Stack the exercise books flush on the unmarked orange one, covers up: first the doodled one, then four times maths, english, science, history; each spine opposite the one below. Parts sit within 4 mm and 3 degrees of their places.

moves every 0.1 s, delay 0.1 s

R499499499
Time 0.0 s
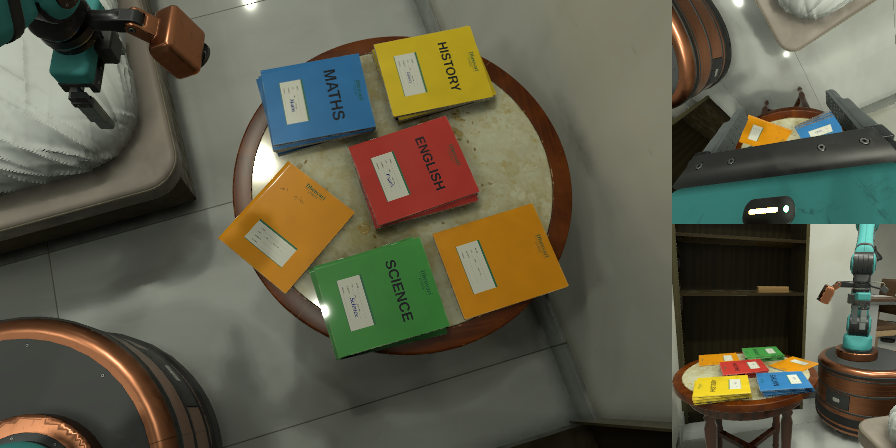C573 R419692361500600500503500600110

B501505500
B503517500
B506534500
B508547500
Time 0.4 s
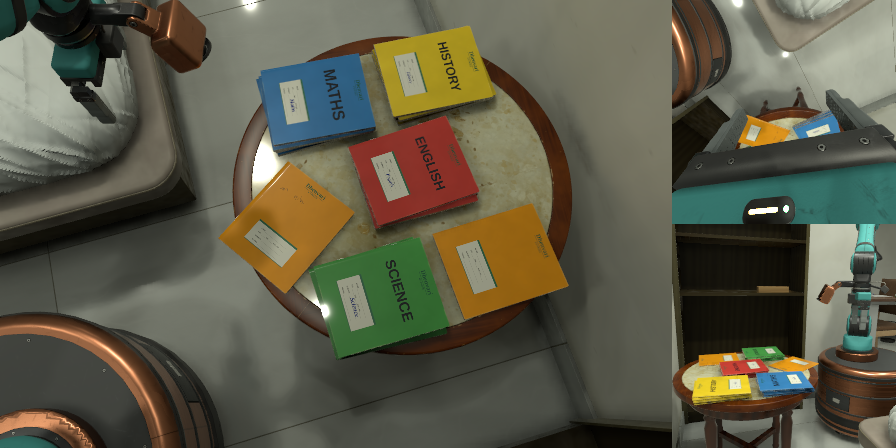C573 R419692365500600500503500600110

B509554500
B508552499
B507543499
R499497498 B505528500
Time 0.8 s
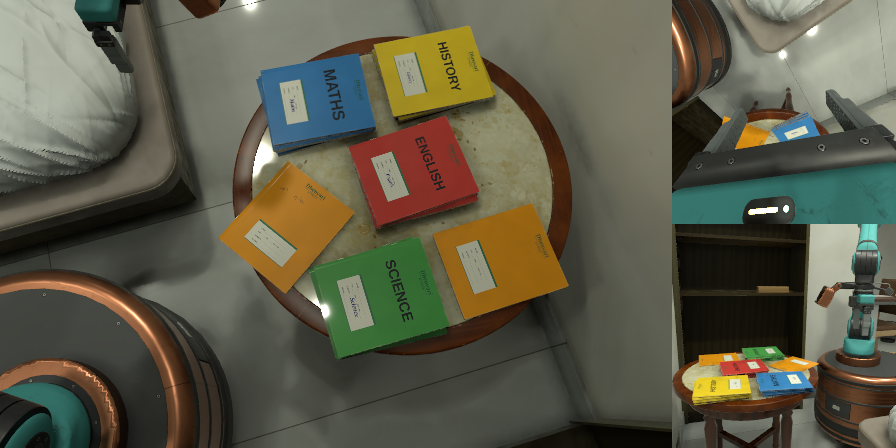C573 R424693386500600500503500600110

hold
hold
hold
hold
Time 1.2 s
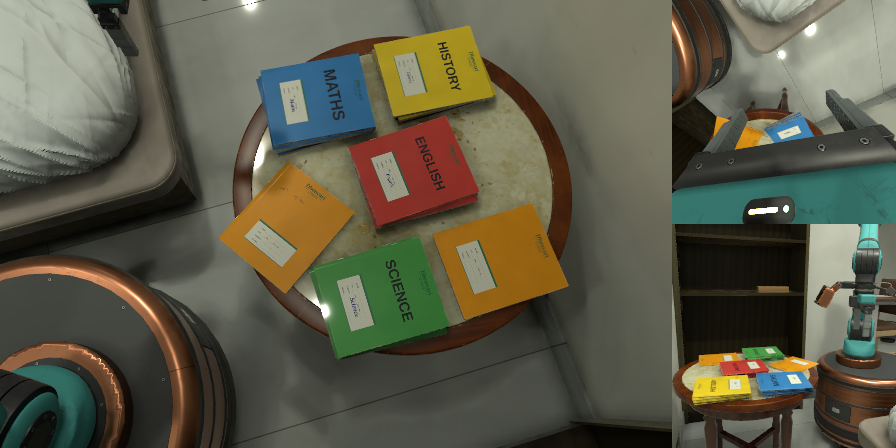C573 R425692390500600500503500600110

hold
hold
hold
R508508488495497497500
R519519475489493493491
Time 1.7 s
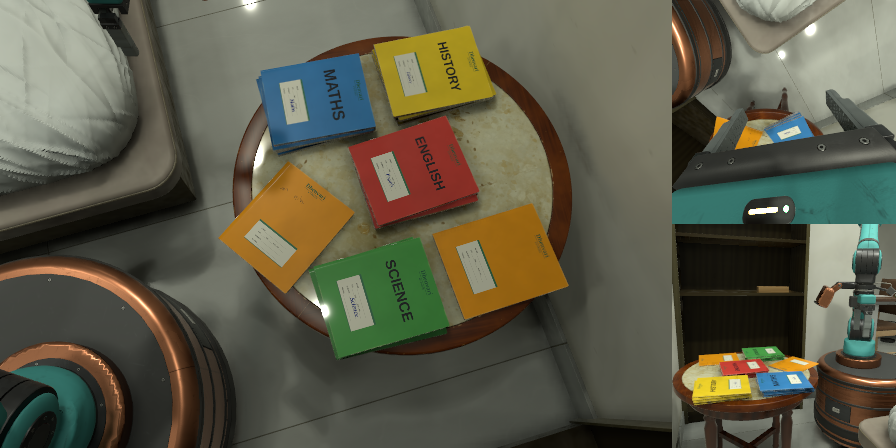C573 R425692391500600500503500600110

R533533457482488488500
R543541445477484485467
R549545437473481484500
R551545434471479484462
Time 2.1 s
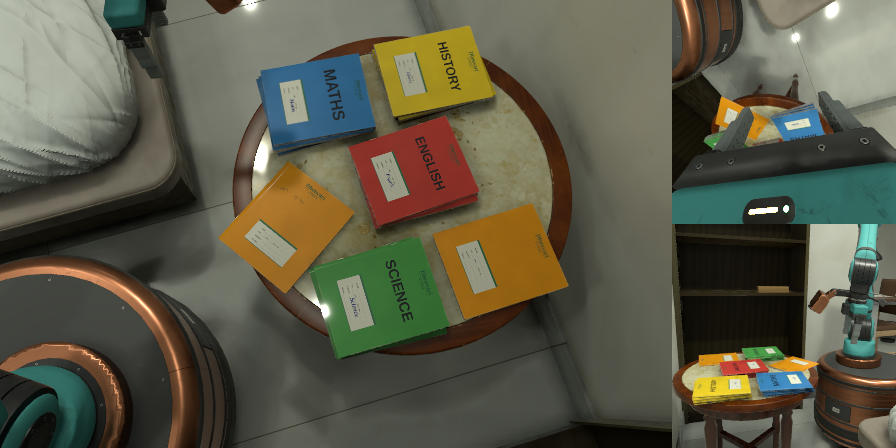C573 R434701380511598484493516598080

R552543433470478485500
R552541432470477486490
R551539433471476488500
R549538434471475489500
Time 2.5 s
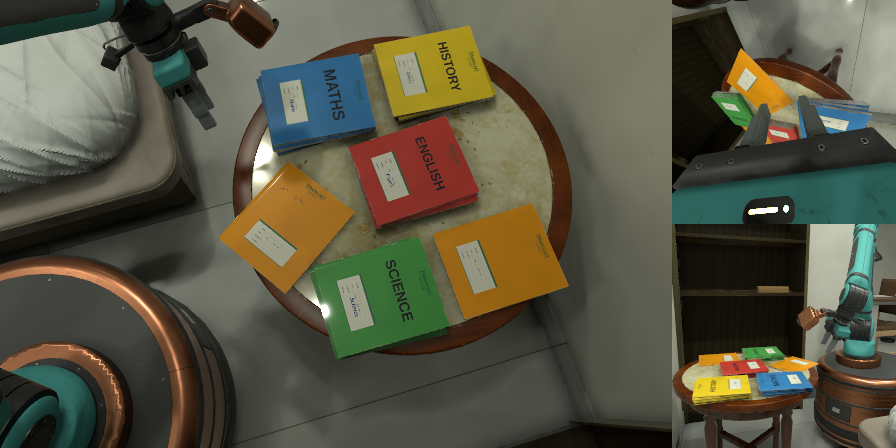C573 R451716358534585459476550583041

R547536436472474492500
R544534439473475494500
R536527449477479496500
R526520462483484498500
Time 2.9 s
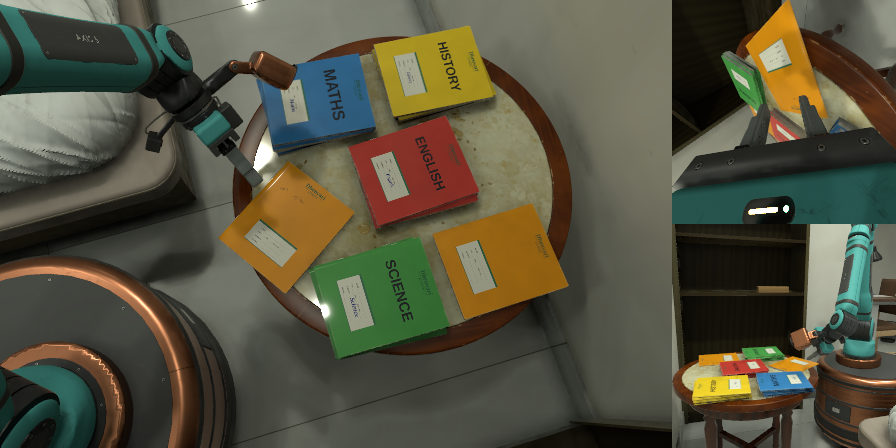C573 R467729337555565448462575554041

R514511478490490499500
hold
R501501496
R500499499
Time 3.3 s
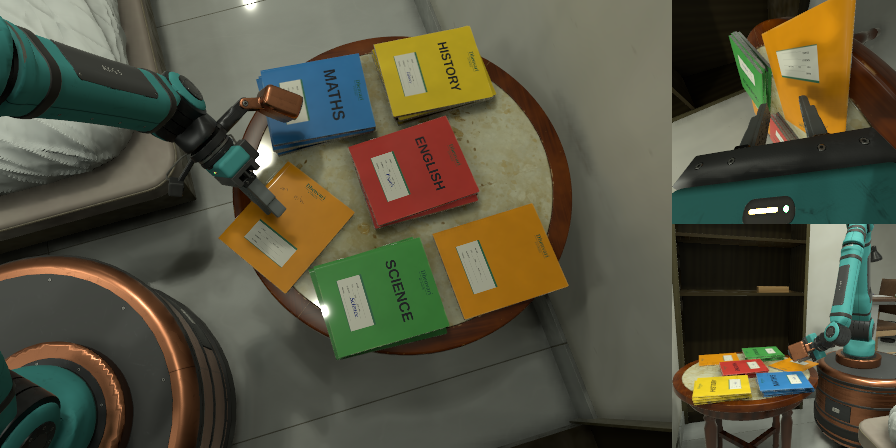C573 R474735327563556447456583536041

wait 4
R499498499
hold
hold
R500506500
R501513500
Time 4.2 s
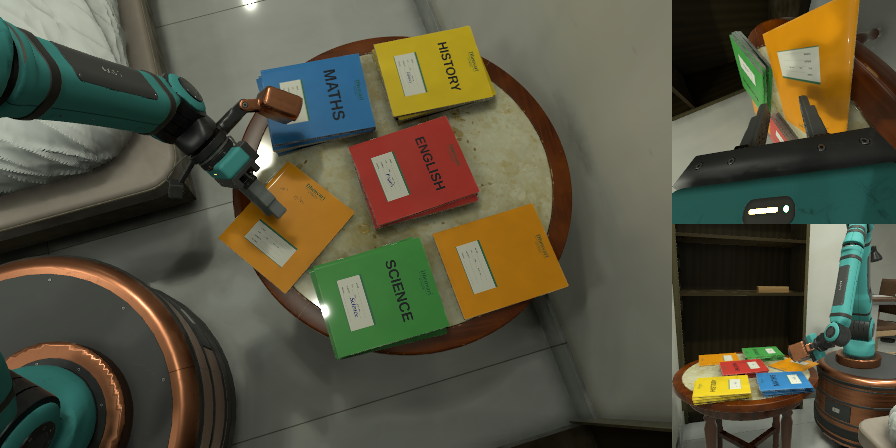C573 R474735327564556447457583536041

R501514500
R500510499
R496504500
R492502501
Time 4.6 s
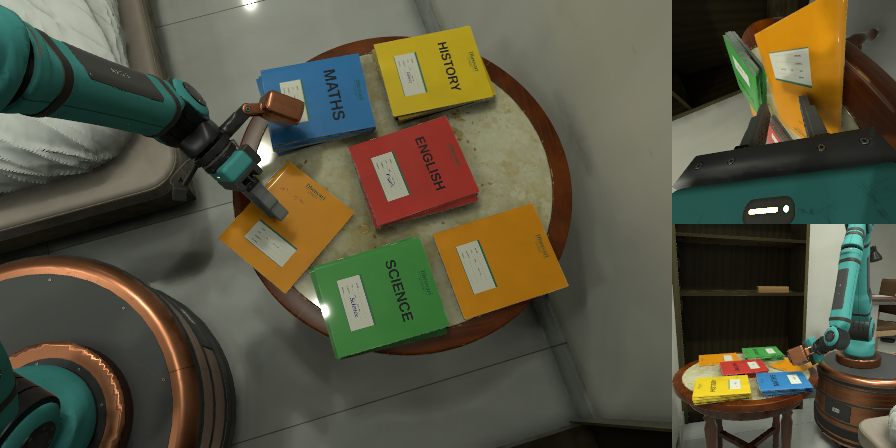C573 R475739327564556447457583535040

R484501504
R476501507
R470501510
R468501511
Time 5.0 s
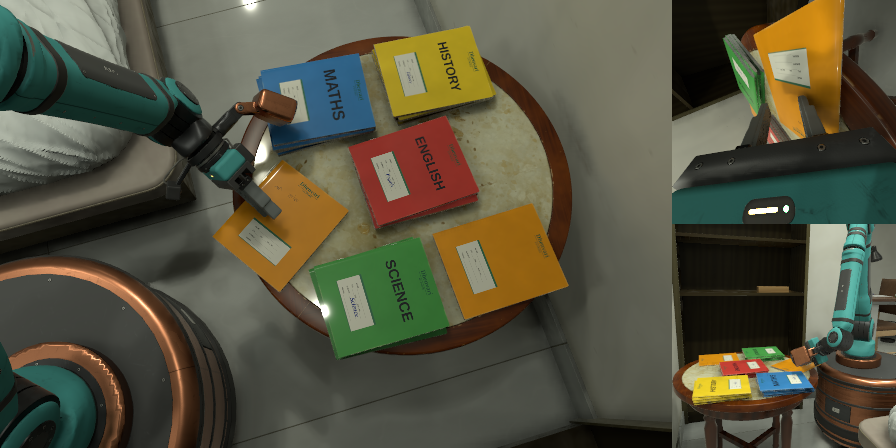C573 R471739328564556447457583535039

R467501510
R469500509
R476496507
R484492505
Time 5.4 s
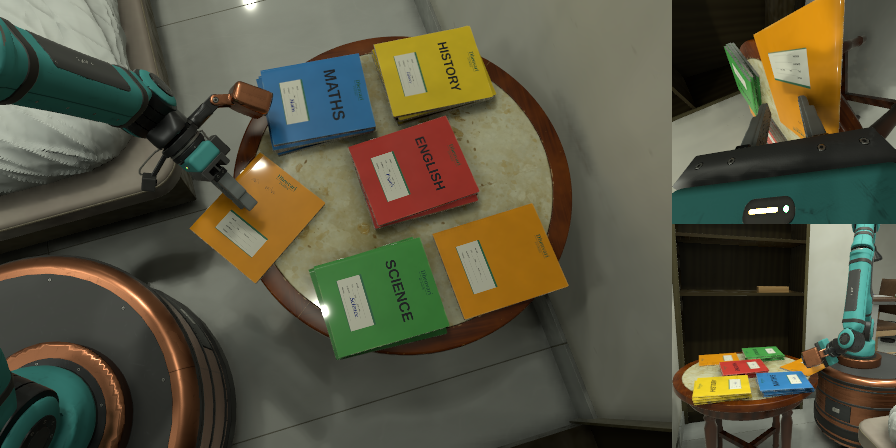C573 R461739332564555447457583535039

R483491511
R476493518
R469497526
R468502527
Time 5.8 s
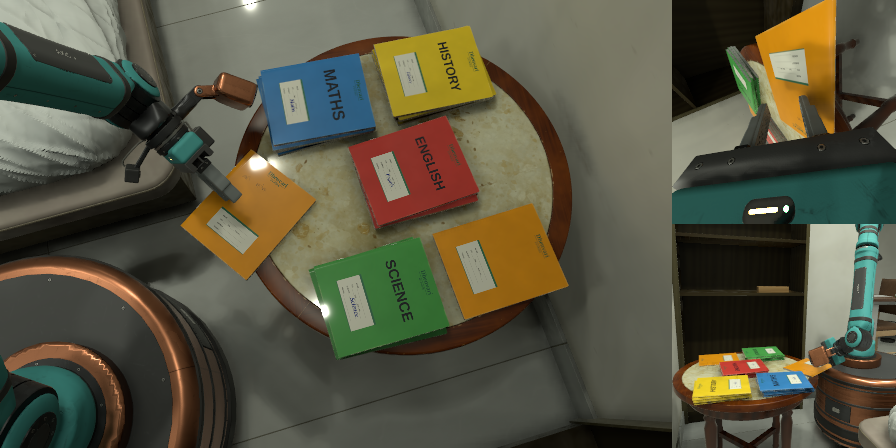C573 R454737335564556447457583535041

R477512519
R488522508
R504527495
R514526487500500500495
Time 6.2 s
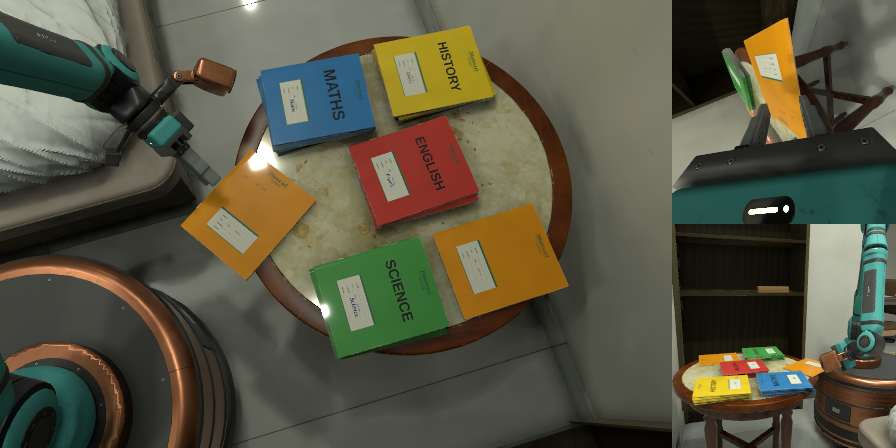C573 R446740342564556447457583535041

R515517487
R509509492501500500464
hold
hold
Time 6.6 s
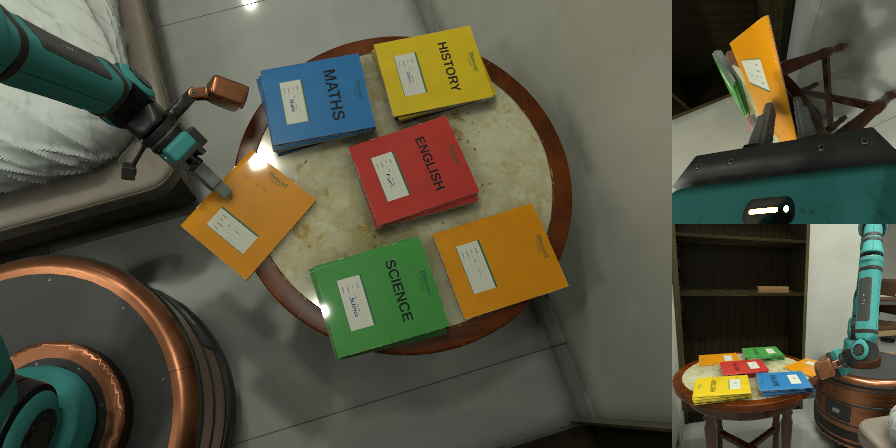C573 R450747339564556447457583535021

R499500499500500500500
hold
hold
hold
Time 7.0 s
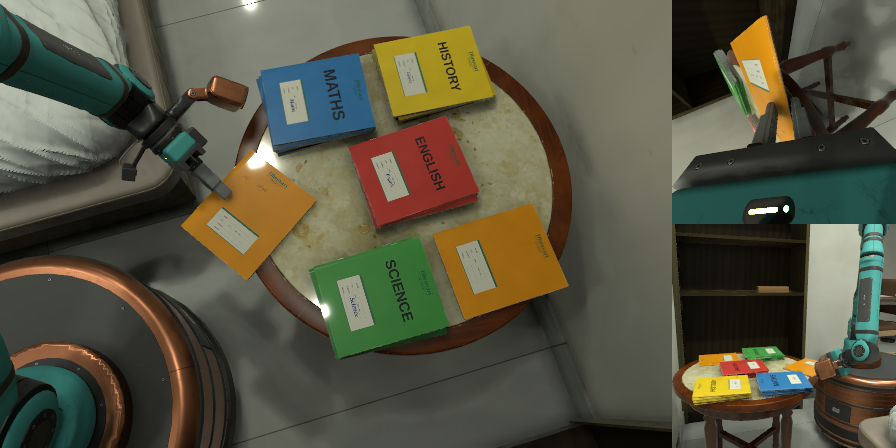C573 R450747339565554447458584535020

R499495499
R499490499
R500482499
R501477498
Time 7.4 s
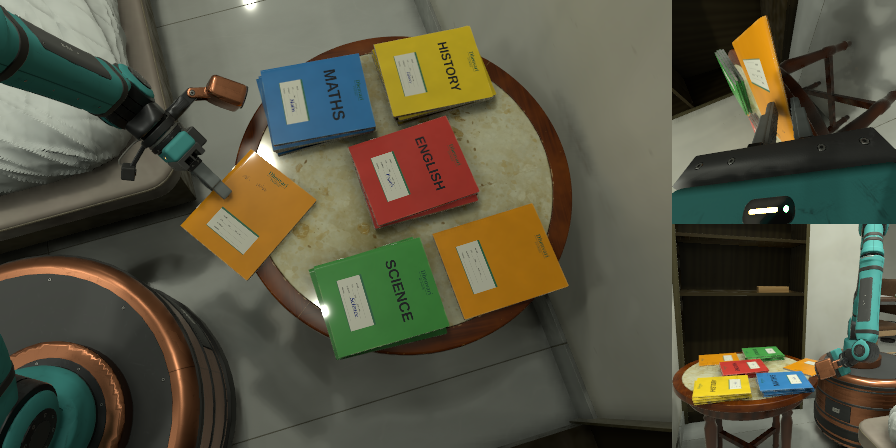C573 R450746339565554447458584534019

R502472497
R504470495
R507468493
R508467492
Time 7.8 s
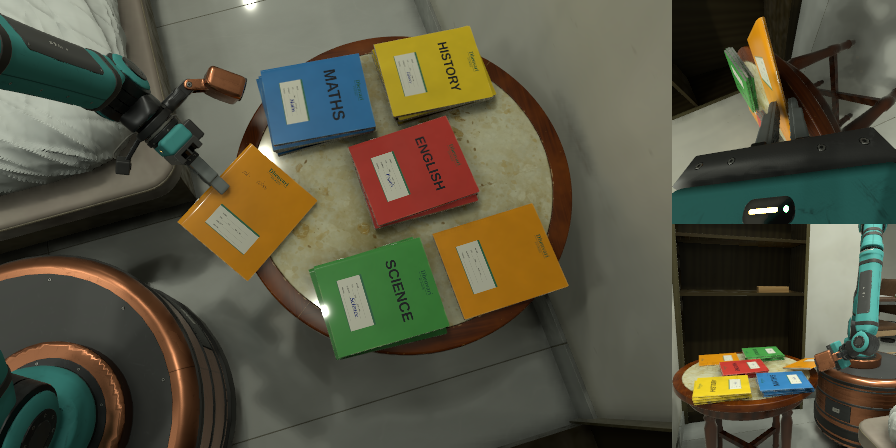C573 R451738338565555447458584535013

R509466492
R509465492
R514466490499497502500
R522467486497493502500
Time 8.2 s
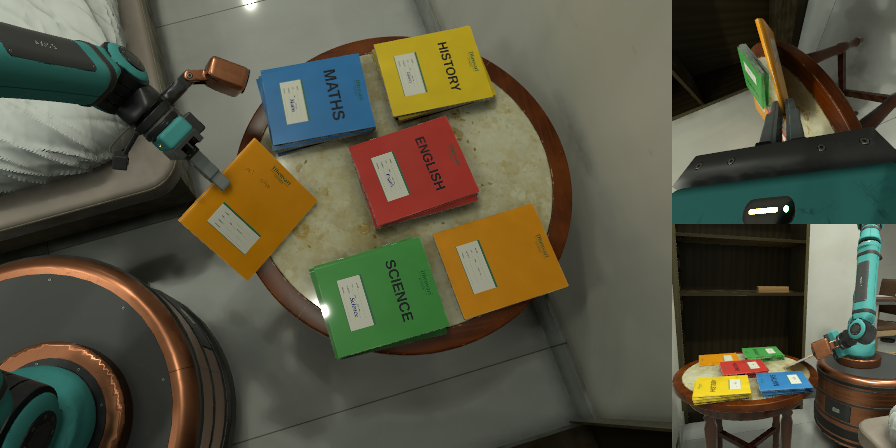C573 R454727336564555447457583535007

R532467482495489503500
R541468480495487504500
R552469479496485505500
R562471479498482505500
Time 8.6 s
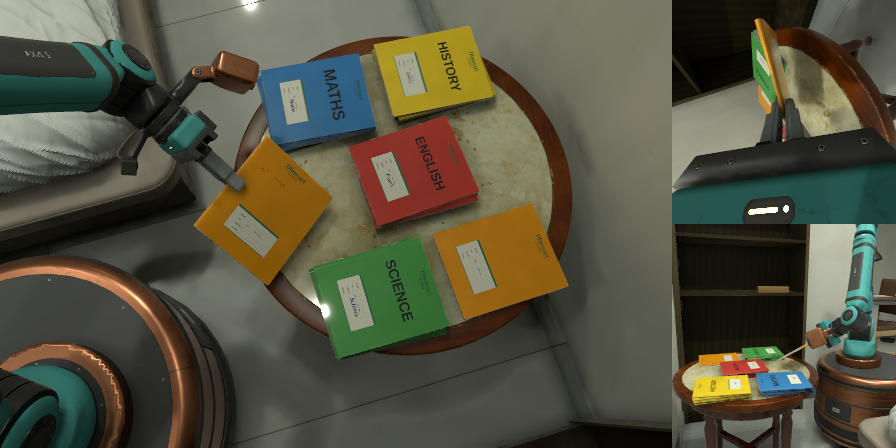C573 R463717331567556451451583527006

R572476481500479506500
R580481484503476507500
R585487488505474508500
R587491492506472508500
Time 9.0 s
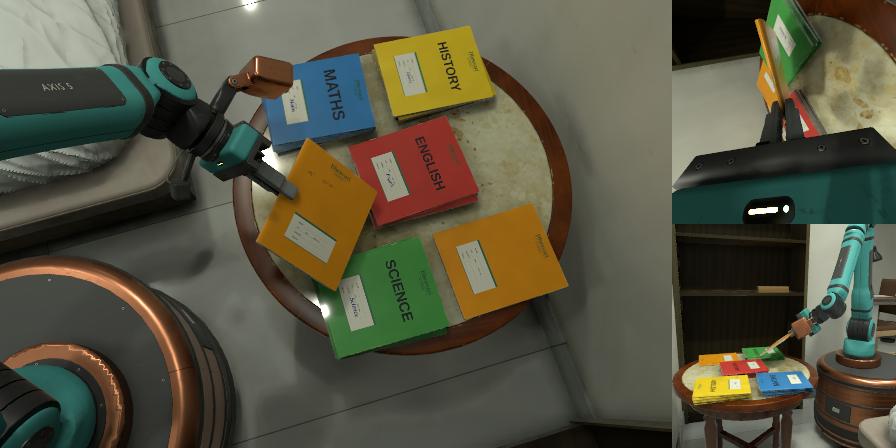C573 R486709325572561466440579514006

R586494496508469508500
R584496499509467507500
R581496502510464507500
R579494502510462506500
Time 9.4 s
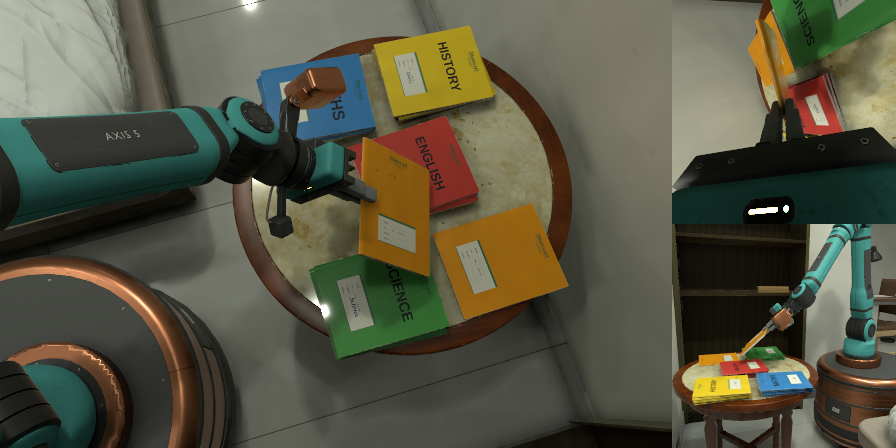C573 R515708323571570497430571498006

R573492502510460504500
R567490499510460503500
R556489496509461501500
R548487492508462500500
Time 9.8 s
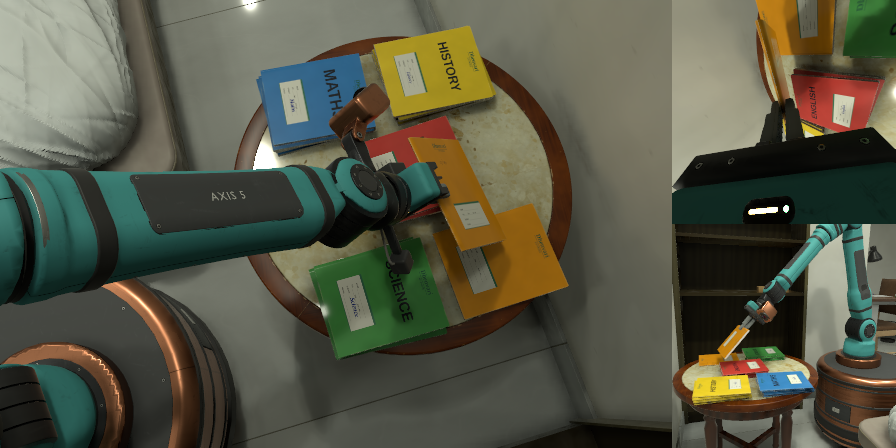C573 R540707324559572535432569474006

R539489489507464499500
R533491486507465498500
R527494484506467497500
R523496481505469496500
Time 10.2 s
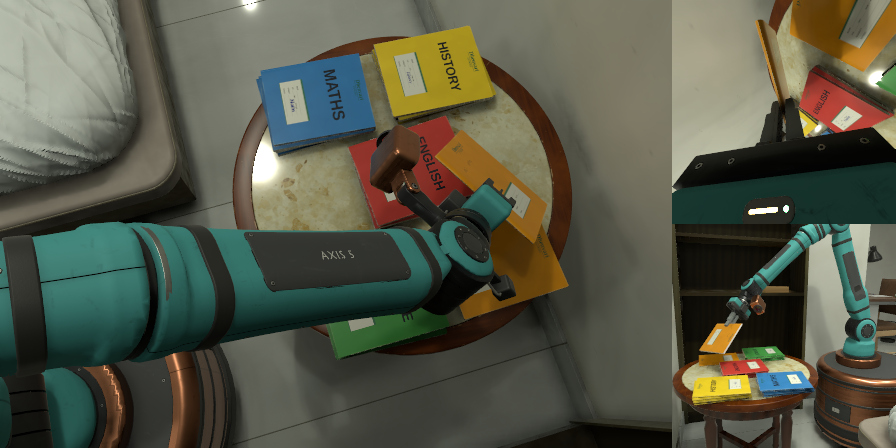C573 R555703322538568563448572453006

R520499480504470495500
R517502478503471495500
R515507478503472495500
R513511477502473494500
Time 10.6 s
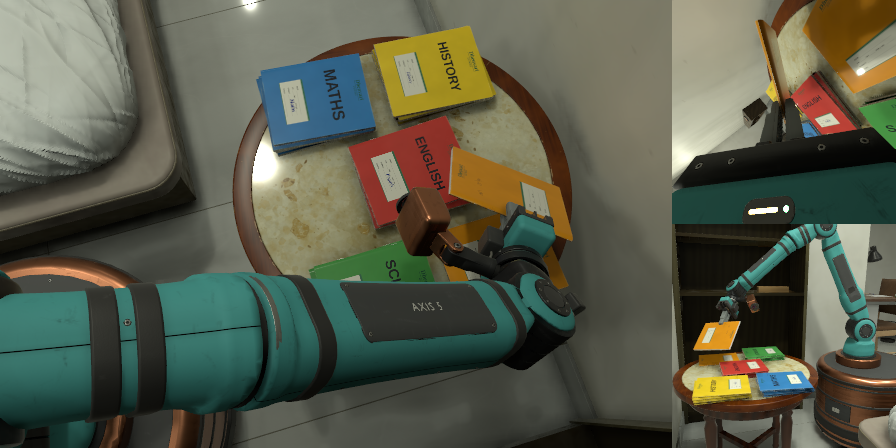C573 R562703315515564576471576442006

R512516477501474494500
R511520478500475494500
R510524479500476494500
R509528480499477494500
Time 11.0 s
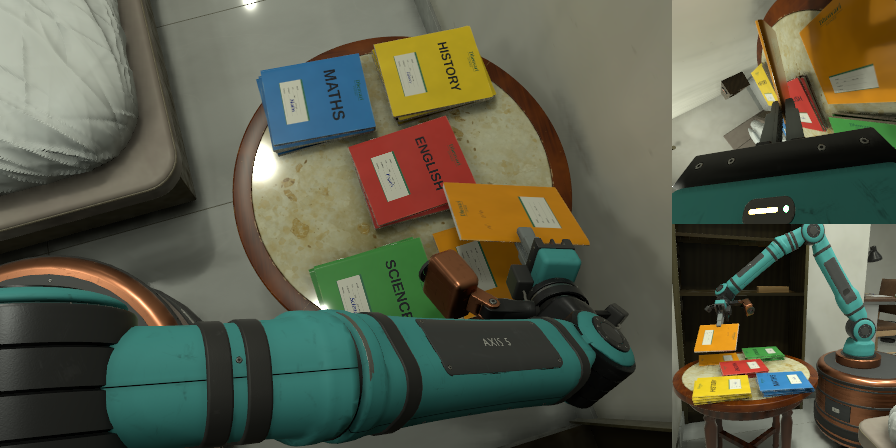C573 R566708308495562578495578438006

R507526484499480495500
R506522488499485496500
R503513493499491497500
R501506496
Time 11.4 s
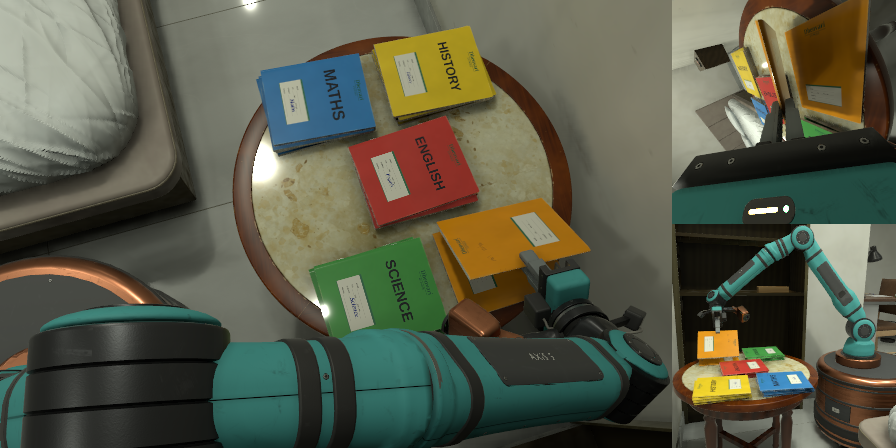C573 R569717302480564575515577438006

hold
hold
hold
R500507500501499500506
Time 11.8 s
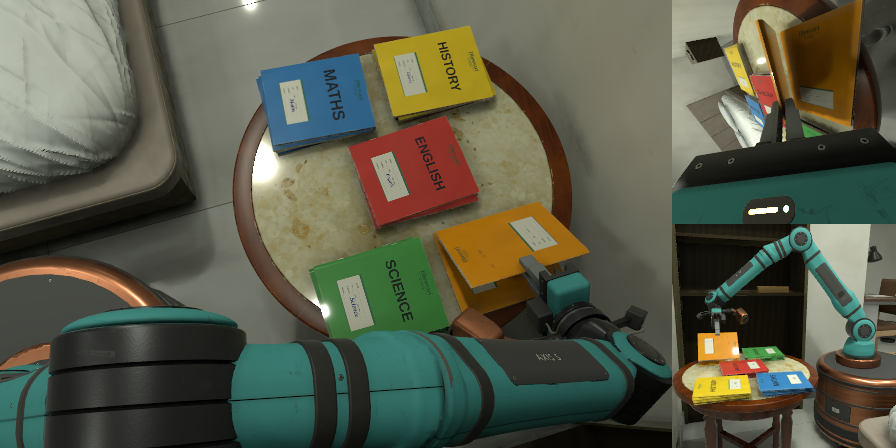C573 R570719301479565573519576438006

R500515499
R502523492501499501500
R504525485
R506529479
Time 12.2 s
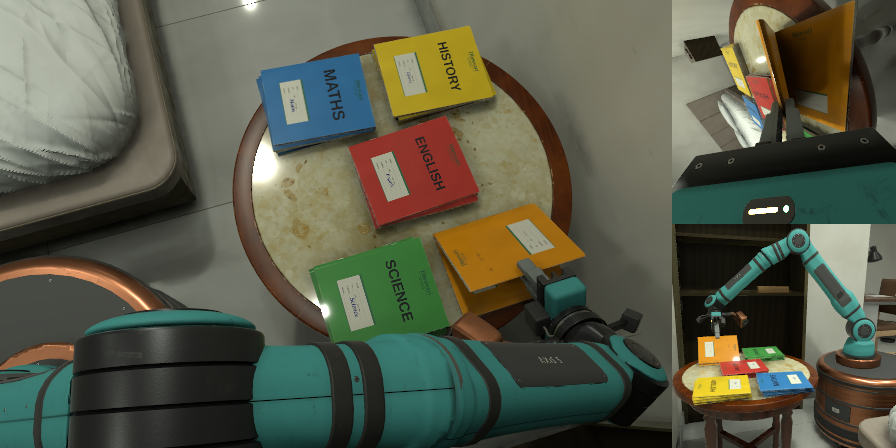C573 R570724300478564574519577439007

R506533479499500500506
R505535480499500499506
R504535484498500499506
R503529488498500499506
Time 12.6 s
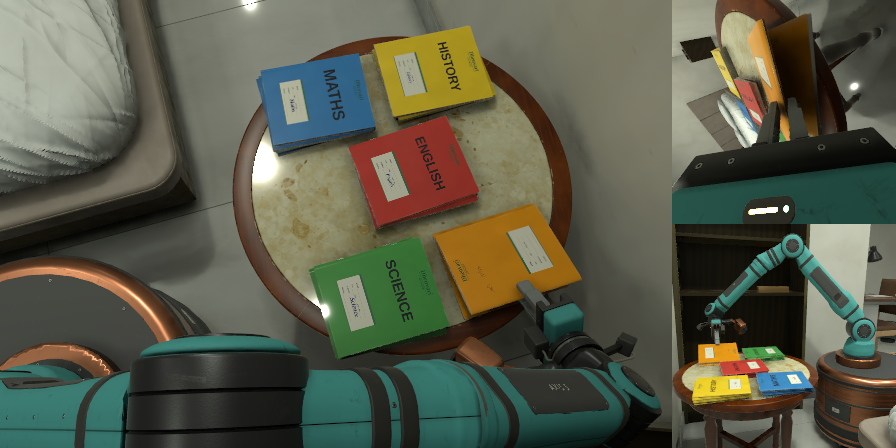C573 R572735293477563575518578440013

R502523492498500499510
R501511495499500499506
R500501498499500499506
hold
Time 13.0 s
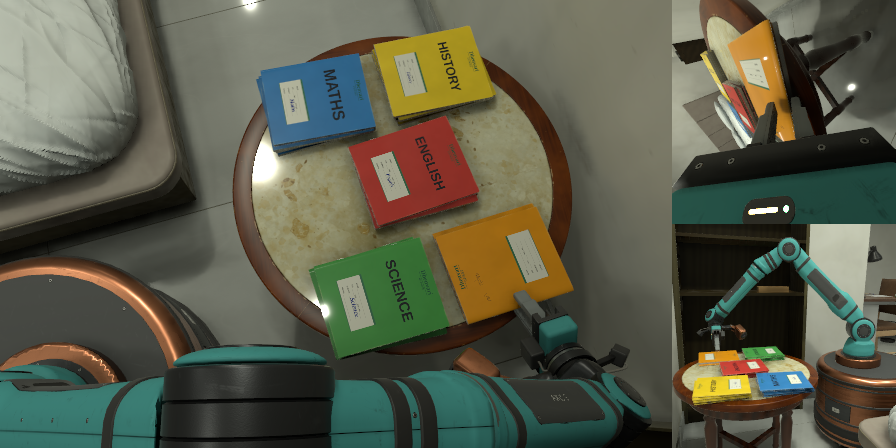C573 R573743291477563574519577439021

R499496500
hold
R499498499
R501498495
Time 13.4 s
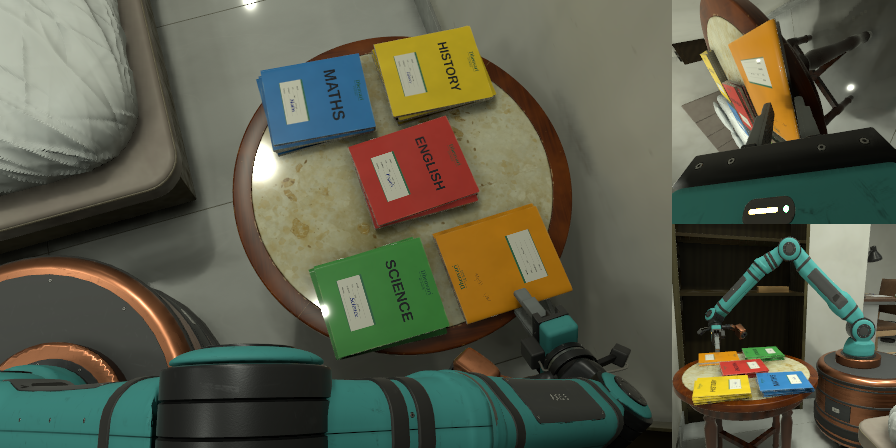C573 R573742290478564573519577439030

R502498490
R502498491
R500498496500499500500
R496498508
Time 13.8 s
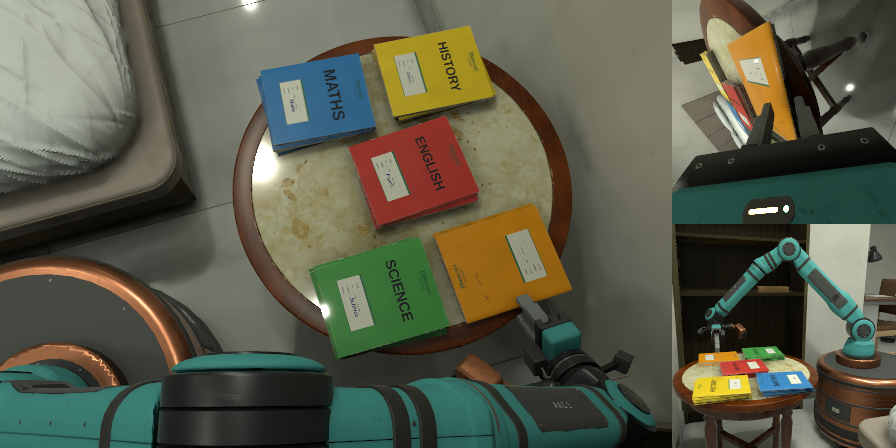C573 R574742288478564573519577439030

R494498516
R495498515
hold
hold
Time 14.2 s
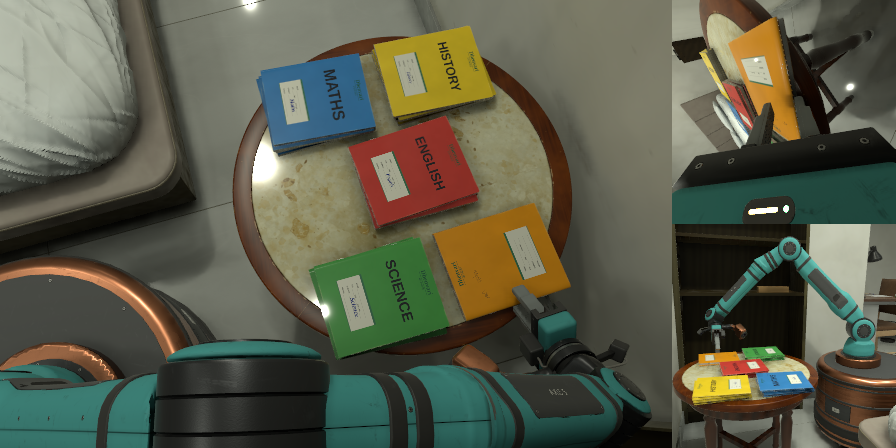C573 R572742292477564573519577439030

hold
hold
hold
R499499501
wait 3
R501494494
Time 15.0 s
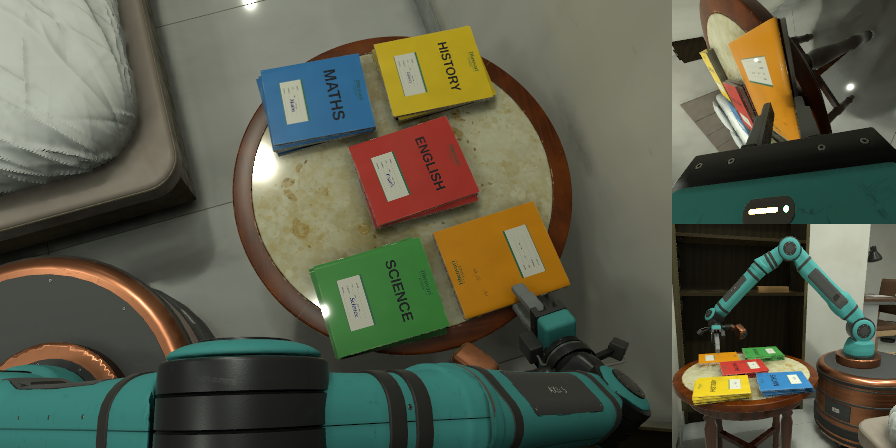C573 R572742292477564573519577439030

R503489490501502501500
R508480493503509502500
R513474502506518503500
R519468513510526504500
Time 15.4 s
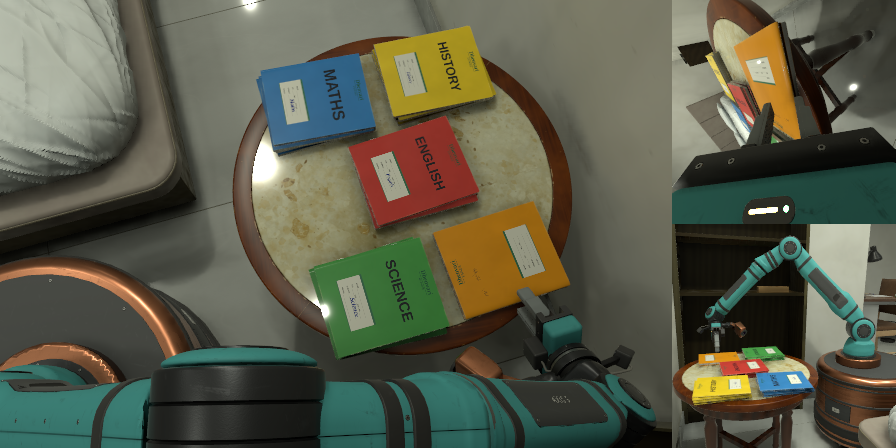C573 R574738290480563575515578439030

R523466520512532505500
R526468525513534506500
R528471527513535507500
R528476529512535508500
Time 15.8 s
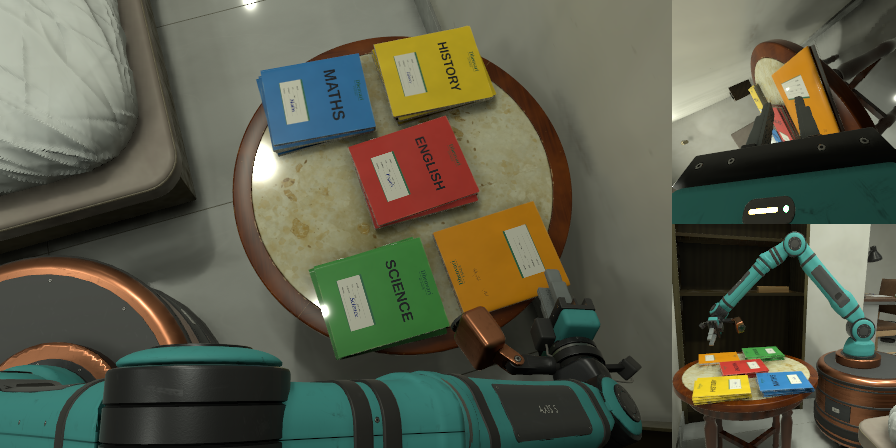C573 R582727297505552585490585449030

R527481529511536509513
R525486531510536511500
R523492532508537512517
R520499535505538514500
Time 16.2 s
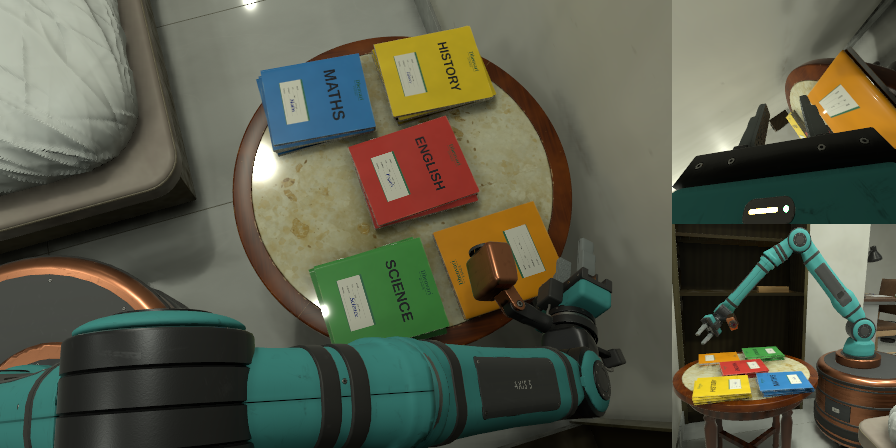C573 R591722307535544583463588469053

R514506538502540517519
R506513542498543520500
R498516545493544522519
R488514546488544522500
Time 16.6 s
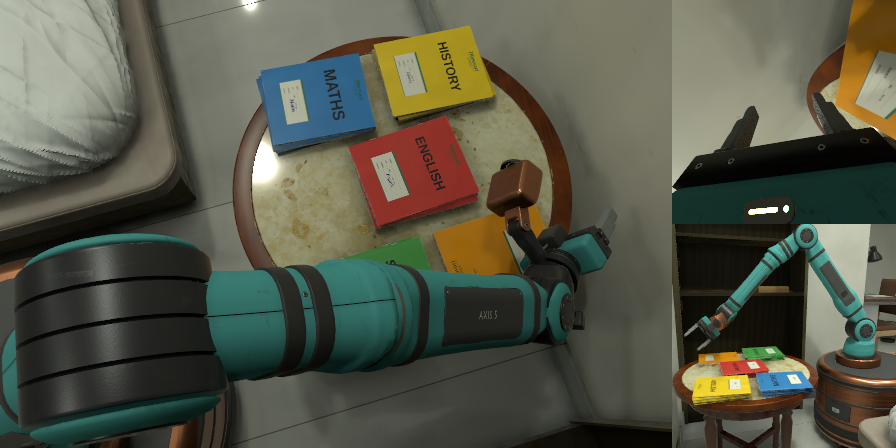C573 R596724320559552561437578494086

R481509543485542521503
R473501539485542520500
R467494535486543520500
R460491532490544521500
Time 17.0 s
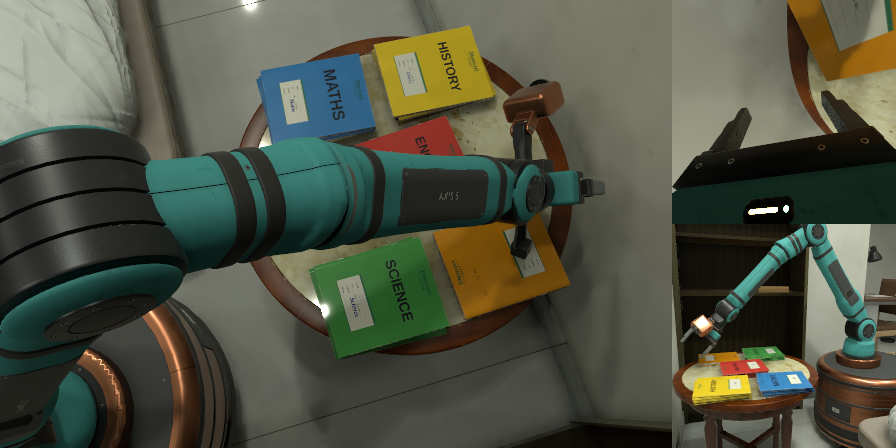C573 R591727334564574520423561519098

R454493531495545522500
R452500528501542523500
R453505527506540523500
R457511525510536522500
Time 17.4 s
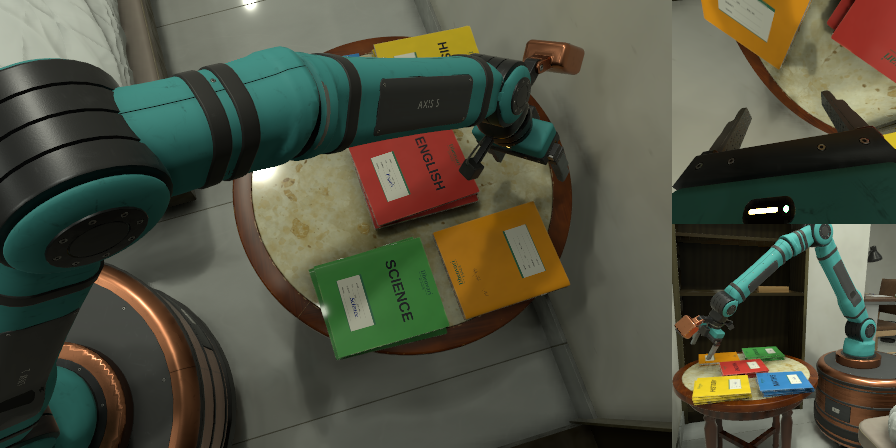C573 R577726344545589488428543555098

R460514525512534522500
R465515524514533522500
R471514523515531521500
R478512519514526517500
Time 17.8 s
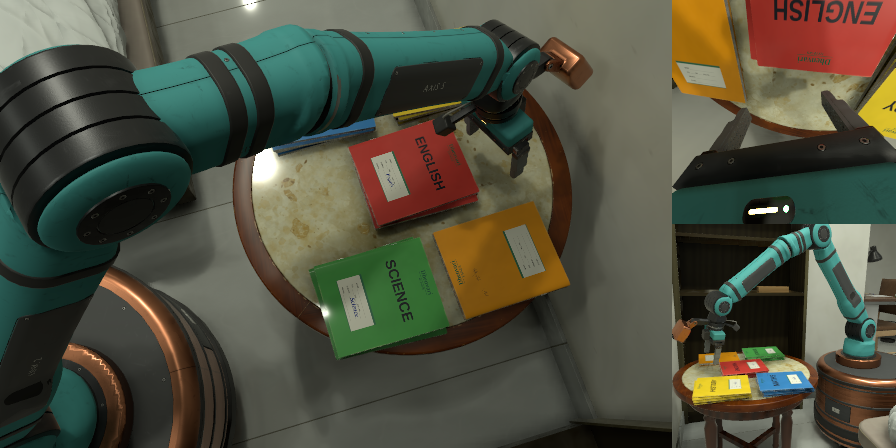C573 R564731352516598489449518584098

R486508515511520513500
R492504509507512508500
hold
hold
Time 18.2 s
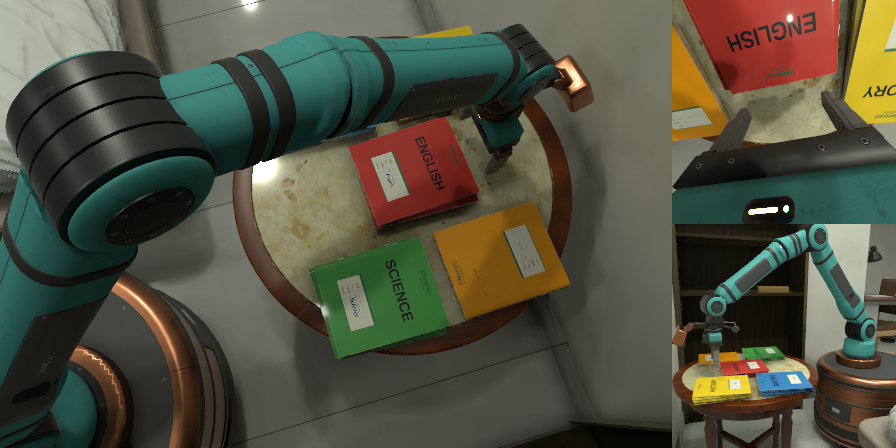C573 R559734357501600499467501595098

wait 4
R499498498
hold
hold
hold
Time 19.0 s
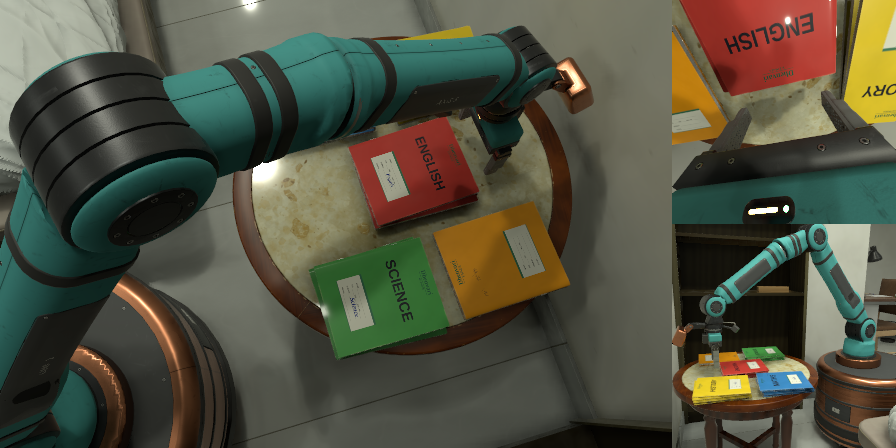C573 R559734357500600499468500595098

hold
R500512500
R500525500
R499532500
R499528499
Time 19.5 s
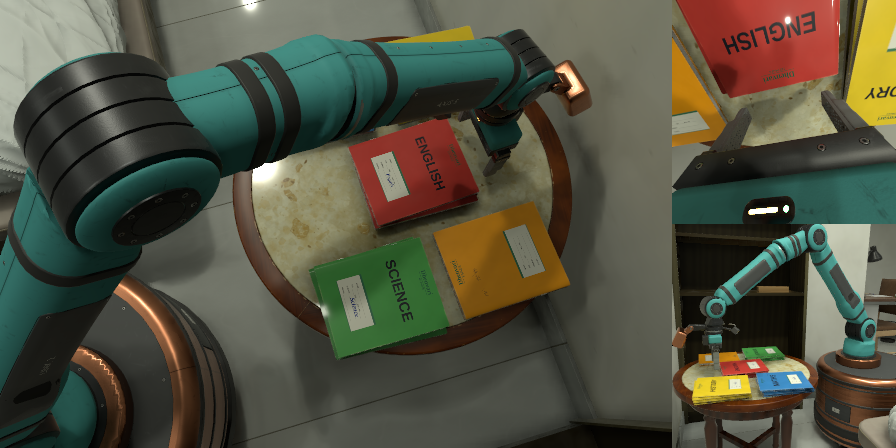C573 R559738357500600499468501595098

R499518499
R499511499
R496504498
R493500497
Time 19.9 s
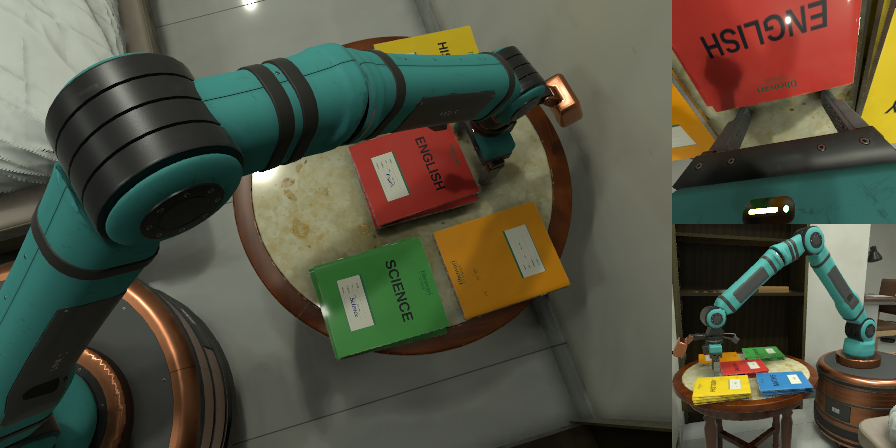C573 R559746357500600499468501595098

R490498496
R487498496
R478498493
R469499490
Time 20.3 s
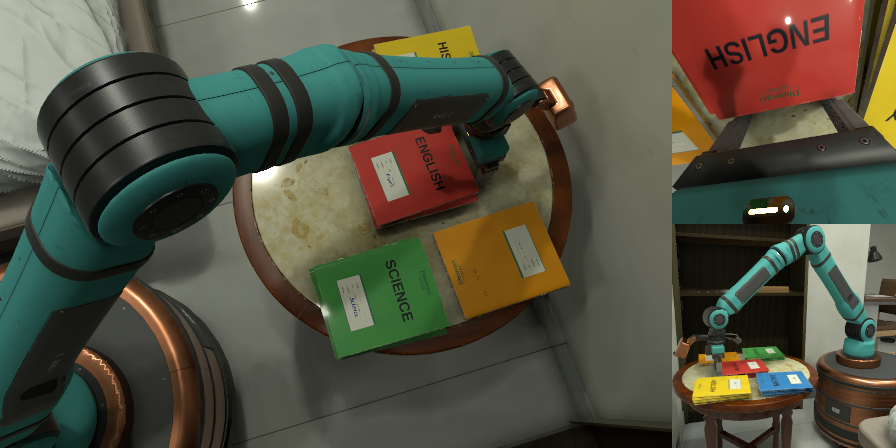C573 R557746356500600500468500595098

R462498487500499500500
R460498487500498500500
R460498487500497500500
R460498488500496500500
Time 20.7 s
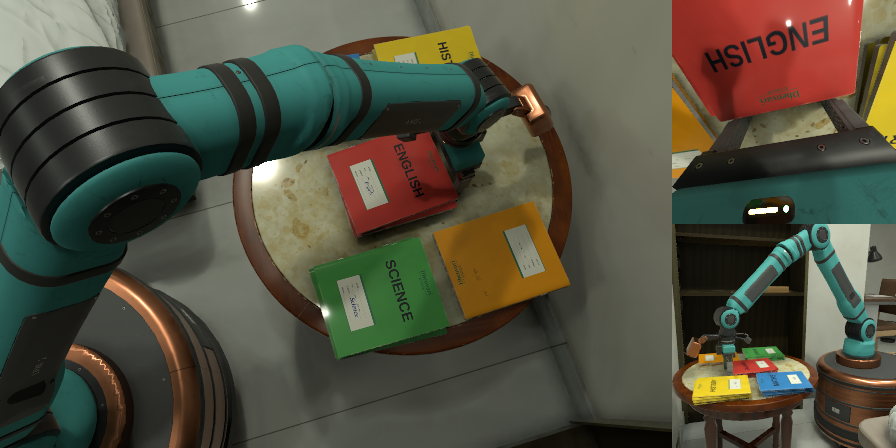C573 R546746352500600500467501594098

R459498489500495501500
R458498491500494501500
R458498492500492501500
R458499493500491500500
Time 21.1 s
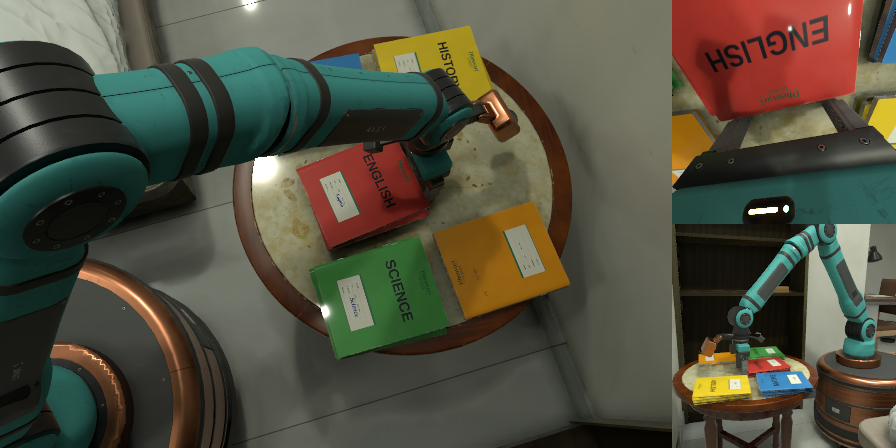C573 R532746349500600500462500592098

R459499494500490500500
R458499494500490500500
R458498496500489500500
R458498496500488501500
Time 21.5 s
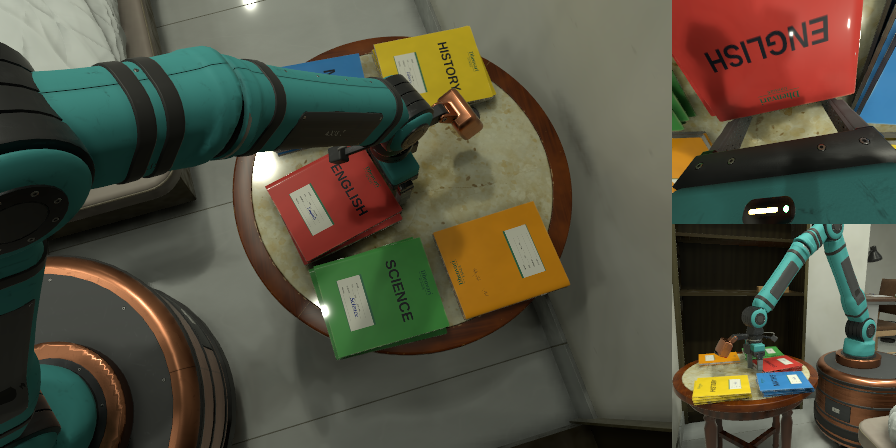C573 R519746347501600500452501588098

R458498497500486501500
R458498498500485501500
R458499498500485500500
R458499498500485500500
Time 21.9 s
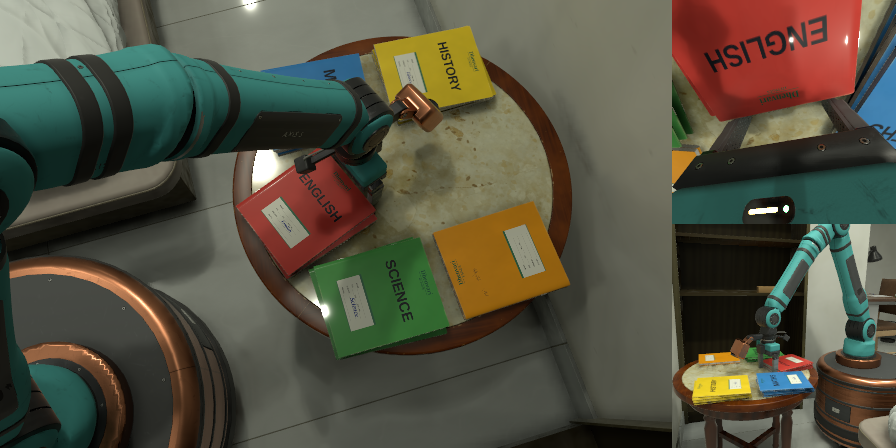C573 R505746346500600500439500579098

R458499499500484500500
R459498499500484501500
R465498499500486501500
R474498498501489501500
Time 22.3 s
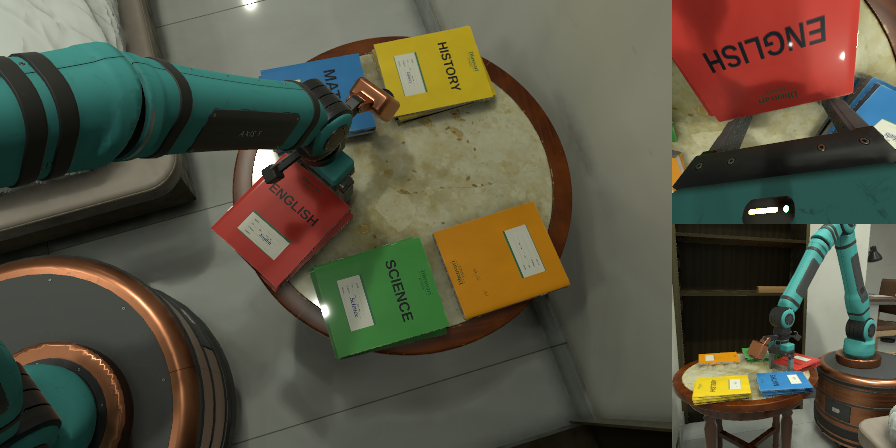C573 R491746346501600499425501567098

R483499499501493500500
R489499499500496500500
hold
hold
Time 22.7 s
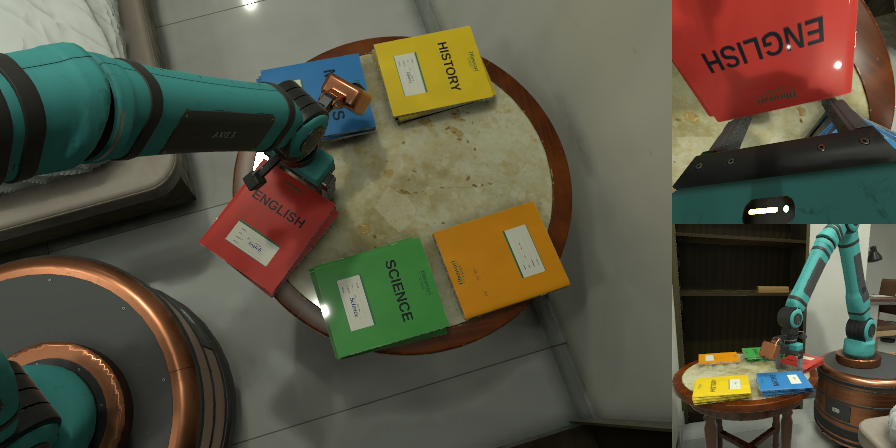C573 R484746345501600500419500558098

hold
R501498502
R503495505
R505486508
R505475508
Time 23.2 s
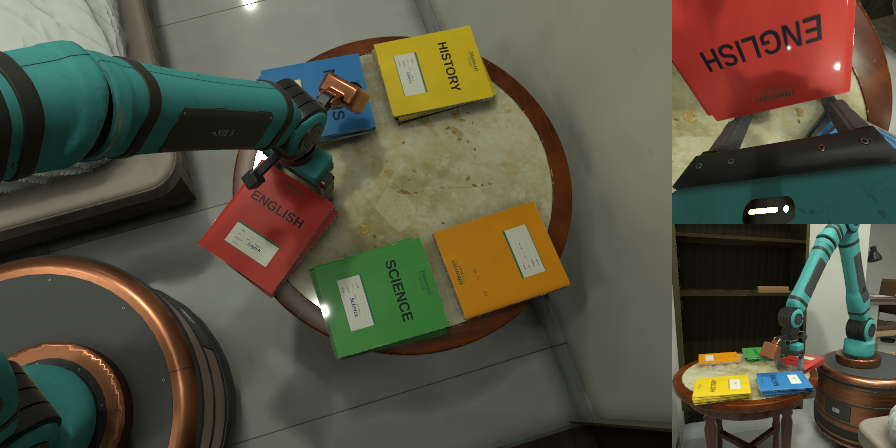C573 R484746346500600500419501558098

R504466506
R503462504500497500500
R504470504496485501500
R506482505491470503493
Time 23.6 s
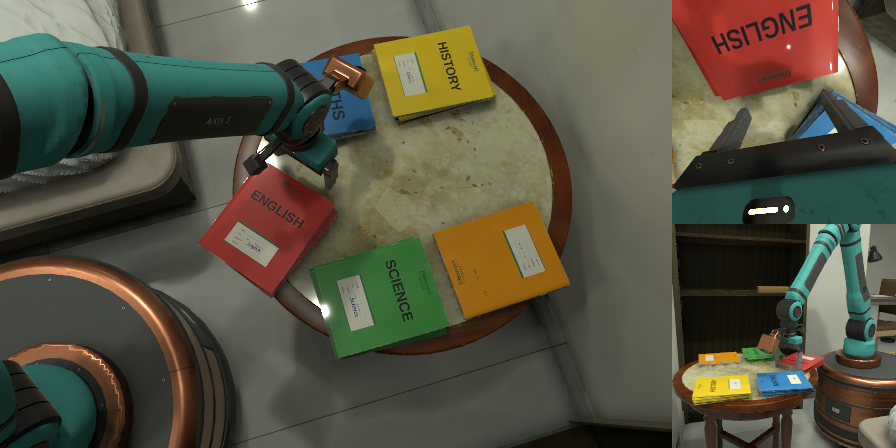C573 R486737349500600500418501558098

R509491507485455506500
R511495508482445508479
R513495507479441511500
R514494506478440514477
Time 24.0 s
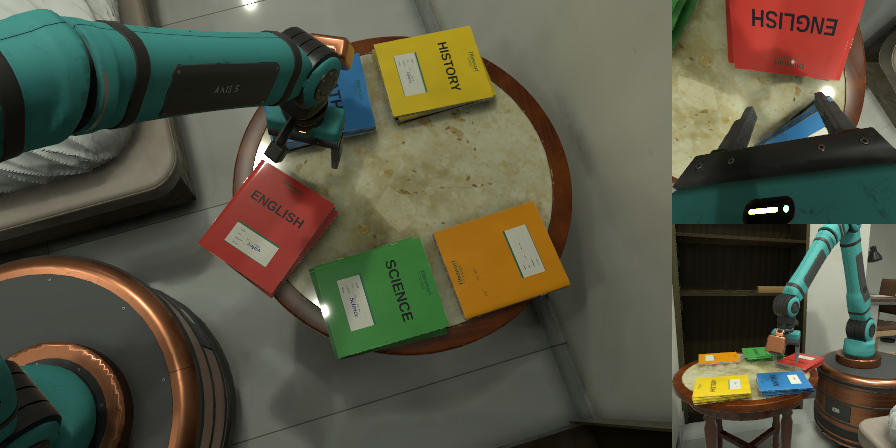C573 R488732351498599485401501517071

R515493506476441517500
R517492506475443519492
R517492507474446521500
R517493507473449523500
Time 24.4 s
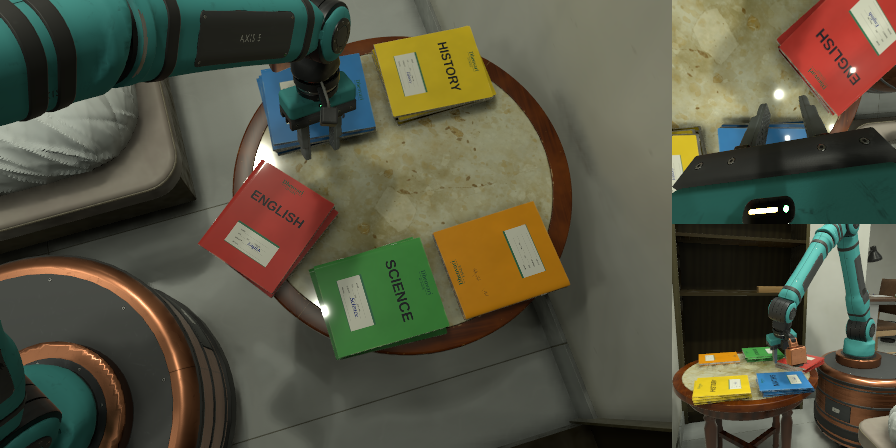C573 R493731353501591459415480452041

R515494507472454525500
R514496507472458526500
R513499507473463527500
R511501507474467527500
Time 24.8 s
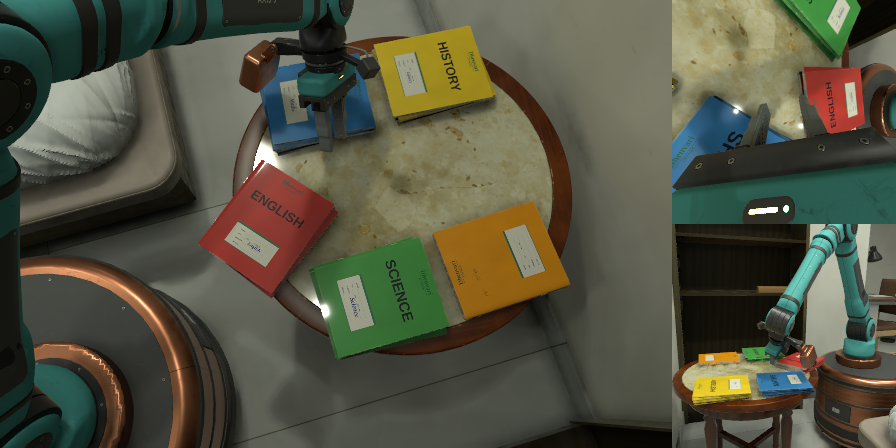C573 R499729355508576435462442428041

R508503505478474523500
R505503504483481517500
R502502501489489510500
hold
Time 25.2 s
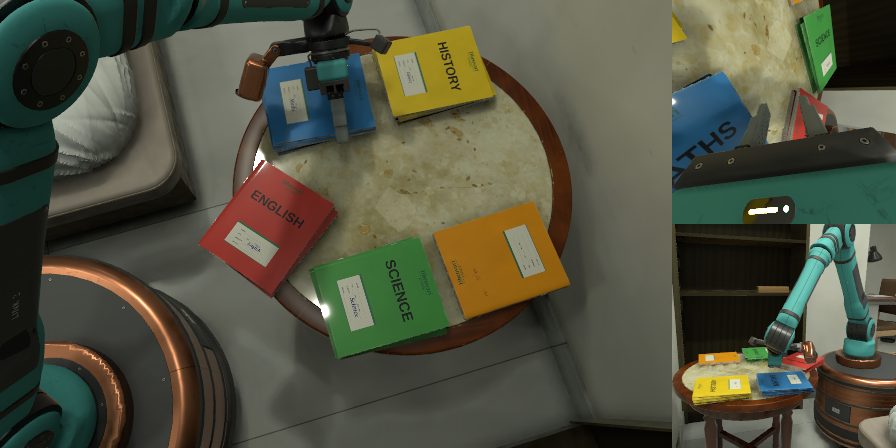C573 R502730358514559421505420441041

hold
hold
hold
R499506500500501500500
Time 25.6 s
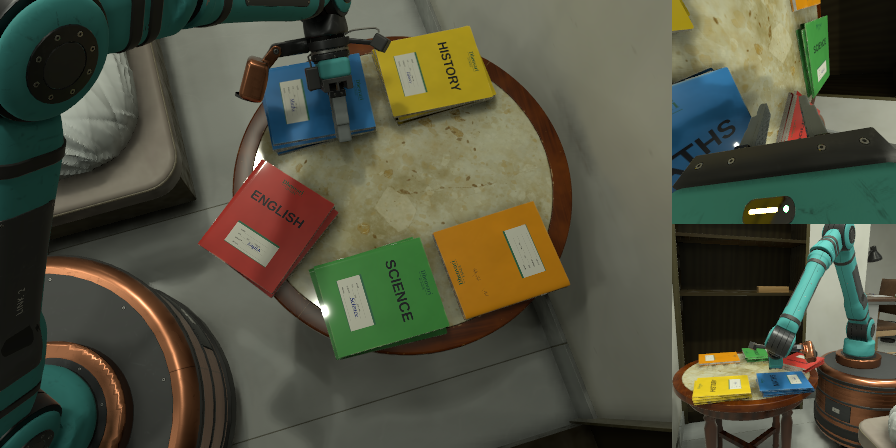C573 R502730358515556418510417445041

R498513500500502500500
R498513501
R497508502
R497502504
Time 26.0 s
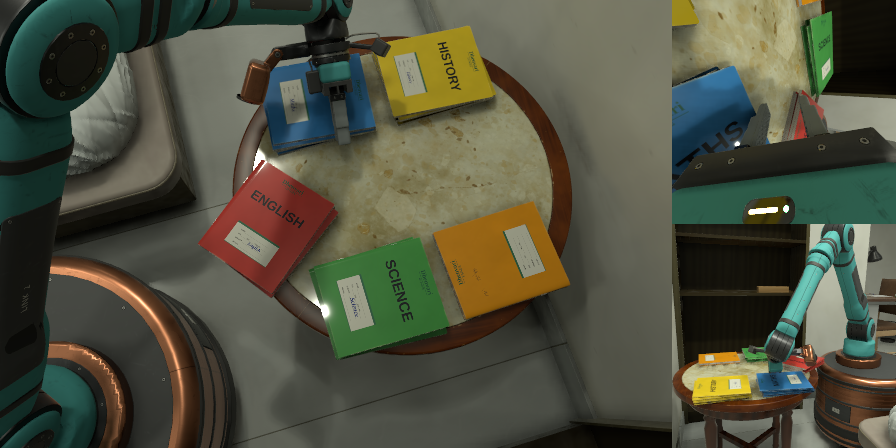C573 R502734358514556418510417445041

R495500506
R492499513
R488499519
R485499524
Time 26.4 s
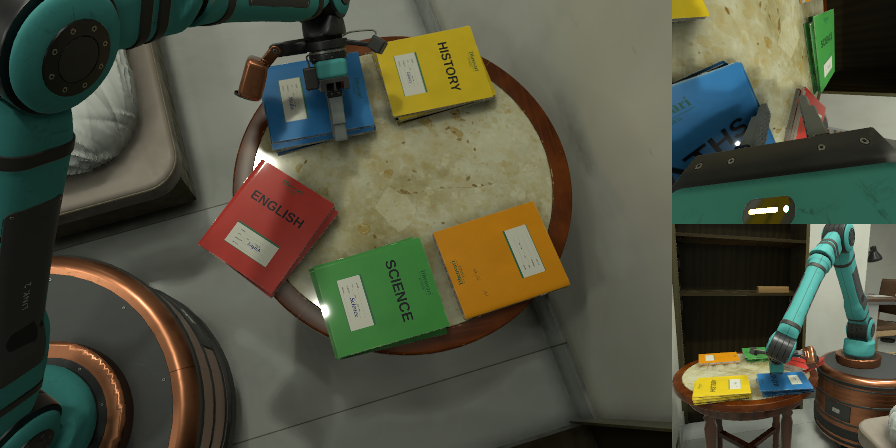C573 R500735361513556418509417445041

R485498525
R488493520
R489488519
R484488534
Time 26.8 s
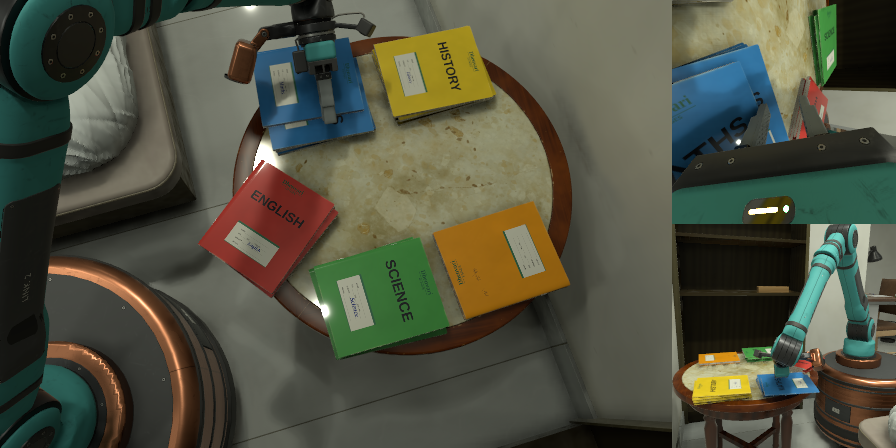C573 R496734369514556418509417445041

R475491557
R466497579
R461500589
R464501582
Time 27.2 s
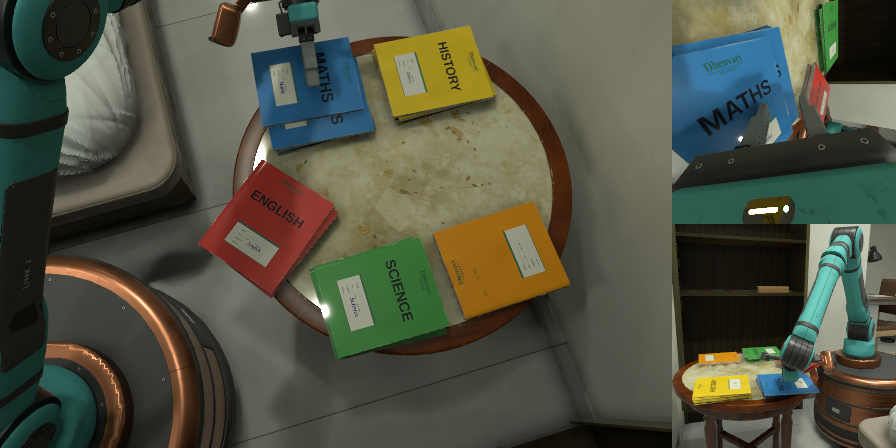C573 R488731388514556418509417445041

R470504566
R482512541
R491521517
R499527494
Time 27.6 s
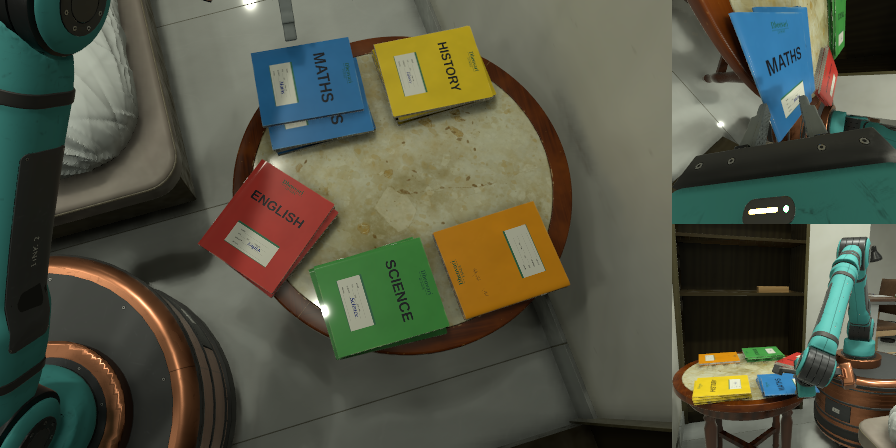C573 R479734409513556418509417445041

R502526480501500500495
R503518480
R502508488
hold
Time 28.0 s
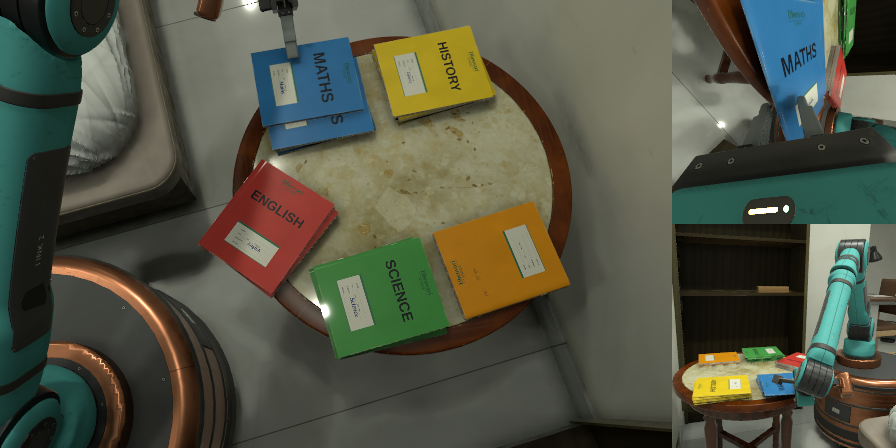C573 R479742404513556418509417445036

R500499499500500500464
hold
hold
hold
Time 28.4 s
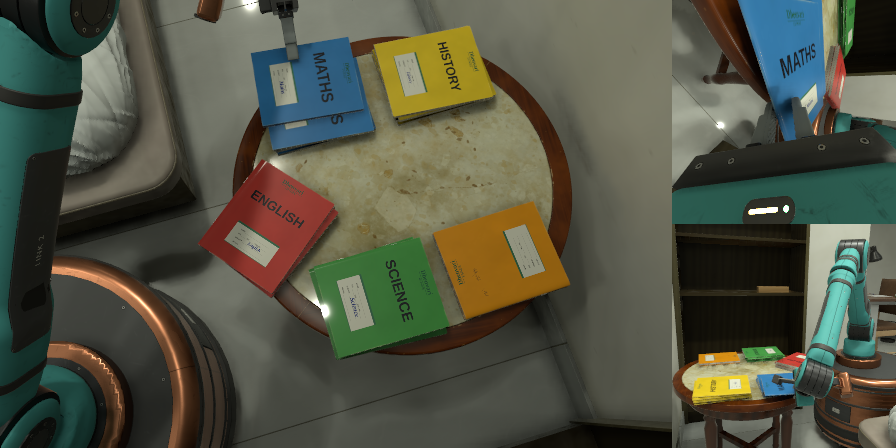C573 R479742404514555418509417446022

hold
hold
R499496499
R499490499
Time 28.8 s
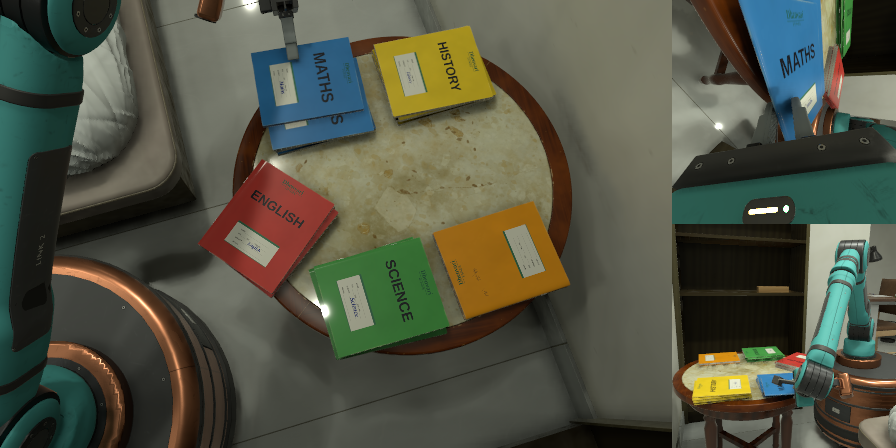C573 R479742404514554417509416447022

R499482499
R500477498
R500472496
R501469493
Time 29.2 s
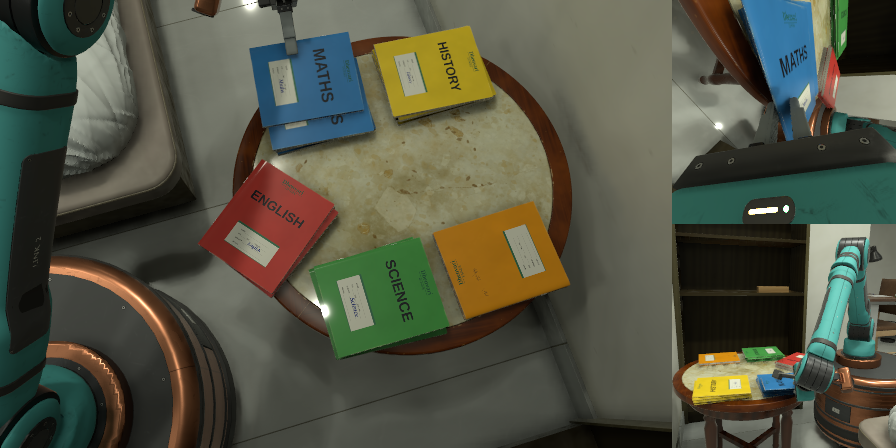C573 R479737404514554417509416446017

R501467490
R502467488502500500500
R502466487
R504466486
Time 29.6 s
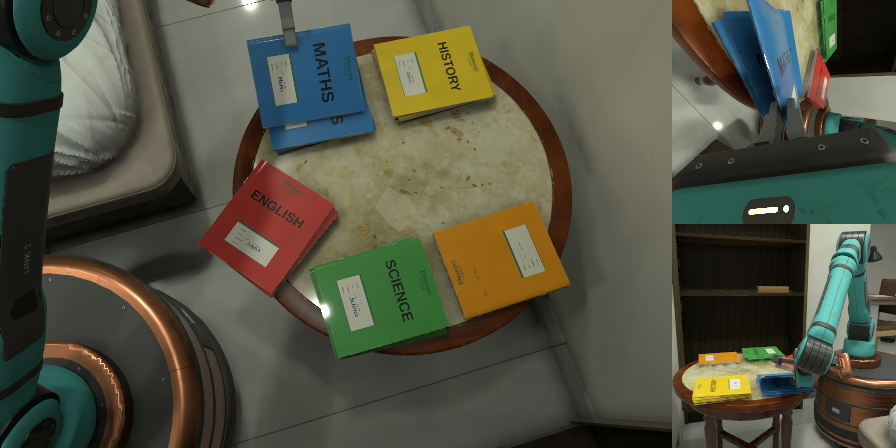C573 R480726401514555418509416446009

R516468477500501500500
R531472466498501499500
R546477453
R555484446
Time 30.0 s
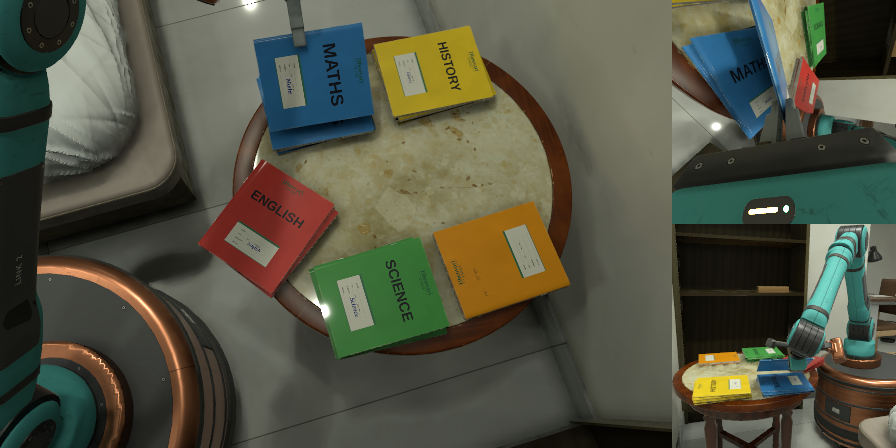C573 R486717393513554417509416446006

R560489442
R561493440501500500500
R561495439501499500500
R561496439502498501500
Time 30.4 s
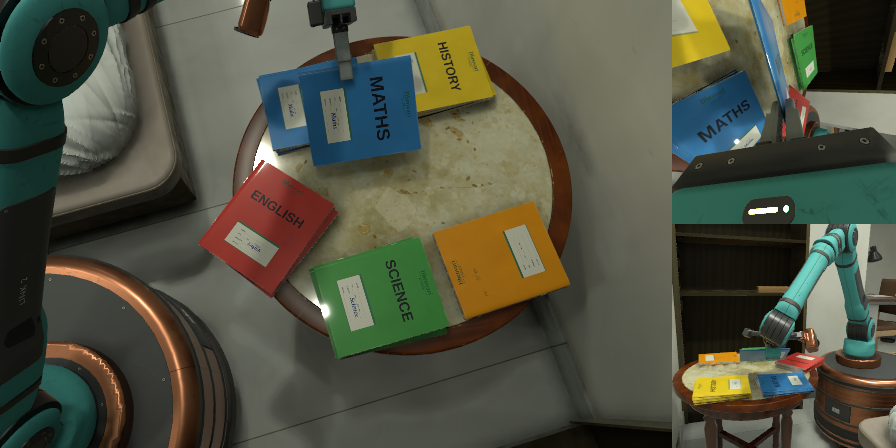C573 R506714374513555417509416446006

R561497439502496501500
R562497440502495501500
R563496440502493500500
R564495441502492500500
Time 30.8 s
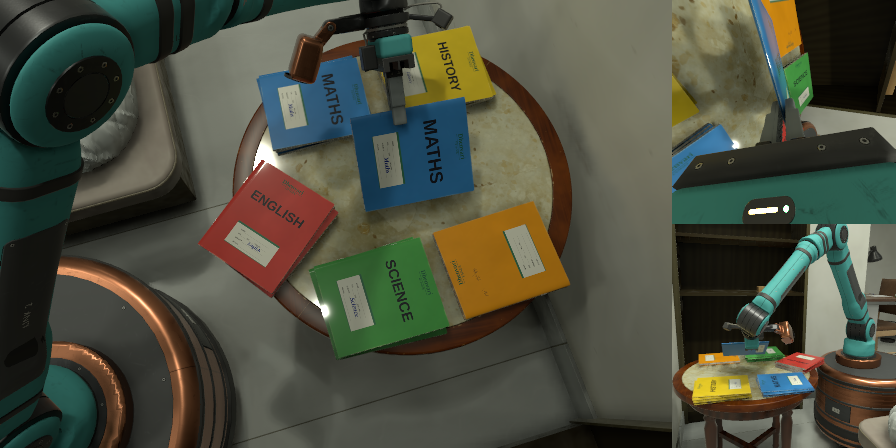C573 R527713354515557419512418444006

R565496441502491500500
R564498441502491500500
R560502439503493500500
R552507437504495500500
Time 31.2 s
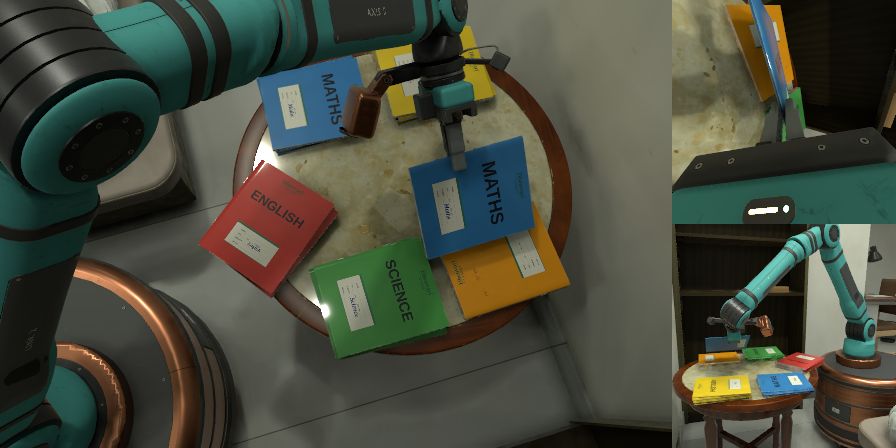C573 R549713334523559423518420443006

R536511443505499500500
R521512454505502500500
R508509472
hold
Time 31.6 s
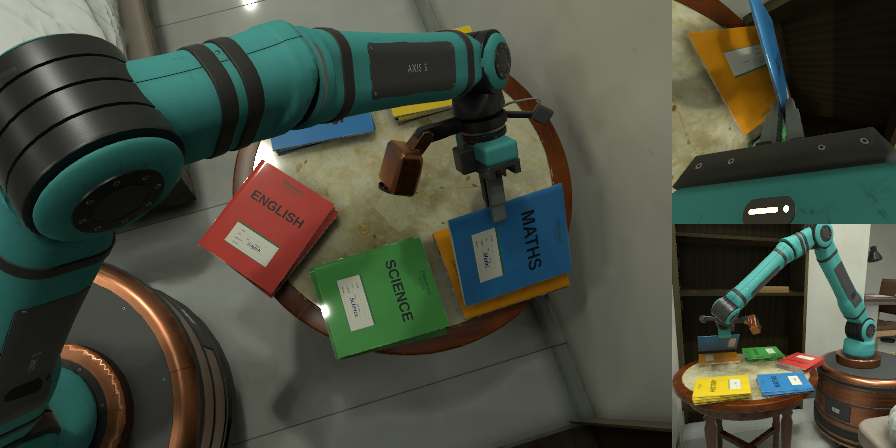C573 R560717316523564427519423439006

hold
R499498499500500500500
hold
hold
R500505500500500500506
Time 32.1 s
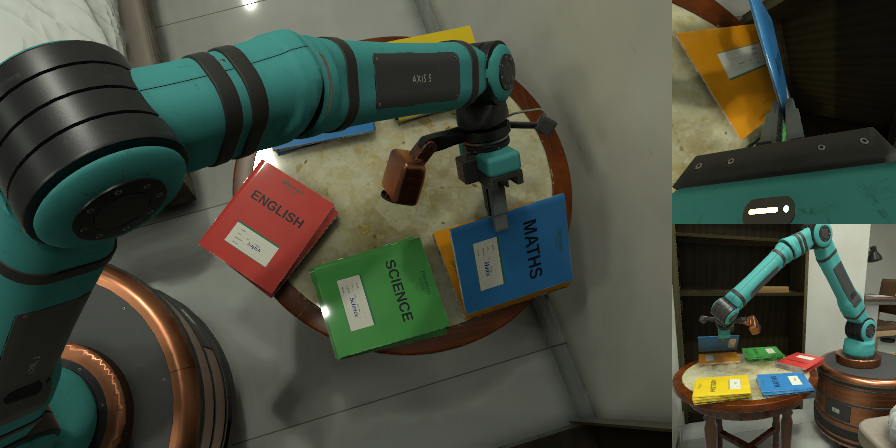C573 R561718314522565427519424438006

R499513501
R497521507
R495526515
R493530521
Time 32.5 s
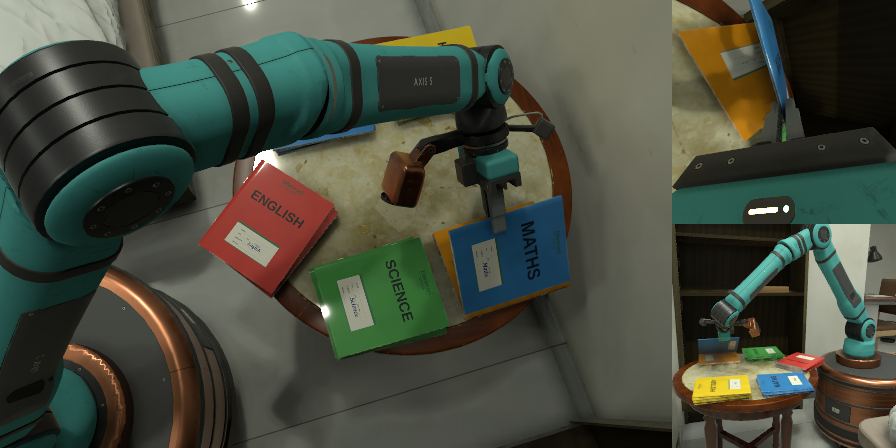C573 R561722315522565427519424438007

R493536522501501500506
R493538519501501501506
R494537515502500501506
R496531511502500500506
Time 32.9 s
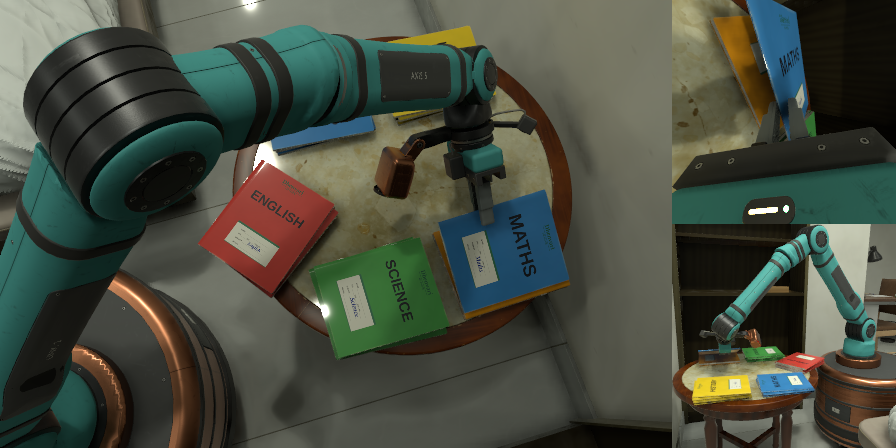C573 R559733322522563425519422440014

R497523506502500501510
R498511503502500501506
R499501501502500500507
R499496500
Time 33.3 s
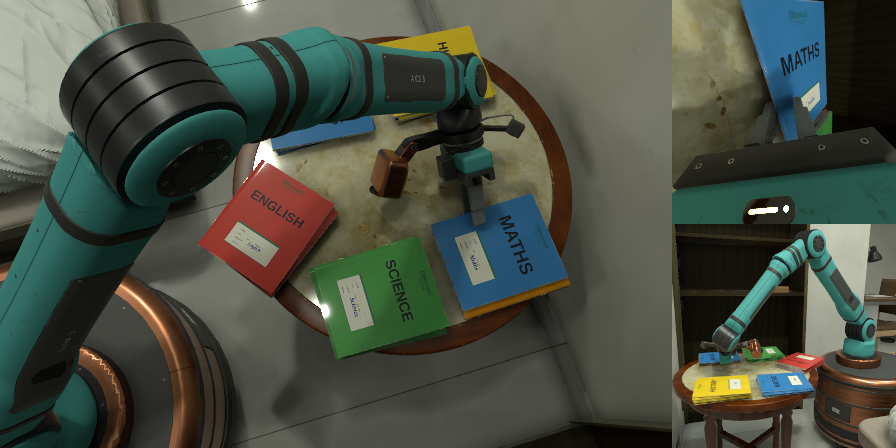C573 R558742325522564426519423439024

R499496500501500500500
hold
R500498499
hold
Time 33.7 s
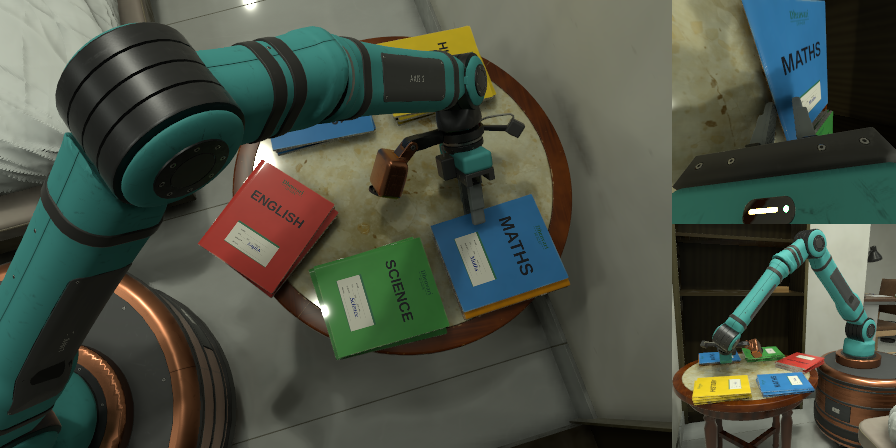C573 R558742325522564427519424438024

hold
hold
R499498501
R497496505
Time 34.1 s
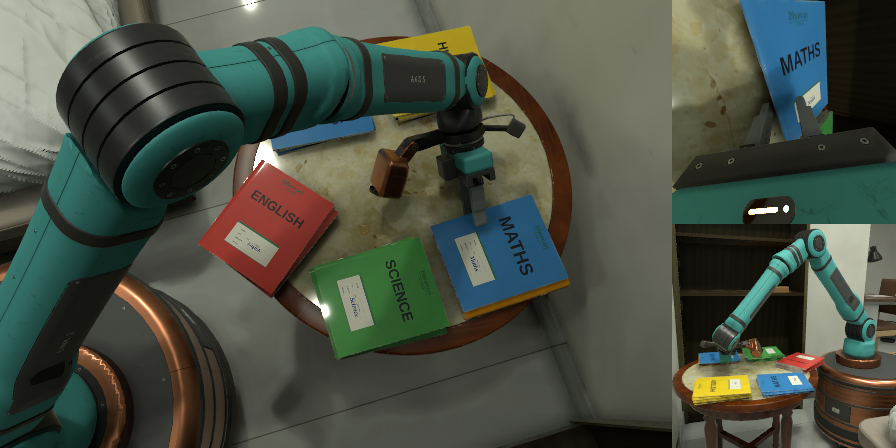C573 R558742325522565427519424438033

R497493510
R504492511
R512493508
R515496496
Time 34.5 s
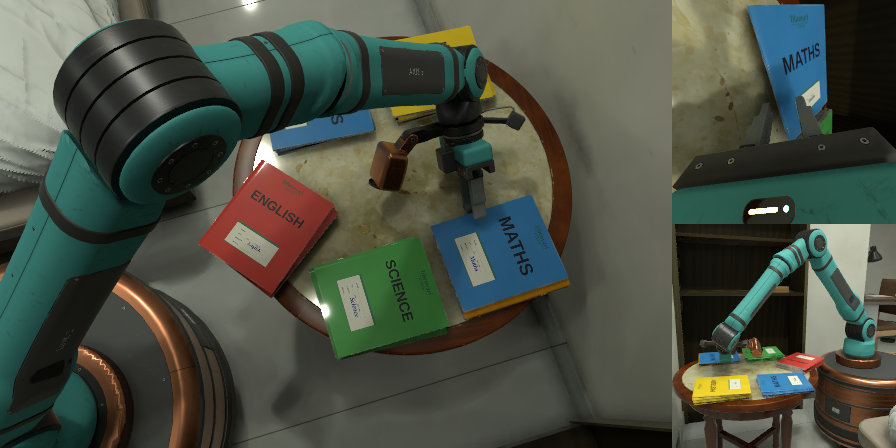C573 R558740328522565427519424438033

R512498485500499499500
R507498483
hold
R500498496500500500500
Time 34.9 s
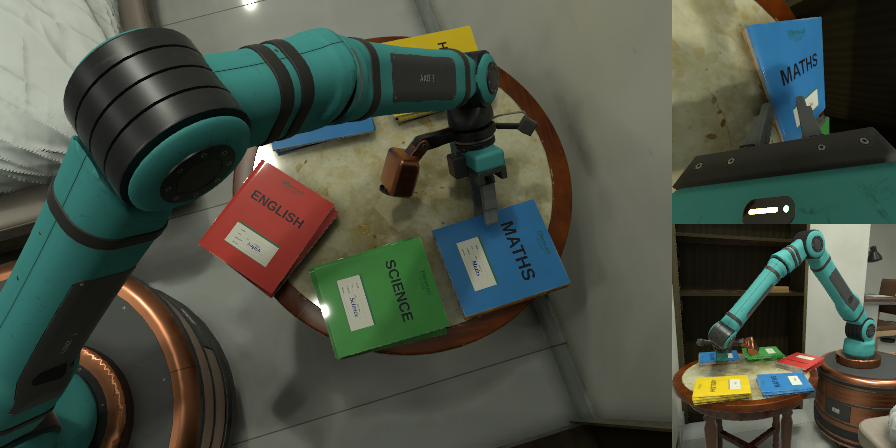C573 R562740324523564427519424438033

hold
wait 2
R498494506
R496489511500501498500
R491485511503504492500
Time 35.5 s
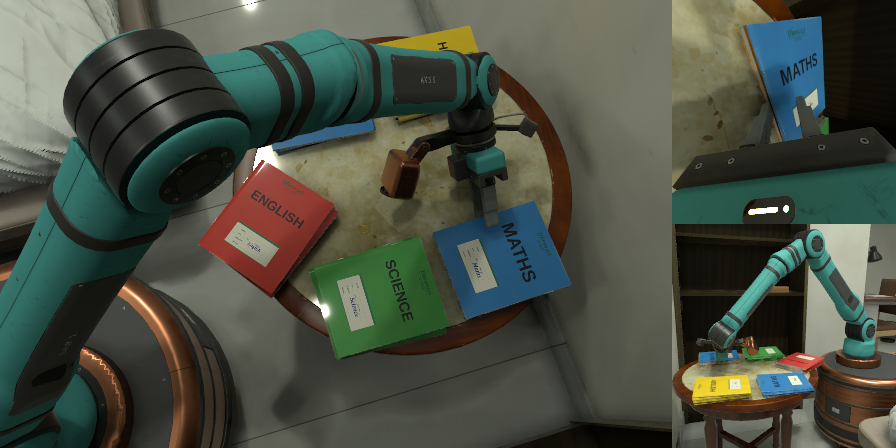C573 R562739324522564427519424439033

R486483505506509485500
R480480498509513477500
R476478494511517472500
R472478493513519469500
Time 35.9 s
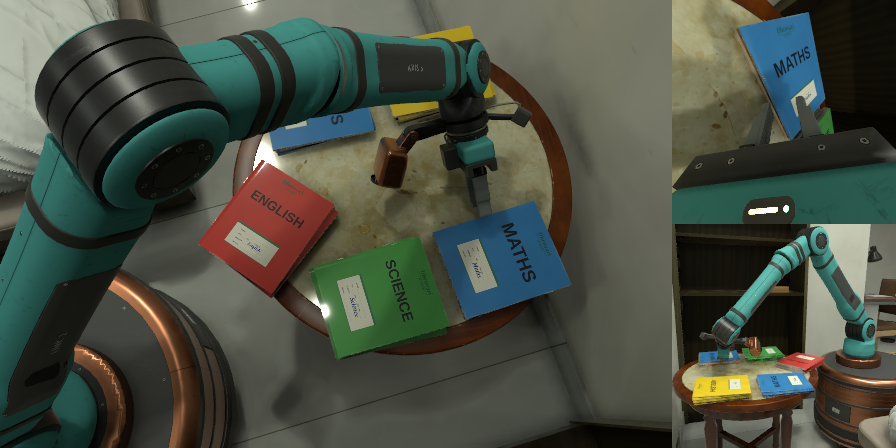C573 R558735327526565428503425434033

R470479492514520467500
R467481491515521466500
R465482489516522466504
R463484488518522465500
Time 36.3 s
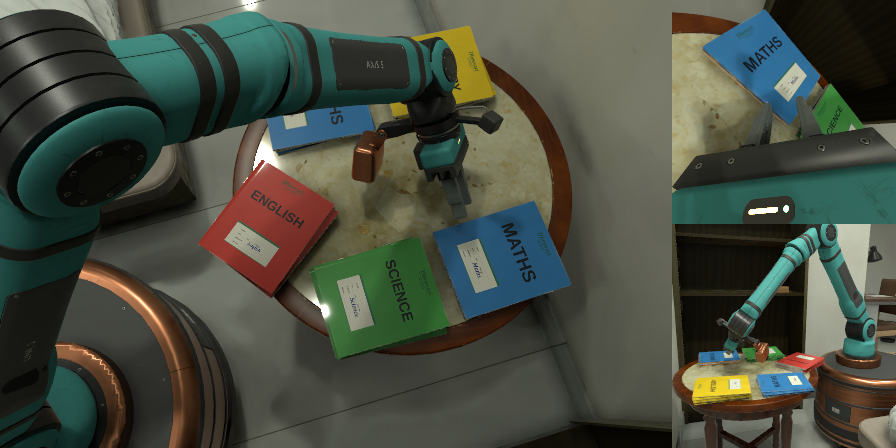C573 R549728325534564431462443428033

R461486488519523464500
R458489488521523462500
R455492488523524462504
R452495488526524461500
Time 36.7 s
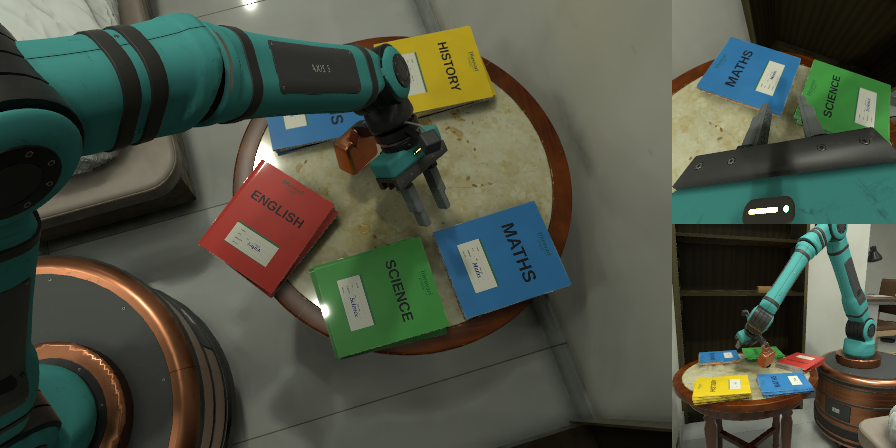C573 R536724321543562435427482434037

R451498488528524462500
R450501488529523463500
R450504489530522464500
R449506489531521465500
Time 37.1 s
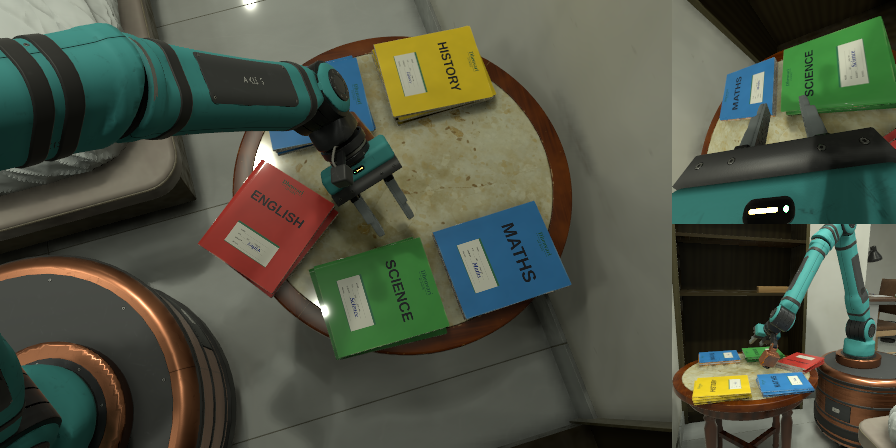C573 R520723317553560440415535460041

R449509488532521467500
R449512486533520469500
R451514484532519471500
R459513485528515477500
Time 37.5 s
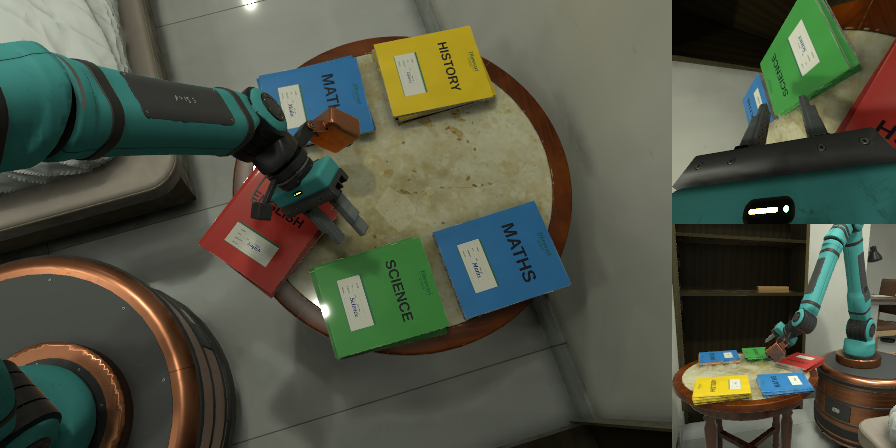C573 R503726313563557447432574500041

R469511487521511483500
R482506491513507490500
R491503495
hold
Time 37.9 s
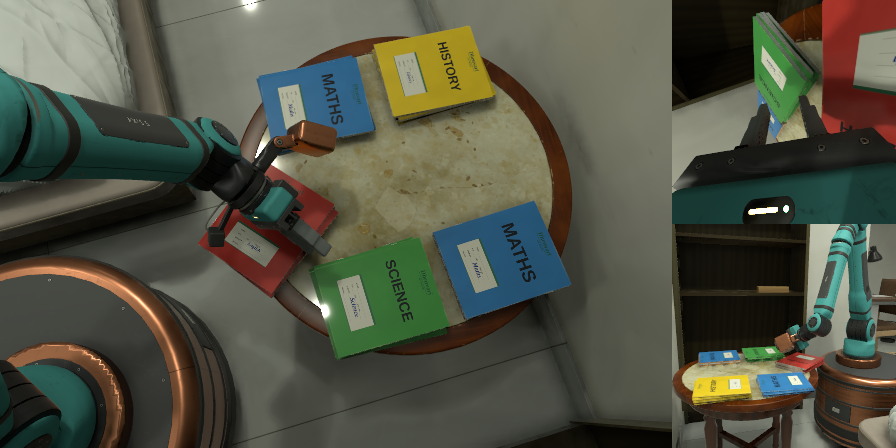C573 R492730309569556453453583530041

hold
hold
R499506500
R499513500
R498514500
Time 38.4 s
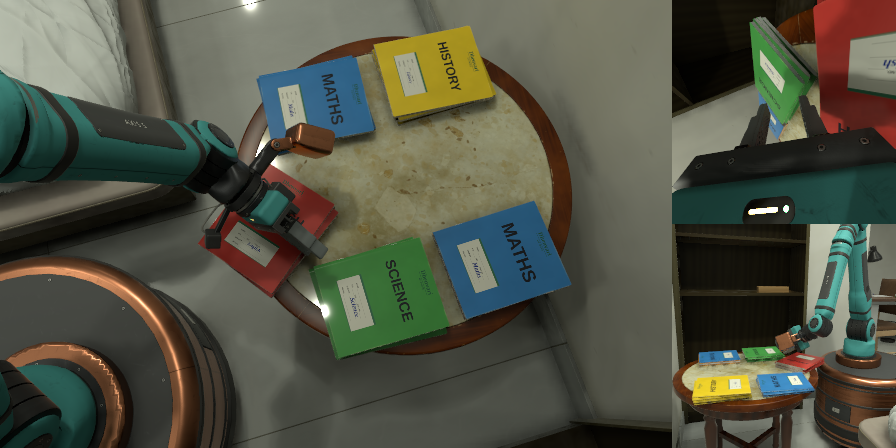C573 R491730309569556453454583532041

R497509501
R496502502
R493500504
R488499507
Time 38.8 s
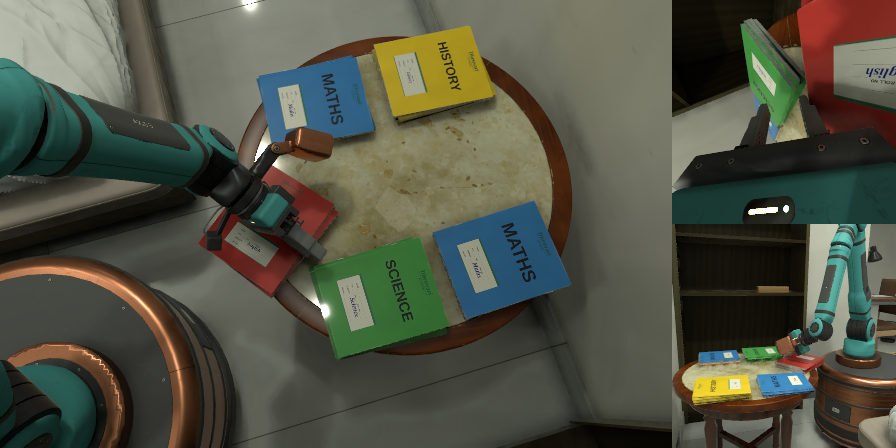C573 R491735309569556453454583532041

R482499511
R478499514
R477498515
R481493512
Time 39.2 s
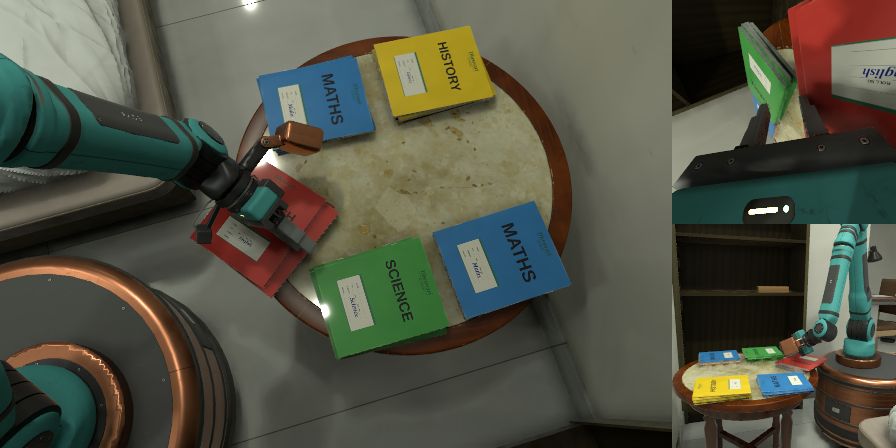C573 R486735312569556453454583532041

R483488511
R470488520
R450492534
R430497547
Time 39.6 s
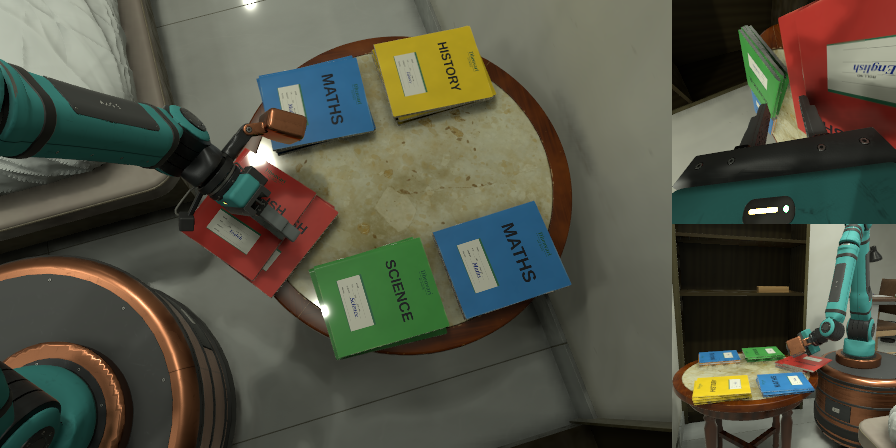C573 R479732317569556453454583532041

R421500553
R427502548
R440504539
R463513524
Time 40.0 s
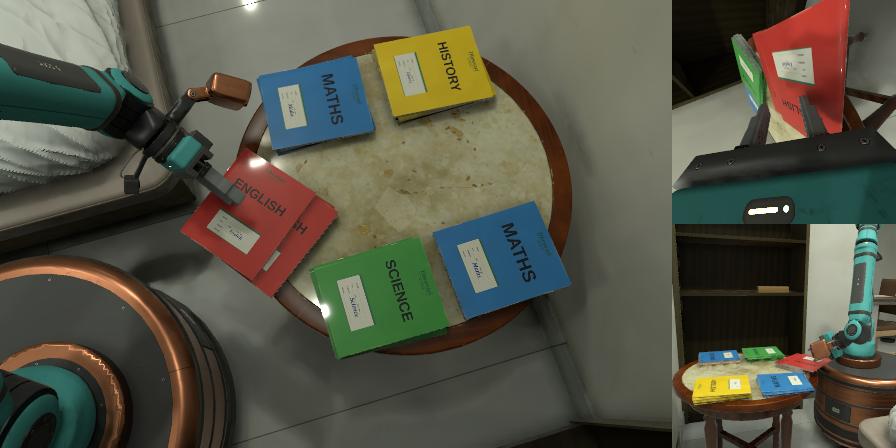C573 R455732333569555454455583532041

R483522511
R504528497
R515527488500500501495
R515518488
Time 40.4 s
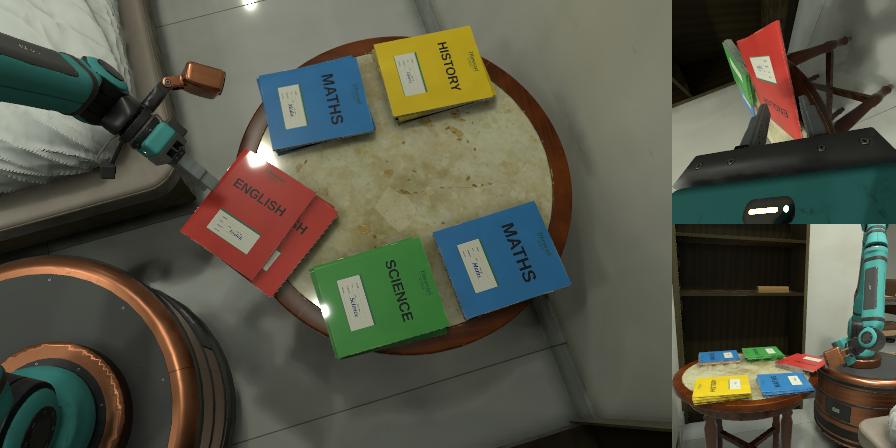C573 R447738339569556453454583532041

R509509493500500500464
R502501497500500500500
R500500499
hold
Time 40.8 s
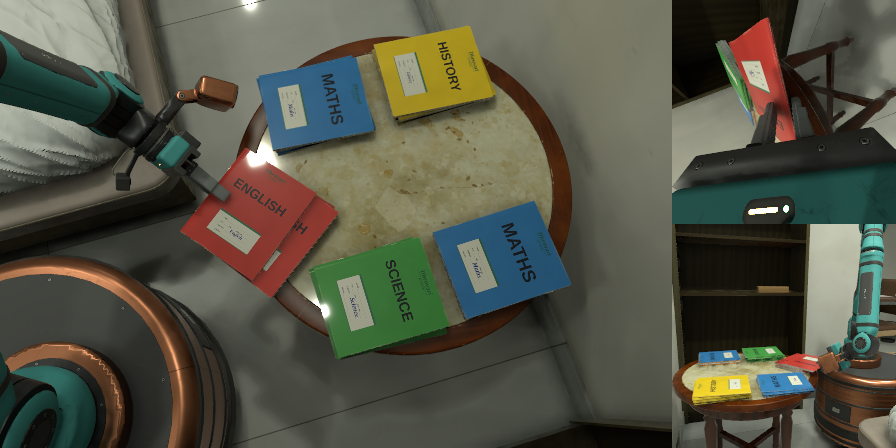C573 R450742336569555453455584531021

hold
hold
R500496499
R500491499
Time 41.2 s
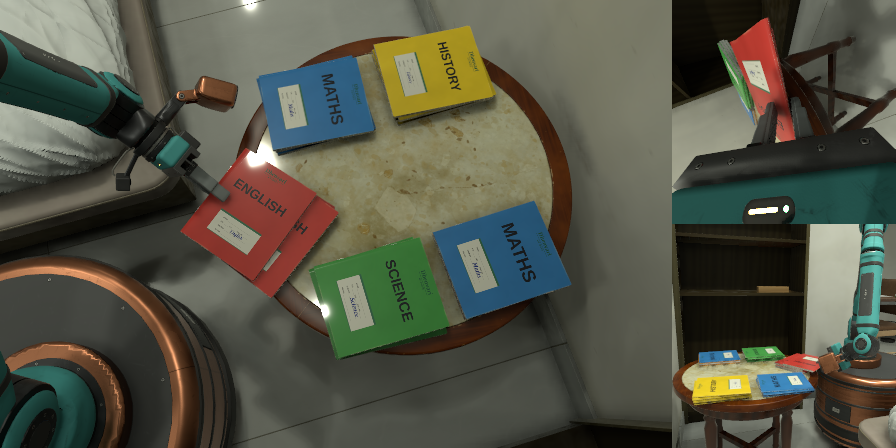C573 R451742336569554453455584531021

R500483499
R501477499
R502472498
R504469496
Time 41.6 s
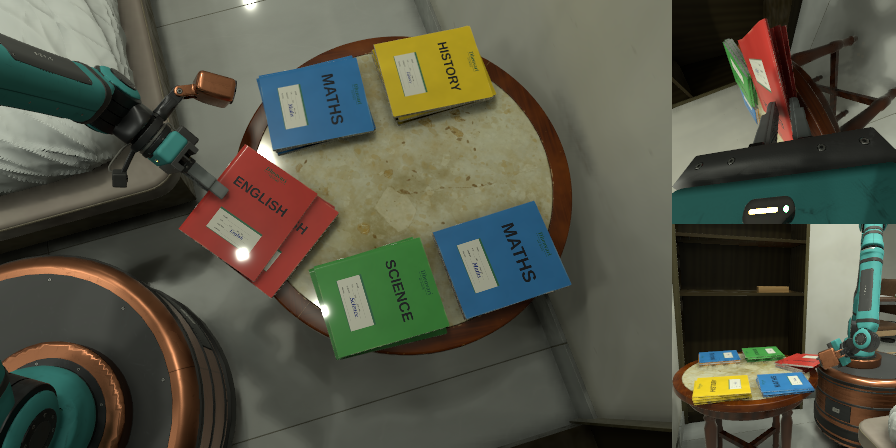C573 R451737336569555453455584531016

R507468494
R509467493
R510466493
R512465495501499501500
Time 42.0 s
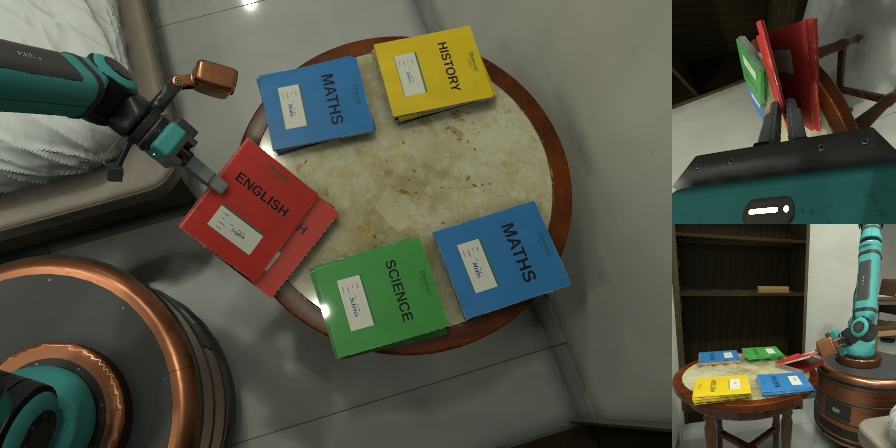C573 R453726334569555453455584531009

R526466501501494501500
R545468508500487502500
R565471513500481503500
R577475515501476504500
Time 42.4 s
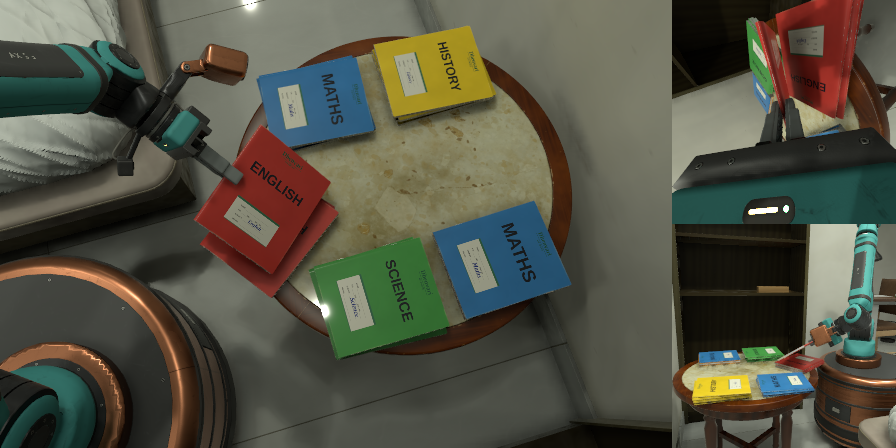C573 R464716335571557459451582527006

R584479515502473506500
R586483513502471507500
R587488511502468508500
R586492509503466509500
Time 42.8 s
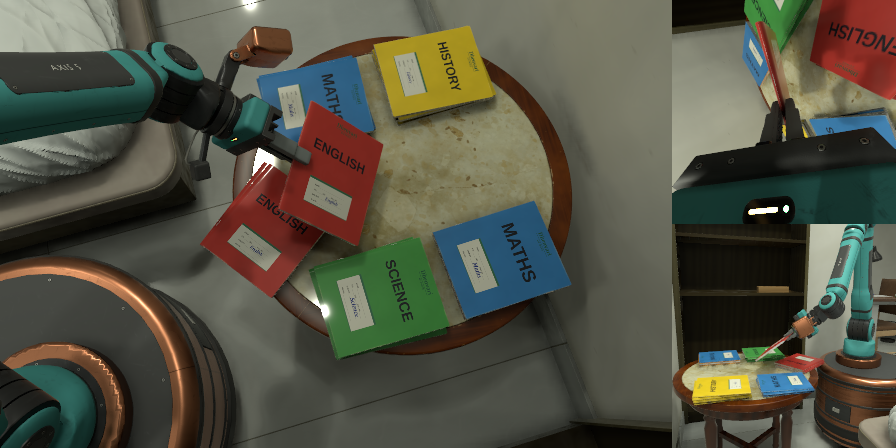C573 R491710340576563482438578512006

R583496505503464509500
R579497501504463509500
R573498495504462508500
R570498491505461506500
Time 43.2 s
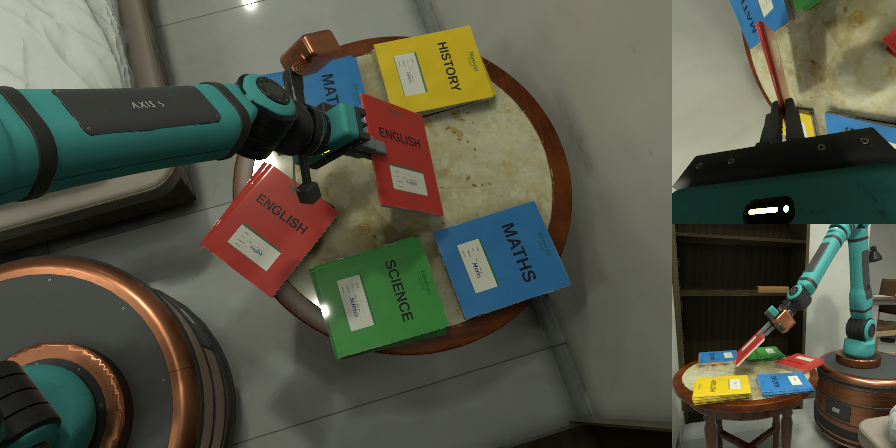C573 R519709343568571515430570487006

R565497486506461504500
R561497482506461502500
R554496478506462501500
R547496476506464499500
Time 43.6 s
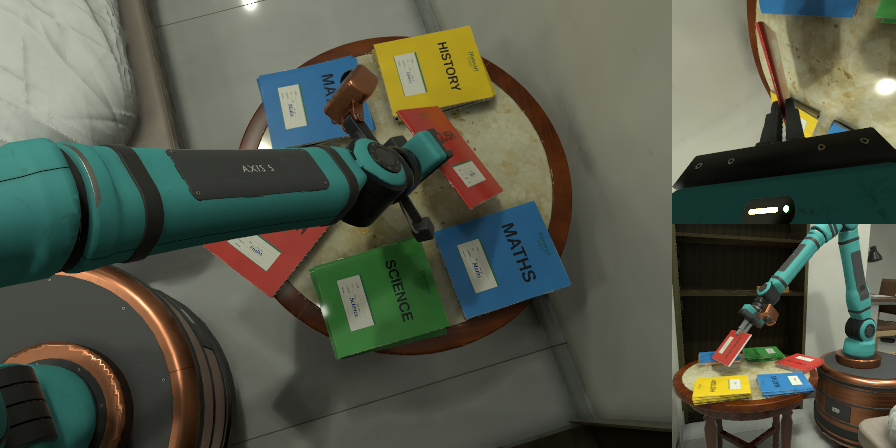C573 R541709338550573547438568460006

R540497474506466497500
R535497472506469496500
R531498471505470495500
R528500470504471495500
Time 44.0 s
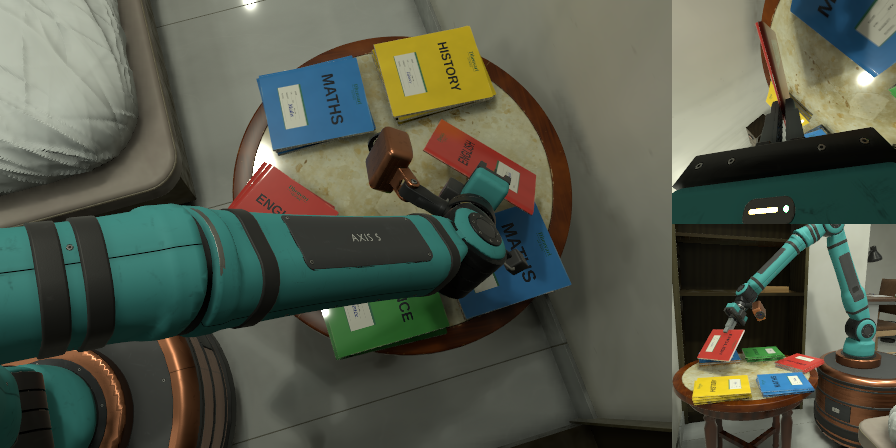C573 R554709330528568568460573444006

R524502468504472494500
R521504467503472494500
R518506465503472495500
R516508464502472495500
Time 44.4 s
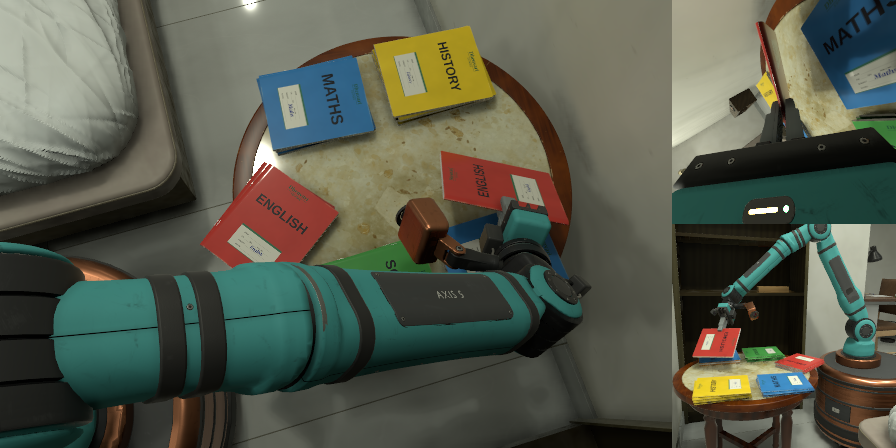C573 R563710319508564577485577438006

R515510462501473496500
R514511462500474496500
R512511466499477496500
R509510472499482497500
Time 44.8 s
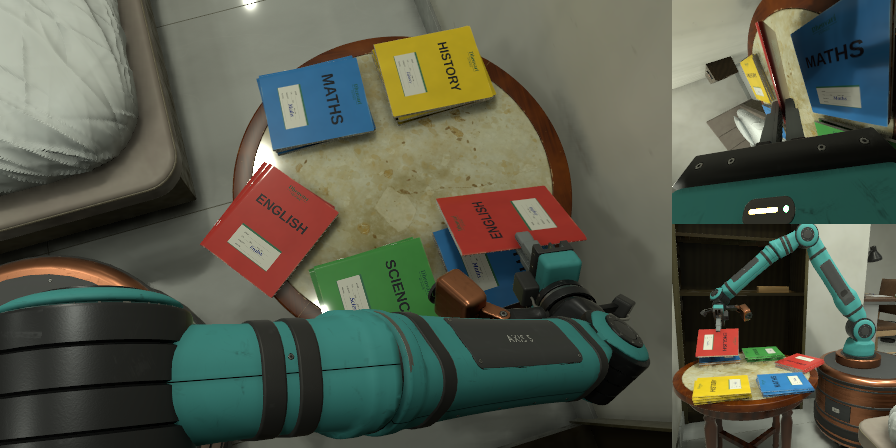C573 R568713307486563576509578438006

R505506482499488498500
hold
hold
hold
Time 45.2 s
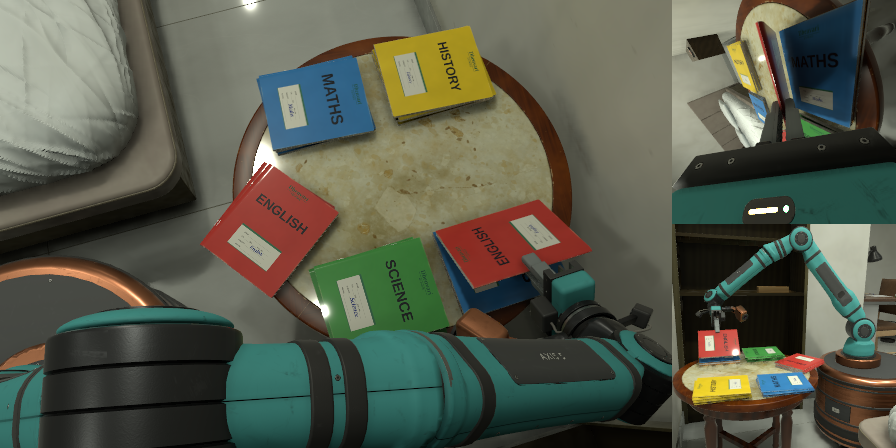C573 R570716301477564573519577439006

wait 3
R499498501
hold
hold
R500499500
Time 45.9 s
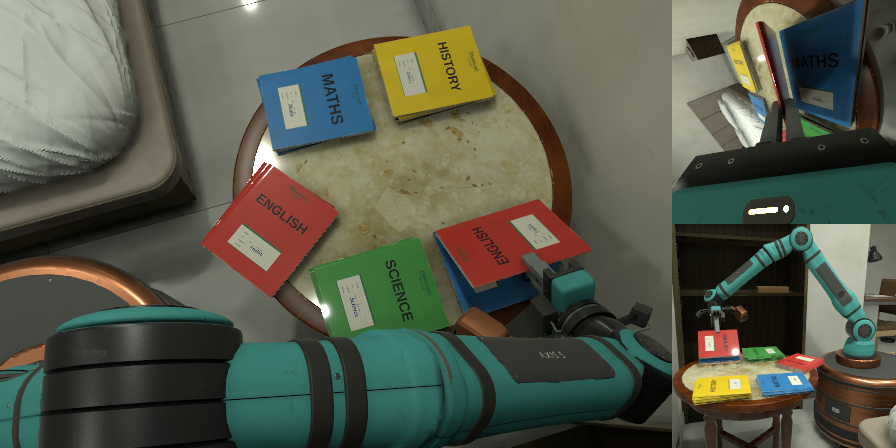C573 R570716301477564573519577438006

hold
hold
R500505500501500500506
R501513499
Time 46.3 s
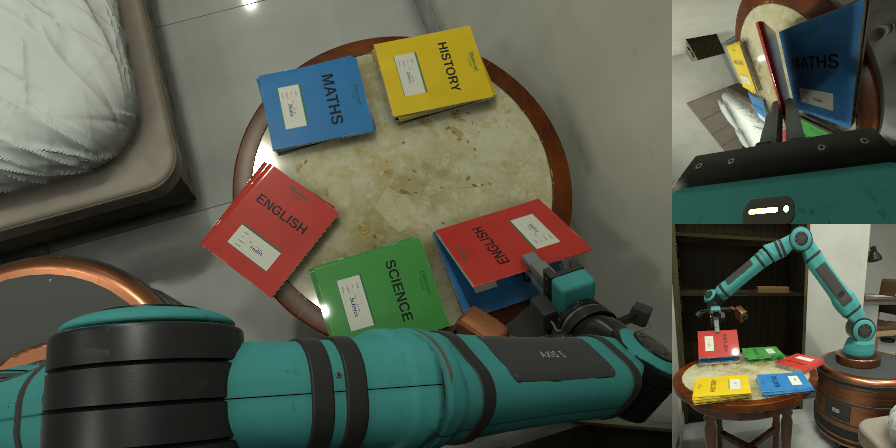C573 R570716301477564573519577438006

R503522492
R505527484
R506531478
R506537477499501500506
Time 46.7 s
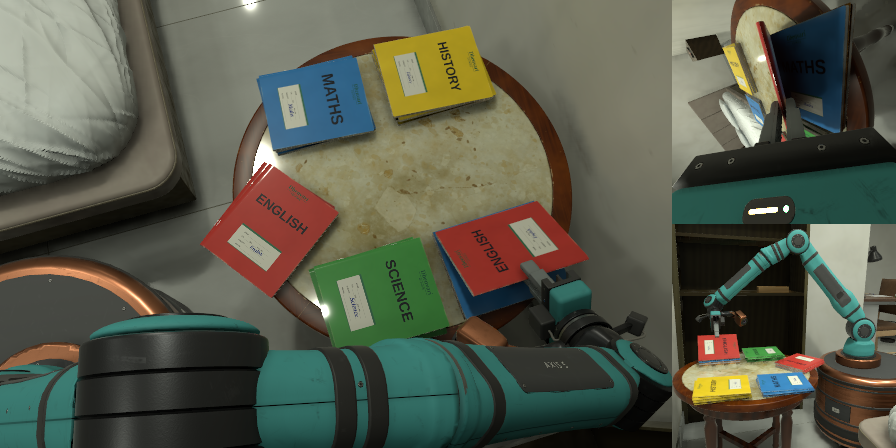C573 R571723298477563574519578440009

R506539479498500499506
R505539483498500499506
R503533489498500499506
R501525493498500499510
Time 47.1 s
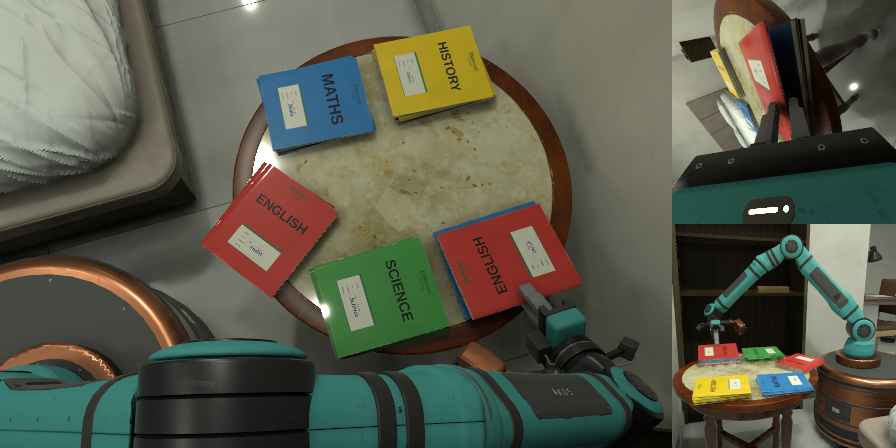C573 R573736292477563574519578440016

R500514496498500499506
R500505498498500500507
hold
hold
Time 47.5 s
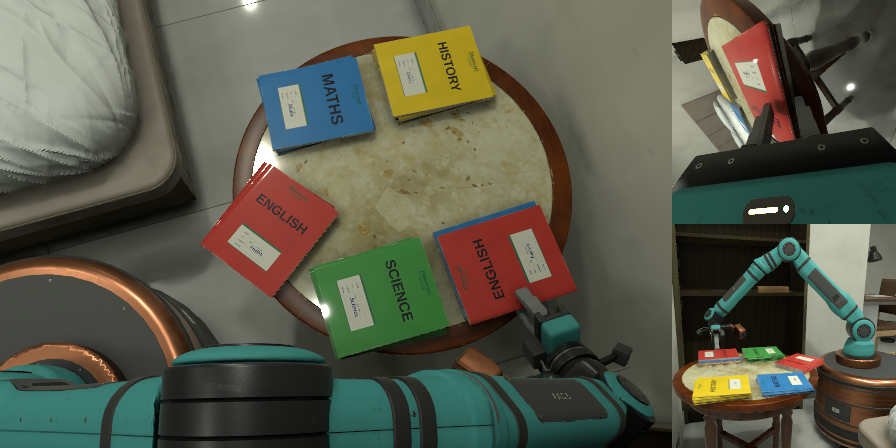C573 R574742291477564573519577439033

R499498500
R499497499
R501492495
R502487491
R501486491
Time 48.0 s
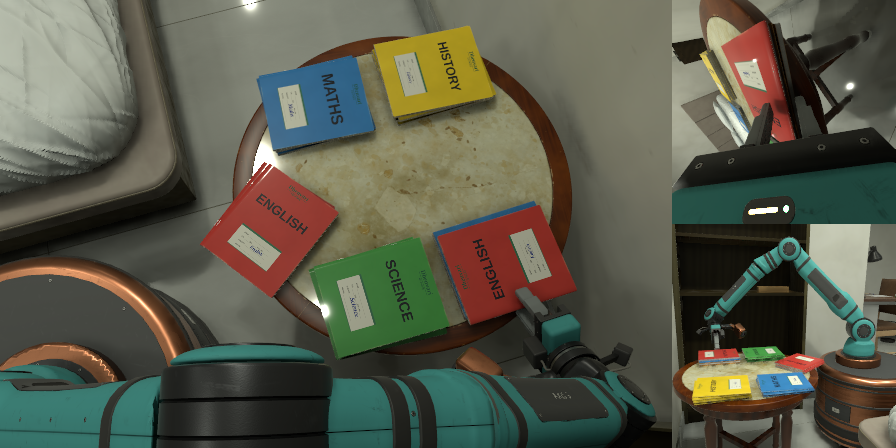C573 R574741290477564573519577438033

R498490496
R495494507
R493497516
R494498516
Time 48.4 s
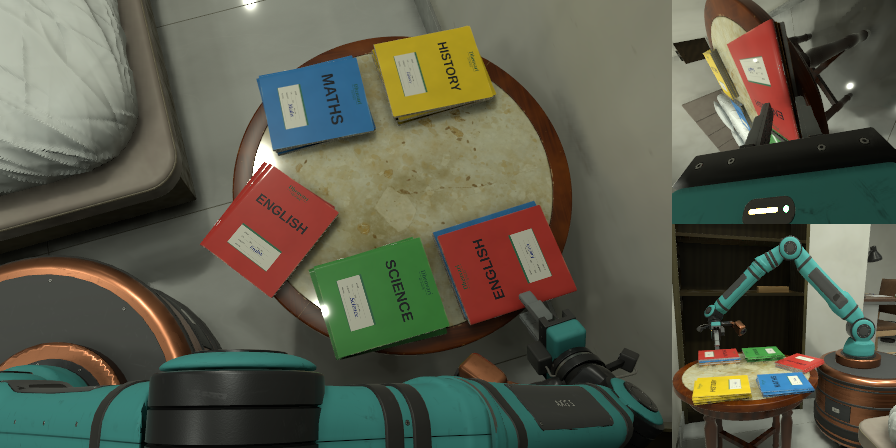C573 R574738289477564573519577438033

hold
hold
hold
R501494494501500499500
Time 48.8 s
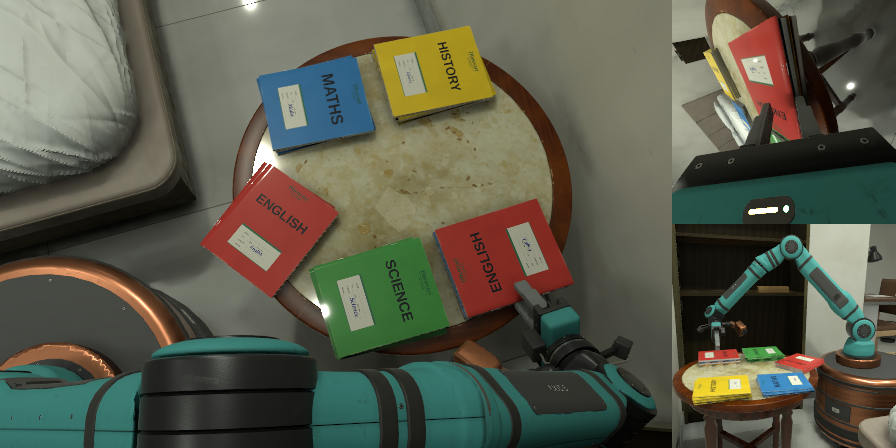C573 R572738293477564573519576438033

R502489489500500498500
R502484490496497495500
R497480497491493493503
R481476509491490495500
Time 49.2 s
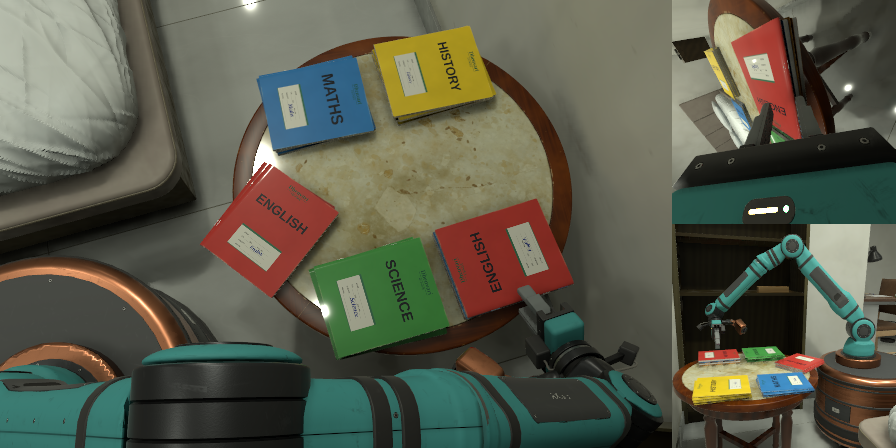C573 R573735290478566571522575437033

R461473520494489500509
R440480530500490508500
R426488537504492515513
R419496542505493518500
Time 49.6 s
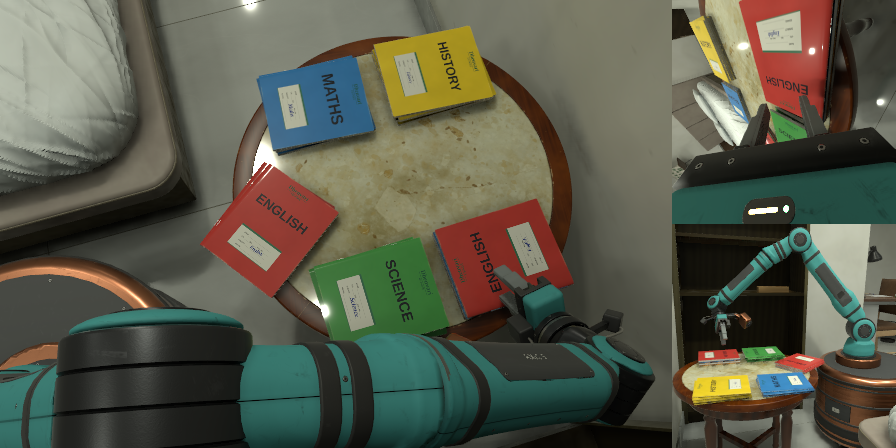C573 R560727297469570565529572436046

R417498544505493517500
R417497545503492515500
R419498543502491513500
R433503535500493510500
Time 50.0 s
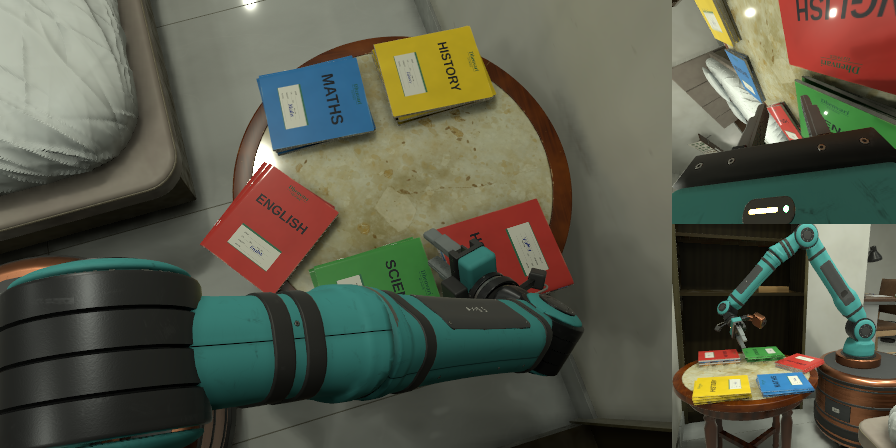C573 R533727311452560564519579441046

R450508525498496506500
R471509513
hold
hold
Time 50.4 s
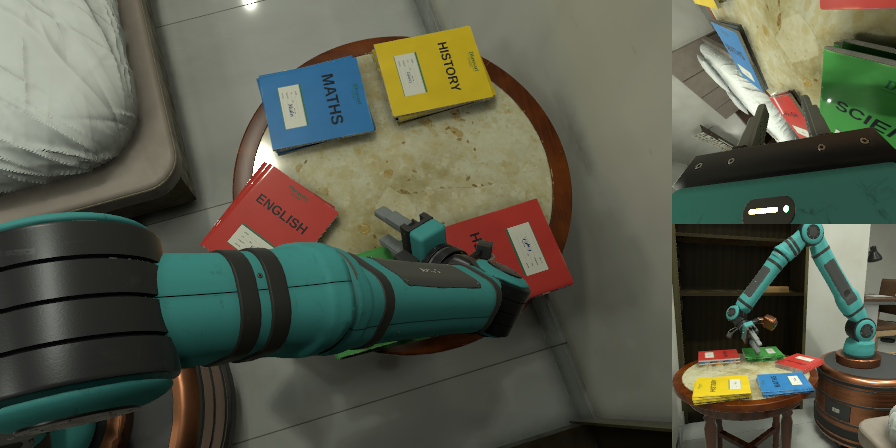C573 R517729320445557561517579441046

hold
hold
R499506500
R499512499
R499513498
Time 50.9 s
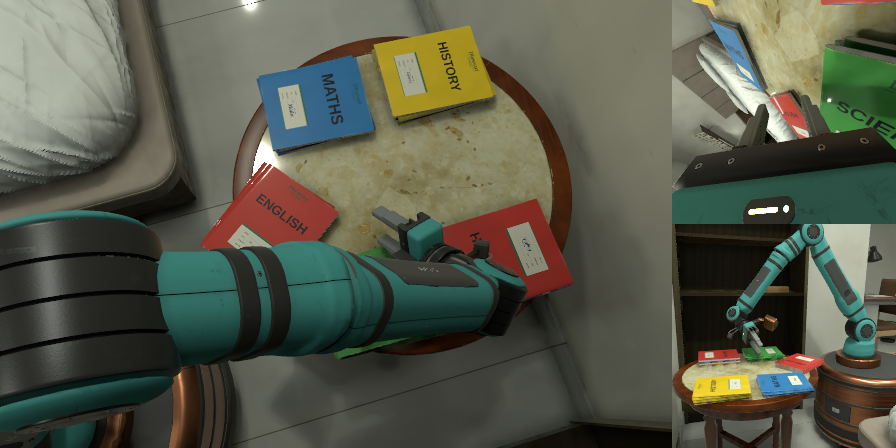C573 R516730320445557561517579441046

R499508497
R499503495
R499500492
R499499485
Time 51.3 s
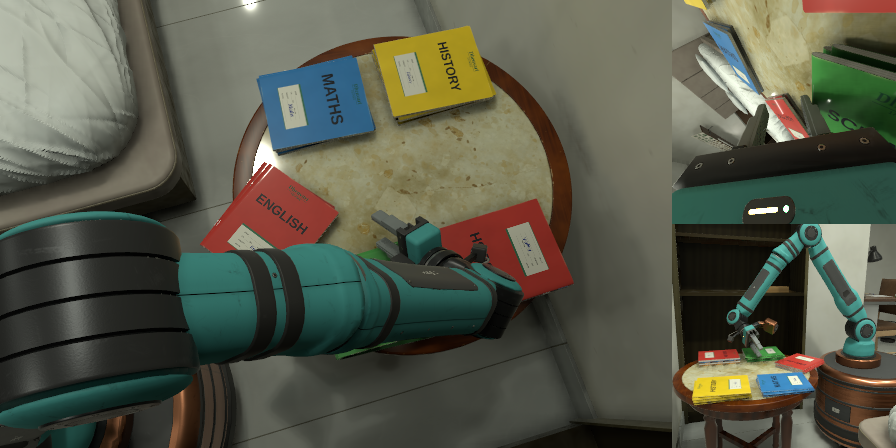C573 R516734319445557561517579441046

R498498478
R497498474
R497498473
R497494478
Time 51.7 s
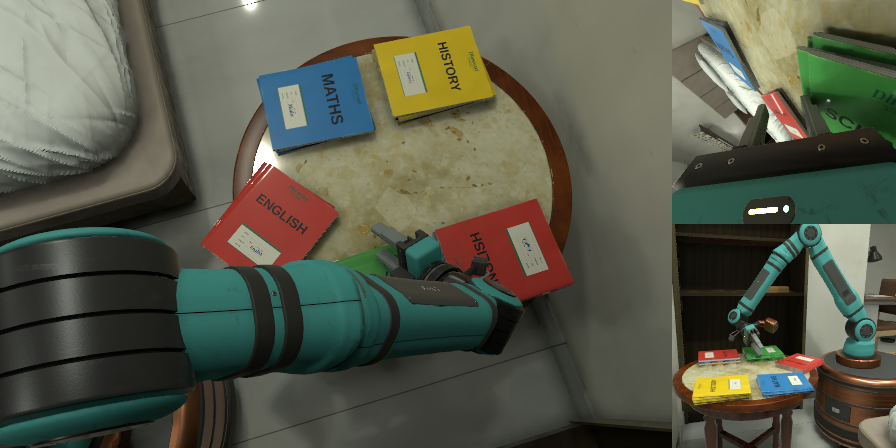C573 R516734313445557561517579441046

R498489479
R499488462
R499491437
R499496412
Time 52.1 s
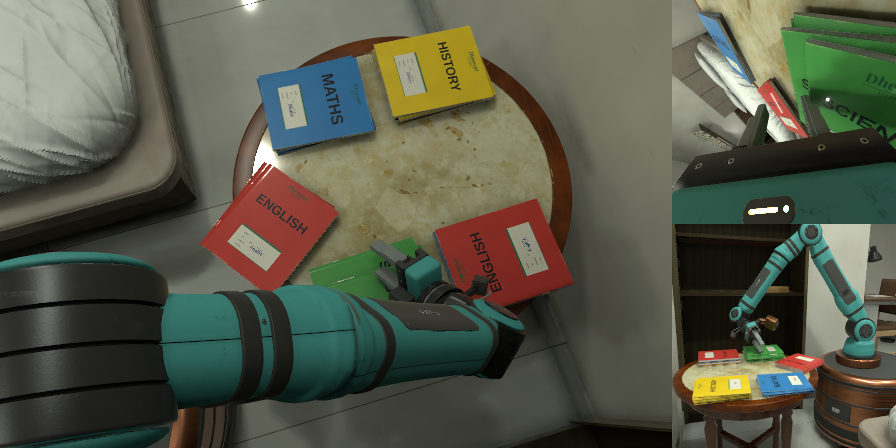C573 R515731305445557561517579441046

R499499401
R499501408
R499504425
R499513454
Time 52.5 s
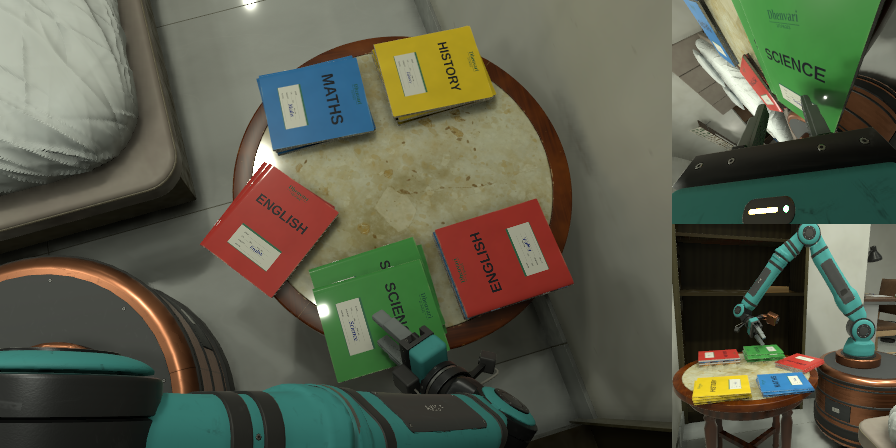C573 R515731275445557561517579441046

R499523479
R496530504
R494530519499499501495
R494521520
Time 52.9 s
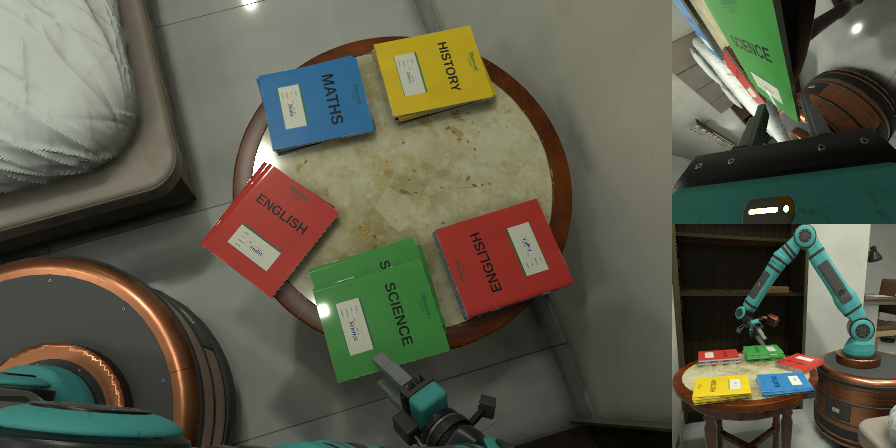C573 R515737264445557561517579441046

R496510512499500500460
hold
hold
hold
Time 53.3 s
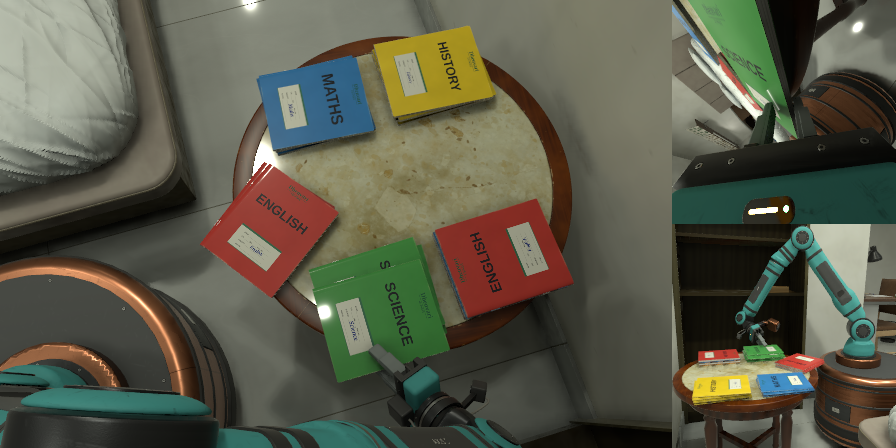C573 R514742269444556561516579442026

hold
hold
R499496500
R499489500
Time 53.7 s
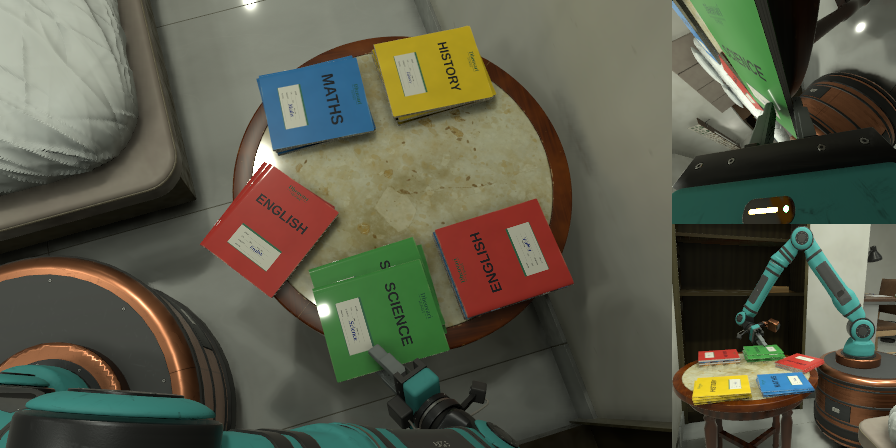C573 R514742269444555562516580443025

R499481501
R499474502
R498470505
R497467507498500499500
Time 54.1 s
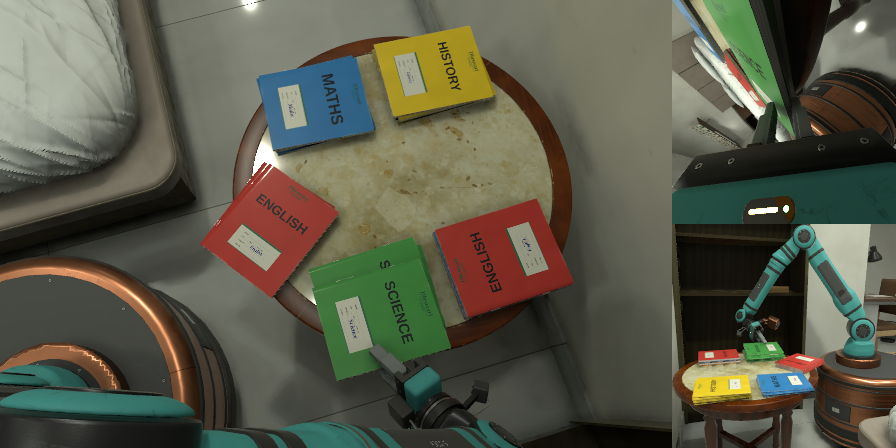C573 R514737269444555562516580442020

R496465511
R495464514
R496464514
R499463514
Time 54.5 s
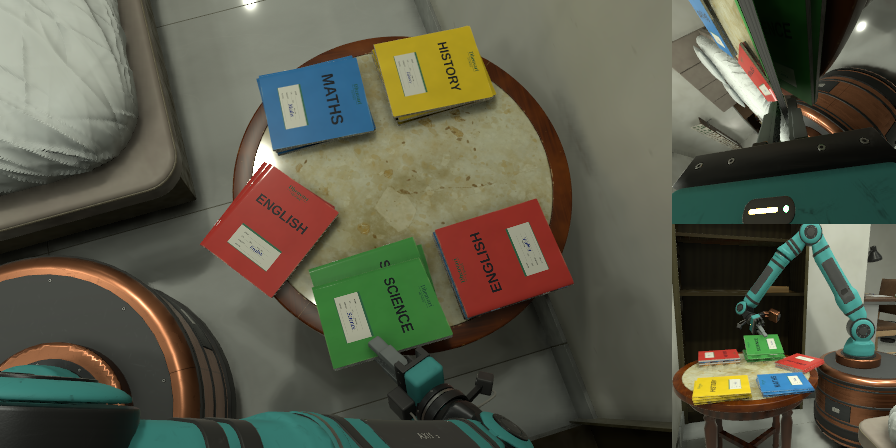C573 R513726272444556561516580442011

R517465516500497498500
R537467520501495496500
R559473525501495496500
R569479528499497496500
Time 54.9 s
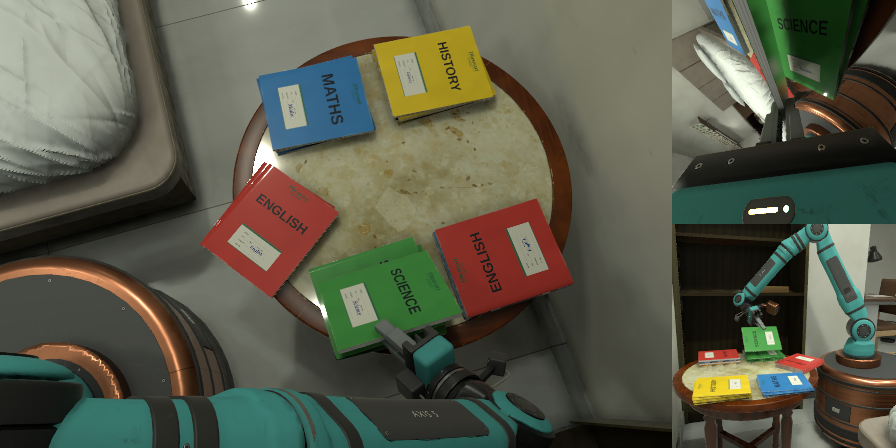C573 R517714278444557560519579442007

R570487529498499498500
R566491529499501499500
R560496528
R554499526500502501500
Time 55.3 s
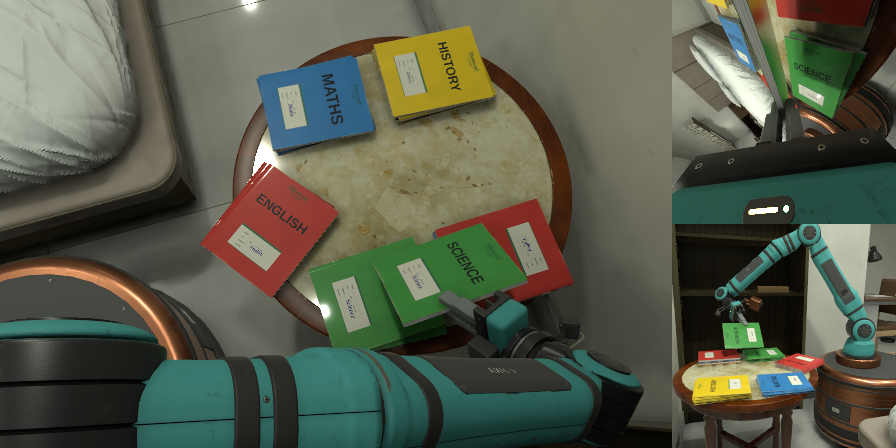C573 R540709287444560557523577441006

R548505524
R543510522499502502500
R534512517499502502500
R524511512
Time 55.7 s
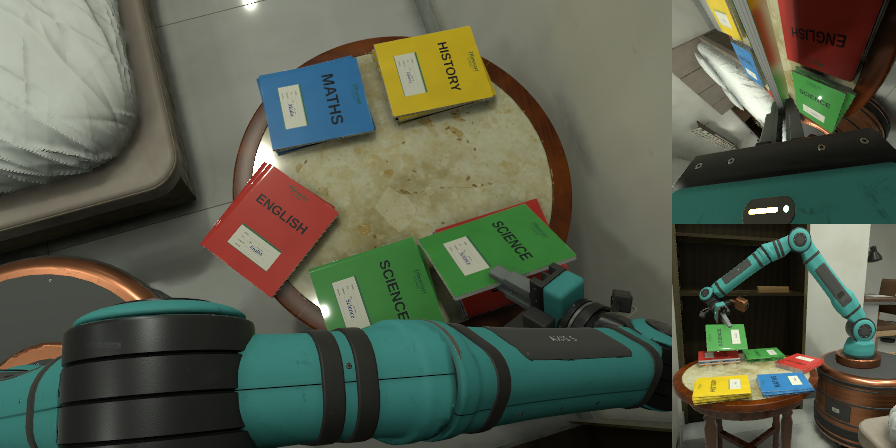C573 R557711295444560557521577440006

R513507507500501501500
hold
hold
R500498499
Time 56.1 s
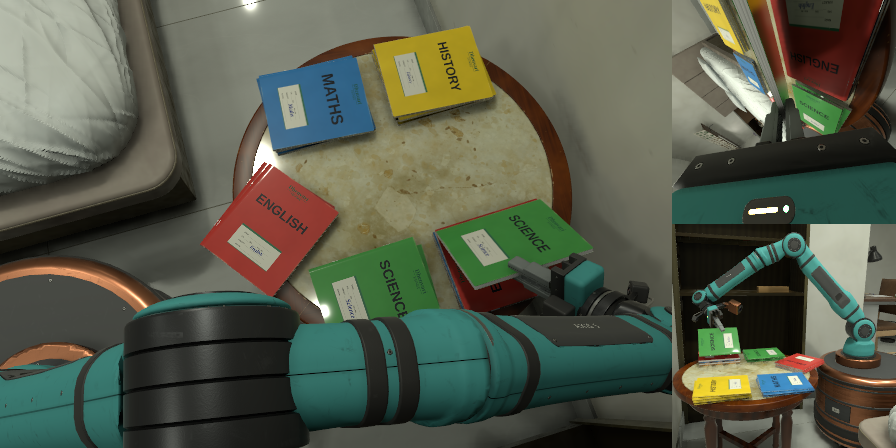C573 R563714299443559557519577439006

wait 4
R499498499
hold
hold
R500505499500500500506
R501513498501501499500
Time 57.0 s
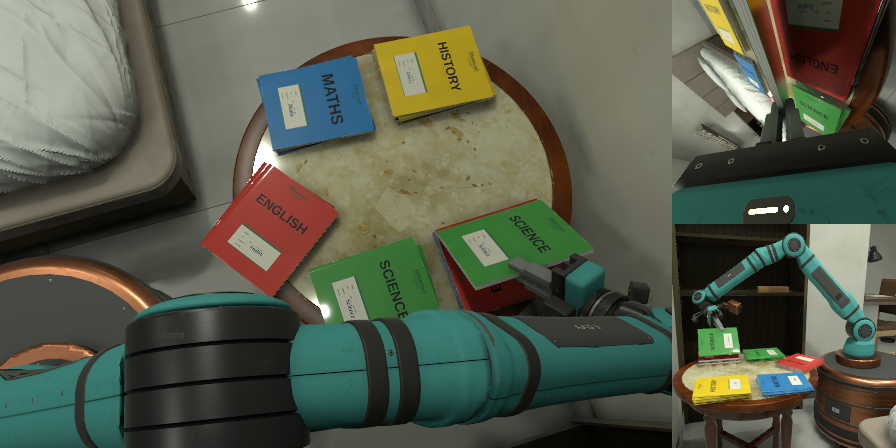C573 R564714299443559557519577439006

R503522492
R504526484
R506531479500500500500
R506537477499500500506
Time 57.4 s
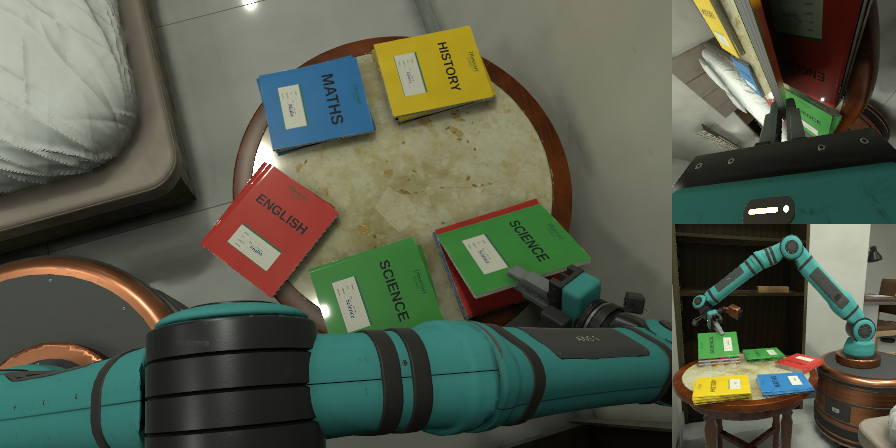C573 R565721296444558559518578440009

R506540480498500499506
R504539483498500499506
R502532489497500499506
R501525492497500499518
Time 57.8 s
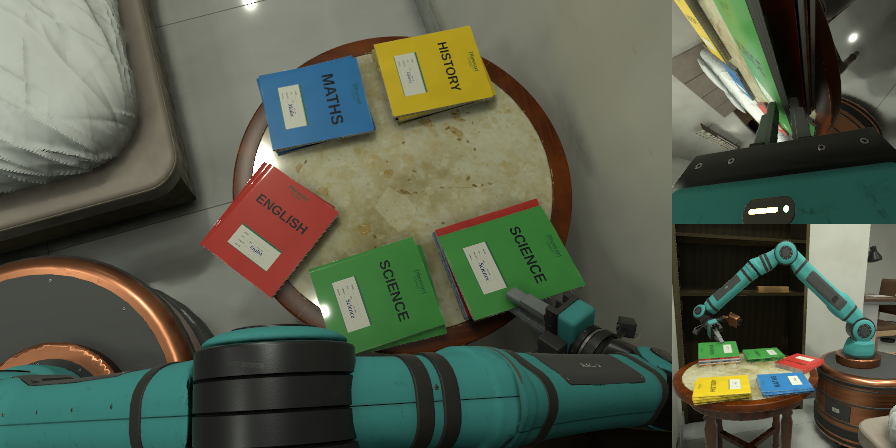C573 R567734289444558559518578440018

R500515496
R500505497
R501493493
R504485489
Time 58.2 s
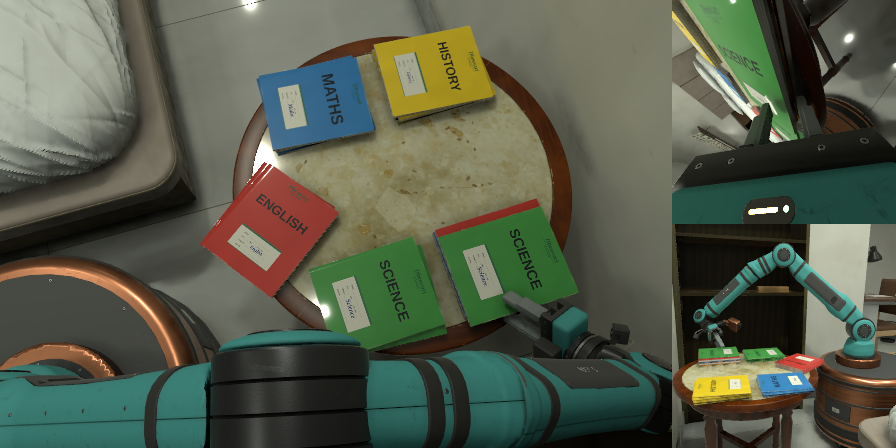C573 R567739288444559558519577439035

R510484492
R515489500500499500500
R510495513
R501498520
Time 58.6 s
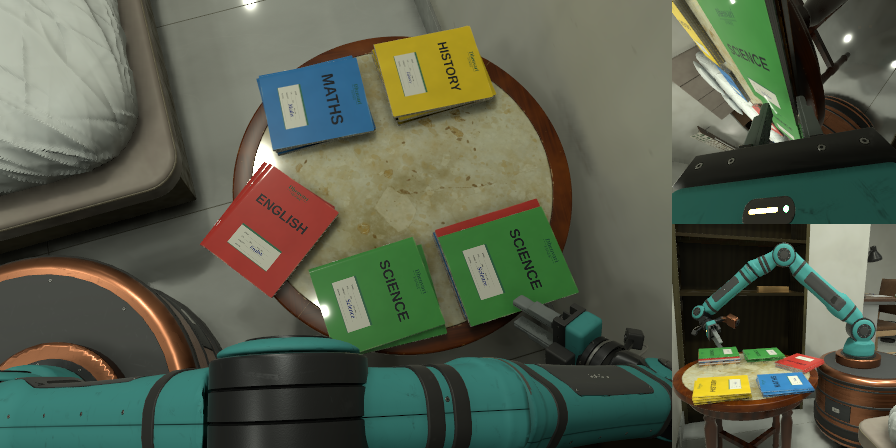C573 R571735286444560557519577439035

R496498518
hold
hold
hold
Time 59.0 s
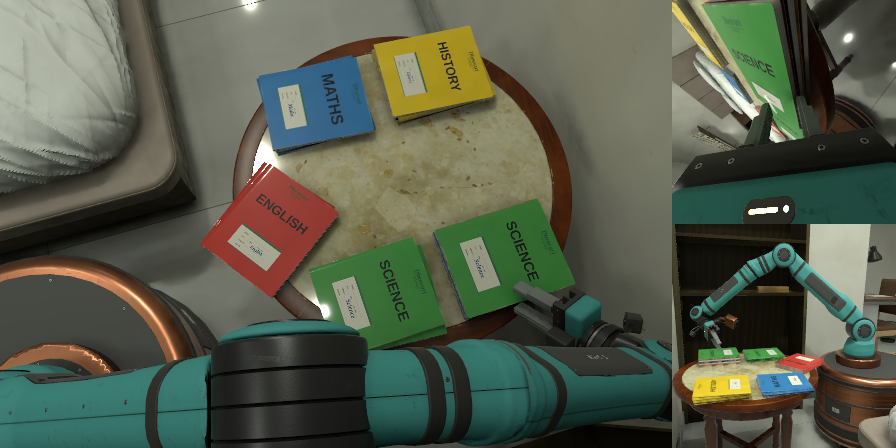C573 R570735291444560557519577439035

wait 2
R500494494
R502488491500501501500
R506477498498509503500
R511469514496518505500
R518467541496531505500
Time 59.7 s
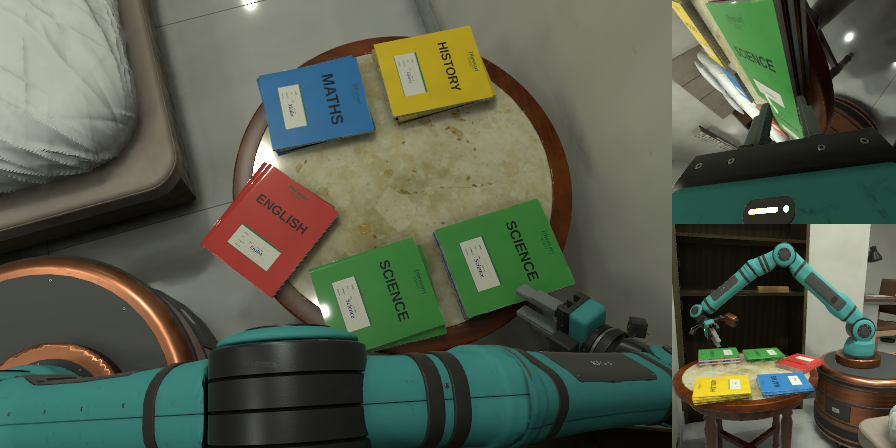C573 R571732289444559558517577438035

R525471563497541504500
R531483578497548502500
R533494583497551501503
R533505582496553501500
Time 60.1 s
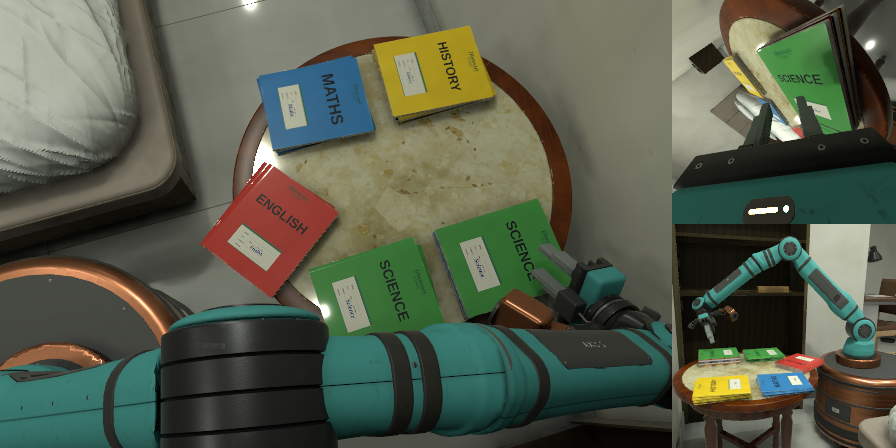C573 R578723307468560573486573434035

R531513579494555500503
R526520571492555499500
R518523562489554498500
R509523550488553496500
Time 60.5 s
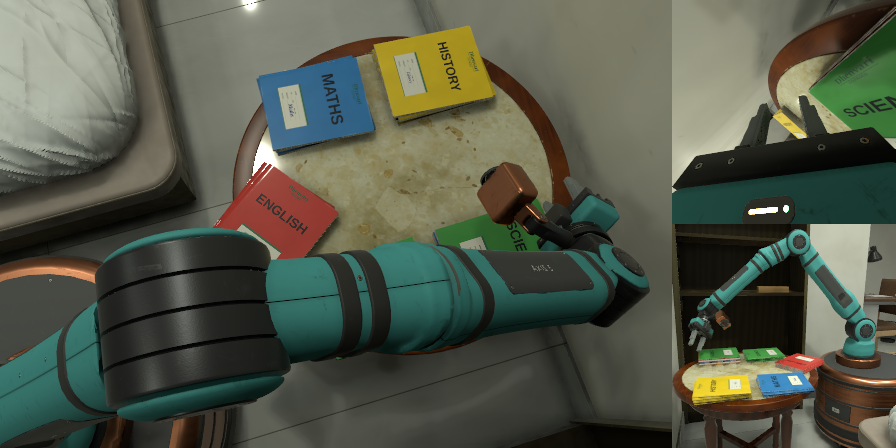C573 R589727334514566574448569449041

R501519542487551495505
R492513536487549492500
R485506532488548490500
R477497529489548487500
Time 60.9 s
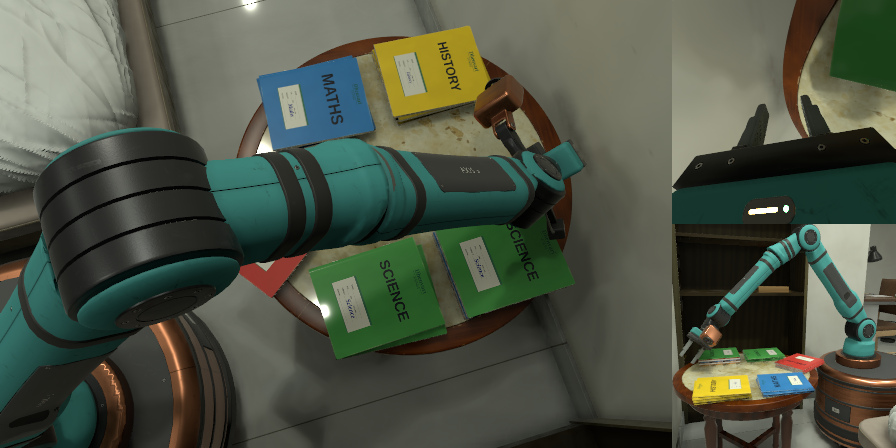C573 R592734350553573544429566477046

R471489527491549485500
R462483526494550483500
R452481525497552482500
R442483522501554483500
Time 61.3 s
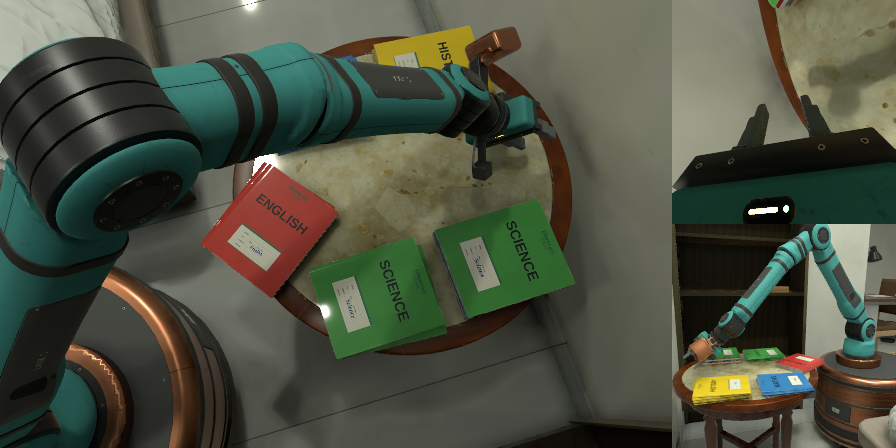C573 R583733359576565499435575509046

R435487520504554485500
R434493518507551489500
R436499517508546493500
R448502514508537497500
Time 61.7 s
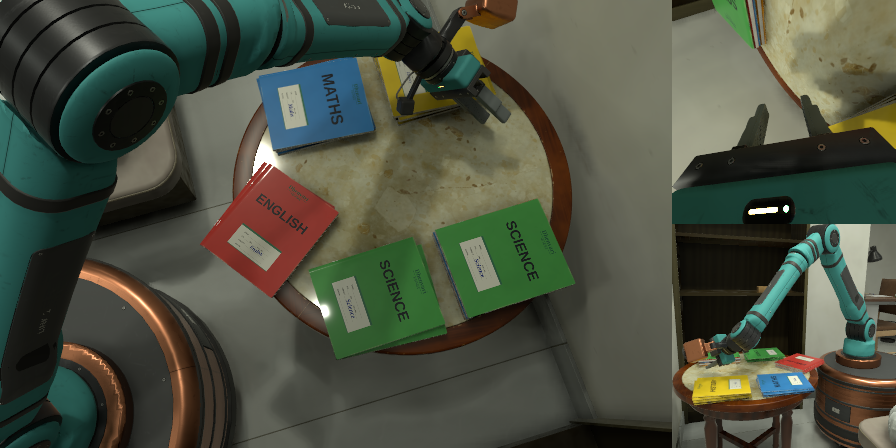C573 R564729366571554455465583544046

R461502512506527499500
R478501507504516500500
hold
R496499500
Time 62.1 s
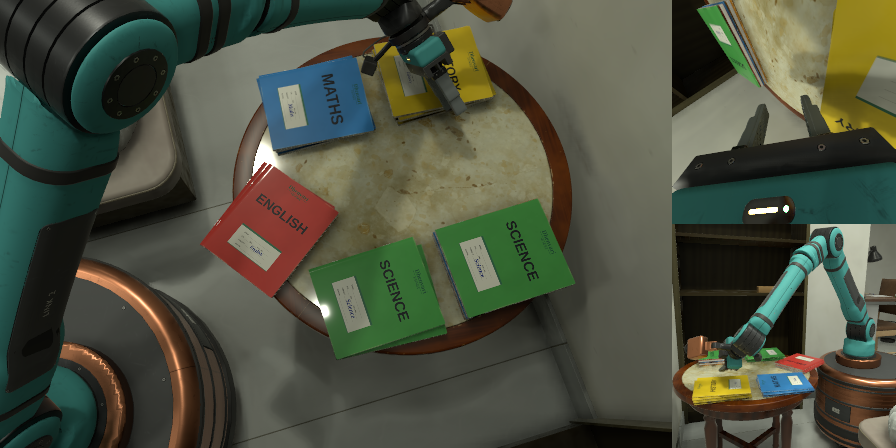C573 R550729371554557437486579560046

hold
hold
hold
R500506499
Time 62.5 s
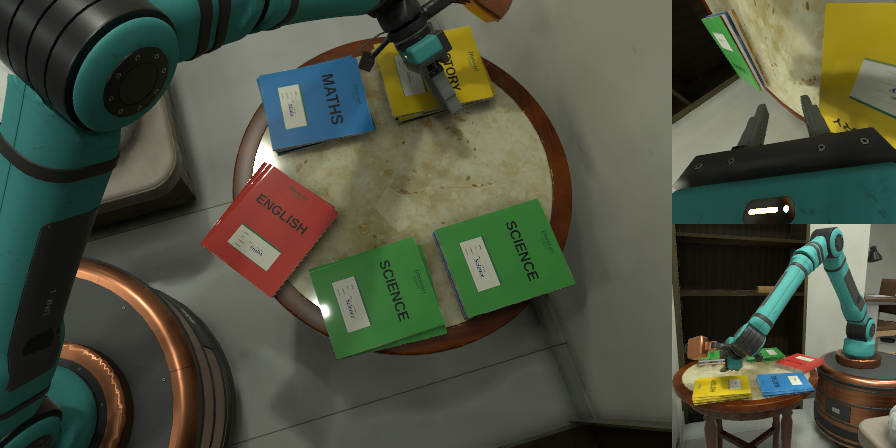C573 R549729371552557436487579560046

R500513500
R499514501
R499508502
R498501504
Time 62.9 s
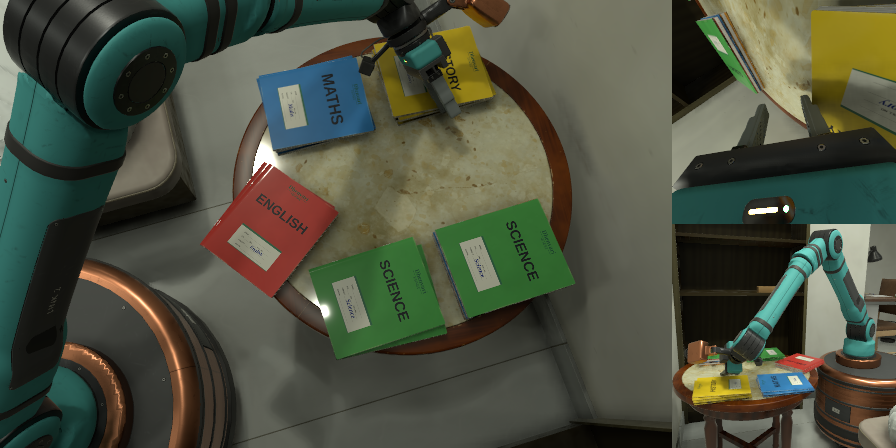C573 R549734371552557436487579560046

R498498506
R497499512
R495499519
R494499524
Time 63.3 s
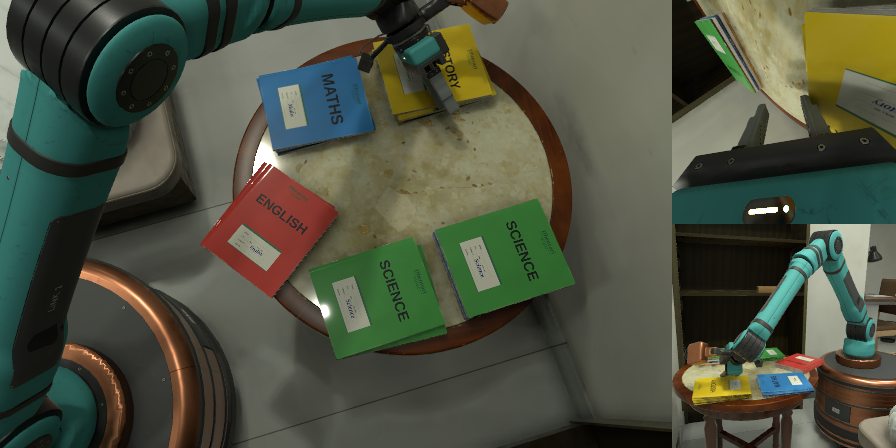C573 R548734374552557436487579560045

R494498525
R495493520
R496488518
R496487535
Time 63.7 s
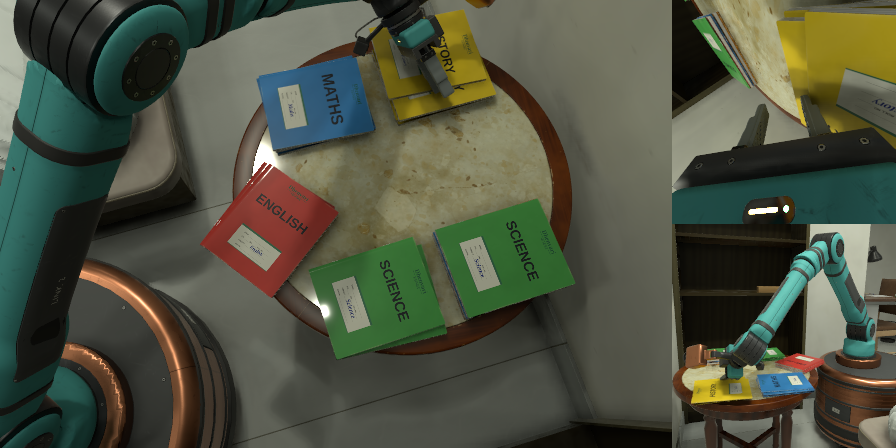C573 R547733382552557436487579560046

R494491560
R493497584
R492500595
R492501587
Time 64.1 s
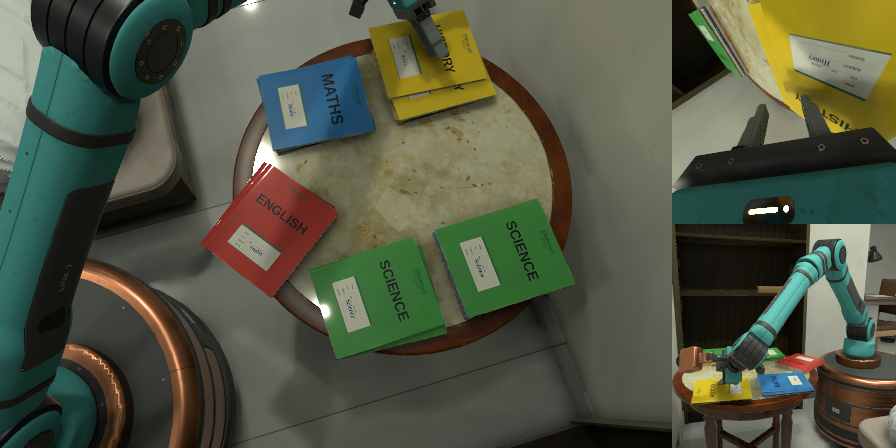C573 R545731402552557436487579560046

R493503571
R496511543
R499521519
R502528494
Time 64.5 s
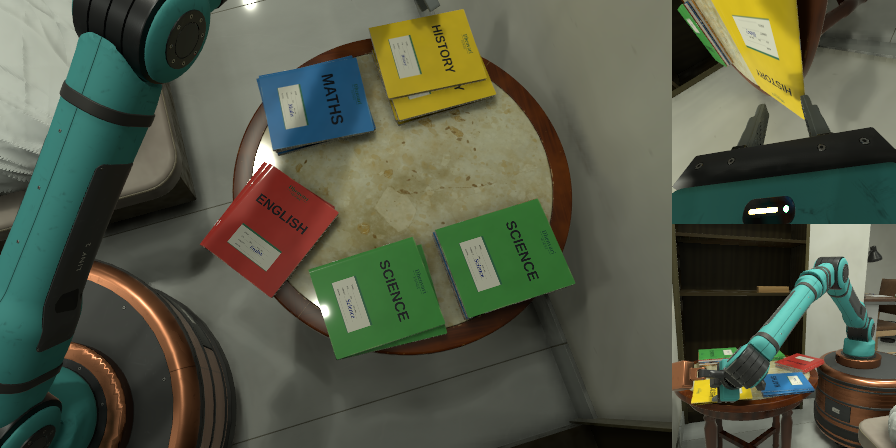C573 R543733424552557436487579560046

R504528479500500500495
R504519479
R502509487
hold
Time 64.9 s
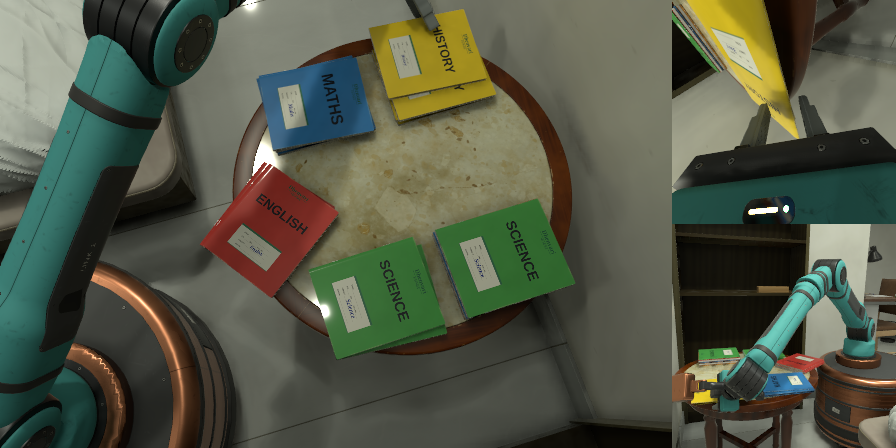C573 R544742419552557436487579560041

R499499499500500500460
hold
hold
hold
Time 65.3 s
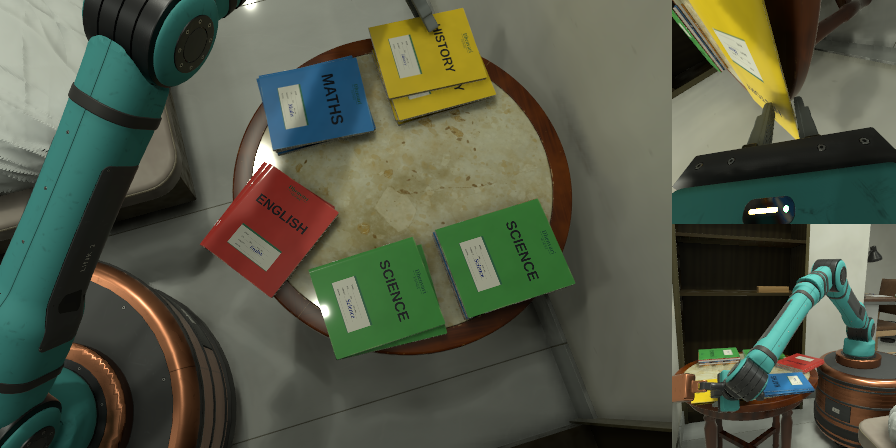C573 R544742419552556435487580559028

hold
hold
R499495500
R499489500
R500480499
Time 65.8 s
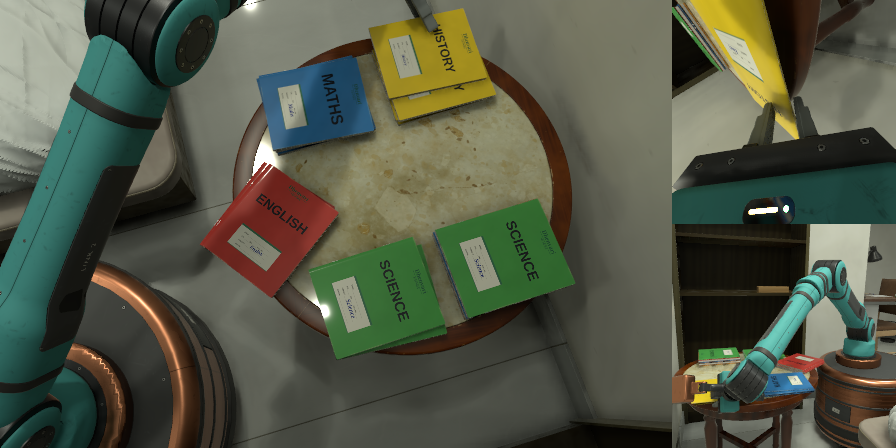C573 R544742419552555435487581558027

R500474498
R501469495
R501467492
R502466488
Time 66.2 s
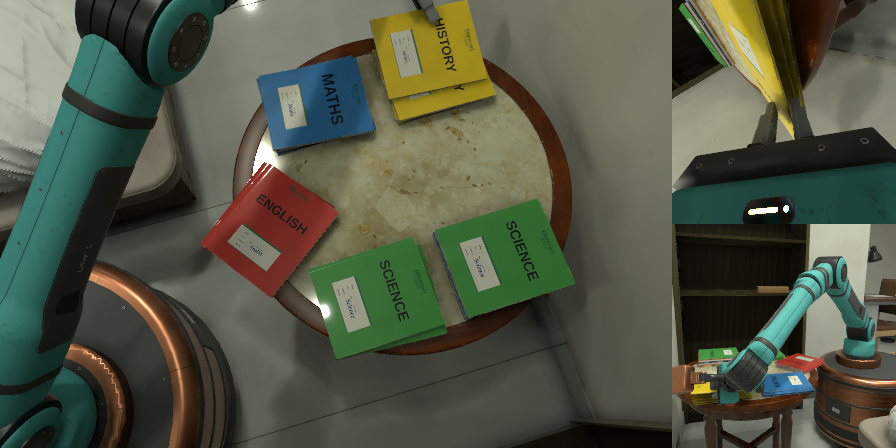C573 R544734419552555435487581558019

R502464486503500500500
R502463485
R502463484503502500500
R503466469504509502500
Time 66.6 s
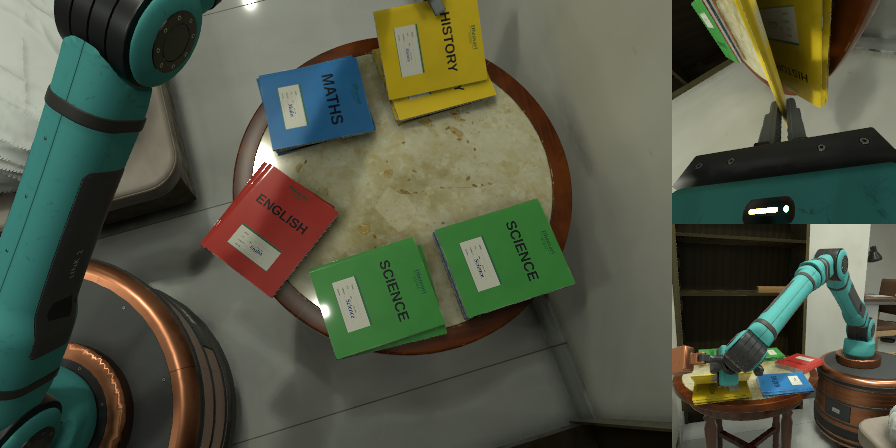C573 R545723415552555435487580558008

R505468450504518503500
R504473429507529504500
R500479419510538504500
R497486413513545504500
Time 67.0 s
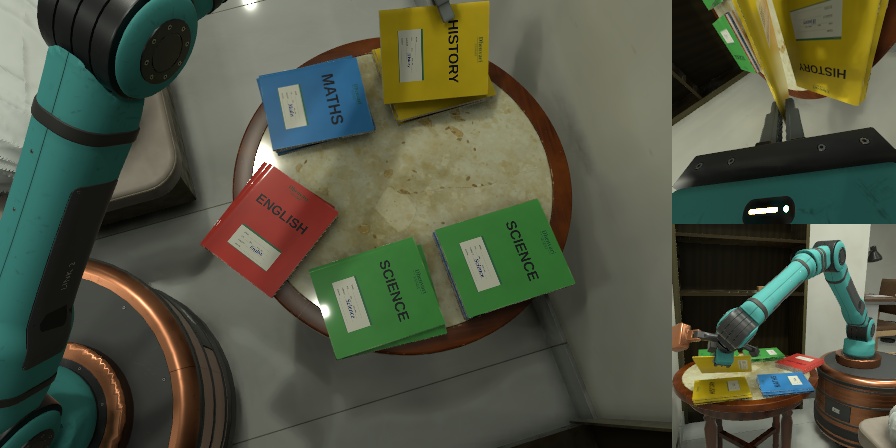C573 R547713401539560431495577564007

R494492412515550504500
R494496415515554503500
R494498419514557502500
R497498424512559502500
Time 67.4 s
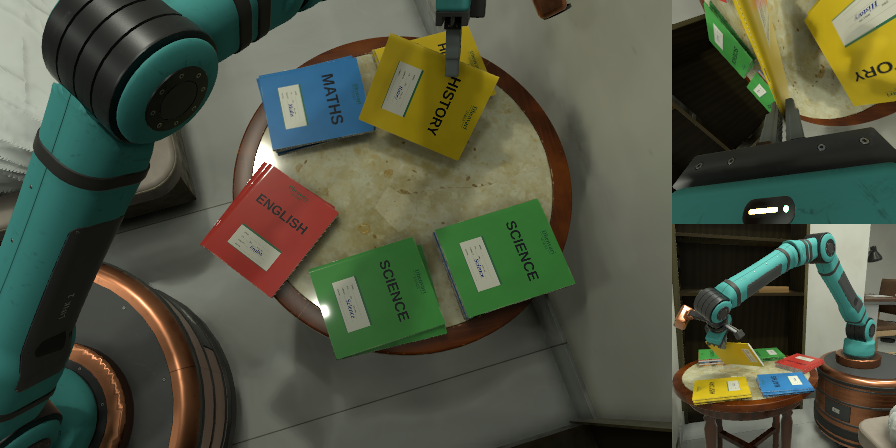C573 R545710372498573432530565569007

R499498427511560503500
R503496430508561504500
R507493432506561506500
R511491434504561509500
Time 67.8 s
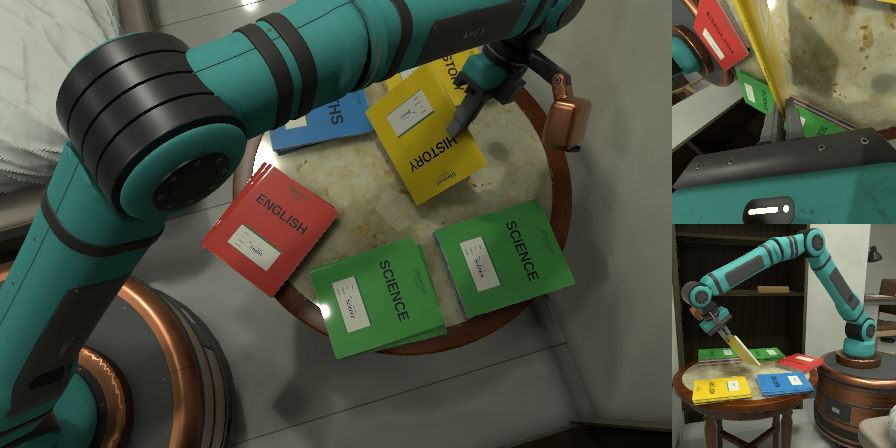C573 R545711348457581459569559543007

R515490435503562512500
R520491435502563515500
R525493434501564517500
R529499433498564519500
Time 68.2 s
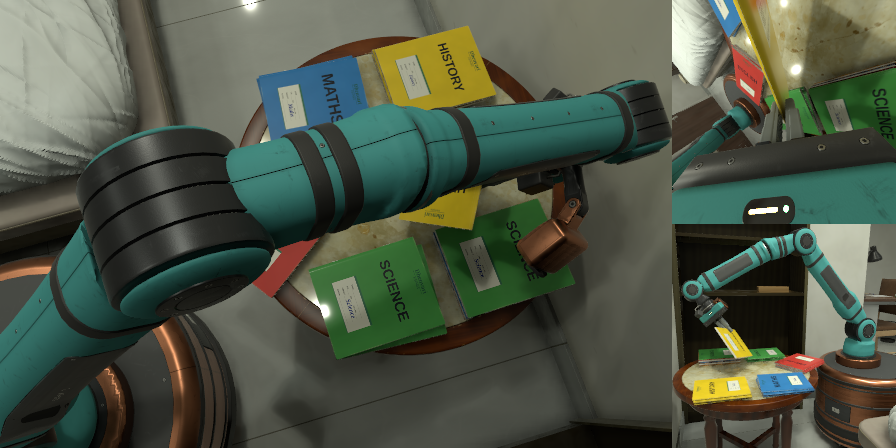C573 R549708326434575504575566491007

R532506434496562520500
R529512444494552517500
R523514457494539513500
R513510475496522508500
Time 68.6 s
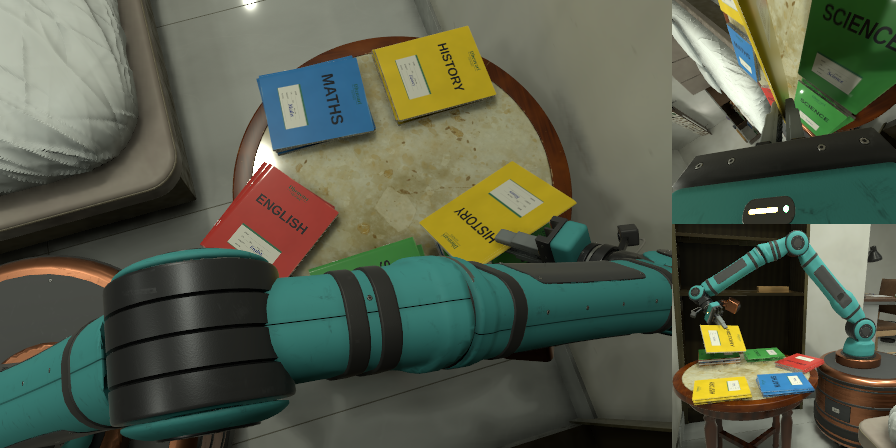C573 R560710305439562549535577447007

hold
R501500496500503501500
hold
hold
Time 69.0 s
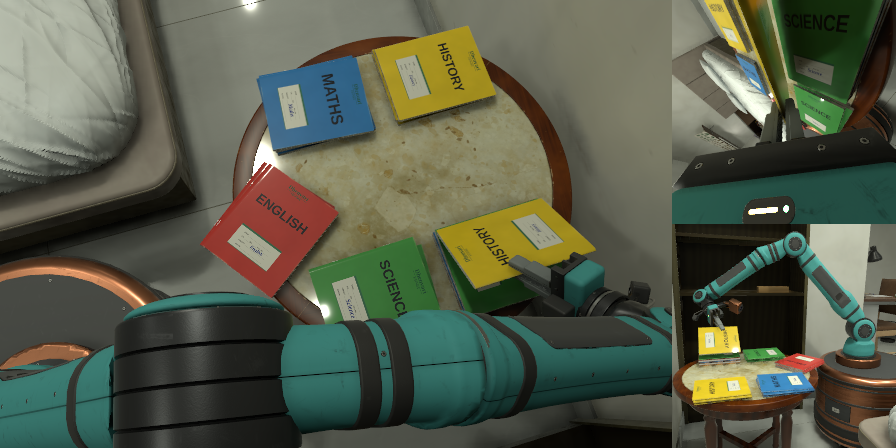C573 R563713299445560558519577439007

hold
R500506500500500500506
R502514499
R504522493
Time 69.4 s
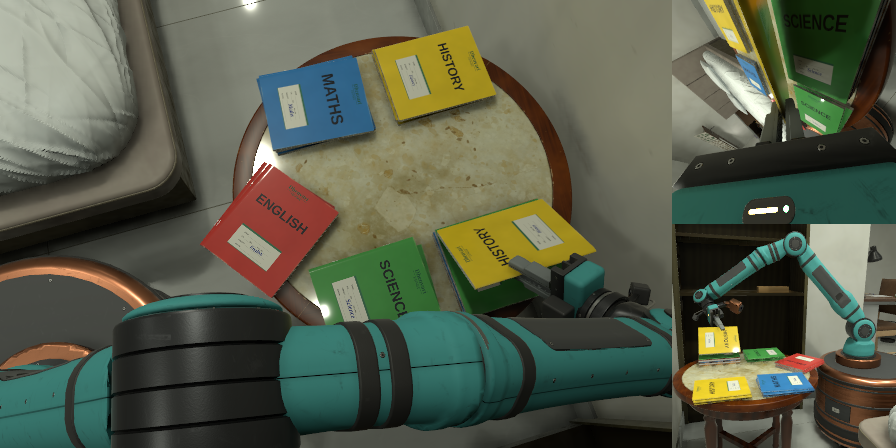C573 R563713299445560558518577439007

R505526485501500499500
R506531479
R506537477499501499506
R505539479498501499506
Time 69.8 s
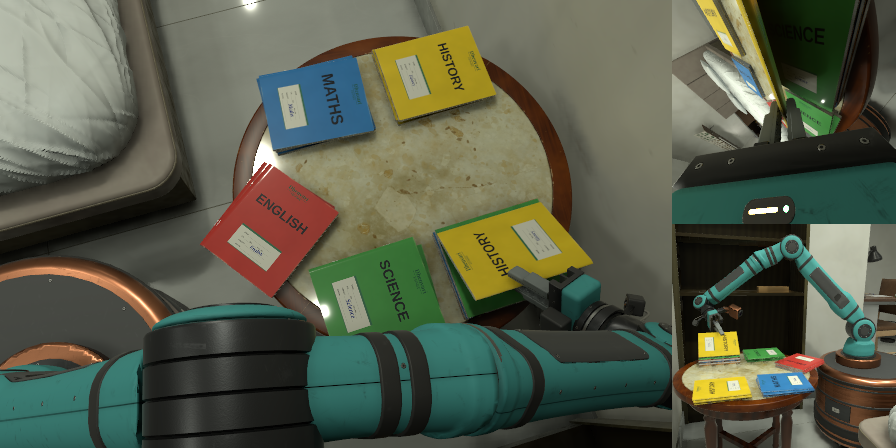C573 R565721295445559560519578440010

R504538483497500499506
R502532488497500499506
R502525492497500499518
R500515495
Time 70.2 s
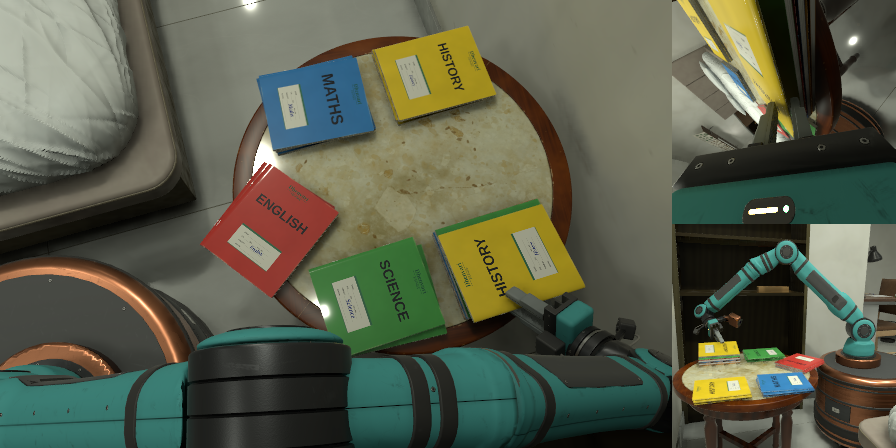C573 R567734290445558560518578440020

R500506498
hold
R500498499
R502490493
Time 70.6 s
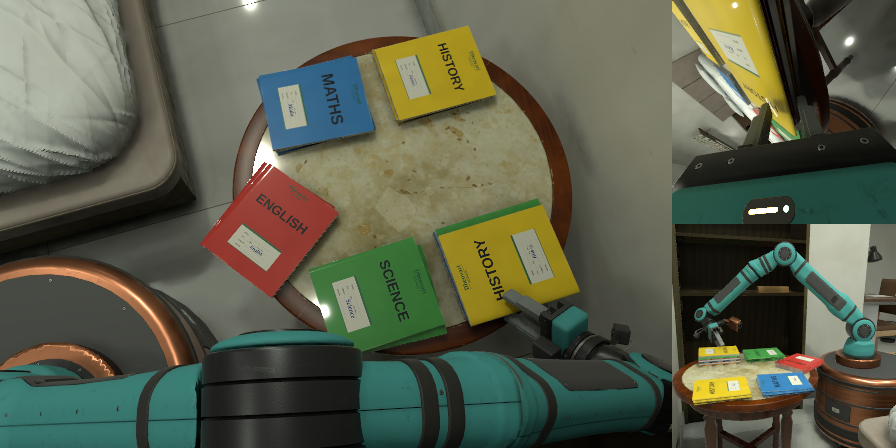C573 R567738288446560559518577439036

R504483487
R510482490499498501500
R514487499499497502500
R510494513
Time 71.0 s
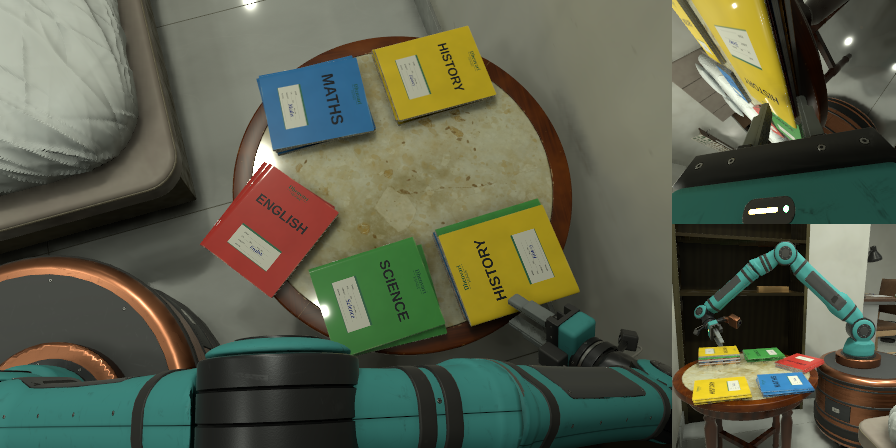C573 R568734285446560559519577439036

R501498522
R495498519
hold
R498499503
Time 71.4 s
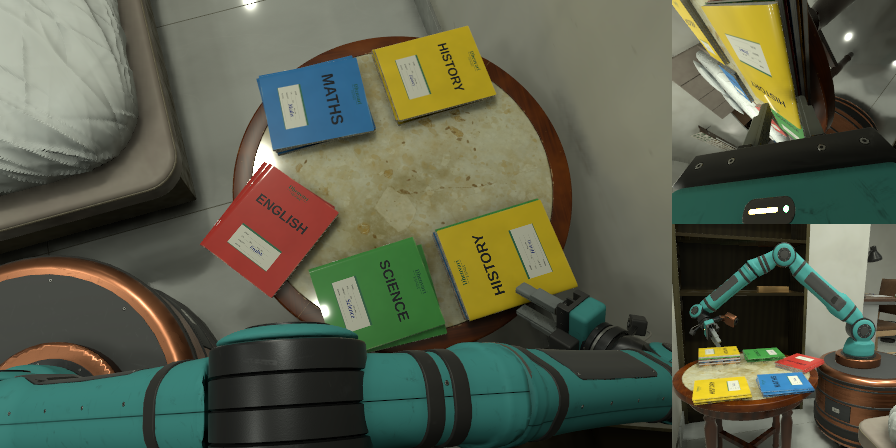C573 R570733291443560557519576438036

hold
hold
hold
R501494494
R500488489500498500500
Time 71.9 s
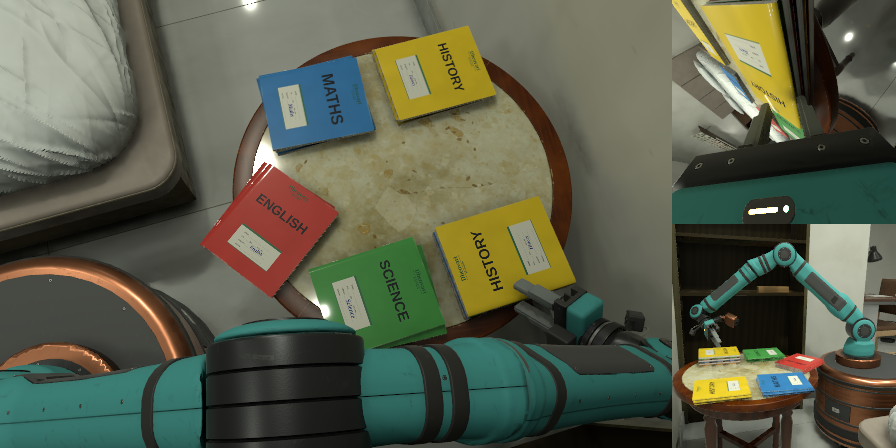C573 R570733292443560557519576438036

R491478489500492499500
R478471495499483497500
R459470506498471495500
R443476515497461493500
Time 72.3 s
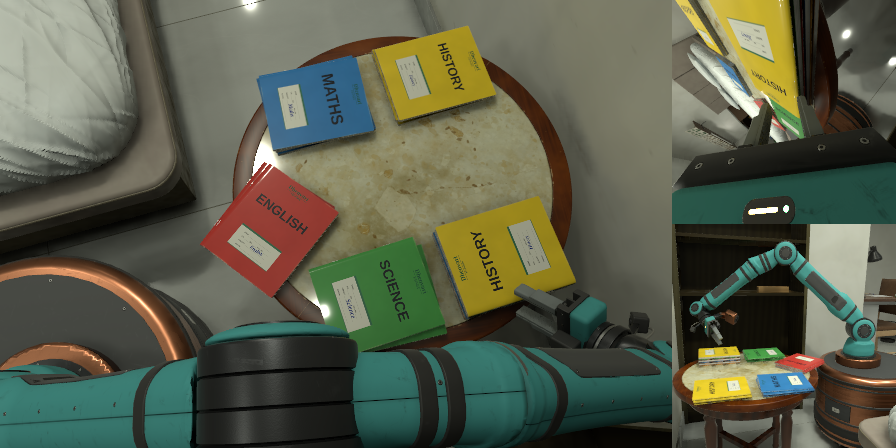C573 R568728289440560552524576440036

R432489525496453493500
R427501533497449493503
R428511539498445494500
R431515544500442495500
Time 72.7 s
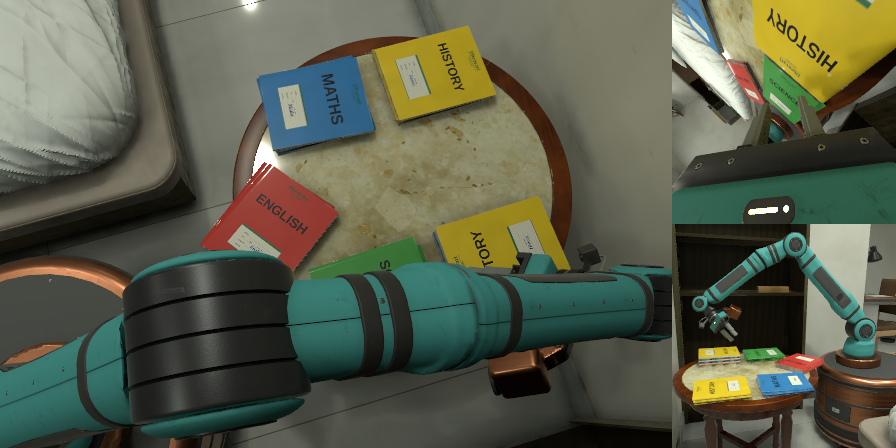C573 R548723296428567518556571457039

R436516548502439497500
R442514553503436500500
R450511557503435503500
R456508561502434505503
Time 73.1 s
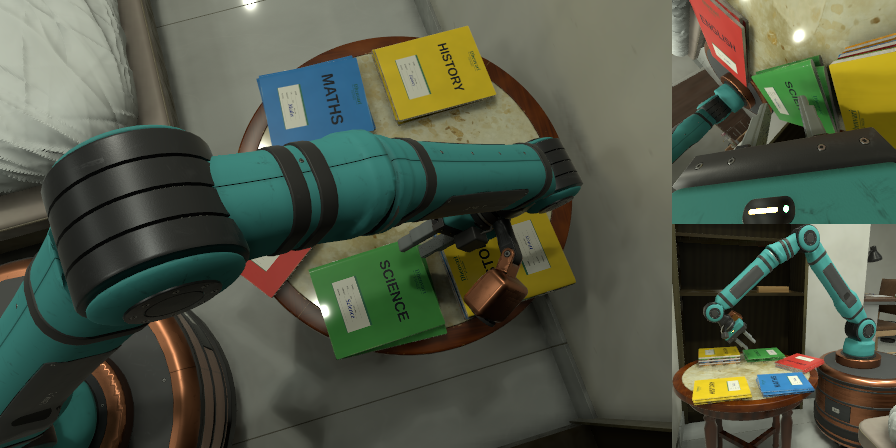C573 R526728311435570470573569505039

R462504565501434507500
R466502569499435510500
R469501572495435512500
R470501571491438512500
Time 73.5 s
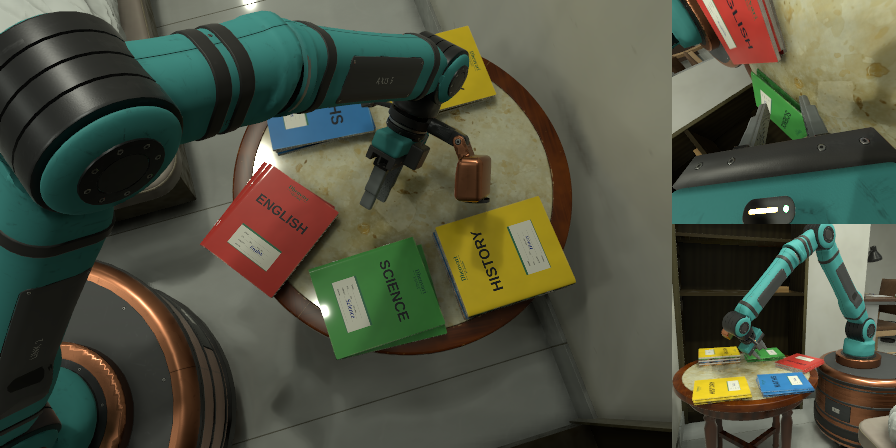C573 R513731332470567432543573553042

R473501561490448510500
R478501546491461508500
R487501527494478505500
hold
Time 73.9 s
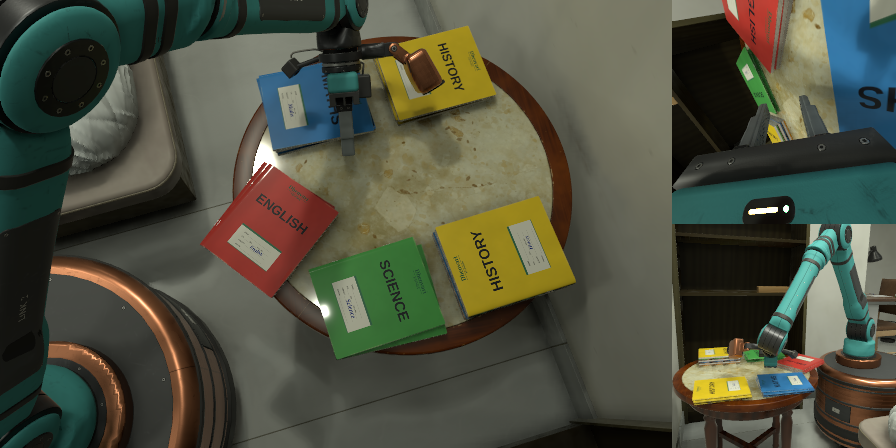C573 R503732354511557419495582557042

hold
hold
R500506499501500500500
R500512500501499500500
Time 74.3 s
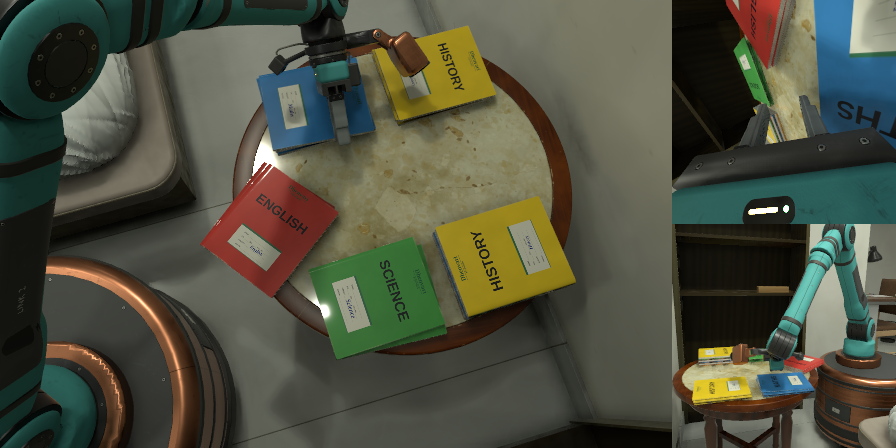C573 R502732357517555418488583554042

R499513501
R498508502
R497503504
R495500506
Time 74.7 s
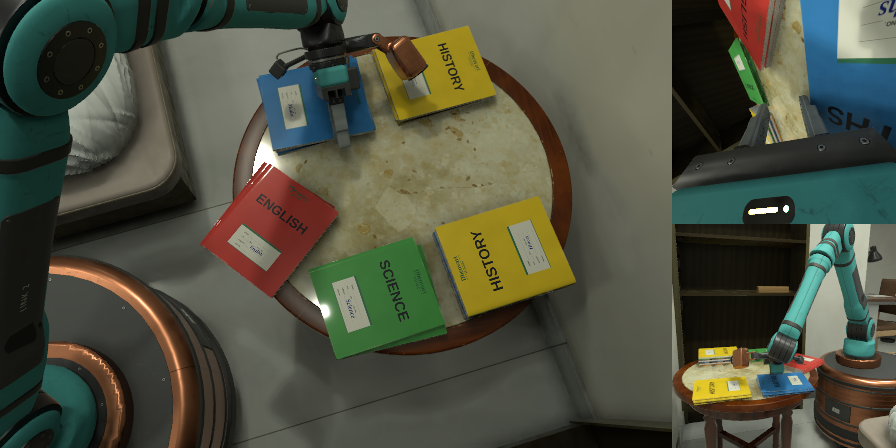C573 R502736358517556419488583554042

R491499513
R487499519
R484499525
R484498525
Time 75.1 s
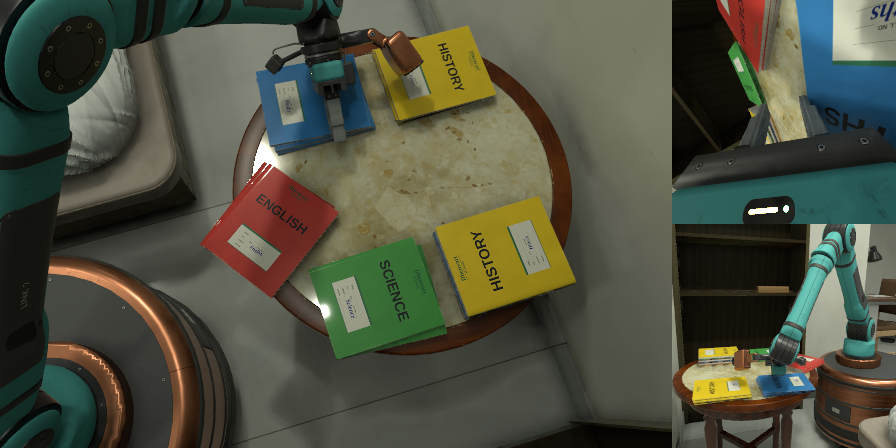C573 R500736361517556419488583554042

R486493520
R488488518
R482488533
R473492555
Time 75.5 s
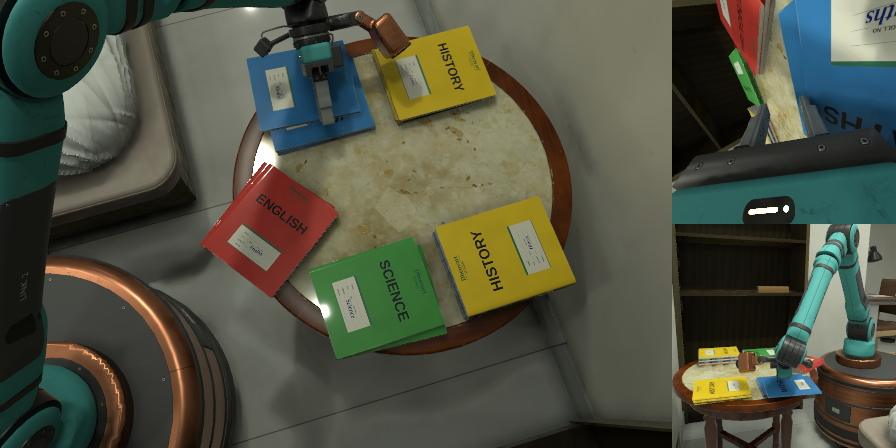C573 R495735369517556419488583554042

R462497578
R458500587
R460501581
R467504565
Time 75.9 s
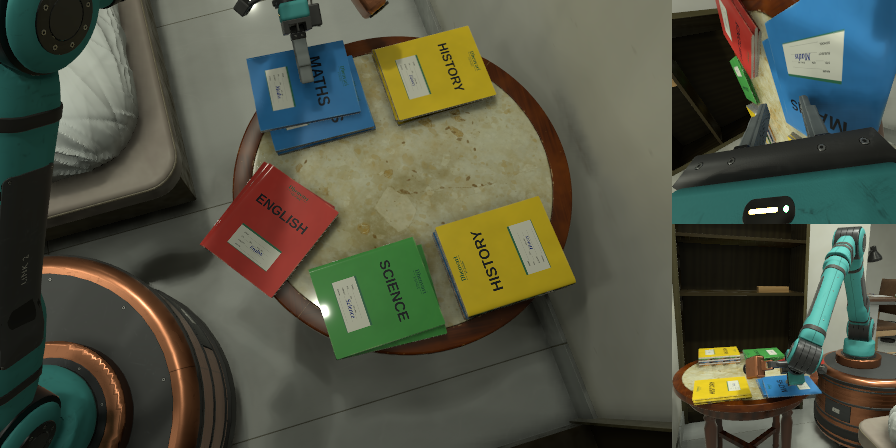C573 R485733391518556419488583555042

R479512540
R490522517
R500527494
R504526480500500500494
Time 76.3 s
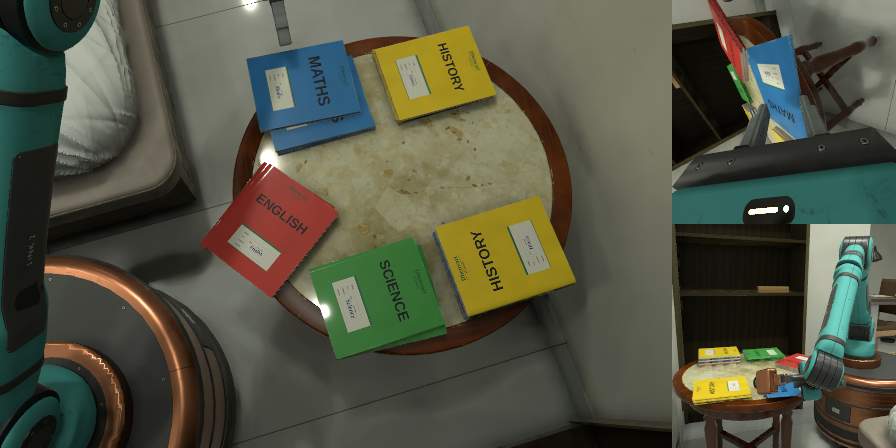C573 R476737408518556419488583554042

R504516480
R502508487500500500464
hold
hold
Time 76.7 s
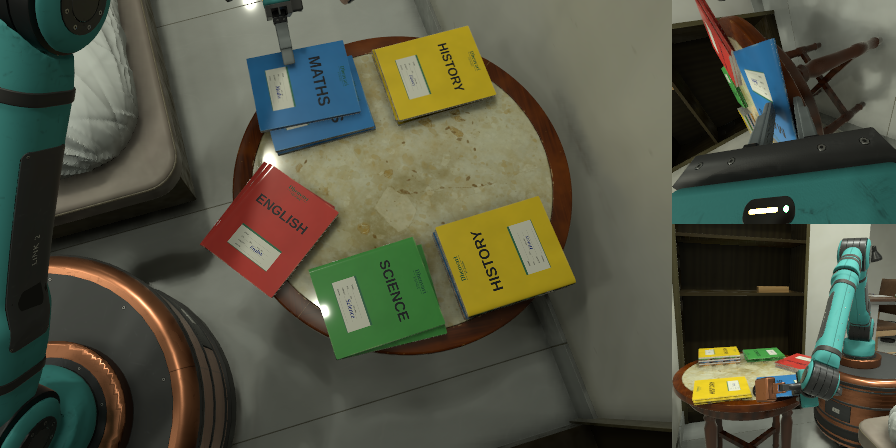C573 R477744403518555419488583554023

R499500499501500500500
hold
hold
R499496500
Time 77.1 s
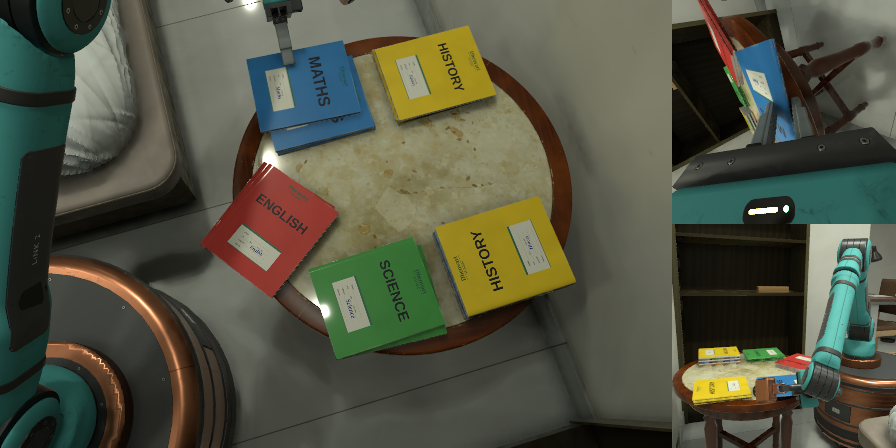C573 R477744402518554418489584553022

R500490500
R500483499
R500477498
R500472496
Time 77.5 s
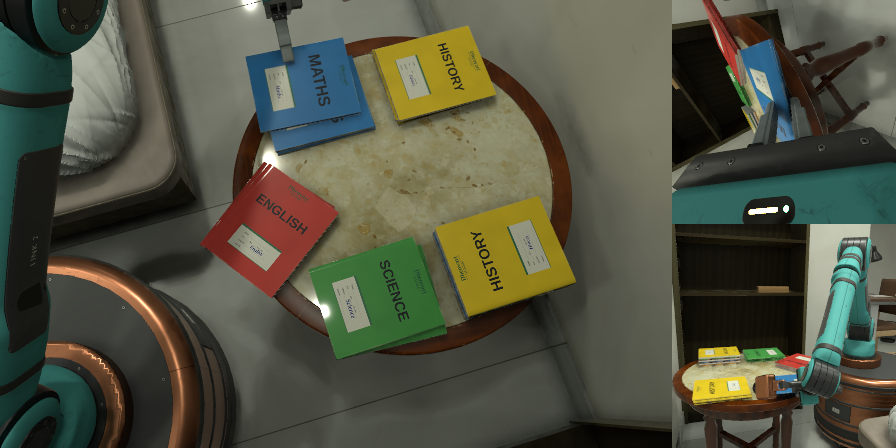C573 R477741402518554418489584553019

R501469494
R502468490
R502466488
R502466488
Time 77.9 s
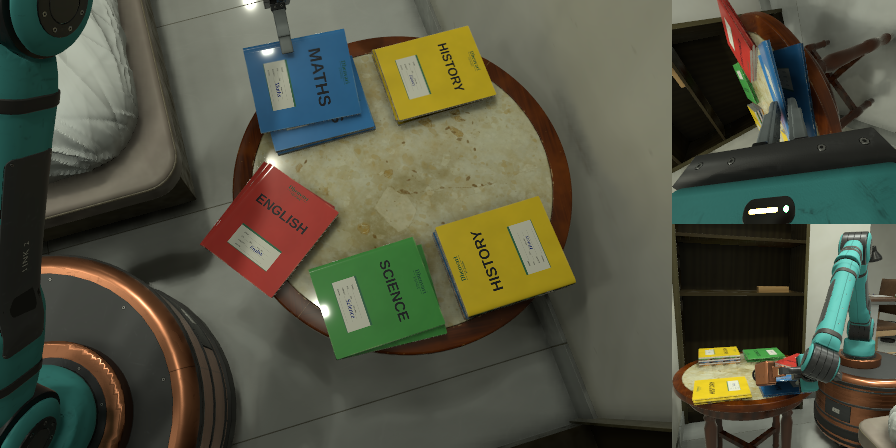C573 R478731400518554418489584553011

R504465487
R516468479500501499500
R531472468498501498500
R547477456497502498500
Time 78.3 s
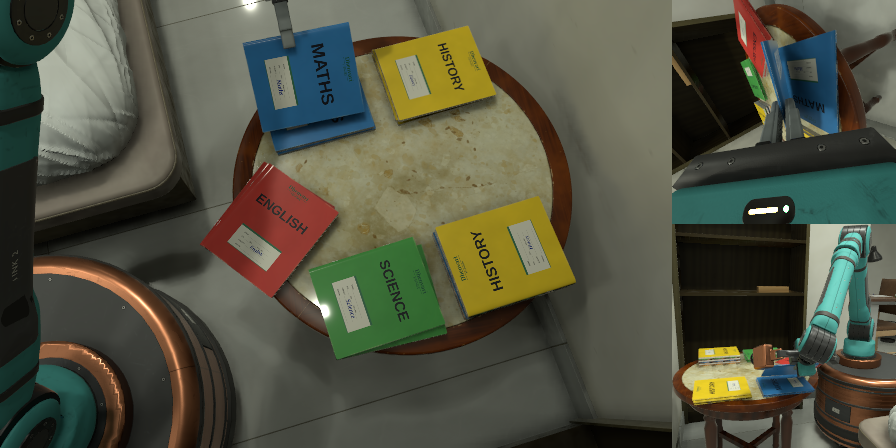C573 R481720395518555418489584554006

R556481450497501498500
R561485446
R562488445
R562491444
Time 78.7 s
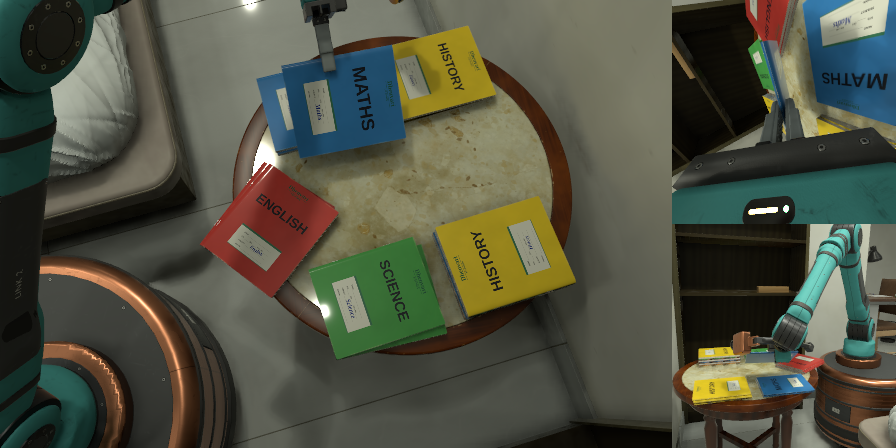C573 R499715379517552416491585551006

R561491444500498500500
R560492442
R560492441500497500500
R559491440500497500500
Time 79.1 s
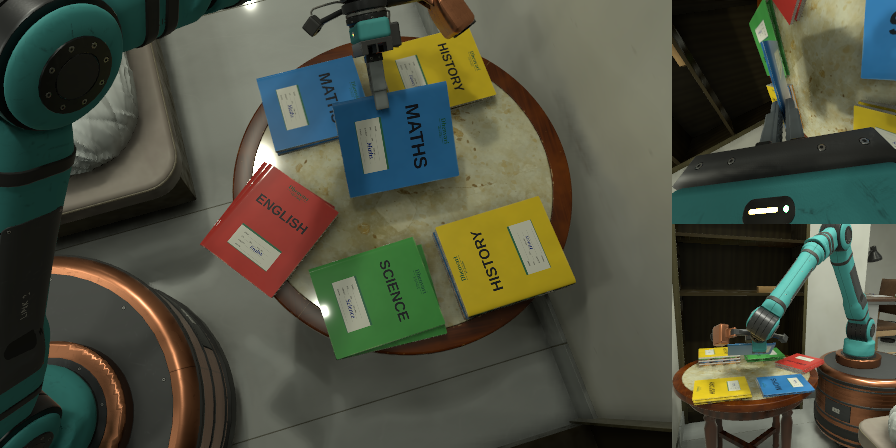C573 R520713360518552417490585552006

R558491439499497500500
R557492439499497500500
R557493438499496499500
R556497438501496499500
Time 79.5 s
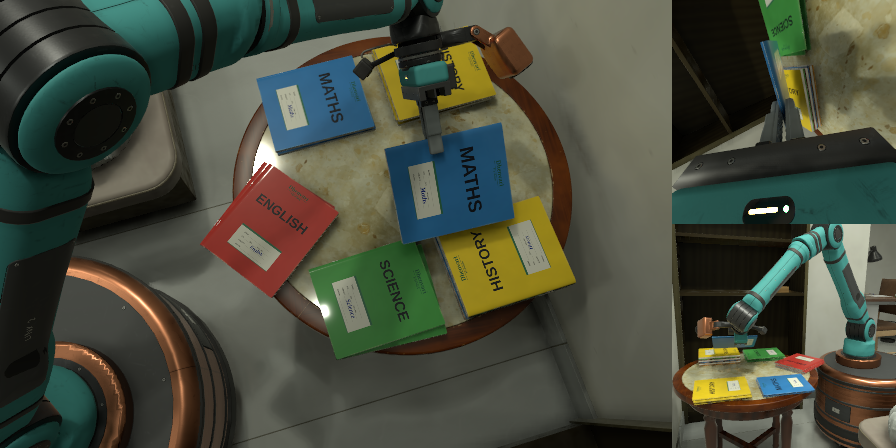C573 R540711340520552417488585551006

R554500439503495500500
R545505449504495501500
R533507461505495502500
R519506478
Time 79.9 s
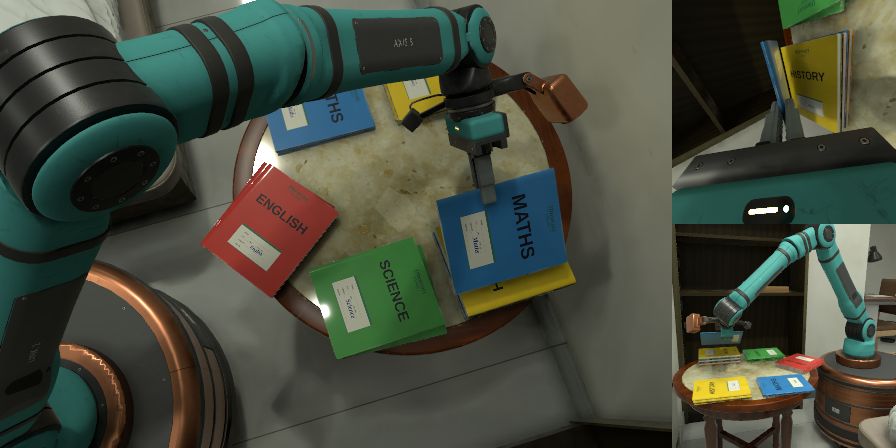C573 R557711321523555420485583553006

hold
hold
hold
hold
R499505499500500500506
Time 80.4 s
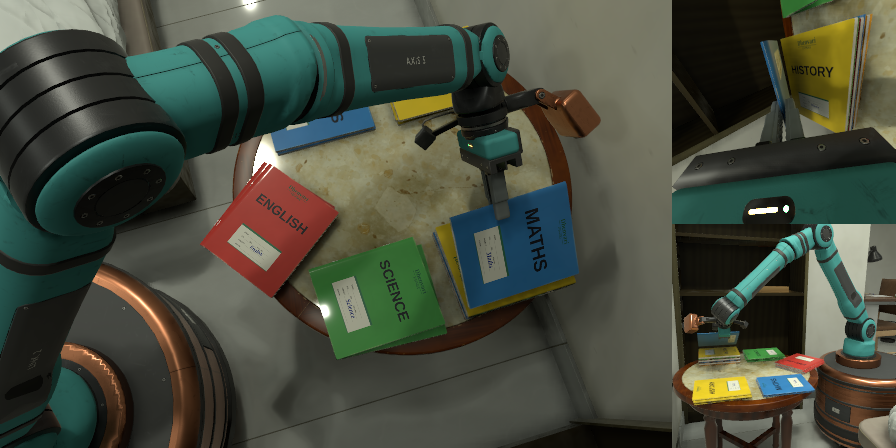C573 R560713317525557422483582555006

R499513500500501500500
R498521505
R496525512
R494529517
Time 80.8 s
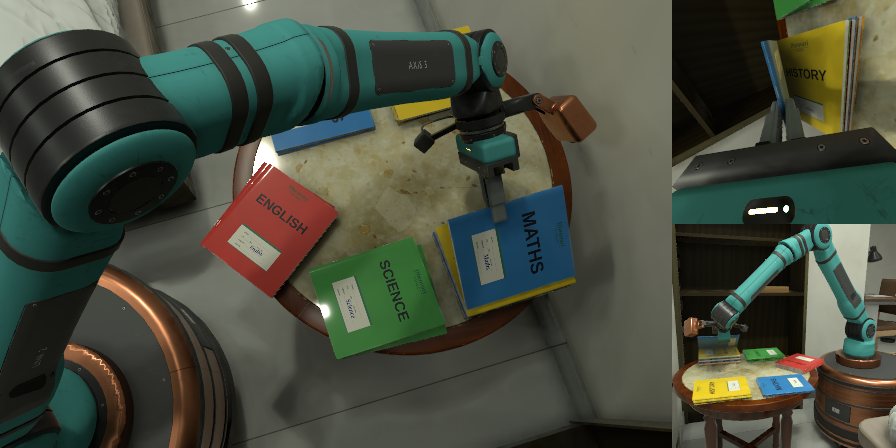C573 R560718318524557421483582555007

R493534518501500500506
R494535516501500501506
R495534512502500501506
R497528509502500501506
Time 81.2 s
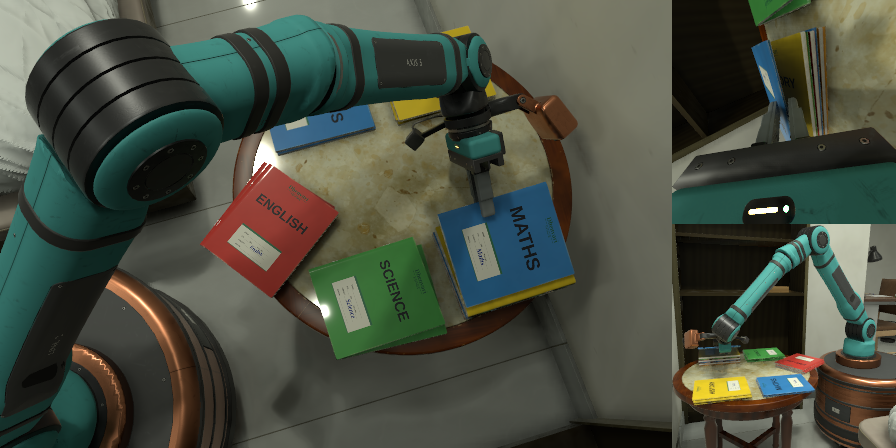C573 R558729324524556421484583553015

R497522505502500501517
R498513503
R498504502
R497493507
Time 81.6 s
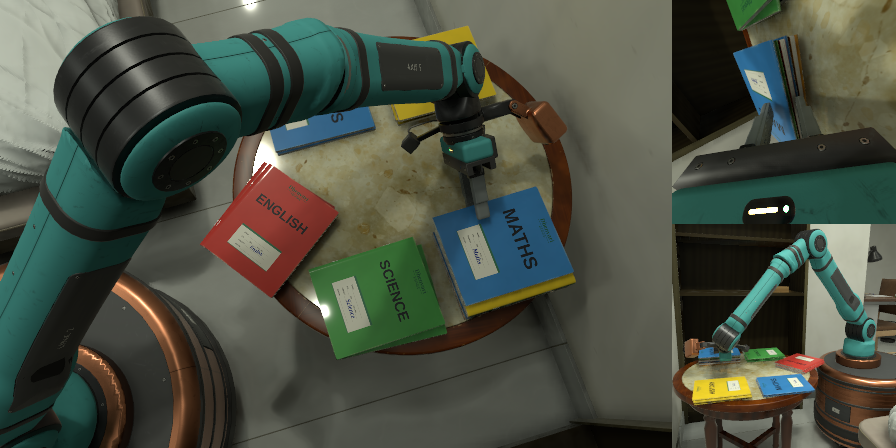C573 R558736326524557421483582554032

R497485512
R503484513
R511488507
R515494494
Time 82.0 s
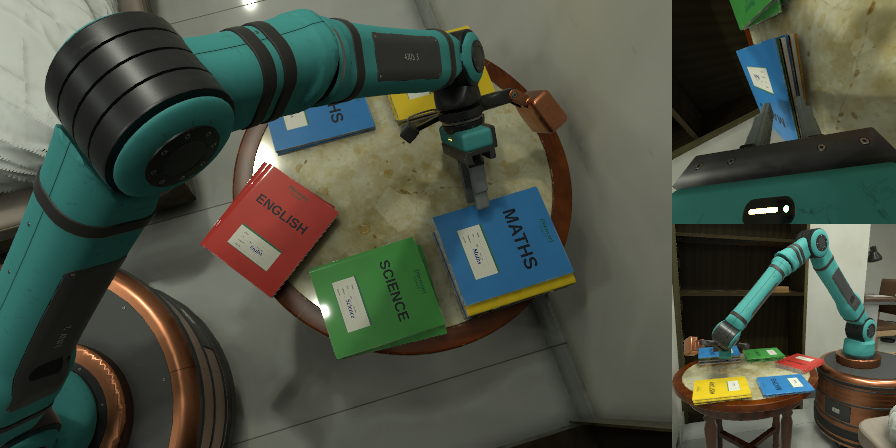C573 R558733329524557422483582555032

R513497482
R507498482
hold
hold
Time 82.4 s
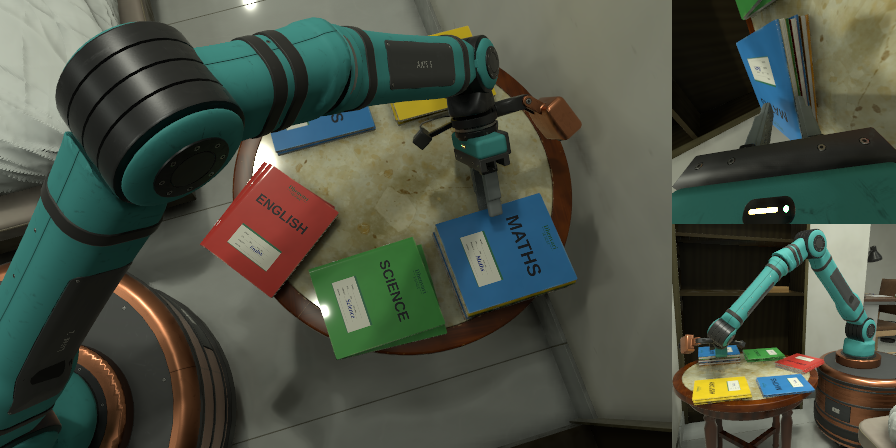C573 R562732325524557422483582555032

hold
R498494504
R495490509500499499500
R485487511500497499500
R473488508499495498500
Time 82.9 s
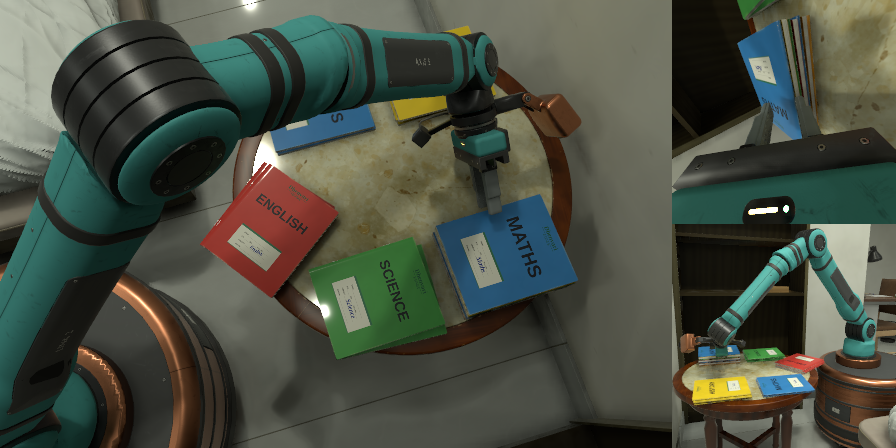C573 R561731327524557422483582555032

R461491501498492498500
R453494495498489498504
R449497489498487499500
R447500485499487499500
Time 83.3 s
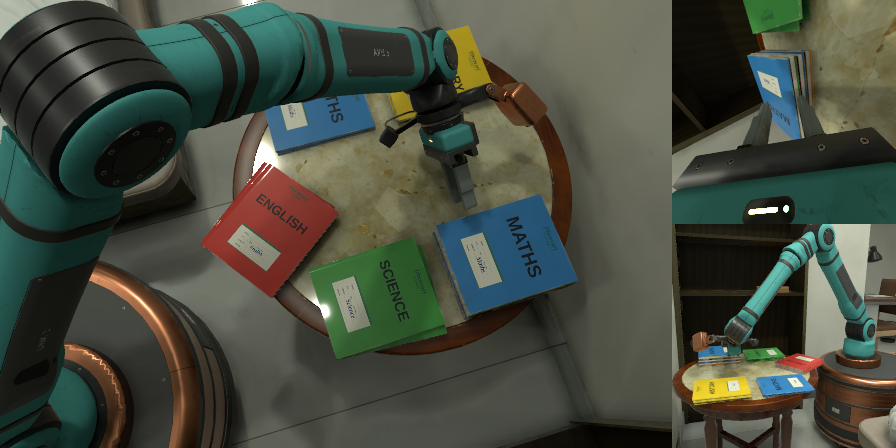C573 R549728327533555423480584551036

R447502482499487500503
R446503482499486500505
R446502481499485500500
R445502482499485500500
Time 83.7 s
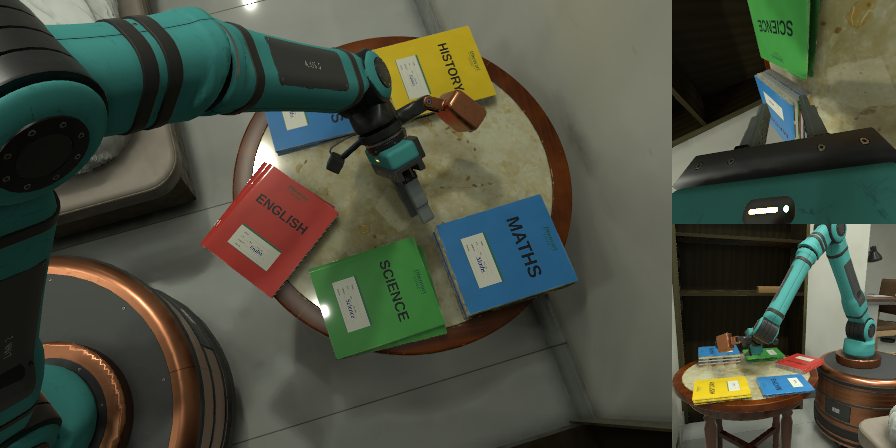C573 R531729322546553429472585546041

R445501482500485501500
R444502483500485501500
R444503484501484502500
R444504485501484502500
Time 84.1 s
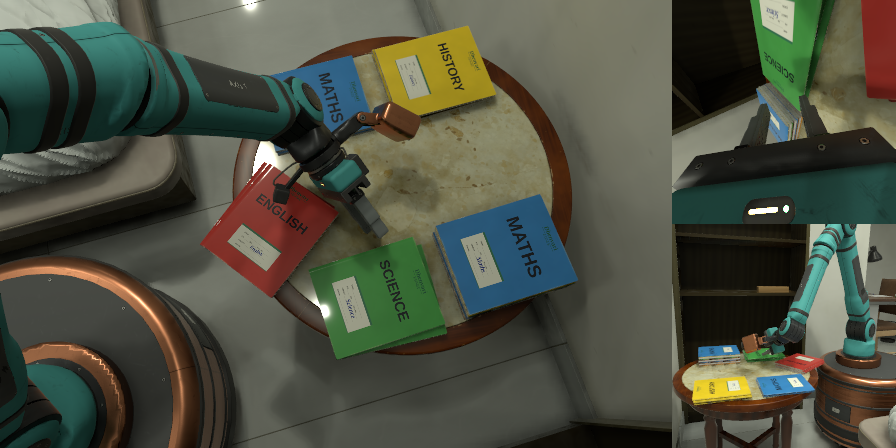C573 R513730316558553438464585539041

R453504488502486502500
R463504491502489502500
R479503494
hold
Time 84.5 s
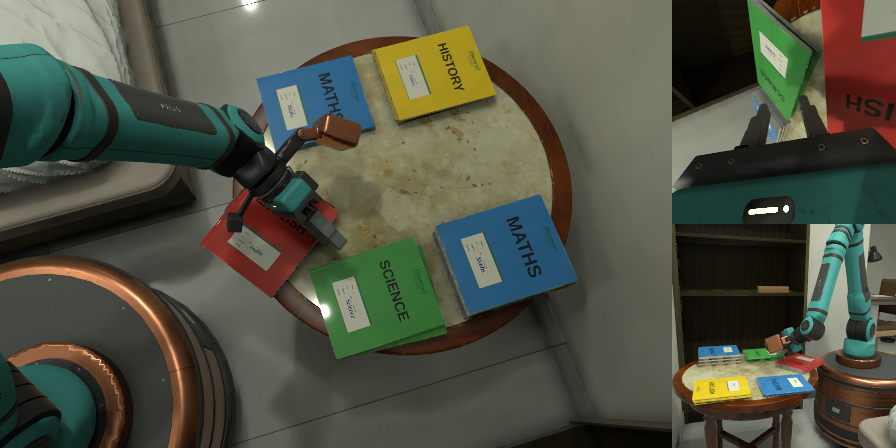C573 R498732312566555449457583534041

R497499499
hold
hold
R499506499
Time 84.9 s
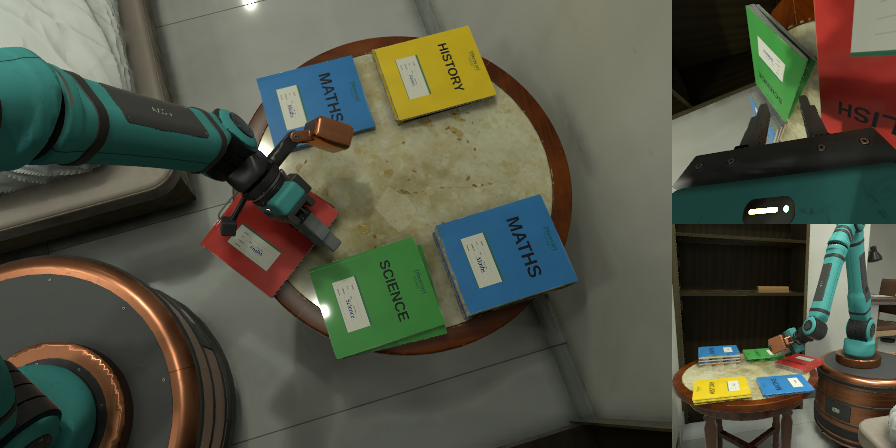C573 R496732312566556450456583534041

R499513499
R498514500
R497508501
R495502501
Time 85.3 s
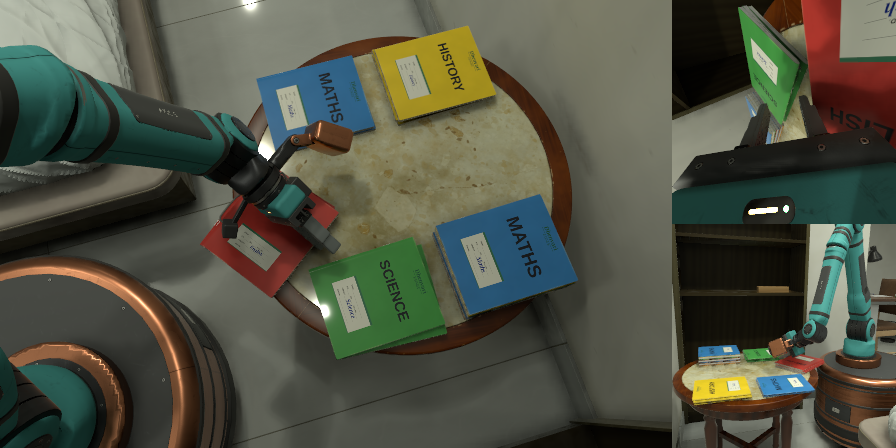C573 R496736312566556450456583534041

R493499501
R487499503
R482499505
R477499507
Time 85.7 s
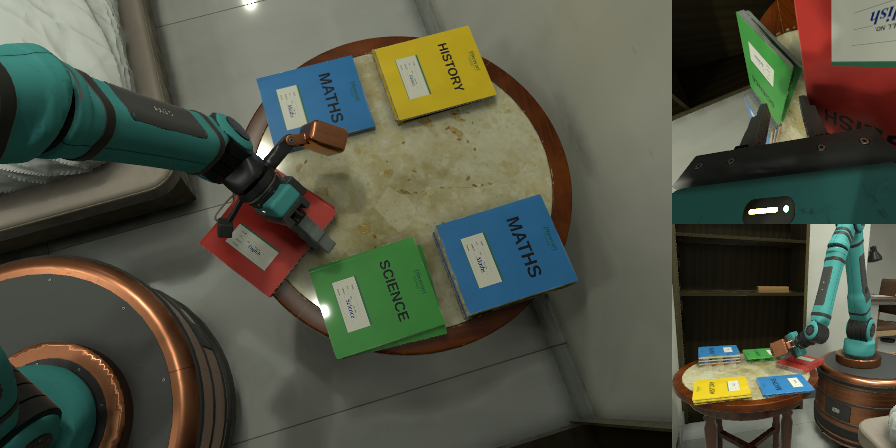C573 R493736313566556450456583534041

R476498507
R480493506
R481488506
R465488513
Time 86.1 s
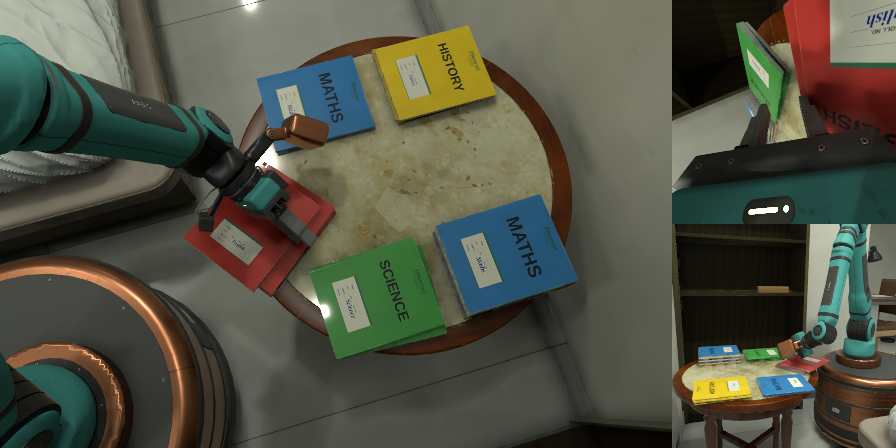C573 R486735315566556450456583534041

R443492524
R422497534
R413500539
R419502536
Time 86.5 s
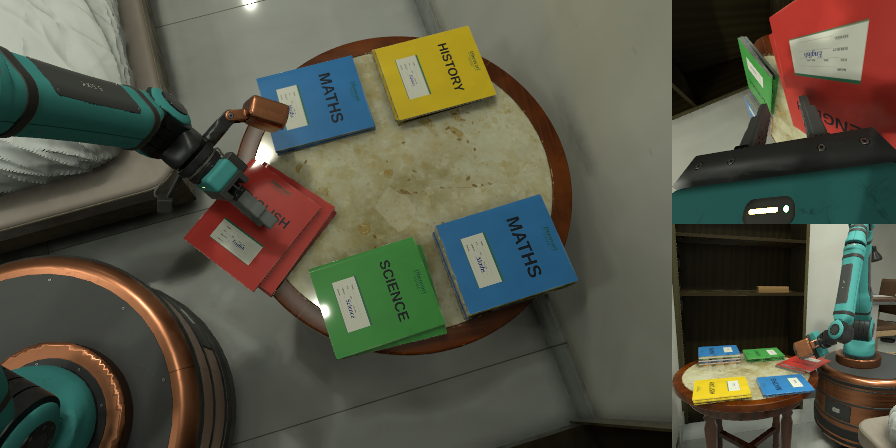C573 R467733323567555450456583534041

R432504529
R456512518
R478522508
R501528497
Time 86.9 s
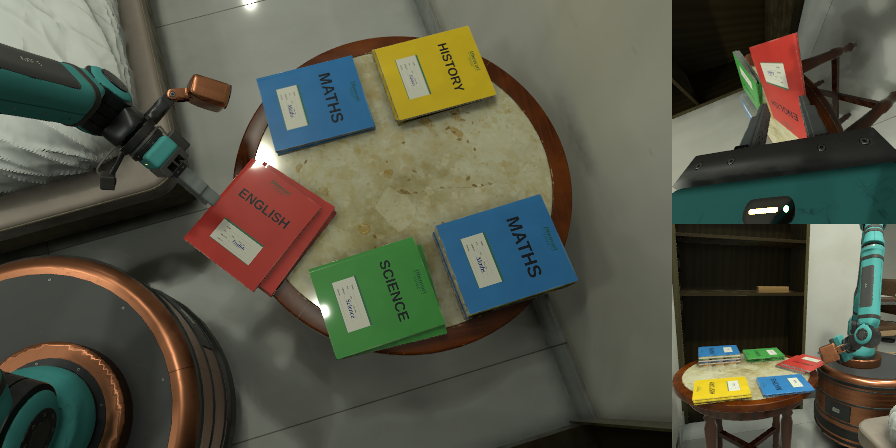C573 R446735333567555450456583534041

R514528488500500501495
R515518487
R509509491500500501464
hold
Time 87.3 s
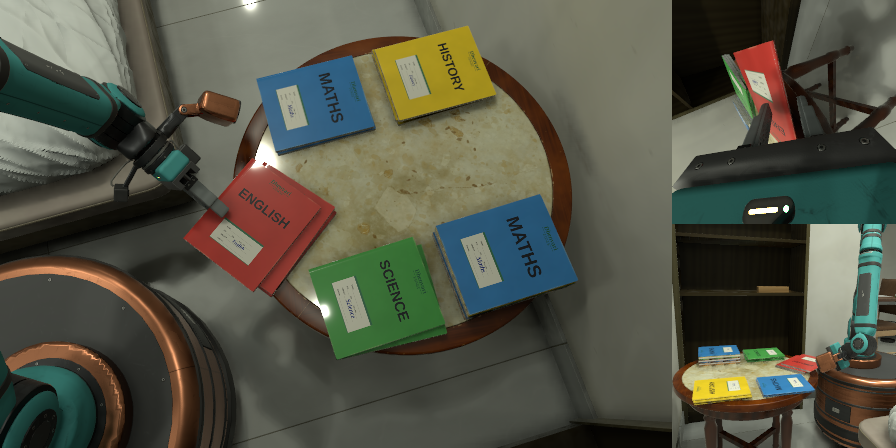C573 R450744330566556450455583534027

hold
hold
R500501499501500501500
hold
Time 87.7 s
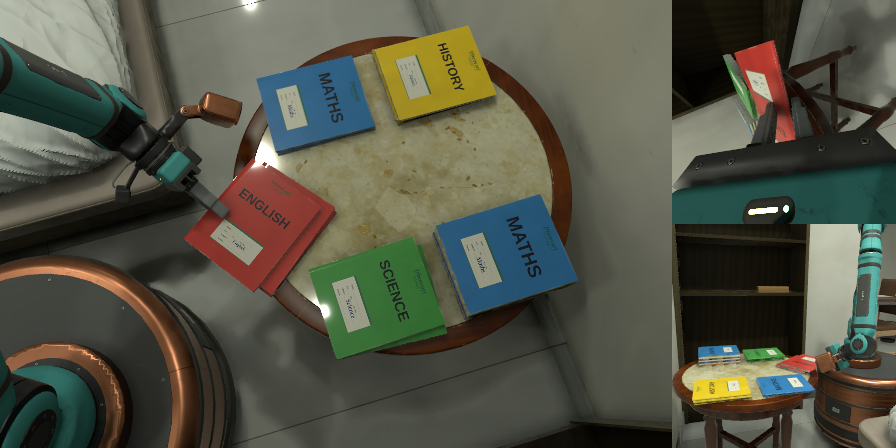C573 R450744329567555449456584533021

hold
R500496500
R500490500
R500483499
R500477498
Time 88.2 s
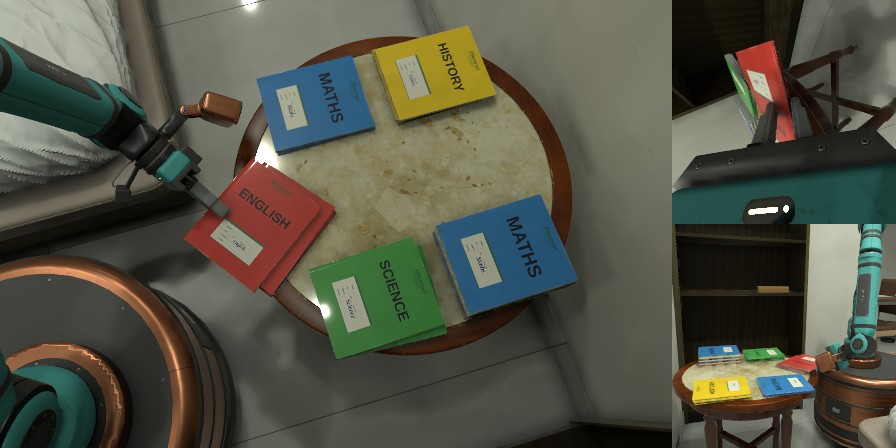C573 R450743330567554449457584533020

R502473497
R504470496
R507468494
R509467493
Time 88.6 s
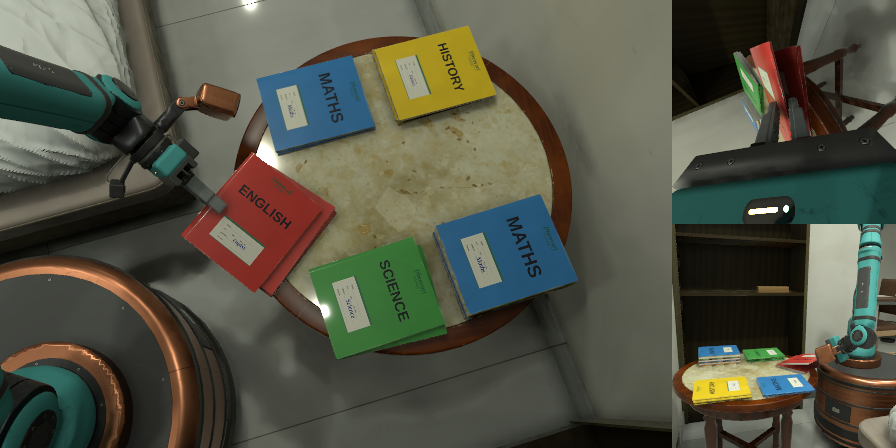C573 R451735329567555449456584533014

R509466493
R512465495501499501500
R527465502500492501500
R547467510500484501500
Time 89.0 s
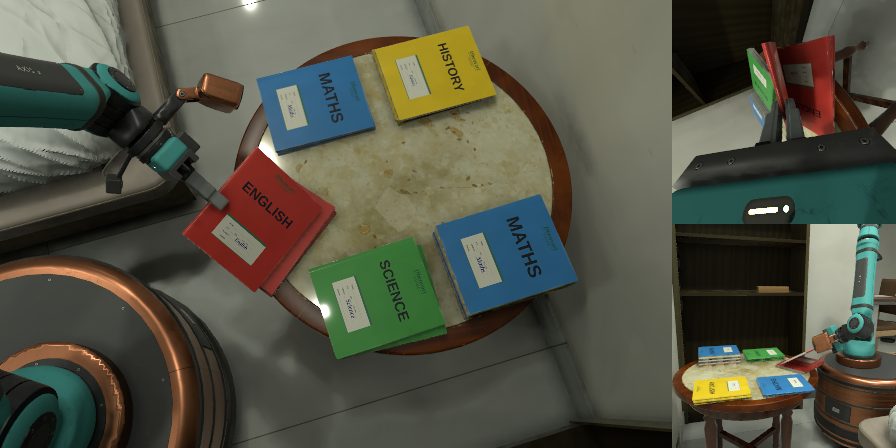C573 R454724327566555450456583533007

R567471518500475502500
R580475523501470505500
R586481526503466508500
R588486525505463510500
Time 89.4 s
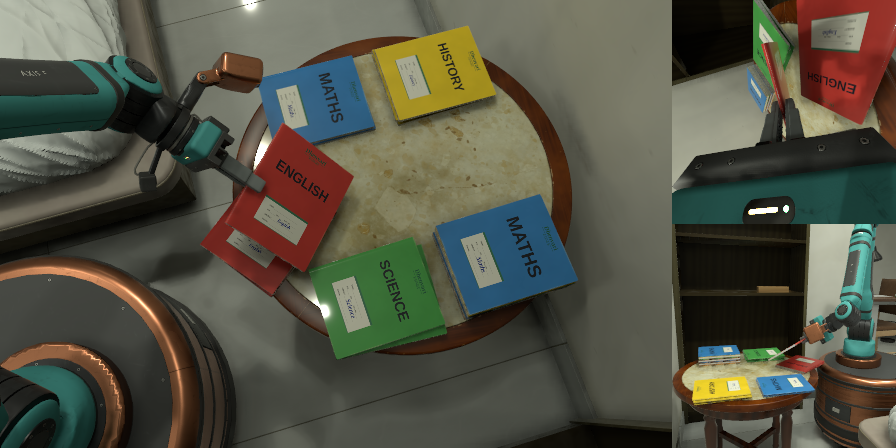C573 R473715332574558466446582522006

R584492521506462511500
R580495517507463511500
R575494510507464511500
R573493504507464509500
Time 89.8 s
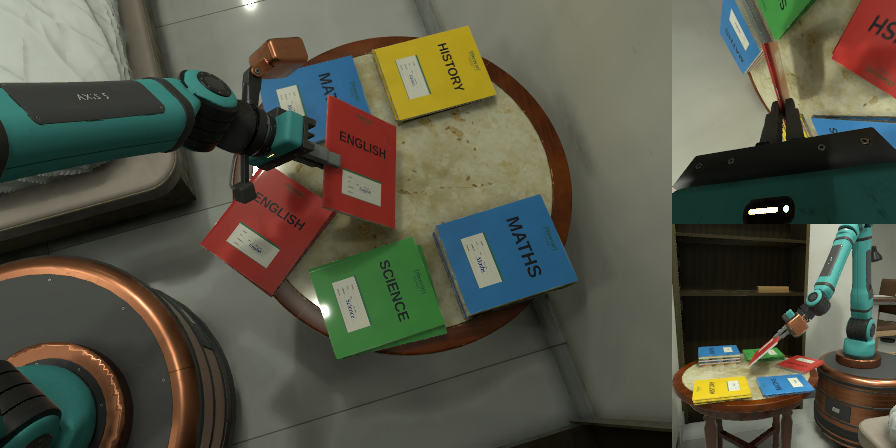C573 R502712340573569501431573501006

R572489497507463507500
R572487490507463504500
R572484482506463502500
R571481476504463499500
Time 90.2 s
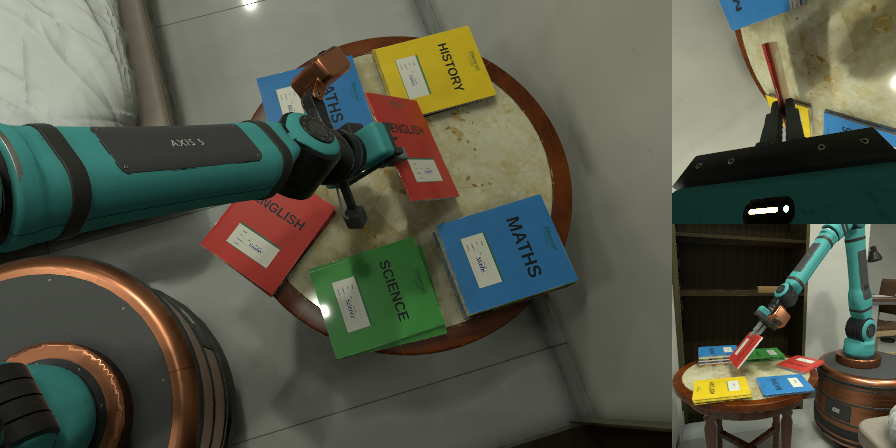C573 R526710340557574535429566476006

R568481471503463496500
R561484468502465494500
R554487468502467493500
R546489468501468492500
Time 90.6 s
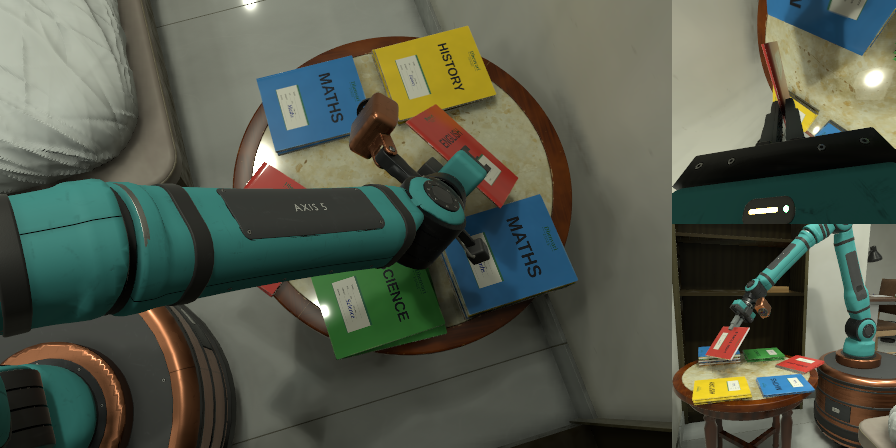C573 R549705332538571559447569451006

R540492469500469492500
R534496469499469492500
R528500469499469494500
R523503469499469495500
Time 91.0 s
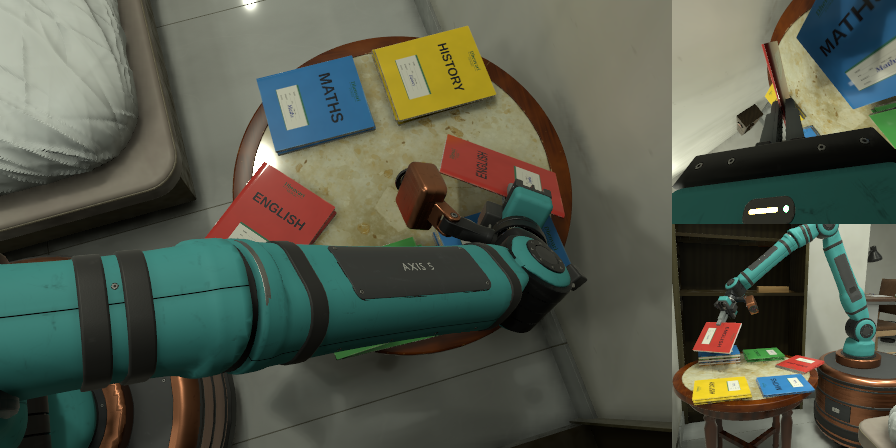C573 R564702322519568570475573436006

R518505469499469496500
R514507469498468497500
R509508471498471498500
R505508476498476499500
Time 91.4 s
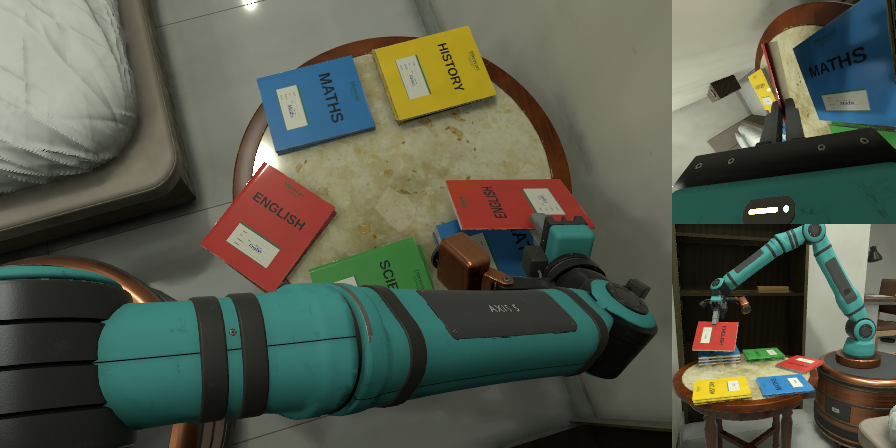C573 R571704311496569572504572431006

R502506483498484500500
R500502491499491500500
hold
hold
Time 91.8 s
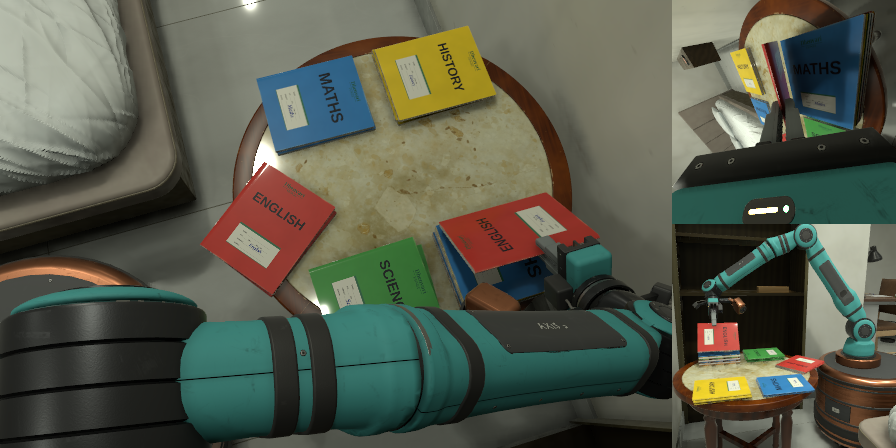C573 R573707304480571568520571432006

hold
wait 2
R499499501
hold
hold
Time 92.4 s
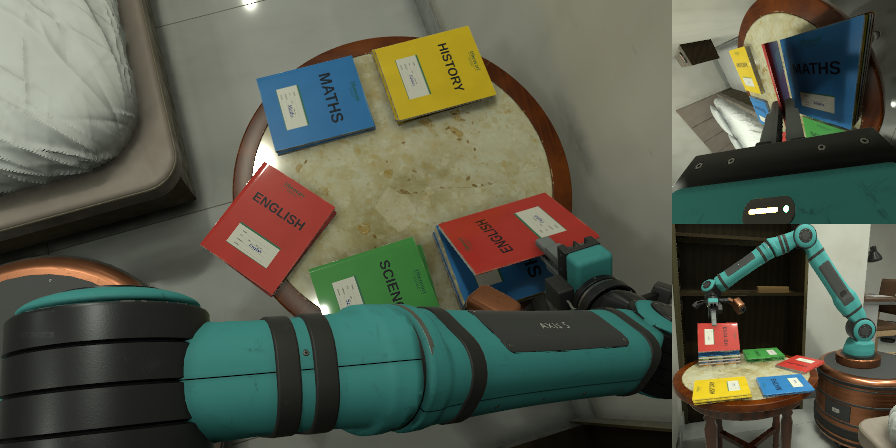C573 R572707304480571568521571432006

hold
hold
R501505500500500500506
R502513498500499501500
R504523490
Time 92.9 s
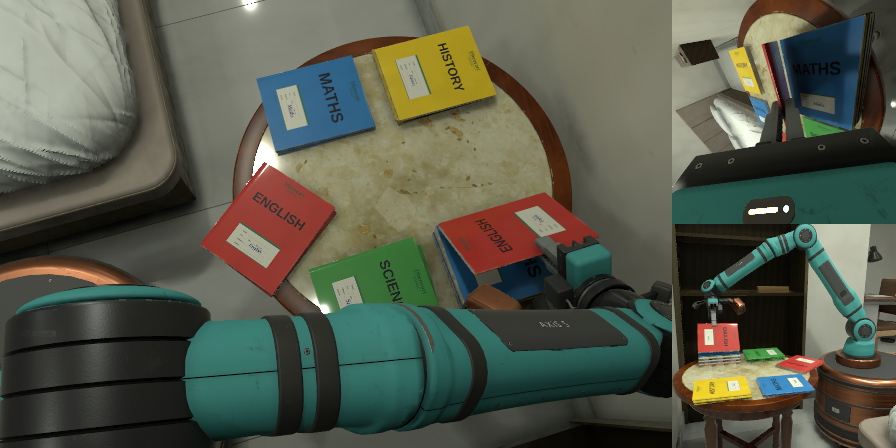C573 R573708305480571567521570432006

R506528481
R507534474
R508540473499500500506
R507544475499500499506
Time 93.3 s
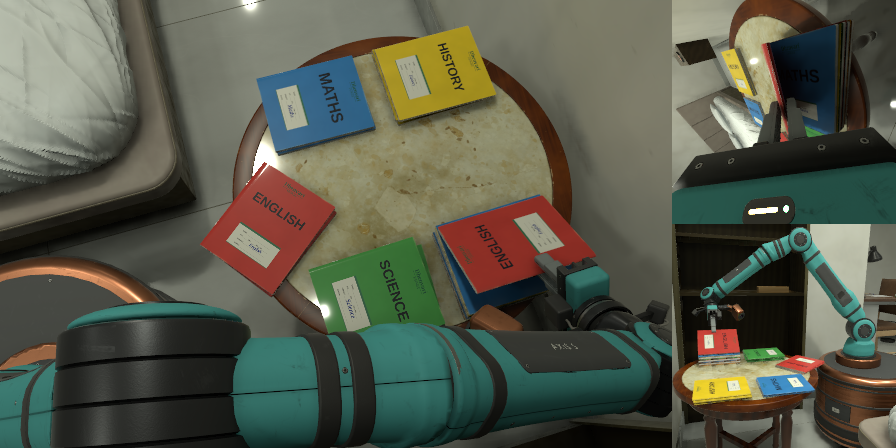C573 R575718299478569569520572434012

R505543480498500499506
R503536486498500499506
R501528491498500499517
R500517495
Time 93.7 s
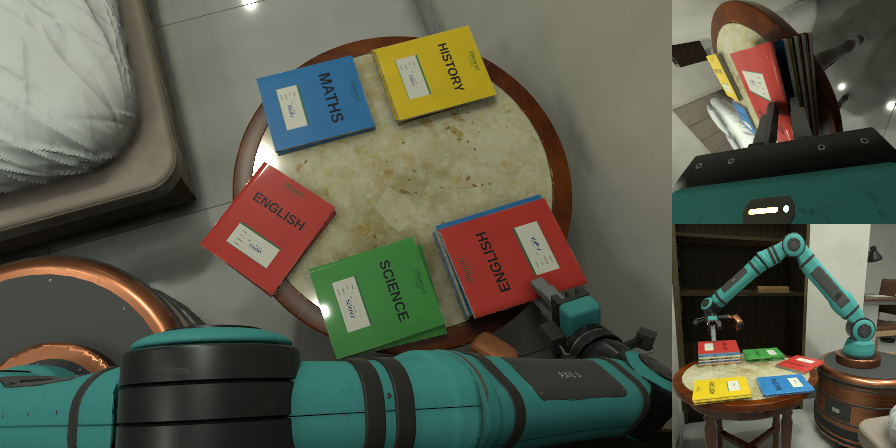C573 R577732293478570568520572433028

R500505498
R501494495
R501487492
R493486490
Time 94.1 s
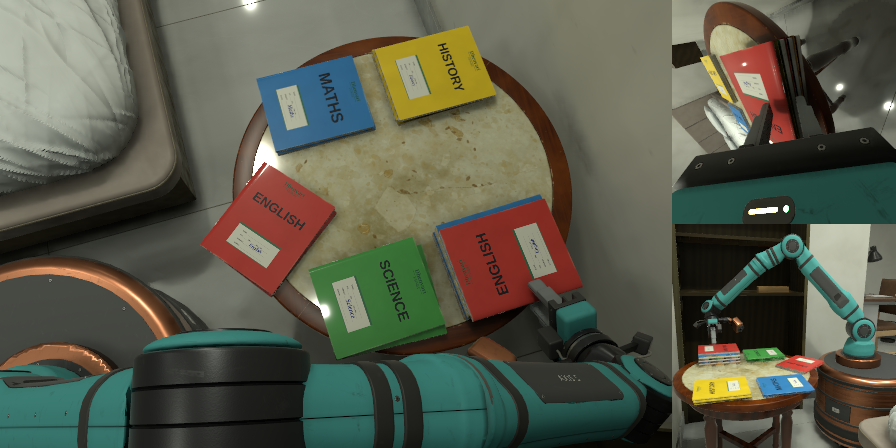C573 R577734291479570568521571433034

R485489493
R482494503
R486497513
R493499514
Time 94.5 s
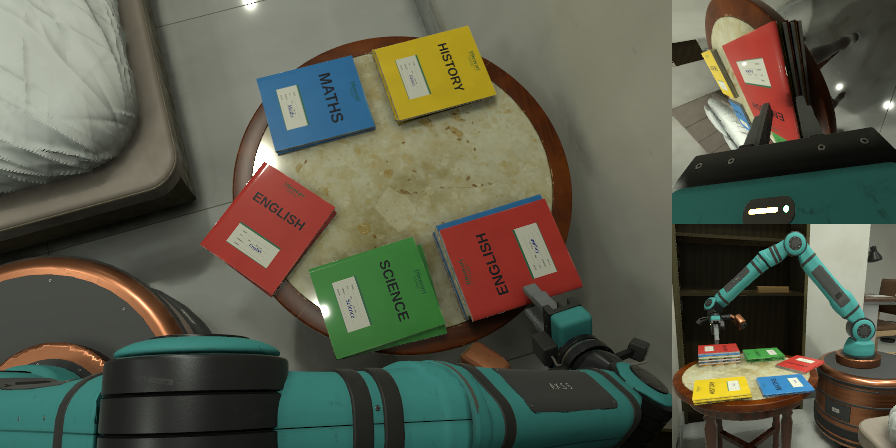C573 R573731290479571568521571433034

hold
R499498502
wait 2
R501494494
R502488489
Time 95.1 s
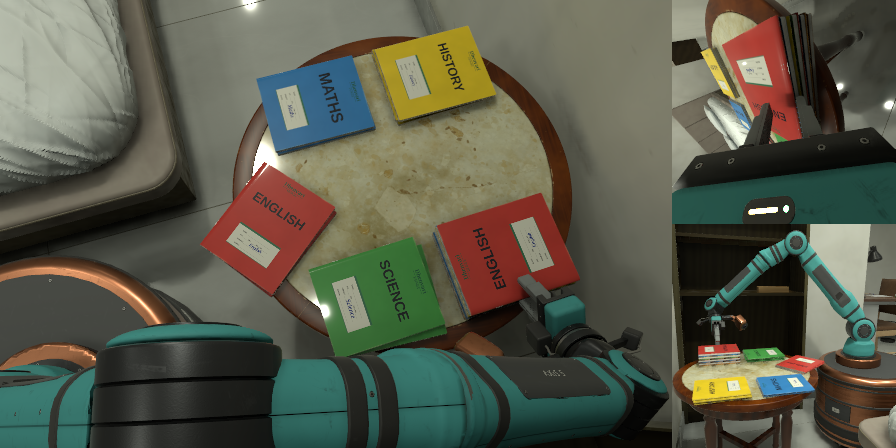C573 R572731293479571568521571433034

R498479490499498498500
R488473498499494497503
R466472514502491500500
R444476528505489505505
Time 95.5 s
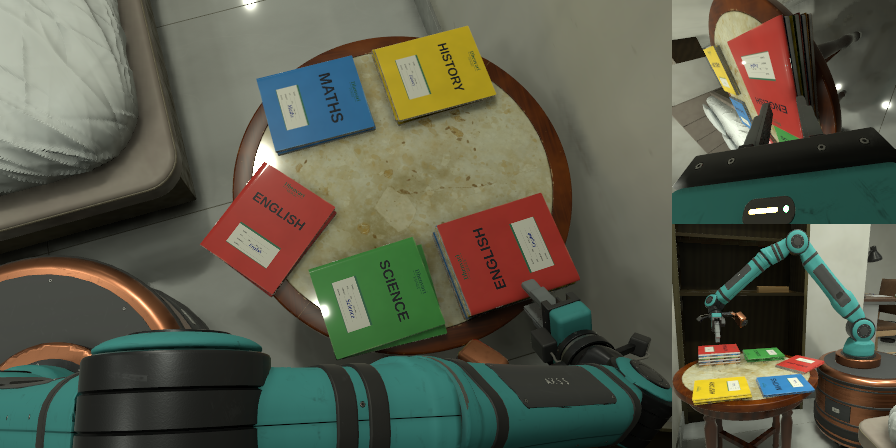C573 R572726290478571567523570433037

R429484538508490510500
R422492542509490513503
R421501543507492513500
R421509542505493511500
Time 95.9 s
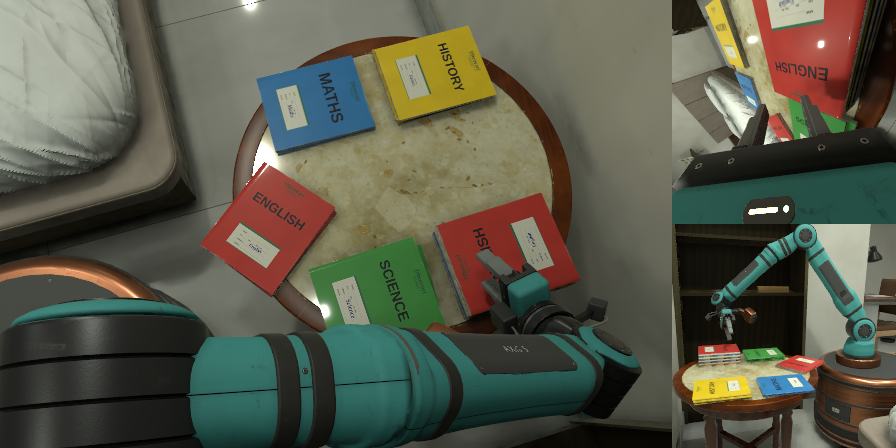C573 R551720301465564568525576441045

R422519540501495509500
R426527536498496507500
R439528528496498505500
R454524520496499503500
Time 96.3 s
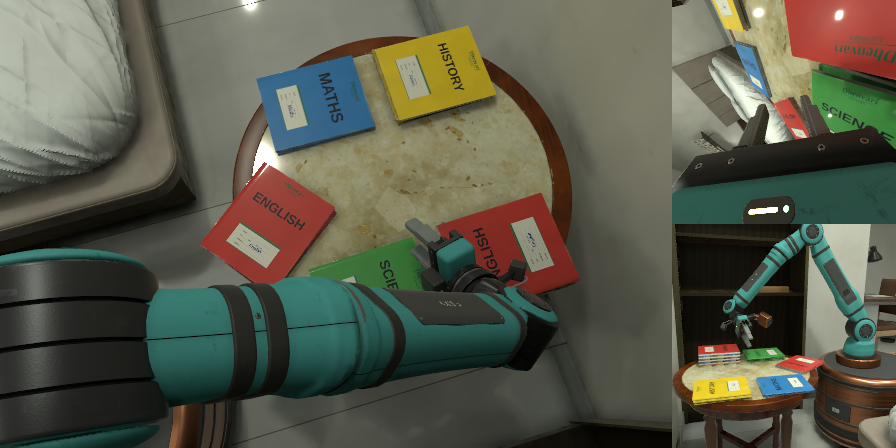C573 R526725315454558567520581444045

R473515511
hold
R496501501499500500500
hold
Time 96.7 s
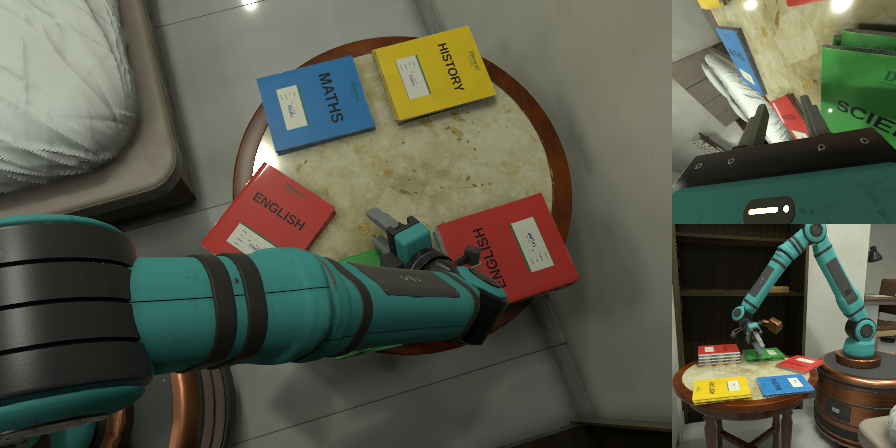C573 R514731320452559565518579442045

R499499499
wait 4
R500499499
hold
hold
R499506499
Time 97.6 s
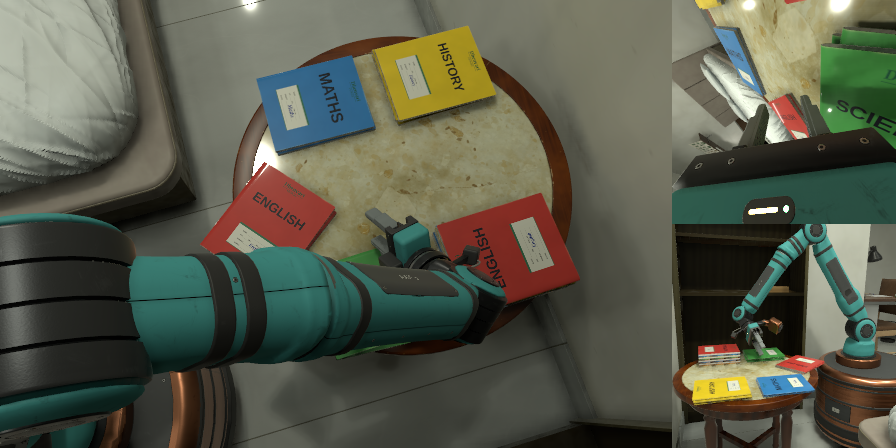C573 R514732320452560565518579441045

R499512499
R499513498
R499508496
R499502494
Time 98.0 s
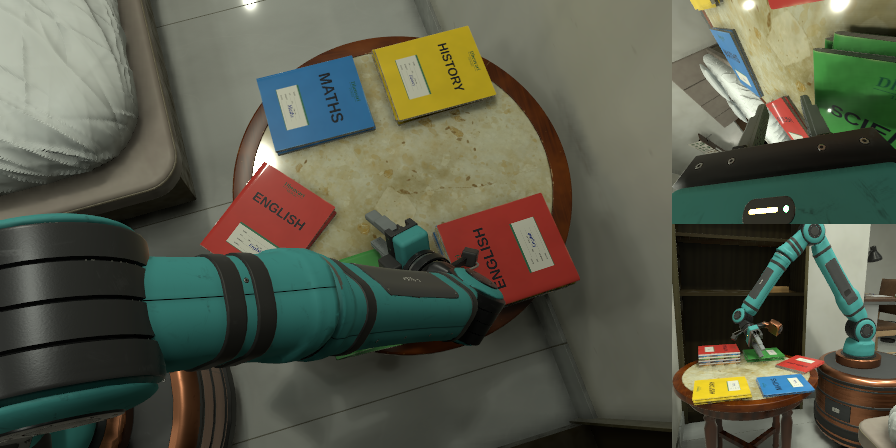C573 R514735320452560565518579441045

R499499492
R499499486
R498499479
R498499474
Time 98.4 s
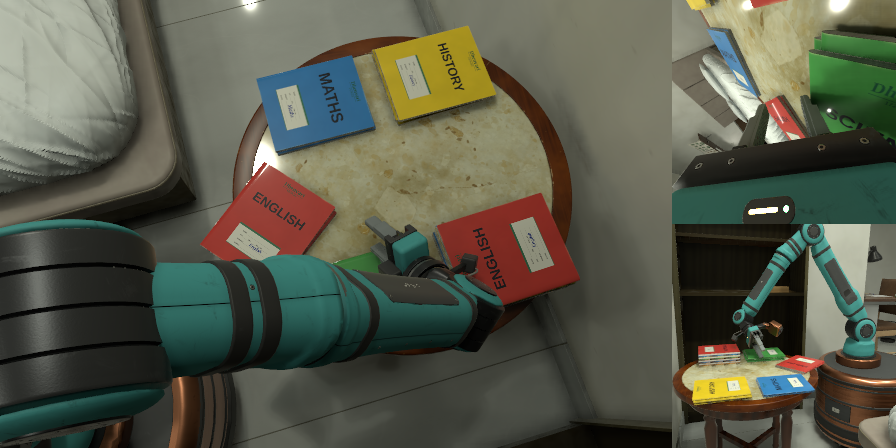C573 R514736317452560565518579441045

R498498473
R498493478
R499488480
R500488462
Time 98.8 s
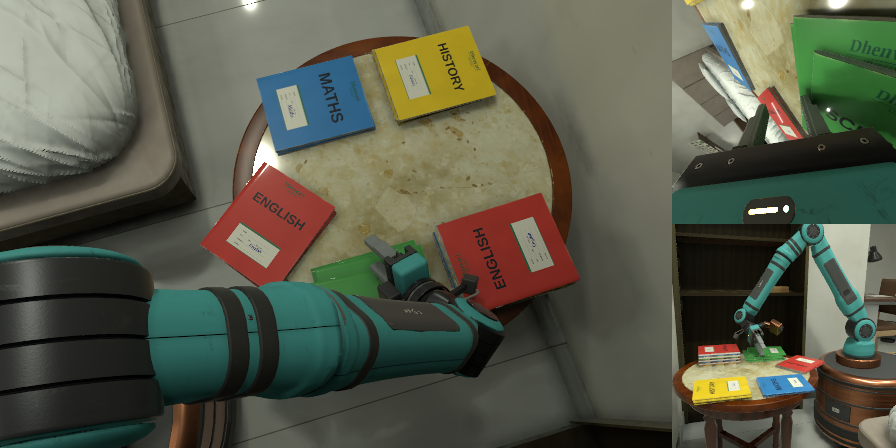C573 R513735309452559565518579441045

R501492437
R501497411
R501499401
R501501408
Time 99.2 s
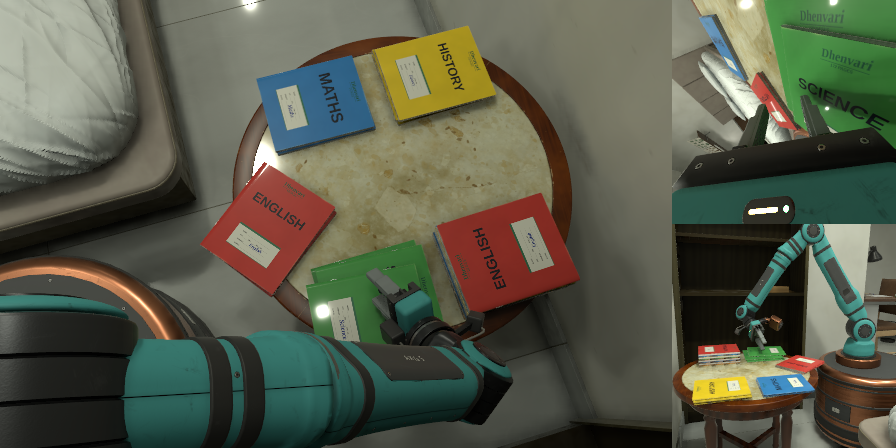C573 R514733291453559565518579441045

R501504425
R500513454
R499523479
R496529504
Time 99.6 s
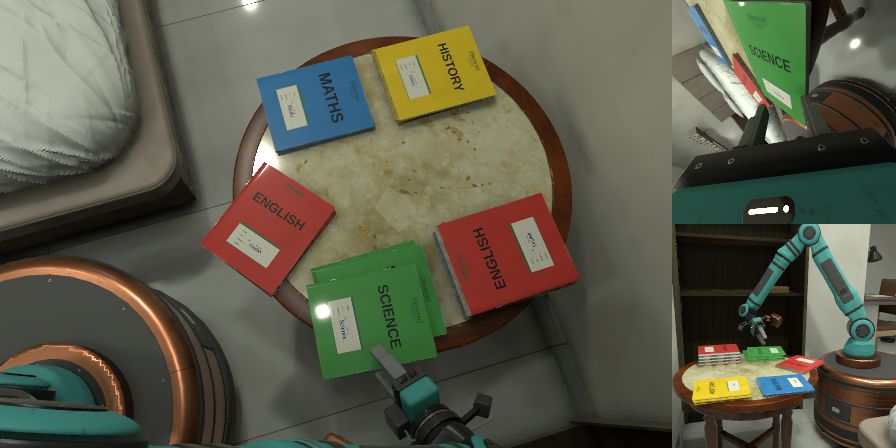C573 R514734265453559565518579441045

R493530518500500500495
R493520519
R496510512500500500460
hold
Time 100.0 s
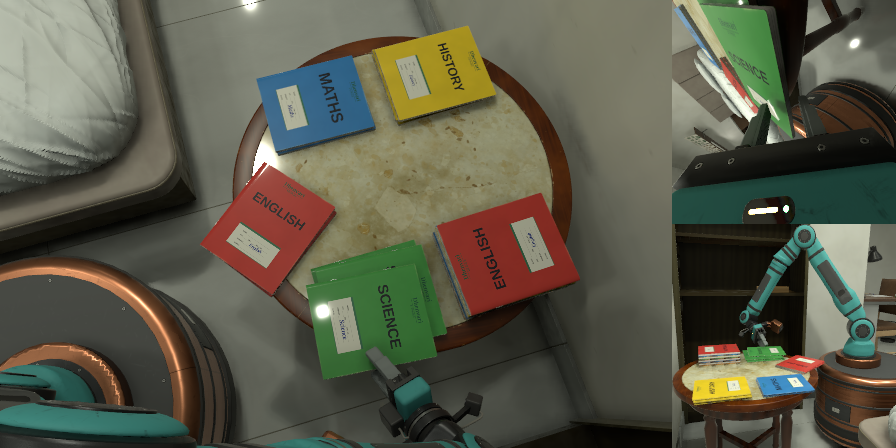C573 R513744268452559565518579442040

hold
hold
hold
hold
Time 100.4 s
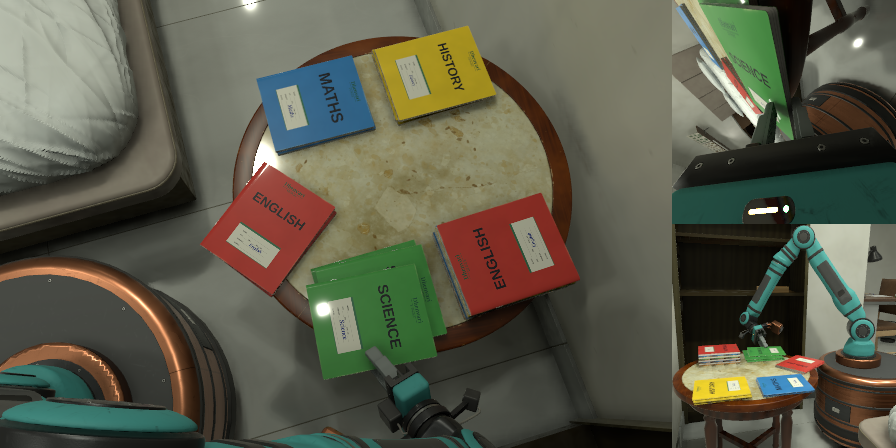C573 R513744269452557566517580443022

R499496500
R499490500
R499481501
R499474502
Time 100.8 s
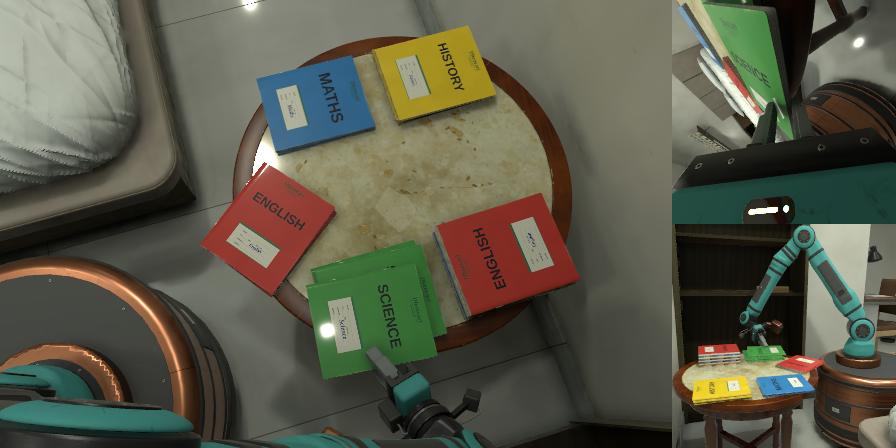C573 R513742269452557566517580443021

R498469504
R497467507
R496465511
R495464514
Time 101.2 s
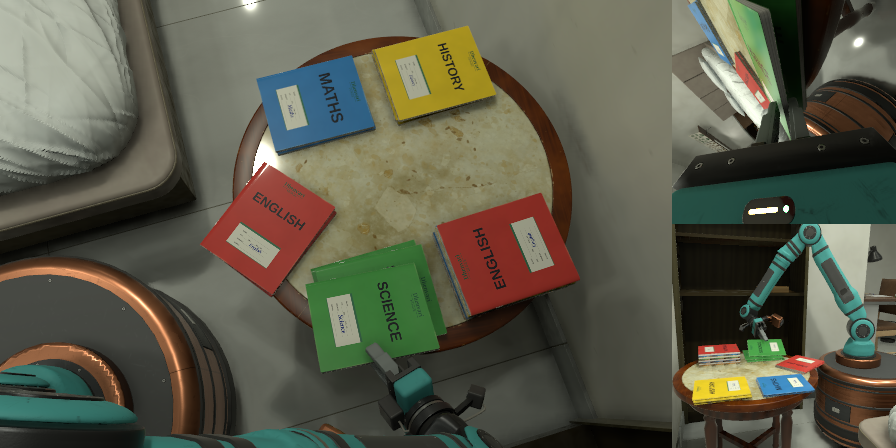C573 R512732270452558566517580442013

R495463514
R498462514499498498500
R511461515504492495500
R527460518508486493500
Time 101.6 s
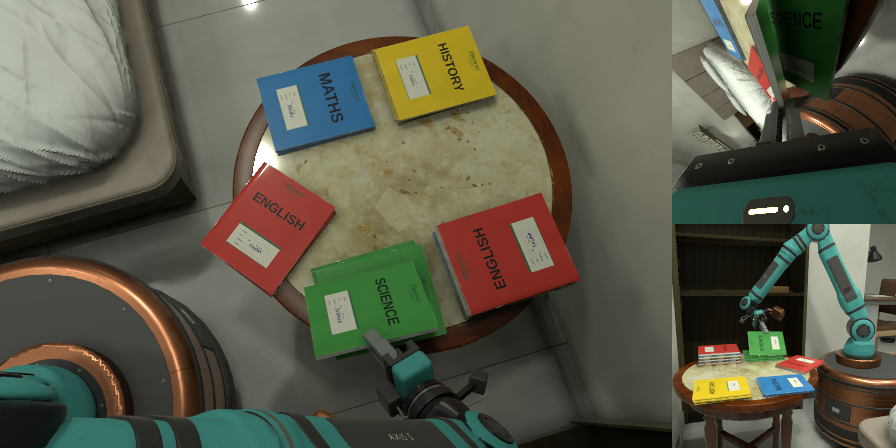C573 R511720275452559565518579442007

R543461521506488498500
R553464522501495505500
R557471522496502511500
R558477523494505512500
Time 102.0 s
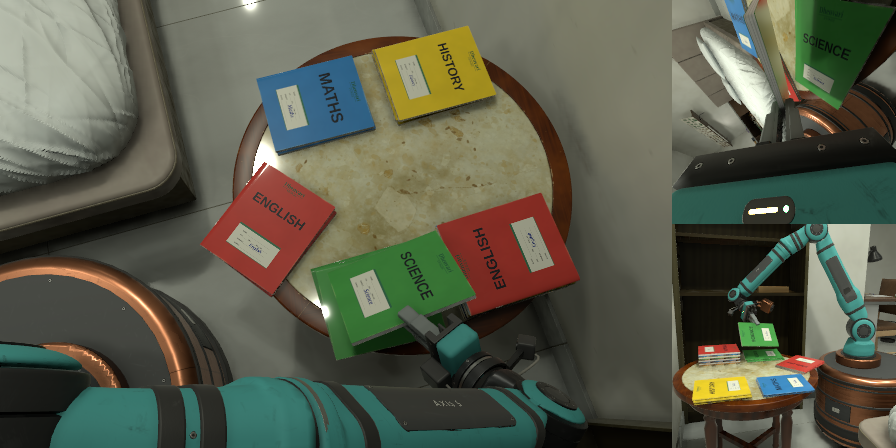C573 R525708281445556562525582448006

R558483524495505509500
R557487524496503505500
R555492524498500500500
R553497524499499497500
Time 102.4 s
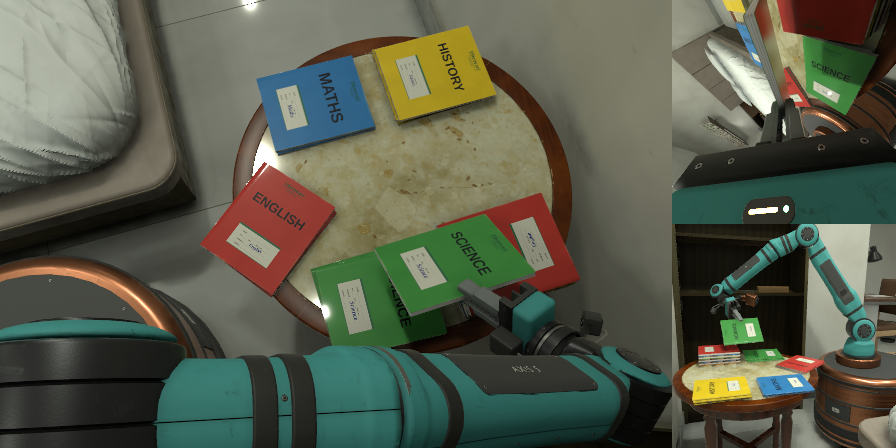C573 R545703289442555560515580442006

R551503523499499496500
R547507521499500497500
R538509516498500498500
R527509511498501499500
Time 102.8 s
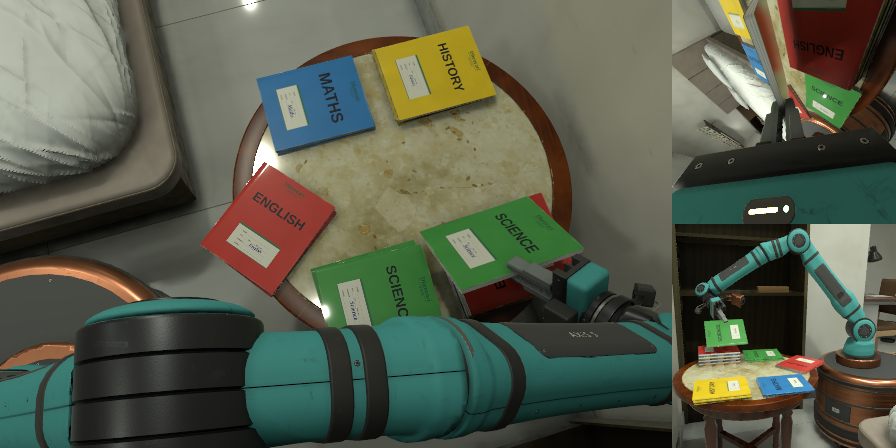C573 R562704297443558558519578440006

R514505506
R506502502
hold
hold
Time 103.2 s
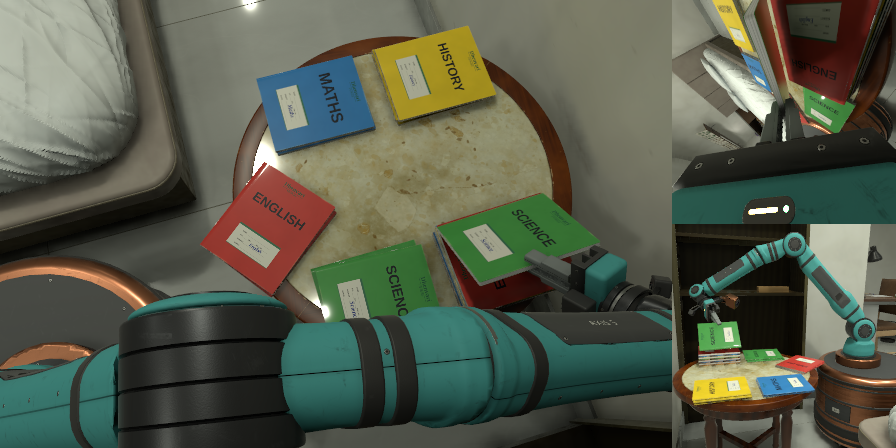C573 R567706299444560557518577439006

hold
R500505500500501499506
R501513499501502498500
R503522493
R505527484
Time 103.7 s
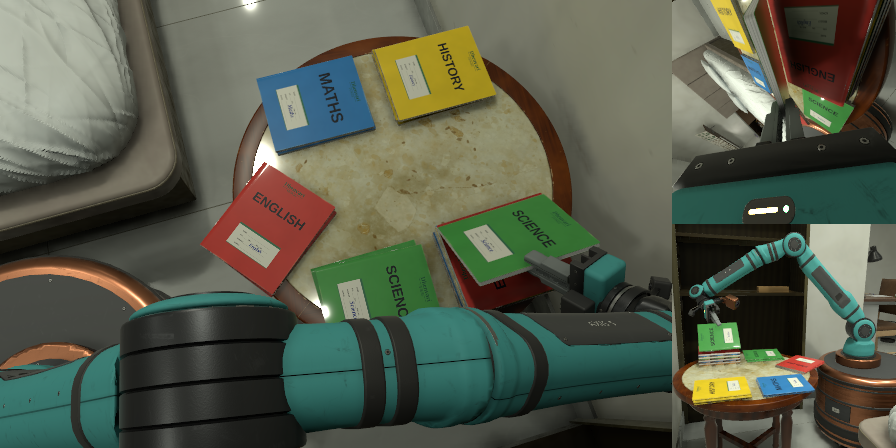C573 R567708299445560558519576438006

R506532478
R506538477499501500506
R505539480498501500506
R504538484498500500506
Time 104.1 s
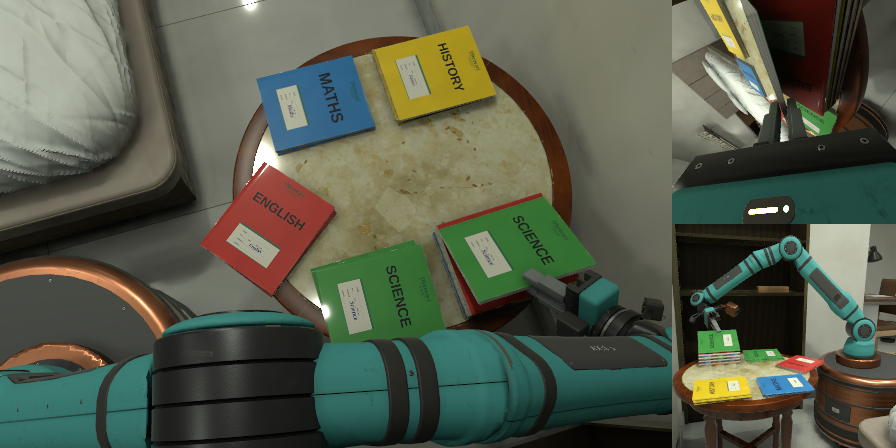C573 R569718294446559560519578440011

R503532488498500500506
R502525492498500499517
R500515495
R499505498
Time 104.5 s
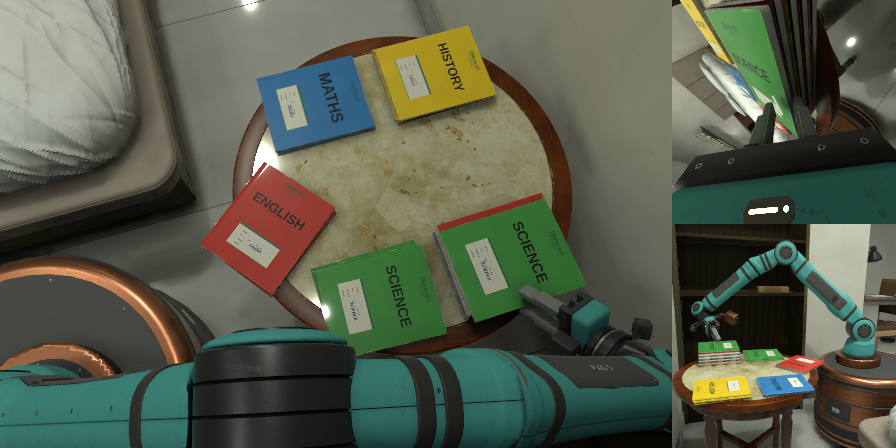C573 R571730289446559560519578440032

R501494495499500500500
R502487491
R502486492500504497500
R500490497501507495500
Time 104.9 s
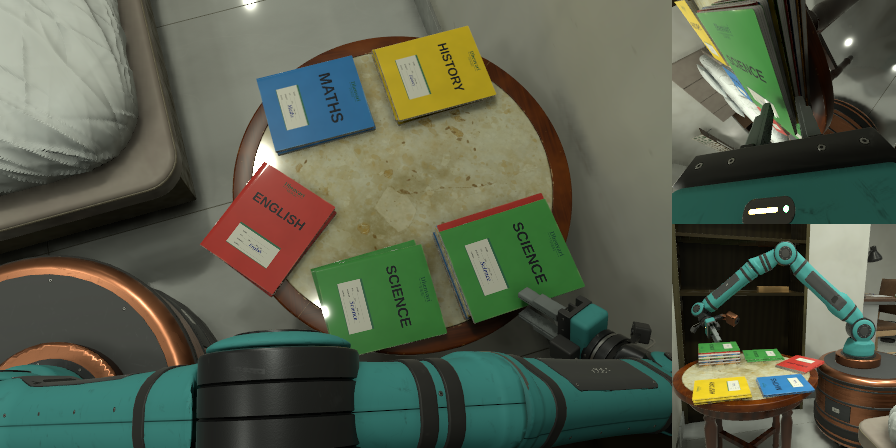C573 R571731288446560559519577439032

R496494508502507495500
R494498516
R495498515
R496499509
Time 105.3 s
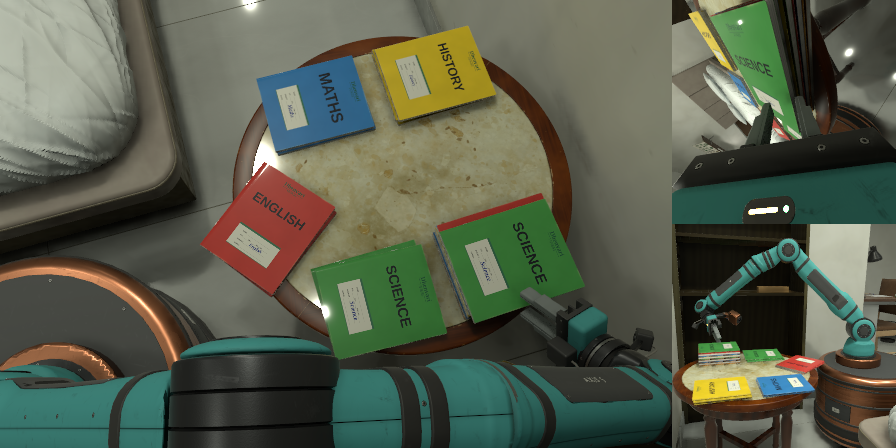C573 R571728289453562563518577439032

hold
hold
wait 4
R500498501
hold
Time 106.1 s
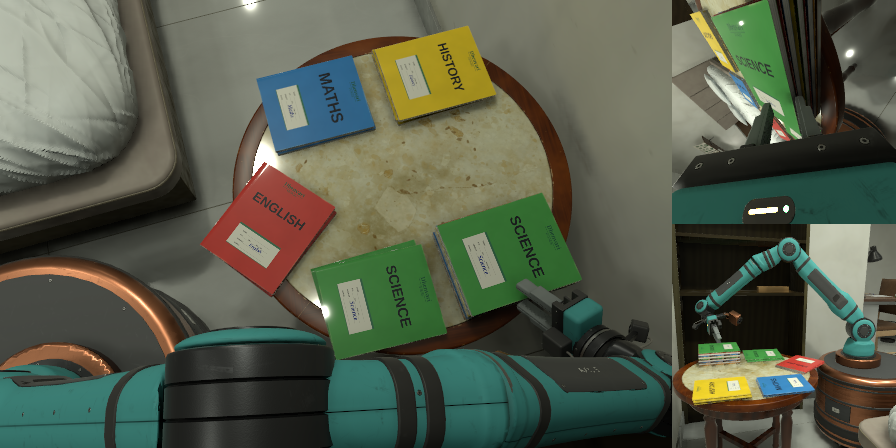C573 R570728291453562563518577439032

hold
R499499500
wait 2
R501494494500500499500
R502489490
R506480496498505499500
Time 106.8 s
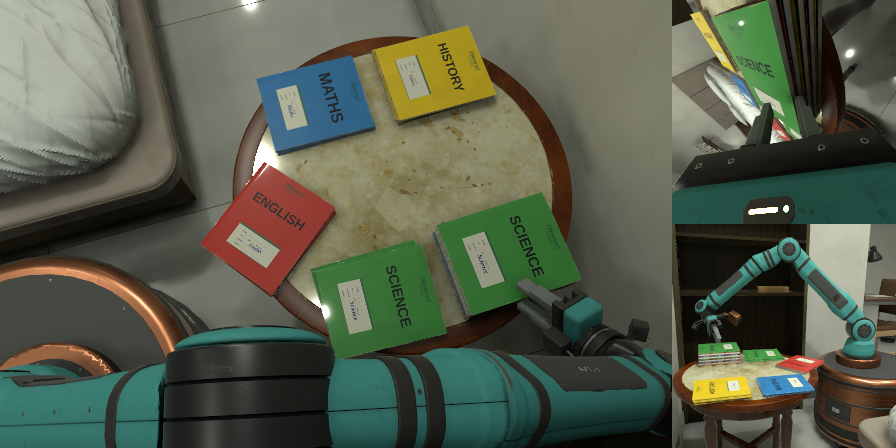C573 R570728291453562563518577439032

R510473510496511499500
R518469536494522498500
R525469559495532497500
R530479577497540497500
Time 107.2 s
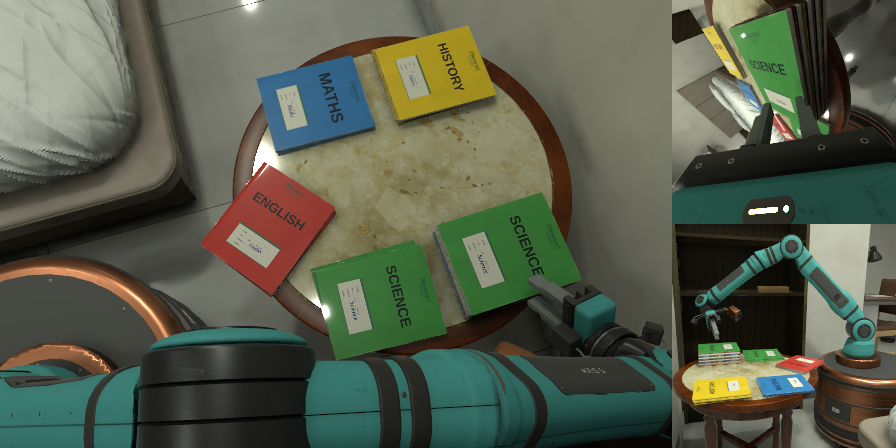C573 R573721293461565566513574434032

R532489585499545497504
R531502587500550498500
R530512585499554499507
R524521580498557500500
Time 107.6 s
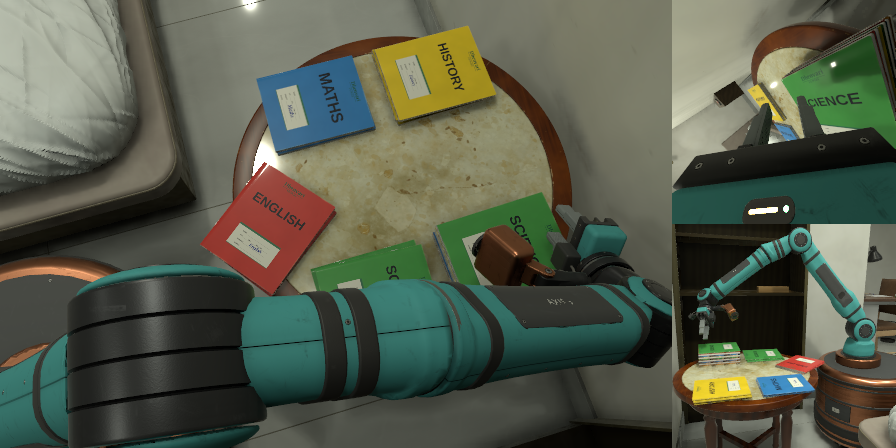C573 R584717320497568573482572433036

R518528572497559500504
R508530561496559499500
R499529551495558498500
R489522542495557495500
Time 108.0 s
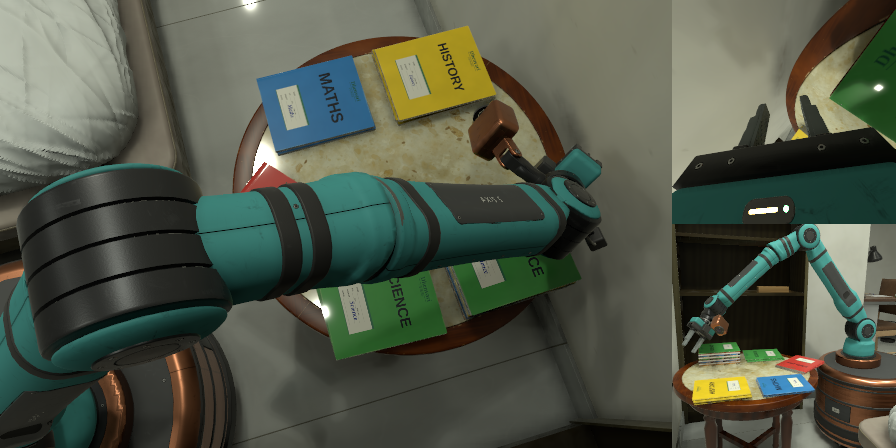C573 R591725345542570557443569456044

R480514536495557492500
R471504532497557489500
R462494530499558486500
R451491528502559484500
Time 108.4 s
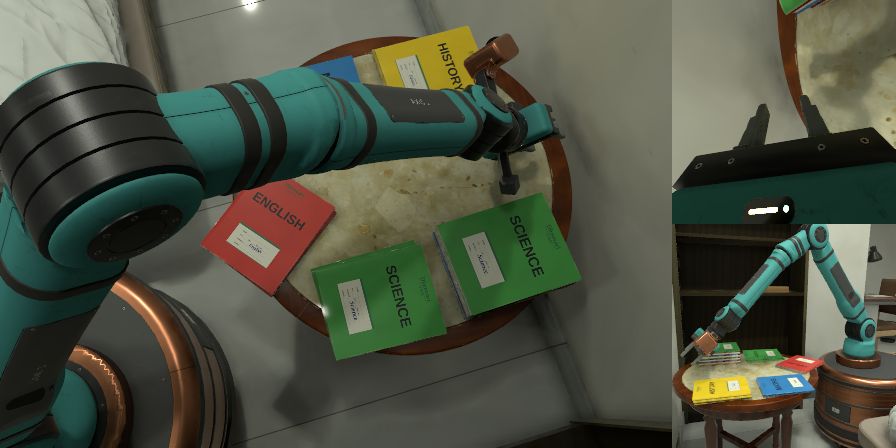C573 R587732358571569515431572496044

R440491526504561484500
R433496522506559487500
R431501519507554491500
R440504514506543495500
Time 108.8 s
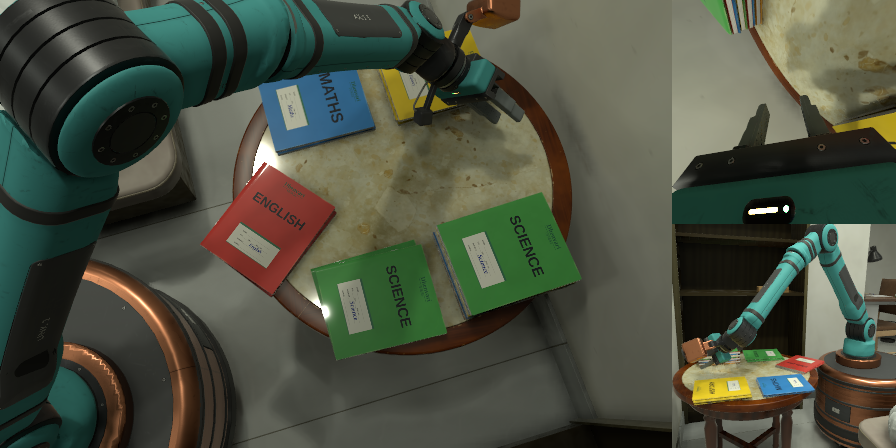C573 R570729367575557466457581540044

R454505511505532497500
R472504506503519499500
hold
hold
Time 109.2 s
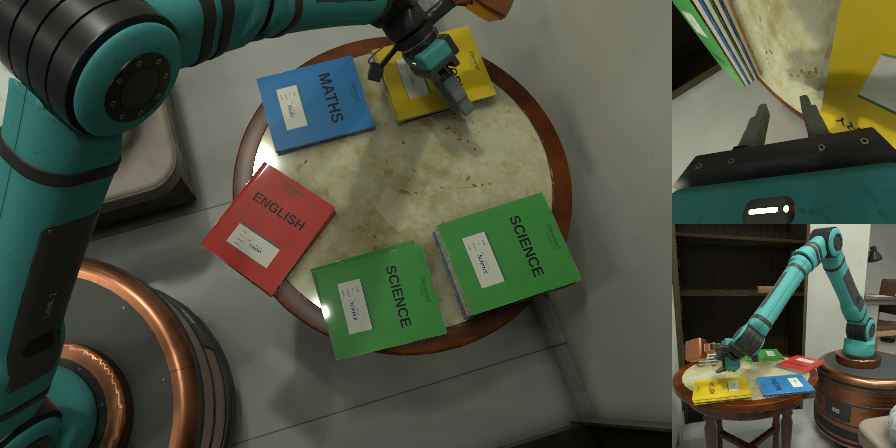C573 R553731371558557442481579559044

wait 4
R500498499
hold
hold
R500506499
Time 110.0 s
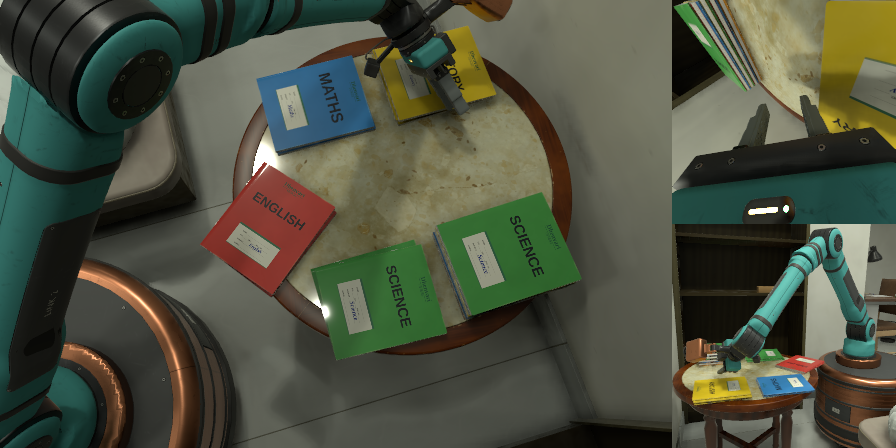C573 R552731372556557440483579559044

R500512499
R499513500
R499508502
R498501504
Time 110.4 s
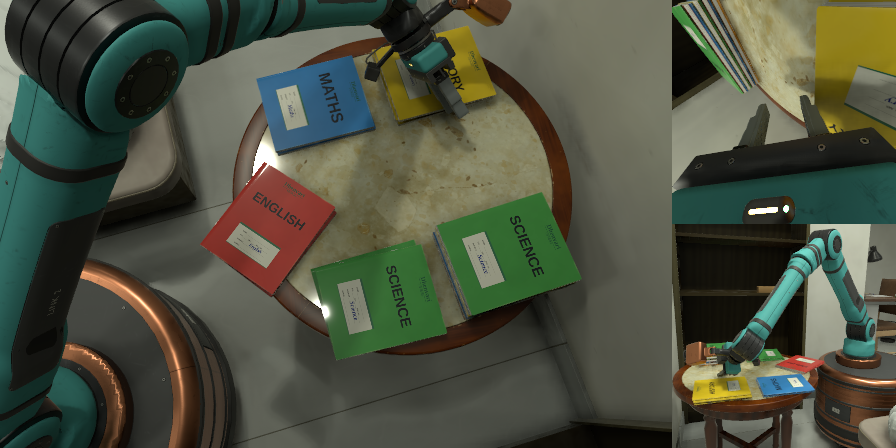C573 R552735372556557440483579559044

R497499506
R495498512
R494498518
R493499524500500500503
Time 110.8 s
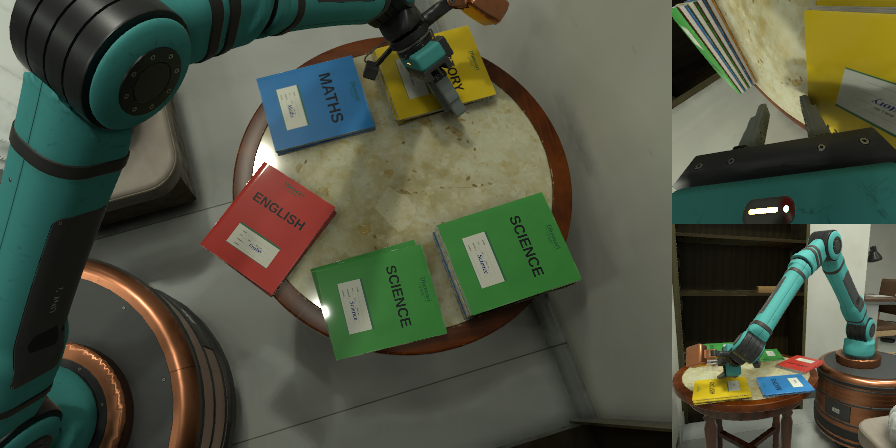C573 R551736373556557440483579559043

R492498524500500500503
R493494520
R495489518
R494488535
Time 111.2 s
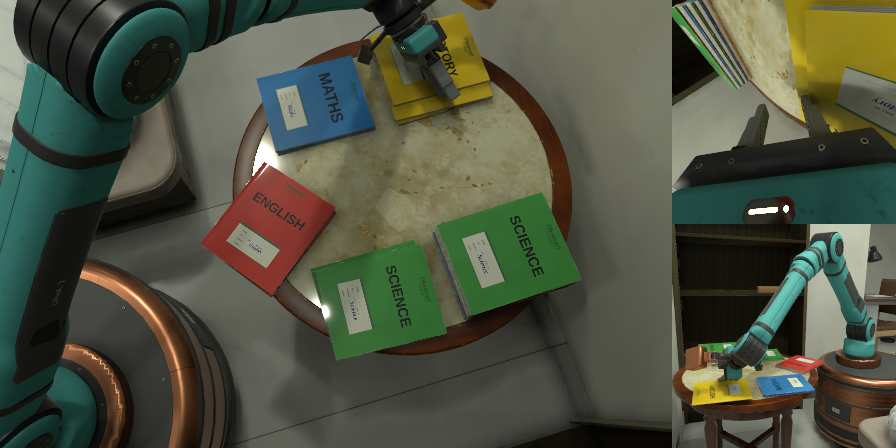C573 R549735381556557440483579559046

R490491559
R486496584
R485500594
R486501587
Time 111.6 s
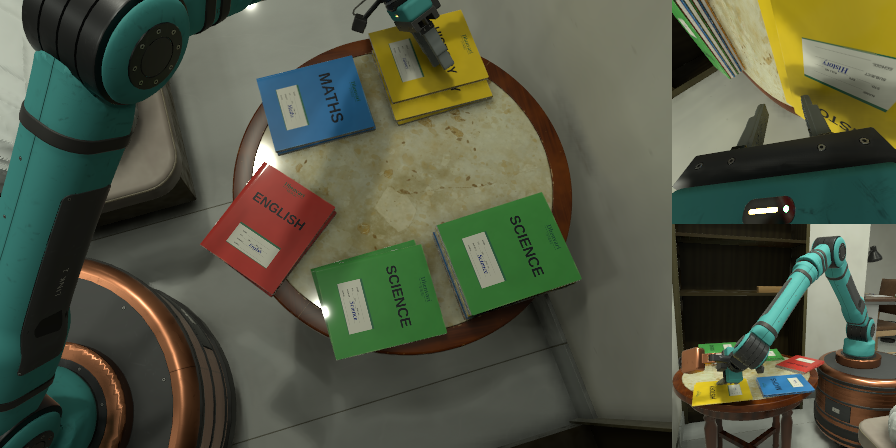C573 R546733398556557440483579559047

R488503570
R493511543
R497520518
R502528494
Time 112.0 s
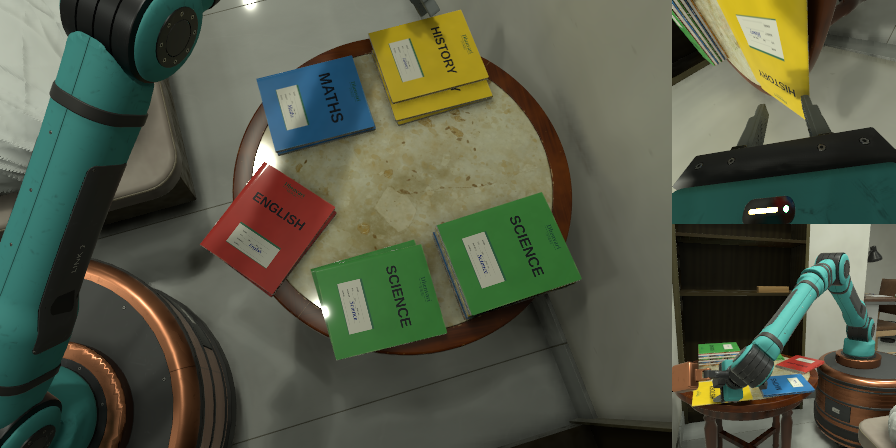C573 R542734423556557440483579559047

R505528480500500500494
R505520480
hold
hold
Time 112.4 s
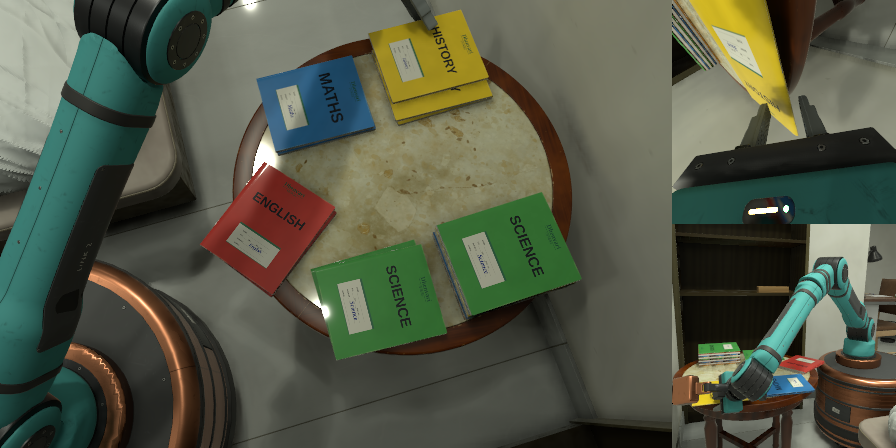C573 R544744420556557440483579559041

R499499499500500500460
hold
hold
hold
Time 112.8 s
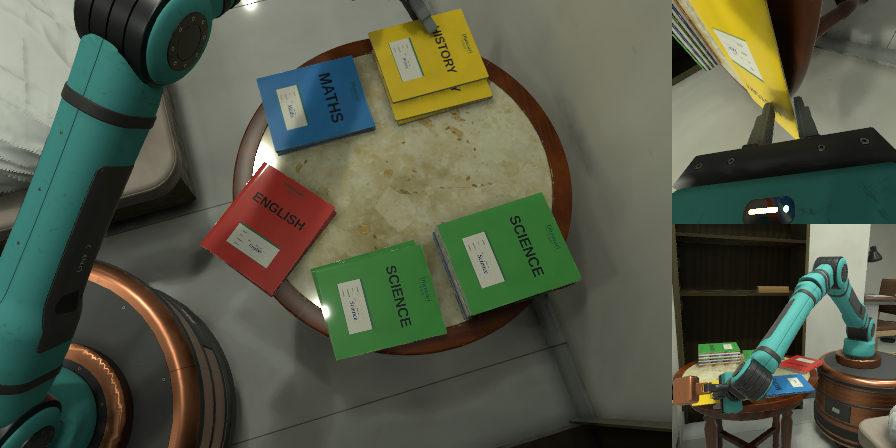C573 R544744419556556439483580558028

hold
hold
R500495499
R500489499
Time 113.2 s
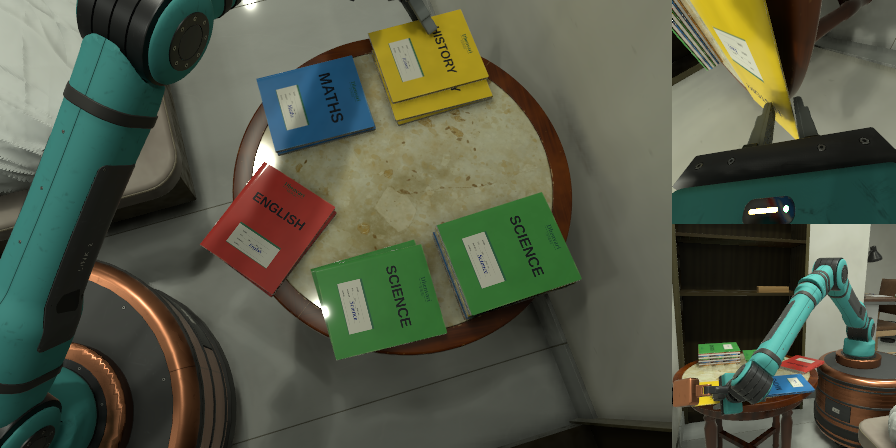C573 R544744419556555438483581557027

R500480499
R500474497
R501470495
R501467492
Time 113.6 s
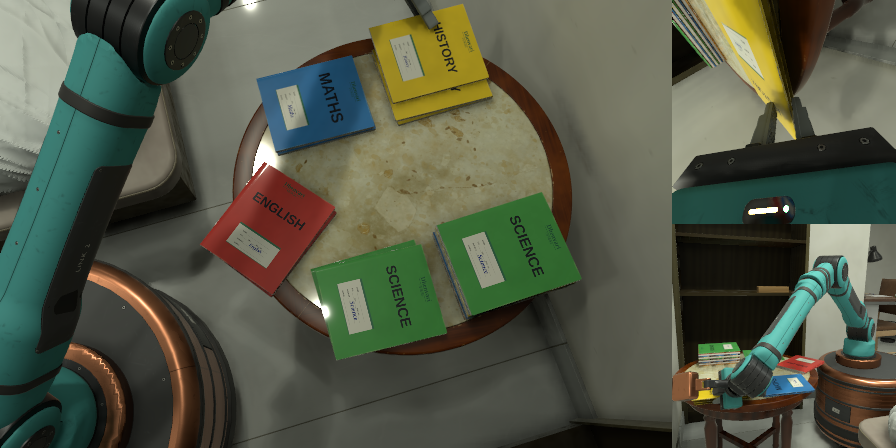C573 R544739419556555438483581557021

R503465488
R503465485
R504463485
R503463484503501500500
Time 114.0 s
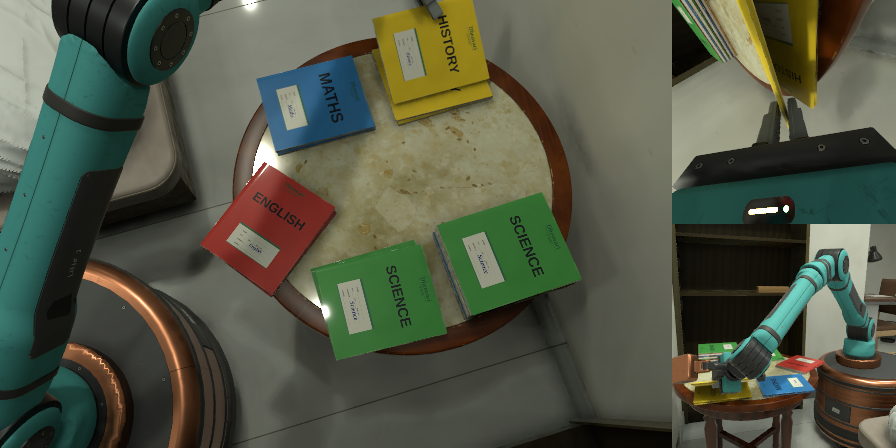C573 R545728416556556439483580557011

R503464471505510501500
R504465452508521502500
R503469432511534504500
R499476420515543504500
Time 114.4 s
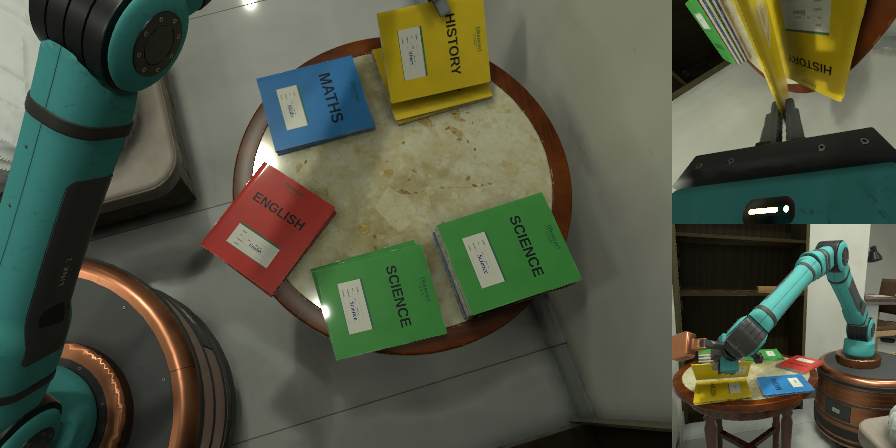C573 R546717407550559436488577562007

R495483415517550503500
R493489414517554502500
R493493417516557502500
R494495419514560502500
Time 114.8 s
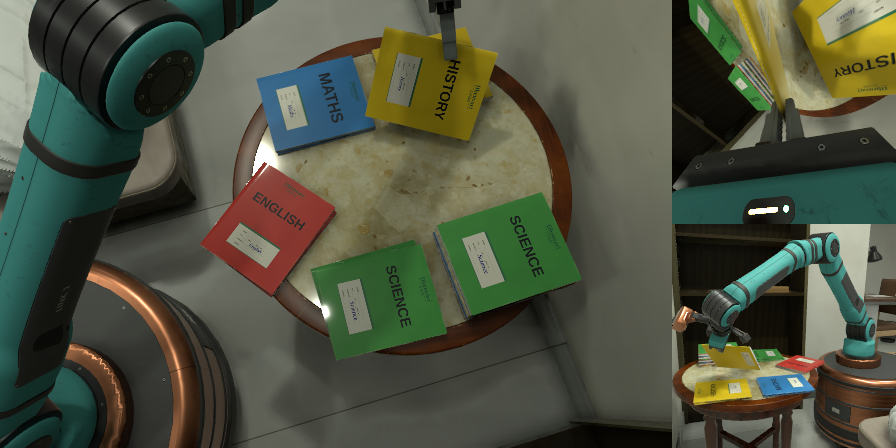C573 R546711381512573433522564573007

R497495421512562503500
R500493423509562504500
R504491425507562507500
R507488427506562509500
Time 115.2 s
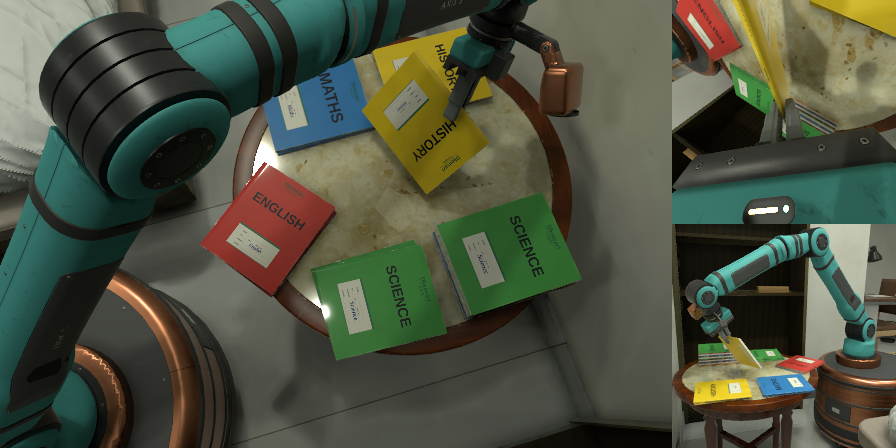C573 R544710354468582453566555551007

R511486430505561513500
R514483433504560515500
R518482435504559518500
R523483436503559519500
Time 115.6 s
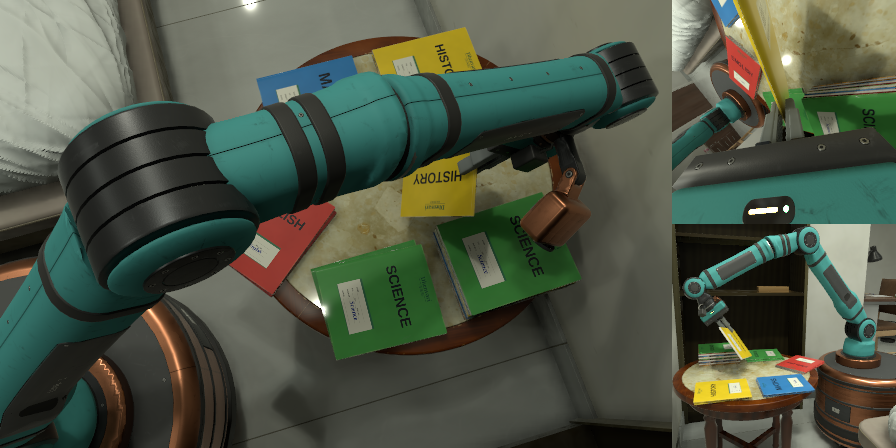C573 R548707331438578493578562501007

R529488435500560520500
R534496435496559520500
R532504444494550517500
R525508456493538513500
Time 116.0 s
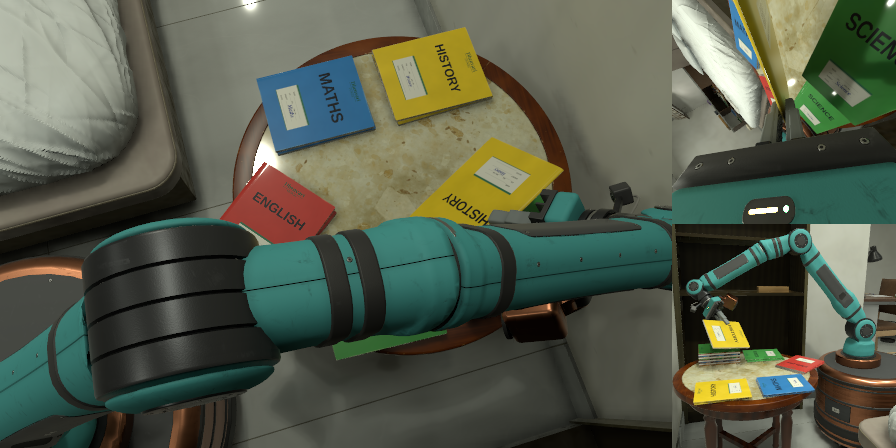C573 R557703310434564540547576455007

R514506474495522507500
R506503487
hold
hold
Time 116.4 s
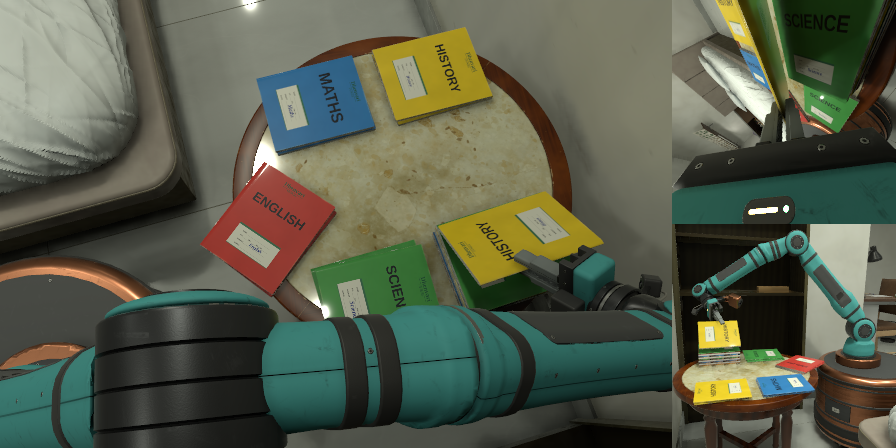C573 R563706299444560557519577439007

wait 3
R499498500
R499498501
hold
hold
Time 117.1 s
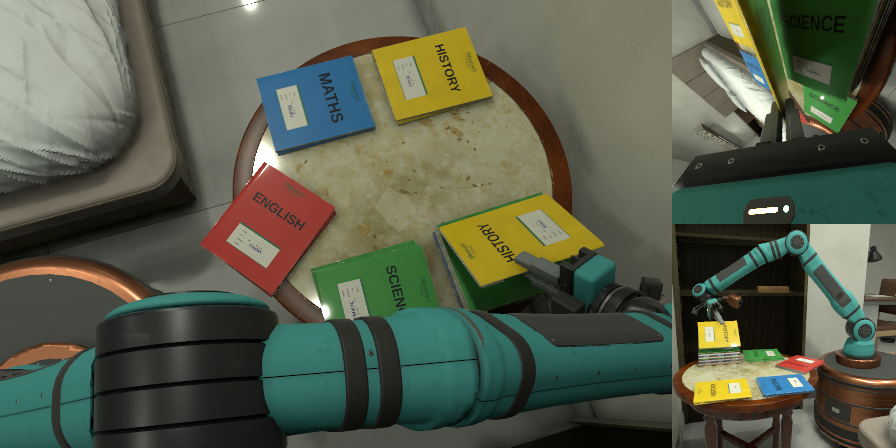C573 R564706299444560557519576438007

hold
hold
R500506500501501500506
R502514499
R504522492
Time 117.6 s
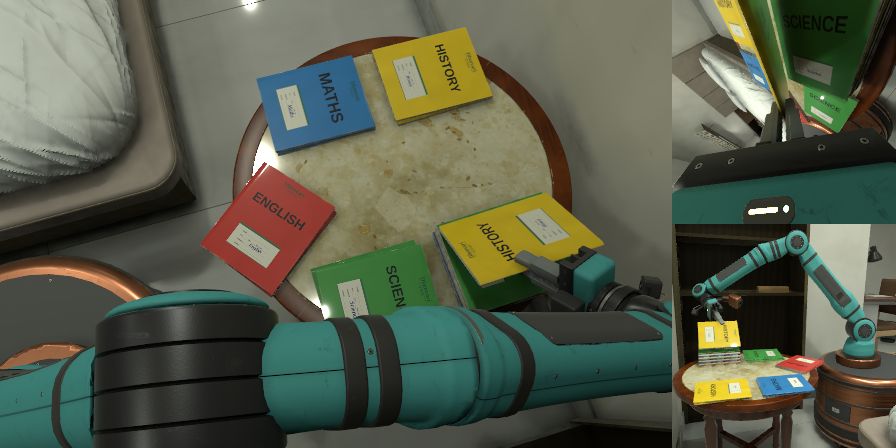C573 R563706299444560557519576438007

R506526485500501499500
R506531479
R506536477499501499506
R505539479498500499506
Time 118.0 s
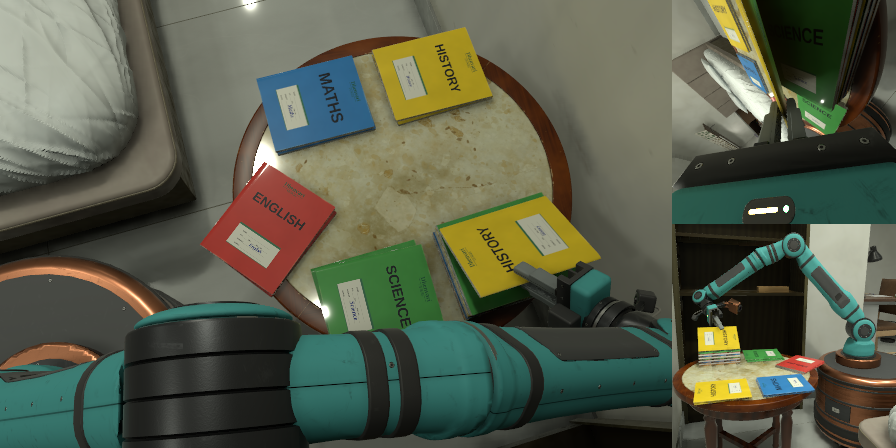C573 R565714295445559559519578440010

R504538482498500499506
R503532488497500499506
R501525492497500500519
R501515496
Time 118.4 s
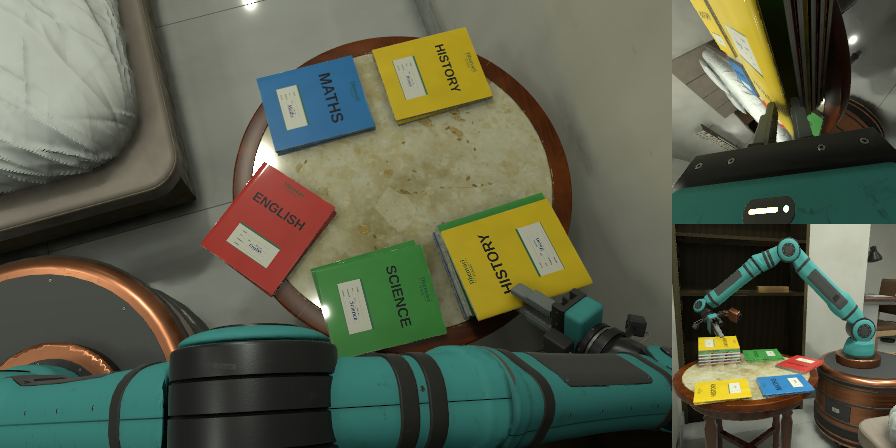C573 R567727289445559560519578440020

R500506498
R500501499499500499500
R500498498
R501490493
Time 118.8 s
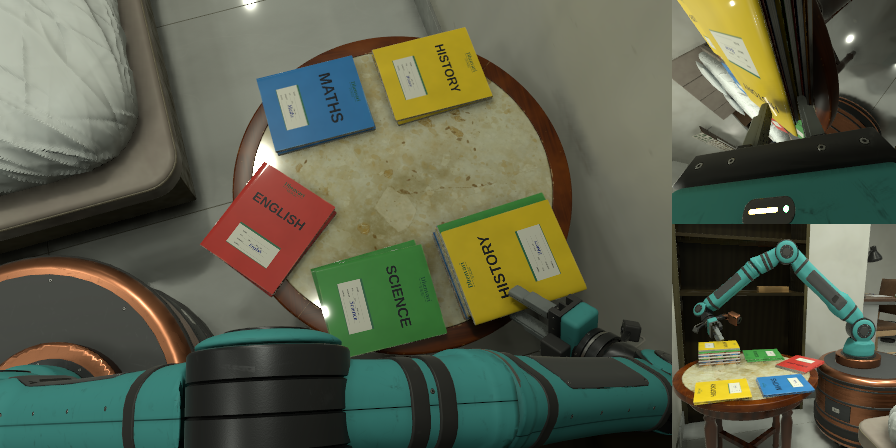C573 R567731288445560558518577439037

R504483488
R510482490500499501500
R513487498499498501500
R508494513
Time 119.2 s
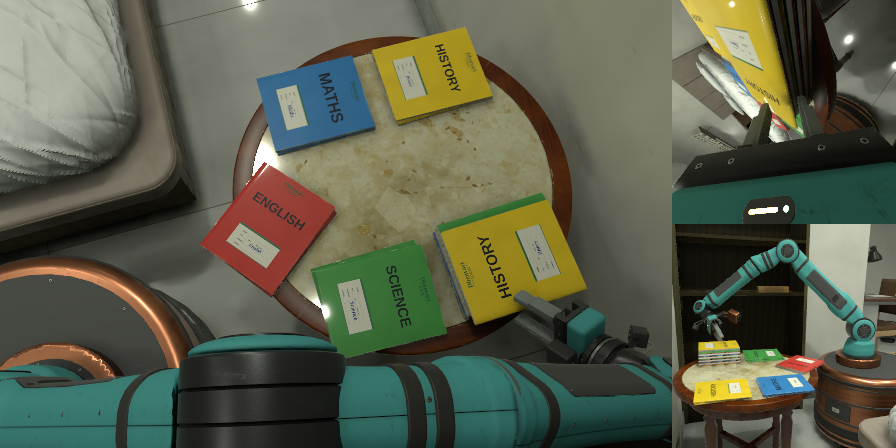C573 R569727285445560558519577439037

R500498522
R495498520
hold
hold
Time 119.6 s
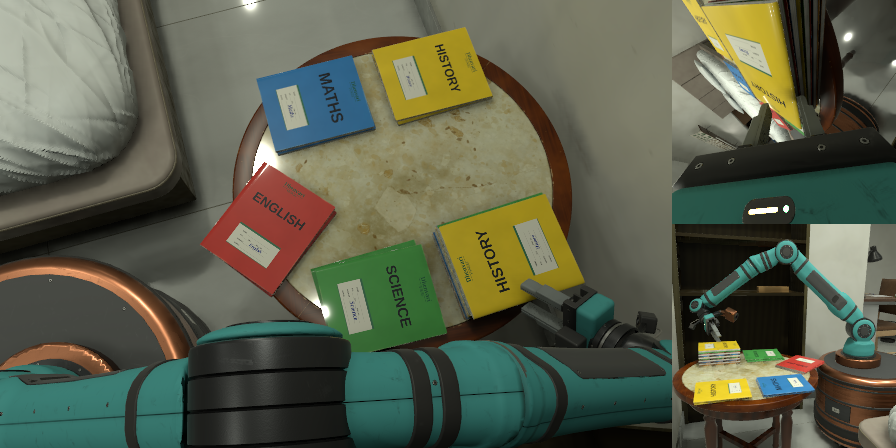C573 R570726291444560557519576438037

hold
hold
R501495494501500501500
R499489489501498501500
R486477488500490502500
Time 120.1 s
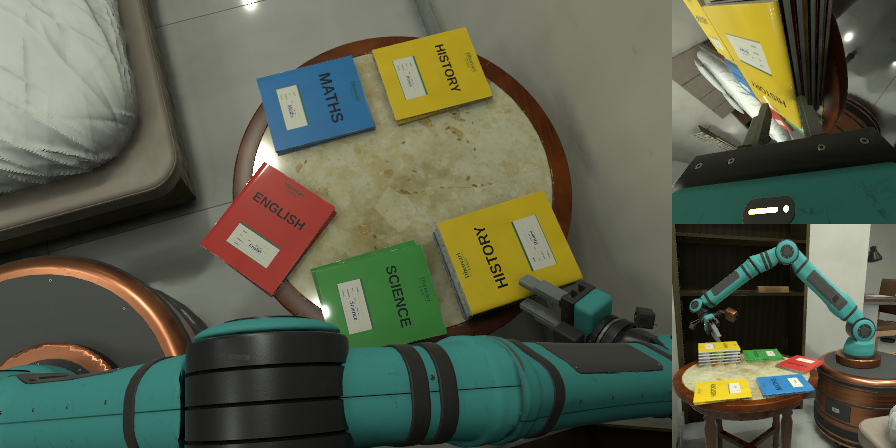C573 R570726291444560557519576438037

R468468495498478502500
R446470508496465501500
R431480520496454500500
R425495532497448499500
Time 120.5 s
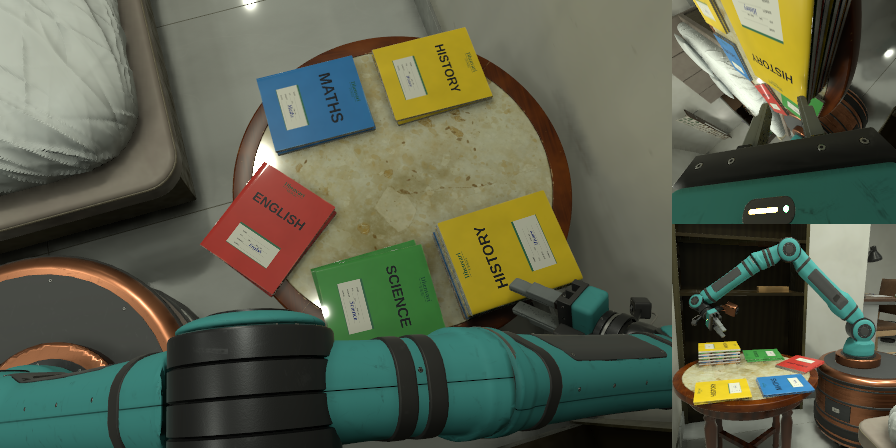C573 R562718289433559544529576442037

R427505540499445498503
R433512546502444498500
R438515550505442498500
R443515555507441499500
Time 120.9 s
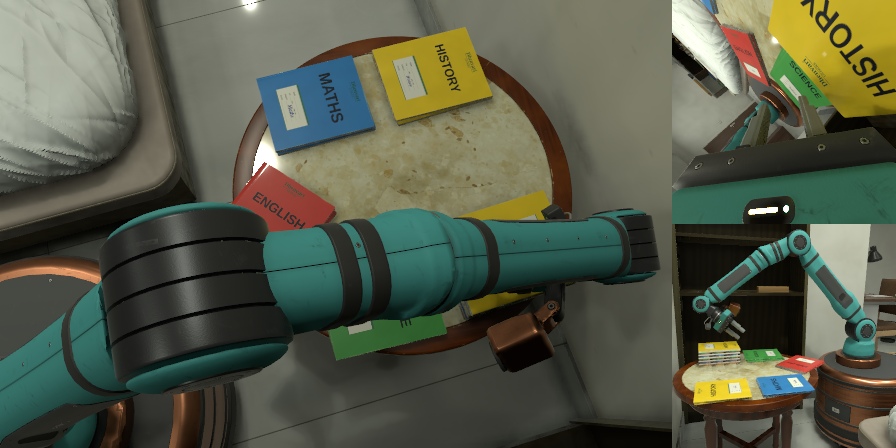C573 R538718301421562497559574469040

R447515558507440501500
R451513560507439503500
R454514562506438505500
R456515562504436507500
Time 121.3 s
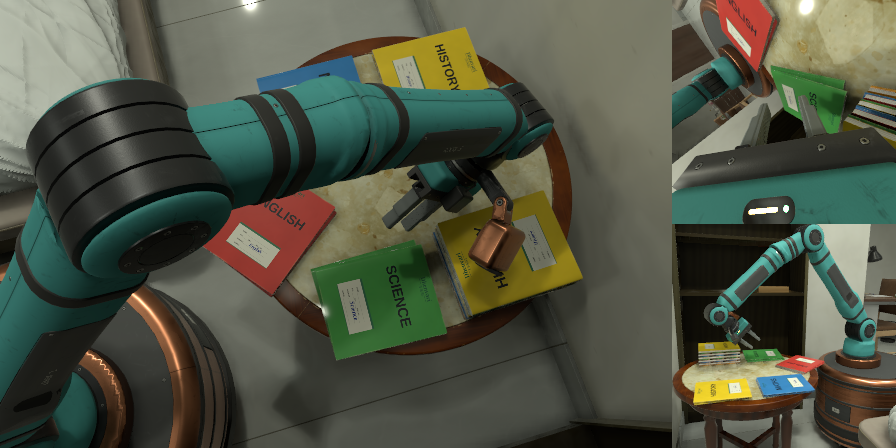C573 R520724320439563452563575519040

R457517563502435508500
R459518563499435509500
R461517562496437510500
R467514552494447509500
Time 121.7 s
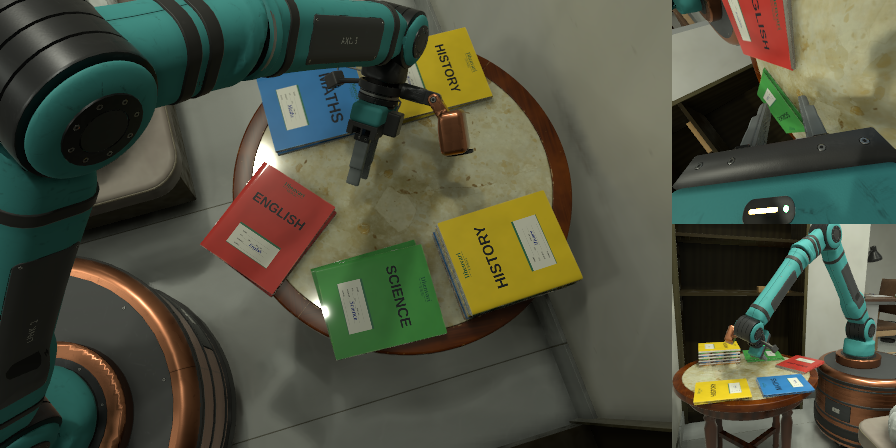C573 R506730341483561423525579557040

R474509540494460507500
R484505523496477504500
hold
hold
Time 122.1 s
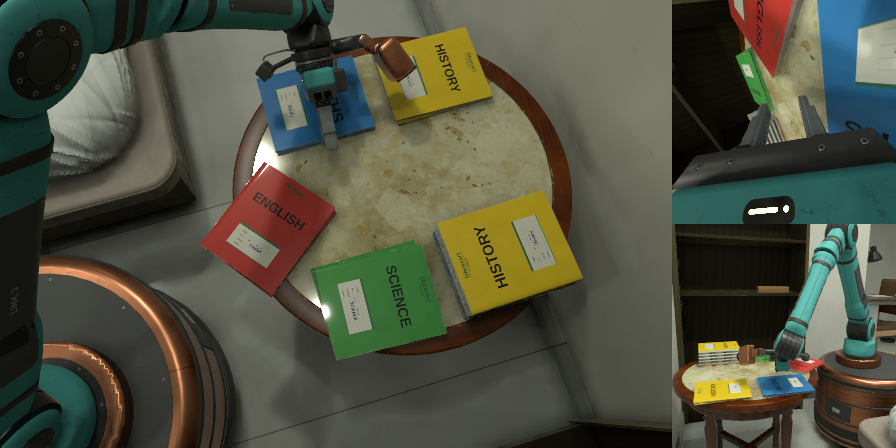C573 R496734356520555419487583554040

R500498500
hold
hold
hold
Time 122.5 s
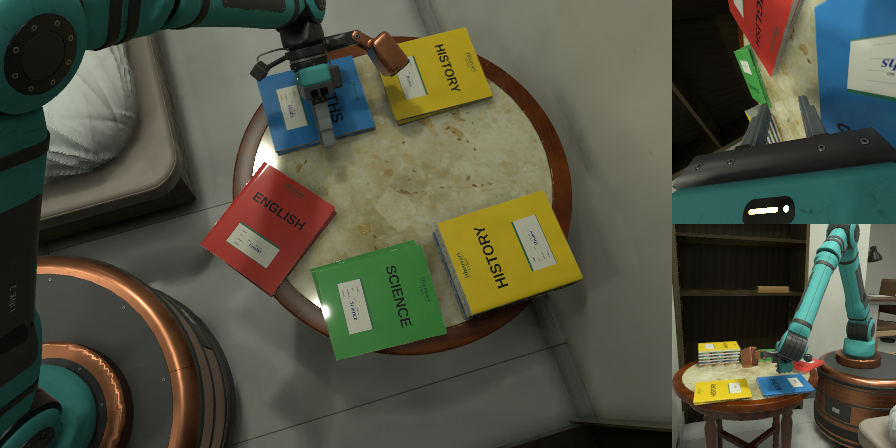C573 R496734357522555419485583553040

hold
R500499498
hold
hold
hold
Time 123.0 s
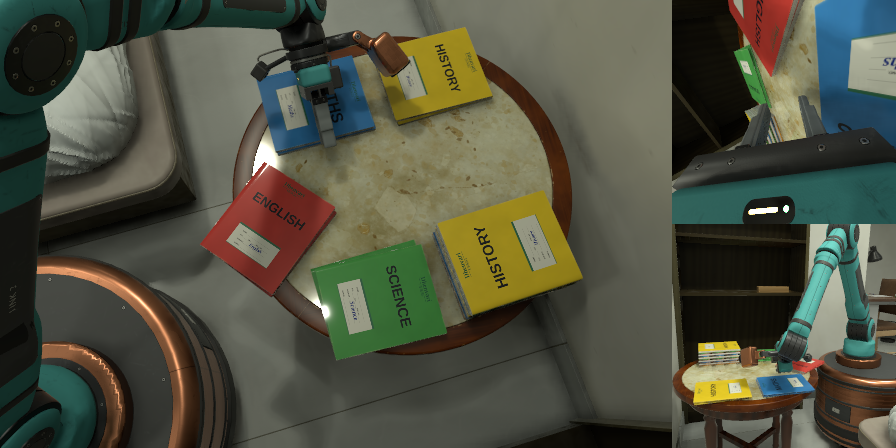C573 R496734357521555419485583553040

hold
R499506500
R499512500
R499513501
R499508502
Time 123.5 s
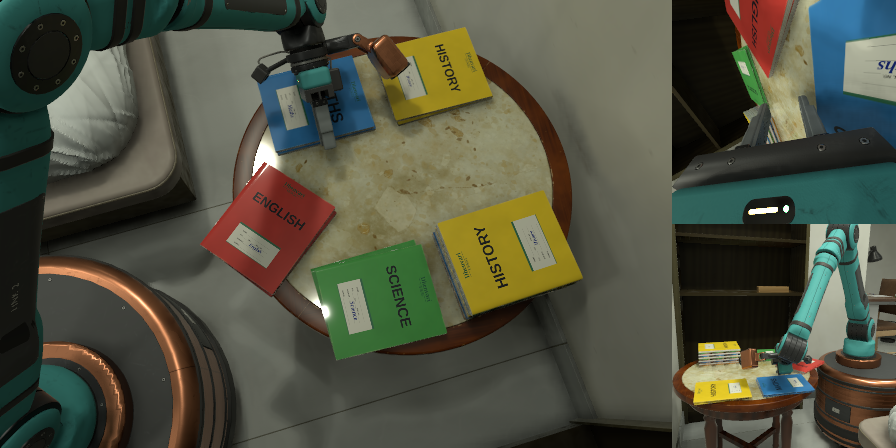C573 R496737357521555419485583553040

R498502504
R497499507
R496499514
R494499521
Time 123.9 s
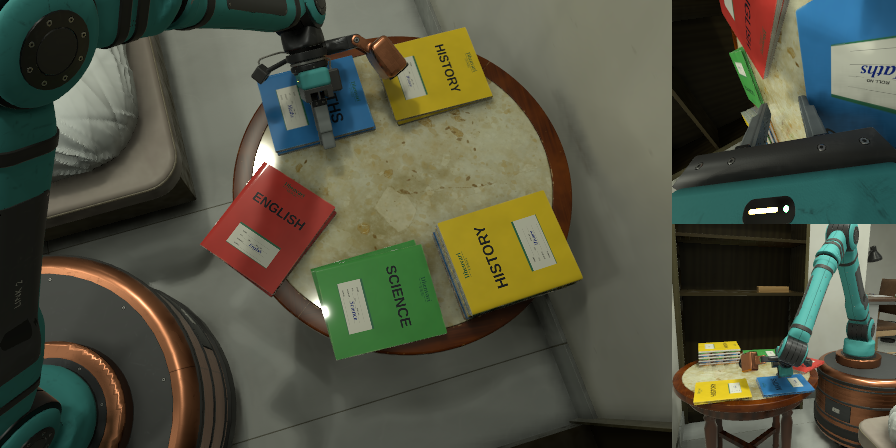C573 R495738359521555419486583553040

R492499526
R492498527
R493493521
R494488519
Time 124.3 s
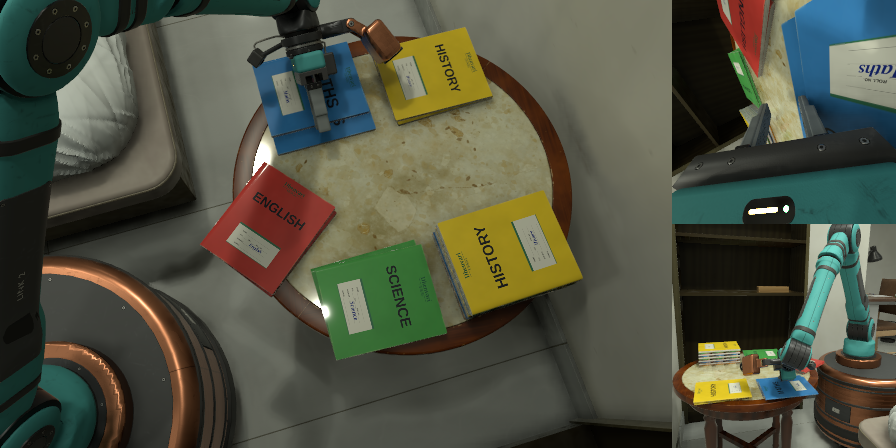C573 R493738367521555419485583553040

R487488534
R479491556
R470497579
R467500589
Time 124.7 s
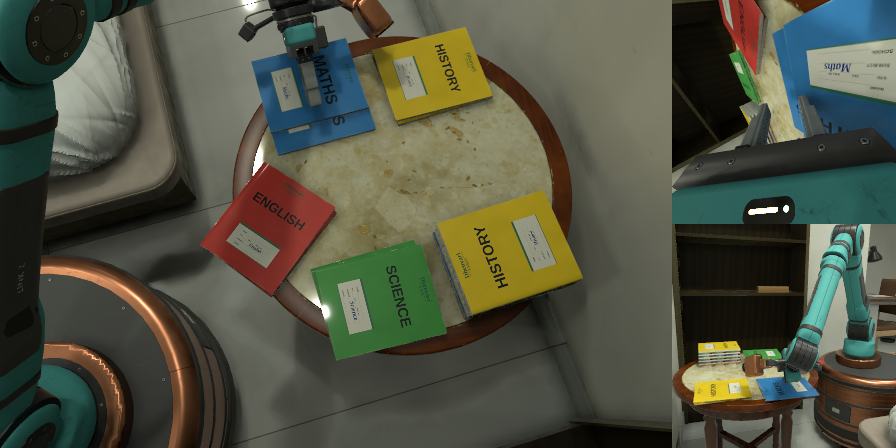C573 R489735380521555420486583553040

R469501582
R475504566
R484512540501500500500
R492522517
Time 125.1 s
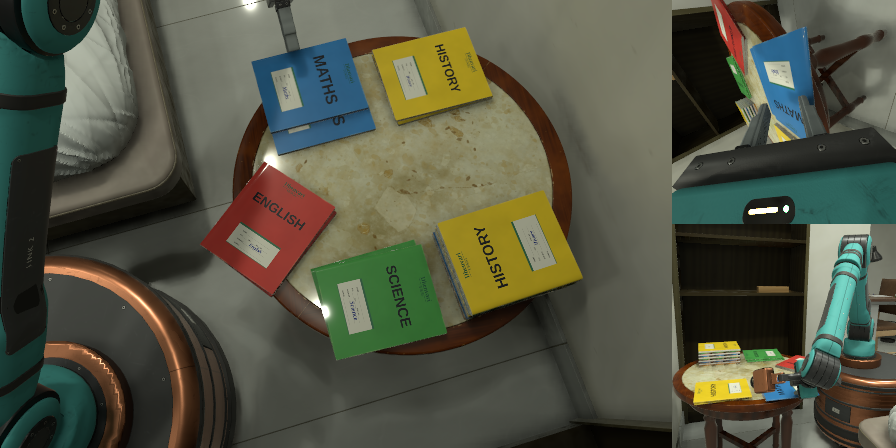C573 R479736406522555419486583553040

R500527494
R504526481500500500496
R505517480
R503508488500500500460
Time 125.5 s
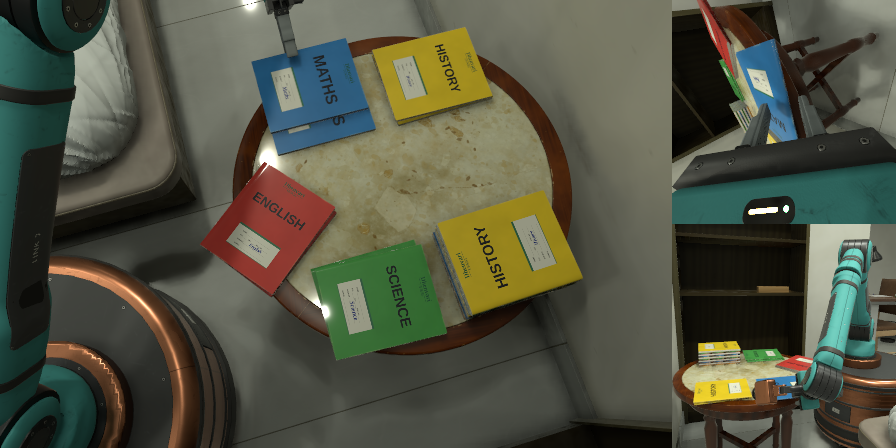C573 R479745406522555420485583554036

hold
hold
hold
hold
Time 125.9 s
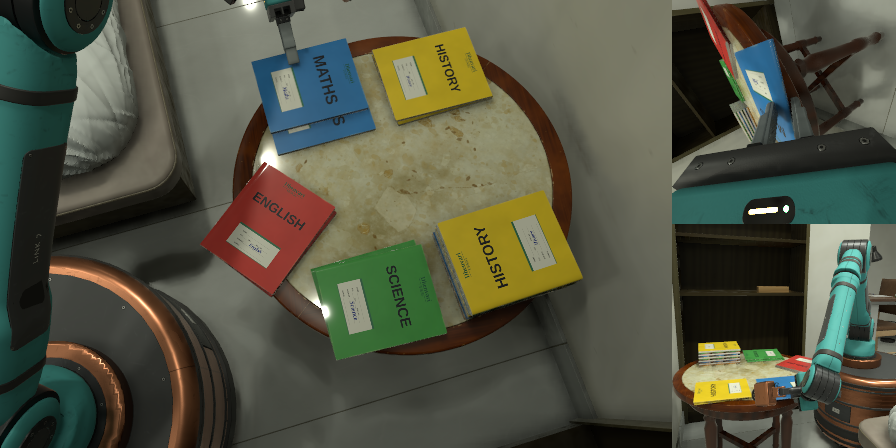C573 R479746404522554419486584552021

hold
R500496499
R500491499
R500483498
R500477497
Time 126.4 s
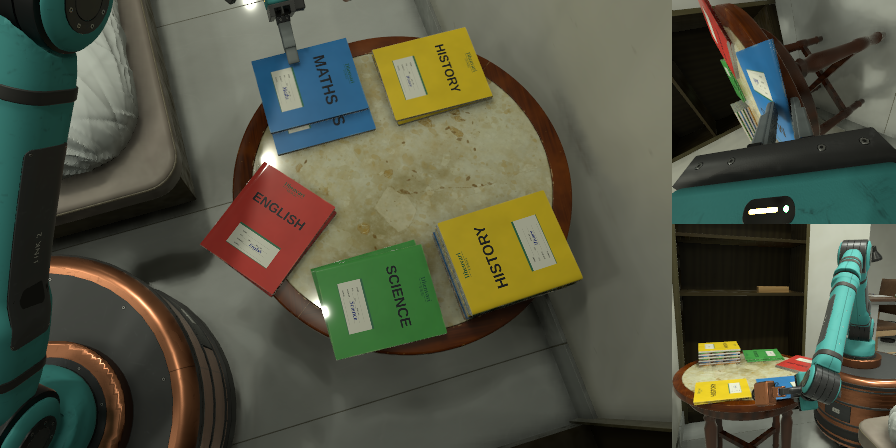C573 R479745404522554419486584552020

R501472495
R501469493
R502467490
R502466488
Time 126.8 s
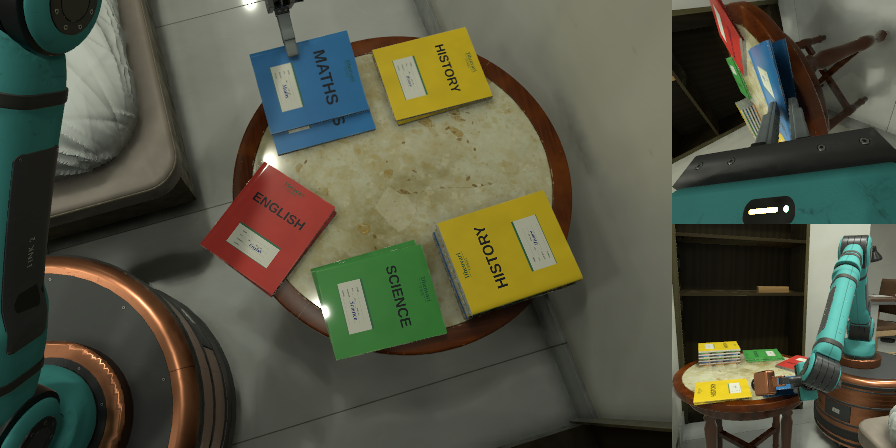C573 R480737403522554419486584552013

R503465488
R505465487
R516466479500501500500
R530467468498502499500
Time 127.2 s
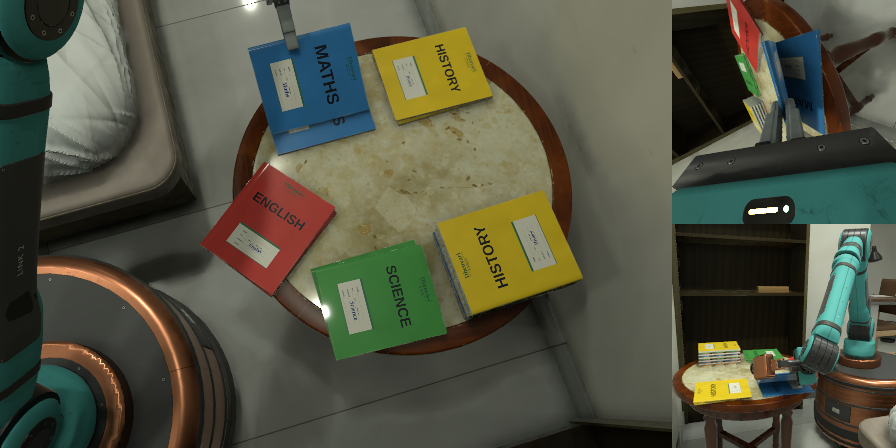C573 R481726399522555419485584553007

R544467456497503498500
R552468449496503496500
R556469446497503495500
R558472444498503494500
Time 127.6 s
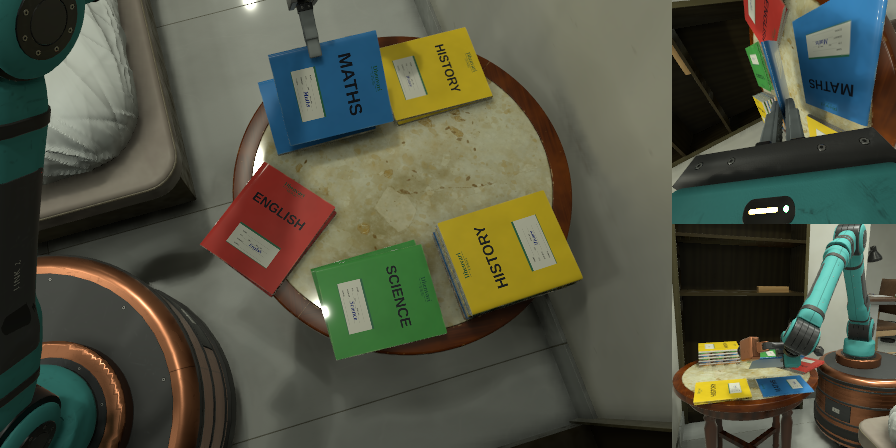C573 R493716387520553417488585551006

R559477442499503494500
R559481441500503494500
R559484440501502495500
R558486440502502496500
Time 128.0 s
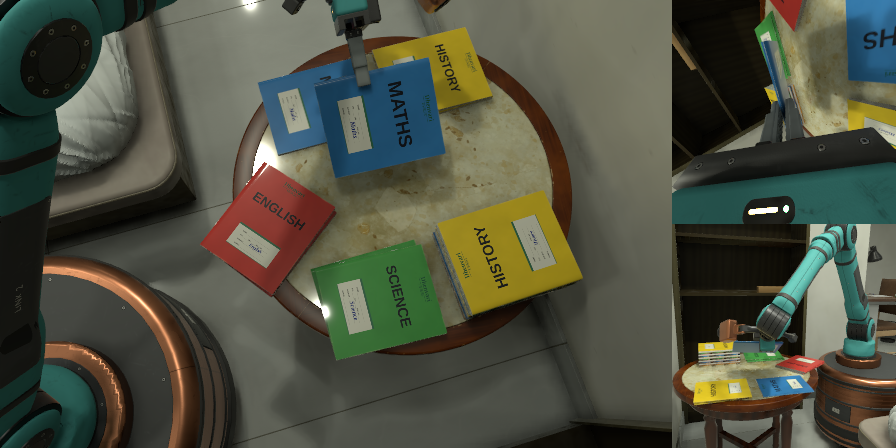C573 R513708368520550416496586551006

R558488439
R557489438501499499500
R557490437500497501500
R556491436500495502500
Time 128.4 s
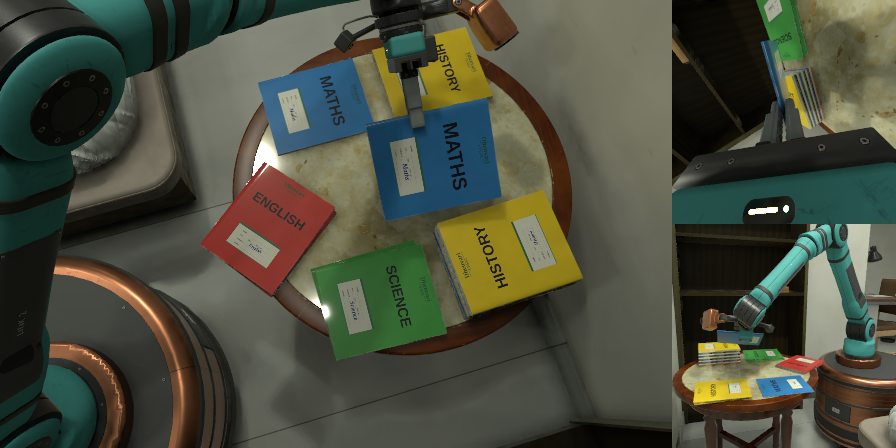C573 R533704348520552417499585553006

R556495436500493505500
R554500437501492506500
R545505448502492507500
R534508461504493506500
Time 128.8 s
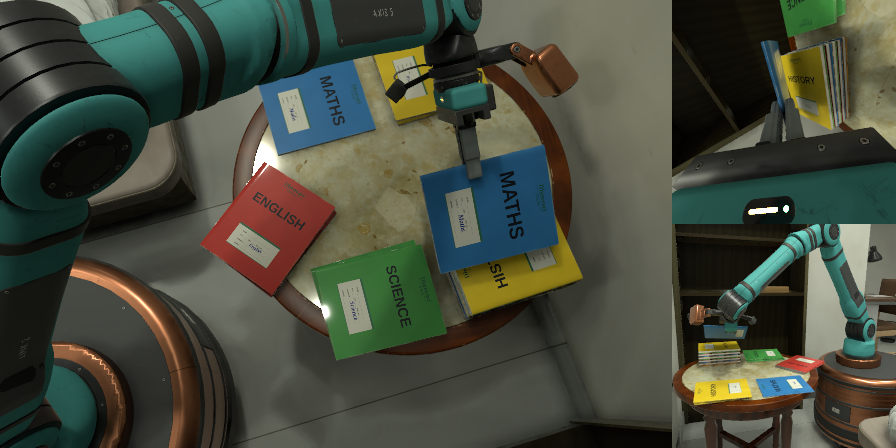C573 R551703327522553418491585553006

R519506478
hold
hold
hold
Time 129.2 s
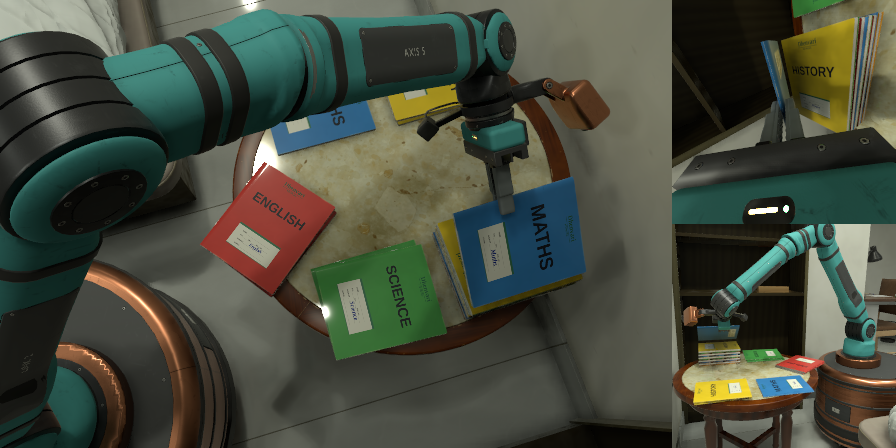C573 R560706317524557422483582555006

R500506500500500500506
R500513501
R498521506
R496524512499500500500
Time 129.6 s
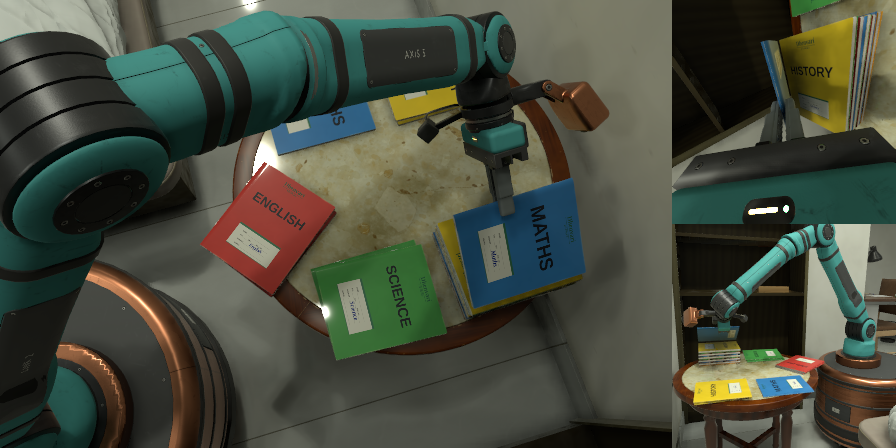C573 R561708317524558422483582555007

R494529516
R493534518500500501506
R494536515501501501506
R495534512502500501506
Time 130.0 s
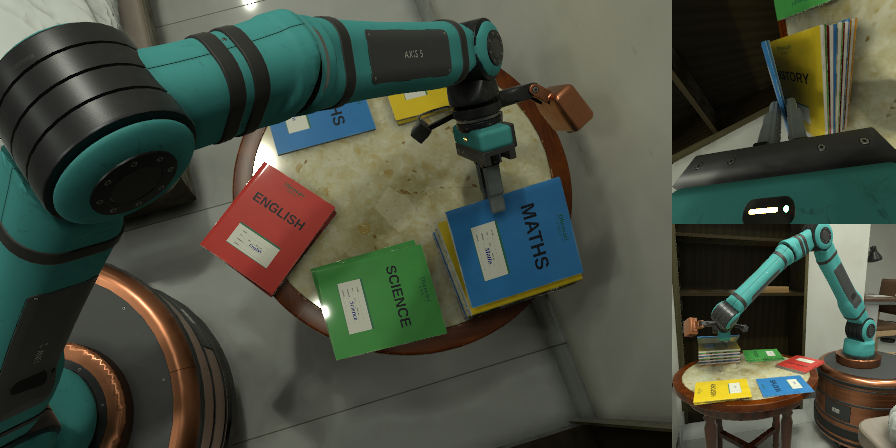C573 R559717322524556421483583553011

R496529508502500501506
R497522505502500501516
R498513503
R499504502
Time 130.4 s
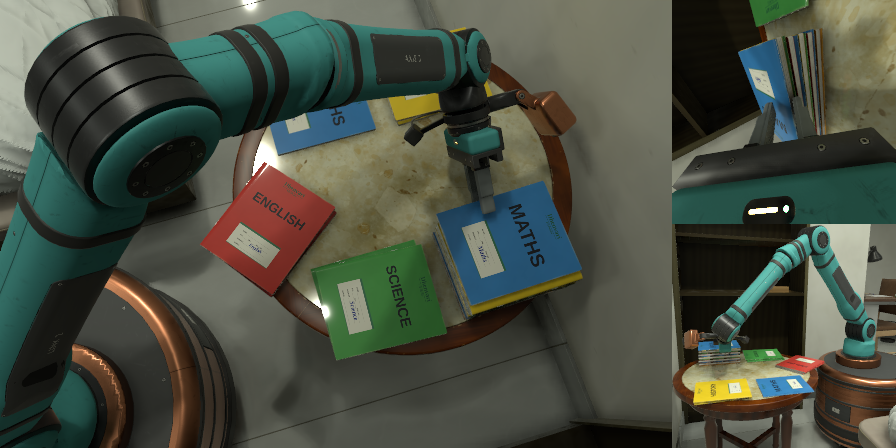C573 R558728325524556421483583554031

R498493506
R498486511
R504485512
R511489507
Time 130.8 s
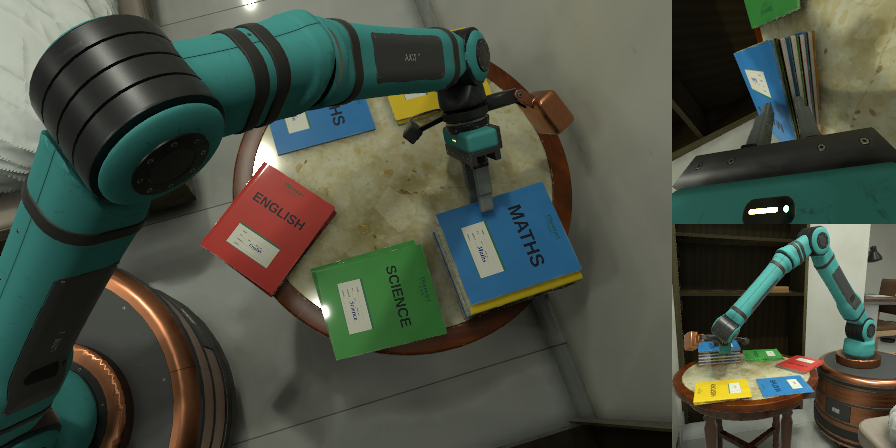C573 R558728327523557421483582554030

R514495494500500499500
R512497483
R506498483
hold
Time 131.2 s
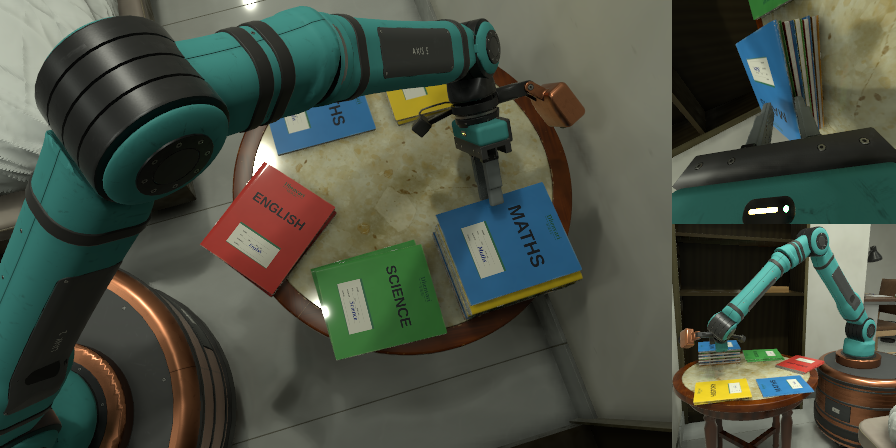C573 R561726327524557421483582554030

hold
hold
R498494505
R495490511501499500500
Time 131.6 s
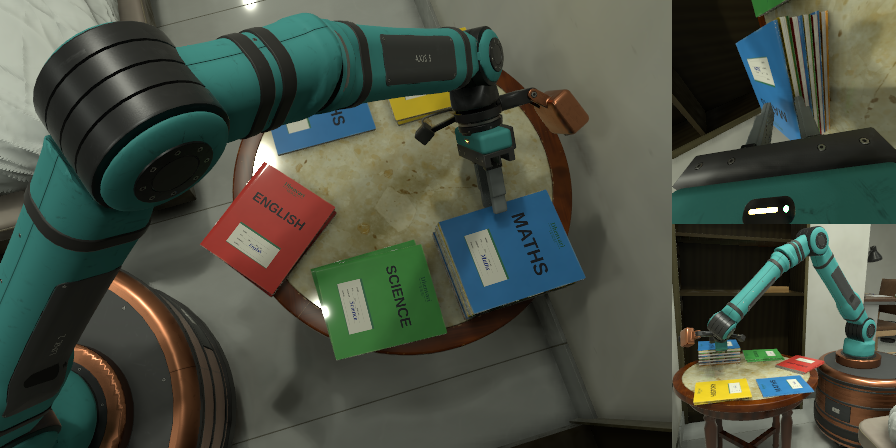C573 R562725325524557421483582554030

R485488513500497499500
R473490510500495499500
R461495504499492498500
R454500499499490498504
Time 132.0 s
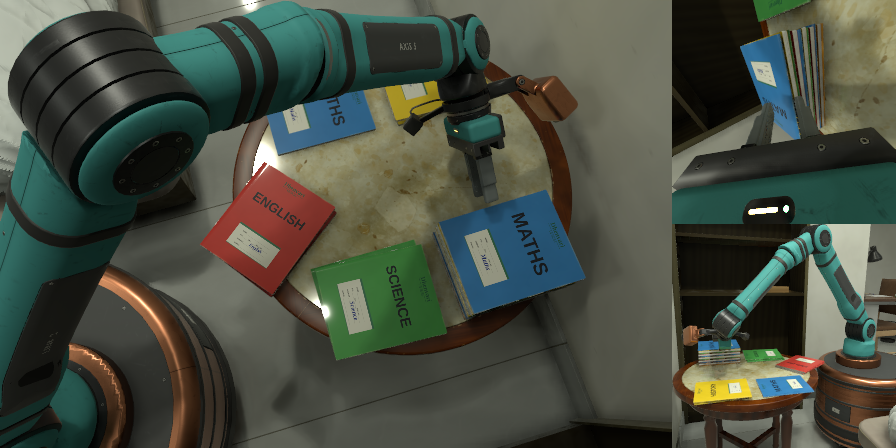C573 R557722328527557422482582554030

R450505493499488498500
R449508489499487498504
R448509485499486499500
R447510484499485500500
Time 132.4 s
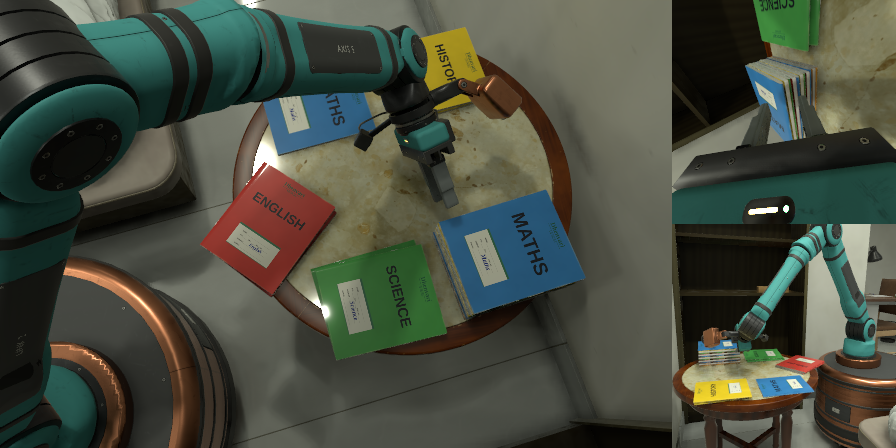C573 R541724326540554426477584549039

R446510483499484500500
R445510484499484500500
R443510484499483501500
R442510485500483502503
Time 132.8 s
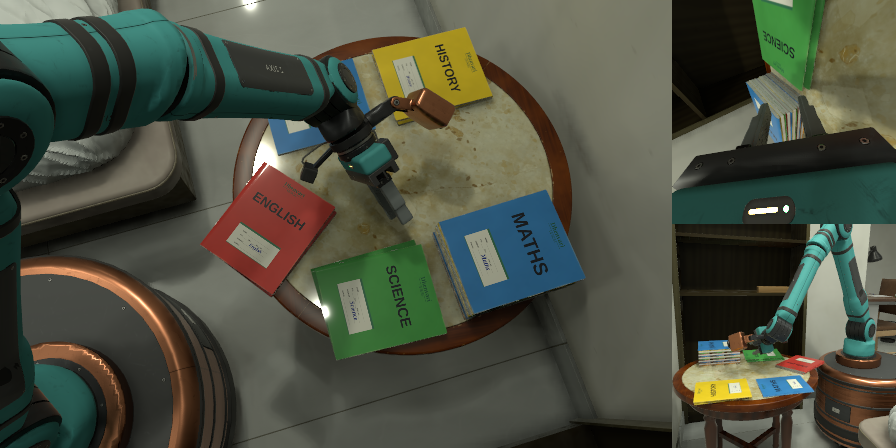C573 R523728321553553434469585543039

R440511486501482502500
R441511487501482503500
R450509488501484503500
R462507490501488502500
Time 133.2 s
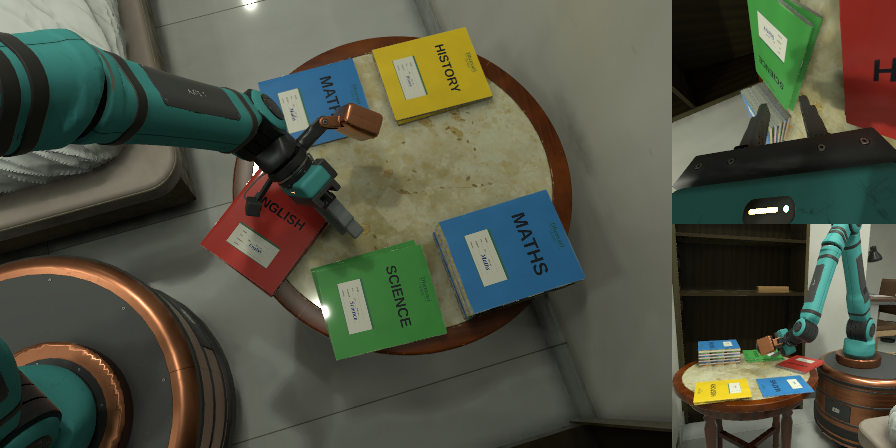C573 R503732317565554447458584535042

R478504494501493502500
hold
hold
R499499499500500500500
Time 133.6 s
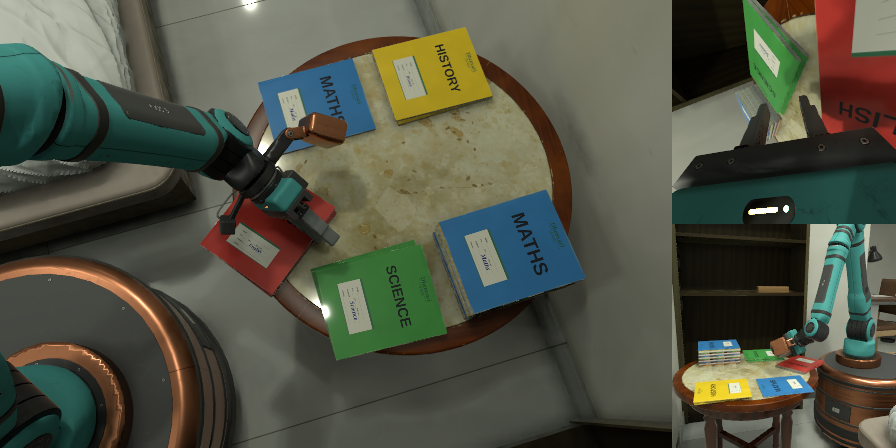C573 R496734315568556453454583532042

hold
hold
hold
R499506500
R499512500
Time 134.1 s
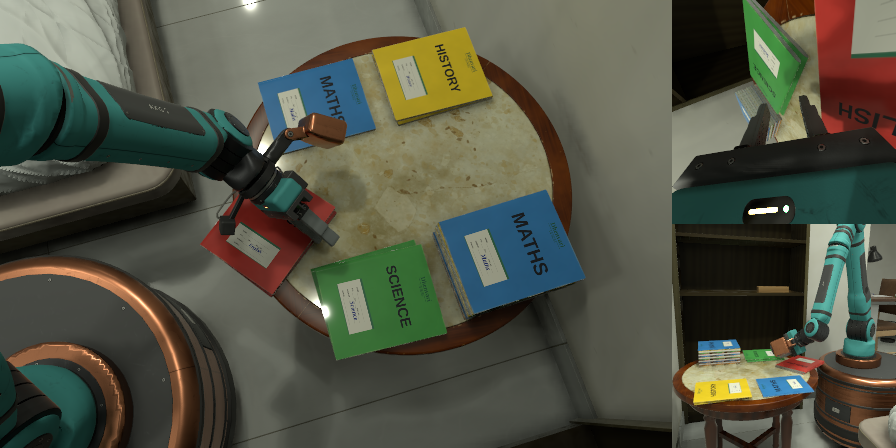C573 R496734315568556453454583532042

R498513500
R497508500
R495502501
R493500501
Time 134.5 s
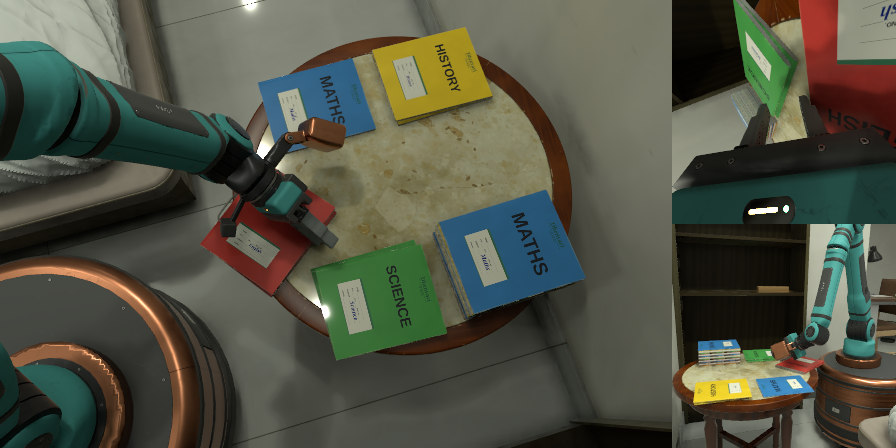C573 R495738315568556453454583532042

R487499503
R481499504
R477499506
R476498506
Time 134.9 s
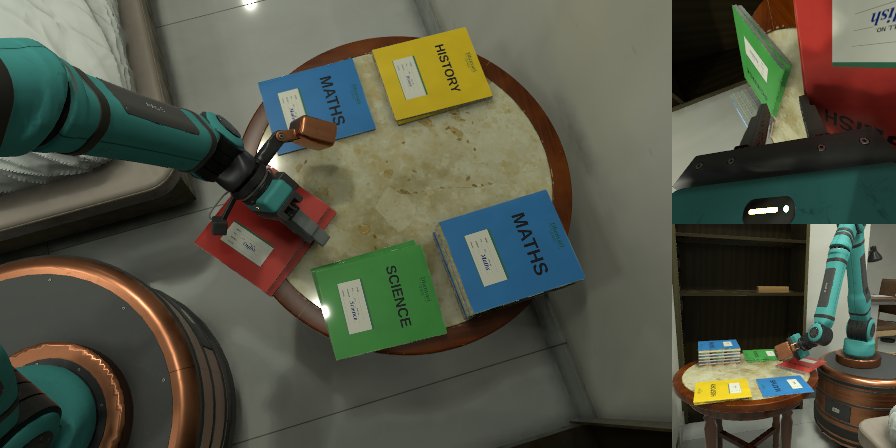C573 R491738316568556453454583532042

R480493504
R481488505
R466488514
R445492526
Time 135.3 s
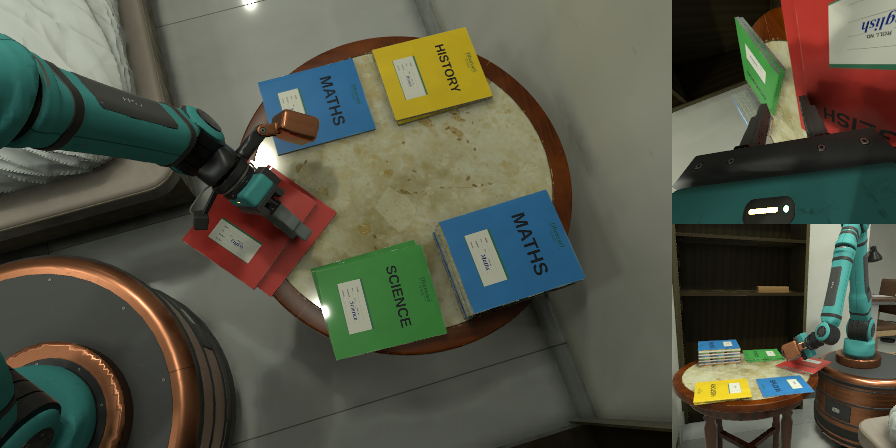C573 R484736318568556453454583532042

R425497538
R416500542
R422502539
R434504532
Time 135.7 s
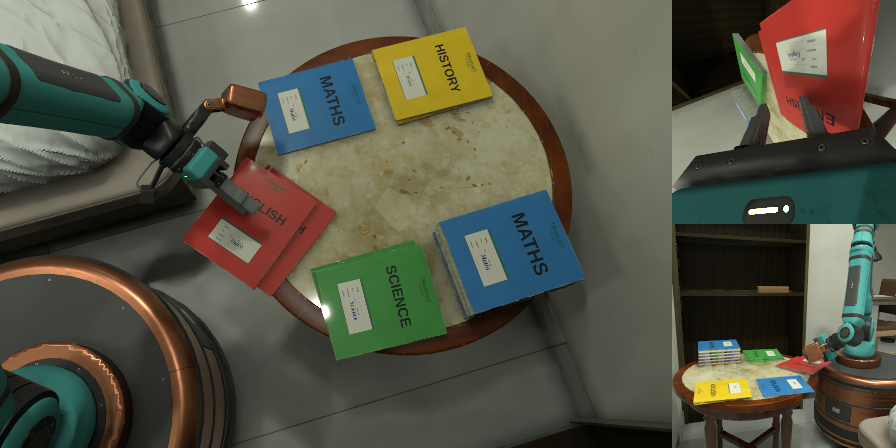C573 R460735330569556453454583531042

R458512520
R479522509
R501528496
R515527488500501500494
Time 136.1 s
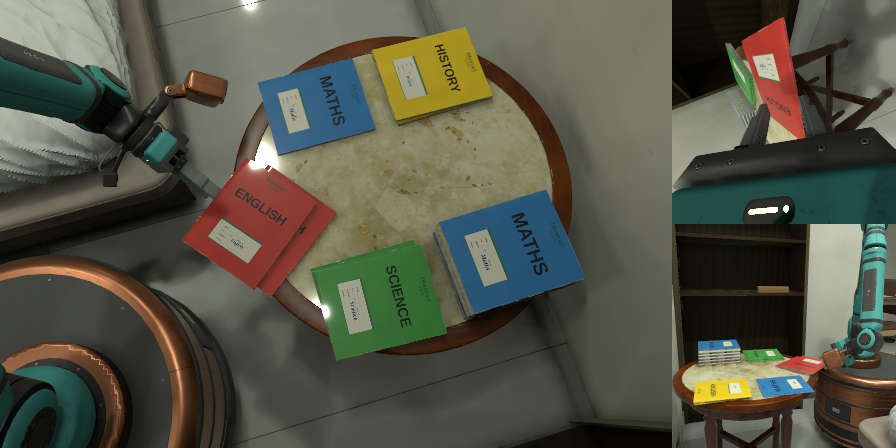C573 R447740337568556453454583532042

R516519488
R510509492
hold
R499499499501500500464
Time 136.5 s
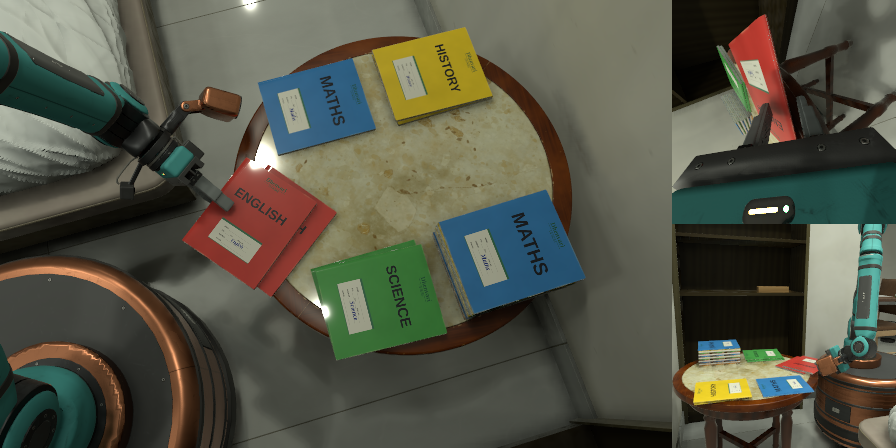C573 R451746333568556452454583532036

hold
hold
hold
R500500500501500502500
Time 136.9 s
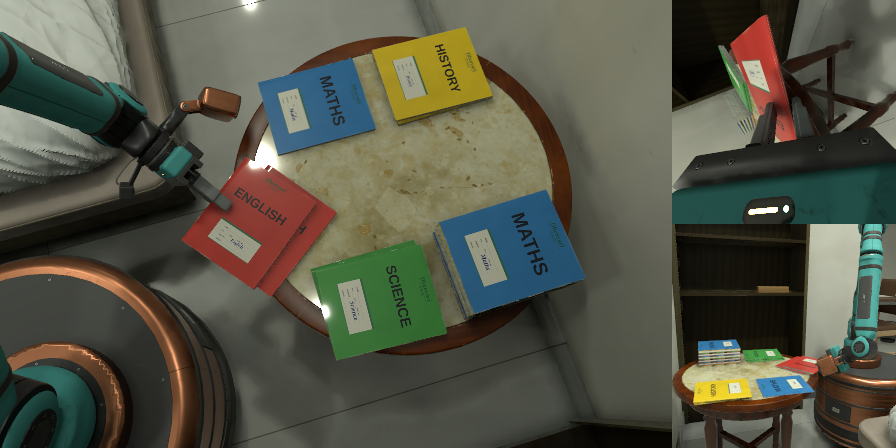C573 R451746333569554452456584531022

hold
hold
hold
R499496499
R499491499
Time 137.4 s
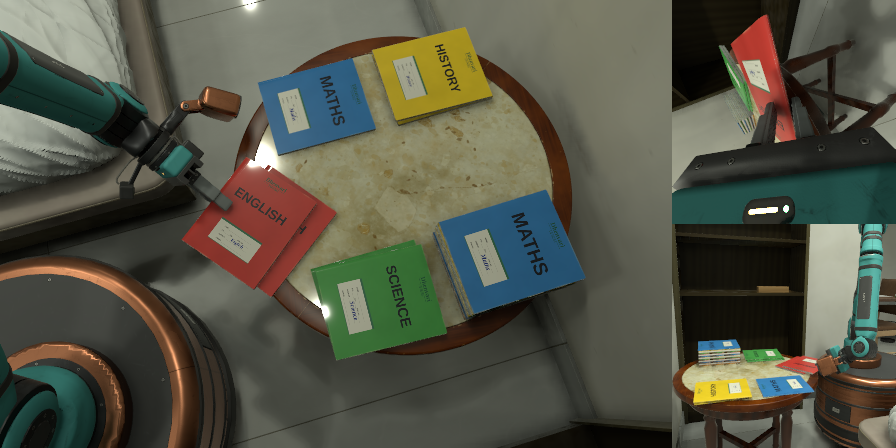C573 R451746333569554452456584531022

R500483499
R501477499
R503472497
R504470496
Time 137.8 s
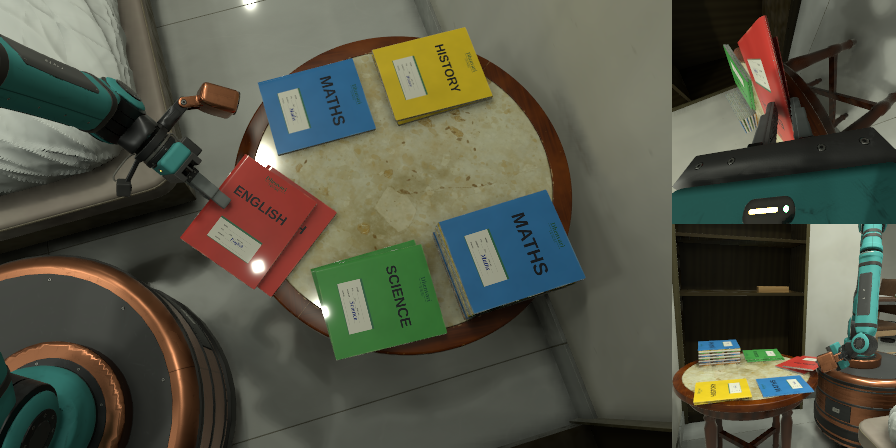C573 R451741333569555452455584531018

R507468494
R509467493
R509466493
R511466494501499501500
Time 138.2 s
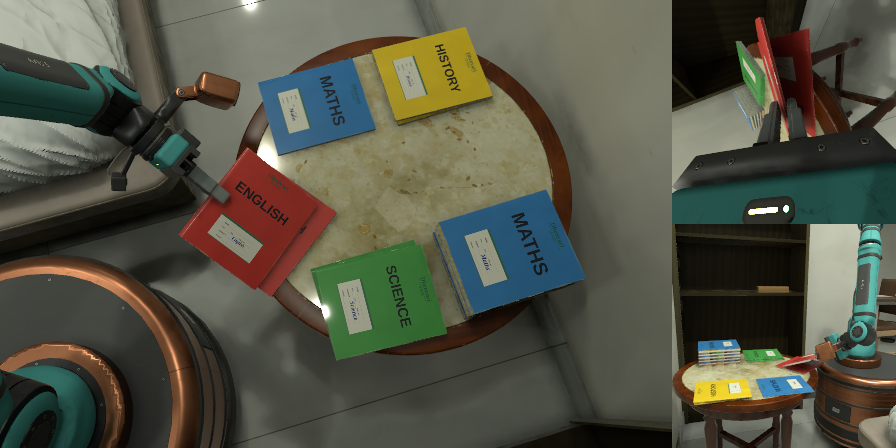C573 R453731332568555452455584531010

R526467502501493501500
R546469510502487502500
R566473518502479504500
R579478521502473507500
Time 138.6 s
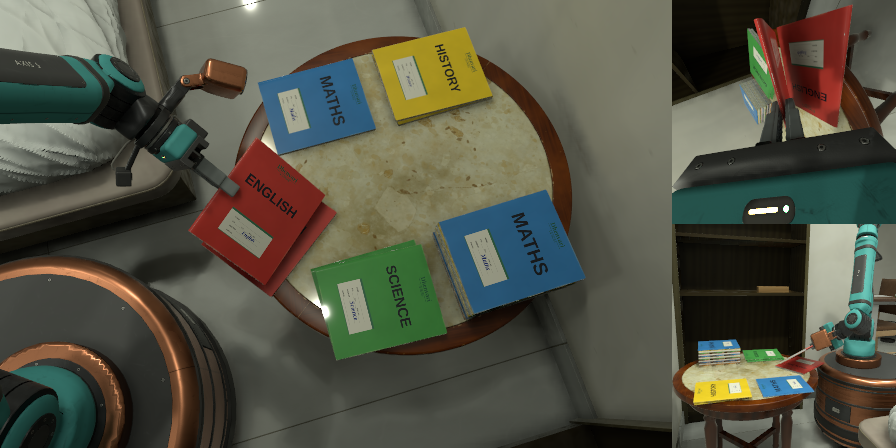C573 R461721332570557457452582529006

R585483522503467509500
R587487521503464510500
R585489519504462511500
R582490516504460511500
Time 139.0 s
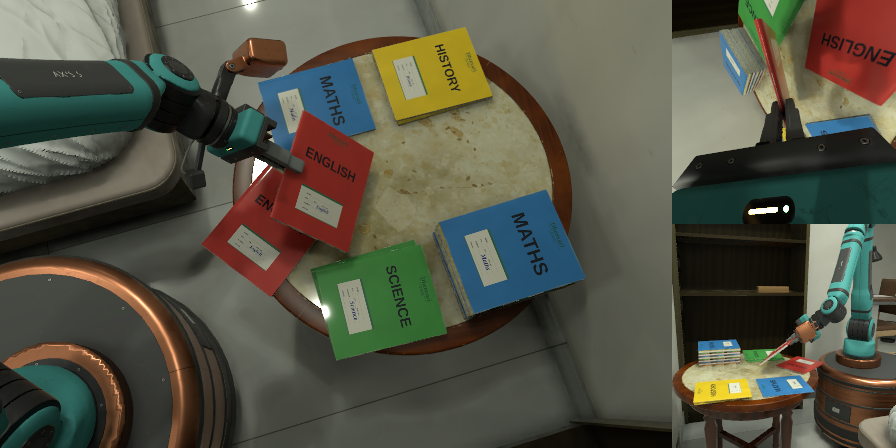C573 R488715339574565483436576513006

R578490511506459510500
R574490507507459508500
R570487501509459506500
R567484495510459504500
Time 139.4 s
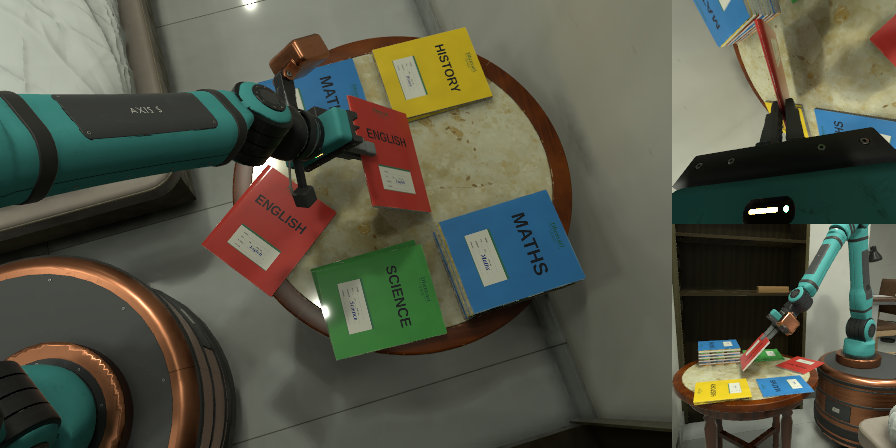C573 R515713344564574520428567484006

R564479486511459502500
R563475479512459499500
R559473472512460495500
R554474466511462493500
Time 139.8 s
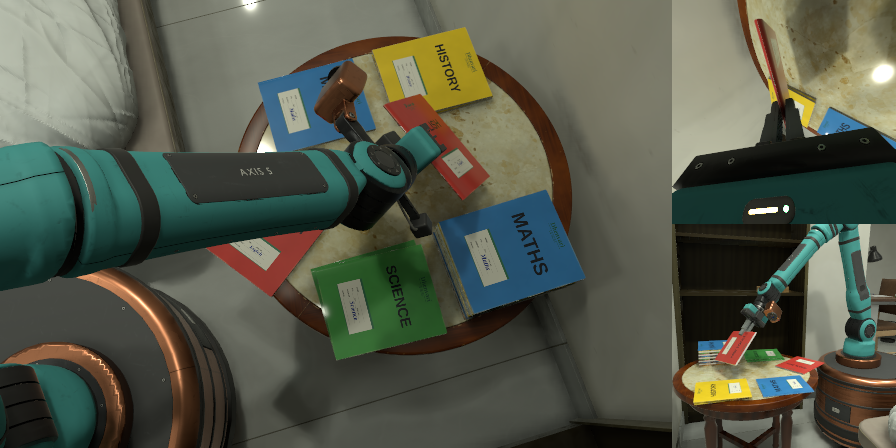C573 R537707342543571556439568460006

R548477461508464491500
R542481457505465489500
R537487454502466489500
R532492452499466489500
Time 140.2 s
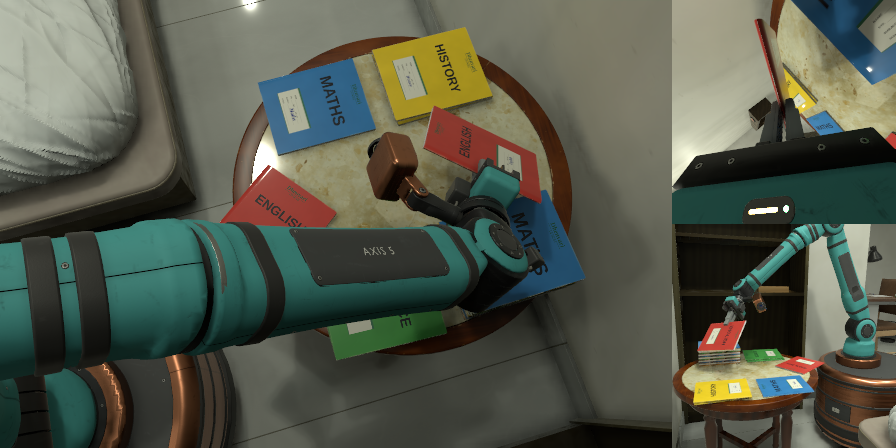C573 R554700330519562576466577446006

R529497451496466489500
R525501449492465490500
R521504453491468492500
R515504462491474494500
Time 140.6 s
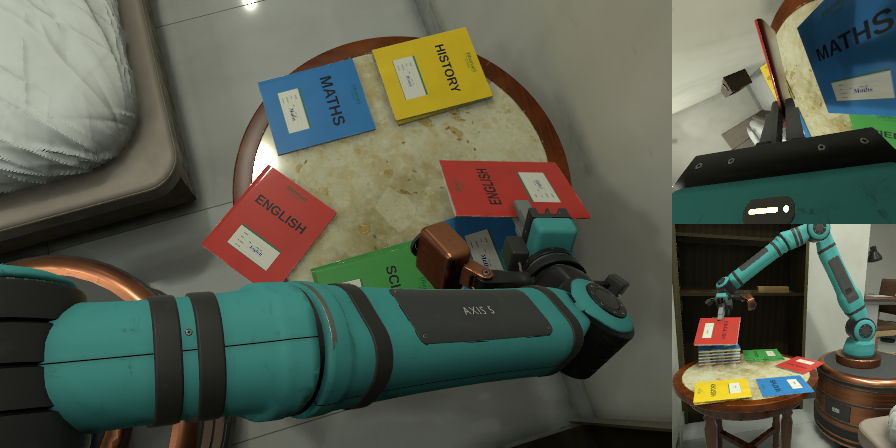C573 R564698314495563577500577437006

R509503475493483497500
R504501488
hold
R500499500
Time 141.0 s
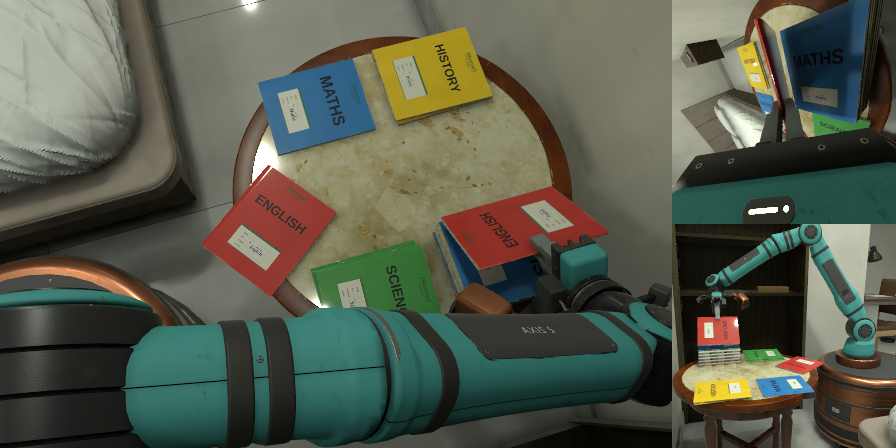C573 R568700303481570568520571432006

hold
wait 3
R499498501
hold
hold
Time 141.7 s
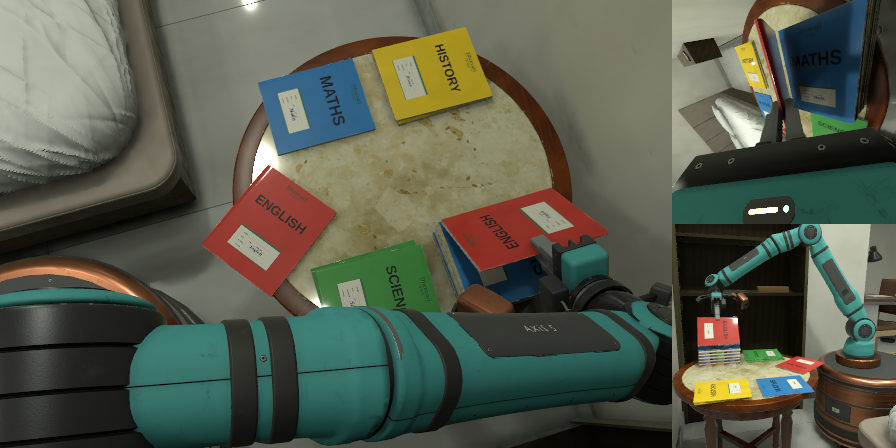C573 R568700303481571568520571432006

R499499500
hold
hold
hold
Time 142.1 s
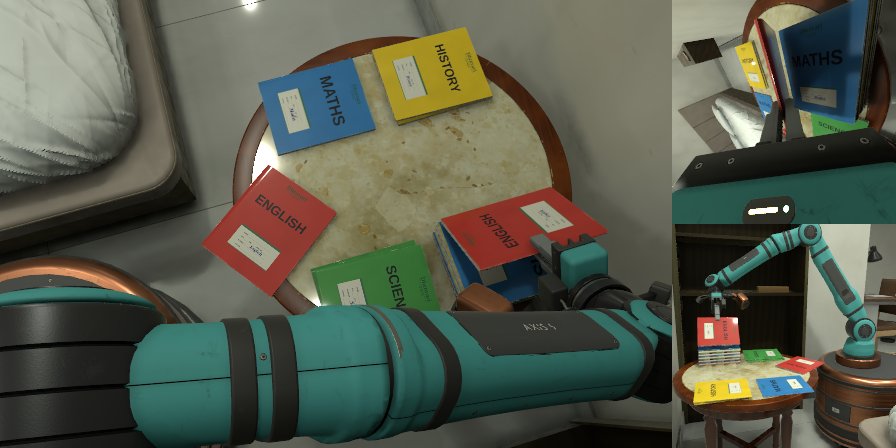C573 R568700303481571568520571432006

R500505500500499500506
R502513499
R504522491500499501500
R506527481
R507534473
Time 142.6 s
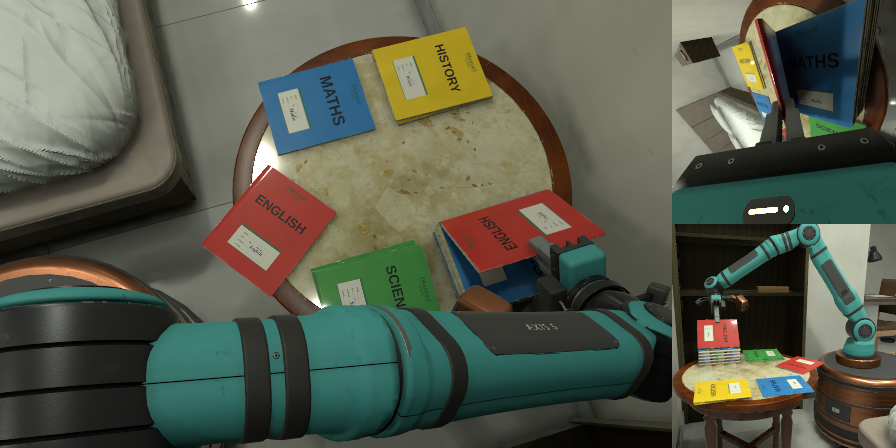C573 R569704303480571568521571432007

R508541472499500500506
R507544475498500499506
R505543480498500499506
R503536486498500499506
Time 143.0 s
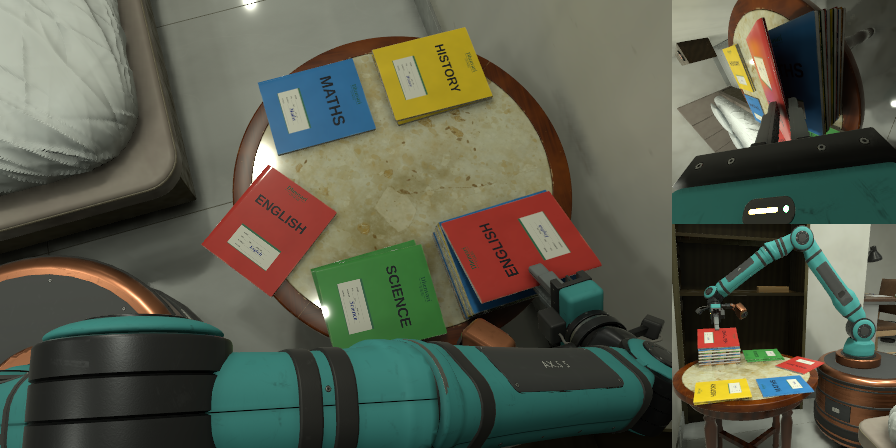C573 R572716295479569569520572434016

R501528491498500499518
R500516496
R500506498
R501494495
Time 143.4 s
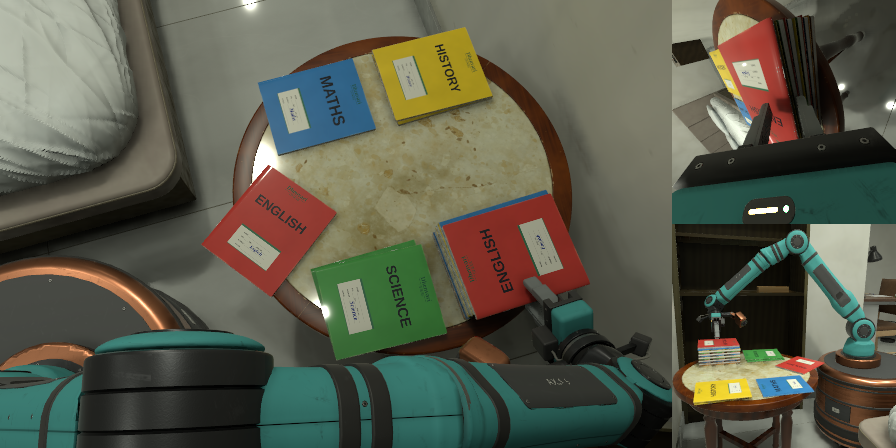C573 R573727291479570568521571433036

R502486491499500500500
R501485492
R499489497
R496495508
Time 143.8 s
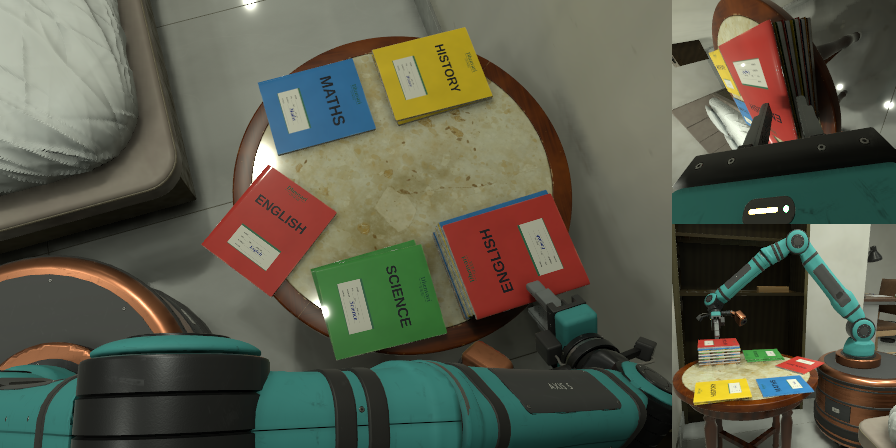C573 R573725289479571568521571432036

R494497516
R494498515
hold
hold
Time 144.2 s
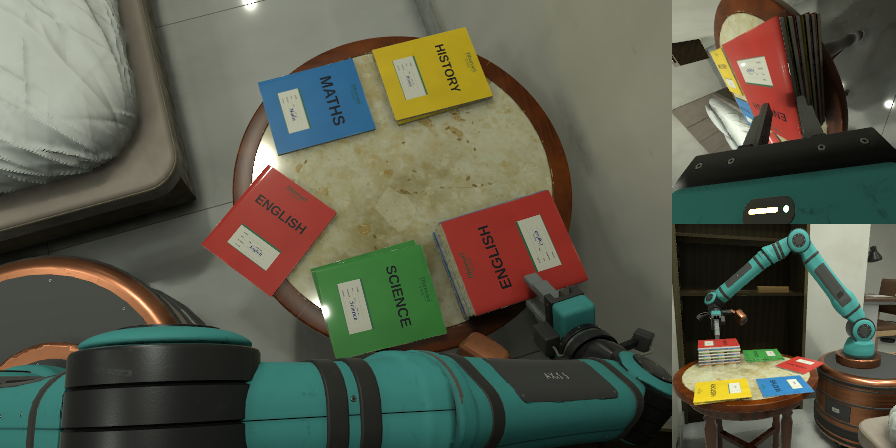C573 R572724293479571567521571432036

hold
R502494494
R503489489500501500500
R503482490500508502500
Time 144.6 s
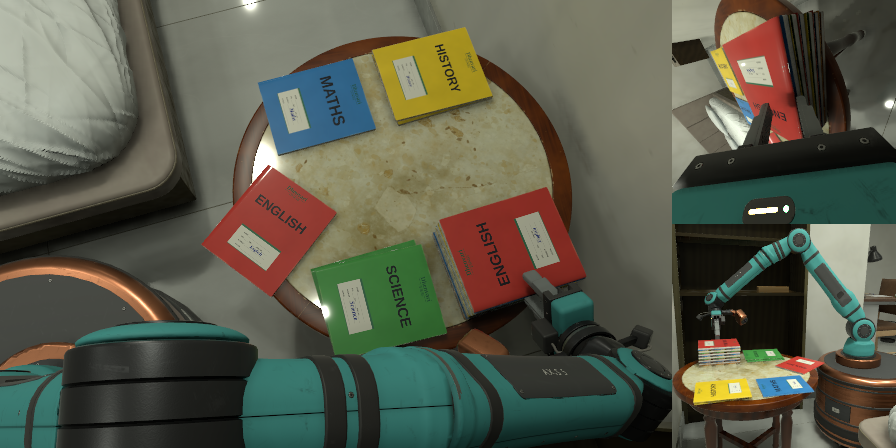C573 R572723292479571567521571432036

R499478496499516506500
R493475505499526512500
R487474511501533517500
R477477518504539524500
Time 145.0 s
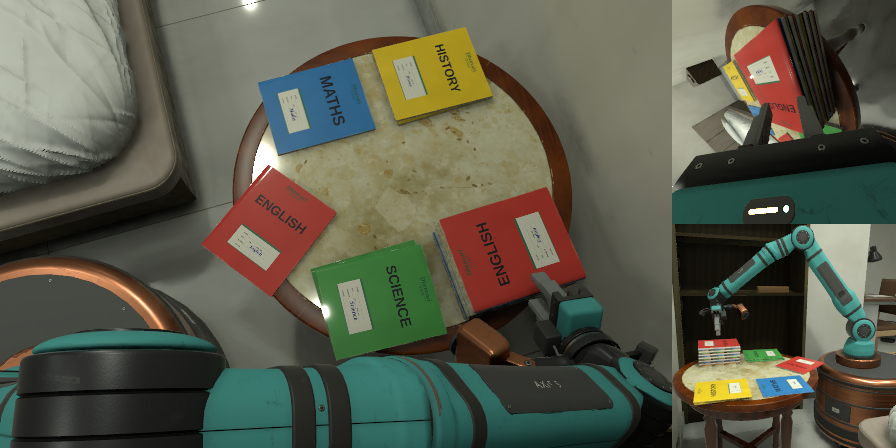C573 R572716291487570570501571429036

R469481523506543530504
R460487527509545537500
R454492530512546541504
R450498530514546545500
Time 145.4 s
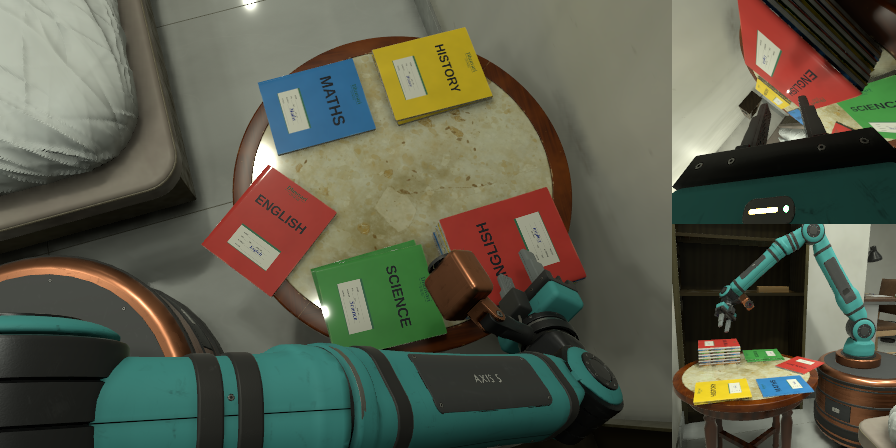C573 R561710299500563578444565448044

R449503529515545547500
R450507526515543548500
R451511523515543549500
R452514520516542549500
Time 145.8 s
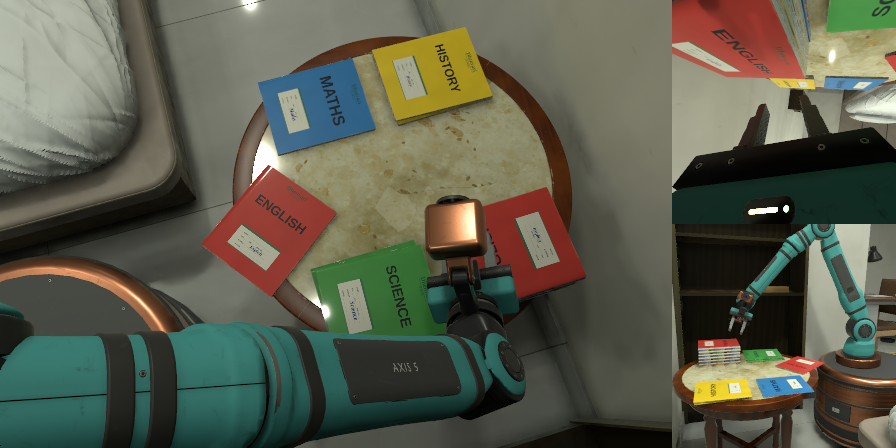C573 R545712309512553584403525498044

R453518517516542550503
R454522514515541550500
R454526511515540551500
R454531508514540551500
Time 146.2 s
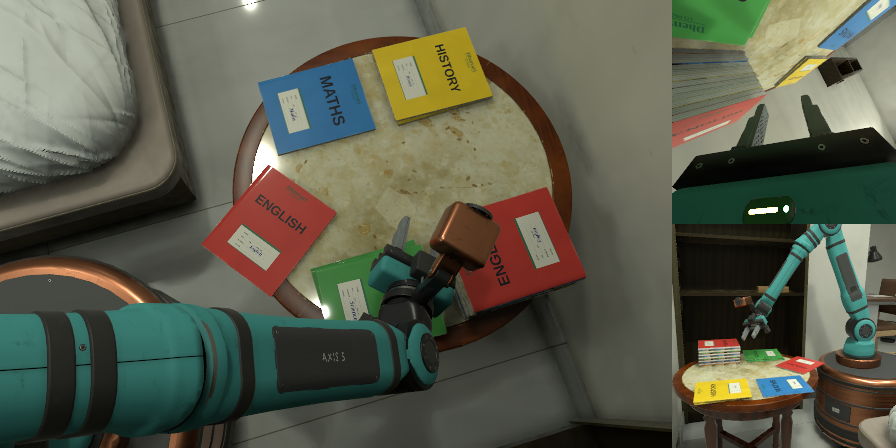C573 R530718315524548584417465543047

R454535506513540549500
R460533503510534542500
R469527502507526531500
R482516500504515518500
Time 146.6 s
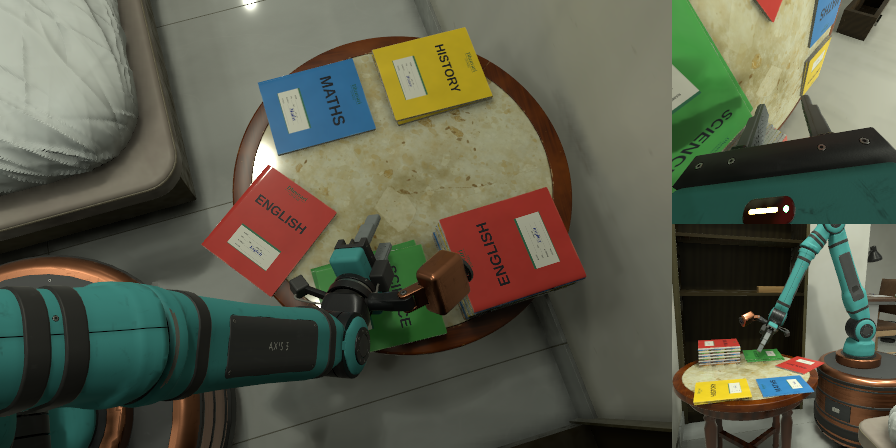C573 R515730317533552579472425560047

hold
hold
hold
R499499500500499500500
hold
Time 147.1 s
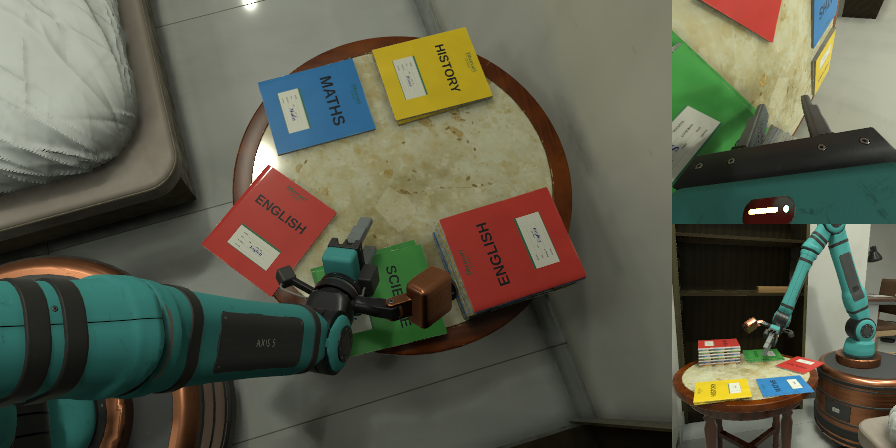C573 R512733317534553577486421560047

hold
hold
R500506499
R500512499
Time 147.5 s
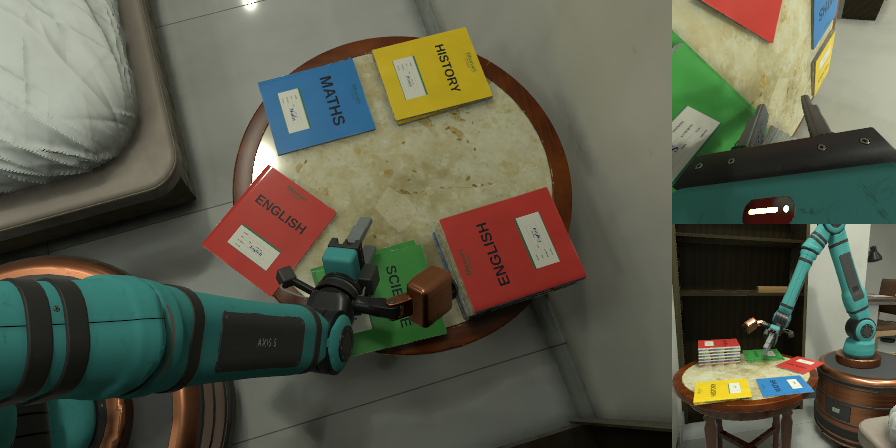C573 R512733317534553578486421560047

R500514498
R500508497
R500502495
R501499492
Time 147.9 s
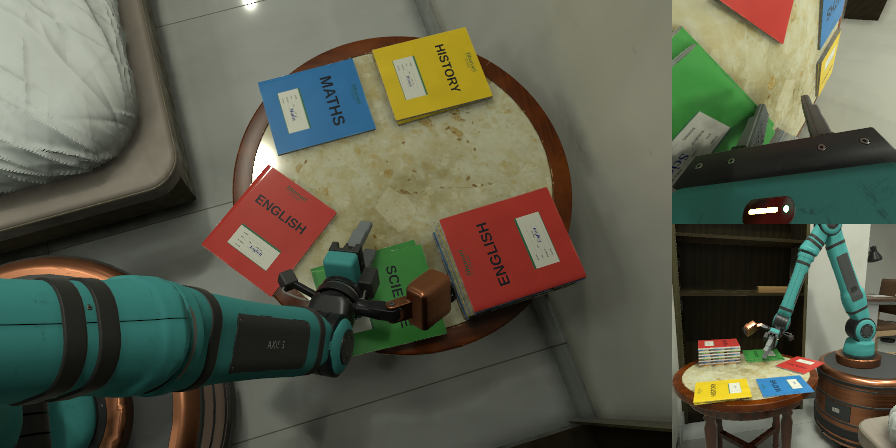C573 R512737316534553578486421560047

R502499485
R504499478
R505499473
R506498472
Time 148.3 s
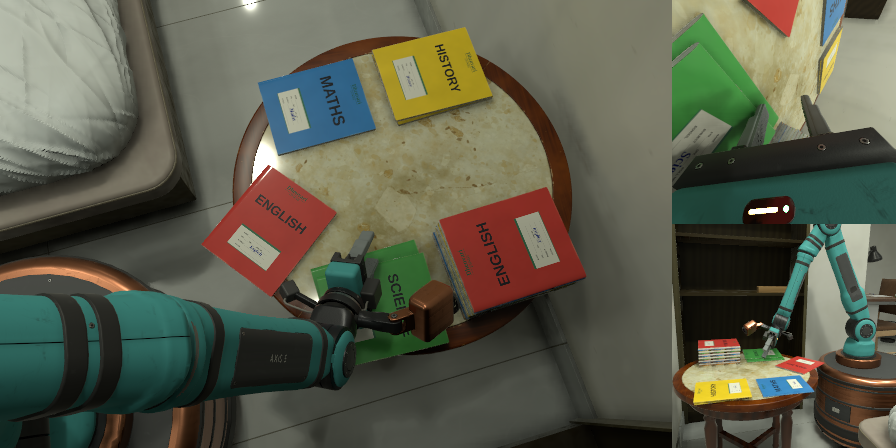C573 R513737311534553578486421560047

R505494477
R504489479
R506488463
R509491440
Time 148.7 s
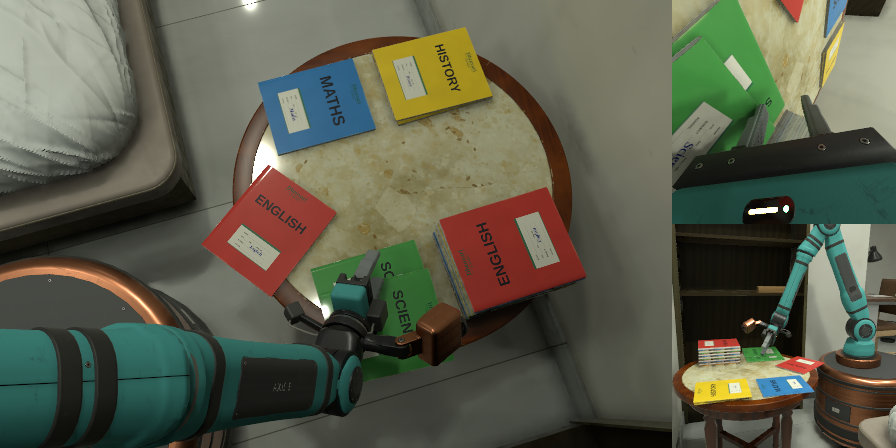C573 R515735303533553578486421560047

R513496416
R514500406
R513502413
R510504429
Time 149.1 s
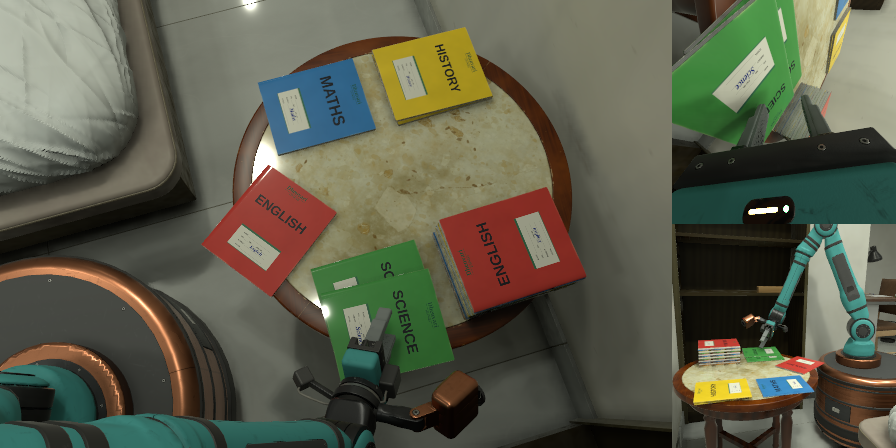C573 R519734277534553578486421560047

R506513456
R502522481
R498530506
R495530521500501500494
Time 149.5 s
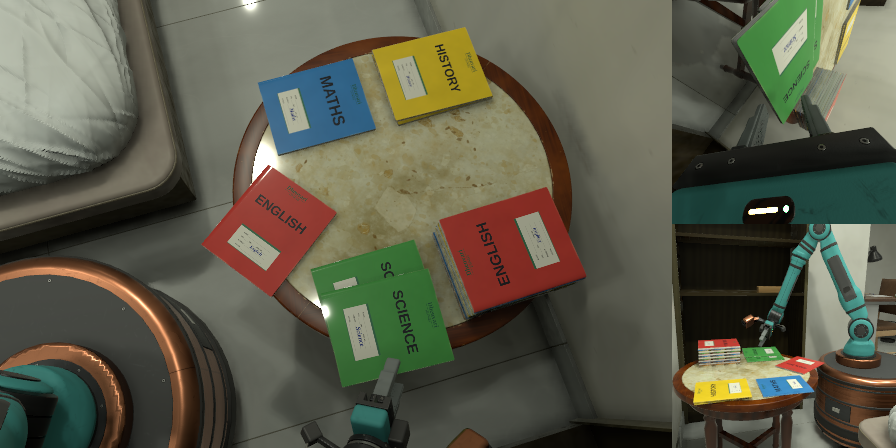C573 R521739262534553578486421560047

R495521520
R497511512
hold
R499500501500500500460
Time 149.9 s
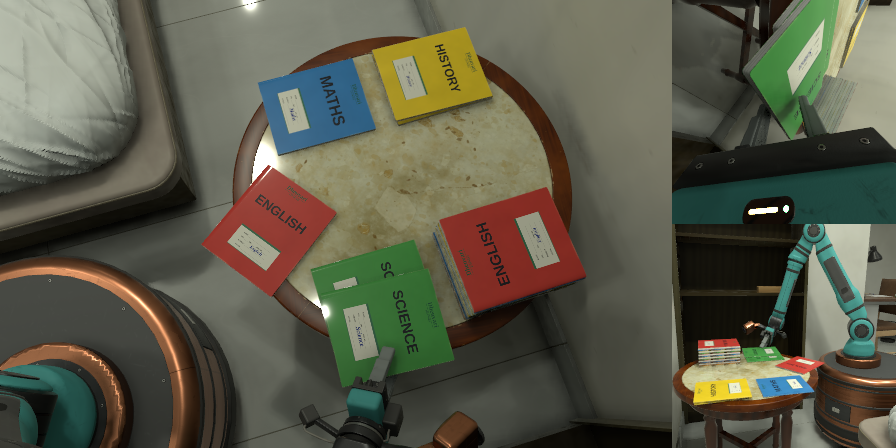C573 R520746268534553578486421560041

R499499500
hold
hold
hold
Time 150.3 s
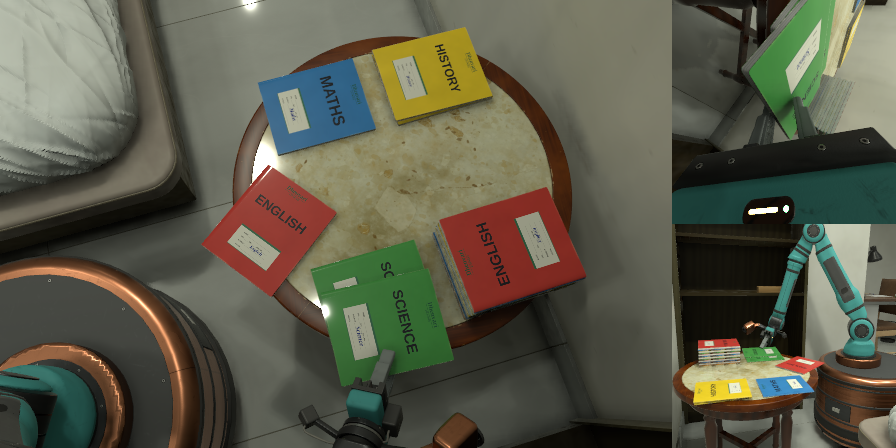C573 R520745268534551579487420558026

hold
R500496500
R500490500
R499481501
R499475502
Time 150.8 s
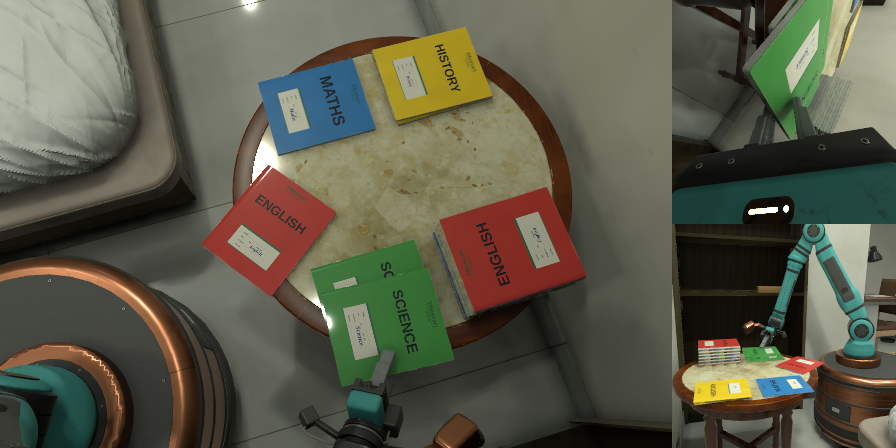C573 R520744268534551579487419558025

R499470505
R498467508
R497465512
R496464514
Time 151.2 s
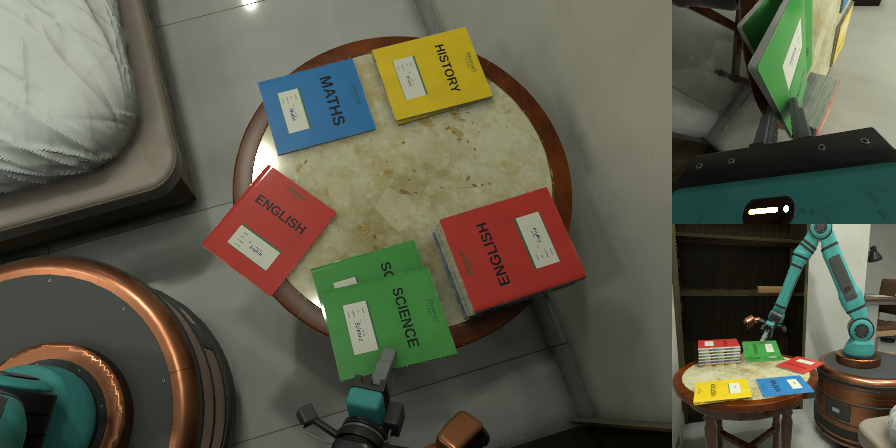C573 R520735269534552579487420558016

R496464515
R497462515498499499500
R495455519500492494500
R496447525502485489500
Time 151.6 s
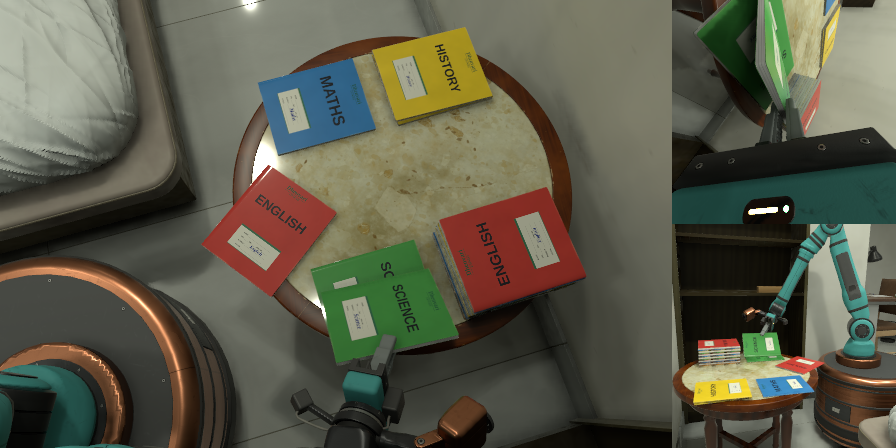C573 R519724274534552578487420559007

R507441529503482486500
R525442529501484487500
R548453525499493492500
R564466521498502497500
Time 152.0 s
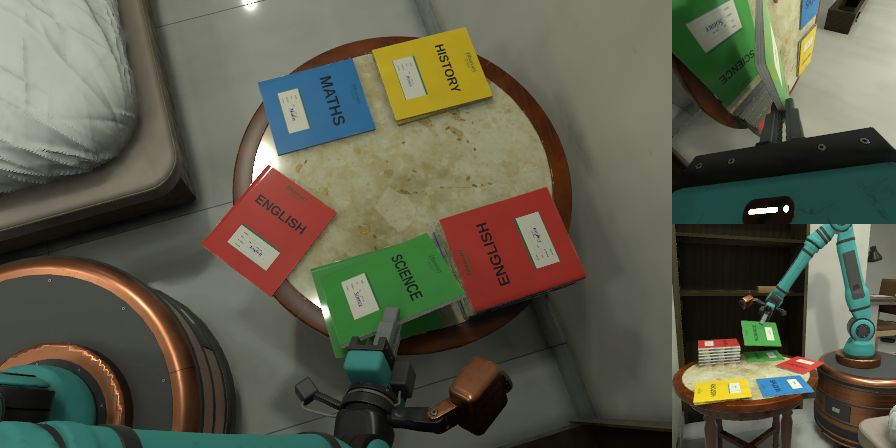C573 R521706282526547584467423554007

R574477518498509503500
R576482518498511505500
R571487521499510507500
R562493524499507506500
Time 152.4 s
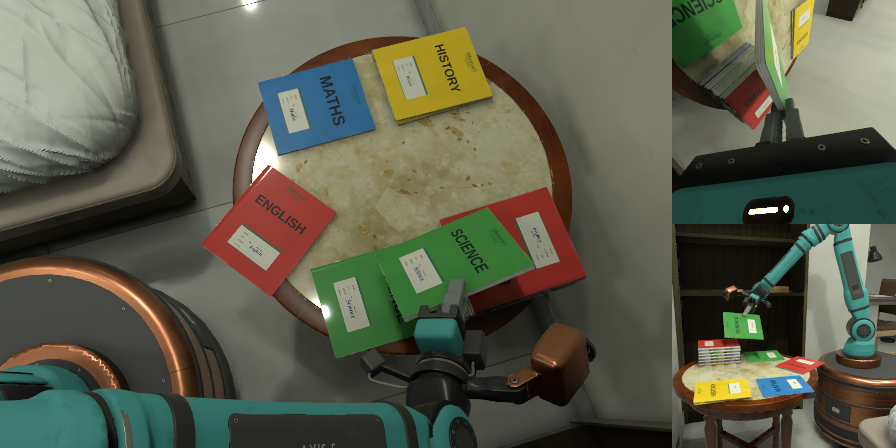C573 R543697289529550581470424558006

R551502524499503506500
R541509521498501505500
R530512516499501505500
R521511510
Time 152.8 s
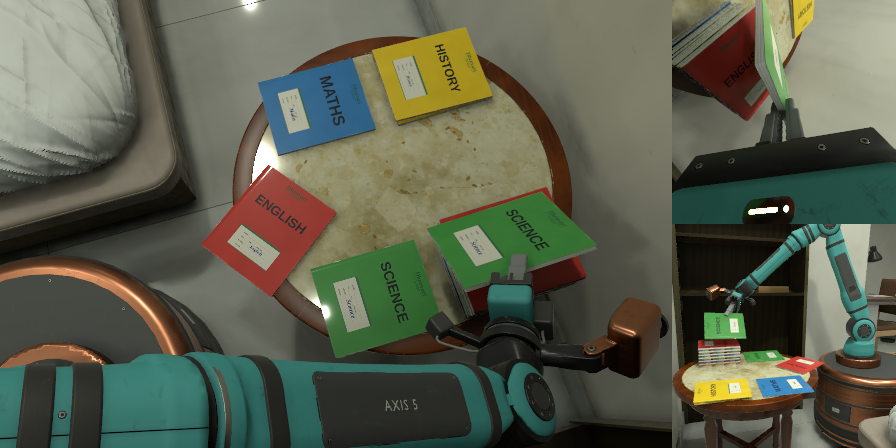C573 R562696297529554579478424561006

R511507505500501502500
hold
hold
hold
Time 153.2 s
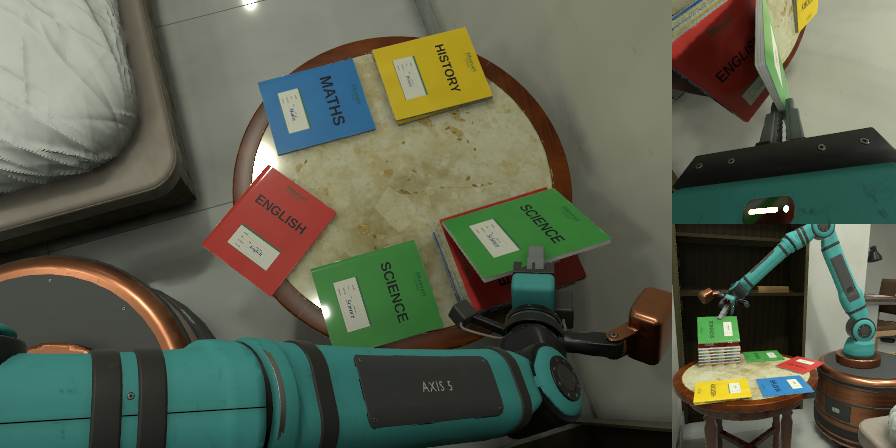C573 R568700300528556578481424562006

R500506500500500500506
R501514499
R503522492
R505527484
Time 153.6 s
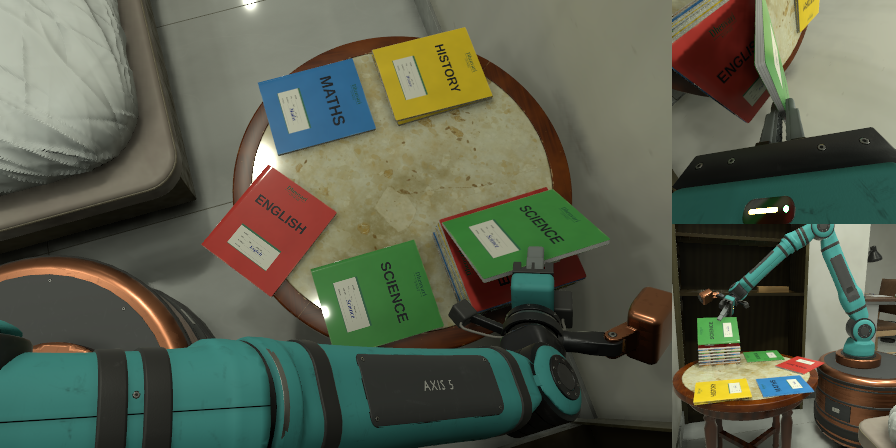C573 R568702300528556578481424562007

R506531478
R506537477500500500506
R505540479499500500506
R504539483498500500506
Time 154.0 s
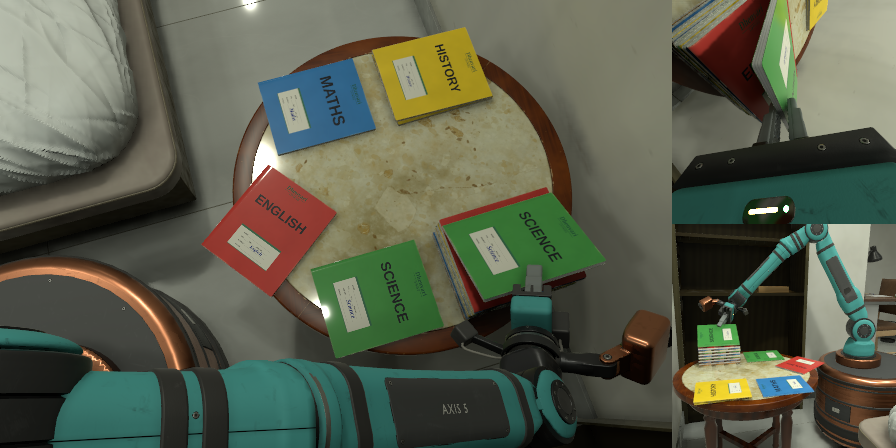C573 R570711294528554579481422560013

R503533488497500499506
R501525493497500499518
R500515496
hold
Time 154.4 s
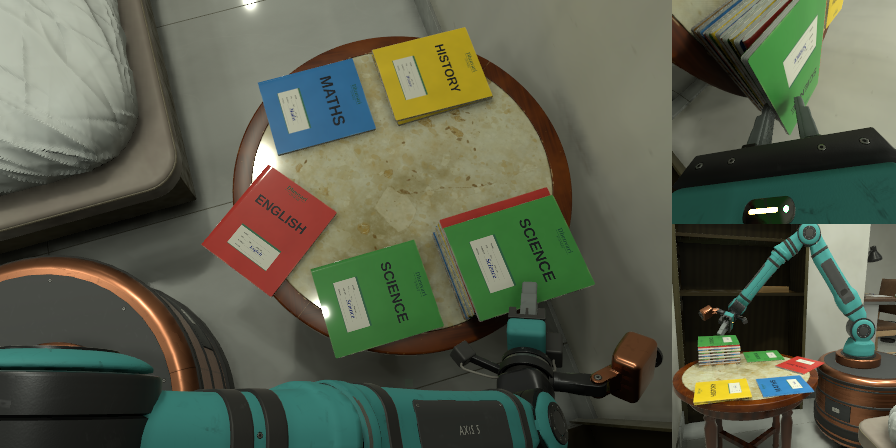C573 R571723290528555579481423561035

R500501499
R500498499
R502491494
R504484489
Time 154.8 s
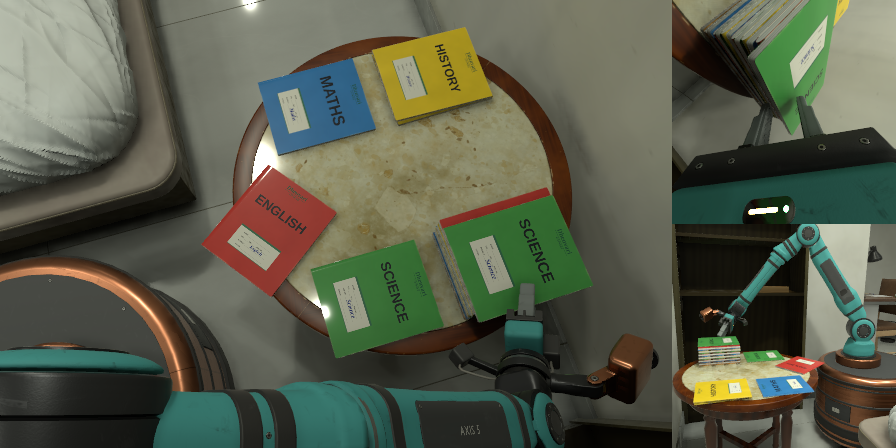C573 R572725289528556578481424562035

R508483491
R511488498
R506495511
R500498520
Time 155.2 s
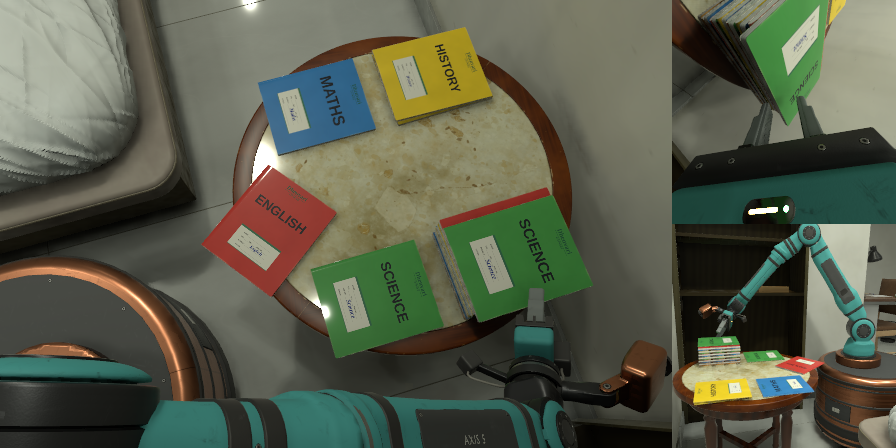C573 R574721287528556578481424562035

R495498519
hold
hold
hold
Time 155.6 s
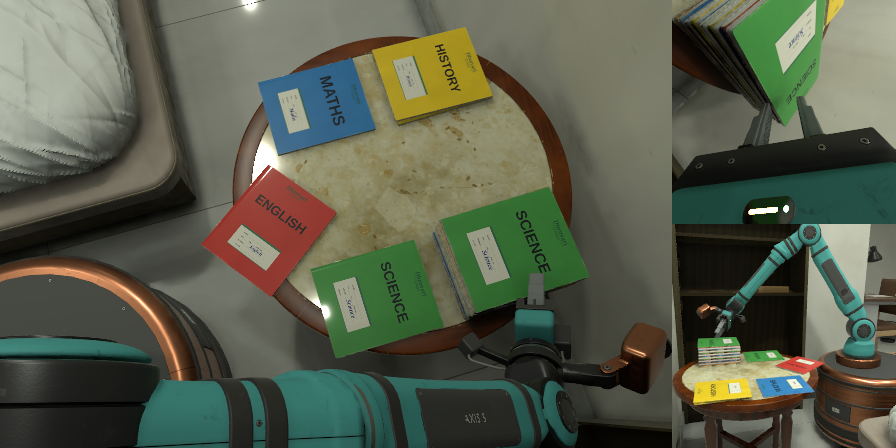C573 R574721292528556578481424562035

R502494494
R507489490500500499500
R519479497497502491500
R530474512491504482500
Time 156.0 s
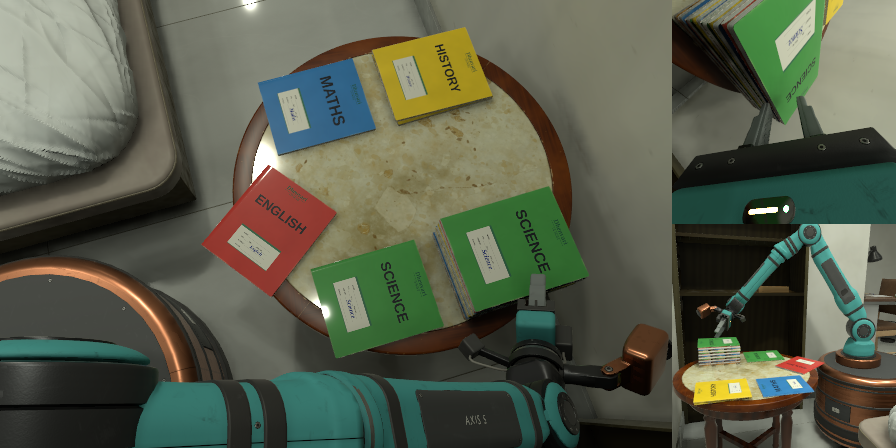C573 R574720291528556578481424562035

R535476536482506475500
R534483555474506473503
R526495570467506474500
R518503575462505477506
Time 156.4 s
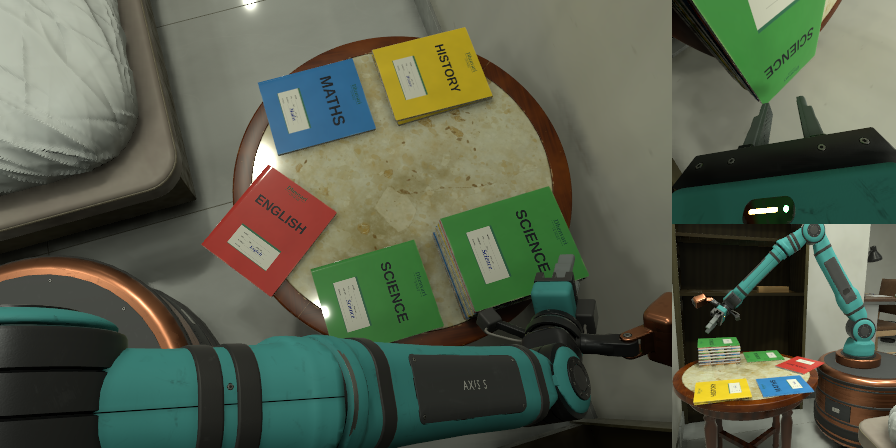C573 R585713299545559567468440574035

R508509575458505479500
R500510573455506481503
R491511570453507483500
R482510566453508486500
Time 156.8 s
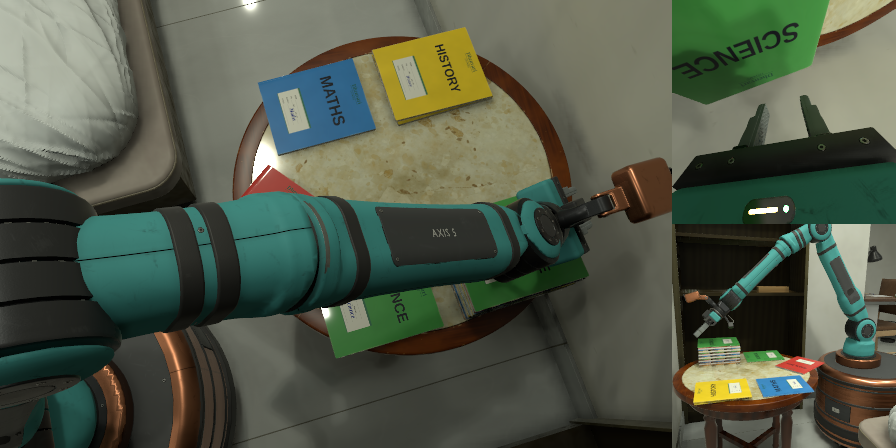C573 R590715324565568534464488592044

R472512560455509490500
R463514555458511493500
R457517549464512498500
R453519545469512501500
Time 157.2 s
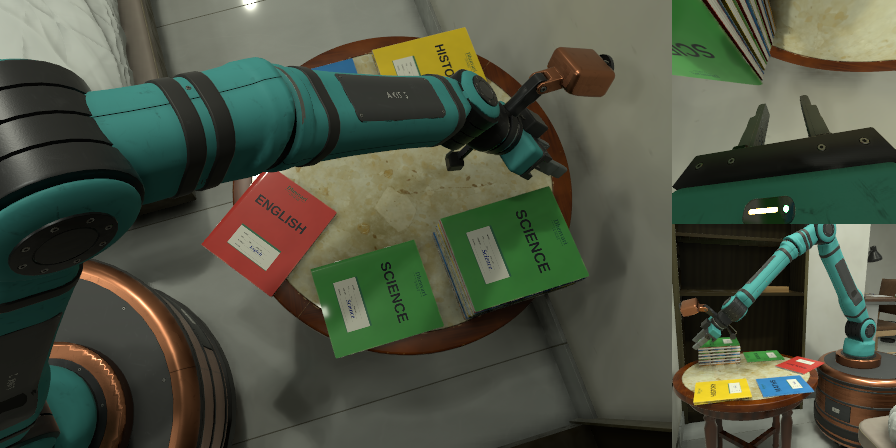C573 R583720344575566492474541588044

R451521541474512505500
R450522540477513507500
R449522539480513509500
R450520538482512510500
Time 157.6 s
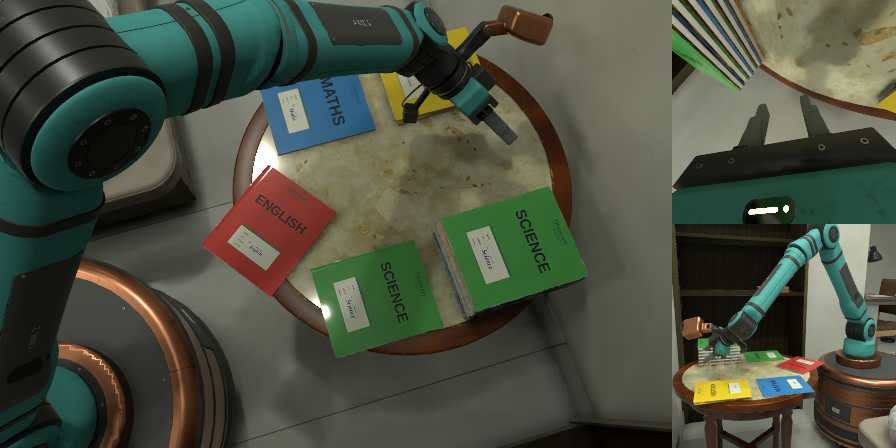C573 R567727359570560461483567573044

R457515533486510509500
R467509525489507508500
R480504515
R490501506497502503500
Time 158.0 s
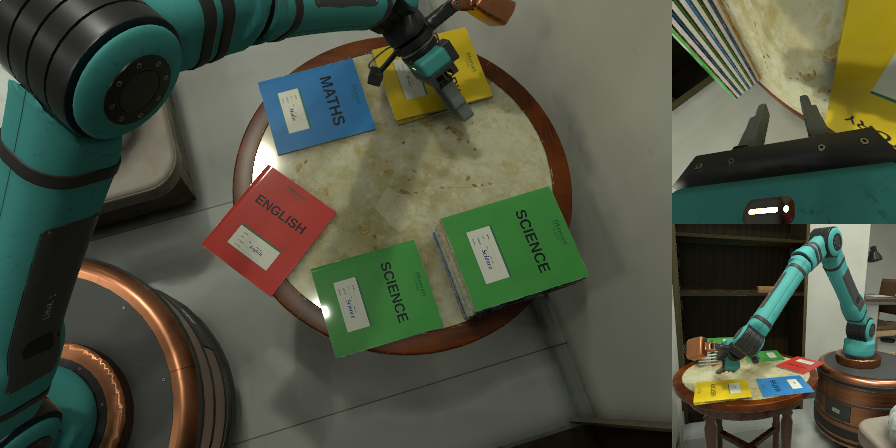C573 R553733371558558442484577561044

hold
hold
hold
hold
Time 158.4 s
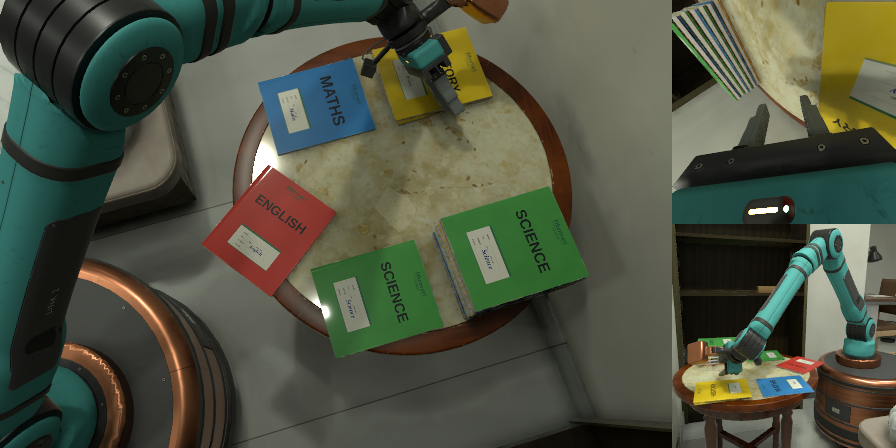C573 R550733372555558440483579560044

hold
hold
R500498499
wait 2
R500505499500500499500
R500512499
R499513500
R499508502
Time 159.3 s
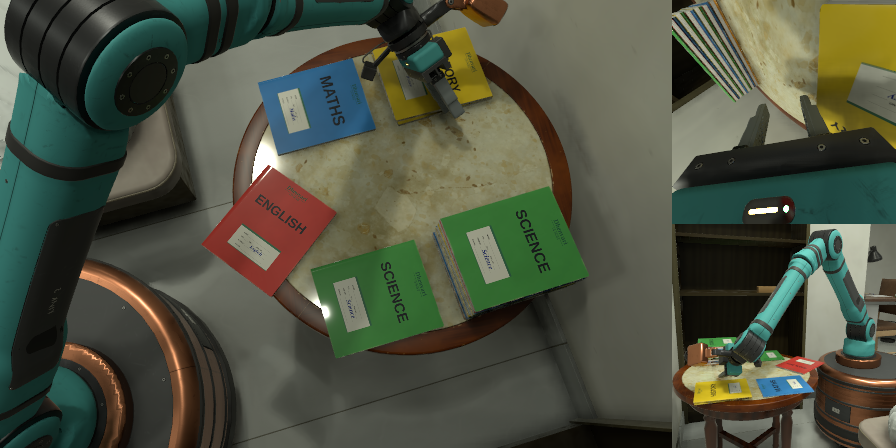C573 R551736372556557440484579559044

R498502504
R497499507
R495499514
R494498520
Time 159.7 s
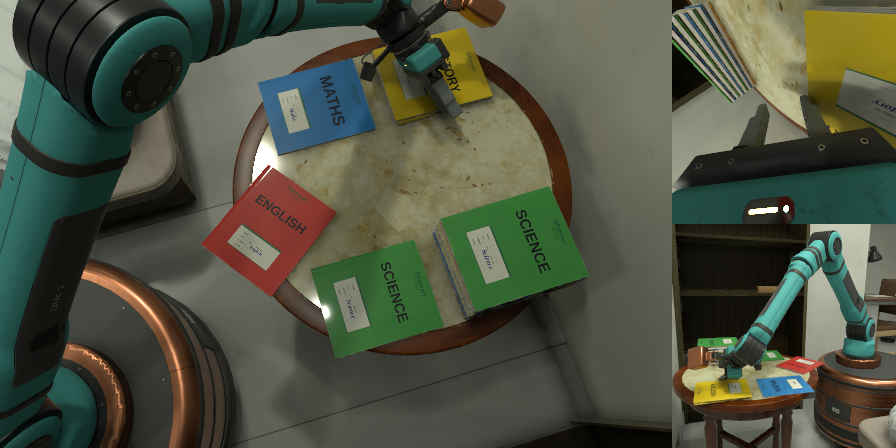C573 R550737374556557440484579559044

R492499526
R492498526500500500503
R494493521
R495489519
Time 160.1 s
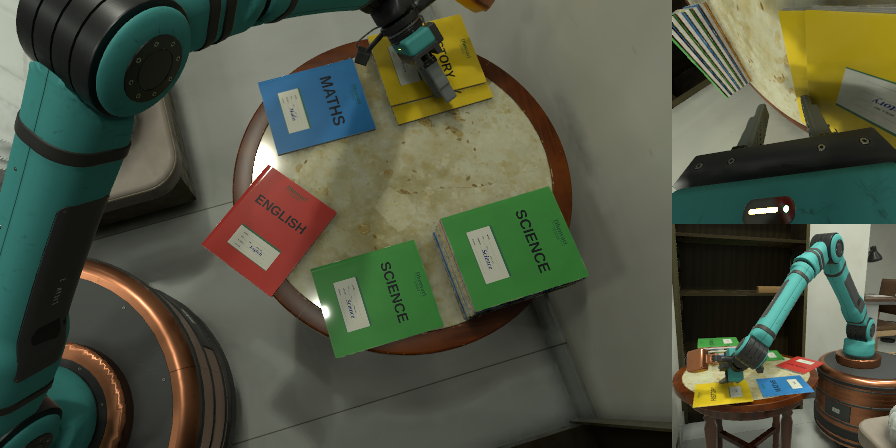C573 R548737382556557440484579559046

R491488535
R485491559
R480496582
R478499592
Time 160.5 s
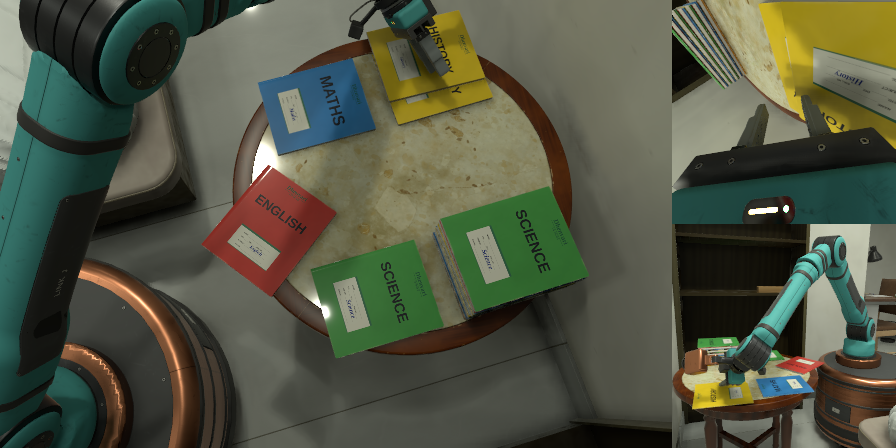C573 R545734395556557440484579559047

R480500584
R483503568
R490511542
R496521518
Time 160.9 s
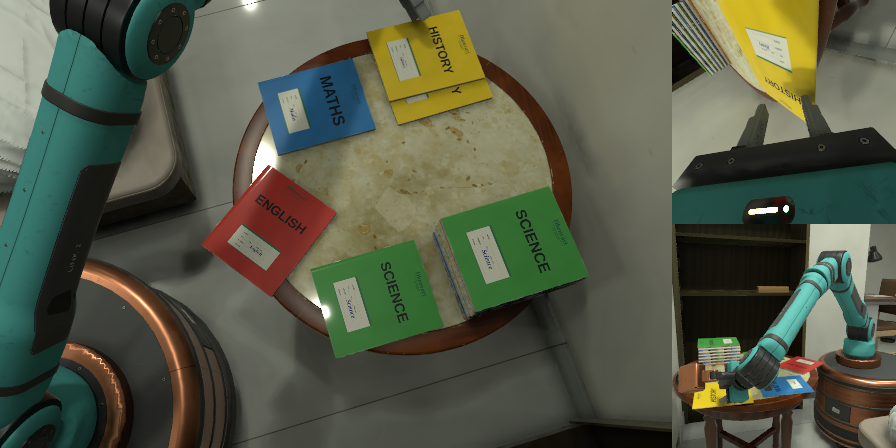C573 R538735422555557439484579559047

R501529494
R505528480500500500494
R505520480
hold
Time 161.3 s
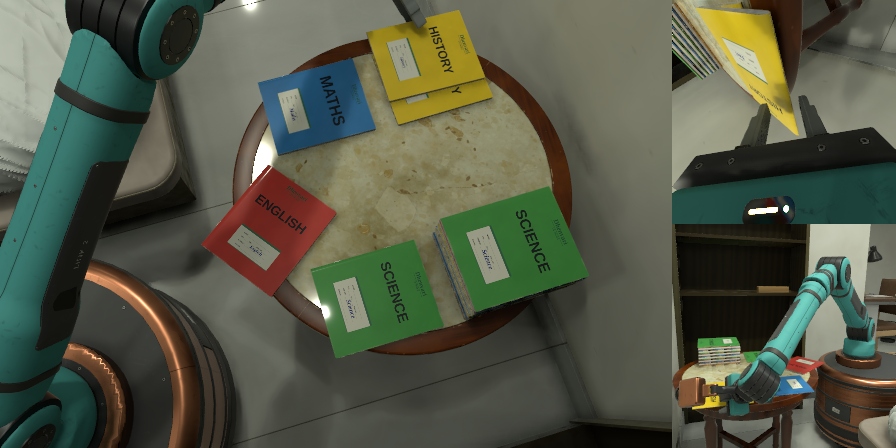C573 R539745422556557439484579559041

R500501496
R499499498500500500460
hold
hold
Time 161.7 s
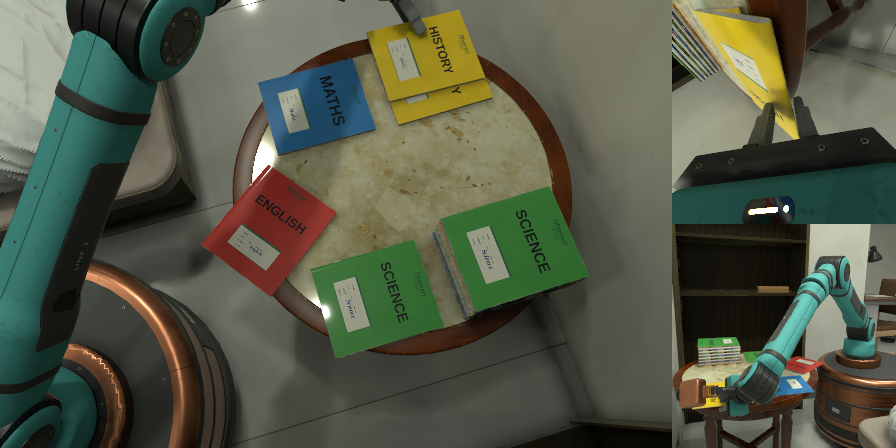C573 R539745420556556439484579559027

hold
hold
hold
R500495500
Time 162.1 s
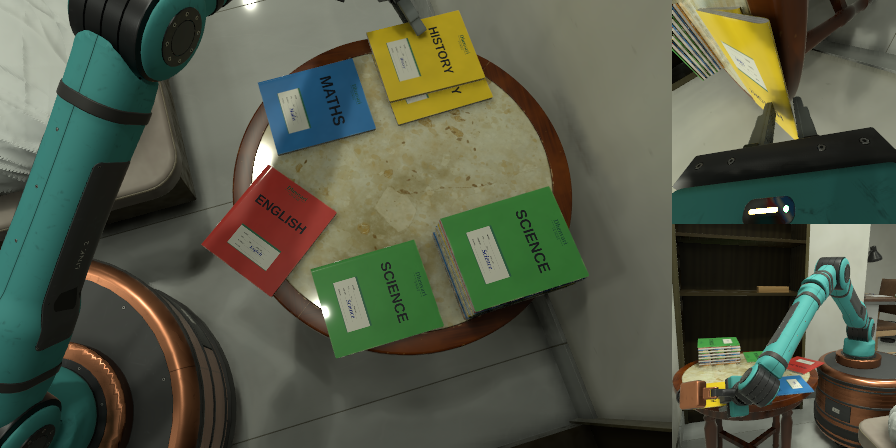C573 R539745420556555438484581557026

R500489500
R500480499
R500475498
R501470495
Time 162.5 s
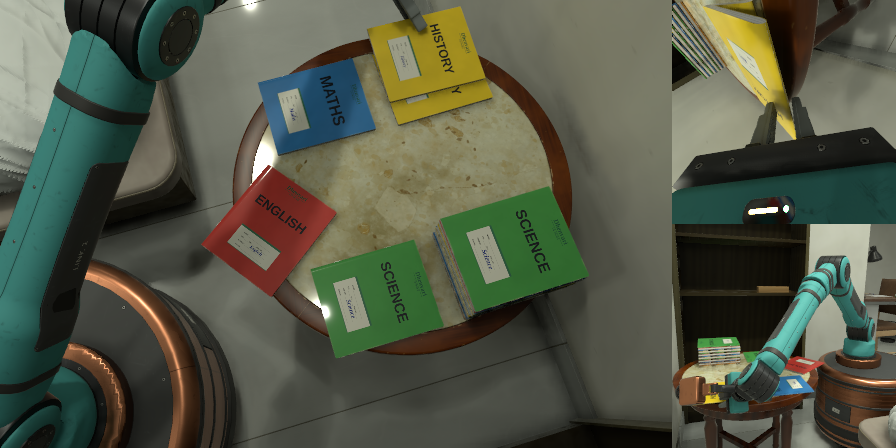C573 R539742420556555438484581557022

R502467492
R503464488
R504464485
R504463485
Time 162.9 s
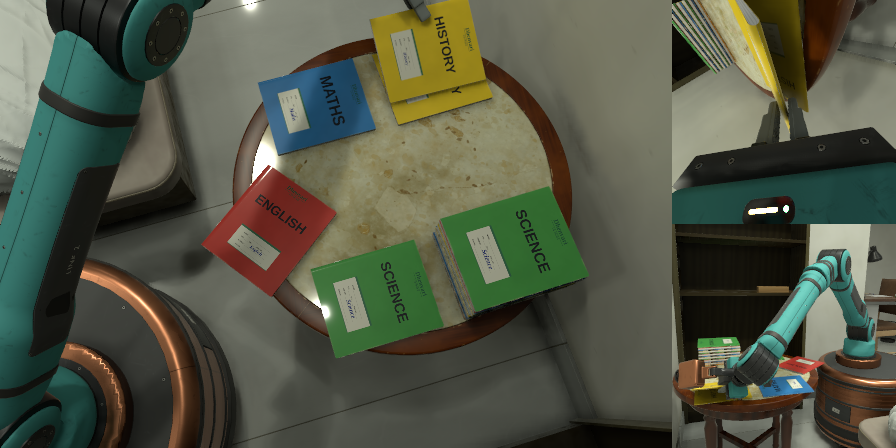C573 R540731417556555438484580558012

R504464486502498501500
R506470490501491502500
R509478492499483503500
R511484494498475503500
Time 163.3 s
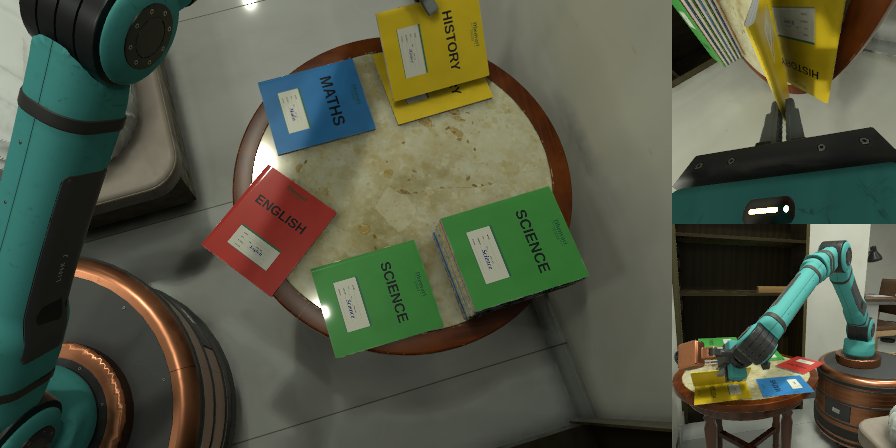C573 R542721413558557442480579557007

R512488493497471504500
R511490493496469505500
R510491492496468506500
R509493490497468506500
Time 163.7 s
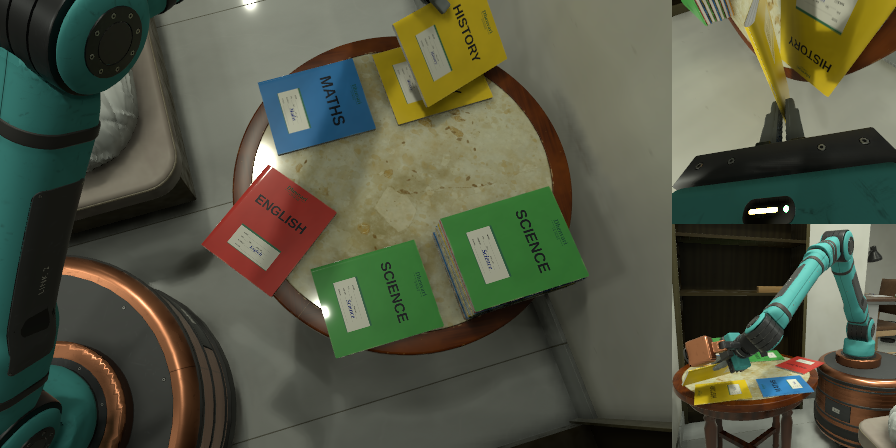C573 R546717411571558461459580544007

R509495488498468506500
R509496486500468506500
R509497485502468506500
R511496481505467506500
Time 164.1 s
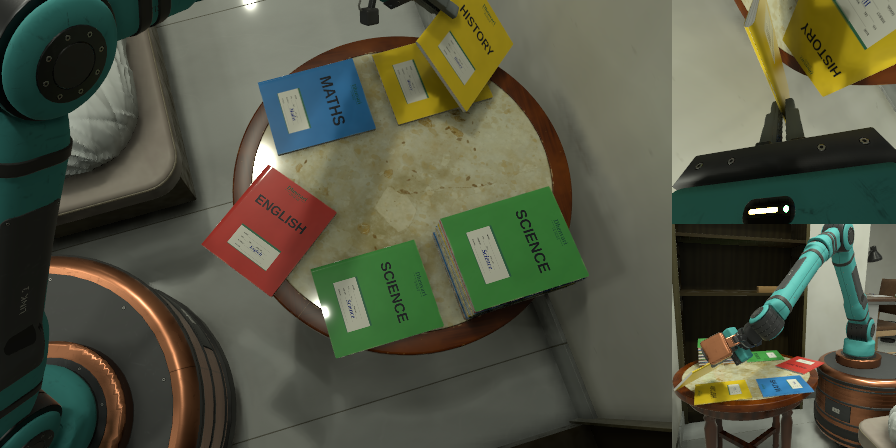C573 R549716408577563488441577523007

R512494479508466507500
R515489475513465507500
R518483471517463507500
R519475467520462507500
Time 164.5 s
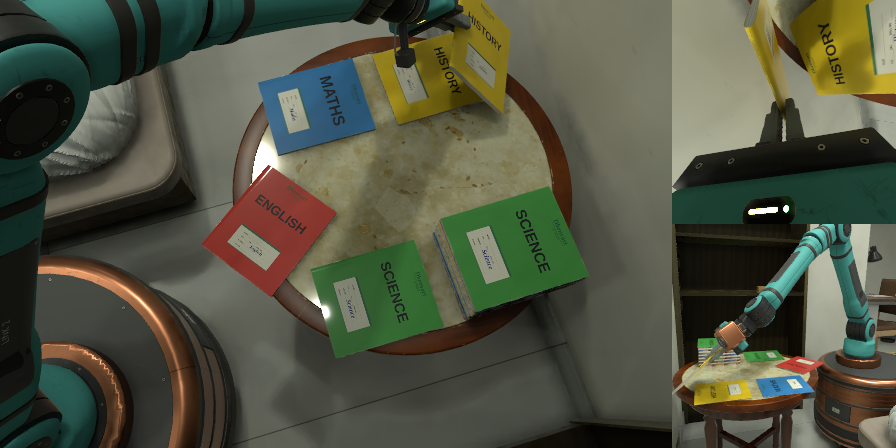C573 R554715401570567524430571505007

R518469463521462507500
R515462457520461506500
R512459450518460505500
R509457440515457502500
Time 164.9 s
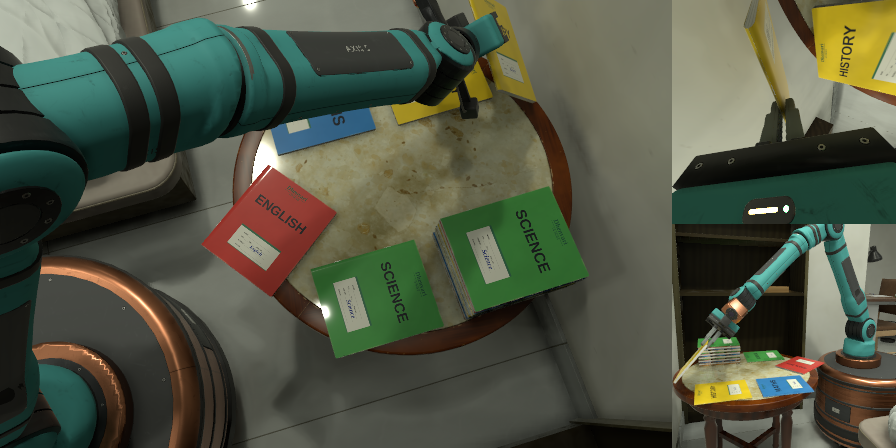C573 R560705390544561566426566488007

R507459430511455500500
R505465421507454496500
R504472415503454493500
R504482411501455490500
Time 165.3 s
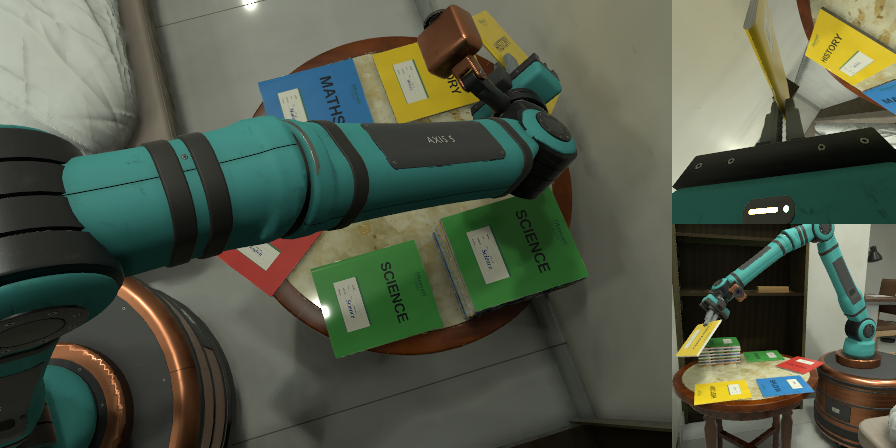C573 R562692367504551586440570461007

R505490408499456488500
R506498406497458487500
R507505406496459486500
R508511406495461487500
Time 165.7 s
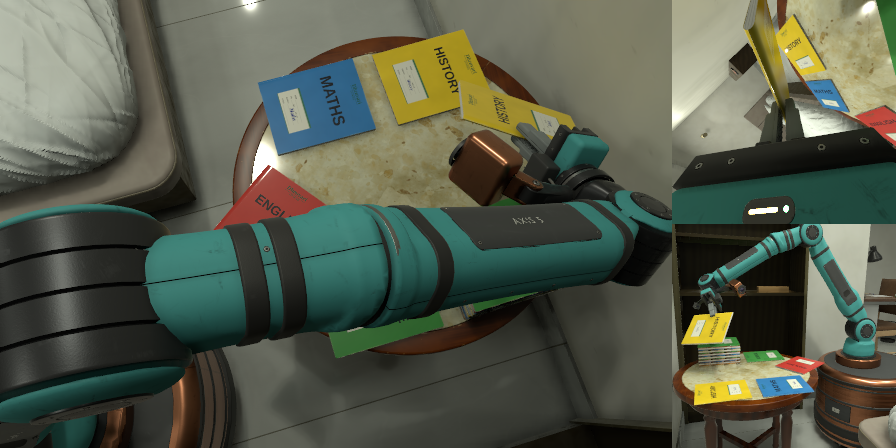C573 R563690337469554578477575439007

R509515409495462488500
R508515422495469491500
R506512441495476494500
R503507465496486497500
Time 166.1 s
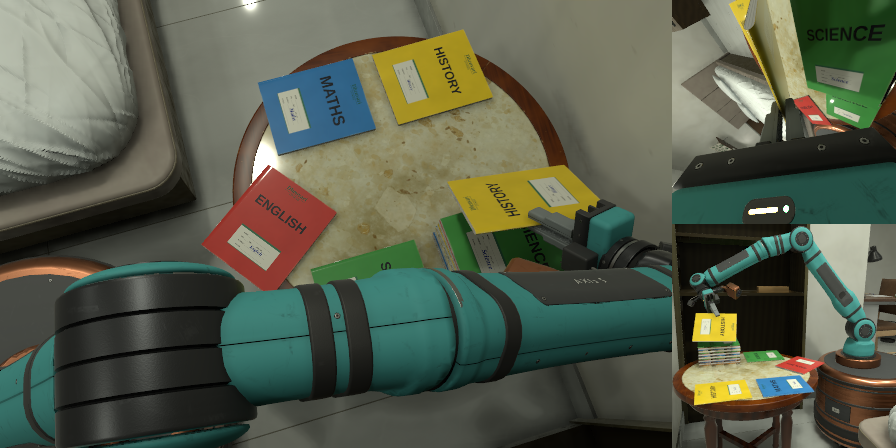C573 R566695308449563558513573433007

hold
R501500495
hold
hold
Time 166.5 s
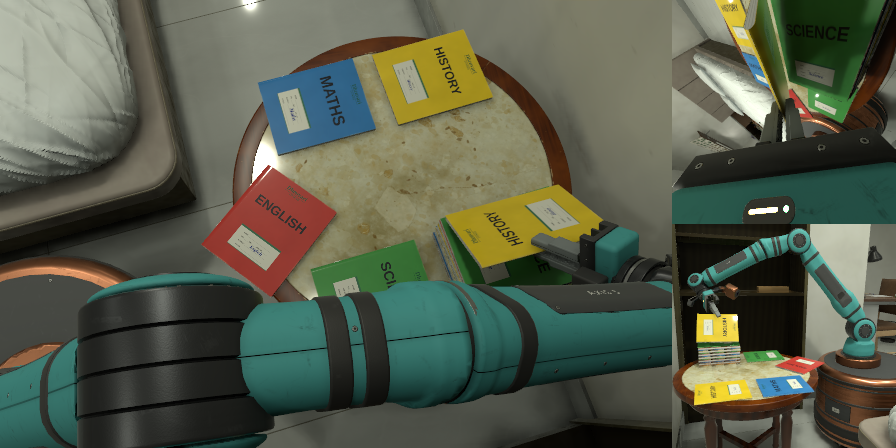C573 R567696302445566552520571432007

R500499499
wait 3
R500499500500498501506
R501500500500497503500
R501506500
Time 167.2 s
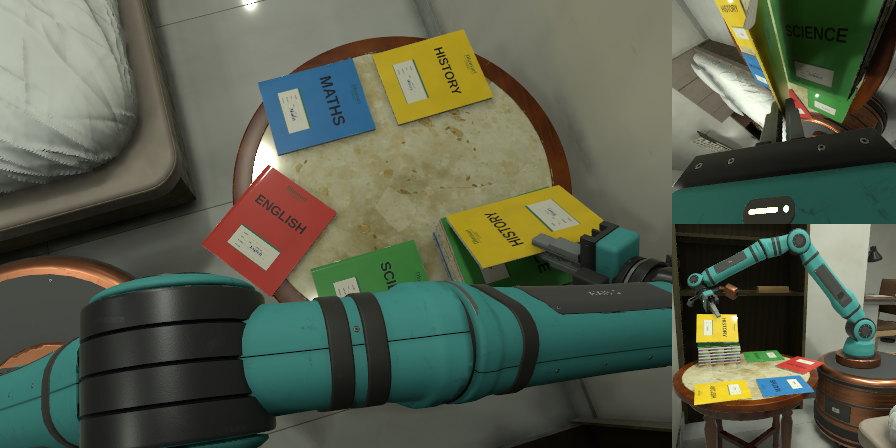C573 R567696302445566551520570432007

R501513498
R502521490
R505527481
R507534473
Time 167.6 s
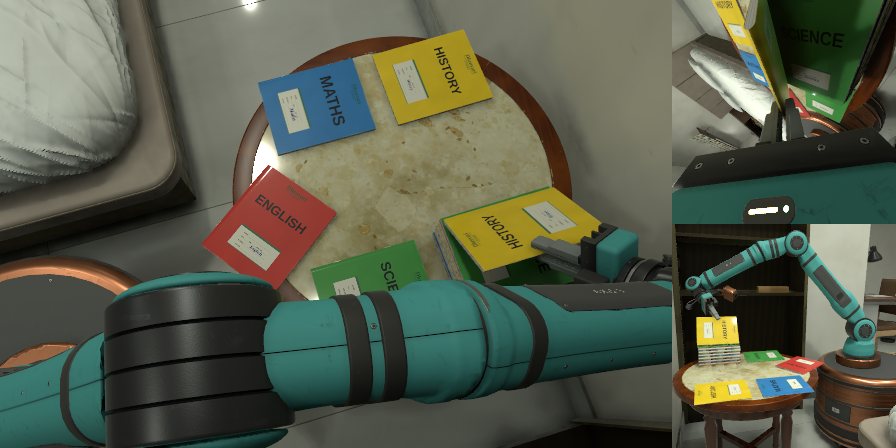C573 R568700302442564550520571432007

R507540472499500499506
R506543475498500499506
R505543480497500499506
R504536486497500499506
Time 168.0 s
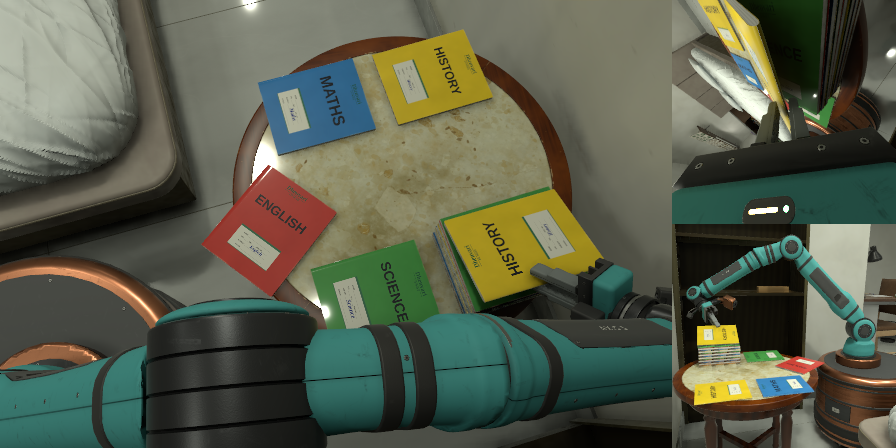C573 R570712293441563552520573434016

R502528491497500499518
R501516495
hold
R499501499
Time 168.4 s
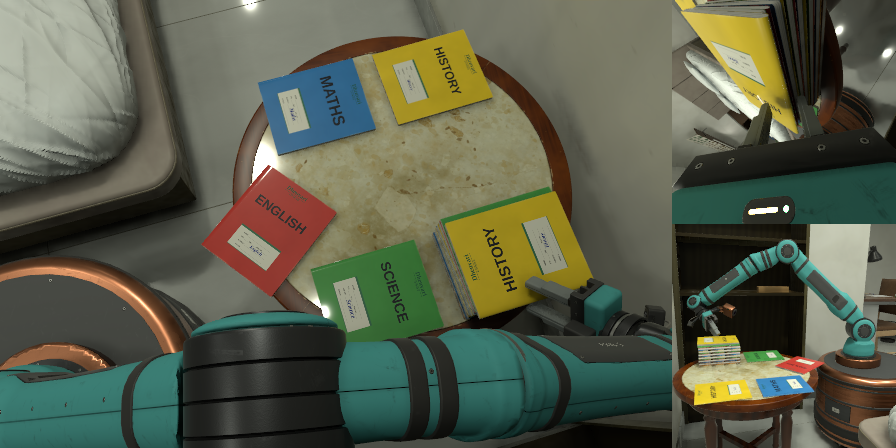C573 R571723290442564550520571433036

R499498498
R501491494
R502485490500500499500
R502484491501501498500
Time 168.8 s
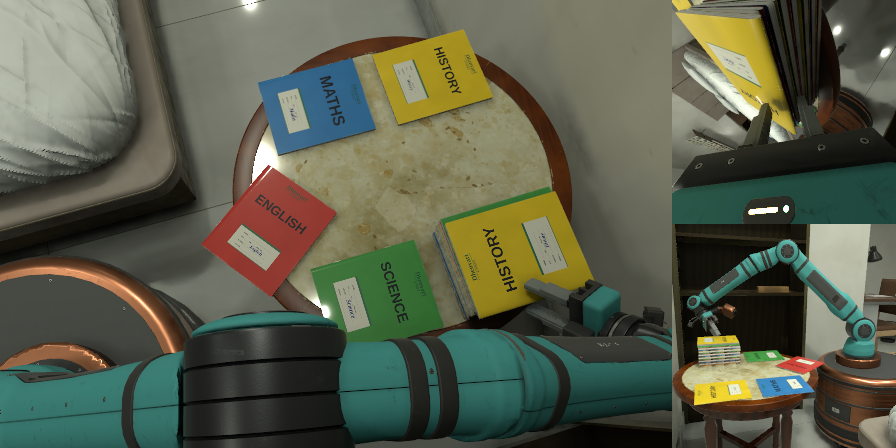C573 R571723289442564550520571432036

R499489497501502497500
R496494509
R493497517500502498500
R494498516
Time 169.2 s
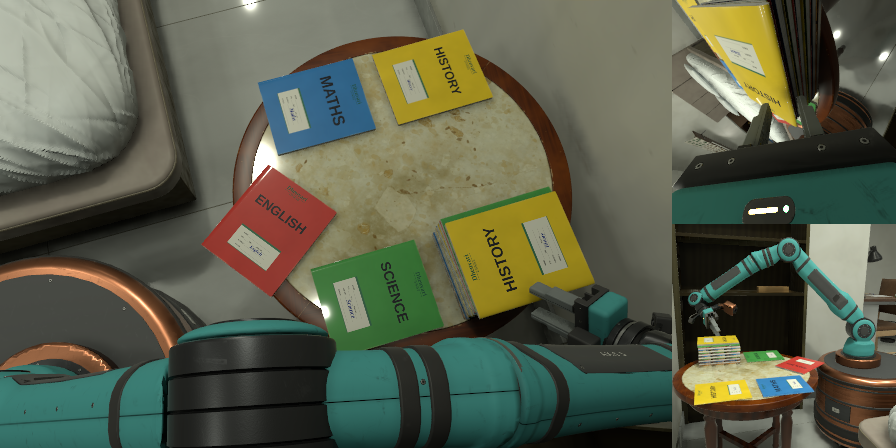C573 R572719288444565551521571432036

hold
R499499502
hold
hold
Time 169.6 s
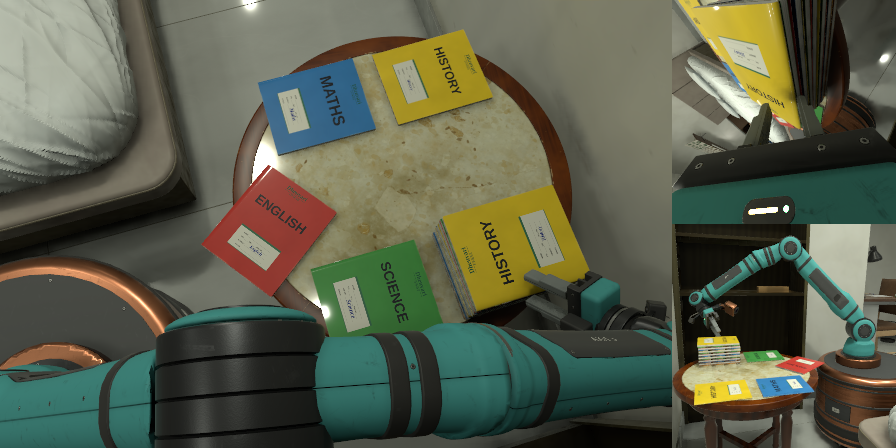C573 R570719292445566552521570432036

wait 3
R499498500
hold
hold
R500493494
R499488489500500501500
R490480489495504506500
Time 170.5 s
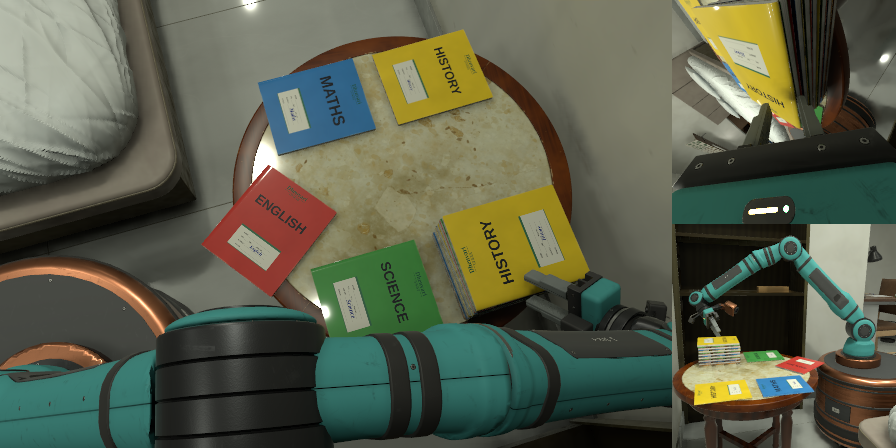C573 R570719291445566552520570432036

R478475494488509512500
R465474504482514517500
R457478513478517518500
R453487524478519515500
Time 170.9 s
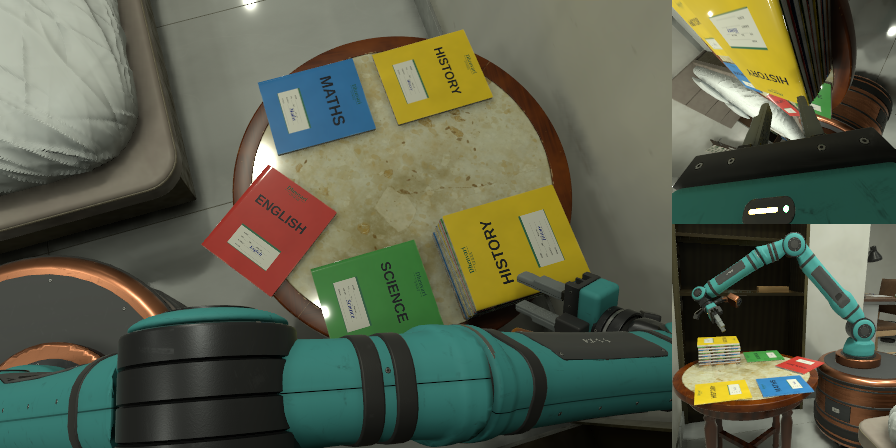C573 R563711290442565549504562422036

R452496534478520511500
R451507545480521507500
R451515552481522503503
R451522560483523499500
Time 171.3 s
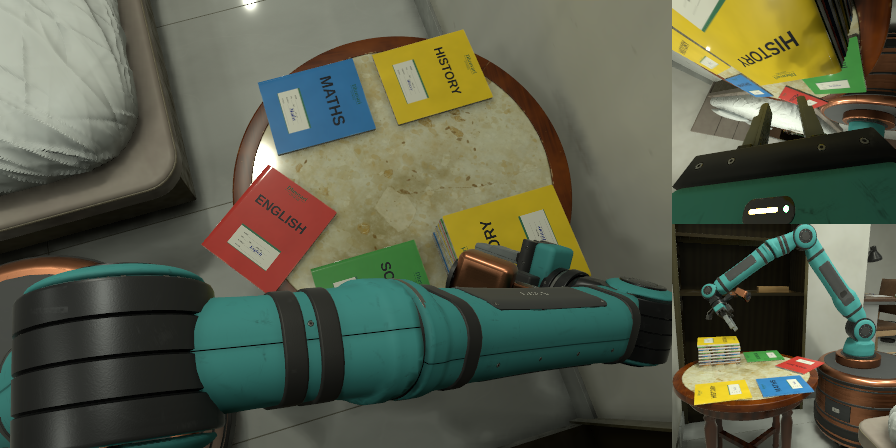C573 R547711302444570545477539411036

R453527565484524495500
R454531568486524491500
R456533568488525488500
R457533569490526485500
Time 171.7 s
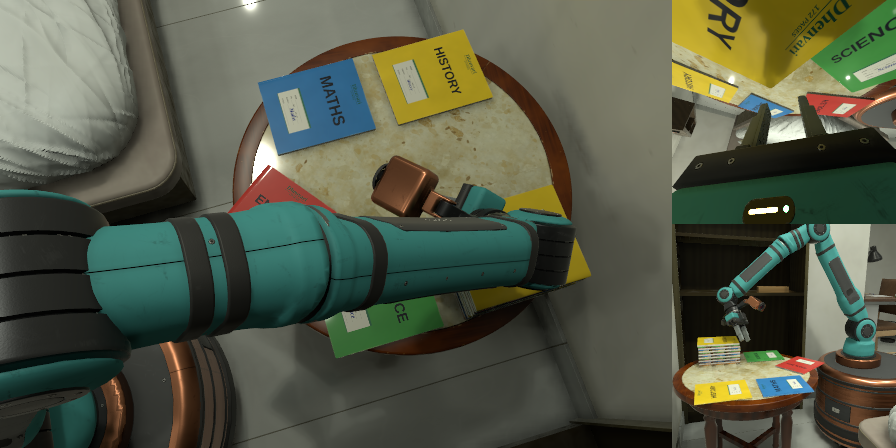C573 R532721323461581544454524415039

R458531568491527482503
R459529568493528477500
R460524566495528473500
R464516557498525473500
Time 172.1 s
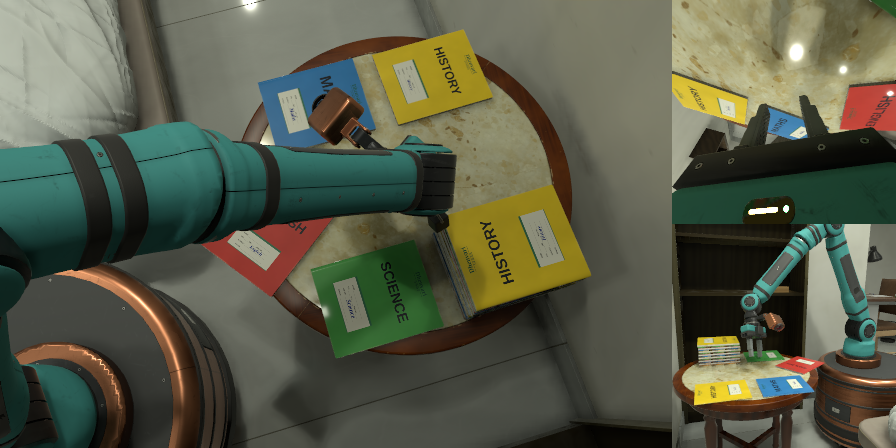C573 R518732346493591541435527429042

R469507546501520476500
R474501538503517478500
R471497540506516477500
R463493547510516474500
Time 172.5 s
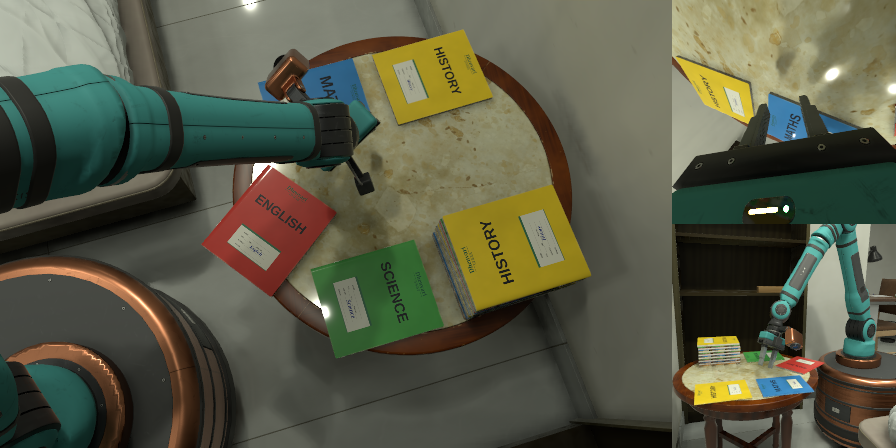C573 R507736362528588539429546446042

R452490551514516472500
R442488552518515473500
R439492546520513477500
R445499533518510483500
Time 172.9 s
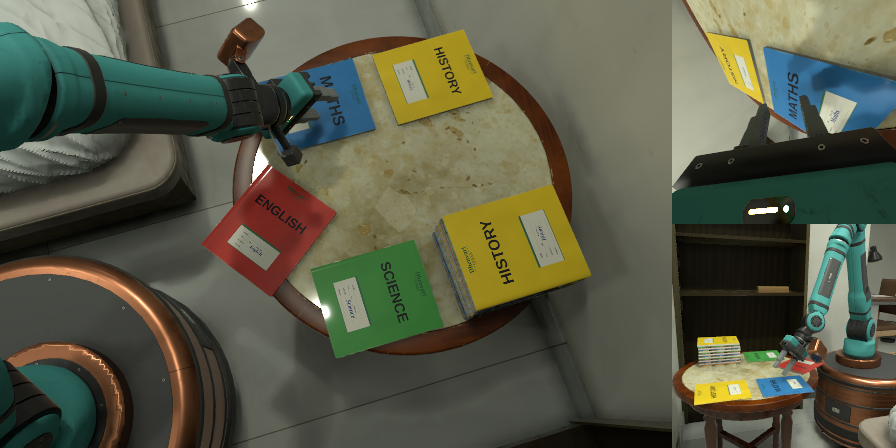C573 R492734378559569542439572468042

R459504520514506490500
R477504510508503495500
hold
hold
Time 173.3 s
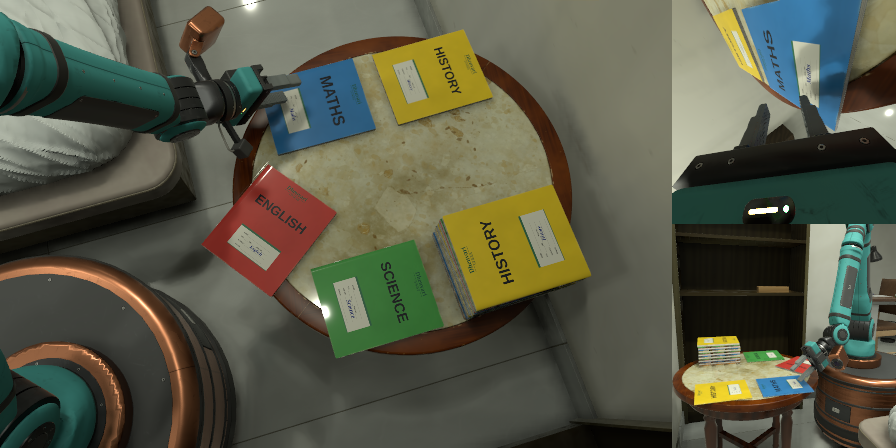C573 R479735385570555546446582485042

R499498500
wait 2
R499504500
R499510500
R499513500
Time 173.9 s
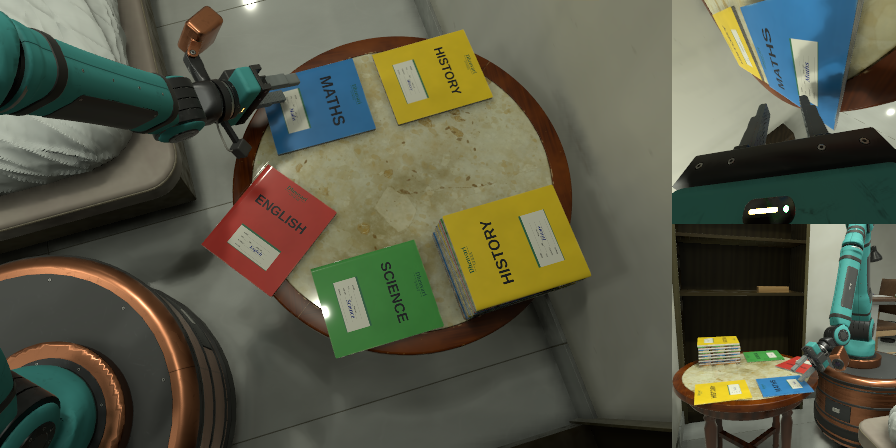C573 R479735385570554546446583485042

R499510499
R497505499
R494502499
R487502500
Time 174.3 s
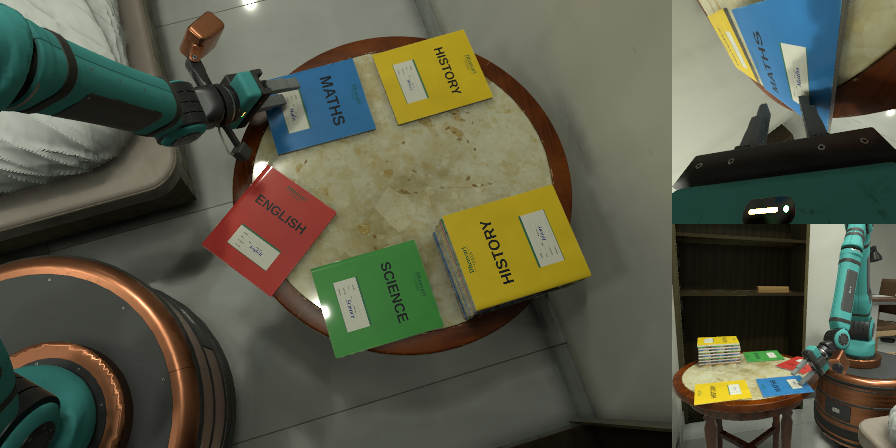C573 R478738385570554547446583485041

R478502501500500500500
R473502502
R471502501
R476498501
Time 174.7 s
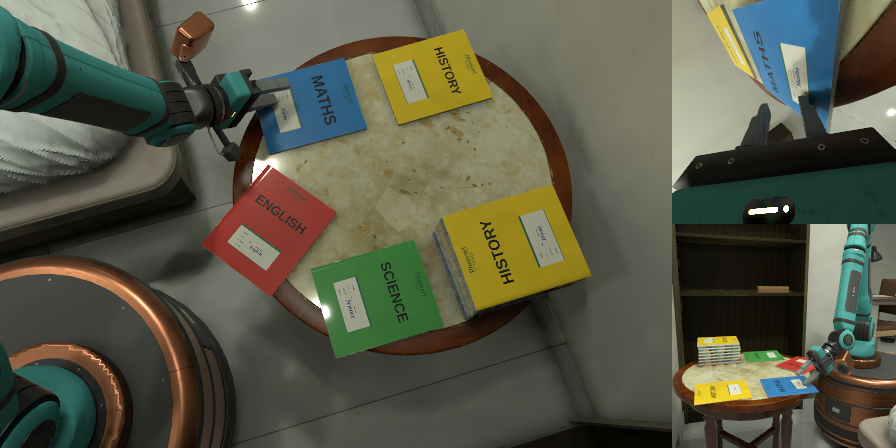C573 R473739386571553547447583485040

R483494500
R473493494
R456495487
R454506486
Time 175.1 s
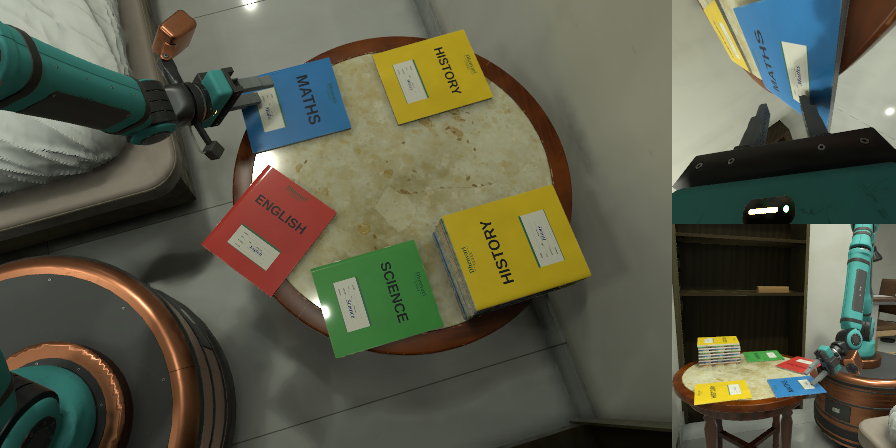C573 R466738386570554546447583485042

R471518490
R499527498
R518529504500500500495
R520520505
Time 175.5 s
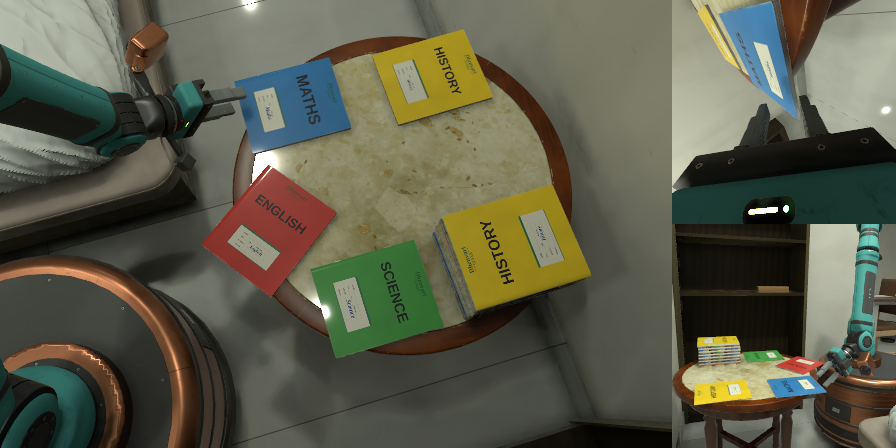C573 R455742382570554547446583485042

R513511503
R504502501
R500499499500500500463
hold
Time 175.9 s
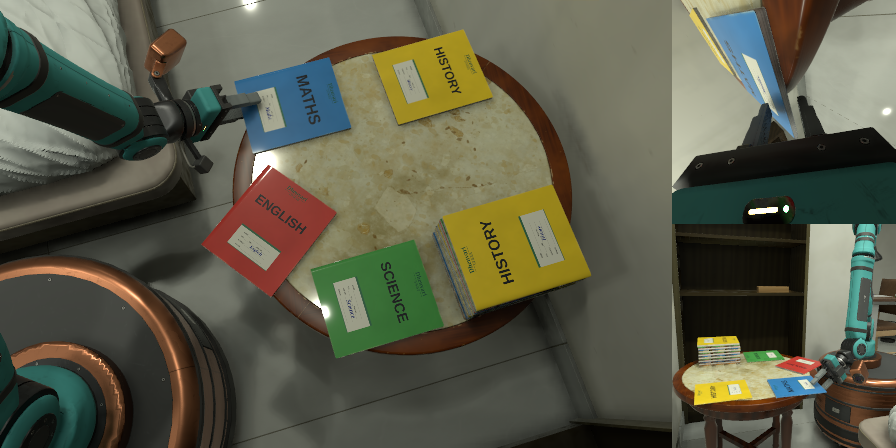C573 R460748384570554547446583485037

hold
hold
hold
hold
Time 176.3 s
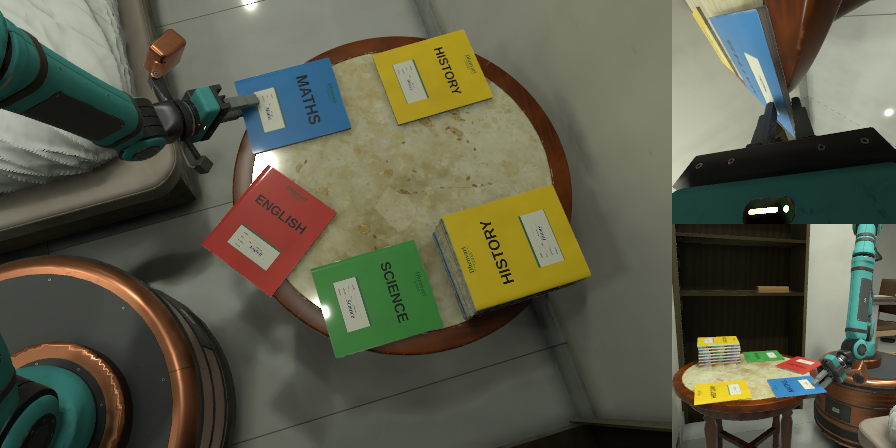C573 R460747384571552547448584485022

R499495500
R499488500
R500479500
R501472500
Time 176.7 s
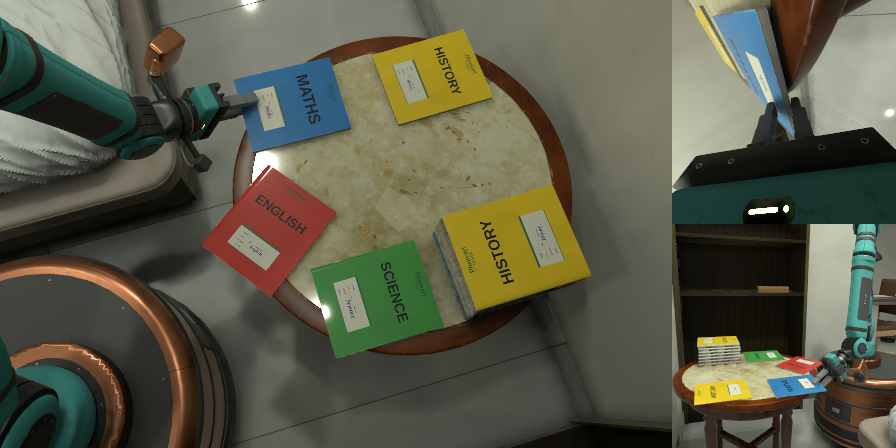C573 R460745384571552547448584485020

R504467500
R506464501
R510462502
R513460504
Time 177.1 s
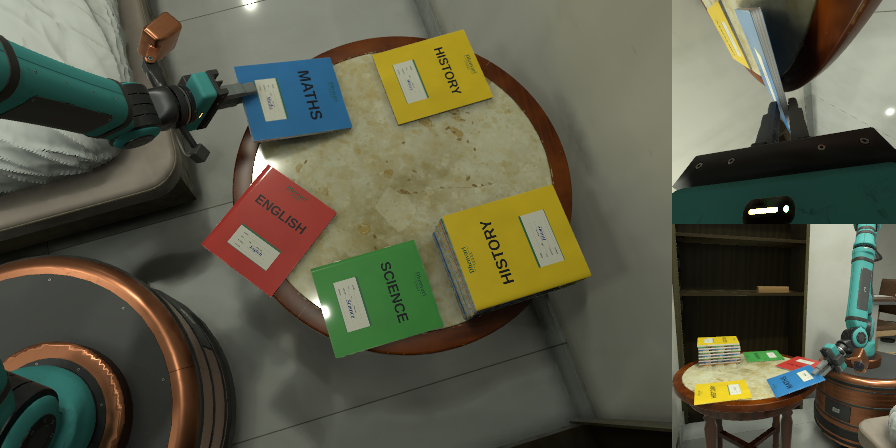C573 R462734384571553547448584485013

R513459504
R515460501
R526463490498505501500
R541467477496509500500
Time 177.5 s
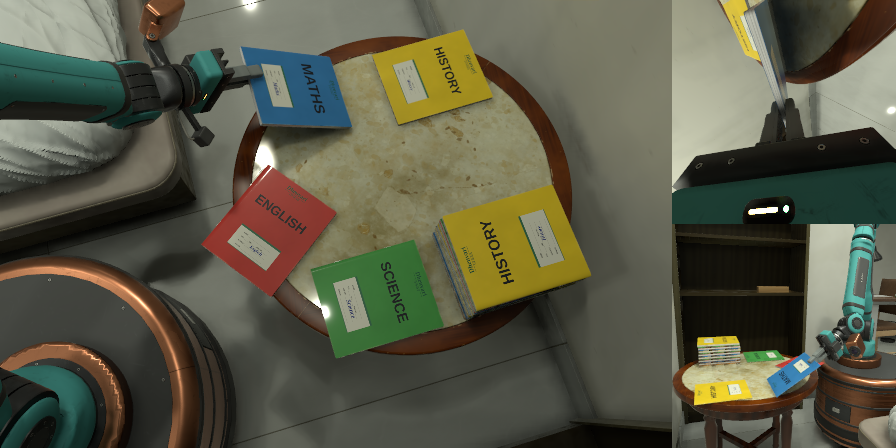C573 R467722385571553546447583485006

R553471464492511501500
R558472459490510504500
R560469458490508506500
R560463460493507506500
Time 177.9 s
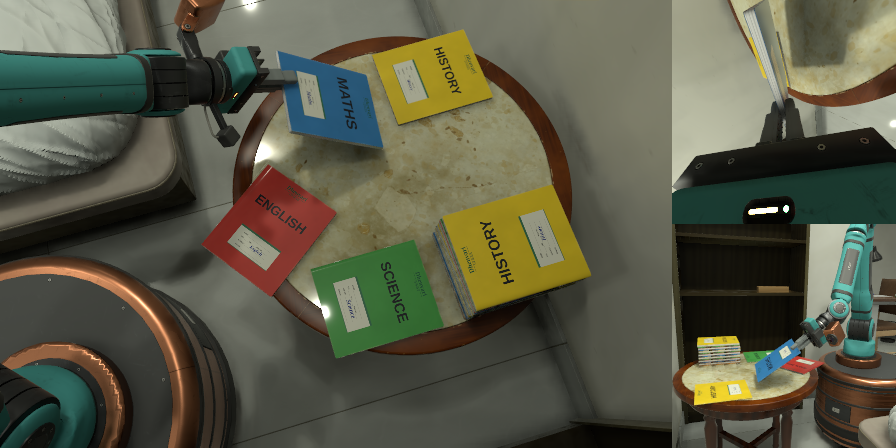C573 R484712374573559533443580484006

R560456462497508505500
R560451462501510504500
R560449459504511503500
R560450456506512502500
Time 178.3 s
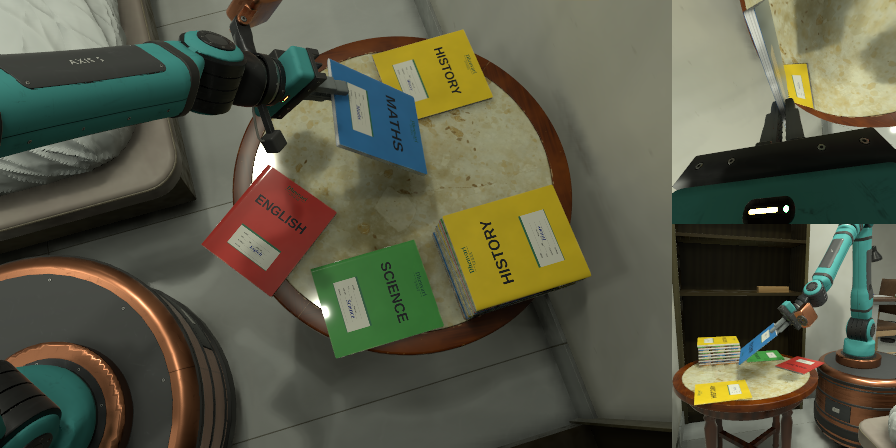C573 R504699362572565524436575487006

R560454452507511502500
R558460450508508501500
R551472453507502501500
R543483459506495500500
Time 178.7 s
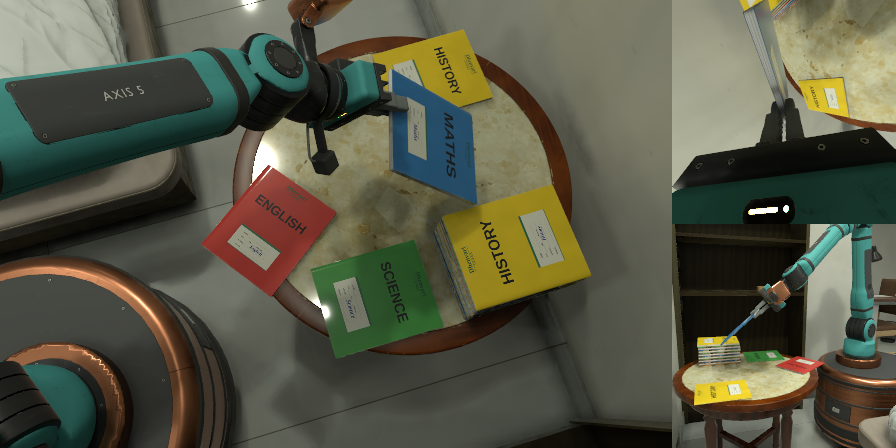C573 R524685347572566522432574501006

R537491464505491499500
R536499464505483496500
R537507460505474493500
R538518451503473490500
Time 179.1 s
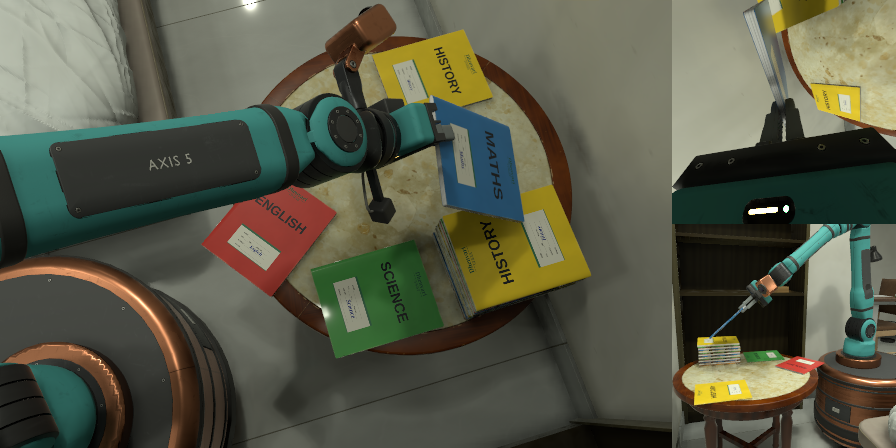C573 R538683335569563536434575497006

R538525442501479488500
R533526443498490490500
R526522451496500494500
R516514468496505498500
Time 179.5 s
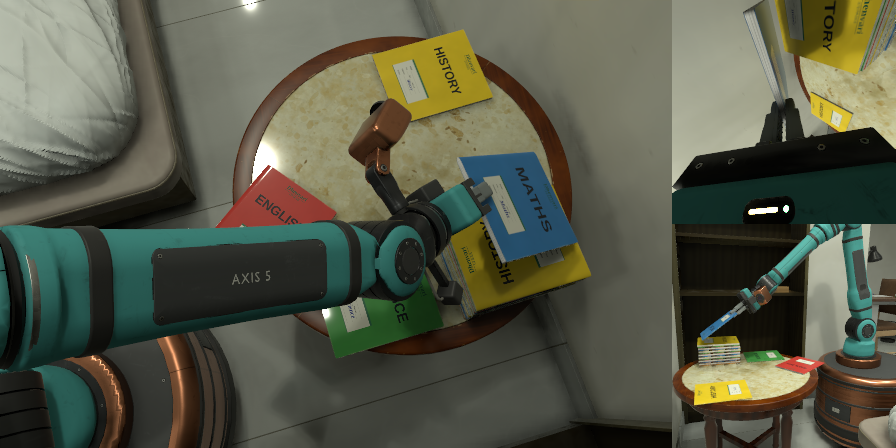C573 R550691317565555553445582483006

R507507483
hold
hold
R499498500500500499500
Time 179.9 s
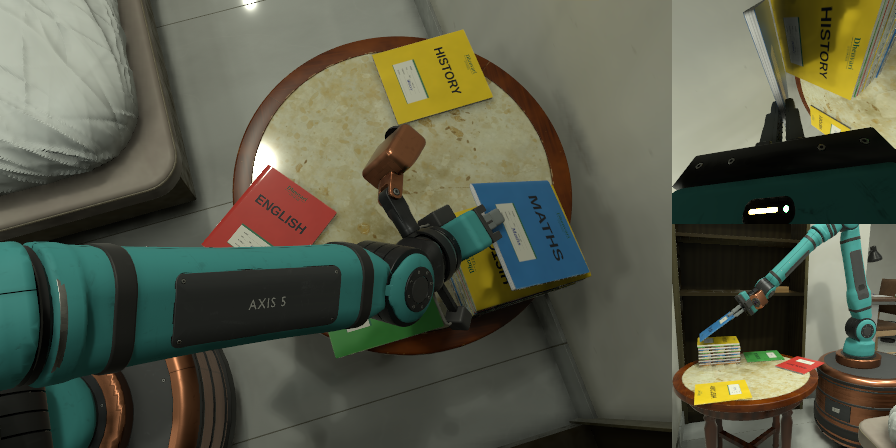C573 R553694311568556548445582483006

hold
hold
hold
R499505499500500499506
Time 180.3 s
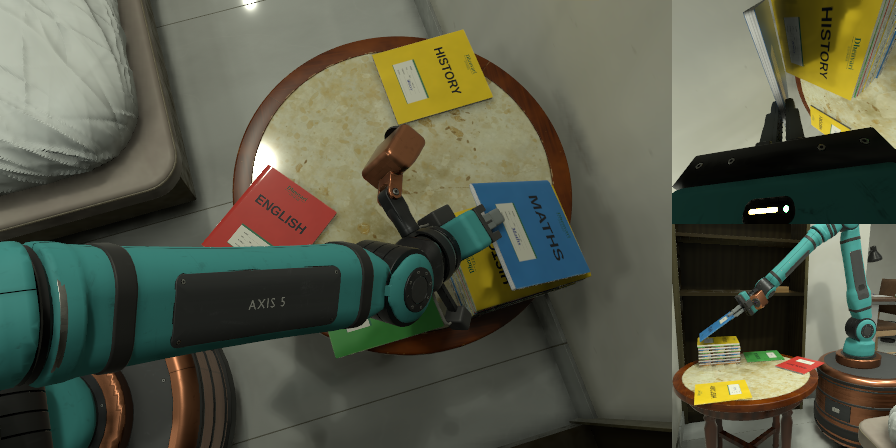C573 R553694311568556548445582483006

R498513499
R492523497
R485529495
R479535493
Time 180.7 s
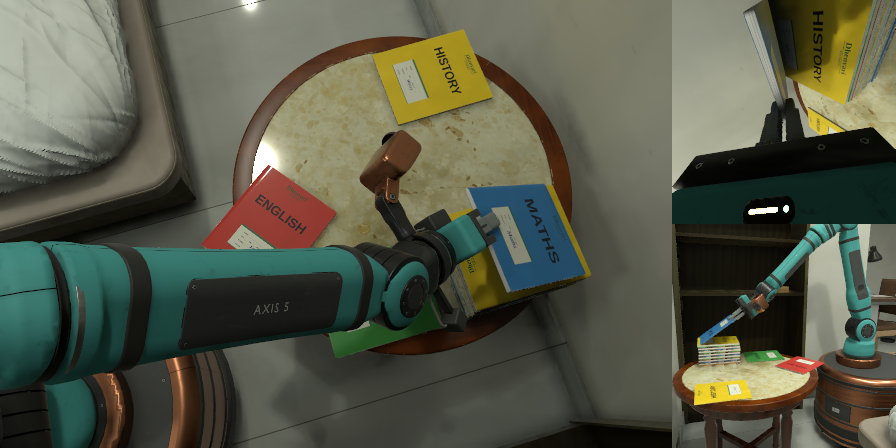C573 R552699311568555548446582483007

R478541493500500501506
R481544494500500502506
R484542496500500502506
R488536497499500502506
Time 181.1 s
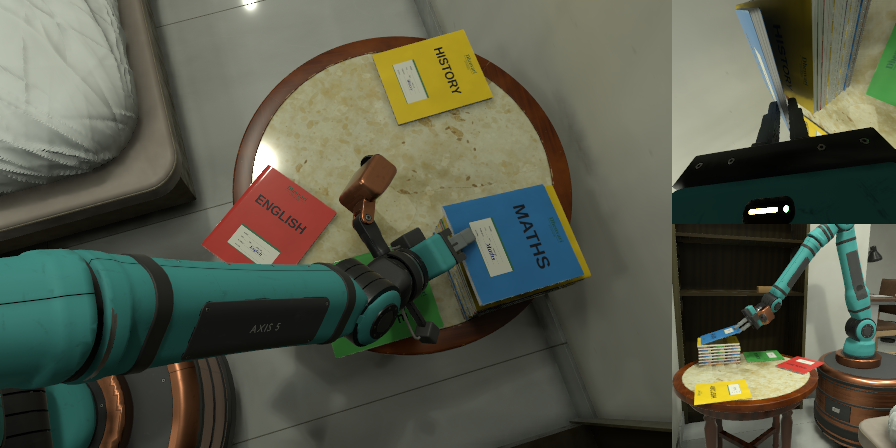C573 R546712308569554548447583483014

R492527498499500502517
R495517499
R497505499
R492493497
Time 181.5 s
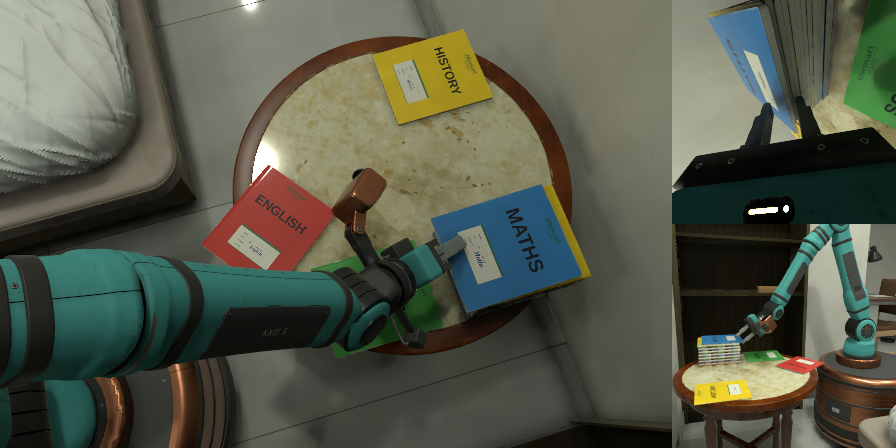C573 R543722308568555548446582483032

R488485494
R490484488
R499489484
R512495489
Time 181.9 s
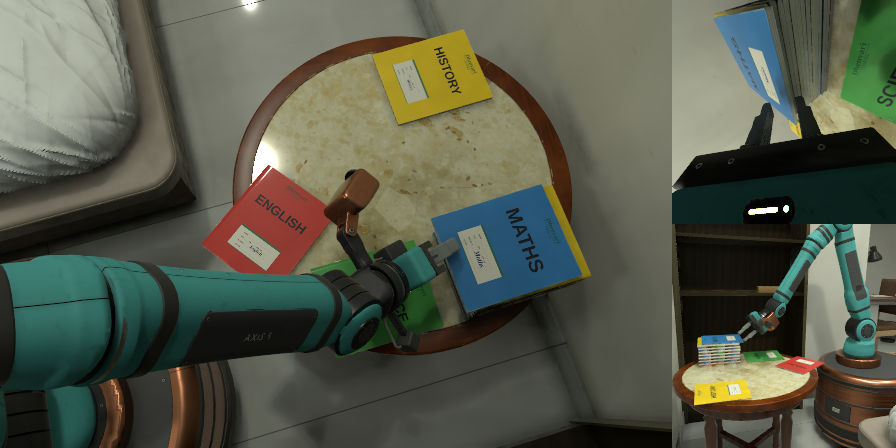C573 R540718306568555548445582483032

R521498497
R519498503
hold
hold
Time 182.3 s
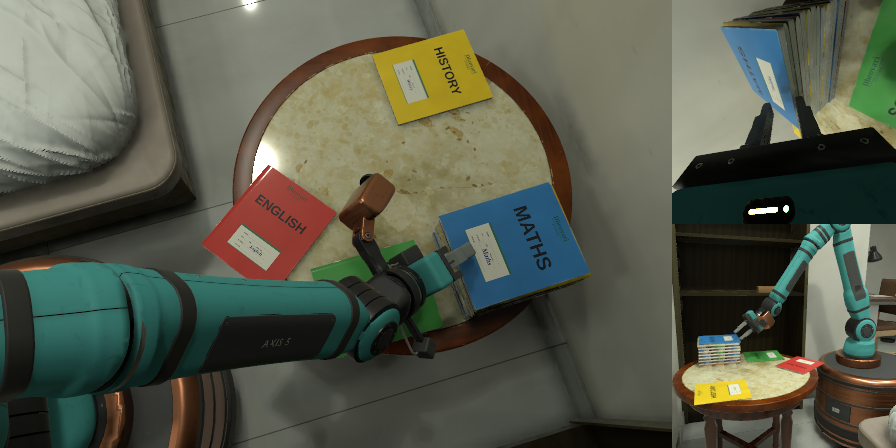C573 R546718304568556548445582483032

hold
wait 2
R493495498
R485493498501501501500
R471499504500503508500
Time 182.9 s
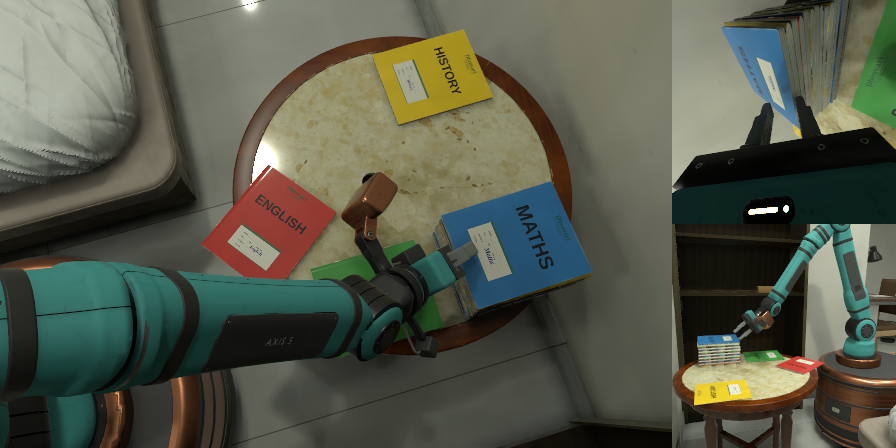C573 R546717304568556548445582483032

R461509511500506515500
R462514515498509518500
R468516512497511517500
R475514510497511514500
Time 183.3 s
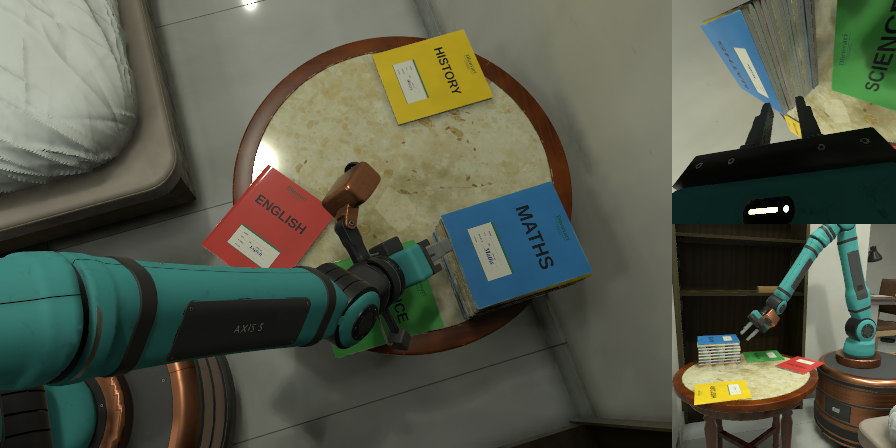C573 R536719307563564544434574486032

R477514508497511513500
R478514509497511513500
R477515509496512514505
R472517510494516514500
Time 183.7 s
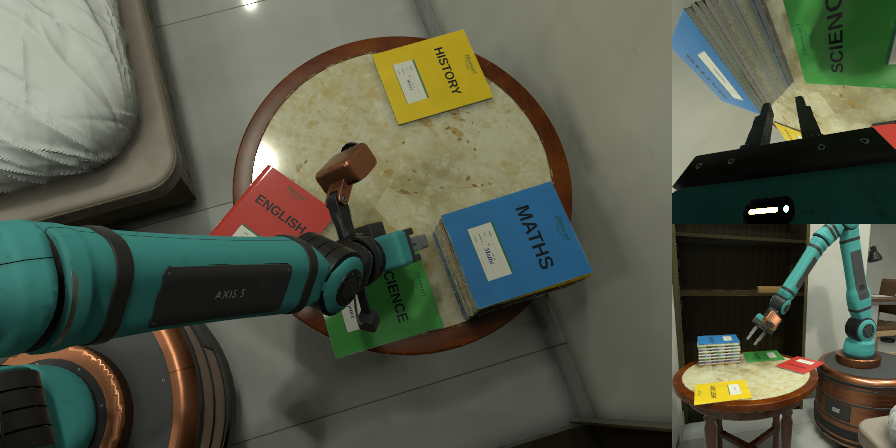C573 R528724310557575534422562493032

R464519511491521515500
R457521513488526516500
R450520513485529513500
R445517513483530509504
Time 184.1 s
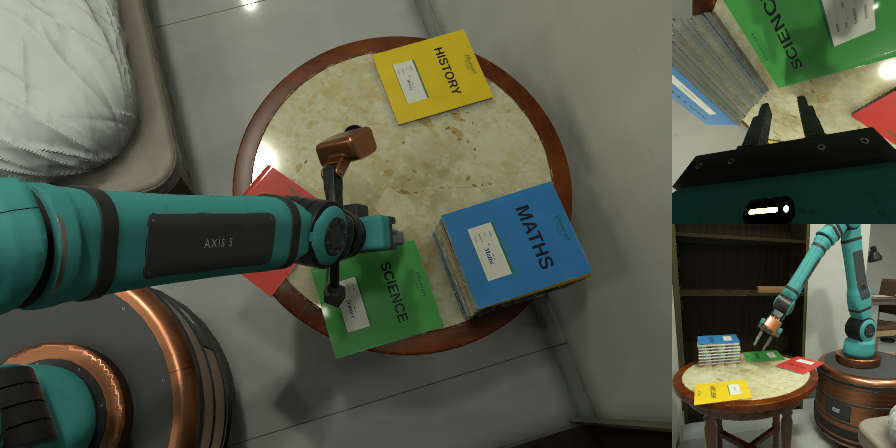C573 R517730314548586515412548507037

R440510512481530502500
R438503511479528495500
R438498510479525487500
R439494511481522481500
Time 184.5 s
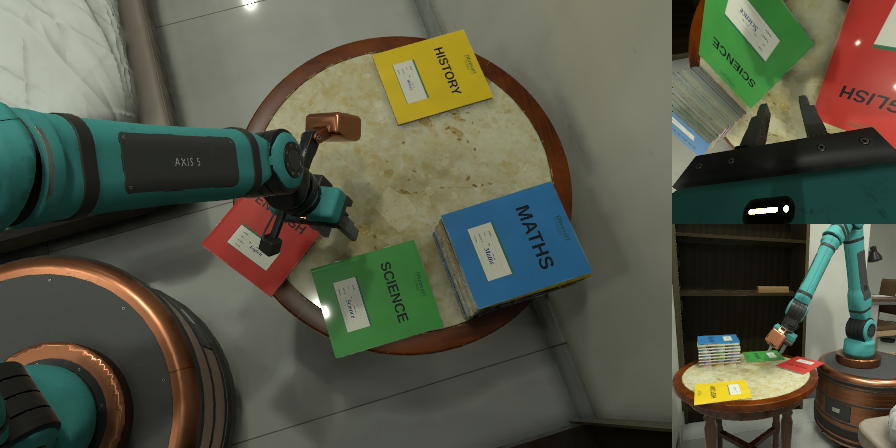C573 R498735318542588480416546527041

R441493512485518475500
R441494514489513470500
R449499513493508472500
R459504510497504478500
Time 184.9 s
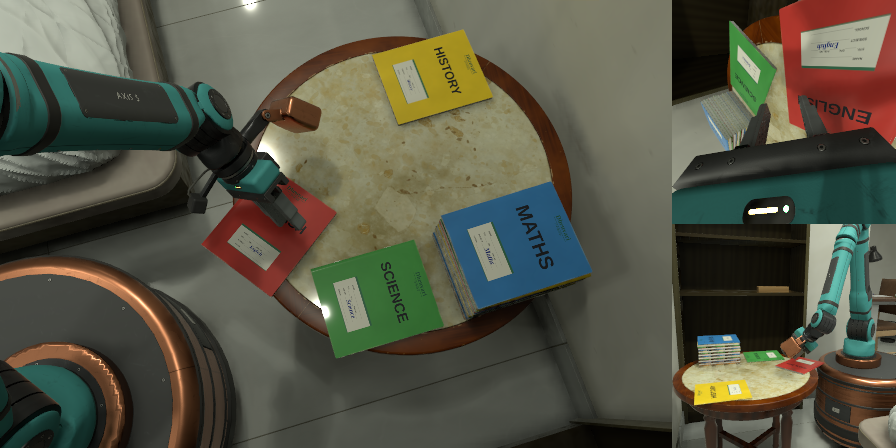C573 R478733322555569454438571533041

R475507506500501487500
R487505502
hold
hold
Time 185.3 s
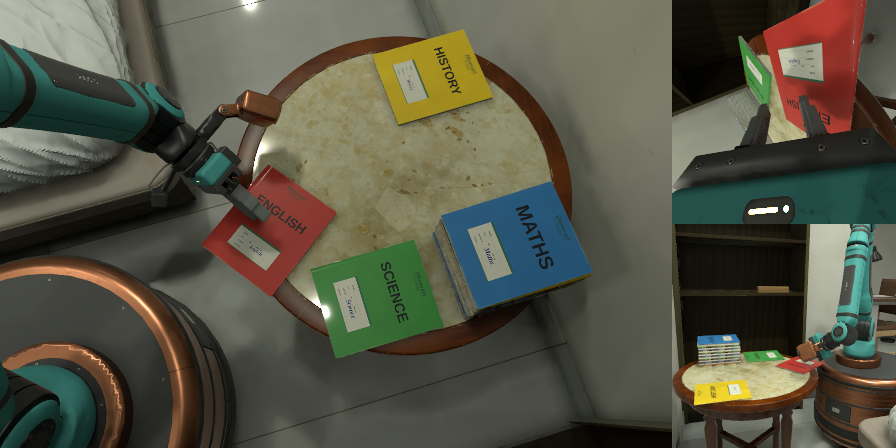C573 R468735325567556451455583533041

hold
R499506500500501500500
R499512500
R499514500
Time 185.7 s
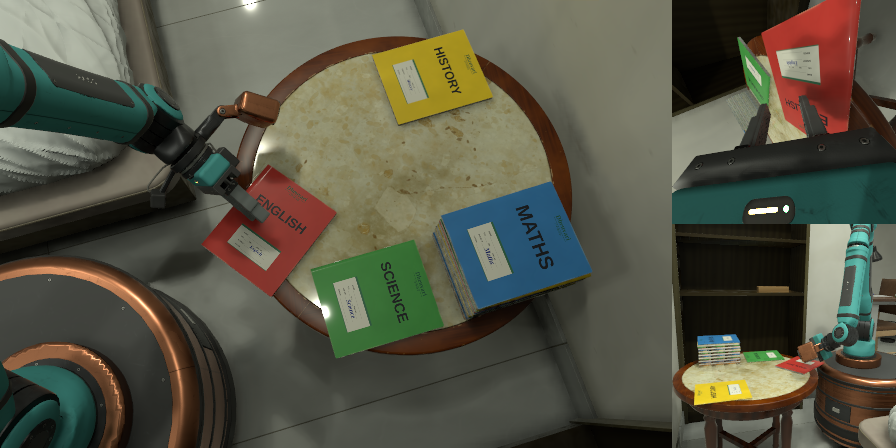C573 R467736325567556450455583533041

R499510499
R497504500
R494502500
R488502502
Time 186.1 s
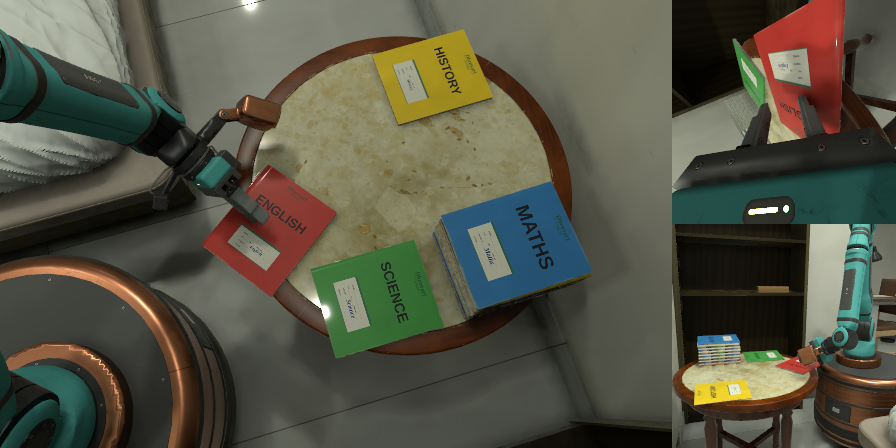C573 R467739325567555450456583534038

R481502504
R478502506
R477501506
R482497505
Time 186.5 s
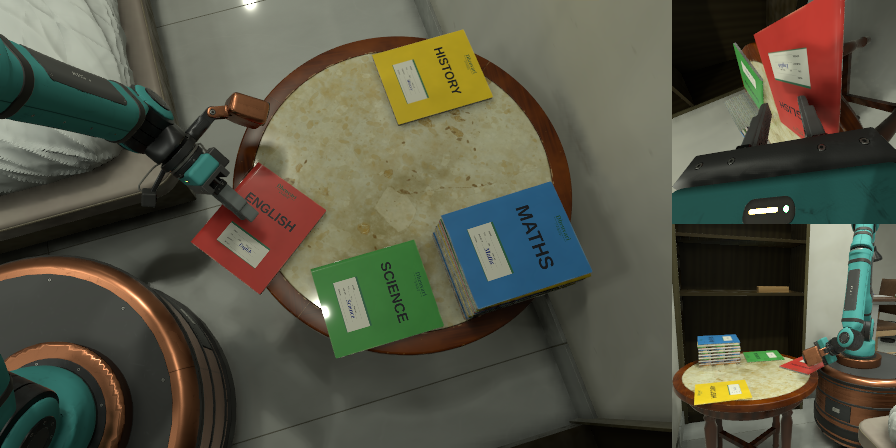C573 R462739327567555450456584533038

R486493504
R483492510
R475493518
R467497525
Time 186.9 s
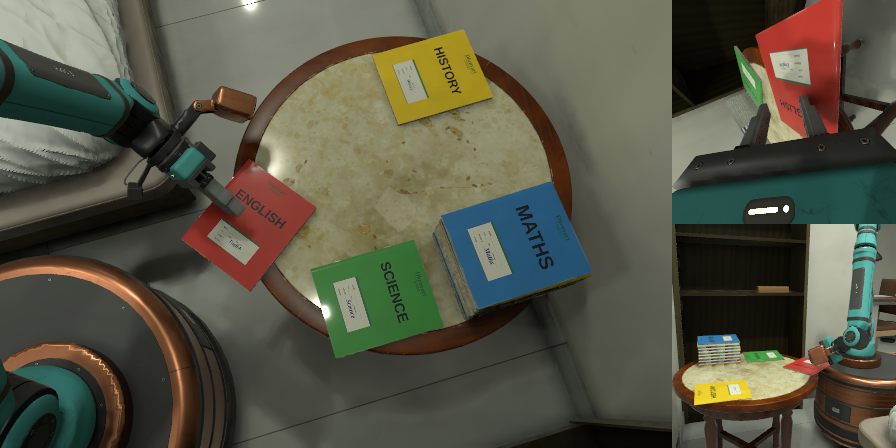C573 R456737329567556450456583533041

R466502526
R475512518
R488522508
R505528495
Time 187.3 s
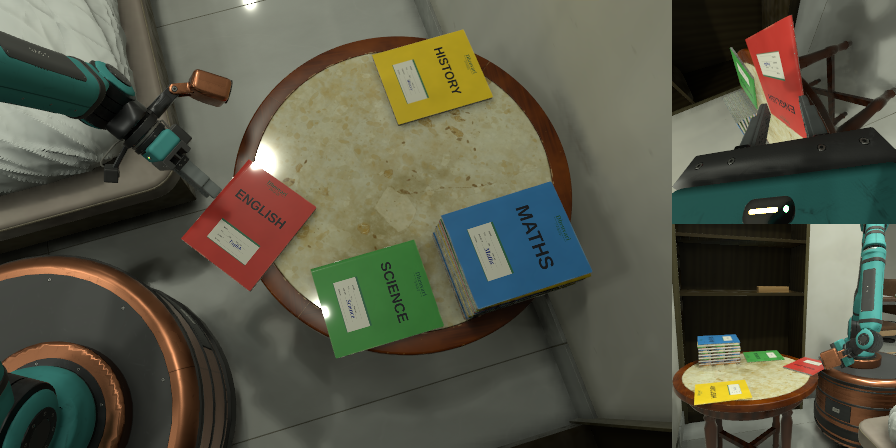C573 R446739337567556450456583533041

R515527487500500500495
R515517487
R508508492
hold
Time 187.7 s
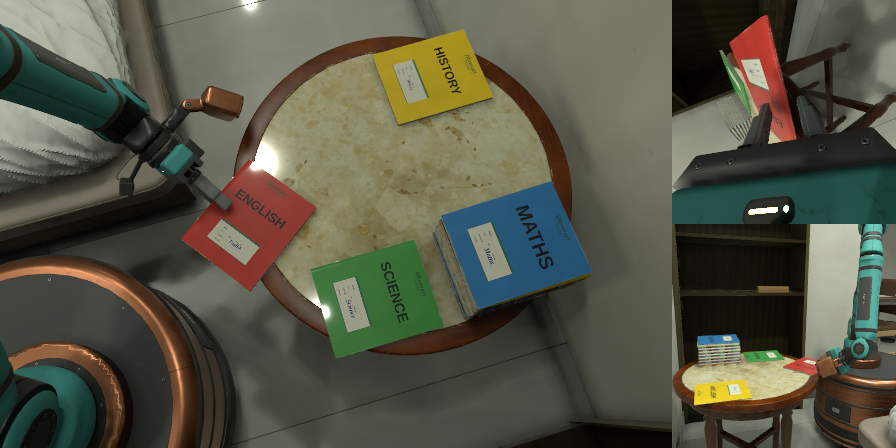C573 R450747334566556450456583533036

R500499499500500500464
R500499500
hold
hold
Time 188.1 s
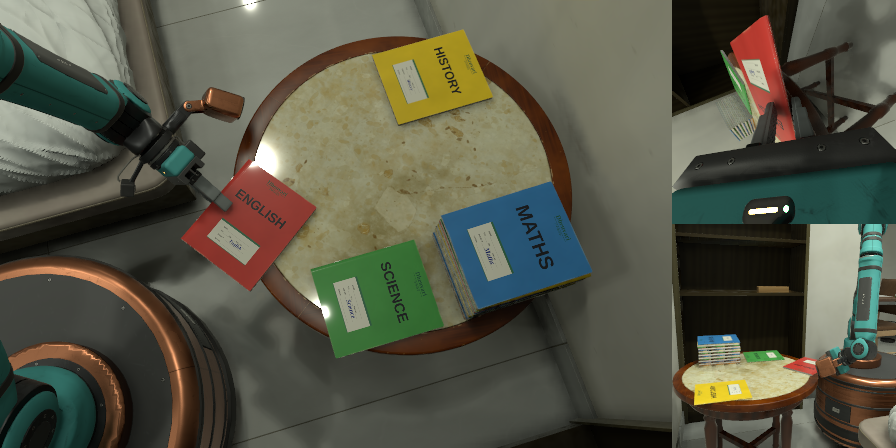C573 R451747334567555450456584533022

hold
hold
R499496500
R499490500
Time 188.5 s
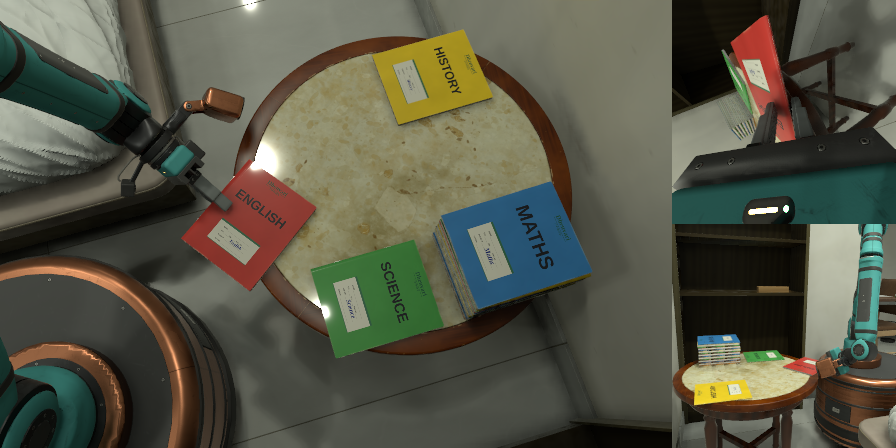C573 R451747334567554449457584532021

R500482499
R501477499
R503473497
R505470496
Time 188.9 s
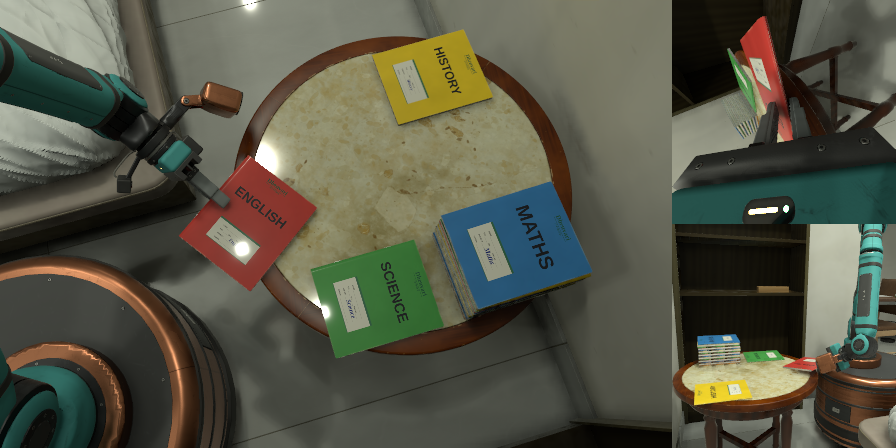C573 R451742334567554449457584533016

R507468494
R509467492
R509466492
R512465494501498501500
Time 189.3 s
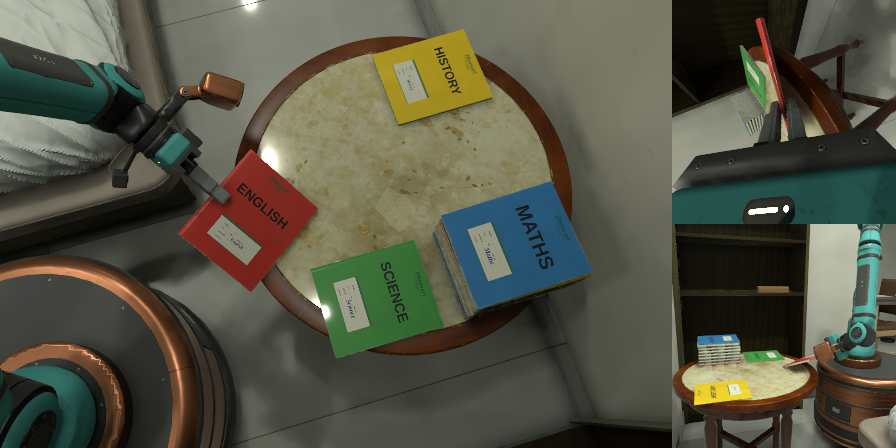C573 R453732332567555449456584533009

R527466500501493500500
R547468507502487500500
R568472515501479501500
R579476521500472504500
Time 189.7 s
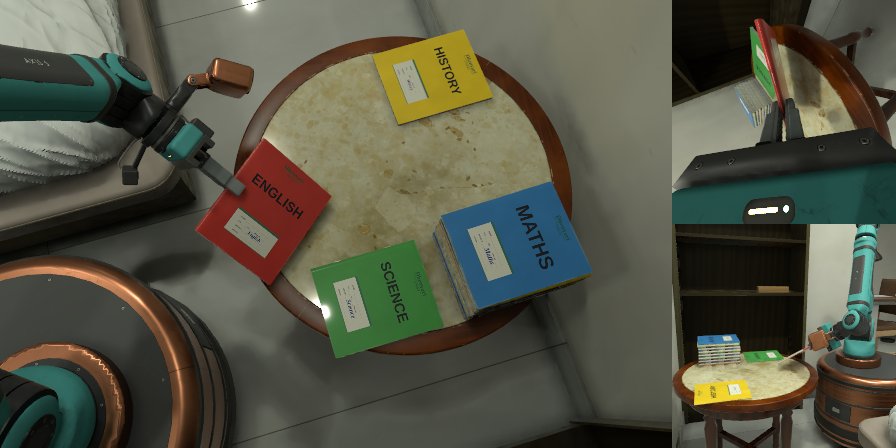C573 R464721332571556456453583530006

R585479525498465508500
R586483526497460510500
R585485526497456512500
R582487523497454512500
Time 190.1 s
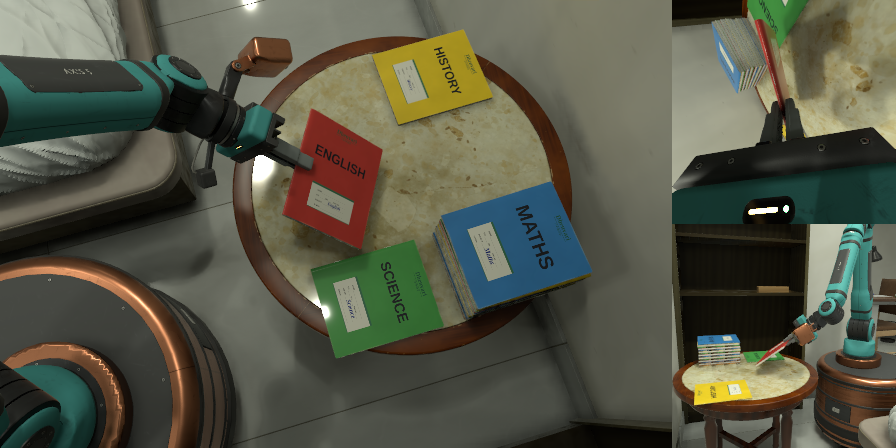C573 R492715341576563484438578506006

R578487518499452511500
R574486512501452510500
R569482503504454508500
R566478495507457506500
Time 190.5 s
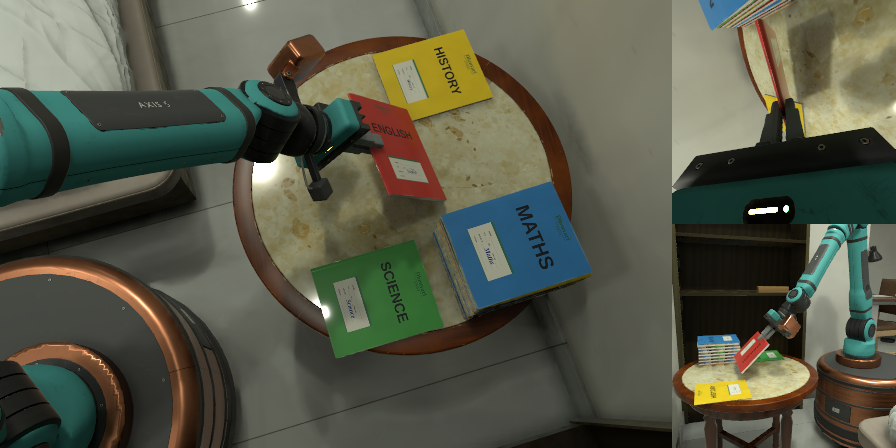C573 R518712347565573524434569469006

R564473484509460504500
R563469475511461502500
R562465465511462499500
R559466457510464497500
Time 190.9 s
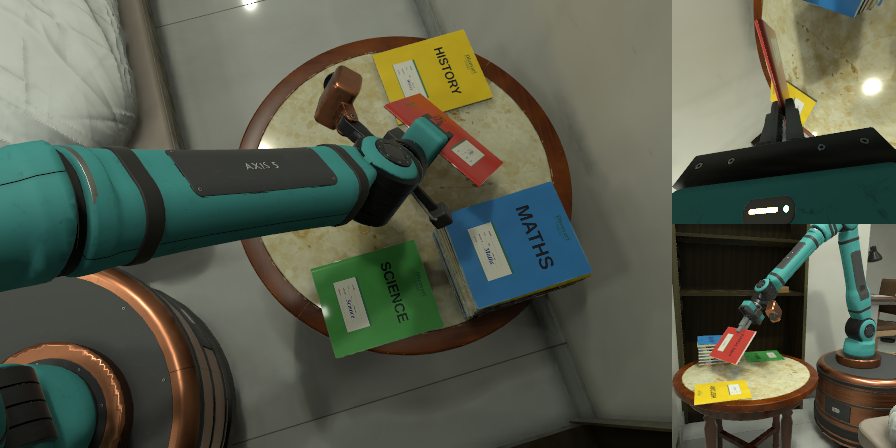C573 R539704342541571557451570448006

R554469452508465495500
R548474450506467494500
R540480450503467494500
R534485450500468494500
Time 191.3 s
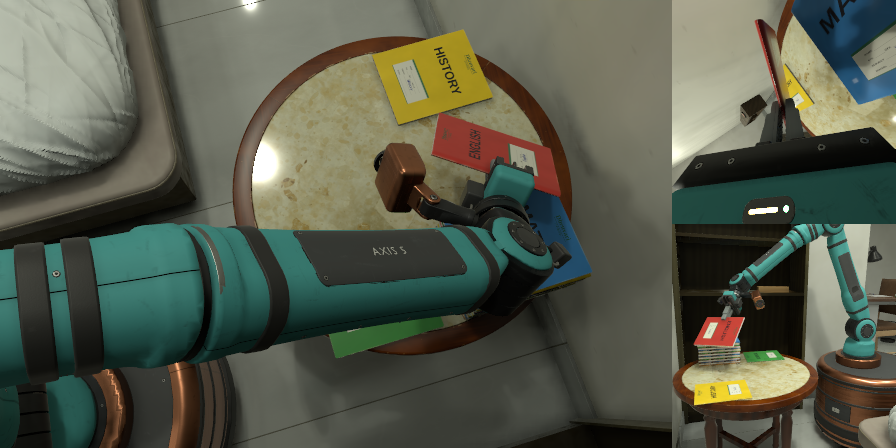C573 R557694327517564575478577440006

R527491451497468494500
R522496452495467495500
R516500458493470496500
R511502466493475498500
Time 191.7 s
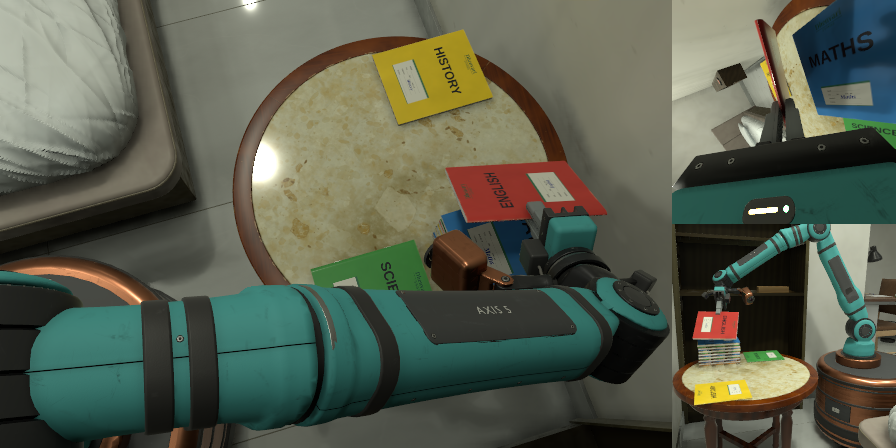C573 R566692311492566575507575434006

R506502478495484499500
R502500489497491500500
R500499496
hold
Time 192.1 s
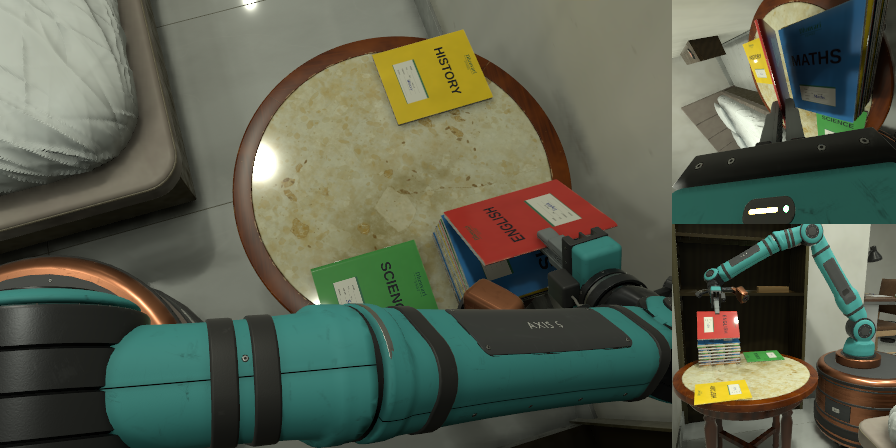C573 R569693303479570568520571433006

hold
R500506501500500500506
R502514499
R504523491
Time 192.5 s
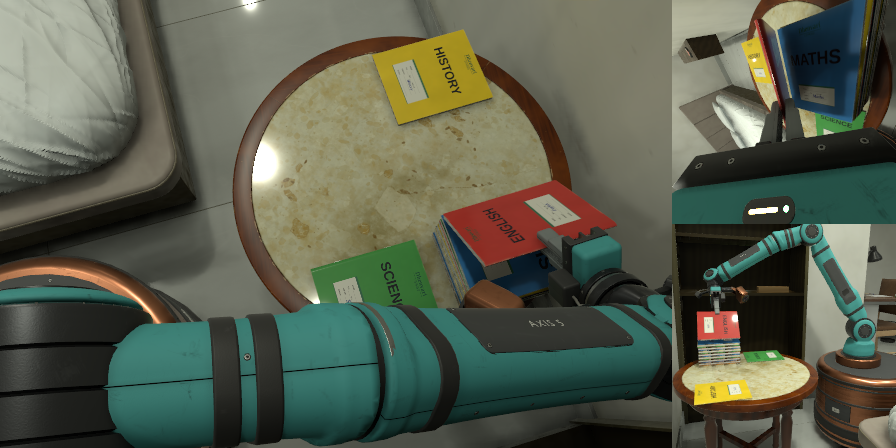C573 R569694303479571567521571432007

R506528481
R507534474
R508540472499500500506
R507544475499500500506
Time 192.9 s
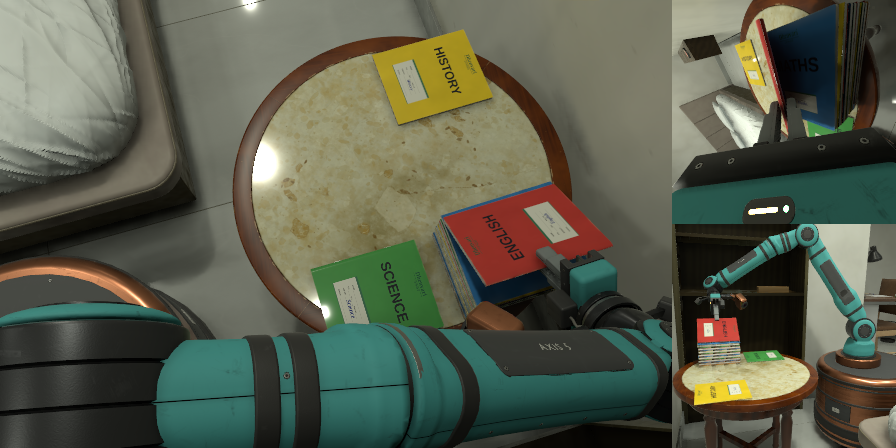C573 R571703298478569569520572434011

R505543480498500500506
R503536487498500499506
R501528492498500499517
R500517496
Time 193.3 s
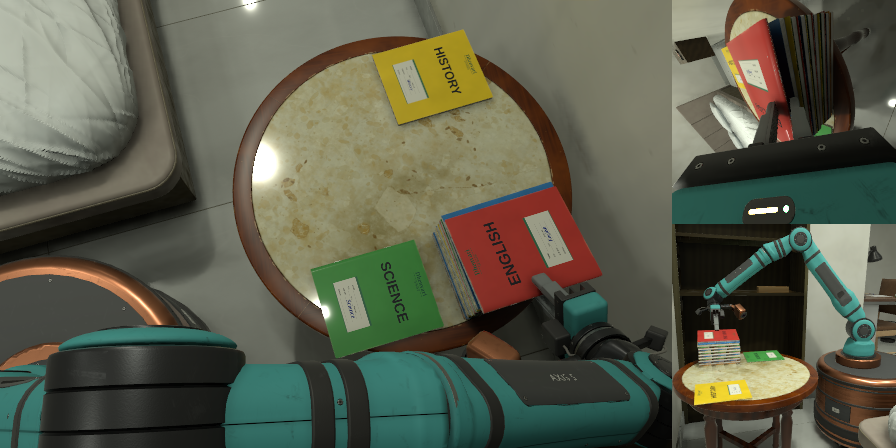C573 R573717292478569569521572434028

R500506497
R501493495499500500500
R502486492
R501485493
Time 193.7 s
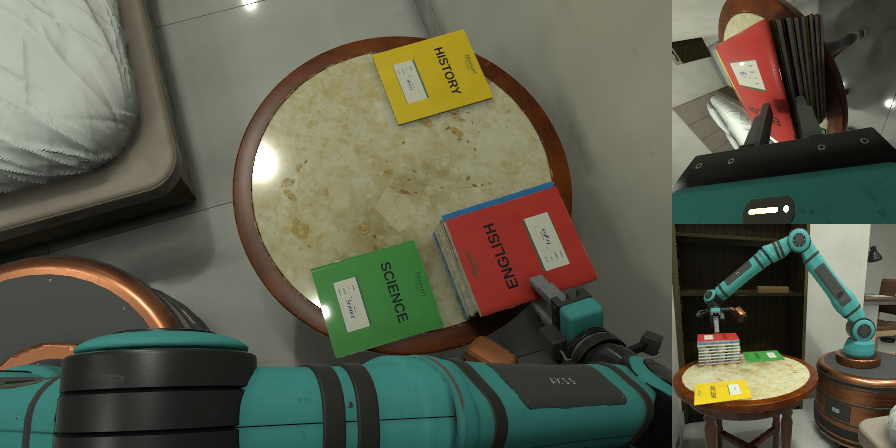C573 R573720290478570568521571433034

R499490497500501500500
R496495507
R494498515
R495498515
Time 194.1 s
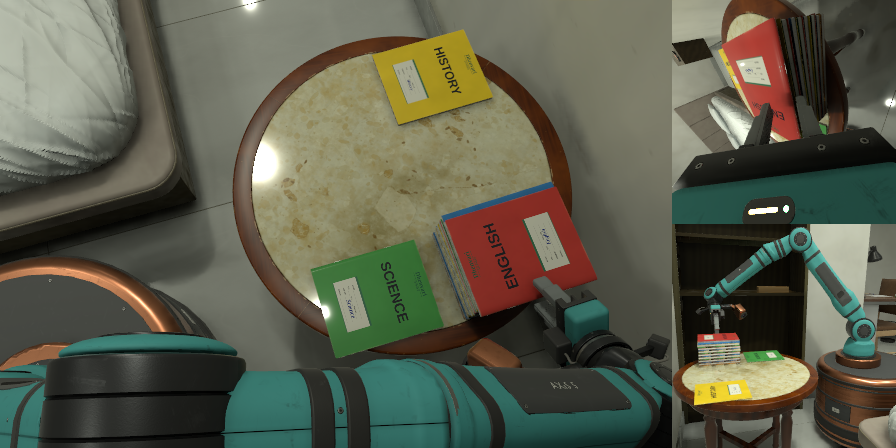C573 R573717290479570568520571433034

hold
hold
hold
R501494494500500499500
R501490488499500499500
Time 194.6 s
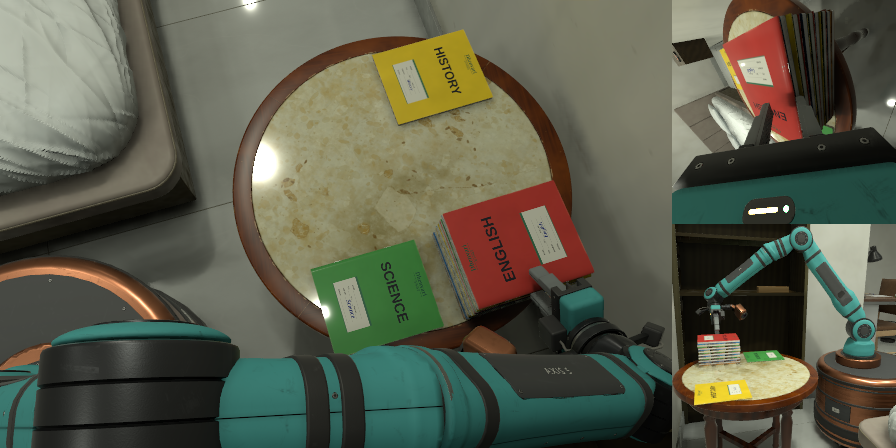C573 R572716293479570568520571433034

R494485484496499499500
R483484483493498501503
R462489480490497505500
R442498475489495509506
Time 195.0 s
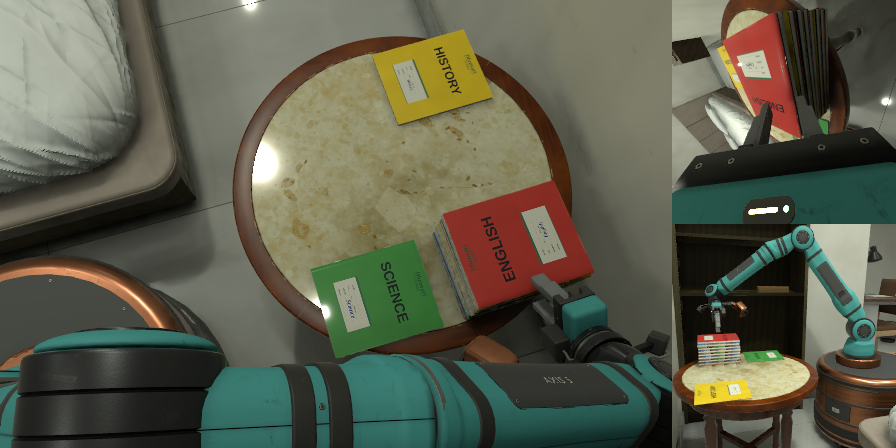C573 R571713289479573565521569430037

R427511474491495511500
R419522477496494512500
R417532483501495512500
R417538490506494512500
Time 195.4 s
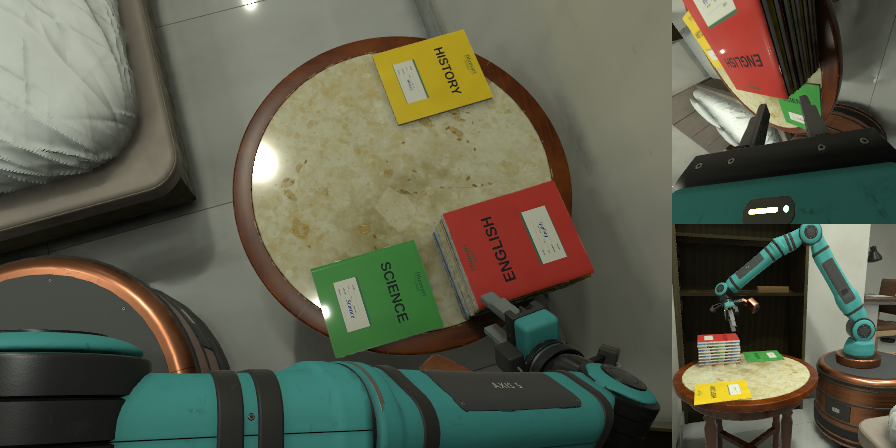C573 R550715281468576556518563425043

R418540500509492512500
R422539510512489511503
R436532517512488509500
R455524519510489507500
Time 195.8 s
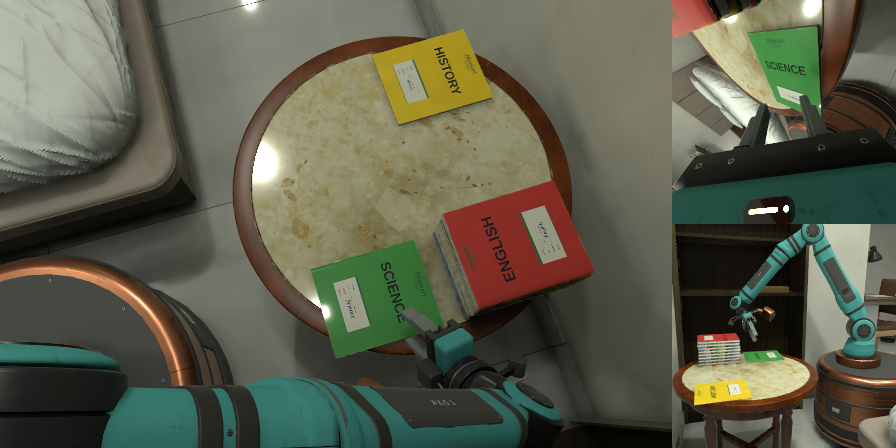C573 R523728279454566559515572432045

R475514514507493504500
hold
R496501503
hold
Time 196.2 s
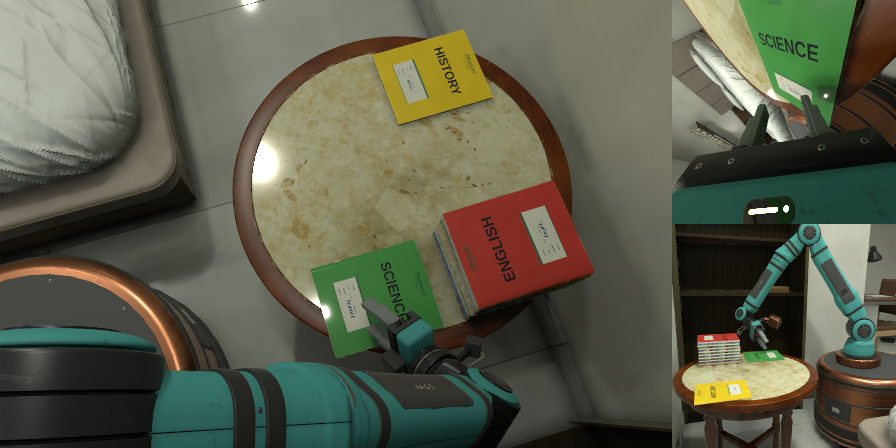C573 R511735284444557560517579441046

hold
hold
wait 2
R499506500
R499512500
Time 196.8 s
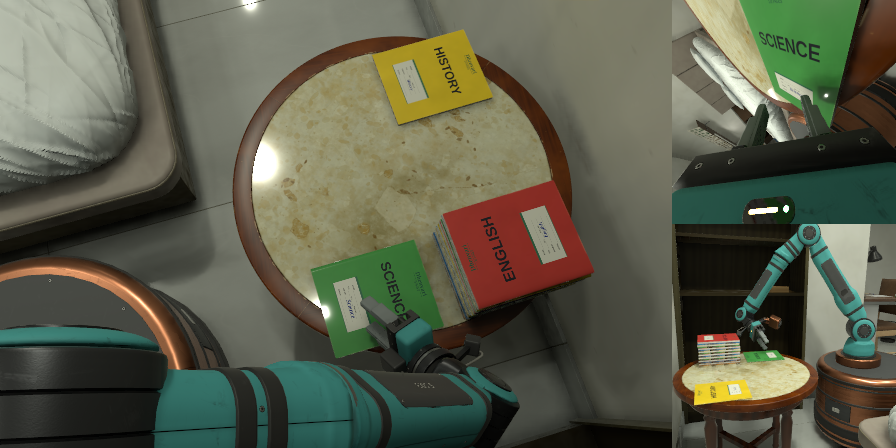C573 R511735285444557560517579441046

R499513500
R500509499
R500504497
R501503494
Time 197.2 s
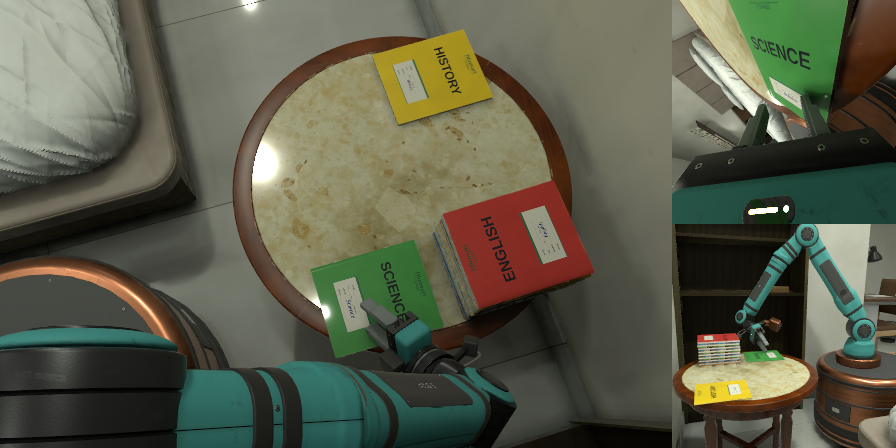C573 R511738285444557560517579441045

R503502487
R505502480
R506502476
R506501476
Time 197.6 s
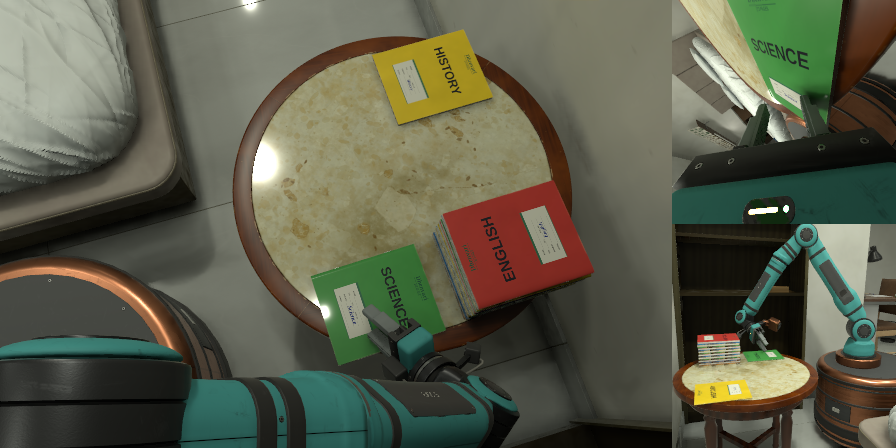C573 R512738281444556561516579441044

R505497481
R503494485
R506493473
R510497458
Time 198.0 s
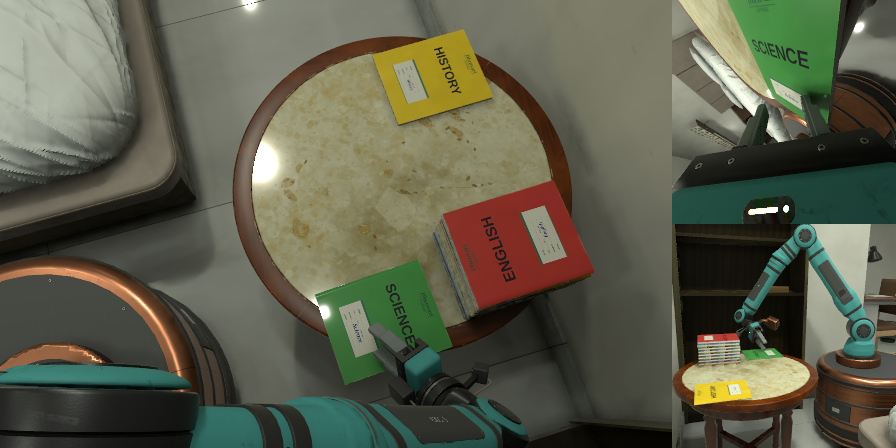C573 R514738275444557561517579441046

R510509461
R506521478
R499528504
R494529519499499500494
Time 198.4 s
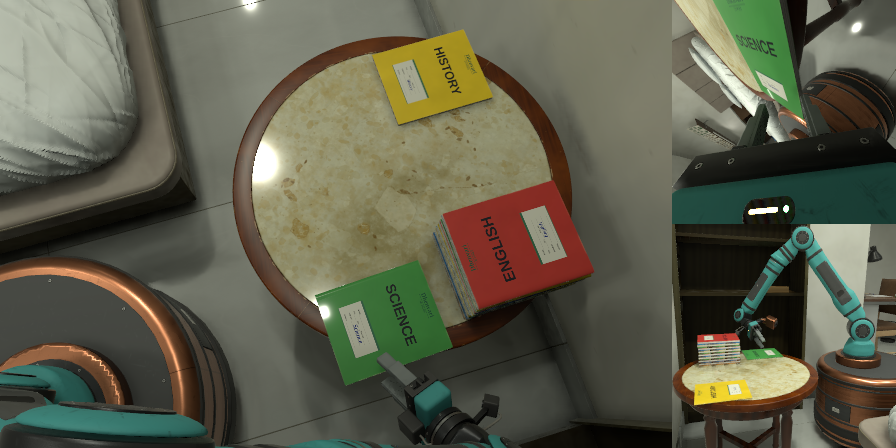C573 R517740263444557561517579441046

R494520519
R496510511
hold
R499499501500500499460
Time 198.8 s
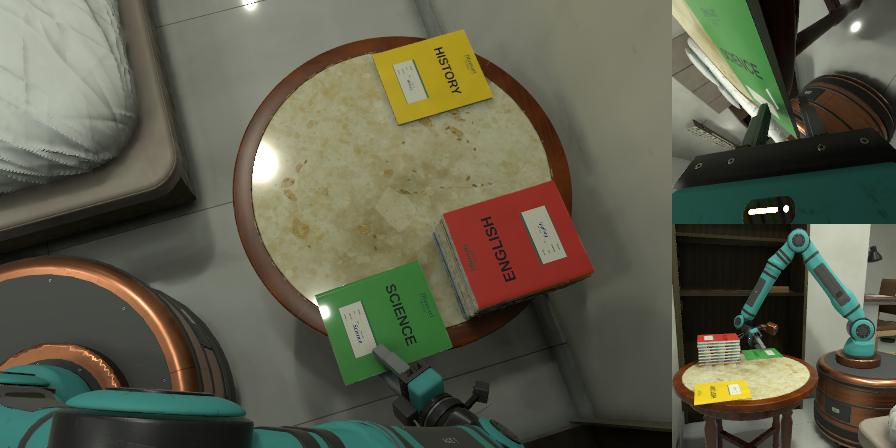C573 R516748268444557560517579441040

hold
hold
hold
hold
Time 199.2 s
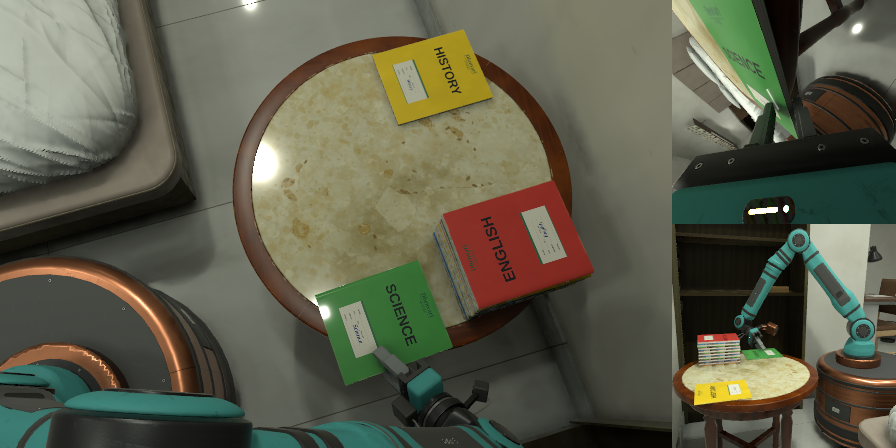C573 R516747269444556561517580442025

hold
R499496500497501500500
R499489500
R499481500
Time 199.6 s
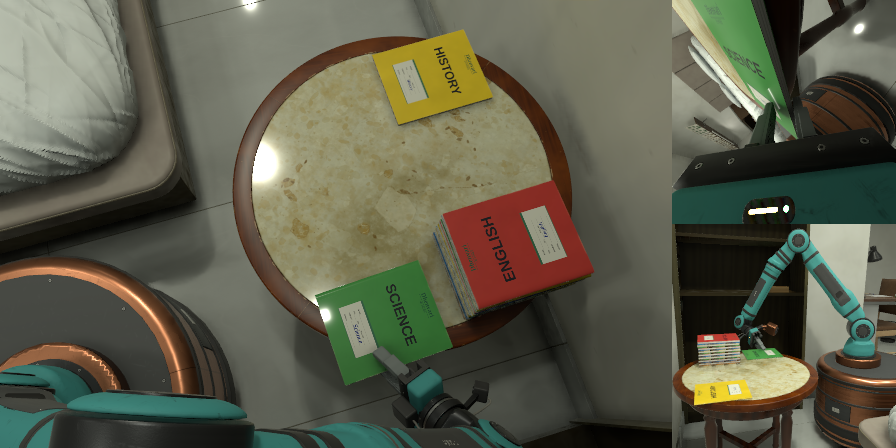C573 R516747269444555561517580443024

R499475502
R499470504
R498467507
R497465511
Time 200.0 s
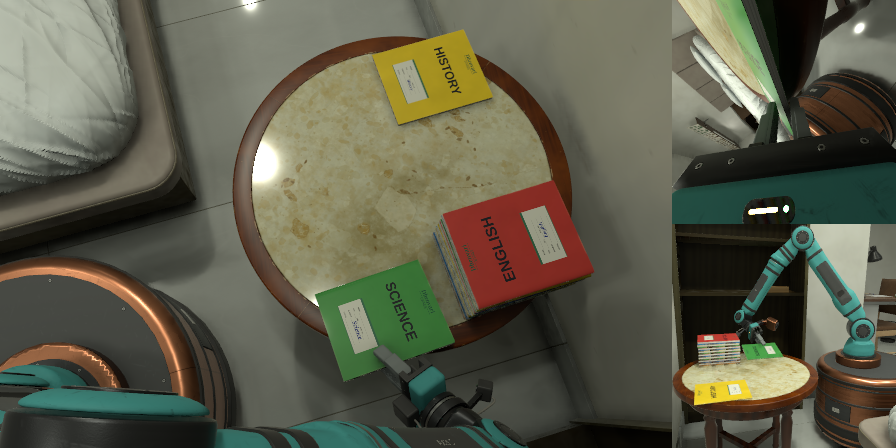C573 R515738269444556561517580443016

R496464514
R495463515
R496461514499499500500
R500452516506492498500
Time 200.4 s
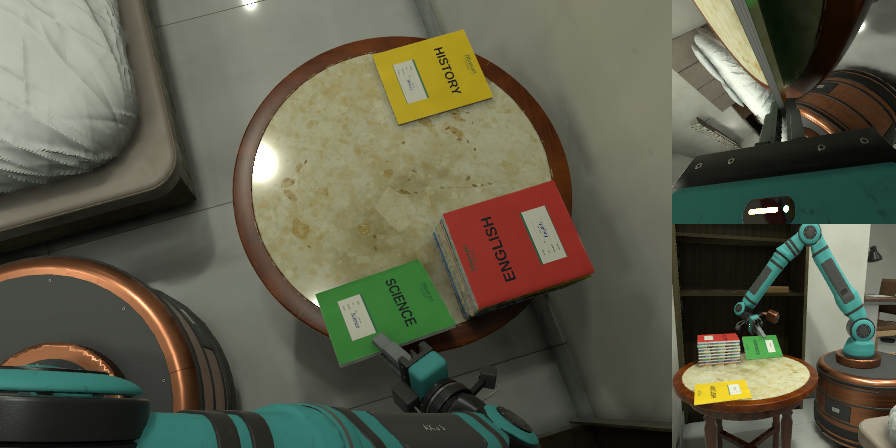C573 R514727274444556561517580442007

R506441520513485496500
R519432525515483494500
R533431527511486494500
R550439530503495494500
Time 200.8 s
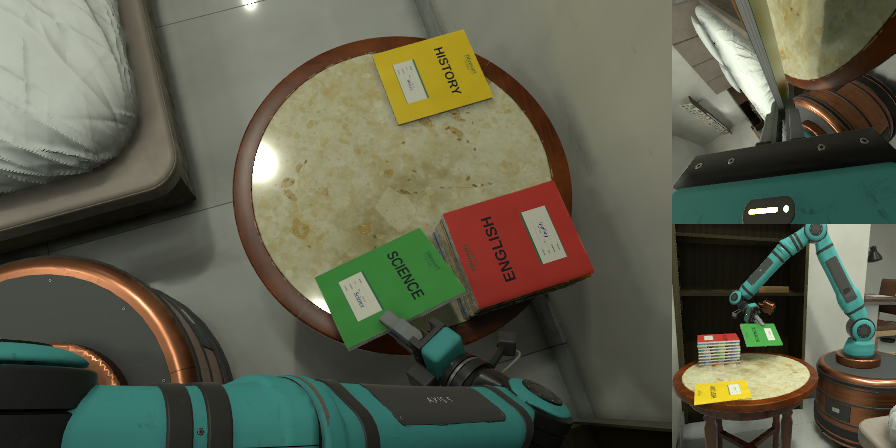C573 R517708280437552558529585455007

R565450531495504496500
R575461532489513498500
R579470532486517500500
R574481531486516500500
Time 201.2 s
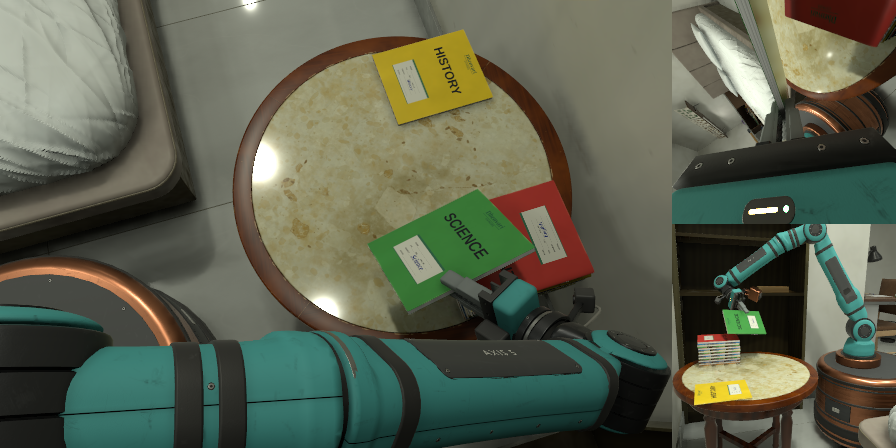C573 R539692291442559556530580448006

R565491528488513501500
R548501522491508501500
R532506516
R517506508497502500500
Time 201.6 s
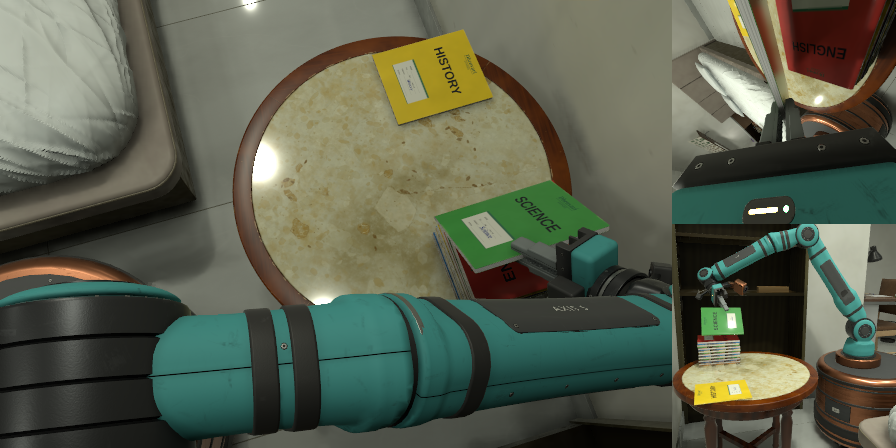C573 R559689300449566555521572434006

hold
hold
hold
R500506500501499501506
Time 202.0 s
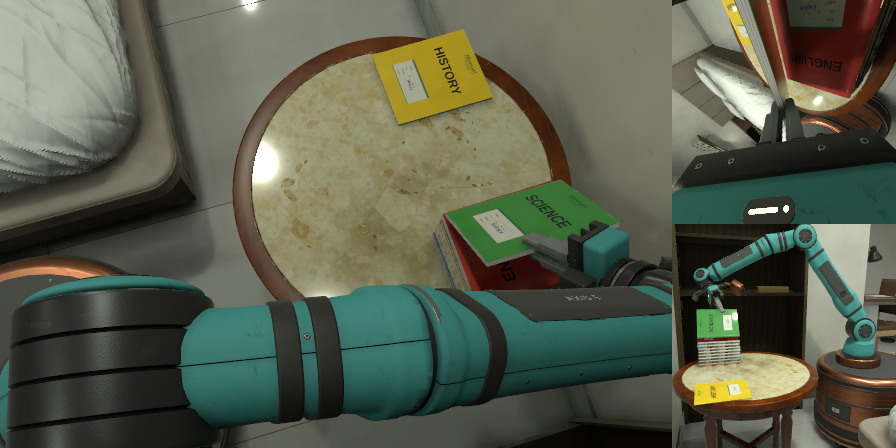C573 R562691301449567554521570432006

R501514499
R504523491500498502500
R506527481500499501500
R507533473
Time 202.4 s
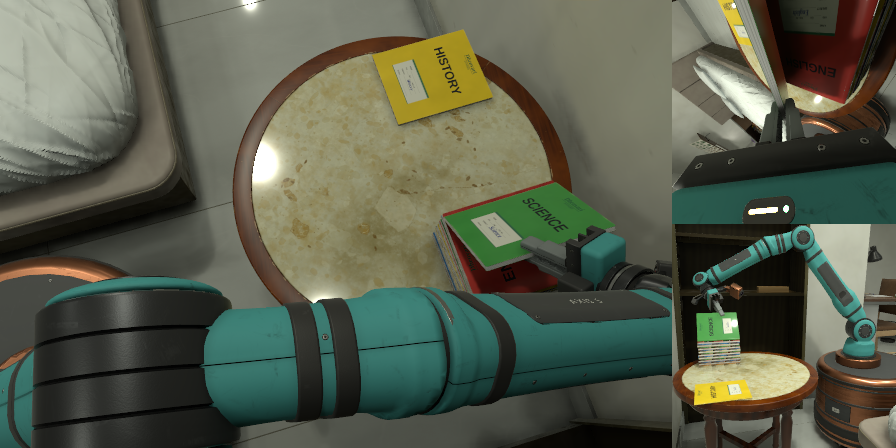C573 R563696300447566554521571433007

R507540472499500500506
R506543475498500499506
R505542480498500499506
R503536486498500499506
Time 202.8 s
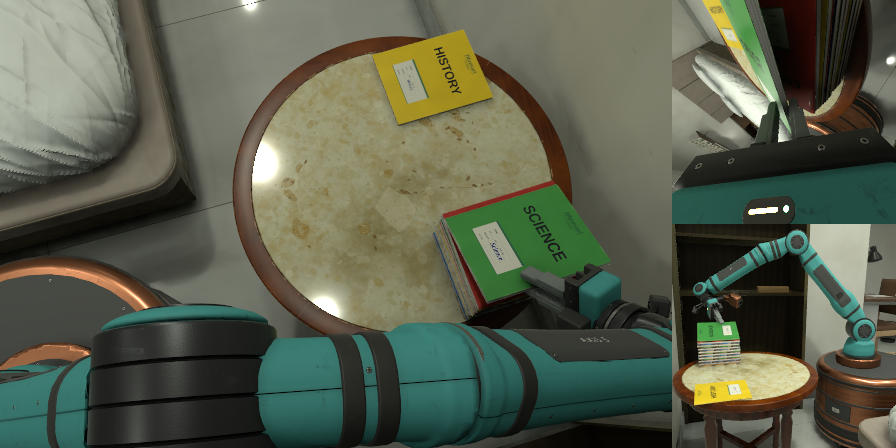C573 R566709292447565555520572434017

R502528491497500499518
R501517496
hold
hold
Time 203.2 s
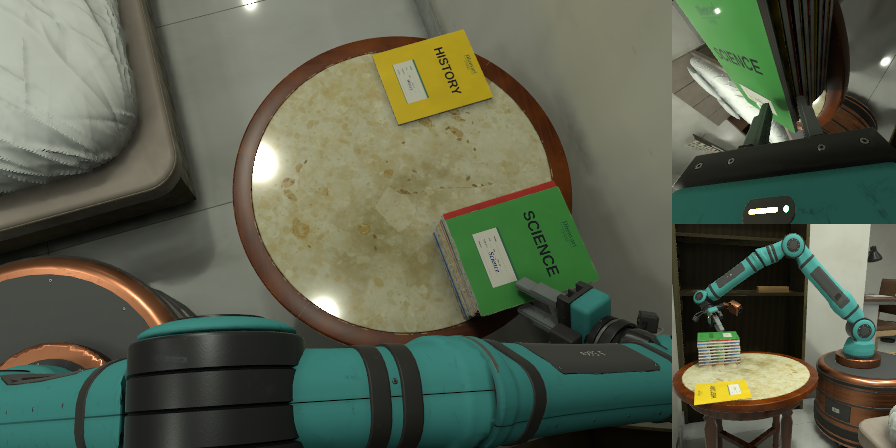C573 R567718289447566553521571433035

R499498499500500500500
R500491495
R503485492
R510484494500499501500
R516489501499498502500
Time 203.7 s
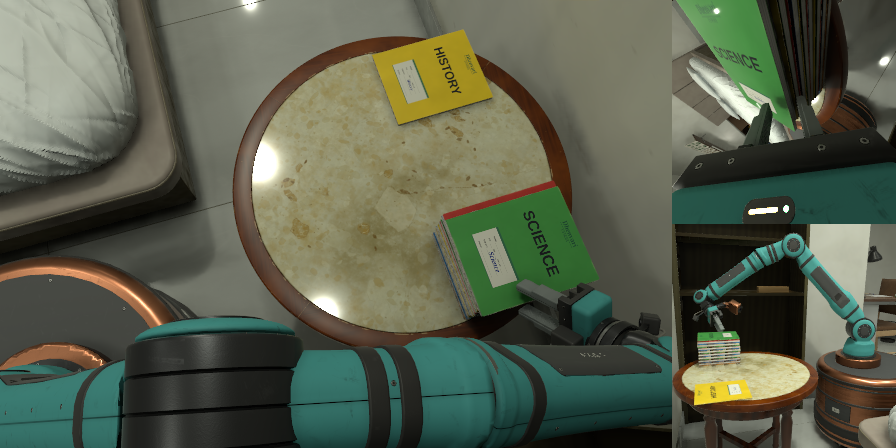C573 R567716287447566553521571433035

R512495512
R503498519
R496498516
hold
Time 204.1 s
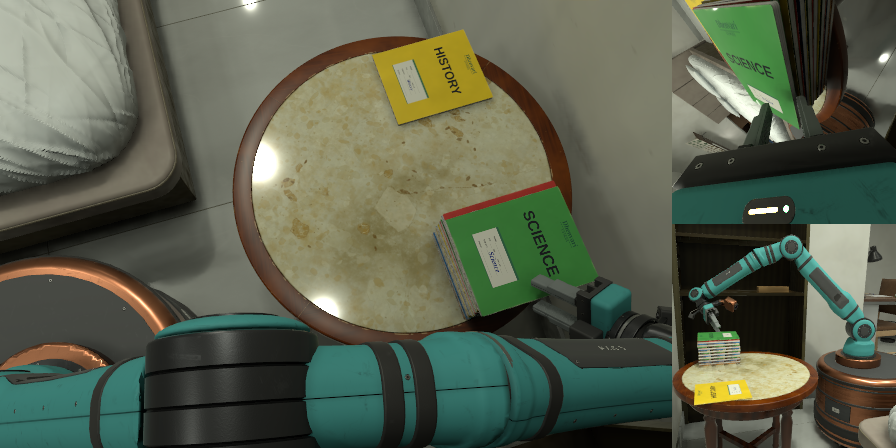C573 R571714290445566552521571432036

hold
hold
R501495494
R503488491501501501500
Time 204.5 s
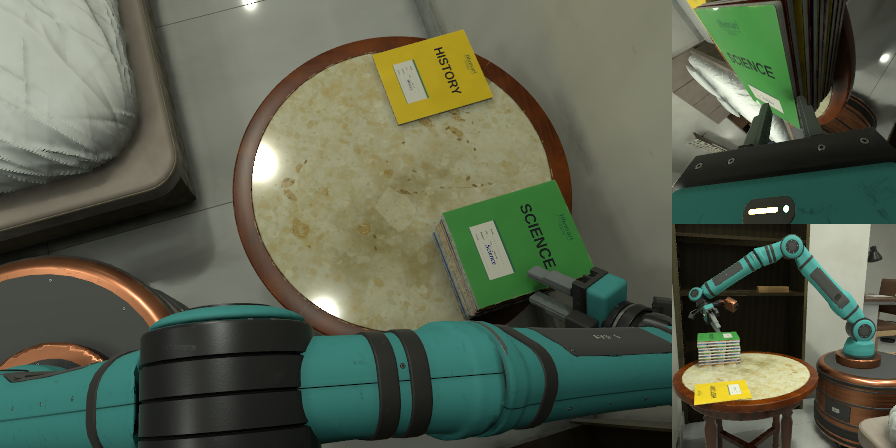C573 R570714292445566552521571432035

R508476500500509502500
R513466519499518503500
R517464547500529503500
R520470569502535502500
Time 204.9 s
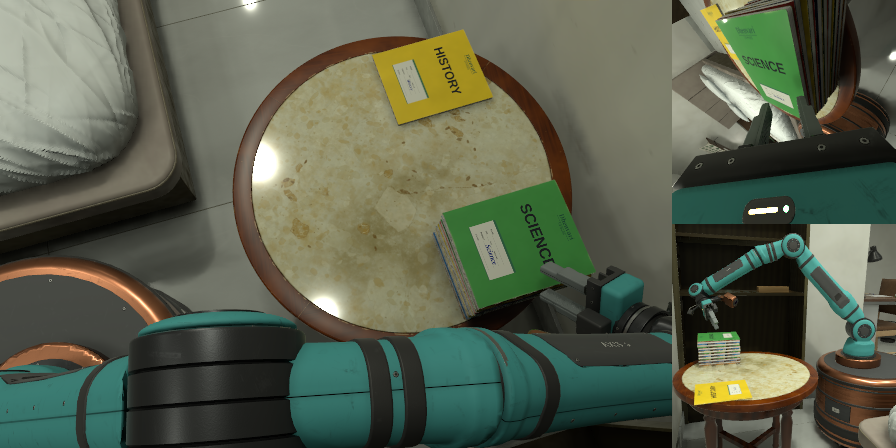C573 R573706294450565558511570430035

R521482583503539502500
R521493589504540502500
R519502589504541502500
R518509588503541501503
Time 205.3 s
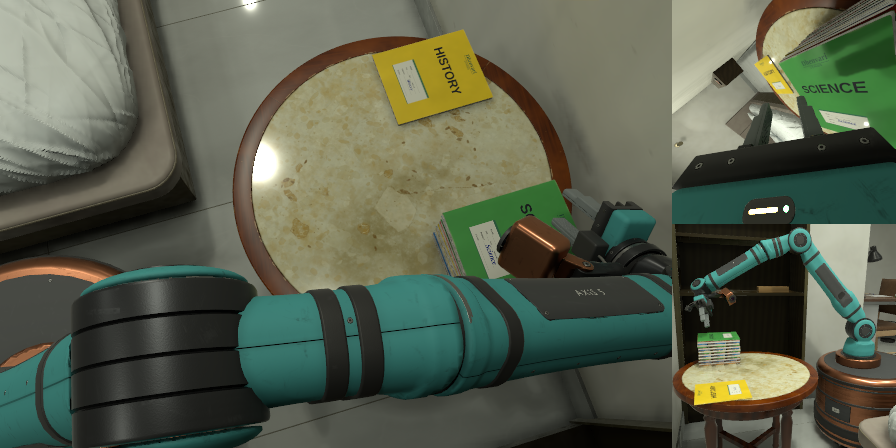C573 R580701321478562575479572434035

R515515586501542501500
R513521583499543501500
R509528580497544500500
R505533576495545498503
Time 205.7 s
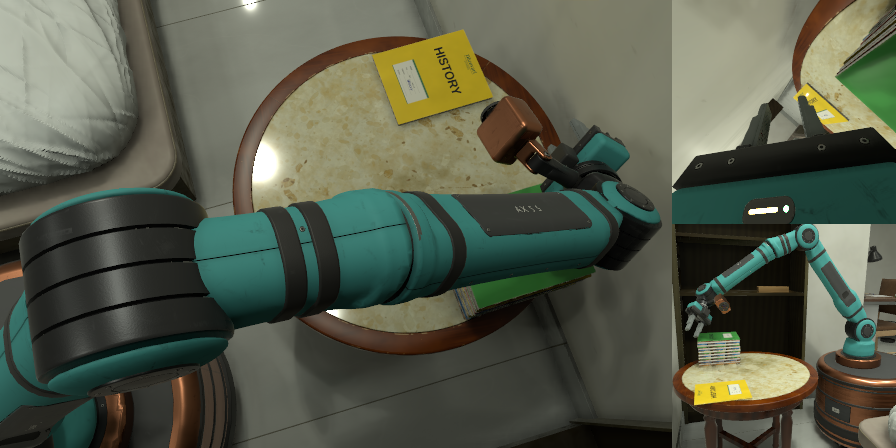C573 R586707350514562577449571452038

R500535570492545496500
R494535564490545494500
R489530557489544491500
R484525552489543488500
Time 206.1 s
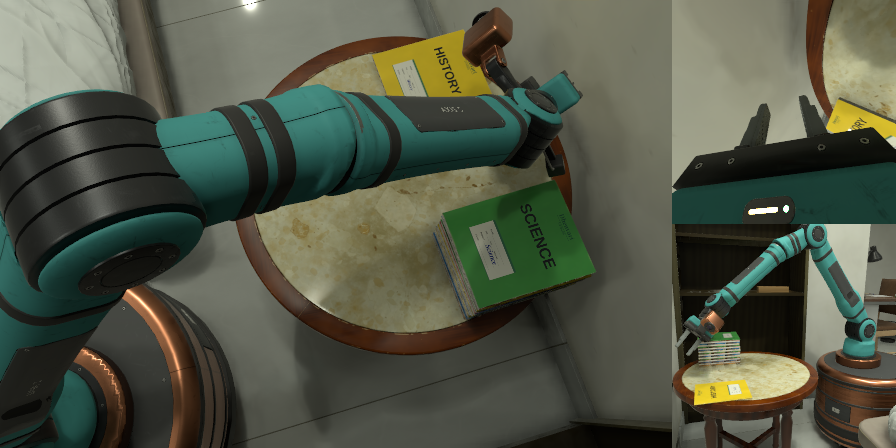C573 R586719373551567554433570476041

R480518546489543485500
R476511542490543484500
R470505537493542483500
R466503531495540483500
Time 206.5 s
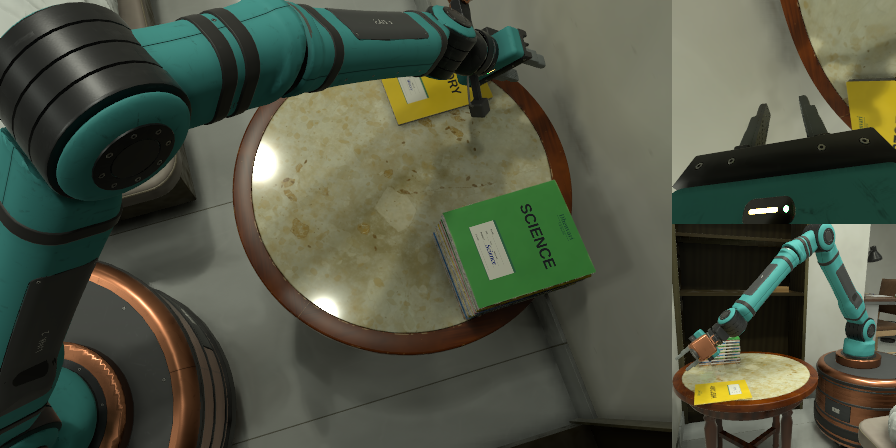C573 R580726389578561514438579500041

R461503525497539484500
R459503521499538486500
R456506518501538489500
R453509516503537492500
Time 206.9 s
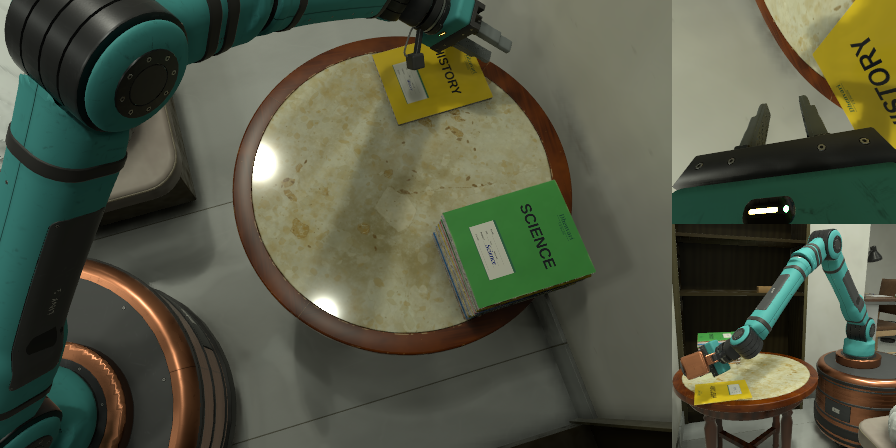C573 R568727397585547475457588522041

R451514516506538495500
R451517516509538498500
R459516515510532500500
R469513512509524501500
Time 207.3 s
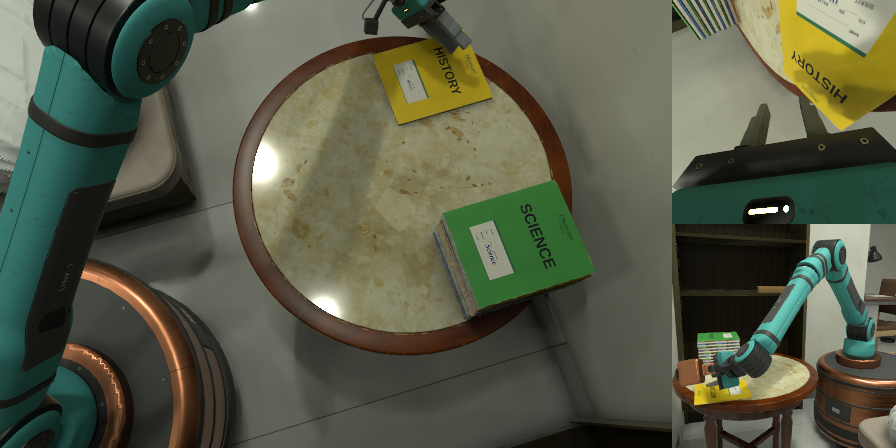C573 R553732403569547445476587544041

R482507507506514502500
hold
R497500501
hold
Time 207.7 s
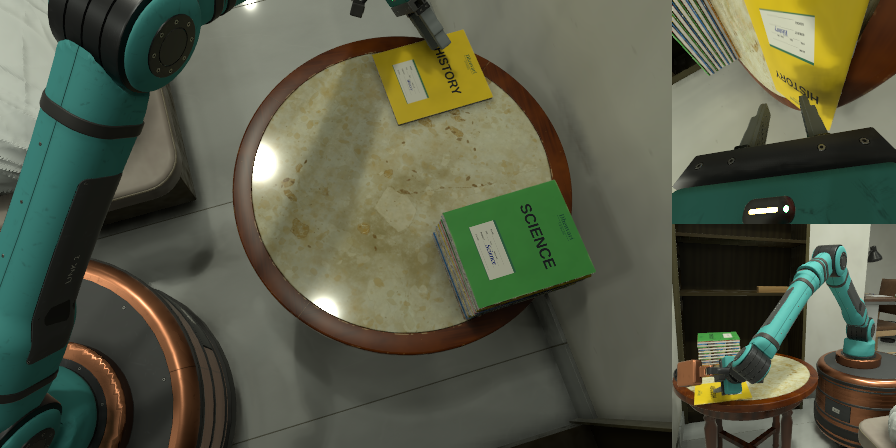C573 R547735405559552438483583553041

hold
hold
R499505499
R499511499
R500512499
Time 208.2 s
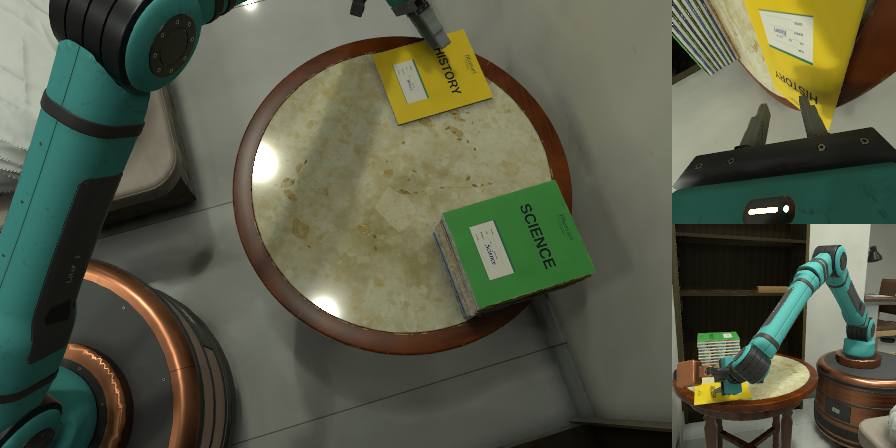C573 R547735405559552438483583553041

R500508500500500499500
R499503502
R498502505500500500503
R496502511500500500503
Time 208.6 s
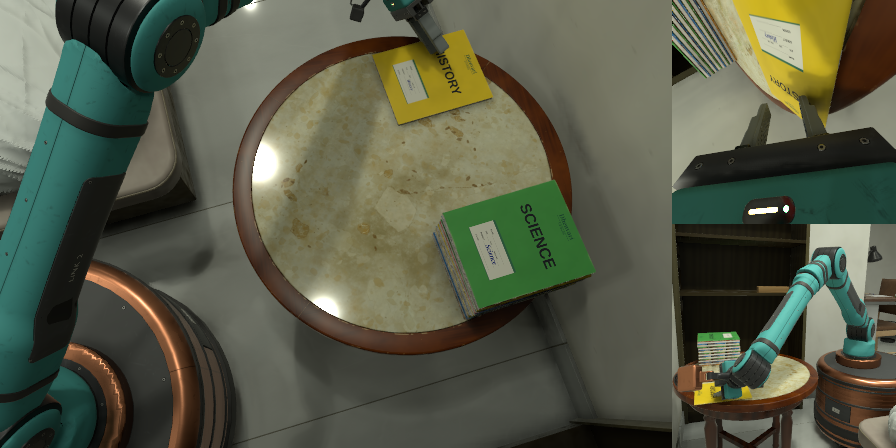C573 R547738405559551438483583553040

R494502517
R493502520
R492501522
R494497517
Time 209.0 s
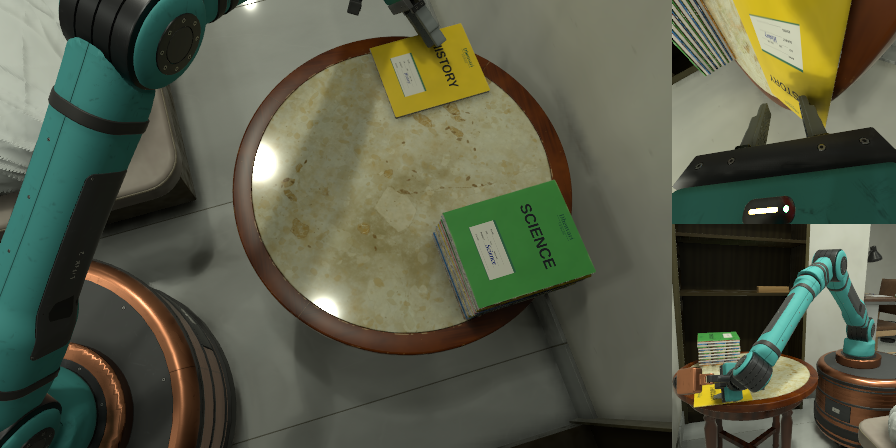C573 R546738410559551437484584552040

R494494514
R491494526
R486497542
R487508539
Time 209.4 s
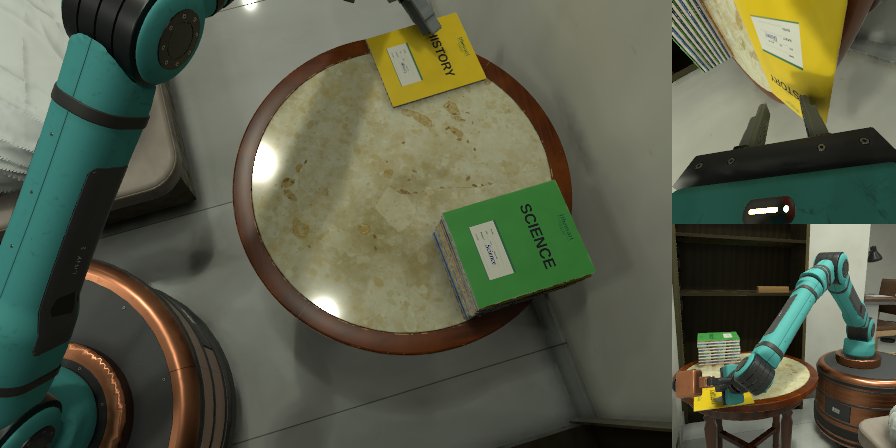C573 R544737416559551437483583553043

R492520521
R501527495
R506526479501500500495
R506518479
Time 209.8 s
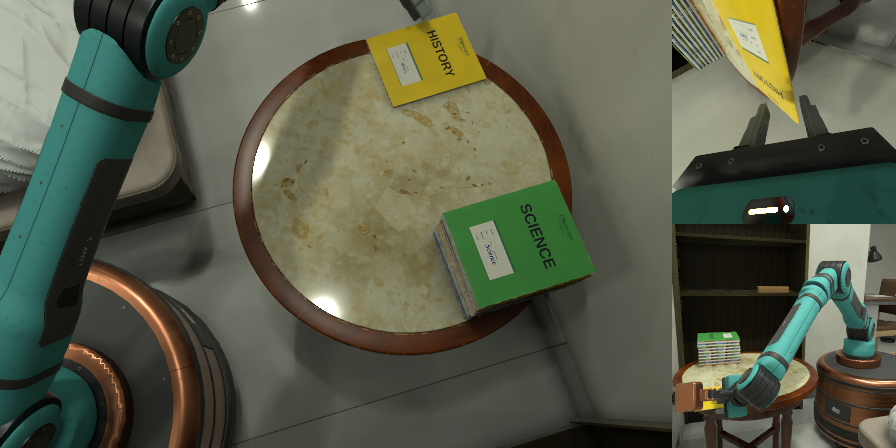C573 R541743425559551438483583553043

R503508487500500500462
hold
hold
hold
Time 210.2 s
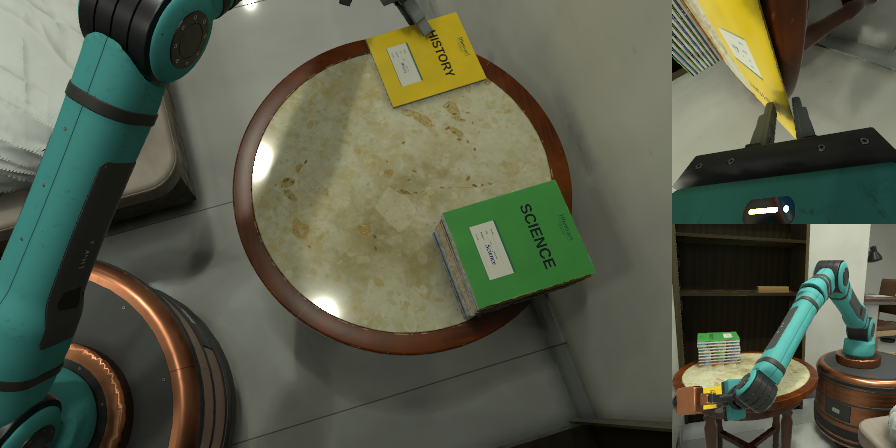C573 R542747420559551437484584552023

hold
hold
R499496500
R499490500
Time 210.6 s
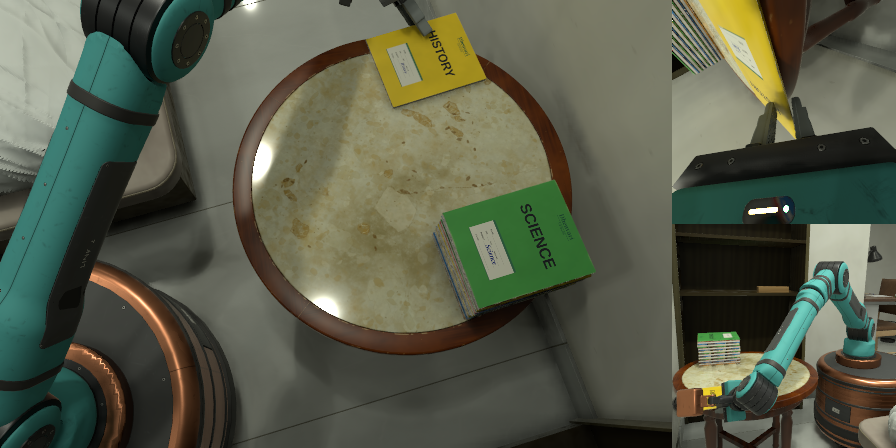C573 R542747420559550436484585551022

R499482499
R500477498
R501472496
R501469493
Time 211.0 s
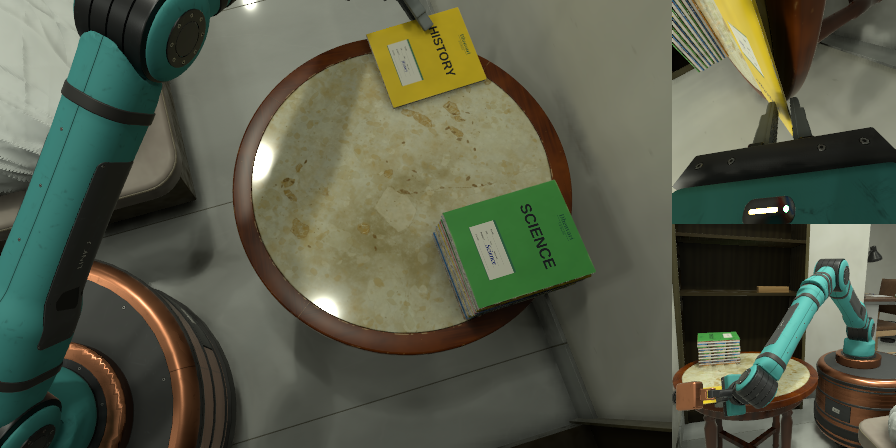C573 R542742420559550437484584551017

R502467490
R503467488
R503466488
R503466490502499501500
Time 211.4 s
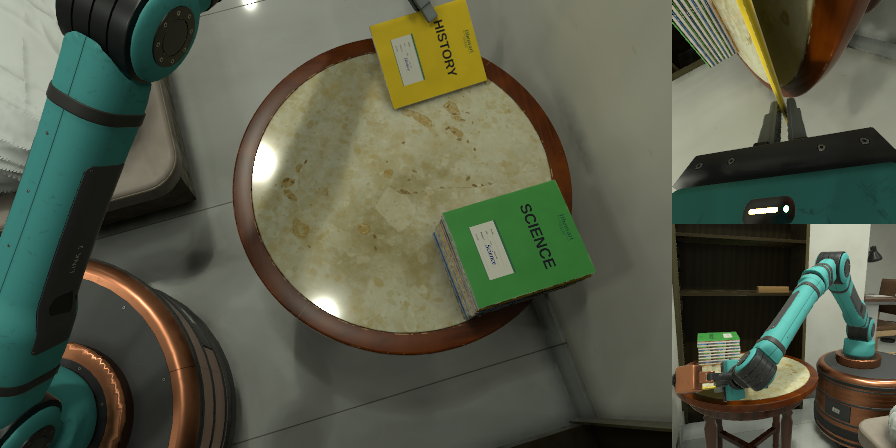C573 R543731417559550437484584551009

R504471493500491502500
R505478495498483503500
R505483496496475504500
R505486497494471506500
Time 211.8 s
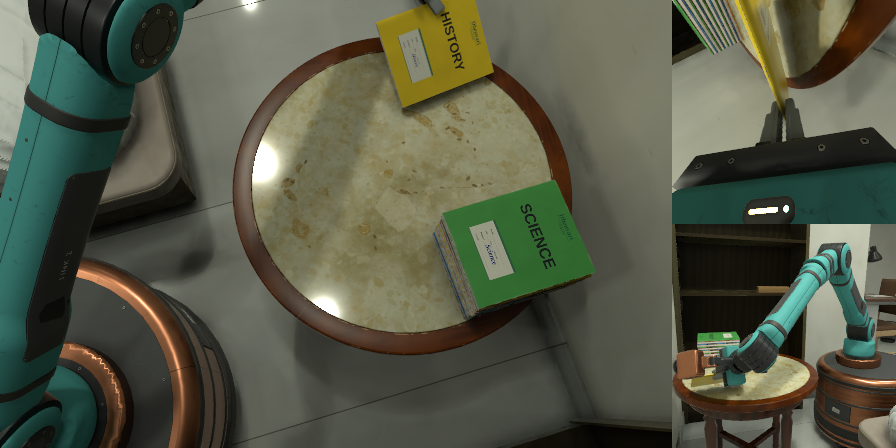C573 R545723415565551443476584548006

R506487496493468507500
R506488495493467507500
R507491493493467507500
R506492491494467507500
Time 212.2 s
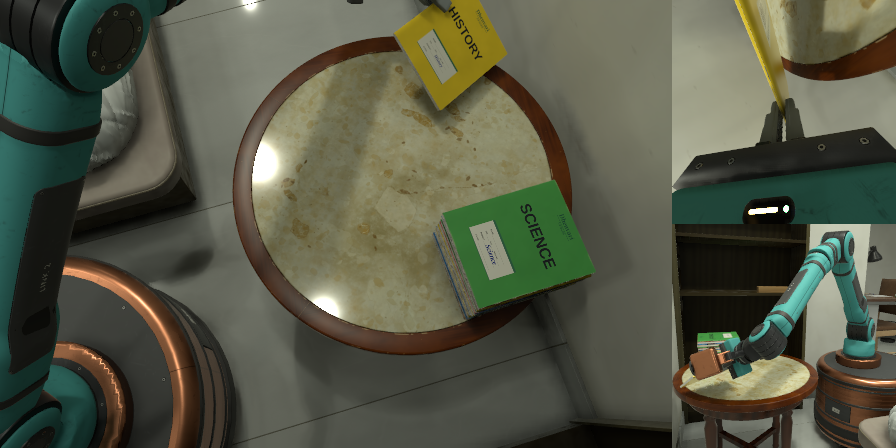C573 R547720414578553466455585529006

R507494489496467508500
R508495486498466508500
R509496483500465509500
R510497479503464509500
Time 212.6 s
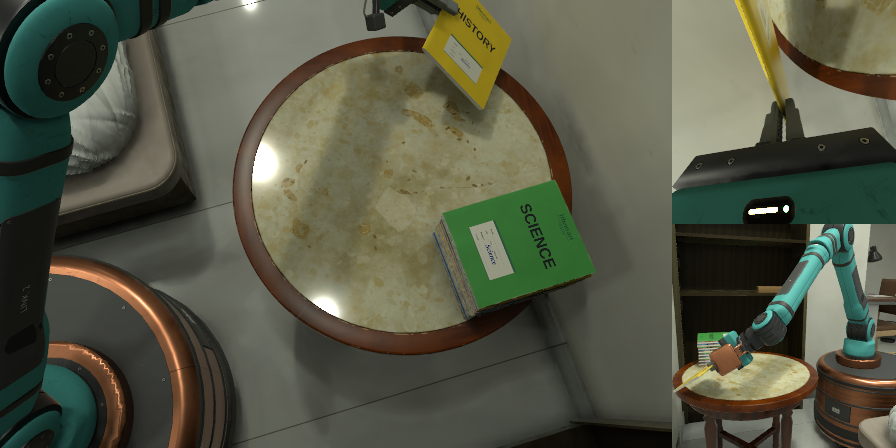C573 R550718410581559495441581504006

R511495474508463511500
R511493469512461512500
R511487462516460514500
R509482457518460514500
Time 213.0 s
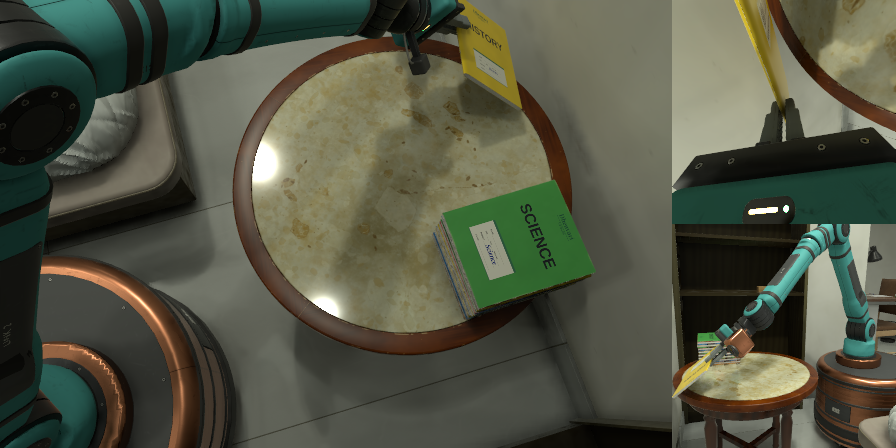C573 R554718402567566534435574483006

R508474450519460514500
R506467443519460512500
R505461433517459509500
R505457425515458505500
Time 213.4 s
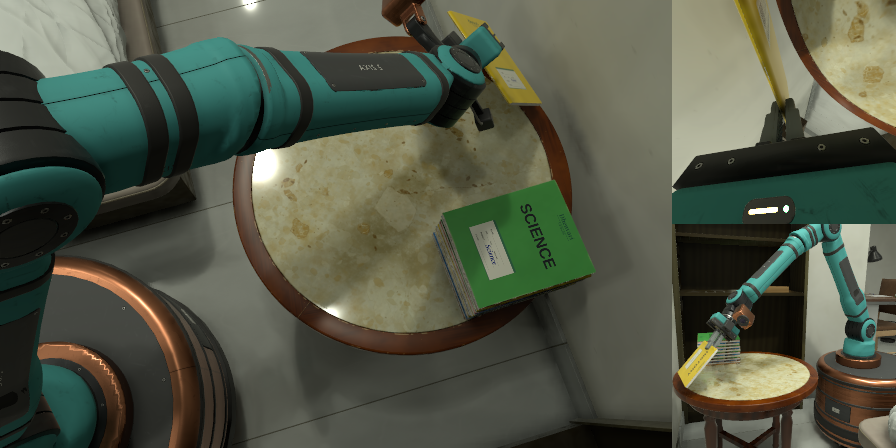C573 R556709386531563572435569468006

R505457419512458500500
R506460415510459496500
R506465412507460492500
R506469409505460489500
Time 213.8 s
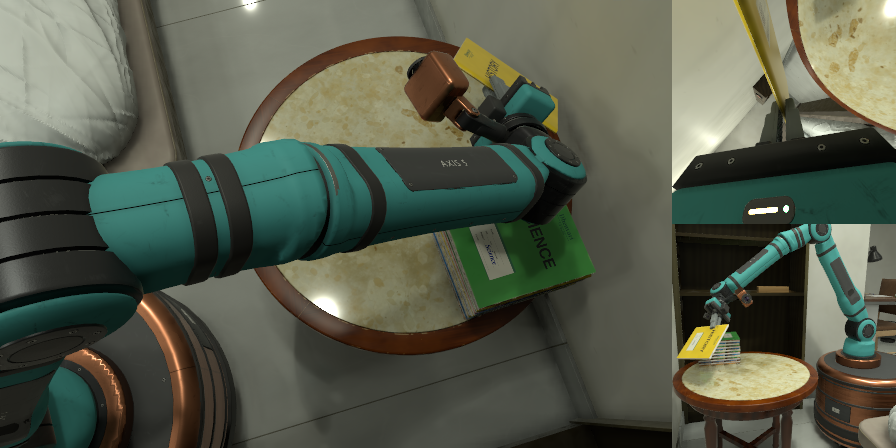C573 R558696360492552585455575451006

R507476406501461487500
R508483404499462486500
R509490403495463487500
R509495405491465489500
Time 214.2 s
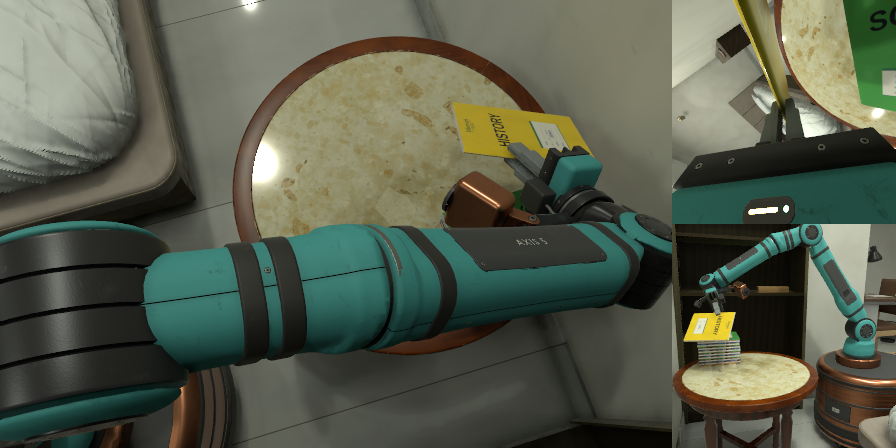C573 R560689329463553576492580440006

R508499420489472492500
R506500439490480495500
R504500464493489497500
hold
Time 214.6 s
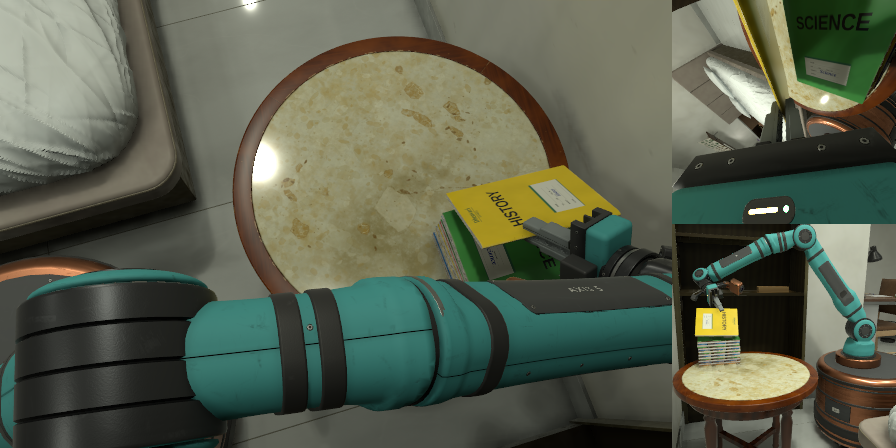C573 R562689304447564556518572434006

R501499495
hold
hold
R500506500500499501506
R501514499500498502500
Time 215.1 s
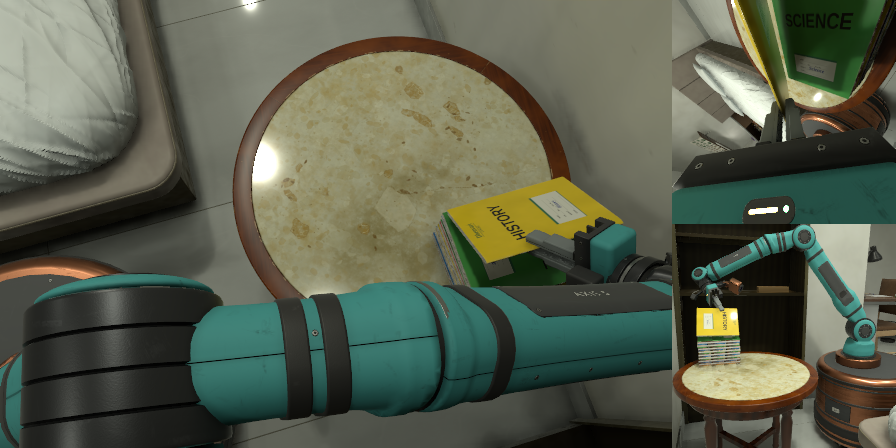C573 R563689301447566553521571432006

R504523491
R506528481
R508534473
R508540471499500499506
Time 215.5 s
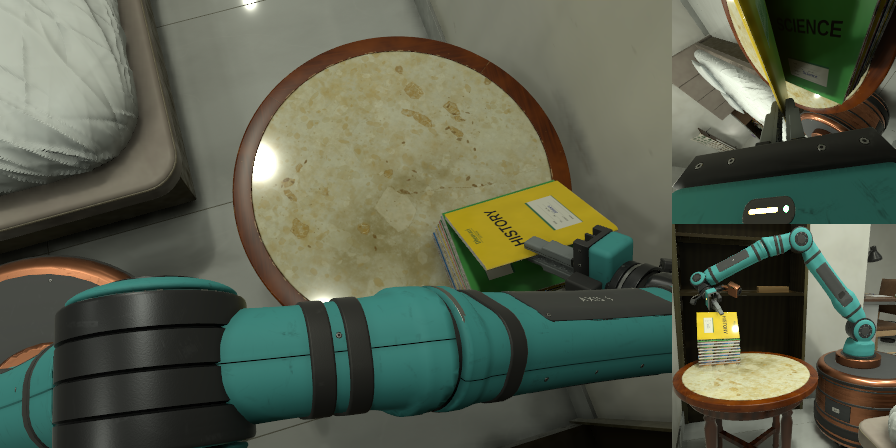C573 R564695299444564552520572434008

R507543475498500499506
R505542480498500499506
R503536486497500499506
R501528491497500499518
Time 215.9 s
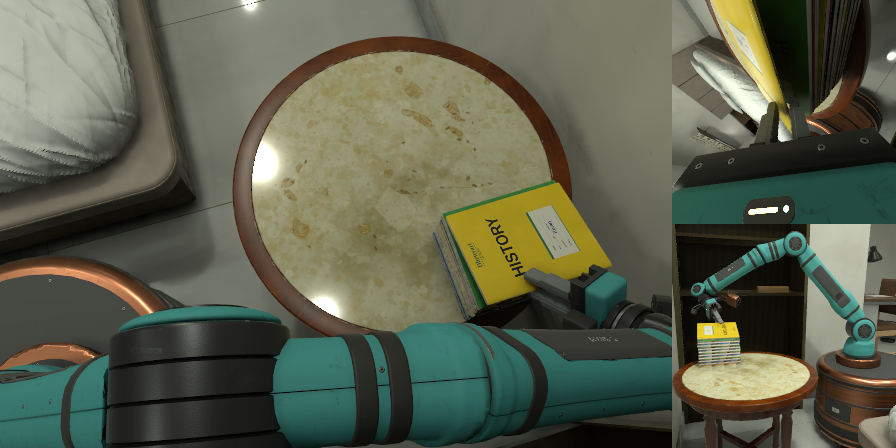C573 R567709291444563553520573434018

R500516495
hold
hold
R500498499
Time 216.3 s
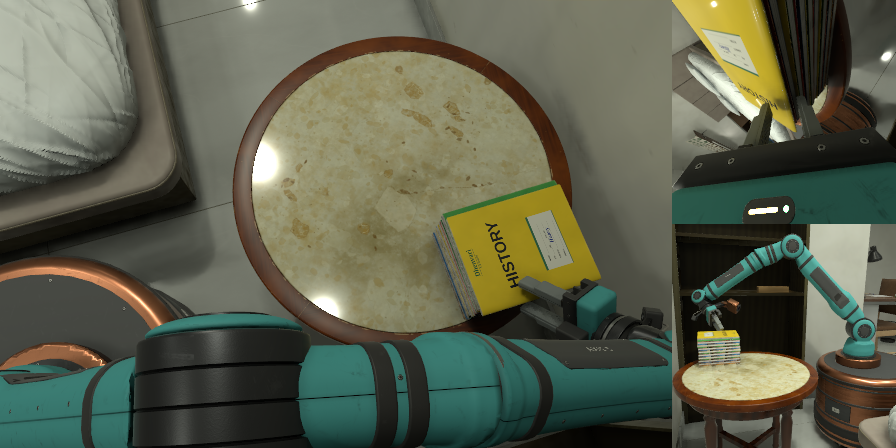C573 R567716289444565552520571433036

R501492495
R503486492
R509485494
R513489501
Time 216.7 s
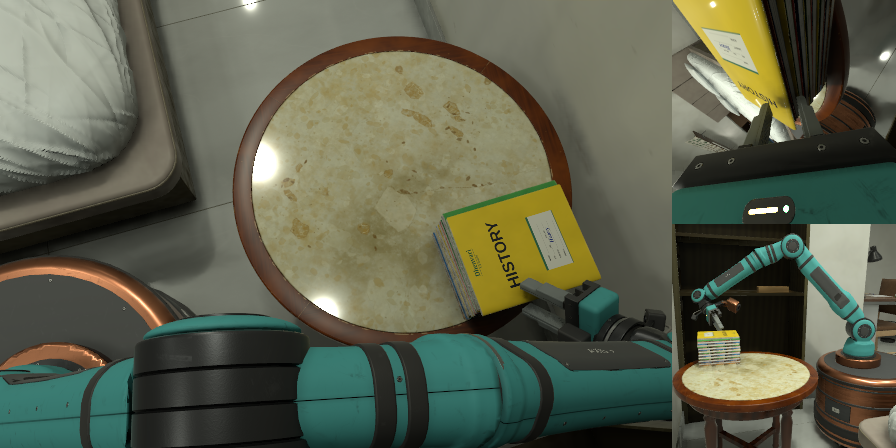C573 R568715287444565551520571432036

R509495512
R502497518
R496498516
hold
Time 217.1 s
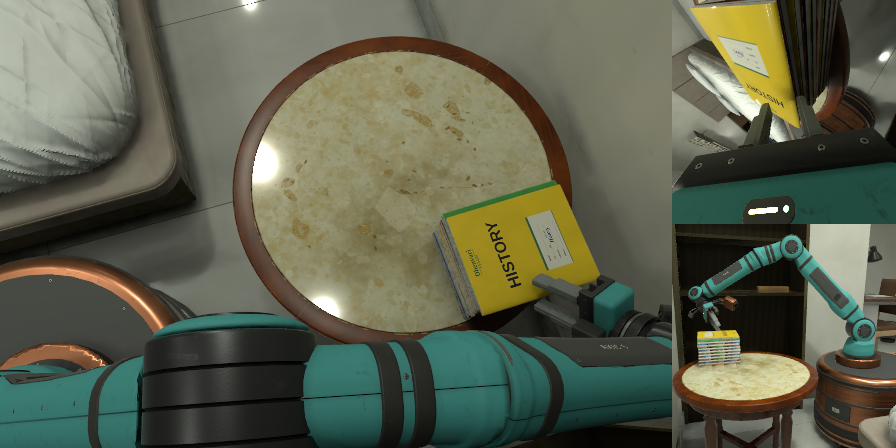C573 R571712290444565551521571432036

hold
hold
R501494494
R502489488501500499505
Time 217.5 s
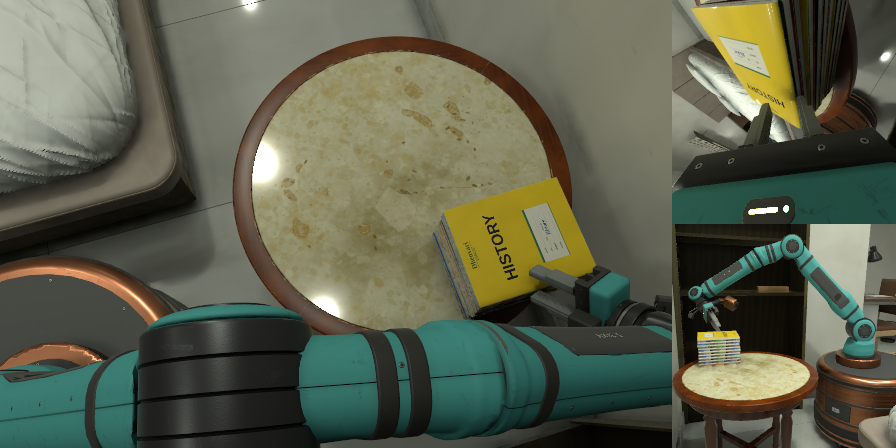C573 R570712292444565551521571432036

R503482486
R502476488501500499526
R502464490500500500500
R502452490500500500537
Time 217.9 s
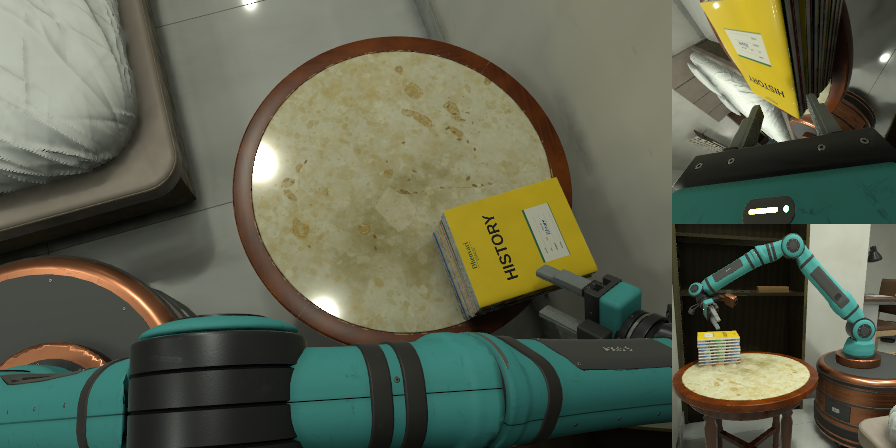C573 R571707288445565552521571433067

R502445490
R502448491500500500523
R501460494
R501472496
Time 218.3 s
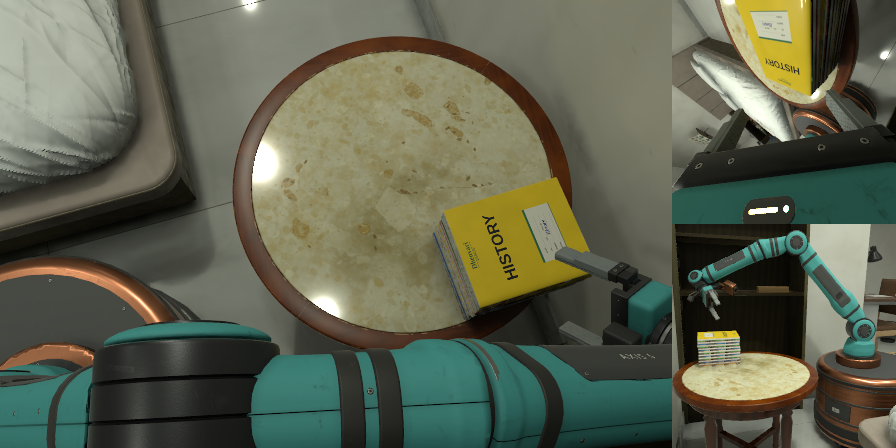C573 R572690285445565552521571433110

R500484498
hold
hold
hold
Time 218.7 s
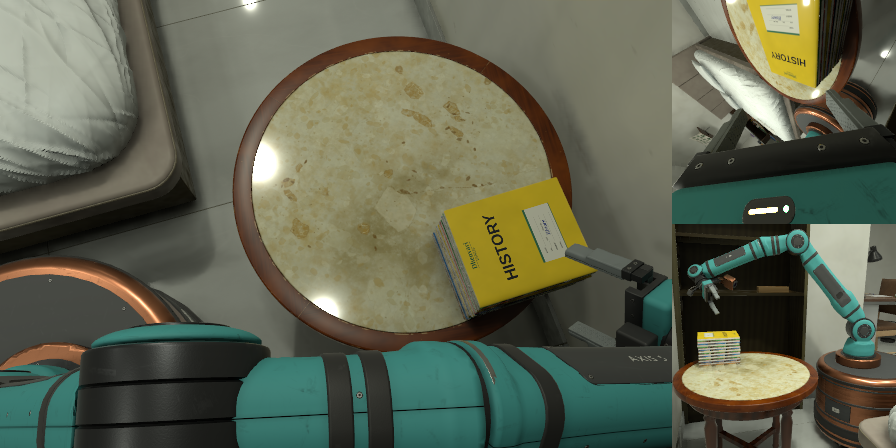C573 R572685284445565552521571433110

hold
hold
hold
hold
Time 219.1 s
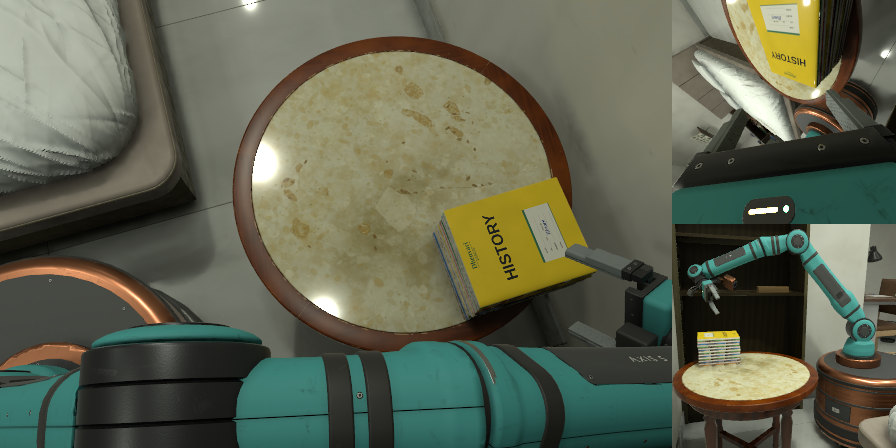C573 R572685284445565552521571433110

hold
hold
hold
hold
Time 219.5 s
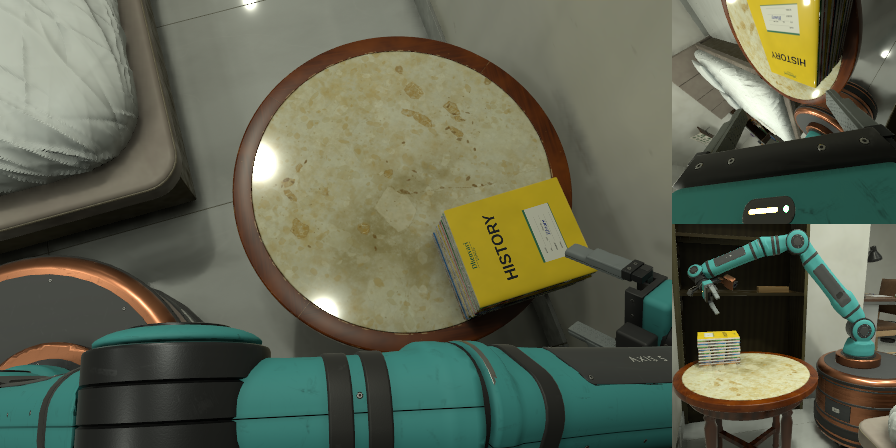C573 R572685284445565552521571433110

done
